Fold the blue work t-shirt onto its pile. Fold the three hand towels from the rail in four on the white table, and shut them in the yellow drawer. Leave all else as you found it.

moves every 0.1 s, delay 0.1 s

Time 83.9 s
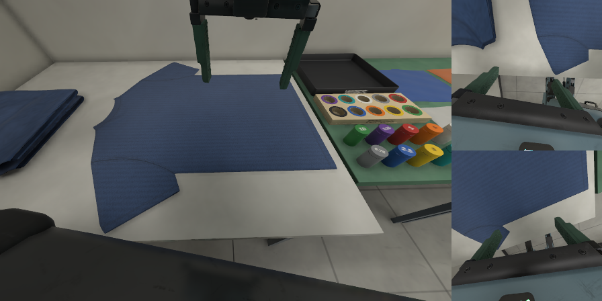C553 R506529303500600500599500484110e573494270 L399529281500600500599500485110e361495217 E509553

hold
E510498
E534492
E567485
E599478
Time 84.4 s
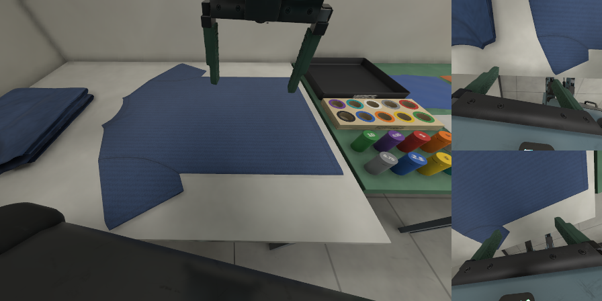C552 R515529301500600500596500473110e577494261 L406529291500600500596500474110e361496232 E516552

E620474
E624472
E611475
E582481
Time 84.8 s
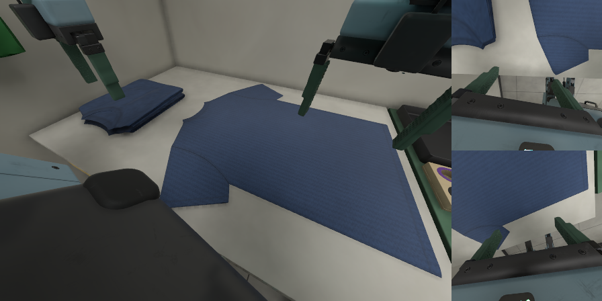C545 R549532282500600500571500429110e584497217 L449532326500600500571500430110e381498297 E545545

hold
hold
hold
hold
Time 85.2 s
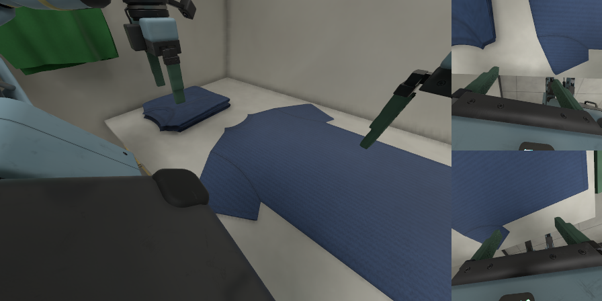C543 R557533273500600500559500419110e581498202 L466533332500600500559500419110e394499314 E554543

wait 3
E505495
E520474
E543442
E566411
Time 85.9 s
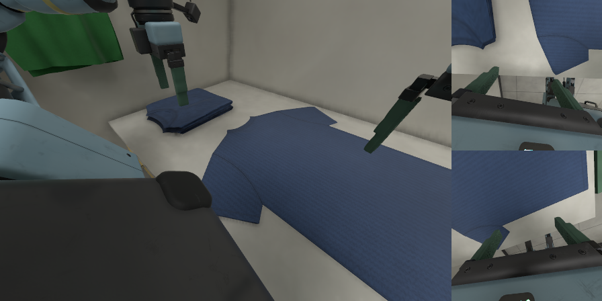C540 R560535270500600500555500416110e580499198 L471535333500600500556500417110e398501318 E557540

E578393
E576395
E560418
hold
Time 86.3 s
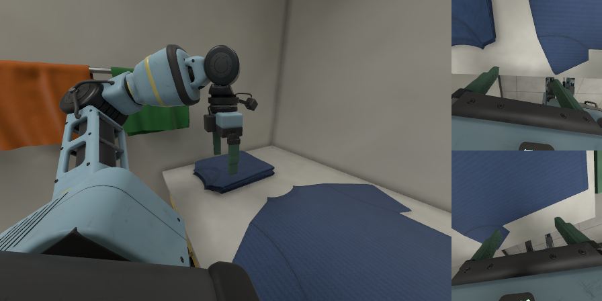C516 R571546246500600500527500404110e569511172 L506547334500600500527500404110e432513342 E575515

hold
hold
hold
hold
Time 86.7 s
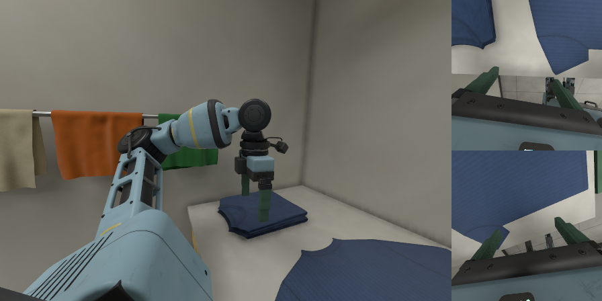C509 R573550240500600500518500402110e564515166 L516550333500600500519500402110e442516348 E580509

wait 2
E497500
E486501
E466504
E442507
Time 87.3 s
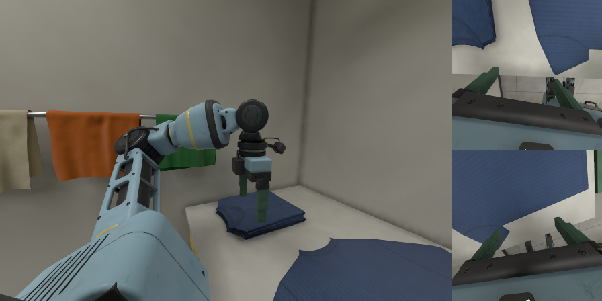C509 R572550244500600500523500403110e567514170 L510550334500600500524500403110e436516345 E577509

E417510
E393512
E372515
E354517
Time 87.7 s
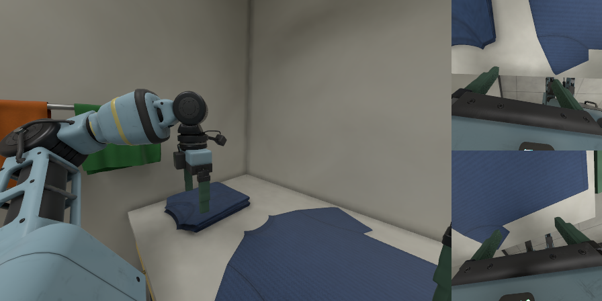C512 R556548271500600500560500420110e582513202 L464548329500600500561500421110e392515309 E553512

E339519
E328520
E321521
E318521
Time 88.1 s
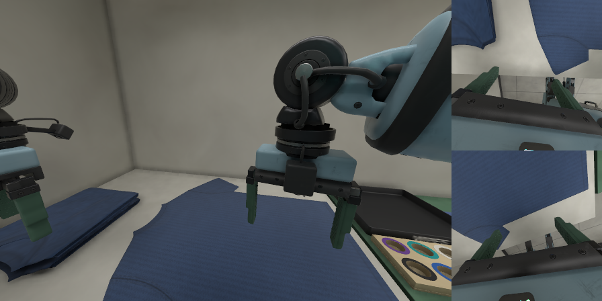C517 R509546297500600500598500480110e574511261 L401546280500600500598500481110e361512217 E512517

E320520
E326520
E337519
E351517
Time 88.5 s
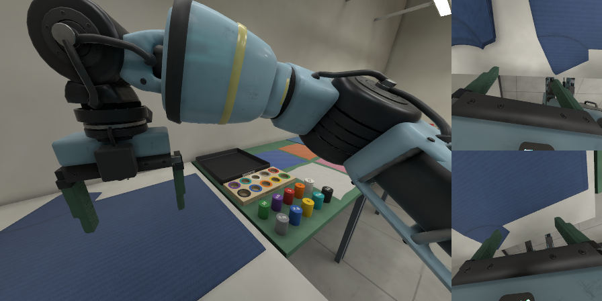C522 R454543284500600500585500553110e526508303 L388543197500600500584500554110e402510123 E468522

E369515
E389513
E412510
E438507
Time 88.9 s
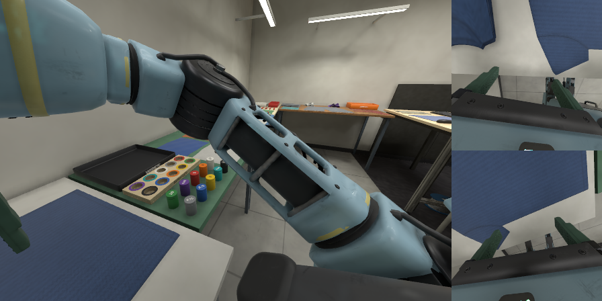C525 R429542254500600500547500588110e482506306 L415542146500600500547500588110e463508089 E438525

E464504
hold
hold
hold
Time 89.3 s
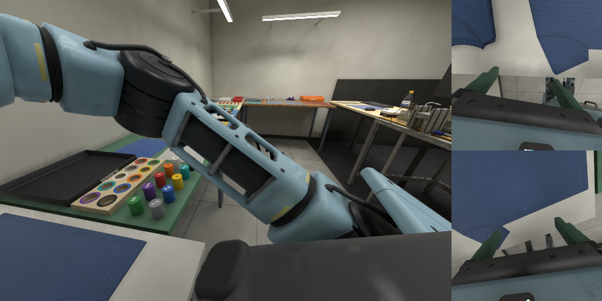C526 R425541245500600500536500593110e471506303 L425541136500600500535500594110e480508085 E431526

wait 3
E502501
E516507
E542519
E575534
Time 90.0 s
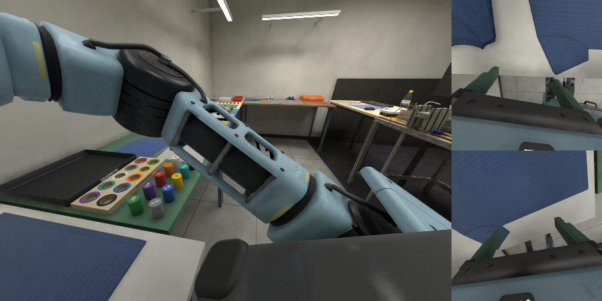C527 R426541247500600500539500592110e474506304 L422541138500600500538500592110e476507086 E433527

E607549
E631560
E646567
E649568
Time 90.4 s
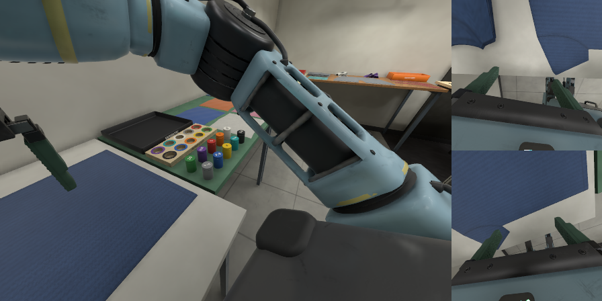C539 R444535278500600500575500566110e513500308 L393535181500600500575500566110e418501111 E459539

E640564
E619554
E589541
E553524
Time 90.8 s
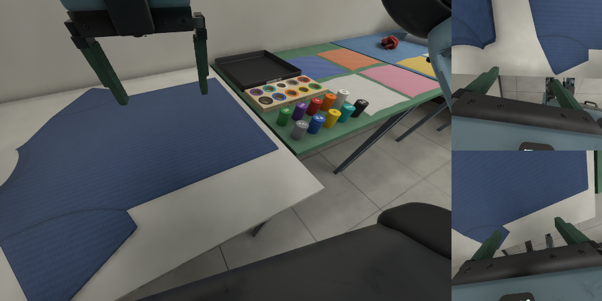C554 R484528302500600500599500513110e557493290 L388529250500600500599500514110e370495178 E492554

hold
hold
hold
hold
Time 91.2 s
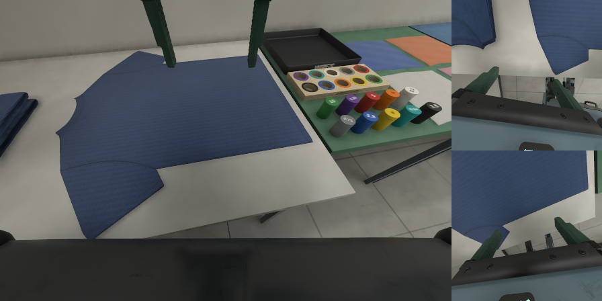C558 R493527305500600500600500500110e565492283 L392527265500600500600500501110e364493196 E500557

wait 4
R500501500e501499500 L500501500e499499500
Re501497500 Le498497500
Re501496501 Le498496500
Re502495501 Le497495500
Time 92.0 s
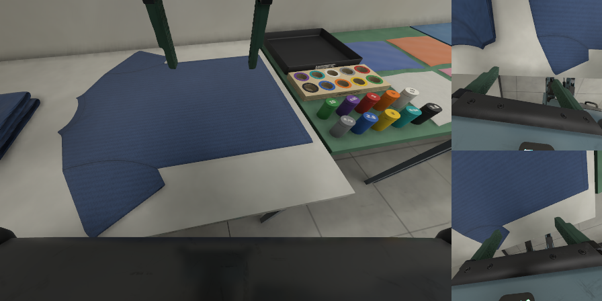C558 R493529305500600500600500500110e565492283 L392529266500600500600500501110e364494196 E500557

Re502494501 Le497494500
Re502492501 Le496493500
R500501500e502492501 Le496492500
R500501500e502491501 Le496491500
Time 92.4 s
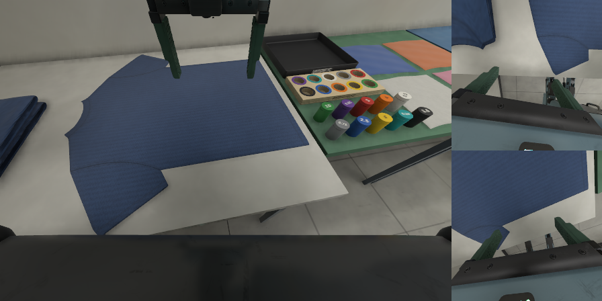C558 R493534307500600500600500500110e566495285 L392535267500600500600500501110e362496198 E500557

Re502490501 Le496491500
Re502489501 Le496490500
Re502489501 Le496489500
R500501500e502489501 L501501500e496489500
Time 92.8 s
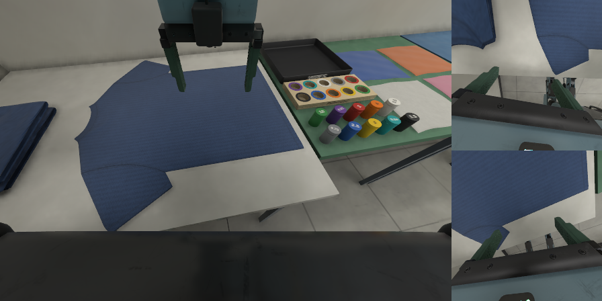C558 R493542309500600500600500500110e567498287 L391542269500600500600500501110e360500200 E500557

Re502489501 Le496489500
Re501489501 Le496489500
Re501489500 Le496488500
Re501489500 Le496488500
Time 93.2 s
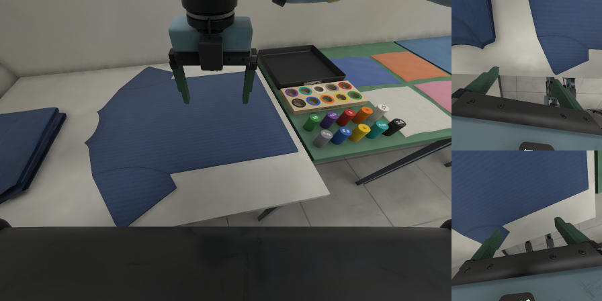C558 R493551311500600500600500500110e567502290 L392551272500600500600500501110e359504202 E500557

Re501488500 Le496488500
Re501488499 L500500499e496488501
Re500488499 Le496487501
R500500499e500487499 L501499500e496486502
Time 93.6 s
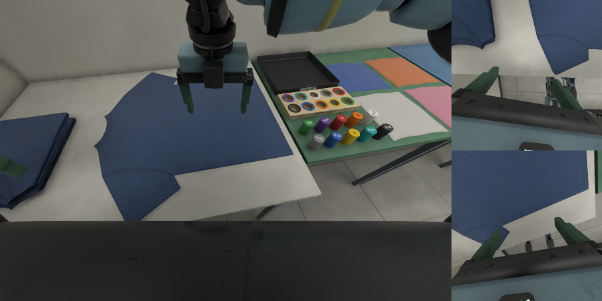C558 R493561314500600500600500500110e567506293 L392561275500600500600500501110e357508206 E500557

Re499486498 Le496487502
Re499487497 Le496489502
Re498488497 Le496491502
Re498487496 L500499500e496492502
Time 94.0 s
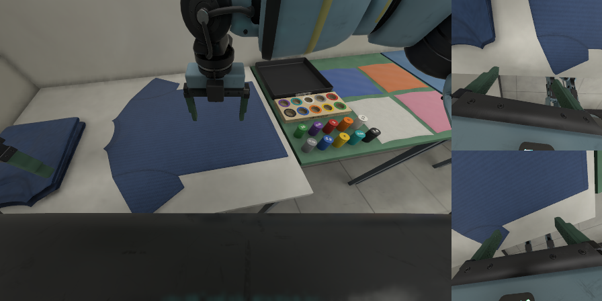C558 R493571318500600500600500500110e567511296 L392571279500600500600500501110e355513211 E500557

Re498488496 Le495494502
R500499500e498489496 L500499500e496496501
R500499500e498492496 L500499500e497498501
Re499495497 Le498499501
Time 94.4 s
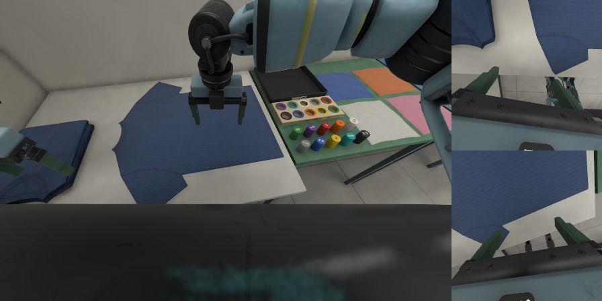C558 R493579323500600500600500500110e566515299 L392579284500600500600500501110e354520217 E500557

L500497500501500500500
R501500500e500498499 Le499500499
L500499500
hold
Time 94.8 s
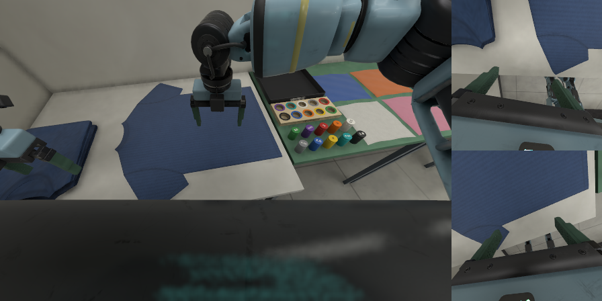C558 R494582325500600500600500500110e566516300 L392582286500600501600500501110e353522219 E500557

hold
hold
R504501500500503500497 L505501500500502500497
R509504501500506500494 L509505500500504500494
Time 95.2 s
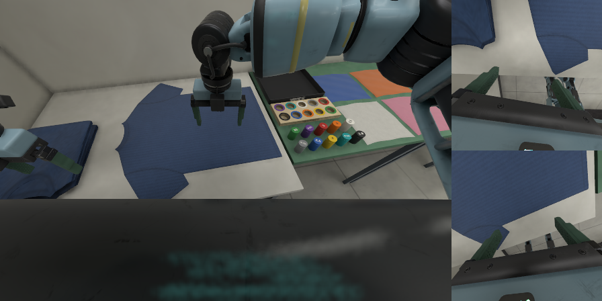C558 R494582325500600500600500499109e566516301 L392582286500600501600500501110e353523219 E500557

R513507502500509500500 L511507501500506500500
R514508502500510500495 L513507501500506500495
R516509502500511500500 L515509501500507500500
R517510502500511500495 L515510500500507500495
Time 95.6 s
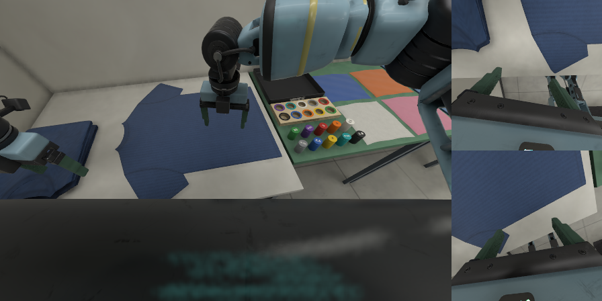C558 R499585326500600500599500486099e571518300 L397585286500600500600500493099e352531224 E500557

R519510502500513500500 L516510501501508500500
R520511502500514500495 L518511501500508500495
R521512503500514500500 L520512501500509500500
R521513503500514500494 L520513501500509500494
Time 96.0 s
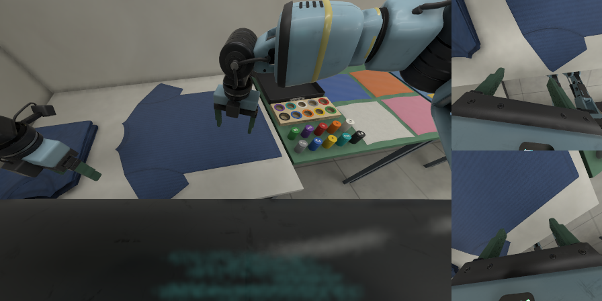C558 R507590327500600500594500467089e578519300 L404590286500600500598500481089e353545231 E500557

R523513503500516500500 L521513501500510500500
R524514502500516500494 L521513501500510500494
R524514503500516500500e517501495 L522513501500510500500
R524514503500517499494 L522514501500510500494e510523518
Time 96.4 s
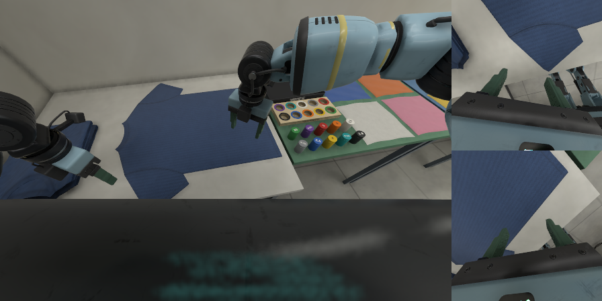C558 R517596328500600500584500446077e586521298 L413596287500600500594500467077e357559239 E500557

R524513503500517500500 L522515501500510500500e509517517
R524515503500516500494 L522515501500510500494e509513517
R524514503500516500500 L522513501500510500500e511514517
R524514503500516500495 L522513500500510500495e511514517
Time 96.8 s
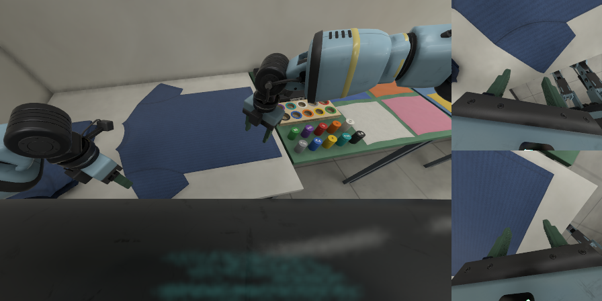C558 R528603330500600500568500427065e593523296 L423603288500600500588500453065e361566247 E500557

R523514503500516500500 L521514500500510500500e510510516
R522513503500515500495 L520513501500510500495e509507516
R521511503500515500500 L519512501501509499500
R521512502500514500495 L518512501500508499495
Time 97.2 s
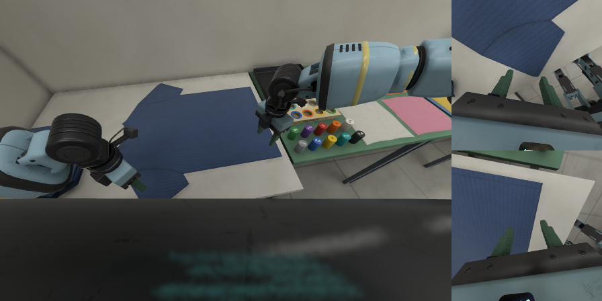C558 R537609331500600500549500413055e599526294 L432609288500600500580500440055e366571253 E500557

R519511502500513499500 L517511500500508500500
R518511502500512499497 L516510501500508500497e511508513
R516510502500511500500 L515510501500507500500e509505512
R514509502500510500497 L514508501500506500497
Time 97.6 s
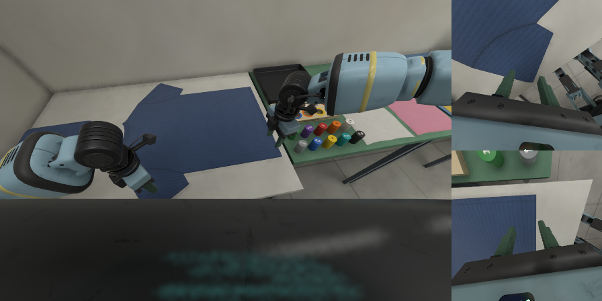C558 R546613332501600500532500405047e604528291 L439613288500600500572500431047e370575258 E500557

R513507502501509500500 L512507500500505500500
R511506501500507500500 L510506500500505500500
R506504500500504500500 L506504500
hold
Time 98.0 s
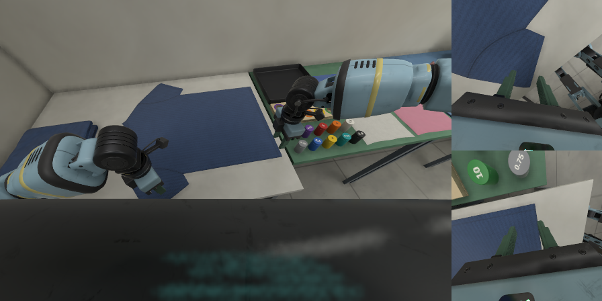C558 R551616332500600500520500402044e606529290 L444616288500600500567500426044e374578261 E500557

R500500500
hold
hold
R501500499500501500500 B501499501
R501500496 L500500499500501500500 B502498503
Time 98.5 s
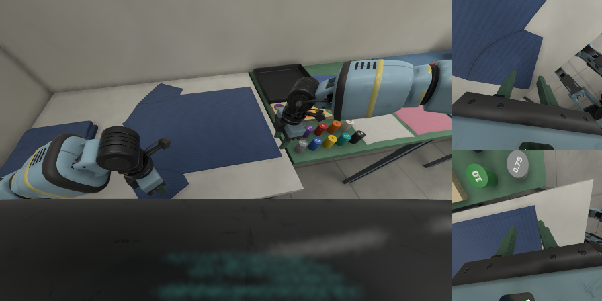C558 R551617332500600500519500402044e606529290 L444617288500600500567500426044e374578261 E500557

R502500494500501500500 L500500498 B504497506
R503500491500502500500 L500500497500502500500 B506496509
R503500489500502500500 L499500497500502500500 B508494511
R503500487500502500500 L500500496500502500500 B509493512
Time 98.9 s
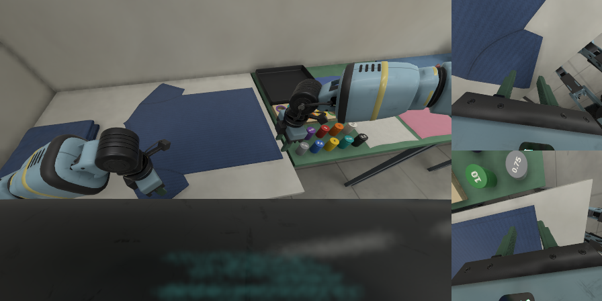C558 R552617329501600500517500401044e609529288 L444617287500600500565500424044e373577261 E500557

R504500485500503500500 L500500496500503500500 B510492514
R504500483500503500500 L500500495500504500500 B511492516
R504500482499503500500 L499500495500503500500 B512491517
R503500481499503500500e508496493 L499500495500503500500 B512491518
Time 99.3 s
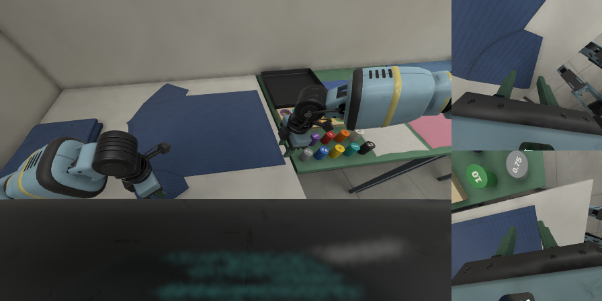C558 R554616322501600500512500401044e613528285 L444617285500600500561500421044e373577260 E500557

R503500481500504500500e508495493 L499500494500504500500 B512490518
R503499481500504500500 L499500494500504500500 B512490518
R503500480500503500500 L499500494500503500500 B513490518
R503499482500503500500 L500499495500503500500 B512491517
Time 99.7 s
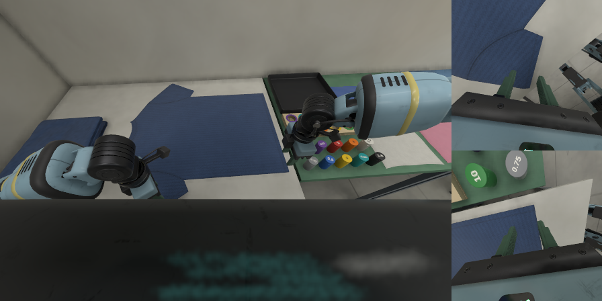C558 R555616313500600501507501400044e616527282 L443616282500600500557500418044e371576259 E500557

R502500483499503500500 L499500495500503500500 B511492516
R502500484499503500500 L499500495500503500500 B510492515
R501500485500503500500 L499500495500503500500 B509493513
R502500488 L499500496 B508494511
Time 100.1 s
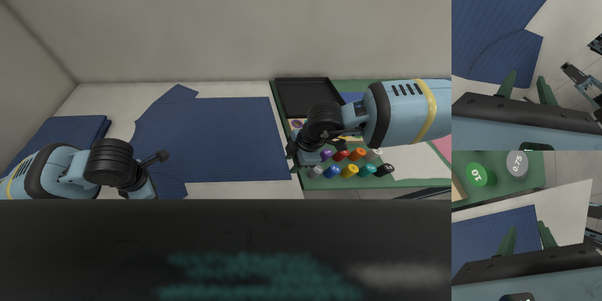C558 R556616306500600500502500400044e619527279 L443616280500600500553500415044e371576258 E500557

R501500490500502500500 L499500497500501500500 B507495509
R500500492 L499500498500501500500 B505496507
R500500495 B503498505
L500500499500501500500
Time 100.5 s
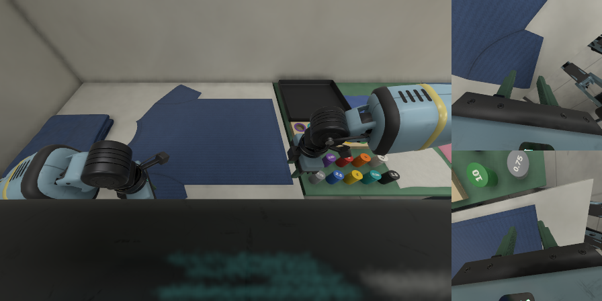C558 R556616303500600500501500400044e620527278 L443616279500600500552500415044e370576257 E500557

hold
hold
R500500500
hold
hold
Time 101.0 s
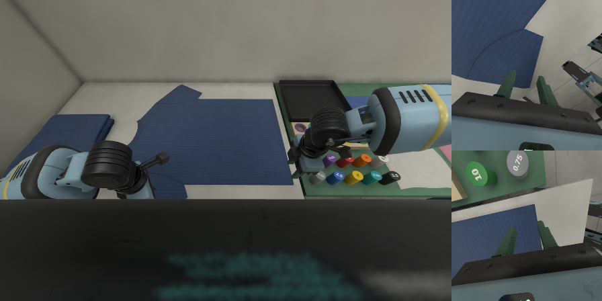C558 R556616303500600500501500400044e620527278 L443616279500600500552500414044e370576257 E500557

R500507500e502509500 L500507500
R500515500e502517501 L500515500
R501522500e501519502 L501521500
R501524501e499515503 L501523501
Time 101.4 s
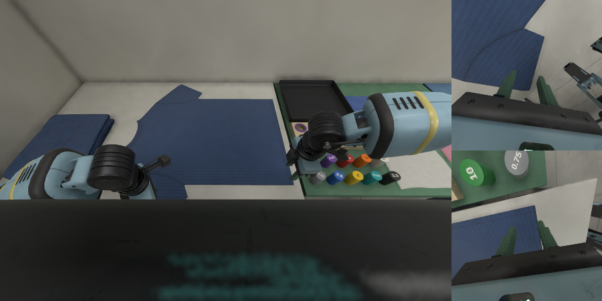C558 R556622303500600500501500400044e621533278 L443622279500600500552500414044e370578255 E500557

R501526501e498513504 L501525501
R501525500e497512504 L500525500
R501522500500501500500 L500522500
R500517501e499513501 L501517501
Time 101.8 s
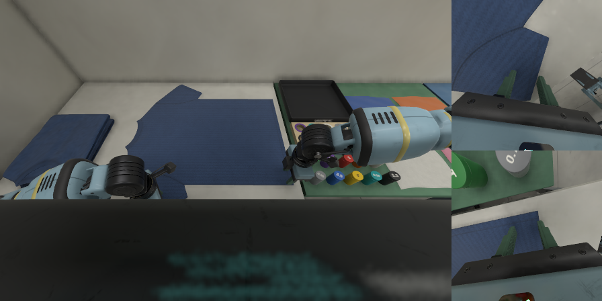C558 R557632303500600500500500400044e619539280 L443632280500600500552500414044e371581253 E500557

R501510500 L501510500
hold
hold
hold
R500504500 L500502500
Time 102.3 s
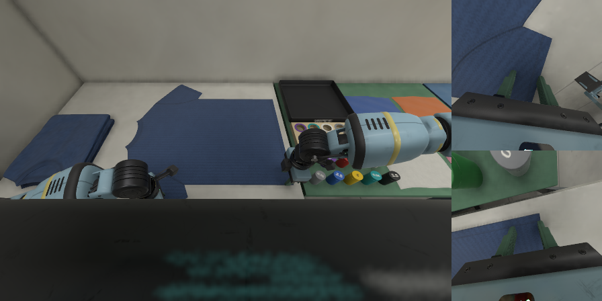C558 R557634303500600501500501400044e619541280 L443635280500600500551500414044e371582252 E500557

R500505500 L500503500
R501506499 L500503500
hold
hold
R501505501499500500490 L499502502500500500490
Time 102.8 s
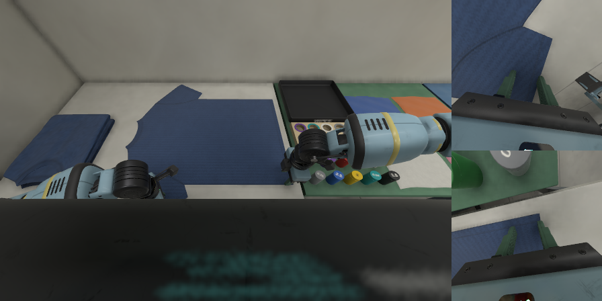C558 R557635304500600501500501400044e619541281 L443635280500600500551500414044e371582252 E500557

R501504502499500500490 L499502503500500500490
R501504502498500500493 L498502504500500500490
R501504502499500500490 L498502504500500500490
R501504502 L498502503
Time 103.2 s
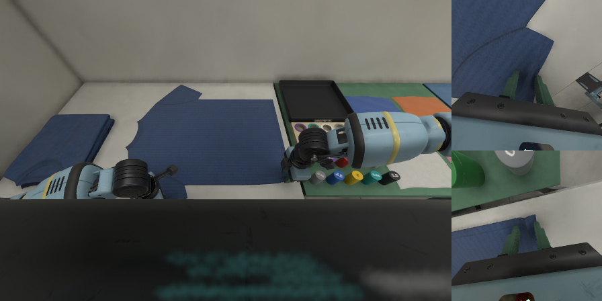C558 R557634305500600501500501400025e619541281 L443635281500600500551500414025e371581252 E500557

R501504502499500500491 L498502503500500500490
R501504503 L498502504
R501504503499500500495 L498502504500500501497
R501504504 L498502504
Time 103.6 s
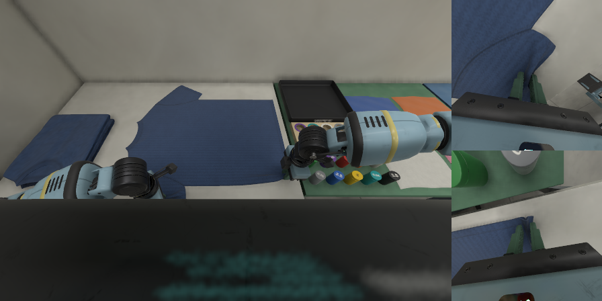C558 R557634306500600501500501400012e619541281 L442635282500600500551500414012e371581252 E500557

R501504503499500500496 L498502504500499500494
R501504504 L498502504500499500494
R501504503 L498502503
R501504504 L498502503
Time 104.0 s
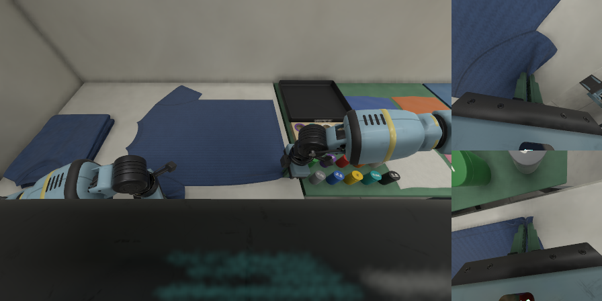C558 R557634307500600500500500400006e618541281 L441635283500600500552500415005e371581253 E500557

R501504504 L498502504
hold
hold
hold
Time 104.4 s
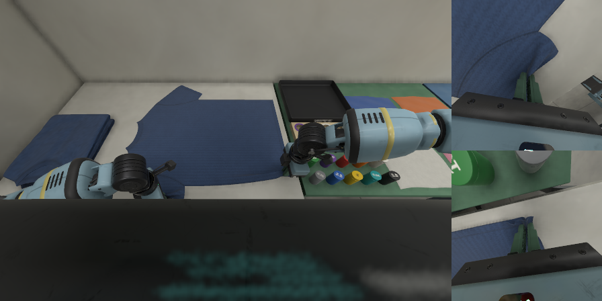C558 R557634308500600500500500400006e618541282 L441635284500600500552500415005e371581253 E500557

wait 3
R500498501 L499491504499502500500
R500492502499500499500 L499480507499503500500
R500488504 L500474510500504500500
R500487504498500500500 L500474512499505500500
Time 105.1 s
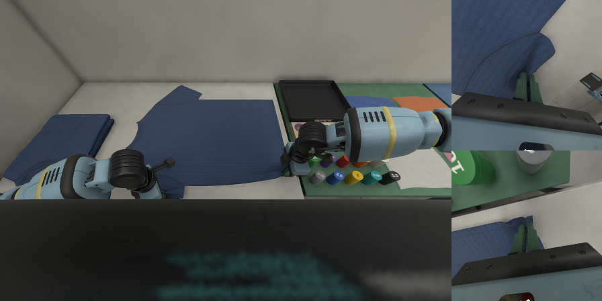C558 R557632309500600499500499400006e618540281 L440630286500600500549500413005e370578255 E500557

R500488504497500500495 L500475514499506500500
R501489505496500500500 L500475517499507500500
R500488506496500500500 L500476519499507500500
R500488507496500500500 L500476520498508501500
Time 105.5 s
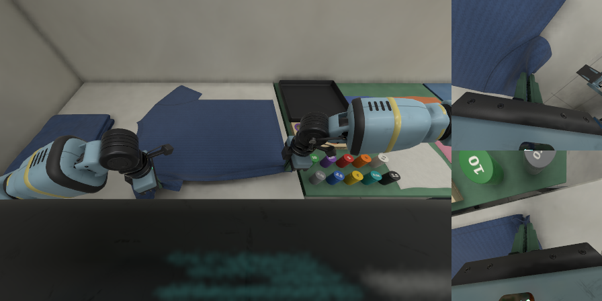C558 R557627311500600495500495400004e618537282 L440618292500600498541499409005e372574261 E500557

R500489508495500500500 L500476521498509501500e505483521
R500489509494500500500 L500477523499509500500e504478521
R500489511493500500500 L500478525498510500500e504476520
R500490511493500500500 L500478527498511500500e507478520
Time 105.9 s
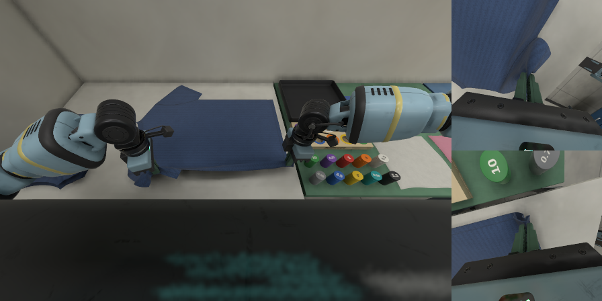C558 R557622314500599487500487401004e615535284 L441608302499600496529496404005e374566270 E500557

R500491512493500500500 L500478530498512500500e508476520
R500492513492500500500 L500480532498512500500e509473521
R500493514491500500500 L500481535498514500500e512474521
R500495514491500500500 L500485538498515500500e516483520
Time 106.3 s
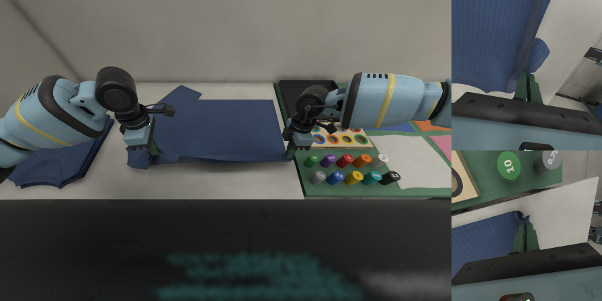C558 R557617319500597476500476403004e611535287 L441598315499600493511493401005e378555279 E500557

R500497515491500500500 L500495539498515501500e520492519
R500501515491500500500 L500507538498515501500
R500504514492500500500 L501514536498515500500
R500505513493500499500 L500518534498514500500
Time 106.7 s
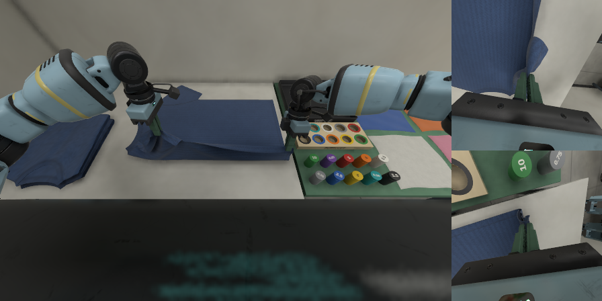C558 R557617326500593463500463407004e603538292 L441598331496599489488489401005e387554287 E500557

R500506512493500499500 L500519531499512500500
R500507511493500500500 L500520528499511500500
R501508510493500500500 L500522526499510500500
R501508510494500500500 L500523524499510501500
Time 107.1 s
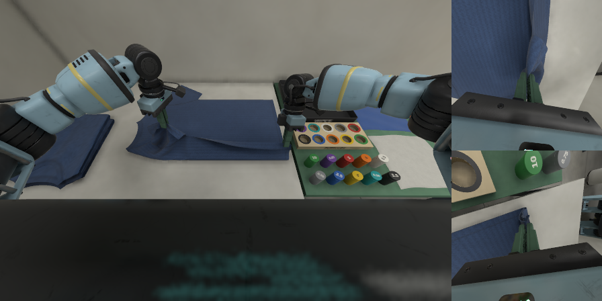C558 R557619331500588453500453412004e594544297 L441606344495599487471486405005e397556292 E500557

R500509509495500500500 L500523522499509501500
R500510507496500500500 L501523521500508500500
R500510506496499499500 L500523519500508500500
R500510505497499499500 L500523517500507500500
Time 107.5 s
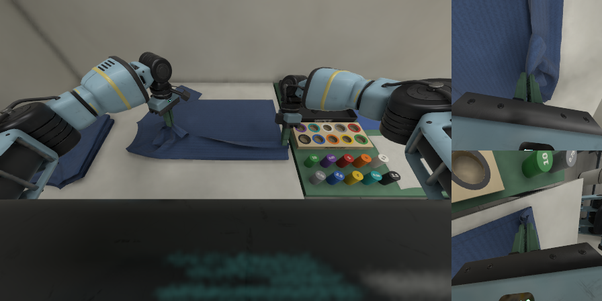C558 R557623334500585447500447415004e586549299 L441615353493599486459484410005e406558296 E500557

R500511505497500500500 L500524516499506500500
R501511504 L500524514499505500500
R500511502498500500500 L501524511500504500500
R500509501 L500522508501503501500
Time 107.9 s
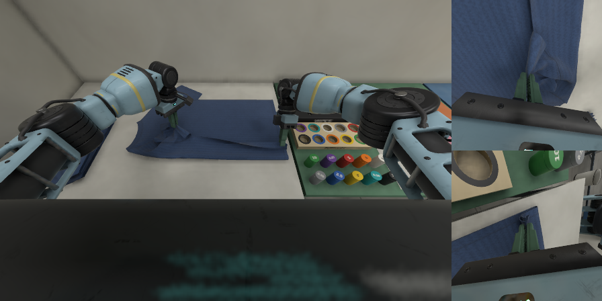C558 R557628336500583444500444417004e580554300 L441626360492598485451482415005e416561298 E500557

R500506501 L500514504501502501500
L500505502
hold
hold
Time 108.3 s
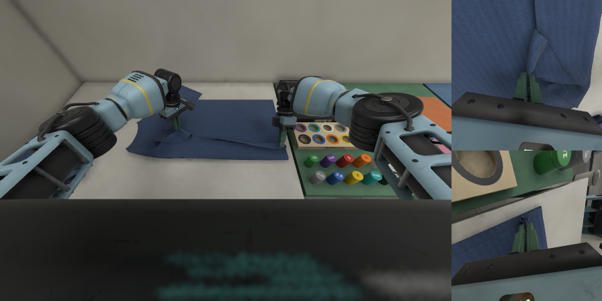C558 R557630337500582443500443418004e578555300 L441630361491599486449483416005e419563298 E500557

hold
hold
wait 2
R500500500500500500516 L500500500499500500516
hold
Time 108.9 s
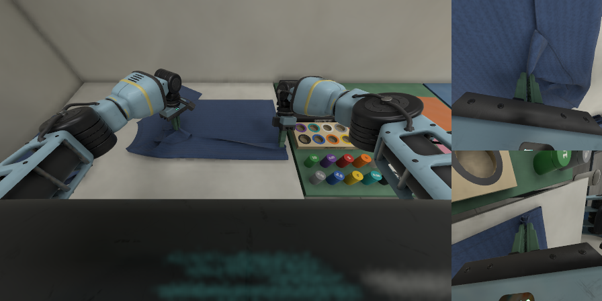C558 R557630337500582443500443418011e579555300 L441631361491598485449482416010e419563298 E500557

hold
hold
hold
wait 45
R500500500500500500510 L500500500500500500510
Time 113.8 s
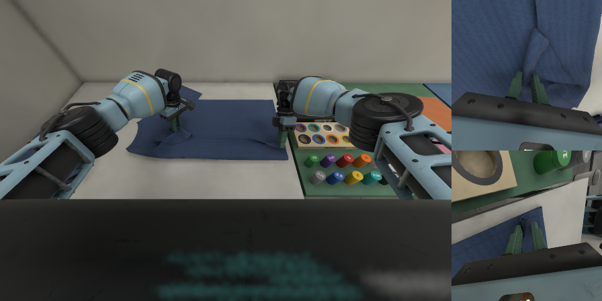C558 R557630337500582443500443418020e578555300 L441631361491598485449482416021e420563299 E500557

R500498501 L500499501
R500496503500500500513 L500496503500500500505
R499491506 L501490505
R500486509500500500505 L502484505500500500505
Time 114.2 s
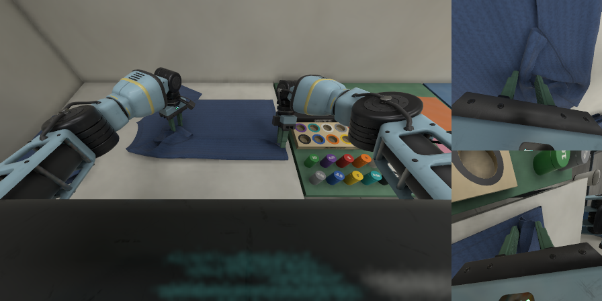C558 R557628338500582443500443418035e577555300 L441629362491598485449482416035e421561299 E500557

R500483510 L503481505
R500484509 L502482504501500500500
R499486506505500500500 L499484500502497499500
R499487502510500500500 L496486494503494498500
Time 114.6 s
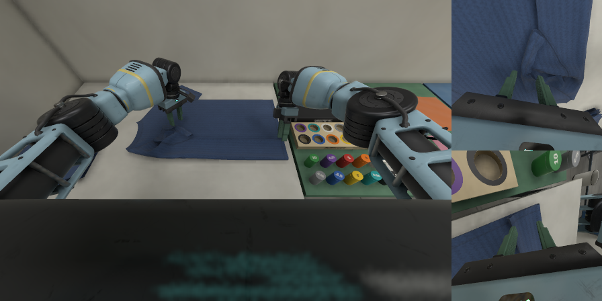C558 R557621342500584445500445416040e577551301 L441621364491599486451484415040e419558299 E500557

R499486500514500500500e538469494 L494486490503492498500
R497485500515500500500 L494486488504491499503
R497484500516500500503 L493484488504490498500
R498485500516500500500 L493485488504490498500
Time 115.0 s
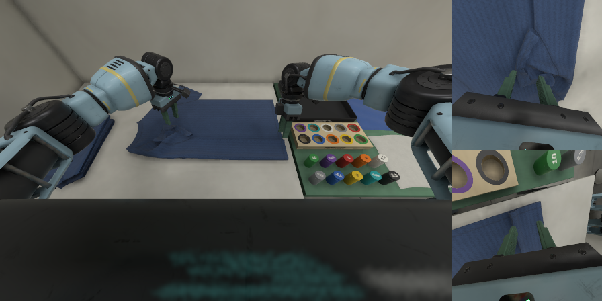C558 R556615342501594465500465406041e592539298 L439615359495599491462490408043e406558296 E500557

R498483500516500501500 L493484489504490498500
R498483500516500501500 L494484489504490498500
R497483501516500500500 L493484489504491498500
R497483501516500500500 L493484489504491498500
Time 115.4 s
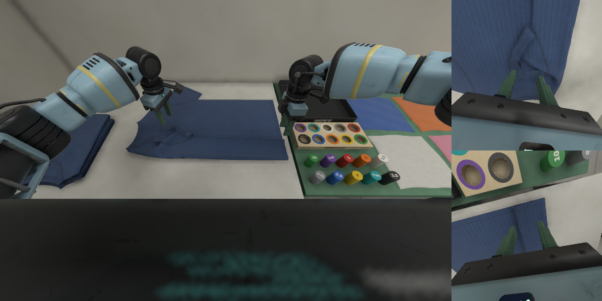C558 R555608342501599489500489401043e602530293 L436608355498600498476497403043e395557291 E500557

R498486500512500500500 L495488491502492498500
R499493500506500500500 L498494495501496499500
R500499501
hold
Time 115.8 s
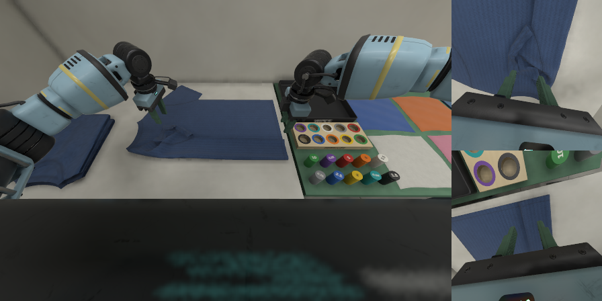C558 R554604342501600501500501400043e606527290 L435604352500600500483500402043e391557289 E500557

hold
hold
R488512494 L506512489500497500500
R476525490 L511524478500494500500e491511492
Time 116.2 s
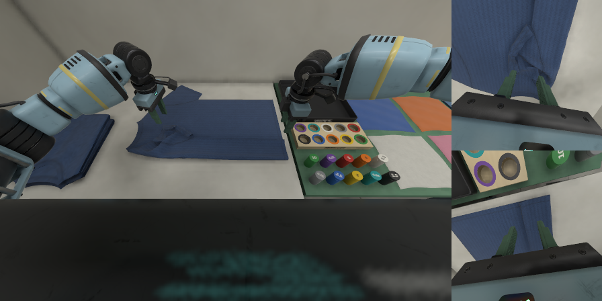C558 R553606342500600500500500400043e605528291 L435606351500600500484500401043e391558288 E500557

R470530488e482511512 L513531472499492500500
R470528489e480509512 L513528473500492499500
R470527489500500501500 L514528472500492499500
R473530487 L512529473499493500500
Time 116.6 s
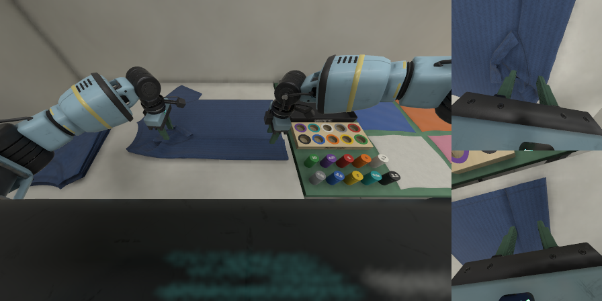C558 R540619336501600500500500400043e597533296 L441619339500600500496500400043e388564284 E500557

R479524491 L510524483500496500500
R487520494 L505522491
R491519496 L503521494
R493518496 L503519496
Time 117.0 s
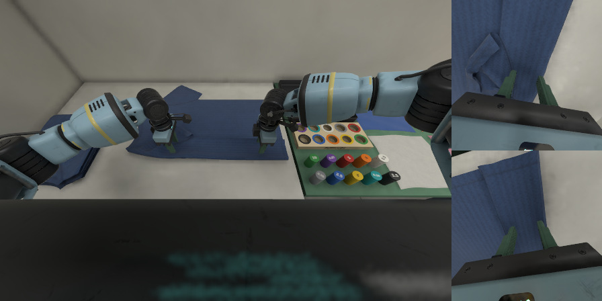C558 R533628333500600500500500400043e592538298 L444629333500600500500500400043e388569281 E500557

R496515497 L502515498
R498510499 L501511499
R500508500 L500509499
R500507500 L500508500
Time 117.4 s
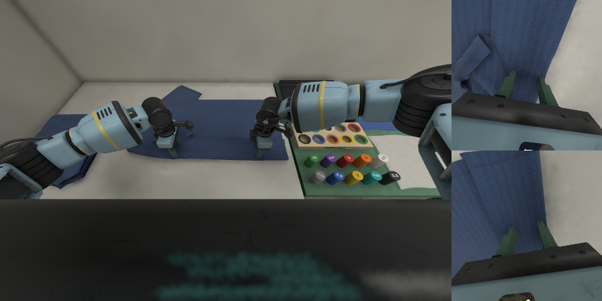C558 R532633333500600500500500400043e590542299 L445634333500600500500500400043e388572281 E500557

R500505500
hold
hold
R500504495 L500503495
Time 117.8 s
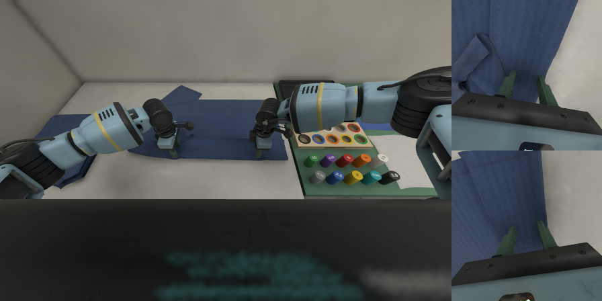C558 R532634333500600500500500400043e590542299 L444635333500600500500500400043e389572281 E500557

R500504490 L500503490
R501504485 L499503485
R501503481 L499503482
R501503480e504496499 L499503481
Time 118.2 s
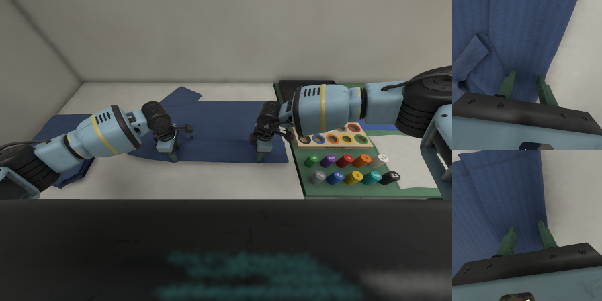C558 R532634328500600500500500400043e592541298 L445634328500600501500501400043e386572279 E500557

R500503481 L499503481
R500503483 L499503483
R501503486 L499503486
R501503492 L500503491499500500500
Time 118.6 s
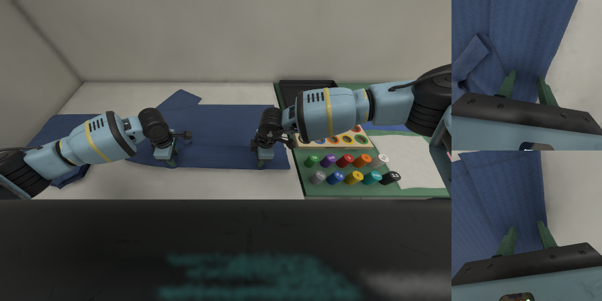C558 R532633321500600500500500400043e594539297 L444634321500600501500501400043e383573276 E500557

hold
hold
hold
hold
R501503493 L499503494
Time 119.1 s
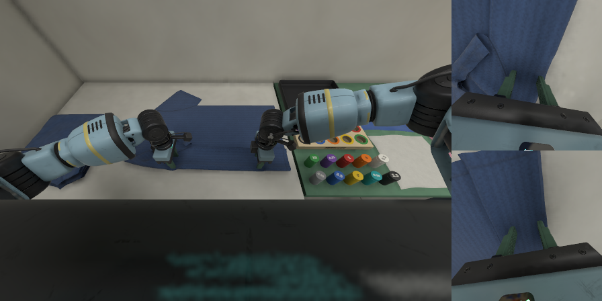C558 R532633321500600500500500400043e594539297 L445634321500600500500500400043e383573275 E500557

R500503487 L499503488
R500503483 L499503483
R500503481 L498503481
R500503479 L498503479
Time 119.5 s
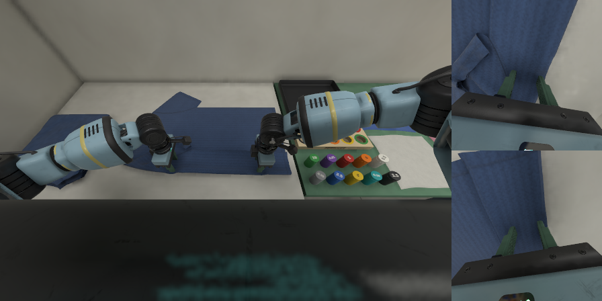C558 R531633315500600501500501400043e595539297 L444634315500600501500501400043e380573273 E500557

R500503477 L498503477e491497491
R500503475 L498503475
R499503474 L498503474
R499503473e501501500 L498503472
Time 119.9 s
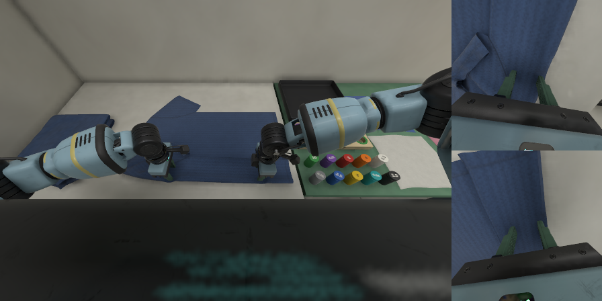C558 R531634305500600501500501400043e596539296 L444635305500600501499501400043e376572269 E500557

R500503472e500501500 L498503472
R500503472e500502500 L498503472
R500503472 L498503472499500500500
R499503472499500500500 L498503472
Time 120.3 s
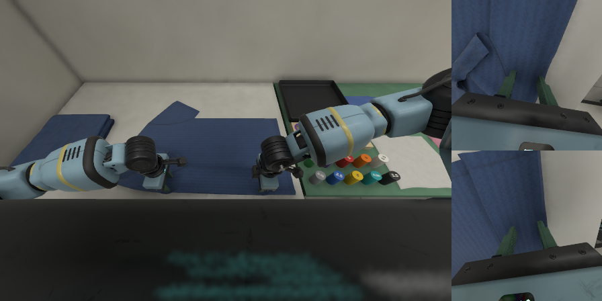C558 R531634294500600501500501400043e596539296 L443635294500600501499501400043e373572264 E500557

R499503472 L498503473
R499503474 L498503474
R500503476 L498502475
R500503478 L498503478
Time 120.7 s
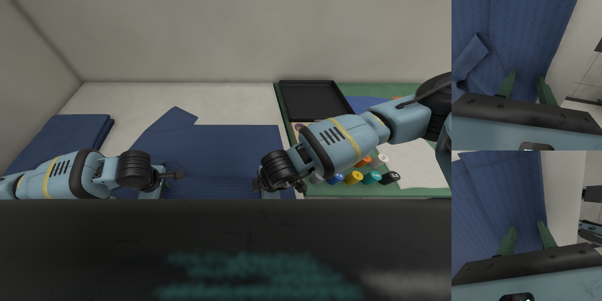C558 R530634284500600501500501400043e596542296 L443635284500600501500501400043e370572260 E500557

R500503480e495504502 L499503480
R500502482 L498502483
R500502485 L498502485
R500503491 L499503491
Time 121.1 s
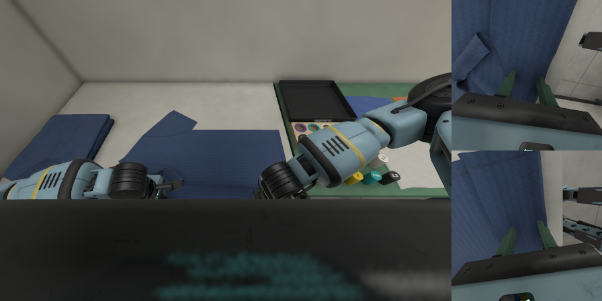C558 R530634277500600500500500400043e595543296 L442635277500600500499500400043e368573257 E500557

hold
hold
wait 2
R501494501 L499495501500500500496
R502485504 L499487504500500500490
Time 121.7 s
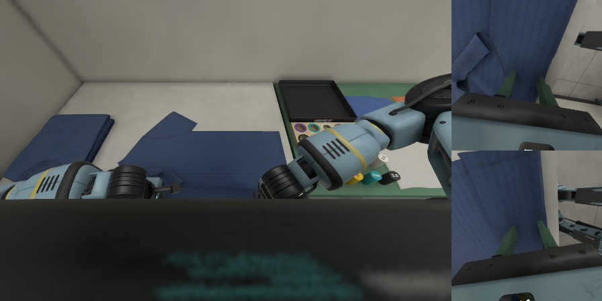C558 R530634276500600500500500400043e595543296 L442635276500600500499500400042e368573257 E500557

R502480507 L498483506
R502481507 L497483507499500500492
R502487508 L490487514
R503495509 L482491520500500500489
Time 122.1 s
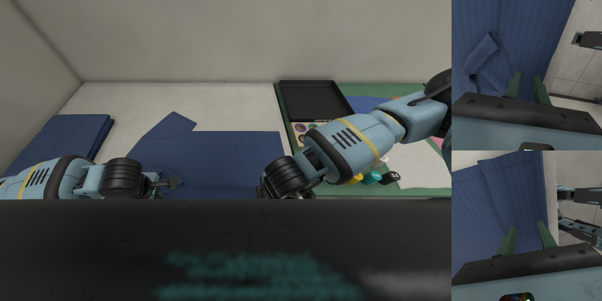C558 R531626279500600500500500400043e598537295 L441628279500600500499500400025e367569258 E500557

R504499510 L477493523
R505499511 L477495524500500500486
R506498512e505493497 L481504525
R506498513 L486514525
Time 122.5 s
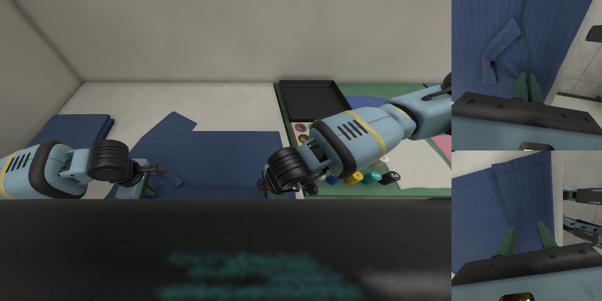C558 R532625283500600500500500400043e601535294 L432625289500600500499500400000e363563255 E500557

R506499514 L492516517
R506498515 L497513507
R507498516 L500511502
R507498517 L500510503
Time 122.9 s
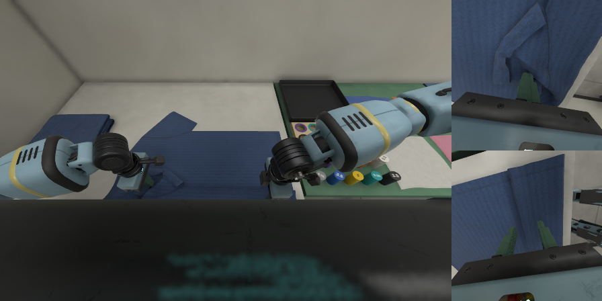C558 R535624289500600500500500400043e604532292 L429631295500600500499500400000e364565255 E500557

R507498518 L500506509
R508497518 L500502516e505499509
R508498519 L500500520
R508498519 L500500520
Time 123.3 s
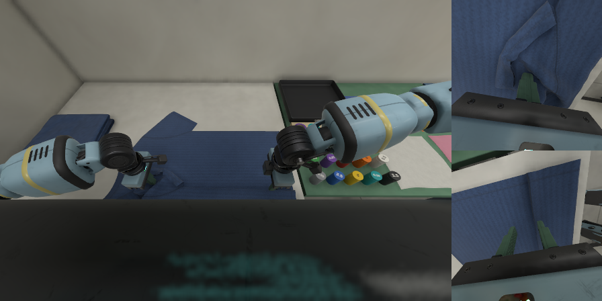C558 R538623297500600500500500400043e606531290 L429633300500600500499500400000e366566258 E500557

R508498519 L500501519
R509497520 L500500520
R509497520e502495498 L500501520
R508497520 L500501520
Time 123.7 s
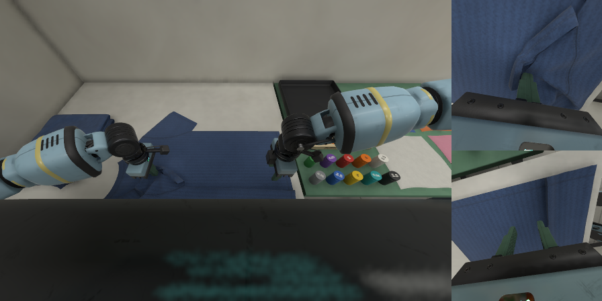C558 R542622305500600500500500400043e608530289 L429633308500600500499500400000e369567262 E500557

R508497520 L500501520
R509497520 L500500521
R509497520 L500500521
R508498520 L500501521
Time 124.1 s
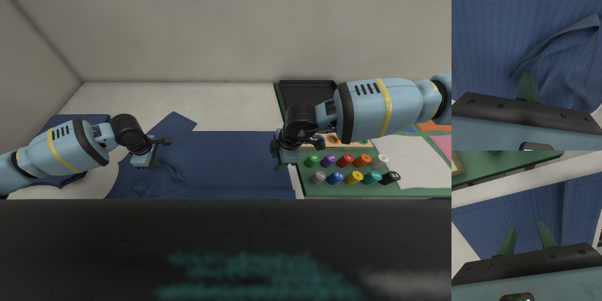C558 R546620314500600500500500400043e609530288 L429633317500600500500500400000e372568267 E500557

R508498519 L500501521
R508498518 L500501521
R508497518 L501500521
R507498517 L501498522501500500514
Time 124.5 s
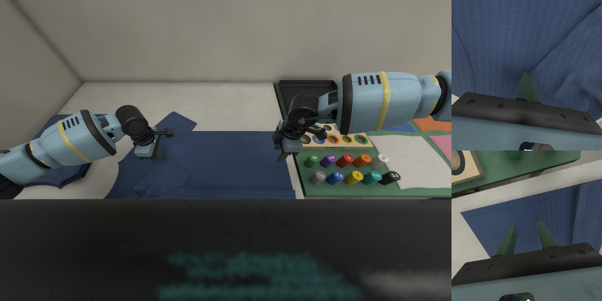C558 R549619322500600499500499400043e609530288 L429634326500600500500500400000e377569272 E500557

R506498516 L501487528
R506498515 L502476534500500501522
R506498515e497497502 L502475535
R506499514 L502481532500500500509e516489519
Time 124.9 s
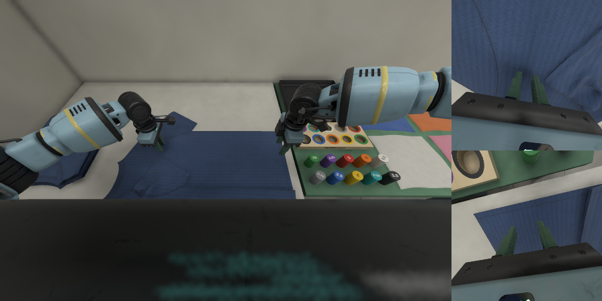C558 R552618329500600499500499400043e608530289 L429627339500600500500500400022e383566279 E500557

R505498513 L501485529e516489517
R505497511 L501484529501500500509
R505499510 L501485529
R504499509 L501486527
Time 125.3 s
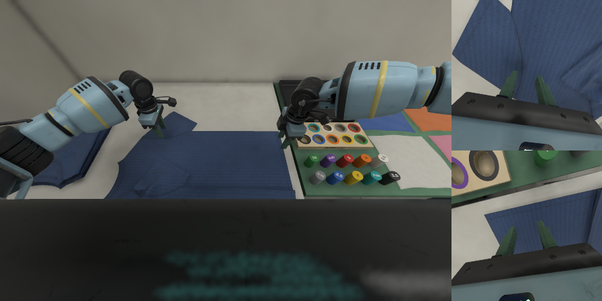C558 R554617334500600499500499400043e607530289 L430620351500600500499500400040e391562287 E500557

R502499505 L501491517
hold
hold
hold
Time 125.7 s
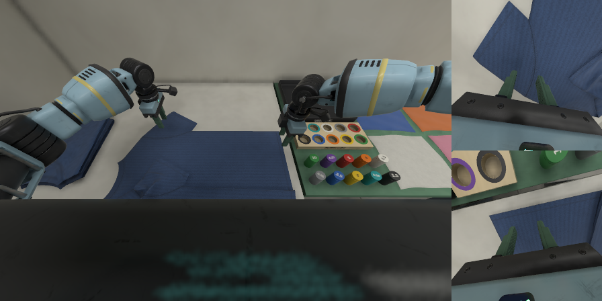C558 R555617336500600499500499400043e607530289 L430617357500600500500500400040e394561289 E500557

B501500500
B510500500
B525500499
B537500499
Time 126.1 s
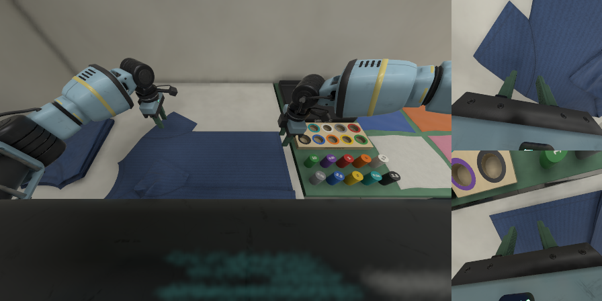C557 R555616336500600500500500400043e607530293 L430616358500600501499501400040e394561293 E500557

R500504506500500500500 B541500499
R500502503 B533500499
B516500500
hold
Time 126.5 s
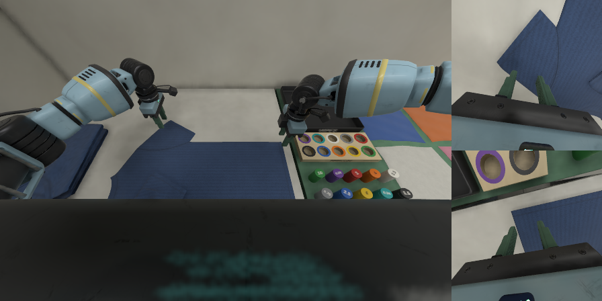C558 R555617335500600499500499400043e607530288 L430618357500600499500499400040e394560287 E500557

hold
hold
hold
hold
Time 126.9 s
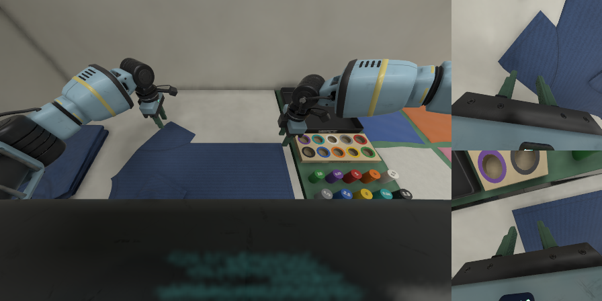C558 R555617336500600500500500400043e607530290 L430617357500600500499500400040e394561290 E500557

hold
hold
hold
hold
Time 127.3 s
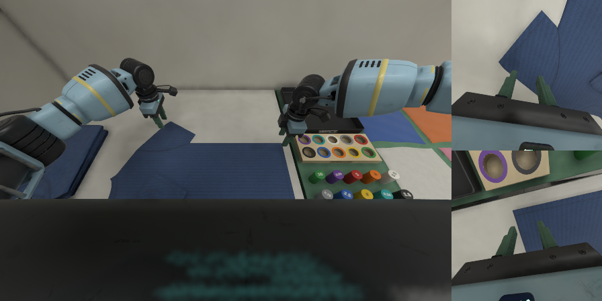C558 R555617336500600500500500400043e607530290 L430617357500600500499500400040e394561289 E500557

R500509502 L499509511
R499517502500500500497 L497517520
R499521503 L497521524
R500520503 L497520523
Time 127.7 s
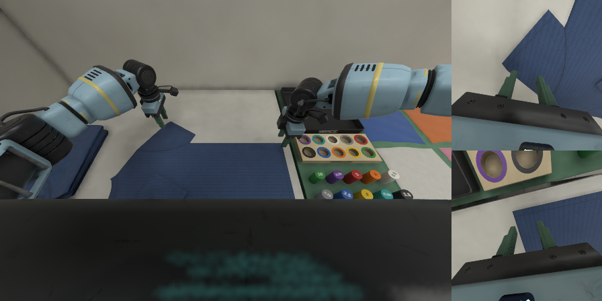C558 R555622337500600500500500400040e606533291 L429622363500600500499500400040e401562293 E500557

R500518501 L498518516
R500516500 L499516509
R500514500 L499516505
R500514500 L499516504
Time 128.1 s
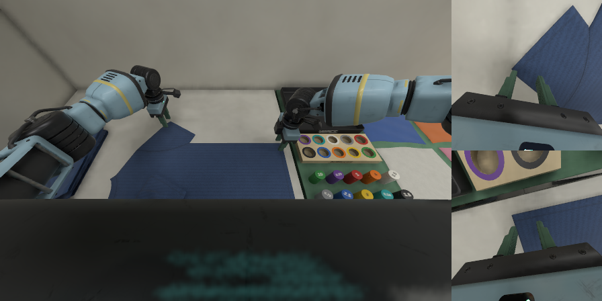C558 R555629337500600500500500400040e604538292 L429629369501600500500500400040e409564295 E500557

R500511500 L500513502
R500509500 L500509501
R500507500 L500507500
R500507500 L500507500
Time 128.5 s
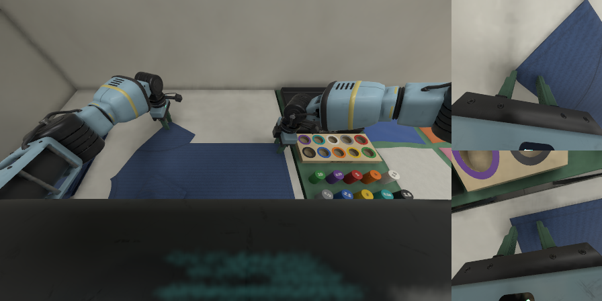C558 R555634337500600500500500400040e603540292 L428634369500600500499500400040e411566295 E500557

hold
L500503500
hold
hold
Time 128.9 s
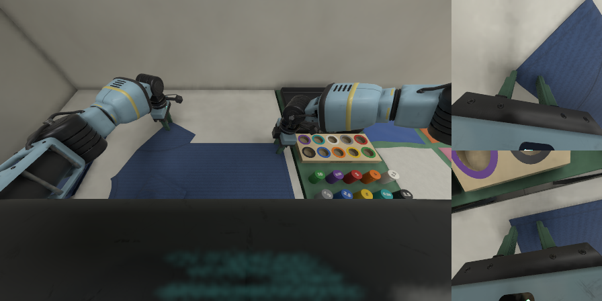C558 R555634338500600500500500400040e603540293 L428635370500600500499500400041e412566296 E500557

R500503498500500500490 L500503499500499500490
R500503497500500500490 L500503497500499500490
R500503496500500500490 L500503496500500500490
R501503496500500500490 L500503496500500500490
R501504496 L500503496
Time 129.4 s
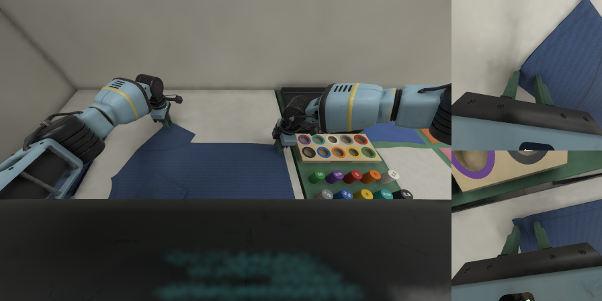C558 R554634336500600500500500400023e604540292 L429635368500600500500500400024e410566295 E500557

R501504496500500500490 L499503496499500500490
R501503495500500500490 L499503495499500500490
R501504496500500500496 L500503496500500500496
R500504496 L500503496
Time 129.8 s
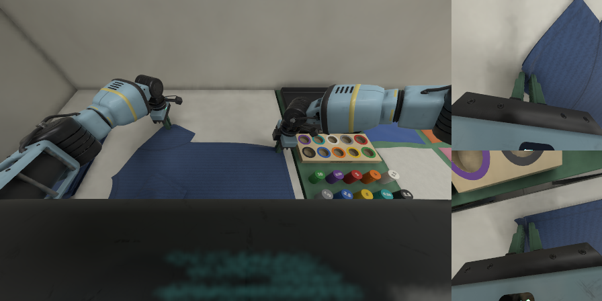C558 R555634335499600500500500400007e605540292 L429635367501600500500500400006e407567294 E500557

R500504495 L499503496
R501504495 L499503495
R501504495 L499503495
hold
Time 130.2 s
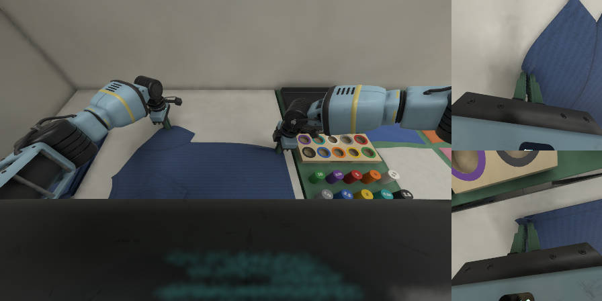C558 R555634334499600501500501400006e606540291 L429635365501600501500501400006e405567293 E500557

hold
hold
R501498498e500494500 L499491497
R501492497500500500500 L499478494500500501500
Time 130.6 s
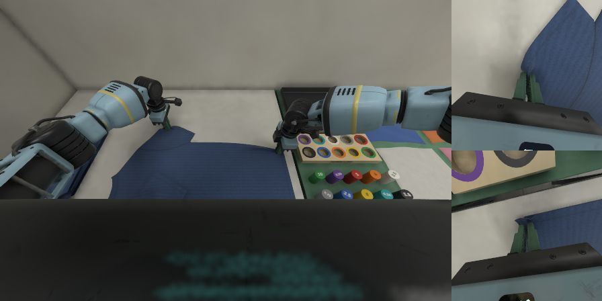C558 R555634333499600500500500400006e606539291 L429635365501600500500500400006e404567292 E500557

R500488497502500500500 L500469492502500500500
R500488496 L500470489502500500500e479487494
R500489495503500500500 L499471487502500500500
R499489495503500500495 L500472485502500500500
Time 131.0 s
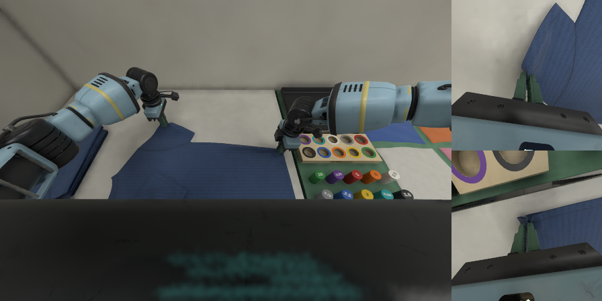C558 R555629331500600502500502400005e608535289 L428622361500600503500503400006e395562289 E500557

R500490494504500500500 L500472482503500500500
R500489493504500500500 L500472479504500500500
R500489492505500500500 L500472477504500500500
R500489492505500500500 L500472475504500499500
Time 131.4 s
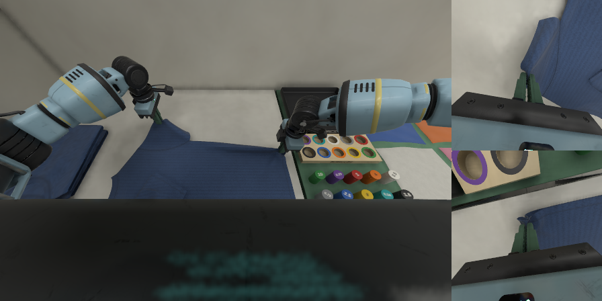C558 R555625329500600509500509400004e611532287 L428610353499600509500509400006e385559283 E500557

R500490491506500500500e511498491 L500474473505500499500
R500490490507500500500e514504489 L499475471505500500495
R500491488508500500500e513504489 L500476468506500500500
R500491487508500500500 L500476465506500500500
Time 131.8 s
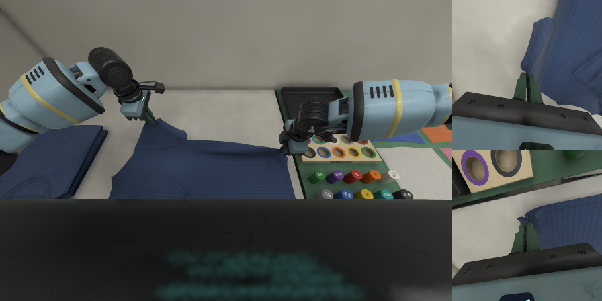C558 R555620325500598519500519402004e617532282 L428598341500599517500517401004e375555275 E500557

R499491488509500500500 L500477463507500499500
R500493486509500500500 L500481460507500499500
R501494485509501500500 L500485458508500500500e479490473
R500495486509500500500 L500489459508500500500e481489473
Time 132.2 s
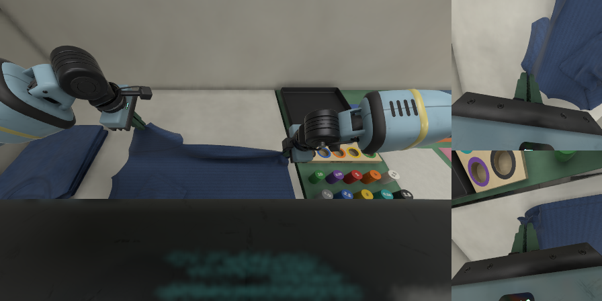C558 R555616319500595532500532405004e621532278 L429589325500596528500528404004e366551264 E500557

R500498491506500500500 L500494474
L500498491
hold
hold
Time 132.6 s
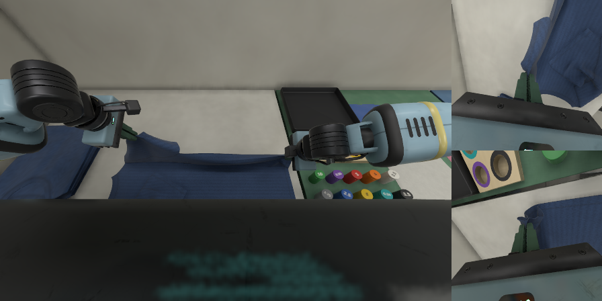C558 R555615316500592538500538408004e623533277 L428586316500594534500534406004e363550260 E500557

hold
L500500499501500500500
R500500499
hold
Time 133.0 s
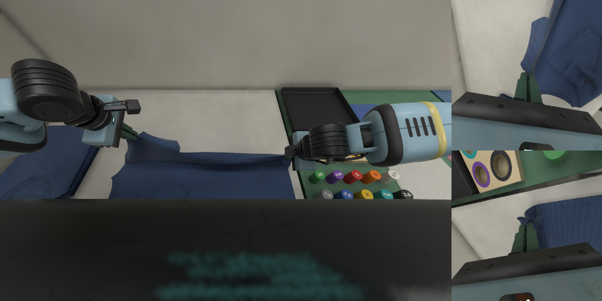C558 R555615316500592538500538408004e623533277 L429586316500594534500534406004e363550260 E500557

hold
hold
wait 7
L500500501
R500500501 L500500502 B499500500
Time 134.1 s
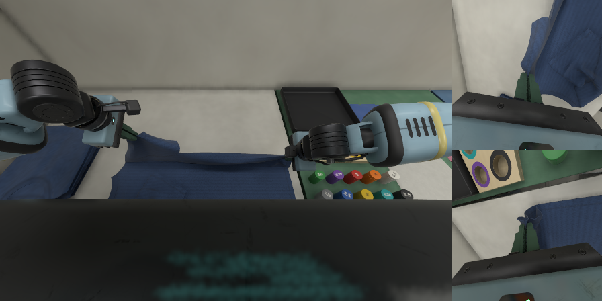C558 R555616316500592538500538408004e623533277 L429587316500594534500534406004e363550260 E500557

R500500503 L500500503 B497500500
R500500504 L500500504 B495500500
R500499505 L500500505 B494500500
R500499507 L500500507 B493500500
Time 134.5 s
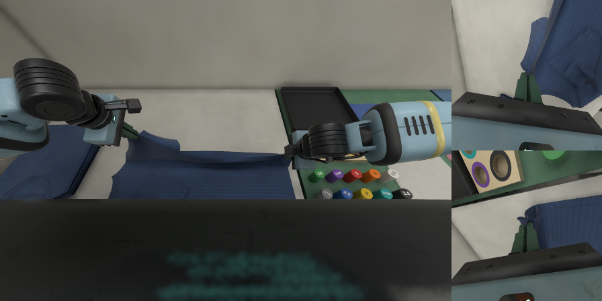C558 R555615317500592538500538408004e622533277 L429587318500594534500534406004e363550261 E500557

R500500510 L500500509 B492500500
R499500510 L500500510 B490500500
R499500511 L500499510 B489500500
R500500512 L500499511 B488500499
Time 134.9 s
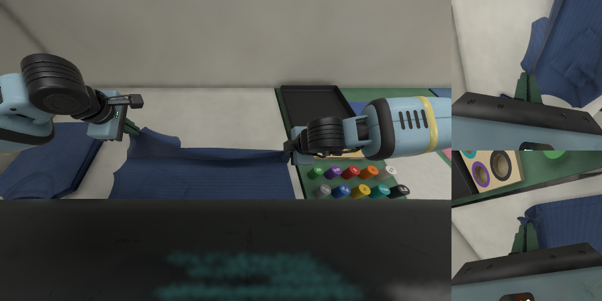C558 R554615322500593538500538407004e621533278 L429587322500594534500534406004e365550263 E500557

R500500513e494497505 L500500513 B487500499
R500500514e494496505 L500500514 B486500500
R500499515 L500499515 B485500500
R500500515 L500500516 B485501500
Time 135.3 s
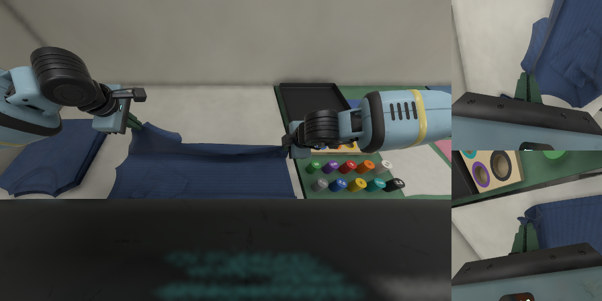C558 R555616328500593538500538407004e619532280 L428587328500594534500534406004e367551266 E500557

R500500516 L500500516 B484501500
R500500517501500500500 L500500516 B483500500
R500500517 L500500516 B483500500
R501500517 L501499516 B483500499
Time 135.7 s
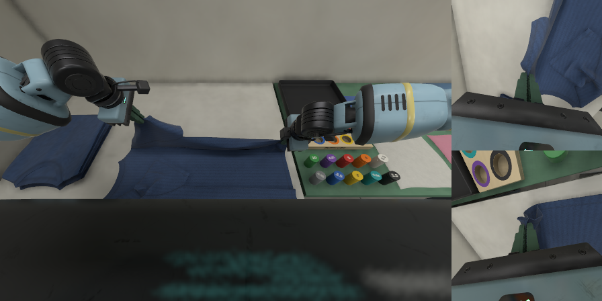C558 R554616335500592538500538408004e617532282 L428587335500594534500534406004e369552270 E500557

R500500517 L500499517 B483500499
R499500517 L499500517 B484500500
R500499517 L499500517 B484500500
R500500517e492497506 L500500517 B484500500
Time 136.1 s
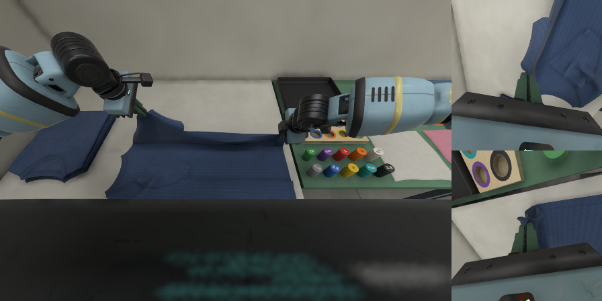C558 R554616342500592538500538408004e614532285 L428587342500594534500534406004e372552273 E500557

R500500516 L501500515 B484500500
R500500515 L500500514 B485500500
R500500514 L500500514 B486500499
R500500513 L500499514 B487500499
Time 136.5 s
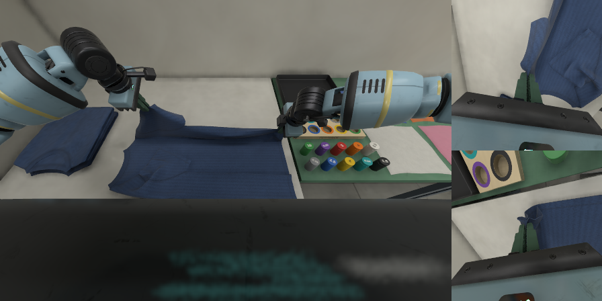C558 R554616349500592538500538408004e611532287 L428587348500594534500534406004e375552277 E500557

R500500513 L500500513 B488501500
R500500511 L499500511 B489501500
R500500510 L499500510 B490500500
R500500509 L500500509 B491500500
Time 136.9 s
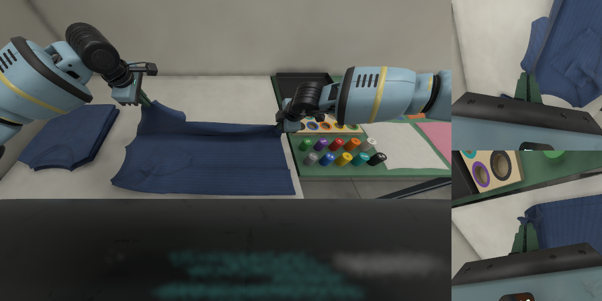C558 R554616354500592538500538408004e609533289 L428587353500594534500534406004e378552279 E500557

R500500507 L501500507 B492500500
R500500506 L500500506 B494500500
R500500505 L500500504 B496500500
R500500504 L500500503 B497500500
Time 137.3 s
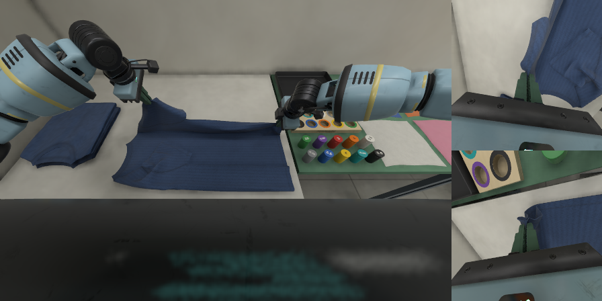C558 R554616356500592538500538408004e608533290 L428587356500594534500534406004e379552281 E500557

hold
hold
hold
hold
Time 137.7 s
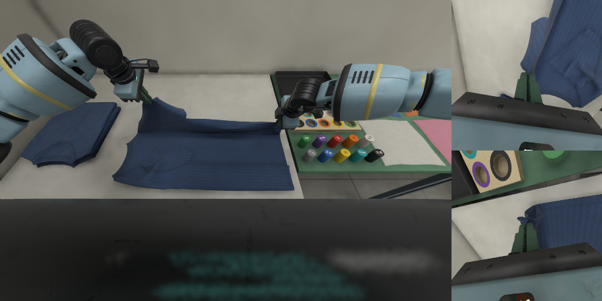C558 R554616357500592538500538408004e607533290 L428587356500594534500534406004e379552280 E500557

hold
hold
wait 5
Re504509498
Re506517497
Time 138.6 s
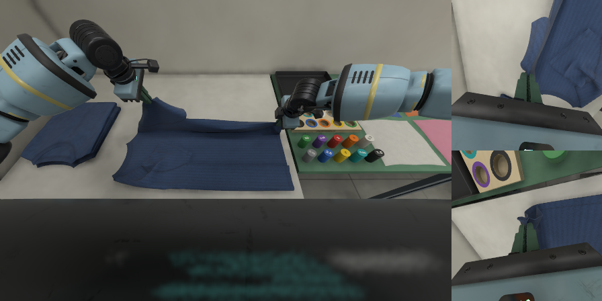C558 R554615357499592538500538408004e608534289 L428587356500594534500534406004e379552280 E500557

Re506519496
R500500500e505518496
R500500499501500500500e505518496 L500500498
R501502494504500500500e509517493 L500504483503500500500
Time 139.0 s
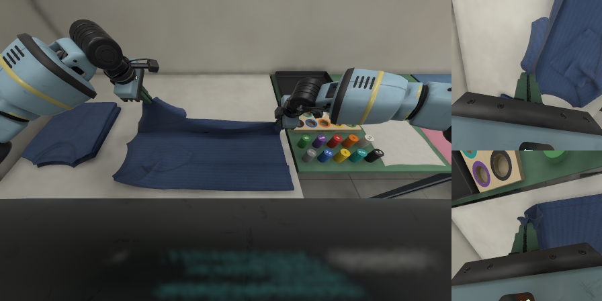C558 R554616357500592538500538408004e610542288 L428587356500594534500534406004e379552280 E500557

R501501489508500500500e513511489 L501505465507500500500
R500501485510500500500e513507489 L500509457509500500500
R499502485510500500500 L500512458509500499500
R500506486509500500500 L500518461507500499500
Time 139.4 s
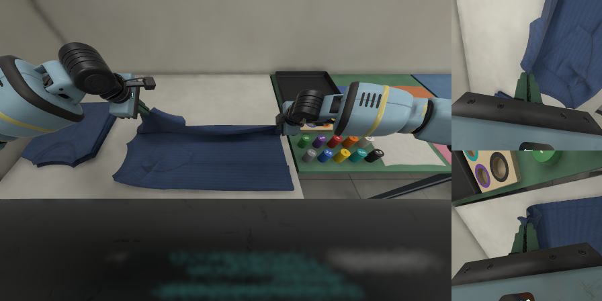C558 R555617351500587550500550413004e616546283 L428591340500589545500545411004e369555268 E500557

R500506488508500500500 L500519464507500500500
R500508488508500500500 L500521467506500500500
R500507489508500500500 L501522469506500500500
R500508490507499500500 L501523471505500500500
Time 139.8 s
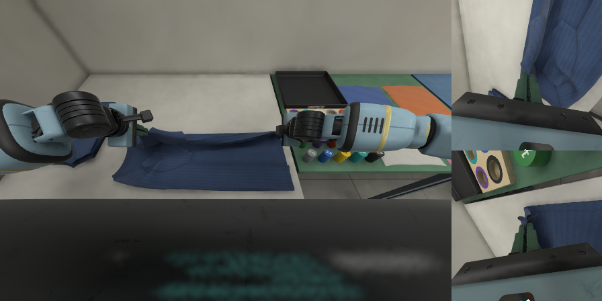C558 R555619346500580560500560420004e619550279 L428599325500584554500554416004e362557257 E500557

R500509491506500500500 L500524474505500499500
R500510492505500500500 L500526477505500499500
R500509493505500500500 L500526479505500500500
R500509494504500500500 L500526481504500500500
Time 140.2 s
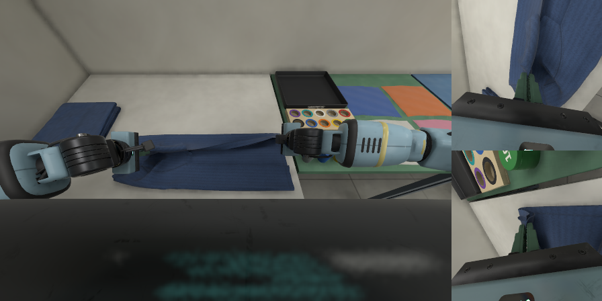C558 R555623343500575567500567425004e621554277 L428610315500580560501560420004e360560248 E500557

R500510494504500500500 L500527483503500500500
R500510496e499505499 L500527486503500500500
R499510496502500500500e497501502 L501527489
R495509497e490485514 L500527492502500500500
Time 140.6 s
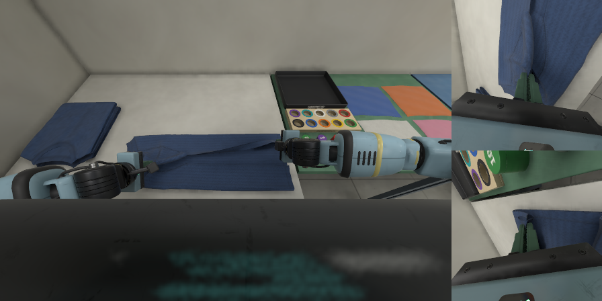C558 R554627341500572570500570428004e620557277 L428622309500577563500563423004e359564244 E500557

R499509498e484469523 L500526494
R503504501e487472518 L500517496
hold
hold
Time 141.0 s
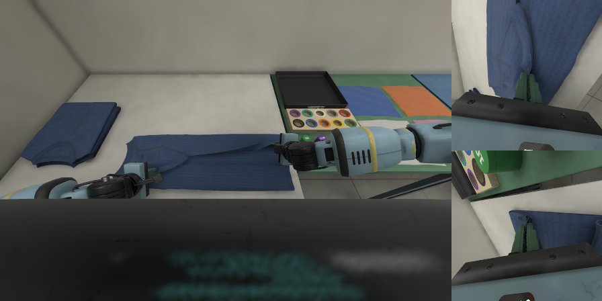C558 R554629340500571570500570429004e616547283 L429629307500577564500564423004e360567243 E500557

hold
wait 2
L499500501
hold
L500500501
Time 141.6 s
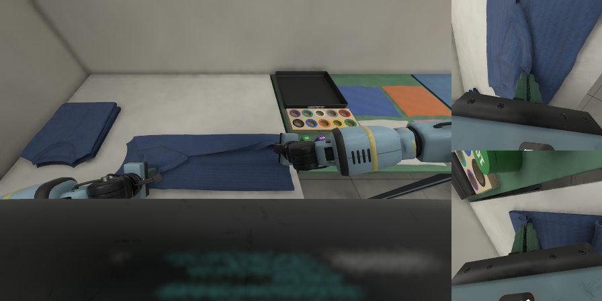C558 R554630340500572570500570428004e616547283 L428629307500577564500564423004e360567243 E500557

hold
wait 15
R500500500500500500516 L500500500500500500516
R501500500498500500500
R501500499495500500522e502499498 L500499500500500500524
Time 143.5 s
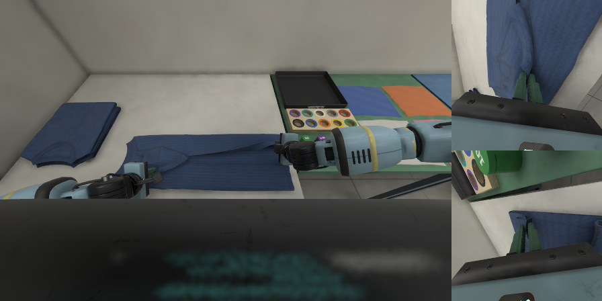C558 R554630340500572569500569428020e616547283 L428629307500577564500564423019e360567243 E500557

R501499498493500500500 L500498499
R500497497492500500505 L500496498499500500505
R500492493490500500500 L499492494494500500500
R500488490489500500505 L499488490489500500505
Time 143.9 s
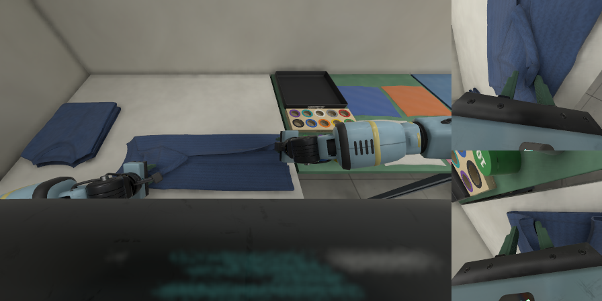C558 R554628338500580560500560420035e616544283 L428627306500579561500561421035e360566243 E500557

R500487488488500500500 L500486488487500500500
R500487488488500499500 L501486488486500500500
R500488495488498499500 L504487495487497499500
R500489502489497499500 L509489501488494499503e508500523
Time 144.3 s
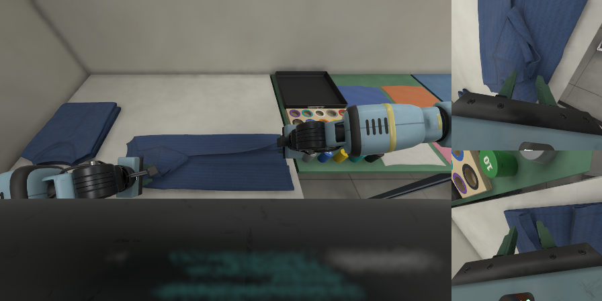C558 R554623334500589545502545411040e616536283 L429621302500589545502545411040e359562247 E500557

R500489506489497499500 L512490504489493499500
R500489507489496499504 L512489505489492499500
R499488506489496499500 L511489504489492498500
R500488506490496499500 L511489504489492498503
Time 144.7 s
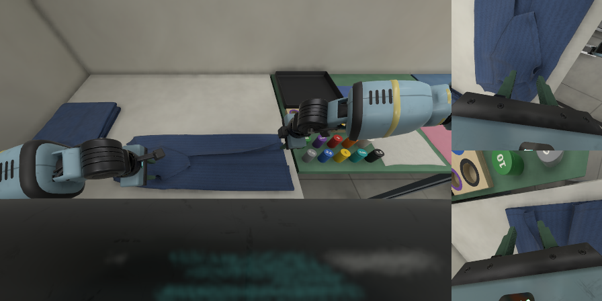C558 R554618337499596529507529405044e614530285 L434617304498596529514529405043e365563257 E500557

R499488506490496499500e490489506 L512488504490493498500
R500489506489497499500 L512488504490493498500
R500488506489497499500 L512488505489492499500
R500489505489496499504 L512489504489492499500
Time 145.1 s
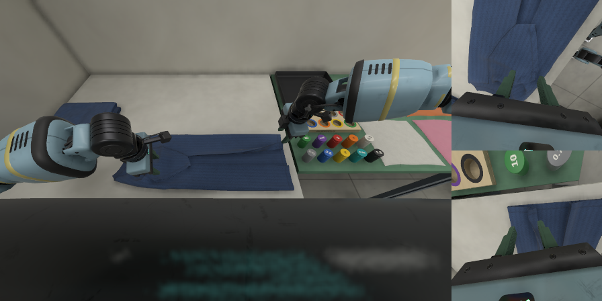C558 R554613339499599514513514402044e610527288 L439612306498599514525514404046e371564266 E500557

R500488506489496499500 L513488504489493498500
R499489505490497499500 L511489503490493498503
R499493503494498499500 L507493502494496499500
hold
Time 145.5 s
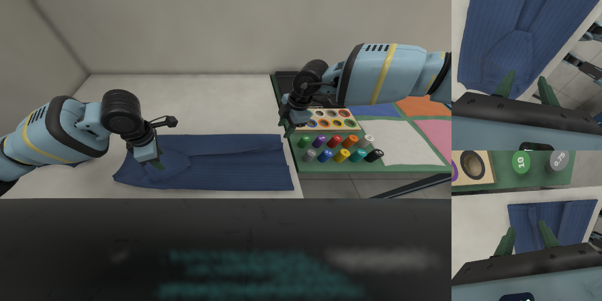C558 R554609341500600500518500402048e605527290 L444607307500600500534500406049e376564273 E500557

hold
L500500500500500500500
hold
hold
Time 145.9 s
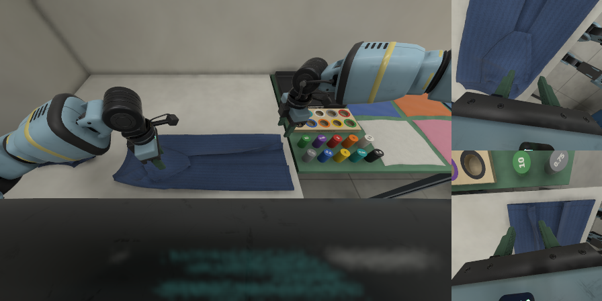C558 R554609341500600500518500402048e605527290 L444607307500600500534500406049e376565273 E500557

hold
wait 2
R501500501 L500501500
hold
hold
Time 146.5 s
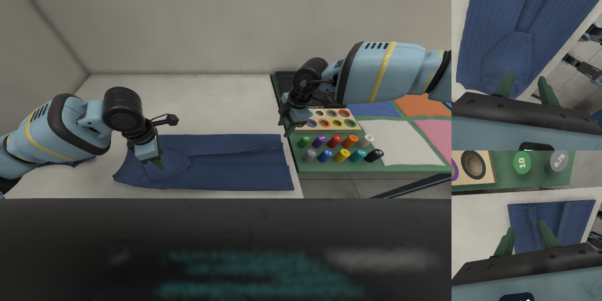C558 R554609341500600500518500402048e605527290 L444607307500600500534500406049e376565273 E500557

hold
R498514508500500500481 L505500499500497500500
R497527517500500500462 L510501498500495500500
R496533521 L514502498500493500500
R496531520500500500470 L517502499500492500500
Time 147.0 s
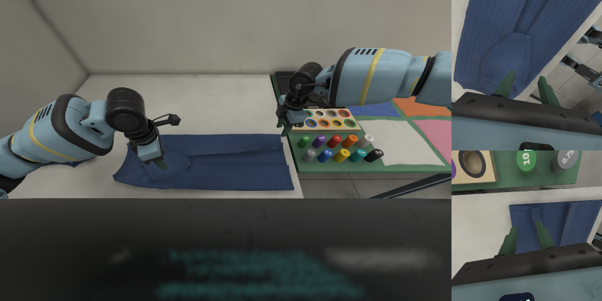C558 R553616346500600500518500402023e600533294 L447608306500600500539500408049e379566275 E500557

R497533514 L519502498500491500500
R498533508 L520502497500491500500
R499527502 L522502497500490500500e515501514
R499518497e497506502 L523503497500489500500e515496516
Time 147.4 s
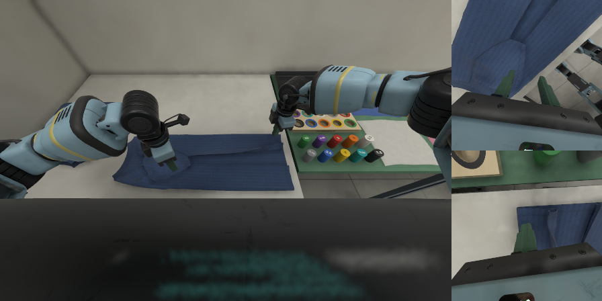C558 R552630351500600499518499402000e595542297 L455609305500600500551500414049e385568280 E500557

R500509489 L524503497500489500500e518499514
R500502482 L524502497500488500500e520503512
R500500478 L525502497500488499500e520500513
R500501476 L525503497500488499500e519497514
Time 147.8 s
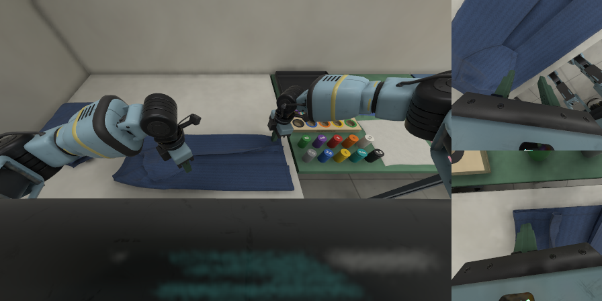C558 R552633346500600500518500402000e598540296 L466610304500600500565500424049e393568286 E500557

R500500477 L524503497500489500500e520498513
R499500477 L524503497500489500500
R499500477 L522503497500490500500
R500501477 L521502498500490500500
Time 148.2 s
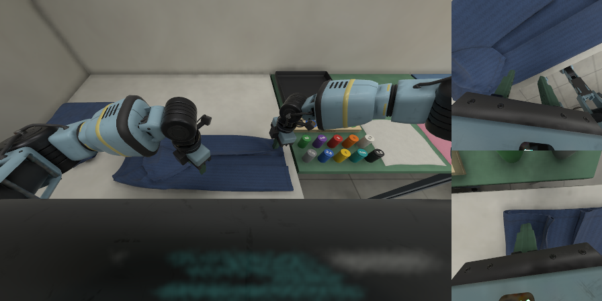C558 R552633335500600500518500402000e602538293 L476611303500600500577500436049e402568291 E500557

R500500477 L519502498500491499500e517498508
R499498478500499500510 L517502498500492499500e513491509
R496486480500495500500 L515501498500493500500e512493507
R493475482499492500500 L512501498500494500500
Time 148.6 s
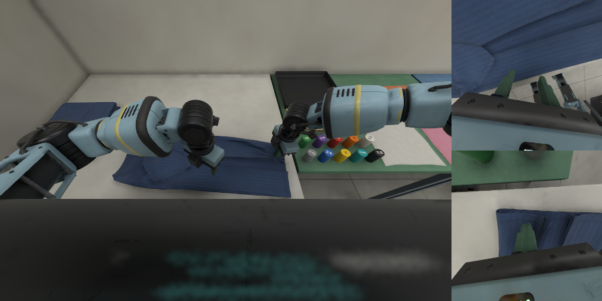C558 R551632326500600500519500402009e606535290 L484612302500600500585500447049e409567294 E500557

R495480490499494500500 L507501499
R498493496
R499499500500499500500
R500500500
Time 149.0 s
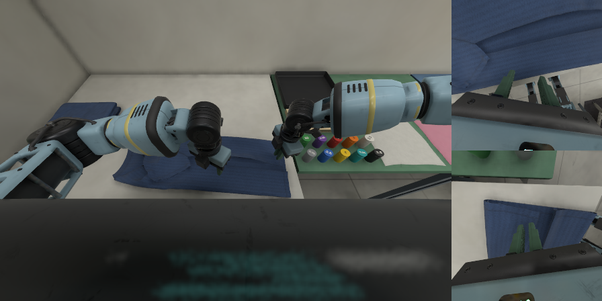C558 R550626322500600500526500403010e607532290 L487612302500600500587500450049e411567295 E500557

hold
hold
hold
R497499506500493500504 L509501499500497500500
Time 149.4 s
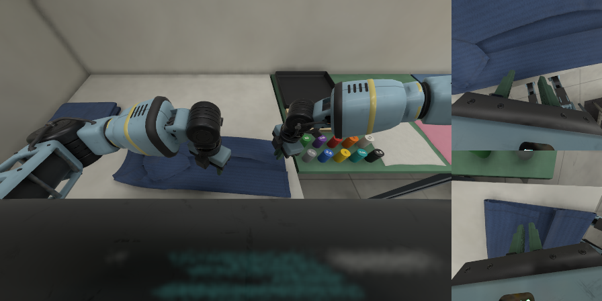C558 R550626322500600500526500404010e608532289 L487612302500600500587500450049e411567295 E500557

R495497512500486500508 L518502499500494500500
R494496514500483500500 L522502499500493500500
R495496513500482500504 L522502499500493500500
R494496513500482500500 L521502498500493500500
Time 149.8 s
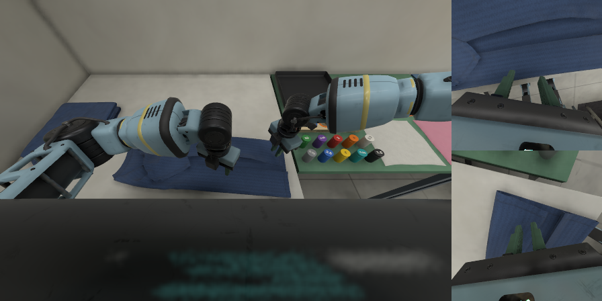C558 R547624327500600500548500412022e604532291 L495613301500600500591500459049e419569296 E500557

R494496513500483500504 L521503498500493500500
R494496513500483500500e491498505 L521503499500493500500
R494496514500482500504e490498505 L522502499500493500500
R494495514500482500500e491499505 L521502498500493500500
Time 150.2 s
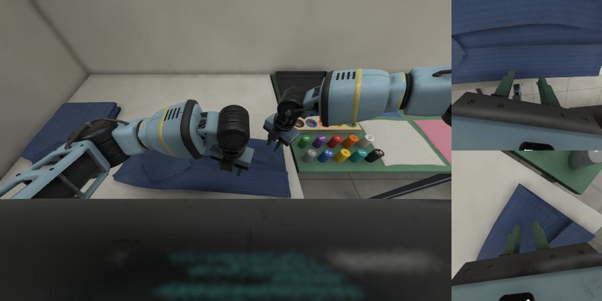C558 R545623333500600500569500428030e600532294 L504614301499600500595500469049e429570297 E500557

R494496513500483500504e492501504 L521502498500493499500
R494497513500483500500e492502504 L521503498500493499500
R494495514501483500504e492500504 L522501499500493500500
R495497513500483500500e492502504 L522503498500493500500
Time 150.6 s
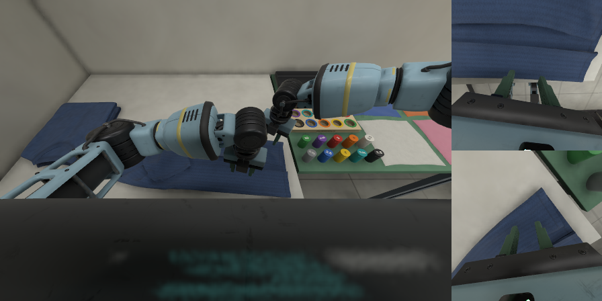C558 R542621339500600500586500448038e597533296 L513615300500600499598500479049e438571297 E500557

R495496513500483500504e492502504 L522502499501493500500
R494495513500483500500e490501504 L521501499501494500500
R494497512500482500504 L521503498500494500500
R494495514501482500500 L522502499500493499500
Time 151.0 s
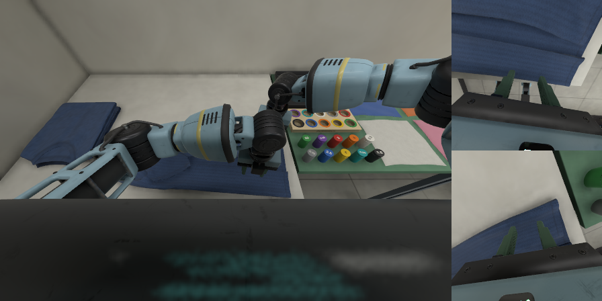C558 R540619344500600500595500469046e594534297 L521616300499600500599501488049e445572296 E500557

R494497513500483500504 L521503499500493499500
R494496513500483500500 L521502499500493500500
R495497512500484500500 L520502498500493500500
R497498508500490500500 L513501498
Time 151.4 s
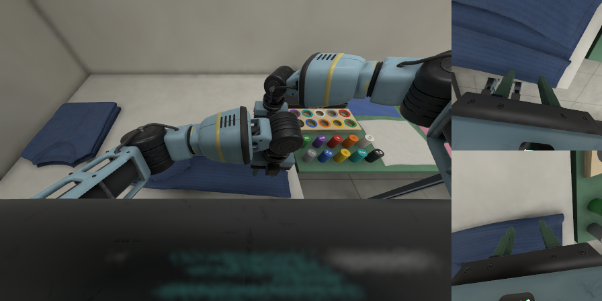C558 R537617350500600500600500497050e588535299 L532617299499600500600501499049e456572294 E500557

R499499503
hold
hold
hold
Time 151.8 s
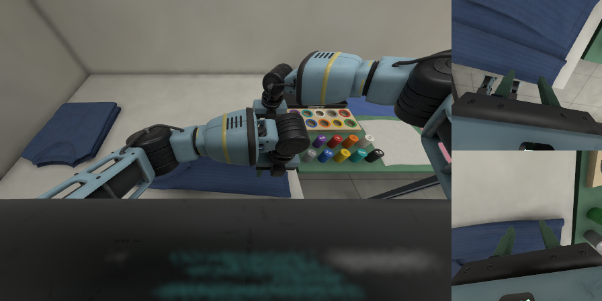C558 R537617351500600500600500500050e588536299 L533617299500600500600500500049e457572294 E500557

B500495500
B500487500
B500479500
B500473500
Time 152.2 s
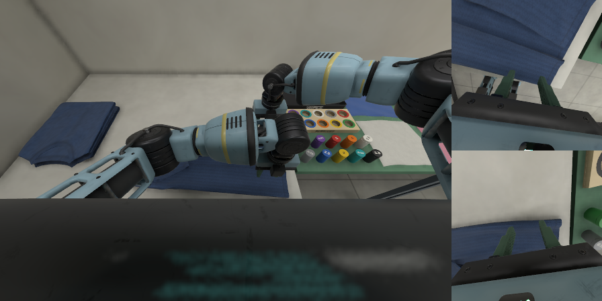C558 R537617351501600500600499500050e588536299 L533617299500600500600500500049e457572294 E500557

B500472500
B500474500
B500480500
B500488501
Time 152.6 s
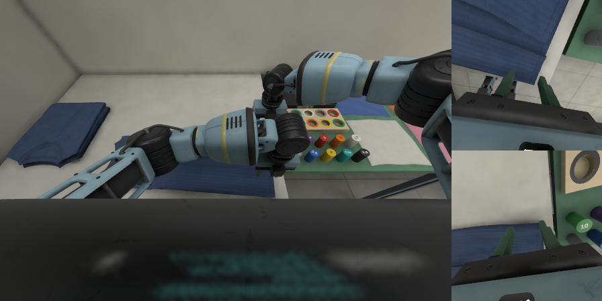C558 R537617351500600500600500500050e587536299 L533617299500600500600500500049e456572294 E500557

hold
hold
hold
hold
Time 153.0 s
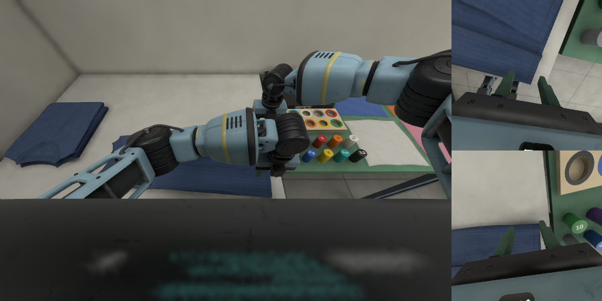C558 R537617351500600500600500500050e588536299 L533617299500600500600500500049e457572294 E500557

hold
hold
hold
hold
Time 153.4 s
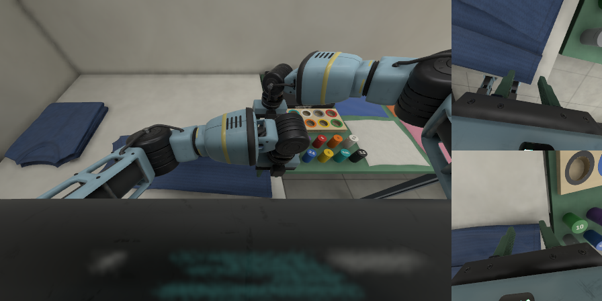C558 R537617351500600500600500500050e588536299 L533617299500600500600500500049e457572294 E500557

R500508488500502500500 L500510494500502500500
R499517477500504500500 L501519487500504500500
R499521472500505500500 L501523484500505500500
R499520474500505500500 L501523486500505500500
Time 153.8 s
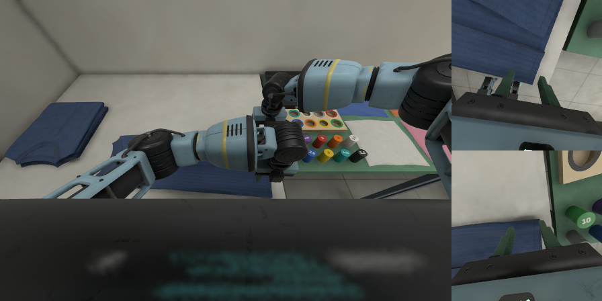C558 R537623343500600500600500495050e591537298 L533624294500600500600500495049e457576292 E500557

R499523482 L500525491500503500500
R500525491500501501500 L500524496
R500519498 L500518500
R500511500 L500511500
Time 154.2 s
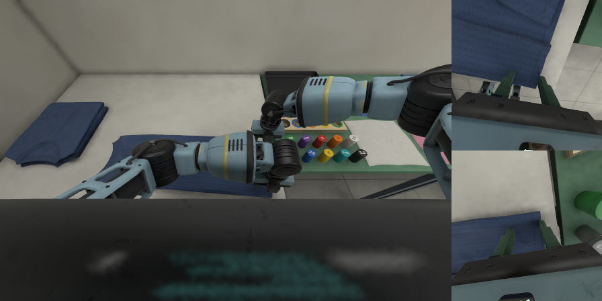C558 R537632338500600500600500492050e592541298 L533633292500600500600500493049e456580289 E500557

R500507500 L500507500
R500507499 L500506500
hold
hold
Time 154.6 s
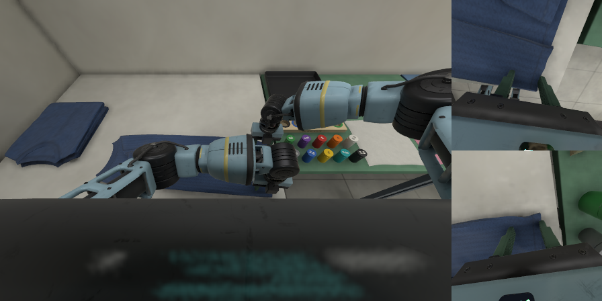C558 R537634338500600500600500492050e591543298 L533635292500600500600500493049e457581289 E500557

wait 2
R499504500500500500490 L498503500500500500490
R497504500500500500490 L497503500500500500490
R496504500499500500490 L496503500499500500490
R496504500499500500490 L495503501499500500490
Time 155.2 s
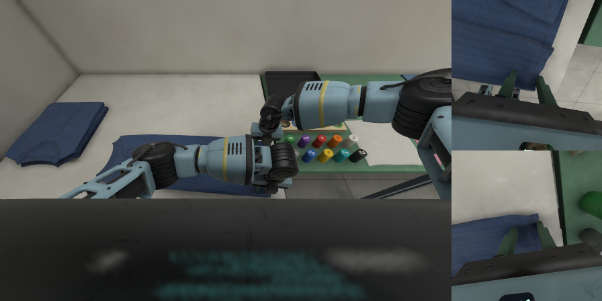C558 R536634339500600501600500492039e590543299 L533635292500600501600500493039e455581289 E500557

R497504500500500500490 L495503501
R497504500500500500490 L496503501500500501490
R497504499 L495503501500500501490
R497504500499500500490 L495503501500500500490
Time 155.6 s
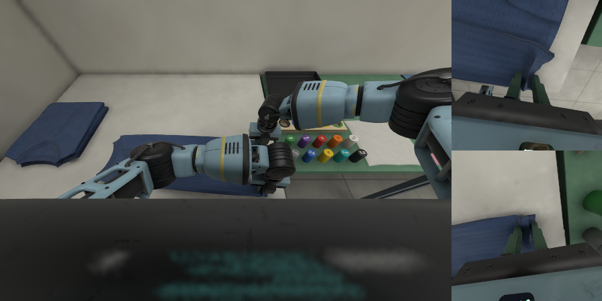C558 R534634339500600501600500492021e589543299 L531635292500600500600500492020e454581290 E500557

R496504500499500500490 L495503501500500500490
R497504500500500500494 L495503501500500501496
R496504500 L495503501
R496504500 L495503501500500501495
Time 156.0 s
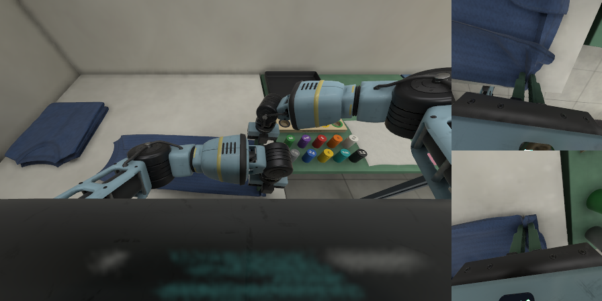C558 R533634339500600500600500492008e588543299 L530635293500600500600500492009e452582290 E500557

R496504500 L495503501499500500495
R496504500 L495503501
hold
R498504499
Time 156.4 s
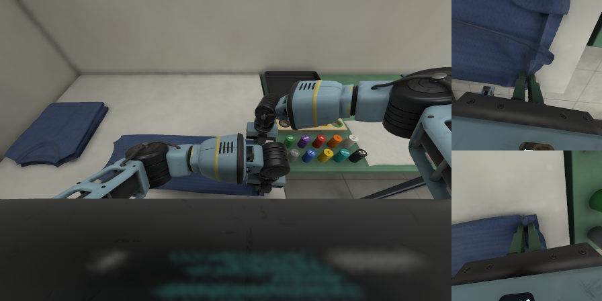C558 R532634339500600501600500492008e587543300 L528635293501600500600499492008e451582290 E500557

hold
L498503500
hold
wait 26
R497495500499500499500 L497494501500500500500e497495504
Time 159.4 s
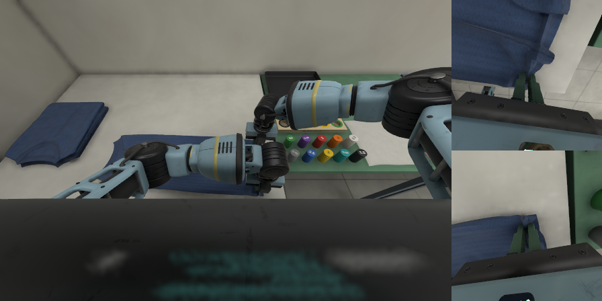C558 R531634339500600501600500492008e587543300 L528635293501600500600499492008e451582290 E500557

R496486501499500498500e494488502 L495485502500500499500e493492506
R494479503500500498500 L495478502500500498500e492491506
R495477502500500497500 L495477501500500498500e492492505
R495476501500499496500 L495476501500499497500e491492506
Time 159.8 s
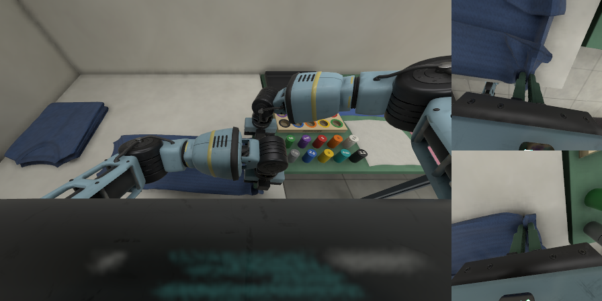C558 R530626339504600500600496492008e585538300 L526627293503600500600497492008e448579292 E500557

R494473503500499496500 L496473502500499496500
R493472503500499496500 L495472502499500495500
R493471503500499495500 L495471503499499495500
R493471502499499495500 L495471502500499495500
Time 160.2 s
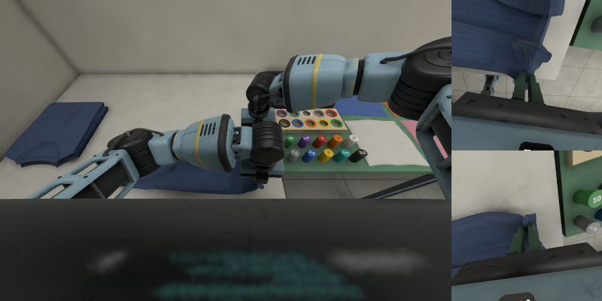C558 R527614340510600501599490494008e581531301 L524615294510599500599490494008e443575295 E500557

R494472502499499495500 L495472502500499496500
R494472502500499496500 L495472502500499496500
R493472503500500495500 L495472503500499495500
R493473503500500494500 L494473502499500495500
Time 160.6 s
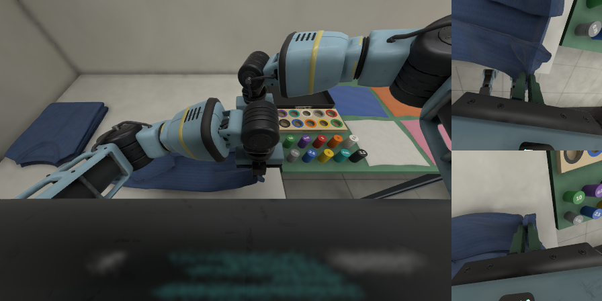C558 R524602341517599500598483495008e576524301 L522602295517599501598483495008e439572297 E500557

R492474503500499494500 L493474502499500495500e488490504
R492474503500499494500 L493475503500500494500e485484506
R492474503500499494500 L493475503500499494500e483480507
R493475503499500494500 L493475503499499494500e485484506
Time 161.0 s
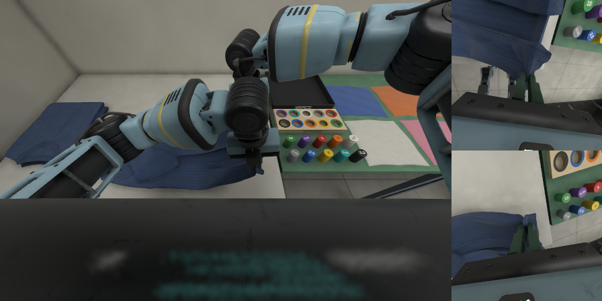C558 R521590342525597500597475496008e569519301 L519591296525597500597475496008e433565299 E500557

R493474504500500494500 L494474503499500494500
R492475503500499494500 L494475503500500494500
R493475503500499494500e481487496 L494476503500499495500
R496485501 L496485501500499497500
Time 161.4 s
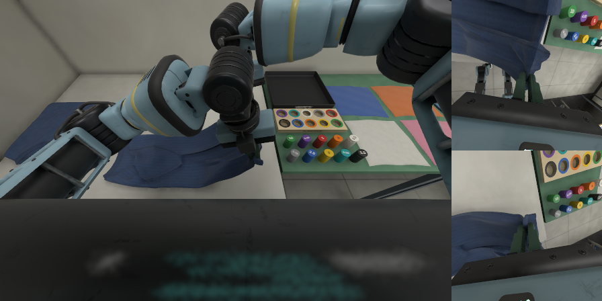C558 R517579344533594500594467497008e561514300 L516580297533594500594467497007e428561300 E500557

hold
hold
R500501501
hold
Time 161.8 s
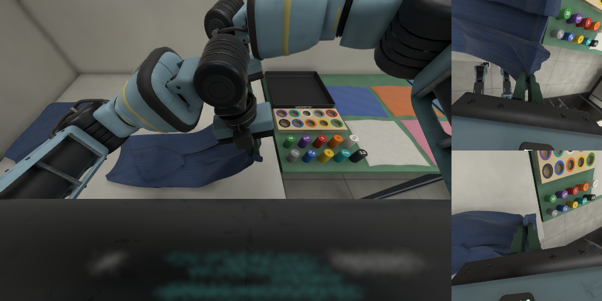C558 R517578344534594500594466497008e560513300 L516578297534594501594466497007e428561300 E500557

hold
hold
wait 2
B500502500
B500506500
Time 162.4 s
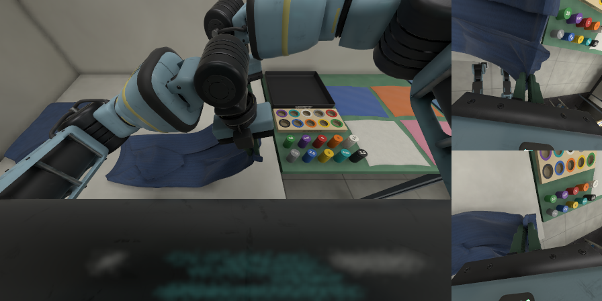C558 R517578344534594500594466497008e560513300 L516578297534594501594466497007e428561300 E500557

B500510500
B500514500
L499500500500500499500 B501518500
B501522500
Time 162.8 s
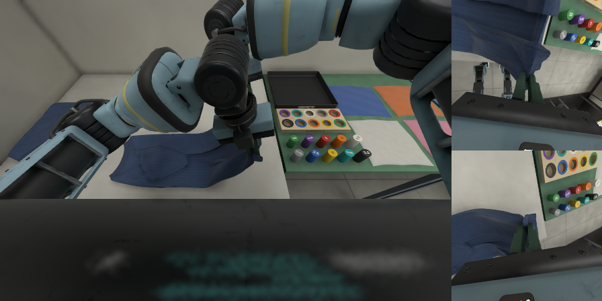C558 R517578344534594500594466497008e560513300 L516578297534594501594466497007e428561300 E500557

B501525500
B501528500
B501531500
L499500500 B500533500
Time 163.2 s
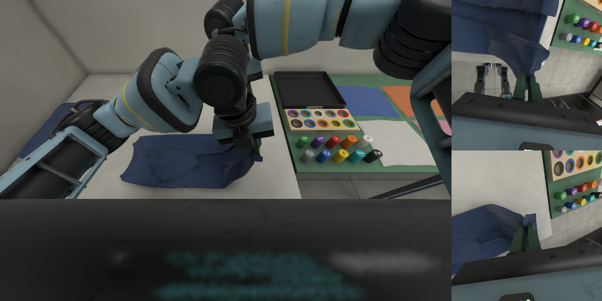C558 R517578344534594500594466497008e560513300 L516578297534594501594466497007e428561300 E500557

B500535501
B501537501
B502538500
B501538500
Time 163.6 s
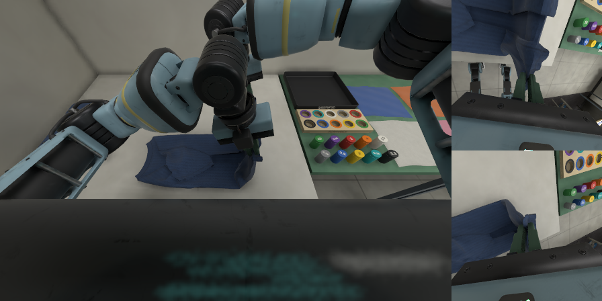C558 R517578344534594500594466497008e560513300 L516578298534594501594466497007e428561300 E500557

B501539500
B501538500
B501538500
B501536500
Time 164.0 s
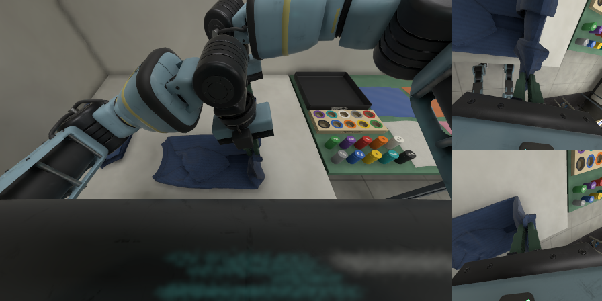C558 R517578344534594500594466497008e560513300 L516578298534594501594466497007e428561300 E500557

B501535500
B501533500
B501530501
B501527501
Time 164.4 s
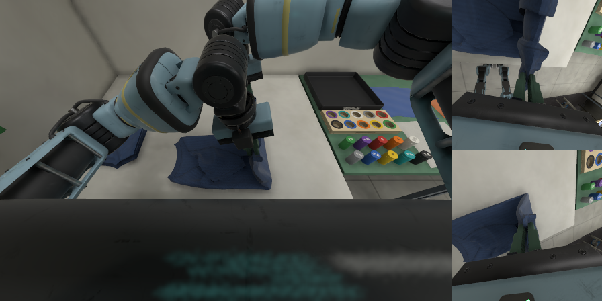C558 R517578344534594500594466497008e560513300 L516578297534594501594466497007e428561300 E500557

B500524500
B500521500
B500517500
B501513500
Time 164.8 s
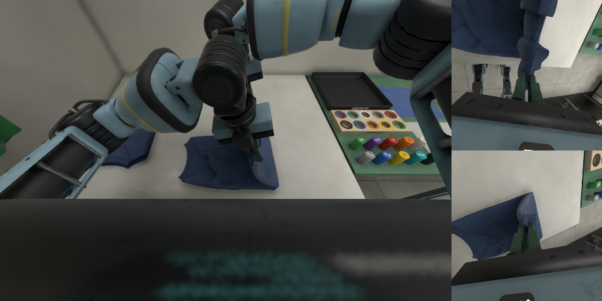C558 R517578344534594500594466497008e560513300 L516578298534594501594466497007e428561300 E500557

B501509500
B500505500
hold
hold
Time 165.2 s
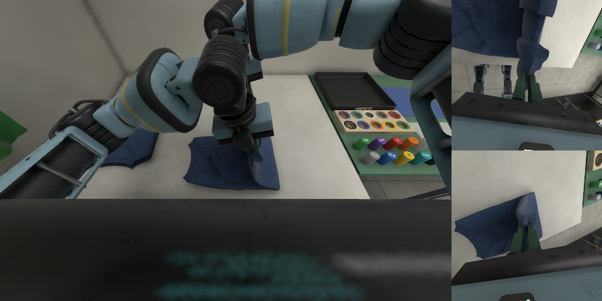C558 R517578344534594500594466497008e560513300 L516578297534594500594466497007e428561300 E500557

hold
hold
hold
hold
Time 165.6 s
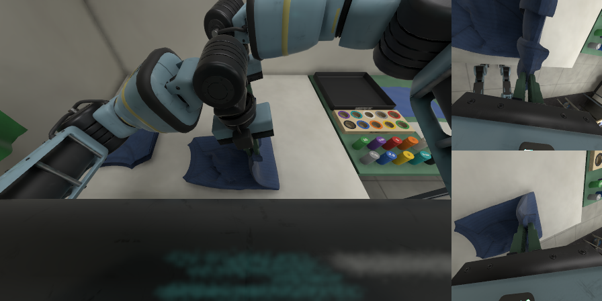C558 R517578344534594500594466497008e560513300 L516578297534594501594466497007e428561300 E500557

hold
hold
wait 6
E509496
E530486
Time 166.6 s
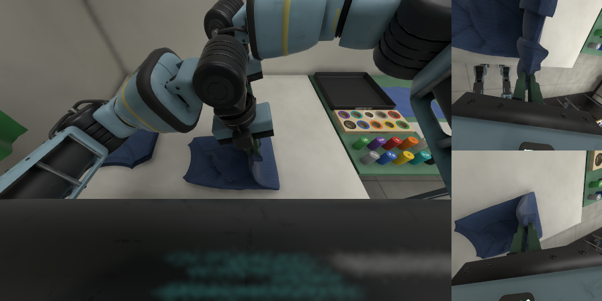C557 R518578344534594500594466496008e560513299 L516578297534594500594466496007e428561301 E500557

E561472
E593457
E621443
E642433
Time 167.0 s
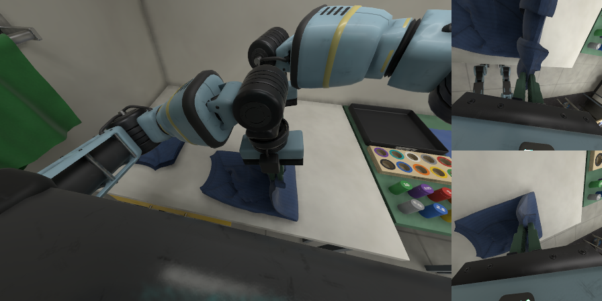C549 R554581328532594489587466466008e580517272 L538582285533594489588466466007e456565317 E520548

E654428
E656427
E648431
E630439
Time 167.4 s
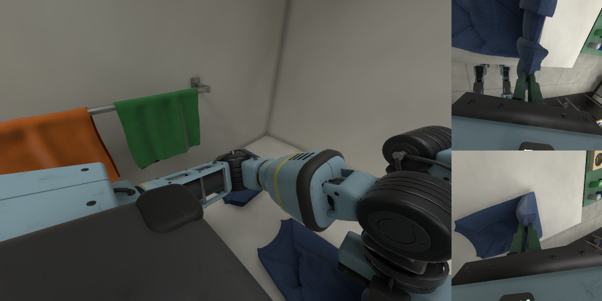C531 R606590269519594471548466419008e592525209 L566590245519594471548466419007e521573320 E557530

E603452
E570467
hold
hold
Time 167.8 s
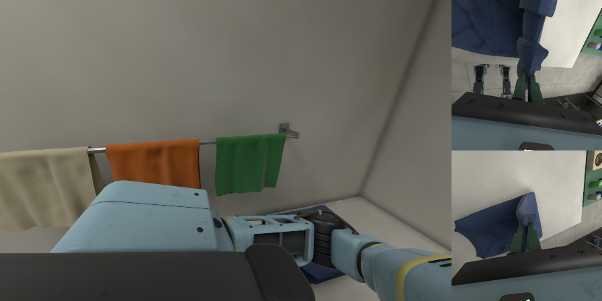C521 R615594226507594466516466407008e581530175 L570595218507594466516466407007e555578305 E579521

hold
hold
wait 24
E494503
E475512
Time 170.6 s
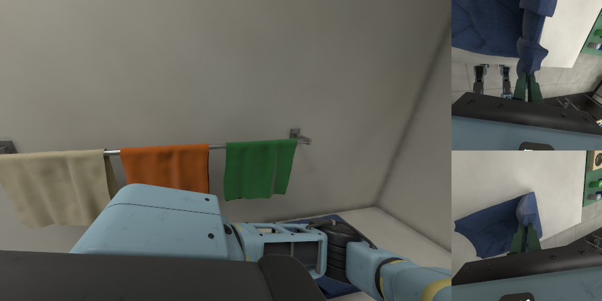C521 R615595225506594466514466407008e580530174 L570595217507594466515466407007e556578304 E579520

E446526
E413541
E384554
E361565
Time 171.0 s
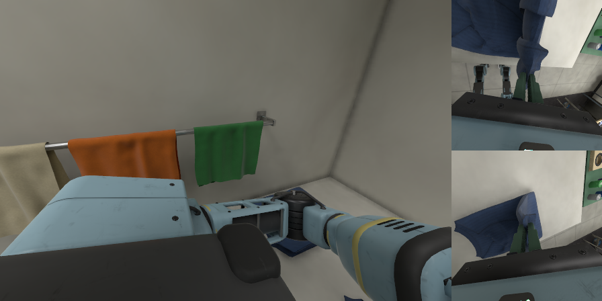C529 R609591260516594470542466416008e591526202 L568591240517594470542466416007e528574318 E562529

E348571
E344573
E350570
E366562
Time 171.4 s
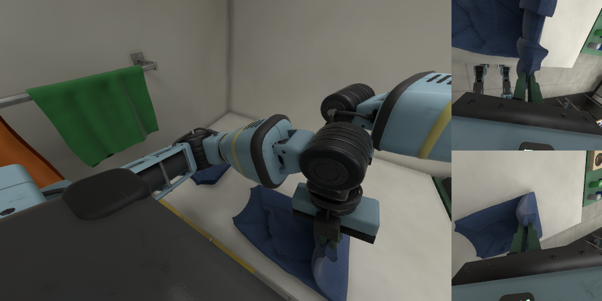C546 R562582323531594486585466459008e584518265 L542583281532594486585466459007e463566319 E524546

E391551
E422536
hold
hold
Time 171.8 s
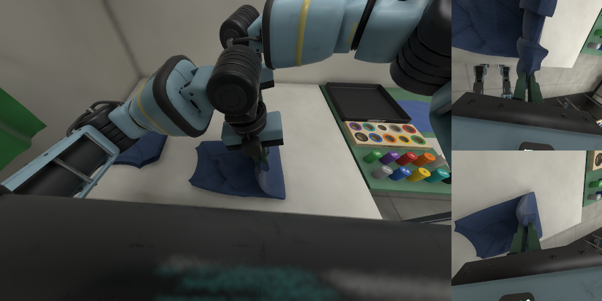C557 R520578343534594499594466495008e561513298 L517579297534594500594466495007e429561302 E501557

hold
hold
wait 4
R502500499 L501500499 B500500502
R505500499500501500500 L503500499500501500500 B501500504
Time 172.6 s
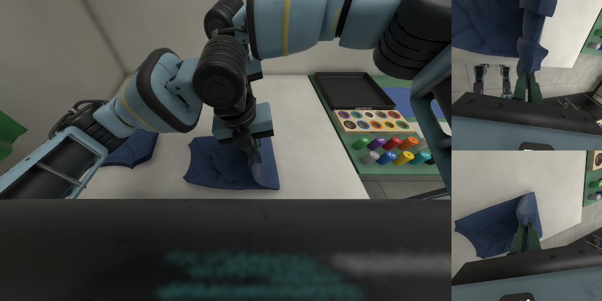C558 R517578343534594500594466497008e560513300 L516578297534594501594466497007e428561300 E500557

R507500498500502500500 L505500498500502500500 B501500507
R510500498500502500500 L507500498500502500500 B501501509
R512500497500502500500 L508500497500502500500 B502501511
R513499496500503500500 L509500496500503500500 B502501513
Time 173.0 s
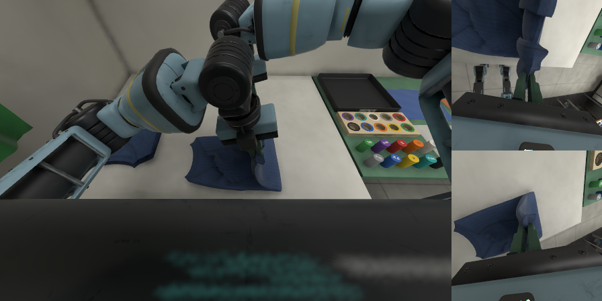C558 R521578343534594499594466494008e564512299 L518578296534594500594466494007e431561301 E500557

R515500495500503500500 L510500495500503500500 B502501516
R518500494500503500500 L512500494500503500500 B502502518
R519499493500504500500 L513499494500504500500 B503502519
R520500493499505500500 L513499494500504500500 B503502520
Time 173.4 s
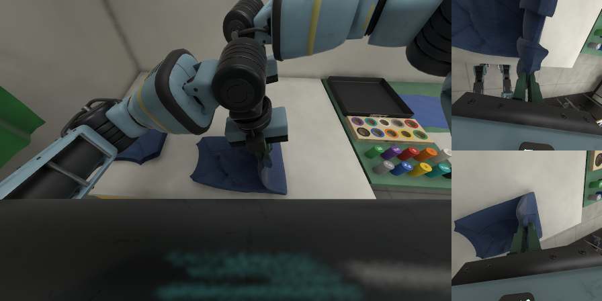C558 R529578340534594498593466489008e572511298 L523578294534594498593466490007e436560301 E500557

R521500492499504500500 L514500493500504500500 B503501521
R522500491500504500500 L515501492500505500500 B503502523
R522499490500505500500 L515500491500505500500 B504502524
R522500490500505499500 L514500491500505500500 B504502524
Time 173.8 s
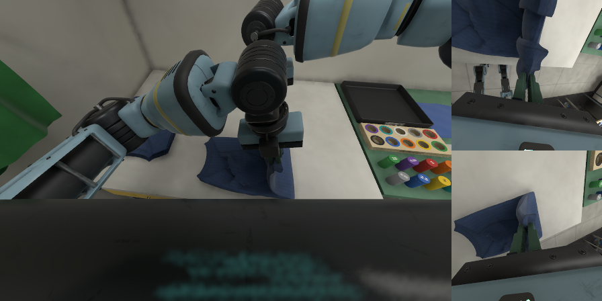C558 R538578336533594495593466483008e581510296 L530578291534594495592466483007e442560301 E500557

R522500490500505499500e520495492 L514500492500504500500 B503502523
R522501489500505500500e520494491 L515500491500504500500 B503502523
R521499488500505500500 L515499490500505500500 B503502523
R521500489499504500500 L513500491500505500500 B503502523
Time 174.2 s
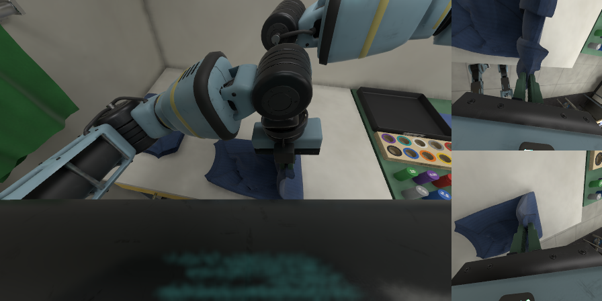C558 R547577331534594493591466476008e590508292 L536578287533594493591466477007e448559300 E500557

R520499490499504500500 L512500492500504499500 B503501522
R518500490500504500500 L512500491500504499500 B503501520
R517500490500504500500 L512500491500504500500 B503502518
R515500491500503500500 L510500492500503500500 B503502517
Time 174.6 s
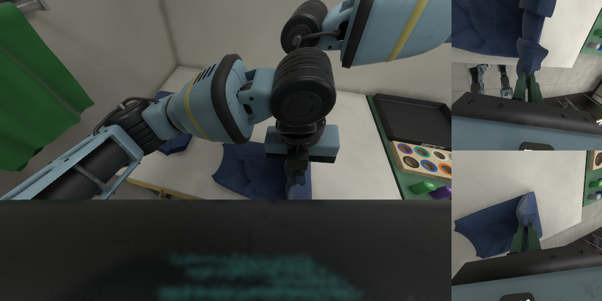C558 R555577327533594491589466471008e598508288 L541578283533594491589465471007e454558299 E500557

R512500492500503500500 L507500494500503500500 B502501516
R511500493 L507499495500503500500 B502501513
R510500493500502500500 L507499495 B502501511
R508499495500502500500 L505500496501501500500 B501501509
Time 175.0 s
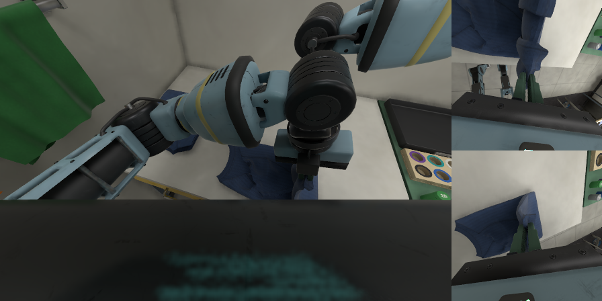C558 R560577324532594490588466468008e603508285 L545578280533594489588465468007e457558298 E500557

R505500497 L503500497500501500500 B501500506
L501500498500501500500 B501500503
R501500499 L501500499
hold
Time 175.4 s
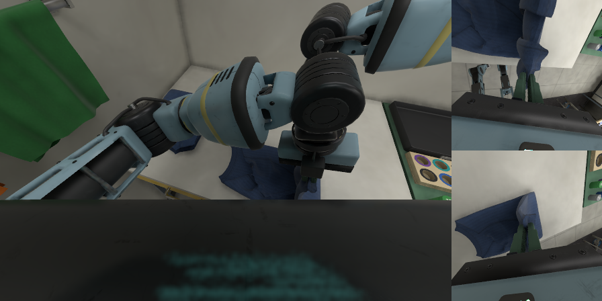C558 R562577323532594489588466467008e604508284 L545578280533594489588466467007e458558298 E500557

hold
hold
hold
hold
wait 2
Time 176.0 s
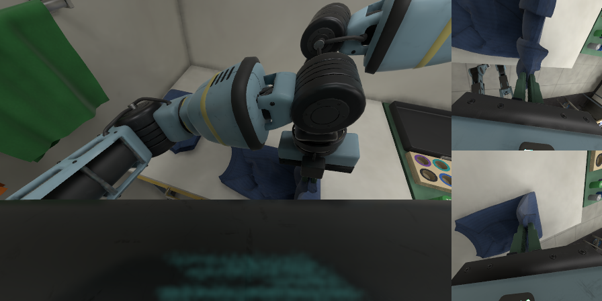C558 R562577323532594489588466467008e604508285 L545578279533594489588466467007e458557298 E500557

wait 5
R490507504499500499500 L490507504499500499500
R479515508499500497500 L480515508499500497500
R473518510499500496500 L475518510498500497500
R473517510499499496500 L475517510498500497500
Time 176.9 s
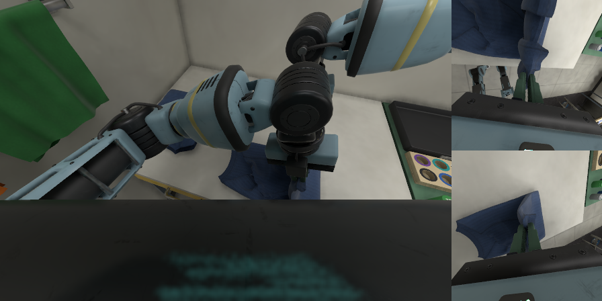C558 R555582325536593488587463468008e596510290 L539583282536593488587463468007e450563298 E500557

R476517509499499497500 L476517509498500497500
R477518509499500497500 L477518508498500497500
R479519509499500497500 L480519508499500497500
R482522508499499497500 L483522507499499497500
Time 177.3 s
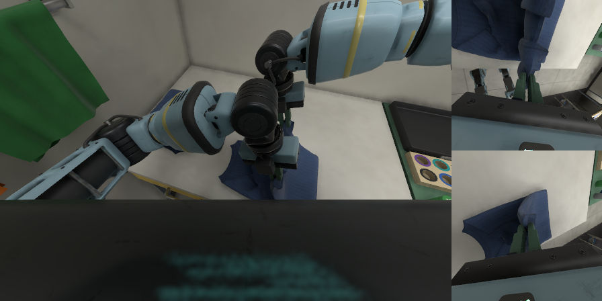C558 R544590329540591486585458469008e583515297 L529591286540591486585458469007e436571297 E500557

R484523507499499497500e474513510 L485523507498499497500
R485523507499499497500 L486523506498500497500
R484523507499500497500 L485523507499500497500
R484523507499500497500 L485523507499499497500
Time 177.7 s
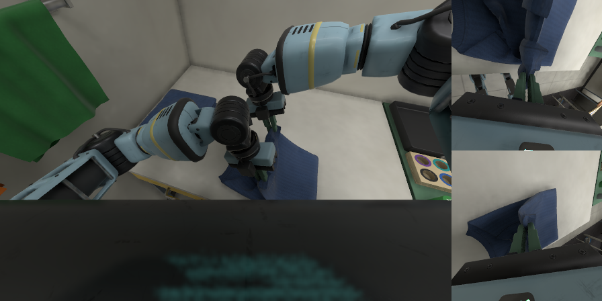C558 R538600332544588485583453470008e572522301 L522601289544588485583453470007e426578293 E500557

R485523507499499497500 L485523507498499497500
R485523507499499497500 L486522506498500496500
R487522505499499497500 L488521505499500497500
R489520504499500497500 L489520505499500497500
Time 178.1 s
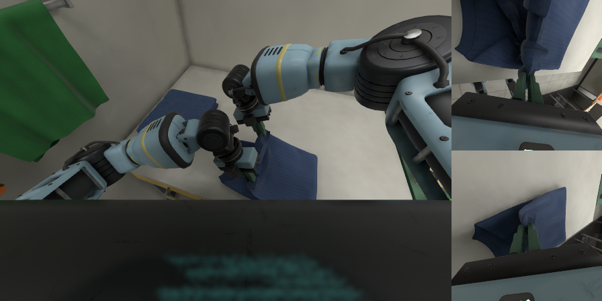C558 R531610335549586483581449472008e561531303 L516611291548586483581449472007e417584288 E500557

R490519504499500498500 L490519504
R490519504500500498500 L491519504499499497500
R490519504500499498500 L491519504
R490520503499499497500 L490519504499500498500
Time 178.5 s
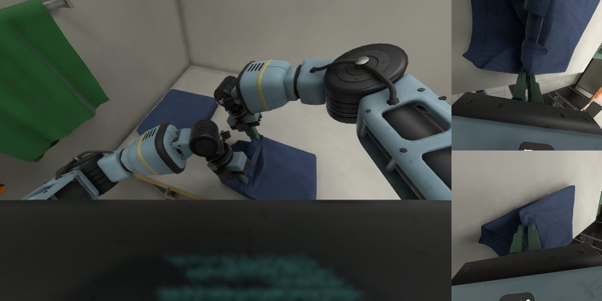C558 R527618337551584482579446473008e553539303 L512619293551584482580446473006e411588283 E500557

R490520503 L490519504499500497500
R491518503500500498500 L491518503499500497500
R495510503 L495511502
R498503501 L498504501
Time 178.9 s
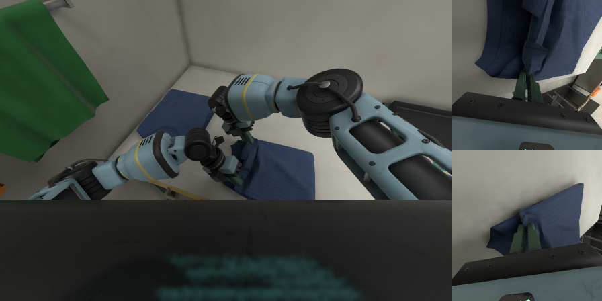C558 R524625338554582481578443473008e545547302 L509626294554582481577443474006e407590279 E500557

hold
hold
hold
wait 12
R498502500500500502514 L499501501501500502516
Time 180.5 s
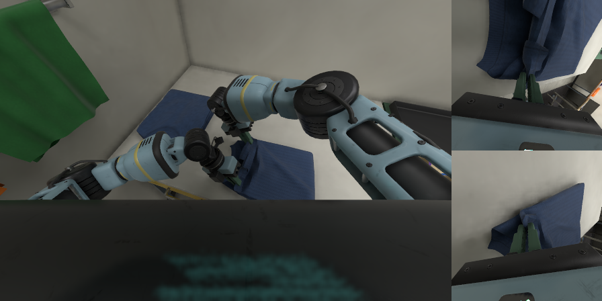C558 R524625338554582482578443473008e545547302 L508626294554582481578443473006e407590279 E500557

R497502501501500504520 L497502502502500504522e501494505
R497502501502500505500 L497502502502500505500
R497502501502500506511 L497502501502500506511
R495503501503500510500 L496502501503500510500
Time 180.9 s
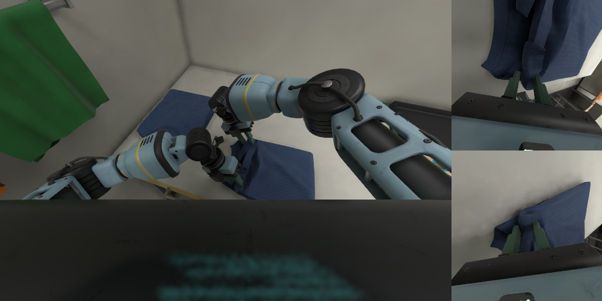C558 R522626338548586484581449472036e548546302 L507627295548586483581449472037e408588281 E500557

R495502502504500513509 L494502502505500513508
R495501503505500514500 L494502502505500514500
R493502502505500514508 L494502502505500514509
R491502502505500514500e522492501 L493502503505500514500
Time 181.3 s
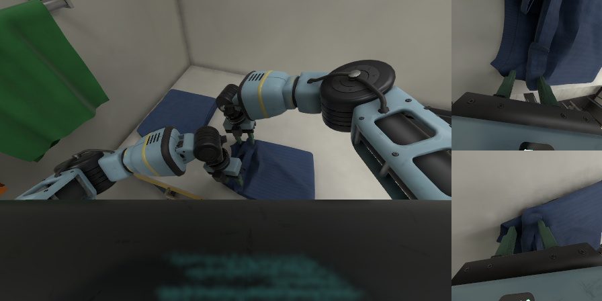C558 R520627339530595490590468469053e559542303 L505628296530595490590468469054e413585286 E500557

R491502503504500514509 L491503503505500513508
R491502503504500513500 L491503503504500513500
R491503503504501512508 L490503503504500513508
R491503503504500512500 L491502504504500512500
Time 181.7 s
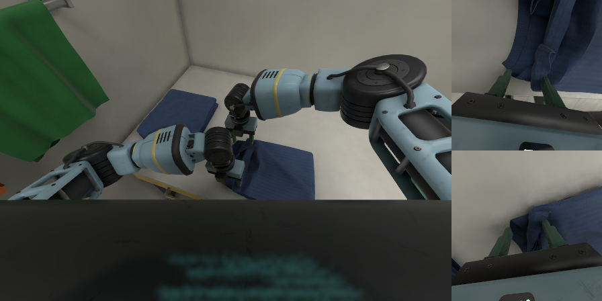C558 R516628341511599496594488468070e567541303 L501629297511599496594488468070e419581290 E500557

R490502503504500512500 L490503504504500512500
R489501503503500508500 L489502504
R488501504 L488501504501500503500
R486501505 L486500504
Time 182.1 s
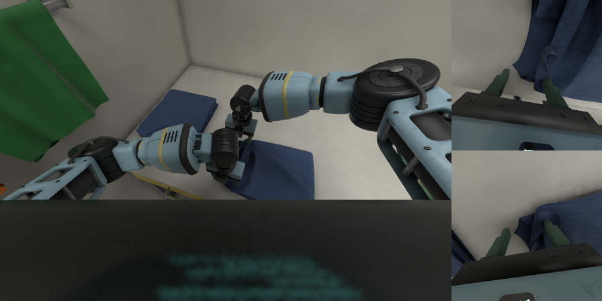C558 R511629342500600500595500467070e569542303 L496630299500600500595500468070e420580291 E500557

R485501505 L486501504
R487501504 L487501504
R487501504 L487501505
R487500505 L487500505e487495499
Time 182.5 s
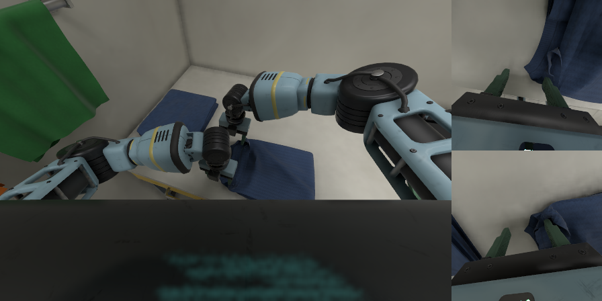C558 R505629344500600500595500467070e563544303 L490630301500600500595500467070e414579290 E500557

R487500505 L487501505e487494499
R487501505 L487501505
R488499504 L487499504
R491489503 L491488503
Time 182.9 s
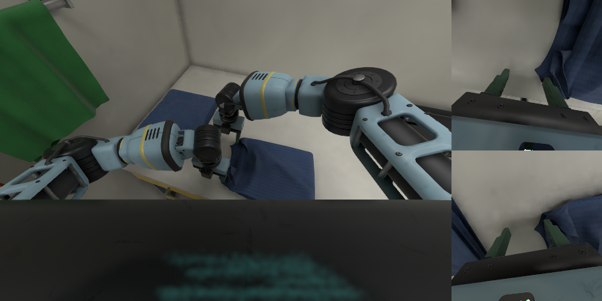C558 R500629346500600500595500467070e557546303 L485630303500600500595500467070e409577289 E500557

R496477502 L497477502
R506474498 L506475498
R515478495 L515479494
R520480494 L519480493
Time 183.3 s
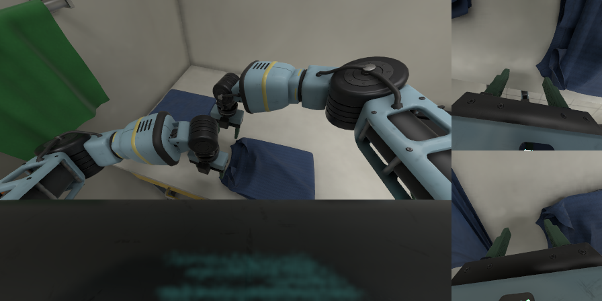C558 R502620346500600501595500467070e561540304 L487620302500600500595500467070e411574292 E500557

R518482494 L518481494
R511488496 L511488496
hold
hold
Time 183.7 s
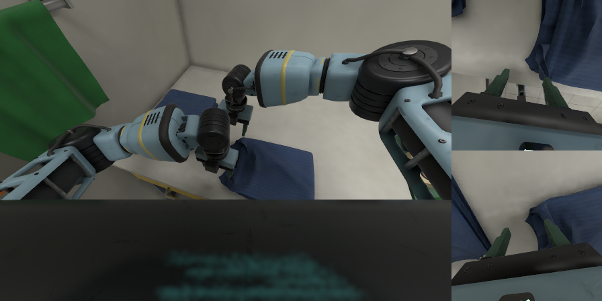C558 R507614344500600501595500467070e568535303 L492615300500600500595500468070e416572294 E500557

hold
R511500490495500502485e512497499 L514500500503500499485
R521500480491500503470 L528500500507500497470
R527500477490500503500 L535500501508500497500
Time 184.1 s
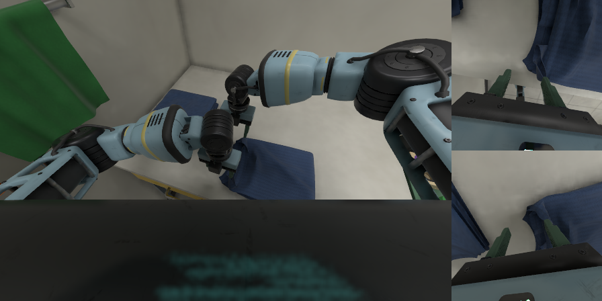C558 R511614340498600494595500467056e573534303 L497615300502600505595500467048e421573295 E500557

R526500476489500504469 L534500501508500497477
R524500477489500504500 L533500501508500497500e527498504
R524501478490500503485 L532501500508500497487
R526506482494500502500 L531505497505500498500
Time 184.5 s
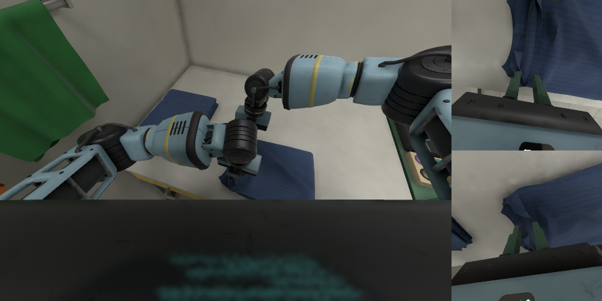C558 R521614330493598479595500468012e586536300 L512615301505599516595500468013e433573296 E500557

R528511487498500501488 L529511492502500499487
R528514490499500500500 L527514490
R525515491 L525515491
R516517494 L517516494
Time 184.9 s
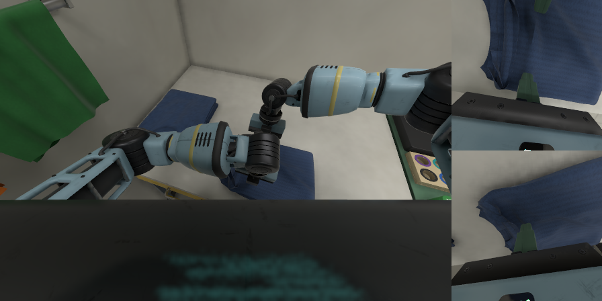C558 R533620325492597477595500468000e596538296 L523621297506598518595500468000e444576294 E500557

R507518498 L507518498
R502519500 L501519499
R500518500e495507502 L499517500
R494511502 L494511502
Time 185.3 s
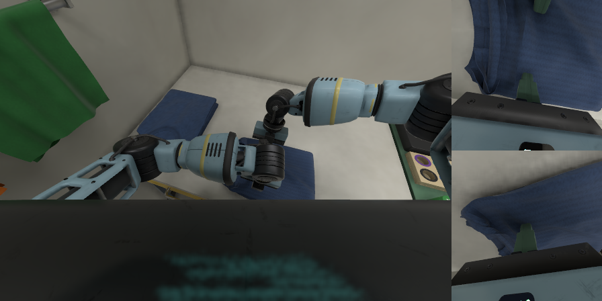C558 R535628324492597477595500468000e596542296 L525629296506598518595500468000e445579292 E500557

R487504505 L487504505
R482501506 L483501506e483497504
R482500506 L482500506
R483500506 L483500506
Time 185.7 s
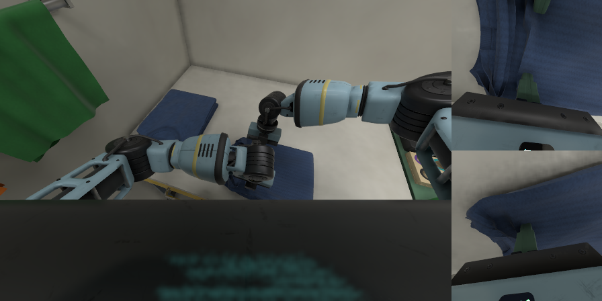C558 R529629327492597477595500468000e590544298 L519630299506598518595500468000e439579293 E500557

R483500506 L483500506
R483500506 L483500506
R482500506 L483500506
R483500506 L483500506
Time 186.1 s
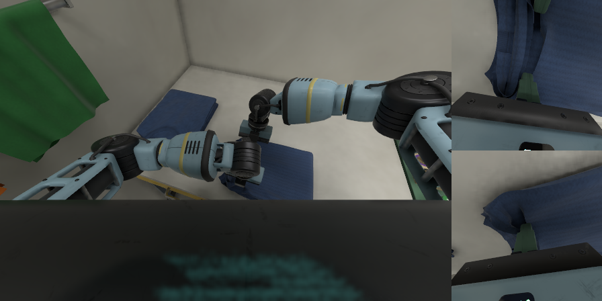C558 R521629329492597477595500468000e583545300 L512630301506598518595500468000e431578293 E500557

R483501506 L483501506
R483501506 L483501506
R482500506 L482501506
R482500506 L482501506
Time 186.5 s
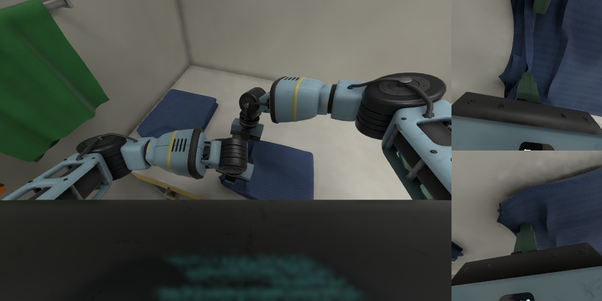C558 R514629332492597477595500468000e575547302 L504630304506598518595500468000e424578293 E500557

R482501506 L482501507
R482501506 L483501506e483494499
R482501506 L483501506
R482501507 L482501506
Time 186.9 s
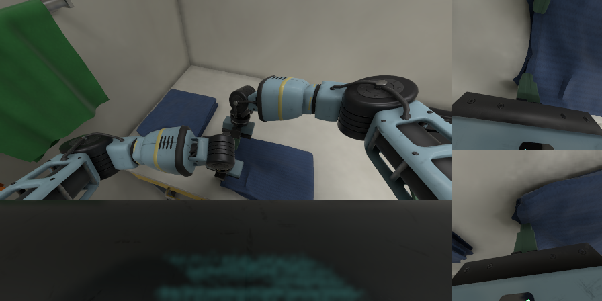C558 R506629334492597477595500468000e567549303 L497630307506598518595500468000e416576292 E500557

R483499506501500500515 L483499506499500500515
R487489505 L487489505
R495479504501500499535 L493479502500500500531
R507479506504500498500e507480502 L503479497497500502500
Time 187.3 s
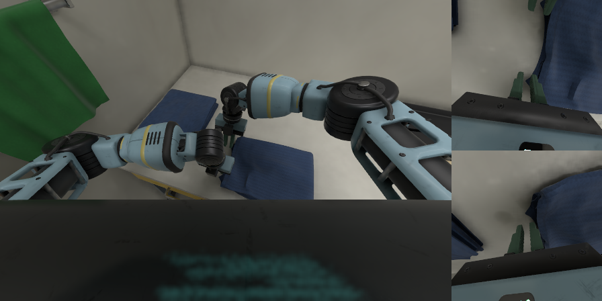C558 R501625337492597478595500468028e562547303 L491626308507598518595500468029e411574292 E500557

R517484509508500498528e516479501 L512484493494500503527
R523488512510500497500 L516487492492500503500
R523487513510500497527 L516487492492500503526
R523489511510500496500 L515489491492500503500
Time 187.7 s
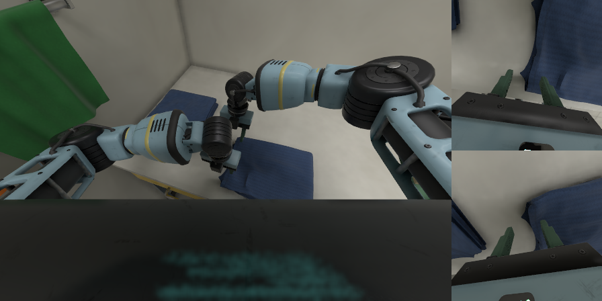C558 R509619341496600491595500468070e569539303 L497620305503600507595500468070e419571295 E500557

R521488511510500496500 L514488492492500503500
R513492507506500498500 L509492495
hold
hold
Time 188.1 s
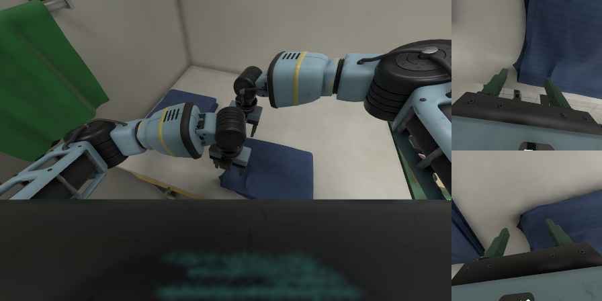C558 R515616344500600500595500468076e574535303 L501617303500600500595500468076e424570297 E500557

hold
R505508498500500499493 L505508498499500498493
R510517495500500498486 L511517496499500497486
R512522494499500498500 L513521494499500496500
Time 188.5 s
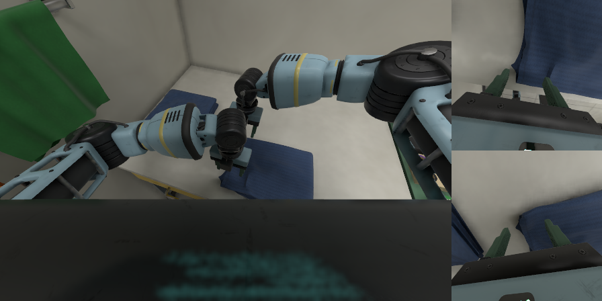C558 R517619343501600500595499468062e575536303 L503620302502600499595498468062e425573296 E500557

R511520494 L512520495499500496500
R507522495 L508522496
R504522497 L505523498
R501517499 L502518499
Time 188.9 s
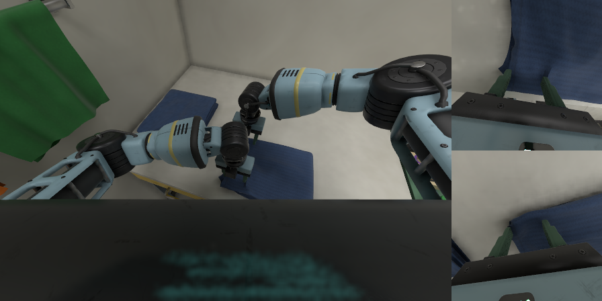C558 R520629341502600499595498468062e576541302 L506630301505600498594494468062e427578293 E500557

R500511500 L501511500e500502500
R500508500 L500507500
R500508500 L499506500
R500504500e496499501 L499504500
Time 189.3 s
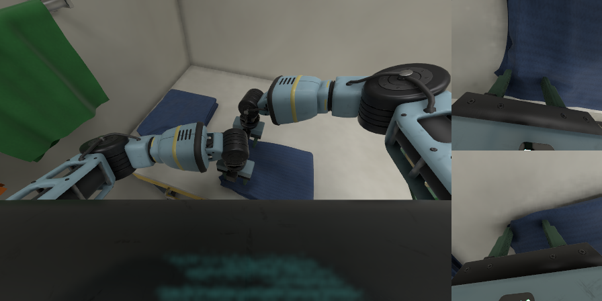C558 R520632341502600499595498467062e576543302 L507633300506600498594494468062e427579293 E500557

L500503500
hold
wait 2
R501504499500500500490 L500503500500500500490
R502504499500500500490 L501504500500500500490
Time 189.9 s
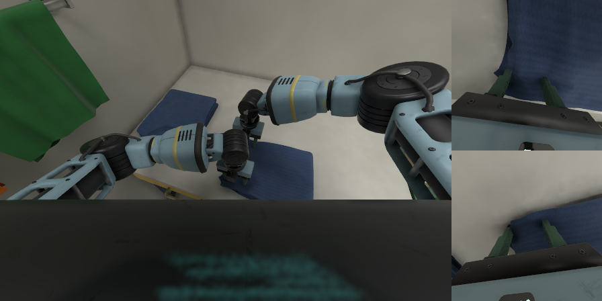C558 R520632342502600500595498468062e575543303 L507633301505600498594494468062e427579293 E500557

R502504499499500500490 L502504500499500500490
R502504499499500500490 L502504499499500500490
R502504499 L502504499
R503504499500500500490 L502503499500500499490
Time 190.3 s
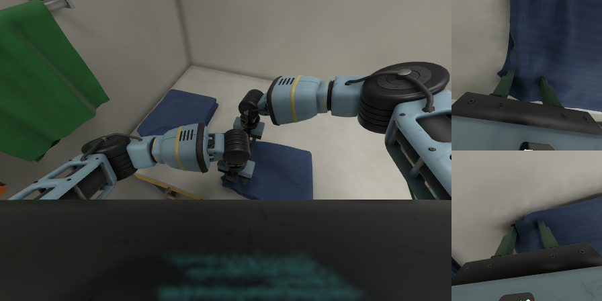C558 R521632341502600499595497467044e576543303 L507633301505600498594495468043e428579293 E500557

R503504499 L502503499
R503504499500500500490 L502504499500500500490
R503504499500500500490 L502503499
R503505499500500500490 L502503499499500500490
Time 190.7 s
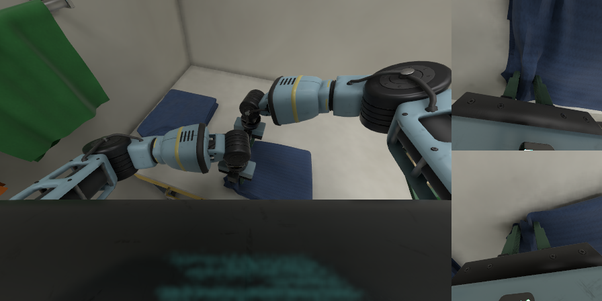C558 R521632341502600500595498467027e577542302 L508634300505600499594494468028e429579293 E500557

R504505499499500500490 L503503499499500499490
R504505499499500500490 L503503499500500500492
R505505499500500499490 L503503499500500500500
R505505499500500499495 L503503499500500500494
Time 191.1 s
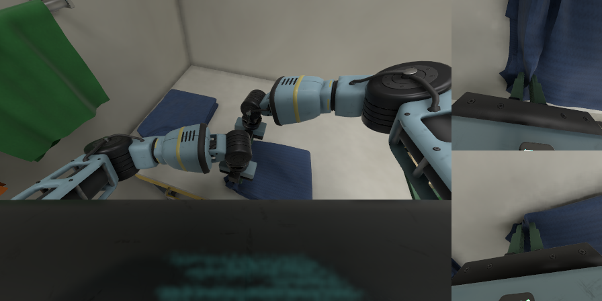C558 R522632341502600499595498468012e577542302 L509633300505600498594494468013e430579293 E500557

R504505499 L502503499500500500494
R504505499499500500495 L502504499
R504505499500500500495 L503503499
R504505498
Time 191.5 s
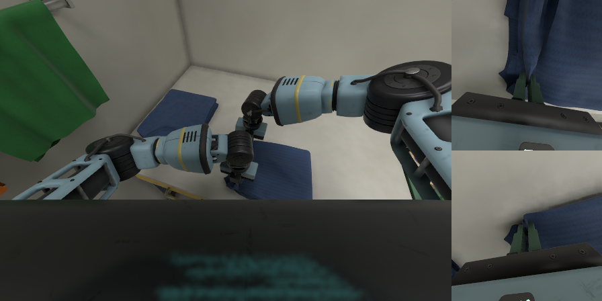C558 R523632341502600499595498467008e578542302 L510633300505600499594494468007e431579293 E500557

hold
R503505499499500499500
hold
hold
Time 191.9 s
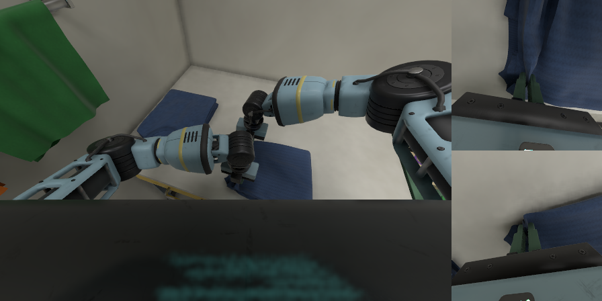C558 R523632340502600500594498467008e579542302 L510633300505600499594495468007e431579293 E500557

R498504501500500500512 L497504501499500500513
R494504502500500500527 L493504502499500500528
R492504502 L490504503500500501500
R492503503500499501521 L490503503501500503528
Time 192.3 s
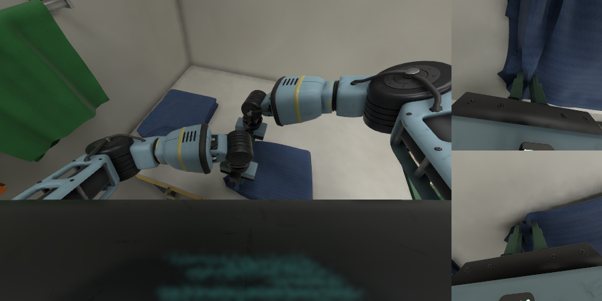C558 R521632341502600500594498467034e576542302 L508634300505600498594494468030e428579293 E500557

R492503503 L491503503501500503500
R493503502500500500513 L492503503501500502514
R492503503500500499500 L491503503500500501500
R493504503499500498509 L492503503499500499508
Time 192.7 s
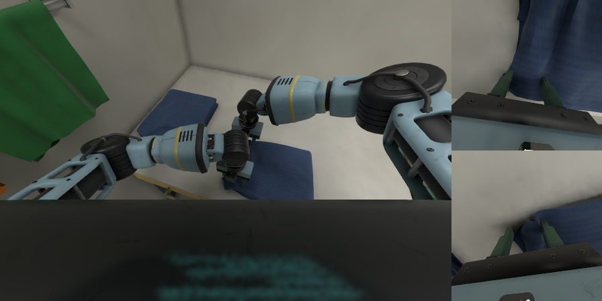C558 R518632342502600500595498467062e573543303 L505634301503600500595497467063e426579293 E500557

R493504502499500498500 L493503502
R495504501499500498500 L495503502499500498500
R497504501499500498500 L497504501499500497500
R498504501499500497500 L498504501499500496500
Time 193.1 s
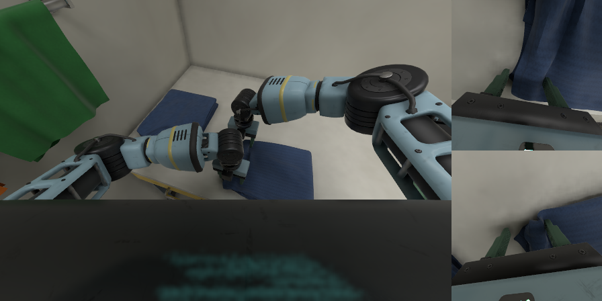C558 R516633343506600498594494467071e568544303 L503634302506600498594493468070e423579292 E500557

R499504500498500496500 L498504501498500496500
R499504500498500496500 L498505500498500497500
L499505500499500498500
hold
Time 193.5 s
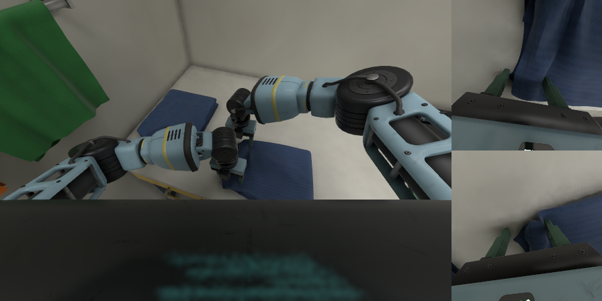C558 R516633343512599496594487467070e564545304 L503634302511599496594488468070e421580291 E500557

hold
R502504500500500499492 L500505500499500499490
R504504499499500498484 L502505499499500498490
R506504499 L504504498499500497490
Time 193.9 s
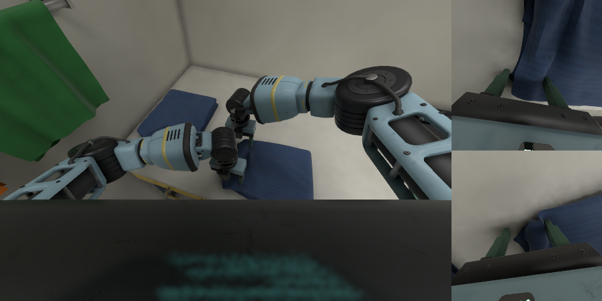C558 R516633343512599496594487467058e565545304 L503634302512599496594488468061e421580291 E500557

R506503498499500498491 L506504497499500497490
R508503498499500497500 L506504498498500497490
R506503498499500497490 L505504498498500497490
R506503499499500496490 L504504498499500496500
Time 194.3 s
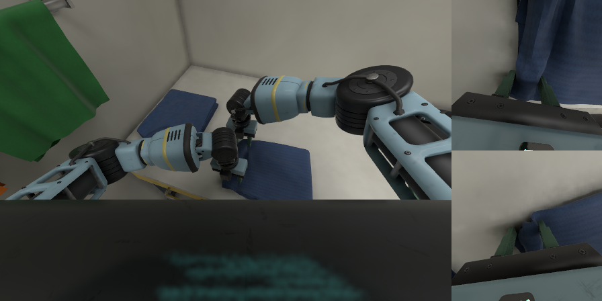C558 R518633342515599495593484468040e565545304 L505634301515599495593484468042e421581291 E500557

R505503499499500496492 L504503498499500496490
R506503498498500496500 L505504498498500496500
R505503499498500496494 L505503499498500496492
R505503499498500496500 L504503498498500495500
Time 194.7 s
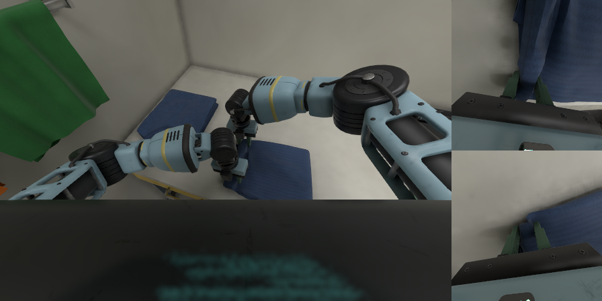C558 R520633341521598493592478468025e563545304 L507634301520598493592479468025e420582290 E500557

R504503499498500495493 L503503498498500495493
R505503498498500494500 L503503498498500494500
R504503498498500494494 L504502498498500493493
R505503499498500493500 L504502498497500493500
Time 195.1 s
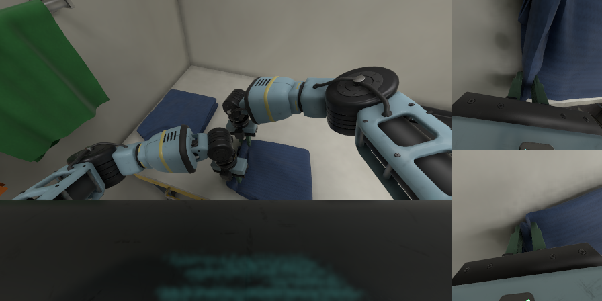C558 R521633341528596490590470469014e559546303 L508634300528596491590470469015e417584288 E500557

R504503499497499492493 L503503498497500493493
R504503499497500493500 L502502499497500494500e492502496
R503503500499500495500 L501503499498500496500
L501503500499500498500
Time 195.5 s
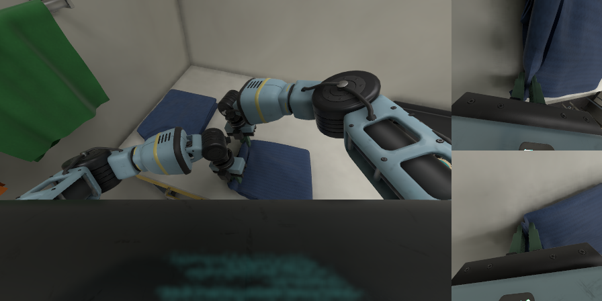C558 R522633340537592487587461470010e554548303 L509634300537592487587461470011e415585286 E500557

R502503500500500499497 L501503499499500499496
L501503499
R501503500500500500495
hold
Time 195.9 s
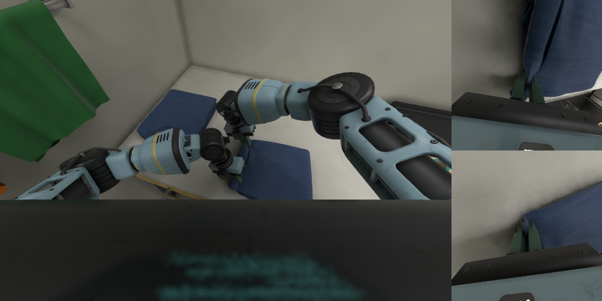C558 R522633340539591487586459470008e553548303 L509634300538591487586459470010e414585286 E500557

hold
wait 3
R502494500501500503500 L500494499501500503500
R502486500502500506500 L500486499502500506500
R503480500502500507500 L501481499502500507500
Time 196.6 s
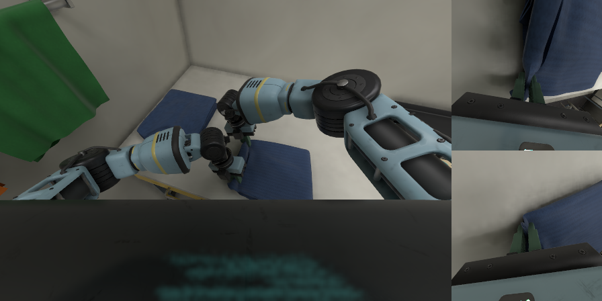C558 R523630340535593488588463469008e557544303 L509631300535593488588463470010e416584287 E500557

R502479499502500507500 L501479499502500507500
R501476500502500508500 L501476500503500508495
R502474500503500509500 L501475500503500509500
R503473500503500510500e527477497 L502474500503500509500
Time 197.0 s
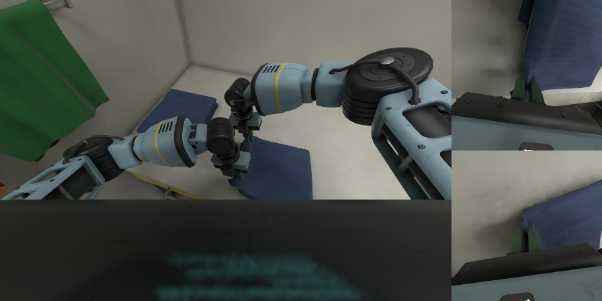C558 R523620340524597492592475468008e568536303 L510621299524597492592475469009e421577293 E500557

R503474500503500510500 L502474500503500510500
R502474500503500510500 L502473500503500510500
R502476500503500509500 L502476500503500509500
R501484500 L501485500502500506500
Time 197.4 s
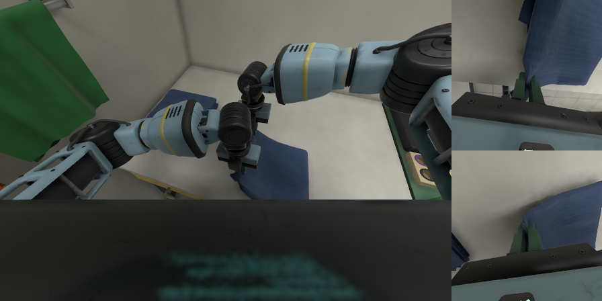C558 R525609340510599497594490468008e579528301 L510610300510599497594489468009e429569298 E500557

R500494500500500502500 L500495500
hold
hold
hold
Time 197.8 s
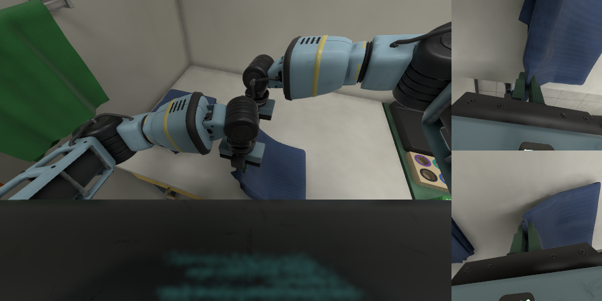C558 R525607340508600497594491468008e580527301 L511608299508600497594491468009e431568298 E500557

hold
R500501500
R500502500
hold
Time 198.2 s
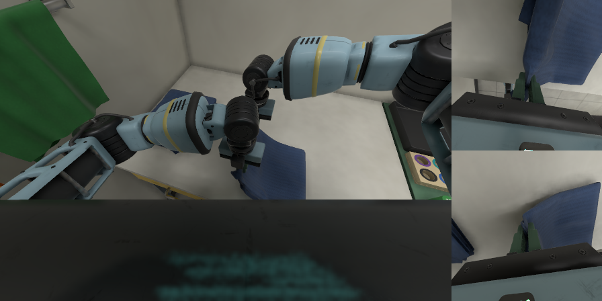C558 R525607340508600497594491468008e580527301 L511608300508600497594491468009e430568298 E500557

hold
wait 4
R503487501502501504500 L502487501502501505500e510486506
R506474501503502508500 L503475502503502509500e518468511
R508468501503503510500 L505469502504503510500e520454512
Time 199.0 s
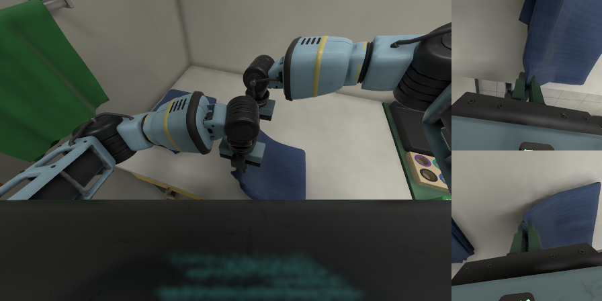C558 R526604340505600499594495467008e586525298 L511604300504600499594495467009e435561300 E500557

R508470501503503510500 L504470502504503510500e519449509
R507470501504502510500 L503469503503502510500e520447506
R506469502504503510500 L502469503503502510500e519448502
R506472502503505509500 L500472505504505509500e515454499
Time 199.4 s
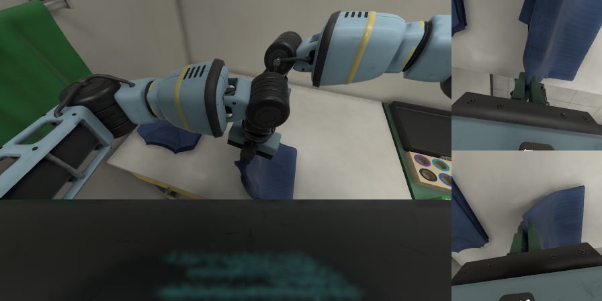C558 R529591341490599504593511464008e597520293 L513591301490599504593511464009e443540303 E500557

R507473503504507508500 L497474508504508508500e510459497
R506476504504508507500 L495476510504508508500e506464496
R506475504504509507500 L495476510504508507500e506464494
R506475504504509507500 L495476510504509508500e506462491
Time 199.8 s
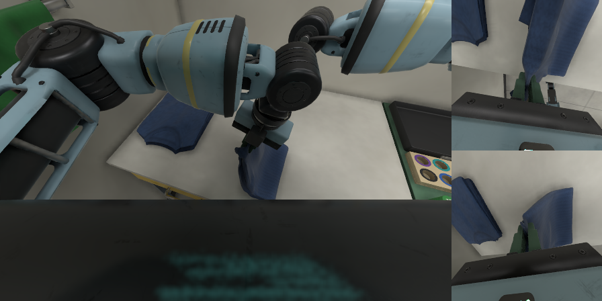C558 R531579342480597512586523455008e604517288 L512580304480597511586523455009e446523301 E500557

R507475504504509508500 L495475511504509508500e505465490
R506475504504509508500 L495475510504509507500e507468489
R506478504504509507500 L495477511504509507500e504476491
R503482505505509506500 L493482515505509506500e501484494
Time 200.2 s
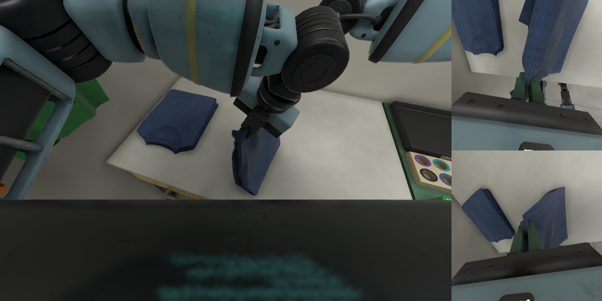C558 R534569344471594521576535446008e610514283 L509569309472594520577535446009e448509297 E500557

R502491506505510505500 L491491519505509505500e495493498
R501493507505510504500 L490493522506510505500e493495499
R501493507505510504500 L491493522506510505500e492493498
R500494506505509505500 L491494521505510504500
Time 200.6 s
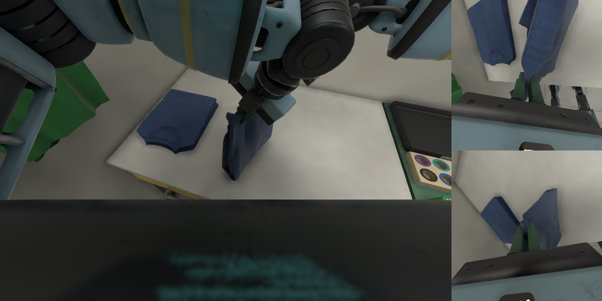C558 R535564346469590532565544439008e613513281 L506565317468589532565545439009e446507296 E500557

R501493506505509505500 L491493521506510504500
R501494506505510504500 L491493521506510504500
R501494506506510504500 L491493521505509505500
R501493506506510504500 L491493521505509505500
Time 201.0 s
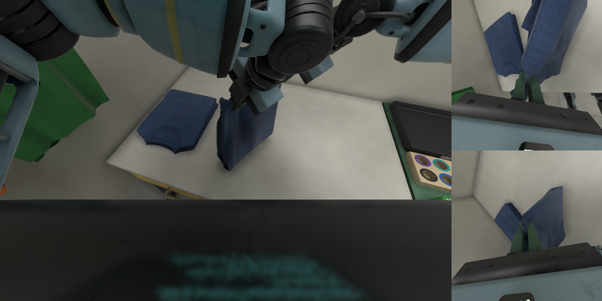C558 R535561349468585543553553434007e615513279 L502562326468585543553553434009e443505296 E500557

R501493506505509504500 L492493520506510504500
R501493506505509504500 L492493520506510504500
R501494506505510505500 L491493521505510504500
R501493506506510505500 L491494521505510504500
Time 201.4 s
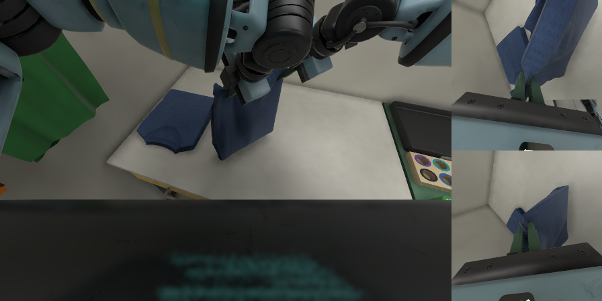C558 R536558351470579554540561432007e615512278 L498559335470579554540562432009e438504296 E500557

R501494506506510504500e499495498 L491494521506510504500e489493497
R498495507506509503500 L493495522506509504500e490497499
R495497508507508502500 L494497524507508502500e489505503
R493499510507507501500 L494499525507508501500e487506503
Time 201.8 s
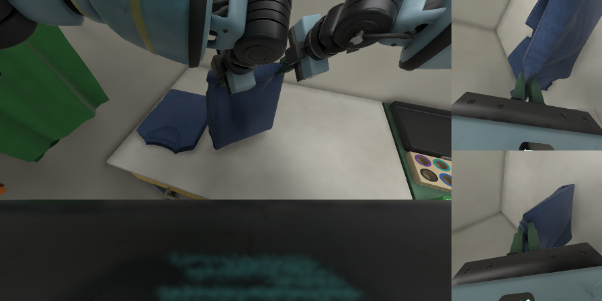C558 R535556355474572564527569433007e614510278 L494557345474572564527569433009e434503296 E500557

R493501510507507501500 L493500526507508502500
R493497509508508502500 L493496526508508502500
R494498508508508502500 L494497524508508502500
R494498509507508502500 L494499524508508501500
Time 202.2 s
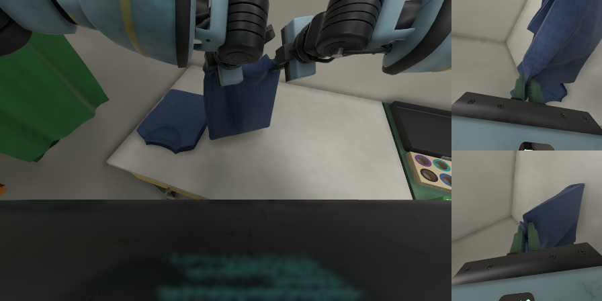C558 R533555358481564574518577439007e610511282 L491556356480564574518577438009e429505296 E500557

R494498509507508502500 L495499525507508501500
R494498509508508502500 L494499525507507502500
R493498509508507501500 L494498525508508502500
R493499509507507501500 L494497524508508501500e489504500
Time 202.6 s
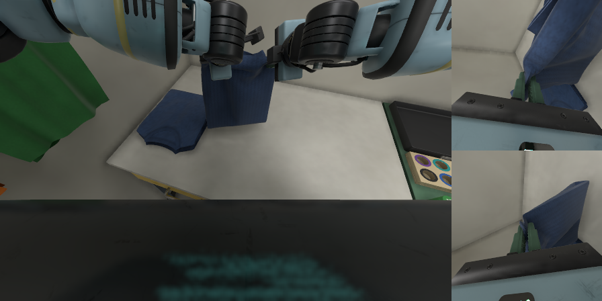C558 R530555362488555583510583446007e605512286 L489556366487556582510583445009e424508297 E500557

R494498509507508502500 L494498524507508501500e490504500
R494498508508508502500 L495498524507508502500e490505500
R495499508507507501500 L494499523507507502500e491507501
R497499505505505501500 L497498514505504501500e495503500
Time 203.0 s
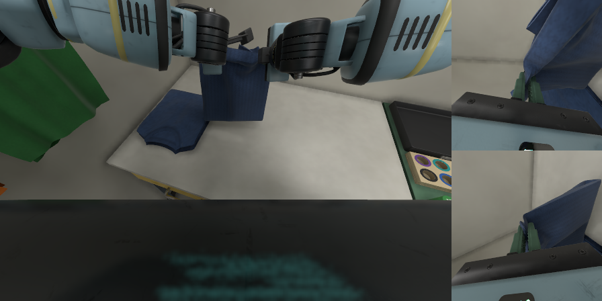C558 R527554366496546589502589454007e599514290 L486555377496547588502589454008e420510297 E500557

L499500505502502500500
R500499499
L500500499
hold
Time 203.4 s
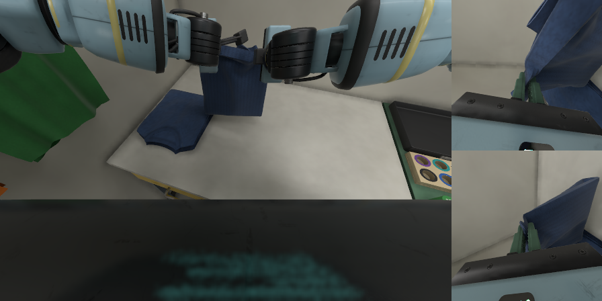C558 R527554367499543590500590457007e598514291 L486555380499544590500590456008e420511297 E500557

hold
R500499500
L500499500
R500499501
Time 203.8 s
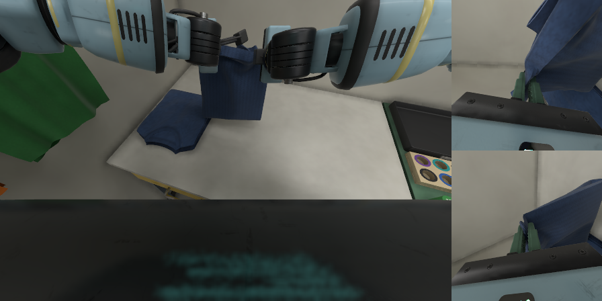C558 R527554367499544590500590456007e598514291 L486555379499544590501590456008e420510297 E500557

L500499501
hold
R500500499
hold
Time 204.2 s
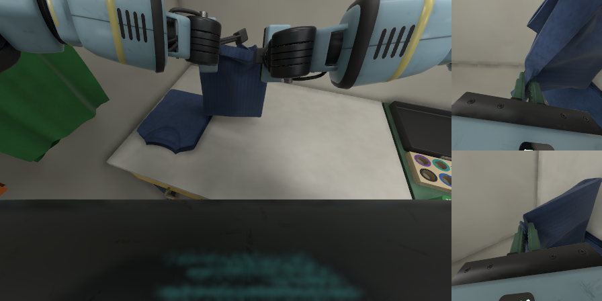C558 R527554367499544590500590456007e598514291 L486554380499544590501590456008e420510297 E500557

R500499500500500500500
hold
hold
hold
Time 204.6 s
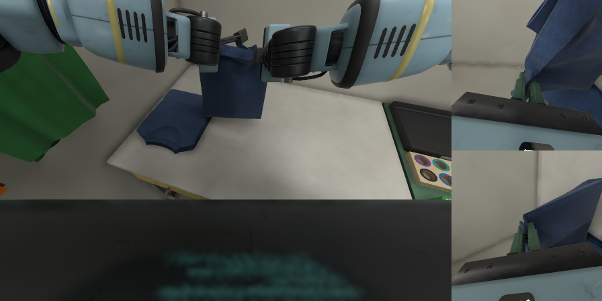C558 R527554367499544590501590456007e598514291 L486554380499544590501590456008e420510297 E500557

hold
hold
hold
hold
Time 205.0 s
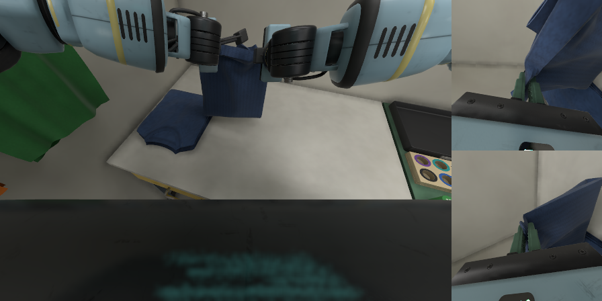C558 R527554367499544590501590456007e598514291 L486554380499544590501590456008e420510297 E500557

hold
hold
hold
hold
Le498509503
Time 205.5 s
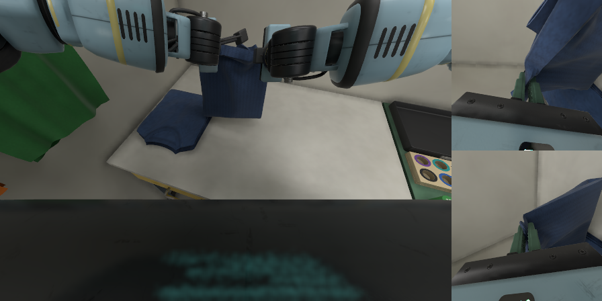C558 R527554367499544590501590456007e598514291 L486554380499544590501590456008e420510297 E500557

L501499499e492523506
L500499500501500500500e489532507
L500499500e491536507
Le494537506
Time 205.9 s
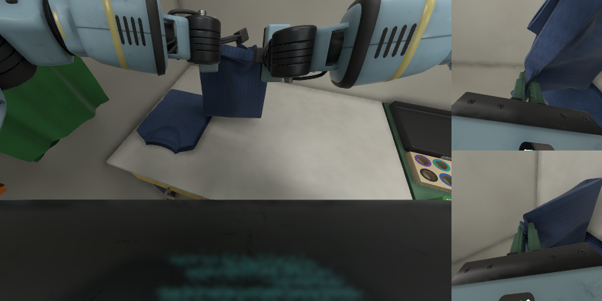C558 R527553367499544590501590456007e598514291 L486554379498544590501590456008e416522299 E500557

L501500500e497537505
L501498501e499536503
L500499501501500500500e502537502
L500499500e504537501
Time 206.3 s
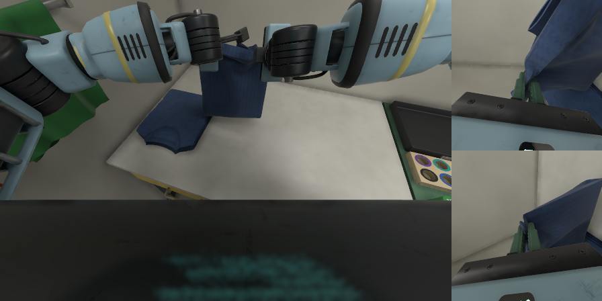C558 R527553367499544590501590456007e598514291 L486554379498544590501590456008e416538301 E500557

L500499500e506537500
Le509536499
L501498500502500500500e512535497
Le514534496
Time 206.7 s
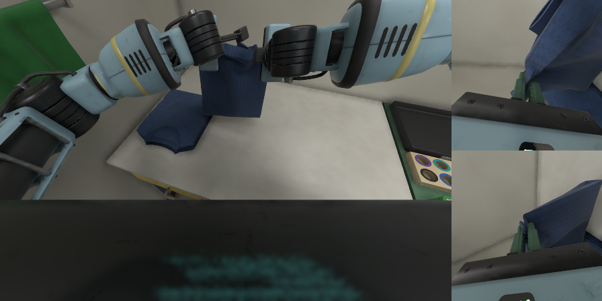C558 R526553367499544590501590456007e598514291 L486554379499544590501590456008e419553300 E500557

L500499500e517533495
Le519533494
L500498500e522531493
L500499500501499500500e524529491
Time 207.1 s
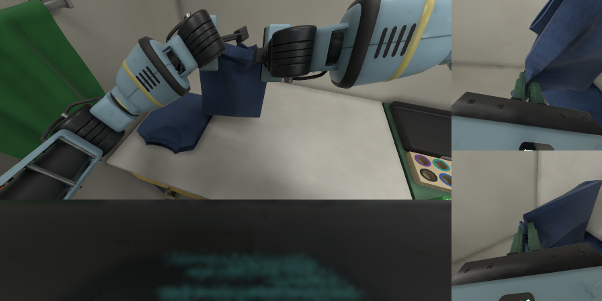C558 R527553367499544590501590456007e598514291 L486554379499544590500590456008e427567298 E500557

L500498500e526527490
Le528525489
L499500500e530524488
L499498501e531520487
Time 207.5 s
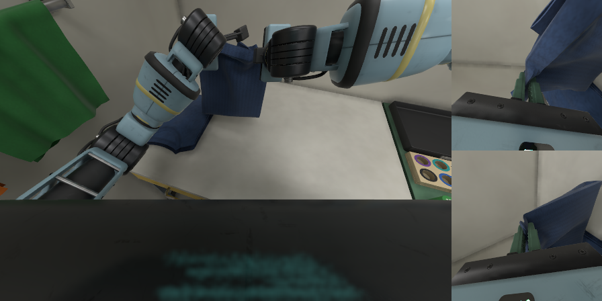C558 R527554367499544590501590456007e598514291 L486554379499544590501590456008e439578293 E500557

Le533518486
L500499500e525512489
Le512506495
L499499500501499500500
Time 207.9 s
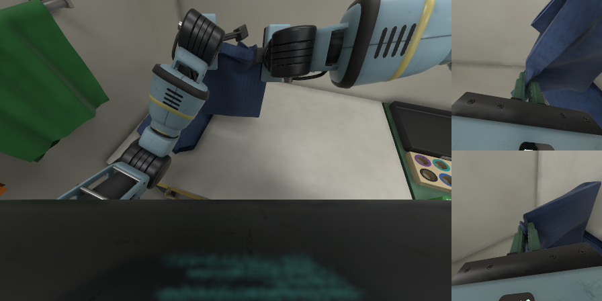C558 R526553367499544590501590456007e598514291 L486554380499544590500590456008e449583289 E500557

hold
hold
hold
hold
hold
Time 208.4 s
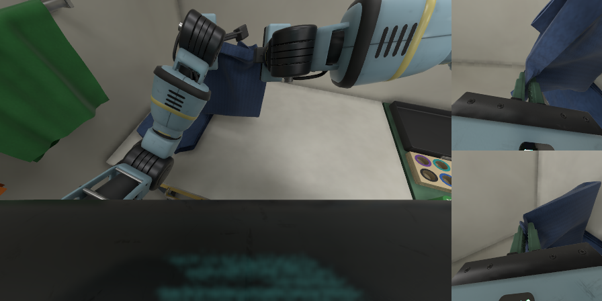C558 R527553367499544590501590456007e598514291 L486554379498544590501590456008e449584289 E500557

hold
L500499500
hold
B506501507
B518504521
B528506533
B528506534
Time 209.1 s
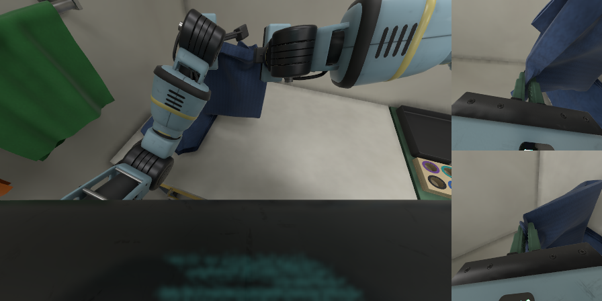C557 R526553367498543590500590457007e597514292 L486554379498544590501590456008e449584290 E500557

R499502503 B518504521
hold
hold
hold
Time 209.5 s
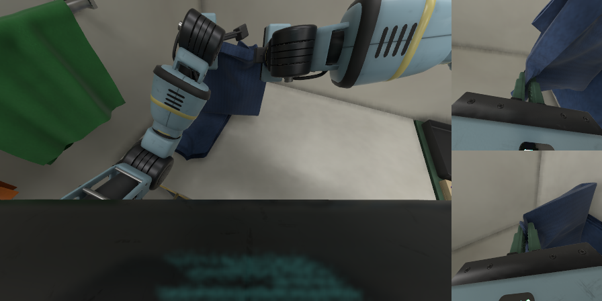C558 R527553367499544590500590456007e598514291 L486554380498544590501590456008e449583289 E500557

hold
hold
hold
hold
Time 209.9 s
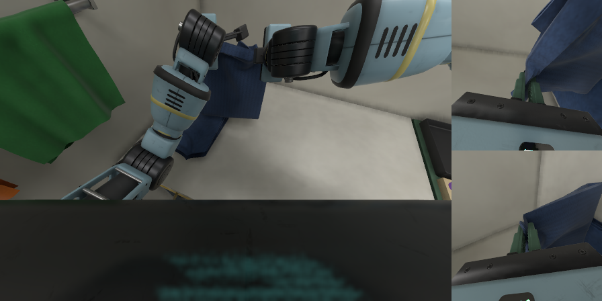C558 R527553367499544590501590456007e598514290 L486554379498544590501590456008e449583289 E500557

hold
hold
hold
hold
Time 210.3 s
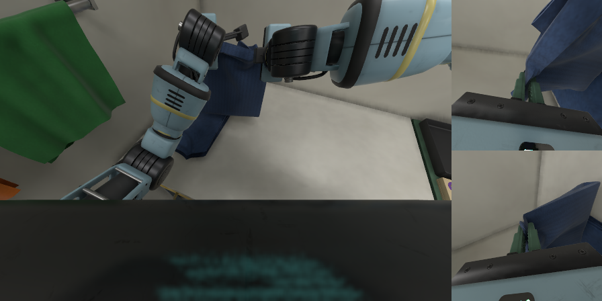C558 R527553367499544590501590456007e598514291 L486554379498544590501590456008e449583289 E500557

hold
hold
hold
hold
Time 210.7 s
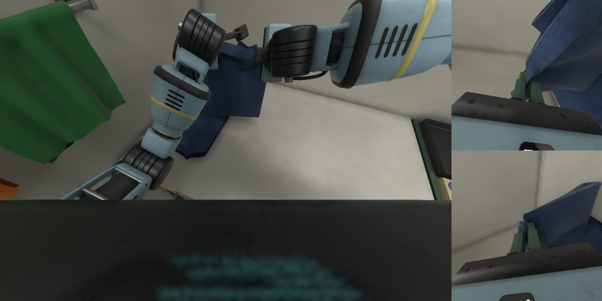C558 R527553367499544590500590456007e598514291 L486554379498544590501590456008e449583289 E500557

hold
hold
hold
hold
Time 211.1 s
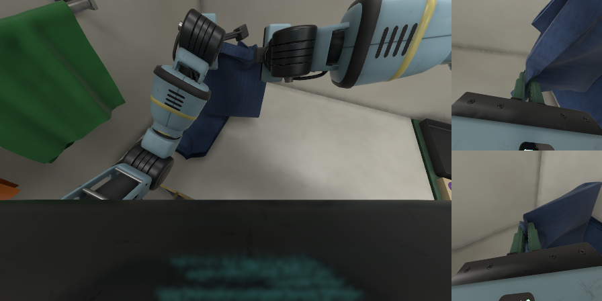C558 R527553367499544590500590456007e598514291 L486554379498544590501590456008e449583289 E500557

hold
hold
hold
hold
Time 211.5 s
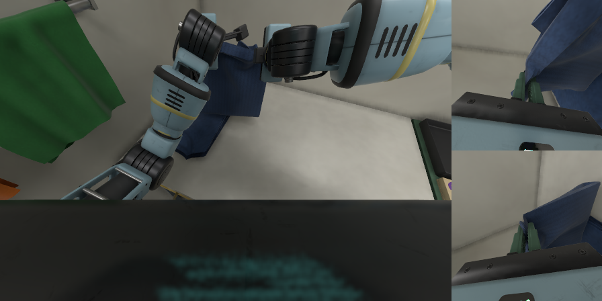C558 R527553367499544590500590456007e598514291 L486554379498544590501590456008e449583289 E500557

hold
hold
R496500505501502500500 L497500506501502500500
R492500511502503500500 L493500512502503500500
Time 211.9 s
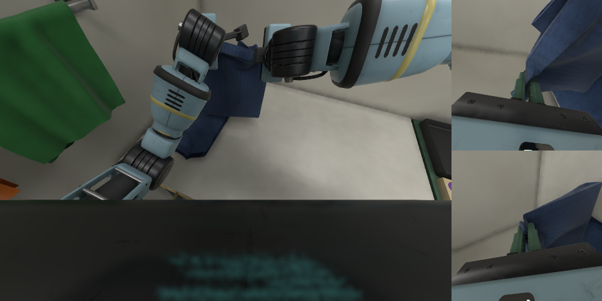C558 R526553368500543590500590457007e596514292 L485554380499544590500590456008e448583289 E500557

R488501515502504500500 L489500517502504500500
R487500517502505500500 L487500520502505500500
R486500519503506499500 L487500523503506500500
R485500521503507499500 L486500524503507500500
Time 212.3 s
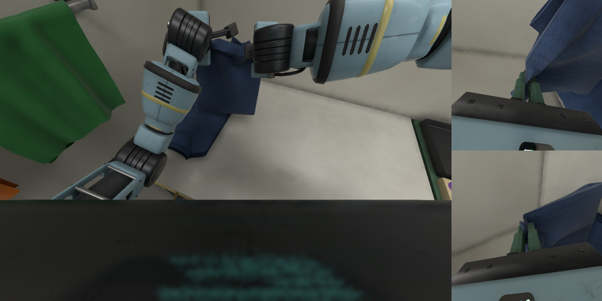C558 R521554375506541591498591459007e587515296 L480554389506541591497591459008e443582291 E500557

R483500522503507500500 L485501526503508499500
R482500523504507500500 L484500527504508499500
R483501524504507499500 L484500527504507500500
R483500524504507499500 L484500527504507500500
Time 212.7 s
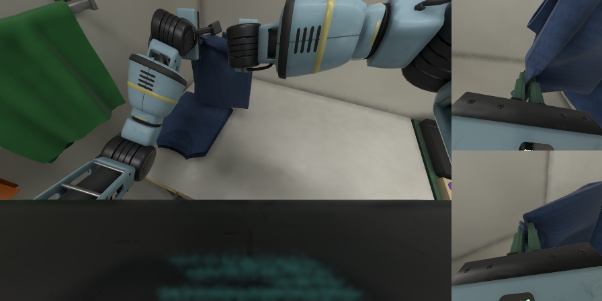C558 R513554385517537591494593464007e572519300 L474555400516537591494593463008e437579293 E500557

R483500523503507500500 L485500526503508500500
R484500521503507500500 L485501525503507500500
R485500519503506499500 L486500523503506500500
R486500517503505499500 L488500520503506500500
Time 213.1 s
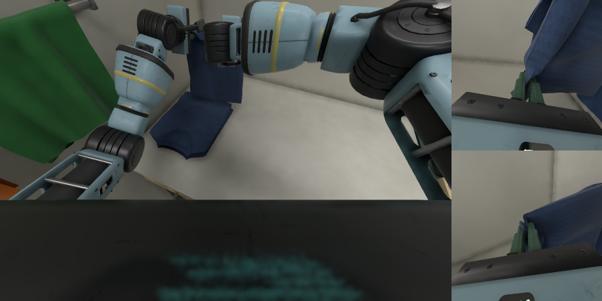C558 R507554394526533590491594468007e555524302 L467555411525533591491594468008e432572296 E500557

R489500515503504500500 L490500517502505499500
R491499512502504500500 L491500514502504499500
R495500506
L499500502
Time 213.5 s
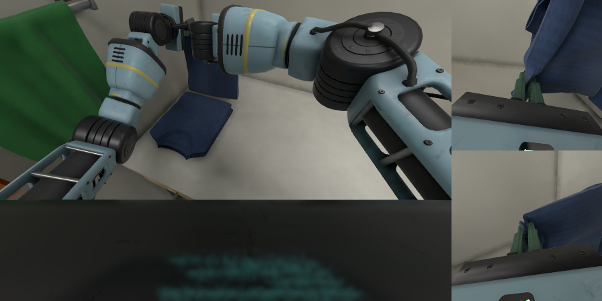C558 R503554399531532590490595470007e544528301 L463555417531531590490595471008e430567298 E500557

R501499500501500500500
hold
hold
hold
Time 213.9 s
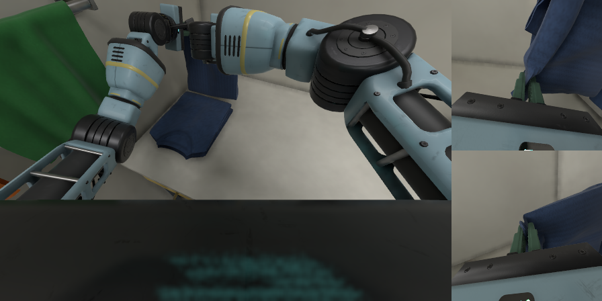C558 R503554399531531590490595471007e544528301 L464555417531531590490595471008e430567298 E500557

L500500499
L501500499
hold
hold
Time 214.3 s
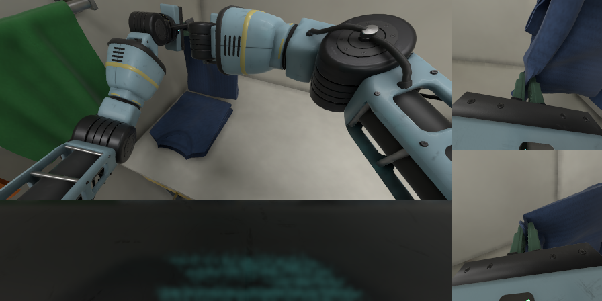C558 R503554399531531590490595471007e544528301 L464555417531531590490595471008e430568298 E500557

hold
hold
hold
L500500500
hold
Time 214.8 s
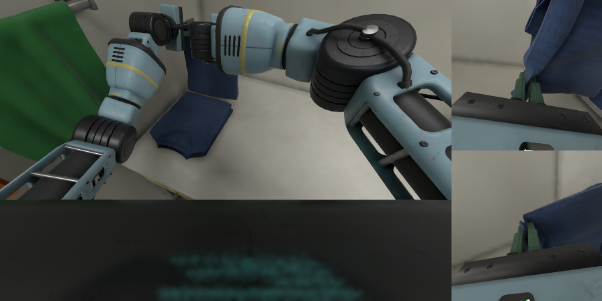C558 R503554399531531590490595471007e544528301 L464555417531531590490595471008e430568298 E500557

hold
E505497
E523487
E545473
E558465
E550470
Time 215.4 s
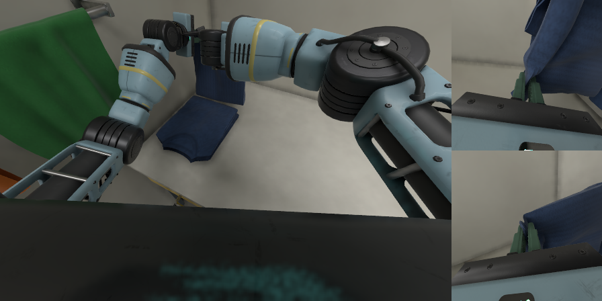C554 R521556397541531586487595472007e552529294 L485557418541531586487595472008e438569304 E506553

hold
hold
hold
hold
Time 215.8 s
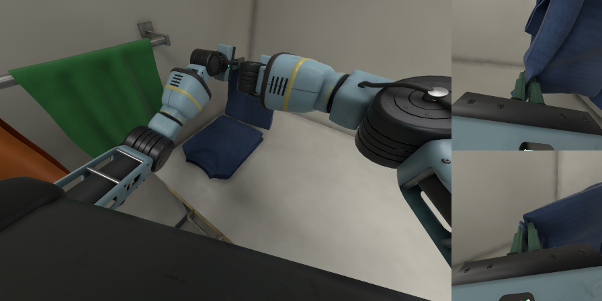C549 R545558391552531579483595474007e561531285 L511559417552531580483595474008e449571310 E514549

hold
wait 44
R496503504 L499503507
R492506508 L498506514
R490509509 L498508517
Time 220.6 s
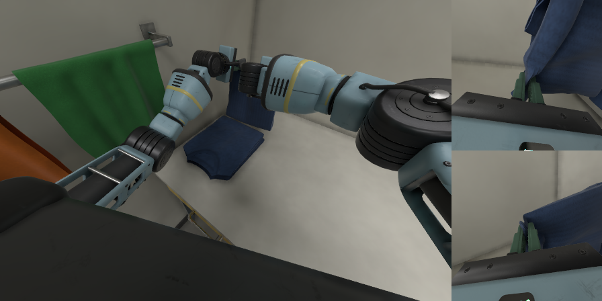C549 R544559392553531579483595474007e557533285 L511560419552531579483595474008e450569311 E514549

R491509507 L497508515
R493510502 L497510506500500501500
R494512496500499501500 L496512498
R495513493499498501500 L494514494499499501500
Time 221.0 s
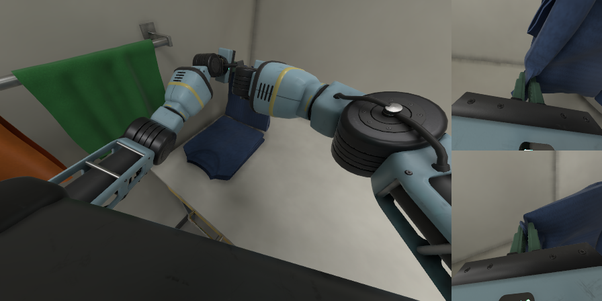C549 R541563394553531579483595474007e553537285 L510564423552531579483595474008e451567311 E514549

R495513493 L494514493
R493513490499499501500 L492513489499498501500
R489513487499499501500 L489513485499498501500e491526491
R488511485499498501500 L487511483499498501500
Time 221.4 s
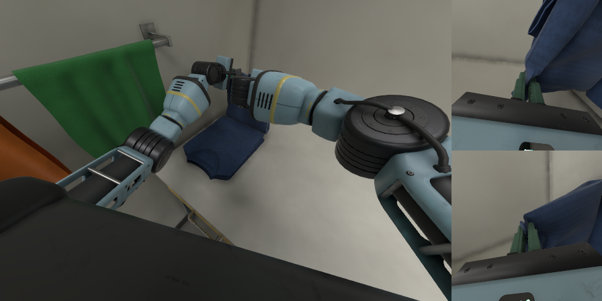C549 R538569390550533580482594472007e556537285 L507570419550534580482594472008e447576308 E514549

R488512484498498501500 L486512484
R489512485 L487512484499499501500
R488513485499499501500 L487513484498498501500
R488513485499499501500 L487512484
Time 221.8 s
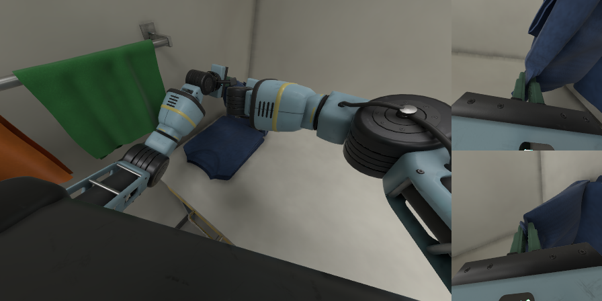C549 R532574383548535580482594469007e559537286 L501575412548536580482593470008e441586304 E514549

R489512485498498501500 L487512484499499501500
R489514484498498501500 L487514484498498501500
R488516484498498502500e501500500 L488516484498498501500
R487518484497499502500e499502500 L487518483497498501500
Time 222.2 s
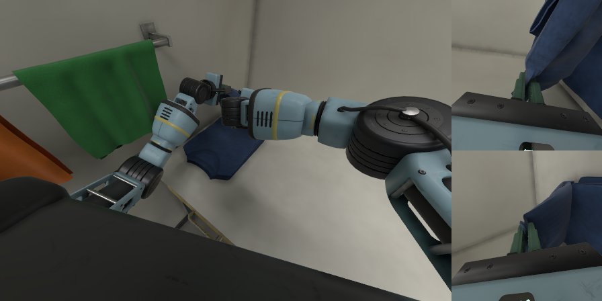C549 R527580377545538581482592466007e560538286 L496581405545538581481592466008e436593299 E514549

R487517484497499501500 L486517483497499501500
R487518484497498501500 L486518483498499502500
R488516484498498501500 L487516484498498502500
R489517484497499502500 L488517483497498502500
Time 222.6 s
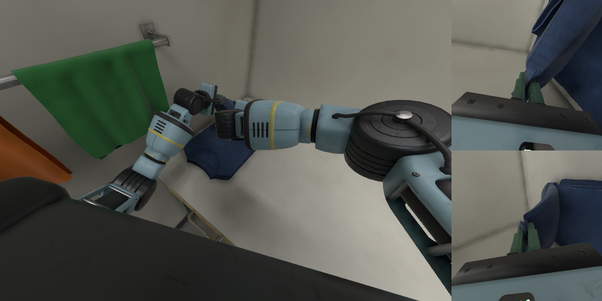C549 R522587370542542580481591462007e560540286 L490588398542542580480591463008e431600293 E514549

R489516485497499502500 L488516484
R493510491 L492511490499499501500
hold
R500500500
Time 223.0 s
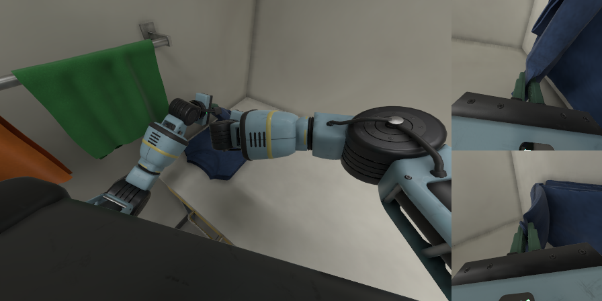C549 R518593365540545580480589459007e560542286 L486594392540545580480589460008e428603290 E514549

hold
L500500500
hold
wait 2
R496508494499499501500 L495508494499500501500
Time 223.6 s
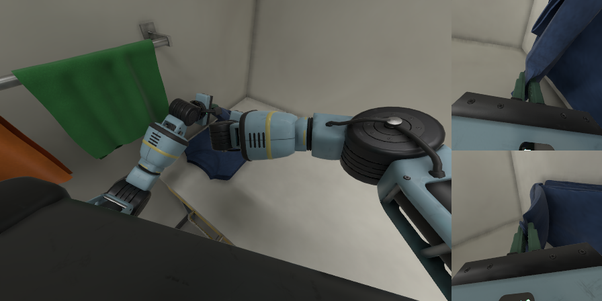C549 R518593365540545580480589459007e559542286 L486594392540545580480589460008e427603290 E514549

R491516488498499501500 L490516487498499501500
R489520485498499501500 L488520484497499501500e492513483
R488519485498499501500 L488519485
R489519485498500501500 L489519485498499501500
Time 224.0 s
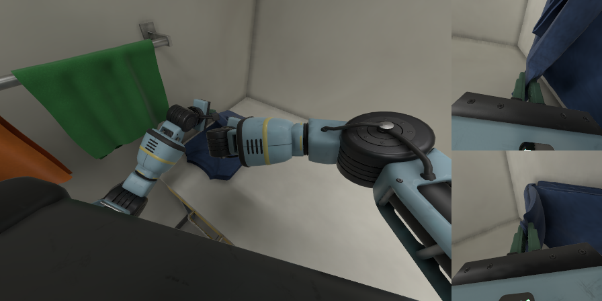C549 R515599360538548579479588457007e558546286 L482600387539548579479588457008e424608284 E514549

R489520485498500501500 L488520485497499502500
R489519485498499501500 L488519485
R490519485497499501500 L489519485498499501500
R490517487497499502500 L490518486498499501500
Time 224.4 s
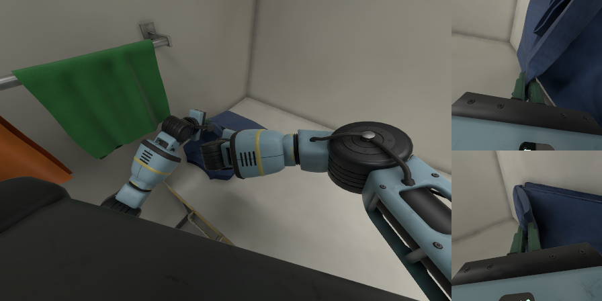C549 R510607354537551578479586454007e555550285 L477609381537551578478586454008e419612277 E514549

R491515489 L491515488497500501500
R492514489498500501500 L491514490497500501500
R492514489498500501500 L492514490498500501500
R492514489497500501500 L492514489498500501500
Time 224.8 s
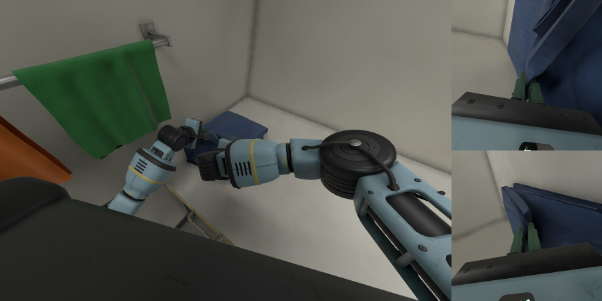C549 R506614349536554577478584451007e553554285 L473615376536554576477584451008e415613272 E514549

R492514489497500501500 L492515489497499502500
R492514490498499502500 L492514489
R492513490498499502500 L493514490498500501500e496504488
R495508493 L495508494
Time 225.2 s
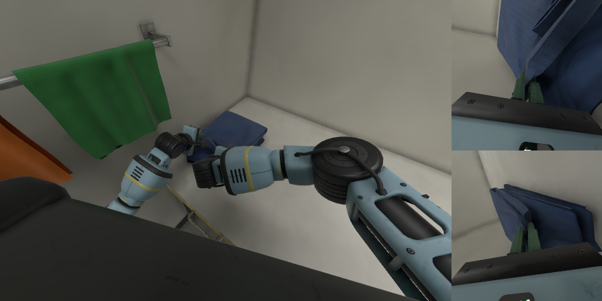C549 R503620344534557575476582448007e551558284 L470621371534556575476583449008e412615267 E514549

hold
hold
L500501500
R500500500
L499500499
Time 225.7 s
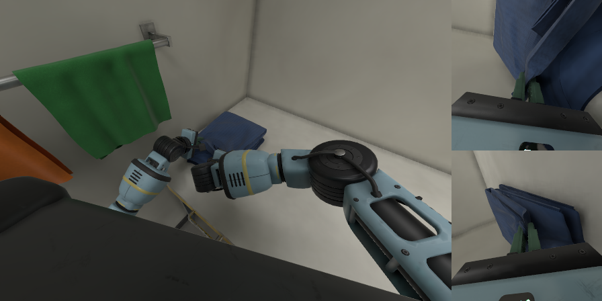C549 R502622343534557575476582448007e551558284 L469623370534557575476582448008e412615266 E514549

R498500497 L498500497
R496501494 L496501495
R493501492 L494501492
R493501491 L493500491
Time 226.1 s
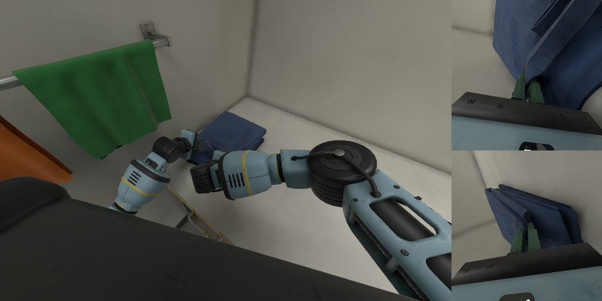C549 R501622342534557575476582448007e550558284 L468623369534557575476582448008e410616264 E514549

R493501492 L494501492
R494501493 L495501494
L497501497
hold
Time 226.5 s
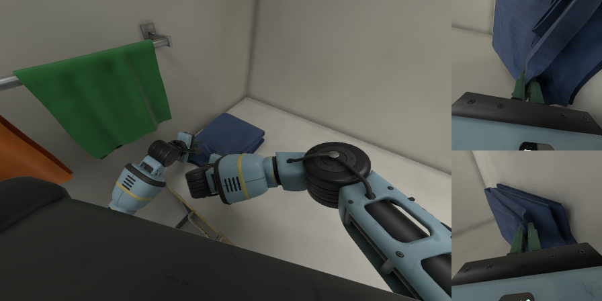C549 R498622339534557575476582448007e548559284 L465623366534557575476582448008e408616262 E514549

L500500499
hold
hold
R499499499499500500515 L499499500499500501514
R499498499498500500520 L499498500498500501519
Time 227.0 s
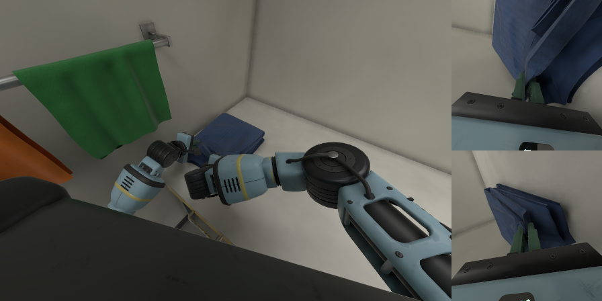C549 R498622339534558575476582448007e548559284 L465623365534557575476582448010e408616262 E514549

R499497499498500501500 L499497499497500501500
R500497499498500501505 L499498498497500501505
R499498499498500501500 L499498498498500501500
R498498498497500501500 L499498498498500501500
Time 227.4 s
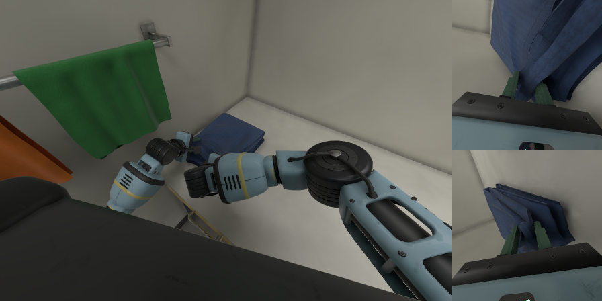C549 R498621338533560573475580445032e549558284 L465622365533560572475580445032e407615264 E514549

R496496493497500501500 L496497494498500501500
R494495488497500501500 L494495489497500501500
R492495486497500502500 L492495486497500502500
R492495486498500502503 L492495486497500502500
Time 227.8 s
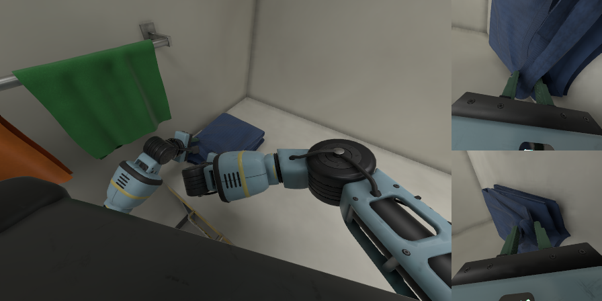C549 R496620335532564570474577442032e549557284 L463621361532564570474577442032e405614263 E514549

R493495486498501501500 L492496486497500501500
R493494486497500501495 L493494486497500501497e495500495
R499489487496499502500 L499489487496499502500
R507485489495498502495 L507485489495498502495
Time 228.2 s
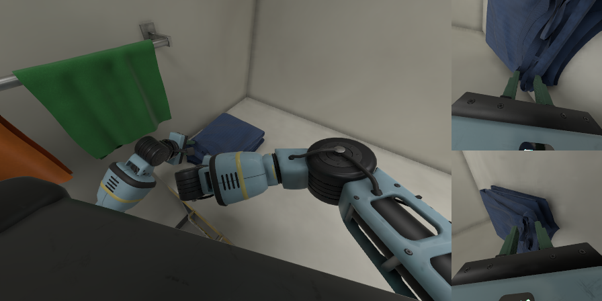C549 R493617329530567568472574439029e550555284 L460618355531567567472574439029e403614262 E514549

R510482491494497502500 L510482491494497502500
R510483491494497502496 L510483490494497503496
R510482490494497502500 L509482490494497503500
R509483490494497502500 L509483490494497502500
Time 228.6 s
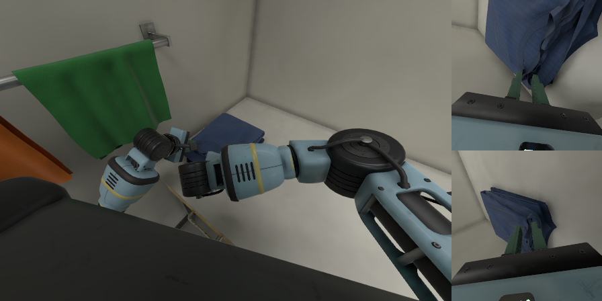C549 R497609324525574563473568432020e559550285 L464611351525574563472568432020e408612269 E514549

R506489494 L506489494
L502497498499499501500
hold
hold
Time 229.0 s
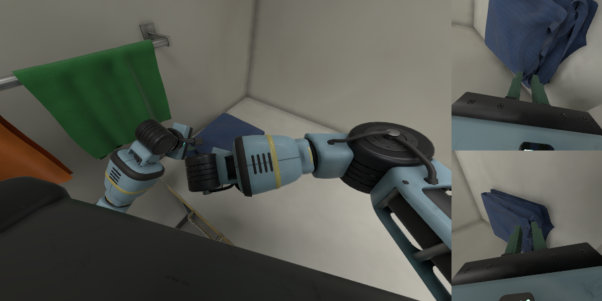C549 R499606322523576560473564428020e562548285 L466607349522577560473564428020e410611272 E514549

hold
R501502514500495500493 L503501513500498500493
R502503528500491500488 L505503526500496500488
R503503534500489500500 L506504532500496500500
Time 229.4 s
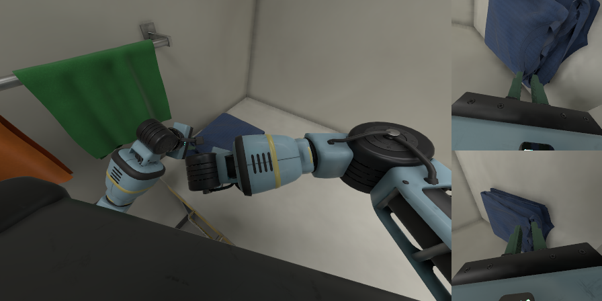C549 R499606326520576561477565427008e564548286 L466607353521577561474564428007e413611276 E514549

R503503534500489500493 L505503531500496500494
R502503533500489501500 L505502530500495500500e517495515
R502504531500490501500 L506503529500495499500e518495513
R505510525500493500500 L507510525e513497509
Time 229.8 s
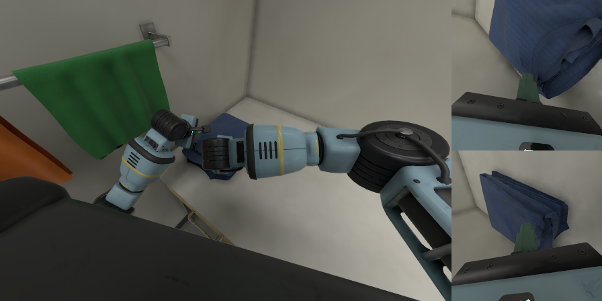C549 R500607340510577563488564424000e567548285 L469609366517577562480564426000e419608282 E514549

R507517520 L507516520
R508521517 L507521517
R507519516 L507519516
R504518509 L504518509
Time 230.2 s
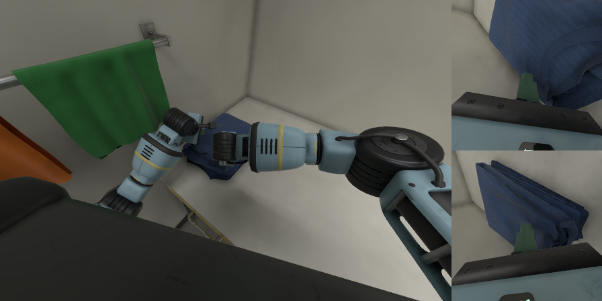C549 R503614349508577564492564424000e567552284 L472616374517577562481564426000e423607284 E514549

R500515502 L501515502
R498514498 L499514498
R497513496 L497513496
R494509492 L494509492
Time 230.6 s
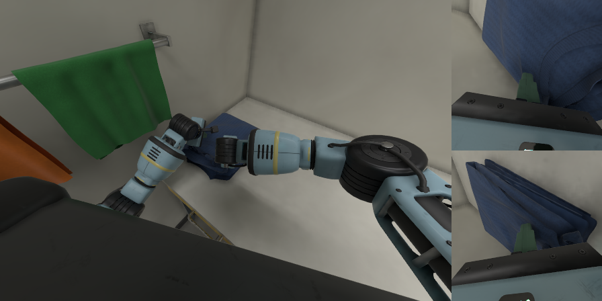C549 R503621350508577564492564424000e566556284 L472622375517577562481564426000e422609282 E514549

R490503487 L490504487
R487500484 L487500485
R487500484 L487500484
R488500485 L488500485
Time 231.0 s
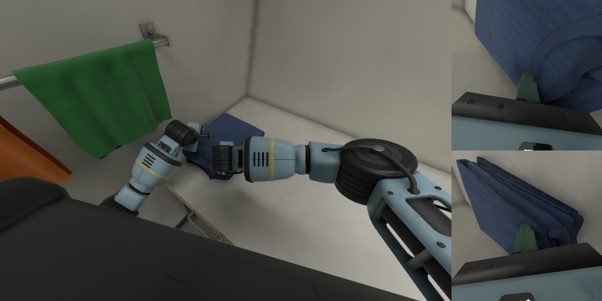C549 R499623345507577564492564424000e563557284 L468624370517577562481564426000e417611277 E514549

R488501485 L488501485
R487501484 L488501484
R487500484 L487500484e490504486
R488500485 L488500485
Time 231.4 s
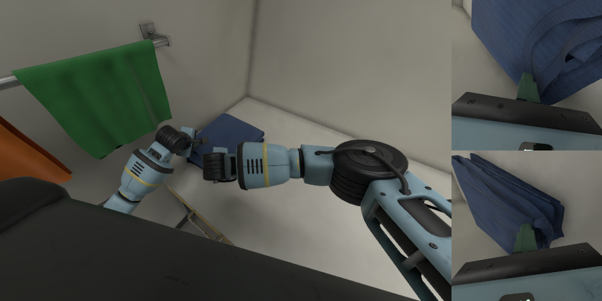C549 R494623339507577564492564424000e561558284 L463624364517577562481564426000e412612273 E514549

R488501485 L488501486
R488502485 L488502486
R488501485 L488501485
R488500485 L488501485
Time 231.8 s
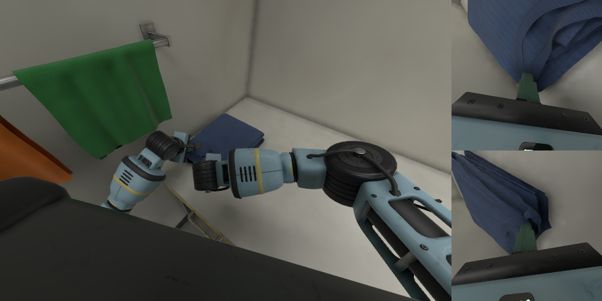C549 R489623332507577564492564424000e557559284 L457624357517577562481564426000e406614265 E514549

R489500485 L489501485
R489501486 L489501485
R489499485 L489499486
R493489483 L493489484
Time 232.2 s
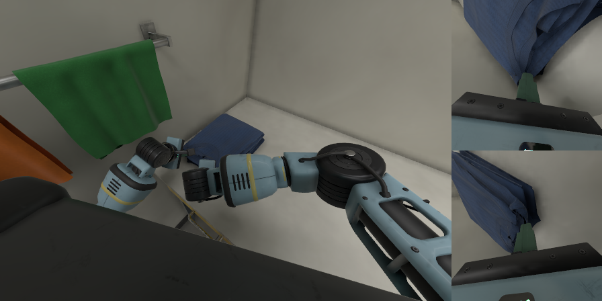C549 R484623325507577564492564424000e553560284 L452625350516577562481564426000e400614259 E514549

R501479482 L499478483
R519475485497500501500e522482504 L509474485499500501500e507500509
R536477487493500501500 L519474489498500501500
R546479489492501501500 L524474491497500501500
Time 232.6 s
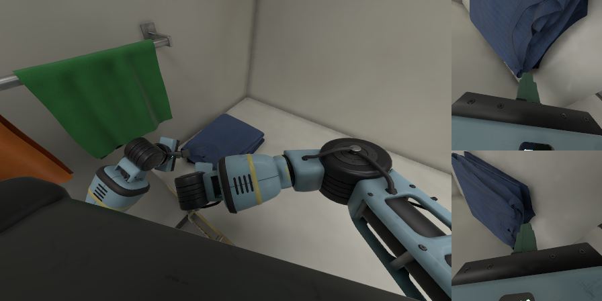C549 R488615318507578562491562422000e562553285 L454616344516577561480564425000e402613262 E514549

R547479489492501501500 L523476492
R546478488492500501500 L514485494
R542479489492500500500 L505495497499500500500
R527488493
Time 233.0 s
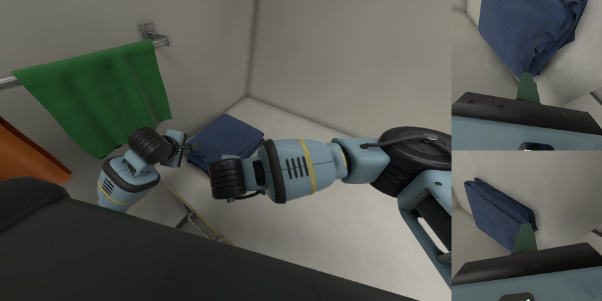C549 R507606313505585552490553416000e582547282 L461607341515579560480562424000e407613269 E514549

R510496498498500500500
L499501501
hold
hold
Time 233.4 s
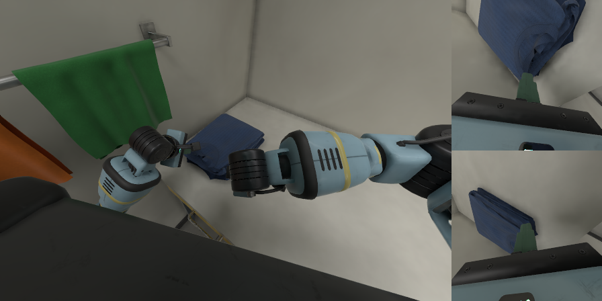C549 R512604312505587550490550414000e585546281 L461608341516579559480561424000e408613269 E514549

hold
R516497499499501500510 L515501506501501500500
R532493498498501499500 L530503511501502500500
R540491498498501500500 L537503514502503500500
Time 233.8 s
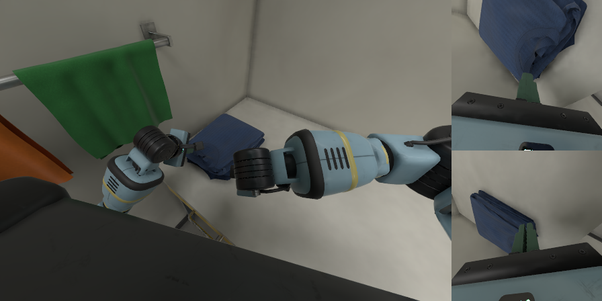C549 R518602311506587549490549413010e591545279 L468608343517578560479562424000e412613272 E514549

R539492497498501500505 L537504513502503499500
R537492497498501500500 L535504513502503499500e527500510
R537492497498501499505 L534505513501503499500
R539492497498501499500 L529510511
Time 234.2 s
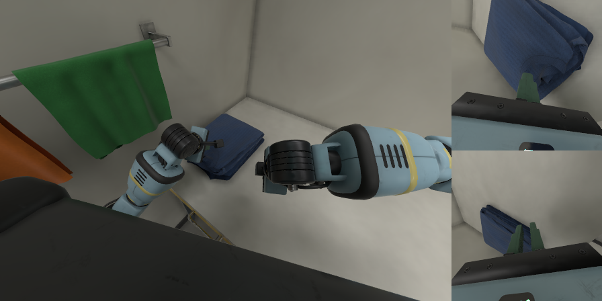C549 R535599310507588546489547412020e606542270 L483610349520577561476564427000e423613277 E514549

R539492497497501500505e531491475 L523516508
R538492497e529491473 L520519506
R537492497498501499505 L519520505
R538492497498501499500 L511517502
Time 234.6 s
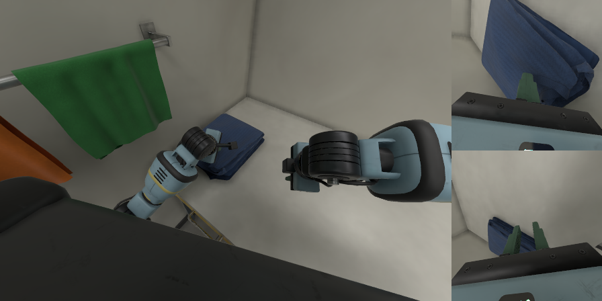C549 R551595309508590543488544411030e619539259 L492618353520577561476564427000e429613277 E514549

R535493497498501500500 L503514498
R522495498 L499512497
R507498500 L498511497
R500500501 L494508491
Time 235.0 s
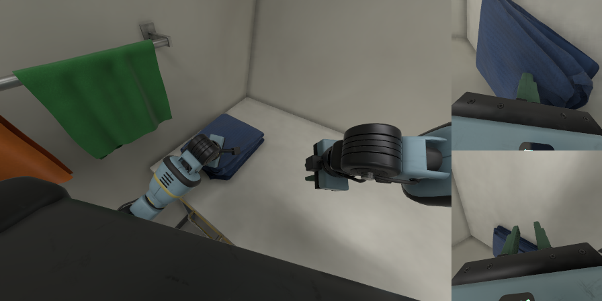C549 R561593308508591542487542410030e625538251 L493624352520577561476564427000e428615274 E514549

L490503485
L488501482
L487501482
L487501483
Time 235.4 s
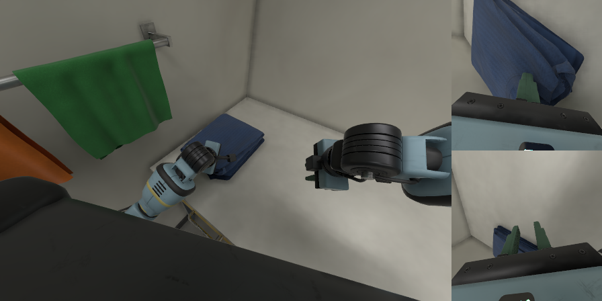C549 R561593308508591542487542410030e625538251 L488625344520577561476564427000e422617269 E514549

L488501483
L489501484
L490501485
L490501486
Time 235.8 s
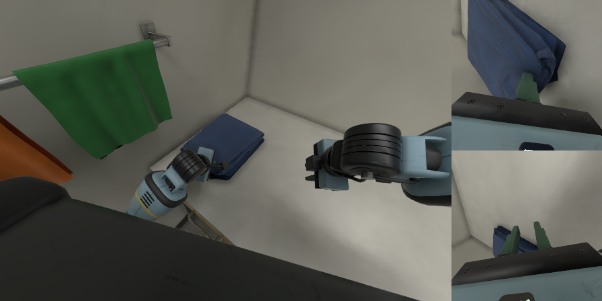C549 R561593308508591542487542410030e625538251 L483625337520577561476564427000e417618263 E514549

L490501487
L490501487e491502487
L491501486e491502487
L491501486e490501487
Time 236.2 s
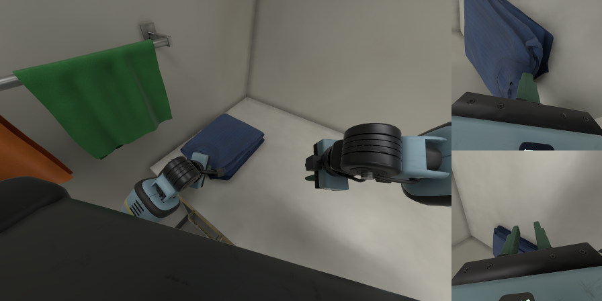C549 R561593308508591542487542410030e625538251 L479625331520577561476564427000e412619258 E514549

L491499486e489500489
L493488485e494500495
R500500500 L497477485499500500510e502500504
L504471489497501501500e515499518
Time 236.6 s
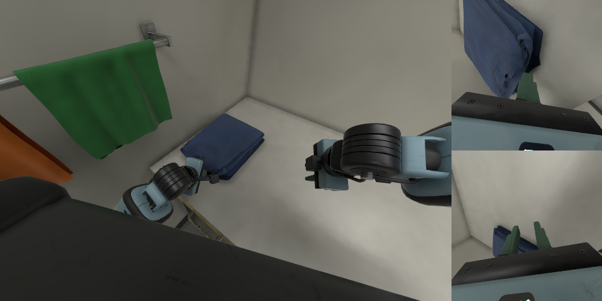C549 R561593308509591542487542410030e625538251 L476620325520577561476564427000e410618256 E514549

L510471492493502503520
L512472494491503504500
L512473495491503503500e521486542
L507484497e507486531
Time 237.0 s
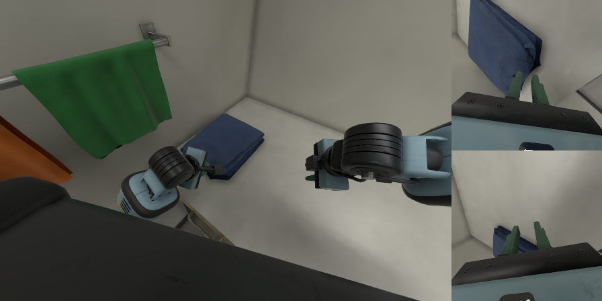C549 R561593308509591542487542410030e625538251 L481608322519584551471555421021e420615270 E514549

L501494500498500501500e500493513
L500500500
hold
hold
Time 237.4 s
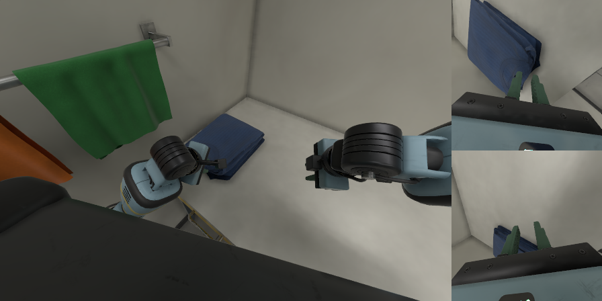C549 R561593308509591542487542410030e625538251 L481606322519585550471553420021e420614274 E514549

L500500500
B499500503
B498501513
B496503527
B493505541
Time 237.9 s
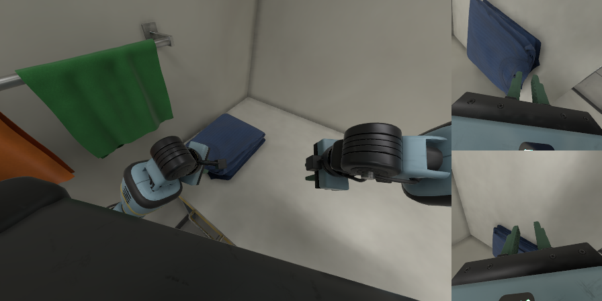C549 R561593308508591542487542410030e624538253 L481606322518585550471553420021e419614272 E514549

B491506552
B489506562
B488507569
B487507574
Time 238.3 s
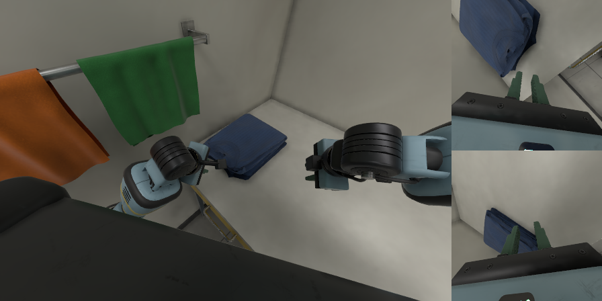C549 R561593308509591542487542410030e623538254 L481606322519585549471553420021e418614271 E514549

B487508575
B487508573
B488507569
B490506562
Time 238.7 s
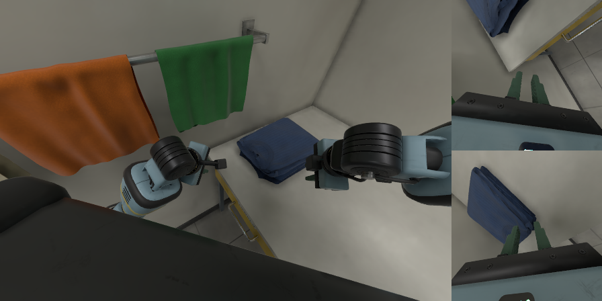C549 R561593308509591541487542410030e624538254 L481606322519585549471553420021e418614271 E514549

B491505552
B493504541
B495503528
B498501514
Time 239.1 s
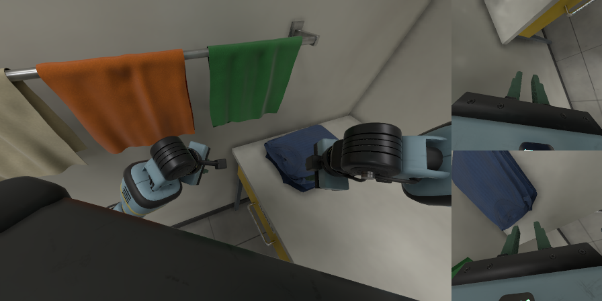C549 R561593308509591542487542410030e625538252 L481606322519585550471553420021e420614273 E514549

hold
hold
hold
hold
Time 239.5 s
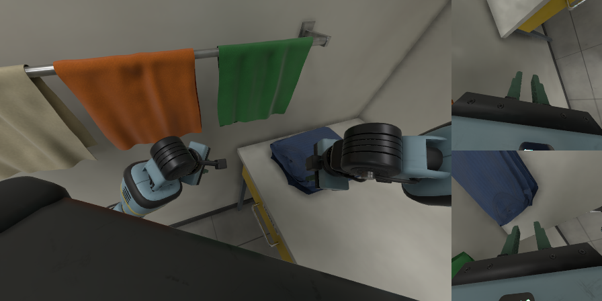C549 R561593308509591542487542410030e625538251 L481606322519585550471553420021e420614273 E514549

hold
E505488
E515461
E528429
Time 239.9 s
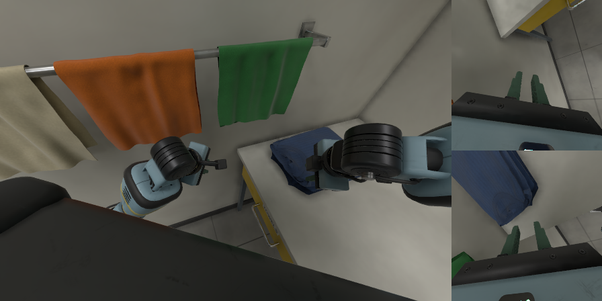C548 R562593307509591542486542410030e625539249 L482607322519585549470553421021e421614274 E515547

E537407
E538405
E530425
hold
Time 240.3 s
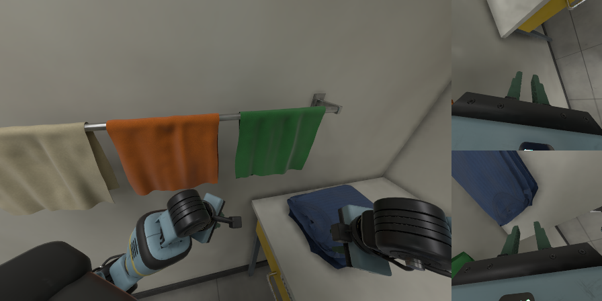C527 R573603294515591540473542413030e627548227 L496617319526585546459553426021e429624281 E523526

hold
hold
hold
hold
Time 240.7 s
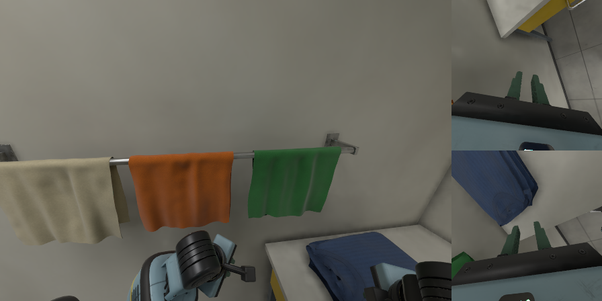C521 R576606290517591539470542415030e628552221 L500620319528585545456553428021e431627284 E526520

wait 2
B497498500
B489492500
B479486500
B475485499
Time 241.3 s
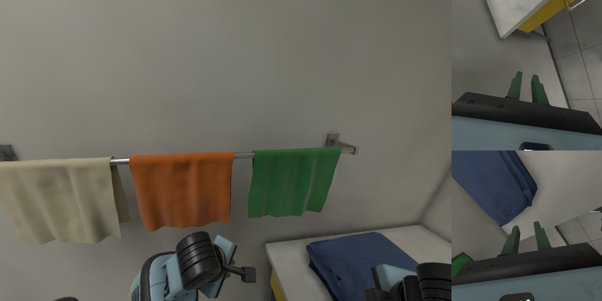C521 R576606290517591539470542414030e628551218 L501620319528585545456553427021e432627281 E526520

B482489499
hold
hold
hold
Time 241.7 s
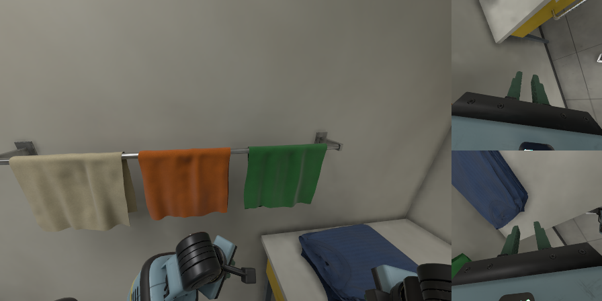C520 R576606290517590540470543415030e628552223 L500620319528585545456553428021e431627285 E526520

hold
hold
hold
hold
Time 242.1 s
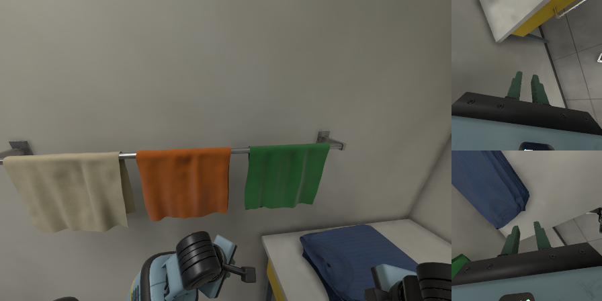C520 R576606290517590539470543415030e628552222 L500620319528585545456553428021e431627284 E526520

hold
hold
hold
R509495504502499501500 L516496497500499498503
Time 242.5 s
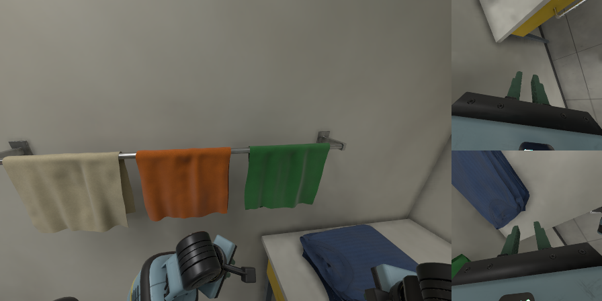C521 R576606290517591539470542415030e628552221 L500620319528585545456553428021e431627284 E526520

R517491509503498501500 L532492495499498495505e528498506
R522489510504497502500 L540489493499498494500
R521489510504497502503 L540490493500498494500
R520489511504497502500 L539490493500498494500
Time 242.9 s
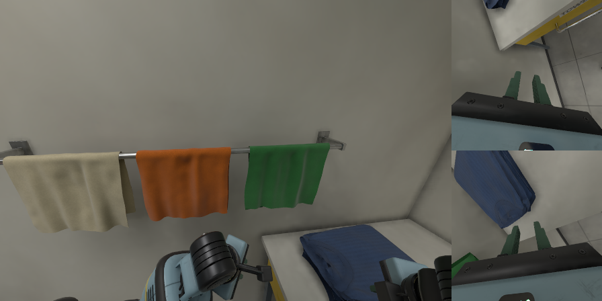C521 R583603293513589544472546416030e630551214 L513616317532583545461555426026e444626286 E526520

R520489511504498502500 L538490493499498494505
R521489510504498502500 L539489493499498494500
R521489510504497502500 L539490493500499494500
R521489510505497501500 L539490493500499494500
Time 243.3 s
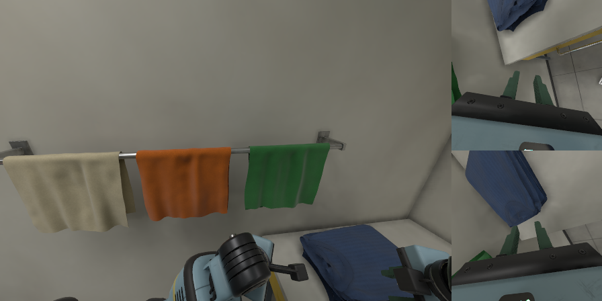C521 R592598298509587549473549417033e632551208 L530612314538581545468557425031e458624285 E526520

R520489510504498501500 L538489493500498494505
R520489511504498502503 L539489493500498494500
R519487511504497502505 L536487494499497495500
R513480511504496501500 L524476497500495498500
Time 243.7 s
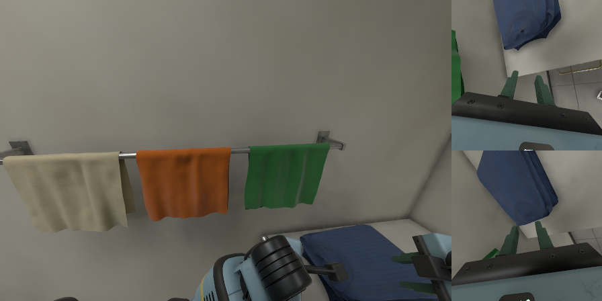C521 R600593302505584554475554419038e633551204 L547608311543577546475560424036e471620283 E526520

R507471511504495499500e499488501 L511464500502494501505e528474511
R502474509503495499500 L505468500502495501500e508459543
R501483506501497499500 L501480500500496501500e490449559
R501489505501498499500 L498489503499496502500e488453549
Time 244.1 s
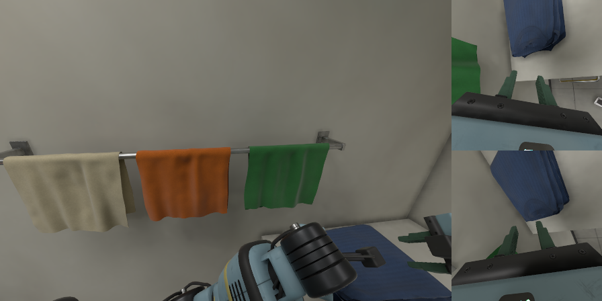C521 R603583306501581558481557420038e633548205 L553595311539576552481561423041e476604298 E526520

R501488505501498499503 L499487502500497502500e494459532
R501490503501498500500 L500487500500498502500e498465522
R501486504502498500500 L501483501500497501503e501464518
R502479508502497499500 L502475502500495502500e504448520
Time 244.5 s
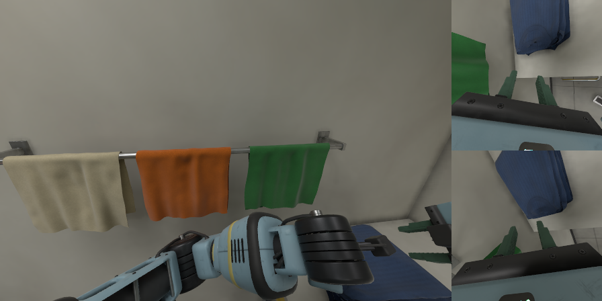C521 R604578308500580560484559421041e632546205 L552589311535577554484561423042e475587309 E526520

R503470511503495499504 L503463502501493503500e507430519
R504465512503494499500 L503456503501491504500e509425512
R504466512503494499500 L503457502501491504504e510431503
R503465512503494498500 L504457502501491503500e509437496
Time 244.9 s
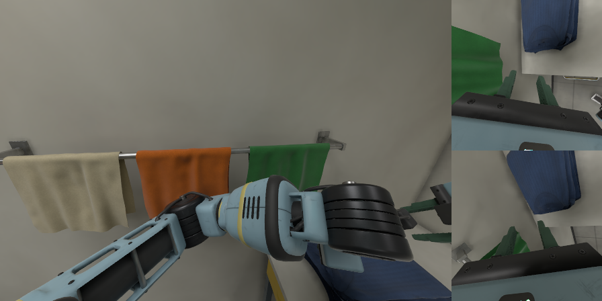C521 R605565313497578562490562422045e631542209 L554573313525577558490562422047e479557314 E526520

R503464512503494498505 L504455503502491503503e508440490
R504465513504494499500 L503455503502491503500e509444485
R504469512503494499500 L503459502501492503500e508452483
R502480507502496499500 L502475501501495502500e503471489
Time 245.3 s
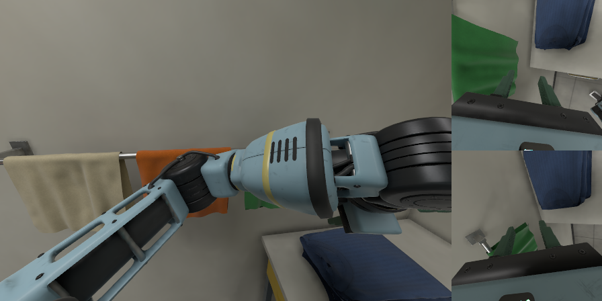C521 R606551318492575566499566425050e629537213 L555554314513577563498564423051e482534309 E526520

L501491500
L500500500
hold
hold
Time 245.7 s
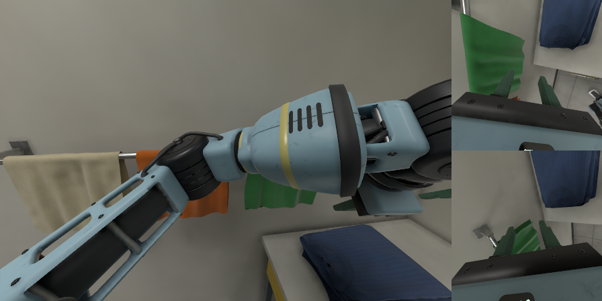C521 R606547319491574566501567425050e628536214 L556549313510576564499564423051e483531307 E526520

hold
R495486504500500499500 L494485504500497501500e496483496
R490471509501499498500 L489469508500494502500e492468491
R486463511501498498500 L486461510500493502500
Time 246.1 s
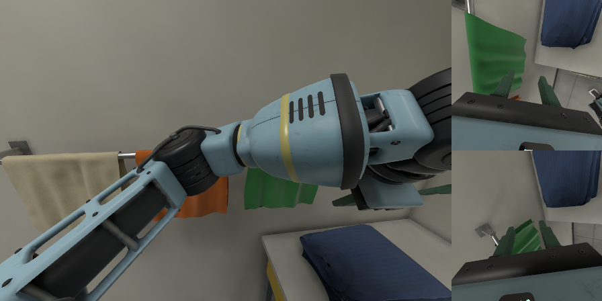C521 R604541321492574567503567426050e626533217 L553543315507576564502564423051e481524306 E526520

R486464510501498498500e491488510 L486462509500493503500e493465485
R488468510500498498500e486484518 L488465509500493503500e492464482
R489465511500498498503e483479517 L488461509500493502500e493466480
R487462511501498498500 L487461508500494502500e497469479
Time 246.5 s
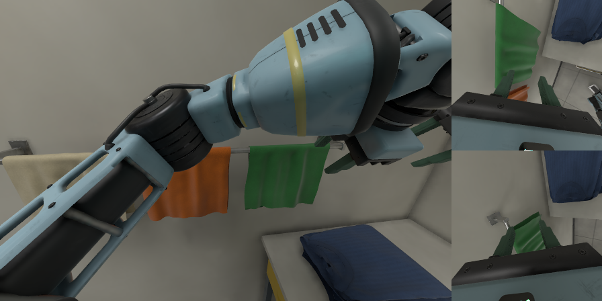C521 R599525325491574567507568427053e619525224 L548526319497577564507564424051e478509298 E526520

R486470511501498498500 L486466510500494503500e496475480
R482486518 L483484517501496502500e486482493
R479507525 L479506525e474489507
R476516530 L476516530501500500500e468494514
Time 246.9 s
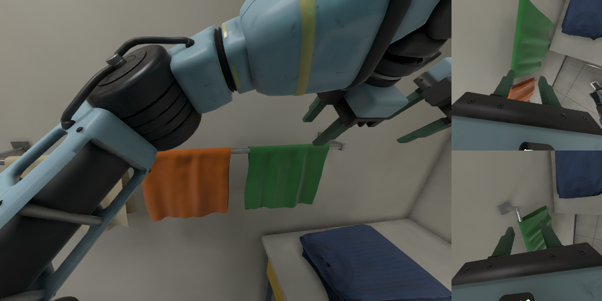C520 R592520333491573567509568427053e612520233 L540520326491576564510565424051e472502296 E526520

R475517530499500500500 L475517530501500500500e470501517
R475514528 L475515528e472505518
R476515527 L476516527501500500500
R476516528 L476515528
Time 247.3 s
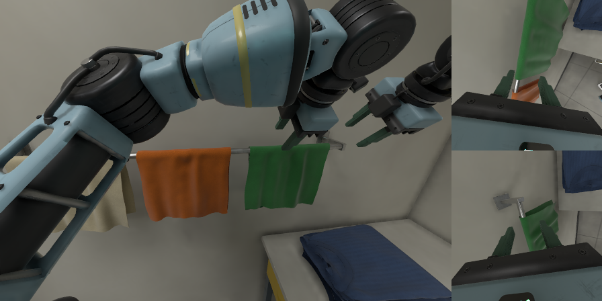C521 R581526345491574566509567426053e604521242 L530527338492575565510566426051e460503303 E526520

R478515527500500499500 L478514527501500500500
R486509517 L486510517
R495503505500500500500
hold
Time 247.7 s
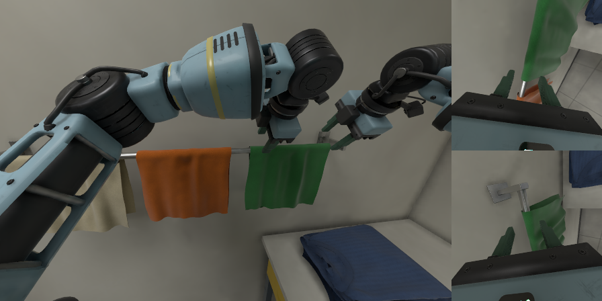C521 R575531352492575566510567426053e598522248 L524531346492575566510567426051e453506307 E526520

hold
hold
hold
R499500501 L499500502
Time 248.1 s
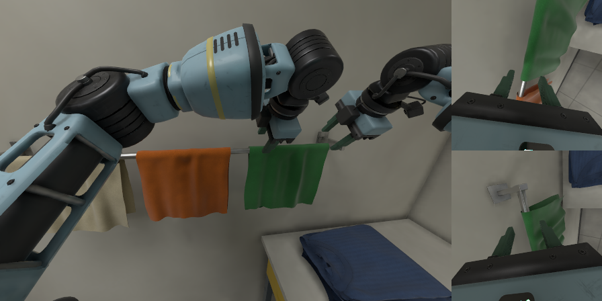C521 R575531352491574566510567426053e598522248 L524531345491575566510567426051e453506307 E526520

R499500501 L499500502
hold
hold
R500507505500500500497 L499506506
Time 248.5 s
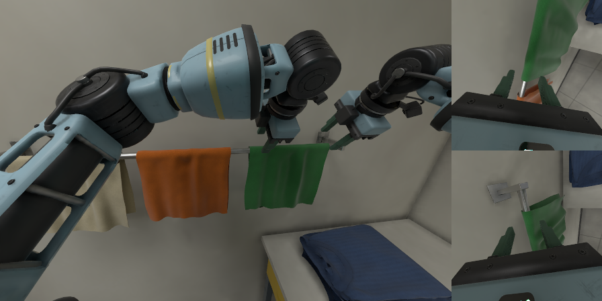C521 R575531353491574566510567426053e597522249 L523531346491575566510567426051e453506307 E526520

R499513510 L498513511
R498517512 L498517514
R498515512 L499516515500500500497
R499515511 L498516514
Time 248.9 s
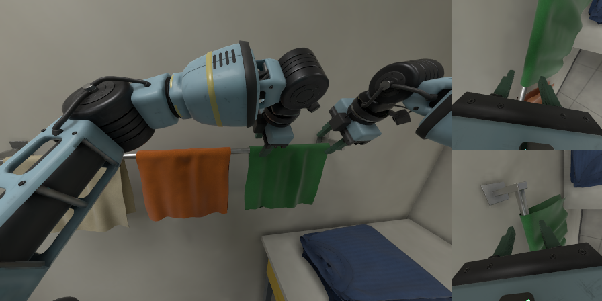C521 R574537357491575566510567426050e595525251 L523537351491575566510567426048e452510310 E526520

R499515511500500500495 L498516513500500500497
R498513510 L499515511e497506504
R499512509500500500497 L499514510500500500497e498503502
R499511507 L499513509e497505503
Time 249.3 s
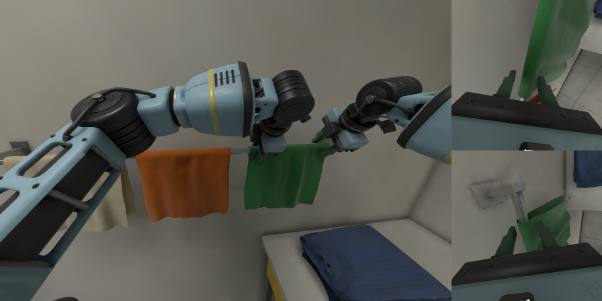C521 R573542361491575566510567426042e593528254 L522543357491575566510567426042e451513312 E526520

R499510506 L499512508
R500508503 L499509504
R500505498 L500506499
R501504495 L501504495
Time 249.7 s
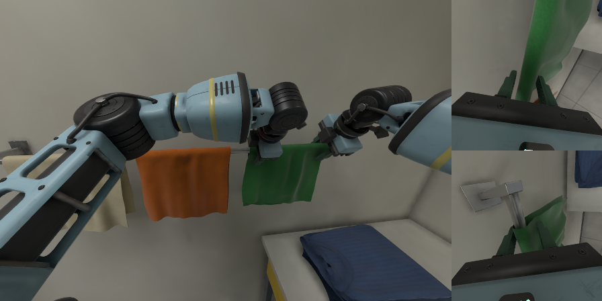C521 R573546362491575566510567426042e593530255 L522547358491575566510567426042e451514313 E526520

R501504495 L501503495
hold
hold
L500501499
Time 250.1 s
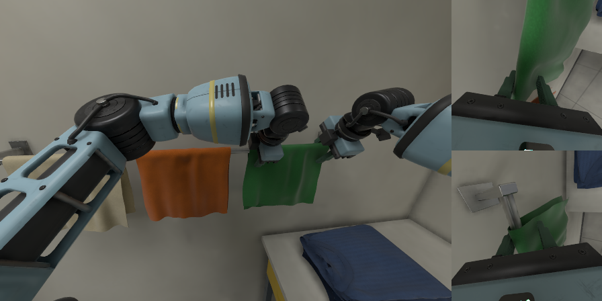C521 R573546362491574566510567426043e595530254 L522548357491575566510567426042e451515313 E526520

hold
hold
hold
hold
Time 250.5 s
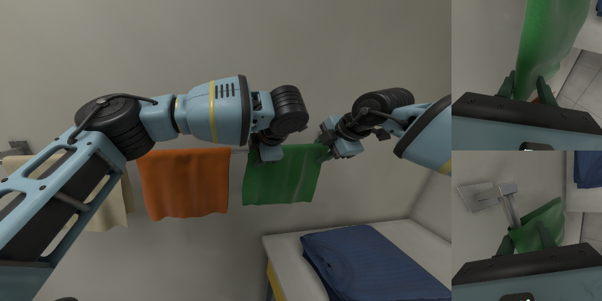C521 R573546362491574566510567426043e595530254 L522548357491575566510567426042e451515313 E526520

hold
hold
hold
hold
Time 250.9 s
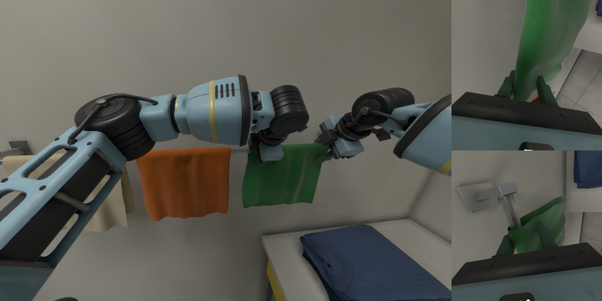C521 R573546362491574566510567426043e595530254 L522548357491575566510567426042e451515313 E526520

hold
hold
hold
hold
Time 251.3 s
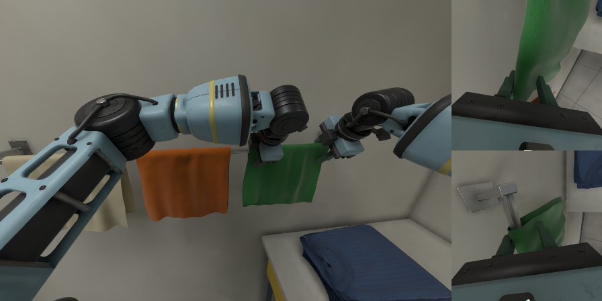C521 R573546362491574566510567426043e595530254 L522548357491575566510567426042e451515313 E526520

hold
hold
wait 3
R501501498 L500499498
L501498497
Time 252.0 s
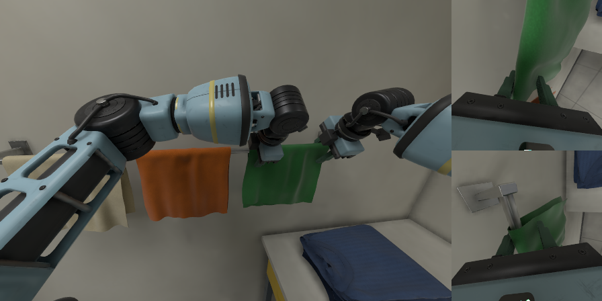C521 R573546362491574566510567426043e595530254 L522548357491575566510567426042e451515313 E526520

R501500497 L501497496
R501499496 L501496495
R501498496 L501495495
R501498496 L501495495
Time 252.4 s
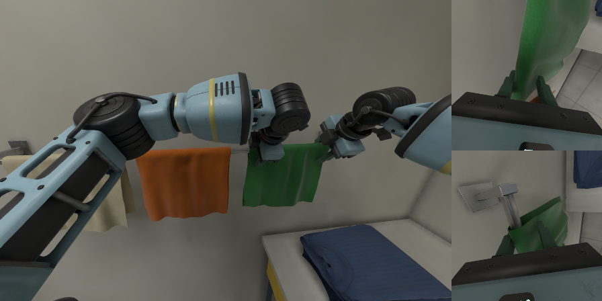C521 R573546361491574566510567426043e595530253 L522547356491575566510567426042e451514312 E526520

R501498496 L501496495
R501499496 L501496495
L501497496
R501500497 L501497497
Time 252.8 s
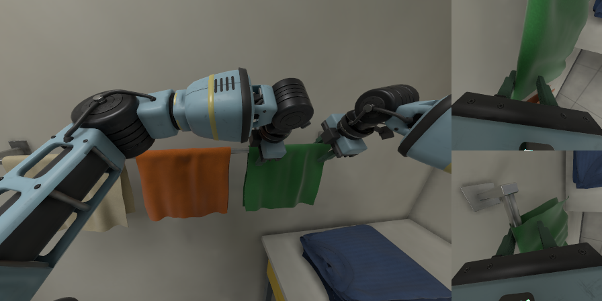C521 R574545360491574566510567426043e596530253 L522545354491575566510567426042e451513312 E526520

hold
L501499498
hold
R500501498
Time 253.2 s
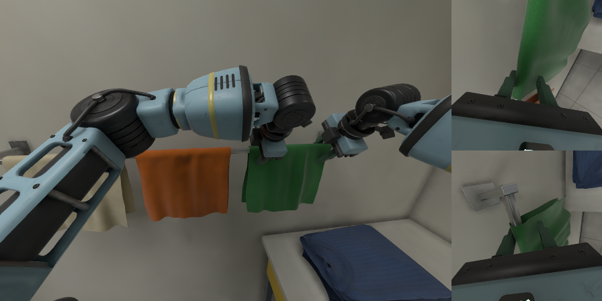C521 R574545360491574566510567426043e596529253 L522544354491575566510567426042e451513312 E526520

hold
hold
L500500499
hold
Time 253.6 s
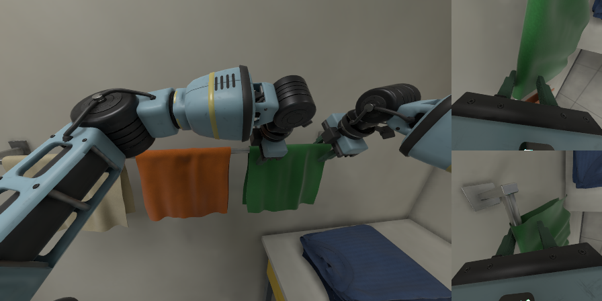C521 R574545360491574566510567426043e596529253 L522544354491575566510567426042e451513312 E526520

hold
hold
hold
hold
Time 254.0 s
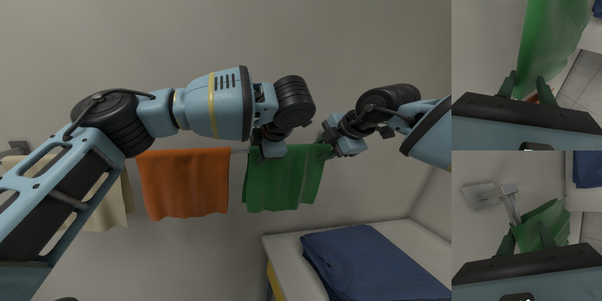C521 R574545360491574566510567426043e596529253 L522544354491575566510567426042e451513312 E526520

hold
hold
hold
hold
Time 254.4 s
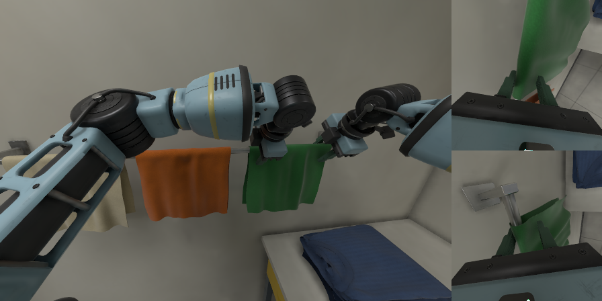C521 R574545360491574566510567426043e596529253 L522544354491575566510567426042e451513312 E526520

hold
R500500499500500500495 L500499500500500500495
R500498501 L500497502
R500498501499500500495 L500497502500501500495
R500497502 L500496502
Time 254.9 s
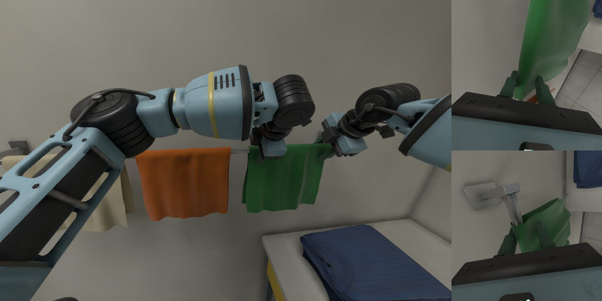C521 R573544361491574567510567427035e594529253 L522544355491575566510567426034e451513312 E526520

R500498502500500500495 L500497503500500500495
R500497503 L500497503
R500498502500500500495 L500498502500500500495
R499498502
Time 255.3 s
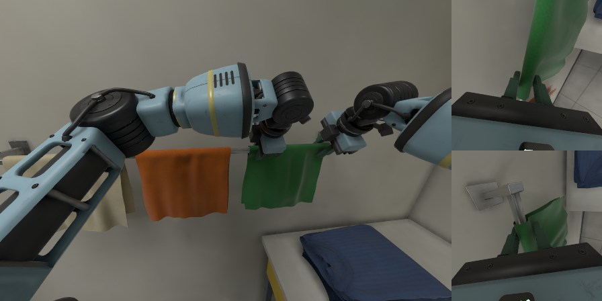C521 R573543362491574566510567426026e593529254 L522542356491575566510567426023e451513312 E526520

R499499501500500500495 L499499501501500500495
R500499500
R500498499500500500495 L500498500500500500495
R500497498 L500496499
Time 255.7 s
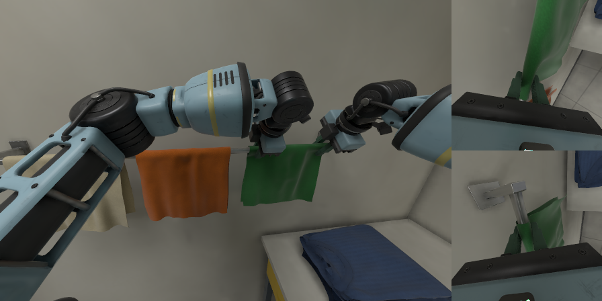C521 R573542362491574566510567426021e592528255 L522542356492574567510567426021e451512312 E526520

R501496496500500500495 L500495497
R501495495 L500493496
R500494495 L500492495
R500494495 L500492495
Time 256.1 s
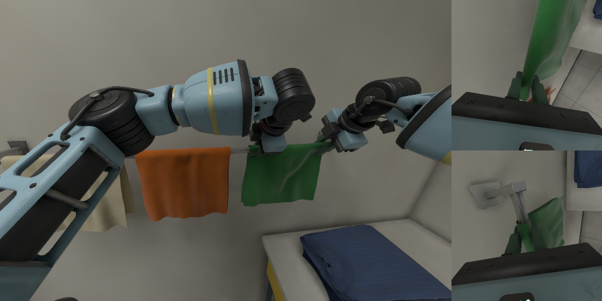C521 R573541360491575566510567426021e593528253 L522541354492575566510566426021e451512311 E526520

R500494495 L500494496
R500495496 L500493497
R500496496 L500494497
R500496496 L500494497
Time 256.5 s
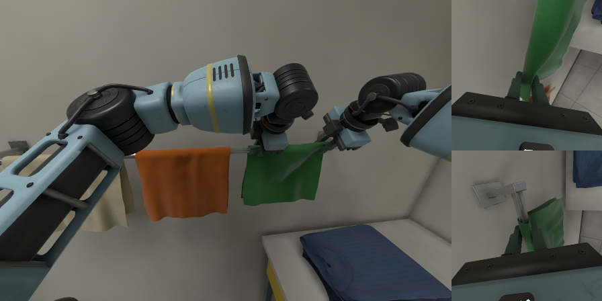C521 R573540359491575566510566426021e594527253 L522539353492575566510566426021e451511310 E526520

R501495496 L500494497
R501496496 L500494497
R501496496 L500495498
R500497497 L499497499501500501495
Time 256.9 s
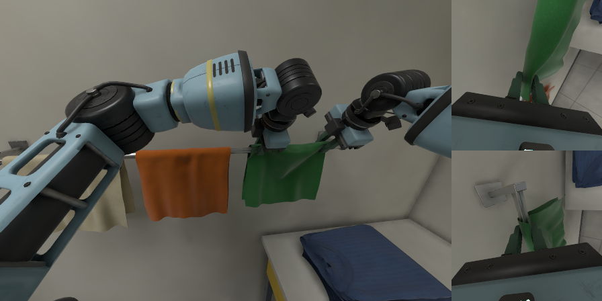C521 R574539358491574566510567426021e595526252 L523537352492575566510566426017e451510310 E526520

R500498498 L499499500501500501495
R500499499500500500495 L500499499500500500496
R500500499500500500495 L501499499500500500497
R500498498 L501498498
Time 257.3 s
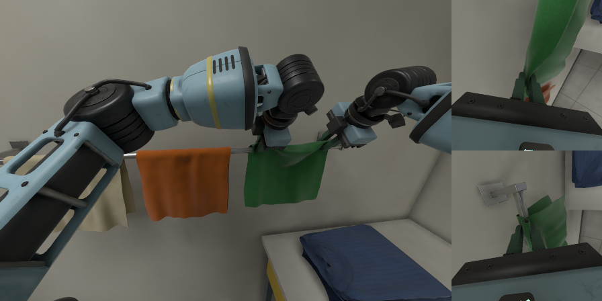C521 R574537357491574566510567426013e596526251 L522537351492574566510567426007e452510310 E526520

R500499499500500500497 L501497498500500500497
R500497498 L500497497
R500498498500500500497 L500498498
R500499499
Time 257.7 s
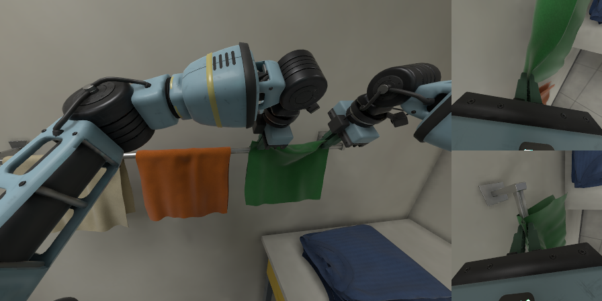C521 R574536356491574566510567426005e596525251 L523535350492574566510567426003e452509309 E526520

R500500502500500500500
hold
R500501501500500500497
hold
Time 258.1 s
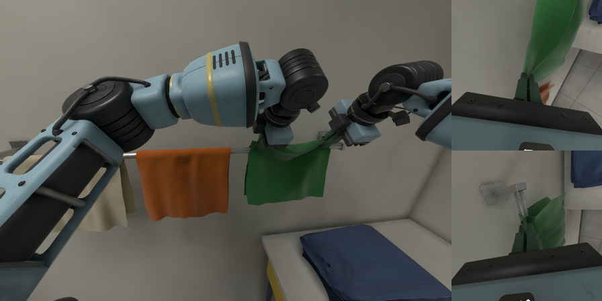C521 R574536356491574566510567426003e596525251 L523535350491574566510567426003e452509309 E526520

hold
R499502501500500500505
hold
R500501501
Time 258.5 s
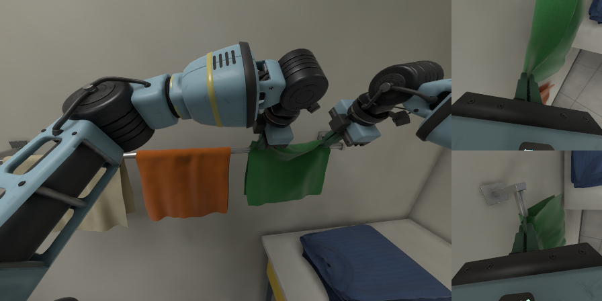C521 R574536356491574567510567426003e596525251 L523535350491574566510567426003e452509309 E526520

hold
hold
hold
hold
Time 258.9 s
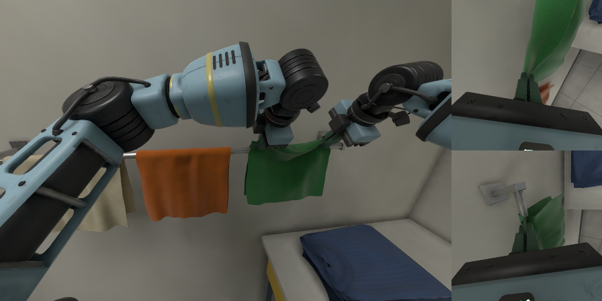C521 R574536356491574566510567426003e596525251 L523535350491574566510567426003e452509309 E526520

hold
hold
hold
hold
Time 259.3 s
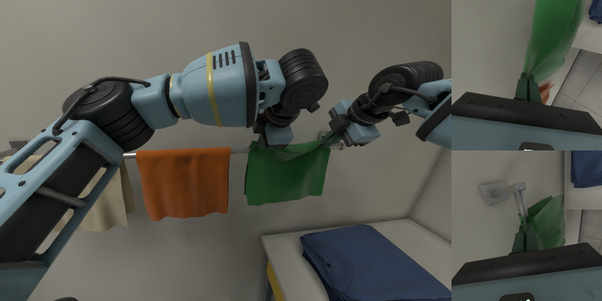C521 R574536356491574566510567426003e596525251 L523535350491574566510567426003e452509309 E526520

hold
hold
hold
hold
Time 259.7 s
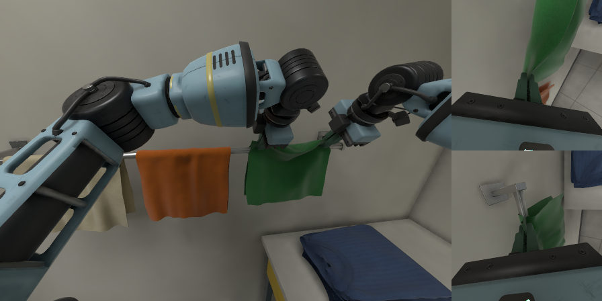C521 R574536356491574566510567426003e596525251 L523535350491574566510567426003e452509309 E526520

hold
R501495500500500500490 L500495498501500500490
R501489498501500500500 L500489496e501491494
R501485496502500501500 L500486495501500500500
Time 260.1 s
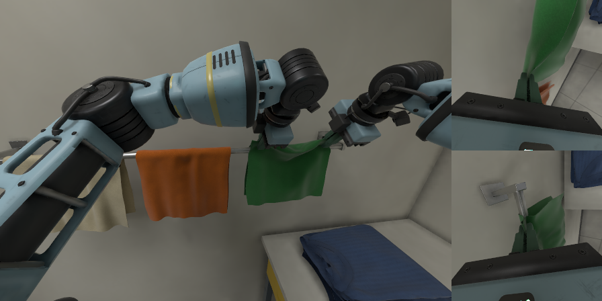C521 R574535356491574566510567426003e596524250 L523534349491574567510567427003e452507308 E526520

R502484495 L500487495502500500500
R502486496502500500500 L500489495502500501500
R501486496 L500488495
R501488493502500500500 L500488492502500500500
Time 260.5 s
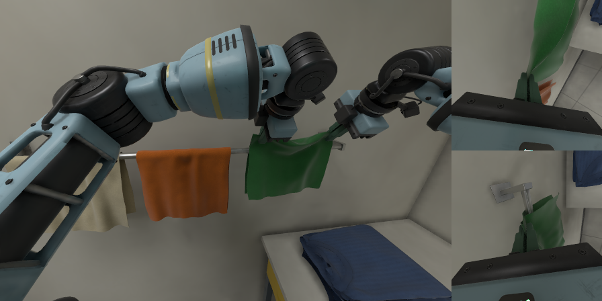C521 R575529354491572569510569428003e597522249 L523529347491572569509569428003e453505306 E526520

R501489489503500501500 L499489489503500500500
R501490487503500501500 L500490487504500501500
R501490487503500501500 L501490487503500501500
R501490488503500500500 L500490487503500500500
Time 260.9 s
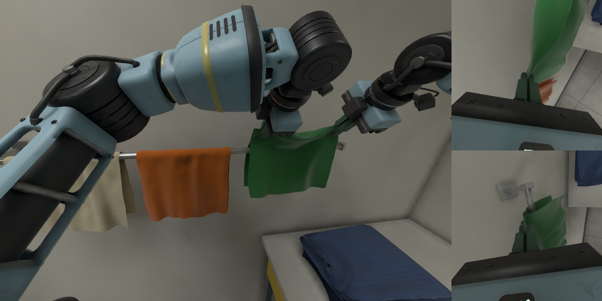C521 R575524349491570571509572431003e601521244 L523524343491569572508572431003e453502304 E526520

R501491489503500500500 L499491489503499500500
R500495493 L500495493
hold
hold
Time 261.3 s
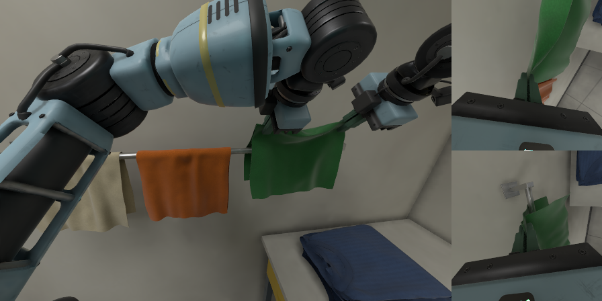C521 R576521346491567574509574433003e604520242 L523521339490567574509574434003e453501303 E526520

hold
R499500500
hold
R500499499 L500499499
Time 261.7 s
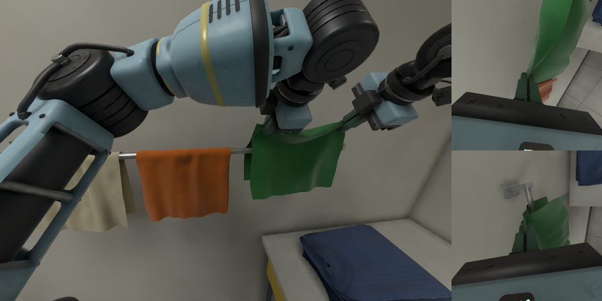C521 R576521346491567573509574433003e604520241 L523521339490567574509574434003e453501302 E526520

R501499498 L500499499
hold
L500500499
hold
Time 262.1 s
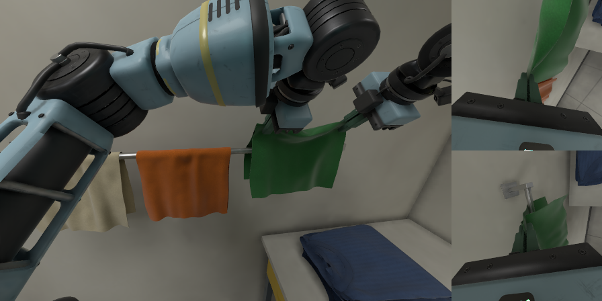C521 R576521345491567573509574433003e605520241 L523521339490567574509574434003e453501302 E526520

hold
hold
hold
hold
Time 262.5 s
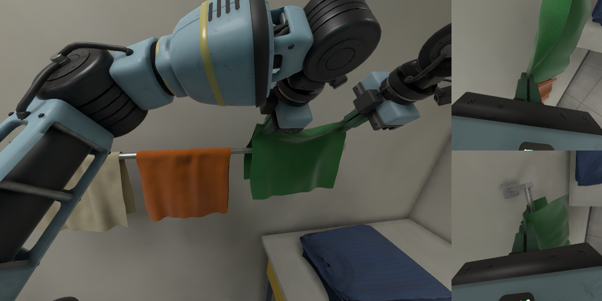C521 R576521345491567573509574433003e605520241 L523521338490567574509574434003e453501302 E526520

hold
hold
B496499495
B486495482
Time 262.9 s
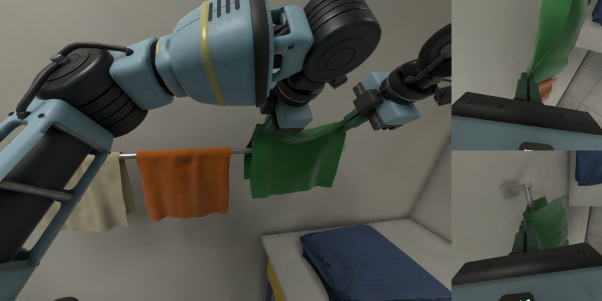C521 R576521345491567573509574433003e605520240 L523521338490567574509574434003e454501302 E526520

B474491466
B462487452
B452485441
B446484433
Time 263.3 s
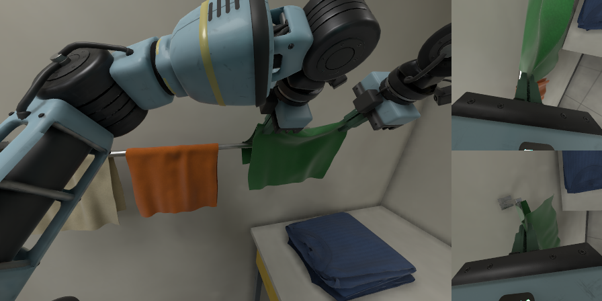C521 R576521345491567573509574433003e605520235 L523521338490567573509574433003e455500300 E526520

B444483429
B445483430
L499500501500501500500 B449484435
B456487444
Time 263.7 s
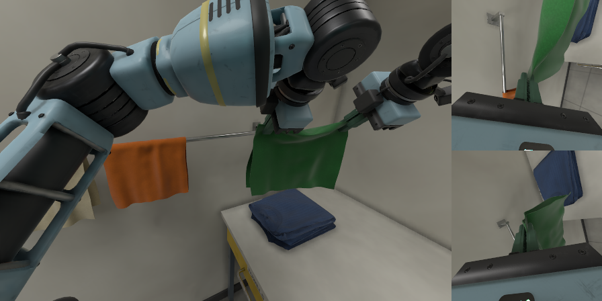C521 R576521345490567574509574434003e605520236 L523521338490567574509574434003e455501301 E526520

L499501502 B465489456
B477492470
B490496485
hold
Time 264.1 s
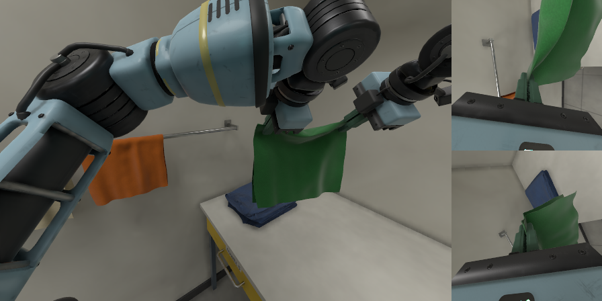C520 R576520345490567574509574434003e605521242 L523521338490567574509575434003e454501304 E526520

hold
hold
hold
R500498497
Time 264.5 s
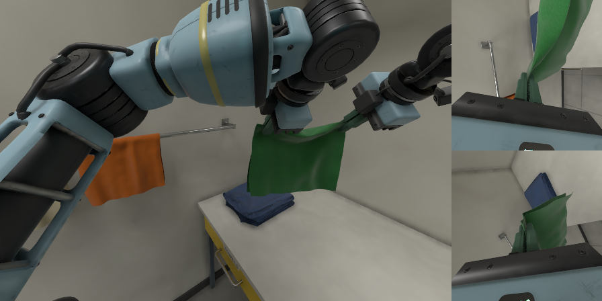C521 R576521345491567573509574433003e605520241 L523521338490567573509574433003e453501302 E526520

hold
hold
hold
hold
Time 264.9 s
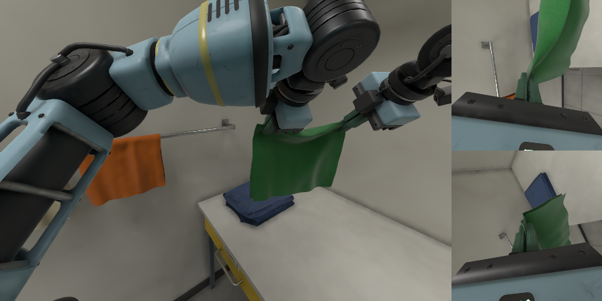C521 R576521345491567573509574433003e605520241 L523521338490567574509574434003e453501302 E526520

hold
hold
hold
hold
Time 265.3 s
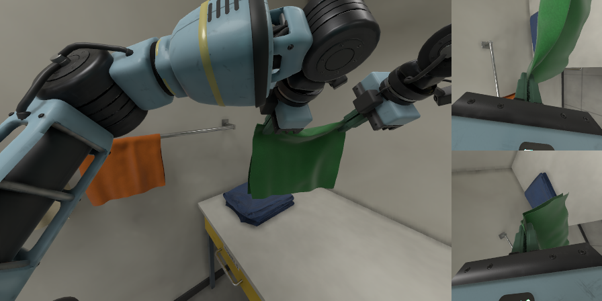C521 R576521345491567573509574433003e605520241 L523521338490567574509574434003e453501303 E526520

hold
hold
hold
hold
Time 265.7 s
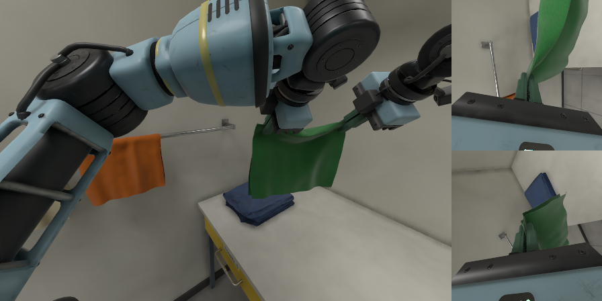C521 R576521345491567573509574433003e605520241 L523521338490567574509574434003e453501303 E526520

hold
hold
hold
hold
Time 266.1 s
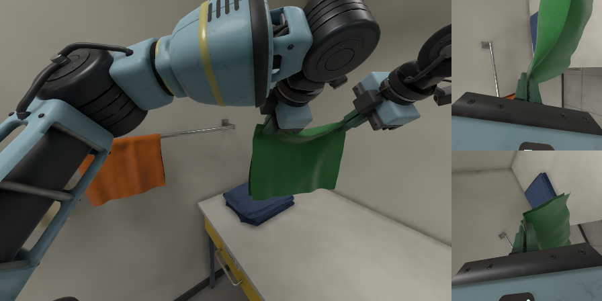C521 R576521345491567573509574433003e605520241 L523521338490567574509574434003e453501302 E526520

hold
hold
hold
hold
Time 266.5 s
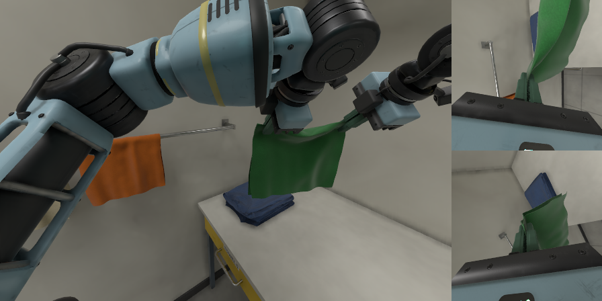C521 R576521345491567573509574433003e605520241 L523521338490567574509574434003e453501302 E526520

hold
hold
hold
hold
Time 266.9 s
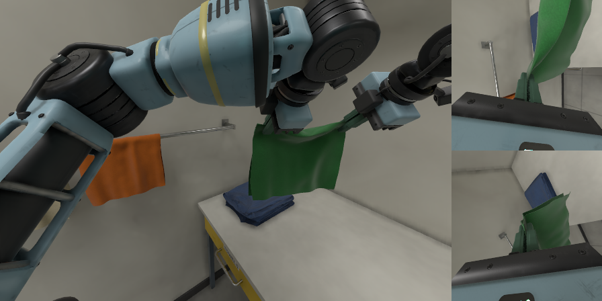C521 R576521345491567573509574433003e605520241 L523521338490567574509574434003e453501302 E526520

hold
hold
R496509504500499500500 L497509502500499500500
R493519509500497500500 L495519503500497500500
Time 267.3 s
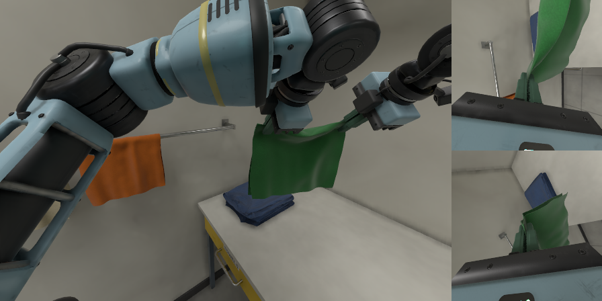C521 R576521345490567574509574433003e605521242 L523521338490567574509574434003e453501303 E526520

R490527513500496500500 L493527506500496500500
R489528514501495501500 L492529506500495501500e496504504
R487533515501494501500 L491532506500494501500e496500501
R486535516501494500500 L490535505500494500500e496505505
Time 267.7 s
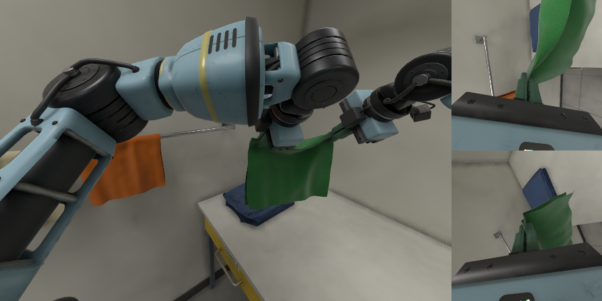C521 R571533351485567573513574434003e605528245 L520533341485566573513575435003e451503305 E526520

R485538518501494500500 L489539507500494500500e497512510
R485542520500493500500 L488542508500493500500e500515511
R484543521501492500500 L488543508501493500500e501507505
R483542521501493501500 L488544508501493500500e501506504
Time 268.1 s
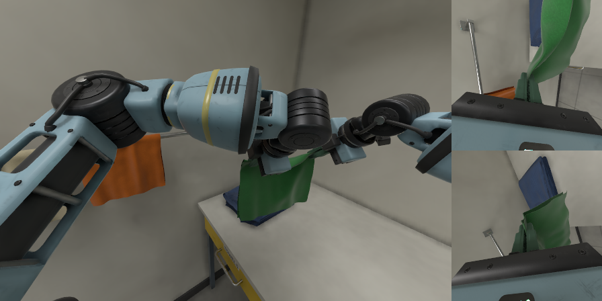C521 R565549359478566571520575437003e602538251 L515550344478566572519575437003e451508309 E526520

R483543520501493501500 L488544507500493500500
R483544520501493500500 L488545507500492500500
R484543521501493500500 L488542508500492500500
R484542520501493500500 L488542508500493500500
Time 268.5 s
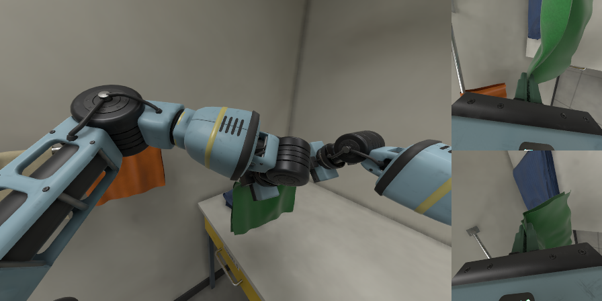C521 R557568368470565569526576440003e595549258 L510569347469565569526576440003e452515313 E526520

R485539518501493500500 L489540507501494500500e505517508
R486536517501494500500 L490537506501494500500
R487533516501495500500 L491533505500494500500
R489530514501495500500 L492531505500495500500
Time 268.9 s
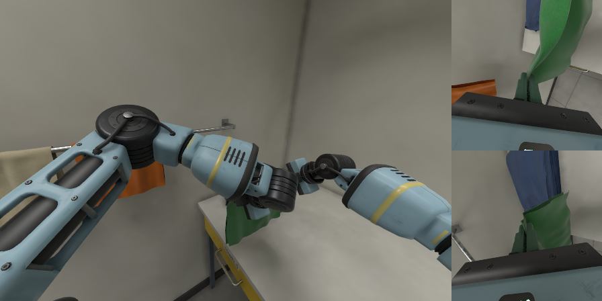C521 R551585376463565567531576443003e583558264 L505585350463565567532576444003e454523317 E526520

R490525513501496500500 L493526505500496500500
R493522509500497500500 L495523502500497500500
R500521498 L501520493500498500500
R509520486499499499500 L509520484
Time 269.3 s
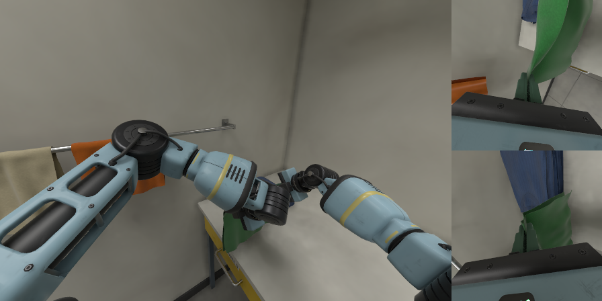C521 R547596380459564565534577446003e574563267 L503597351459565564535576445003e456529318 E526520

R515519479 L514518480499500499500e517508498
R514515478 L514514480
R512513479499500500500 L512513480
R510514481498500499500 L511514481499499499500
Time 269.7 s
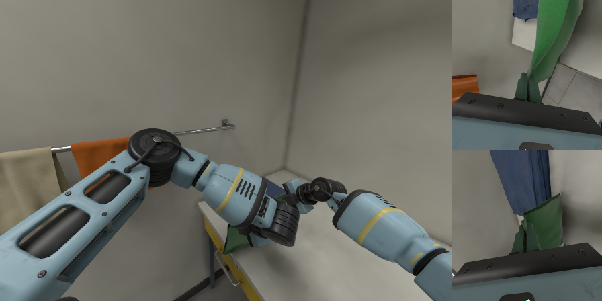C521 R553603372459565564535576445003e589568260 L508604343459565564535576445003e463533318 E526520

R511514482 L511513482498499499500
R511514483499499500500 L511513483
R511514483499499500500 L511514484499500499500
R510514484498500499500 L510515484
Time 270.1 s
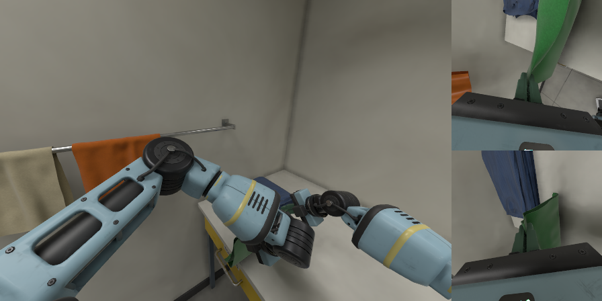C521 R558609365460567563536575444003e598572254 L513610336459567562536574444003e469538317 E526520

R510514485 L509514485499500499500
R509515485499500499500 L509514485498500499500
R509516485499499499500 L510515485e513508495
R509515486499499499500 L509515486499501499500
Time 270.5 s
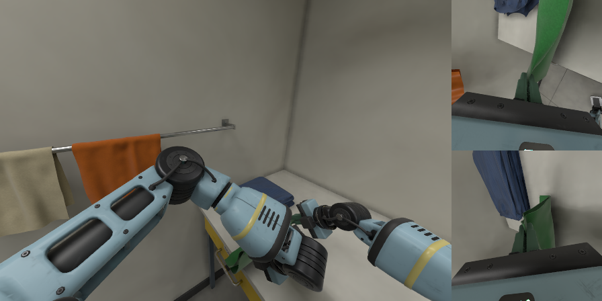C521 R562616358461568562537573442003e604574249 L517616329460569561537573442003e475542315 E526520

R509515486 L509515486499500499500
R508516486498500499500 L508516487499500499500
R509516487 L508516487499500499500
R509515487 L508516487499500499500
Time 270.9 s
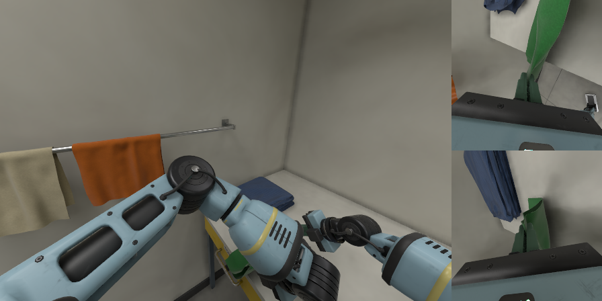C521 R565622352462570560538571441003e608577245 L521623323461570560538572441003e480547313 E526520

R508517487499500500500 L508517487498500499500
R508518487498500499500 L508517487
R507518488 L508518488499500499500
R508519488499500499500 L508519488
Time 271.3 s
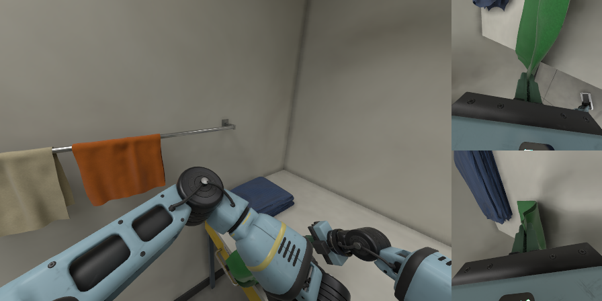C521 R569630347462571559539570440003e611580240 L524630318462571559539570440003e484553311 E526520

R508520488499500499500 L508519488499500499500e512512492
R507520488499500499500 L507520487498500499500
R507521488 L507521488
R507522489499500499500 L507522489499500499500e506522494
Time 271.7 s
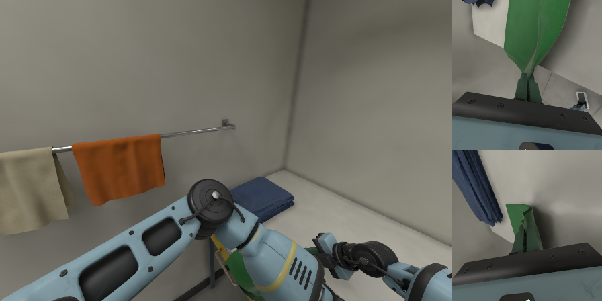C521 R572638341463573558539569439003e613583236 L527639313463573557540569439003e489560308 E526520

R506523490498500499500 L507523490499500499500
R506524491 L506524491499500499500
R505519494 L504519494499501499500
R502510497
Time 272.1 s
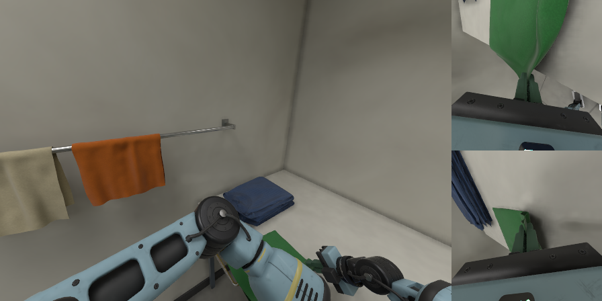C521 R575648337464574557540567438003e613588234 L530649308463574557540567438003e491568305 E526520

L500502500
hold
hold
hold
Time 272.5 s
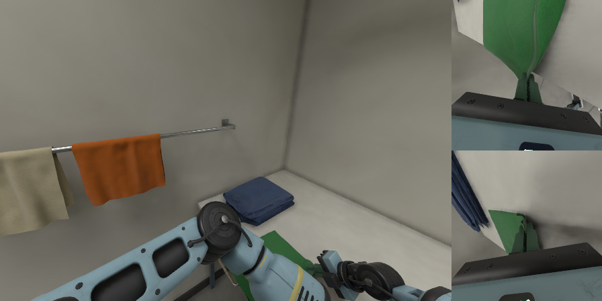C521 R575649337464574557540567438003e613588234 L530650308464574556540567437003e491568305 E526520

hold
R501500501
hold
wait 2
R499498502500500500515 L499497502500500500516
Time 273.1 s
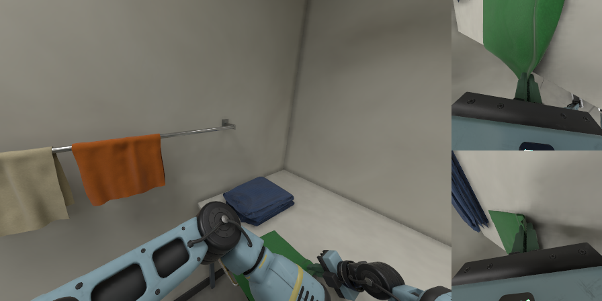C521 R575649337464574557540567438003e613588234 L530650308464574556540567437003e491568305 E526520

R498495503 L498495503
R498496503e500494504 L498497503
R500499500499500500504 L500499500500500500504
R503498495 L504498494
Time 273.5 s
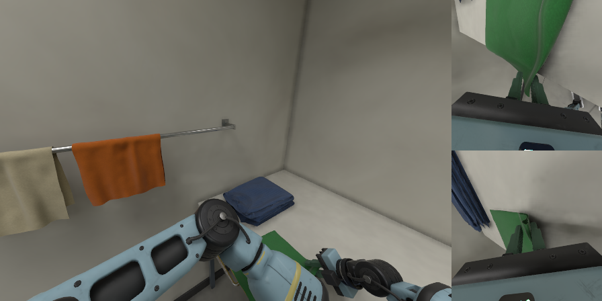C521 R575648338464574556540567437022e613586235 L530649309464574556540567437023e490567305 E526520

R507497489500500500504 L507497489500500500504
R510493485 L509494485
R510489485500499500504 L510489484500500500504
R508481487 L509480487
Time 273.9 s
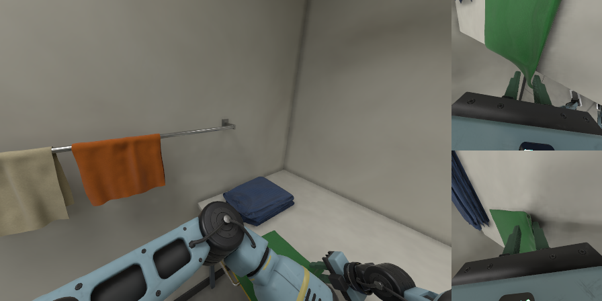C521 R578645333464574556540567437030e617584230 L533646303464574556540567437031e493567303 E526520

R506473490500500500515 L506474490500500500515e505483498
R502469493 L502470493
R498469494500500500516 L498469494500500500516
R496468494 L496468495
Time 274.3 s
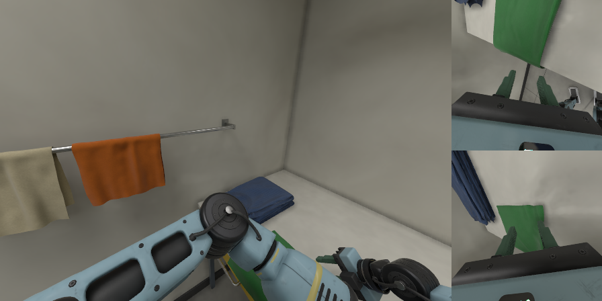C521 R579633329464574556540567438059e622578226 L535634300464574556540567437060e494559303 E526520

R497470495 L496470495e499476501
R498482497 L498482497e501481499
L500494499
R500501500 L500500500500499501500
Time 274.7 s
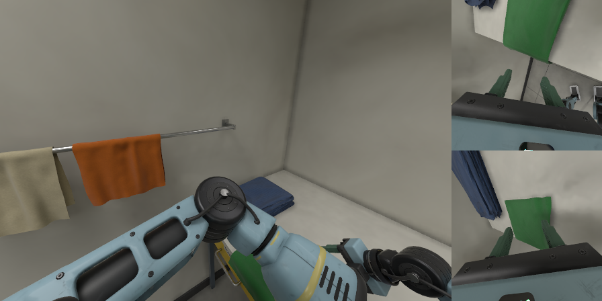C521 R579625327464574556540567437060e624574224 L534625298464574556540567437061e494552304 E526520

L500499501
hold
hold
hold
hold
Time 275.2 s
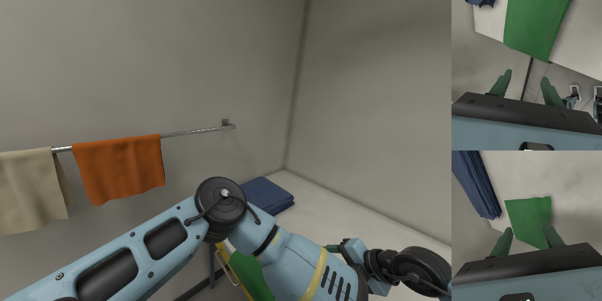C521 R579624327464574556540567438060e624574224 L534625298463574556540567438061e494552303 E526520

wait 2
E508501
E530507
E562516
E596526
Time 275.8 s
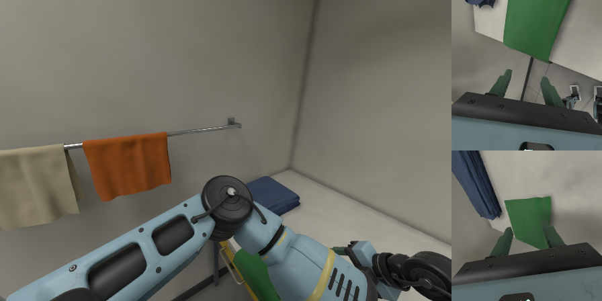C522 R589624319470574560534567434060e624573211 L541624294469574560534567434061e502552304 E532522

E621532
E634536
E632535
E615531
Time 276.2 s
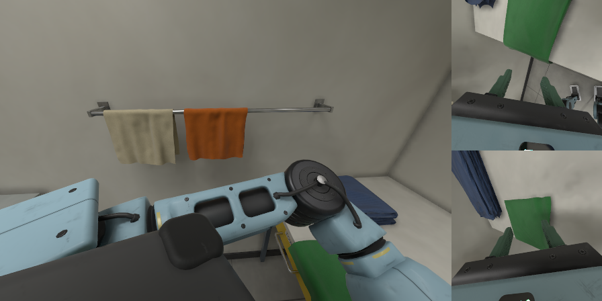C530 R626620259505574567495567426060e601569149 L573620263504574567495567426061e544548291 E562530

E585522
E550513
hold
hold
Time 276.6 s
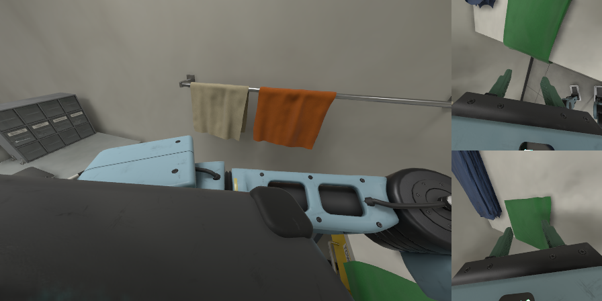C535 R631617221524574563474567430060e575567123 L581618240524574563474567431061e561545275 E579534

hold
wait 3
E496500
E481502
E455505
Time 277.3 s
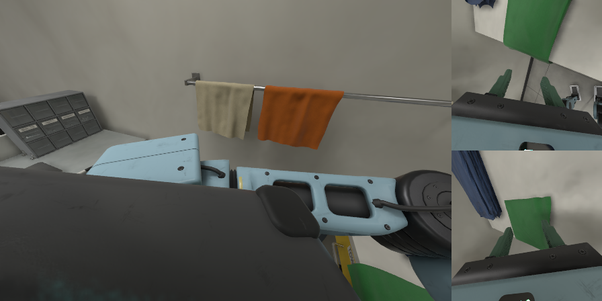C535 R631617221524574563474567430060e575567123 L581618240524574563474567431061e561545275 E579534

E423508
E392512
E367514
E351516
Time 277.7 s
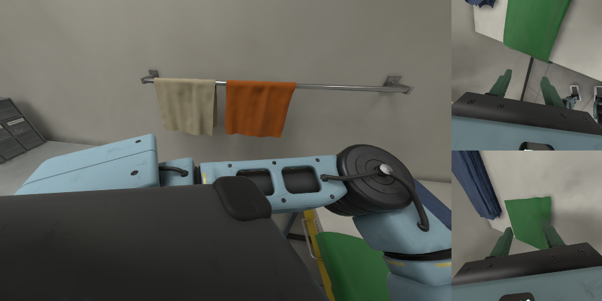C537 R624616265502574567498567426060e604566155 L571617267502574567498567426061e541544293 E560537

E344517
E347517
E360515
E383512
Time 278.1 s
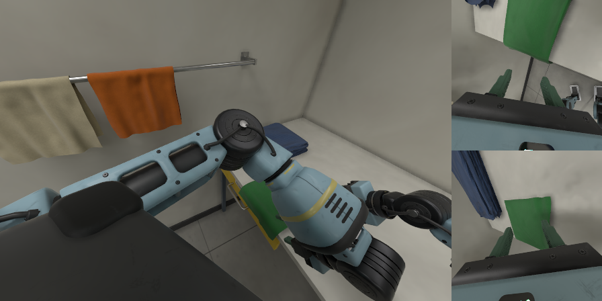C541 R572614334461574554544567440060e624564234 L529615303460574554544567440061e489543305 E522541

E413509
E447506
hold
hold
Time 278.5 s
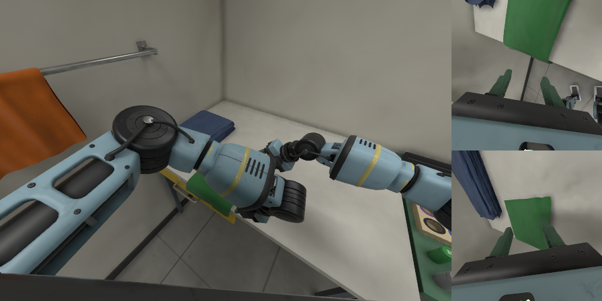C543 R527613354444574536563567460060e611563279 L498614309443574536562567460061e460542297 E501543

hold
hold
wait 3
B500502498
B499505495
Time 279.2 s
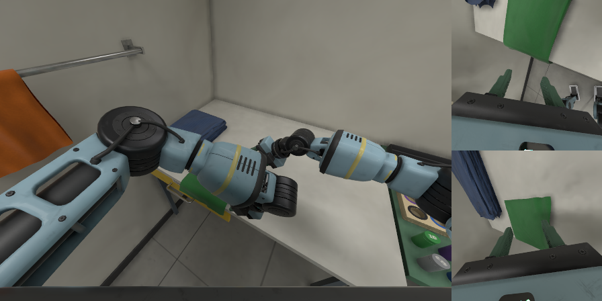C543 R525613355443574535563567461060e610563281 L497614309443574535563567461061e459541296 E500543

B499510490
B498514486
B497518482
B497521478
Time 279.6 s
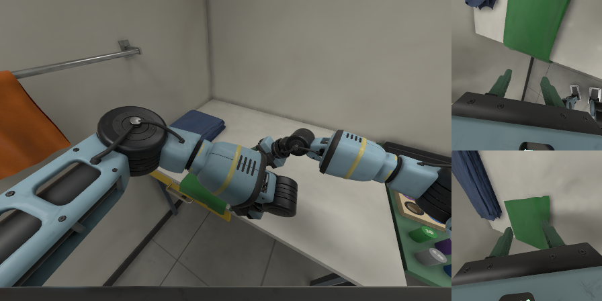C543 R525613355443574535563567461060e610563280 L497614309443574535563567461061e458541296 E500543

B497525475
B497528472
B496530469
B496533466
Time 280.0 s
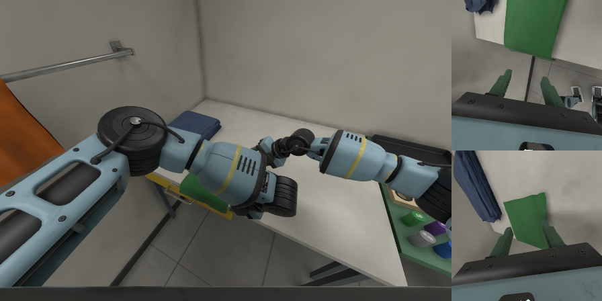C543 R525613355443574535563567461060e610563281 L497614309443574535563567461061e458541296 E500543

B496535464
B496537462
B495538461
B495538461
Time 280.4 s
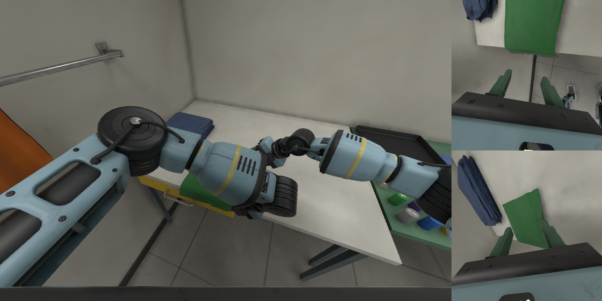C543 R525613355443574535563567461060e609563279 L497614309443574535563567461061e458541296 E500543

B495538461
B496539460
B496538461
B496537462
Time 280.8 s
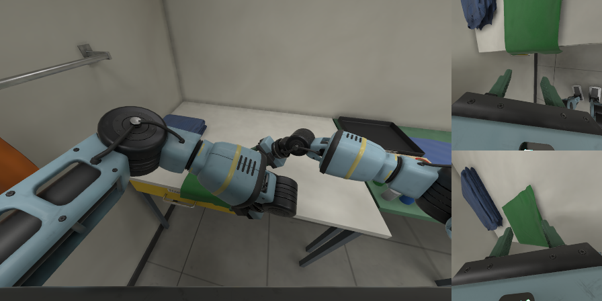C543 R525613355443574535563567461060e609563280 L497614309443574535563567461061e458541297 E500543

B496535464
B496533466
B496531469
B496528471
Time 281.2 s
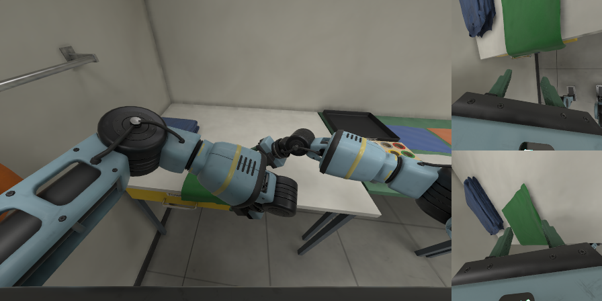C543 R525613355443574535563567461060e610563280 L497614309443574535563567461061e458541296 E500543

B496525474
B497522478
B498518482
B498514485
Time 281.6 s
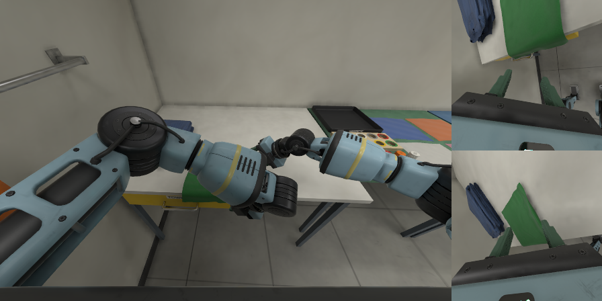C543 R525613355443574535563567461060e610563281 L497614309443574535563567461061e459541297 E500543

B498510489
B499506494
hold
hold
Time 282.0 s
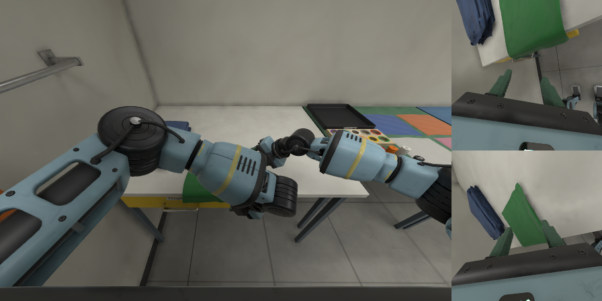C543 R525613355443574535563567461060e611563282 L497614309443574535563567461061e459541296 E500543

hold
hold
L501502499499502499500
L504506499498504498500e496507501
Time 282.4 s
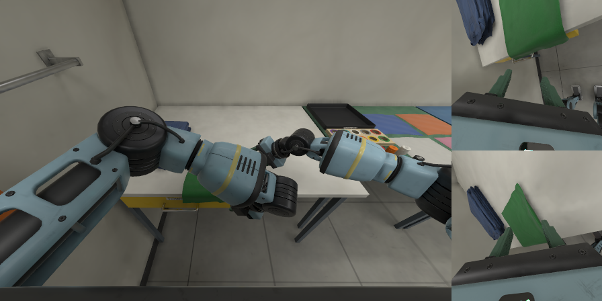C543 R525613355443574535563567461060e610563281 L497614309443574535563567461061e458542296 E500543

L506509498496506496500e493513502
L508512498495507495500e490516503
L510514497495510493500e488520503
L513516496495512492500e485524502
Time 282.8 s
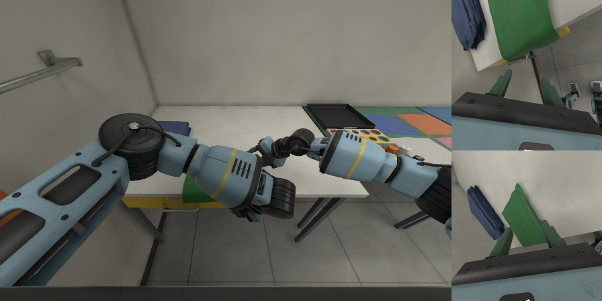C543 R525614354443574535563567461060e610563281 L500619308451580535563560451061e455548297 E500543

L515517496494513490500e483527501
L516518496494515489500e481532500
L517517496496516488500e478535498
L517514497498516487500e477538495
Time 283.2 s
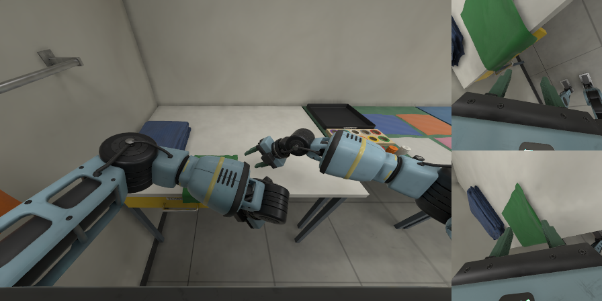C543 R525613354443574535563567461060e610563281 L506626306471588537559547434061e447561297 E500543

L516512499499516486500e474540491
L514511502501515486500e472542488
L511507505504514486500e472542484
L506505507507513487500e470544480
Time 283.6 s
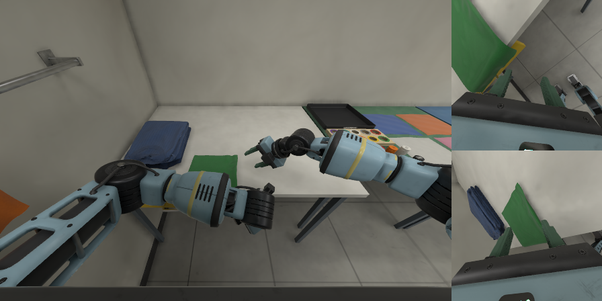C543 R525613355443574535563567461060e610563281 L513631307498592540550535421061e436579292 E500543

L500502510510512488500e469542475
L492501512512510491500e468540471
L485498515514508493500e469537468
L478497516515506496500e469535465
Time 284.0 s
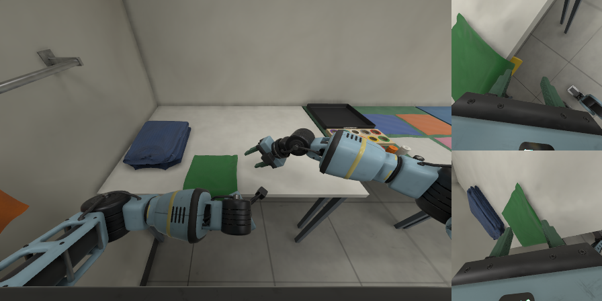C543 R525613355443574535563567461060e610563281 L511632311519584552542540419061e422596280 E500543

L471496517517504499500e470531463
L466494516518503502500e471527461
L461493513519502505500e472523461
L458493511518501508500e473518461
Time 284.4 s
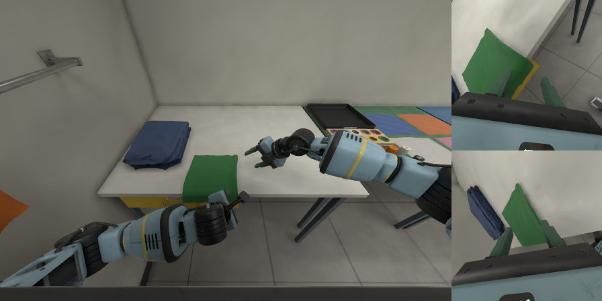C543 R525613355443574535563567461060e610563281 L498630318523569569537559428061e409608264 E500543

L457492509517500510500e476514462
L457490506517499512500e477510464
L458491503515499513500e479508466
L461490501514499513500e481505469
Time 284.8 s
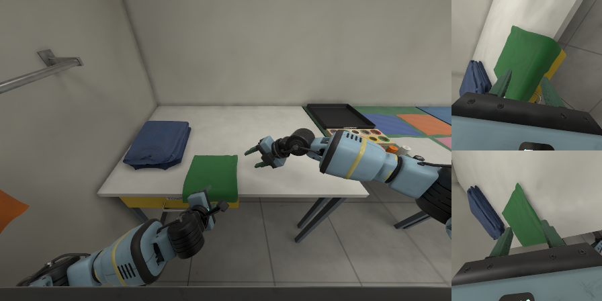C543 R525613355443574535563567461060e610563281 L479627321513553584524580445061e399613248 E500543

L465489499512499513500e484502472
L470490498510499512500e487501476
L476491498509499511500e489500480
L481493498507499509500e491500485
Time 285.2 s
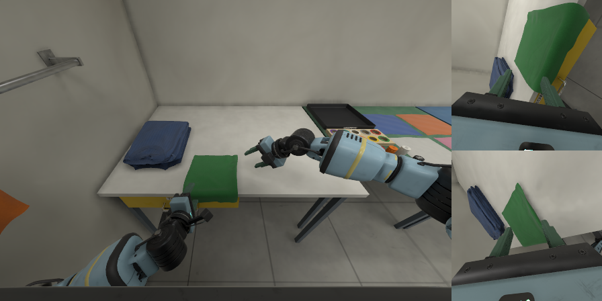C543 R525613355443574535563567461060e610563281 L465622321504540591509591459061e393613238 E500543

L486493498505499507500e494499489
L491496498503500505500e496500492
L496498500
hold
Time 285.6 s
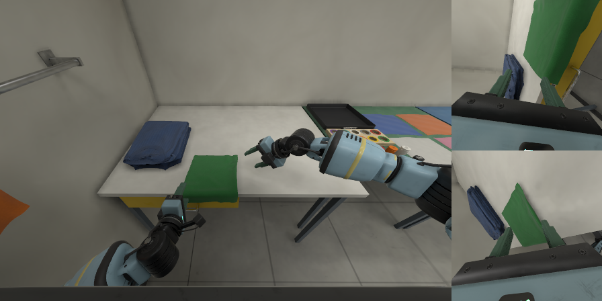C543 R525614355443574535563567461060e610563281 L459620320500534594500594466061e391613235 E500543

hold
L500500500
hold
R499500500
R496500499500500502500
R491499497499501504500
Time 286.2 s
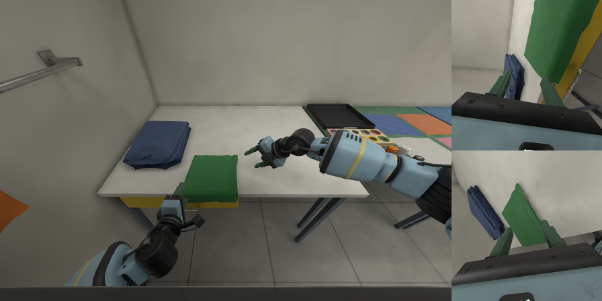C543 R524613355443574535563567461060e610563281 L459620320500534594500594466061e391613235 E500543

R485499495498502507500
R479497494497502511500e497505501
R474496492496503514500e496506501
R470494490494504516500e495509500
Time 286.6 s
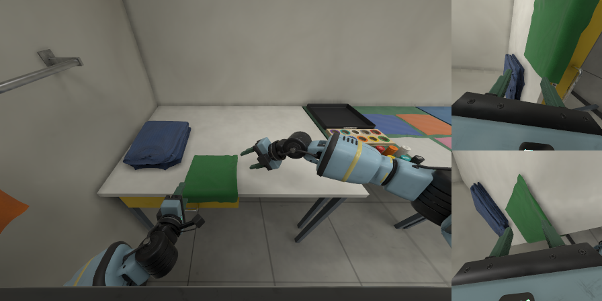C543 R517612352435568534553573457060e609566282 L459620320500534594500594466061e391613235 E500543

R465492488493505519500e494512500
R463489487491506522500e493514500
R462487485489507525500e493516499
R462483485488508527500e492517498
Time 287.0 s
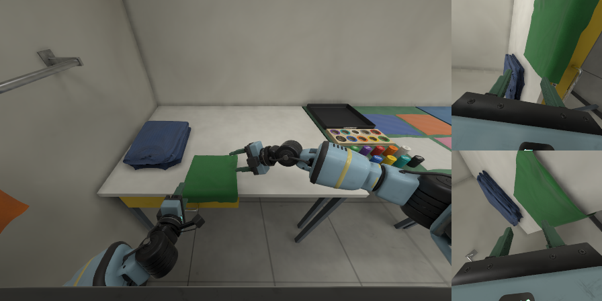C543 R502609347420550533526579445060e606571282 L459620320500534594500594466061e391613235 E500543

R464481485485509529500e491518498
R467478486483510531500e490519497
R471477487481511532500
R476476488479511533500
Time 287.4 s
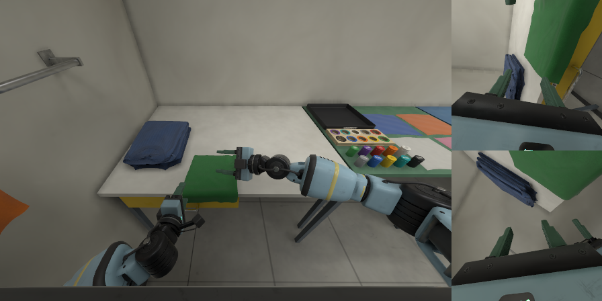C543 R487600341409520537484566427060e602579281 L459620320500534594500594466061e391613235 E500543

R481478491477511533500e488526493
R488480494476512534500e488524493
R494482496475513535500e487523492
R500488498473514534500e487524490
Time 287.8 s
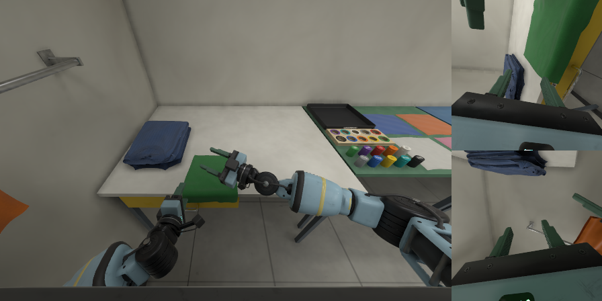C543 R480591338415490551448520417060e596589278 L459620320500534594500594466061e391613235 E500543

R505494499473514533500e486523489
R510501500473515533500e486522489
R513506500473515532500e486522488
R516512498473515530500e486521487
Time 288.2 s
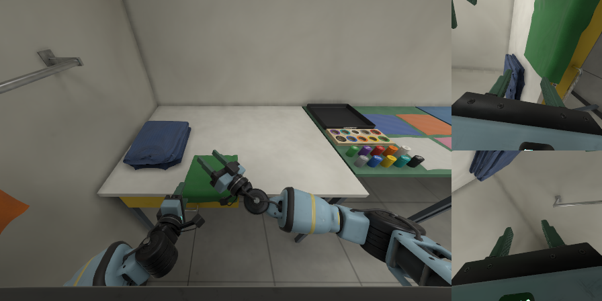C543 R483589337436479574437458434060e591598273 L459620320500534594500594466061e391613235 E500543

R518517497474516528500e487519487
R518522494475516526500e486518487
R518526491476516524500e487518487
R517526488478516522500e487516487
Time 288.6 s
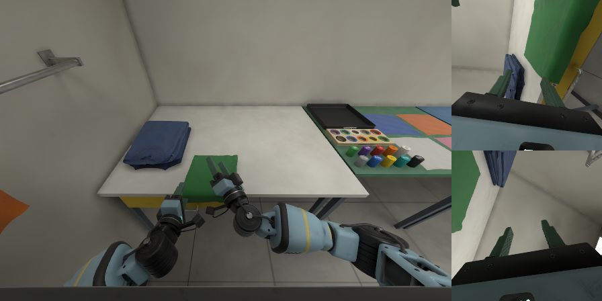C543 R490597336462491592453416472060e586606268 L459620320500534594500594466061e391613235 E500543

R517527486480516520500e488514487
R515526485481515517500e489512488
R514526484482514514500e490511489
R512523483485513512500e491510490
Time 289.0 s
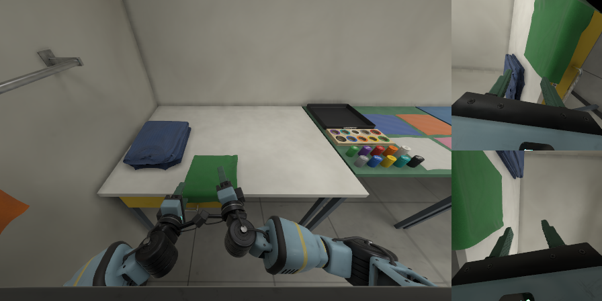C543 R497609329484512598477403508060e581611262 L459620320500534594500594466061e391613235 E500543

R510521483487511510500e492509491
R508517484489510509500e493507492
R507513487491508507500e494505493
R505510490493506504500e496504495
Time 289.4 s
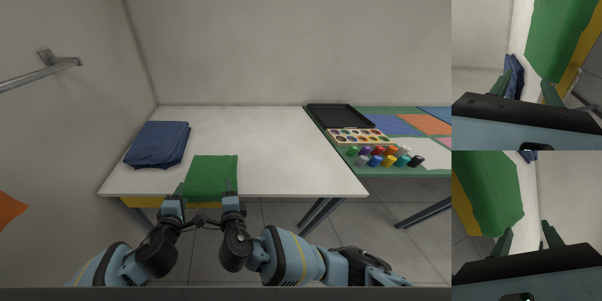C543 R501617322496529596495404528060e578614259 L459620320500534594500594466061e391613235 E500543

R503508493495504503500e497503497
R502504496
hold
hold
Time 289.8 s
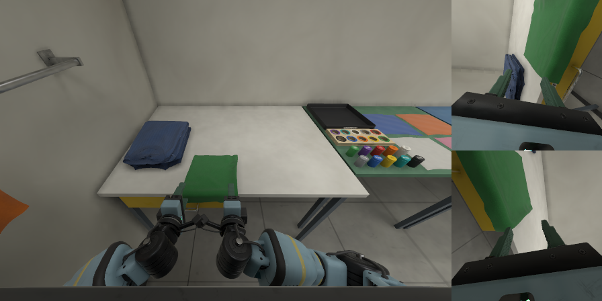C543 R503620320500534594500406534060e578615258 L459620320500534594500594466061e391613235 E500543

hold
R500511500503500500503 L499512500503500500500
R500523500506501500505 L499523500507500500504
R501529499508500500500 L499529499508500500500
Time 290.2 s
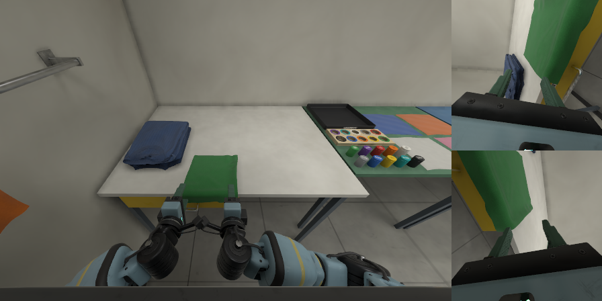C543 R503625320500530595500405530065e578616256 L459625320500530595500595470063e391614232 E500543

R501528499508500500500 L499528499508500500503
R501528499508500500500 L499529499507500500500
R500527500508500500500e498503495 L499527499507500500500e505504493
R500522502507500500500e497501499 L499522501507500500500
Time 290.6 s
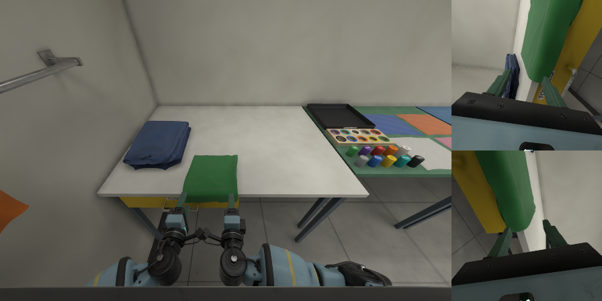C543 R503637320500518598500402518065e578618252 L458637319500519598500598481066e393616227 E500543

R500517503506500500503 L500518504506500500500
R500515504506500500500 L500516504506500499500
R500514504505499500500 L500514504505500499503
R500509506503499500500 L500509506503500500500
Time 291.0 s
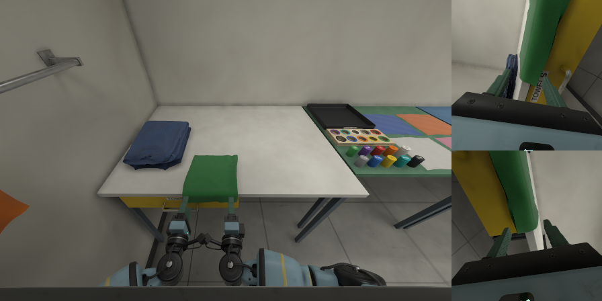C543 R503644321500509600500400509068e576619251 L458644321500510600500600490068e396617226 E500543

R500504509 L500503510
R500501511 L500501511
R500501510 L500501510
R500501506 L500501506
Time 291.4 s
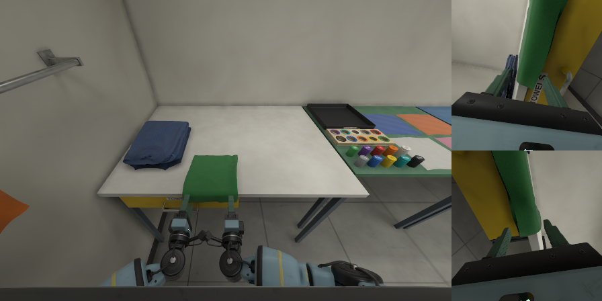C543 R503645325500509600500400509068e575618253 L458645325500509600500600491069e397618229 E500543

R500500502
hold
hold
R500499507 L500499506
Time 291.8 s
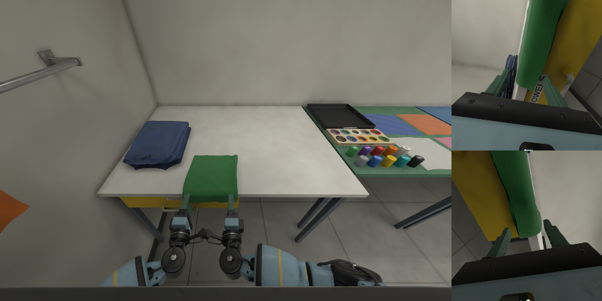C543 R503645326500509600500400509068e575618253 L458645326500509600500600491069e398618229 E500543

R500498513 L500497511
R500498515 L500496512
R500498512 L500497510
R500496507 L500496506
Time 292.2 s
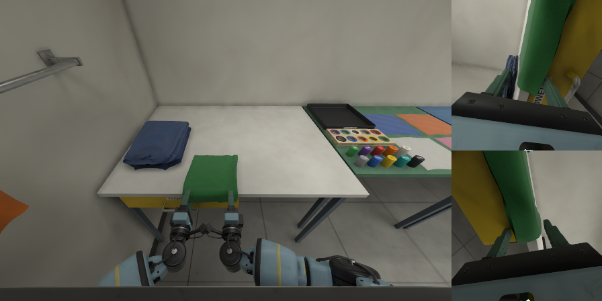C543 R503644331500509600500400509068e574617255 L458644330500509600500600491069e398618231 E500543

R500495501500500500497 L500494501500500500495
R500495496 L500495498
R500496493500500500493 L500497496500500500492
R500497491 L500497494
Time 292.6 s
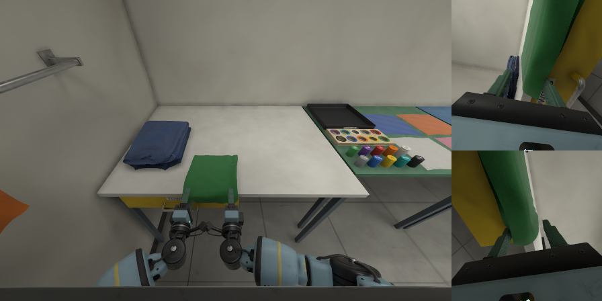C543 R503642330500509600500400509058e575617255 L458642330500509600500600491059e398618231 E500543

R501497491500501500495e502500499 L500497494500500500494
R500495492 L500497494
R500494494500500500492 L500496495500500500493
R500495495 L499495496
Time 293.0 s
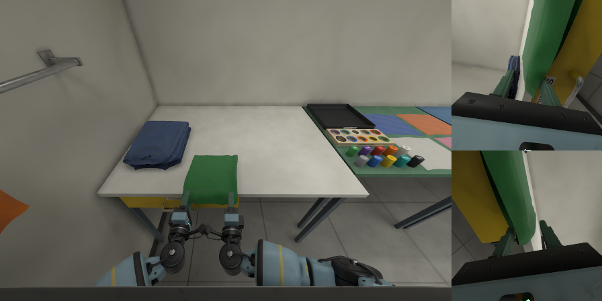C543 R503640327500509600500400509045e576617255 L458640327500509600500600491046e397617230 E500543

R500494496500500500493 L499495497500500500493
R500494498 L500495499
R500494501500500500495 L500495500500500500495
R500494505 L500496502
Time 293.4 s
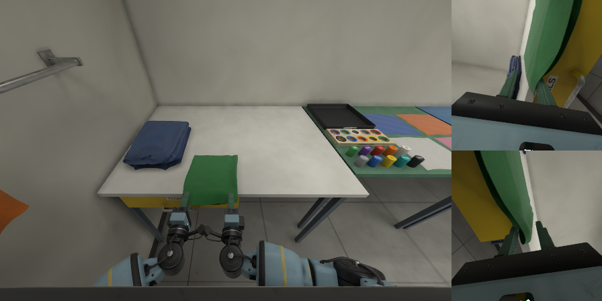C543 R503638326500509600500400509033e577617254 L458638327500509600500600491034e396617229 E500543

R500494507 L500496504500500500497e499498506
R500496507 L501497506
R500498507 L500499507
R500500505 L500500504
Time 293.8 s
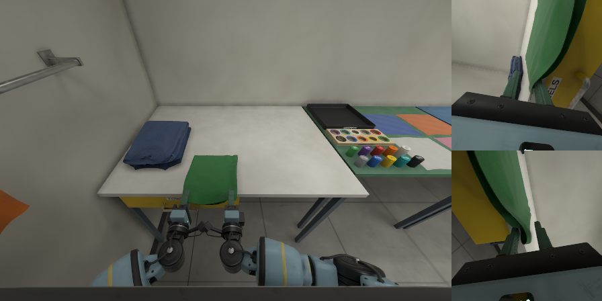C543 R503636329500509600500400509033e577617256 L458637329500509600500600491031e396617231 E500543

R500500502500500500497
hold
hold
hold
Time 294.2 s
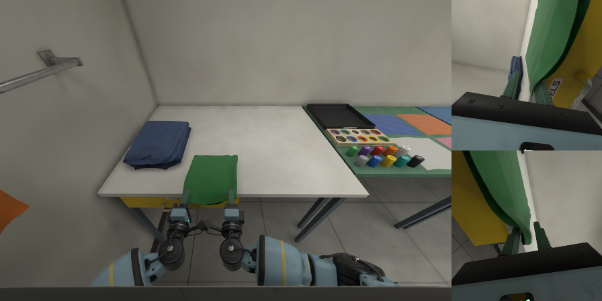C543 R503636330500509600500400509030e577616256 L458637329500509600500600491031e396617232 E500543

hold
hold
R500501499
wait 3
R500502499500500500492 L500502500500500500492
R500504498500500500485 L500504500500500500485
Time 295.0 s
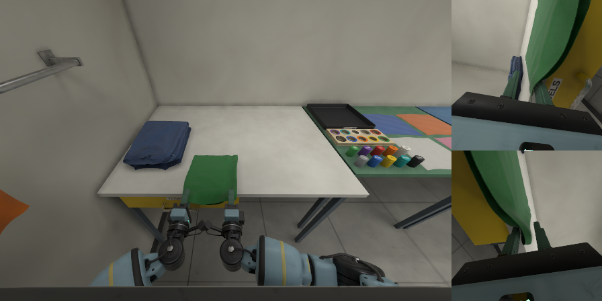C543 R503636329500509600500400509028e576617256 L458637329500509600500600491031e396617232 E500543

R500505497 L500505500
R500504497500500500493 L500504500501500500494
R500503498500500500493 L501504499
R500503498500500500495 L500504499500500500491
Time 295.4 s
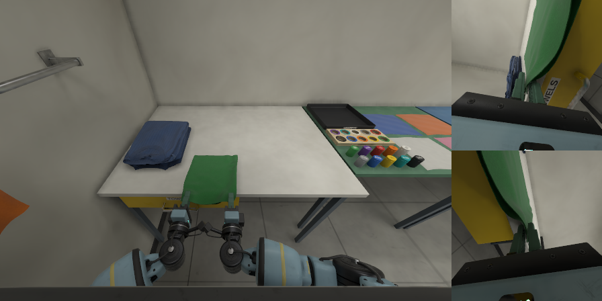C543 R503638328500509600500400509006e576617255 L458639329500508600500600492010e397617231 E500543

R500503499 L500503500
R500503499 L500503500
R500502500 L500502500
hold
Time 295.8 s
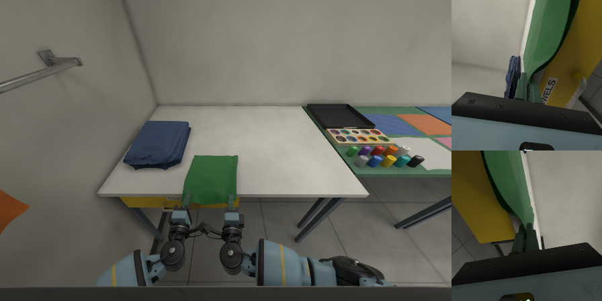C543 R503639328500509600500400509004e576617254 L458640329500508600500600492003e397617231 E500543

hold
hold
R500492503493500500500 L499491501493500500500
R500484506487500500500 L499482501486500500500
R500482507484500500500e505492512 L500481503484500500500
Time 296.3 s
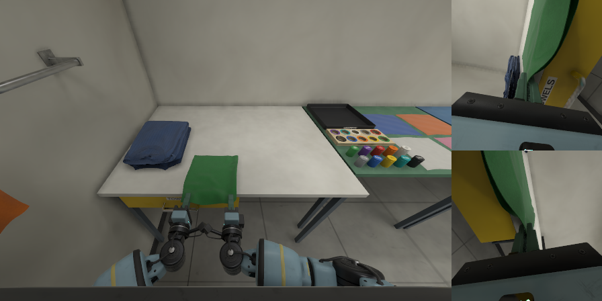C543 R503637329500515599500401515004e577616256 L458638329500515599500599485003e395616232 E500543

R500486506483500500500 L501486505484500501500
R500487506483500500500 L501487506484500501500
R501488505483500500500 L501488505483500500500
R501489505483500500500 L501489506482500500500
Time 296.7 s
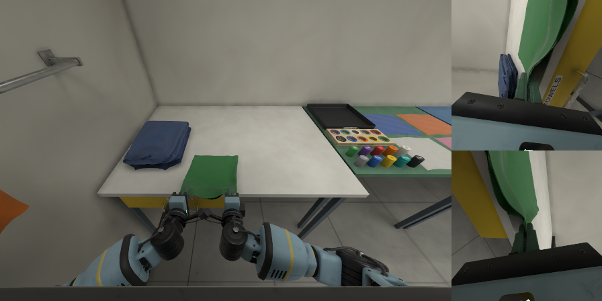C543 R503631331500539592500408539004e578613261 L458631331500538592500592462003e394613240 E500543

R500490507482500500500 L501490507481500500500
R500491507481500500500 L501491507481500500500
R500491507481500500500 L501492507481500500500
R500493507481500500500 L501493507481501501500
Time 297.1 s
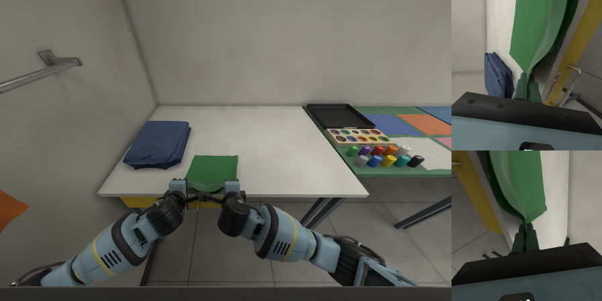C543 R504626334500562579500421562004e574610267 L459627334500562579500579438003e396609251 E500543

R501494507481500500500e489487519 L501495507481501501500
R501494507481500500500 L500495507481500500500
R501495506482500500500 L500495506482500500500
R500496503489500500500 L501496504489500500500
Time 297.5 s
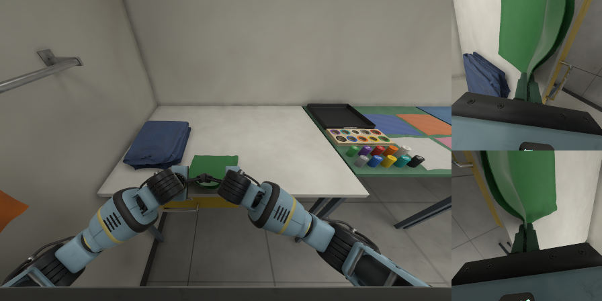C543 R504623337500581559500441581004e569604274 L459624337500581559500559419003e401605263 E500543

R500499501496500500500
R500500500
hold
hold
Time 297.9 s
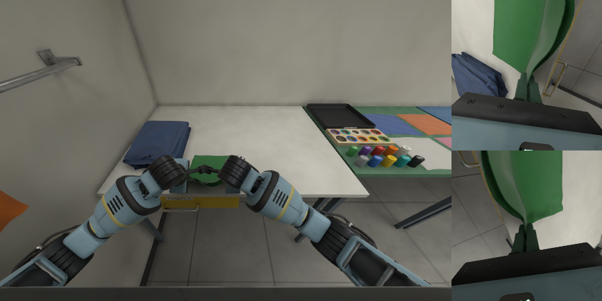C543 R504623337500585553500447585004e568604275 L459624337500585553500553415003e402604264 E500543

hold
B501500500
B509500500
B524499500
L500502503499500500500 B539498500
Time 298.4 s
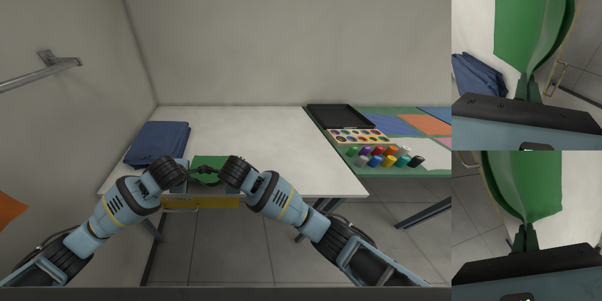C543 R504622338500584554500446584004e568604278 L459623338500584554500554416003e402605267 E500543

B550498500
B553497500
B549497500
L500499498 B539498500
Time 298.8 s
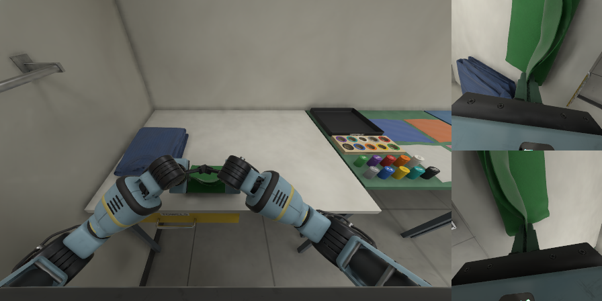C544 R504623337500585553500447585004e568604277 L459624337500585553500553415003e403604266 E500543

B523499500
hold
hold
hold
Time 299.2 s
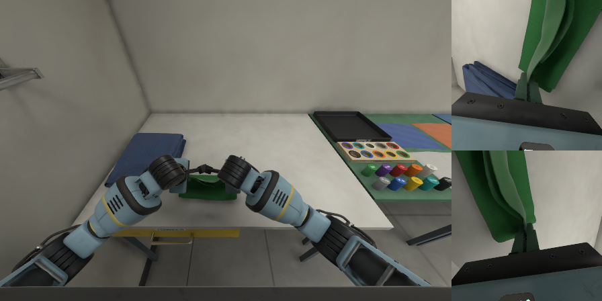C544 R504623337500585553500447585004e568604274 L459624337500585553500553415003e402604263 E500543

hold
hold
hold
hold
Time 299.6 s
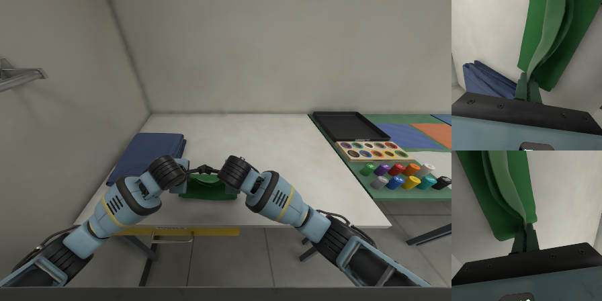C543 R504623337500585553500447585004e568604274 L459624337500585553500553415003e402604264 E500543

hold
hold
R501504504493500500500 L500504504493500500500
R501506507486500500500 L500507508486500500500
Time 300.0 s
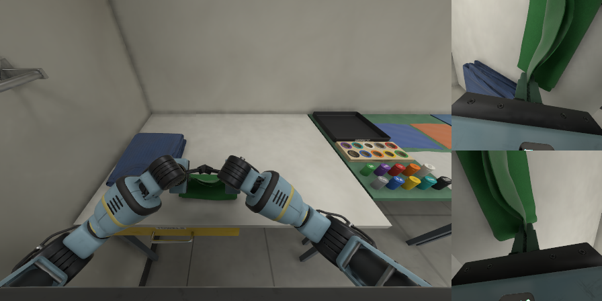C543 R504623338500585552500448585004e567603275 L459624337500585552500552415003e403604265 E500543

R501507509483500500500 L501508510483500500500
R502508509483500500500 L501508509484500501500
R502508507484500500500 L501508508485500501500
R501509506485500500500 L501510507485500500500
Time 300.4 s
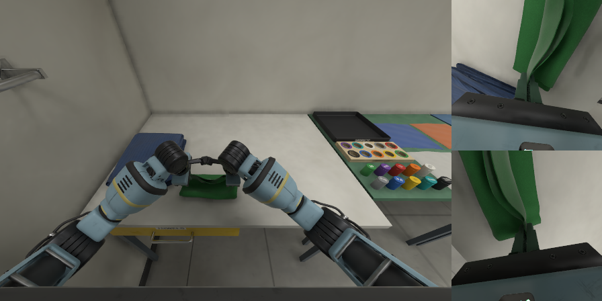C543 R505626341500595530500470595004e562598280 L459627341500595530500530405003e410600273 E500543

R501510507485500500500 L501511507484500500500
R501510508485500500500 L500511508484500500500
R502513508484500500500 L501513509485500500500
R503516507484500500500 L501516508485500500500
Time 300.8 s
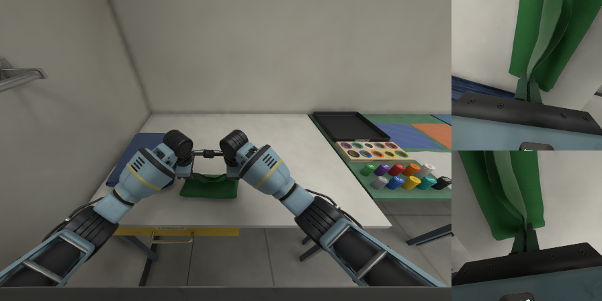C543 R505631344500600508500492600004e555592285 L460632344500600507500507400003e418595280 E500543

R502515505487500500500 L501515506487500501500
R501512503491501500500 L500512503490500501500
R500506501495501500500 L500507501495500500500
R500502500498500500500
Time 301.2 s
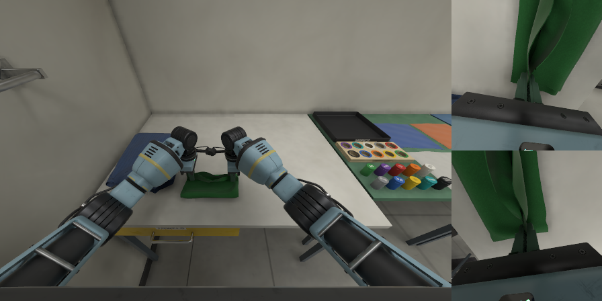C543 R506637346500599490501510599004e548586288 L460638346500599490499490401003e424591285 E500543

hold
hold
hold
R500500504500500500514 L499501503500500500515
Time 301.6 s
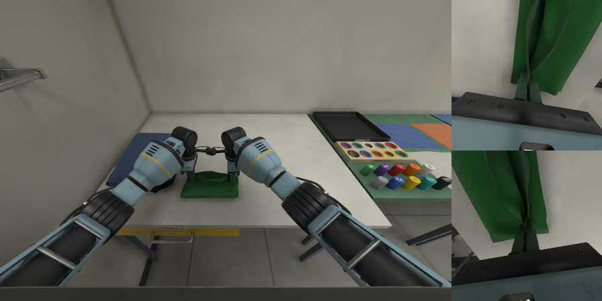C543 R506637346500599489500511599004e548586288 L460638347500599489499489401003e424591285 E500543

R500499508501500500534 L499500507500500500535
R500498511502500500500 L500498511502500500500
R500498512504500500529 L501497513504500500526
R500498512506500500500 L500498512506500500500
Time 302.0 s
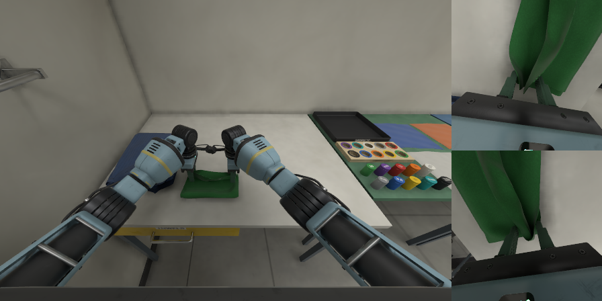C543 R506636350500600492500508600051e547583289 L460637351500600492499492400052e426589286 E500543

R500498511507500500505 L500498511507500500505
R501498511508500500500 L500497511508499500500
R500497512509500500500 L500497512509499500500
R500497512509500500500 L500496512510500500500
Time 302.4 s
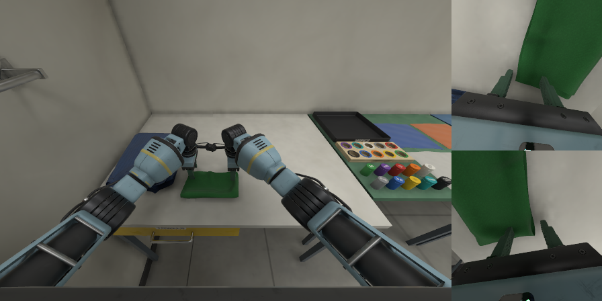C543 R506635355500600504500496600056e548584289 L460636356500600503500503400057e425589286 E500543

R499495512509500500500 L500495511510500500500
R500491510509500500500 L500490509509500500500
R500485507510500500500 L500485506509500500500
R500476500511500500500 L500476501511500500500
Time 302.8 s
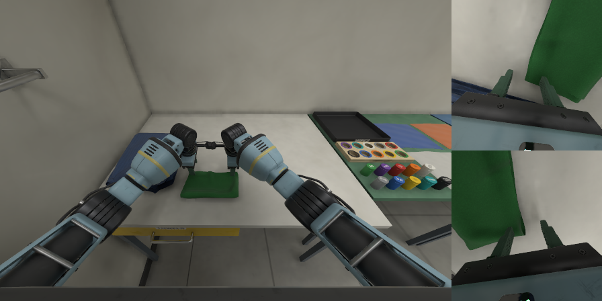C543 R506631360500598518500482598056e552586288 L460632360500598518500518402057e422590284 E500543

R500469493511500500500 L501469493511500500500
R500464484512500500500 L500464483512500500500
R500466478512500500500 L500466477512500499500
R500479484508500500500 L499479484508500499500
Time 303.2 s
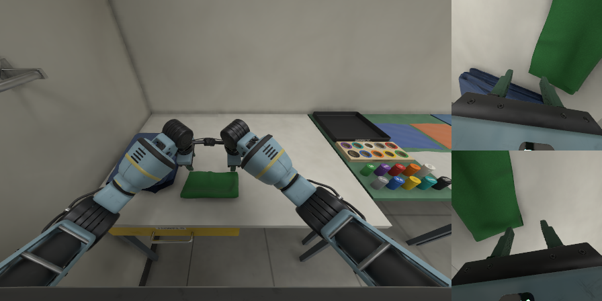C543 R506617354500594535500465594056e560591286 L460618354500594535500535406057e413593280 E500543

L500493494
R500501501
hold
L500500500
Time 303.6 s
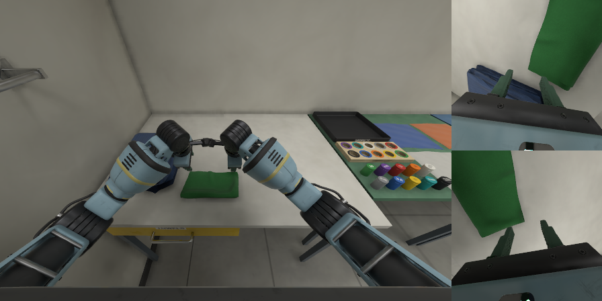C543 R506615352500593537500463593056e561591285 L460616352500593537500537407057e412594279 E500543

hold
R500499500
R500499500
hold
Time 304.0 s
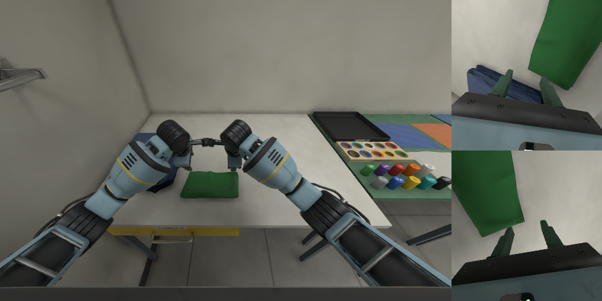C543 R506615352500593537500463593056e561591285 L460616352500593537500537407057e412594279 E500543

hold
R501491500502500500500 L501490500502500500500
R503481500503500500500 L502480500503500500500
R505473500504500500500 L503473500504500501500
R506471500504500500500 L504471500505500500500
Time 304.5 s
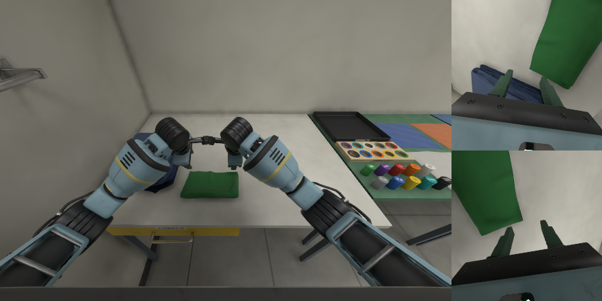C543 R507609352500592540500460592056e563590287 L461610352500592540500540408057e412592281 E500543

R506468500505500500500 L504467500505500500500
R506464501506500500500 L504464500505500500497
R507461500506500500500 L505460499506500500500
R508459500506500500497 L504458499506500500500
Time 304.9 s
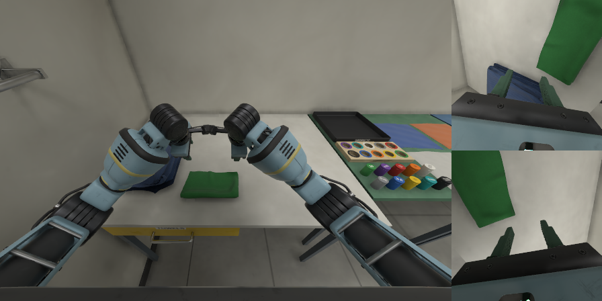C543 R509595352500588547500453588056e565585289 L463596352500588547500547412054e413587284 E500543

R508456501506500500497 L505456500507500500500e496472514
R508454501507500499500e509474512 L506455500507500500500e488461515
R508453500507500499500e518464514 L505453500507500500500e485454514
R509453500507500500500e523456513 L505452499507500500500e487451512
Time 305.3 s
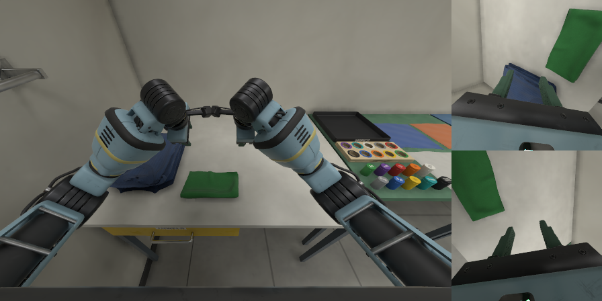C543 R513575352500583556500444583053e569574294 L465576352500583556500556417054e409572290 E500543

R509451500507500500500e524452510 L506451499507500500500e488449509
R509451500507500500500e523450507 L506452499507500500500e490448506
R509453500507500500500e522450504 L505453499507500500500e492450504
R508454500507500500500e521451500 L504453499507500500500e498458502
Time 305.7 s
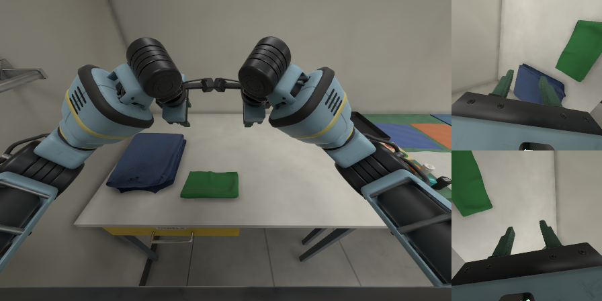C543 R516555352500576565500435576053e579553298 L467555352499576565500565424054e405550294 E500543

R508455500507500500500e517453497 L505454500506500500500e501462500
R508455500507500501497e515455494 L506456500506500500497e503465499
R508460500506500501500e514460492 L505460500506500500500e505473500
R507462500505500500500e509467493 L505462499506501500500e506479500
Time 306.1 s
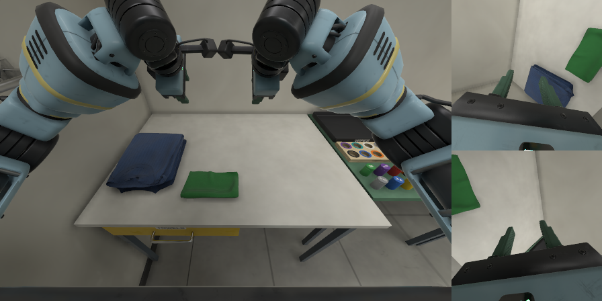C543 R520535352500569572500428569050e586533295 L469536352499569572500572431051e406535294 E500543

R506466501505500500500e504477495 L504465500505500500500
R505469500505499500500 L503468500505500500500
R505472500504499500500 L503472500505500500500
R504476500503500500500 L503477500504500500500
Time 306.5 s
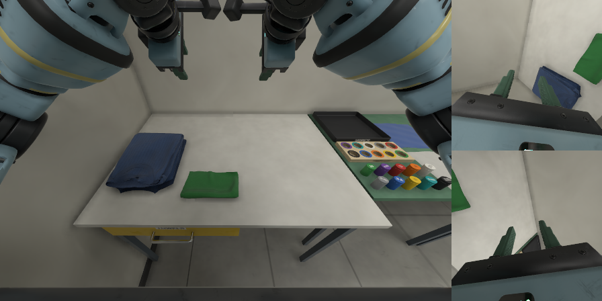C543 R522521351499564577500423564050e587525293 L471521352500564577500577436051e409527293 E500543

R502486500502500500500 L501486500
hold
hold
hold
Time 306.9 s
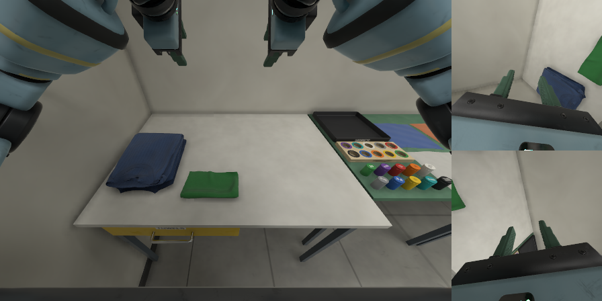C543 R523516352499562579500421562050e587523293 L471516352499562578500578438051e410526293 E500543

hold
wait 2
R500501501
hold
hold
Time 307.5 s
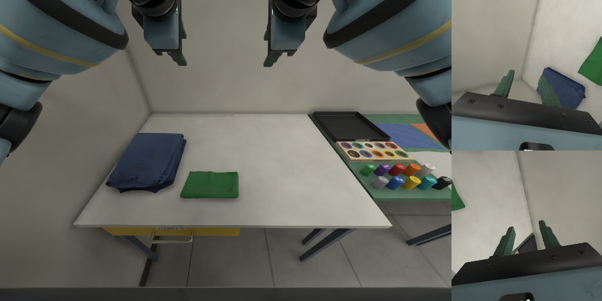C543 R523516352499562579500421562050e587523293 L471516352499562579500579438051e410526293 E500543

hold
B500500502
B499499506
B499497512
B499495520
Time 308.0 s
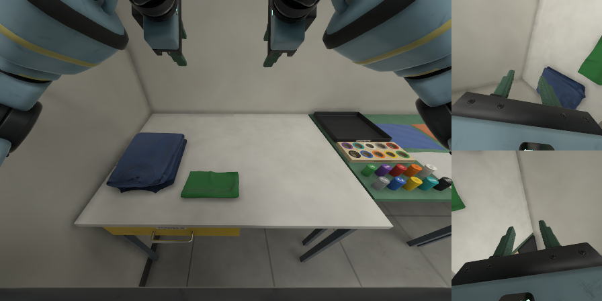C543 R523516352499562579500421562050e587523293 L471516352499562579500579438051e410526293 E500543

B498494527
R501500500 B498493533
B498492539
B497490546
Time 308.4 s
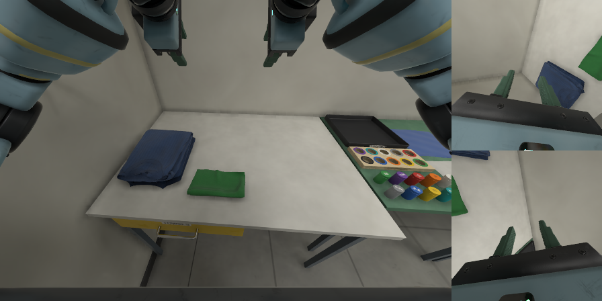C543 R523516352499562579500421562050e586523294 L471516352499562579500579438051e409526292 E500543

B497488552
B497487557
B497487561
B496486566
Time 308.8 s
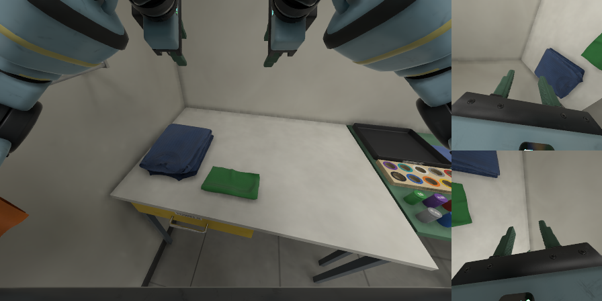C543 R523516352499562579500421562050e585523295 L471516352499562579500579438051e409526291 E500543

B496485570
B496483574
B496483578
B496482580
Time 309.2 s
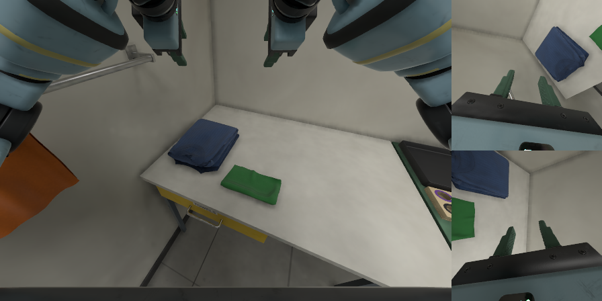C543 R523516352499562579500421562050e585523295 L471516352500562579500579438051e408526290 E500543

B496482582
B496482584
B496481585
B496481585
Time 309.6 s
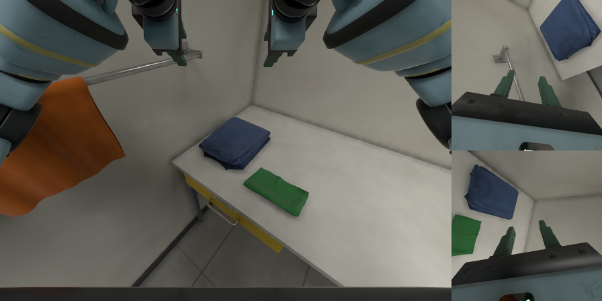C543 R523516352499562578500422562050e585523295 L471516352500562579500579438051e408526290 E500543

B496481585
B496481585
B496482584
B496482582
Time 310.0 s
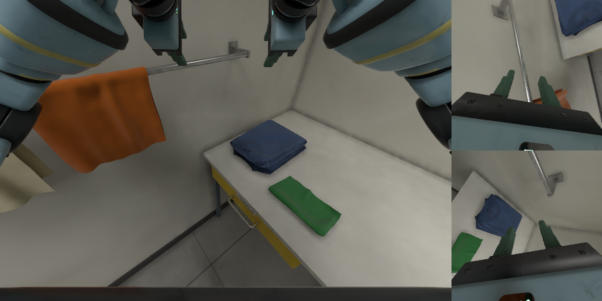C543 R523516352499562578500422562050e585523295 L471516352500562579500579438051e408526290 E500543

B496483579
B496483576
B496484573
B496485570
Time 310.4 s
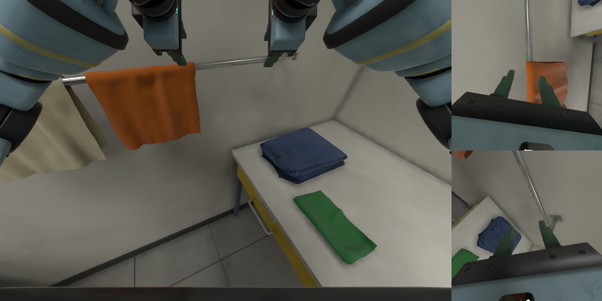C543 R523516352499562578500422562050e585523295 L471516352500562579500579438051e409526291 E500543

B496486565
B497487560
B497488555
B497489550
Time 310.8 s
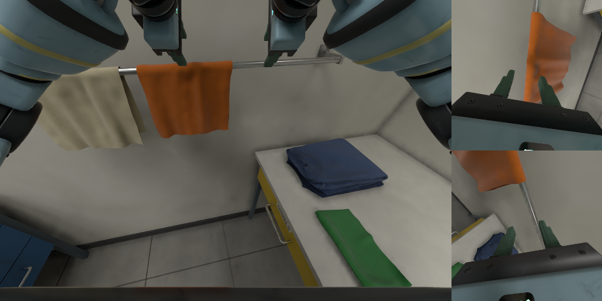C543 R523516352499562579500421562050e586523294 L471516352500562579500579438051e409526291 E500543

B497490544
B498492538
B498493531
B498495525
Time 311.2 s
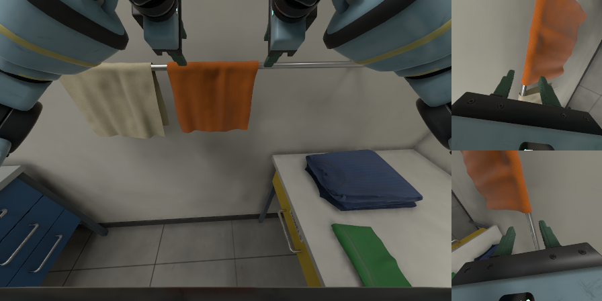C543 R523516352499562579500421562050e586523294 L471516352500562579500579438051e409526292 E500543

B499496518
B500497511
B500499505
hold
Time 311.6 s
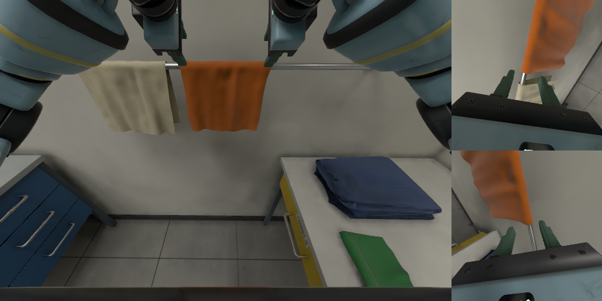C543 R523516352499562579500421562050e587523293 L471516352500562579500579438051e410526293 E500543

hold
hold
hold
hold
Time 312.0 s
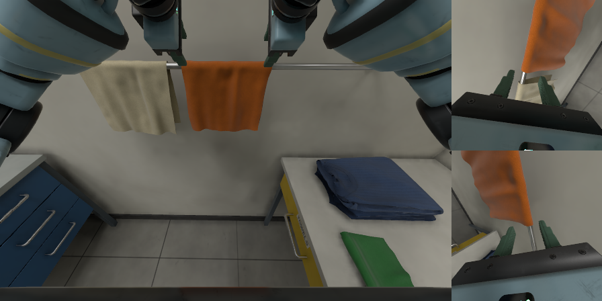C543 R523516352499562579500421562050e587523293 L471516352499562579500579438051e410526293 E500543

E500491
E500468
E500440
E500420
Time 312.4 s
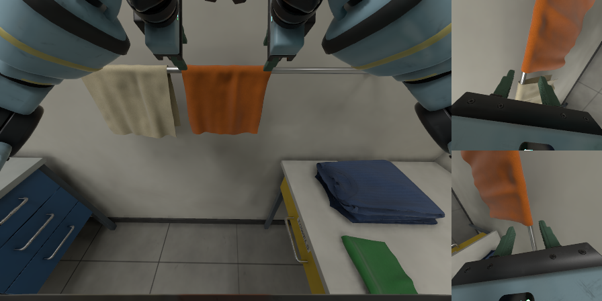C540 R523518351499562579500421562050e587525292 L471518351499562579500579438051e410527292 E500539

E500420
E500442
hold
hold
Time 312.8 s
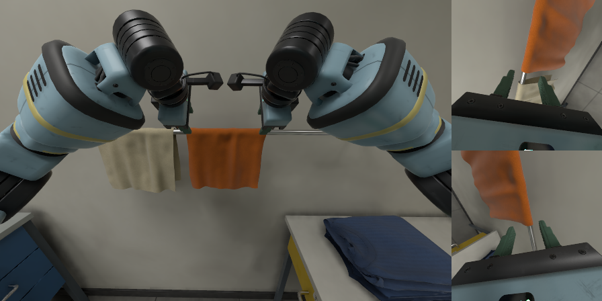C522 R523526349499562579500421562050e587534290 L471526349499562579500579438051e410536291 E500522

hold
hold
hold
hold
R500504505 L500505506
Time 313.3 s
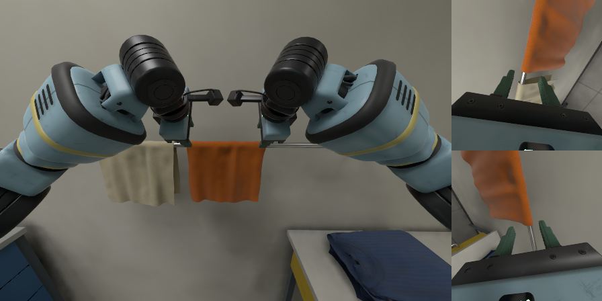C520 R523527349499562579500421562050e587534290 L471527349499562579500579438051e410537290 E500520

R500509511 L501510512500500500497
R500514517 L502515517
R500516520500501500497 L502517520500501500500
R500517521 L502518522
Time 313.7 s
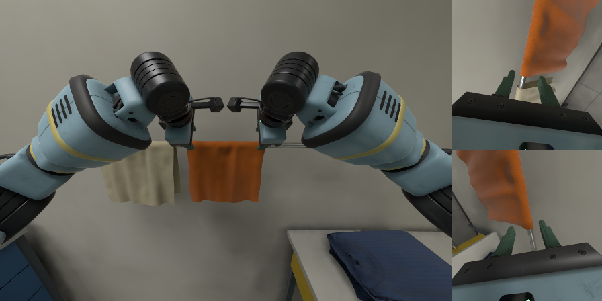C520 R523532355500562578500422562048e586538291 L472533355500562578500578438048e411540291 E500520

R500517522 L502518523
R501518521 L502518522
R501516520501501500500 L502518521501501500500
R500514517 L501515518
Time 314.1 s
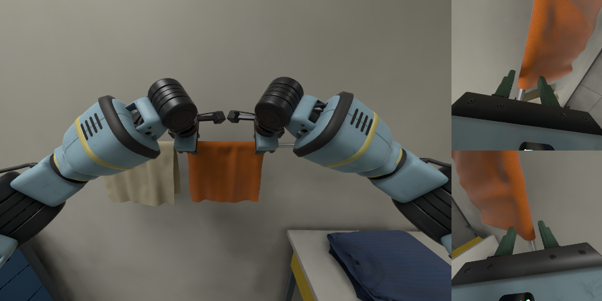C520 R524539364501562579501421562047e585542292 L473541365500562579499579438048e412545293 E500520

R500511513 L500511514
R500506507 L500506508
hold
hold
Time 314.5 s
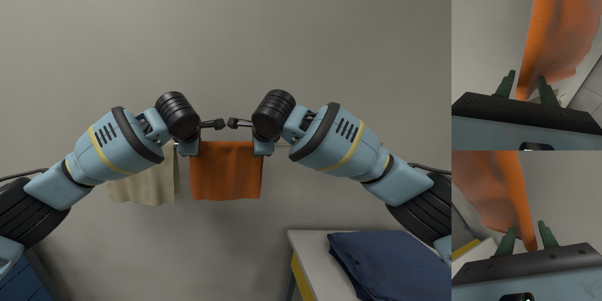C521 R524542368501561579501421561047e584544293 L473544369501561579499579439048e413547293 E500520

hold
hold
hold
hold
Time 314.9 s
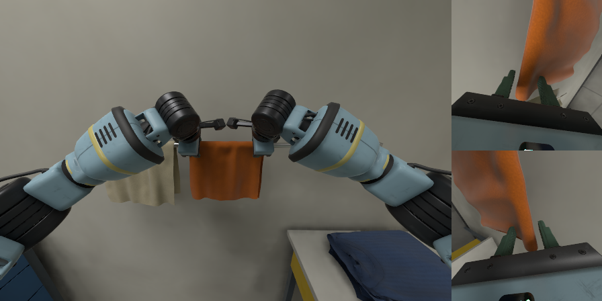C520 R524542368501561579501421561047e584544293 L473544369501561579499579439048e413547293 E500520

hold
hold
hold
hold
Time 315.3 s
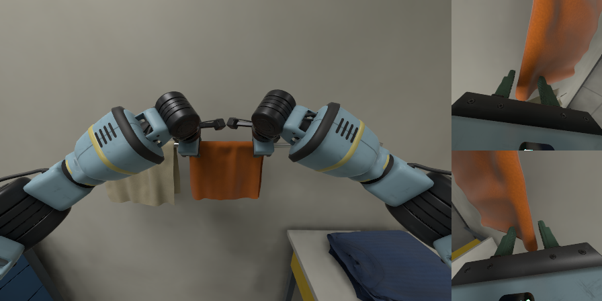C520 R524542368501561579501421561047e584544293 L473544369501561579499579439048e413547293 E500520

hold
hold
hold
hold
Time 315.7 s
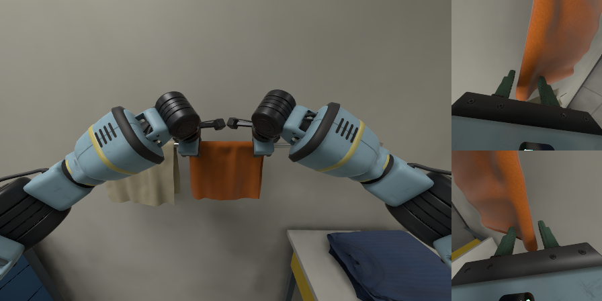C520 R524542368501561579501421561047e584544293 L473544369501561579499579439048e413547293 E500520

hold
hold
hold
hold
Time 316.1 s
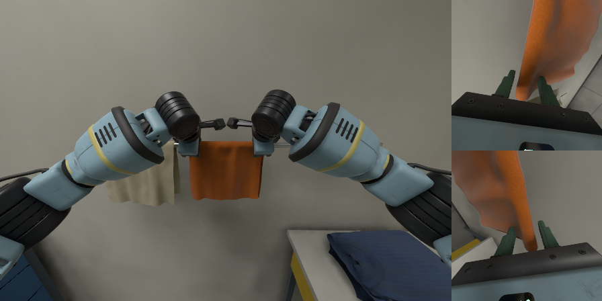C520 R524542368501561579501421561047e584544293 L473544369501561579499579439048e413547293 E500520

hold
hold
hold
hold
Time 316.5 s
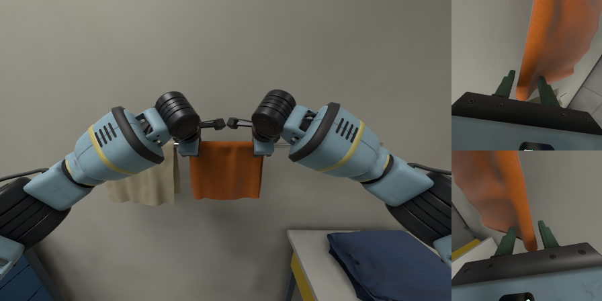C520 R524542368501561579501421561047e584544293 L473544369501561579499579439048e413547293 E500520

hold
hold
hold
hold
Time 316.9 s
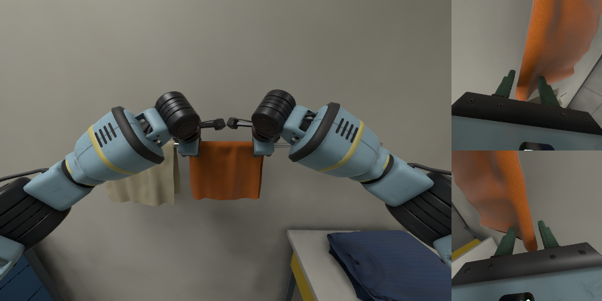C520 R524542368501561579501421561047e584544293 L473544369501561579499579439048e413547293 E500520

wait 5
R500503498500500500497 L500503498500500499497
R500506496 L500505496
R500506496 L500505496
R500503497 L500504497
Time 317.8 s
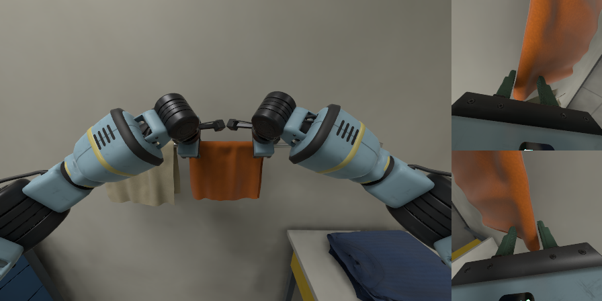C520 R524544367501561579501421561044e585545293 L473545368501561579500579439045e412548293 E500520

R500500497 L500502497
R500499496 L500500496499500500497
R500498495 L500498495499500501507
R500497494500500500495 L500498494499500501505
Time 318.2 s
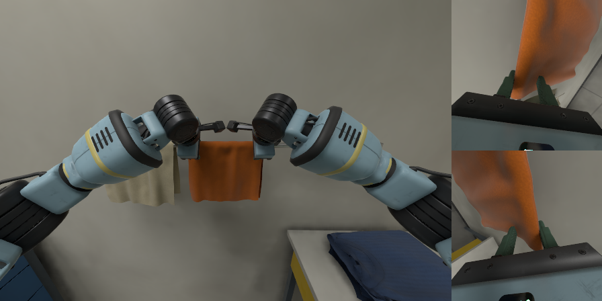C521 R524544366501561579501421561045e585545292 L473545367501561579500579439044e412547293 E500520

R499496496 L500497496
R499497498499500500495 L500498498499500500505
R499497500 L501498500
R499497501499500500495 L501498501500501500505
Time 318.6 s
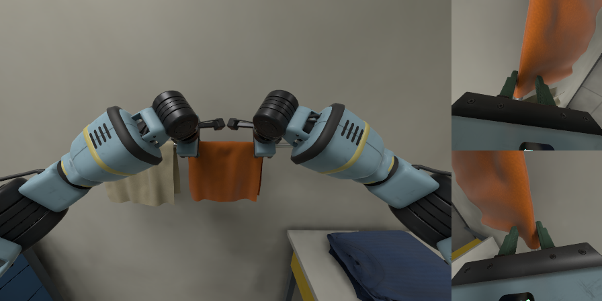C521 R524542366501561579501421561036e585544292 L473543367501562579500579438036e412547293 E500520

R500496502 L500496501
R500497502500500500495 L500497501500500500505
R500497502 L500497502
R500498501500500500495 L501498501500500500495
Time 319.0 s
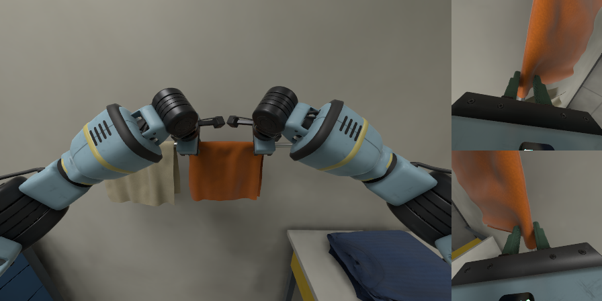C520 R524541367501562579501421562027e584543293 L473542367501562579499579438027e413546293 E500520

L500498501
R500499500500500500495 L500500500500500500495
R500498498 L500499498
R500497496 L500498496
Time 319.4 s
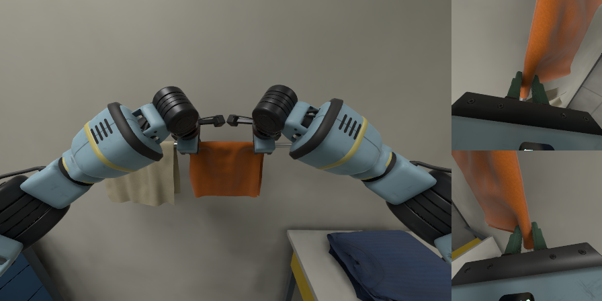C520 R524540367501562579501421562021e584543293 L473541368501561579499579439021e413546293 E500520

R500496495 L500497495
R500495494501500500495 L500495493500500500495
R500494494 L500495493
R500494493 L500495493
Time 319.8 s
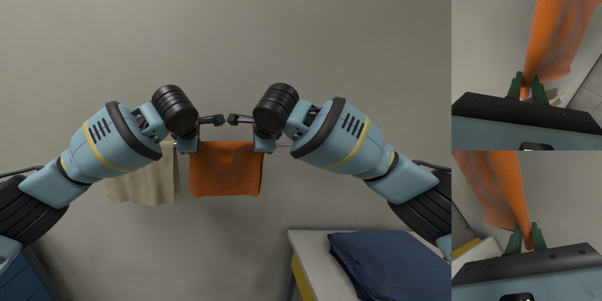C521 R524540365501562579501421562021e584542292 L473541366501562579500579438021e413545292 E500520

R499494493 L500495493
R499495494 L500495493
R499495494 L500495493
R499495494 L500495493
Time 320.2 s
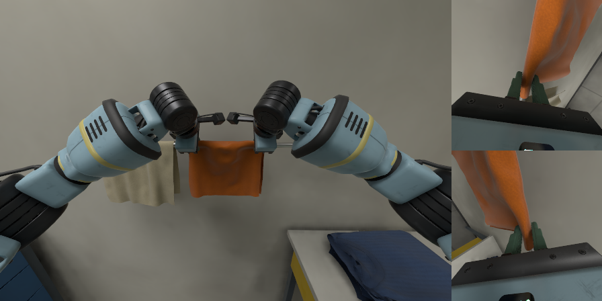C521 R524539364501562579501421562021e585542292 L473540365501562579500579438021e412545292 E500520

R500495494 L500495493
R500495494 L500496494
R500496495 L500497495
R500499498499500500495 L500499498500500500495
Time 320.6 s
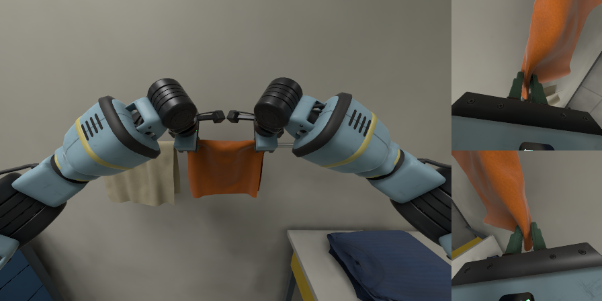C520 R524537362501561579501421561016e585541293 L473538363501561579500579439016e412544293 E500520

R500499499 L500499499
R499498498500500500497 L499498498500500500497
R499497496 L499497497
R500497497500500499497 L500497497500500500497
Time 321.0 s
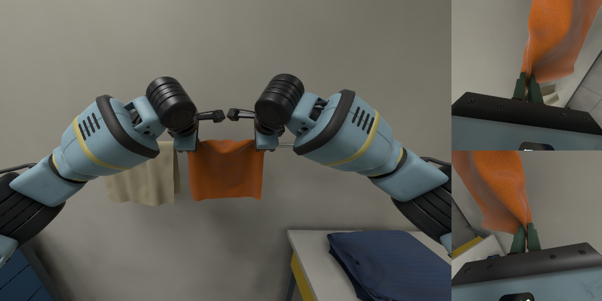C520 R523536361501562579501421562007e585540292 L473537362501561579500579439006e412544292 E500520

L500498498
R500500499500500500500
hold
hold
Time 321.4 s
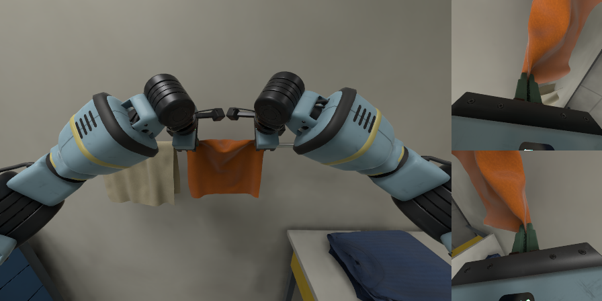C520 R523536360501562579501421562003e585540292 L473537361501562579500579438003e412543292 E500520

L500500500500500500505
hold
hold
hold
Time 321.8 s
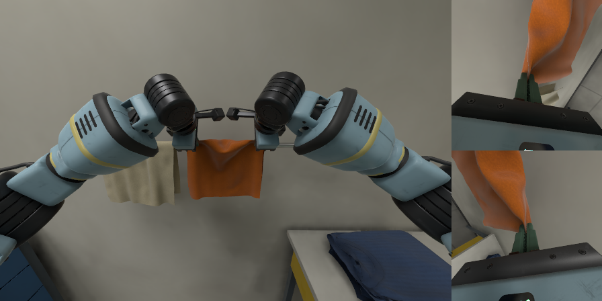C520 R523536360501562579501421562003e585540292 L473537361501562579500579438003e412543292 E500520

hold
hold
hold
hold
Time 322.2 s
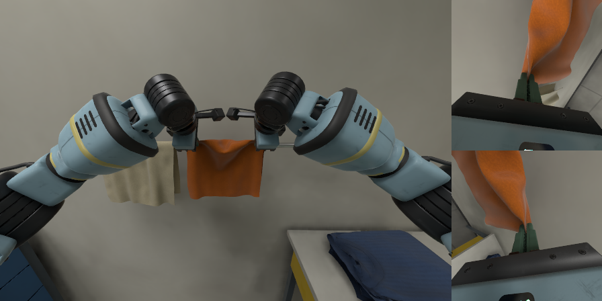C520 R523536360501562579501421562003e585540292 L473537361501562579500579438003e412543292 E500520

hold
hold
hold
hold
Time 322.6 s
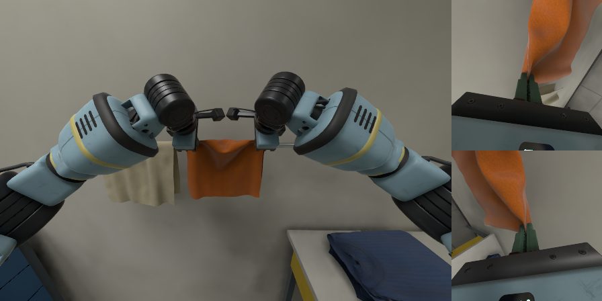C520 R523536360501562579501421562003e585540292 L473537361501562579500579438003e412543292 E500520

hold
hold
hold
hold
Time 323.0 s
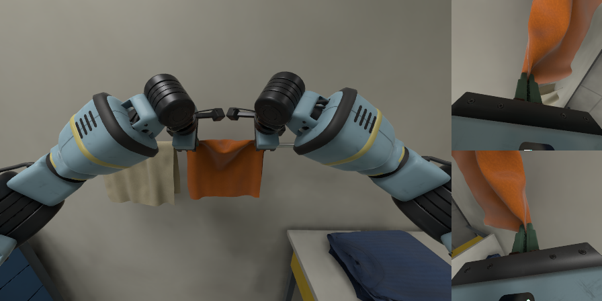C520 R523536360501562579501421562003e585540292 L473537361501562579500579438003e412543292 E500520

hold
hold
hold
R501493499501500500500 L499492498501500500490
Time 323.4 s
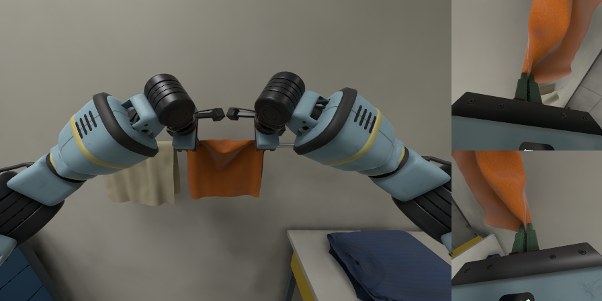C520 R523536360501562579501421562003e585540292 L473537361501562579500579438003e412543292 E500520

R501485497502500500500 L498485496502500500500
R502481495502500500500e501488497 L498481495502500500500
R501482495502500500500e501489497 L498482495502500500500
R502486494503500500500e503492497 L499485493503500500500
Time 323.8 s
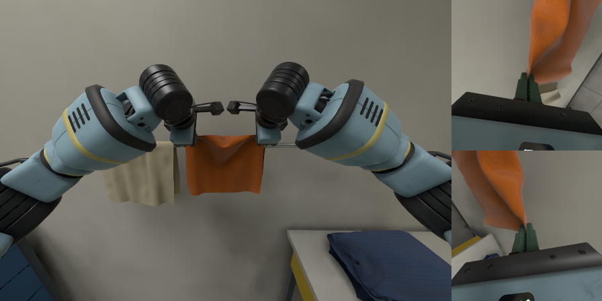C520 R524530359501560580501420560003e585536291 L472531360501560580500580440003e412540292 E500520

R501490492503500500500 L499490492503500500500
R501491491503500500500 L499491491503500500500
R500491491503500500500 L499491491503500500500
R501491491503500500500 L499491490504500500500
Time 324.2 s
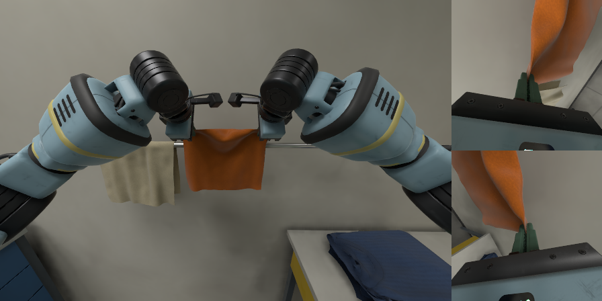C520 R524525356501556583501417556003e587535290 L472526356501556583499583444003e410539291 E500520

R501492491503500500500 L499492491503500500500
R501494495 L500495495502500500500
R500498498
L500500500
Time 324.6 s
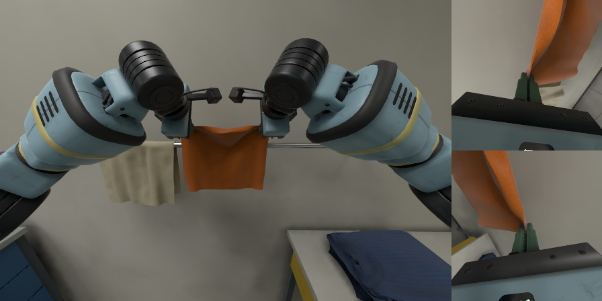C520 R525522353501553585501415553003e588534290 L471523354501553585499585447003e409538291 E500520

hold
hold
hold
hold
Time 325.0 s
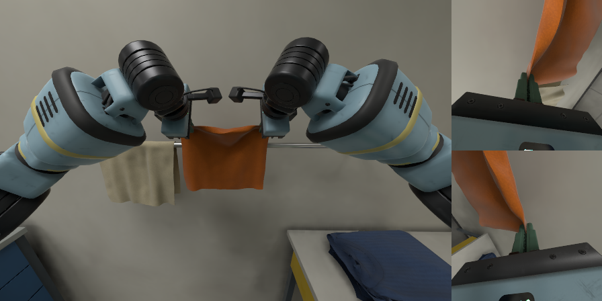C520 R525522353501553585501415553003e587534290 L471523353501553585499585447003e409538291 E500520

hold
hold
hold
hold
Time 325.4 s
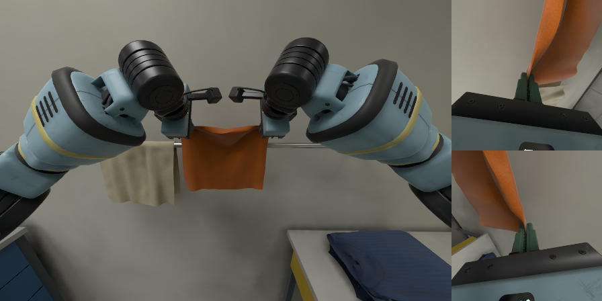C520 R525522353501553585501415553003e587534290 L471523353501553585499585447003e409538291 E500520

hold
B494500498
B481501495
R500498497501500500500 B466501491
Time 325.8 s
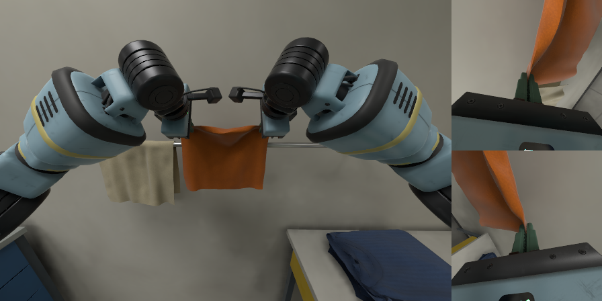C521 R525523353501554584501416554003e587534288 L471524353501554584499584446003e409538289 E500520

B453502488
R500496493 B445502486
B442503485
B443503486
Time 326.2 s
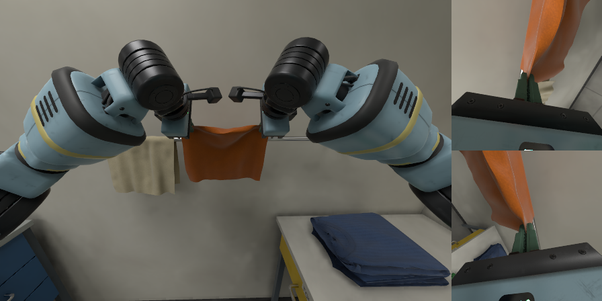C520 R525522353501553585501415553003e587534290 L471523353501553585499585447003e409538291 E500520

B449502487
B459501489
B473501493
B489500497
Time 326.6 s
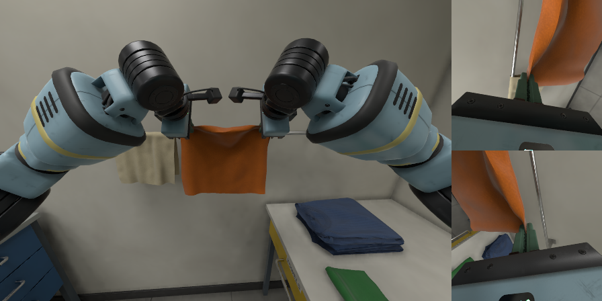C520 R525522353501552585501415552003e587534291 L471523354501552585499585448003e409538292 E500520

B497500495
B496499487
B491498475
B485497465
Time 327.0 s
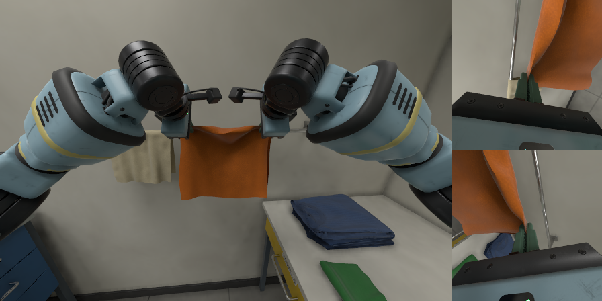C521 R525523353501553585501415553003e588534288 L471524353501553585500585447003e410538289 E500520

B480497455
B477496446
B475496439
B472496433
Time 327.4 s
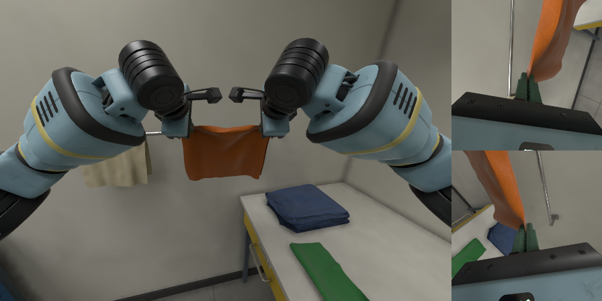C521 R525522353501553585501415553003e588534289 L471524353501553585500585447003e409538290 E500520

B469496427
B468496423
B467495421
B467495420
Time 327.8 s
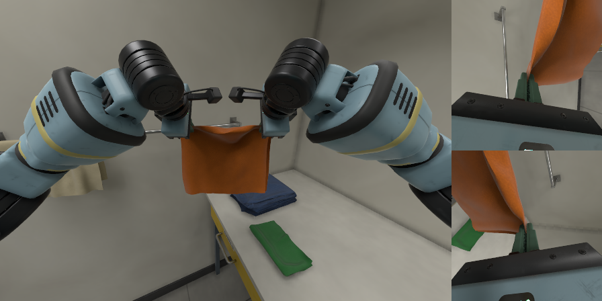C520 R525522353501553585501415553003e587534290 L471523353501553585500585447003e409538291 E500520

B467496420
B468496422
B469496426
B471496431
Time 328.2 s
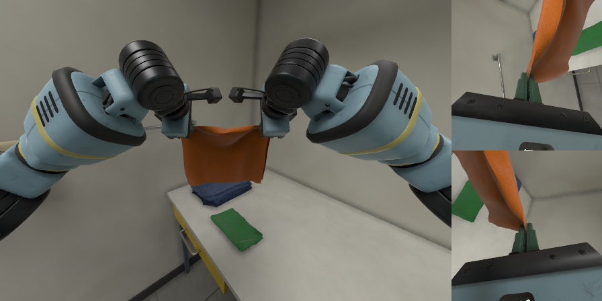C520 R525522353501553585501415553003e587534290 L471523353501553585500585447003e409538291 E500520

B474496438
B478496445
B481497453
B485497462
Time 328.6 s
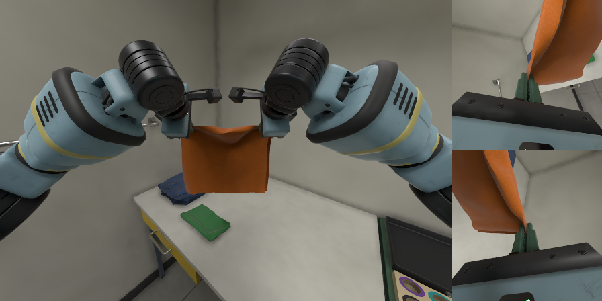C520 R525522353501553585501415553003e587534290 L471523353501553585500585447003e409538291 E500520

B489498473
B493499484
hold
hold
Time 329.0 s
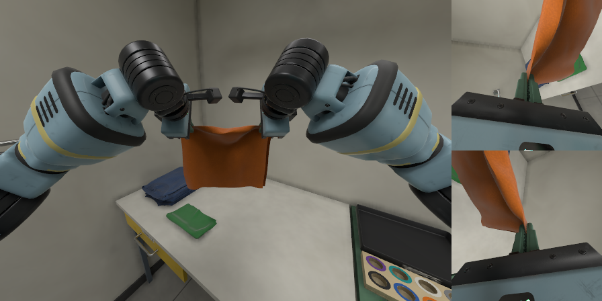C520 R524522353501553585501415553003e587534290 L471523353501553585500585447003e409538291 E500520

hold
hold
hold
hold
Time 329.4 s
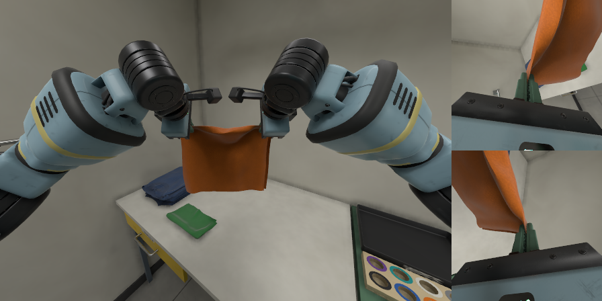C520 R525522353501553585501415553003e587534290 L471523353501553585500585447003e409538291 E500520

hold
hold
hold
hold
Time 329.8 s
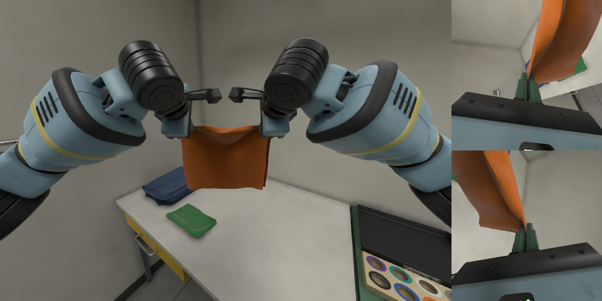C520 R525522353501553585501415553003e588534290 L471523353501553585500585447003e409538291 E500520

hold
hold
hold
hold
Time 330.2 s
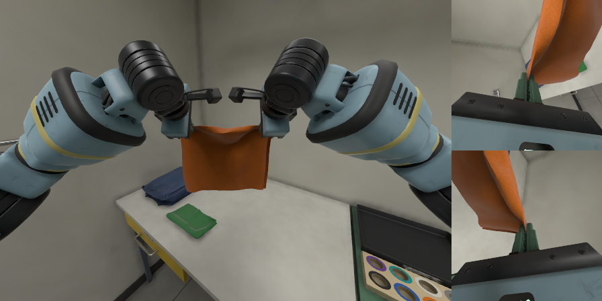C520 R525522353501553585501415553003e588534290 L471523353501553585500585447003e409538291 E500520

hold
hold
hold
hold
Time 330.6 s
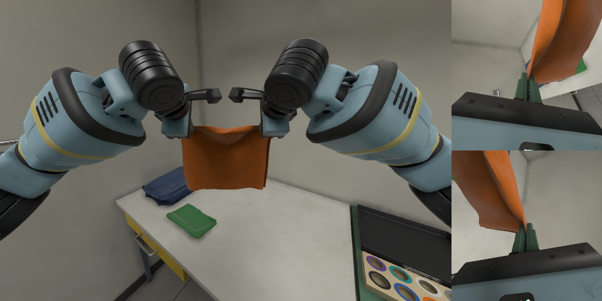C520 R525522353501553585501415553003e587534290 L471523353501553585500585447003e409538291 E500520

hold
hold
hold
hold
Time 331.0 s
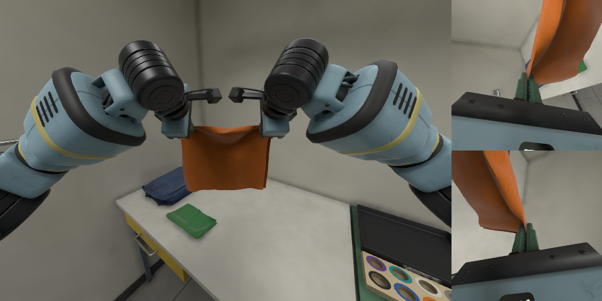C520 R525522353501553585501415553003e587534290 L471523353501553585500585447003e409538291 E500520

hold
R496508504500497500500 L498508499500497500500
R491516508499494500500 L496516498499494500500
R489522511499492499500 L495522498499492500500
R487524512499491499500 L494524498499491499500
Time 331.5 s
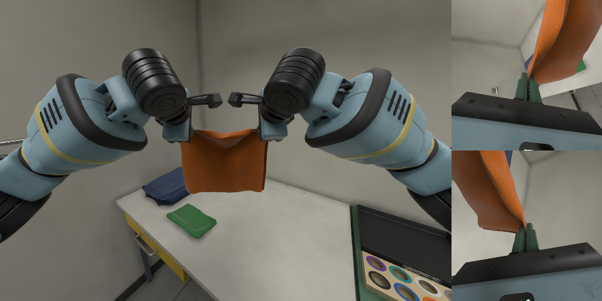C520 R522527355496554584497416554003e588538291 L470528353496553584503585447003e409540291 E500520

R485528513498489500500 L494528497498490499500
R484530514498488500500 L493530496498488499500e500505501
R483532515498488499500 L493532495498487499500e498498499
R482535516498487499500 L492534495498487499500e497495498
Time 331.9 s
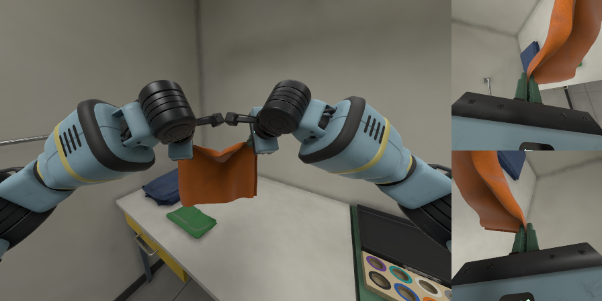C520 R516539361484556581488417554003e588546292 L468540351483555582513583446003e409543291 E500520

R480536516498486500500 L492536495497487499500e498493498
R480538517498485500500 L491538495497486499500e500493499
R480538517499485499500 L491538494497485499500e503493500
R480539517498485499500 L492539494497485499500e506495501
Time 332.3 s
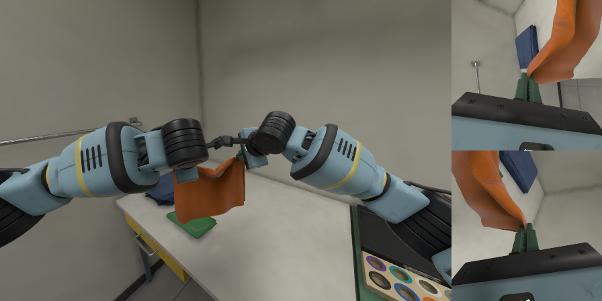C520 R507554368468558575475419553003e586555293 L464556349468558575525581448003e409540291 E500520

R480538517498485499500 L492538494497486499500e507495501
R481538516498485499500 L492538494498486499500e507495501
R482538516498486500500 L491537494498486499500e509496502
R482535515498486500500 L492535494498486499500e510496502
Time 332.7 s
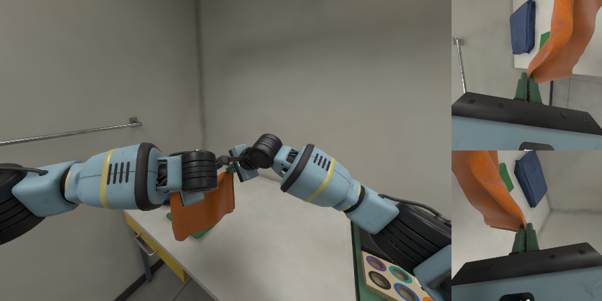C520 R499571376454561564463421548003e580563295 L460572347454560565537580452003e412538292 E500520

R483533514499487499500 L493533494497487499500e512495502
R484530513499488499500 L494530494498488499500e513494502
R485529511498489499500 L494529494498489499500e512497502
R487525510499490500500 L495526495498490499500e511498502
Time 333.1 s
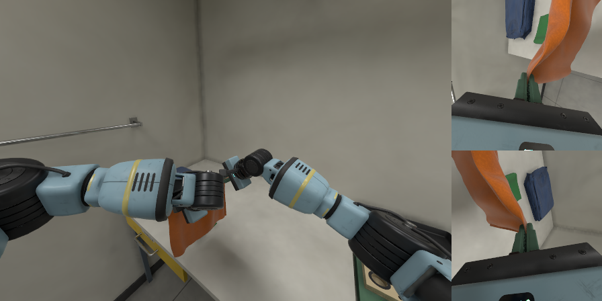C520 R492586382443563553453423543003e570568296 L457586344443563553546578458003e417537293 E500520

R489520509500491500500 L496521496499492499500e510499502
R493522507499493499500 L498521495499493499500e511499502
R505520497499496499500 L508521490498496499500e515498502
R519522486499499498500 L519523484498499498500e522499503
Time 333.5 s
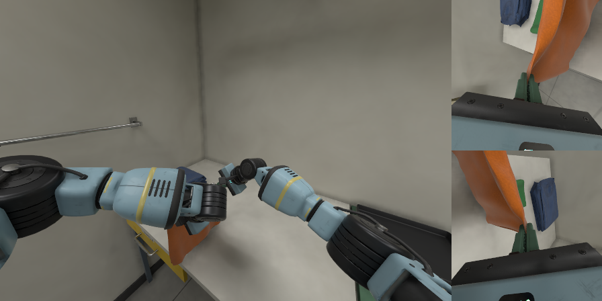C521 R488595385438564545448423538003e564570295 L456596342438564545552577462003e423536293 E500520

R526523483498500497500 L524522482498500498500e523500503
R524516484498500498500 L524515483498500497500e519501502
R520514485498500498500 L520514485498500497500e515505502
R518515485498500497500 L518515486498500497500
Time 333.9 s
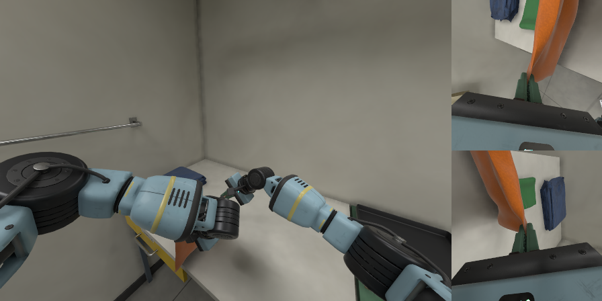C520 R498603379440567544445426539003e577576293 L466604335440567543554574460003e431537294 E500520

R518516486498500497500 L518516487498500497500
R518515488498500498500 L518515487498500497500
R517516488498500498500 L517516487498500498500
R516516488498499498500 L516516488498500498500
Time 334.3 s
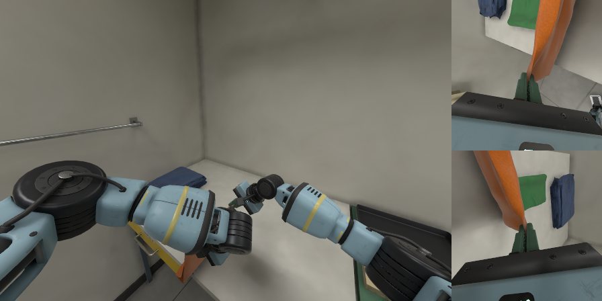C520 R505610373443571542443429542003e585580290 L474611329443571541557571458003e436542296 E500520

R516516488498499498500 L515516489498500497500
R515517489498500497500 L515516489
R514517489498500497500 L515517489499500498500
R514517489498500498500 L515517489498500497500
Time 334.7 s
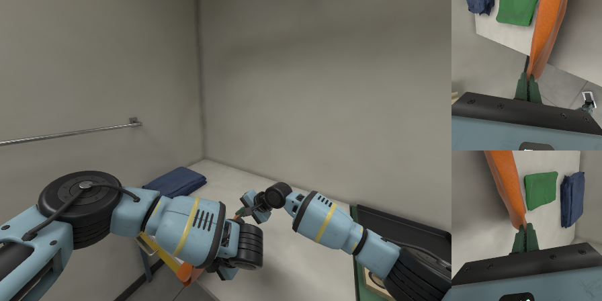C520 R512617368445574540440432543003e592583286 L481618324445573540559568457003e441547296 E500520

R515517490498500498500 L514517490498500497500e511510500
R514518490498500498500 L514518490498500497500e512510500
R514519490498500497500 L513519490498500497500
R514519490498500497500e511503493 L513519490498500498500
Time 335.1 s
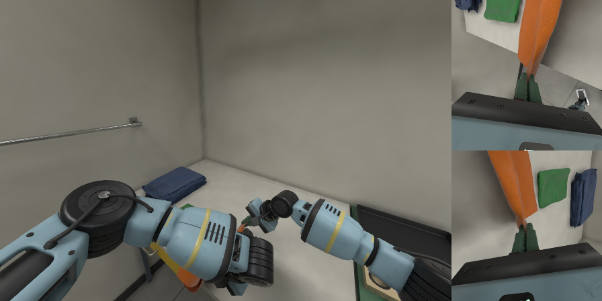C520 R518625363448576538438436545003e597586283 L487625320448577538562564455003e446552296 E500520

R513519490e510502493 L513519491498500498500
R513521490498500498500 L514521491498500497500
R513522491498500497500 L513522490498500497500
R512523491498499497500 L512523490499500497500
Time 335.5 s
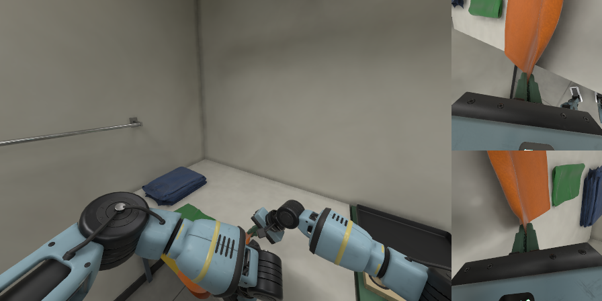C520 R524633360451579536436439547003e600588280 L492634316451579535564561453003e451559295 E500520

R512524491498500498500 L512523491499500497500
R512524491498500498500 L512524492498500498500
R510526492499500498500 L511526492498500498500
R508525494499500498500 L508525494498500497500
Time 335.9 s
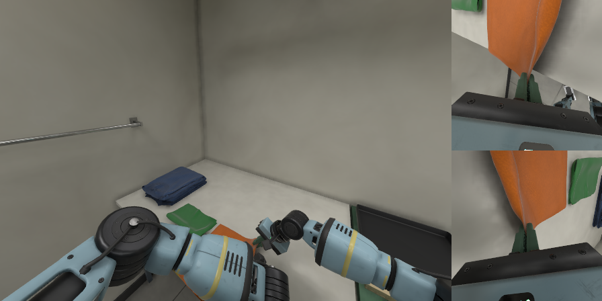C520 R529644356453582533434442548003e602591277 L498645312453582533566558452003e455567294 E500520

R505516496499500498500 L505516497
R501505499
R500501500 L500501499
hold
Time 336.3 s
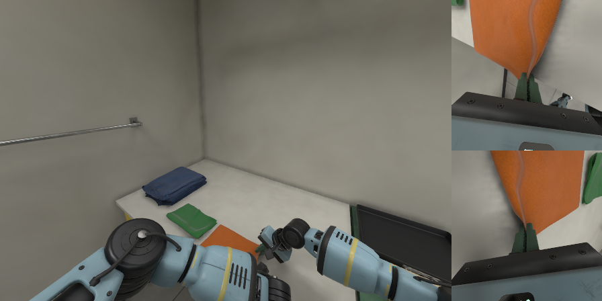C520 R531649354455583533433444548003e602593276 L499650311455583533567556451003e456569293 E500520

hold
hold
R498498502500500500517 L497498501500500500518
R497495503500500500521 L496495502500500500522
R498495502 L498495501
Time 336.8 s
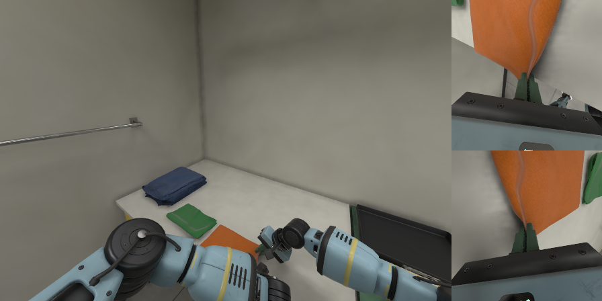C520 R530649355455583533433444548011e602592277 L498649312455583533567556452014e454569294 E500520

R503498498 L505499496
R509499494 L510499493
R512498491 L513498491
R514495490 L513496491
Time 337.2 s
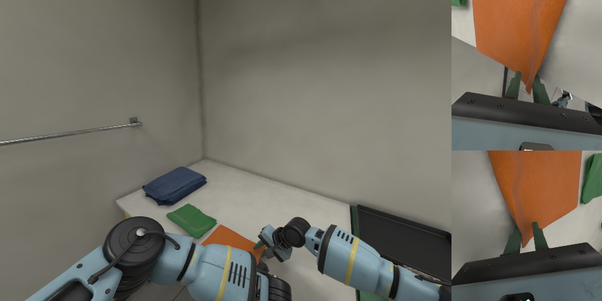C520 R532648353455583533433444548024e605592275 L501648310455583533567556452025e457569293 E500520

R513492490500500500508 L513492491500500500508
R511482492 L511482492
R508471494499500500529 L508471493500500500529
R503461494 L503461493
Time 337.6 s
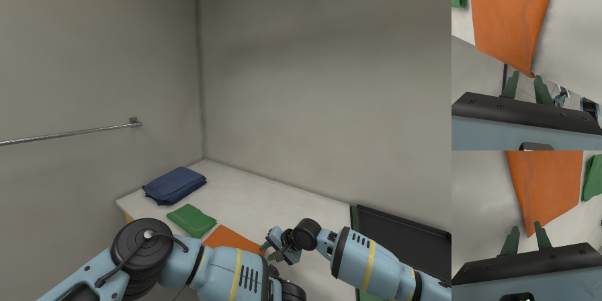C520 R537642350455583533433444548039e611588272 L506643306455583533567556452040e460566292 E500520

R499460493500500500500 L499460493
R498474495 L498473495
R499490498
hold
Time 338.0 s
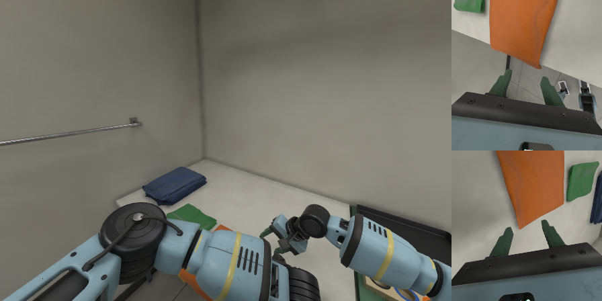C520 R537629347455583533433444549060e614584272 L506629304455583533568556451060e458560294 E500520

L500500501500500501500
L500500500
hold
hold
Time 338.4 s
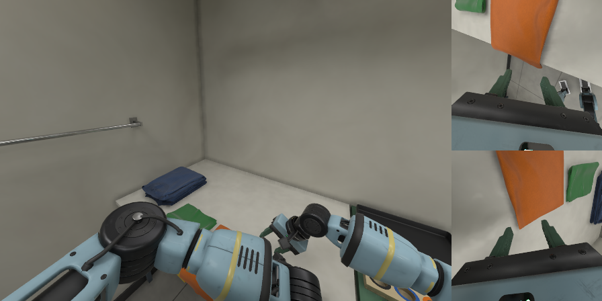C520 R537628347455583533433444549060e614584272 L506629304454583533567556451060e458560293 E500520

hold
R500501501 L500501501
hold
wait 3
B500503497
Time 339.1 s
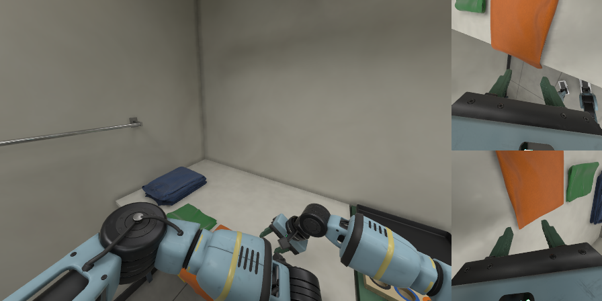C520 R537629347455583533433444549060e614584272 L506630304454583533567556451060e458560293 E500520

B500507493
B499511490
R498499500 B499514487
B499517483
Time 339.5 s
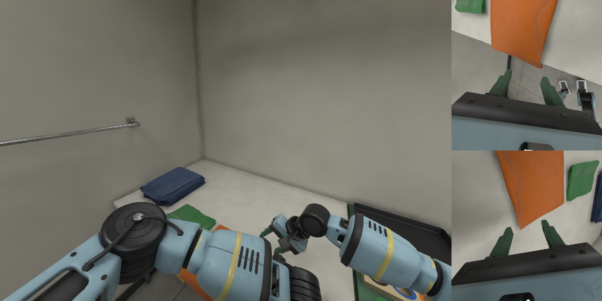C520 R537629347455583533433444549060e614584272 L506630304454583533567556451060e458560293 E500520

B499520480
B499523477
B498526475
B498529472
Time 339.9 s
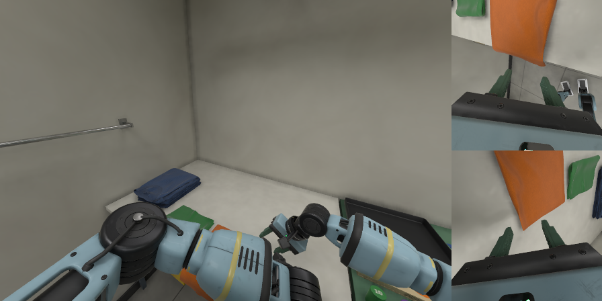C521 R537629347455583533433444549060e613584272 L506630304454583533567556451060e458560293 E500520

B498531470
B499533468
B499535466
B499536464
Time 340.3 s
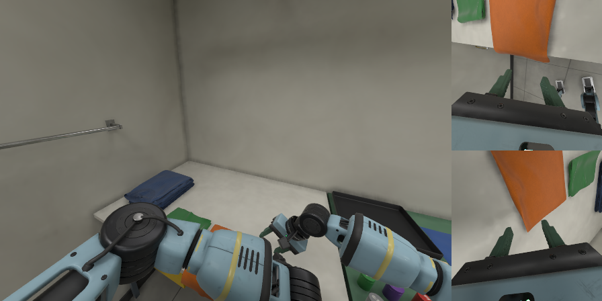C520 R537629347455583533433444549060e613584272 L506630304454583533567556451060e458560293 E500520

B498537463
B498538462
B498539461
B498540461
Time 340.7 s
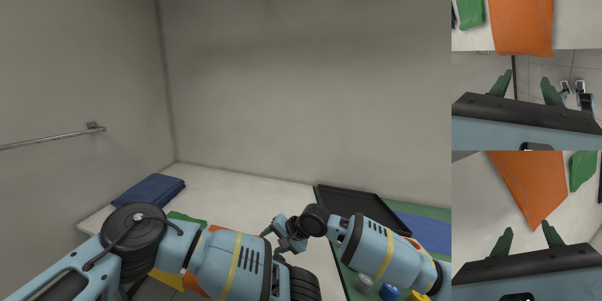C520 R537628347455583533433444549060e614584272 L506630304454583533567556451060e458560294 E500520

B498540462
B499539462
B499538462
B498537463
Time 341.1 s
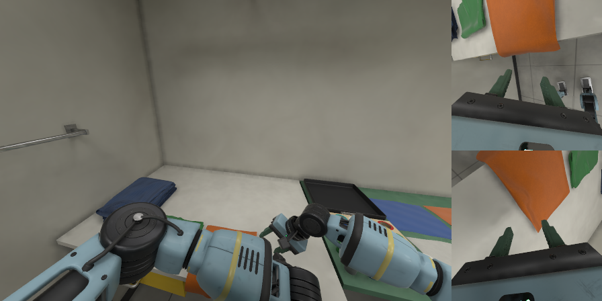C520 R537628347455583533433444549060e614584272 L506630304454583533567556451060e458560294 E500520

B498536465
B498535466
B499533468
B499530470
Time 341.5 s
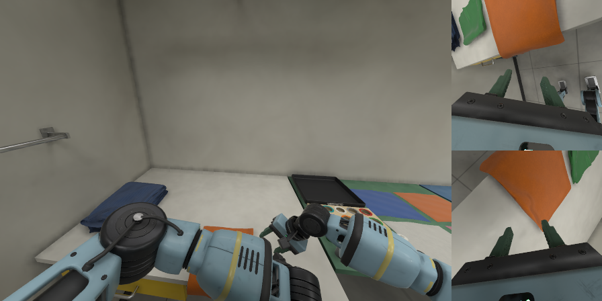C520 R537628347455583533433444548060e614584272 L506630304454583533567556451060e459560294 E500520

B499528473
B498525475
B498523478
B499520481
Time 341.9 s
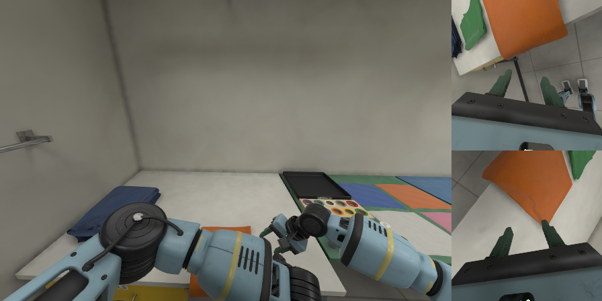C520 R537628347455583533433444549060e614584272 L506630304454583533567556451060e458560294 E500520

B499516484
B499513487
B499509490
B500506494
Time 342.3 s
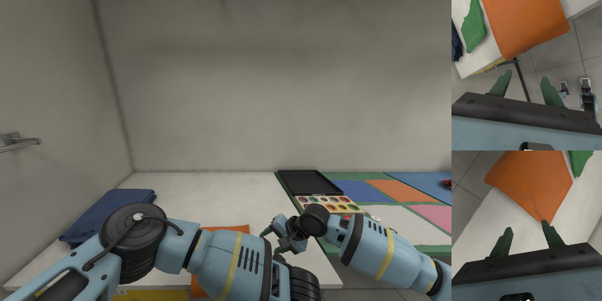C520 R537629347455583533433444549060e614584272 L506630304455583533567556451060e458560293 E500520

hold
hold
hold
hold
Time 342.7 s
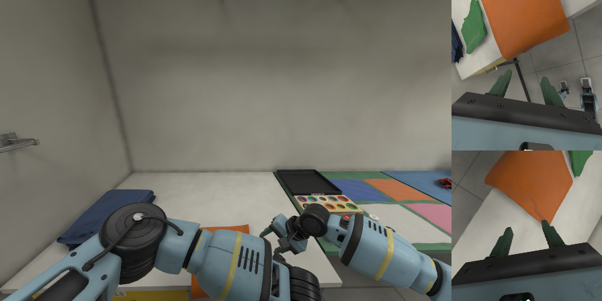C521 R537629347455583533433444549060e614584272 L506630304454583533567556451060e458560293 E500520

hold
hold
hold
hold
R498501497502503501500 L497501501502502501500
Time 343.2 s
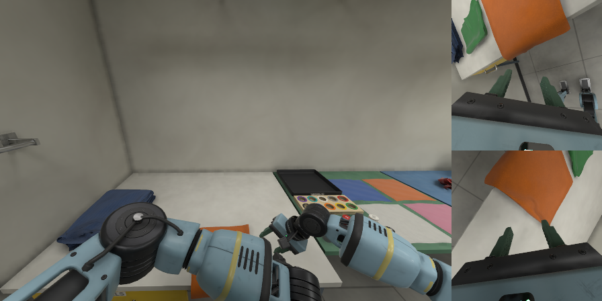C520 R537629347455583533433444549060e614584272 L506630304454583533567556451060e458560293 E500520

R496502494504505502500 L493501502503505502500
R495503491504507502500 L491502503504507502500
R494502491505508502500 L490502504505508502500
R493503490506508503500 L489503504506509503500
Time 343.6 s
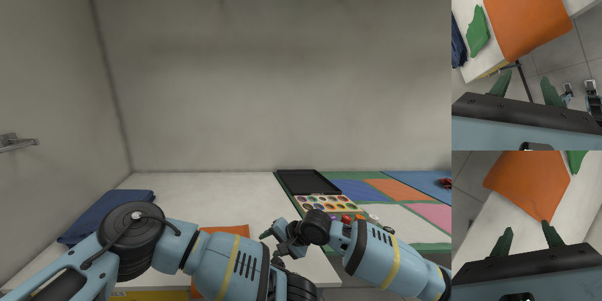C520 R536629345456580541438440551060e616586269 L503630305455580540562560449060e456559294 E500520

R493504489507509504503 L487503504507509504500
R492503488507510504500 L487502504507510504500
R491503487507511504500 L486502505507511504503
R491503486508512504500 L485503505508512504500
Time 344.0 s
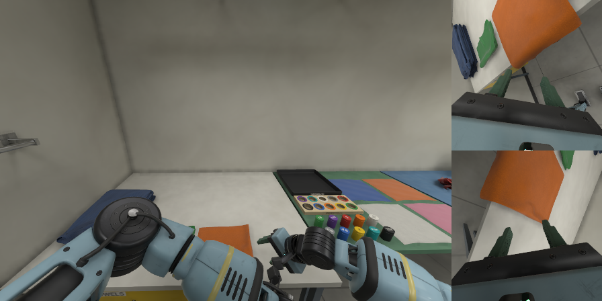C520 R532631340458573554449432552063e617592264 L498631307458573555551569448060e454557295 E500520

R491504485509512504500 L485504505508512504500
R491503485509512504500 L485503505508512504500
R491503485509513504500 L485502505508512504500e498492500
R491503485509513505500 L485503505508512504500
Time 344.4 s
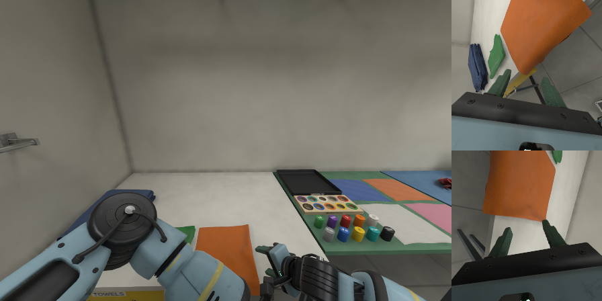C520 R528632333465563569463423551063e615602257 L491633309465563570537578449063e452554295 E500520

R491503484509513505500 L485503505508512504500
R492503484509513504500 L485503504509512505500
R492503485509512504503 L486502504509512505500
R492503485508512504500 L487503504508512504500
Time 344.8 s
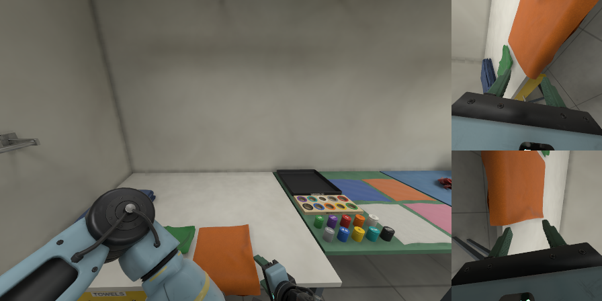C520 R525634326475551582478414546064e608614250 L485634311475550583522586454063e451553295 E500520

R493503485508512504500 L487503504507511503503
R493502486508511503500 L488502503507510503500
R494502487507510503500 L489502503507510504500e496504501
R495502488506509503500 L490502503506509504500e487509503
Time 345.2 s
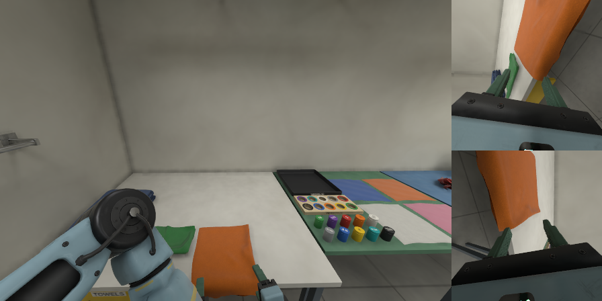C520 R522635320487540591490408539066e600623243 L480635313488540591510592461066e450554295 E500520

R495502489506508503500 L491502503505508503500e476517504
R495502491505507502500 L492502502505507502500e471520503
R496502492504506502500 L493501501504506501500e473518501
R498501495503503501500 L496500501503504501500e483510500
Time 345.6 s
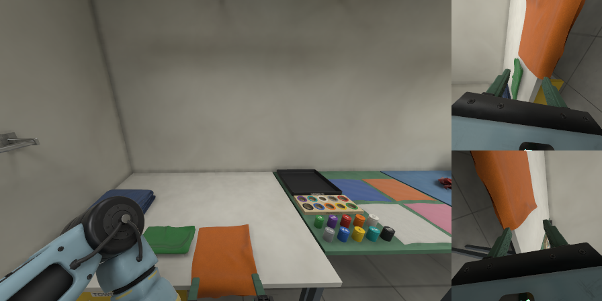C520 R520636316496533594498405532066e594628239 L476636314496532595502595468066e440560297 E500520

R500502498501501500500 L499501500
hold
hold
R500512501504500500500 L500512501503500500500e494522498
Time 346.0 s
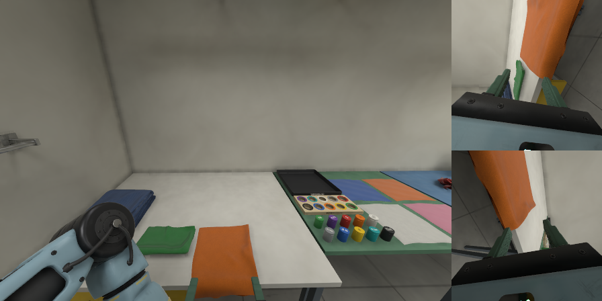C520 R520636315498531595499405531066e593629238 L475636314499530595500595470066e438562297 E500520

R499524502508500500500 L501524502507500500500e490543494
R499530502509500500500 L500531502509500500500e490551491
R500527502509500501500 L500528502510500500500e493545488
R500523501508500500500 L500523502508500500500e495536489
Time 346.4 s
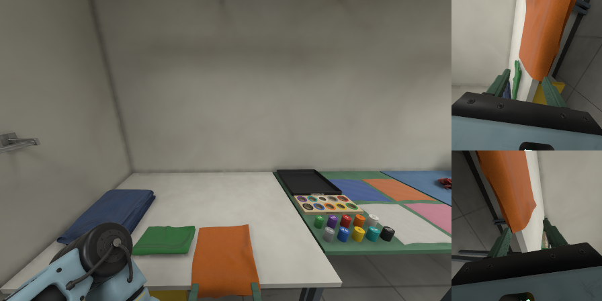C520 R520646316498521598500402521066e593630235 L475646315498521598500598479066e434581293 E500520

R500517502507500500500 L501517503507500500500e497526491
R500515503506500500500 L501515503506500500500e496523491
R500513504505499500500 L500513503505500499500e493521490
R500509508503500500500 L500509508e490514492
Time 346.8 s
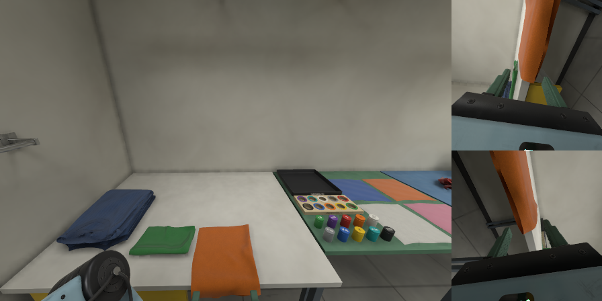C520 R519653317498510599500401510066e590631234 L475653316498510599500599490066e432591289 E500520

R500505512 L500505512501501500500e488508495
R499502510500500500500 L500502509e492503498
hold
L500499500500500500500
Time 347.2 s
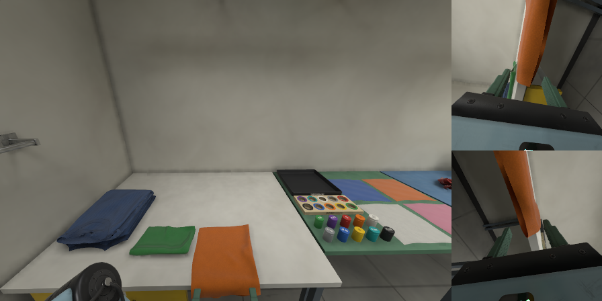C521 R519655321498509600500400509066e589631236 L475655320498509600500600491066e429594287 E500520

hold
hold
hold
R501498509 L501499510e494501499
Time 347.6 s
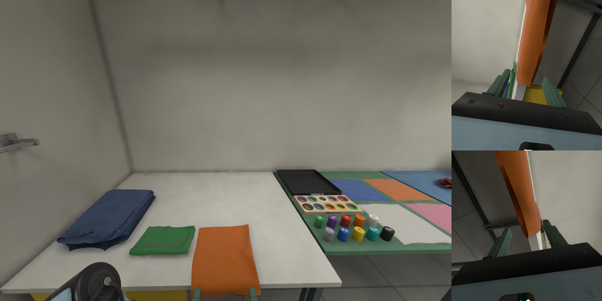C520 R519655321498509600500400509066e589631236 L475655320498509600500600491066e429593287 E500520

R502496517 L501498519e488501499
R501494520 L500497521e486501498
R500494516 L500496517e486502497
R500492509 L500495510e489501497
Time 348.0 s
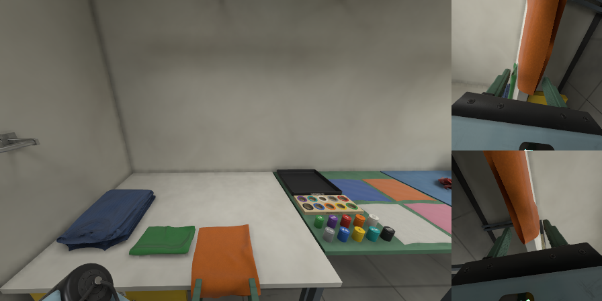C521 R520653328498509600500400509066e588630240 L475654328498509600500600491066e424594286 E500520

R500494502500500500496 L500495502500500500496e491501498
R500495497 L500495497e492502498
R500496494500500500494 L500496493500501500494e493504497
R500497493 L500496492e493504496
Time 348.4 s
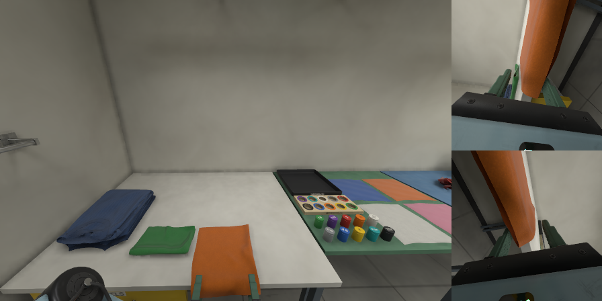C520 R520651327498509600500400509056e589630240 L475652327498509600500600491056e420595285 E500520

R500497493500500500494 L500495492500500500494e493504496
R500497493 L500495492e494504496
R500496495500500500493 L500494493500500500493e494504496
R500495496 L500494495e493503496
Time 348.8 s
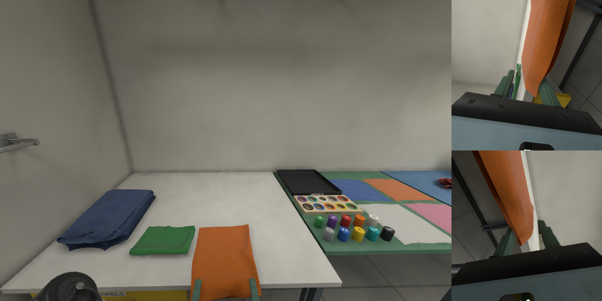C520 R520649325498509600500400509043e590630239 L475650324498509600500600491043e417597284 E500520

R500496497500500500494 L500494497501500500494e494503497
R500496498 L500494498e494503497
R500496500500500500496 L500495500500500500496e494503497
R500496502 L500496503e494503497
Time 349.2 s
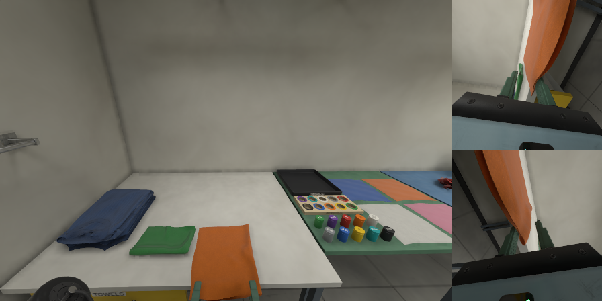C520 R520647324498509600500400509033e591630238 L475647323498509600500600491033e415598282 E500520

R500497503 L501497504500500499497e495503496
R500499503 L500498504e495503496
R500500503 L500499504e496503496
R500501502 Le497503498
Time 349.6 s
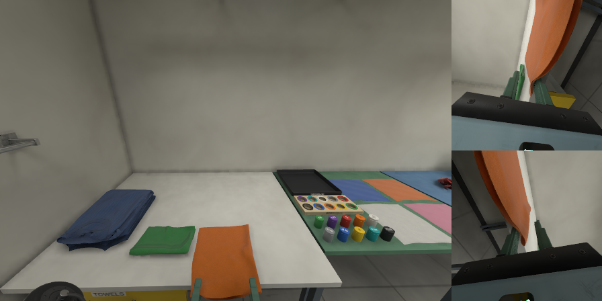C520 R520647325498509600500400509033e590630239 L475647324498509600501600491030e413599281 E500520

R500499501500500500497
hold
hold
hold
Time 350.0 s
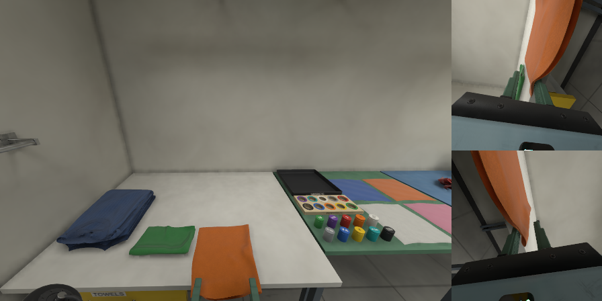C520 R520646325498509600500400509030e591629239 L475646325498509600501600491030e412599281 E500520

hold
R500502500500500500492 L500502500500500500492
R500503501500500500485 L500504500500500500485e498506495
R500504501 L500505500e496509492
R500504500500500500495 L499504500500500500494e496508493
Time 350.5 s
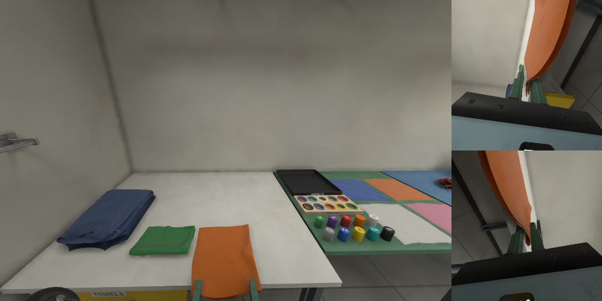C520 R520648325498509600500400509015e590630239 L475648325498509600500600491015e412602279 E500520

R500504500 L500503500e497507494
R500504500500500500495 L500504499500500500495e498507494
R500503500500500500495 L500503499e499505496
R499503499 L500504499
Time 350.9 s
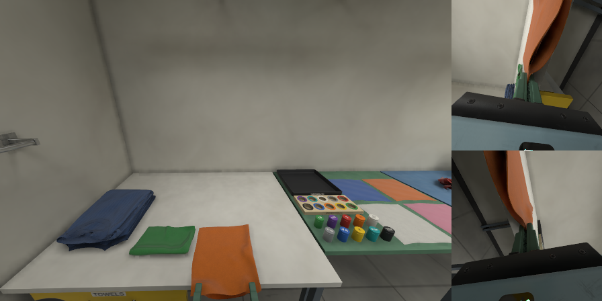C520 R520649325498509600500400509003e590630239 L475649324498509600501600491003e411604277 E500520

hold
R500500500
L500500500500500500490
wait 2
R501492502494500500500 L499491502493500500500
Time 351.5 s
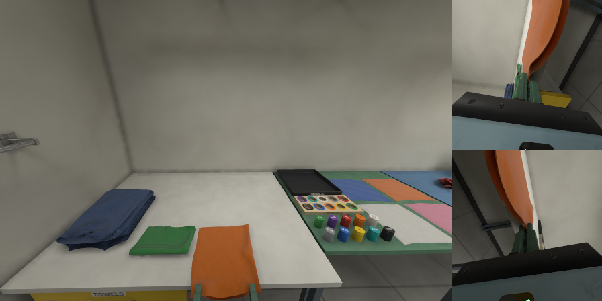C520 R520650325498509600500400509003e590630239 L475650324498509600501600491003e411604276 E500520

R501484503487500500500 L499483503487500500500
R500482504483500500500 L499482504484500500500
R500487505483500499500 L499487504484501500500
R500487507484500499500e499492518 L498487505484501500500
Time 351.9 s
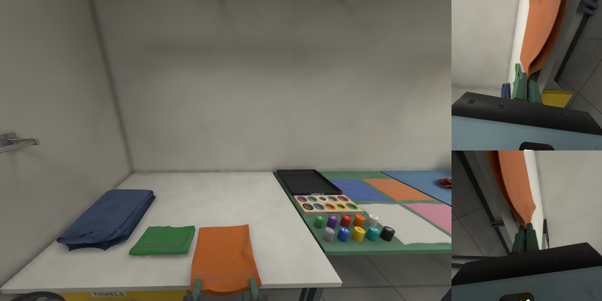C520 R520644326498527596500404527003e591628243 L474644326498527596501596473003e404597279 E500520

R499488506483500500500e497492520 L498487505483500500500
R500489507482500500500e495492521 L498489506482500500500
R500491507481500500500e493492522 L498491507482500500500
R500490508481500500500 L498490507482500500500
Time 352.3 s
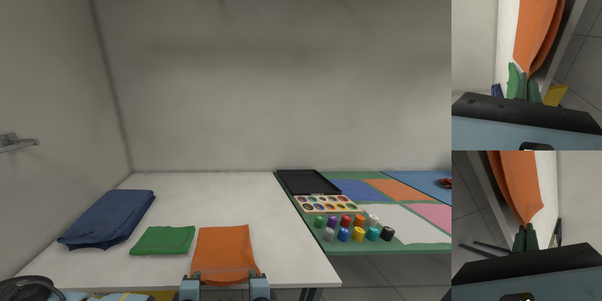C520 R520639329498551586499414551003e589625251 L474639328499551586501586449003e400589281 E500520

R500491508481500499500 L498491507481500501500
R500493508481500499500 L498493507481500500500e497478507
R500494508481500499500 L499494507481500500500
R500495508481500500500 L499495507481500500500
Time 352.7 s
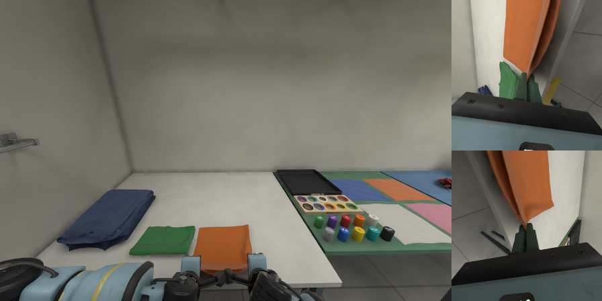C520 R520635333499572569498431572003e584620262 L473635331499572569501569428003e399580284 E500520

R500495507483501500500 L499496506482500500500
R500496504489501500500 L500497504489500500500
hold
hold
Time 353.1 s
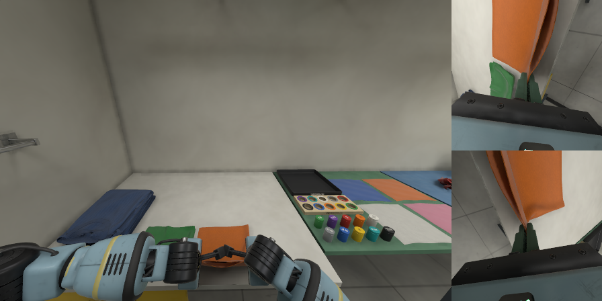C521 R520634335499585553499447585003e580617267 L473634333499585553501553415003e400576286 E500520

R501500500
hold
hold
hold
hold
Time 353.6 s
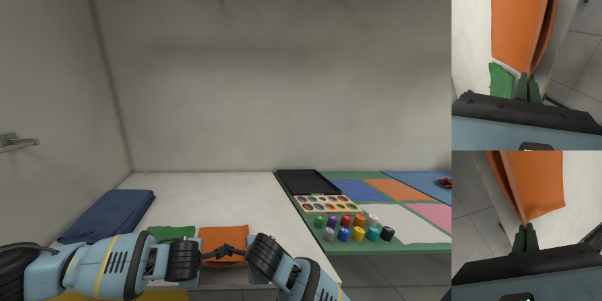C520 R520634335499585553499447585003e580617267 L473634333499584554501554416003e399576286 E500520

hold
B504500500
B516500500
L499500501499500500500 B532501500
B546501500
B553501500
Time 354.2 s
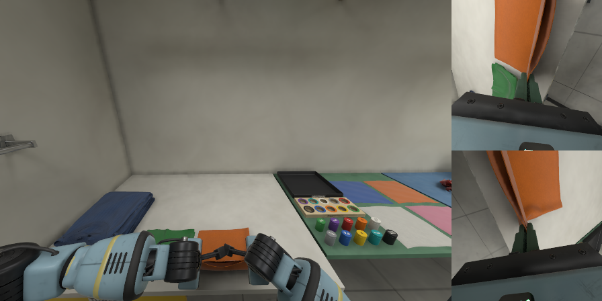C520 R520633336499584554499446584003e580617271 L473633334499584554501554416003e399576290 E500520

R501502502 B553501500
B546501500
L500499498 B533501500
B516500500
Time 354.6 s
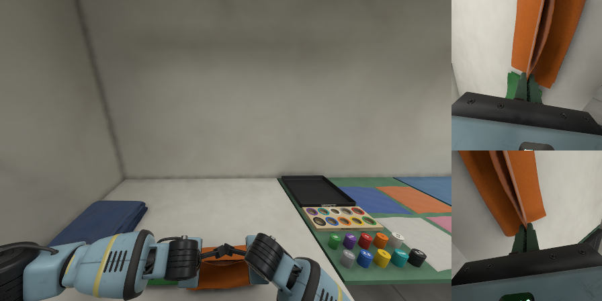C521 R520634335499585553499447585003e580617267 L473634333500585553501553415003e399576286 E500520

hold
hold
hold
hold
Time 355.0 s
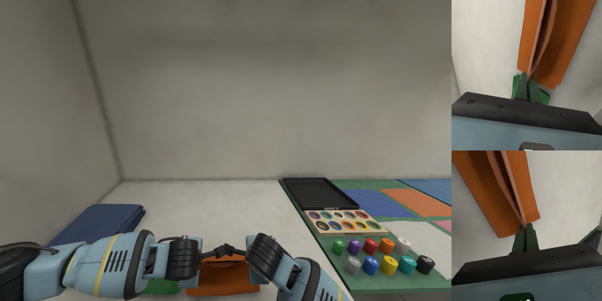C520 R520634336499585553499447585003e580617268 L473633334499585553501553415003e399576287 E500520

hold
hold
hold
hold
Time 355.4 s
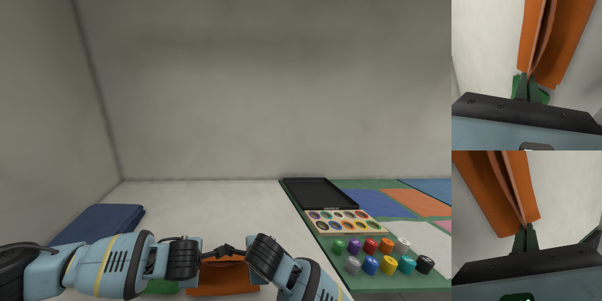C520 R520634335499585553499447585003e580617267 L473634333500585553501553415003e399576286 E500520

hold
R500504506493500500500 L500504504493500500500
R500507511486500499500 L499507507486500500500
R500507514484500499500 L499508510484500500500
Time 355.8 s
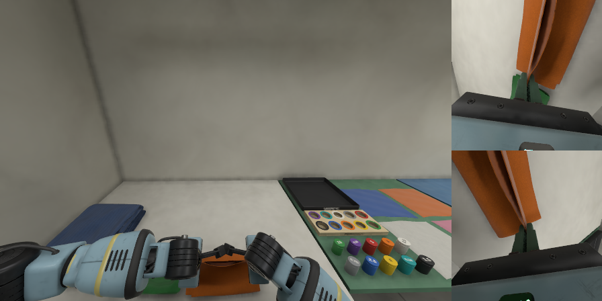C520 R520635337499588547499453588003e577615270 L473635334500588547501547412003e401576287 E500520

R500508513484500499500 L499509509484500501500
R500508512484500499500 L500509508484500501500
R500509511484500500500 L499510507484499500500
R500510511484500500500 L499510507484499500500
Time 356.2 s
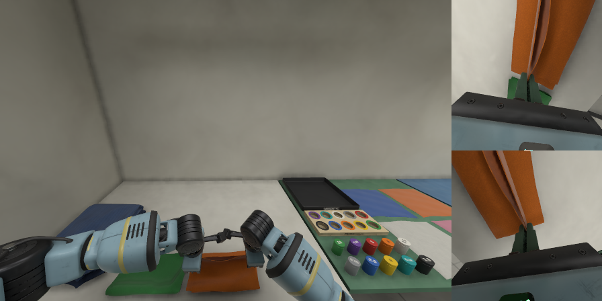C520 R520638342500597525498475597003e570609277 L473638338499597526501526403003e406576289 E500520

R500511511485500499500 L499511507484500500500
R500513512485500499500 L500514507484500500500
R501516512484500500500 L500517507484500500500
R501515509486500500500 L500516506487500500500
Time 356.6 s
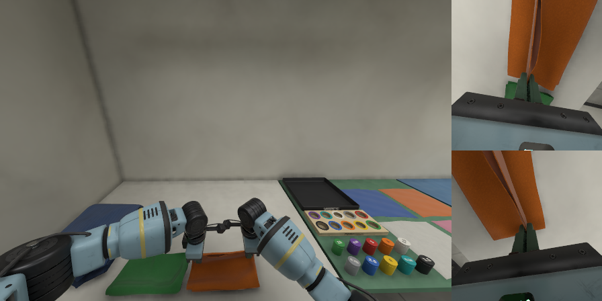C520 R519644347500600502498498600003e561601284 L473644341500600502502502400003e416578291 E500520

R501511505490500499500 L499513503490500500500
R500506502495500499500 L499507501494500500500
L499504499
hold
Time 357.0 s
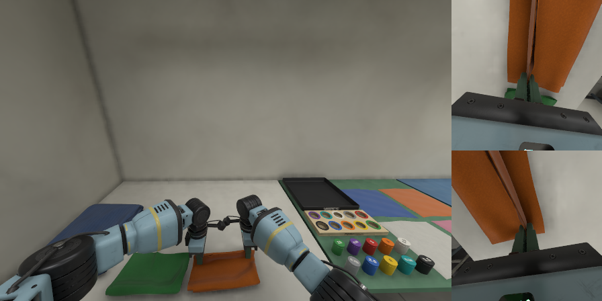C520 R519648349500599489498511599003e555596287 L473647342501599490502490401003e421579292 E500520

hold
hold
hold
R501500504500500500515 L499503503500500501515
R501499508500500500535 L499502507500500501535
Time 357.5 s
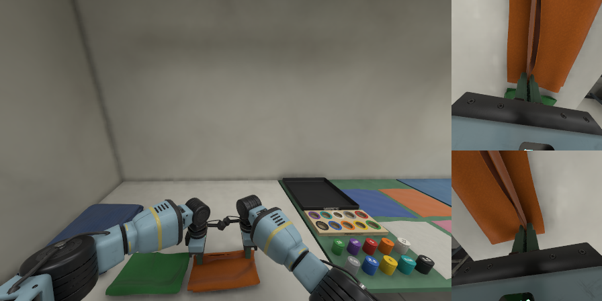C520 R519648349500599489498511599004e555596287 L473647342501599490502490401003e422579292 E500520

R500498511502500500500 L500501511502500500500
R499497513504500500526 L501498513504500500531
R499498511506500500500 L500497511506500500500
R499497510507500500500 L500497509507501500504
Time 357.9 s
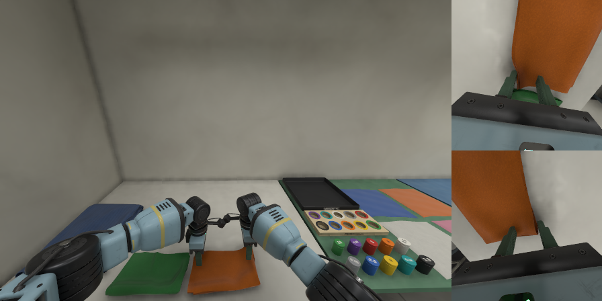C520 R520647354500600493498507600050e554593288 L473647347500600493502493400050e423579293 E500520

R500498510508500500500 L500498510508500500500
R500497511509500500500 L500497510509500500500e494495500
R500497510509500500500 L500496510509500500500e492494500
R499494509510500501500 L500494509509500500500
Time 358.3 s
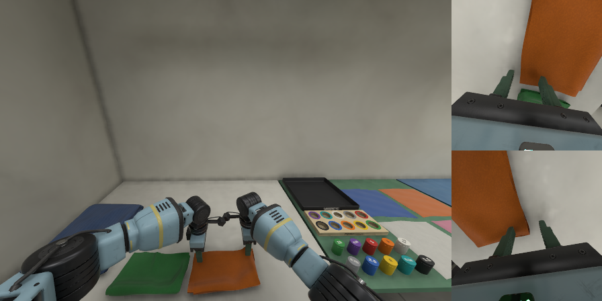C520 R520646358500600505498495600050e556595287 L473646351500600506502506400052e421577293 E500520

R499491506510499501500 L500491506509500500500
R500484504510500500500 L500483504510500500500
R500476499510500500500 L500476499510500500500
R500470494511500500500 L500470493511500500500
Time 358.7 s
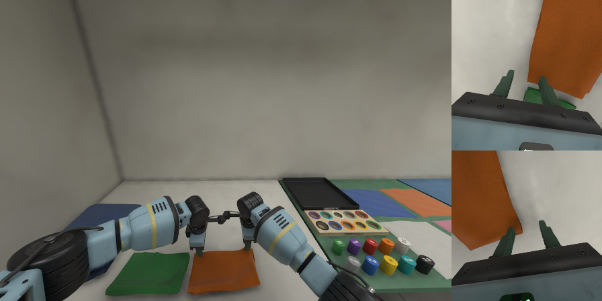C520 R519640360500598520498480598050e562599285 L473641353499598520502520402052e415574292 E500520

R500466486512500500500 L500465485512500500500
R500466480512500500500 L500466479512500500500
R501479485508500500500 L500478485508500500500e485488497
R500493494
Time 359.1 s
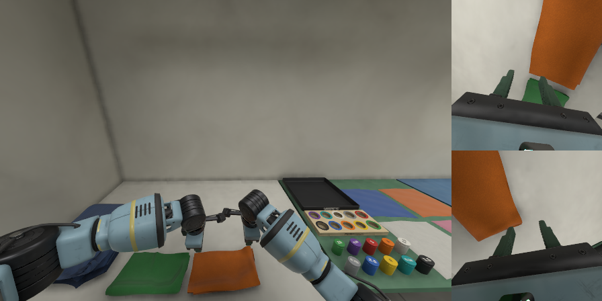C520 R519626354499593537498463593050e570603282 L473626347499593537502537407052e405569290 E500520

hold
hold
hold
hold
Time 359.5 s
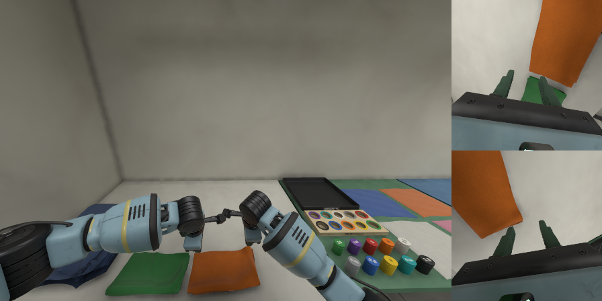C521 R520626353500593537498463593050e570603281 L473626347499593537502537407052e405568290 E500520

L500499499
R500499500
hold
hold
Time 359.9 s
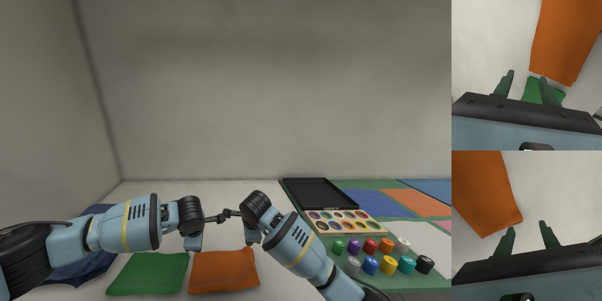C520 R519626353500593537498463593050e570603281 L473626346499593537502537407052e405568290 E500520

hold
R500491500501500500500 L500491500502500500500
R501481500503500500500 L500481501503500500500
R501474500504500500500 L500473501504500500500
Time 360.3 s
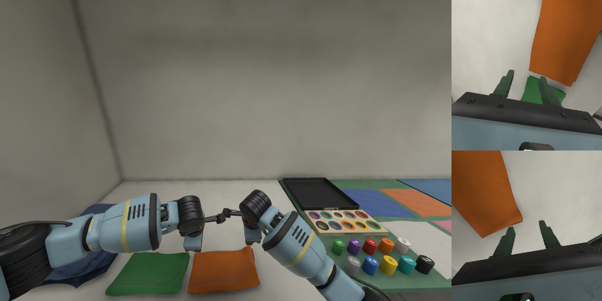C521 R519623353500592539498461592050e570602282 L473623346499592539502539408052e405566290 E500520

R502472499505500500500 L501471501504500500500
R502467499505500500500 L500468502505500500500
R502465499505500500500 L500465502506500500500
R501461500506500500500 L500462502506500500500
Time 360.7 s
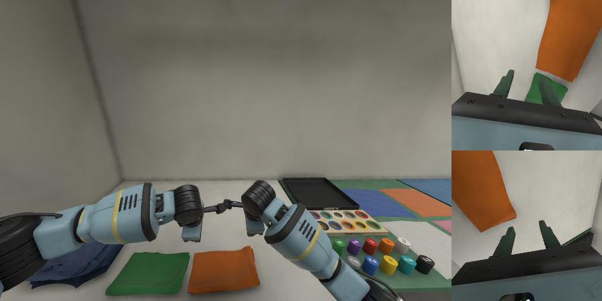C520 R520610353499589545498455589050e572598285 L473610347499589545502545411052e403561290 E500520

R502459500506501500500 L501459502506501500500e498478500
R502456499507501500500 L500456502507501500500e498476499
R502455499507500500500 L500455502507500500500e499477499
R502453499507500500500e510470512 L500453502507500500500
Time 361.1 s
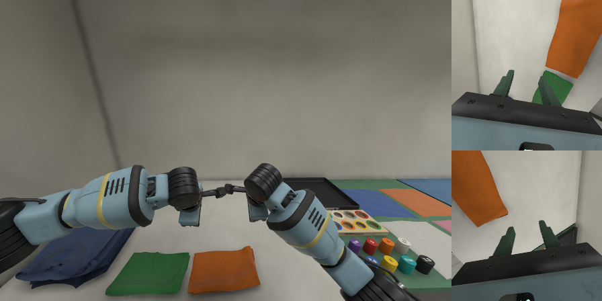C520 R521592352500584554499446584050e572591288 L473592348500584554501554416052e402551290 E500520

R502454499507500500500e518460513 L501453502507500501500
R503452500508500500500e521453511 L501451503508500501500
R503453499507500500500e520452508 L501453502507500500500
R503453499507500500500e518450505 L500453502507500500500
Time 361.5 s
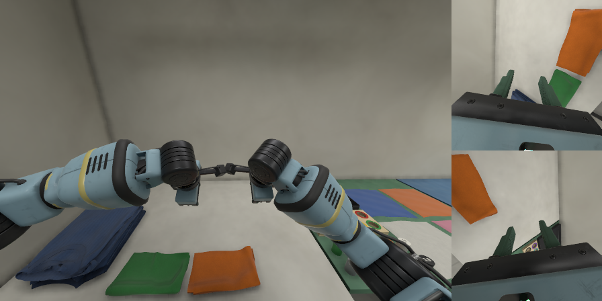C520 R522571352500578563499437578050e580572293 L473571349499578563501563422052e402541289 E500520

R502454499507500501500e517451502 L500454502507500500500
R503455499507500501500e514453499 L500456502507500500500
R503458500506501500500e511456497 L500458502507500500500
R502459500506500500500e509458495 L501459502507500500500
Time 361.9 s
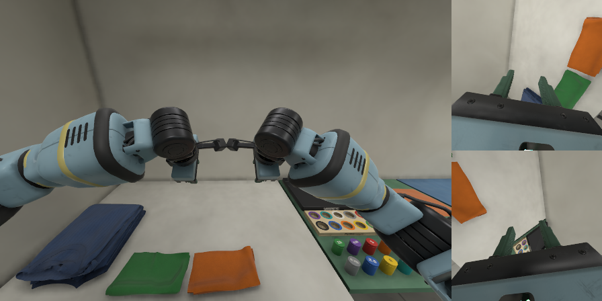C520 R523552351500571571499429571050e586552293 L473552350499571570501570429052e404533287 E500520

R502463499505500500500e505467495 L501463502506501500500
R502465499505500500500e502477496 L501465502505501500500
R501469499505500500500 L500469502505500500500
R501474500504500500500 L500474501504500500500
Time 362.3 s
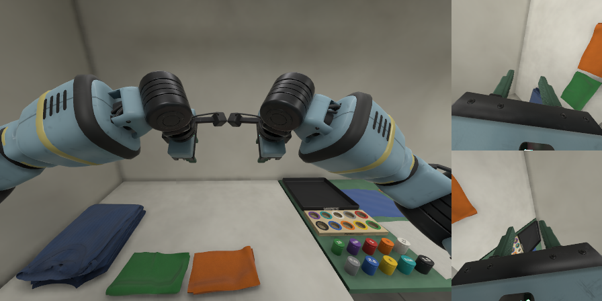C520 R524536351500565576499424565050e587541292 L474536350500565576500576435052e405527286 E500520

R501477500504500500500 L500476501504500500500
R501486499 L500486500
hold
hold
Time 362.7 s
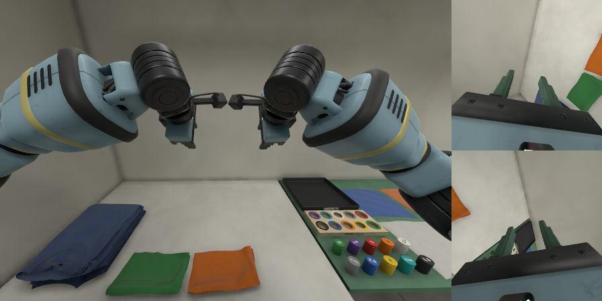C520 R524528351500562579500421562050e586537291 L474528351500562579500579438052e406524285 E500520

hold
hold
L500500500
B499501503
B498502509
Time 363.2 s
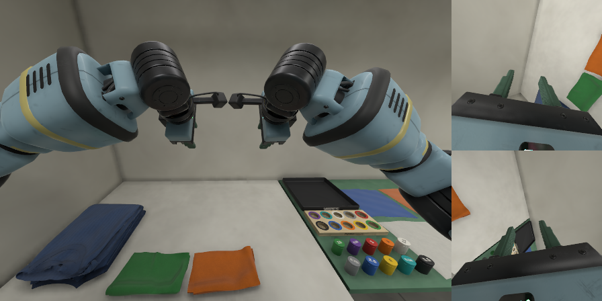C520 R524528351500562579499421562050e586537291 L474528351500562579500579438052e406524285 E500520

R499500500 B497504517
B496505524
B494507530
B493509536
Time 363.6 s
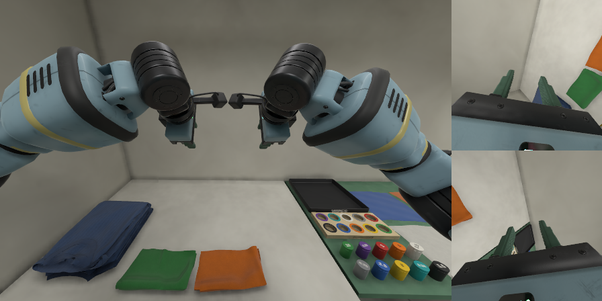C521 R524528351500562579499421562050e584537292 L474528351500562579500579438052e405524283 E500520

B492510542
B491511549
B489512554
B488513559
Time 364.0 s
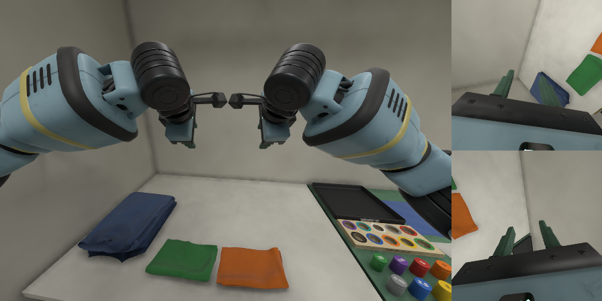C521 R524528351500562579499421562050e583537292 L474528351500562579500579438052e404524282 E500520

B487514564
B487515569
B486516572
B485517576
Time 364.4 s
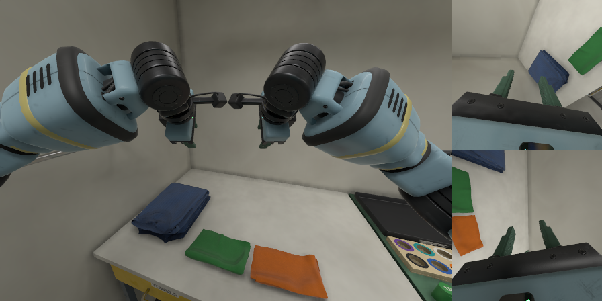C520 R524528351500562579499421562050e583537293 L474528351500562579500579438052e403524281 E500520

B484518579
B484518581
B484518583
B483518585
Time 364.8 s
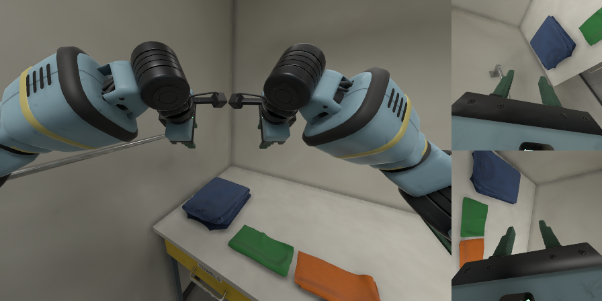C520 R524528351500562579499421562050e582537293 L474528351500562579500579438052e403524281 E500520

B483519585
B483519585
B483519585
B483518585
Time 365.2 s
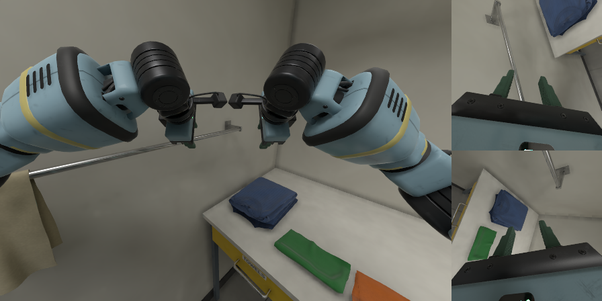C521 R524528351500562579499421562050e582537293 L474528351500562579500579438052e403524281 E500520

B483518583
B484518581
B484517578
B485516575
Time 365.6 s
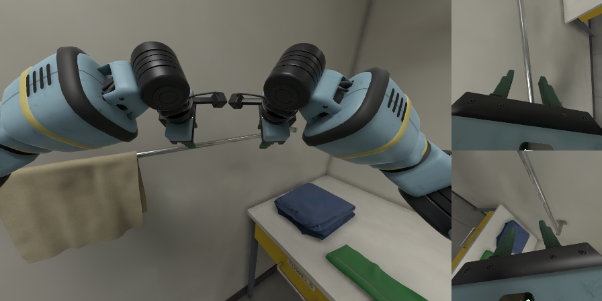C520 R524528351500562579499421562050e583537293 L474528351500562579500579438052e403524281 E500520

B486516572
B487515568
B488514563
B489513558
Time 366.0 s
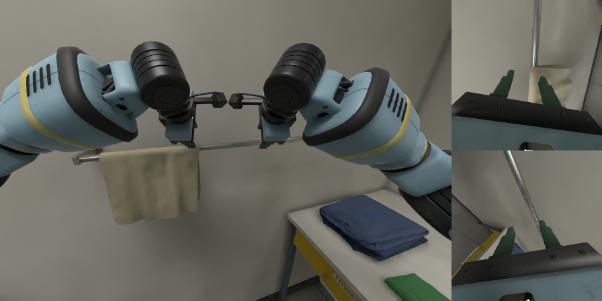C520 R524528351500562579499421562050e583537293 L474528351500562579500579438052e404524282 E500520

B490512553
B491511548
B492510542
B493508535
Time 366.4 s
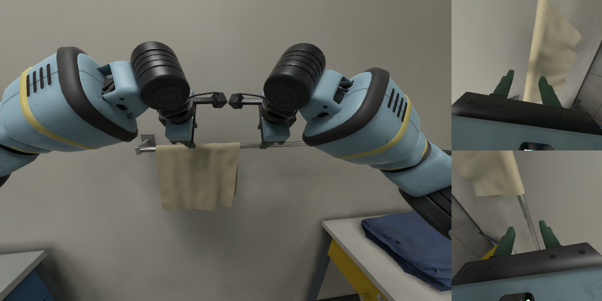C520 R524528351500562579499421562050e584537292 L474528351500562579500579438052e405524283 E500520

B494506528
B496505522
B497504516
B499502509
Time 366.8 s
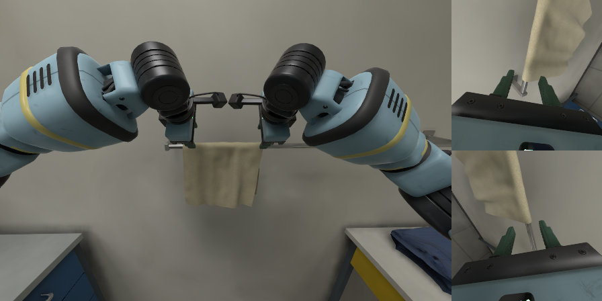C520 R524528351500562579499421562050e585537292 L474528351500562579500579438052e406524285 E500520

hold
hold
hold
hold
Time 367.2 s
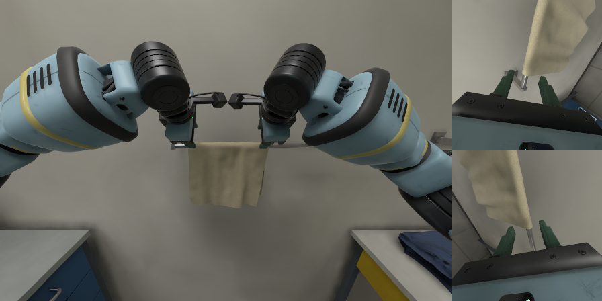C521 R524528351500562579500421562050e586537291 L474528351500562579500579438052e406524285 E500520

hold
hold
hold
hold
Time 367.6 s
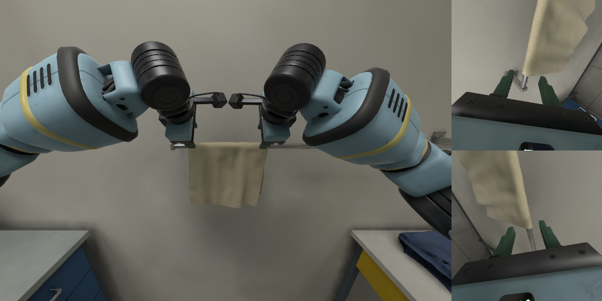C520 R524528351500562579499421562050e586537291 L474528351500562579500579438052e406524285 E500520

R500504505 L500504505500500500497
R500508511 L500509510
R501512516 L500514514
R501513518500500500497 L500516517
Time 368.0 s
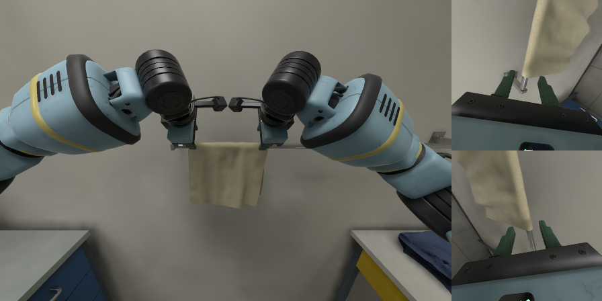C520 R524531355500562579500421562050e586539292 L474531354500562579500579438049e407526286 E500520

R501514519 L500517518
R500515520 L501518518
R501515520 L500518519500500500497
R501514519 L500516518
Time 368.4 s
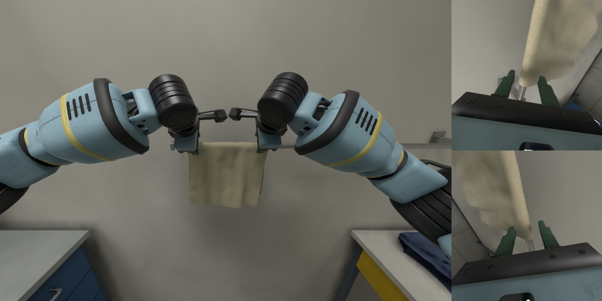C520 R525537363500562579499421562047e585543293 L474539362500562579500579438046e408531288 E500520

R501512516 L500513515
R501509512 L500511511
R501505507 L500507506
hold
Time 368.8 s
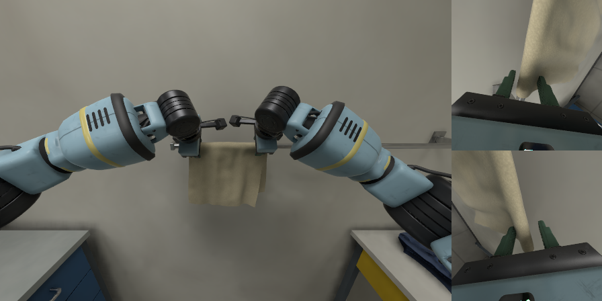C520 R525541369500562579500421562047e584545293 L473544367500562578500578438046e409534289 E500520

R500500500500500501500
hold
hold
hold
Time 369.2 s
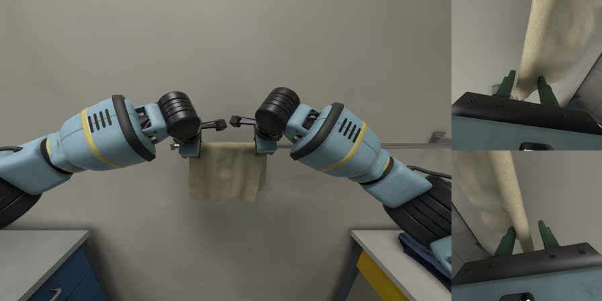C520 R525541369500562579500421562047e584545293 L474544367500562579500579438046e409534289 E500520

hold
hold
hold
hold
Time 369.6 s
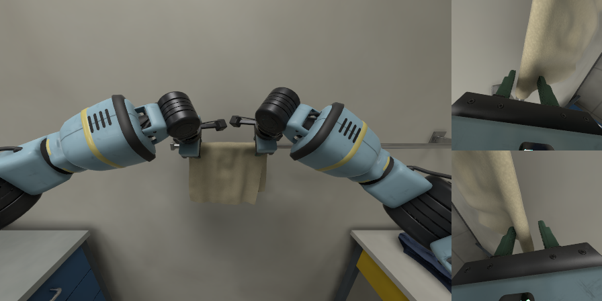C520 R525541369500562579500421562047e584545293 L474544367500562579500579438046e409534289 E500520

hold
hold
hold
hold
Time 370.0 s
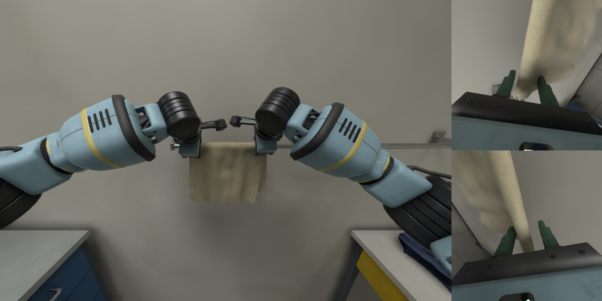C520 R525541369500562579500421562047e584545293 L473544367500562579500579438046e409534289 E500520

hold
hold
hold
hold
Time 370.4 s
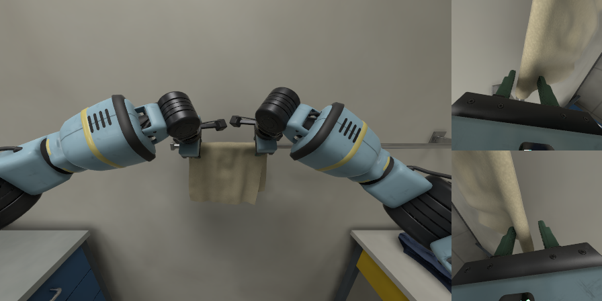C520 R525541369500562579500421562047e584545293 L473544367500562579500579438046e409534289 E500520

hold
hold
hold
hold
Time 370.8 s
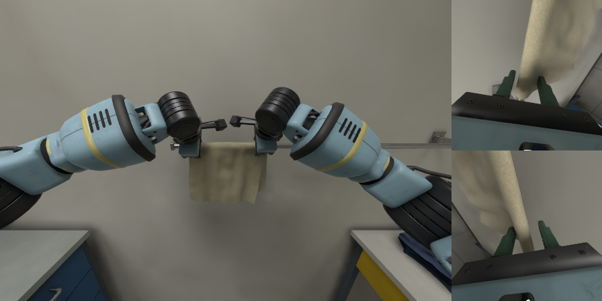C520 R525541369500562579500421562047e584545293 L473544367500562579500579438046e409534289 E500520

hold
hold
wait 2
R500499502500500500497 L500502498
R500497505 L500504497
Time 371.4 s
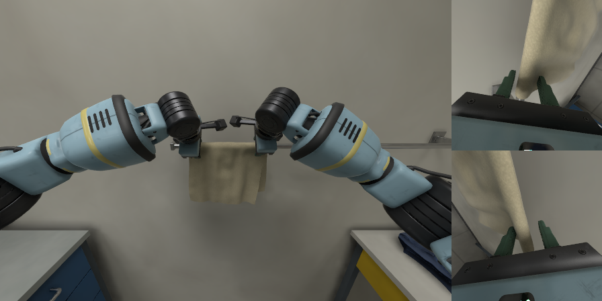C520 R525541369500562579500421562047e584545293 L474544367500562579500579438046e409534289 E500520

R500496505 L500505497
R499496503 L500504497
R499497500 L500501497500500500497
R500496498 L500500497
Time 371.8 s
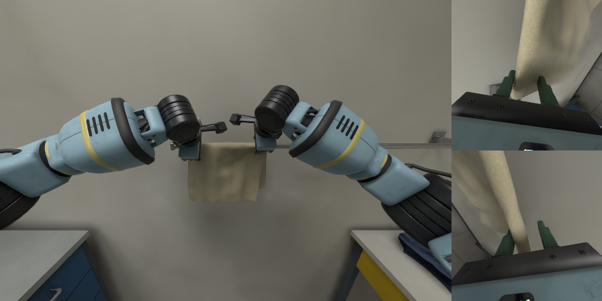C520 R525540370500562578500422562045e583545293 L474545366500561579500579439047e408534289 E500520

R500494496 L500499496
R500494496501500500495 L500499495500500500495
R500497496 L500498497
R500498496501500500495 L500499499499500500495
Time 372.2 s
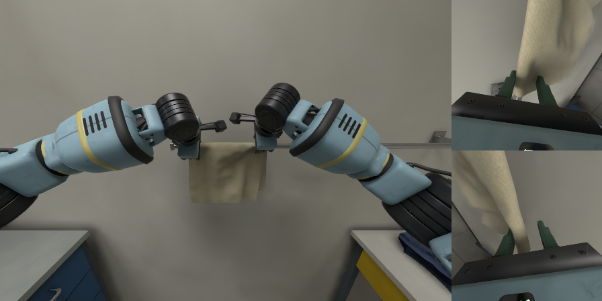C521 R525540369500562578500422562041e584544293 L473544365500561579500579439041e408534289 E500520

R500500496 L500498501
R500501497500500500495 L501498501499500500495
R500503498 L501497502
R500503498500500500495 L500498502500500500495
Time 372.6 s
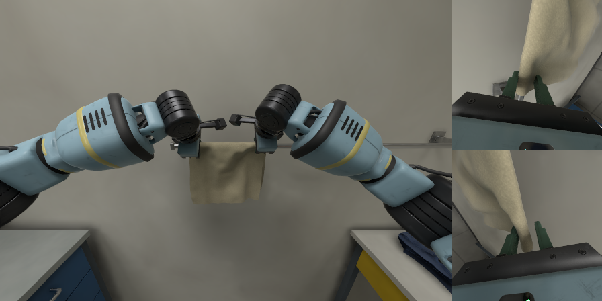C520 R525540367500562579500421562033e584545293 L474543366500562579500579438032e409533289 E500520

R500503498 L500497502
R500502499500500500495 L500498501500500500495
hold
R500500500500500500495 L500500500500500500495
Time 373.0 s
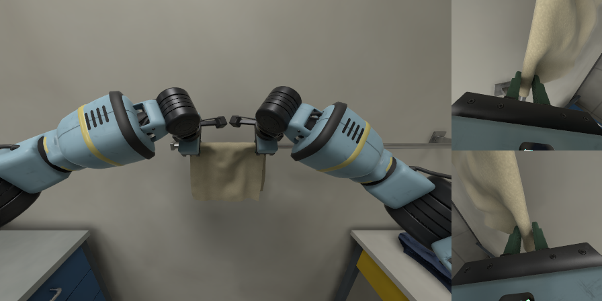C520 R525541367500562579500421562023e585546293 L474542366500562579500579438022e409533289 E500520

R500498498 L500499498
R500496497500500500495 L500498497
R500495495 L500497496
R500494494 L500496494500500500495
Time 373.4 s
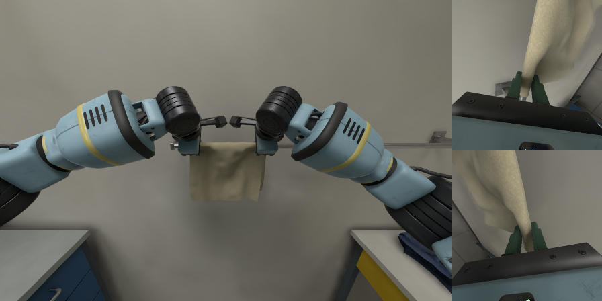C521 R525541366500562578500422562020e585545293 L474541366500562579500579438021e409532289 E500520

R500494493 L500495493
R500494494 L500495493e498493497
R500493494 L500495493e498493497
R500493494 L500496493e499498499
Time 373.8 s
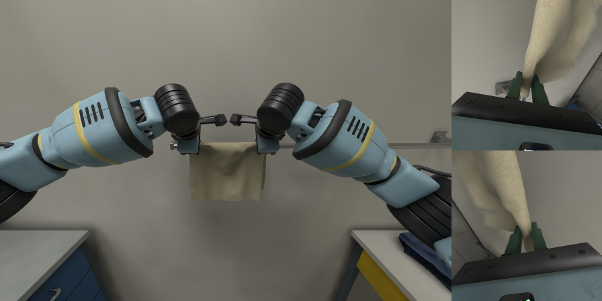C521 R525540364500562578500422562021e585545292 L474540364500562579501579438021e408531288 E500520

R500494495 L500496494e499498499
R500495496 L500497495e499498499
R500495496 L500497495
R500495496 L500497495500500500505
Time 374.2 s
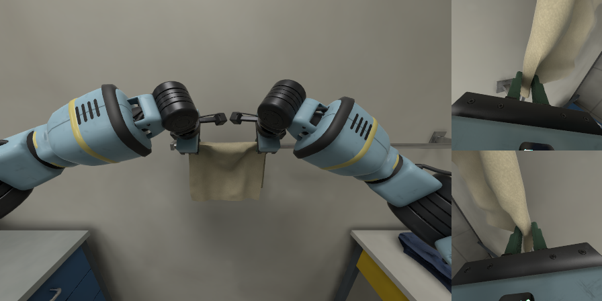C521 R525538363500563578500422563020e585544293 L474539363500561579500579439019e408530288 E500520

R500496497501500500505 L499499498500500500505
R500501500500500499505 L499499499500500500505
R500501499500500499505 L500499499499500500505
R500500498500500500505 L500498497
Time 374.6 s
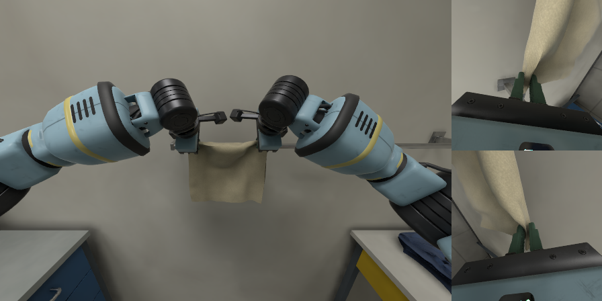C520 R525537362500562579500421562010e586543293 L473538361500561579500579439012e408530288 E500520

R500499497500500500505 L500497497500500500505
R500498496499500500505 L500497497
R500498497500500500505 L500498498
R500500499500500500505
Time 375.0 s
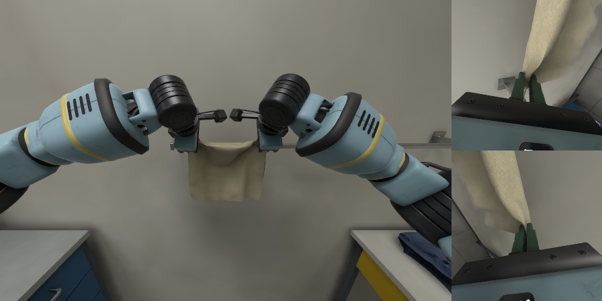C520 R525536361500562579500421562003e586543292 L474537360500562579500579438012e407529288 E500520

R500501501
hold
hold
hold
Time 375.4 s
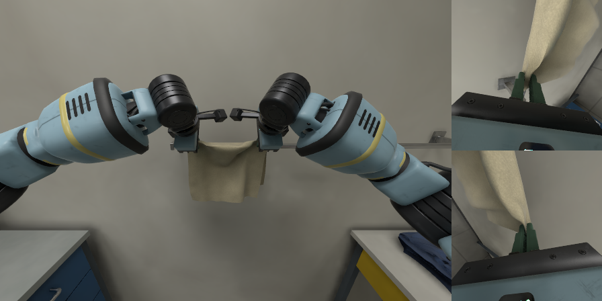C520 R525536360500562579500421562003e586543292 L474537360500562579500579438012e407529287 E500520

hold
hold
hold
hold
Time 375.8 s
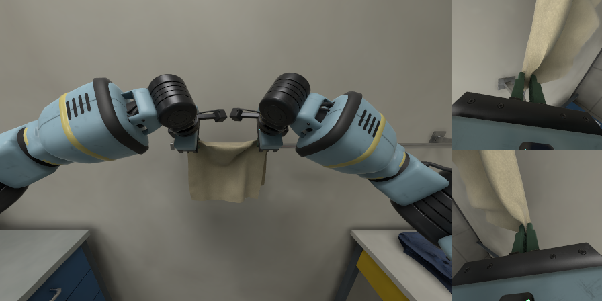C520 R525536360500562579500421562003e586543292 L474537360500562579500579438012e407529287 E500520

hold
hold
hold
hold
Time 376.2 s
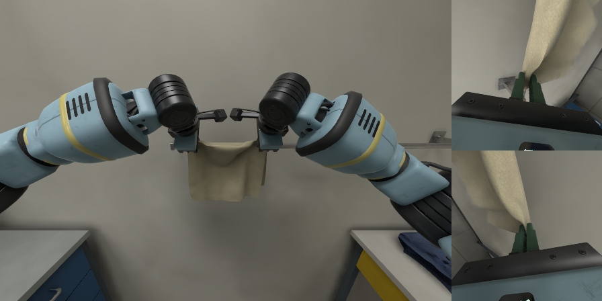C520 R525536360500562579500421562003e586543292 L474537360500562579500579438012e407529287 E500520

hold
hold
hold
hold
hold
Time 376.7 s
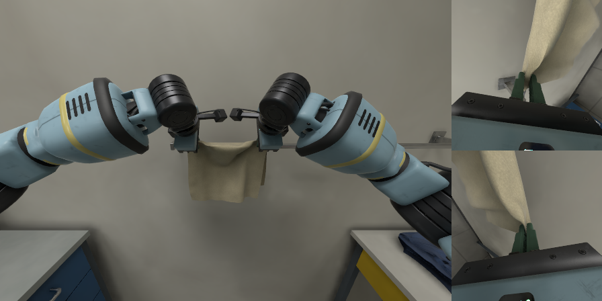C520 R525536360500562579500421562003e586543292 L474537360500562579500579438012e407529287 E500520

hold
R500500500500500500490 L500500500500500500490
hold
L500500500500500500495
L500500500500500500495
L500500500500500500495
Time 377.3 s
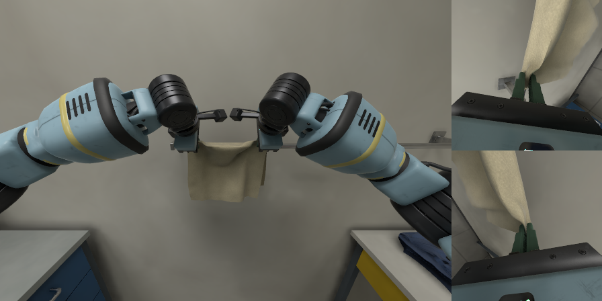C520 R525536360500562579500421562003e586543292 L474537360500562579500579438010e407529288 E500520

hold
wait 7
R500493498501500500500 L499492499501500500500
R501485496502500500500 L499484497502500500500
R501481494502500500500 L499481495503500500500
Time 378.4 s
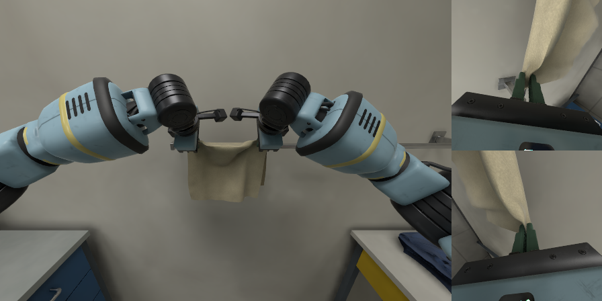C521 R525534360500561579500421561003e586541292 L473535360500561579500579439010e407528287 E500520

R501483494502500500500 L499483494
R501486494503500500500 L498486494503500500500
R501490493504500500500 L499489492503500500500
R501491491503500500500e505494497 L499491491503500500500
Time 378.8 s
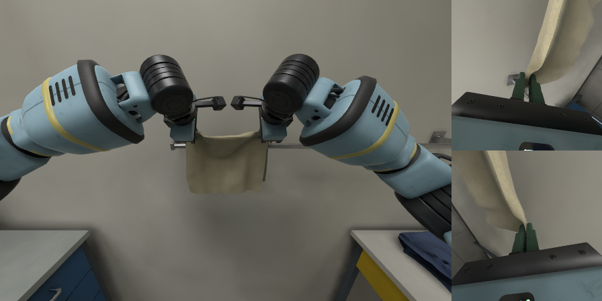C520 R526528358500559581500419559003e586539292 L473529358500558581500581442010e407526286 E500520

R501490490503500500500 L499491490503500500500
R501490491503500500500 L499491490503500500500
R501493492503500500500 L499492492503500500500
R501495495 L500495495
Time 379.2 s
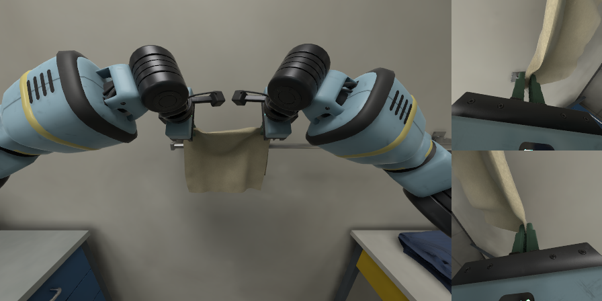C520 R526524353500554584500416554003e588537291 L473524353500554584500584446010e405524285 E500520

L500498498
hold
hold
R499500500
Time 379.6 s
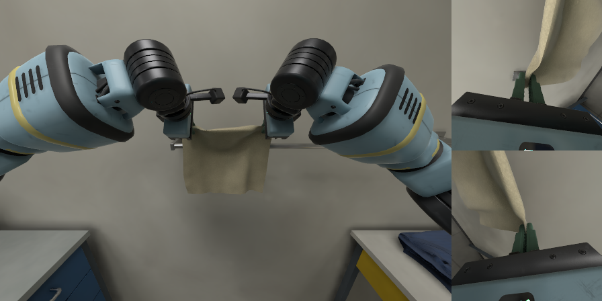C520 R526523352500553585500415553003e588537290 L472523352500553585500585447010e405524284 E500520

hold
hold
R499500501
hold
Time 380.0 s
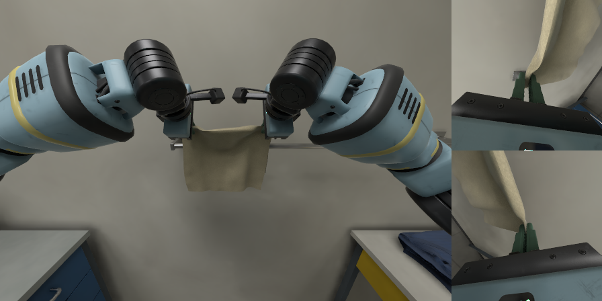C520 R526523352500553585500415553003e588537290 L472523352500553585500585447010e405524284 E500520

hold
hold
hold
hold
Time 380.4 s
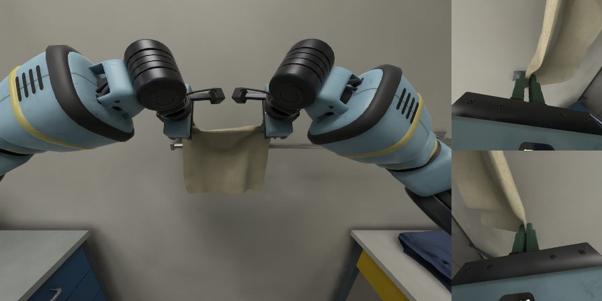C520 R526523353500553585500415553003e588537290 L472523352500553585500585447010e405524284 E500520

hold
hold
hold
hold
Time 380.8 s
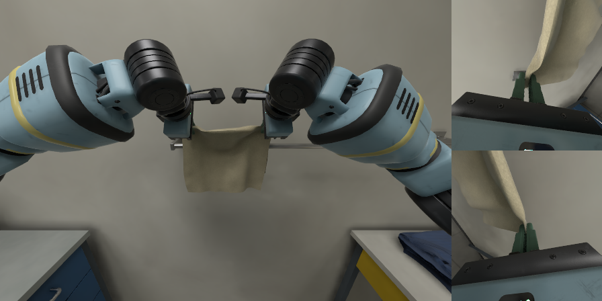C520 R526523353500553585500415553003e588537290 L472523352500553585500585447010e405524284 E500520

hold
hold
hold
hold
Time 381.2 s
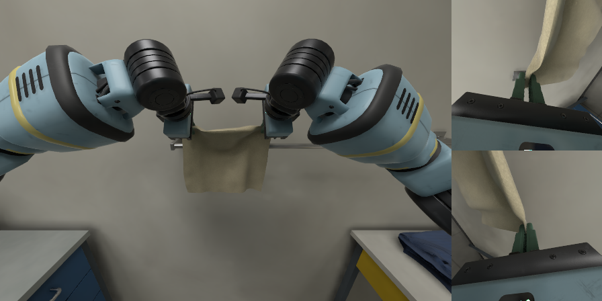C520 R526523353500553585500415553003e588537290 L472523352500553585500585447010e405524284 E500520

hold
B497500499
B487500497
B472499494
B458499490
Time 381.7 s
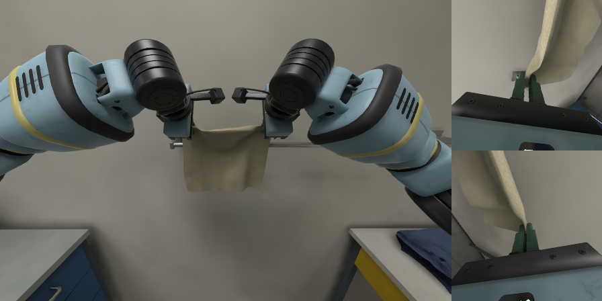C521 R526523353500554584500416554003e588536288 L472524352500554584500584446010e405524282 E500520

B447499487
B442499486
B443498487
R500501501 B448498488
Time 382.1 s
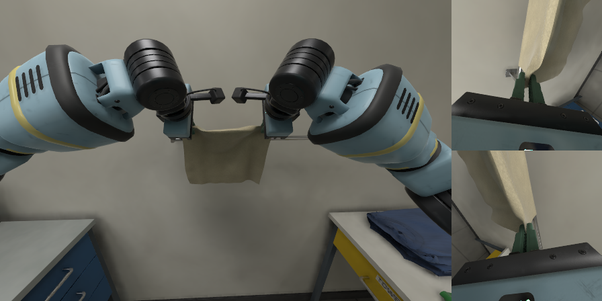C520 R526522353500553585500415553003e588537291 L472523352500553585500585447010e405524285 E500520

B458499490
B471500493
B487500497
B499500498
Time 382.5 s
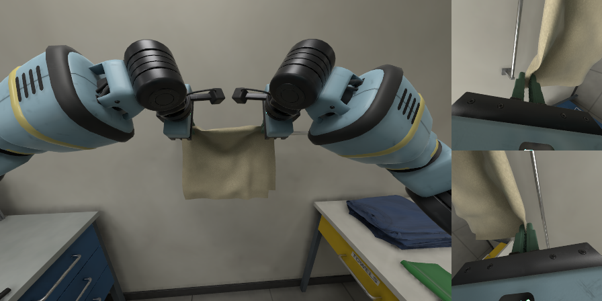C520 R526522353500553585500415553003e588537292 L472523352500553585500585447010e405524286 E500520

B504500494
B505501488
B506502482
L500498497 B507502477
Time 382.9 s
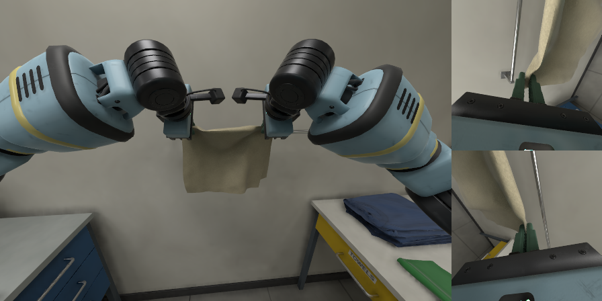C521 R526523353500553585500415553003e588537290 L472523352500553585500585447010e405524284 E500520

B508502472
B510503468
B512503463
B514503457
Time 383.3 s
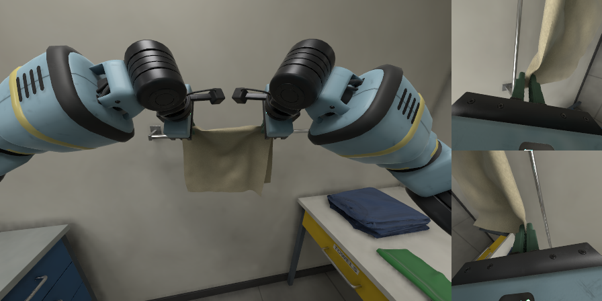C521 R526523353500553585500415553003e588537290 L472524352500553585500585447010e405524284 E500520

B515503452
B517504448
B518504444
B520505440
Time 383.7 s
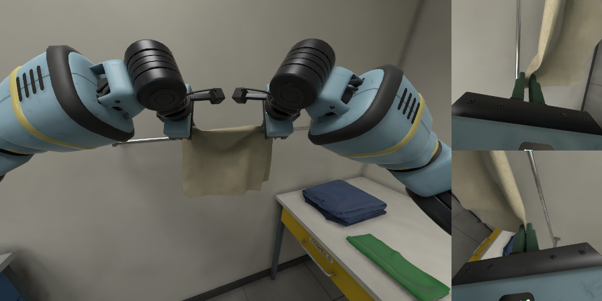C520 R526523353500553585500415553003e588537290 L472523352500553585500585447010e405524284 E500520

B521505436
B522505433
B523505429
B524505426
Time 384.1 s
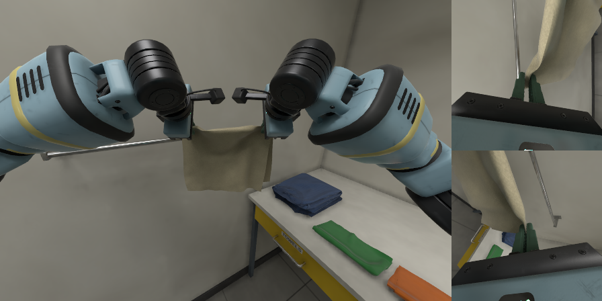C520 R526523353500553585500415553003e588537290 L472523353500553585500585447010e405524284 E500520

B525505423
B526505421
B527506419
B528506417
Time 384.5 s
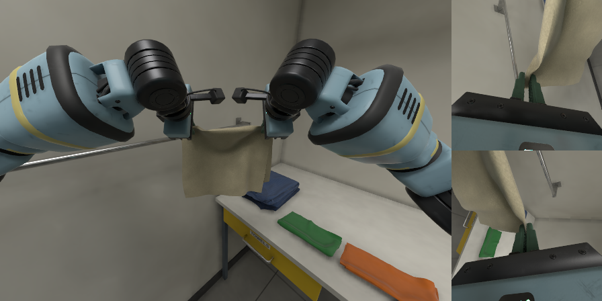C520 R526523353500553585500415553003e588537290 L472523352500553585500585447010e405524284 E500520

B528506415
B528505414
B528505414
B529506413
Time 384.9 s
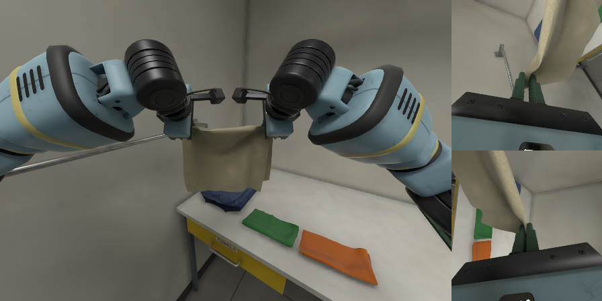C520 R526523352500553585500415553003e588537290 L472523353500553585500585447010e405524284 E500520

B529506413
B529506413
B528505414
B528505414
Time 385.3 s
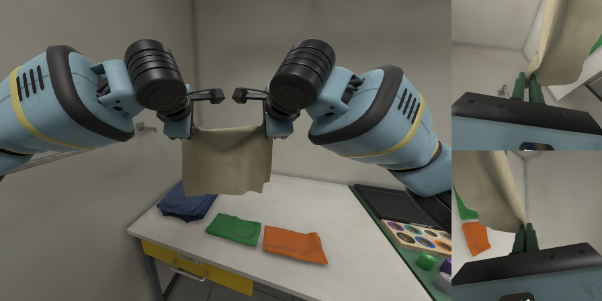C521 R526523352500553585500415553003e588537290 L472524352500553585500585447010e405524284 E500520

B528506415
B527506417
B526506419
B526505421
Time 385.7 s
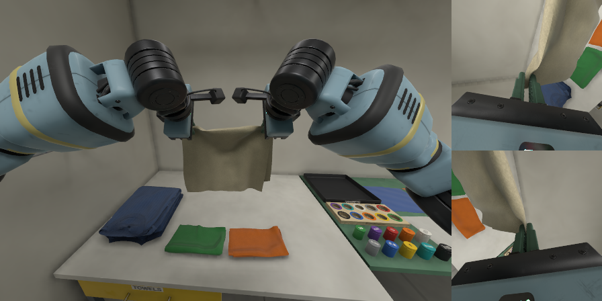C521 R526523352500553585500415553003e588537290 L472524353500553585500585447010e405524284 E500520

B525505424
B524505427
B523505429
B522505432
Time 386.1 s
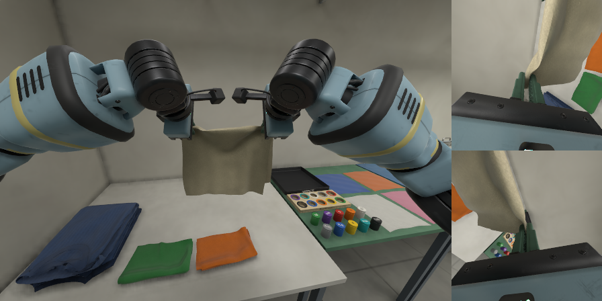C521 R526523353500553585500415553002e588537290 L472524352500553585500585447010e405524284 E500520

B521505436
B520504440
B519504445
B517504449
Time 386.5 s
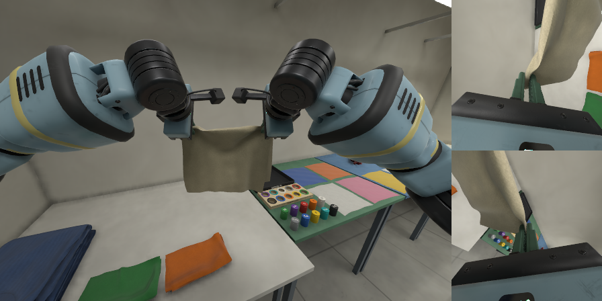C521 R526523353500553585500415553002e588537290 L472523352500553585500585447010e405524284 E500520

B515504453
B513503457
B512503462
B511503468
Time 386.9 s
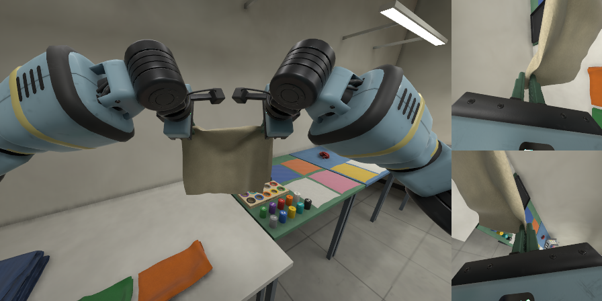C520 R526523353500553585500415553002e588537290 L472523352500553585500585447010e405524284 E500520

B509503473
B507502478
B505501483
B504501488
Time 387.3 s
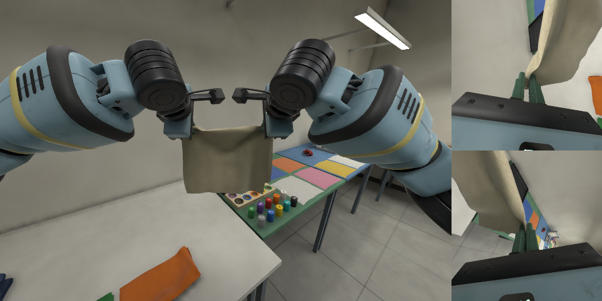C521 R526523353500553585500415553002e588537290 L472524352500553585500585447010e405524284 E500520

hold
hold
hold
hold
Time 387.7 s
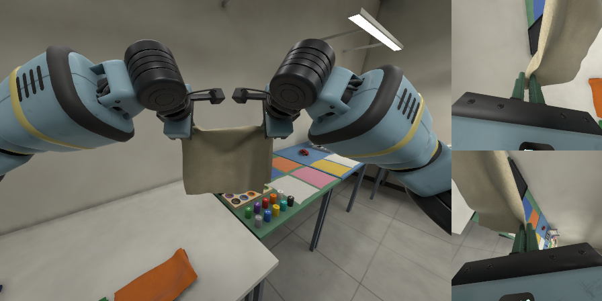C521 R526523353500553585500415553002e588537290 L472523352500553585500585447010e405524284 E500520

hold
hold
hold
hold
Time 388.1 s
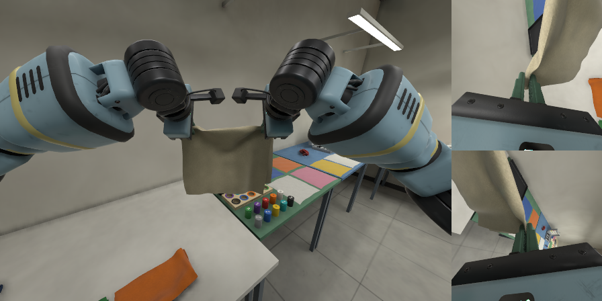C521 R526523353500553585500415553002e588537290 L472524352500553585500585447010e405524284 E500520

hold
hold
hold
hold
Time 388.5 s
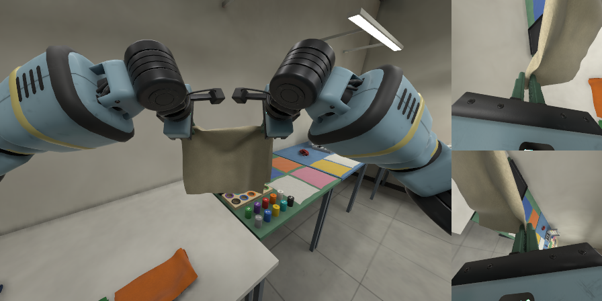C520 R526523353500553585500415553002e588537290 L472523352500553585500585447010e405524284 E500520

hold
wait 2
R503506499500503500500 L505506504500503500500
R505512498499506500500 L510512508499506500500
R507517498499508501500 L514517511499508501500
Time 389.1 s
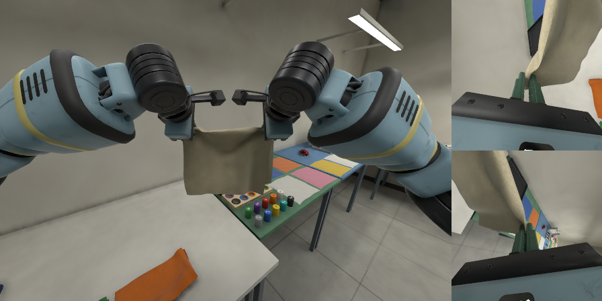C520 R527525352503554584502416554002e588538291 L474526354503554584498584446010e405526285 E500520

R508518498499510501500e503501499 L516519512499510501500
R510521497498511501500e505495497 L518522513499511501500
R510522496498512501500e505494497 L520523514498512500500
R511525496498513500500e503496498 L522525515498513500500
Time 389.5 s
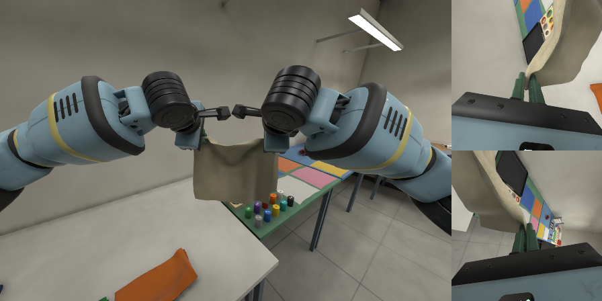C520 R531534351515556582512417554002e590537290 L482535360516556582488583446010e407532288 E500520

R512526496499513500500e502495498 L523526517499513501500
R512527496498514501500e503493497 L523527517499514501500
R513530495498515501500e502492497 L524530517498515501500
R512528494498515501500e500490497 L525528518498515501500
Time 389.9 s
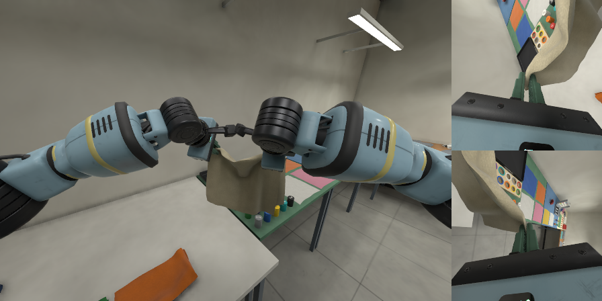C521 R536546349531557576524418552002e591534289 L492547367531558575476581447010e411539291 E500520

R512529494498515501500e498491498 L525529518498515501500
R513529495498515501500e496491499 L525530518499515500500
R512529495498515501500e495491499 L524529517499514500500
R511528494498514501500e494493500 L523528517498514501500
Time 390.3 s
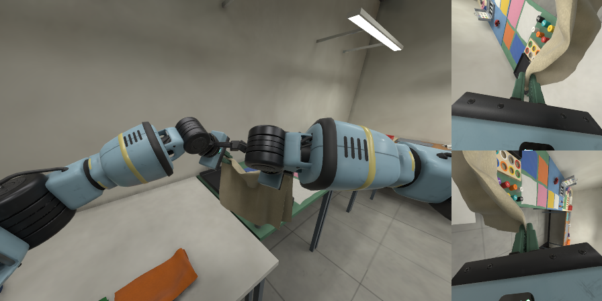C521 R541559347546560565536420548002e589531288 L503560375546561565464580451010e418547295 E500520

R510525494498513501500e494494500 L522525516499513501500
R511527494498513501500e494499502 L520528515498512501500
R510522495499512501500e495498501 L519521514499512501500
R508522495498511501500e493499502 L517522513499511501500
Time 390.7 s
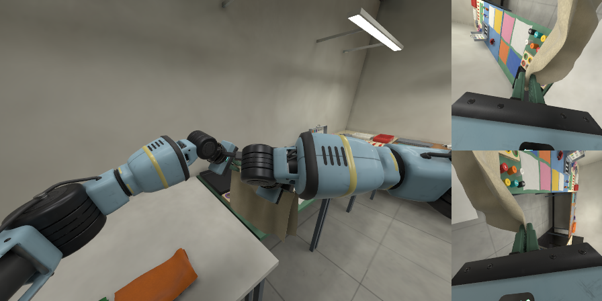C521 R546570344557562554546422542002e587529289 L512571382556563553453577457010e430553297 E500520

R507518496498510501500e493494500 L516517512500510500500
R507518496498509501500e493494500 L514518510499508501500
R505514497499507501500e494495500 L512513509500507501500
R503508498500504500500e496497500 L507508505
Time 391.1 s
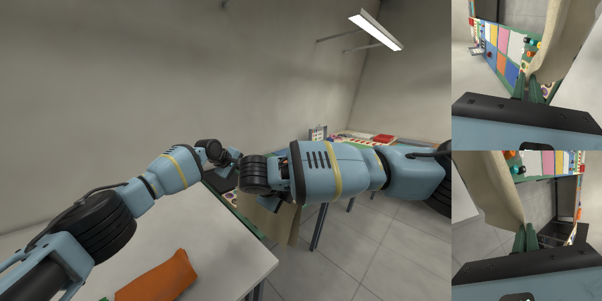C520 R548577343562564544552423537003e583527289 L518578386563564544448577463010e444555296 E500520

L501503501500501500500
L499498500
hold
hold
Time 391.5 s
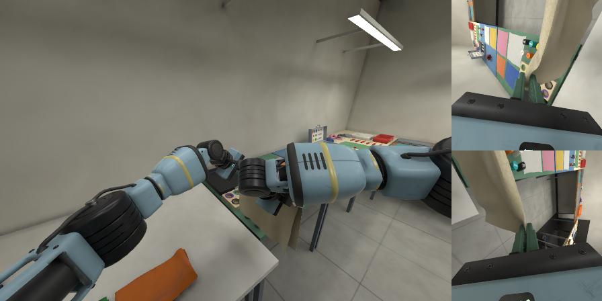C520 R549578343563564544552423537003e583527289 L518579387563564544447577463010e446555296 E500520

hold
hold
hold
R501500500
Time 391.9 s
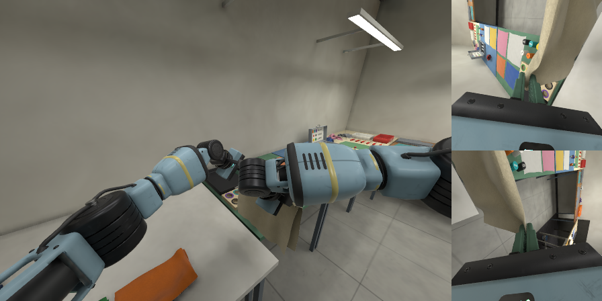C520 R549578343563564544552423537003e583527289 L518579387563564544447577463010e446555296 E500520

hold
hold
hold
hold
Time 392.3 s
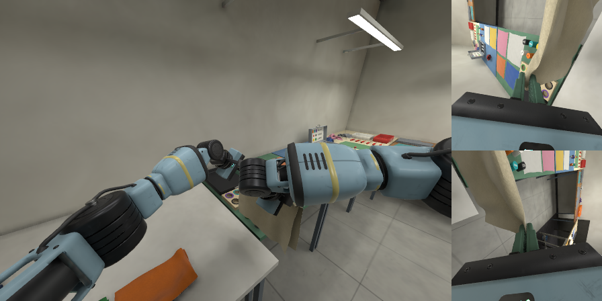C520 R549578343563564544552423537003e583527289 L518579387563564544447577463010e446555296 E500520

hold
hold
hold
hold
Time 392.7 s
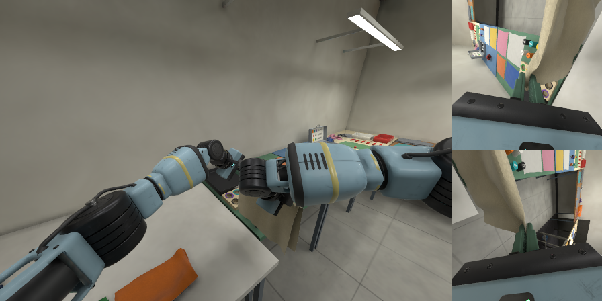C520 R549578343563564544552423537003e583527289 L518579387563564544447577463010e446555296 E500520

hold
hold
hold
hold
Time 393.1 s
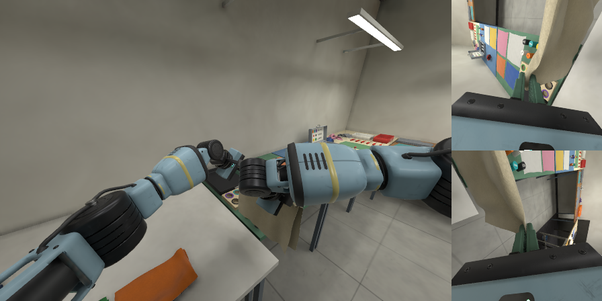C520 R549578343563564544552423537003e583527289 L518579387563564544447577463010e446555296 E500520

hold
R500511500e497500501 L500512500
R500523500e495499501 L500523500
R500530500e494506504 L500530501
R498528499500500501500e496511505 L498527500
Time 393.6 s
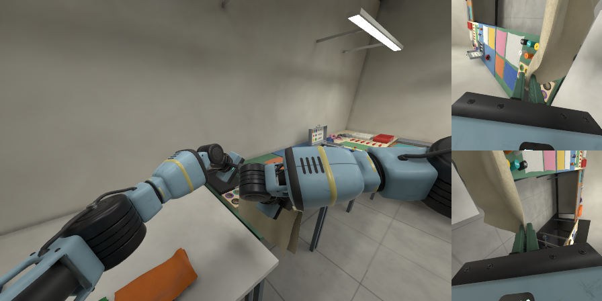C520 R549584343563564544552423537003e581527290 L518586387563564544447577463010e445559296 E500520

R490529493499500502500e493515507 L490530493499500501500
R481523487499500502500e489511506 L482523487499500502500
R477519484498500502500 L476519484498500502500
R477515484498500503500 L477516483498500502500
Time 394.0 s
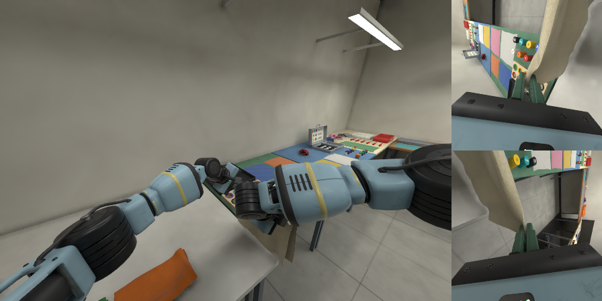C521 R544596339562566543554425538003e577533292 L513597383561566544446575463010e433567296 E500520

R479515485498500503500e485501503 L479515484497501502500
R481515486498500503500e481497502 L481515486498501503500
R481514487e483499502 L481515487498500503500
R482515488498500503500 L482516487498500502500
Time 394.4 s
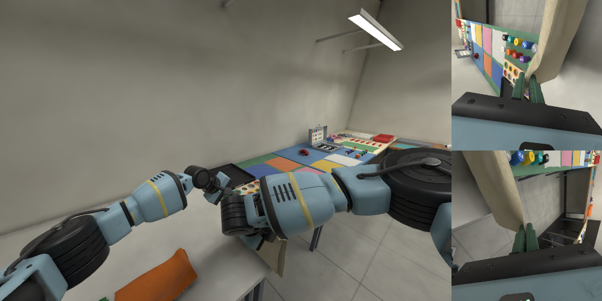C520 R535602333559569541557428539003e570533294 L504603377559569541443572461010e422570294 E500520

R483517488498500503500 L482518488498500502500
R484516489498500503500 L483516489498500502500
R484516488498500502500 L484516489498500503500
R484517489498500502500 L484516489498500503500
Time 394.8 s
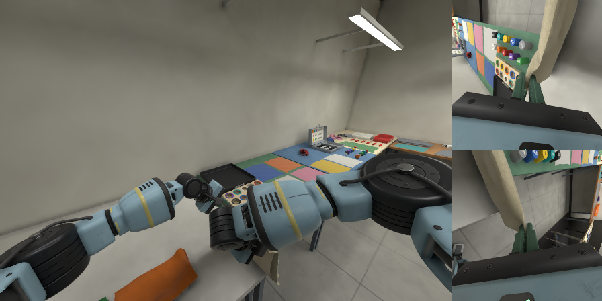C520 R528608328557572540559431541003e566537295 L497609372557572540441570459010e415573293 E500520

R484517490499500503500 L485516489498500502500
R485517490499500503500 L485518489498500502500
R485517490498500503500 L486518490498500503500
R486517490498500503500 L486517491498500503500e488502495
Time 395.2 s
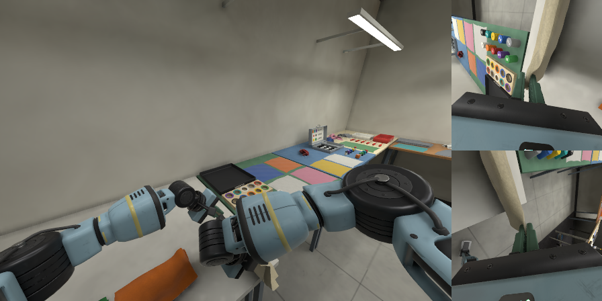C520 R521616323554575538562434543003e560544296 L490618367554575538438566457010e408576289 E500520

R486518490498500503500e488510501 L486518490498500502500e488502495
R486519490 L486518490498501502500
R486519490498500502500 L486519490498501502500
R486520490498500503500 L486520491498500503500
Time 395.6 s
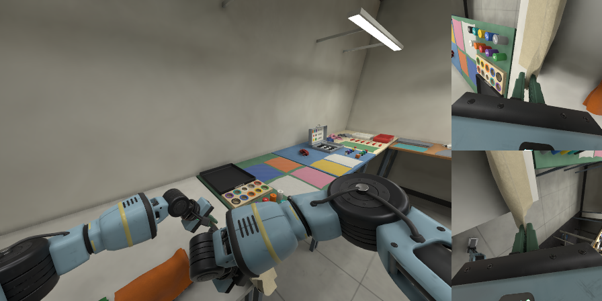C520 R515624319551578536564437545003e555549297 L484625363551578535436562455010e403578287 E500520

R487520491498500503500 L487521491
R487521491498500503500 L487522491498500502500
R487522491498500503500 L487522491498500503500
R487523491499500503500 L487522492498500503500
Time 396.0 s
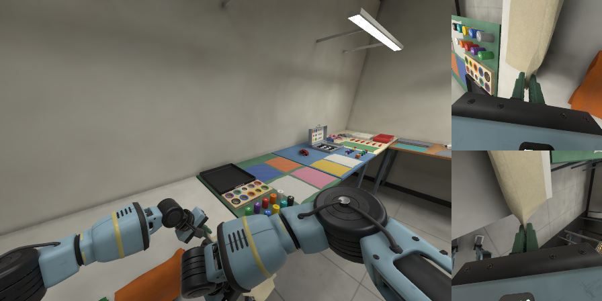C520 R509633315548581533567442546003e551556296 L478634359548581533433559454010e399581284 E500520

R488525492499500503500 L488524492499500502500
R489526492498499503500 L489525492499500502500
R490526493498499503500 L490527493498500503500
R492525494 L492526495
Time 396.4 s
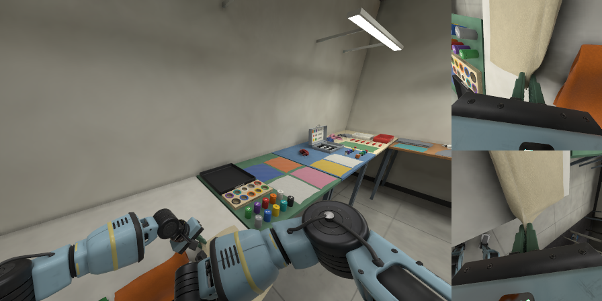C520 R504644312545584531569445548003e547564295 L473645355545583531431555453010e398585282 E500520

R496516497499500501500 L496517496499500501500
R498506499
L499501500
hold
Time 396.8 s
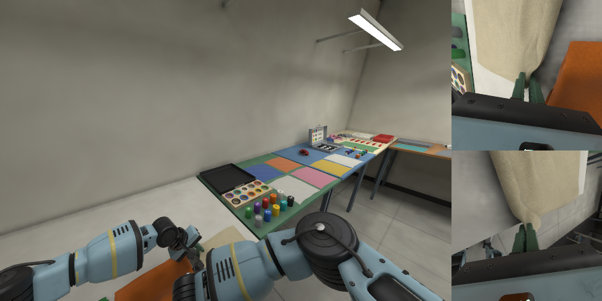C520 R502650311544585530569447549003e546567295 L472650354544585530430553452010e398587281 E500520

hold
hold
hold
R500500500
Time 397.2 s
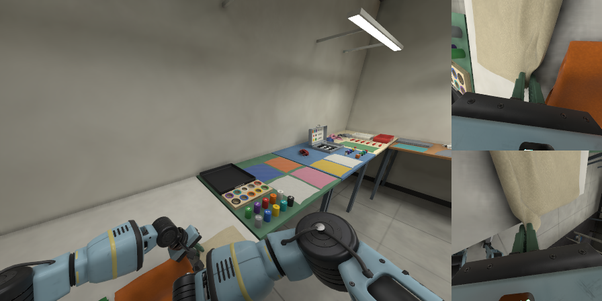C520 R502650310544585530569447549003e546567295 L472650354544585530430553452010e398587281 E500520

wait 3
R502497502500500500520 L501498502500500500512
R504494503500500500523 L503495502500500500516
R502495502 L500496501
R498498499 L497498498
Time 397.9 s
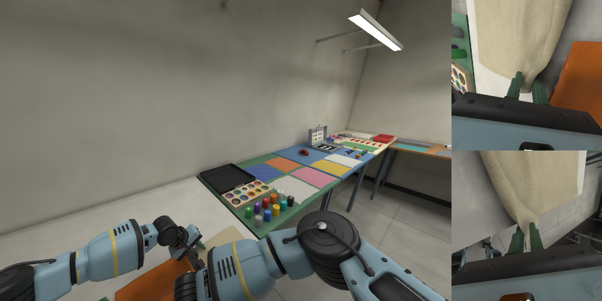C520 R503648311544585530569447549025e547566295 L472649354544585530430553452026e398586281 E500520

R493499495 L494497496
R489498493 L492496494e490494497
R488495492 L492493494
R489490492500501500507 L492488495500500500506
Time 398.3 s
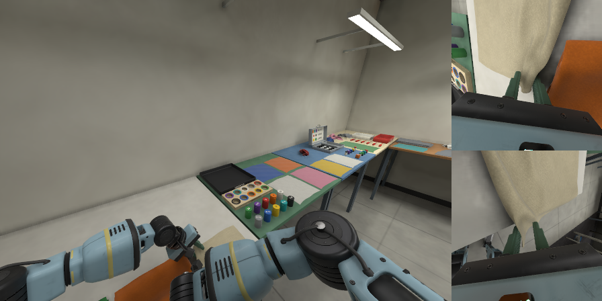C520 R500647309544585530569447549026e544566295 L469648352544585530430553452026e394584280 E500520

R491480494 L494480495
R494470496500500500518 L495471497500500500522
R500459500 L499460500
R504454502 L502456501
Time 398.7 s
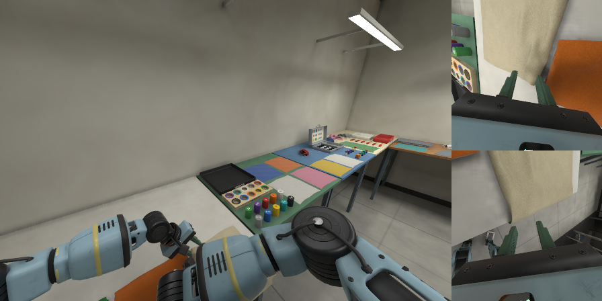C520 R497637306544585530570447548050e544560295 L467638351544584531431553452050e390579279 E500520

R503469502e508478502 L503470501
R501489501
L499501500
hold
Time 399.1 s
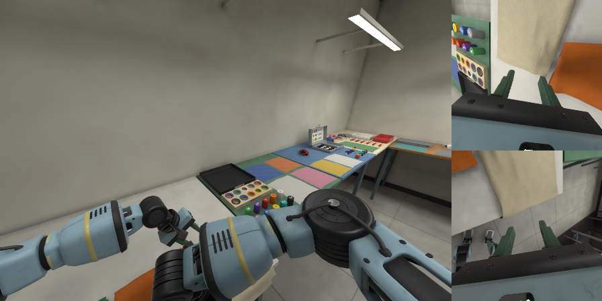C520 R498626307544585530570447549050e546554296 L468628351544585530431553452050e389576280 E500520

hold
hold
R501501500
hold
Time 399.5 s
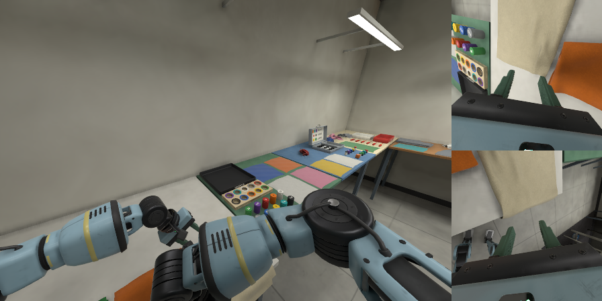C520 R498626307544585530570447548050e546554296 L467627351544585530431553452050e389576280 E500520

R500501500
hold
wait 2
B500499501
B500497503
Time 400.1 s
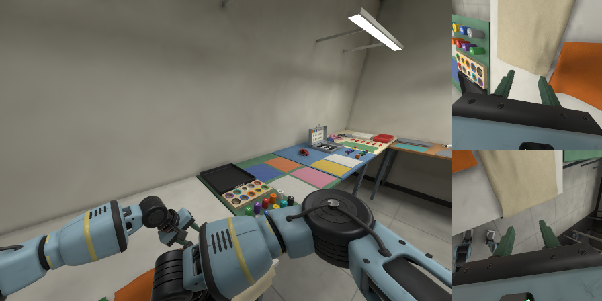C520 R498626307544585530570447548050e546554296 L467627351544585530431553452050e389576280 E500520

B499493506
B499490509
L501499499500500501500 B499486513
B498482516
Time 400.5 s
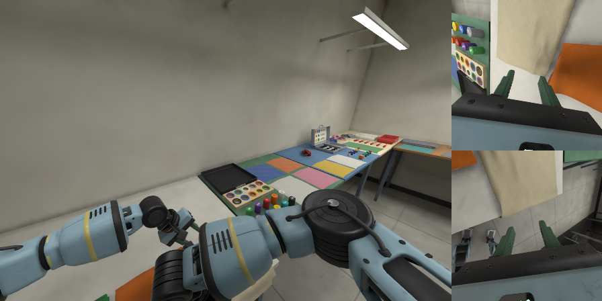C520 R498626307544585530570447548050e546554296 L467627351544585530430553452050e389576280 E500520

L501500500 B498479519
B498477522
B498474525
B498471527
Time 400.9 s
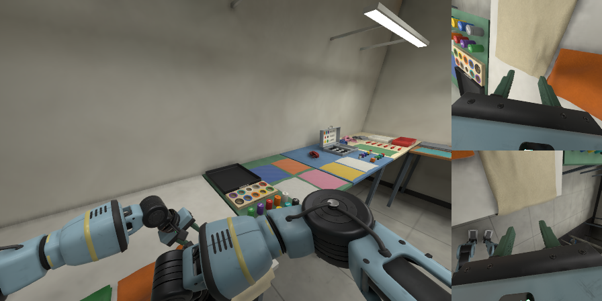C520 R498626307544585530569447548050e546554296 L468627351543585530430553452050e390576280 E500520

B498469529
B497467530
B497465532
B497463534
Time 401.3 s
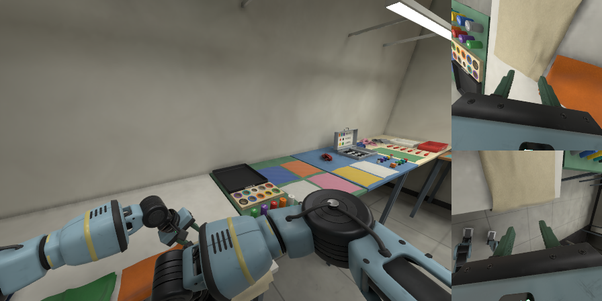C520 R498626307544585530570447548050e546554296 L468627351543585530430553452050e390576280 E500520

B497462535
B497461536
B498461536
B498460537
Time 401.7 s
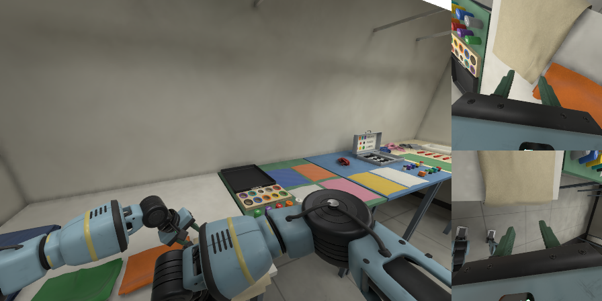C520 R498626307544585530570447548050e546554296 L468627351543585530430553452050e389576280 E500520

B497461536
B497461536
L500500500 B497462535
B497463534
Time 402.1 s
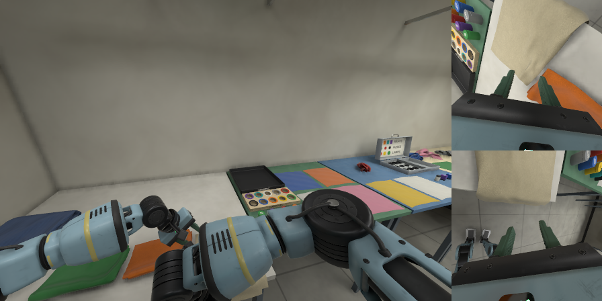C520 R498626307544585530570447548050e546554296 L468627351543585530430553452050e389576280 E500520

B498465533
B498467531
B498469529
B497471527
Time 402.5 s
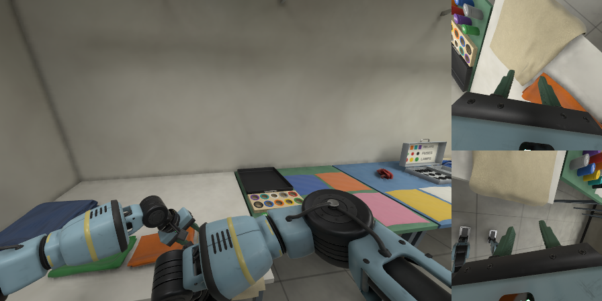C520 R498626307544585530570447548050e546554296 L468627351543585530430553452050e389576280 E500520

R500500500 B498473525
B498476522
B498479519
B498482516
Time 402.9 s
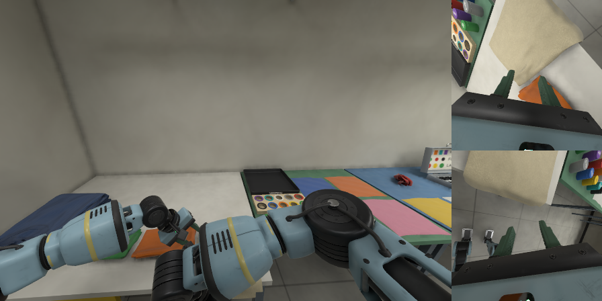C520 R498626307544585530570447548050e546554296 L467627351543585530430553452050e389576280 E500520

B499486513
B499489510
B499493507
B500496504
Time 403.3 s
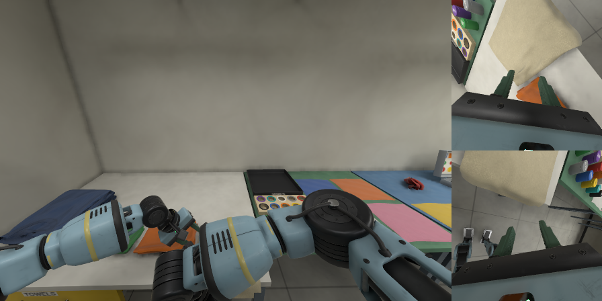C521 R498626307544585530570447548050e546554296 L467627351543585530430553452050e389576280 E500520

hold
hold
hold
hold
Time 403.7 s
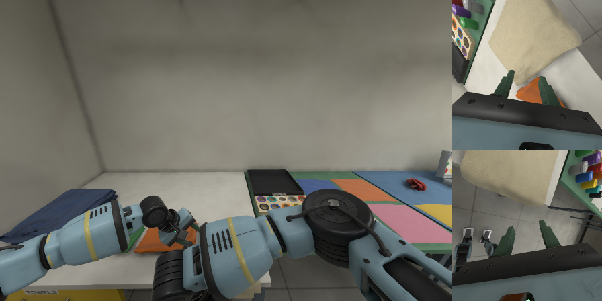C521 R498626307544585530570447548050e546554295 L468627351543585530430553452050e390576280 E500520

L500500499
R503501501502497499500 L501501497502497499500
R505502502504495498500 L502502493504495498503
R507503502505493498500 L503503490505493497500
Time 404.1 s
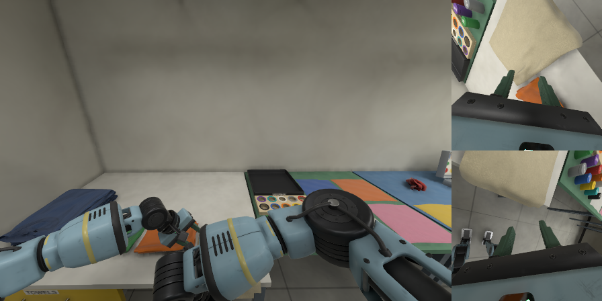C521 R499627307544583534567444549050e546554296 L468628350543583534433555451053e388577279 E500520

R507503503505492497503 L504503489505492497500
R509503503506491497500 L504503488506491497500
R509504504507490497500 L504504487507490496500
R510504504507489496500 L505503485507489496500
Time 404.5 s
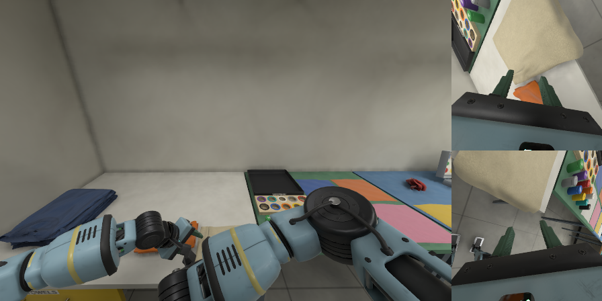C520 R502628309542578547558437552053e548552296 L470629345541578548442563448053e384580274 E500520

R510504504508489496503 L505503485507489496503
R511504504508488496500 L505504484508488495500
R512504504508487495500 L504505483509488495505
R512504504509487495500 L505503483509487495500
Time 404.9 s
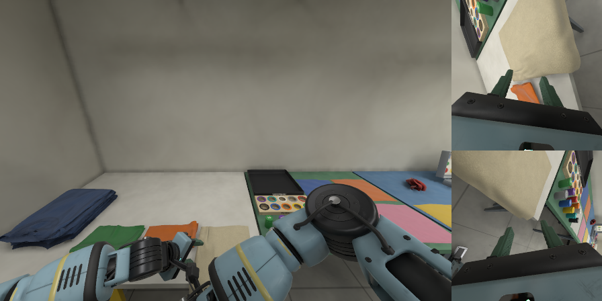C520 R507630311536568563543427553056e549551296 L472631338537569563456572447058e383589269 E500520

R511504504509487496503 L505503483509487495500
R511504504509487496500e496495499 L505504483510487495500
R511504504509487495500 L504504482510486495503e509526488
R510504503509487495500 L504503482509486495500e512525488
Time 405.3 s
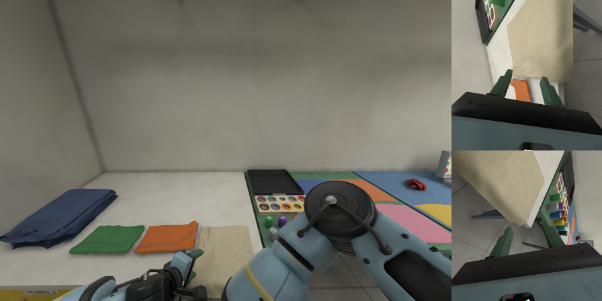C520 R512632312527556578528418550059e548549296 L473633330527556578472582450061e385600263 E500520

R510504503509487496504 L504503483509487495500e514526487
R510505502508488496500 L503504483509488496500
R509504502508489496500 L503504483508488496503
R508503503508489496500e503508501 L503502485508488496500
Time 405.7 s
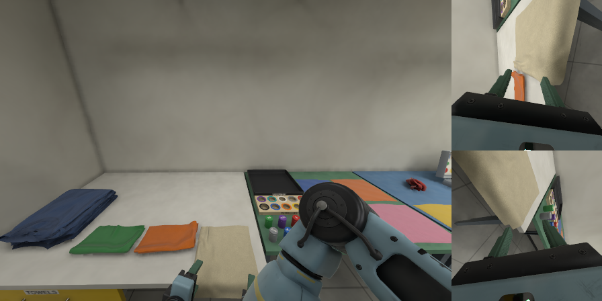C520 R516634314515544588514411542063e546550295 L475634323515544588486589457064e392611258 E500520

R508504502507489496500e511514503 L502503486507489496500
R508503502506491497500e518517503 L502503487506491496500
R507503501506492497503e525521503 L502503487506492497500
R505502501505492497500e528521502 L502501489506492498500
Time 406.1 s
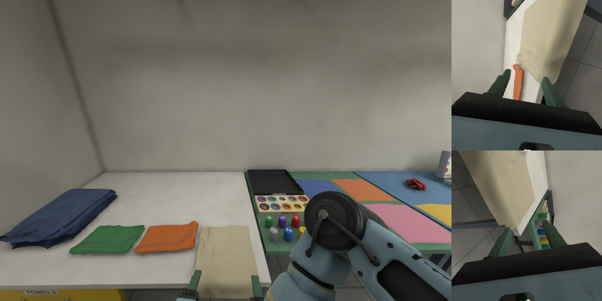C520 R519635315504535594504406535066e553557297 L476635317504535594497594465064e398619253 E500520

R505504500504494498500e525519501 L502503491504493498503
R503501501503497499500e515511500 L501501495
L499500499501499500500
L499501500
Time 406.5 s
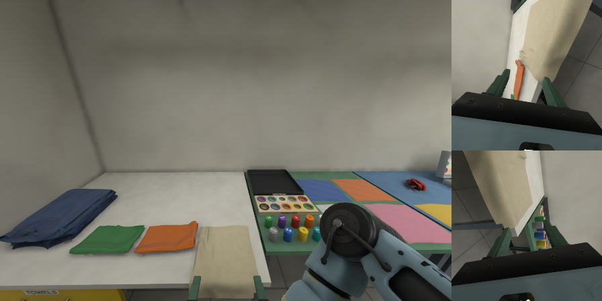C520 R521636315499531595500405531066e560562297 L476636314499531595500595469067e401622251 E500520

hold
hold
hold
R498512501504499500500e502521498 L499512501504500500500
R495525502508499500500e503542494 L497525502508500500500
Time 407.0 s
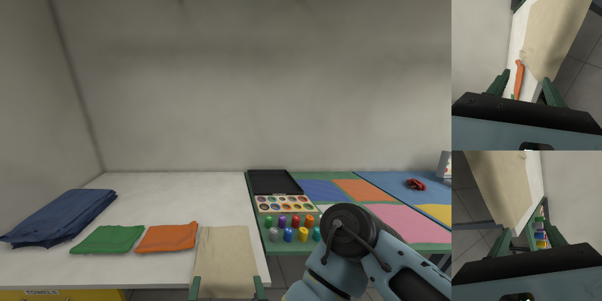C520 R520638315499529596500404529066e560565297 L476638314499529596500596471067e401622251 E500520

R495531502509500500500e503550491 L497531503509500500500
R495528502509500500500e501544488 L497528503509500500500
R497524502508500500500e501536489 L498525503508500500500
R498518503507500500500e502527490 L500518503506500500500
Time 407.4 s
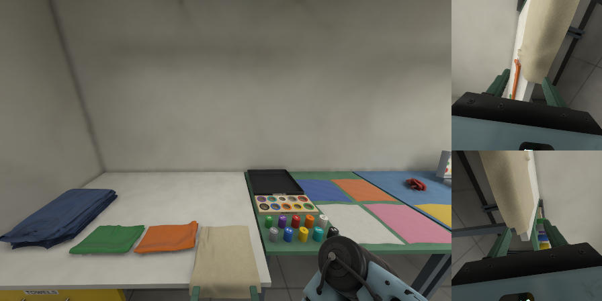C520 R518649316499517598500402517066e561581293 L475649315499517599500599483067e401624247 E500520

R499516504505500500500e504524490 L501516504505500500500
R500514505505500501500e506521490 L500514505505500500500
R501511508e510516492 L499511509503500500500
R500506512501499500500e512509495 L500505512
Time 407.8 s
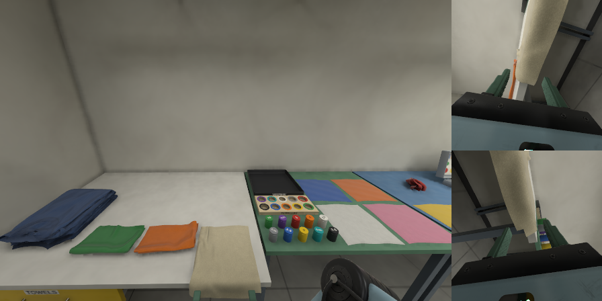C520 R518655319499509600500400509066e564593288 L475656318499509600500600491067e405626247 E500520

R500502509e508503498 L500501510
Re503501500
hold
R500499500
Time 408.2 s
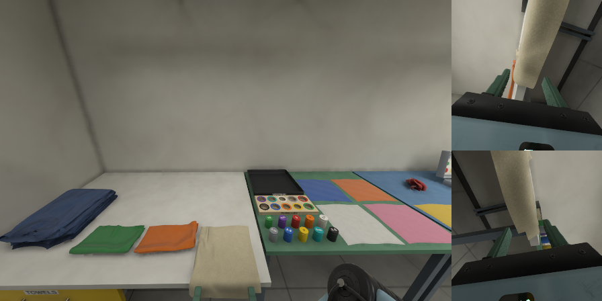C520 R518656321498509600500400509066e566594288 L475656320499509600500600491067e405625248 E500520

hold
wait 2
R499500501
hold
hold
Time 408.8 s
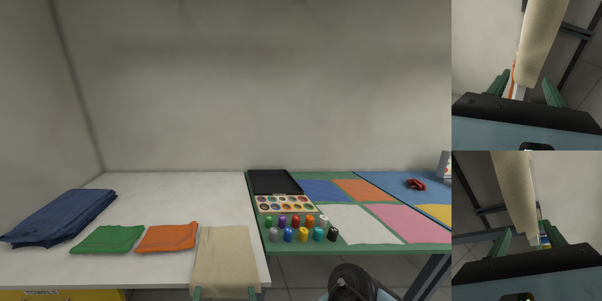C520 R518656321498509600500400509066e566594288 L475656320499509600500600491067e405625248 E500520

hold
R499500510e505501499 L500500508
R498500520e509502498 L500499517
R499500524e511503497 L500498520
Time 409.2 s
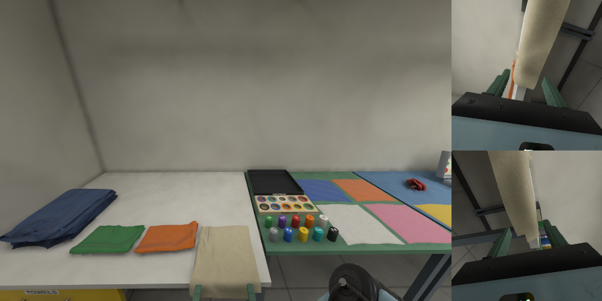C520 R518656326499508600500400508066e568594287 L475656324498509600500600491067e406625250 E500520

R499500520e511504496 L501498516
R500497511e510503497 L500496509
R500495502500500500497e509502498 L500494502500500500497
R500494495e508502498 L500494497
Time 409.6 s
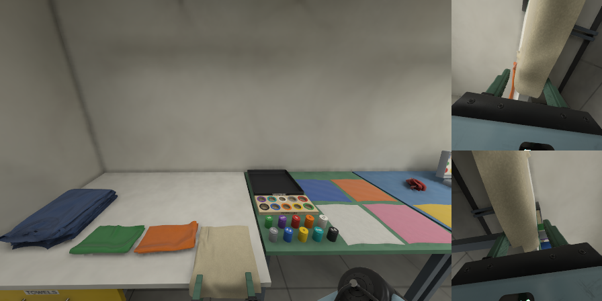C520 R517655331499509600500400509065e572596286 L475654328499509600500600491064e406624252 E500520

R500493491500500500492e508502498 L500494494500500500493
R501493490e508503497 L500495492
R501494491500500500495e508504497 L500495492500500500495
R500494494e507504497 L500495494
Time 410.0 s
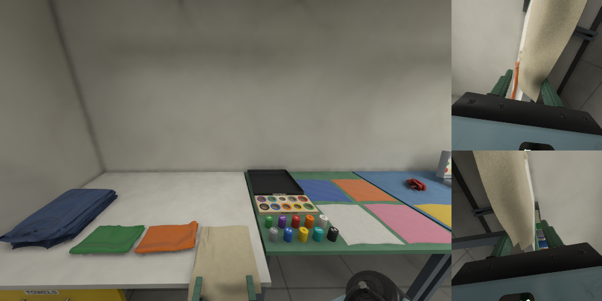C520 R518652327499509600500400509052e575597285 L475652325499509600500600491052e405624251 E500520

R500496495500500500494e506504496 L500496495501500500494
R500495495e506504496 L500496497
R500496495500500500492e506504496 L500496498500500500492
R500496496e506504496 L500496498
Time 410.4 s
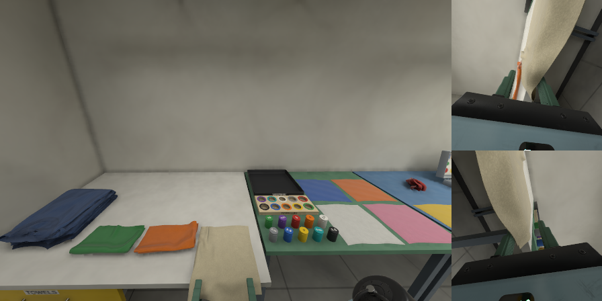C520 R518650325499509600500400509038e578598283 L475650324499509600500600491038e404624250 E500520

R500494498500500500495e506503496 L500494499500500500495
R500495499e506503497 L500495501
R500496502500500500497e505503497 L500497503500500500497
R500497504e505503497 L500498505
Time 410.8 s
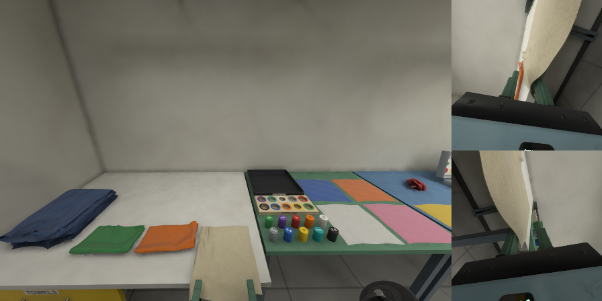C520 R518648325499509600500400509030e581599282 L475648324499509600500600491030e404623251 E500520

R500498505e504503497 L500499505
R500500503e502502498 L500500503
R500499502e501500499
hold
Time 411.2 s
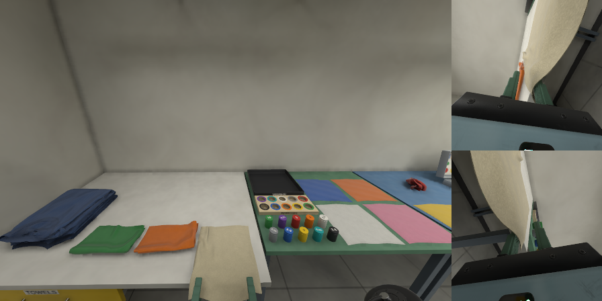C520 R518647326499509600500400509030e582600281 L475648326499509600500600491030e404623251 E500520

hold
R500502500500500500492 L501503500500500500492
R500503500500500500485e502506495 L500504500500500500485
R499504500e504509493 L500504499
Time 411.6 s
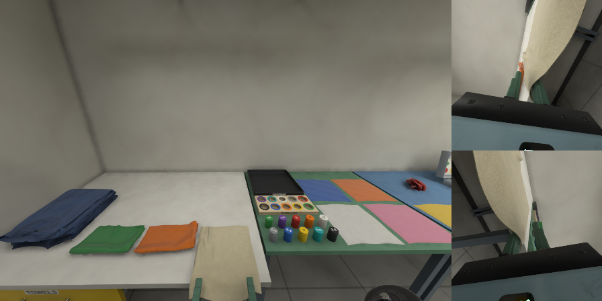C520 R517648326499509600500400509015e582601280 L475649326499509600500600491015e404623251 E500520

R500504501500500500494e503508494 L500504499500500500494
R500504501 L500505500
R500503500500500500491 L500504500500500500492
R500503499 L500503499
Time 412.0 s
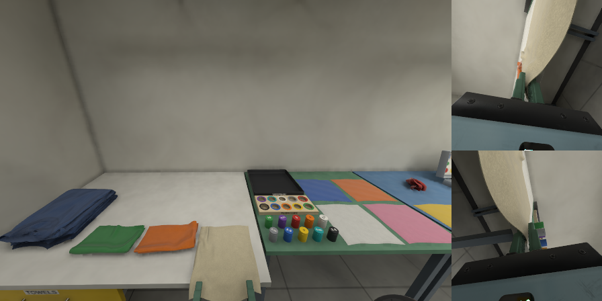C520 R518649326499509600500400509003e583603278 L475650325499509600500600491003e404624251 E500520

R500503499 L500503499
L500502500
hold
hold
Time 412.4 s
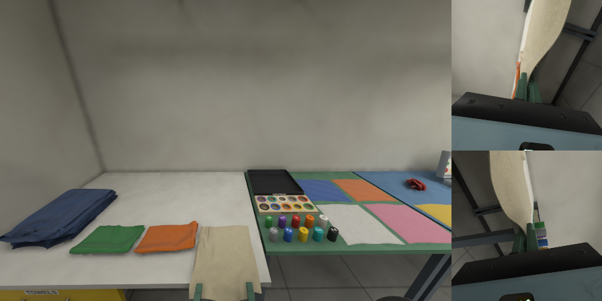C520 R518650326499509600500400509003e583604278 L475651325499509600500600491003e405624250 E500520

hold
R500492501494500500500 L499490501493500500500
R501483502487500500500 L499481503487500500500
R501481504484500500500 L500480504484500500500
R501487505483500499500 L500487504484500500500e495489513
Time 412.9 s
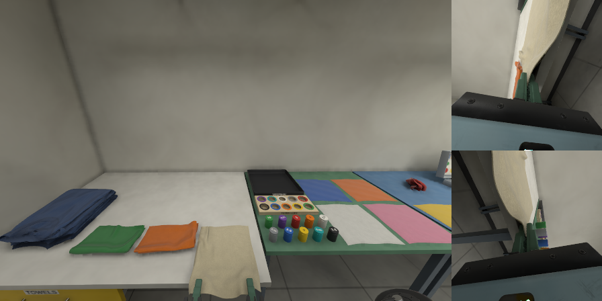C520 R518645327499524597500403524003e587598280 L475645326499524597500597476003e402621253 E500520

R501489506483500499500 L499488505484500500500
R500488505483500500500 L499488506483500500500
R501490506483500500500e508479508 L499490506482500500500
R501491507482500500500e506477509 L500490507482500500500
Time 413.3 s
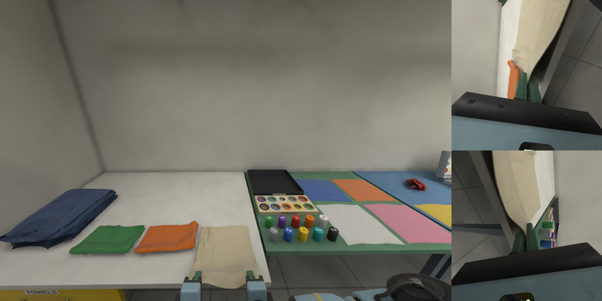C520 R518640329499547588499412547003e592590283 L474641328499547588501588453003e401617259 E500520

R501491507481500500500 L500491507481500500500
R501491506481500500500 L500492507481500500500
R501493506481500499500 L499494507481500500500
R500495507481500499500 L499495507481500500500
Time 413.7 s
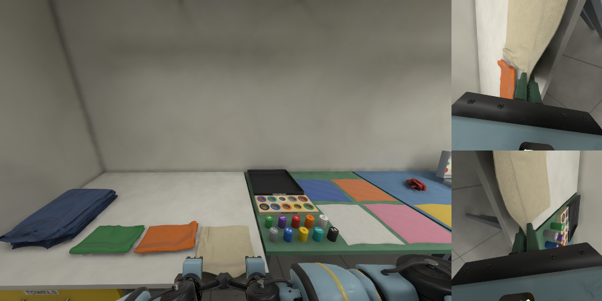C520 R518636332499569572499428569003e594582286 L474637331499570572501572430003e403612266 E500520

R500496507480500500500 L500495506481500500500
R500496505482501500500 L500496505483500500500
R500497503489500500500 L500497503489500500500
R500499501496500500500 L500499501
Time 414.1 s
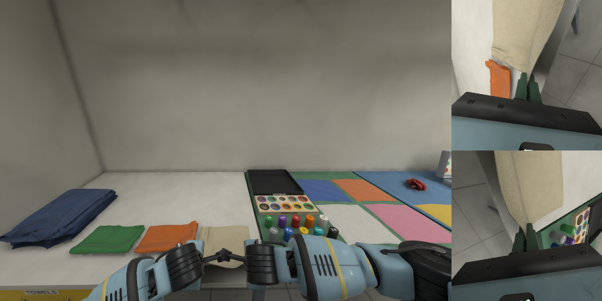C521 R518634334499584554499446584003e593577288 L474635333499584553501553416003e407608272 E500520

hold
hold
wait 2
B504500500
B516500500
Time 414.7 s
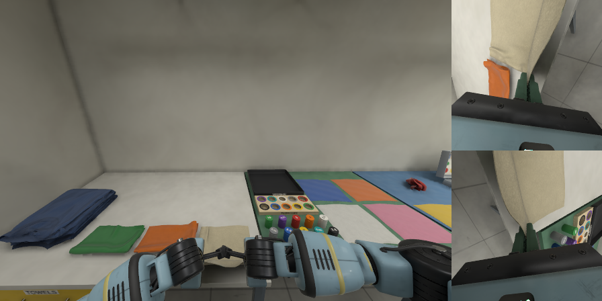C520 R518634334499585553499447585003e593577288 L474635334499585553501553415003e407608273 E500520

B532501500
B545501500
B552501499
R500501502499500500500 B551500499
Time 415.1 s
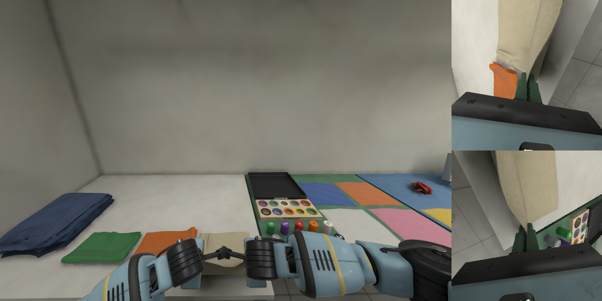C520 R518634334499585553499447585003e593577291 L474635333499585553501553415003e408608275 E500520

B544500500
B530500500
B513500500
hold
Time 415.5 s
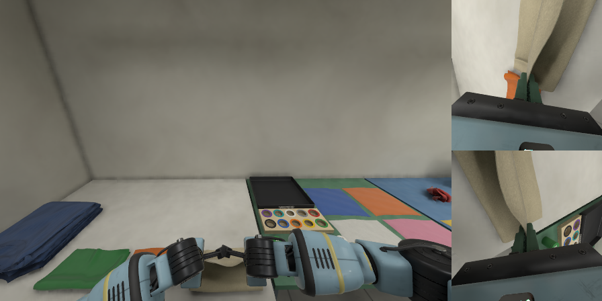C521 R518635334499585552499448585003e593576287 L474635333499585553501553415003e407608271 E500520

hold
hold
hold
hold
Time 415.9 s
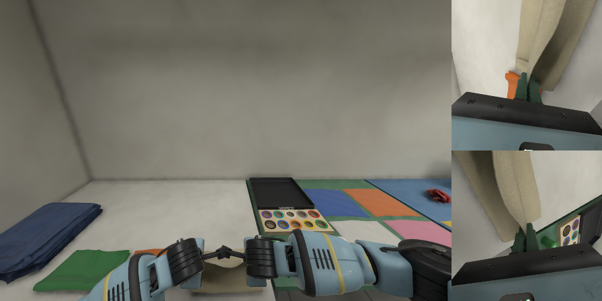C520 R518634335499585553499447585003e593577288 L474635334499585553501553415003e407608272 E500520

hold
hold
hold
hold
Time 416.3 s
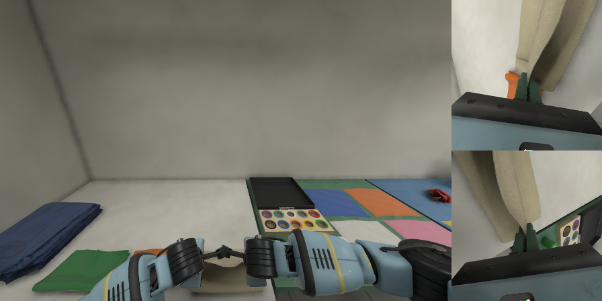C520 R518634334499585553499447585003e593577288 L474635334499585553501553415003e407608272 E500520

hold
hold
hold
R500503504493500500500 L499503504493500500500
R500507508486500499500 L499507508486500500500
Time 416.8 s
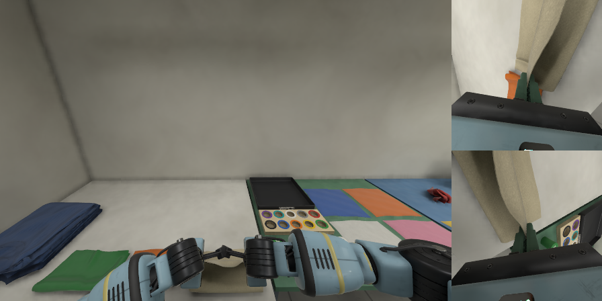C520 R518635334499585552499448585003e592576288 L474635334499585552501552415003e408607273 E500520

R499508510483500500500 L499508510483500500500
R499508509483500500500 L499508509483500500500
R500507508484500500500 L499507508484500500500
R500508507485500500500 L500508507485500500500
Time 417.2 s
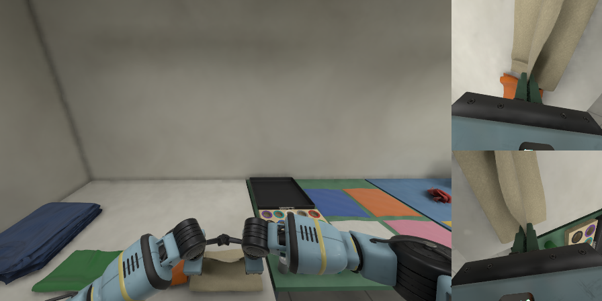C521 R518638339500595530499470595003e587576290 L474639337499595530502530405003e414604278 E500520

R500509507485500500500 L500509507485500500500
R500510508485500499500 L500509508485500500500
R500512508485500499500 L499512508485500500500
R500514508485500500500 L499514508485500500500
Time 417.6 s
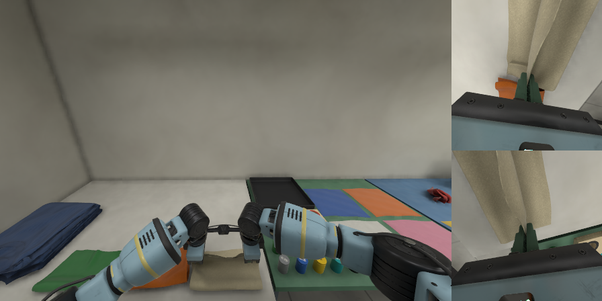C520 R518642342500600508499492600003e577577292 L474643340500600508502508400003e422600283 E500520

R500513506487500500500 L500514506487500500500
R500510503490500500500 L500510504490500500500
R500506501 L500506501
R500502500
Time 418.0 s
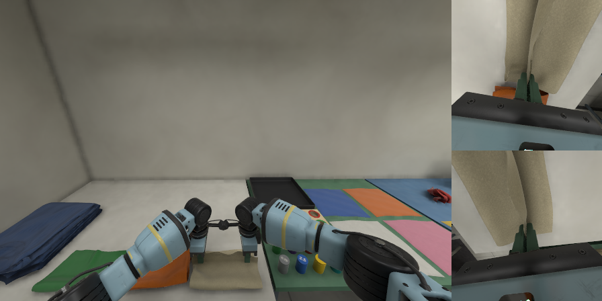C521 R518647344500599490498510599003e569579293 L474648342501599490501490401003e429597285 E500520

L500500499500500501500
L499500500
R500500500499500500500
hold
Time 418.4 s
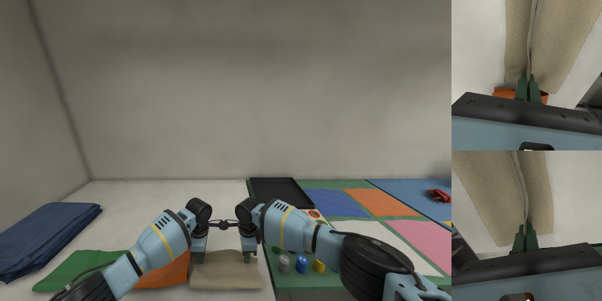C520 R518647344500600490498510599003e568579293 L474648342500599490501490401003e429597286 E500520

R500500500 L500500500
hold
R501500501500500500517 L500500501500500500517
R500500504 L500500504
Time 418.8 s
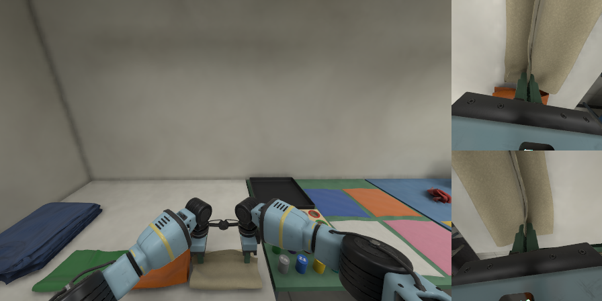C520 R518647344500599489498511599005e568579293 L474648343500599490501490401003e429597286 E500520

R500499508500500500537 L500499508500500500539
R499499512502500500500 L500499512502500500500
R500499514504500500525 L500498514504500500540
R500499513506500500500 L500498513506500500540
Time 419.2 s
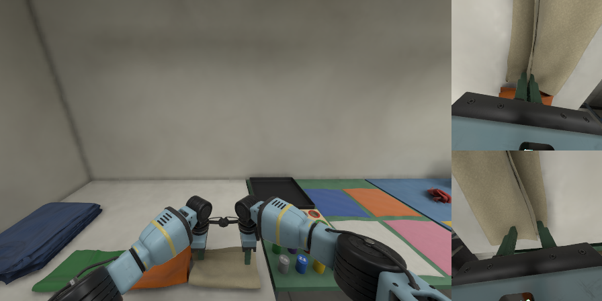C520 R518647349500600492498508600056e565579294 L474648347500600492502492400009e431595287 E500520

R500498512507500500504 L500498512507500500540
R500497511508500500500e505494501 L500498511508500500537
R500496512509500500500e507494501 L500497511509500500500
R500496513510500500500 L500496512509500500500
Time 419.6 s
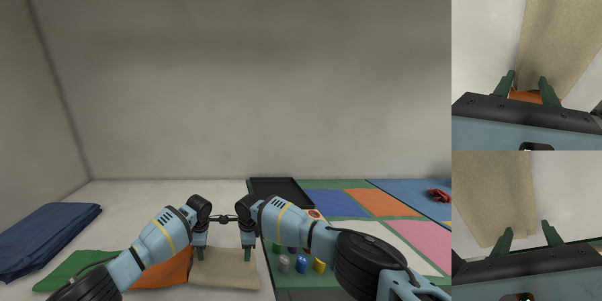C520 R518646354500600504498496600060e567577294 L474646352500600504502504400060e430595287 E500520

R499496512509500500500 L500496511509500500500
R499491511509500500500 L500490511510500500500
R500486508510500500500 L500485508510500500500
R501477502511500501500 L500476502510500500500
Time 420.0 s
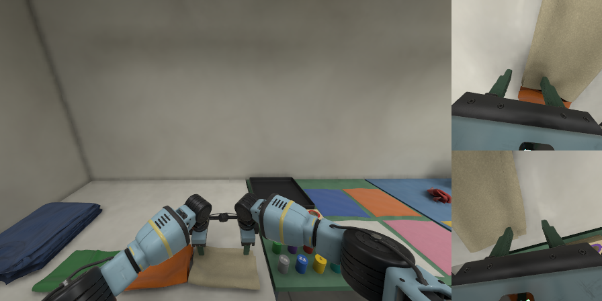C521 R518642358500598518498482598060e571575294 L474642357499598518502518402060e427595286 E500520

R500468495511500501500 L500469494511500500500
R500462484512500500500 L500463483512500500500
R500463477512500500500e531481496 L500463476512500500500
R501476483508500500500 L500476482508500500500
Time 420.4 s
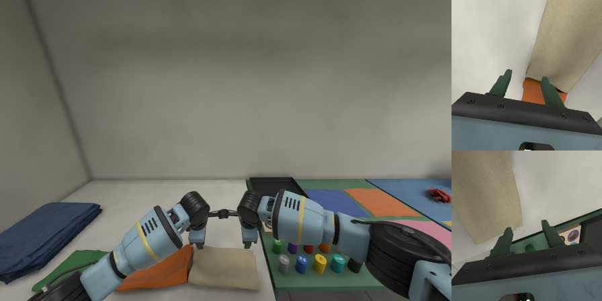C520 R518627353499594535499465594060e583569293 L474627351499594535501535406060e417597284 E500520

hold
R500501500
hold
R499499500500500500500 L500499500
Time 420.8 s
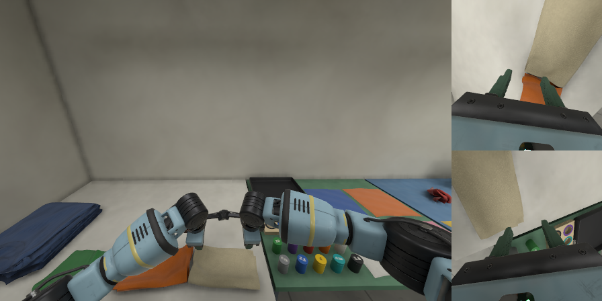C521 R518625351500593537499463593060e585567292 L474626349499593538501538407060e416597283 E500520

hold
R500500500
L500499500
hold
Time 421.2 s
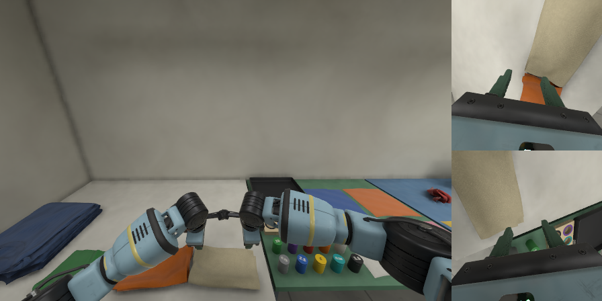C520 R518625351500593537499463593060e585567293 L474625349499593537501537407060e416597283 E500520

hold
hold
hold
B499502500
B498505500
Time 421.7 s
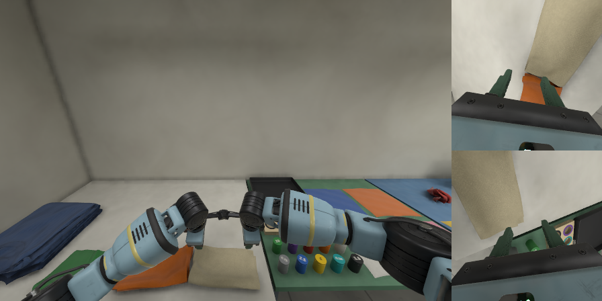C521 R518625351499593537499463593060e584567293 L474625349499593537501537407060e416597283 E500520

B497509500
B496513500
B495517500
B495521501
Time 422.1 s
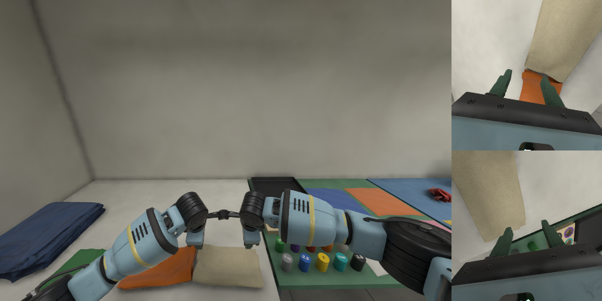C521 R518625351499593537499463593060e585567293 L474625349499593537501537407060e416597283 E500520

B494524501
B492526501
B491529500
B491532500
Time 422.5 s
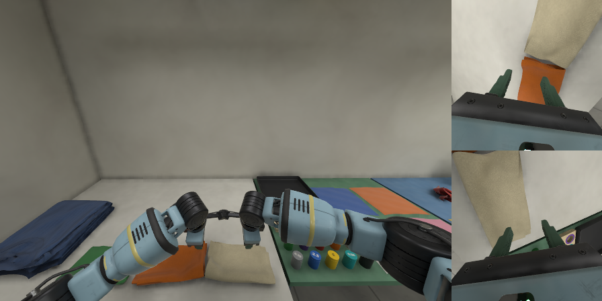C521 R518625351499593537499463593060e585567293 L474625349499593537501537407060e416597283 E500520

B490534500
B490535501
B489537501
B489538501
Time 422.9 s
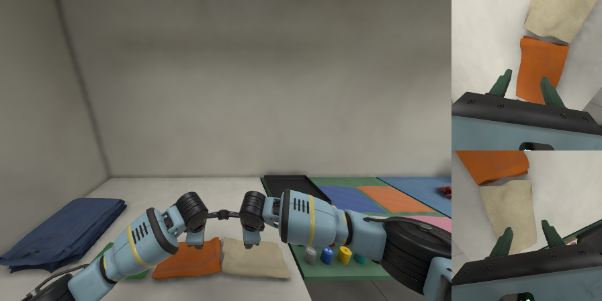C521 R518625351500593537499463593060e585567293 L474625349499593537501537407060e416597283 E500520

B489539501
B489539501
B489539500
B489538500
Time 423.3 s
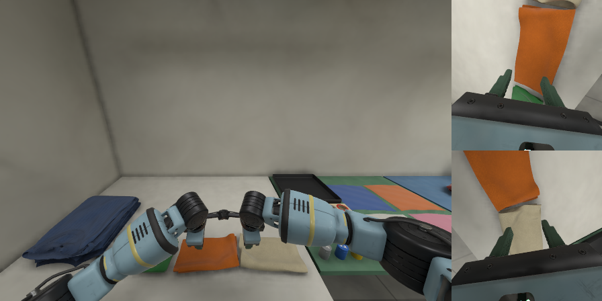C521 R518625351500593537499463593060e585567293 L474625349499593537501537407060e416597283 E500520

B489537501
B489536501
B490535501
B491533501
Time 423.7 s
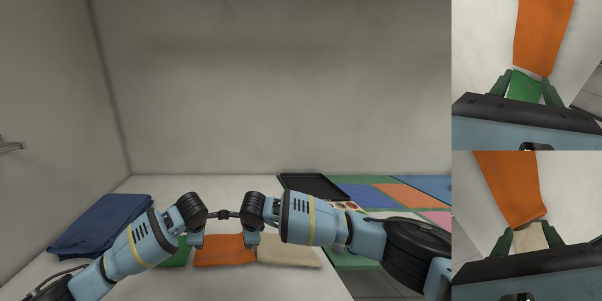C520 R518625351500593537499463593060e585567293 L474625349499593537501537407060e416597284 E500520

B491531500
B492528500
B493525500
B494522501
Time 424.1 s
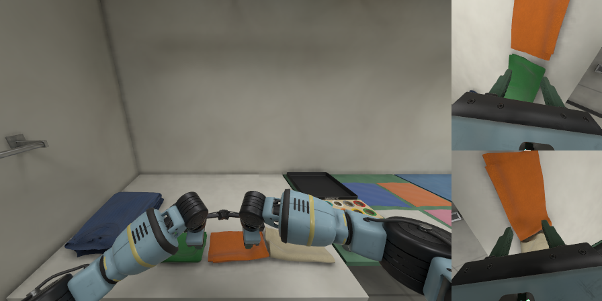C520 R518625351500593537499463593060e585568293 L474625349499593538501538407060e416597284 E500520

B494518501
B495515500
B497511500
B498507500
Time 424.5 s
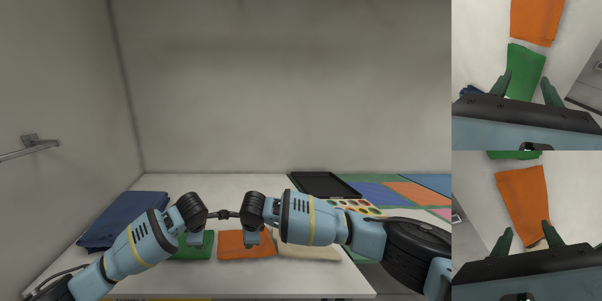C520 R518625351500593537499463593060e585568293 L474625349499593538501538407060e416597284 E500520

B499503500
hold
hold
hold
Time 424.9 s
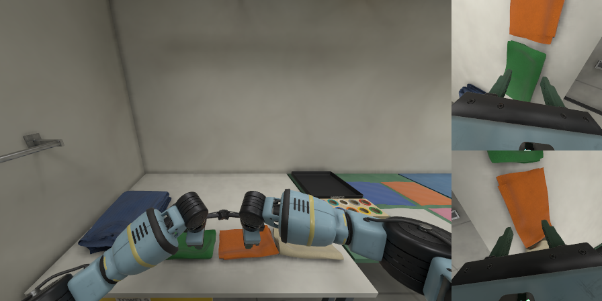C520 R518625351500593537499463593060e585567293 L474625349499593537501537407060e416597283 E500520

hold
hold
E506512
E519539
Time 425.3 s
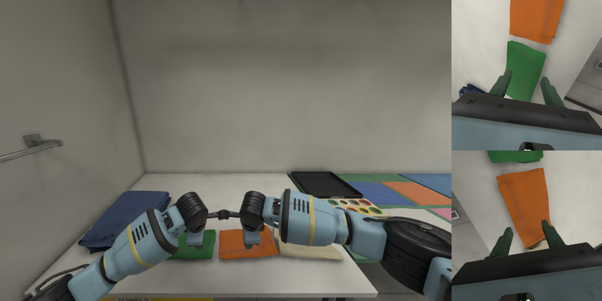C521 R518625351500593537499463593060e585567292 L474625349499593537501537407060e416596284 E500521

E535571
E547593
E548596
E538575
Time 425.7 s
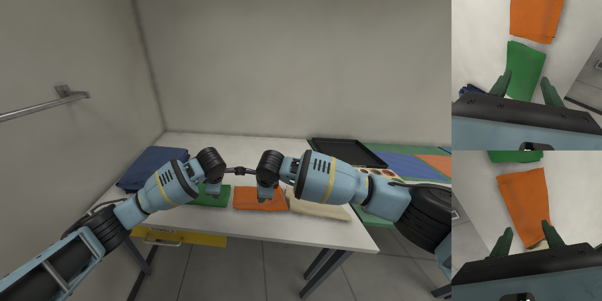C540 R540615348506593537515463592060e596558279 L496616354505593537486537408060e428587299 E510540

hold
hold
hold
hold
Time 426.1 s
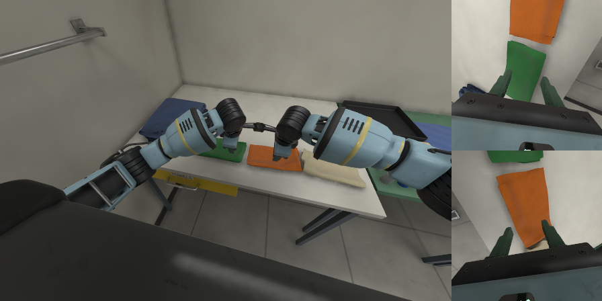C549 R549611346509593536522463590060e600554273 L506612355508593537479537410060e434583306 E514549

hold
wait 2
L483504487504500499497
L466508474509501498500
L457510468510501497496
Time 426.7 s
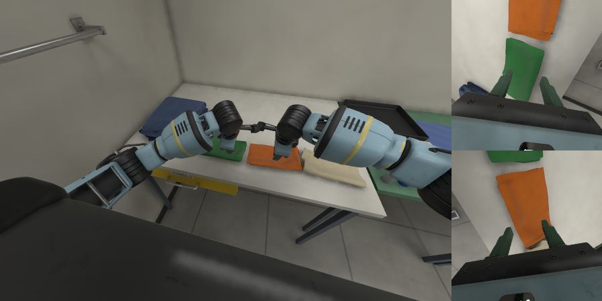C549 R549612346509593536522463590060e599554273 L499613350509590542479543413057e424587303 E514549

L457509469510501496493
L458509469510500497500
L460510470510500497500
L464514476510500497500
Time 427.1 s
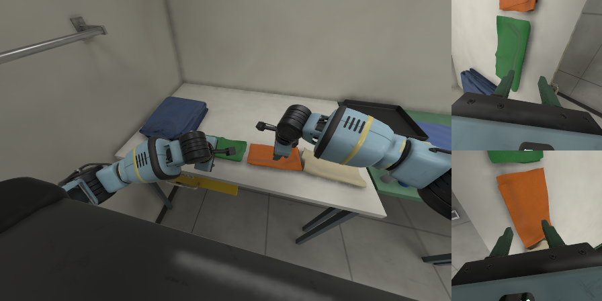C549 R549611346509593536522463590060e600554273 L481617337514582556481558421050e400592291 E514549

L467518482509500498496
L470519485508500498500
L470518485508500498500
L470519485509500498500
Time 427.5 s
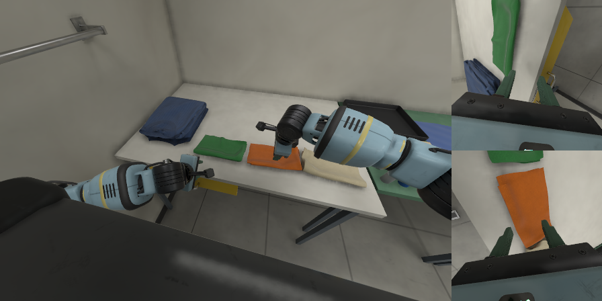C549 R549611346509593536522463590060e600554273 L467625330516573566482568429046e383590277 E514549

L470519485509500497496
L469519486509500497500
L471519487509500498500
L478523491507500498500
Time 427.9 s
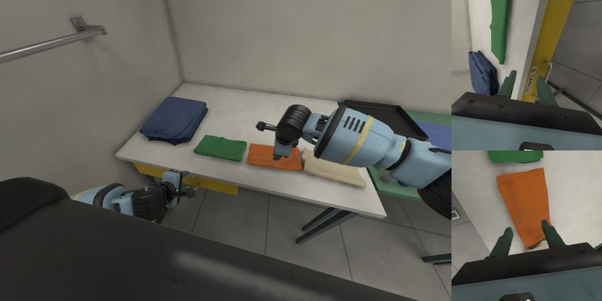C549 R549611346509593536522463590060e600554273 L454633324519562576485578439042e370584265 E514549

L485528497506500498497
L488530501506500499500
L489530501505500499500e501507492
L489529501505500498500e502507492
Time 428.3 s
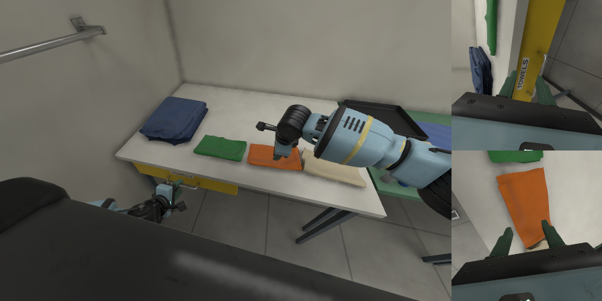C549 R549611346509593536522463590060e600554273 L448645323520555581486583446039e369586259 E514549

L488529501506500498497e503509490
L488529501506499499500e504511490
L489529501505499499500
L493517501503500499500
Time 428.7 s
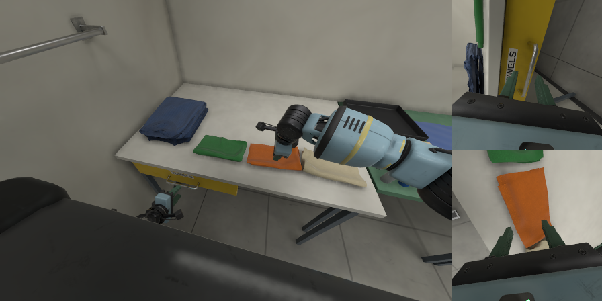C549 R549612346509593536522463590060e600554273 L443658324521548585488588454036e371590255 E514549

L498505500
hold
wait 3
L500501501
L500501502
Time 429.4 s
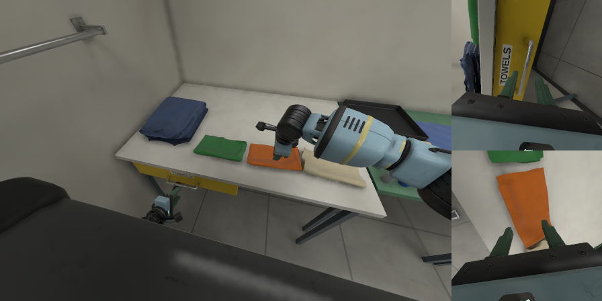C549 R549611346509593536522463590060e600554273 L443659324522547586489588454036e371591255 E514549

hold
hold
hold
L501502504
L503505510
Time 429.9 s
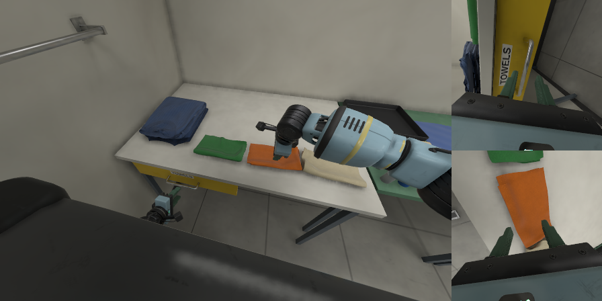C549 R549611346509593536522463590060e600554273 L443660324522547586489588454036e371591255 E514549

L504507514
L505508516
L504508517
L504508517
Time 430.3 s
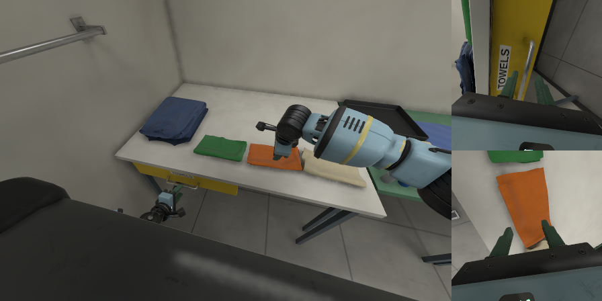C549 R549611346509593536522463590060e600554273 L444663330522547586489588454036e375595257 E514549

L504507514
L503506511
L502503506
hold
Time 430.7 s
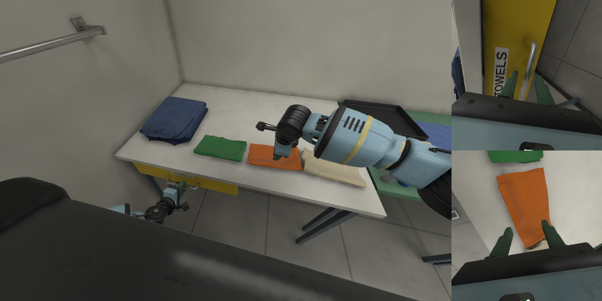C549 R549611346509593536522463590060e600554273 L446665336522547586489588454036e378597259 E514549

L500500500
hold
L500500501500500500486
L500501502
L501502502
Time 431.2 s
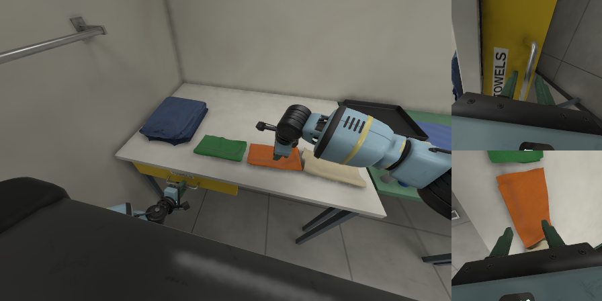C549 R549611346509593536522463590060e600554273 L446666337522547586489588454025e378597259 E514549

L501501502
L500500501
hold
L500500500500500500478
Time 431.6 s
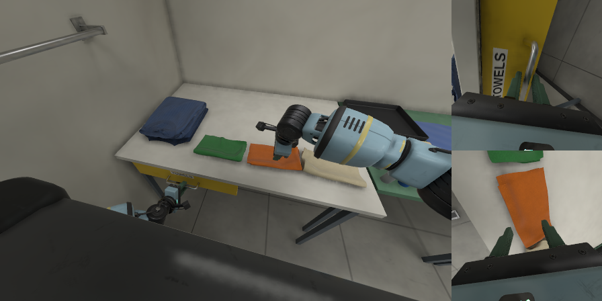C549 R549611346509593536522463590060e600554273 L446666337522547586489588454022e378597259 E514549

L500500500
hold
hold
hold
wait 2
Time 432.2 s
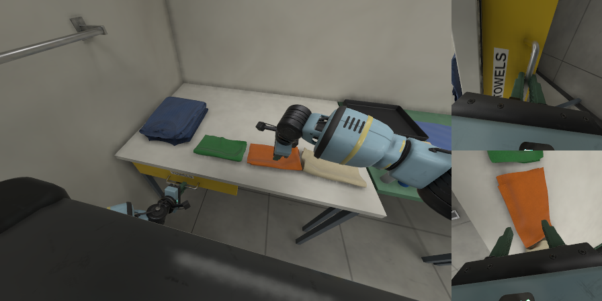C549 R549611346509593536522463590060e600554273 L446666337522547586489588455012e378597259 E514549

hold
L499501496
L498501491
L497501487
L496501485
L496501484
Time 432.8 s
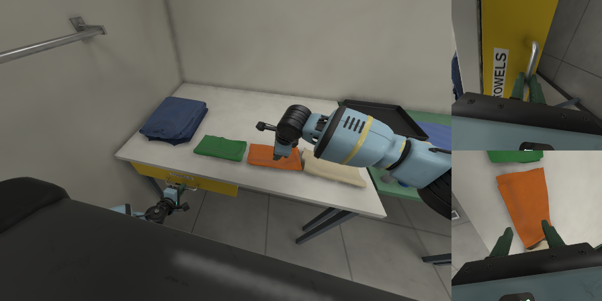C549 R549612346509593536522463590060e600554273 L445666334522547586489588455012e377597257 E514549

L496501484
L496501486
L497501489
L498501493
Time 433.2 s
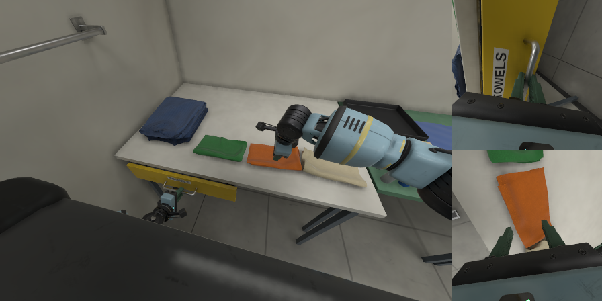C549 R549611346509593536522463590060e600554273 L444666329522547586489589455012e375596254 E514549

hold
hold
L498501493
L496501487
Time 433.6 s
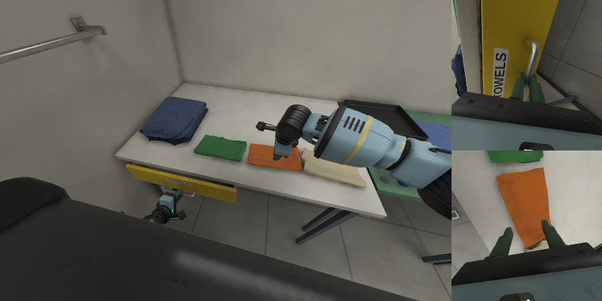C549 R549611346509593536522463590060e600554273 L444666328522547586489589455012e375596254 E514549

L495501481e494495496
L494501479
L494501477
L493501475
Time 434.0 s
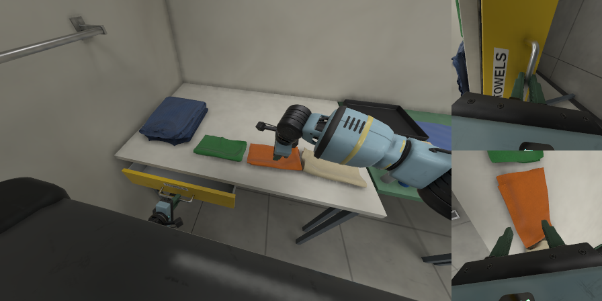C549 R549611346509593536522463590060e600554273 L442666319522546586489589455012e372594251 E514549

L492501473
L492501472
L492501471
L491501470
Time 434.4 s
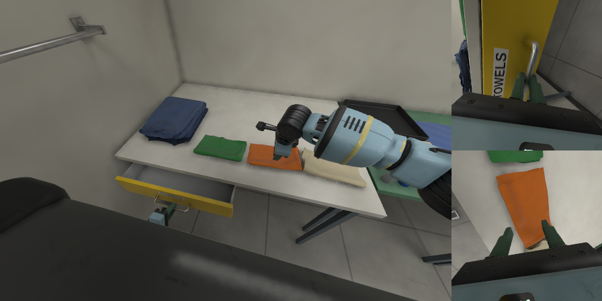C549 R549611346509593536522463590060e600554273 L439666308522546586489589455012e369591246 E514549

L491501470
L491501470499499500500
L491501471
L491501472e496495494
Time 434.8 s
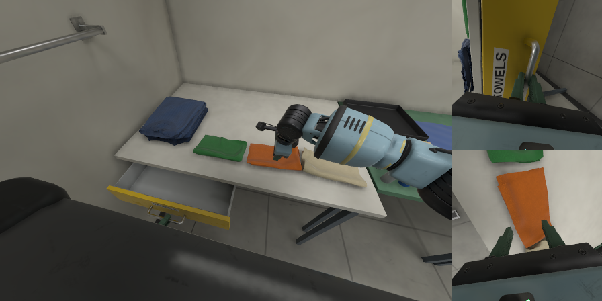C549 R549611346509593536522463590060e600554273 L436666295522546586489589455012e366589242 E514549

L492501473
L492501475
L492501477
L493501479
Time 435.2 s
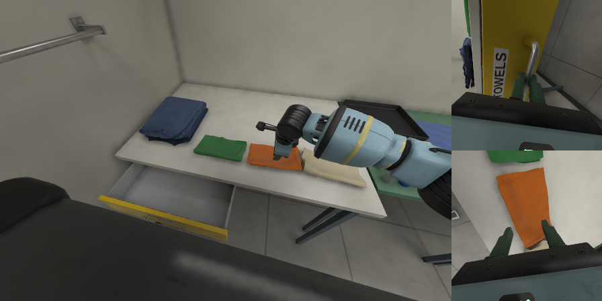C549 R549611346509593536522463590060e600554273 L433666285522546586489589455012e365587239 E514549

L494501482
L494501485
L496501490
hold
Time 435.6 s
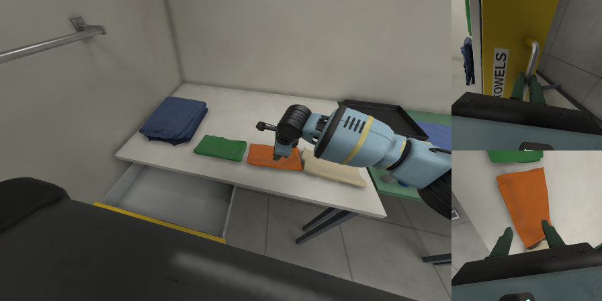C549 R549611346509593536522463590060e600554273 L432666279522546586489589455012e364587237 E514549

hold
hold
L497501496
L496501492
L495501488
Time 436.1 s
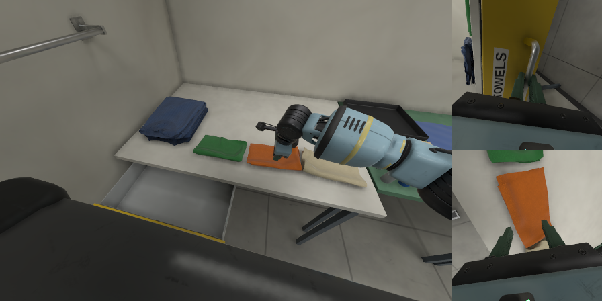C549 R549611346509593536522463590060e600554273 L431666278522546586489589455012e364586236 E514549

L495501486
L494501485
L494501485
L494501485
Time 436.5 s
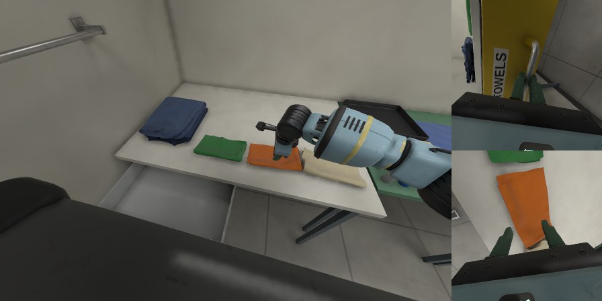C549 R549611346509593536522463590060e600554273 L430666272522546586488589455012e364586234 E514549

L494501486
L495501488
L495501490
hold
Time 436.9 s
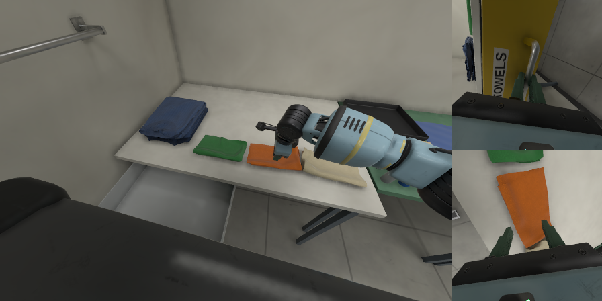C549 R549611346509593536522463590060e600554273 L429666267522546586488589455012e364586233 E514549

L497501497
hold
hold
L498501499499499500520
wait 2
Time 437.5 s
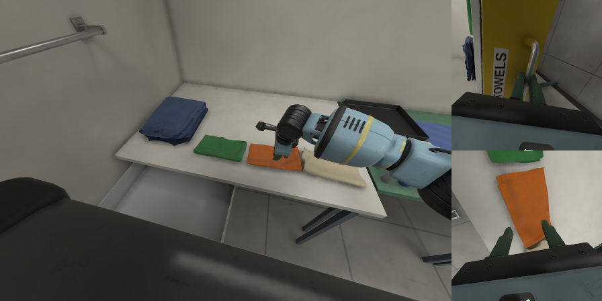C549 R549611346509593536522463590060e600554273 L429666267522547586488588455022e364585232 E514549

hold
L498496494
L495490482
L494480479502500500500
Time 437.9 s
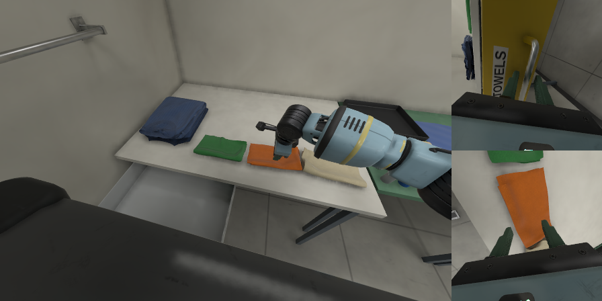C549 R549611346509593536522463590060e600554273 L428665266522547586489588454032e363585232 E514549

L497469487507500499500
L500462496510500498503
L501460499510499497500e495490503
L501460503510499497500
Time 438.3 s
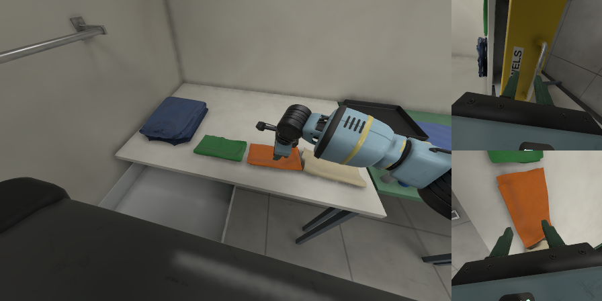C549 R549611346509593536522463590060e600554273 L427651260522538590490592463035e360579231 E514549

L503461510510500497497
L505462514509500498495
L505462516509500498500
L507470523507500498497
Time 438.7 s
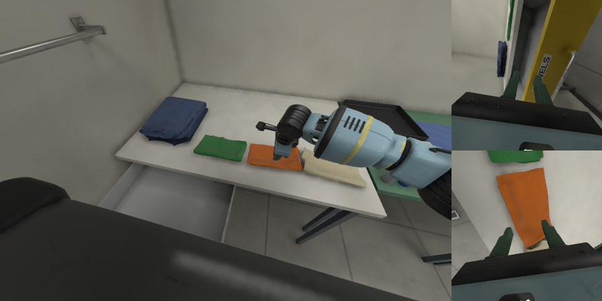C549 R549611346509593536522463590060e600554273 L429635264523525594494597475030e358574234 E514549

L511484534
L513494542501500500497
L514497544
L514497544500501500496
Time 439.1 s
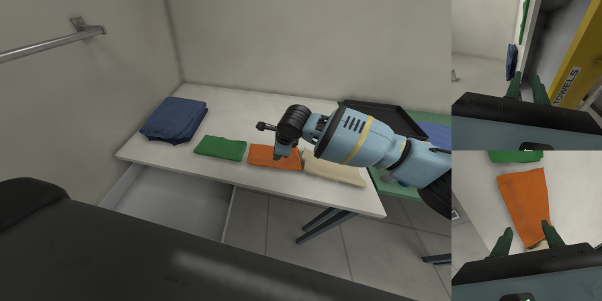C549 R549611346509593536522463590060e600554273 L433628279523521595495598480024e358574240 E514549

L514497543
L514497544499500500494
L516498544497500501500e506508516
L518499544496501501495e508510518
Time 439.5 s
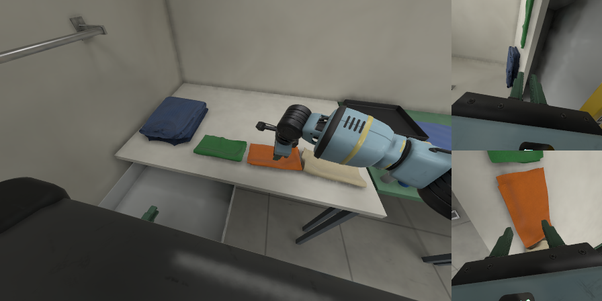C549 R549611346509593536522463590060e600554273 L439627298523522595495598479014e360577246 E514549

L518499544495501501500
L517499544495500501492
L518498545496500502500
L518499541494500502500
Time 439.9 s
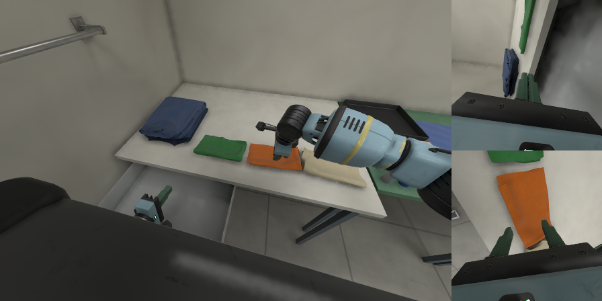C549 R549611346509593536522463590060e600554273 L447626318523528593493596472000e365583253 E514549

L517498535491501502500
L517497530488501503500
L517497529487500504500
L517496529488500504500e518504530
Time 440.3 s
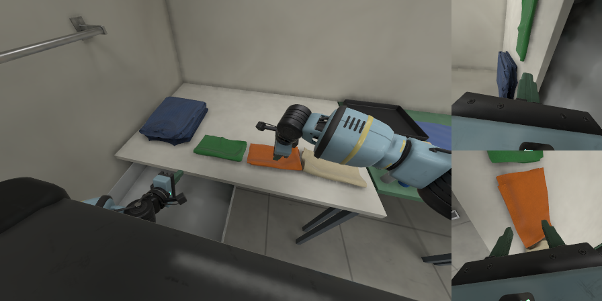C549 R549611346509593536522463590060e600554273 L454625333522542588490591459000e371587263 E514549

L517496528488500503500
L513497521490500502500
L507499510
hold
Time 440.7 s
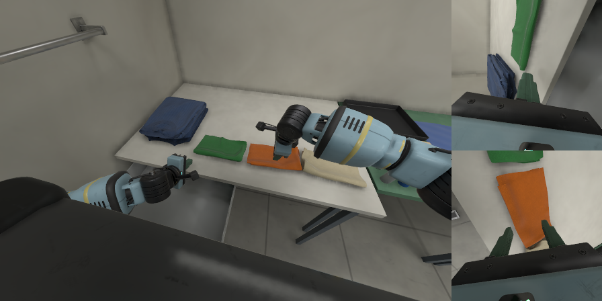C549 R549612346509593536522463590060e600554273 L460624343520556581487583446000e377588272 E514549

hold
hold
hold
R487504506503500499488 L504501510497500501500
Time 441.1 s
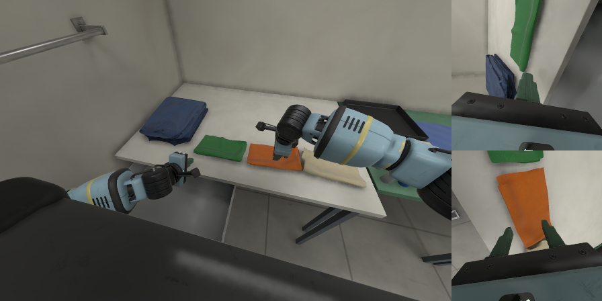C549 R549612346509593536522463590060e600554273 L460624344520556581487583446000e377588272 E514549

R473508511506500498476 L508501520495500502500
R465512513507500498500 L509501525494500502500
R466511514508501498480 L508501524493500502500
R467510513508500498500 L509500524493500502500
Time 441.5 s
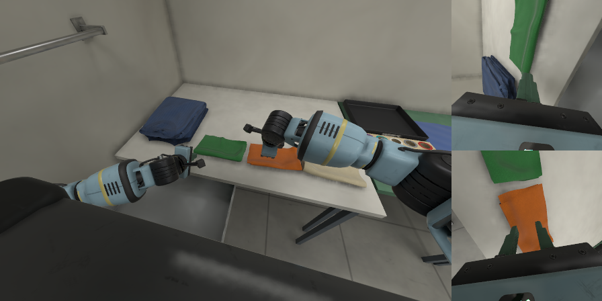C549 R536616351512589545521454586024e589558278 L464625353518563575485578439000e384589279 E514549

R467509513508500499488 L509500524494501501500
R467510513507500499500 L509500524494501501500
R467510513507500498488e467506508 L509500524494500502500
R467510513508500498500e465505507 L509500524494500502500
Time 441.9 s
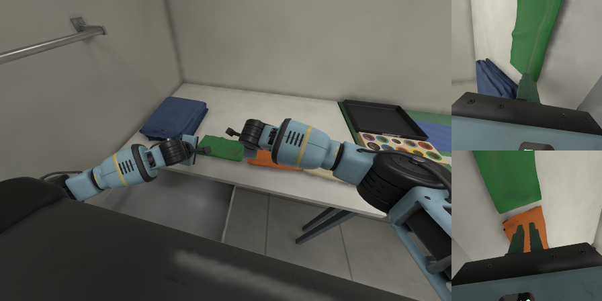C549 R522620357514583554520444581000e575561282 L468624363517570569483571432000e391589287 E514549

R469510513508500498500 L508502523494500502500
R477512511506500499500 L506505519496500501500
R487516509503500499500 L505512514497500501500
R492516509503500499500 L503515512498500500500
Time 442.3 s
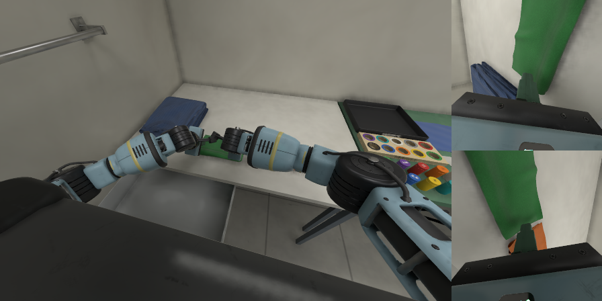C549 R512625362516578560519438576000e562565283 L471627371516575564481566427000e399588292 E514549

R493516509 L503514511498500500500
R495514506 L501513508
R498511502 L502510504
R501509501501500500500 L500510501
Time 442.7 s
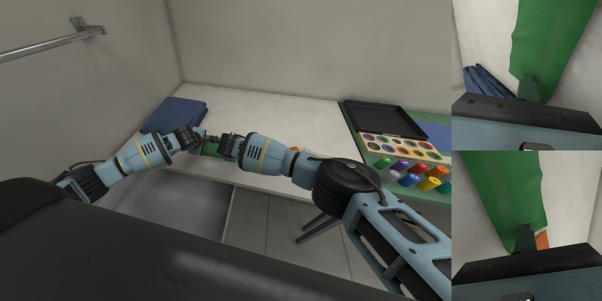C549 R510631365516577562518436575000e557568281 L472633375516577562481564426000e402590293 E514549

R501509501 L500509500
R500506500
R499502500
hold
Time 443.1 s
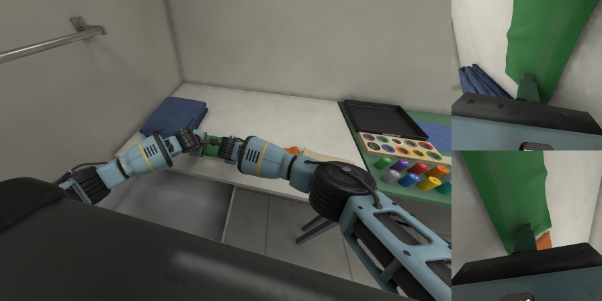C549 R510634365516576562519436574000e556570281 L471635375516576562481564426000e402590293 E514549

L500500500
hold
R500501500 L500502500
R500503500 L500503500
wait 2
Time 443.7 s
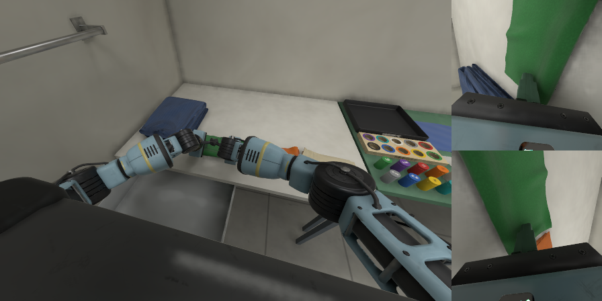C549 R510635365516576562519436574000e556570281 L471636375516577562481564426000e402591293 E514549

hold
R500501500 L501501500
R500503500 L501503500
hold
R500501500
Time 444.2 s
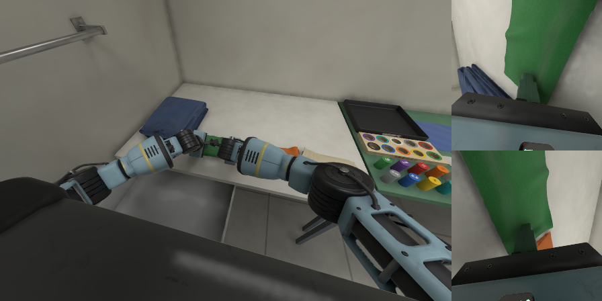C549 R510635365516576562519436574000e555571281 L472637375516576562481564426000e403591293 E514549

hold
hold
R499501496 L499500497
R498501492 L497501492
R498501489 L497501489
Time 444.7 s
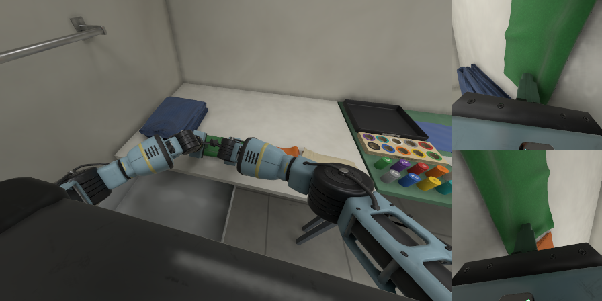C549 R510635364516576563518435574000e556571281 L471637374516576562481564426000e402591292 E514549

R497501487 L496501487
R497501486 L496501486
R497501487 L496501487
R497501489e504498501 L497501489
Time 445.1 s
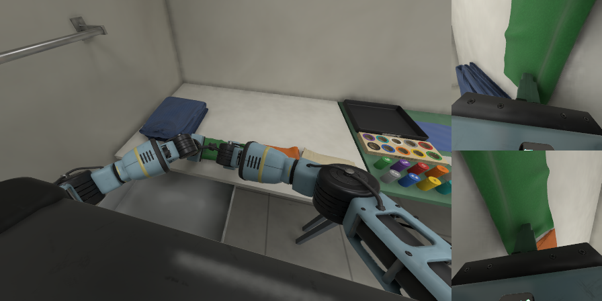C549 R508635358516576563519435574000e560572281 L470637369516576563481565426000e398592289 E514549

R497501491 L497502491
R499501495 L499502494
R500501498
hold
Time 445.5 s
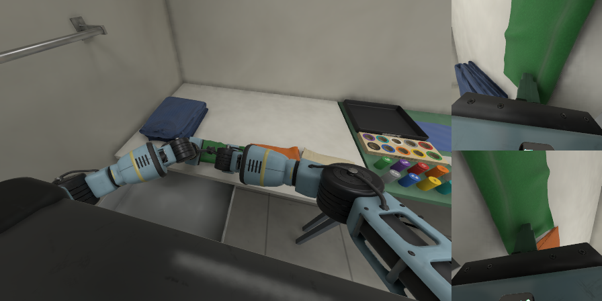C549 R508635355516576563519435574000e561571281 L469637365516576563481565426000e396592288 E514549

hold
R499501495 L499501495
R498501489 L497501489
R496501485 L496501484
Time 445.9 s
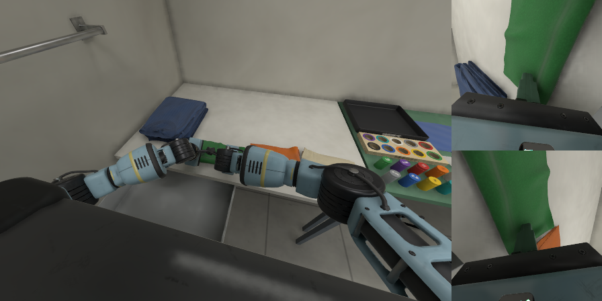C549 R507635353516576563519435574000e561571281 L468637363516576563481565426000e395592287 E514549

R495501482 L495501481
R494501479 L494501479e488497492
R495501478 L494501478
R495501477 L495502477
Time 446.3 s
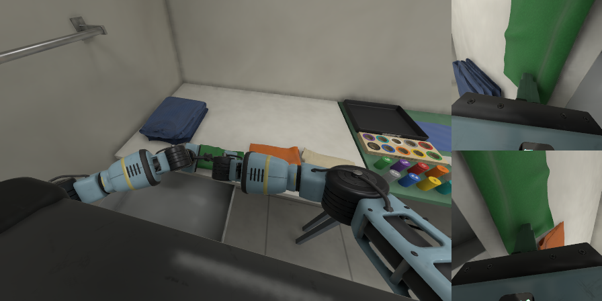C549 R505636344516576563519435574000e564572280 L466637355516576563481565426000e390591283 E514549

R495501477 L494502477
R494501479 L494501478
R495501481e501500500 L494501481
R496501483 L496502484499500500500
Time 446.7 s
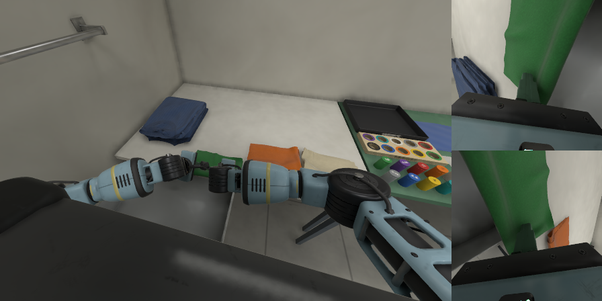C549 R503636335516576563519435574000e565573280 L464637345516576563481565426000e385591279 E514549

R497499487 L497500487
R498493492 L498494491
R499485495501500500520 L498486494500500500520
R498477492506500499500 L497477492506500498500
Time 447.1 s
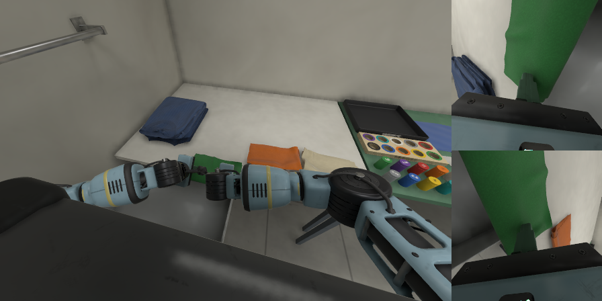C549 R502632331516576563519435574000e566572280 L463634341516576563481565426006e383590278 E514549

R496476486510500497535 L496476486511500497529
R494484481513500496500 L495484481513499497500
R494494480514500496522 L495494480513499496516
R495500480514500497500 L495500480513500496500
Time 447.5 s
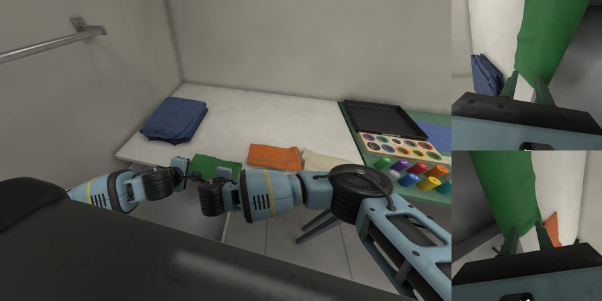C549 R500626324519563575515423561049e564572280 L461627334519563575485577439049e377589271 E514549

R495501481514500497507e485507498 L496501481513500496507
R496507483512500497500e484508497 L496506484513500497500
R496512487511500497506 L497512487512500497506
R497515489511500497500 L497516489512500497500e498508483
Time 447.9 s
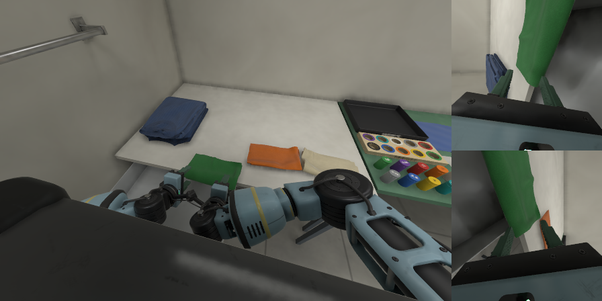C549 R498629317521547586511412546062e558576279 L459630327521547586489588454062e374591262 E514549

R497515490511500497500 L498516490511500497500
R499515497509500498500e491518491 L500515497508500498500
R501515504506500499500e498519490 L501514504506500499500
R502511505e501512493 L501509505503500499500
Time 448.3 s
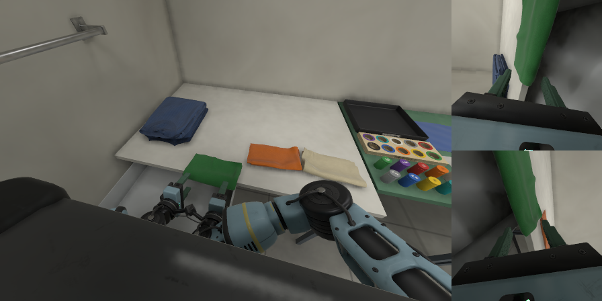C549 R497635315523535591509406534062e554583275 L459636325523535591491594466062e375595257 E514549

Re501504497 L500504502
R500500500500500499500
hold
hold
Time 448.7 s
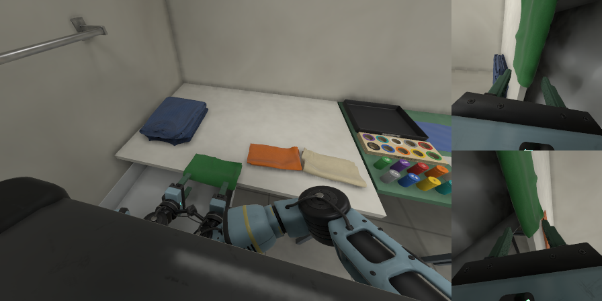C549 R498636316523534591508406533062e554585274 L459637326523534591492594467062e375595257 E514549

hold
R501502509 L502506509
R501505519500500500497 L505512518
R502506523 L506510521
R501505521 L505505520
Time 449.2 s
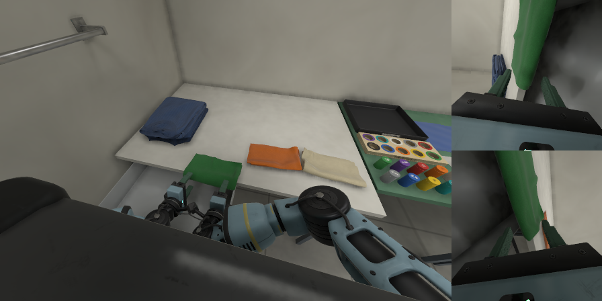C549 R498637321523534591508406533059e554584274 L460640331523534591492594467062e378598259 E514549

R502503518 L504502518
R503502514500500501495 L504501515500500500495
R502499508 L503498508
R501496503500500500495 L501496501500500500493
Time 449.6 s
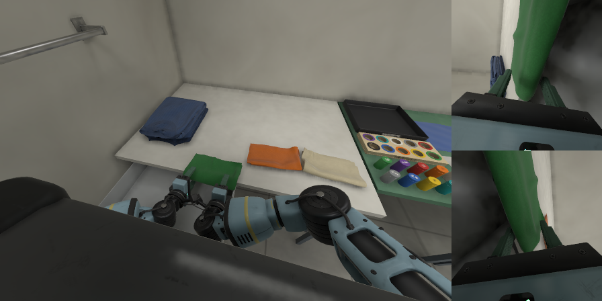C549 R499639328523534591509406533054e554584275 L462641338523534591492594467057e381599261 E514549

R499495498 L498494496
R499496496500500500494 L498494494500500500493
R499496496 L499494494
R500495497500500500494 L499494496500500500494
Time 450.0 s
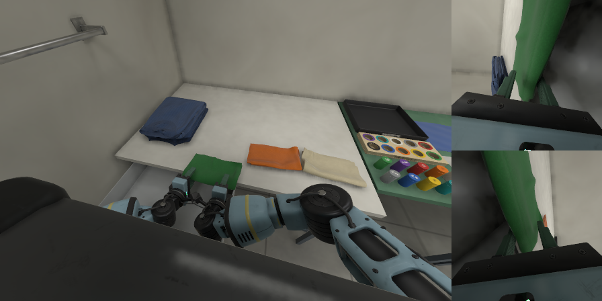C549 R499637327523534591508406533043e555583275 L462639336523534591492594467043e380598261 E514549

R500496498 L499494499
R500496500500500500496e499495503 L500495501500500500496
R500497502 L501496503
R500497502 L501496504
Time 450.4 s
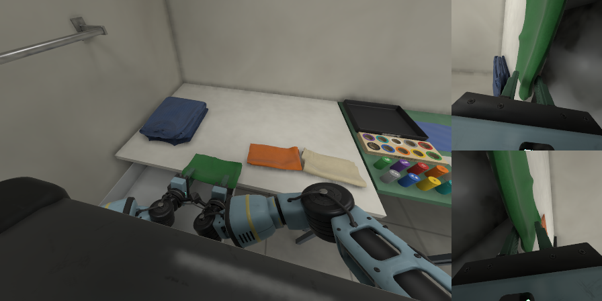C549 R499635327523534591508406533033e555581276 L462636336523534591492594467033e379597261 E514549

hold
hold
R500500501
hold
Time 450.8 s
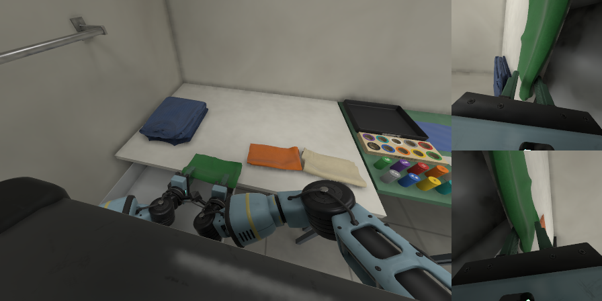C549 R499634327523534591508406533033e555581276 L462636337523534591492594467033e379597262 E514549

hold
L500500500
R500500500500500500493 L500500500500500500493
R500501500 L500501501
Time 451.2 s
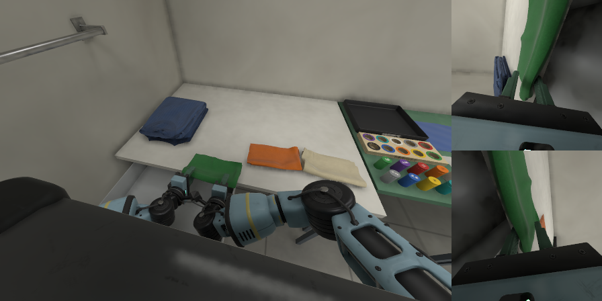C549 R499634327523534591508406533027e555581276 L462636337523534591492594467026e379597262 E514549

R500502500500500500492 L500502501500500500493
R500503500 L500502500
R500503500500500500493 L500503499500500500490
R500503499 L500504499500500500490
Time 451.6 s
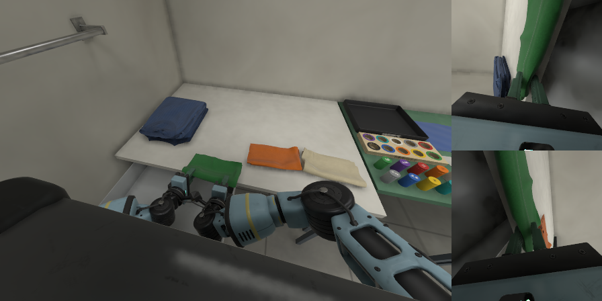C549 R499635327523534591508406533012e555582276 L462636337523534591492594467016e379597262 E514549

R500503499500500500494 L500504499500500500492
R500504499500500500494 L499504499500500500492
R500503499 L499503499500500500495
L500501500
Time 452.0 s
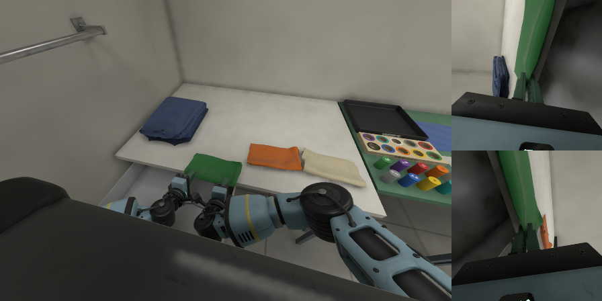C549 R499637327523534591508406533005e554583275 L462638336523534591492594467005e379598261 E514549

hold
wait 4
R501500500 L501500500
R504500500 L503500501 B500500503
R507500500500501500500 L507500501500501500500 B500501506
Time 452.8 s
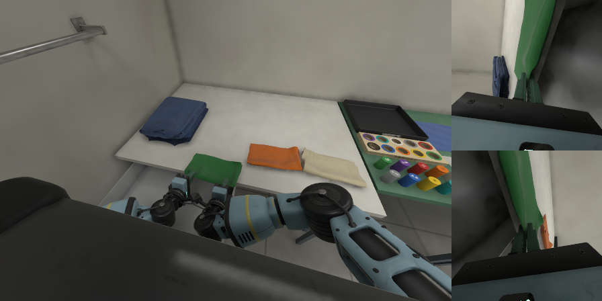C549 R499637327523534591508406533005e555583275 L462638336523534591492594467005e380598261 E514549

R510500500500502500500 L511500502500502500500 B499502509
R513500500500503500500 L514500503500503500500e507503508 B499503512
R515500499500503500500 L516500503500503500500 B499504514
R518500499500504500500 L519501503500503500500 B498504516
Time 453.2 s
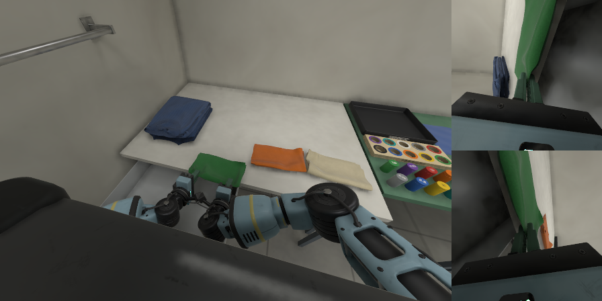C549 R505637326526534590510406533005e559583275 L468638337526534590491594468005e383600264 E514549

R520500499500504500500 L522501503500504500500 B498504519
R523500498500504499500e513497501 L524499503500504500500 B498505521
R524500498500504499500 L525500503499505500500 B498506522
R524500498500505500500 L526500503499505500500 B498506522
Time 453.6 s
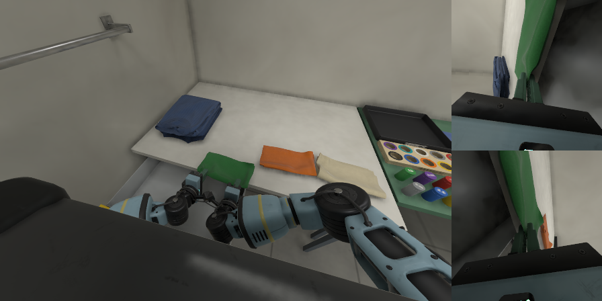C549 R514637326532534589511406532005e564582275 L478638339532534588489594468005e389603267 E514549

R524500497500505500500 L526500502500505500500 B498505523
R525500496500505500500 L527500502500504500500 B498505523
R525500496500505500500 L527500501500504500500 B498505522
R523500496500504500500e514497498 L525500501500504500500 B498505521
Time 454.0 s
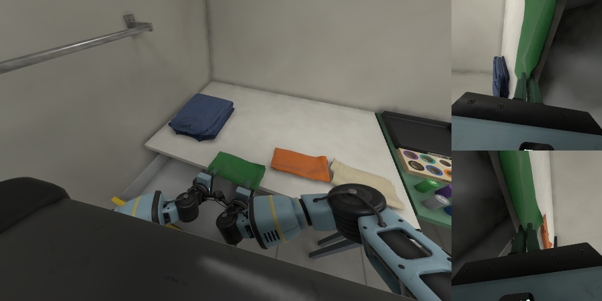C549 R524637324538534586514406531005e572582274 L490638340537534586487594469005e397607270 E514549

R521500496500504500500e513497499 L523500500500504500500 B498505521
R520500496500504500500e512498498 L521500500500504500500 B499505519
R518501495500504500500 L519500500500504500500 B499504517
R516500497500503500500 L517500500500503500500 B499503514
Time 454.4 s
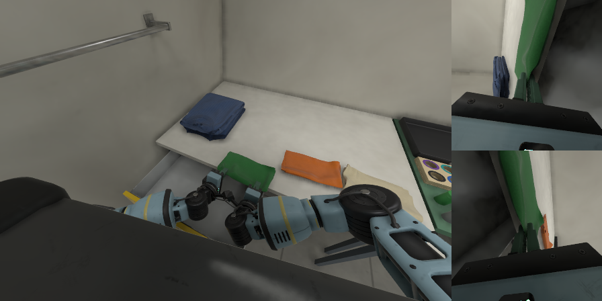C549 R533637323543534584516406530005e577581273 L499638340543534584485594470005e403608272 E514549

R512501497500502500500 L514501499500502500500 B499503512
R510500497500502500500 L510499499500502500500 B499503509
R506500498 L507500500 B499502507
R503500499
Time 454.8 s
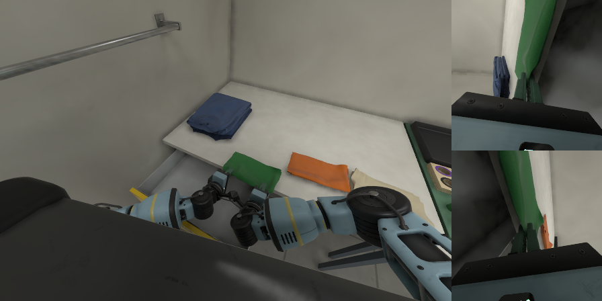C549 R537637321545535583517406530005e580581272 L504638340545534583484594470005e406609273 E514549

Le500498504
L500500500
hold
hold
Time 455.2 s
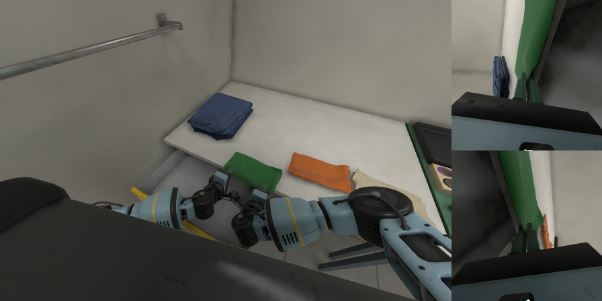C549 R538637321545534583517406530005e581581272 L504638340545534583484594470005e406609274 E514549

hold
R491490497497500502500 L491490497497500502500
R482481494493500503500 L482480493493500504500
R476482494493500504500 L476481493492500504500
R474489495493500503500 L474489495493500504500
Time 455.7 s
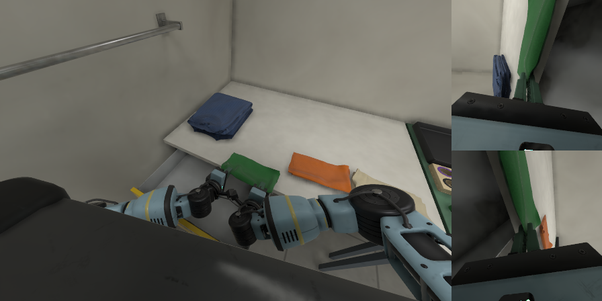C549 R533631320543541580519409536005e579579274 L499632338544541580481591464005e399604277 E514549

R473492496494500503500 L474491496494500504500
R474492497494501503500e482498505 L474492496494500504500
R476496496494501504500e483499504 L476497496494500503500
R479500496494500504500 L479501496494500503500
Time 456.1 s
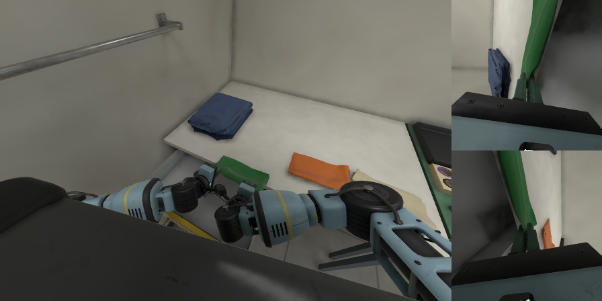C549 R521628318542550576524413544005e572579276 L488629336541550576476587456005e389596277 E514549

R480503495494500503500 L480503496493500504500
R481504495494500503500 L482503496493500504500
R487510496494500503500 L487510496494500503500
R494516497494500504500 L494517497494500503500
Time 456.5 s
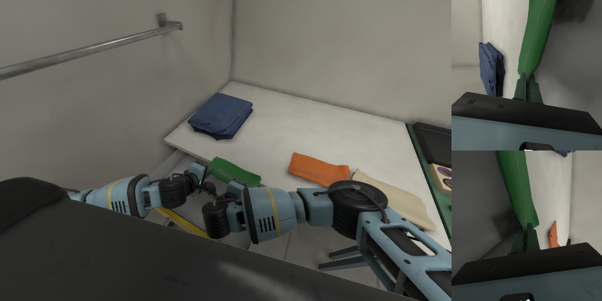C549 R513630316539559571528419552005e567582275 L480630334538559571472581448005e384591277 E514549

R498519498494500504500 L498520497493500504500
R499518497494500503500 L498517498494500504500
R499511498496500502500 L498511498
hold
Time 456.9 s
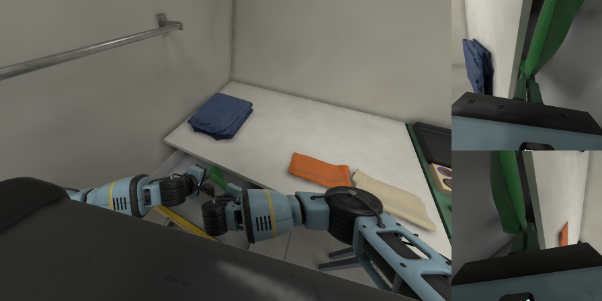C549 R512637315536566565532425558005e567585274 L479638333535566566468575442005e385592278 E514549

L500501500499500500500
hold
hold
hold
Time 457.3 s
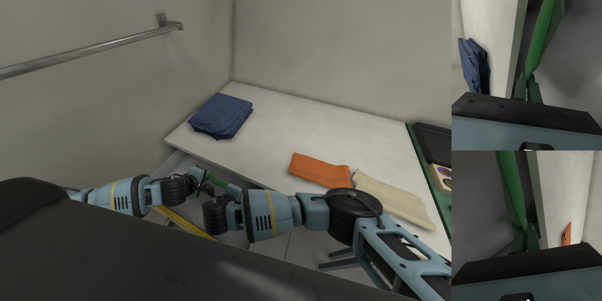C549 R512637315536567565532426559005e567585274 L479638333535567565468574441005e385592278 E514549

hold
hold
hold
hold
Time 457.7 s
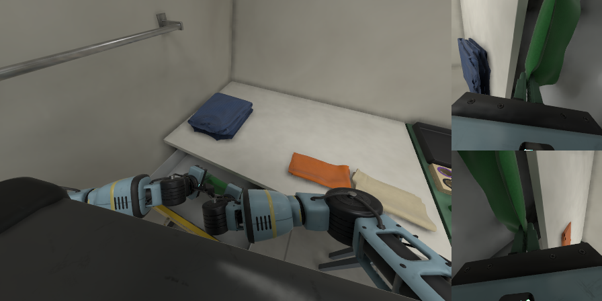C549 R512637315536567565532426559005e567585274 L479638333535567565468574441005e385592278 E514549

hold
hold
hold
hold
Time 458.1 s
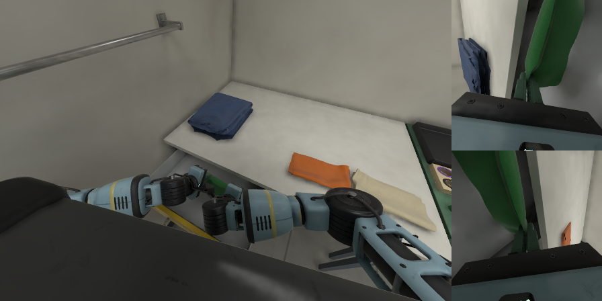C549 R512637315536567565532426559005e567585274 L479638333535567565468574441005e385592278 E514549

hold
hold
hold
hold
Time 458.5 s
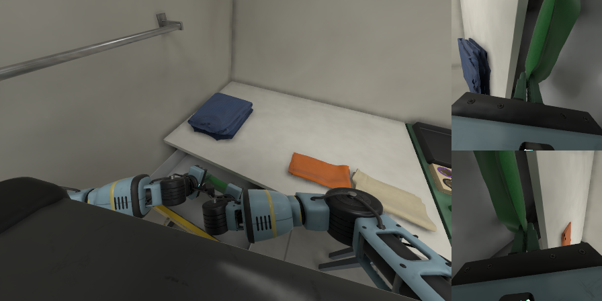C549 R512637315536567565532426559005e567585274 L479638333535567565468574441005e385592278 E514549

hold
hold
hold
hold
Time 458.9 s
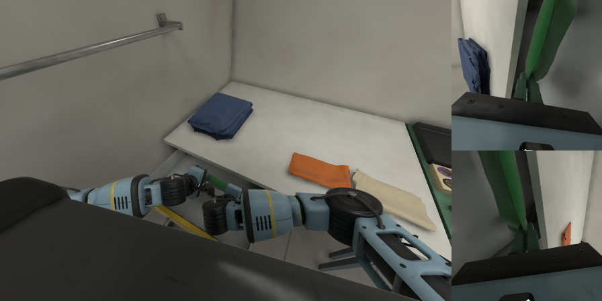C549 R512637315536567565532426559005e567585274 L479638333535567565468574441005e385592278 E514549

hold
hold
hold
hold
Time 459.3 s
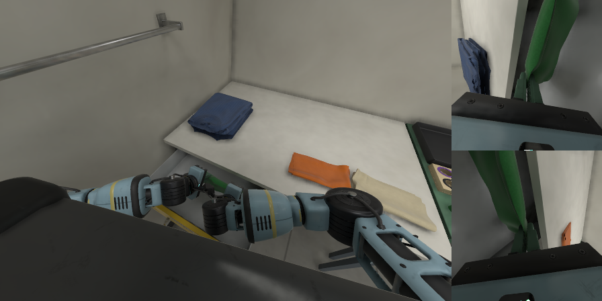C549 R512637315536567565532426559005e567585274 L479638333535567565468574441005e385592278 E514549

hold
hold
hold
hold
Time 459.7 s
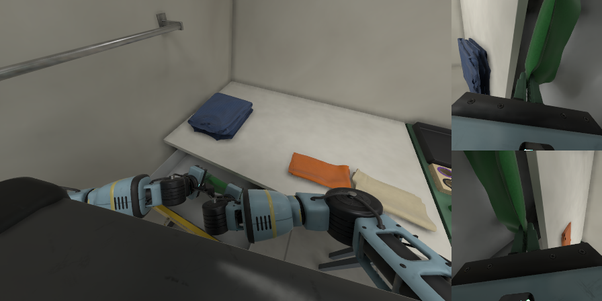C549 R512637315536567565532426559005e567585274 L479638333535567565468574441005e385592278 E514549

hold
hold
hold
hold
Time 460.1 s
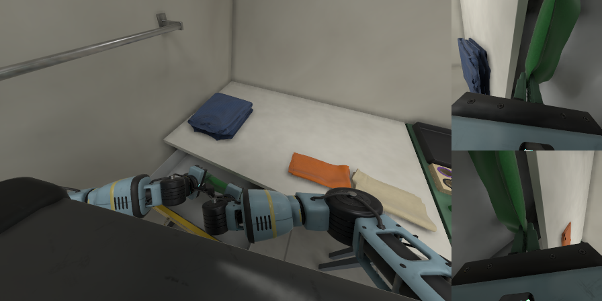C549 R512637315536567565532426559005e567585274 L479638333535567565468574441005e385592278 E514549

hold
hold
hold
hold
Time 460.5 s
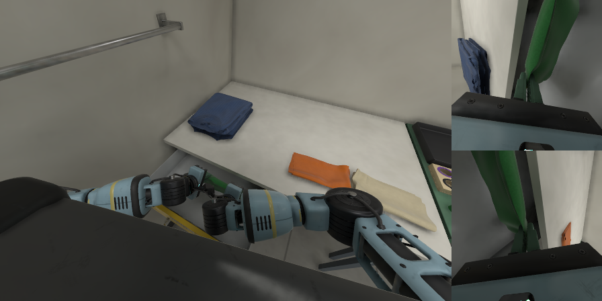C549 R512637315536567565532426559005e567585274 L479638333535567565468574441005e385592278 E514549

hold
hold
hold
hold
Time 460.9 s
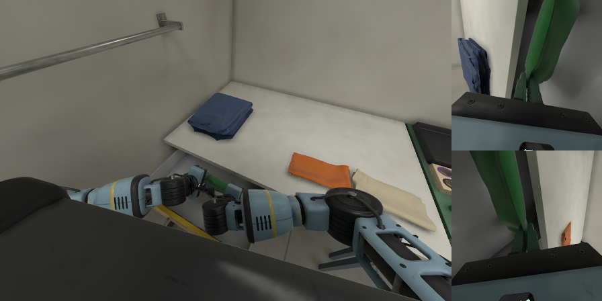C549 R512637315536567565532426559005e567585274 L479638333535567565468574441005e385592278 E514549

hold
hold
hold
hold
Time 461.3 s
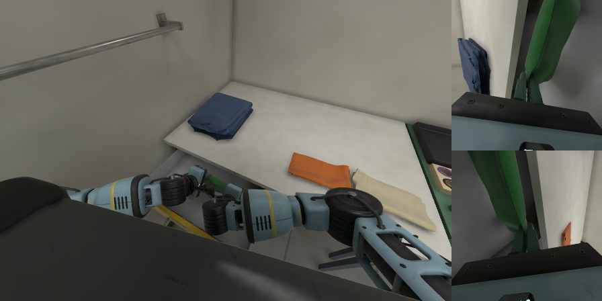C549 R512637315536567565532426559005e567585274 L479638333535567565468574441005e385592278 E514549

hold
R501502501 L500501501
R503510505 L503509505
R506519510 L506518511
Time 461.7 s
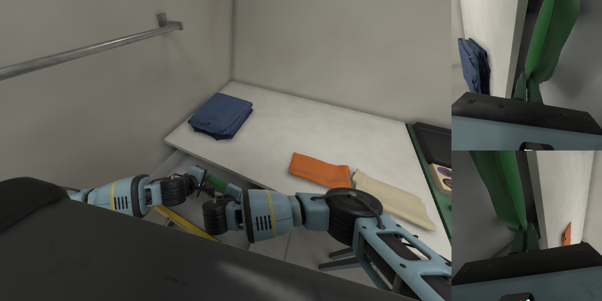C549 R512638315536567565532426559005e567585273 L479639333536567565468574441005e386593278 E514549

R508520514499499500500e502501499 L508521514499500501500
R508517514498499501500e503499500 L508517514
R502515504497500502500 L502514504497500502500
R496515492496500502500 L495514493496500502500
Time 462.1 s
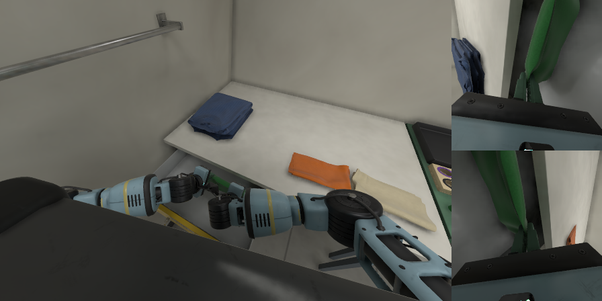C549 R515646321535568564532427560005e568586272 L482647339535568564467573440005e391596279 E514549

R492513487495500503500 L492514487495500503500
R491514485494500503500 L492515485494500503500
R492515486494500503500 L492516486493500504500e497498501
R493517486494500504500 L493517487493500504500e498498501
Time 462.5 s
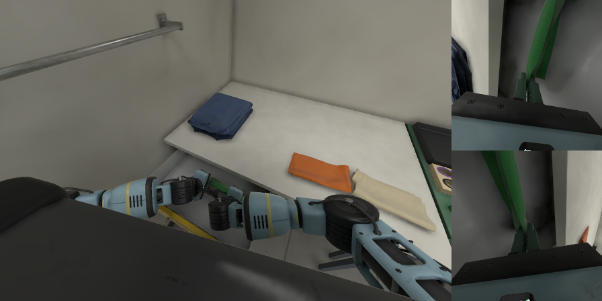C549 R512652315532574559535433565005e567590270 L479653333532574559465567435005e389596279 E514549

R494517488493500504500 L493516488493500504500e500499501
R494516489492500504500 L494517488492500504500e501500501
R494518488492500504500 L494518489492500504500e502501501
R494517490493500504500 L495517490493500504500e502501501
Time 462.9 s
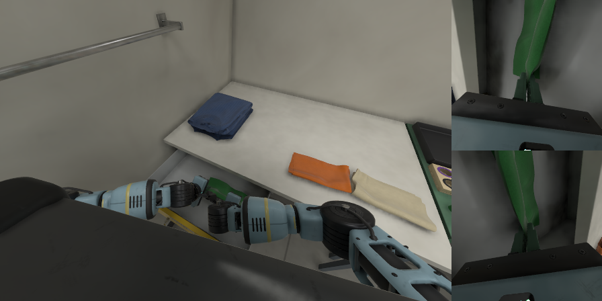C549 R509660310528582550539443572005e566593268 L476661328527582550461557428005e390595279 E514549

R495516491494500504500 L495516491494500504500
R496515492494500503500 L496516493494500504500
R497514494495500503500 L497513494495500503500
R497512495496500503500 L497511495496500502500
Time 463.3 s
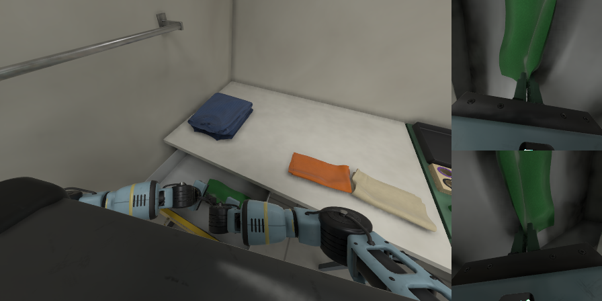C549 R507666306524587542542451577005e566596266 L474667324523587543458548423005e391596279 E514549

R499507497 L498507496497500501500
hold
hold
hold
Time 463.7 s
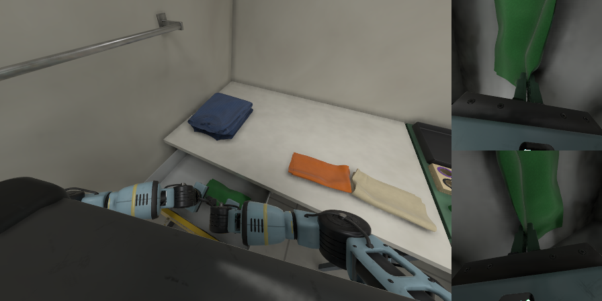C549 R506669305522589540543454578005e566597265 L473669323522589540458546422005e392597279 E514549

R501497500499500500511 L500499501499500501511
R501496501497500501523 L500497502498500501523
R500496501496500502500 L500496501496500502500
R499497499495500503513 L499497498495500503512
R498497496494500503500 L499498496494500504500
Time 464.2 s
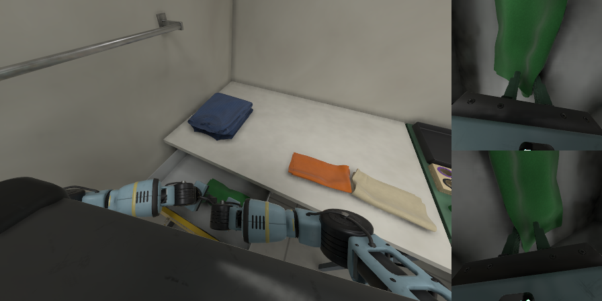C549 R506667305520591536543459580035e567596266 L473668323520591536457541420034e392596281 E514549

R498497495494500503500 L498497495494501503500
R498492496495500503500e504495504 L497492496495501502500
R499486497e505492506 L497485497497500502500
R499475499 L500474500
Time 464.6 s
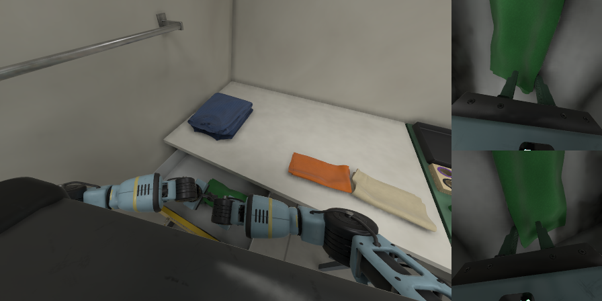C549 R506665304516594529545467583036e569594267 L472666321516594529455533417036e392593283 E514549

R501466502501500499494 L501466502502500499494
R503459505504500497500 L502459505505500497500
R504459506506500496500 L503459505506500497500
R502473504505500497500 L503473504504500498500
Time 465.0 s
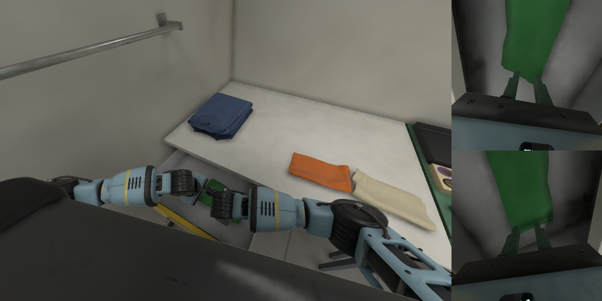C549 R506649304518593533544463582030e571588271 L473650323518593533456538419030e389588285 E514549

L501491502502500499500
hold
R500500501
hold
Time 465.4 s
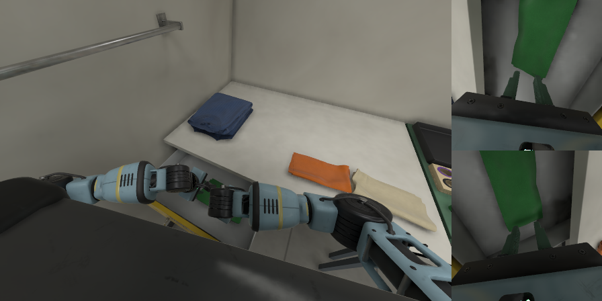C549 R507645305520591536543459580030e571587271 L473646323520591536456541420030e388588285 E514549

hold
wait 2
R506479511505500498485 L506479511505500497485
R512460523510500495478e505476513 L512460522510500494479
R516459529511500494500 L516458529511500494500
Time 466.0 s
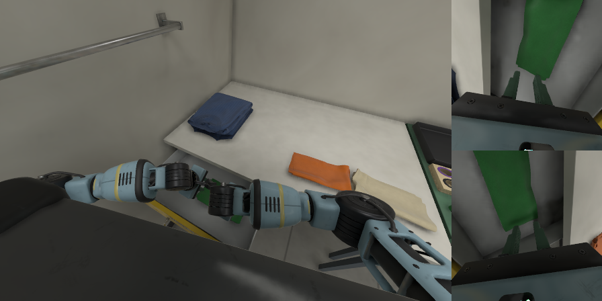C549 R509636310523588542542452577013e572582274 L476637328523587543458549423014e388586287 E514549

R517470530509500495487 L517470529508500495486
R517474531508500495500 L517474531508500496500
R515476529508500496500 L516475529508500496500
R509485518 L510484518505500497500
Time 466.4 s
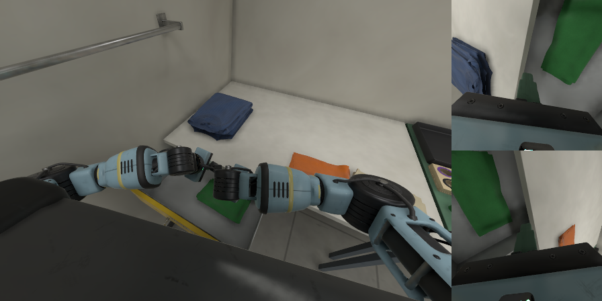C549 R516624323529580553538440570000e575574277 L483625341529580553461560430000e393585291 E514549

R504494506
hold
hold
hold
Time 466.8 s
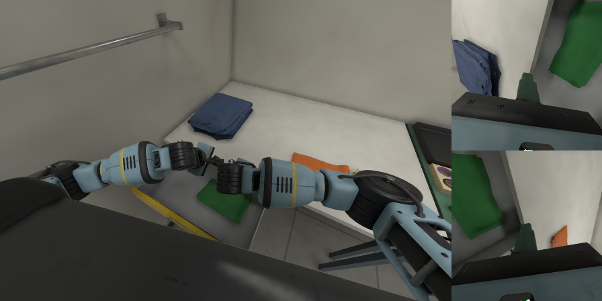C549 R517623324529579554538439570000e576573278 L484624342530579554462561431000e394584292 E514549

hold
hold
L500501500
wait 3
B500499500
B499496500
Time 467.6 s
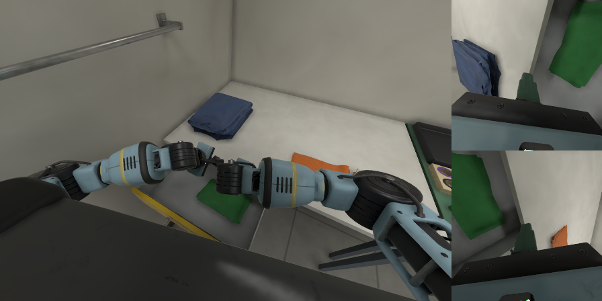C549 R517623324529579554538439570000e576573278 L484624342530579554462561431000e394585292 E514549

B498492500
B497487500
B495482500
B494478500
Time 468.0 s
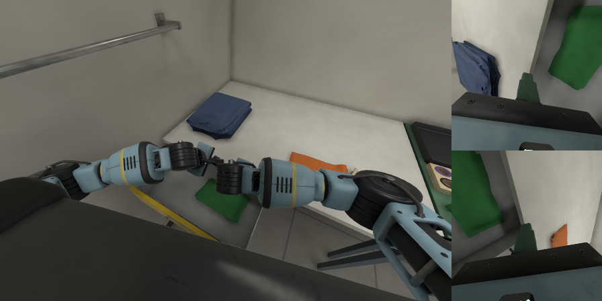C549 R517623324529579554538439570000e577573277 L484624342530579554462561431000e395585291 E514549

B494475500
B493472500
L500500500 B492469500
B492466500
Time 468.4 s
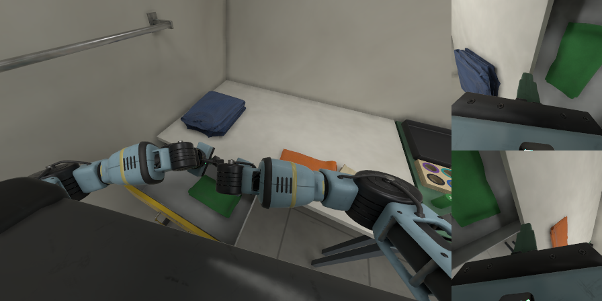C549 R517623324529579554538439570000e578573276 L484624342530579554462561431000e395585291 E514549

B491464500
B491463500
B490463499
B490462499
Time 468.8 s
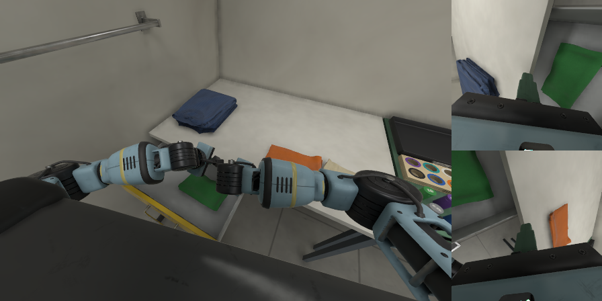C549 R517623324529579554538439570000e578573277 L484624342530579554462561431000e395585291 E514549

B491462500
B491463500
B491464500
R499500500500500499500 B491466500
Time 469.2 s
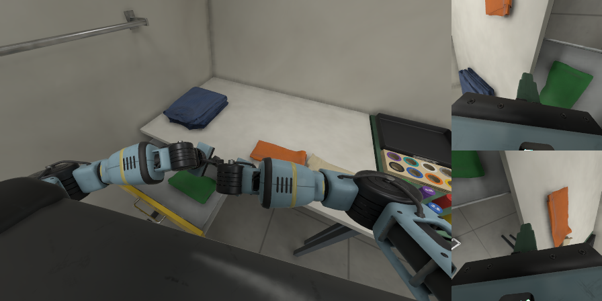C549 R517623324529579554538439570000e577573277 L484624342530579554462561431000e395585291 E514549

R499500500 B492469500
B493472500
B494475500
B495478500
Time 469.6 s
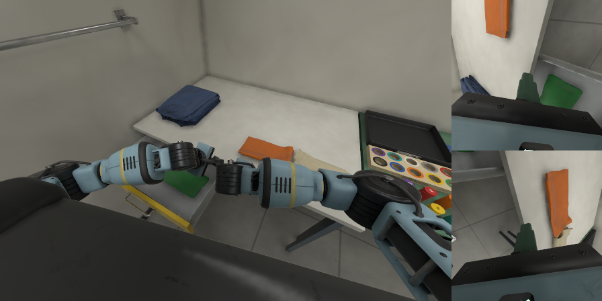C549 R517623324529579554537438570000e577573277 L484624342530579554462561431000e394585291 E514549

B496482500
B496486500
B497491500
B499496500
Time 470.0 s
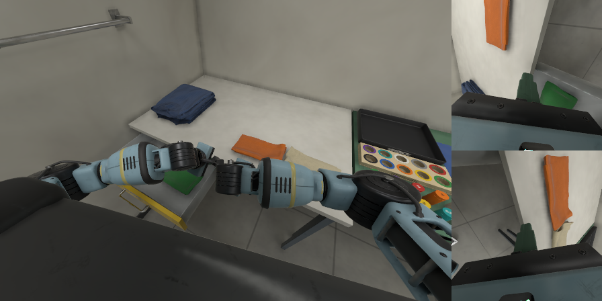C549 R517623324529579554537439570000e576573278 L484624342530579554462561431000e393585292 E514549

hold
hold
hold
hold
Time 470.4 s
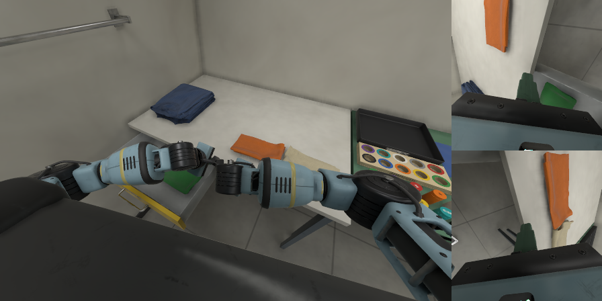C549 R517623324530579554537439570000e576573278 L484624342530579554462561431000e394585292 E514549

R502500501 L502500501
R511500510 L511500510
R522501520 L520501518501500500500
R528501524501500500500 L526501522
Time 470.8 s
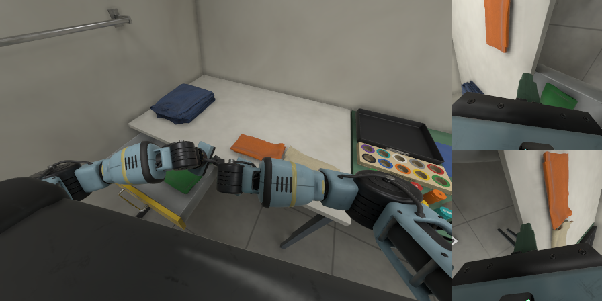C549 R520623327530579554537438569000e579572277 L487624345530579554462562431000e399586294 E514549

R528501524 L526501523
R526501524501500500500 L525500523501500499500
R526501524 L525500522
R527501524501500499500 L525500522
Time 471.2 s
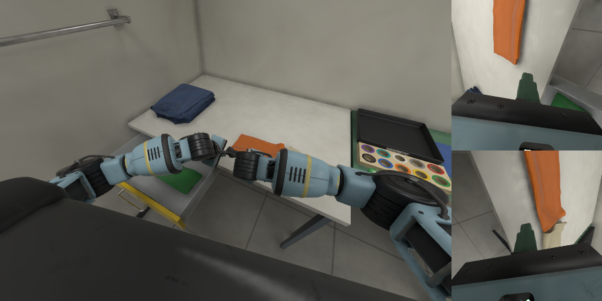C549 R532623338530578555537438569000e586570276 L498625355530578555462562431000e410587299 E514549

R527501524e511492498 L526499522501500500500
R527501524501500500500 L525500522
R527500524 L525500523502500499500
R527501524501500500500 L525501523
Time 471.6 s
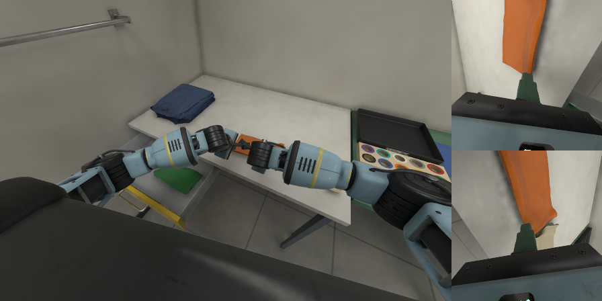C549 R544624348530577556537437568000e590568275 L509625364530578555462563432000e423586303 E514549

R525503524 L524503522
R520516522 L519515521
R514528519 L513528519
R507528512 L507528512
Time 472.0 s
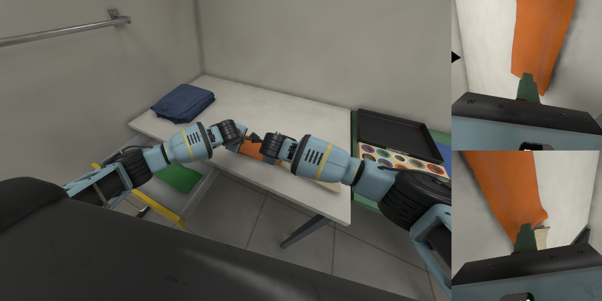C549 R553628358530577556537436568000e589570274 L518629374531577556463564433000e435586305 E514549

R502518506 L503519505
R499510501 L500511501
R499506499 L499506500
L500502500
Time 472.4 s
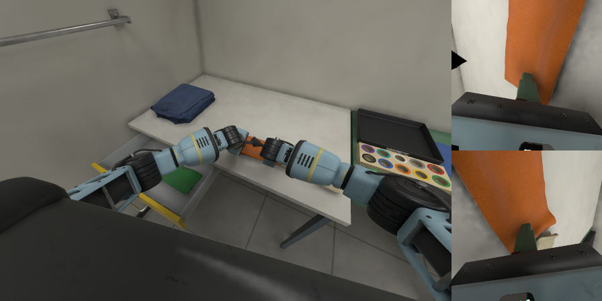C549 R555635361531577556537436567000e587573274 L519637376531577556463564433000e438587303 E514549

hold
L500501500500499500500
hold
hold
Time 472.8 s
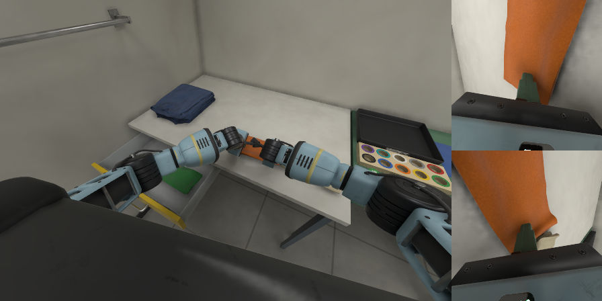C549 R555636361531577557537436567000e587573274 L519637376531577556463564433000e438588303 E514549

R496501496e499498502 L496501497
R491501493 L492501493
R489501491 L489501492
R489501490 L489501491
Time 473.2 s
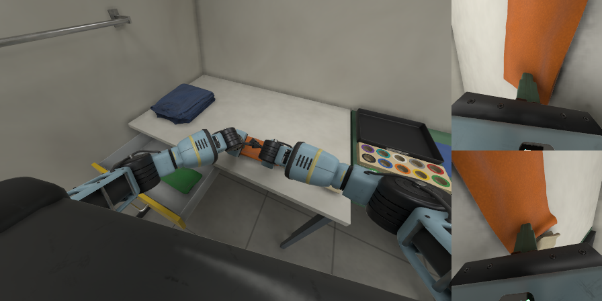C549 R552636359530577557537436567000e587573274 L517637374531577557464564433000e434589303 E514549

R490501488 L491501490
R491501486 L492501487
R490501482 L491501483
R489501478 L489501480
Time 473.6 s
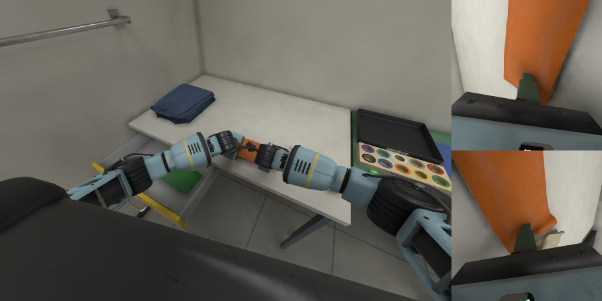C549 R548636354530577557537436567000e588574273 L513637369531577557464564433000e428591301 E514549

R487501475 L487501478
R486501474e502503498 L486501476e478503494
R485501473e501502499 L486501475
R486501473 L486501475
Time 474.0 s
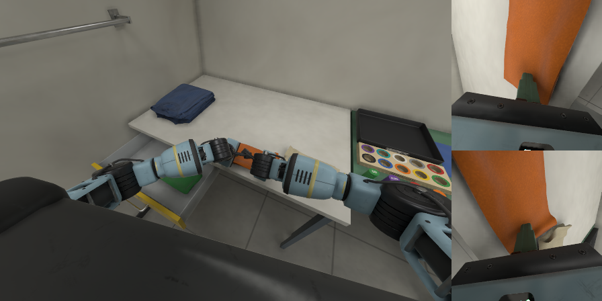C549 R543636343530577557537436567000e589575272 L508637360530576557464565433000e419592298 E514549

R487501475 L488501477
R488501477 L489501479
R489501480 L490501482
R491501484 L491501486
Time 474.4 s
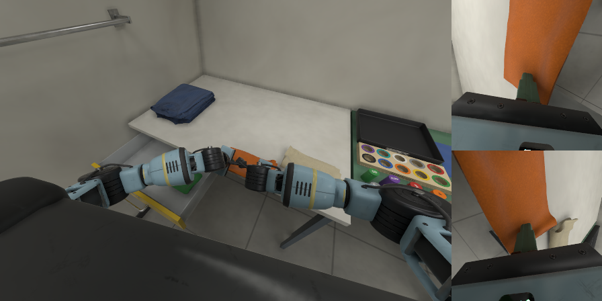C549 R537636333530577557537436567000e589577271 L503637350530576557463564433000e412594295 E514549

R495501491 L496501492
hold
hold
hold
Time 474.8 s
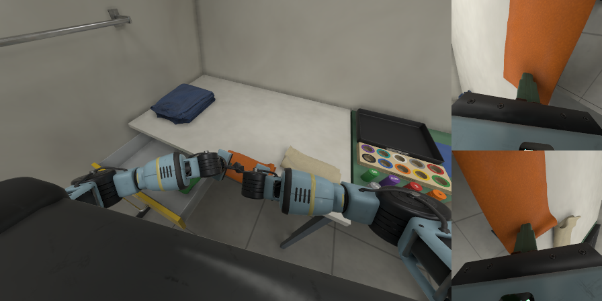C549 R535636330530577557537436567000e589578271 L501637347530576557463564433000e411594294 E514549

L500501500
hold
R500496499 L500497500
R499489498 L499490499
R497481494503500498520 L498480495503500498520
R494475487508500496500 L495473488507500495500
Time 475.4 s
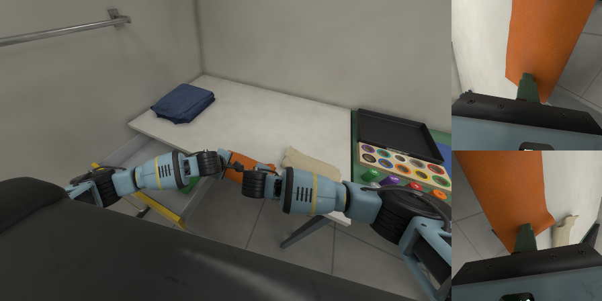C549 R535631328531576558536434566002e589577271 L501633346531575558464566434000e409593294 E514549

R491479481511500494533e493496505 L492478483511500494535
R490490480512500493500 L491489482512500493500
R490498482513500493519 L491498482512500493522
R491500482513501493500 L490500482512500493500
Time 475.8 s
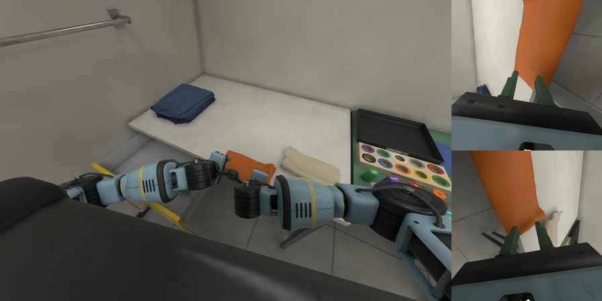C549 R531626320537561570529421554049e585577273 L497627339538561569471579446049e401596287 E514549

R491503484512501493507 L491503483512500493507
R492509487511500494500 L493509487511500493500
R494514489510500494506 L494514489511500494506e490510479
R495516490510500494500 L495516490510500494500
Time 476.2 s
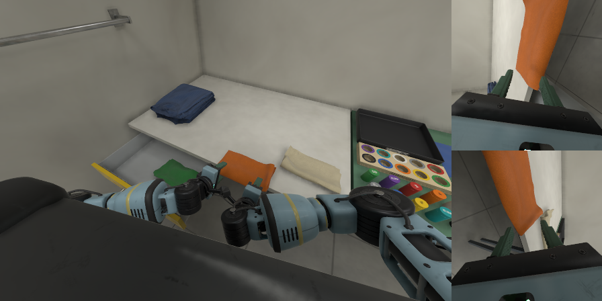C549 R528629314543545578522411539062e578583272 L494630332543545578479589460062e394600277 E514549

R496516494509500495500 L497516494509500495500
R500517501506500497500 L501517501507500497500
R503514504503500498500 L503514504504500498500
R503507503 L502507503
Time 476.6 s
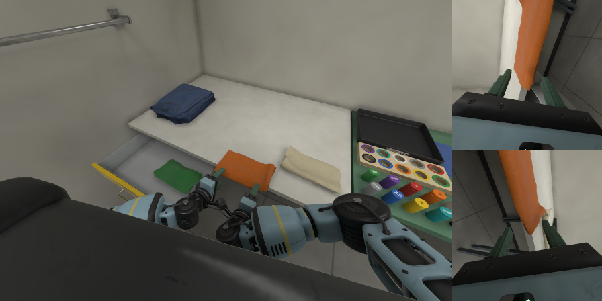C549 R527636314545534582516406530062e573587271 L494637332545534582484594470062e394604271 E514549

L500502501
hold
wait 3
L499499501
hold
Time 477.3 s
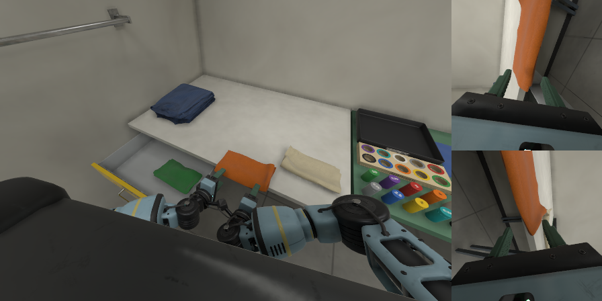C549 R527636314545535582516406530062e573587271 L493637332545534582484594470062e394604271 E514549

L500500501
hold
hold
R504500509501500500496e502494503 L505503509
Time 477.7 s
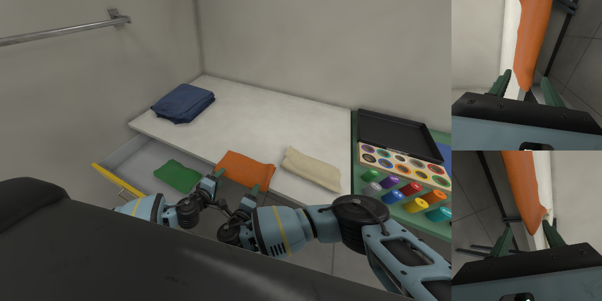C549 R527636314545535582516406530062e573587271 L493637332545534582484594470062e394604271 E514549

R509500517501500500497 L509506517
R511500520 L511505520
R510501517 L510503518
R509500516 L509501515
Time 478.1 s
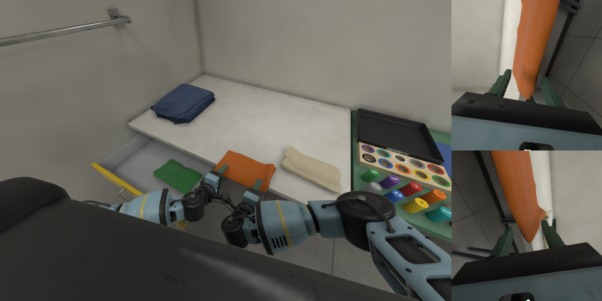C549 R531636321545534582516406530059e576585272 L498639340545534582484594470062e400606274 E514549

R508500514500500500493 L507500513
R504498509 L504497508
R501497502499499500487 L501495501500500500485
R499496498 L498493497
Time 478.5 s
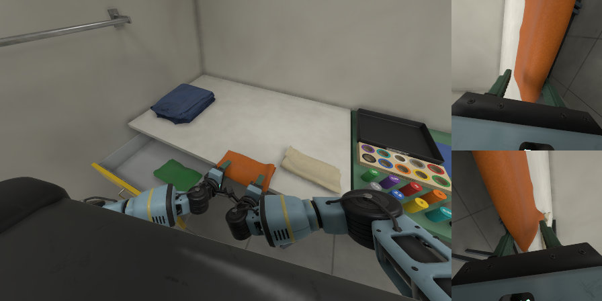C549 R533636325545534583516406530043e577583272 L499638343545534583484594470055e402605276 E514549

R499496497500500500494 L497493495500500500481
R499496498 L498493497
R499496499 L499494499500500500497
R500497500 L500496501
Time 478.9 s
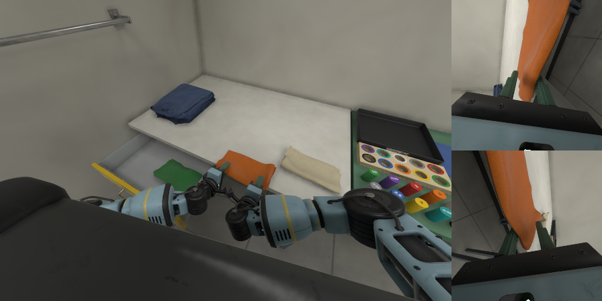C549 R533634324545534583516406530037e578583272 L499635342545534582484594470033e401604277 E514549

R501498501 L501498502
hold
R500499501500500500497
hold
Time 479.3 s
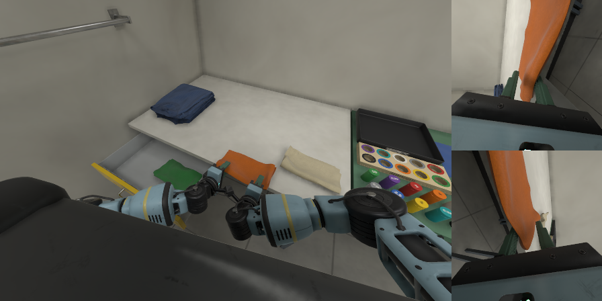C549 R533633325545534583516406530037e578582273 L499634343545534583484594470033e401604277 E514549

R500500500
hold
hold
R500502499500500500492 L500501500500500500493
R499504499500500500485 L500502500500500500486
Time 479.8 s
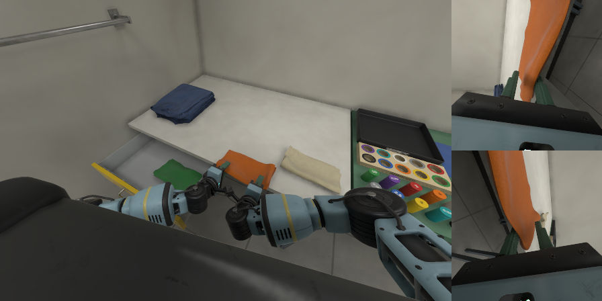C549 R533634324545534583516406530026e578583272 L499635343545534583484594470029e401604277 E514549

R499505499 L500503499
R499504499500500500493 L500503499500500500491
R499504498 L499504499500500500493
R499504498500500500494 L499504499500500500495
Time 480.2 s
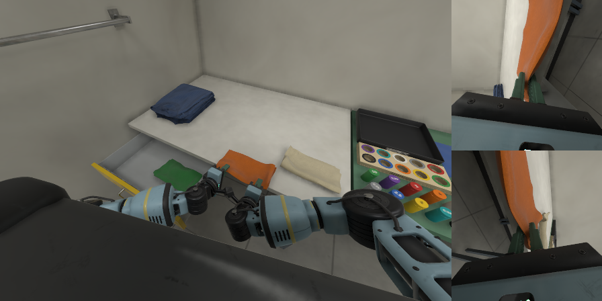C549 R533635324545534583516406530012e577584272 L499636342545534582484594470011e401605276 E514549

R500504499500500500494e498500501 L499504499500500500495
R500503499 L500503499500500500494
L500502499
hold
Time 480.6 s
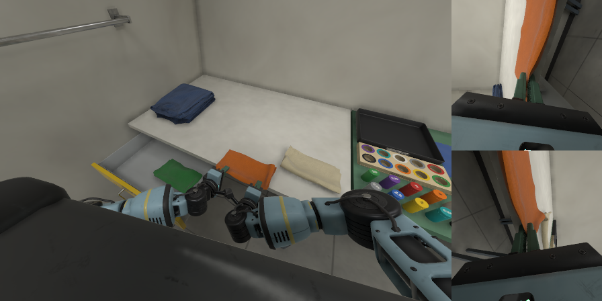C549 R533637323545534583516406530004e577584272 L499637342545534582484594470006e401605276 E514549

hold
L500500500500500500490
hold
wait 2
R496488497498500502500 L496488497498500501500e494491508
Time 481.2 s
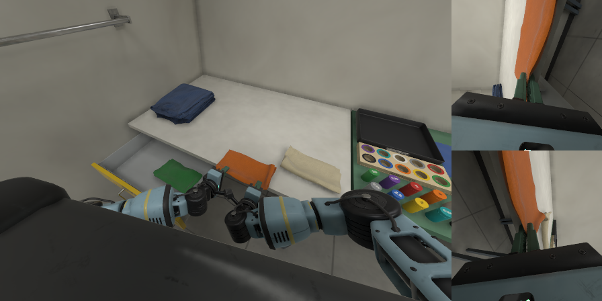C549 R533637323545534583516406530004e577584272 L499637342545534582484594470005e401605276 E514549

R492476493495500503500 L492476494495500503500
R489473492494500503500 L489474493494500504500
R487478493494500503500 L487479493494500503500
R485480494495500503500 L485480494495500502500
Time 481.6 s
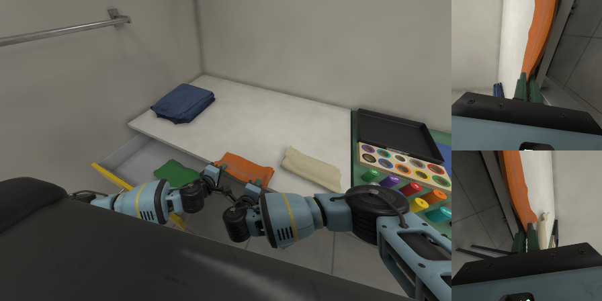C549 R529628321543542580520409537004e578580274 L495629339543542580480591464005e395598280 E514549

R485480494495501502500e492491506 L484480494495500503500
R484482494496501502500 L483482493495500503500
R481483493496500502500 L482483493496500502500
R481485493496500502500e485484511 L481485493496500502500
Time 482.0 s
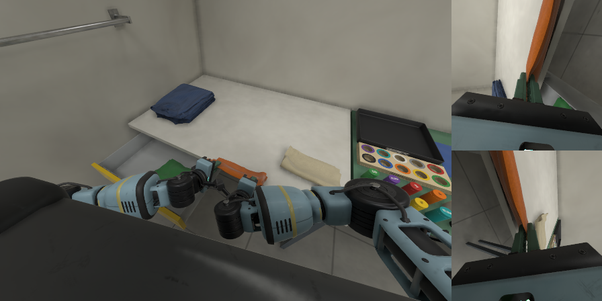C549 R522620318542548577523413543004e574577276 L488621336542549577477587457005e388591281 E514549

R482485494496500502500e482472515 L482485494496500502500
R489491496e488479510 L489491496
R496497498 L496498498499500501500
hold
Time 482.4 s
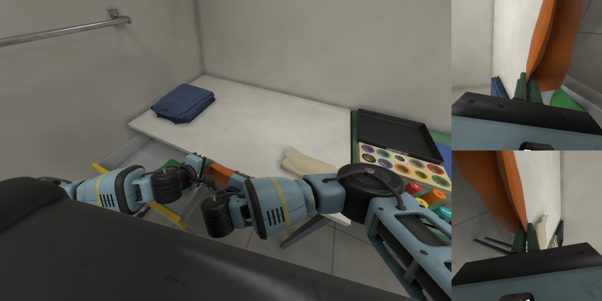C549 R516615316541553575525415547004e569570280 L482616334541553574475585453005e384587281 E514549

hold
hold
hold
hold
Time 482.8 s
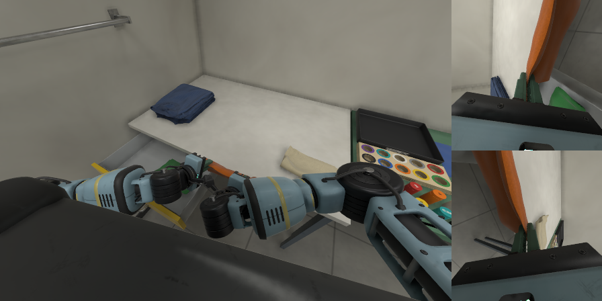C549 R516615316541553574525415547004e569570280 L482616334540553574474585453005e384587281 E514549

hold
hold
hold
hold
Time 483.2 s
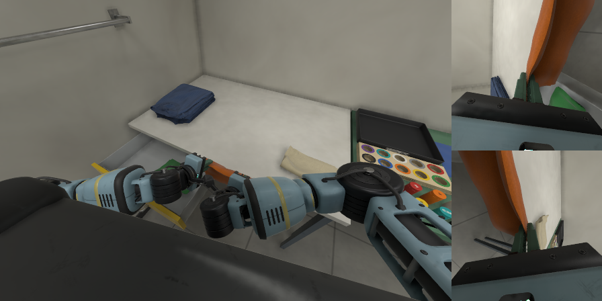C549 R516615316541553574525415547004e569570280 L482616334541553574475585453005e384587281 E514549

hold
hold
hold
hold
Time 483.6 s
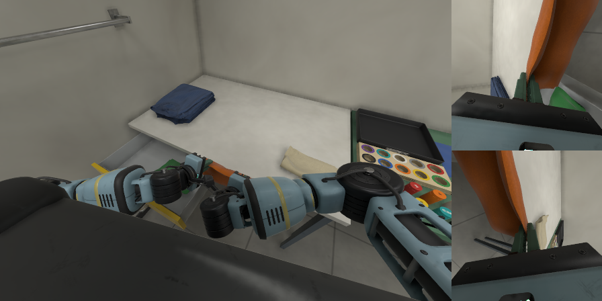C549 R516615316541553574525415547004e569570280 L482616334541553574475585453005e384587281 E514549

hold
hold
hold
hold
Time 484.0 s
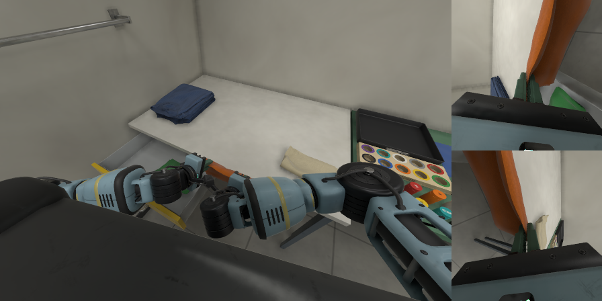C549 R516615316541553574525415547004e569570280 L482616334541553574475585453005e384587281 E514549

hold
hold
hold
hold
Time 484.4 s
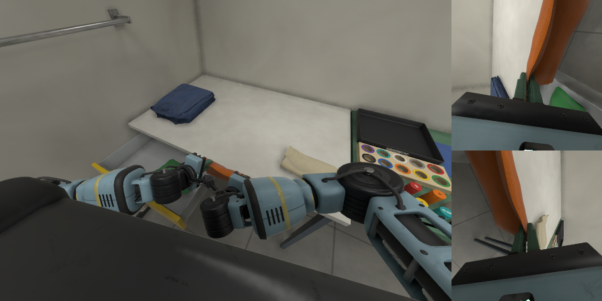C549 R516615316541553574525415547004e569570280 L482616334541553574475585453005e384587281 E514549

hold
hold
hold
hold
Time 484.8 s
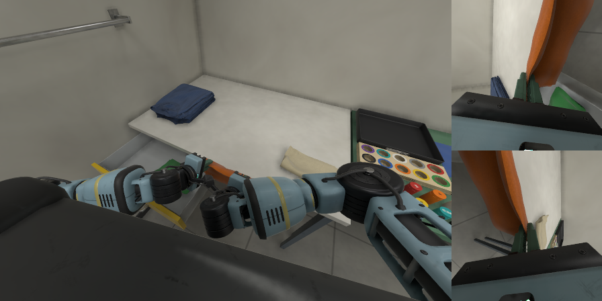C549 R516615316541553574525415547004e569570280 L482616334541553574475585453005e384587281 E514549

hold
hold
hold
hold
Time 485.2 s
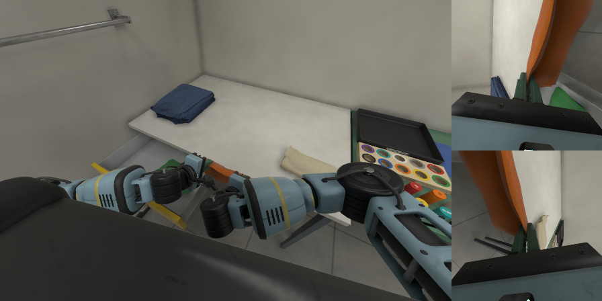C549 R516615316541553574525415547004e569570280 L482616334541553574475585453005e384587281 E514549

hold
hold
hold
hold
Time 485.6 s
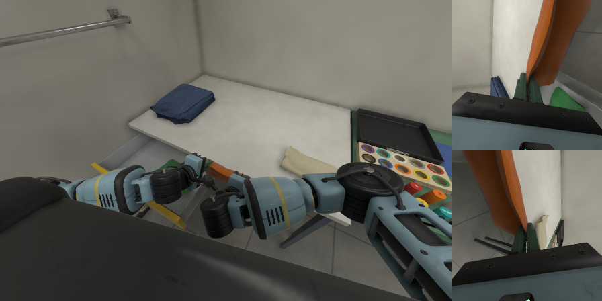C549 R516615316541553574525415547004e569570280 L482616334541553574475585453005e384587281 E514549

hold
hold
hold
hold
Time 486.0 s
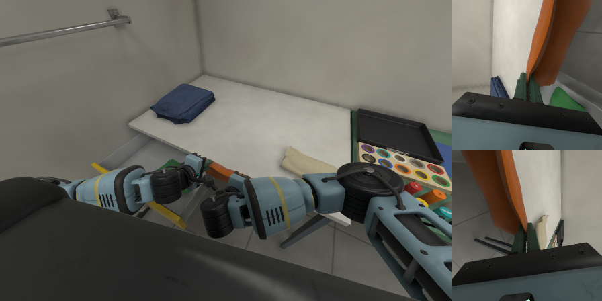C549 R516615316541553574525415547004e569570280 L482616334541553574475585453005e384587281 E514549

hold
hold
hold
hold
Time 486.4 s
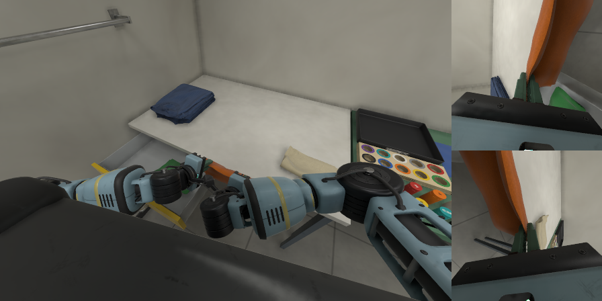C549 R516615316541553574525415547004e569570280 L482616334541553574475585453005e384587281 E514549

hold
hold
B500502500
B501505500
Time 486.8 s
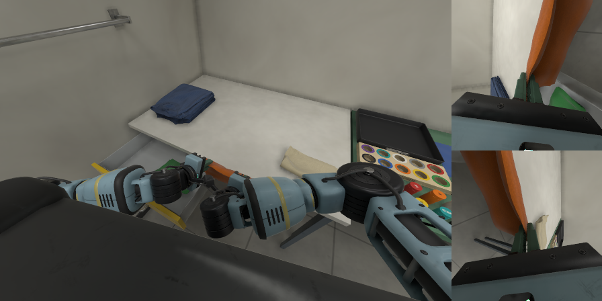C549 R516615316541553574525415547004e568570280 L482616334541553574474585453005e383587282 E514549

B503509500
B504513500
B505518500
B505522500
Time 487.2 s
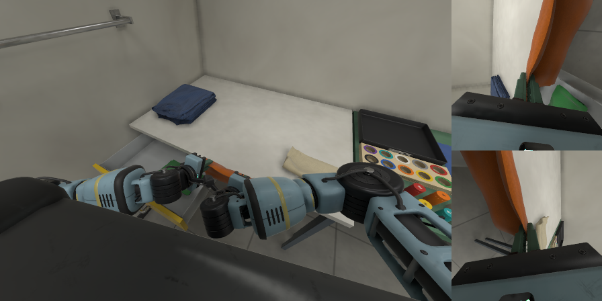C549 R516615316541553574525415547004e567570281 L482616334540553574474585453005e382587282 E514549

B506526500
B507529499
B508532499
L500500501 B509534500
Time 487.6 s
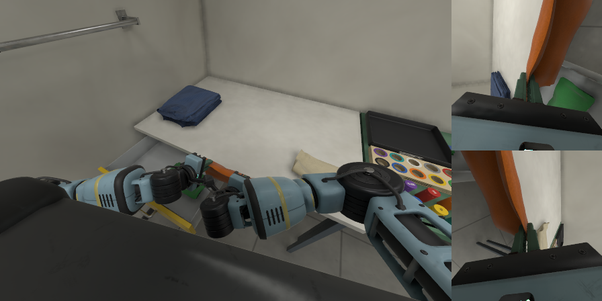C549 R516615316541553575525415547004e567570281 L482616334540553574475585453005e382587283 E514549

B509536500
B509537500
R500500500 B510538499
B510538500
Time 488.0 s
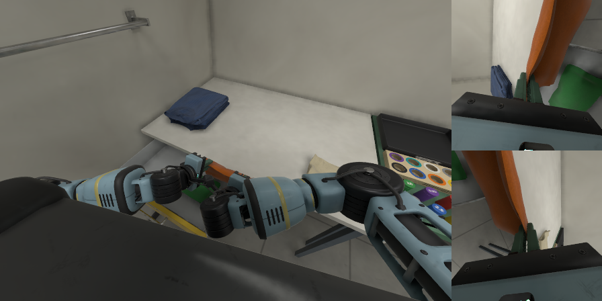C549 R516615316541553574525415547004e567570281 L482616334541553574475585453005e382587283 E514549

B510537500
B509536500
B509535499
B508533499
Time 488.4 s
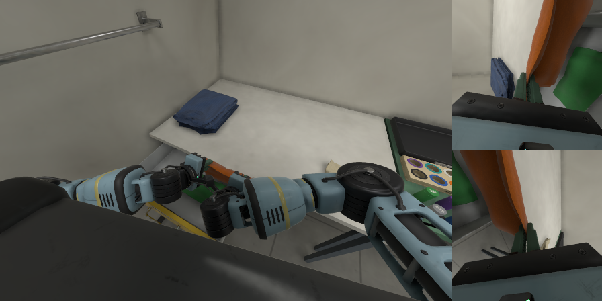C549 R516615316541553574525415547004e567570281 L482616334541553574475585453005e382587282 E514549

B508531500
B507528500
B506524500
B505520500
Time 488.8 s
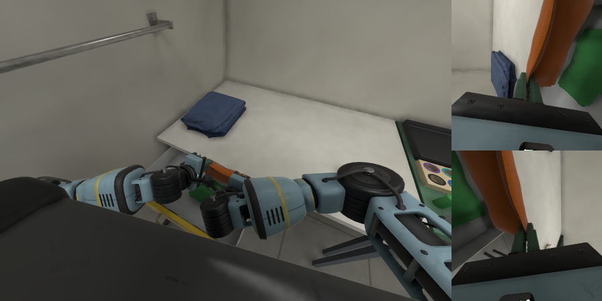C549 R516615316541553574525415547004e568570281 L482616334541553574475585453005e383587282 E514549

B504516500
B503512500
B502507500
hold
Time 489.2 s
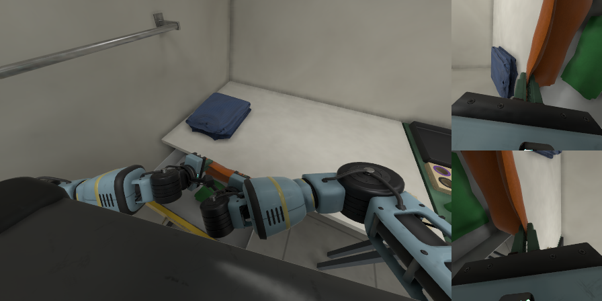C549 R516615316541553574525415547004e569570280 L482616334541553574475585453005e384587282 E514549

hold
hold
hold
hold
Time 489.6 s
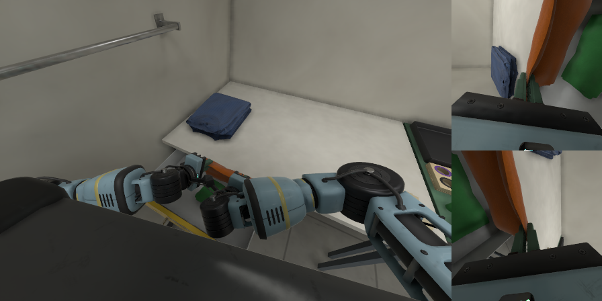C549 R516615316541553574525415547004e569570281 L482616334540553574474585453005e383587282 E514549

hold
hold
hold
hold
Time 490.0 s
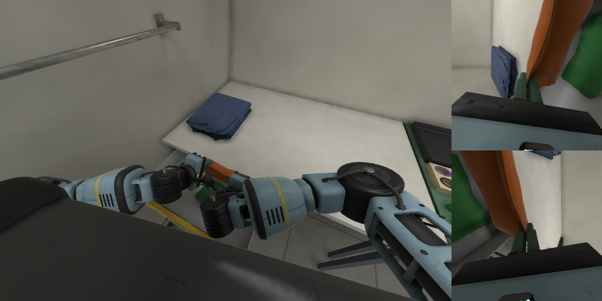C549 R516615316541553574525415547004e569570280 L482616334541553574475585453005e384587282 E514549

hold
hold
hold
hold
hold
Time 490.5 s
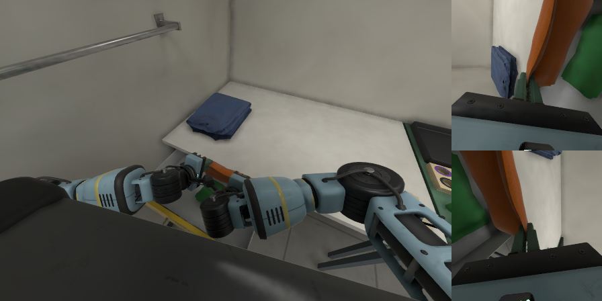C549 R516615316541553574525415547004e569570280 L482616334541553574475585453005e384587282 E514549

hold
R499503500 L499503500
R493518500497500502500 L494518500497500502500
R488533500493500504500 L489534500494499503500
R489533500493500504500 L489534500493499503500
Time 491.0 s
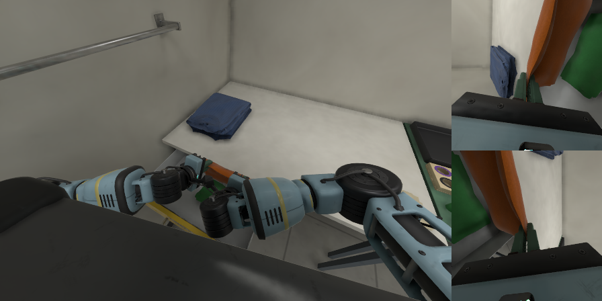C549 R514620316540556573527417549004e567574279 L480621334539556573473583451005e383587280 E514549

R492525499495499503500 L492525499494500503500
R494521498496499502500 L494521499495500503500
R496519499496500502500 L495519499496500502500
R497511499 L497512499
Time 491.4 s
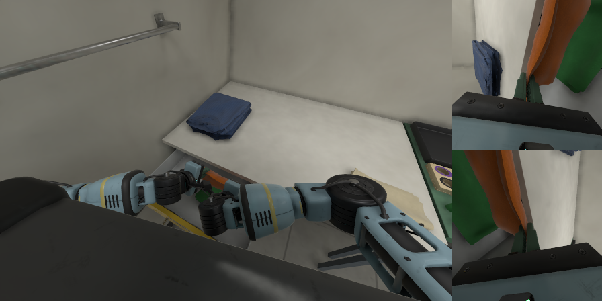C549 R511631315537563568530422556004e565579277 L477632334536563568470577444005e382588279 E514549

R499503500
hold
hold
hold
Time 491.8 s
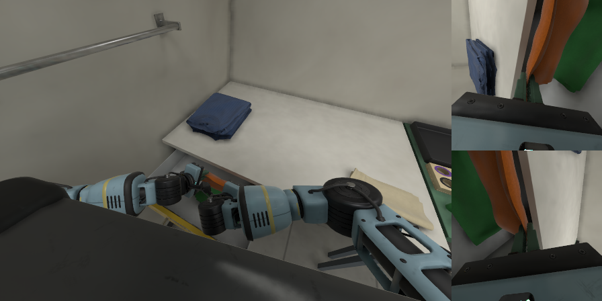C549 R510633315537564567530423557004e565579277 L477634334537564568470577443005e382588279 E514549

R500500500
L501500499
hold
hold
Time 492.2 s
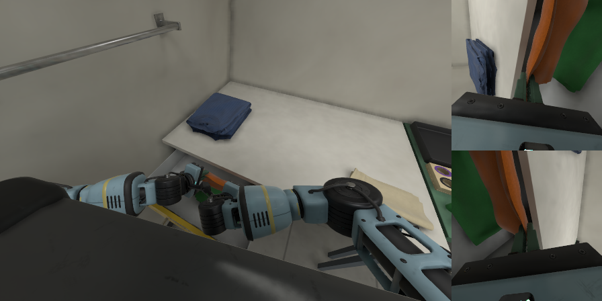C549 R510633315537564567530423557004e565579277 L477634333537564568470577443005e382588279 E514549

L500500500
hold
hold
hold
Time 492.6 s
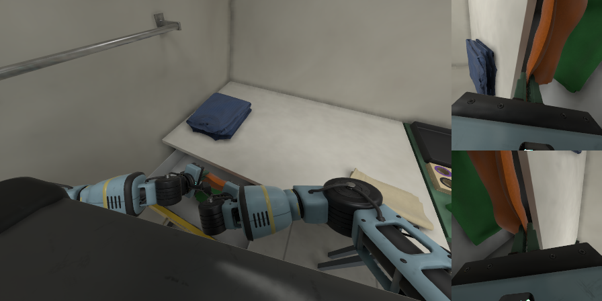C549 R510633315537564567530423557004e565579277 L477634333537564568470577443005e382588279 E514549

hold
hold
hold
hold
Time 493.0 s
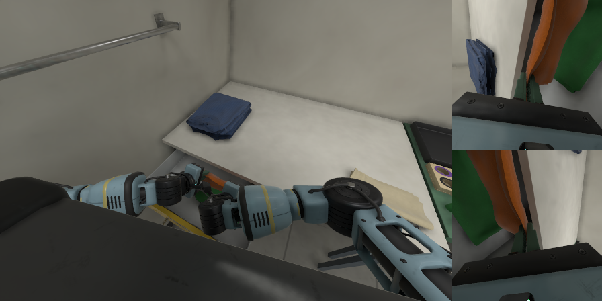C549 R510633315537564567530423557004e565579277 L477634333537564568470577443005e382588279 E514549

hold
hold
hold
hold
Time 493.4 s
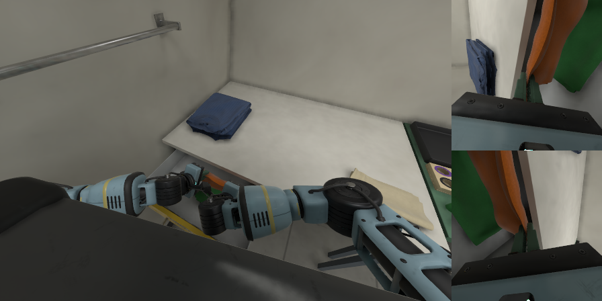C549 R510633315537564567530423557004e565579277 L477634333537564568470577443005e382588279 E514549

hold
R503511506498500501500e502499500 L503511506498500501500
R507521512497500502500 L507521512497500502500
R510525517497500502500 L510524517497500502500
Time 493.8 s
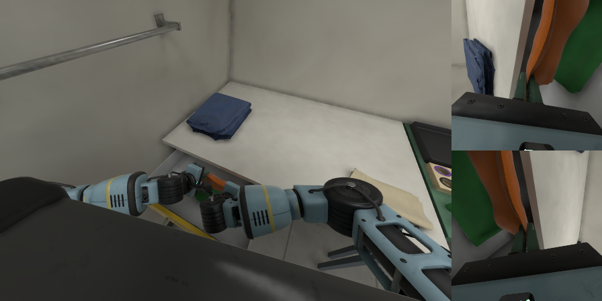C549 R512637318536566566531425558004e566580277 L478639336536566566469575442005e385590280 E514549

R509523517497500502500 L510522517497500502500
R503518506497500502500 L503518506497500502500
R496515493496499502500 L496515493496500502500
R492513486495499503500 L492514486495500503500
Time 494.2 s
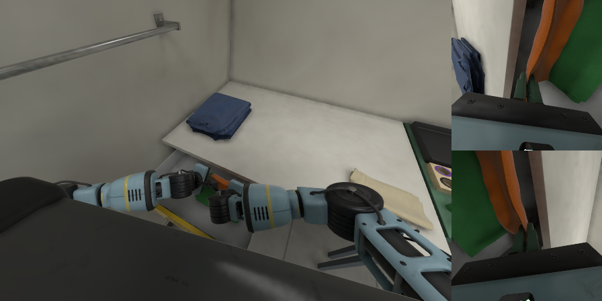C549 R513646321534570563533429562004e567582275 L479647339534570563467571438005e389593281 E514549

R492514485494500503500 L492514485494500503500
R493514486494500503500 L492515486493500503500
R493515486494500503500 L492515486493500504500
R493515486493500504500e498505497 L492515487493500504500
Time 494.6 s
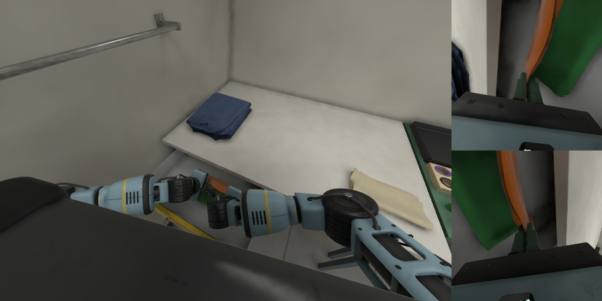C549 R510652315530577556536436568004e566586273 L476653333530577556464564432005e388593280 E514549

R493515487492500505500 L493515487492500504500
R493514488492500504500 L494515488492500504500
R493515488493500504500 L494515488493500504500
R494514489494500504500 L494514489494500504500
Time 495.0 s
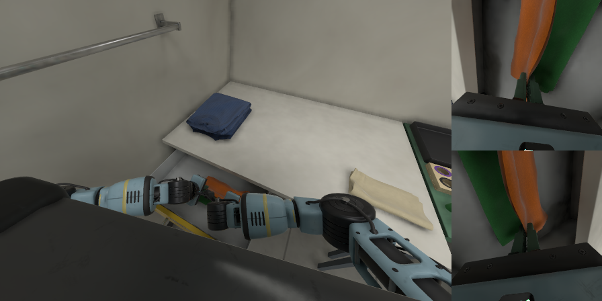C549 R507658309525584547540446574004e565589271 L473659327525584547460554425005e388593280 E514549

R495514490494500503500 L495514490494500503500
R496513492495500502500 L496513492495500503500e502499504
R496511494496500502500 L496511494495500503500e502499504
R498507496497500502500 L498506497
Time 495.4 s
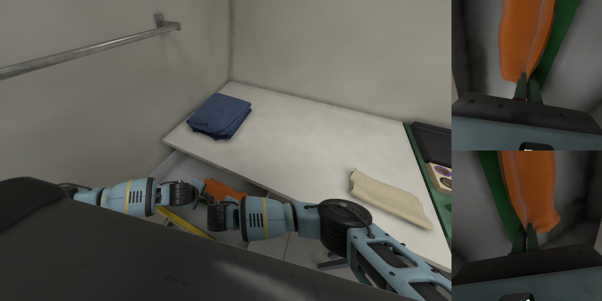C549 R505664305522589541542454578004e565592269 L471665324522589541458546422005e389593281 E514549

hold
hold
hold
R501498501499500500512 L500498501499500500511
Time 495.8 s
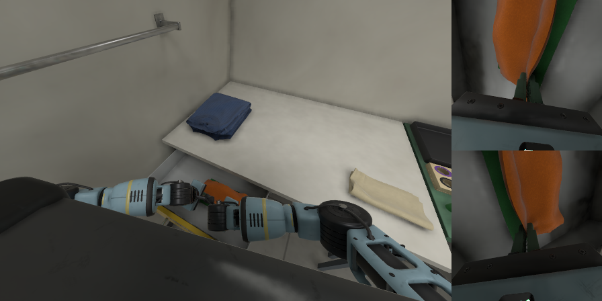C549 R505664305521589540542455579004e565592269 L471665323521589540458545421005e389593281 E514549

R501496502498500501524 L501496502498501501524
R500496501497500502500 L500496501497500502500
R499497498495500503509 L499498498495500503514
R498498496494500503500 L498498495494500503500
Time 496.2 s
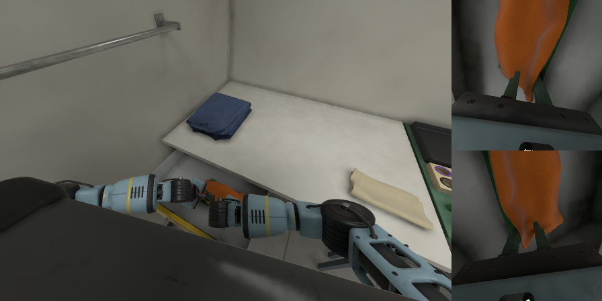C549 R505663305519592535543460581036e567591269 L471664323519592535457540419037e390592283 E514549

R497497495494500503500 L498497495494500503500
R498493495495500502500 L498493496495500503500
R499486497497500501500 L498486497
R500477500 L499476500
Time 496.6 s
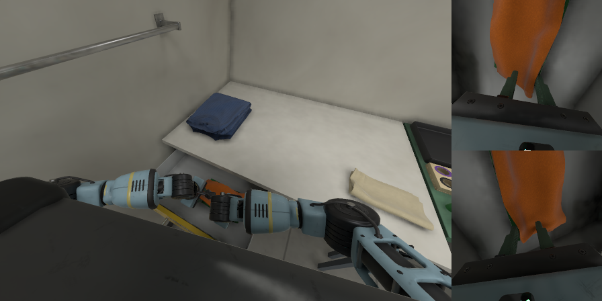C549 R504660303516594529544467583036e568590270 L470660322516594529456533417037e390590285 E514549

R501469502502500499494e505485509 L501469502501500499494
R503463505505500498500e504481511 L502463505504500498500
R503463506506500497500 L503463506506500497500
R502476504504500497500 L502477503505500497500
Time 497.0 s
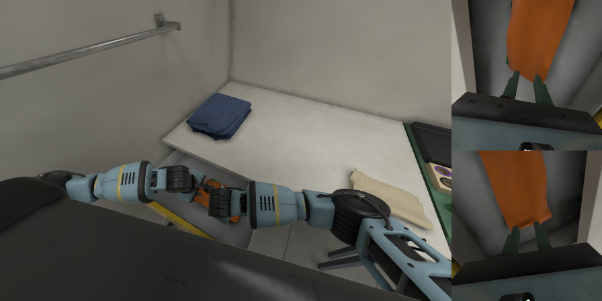C549 R505645305518592534543461581030e570583274 L471646323518592534456539419031e387585286 E514549

L501492501
hold
hold
hold
hold
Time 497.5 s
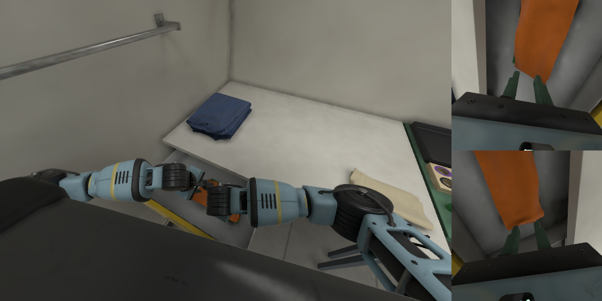C549 R505643305519591536543460581030e570582275 L471644324520591536457541420031e386585286 E514549

R506483512505500498485 L507484511505500498484
R512468523510500495479 L514468522510500495478
R515466529511501494500 L518465528510500494500
R516473530509500495486 L517472529509500495487
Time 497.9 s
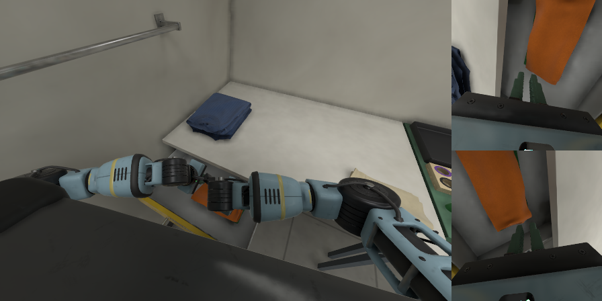C549 R509633313524586545541449576008e571576277 L476634331524586545460552424007e388583288 E514549

R517474531509500495500 L517474530509500495500
R516475529508500496500e506480507 L516476529508500496500
R510484518505500497500 L510485518505500498500
L503494506502500499500
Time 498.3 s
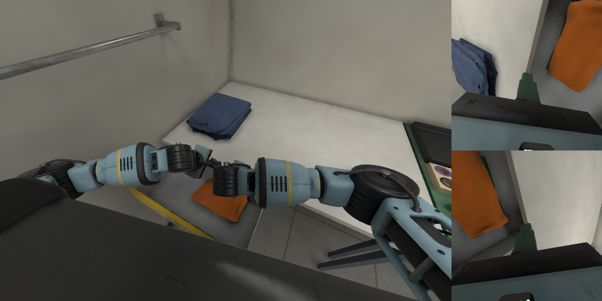C549 R515623324529579554537439570000e574569280 L482624342529579554462561430000e392582292 E514549

R500500500500500500500
hold
hold
hold
hold
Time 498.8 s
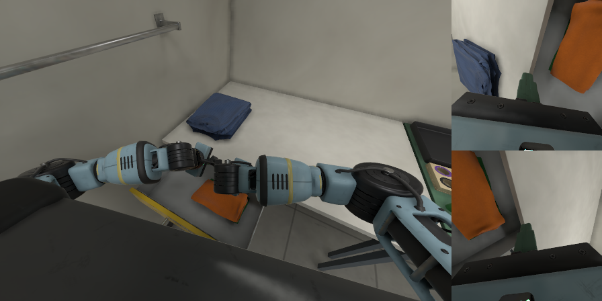C549 R515623324529579554537439570000e574569280 L482624342529579554463562431000e392582292 E514549

R500501499 L500501500
hold
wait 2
B500499500
B499497500
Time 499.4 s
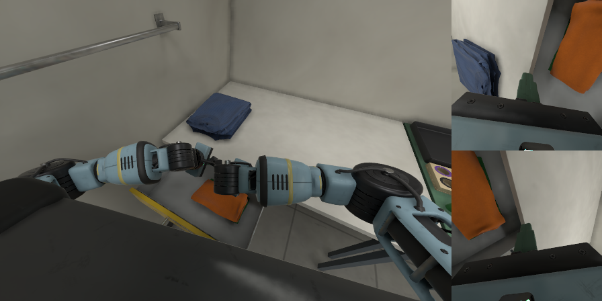C549 R515623324529579554537439570000e574569280 L482624342529579554463562431000e392582292 E514549

B499495500
B498492500
B497489500
B497486500
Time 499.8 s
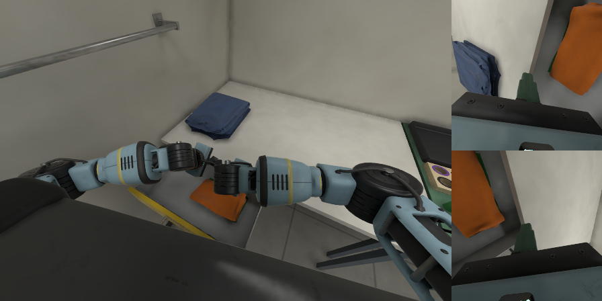C549 R516623324529579554537439570000e574569279 L482624342529579554463562431000e392582292 E514549

B496484500
B496482500
B495479500
B494477500
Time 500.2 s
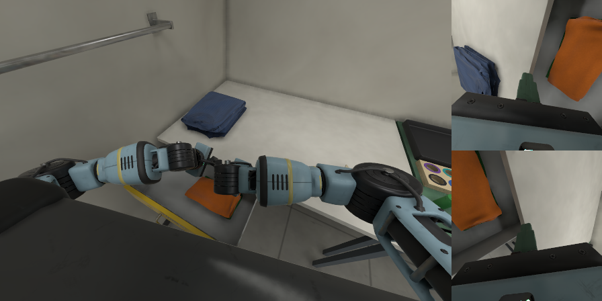C549 R516623324529579554537439570000e574569279 L482624342529579554463562431000e392582292 E514549

B494474500
B494472500
B493470500
B492469500
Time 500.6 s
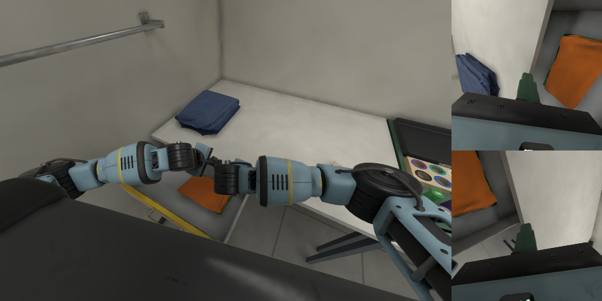C549 R515623324529579554537439570000e574569279 L482624342529579554463562431000e392582292 E514549

B492467500
B492466500
B492464500
B491463500
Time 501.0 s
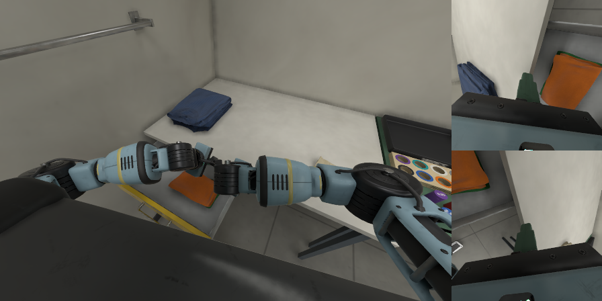C549 R515623324529579554537439570000e574569280 L482624342529579554463562431000e392582292 E514549

B491462500
B490461500
B490460500
B490460500
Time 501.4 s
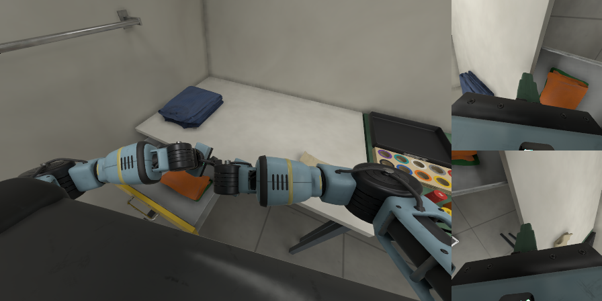C549 R515623324529579554537439570000e574569280 L482624342529579554463562431000e392582292 E514549

B491460500
B491460500
B491460500
B490460501
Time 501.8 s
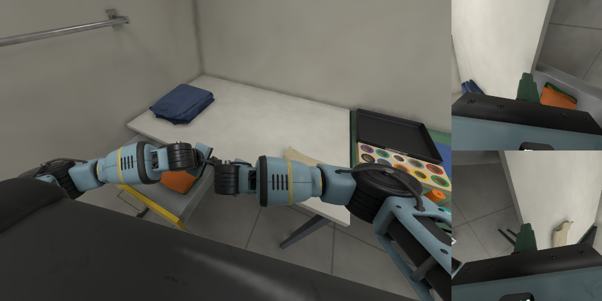C549 R515623324529579554537439570000e574569280 L482624342529579554463562431000e392582292 E514549

B490460501
B491461500
B491462499
B491463500
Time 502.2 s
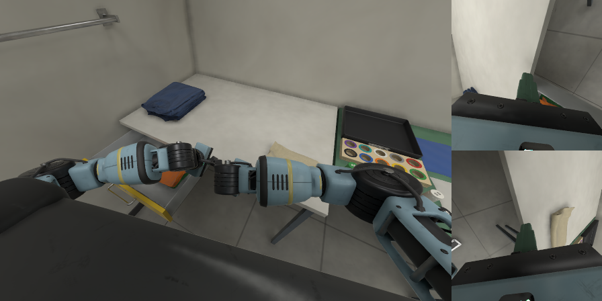C549 R515623324529579554537439570000e574569280 L482624342529579554463562431000e392582292 E514549

B492464500
B492466500
B492468500
B492469500
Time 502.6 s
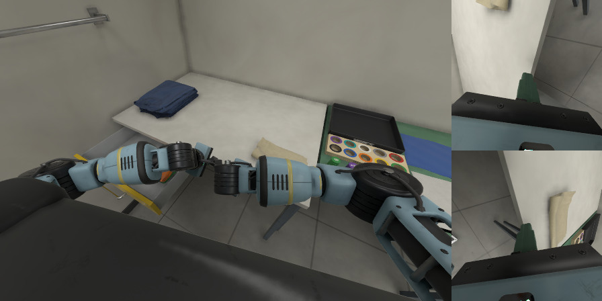C549 R515623324529579554537439570000e574569280 L482624342529579554463562431000e392582292 E514549

B493471500
B494473500
B494475500
B495477500
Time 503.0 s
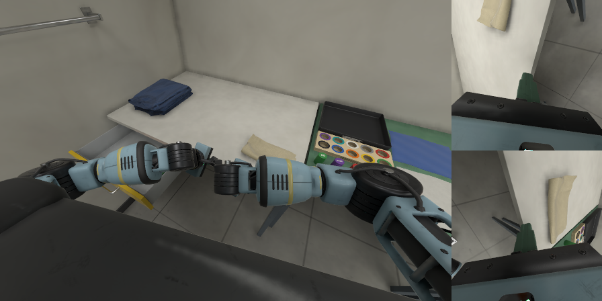C549 R515623324529579554537439570000e574569280 L482624342529579554463562431000e392582292 E514549

B495480500
B496483500
B496485500
B497487500
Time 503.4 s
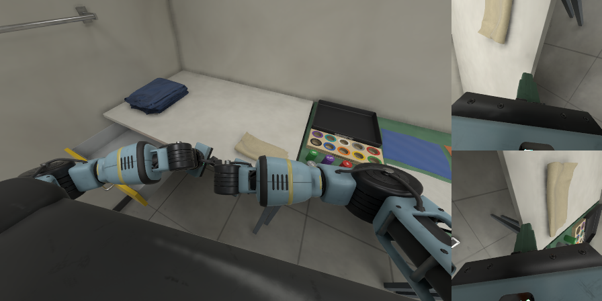C549 R515623324529579554537439570000e574569280 L482624342529579554463562431000e392582292 E514549

B498490500
B498493500
B499495500
hold
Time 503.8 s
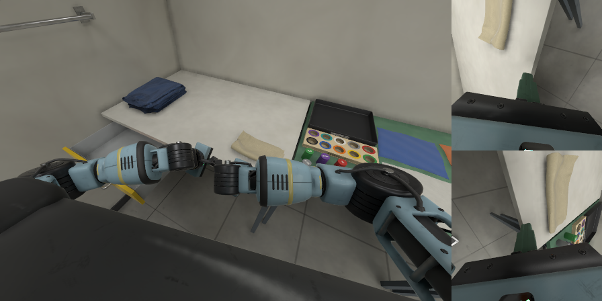C549 R515623324529579554537439570000e574569280 L482624342529579554463562431000e392582292 E514549

hold
hold
hold
hold
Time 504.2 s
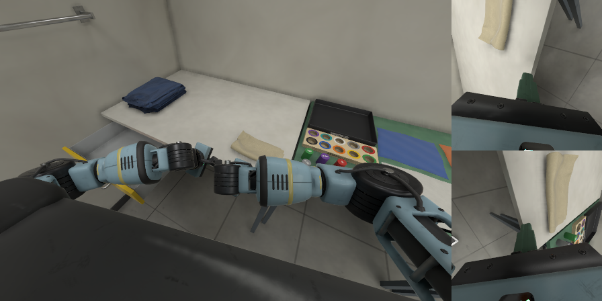C549 R515623324529579554537439570000e574569280 L482624342529579554463562431000e392582292 E514549

hold
R513500511 L513500512
R526501521501500500500 L527501524501500500500
R533501527 L534501529
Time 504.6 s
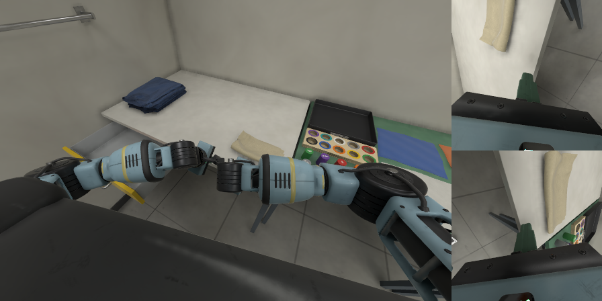C549 R521623329529579554537438569000e579568279 L488624347529579555463562431000e398584295 E514549

R533501526501500500500 L533501528501500499500
R531500526501500499500 L531500528501500499500
R530501525 L531500528
R531501525501500500500e515492496 L532500528502500500500
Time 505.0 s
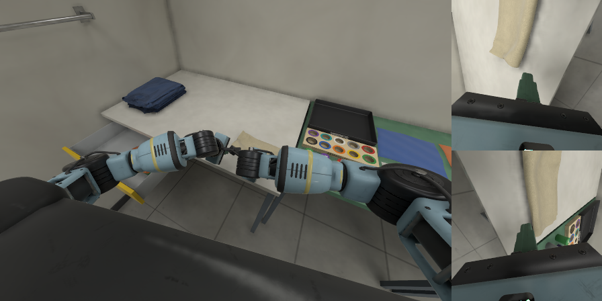C549 R534624340530578555537437568000e586566277 L502625359530578555463563431000e413585302 E514549

R532501525501500500500e514492497 L533500528
R531501526 L532500528501500499500
R530504525501500500500 L530504527501500499500
R522515523 L523515525
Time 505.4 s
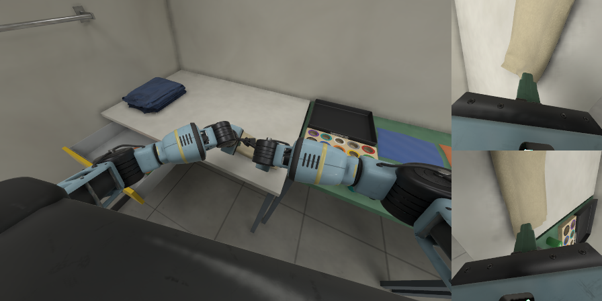C549 R548624351530577556537436568000e591564275 L515626371530577556464564432000e430584305 E514549

R514528519 L515527521
R506528512 L506528513
R502518506 L502520506
R500510501 L500511501
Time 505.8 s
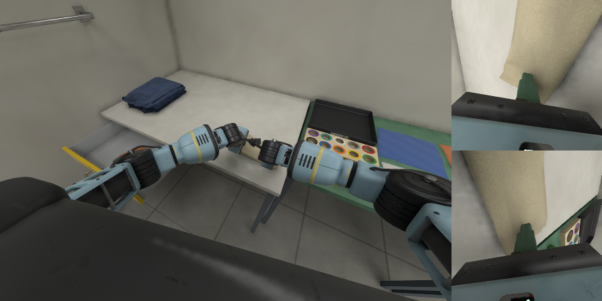C549 R552634357530577556537436567000e588569275 L519636377530577556464564432000e438585304 E514549

R500506499 L500506499
hold
hold
hold
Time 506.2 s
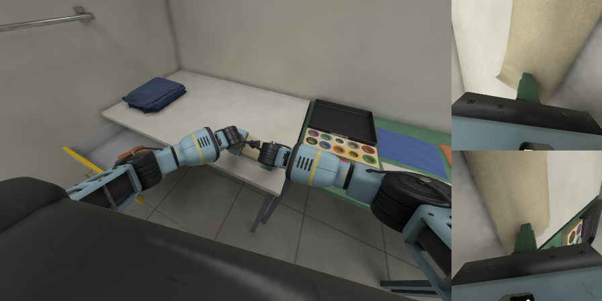C549 R552635357530576557537436567000e588570275 L519637377530577557464564433000e439586304 E514549

hold
R498502495 L497501496
R495502491 L495501491
R494502489 L494501489
R494502488e502498500 L493501489
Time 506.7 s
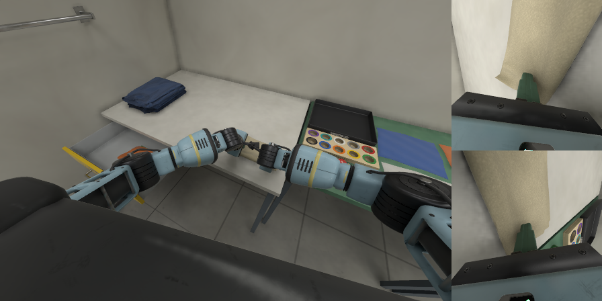C549 R550636354530576557536435567000e589570275 L518637374531576557464565433000e435587304 E514549

R494502487 L493501489
R492502486 L492501487
R490502483 L490501483
R489502480 L488501480e480503496
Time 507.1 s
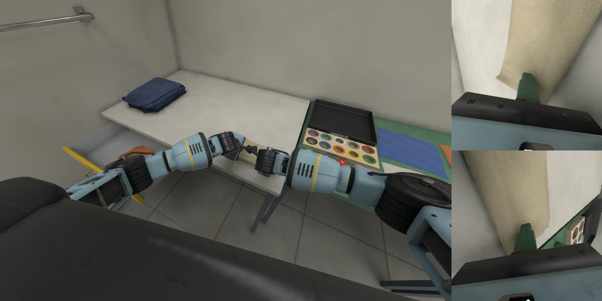C549 R547636348530576557537435567000e590570274 L514637369531576557464565433000e429589302 E514549

R488502477 L487501477
R487501475 L487501475
R487501474 L486501475
R487502475 L486501475
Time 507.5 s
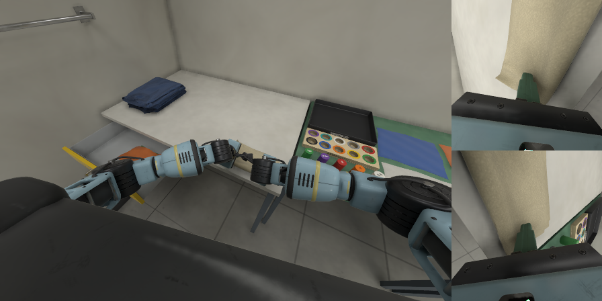C549 R542636338530576557536436567000e591572273 L509637358530576557464565433000e420591299 E514549

R488502477 L487501476
R488501478e497502500 L488501478
R490501481 L490501482
R492501485 L492502486
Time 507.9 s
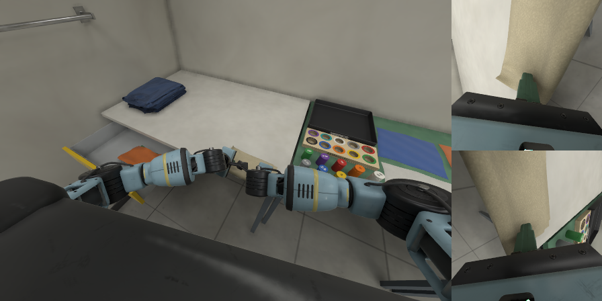C549 R537636330530576557537436567000e590573273 L504637349530576557464565433000e413593296 E514549

R495502491 L496501492
L498501497
hold
R500501500
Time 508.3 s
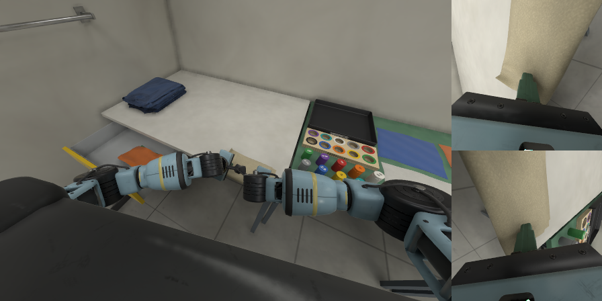C549 R536636328530576557537436567000e590574273 L503637347530576557464565433000e412593295 E514549

hold
R500500499 L500500500
R500494499 L499493500
R498485497501500499520 L498485497500500499520
R494477491505500497500 L493476488505500497500
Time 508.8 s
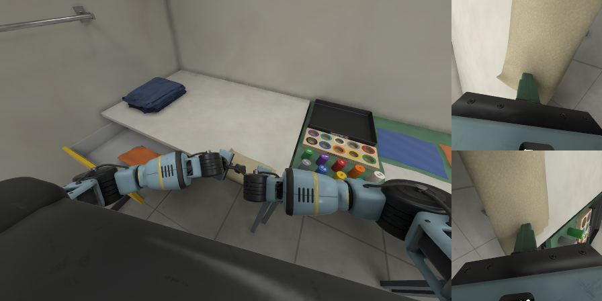C549 R536633327531576557536435567006e590573273 L502634346531576557464565433000e411592295 E514549

R490476483510500495529 L488475478510500495535
R489484480512500493500 L487483477512500493500
R489494481512500493516e484505505 L489494480512500493540
R490500482512500493500e481508504 L490500482512500493540
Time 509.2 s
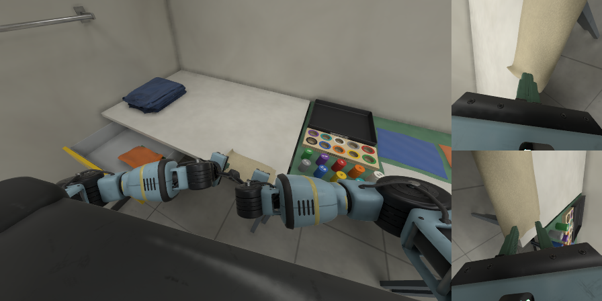C549 R531626319537563568530423556049e586573275 L497627338537563568470577444014e401594289 E514549

R491501482512500493507e480510503 L491501483512500493540e482509479
R492506485512500494500 L493506485512500493528e486509480
R494512488511500494506 L494512488511500494520
R494515490510500495500e480512499 L495514490510500495500
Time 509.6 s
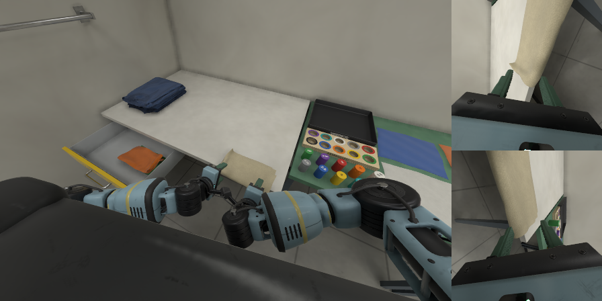C549 R528629312542547578522412541062e578578275 L494629331542547578478588459062e395598280 E514549

R493514491509500496500e467488513 L495513492509499495500
R498514496507500496500e465479516 L498515496507500495500
R503515505506501496500e479491507 L501518502505500497500
R504513506 L503513504503500498500
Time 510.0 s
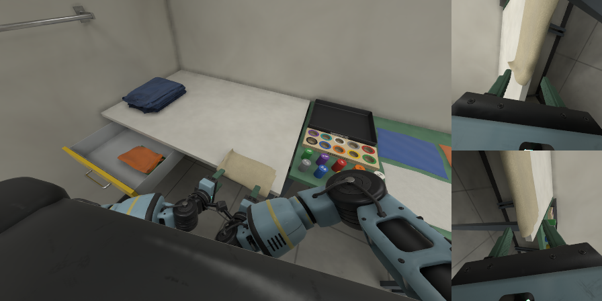C549 R527635311544535583517406530062e566575279 L493636329544535582483594469062e394603273 E514549

L503506502
hold
hold
hold
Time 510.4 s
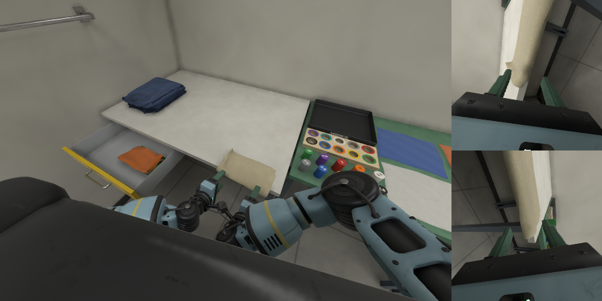C549 R527637312545534582517406530062e566575279 L494637330545534583484594470062e395603273 E514549

hold
hold
L499499501
hold
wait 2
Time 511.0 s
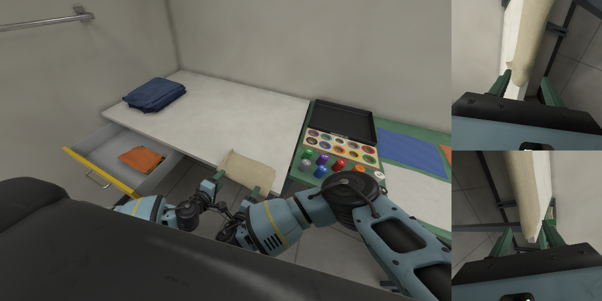C549 R527637312545535582517406530062e566575279 L493637330545534583484594470062e394603273 E514549

R505503509500500500503 L505500510
R510506518500500500504 L510499519
R513504522 L513499523
R512501521500500500496 L512499520500500500496
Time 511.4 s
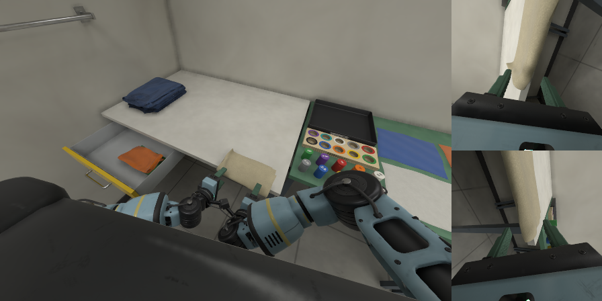C549 R530638317545534582517406530066e568574279 L496637335545534583484594470062e398604276 E514549

R509498517 L508499514
R506497511500499500482e503492503 L504498509500500500483
R502495504 L502497504
R500492500500500500485 L500496501500500500488
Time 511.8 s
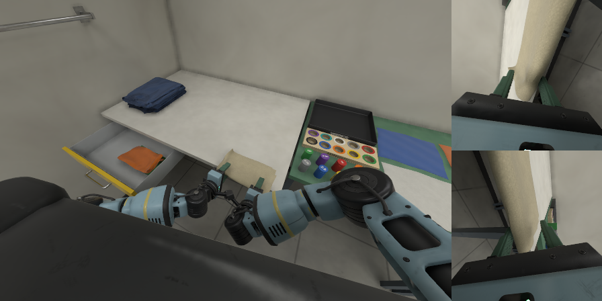C549 R533637323544534583516406530047e570571280 L499636341545534583484594470045e401603278 E514549

R499491499 L499496498
R499493499 L499496498
R500496499
hold
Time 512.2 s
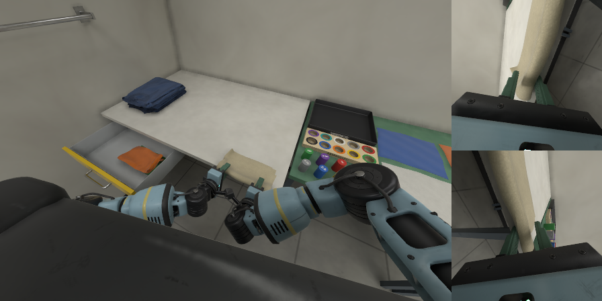C549 R533634322545534583516406530033e571570280 L499635340545534583484594470034e400603279 E514549

L499500500
hold
hold
hold
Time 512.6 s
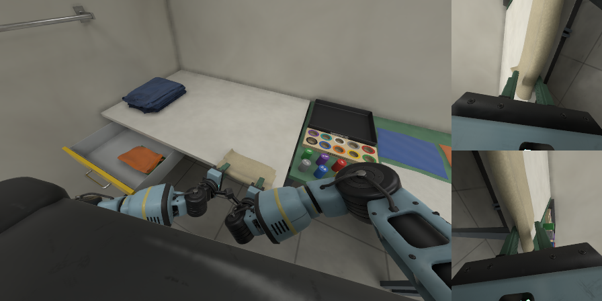C549 R533634322545534583516406530033e571570280 L499635340545534583484594470034e400603278 E514549

R499500500
hold
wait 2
R499502500500500500491 L500502500500500500491
R499503499500500500483 L500504499500500500482
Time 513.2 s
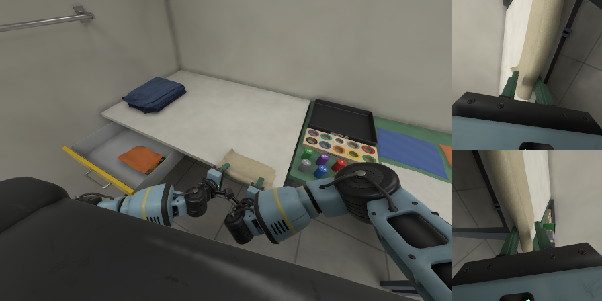C549 R533634322545534583516406530032e570570280 L499635340545534583484594470031e400603278 E514549

R499504498 L500504499
R500505498500500500492 L500504499500500500492
R500505499 L500504499500500500492
R500504499500500500495 L499504499500500500494
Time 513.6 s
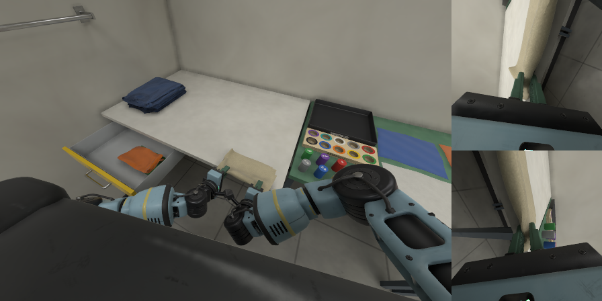C549 R533636322545534583516406530007e570572280 L499637340544534583484594470013e400604278 E514549

R499503499 L499503499500500500494
L499503499500500500494
R500501500
R500501500
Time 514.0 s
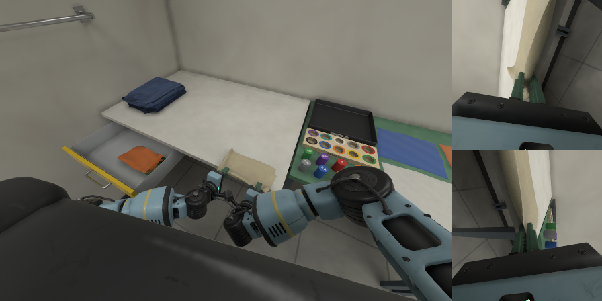C549 R532637321545534583516406530004e570572279 L498638340545534583484594470012e400604277 E514549

hold
hold
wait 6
R498488496497500501500 L498487496498500502500
R494474491495500503500 L494474492495500503500e489484512
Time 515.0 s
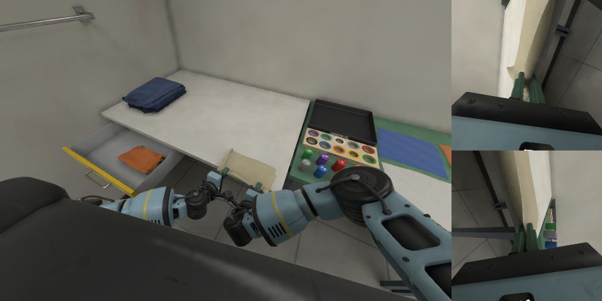C549 R532635321544536582517407532004e570571279 L498636339544536582483593469012e400603277 E514549

R484464489493500505500 L483464491492500504500
R472463489491500505500e494478508 L472463489490500505500
R463464489490501504500 L463464488491500506500
R461469489492501504500e477484507 L461470489492500505500
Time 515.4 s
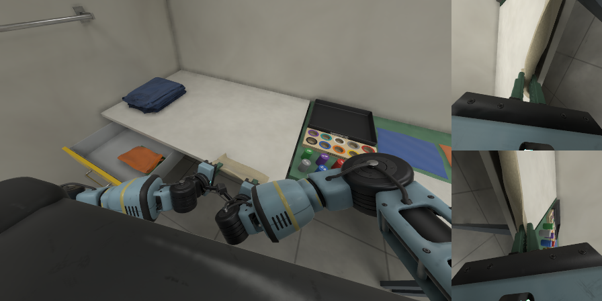C549 R521620316541549577523413543004e568562283 L487620334541548577477587457012e388591282 E514549

R475481493495500502500e483488505 L474482493495500503500
Re493494502
L500500500
L501499501500500500500
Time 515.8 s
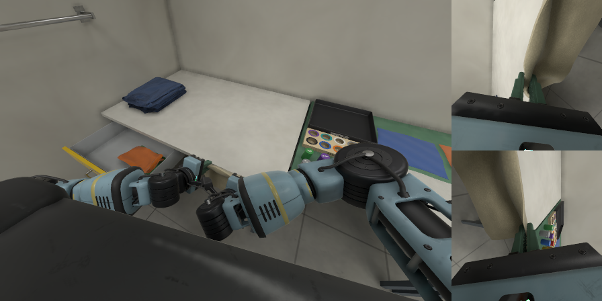C549 R515615314540553575525415547004e564559284 L481616332540553575475585453012e383585282 E514549

hold
hold
hold
hold
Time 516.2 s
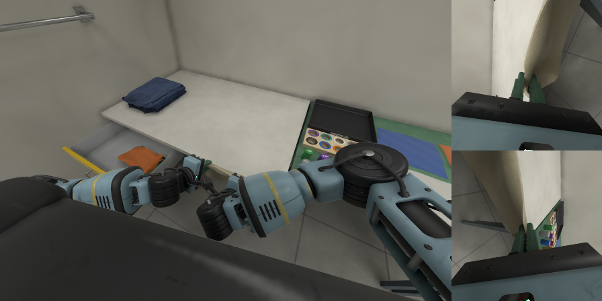C549 R515615314540553575525415547004e564559284 L481616332540553575475585453012e383585282 E514549

R500500500
hold
hold
hold
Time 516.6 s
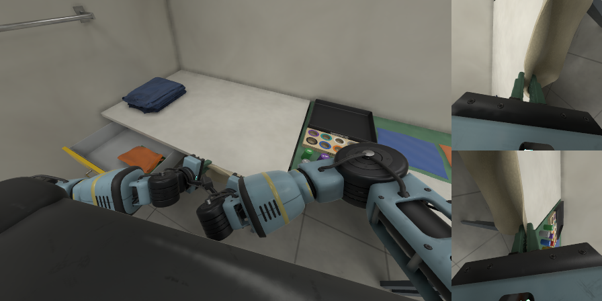C549 R515615314540553575525415547004e564559284 L481616332540553575475585453012e383585282 E514549

hold
hold
hold
hold
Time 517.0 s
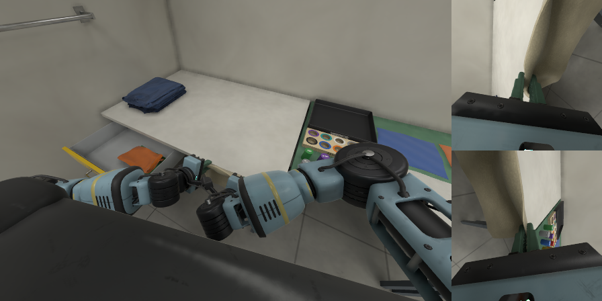C549 R515615314540553575525415547004e564559284 L481616332540553575475585453012e383585282 E514549

hold
hold
hold
hold
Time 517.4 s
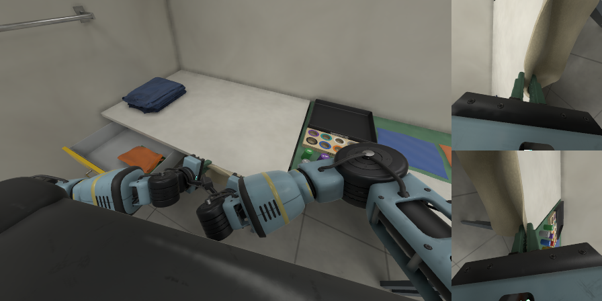C549 R515615314540553575525415547004e564559284 L481616332540553575475585453012e383585282 E514549

hold
hold
hold
hold
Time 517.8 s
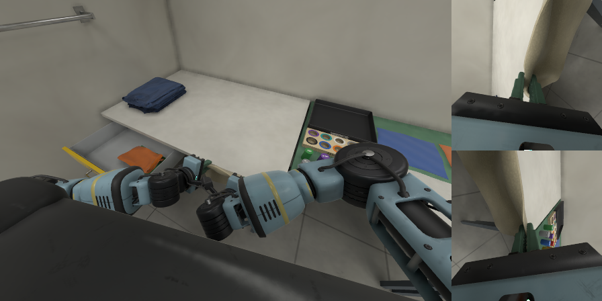C549 R515615314540553575525415547004e564559284 L481616332540553575475585453012e383585282 E514549

hold
hold
hold
hold
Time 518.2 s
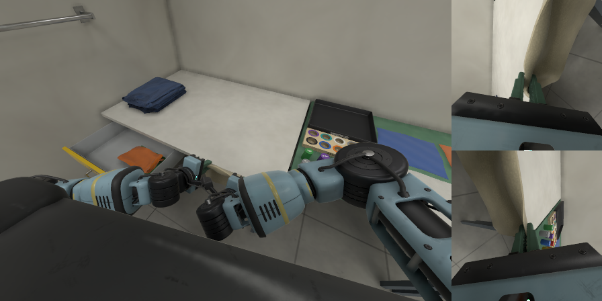C549 R515615314540553575525415547004e564559284 L481616332540553575475585453012e383585282 E514549

hold
hold
hold
hold
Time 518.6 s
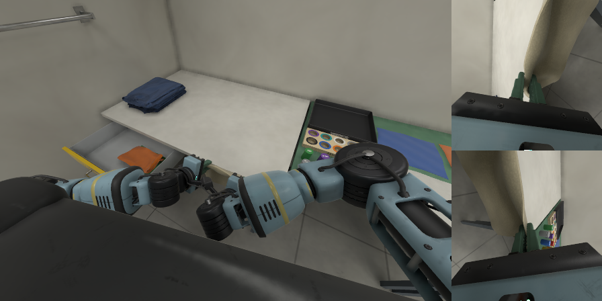C549 R515615314540553575525415547004e564559284 L481616332540553575475585453012e383585282 E514549

hold
hold
hold
hold
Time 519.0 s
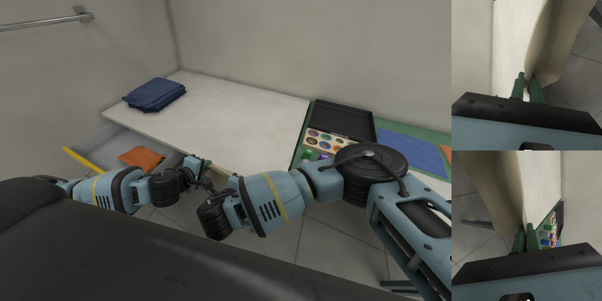C549 R515615314540553575525415547004e564559284 L481616332540553575475585453012e383585282 E514549

hold
hold
B501502500
B501505500
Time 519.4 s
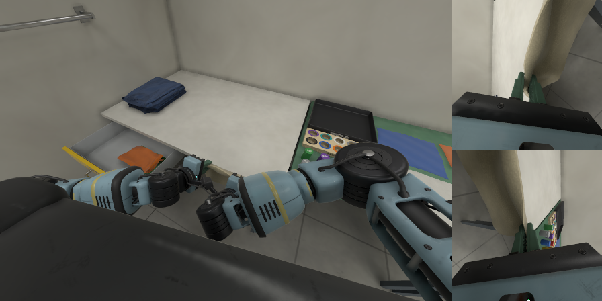C549 R515615314540553575525415547004e564559284 L481616332540553575475585453012e382585282 E514549

B502508500
B502510500
B503513500
B504516500
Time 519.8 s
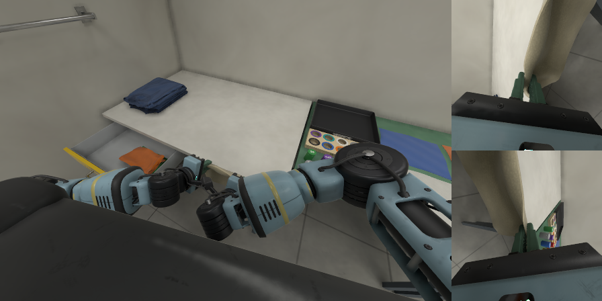C549 R515615314540553575525415547004e564559284 L481616332540553575475585453012e382585282 E514549

B505518500
B505520500
B506523500
B506526500
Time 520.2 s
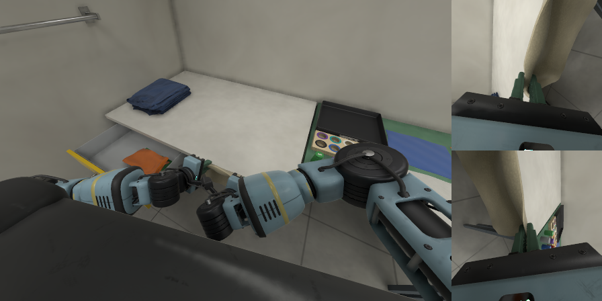C549 R515615314540553575525415547004e564559284 L481616332540553575475585453012e382585282 E514549

B507528500
B507529499
B508531499
B508533500
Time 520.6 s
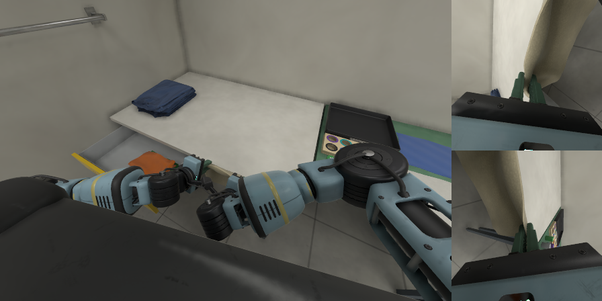C549 R515615314540553575525415547004e564559284 L481616332540553575475585453012e382585282 E514549

B509535500
B509536500
B509537500
B510538500
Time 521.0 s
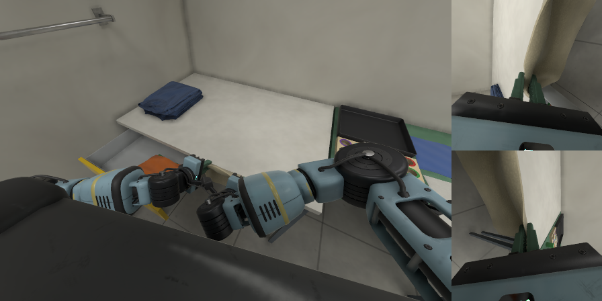C549 R515615314540553575525415547004e564559284 L481616332540553575475585453012e383585282 E514549

B510539500
B510540500
B510540499
B510540499
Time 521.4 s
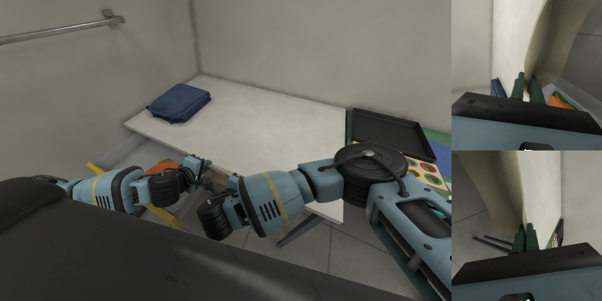C549 R515615314540553575525415547004e564559284 L481616332540553575475585453012e383585282 E514549

B510540500
B510540500
B510540500
B510539500
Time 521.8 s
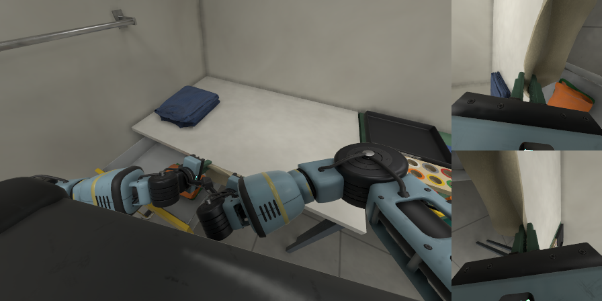C549 R515615314540553575525415547004e564559284 L481616332540553575475585453012e383585282 E514549

B509538500
B509537500
B509536500
B509535499
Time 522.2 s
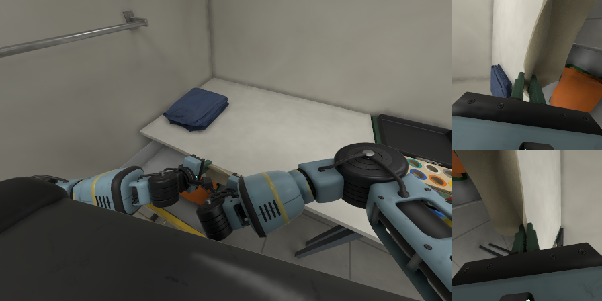C549 R515615314540553575525415547004e564559284 L481616332540553575475585453012e383585282 E514549

B508534499
B508532500
B507529500
B507527500
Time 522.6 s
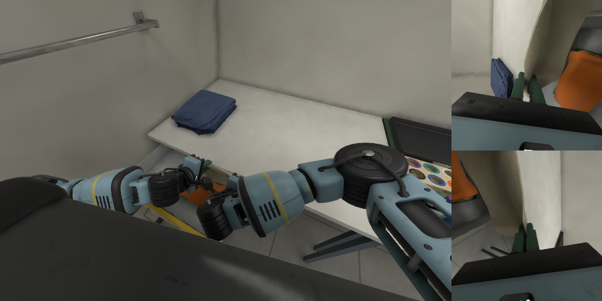C549 R515615314540553575525415547004e564559284 L481616332540553575475585453012e383585282 E514549

B507525500
B506523500
B505521500
B504519500
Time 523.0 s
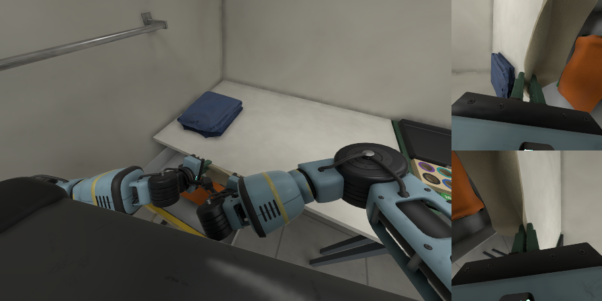C549 R515615314540553575525415547004e564559284 L481616332540553575475585453012e383585282 E514549

B504516500
B503513500
B503510500
B502507500
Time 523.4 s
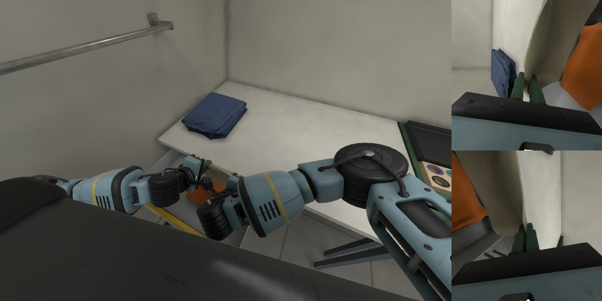C549 R515615314540553575525415547004e564559284 L481616332540553575475585453012e383585282 E514549

B501504500
hold
hold
hold
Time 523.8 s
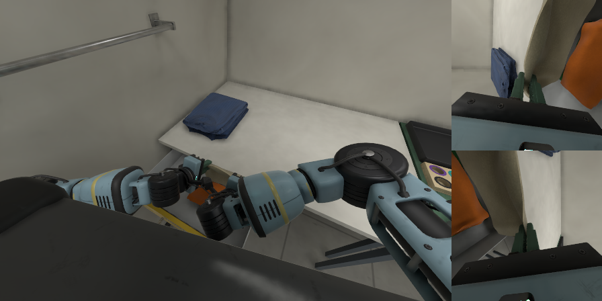C549 R515615314540553575525415547004e564559284 L481616332540553575475585453012e383585282 E514549

hold
hold
hold
hold
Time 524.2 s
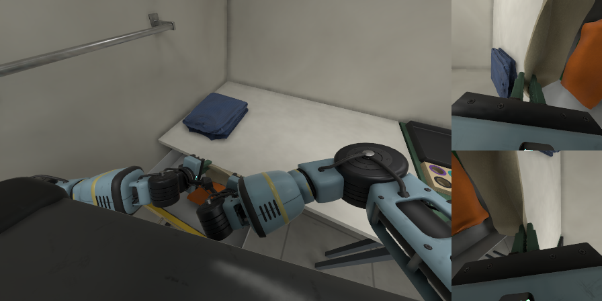C549 R515615314540553575525415547004e564559284 L481616332540553575475585453012e383585282 E514549

hold
hold
hold
R490517503497500502500 L490517502497500502500
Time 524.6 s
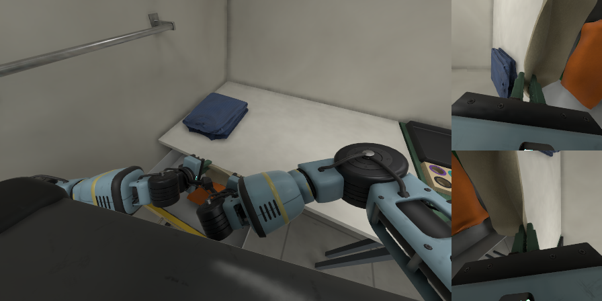C549 R515615314540553575525415547004e564559284 L481616332540553575475585453012e383585282 E514549

R481533505493500504500 L481533505493500504500
R480536508492500505500 L480536508491500504500
R486530510492499505500 L486530510492500504500
R496526513493499504500 L496526513494500503500
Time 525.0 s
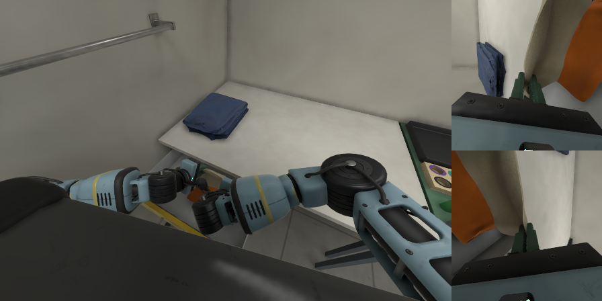C549 R508628317537563568530422555004e560567282 L474629335537563568470578444012e380583280 E514549

R503524516495499503500e503505498 L504523516495500503500
R506523515496500502500 L507522515496500502500
R505523510497500502500 L505522511497500502500
R500521500497500502500 L500520501498500502500
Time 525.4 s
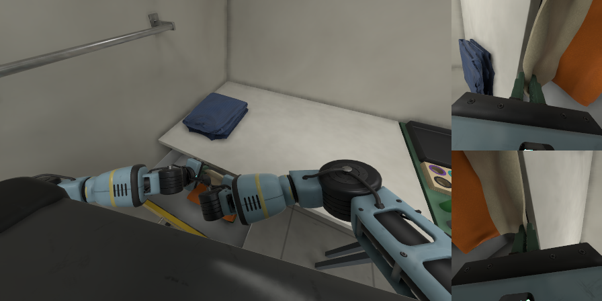C549 R509639323535568564532427560004e560570281 L475640341534568564468573440012e385586283 E514549

R496517492496500502500 L496517492497500502500
R493515486495500503500 L493515486495500502500
R492514485494500503500 L491515485494500503500
R492515484494500503500 L491515484494500503500
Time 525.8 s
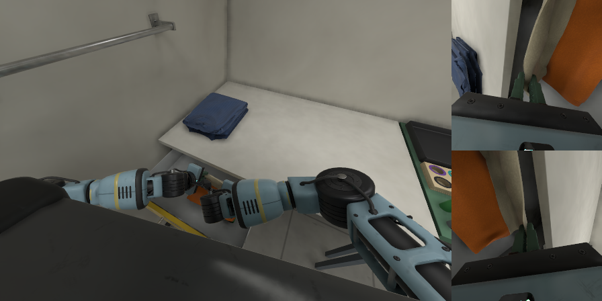C549 R507646319532574560535432565004e560575279 L473646337532574560465568435012e384587282 E514549

R492514485494500504500 L492515485494500504500
R492515485493500504500e499506498 L493515486493500504500
R493515487492500504500 L493514486492500504500
R493515487492500504500 L493515487492500504500
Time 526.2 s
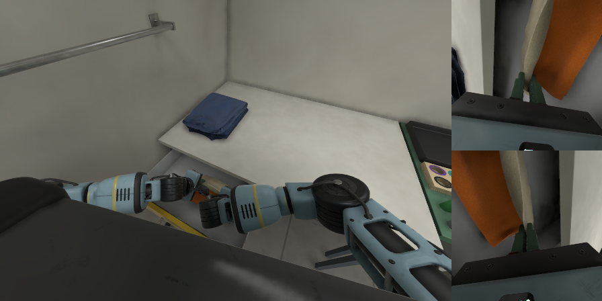C549 R504652312528581552538441571004e559578278 L470653330528581552462559429012e383587281 E514549

R493514487493500504500 L493514488493500504500
R494514489494500504500 L494515489494500504500
R495514491494500503500 L495514491494500503500e502499503
R496514492494500503500 L496513492494500503500
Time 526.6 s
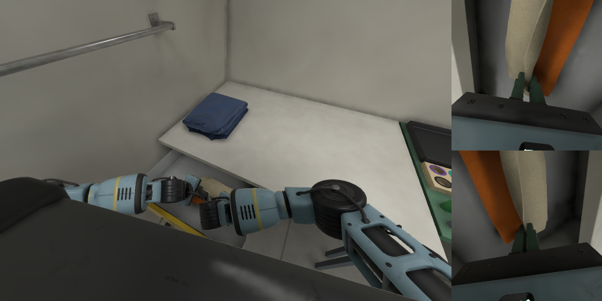C549 R501658308524587544541450576004e559582276 L467659325523587544459549423012e384587281 E514549

R496511494495499503500 L497511494496500502500
R498507496 L498507496498500501500
hold
hold
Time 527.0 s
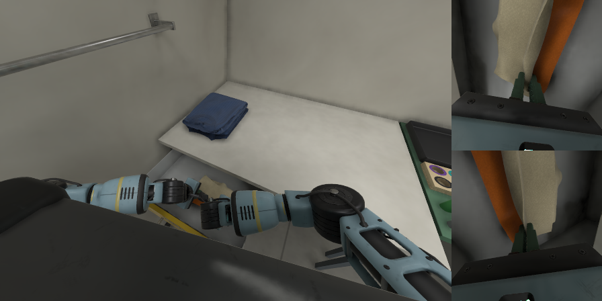C549 R500661306521589540542455579004e559583275 L466662324522589540458546422012e384588281 E514549

L500500500
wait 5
R498500496 L498500496
R496500492 L496500492
R495500491 L495500491
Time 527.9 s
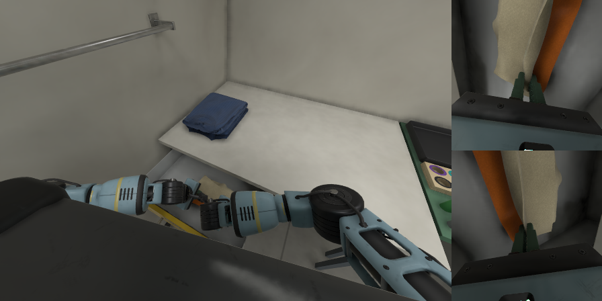C549 R499661304521589540542455579004e559584275 L465662322522589540458546422012e383588280 E514549

R496500492 L496500492
R498500495 L497500495
R499500498
hold
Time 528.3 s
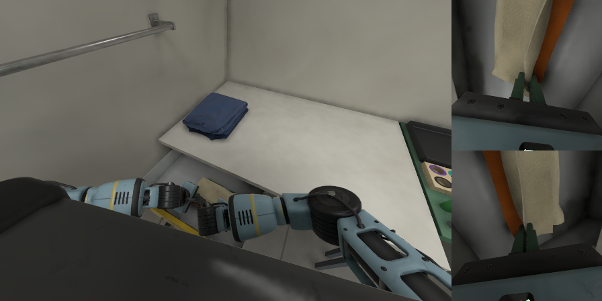C549 R498661302521589540542455579004e558584274 L464662320522589540458546422012e382587279 E514549

hold
hold
R502486504501500499500 L502486504501500499500
R505472508503500498500e504483509 L505472508503500498500
R508464514505501497500e505477511 L508464514505500498500
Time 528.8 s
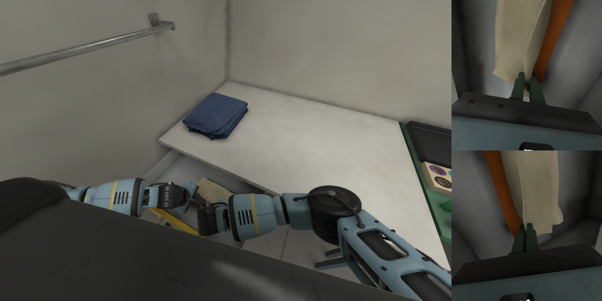C549 R499657303522588541541453578004e559581276 L465658321522588542459547422012e381585280 E514549

R510464519506501497500 L510464518506500497500
R512465524506500497500 L512465523506500497500
R514466526506500496500 L513466526506500497500
R514468526505500497500 L515467527506500497500
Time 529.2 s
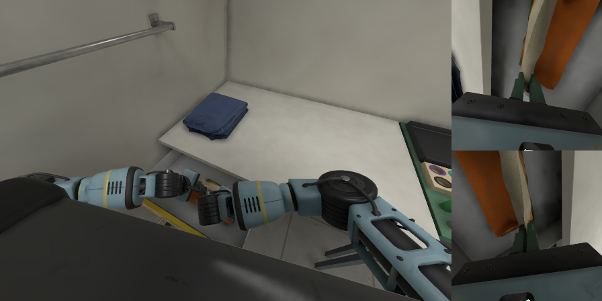C549 R503642312526583549539445574004e563572280 L469643330526583549461555426012e382582284 E514549

R514471526504500497500 L514471526505500497500
R513478524503500498500 L513478524503500498500
R511486520503500499500e506486504 L511486520502500499500
R507493512 L507493512
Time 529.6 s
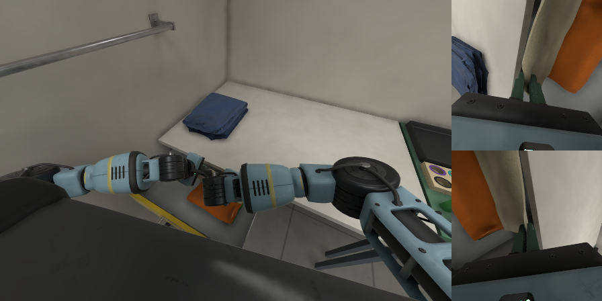C549 R509631322529580553537440570004e566565282 L475632340529580553462561430012e387581289 E514549

L502498504
hold
R499500500
hold
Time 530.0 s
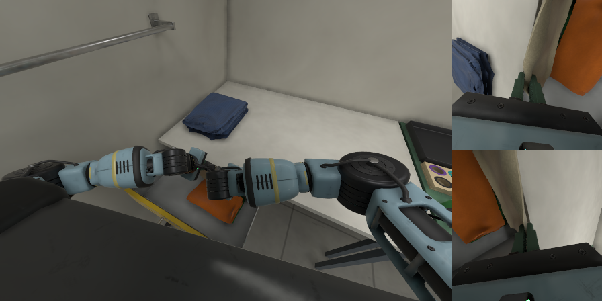C549 R510629324529579554537439570004e567564282 L476631342529579554463561430012e387581290 E514549

hold
hold
hold
hold
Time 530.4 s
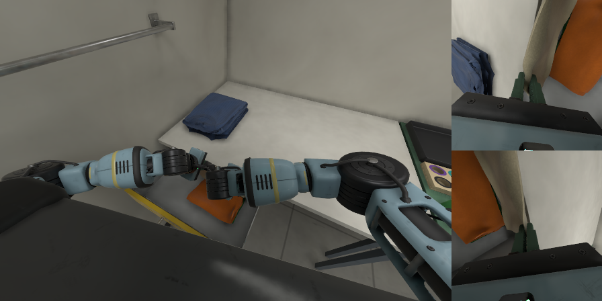C549 R510630324529579554537439570004e567564282 L476631342529579554463561430012e387581289 E514549

hold
hold
hold
hold
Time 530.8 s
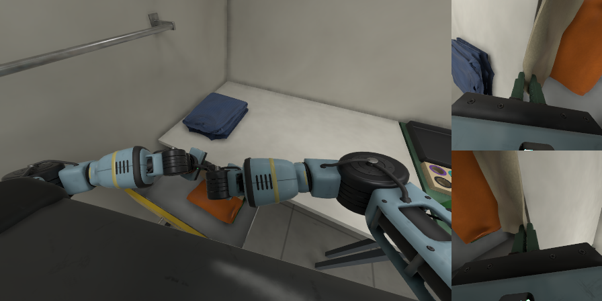C549 R510630324529579554537439570004e567564282 L476631342529579554463561430012e387581289 E514549

hold
hold
hold
hold
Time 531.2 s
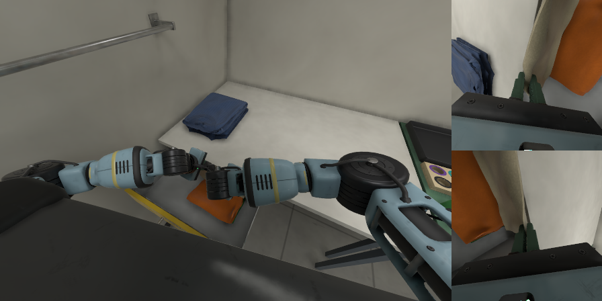C549 R510630324529579554537439570004e567564282 L476631342529579554463561430012e387581289 E514549

hold
hold
hold
hold
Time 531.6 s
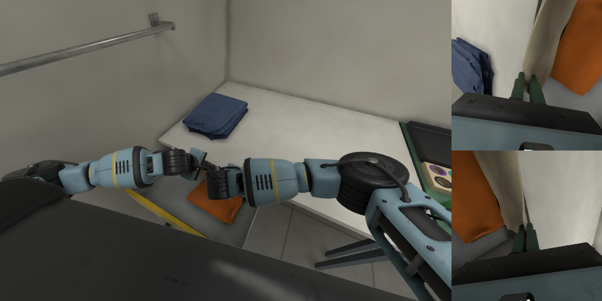C549 R510630324529579554537439570004e567564282 L476631342529579554463561430012e387581289 E514549

hold
hold
hold
hold
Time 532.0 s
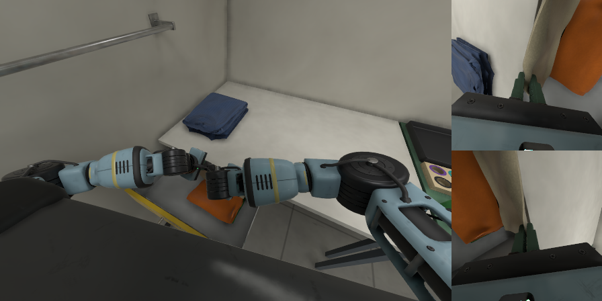C549 R510630324529579554537439570004e567564282 L476631342529579554463561430012e387581289 E514549

hold
hold
hold
hold
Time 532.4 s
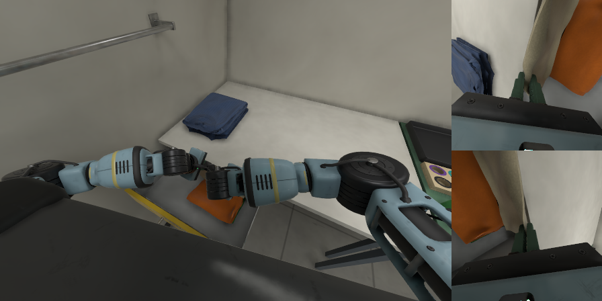C549 R510630324529579554537439570004e567564282 L476631342529579554463561430012e387581289 E514549

R500501501 L500500501
R501504502 L501504503
R501508503 L501508504
R500511501499500500500 L500511501
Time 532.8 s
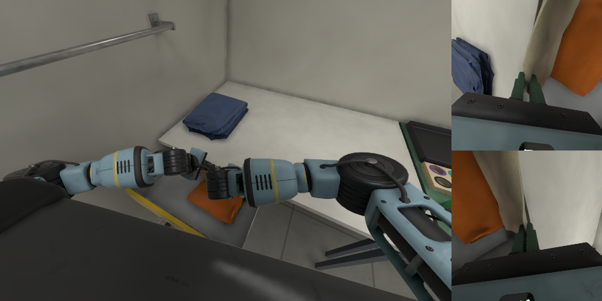C549 R510631325529579554537439570004e567565282 L476632343529579554463561430012e388581290 E514549

R498513497 L498513496499500501500
R496513492498500501500 L496514491498500501500
R494513489 L494513489498500501500
R493513487498500501500 L493512488498500501500
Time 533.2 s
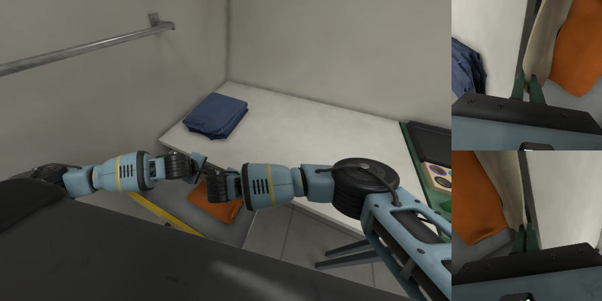C549 R509637322528580552538441571004e565568281 L475638340528580552462559429012e387583288 E514549

R493514486498500501500 L493514486497500501500e495499496
R493514487498500502500 L493515486
R493515487497500502500 L493514487498500501500
R493515487 L493515487498500501500
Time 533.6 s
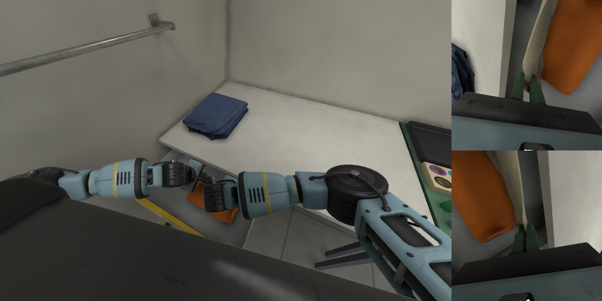C549 R506643317526583549539444573004e563573280 L472644334527583550461556427012e385583285 E514549

R493514486498500501500 L493515487498500501500
R493515486498500501500 L492516487498500501500
R493516487498500501500 L492516487497500502500
R493517487497500502500e494508497 L493516487497500502500
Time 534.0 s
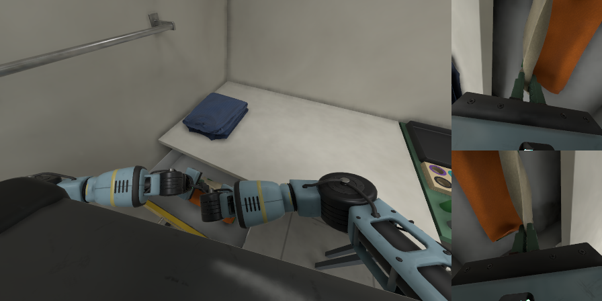C549 R503650311525584547540446575004e561578278 L469651329525585547460553425012e383585283 E514549

R493516487496500502500 L494516488496500502500
R494516488496500502500 L494516489
R495516490 L494516490498500501500
R495514491498500501500 L495515490498500501500
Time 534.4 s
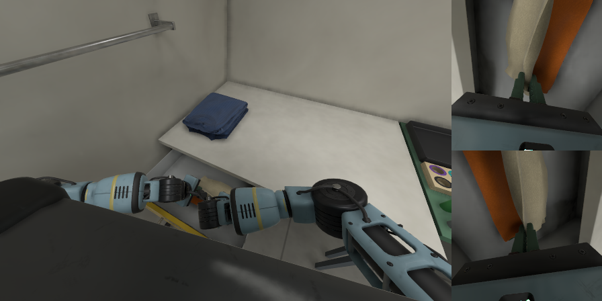C549 R500657306523587543541451577004e559581276 L466658324523587543459549423012e382586280 E514549

R495512491498500501500 L496512492498500501500
R497509493497500501500 L497509493498500501500
R498506495 L497507495498500501500
R498503498499500501500 L498503497498500501500
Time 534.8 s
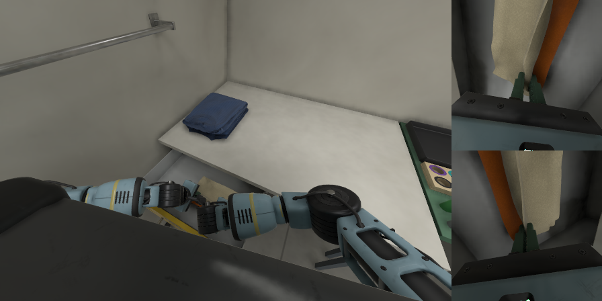C549 R499661303522589540542454578004e558584275 L465662321522589541458546422012e382587279 E514549

hold
R500500500
hold
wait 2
R501498501498500501514 L501498502499500501510
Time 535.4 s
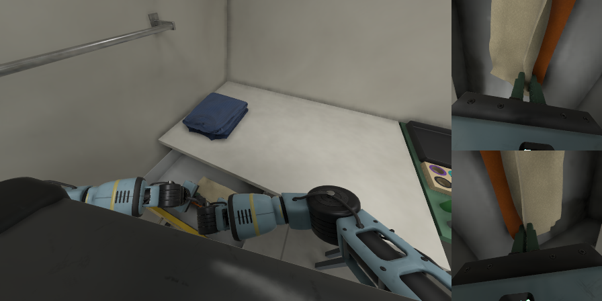C549 R498661303522589540542454578004e558584274 L464662320522589540458545421012e382587280 E514549

R501496502496500502524 L501496502497500502516
R500496500494500503500 L500496500494500503500
R498498497492500504518 L498498497492500504510
R497499494492500505500 L497499495492500505500
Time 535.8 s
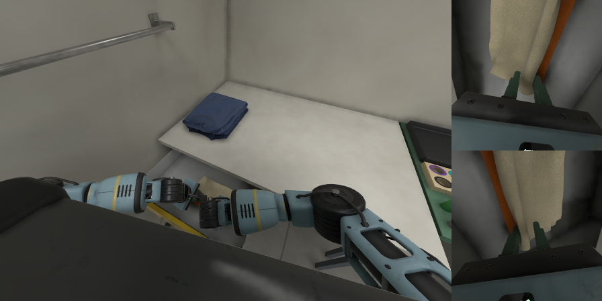C549 R498660302518593533543463582036e560583275 L464661320518593533456537418037e384586282 E514549

R497499493492500504504 L497499493492500505504
R496499492493500503500 L496499492493500504500
R496497493495500503500 L496497493495500502500
R497492495 L497492495498500501500
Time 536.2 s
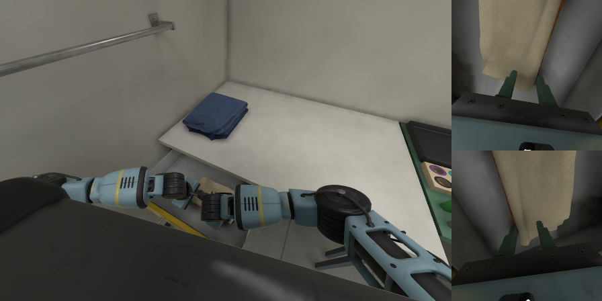C549 R496659299513596523545473585040e562584275 L463660317513596523455526415041e385585284 E514549

R499485498500500500496e502490505 L499485497500500500496
R500477501503500499500 L500477501502500499500
R502471505505500497488 L502471505505500497486
R505471509508500495500 L504471508509500495500
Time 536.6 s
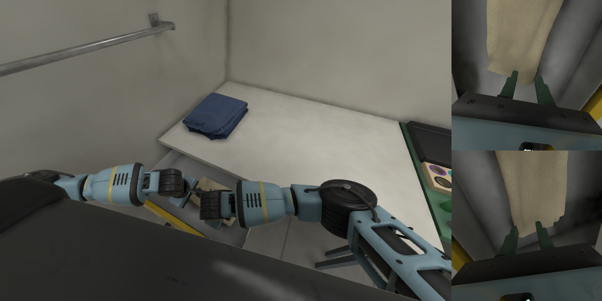C549 R497650300514595527545470584024e563579277 L463651318514595526455530416024e382582284 E514549

R505474510510500494500 L506474510510500495500
R503484506507500496500 L504485506507500496500
L502494503
R501500501
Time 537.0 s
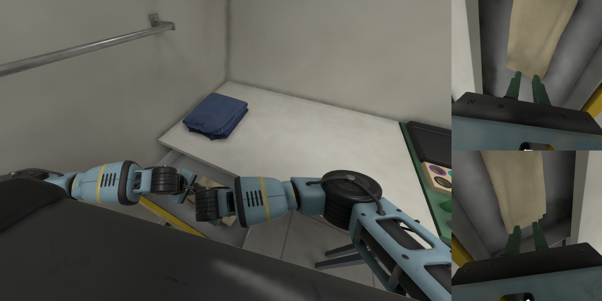C549 R498643302519591536543460581024e562575279 L464644320520591536457541419024e380580283 E514549

hold
hold
hold
R509517511504500498486
R517534522507500496476
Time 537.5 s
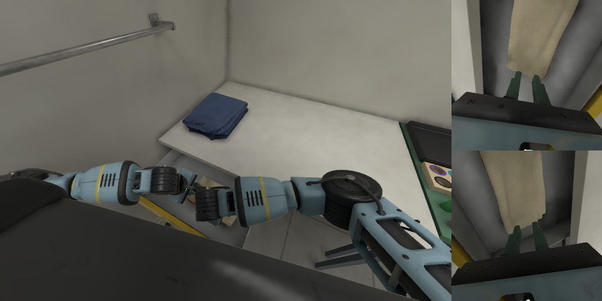C549 R498643303519591536543459581024e562576279 L464644321520591536457541420024e380580283 E514549

R520541524508500496500e499513494
R517538520508500496500e497512494
R511530514505500498500
R506521508
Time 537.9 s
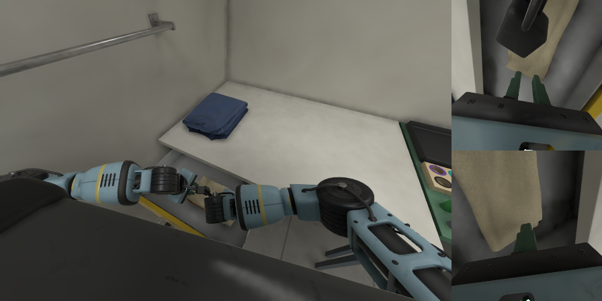C549 R506660312525585546540448575000e561581276 L464644320520591536457541419024e380580283 E514549

R502512504
R501507502
R500504500
hold
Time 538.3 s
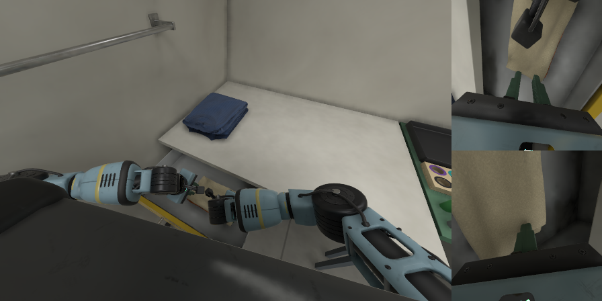C549 R507665314525585546540447575000e561583275 L464644320520591536457541420024e380580283 E514549

R500500500
hold
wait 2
R501500502
R503501505
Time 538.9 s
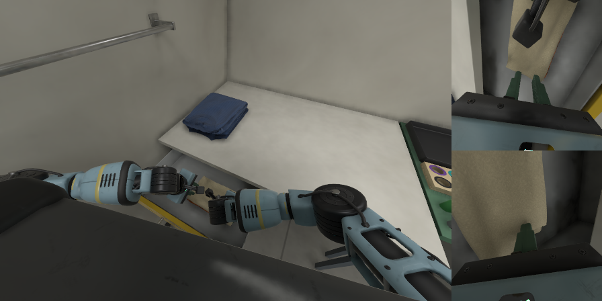C549 R507665314525585546540447575000e561583275 L464644320520591536457541420024e380580283 E514549

R504501507
R503500506
hold
R501500501
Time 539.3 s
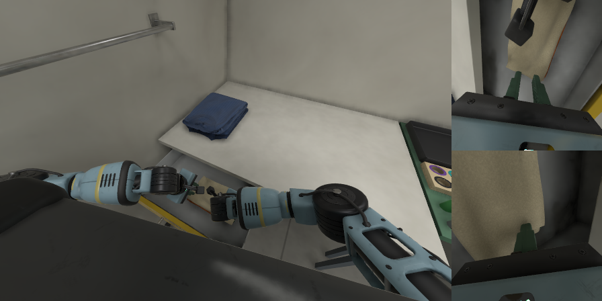C549 R508665317525585546540447575000e561583275 L464644320520591536457541420024e380580283 E514549

hold
hold
R500502500
R500503501
R501502503
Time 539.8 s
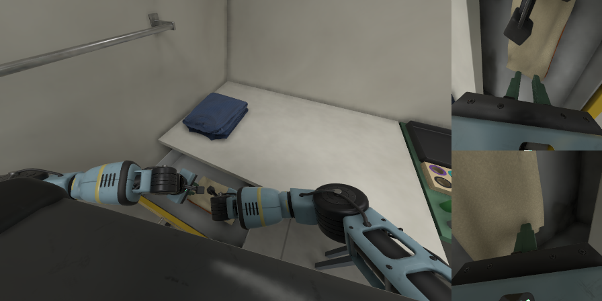C549 R509665317525585546540447575000e561583275 L464644320520591536457541420024e380580283 E514549

R503500505
R504500506
R504500506
R502500504
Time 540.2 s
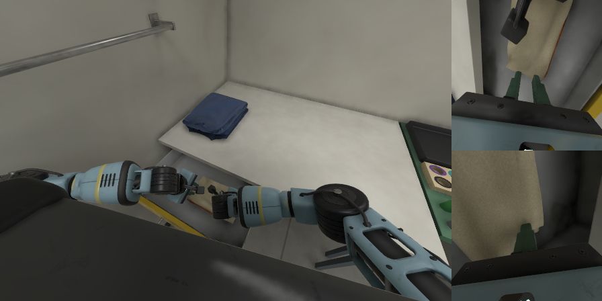C549 R510666319525585546540447575000e562583275 L464644320520591536457541420024e380580283 E514549

hold
hold
hold
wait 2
R500493500 L497493490507500497494
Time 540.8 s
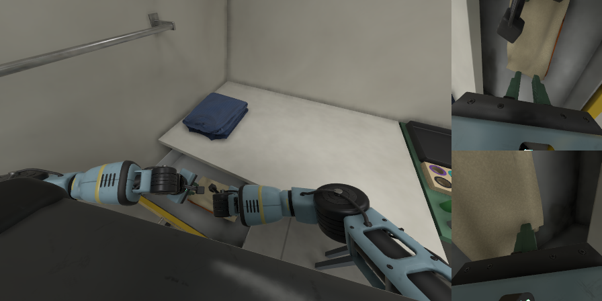C549 R510666320525585546540447575000e562583275 L464644320520591536457541420024e380580283 E514549

R500484499501500500510 L495486479513499493486
R499472496501500499509e506484507 L495485472516499491500
R499464493502500499518e507480509 L496488471516500491490
R501459491503500498500e509479509 L496492471517500490500
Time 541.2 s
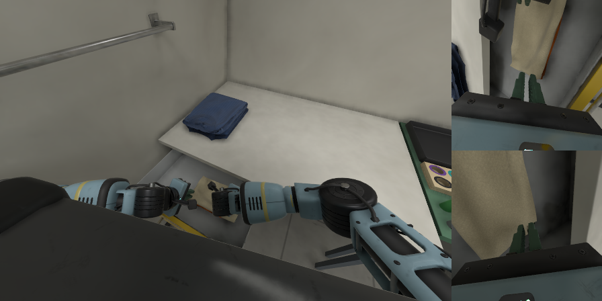C549 R510655318525584548540446574008e565577278 L463638310529579555463562431000e372579273 E514549

R504459489503500498524e510480508 L496496470517500490500
R506457488505500497500 L495497470516500491500e489503475
R509458487506500496536 L493498471516499491500e491503476
R513462486506501496500 L492499471516499491500e492504476
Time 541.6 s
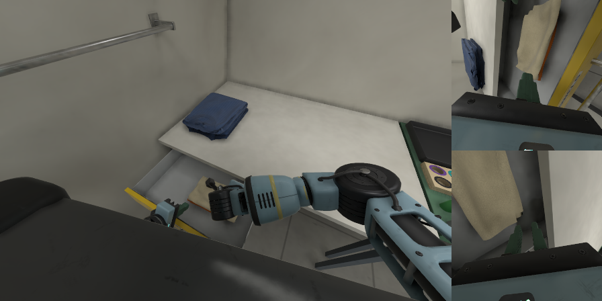C549 R512636313528579554537439570035e569568281 L460637297538559571473581448000e366580262 E514549

R516465487506501496519 L490501470515500492500
R519470486506500496500 L489503471513500493500
R522475486506500497506 L489506472511500495500
R524482485505500497500e515486500 L490512476507500497500
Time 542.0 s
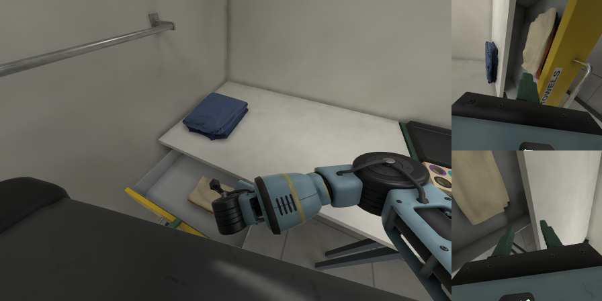C549 R520623306532573561534431564060e576562281 L456638284543540581481592465000e364582253 E514549

R525487485504500497500e512479501 L490519480
R525491485503501498500e513482500 L491525487498500501500
R524494486502501498500e515490497 L493528494495500503500
R521499488502500498500e514497496 L496527501495500503500
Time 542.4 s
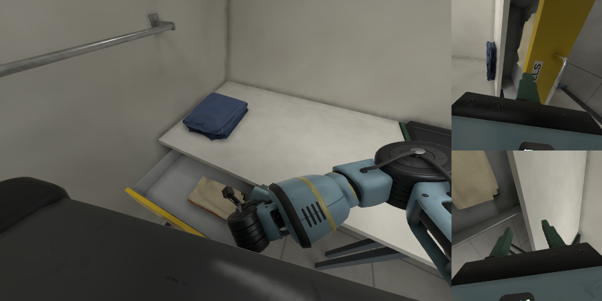C549 R531619300534569564532427561060e582555281 L452648278543541580481591464000e365584250 E514549

R517499492502500499500 L498522506496500502500
R512500494 L499515508496500502500
R508500496 L500507508497500502500
R504500498 L500503505
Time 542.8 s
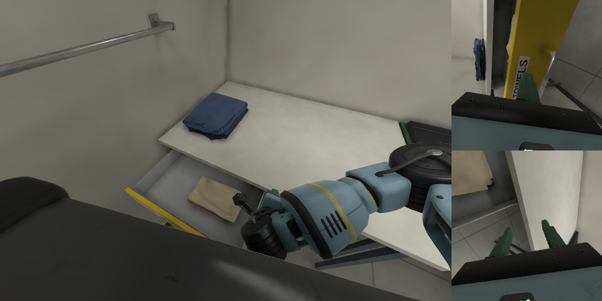C549 R536619297535567565532426559060e587555280 L451655281542546578478589459000e366586251 E514549

L500501502
hold
hold
L502500505
L503500509
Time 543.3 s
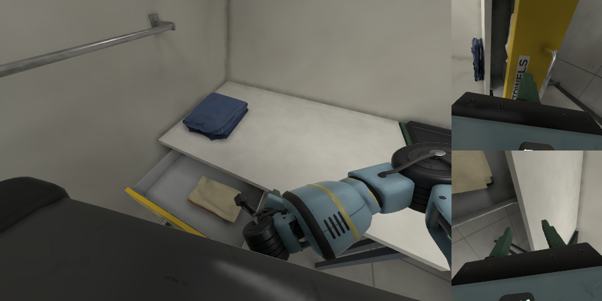C549 R537619297535567565531426559060e587555279 L451655282542547578478588459000e366586251 E514549

L504500511
L506500512
L508500514
L510500519
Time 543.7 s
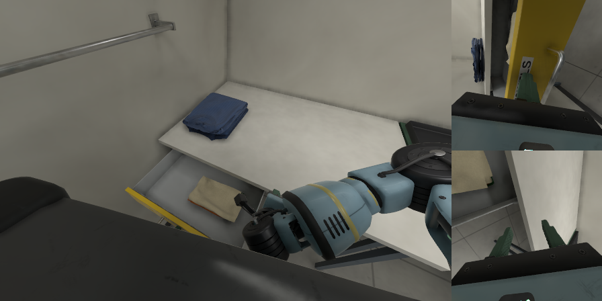C549 R537619297535567565531426559060e587555280 L453655287541547578478588459000e368587253 E514549

L513500524
L515500527e509507514
L517500530
L518500533
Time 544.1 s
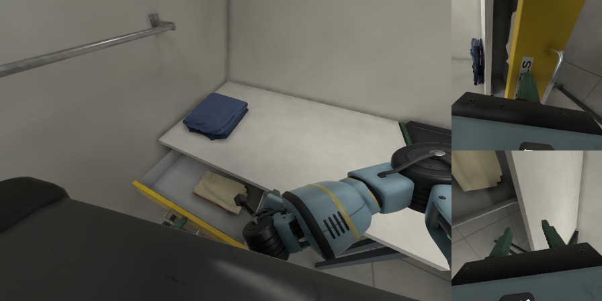C549 R536619297535567565531426559060e587555280 L458655296541547578478588458000e371590258 E514549

L520500535
L520500536
L520500536
L520500536500501500500
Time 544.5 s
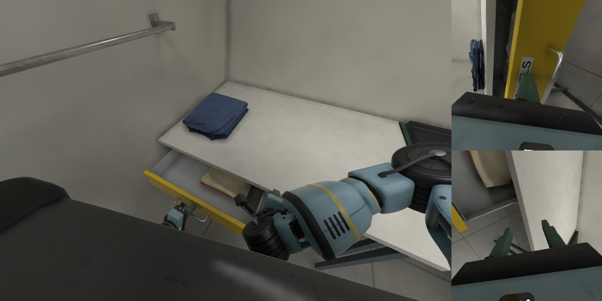C549 R536619297535567565531426559060e587555280 L466655311541547578478588458000e377594264 E514549

L520500535e517506520
L519500534e518505520
L518500532e517505517
L517500530e517505515
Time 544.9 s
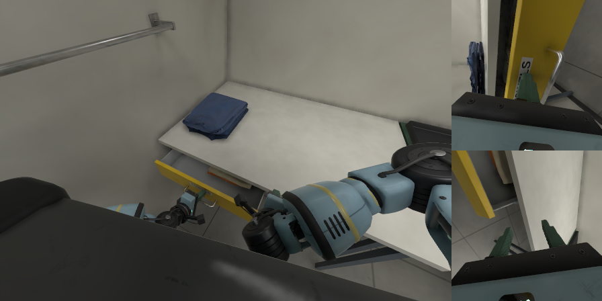C549 R536619297535567565531426559060e587555280 L474655326541547578478588458000e384596272 E514549

L515500527e516504514
L514500525
L512500522
L511500520
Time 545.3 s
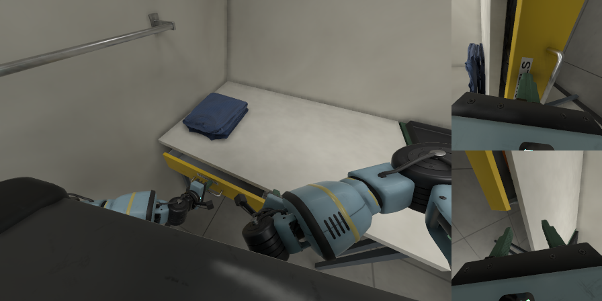C549 R536619297535567565531426559060e587555280 L481655338541547578478588458000e391597278 E514549

L509500516
L508500514
L506500511
L505500508
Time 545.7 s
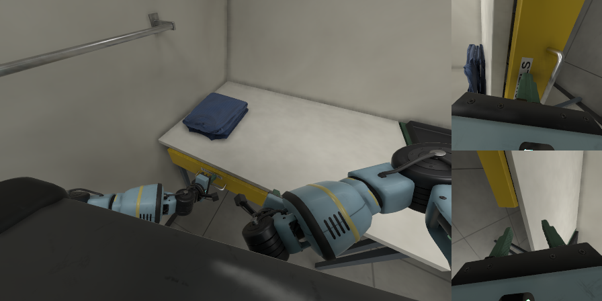C549 R536619297535567565531426559060e587555280 L484655344541547578478588458000e395598280 E514549

L503500504
hold
hold
hold
L502500503
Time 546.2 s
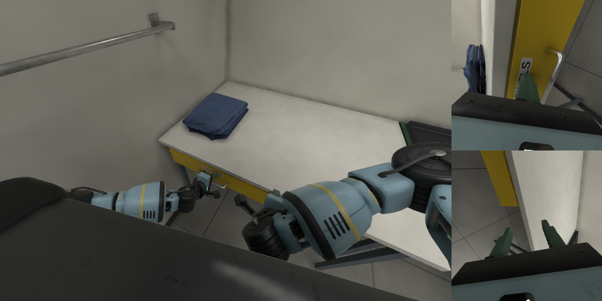C549 R536619297535567565531426559060e587555279 L485655346541547578478588458000e395598281 E514549

L504500506
L504500507
L504500506
L503500505
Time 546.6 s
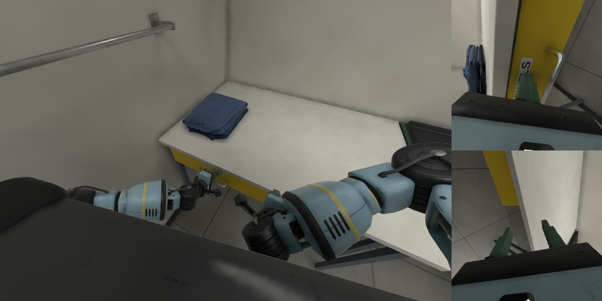C549 R536619297535567565531426559060e587555279 L486655348541547578478588458000e397598282 E514549

L503500504
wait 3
L502500502
L502500503
L503500504
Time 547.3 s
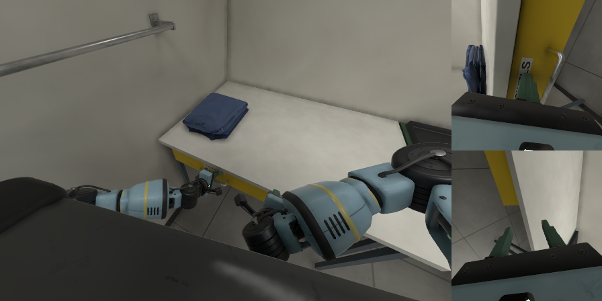C549 R537619297535567565531426559060e587555280 L486655349541547578478588458000e398598282 E514549

L503500505
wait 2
L500499500
L497498494501501500510
L491493483e486494494
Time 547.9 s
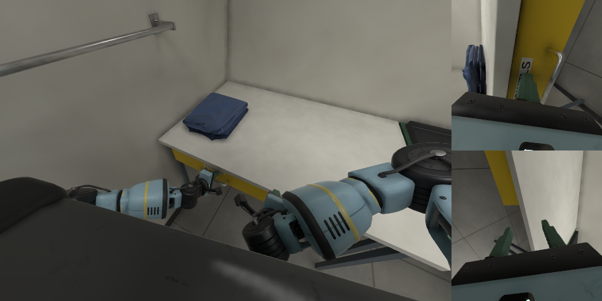C549 R536619297535567565532426559060e587555279 L486655348541547578478588458000e397598282 E514549

L485489473500500500535e479491491
L482484468e475490488
L481483465500500500536e473490486
L481481465e473488485
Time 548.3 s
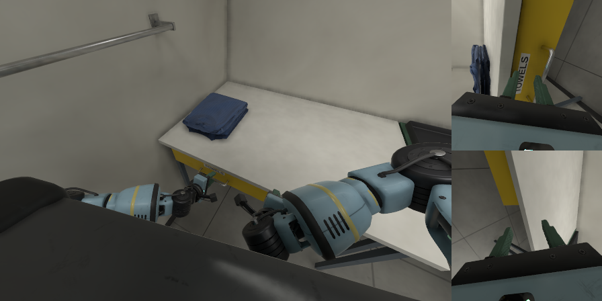C549 R537619297535567565531426559060e587555280 L480650337542547578478588459042e386594277 E514549

R500500500 L481481466500500500521e476487485
L483483469e479487487
L486488474
L490491482
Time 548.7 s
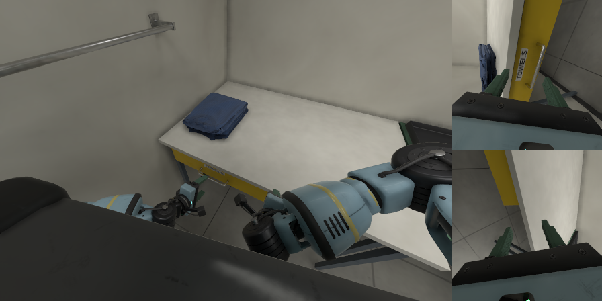C549 R536619297535567565532426559060e587555280 L473642323542547578478588458070e377589271 E514549

L494494489
L497497495
hold
hold
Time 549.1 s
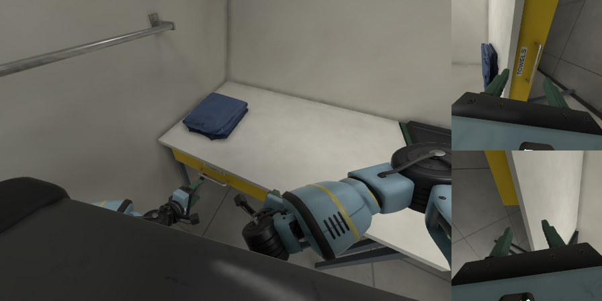C549 R536619297535567565532426559060e587555279 L470640318542547578478588459070e375587270 E514549

hold
hold
hold
hold
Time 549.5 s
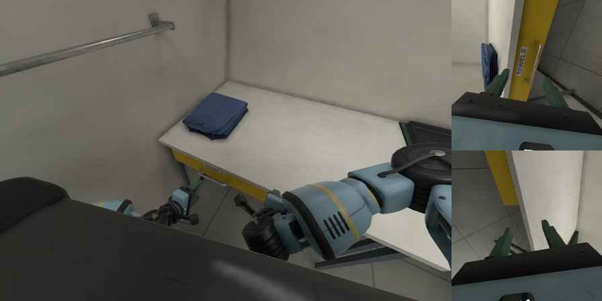C549 R536619297535567565532426559060e587555279 L470640318542547578478588459070e375587270 E514549

hold
hold
hold
hold
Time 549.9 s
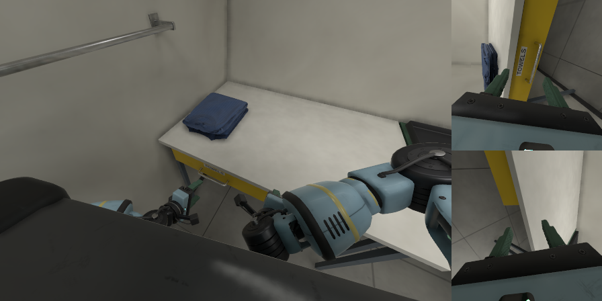C549 R536619297535567565531426559060e587555279 L470640318542547578478588459070e375587270 E514549

done
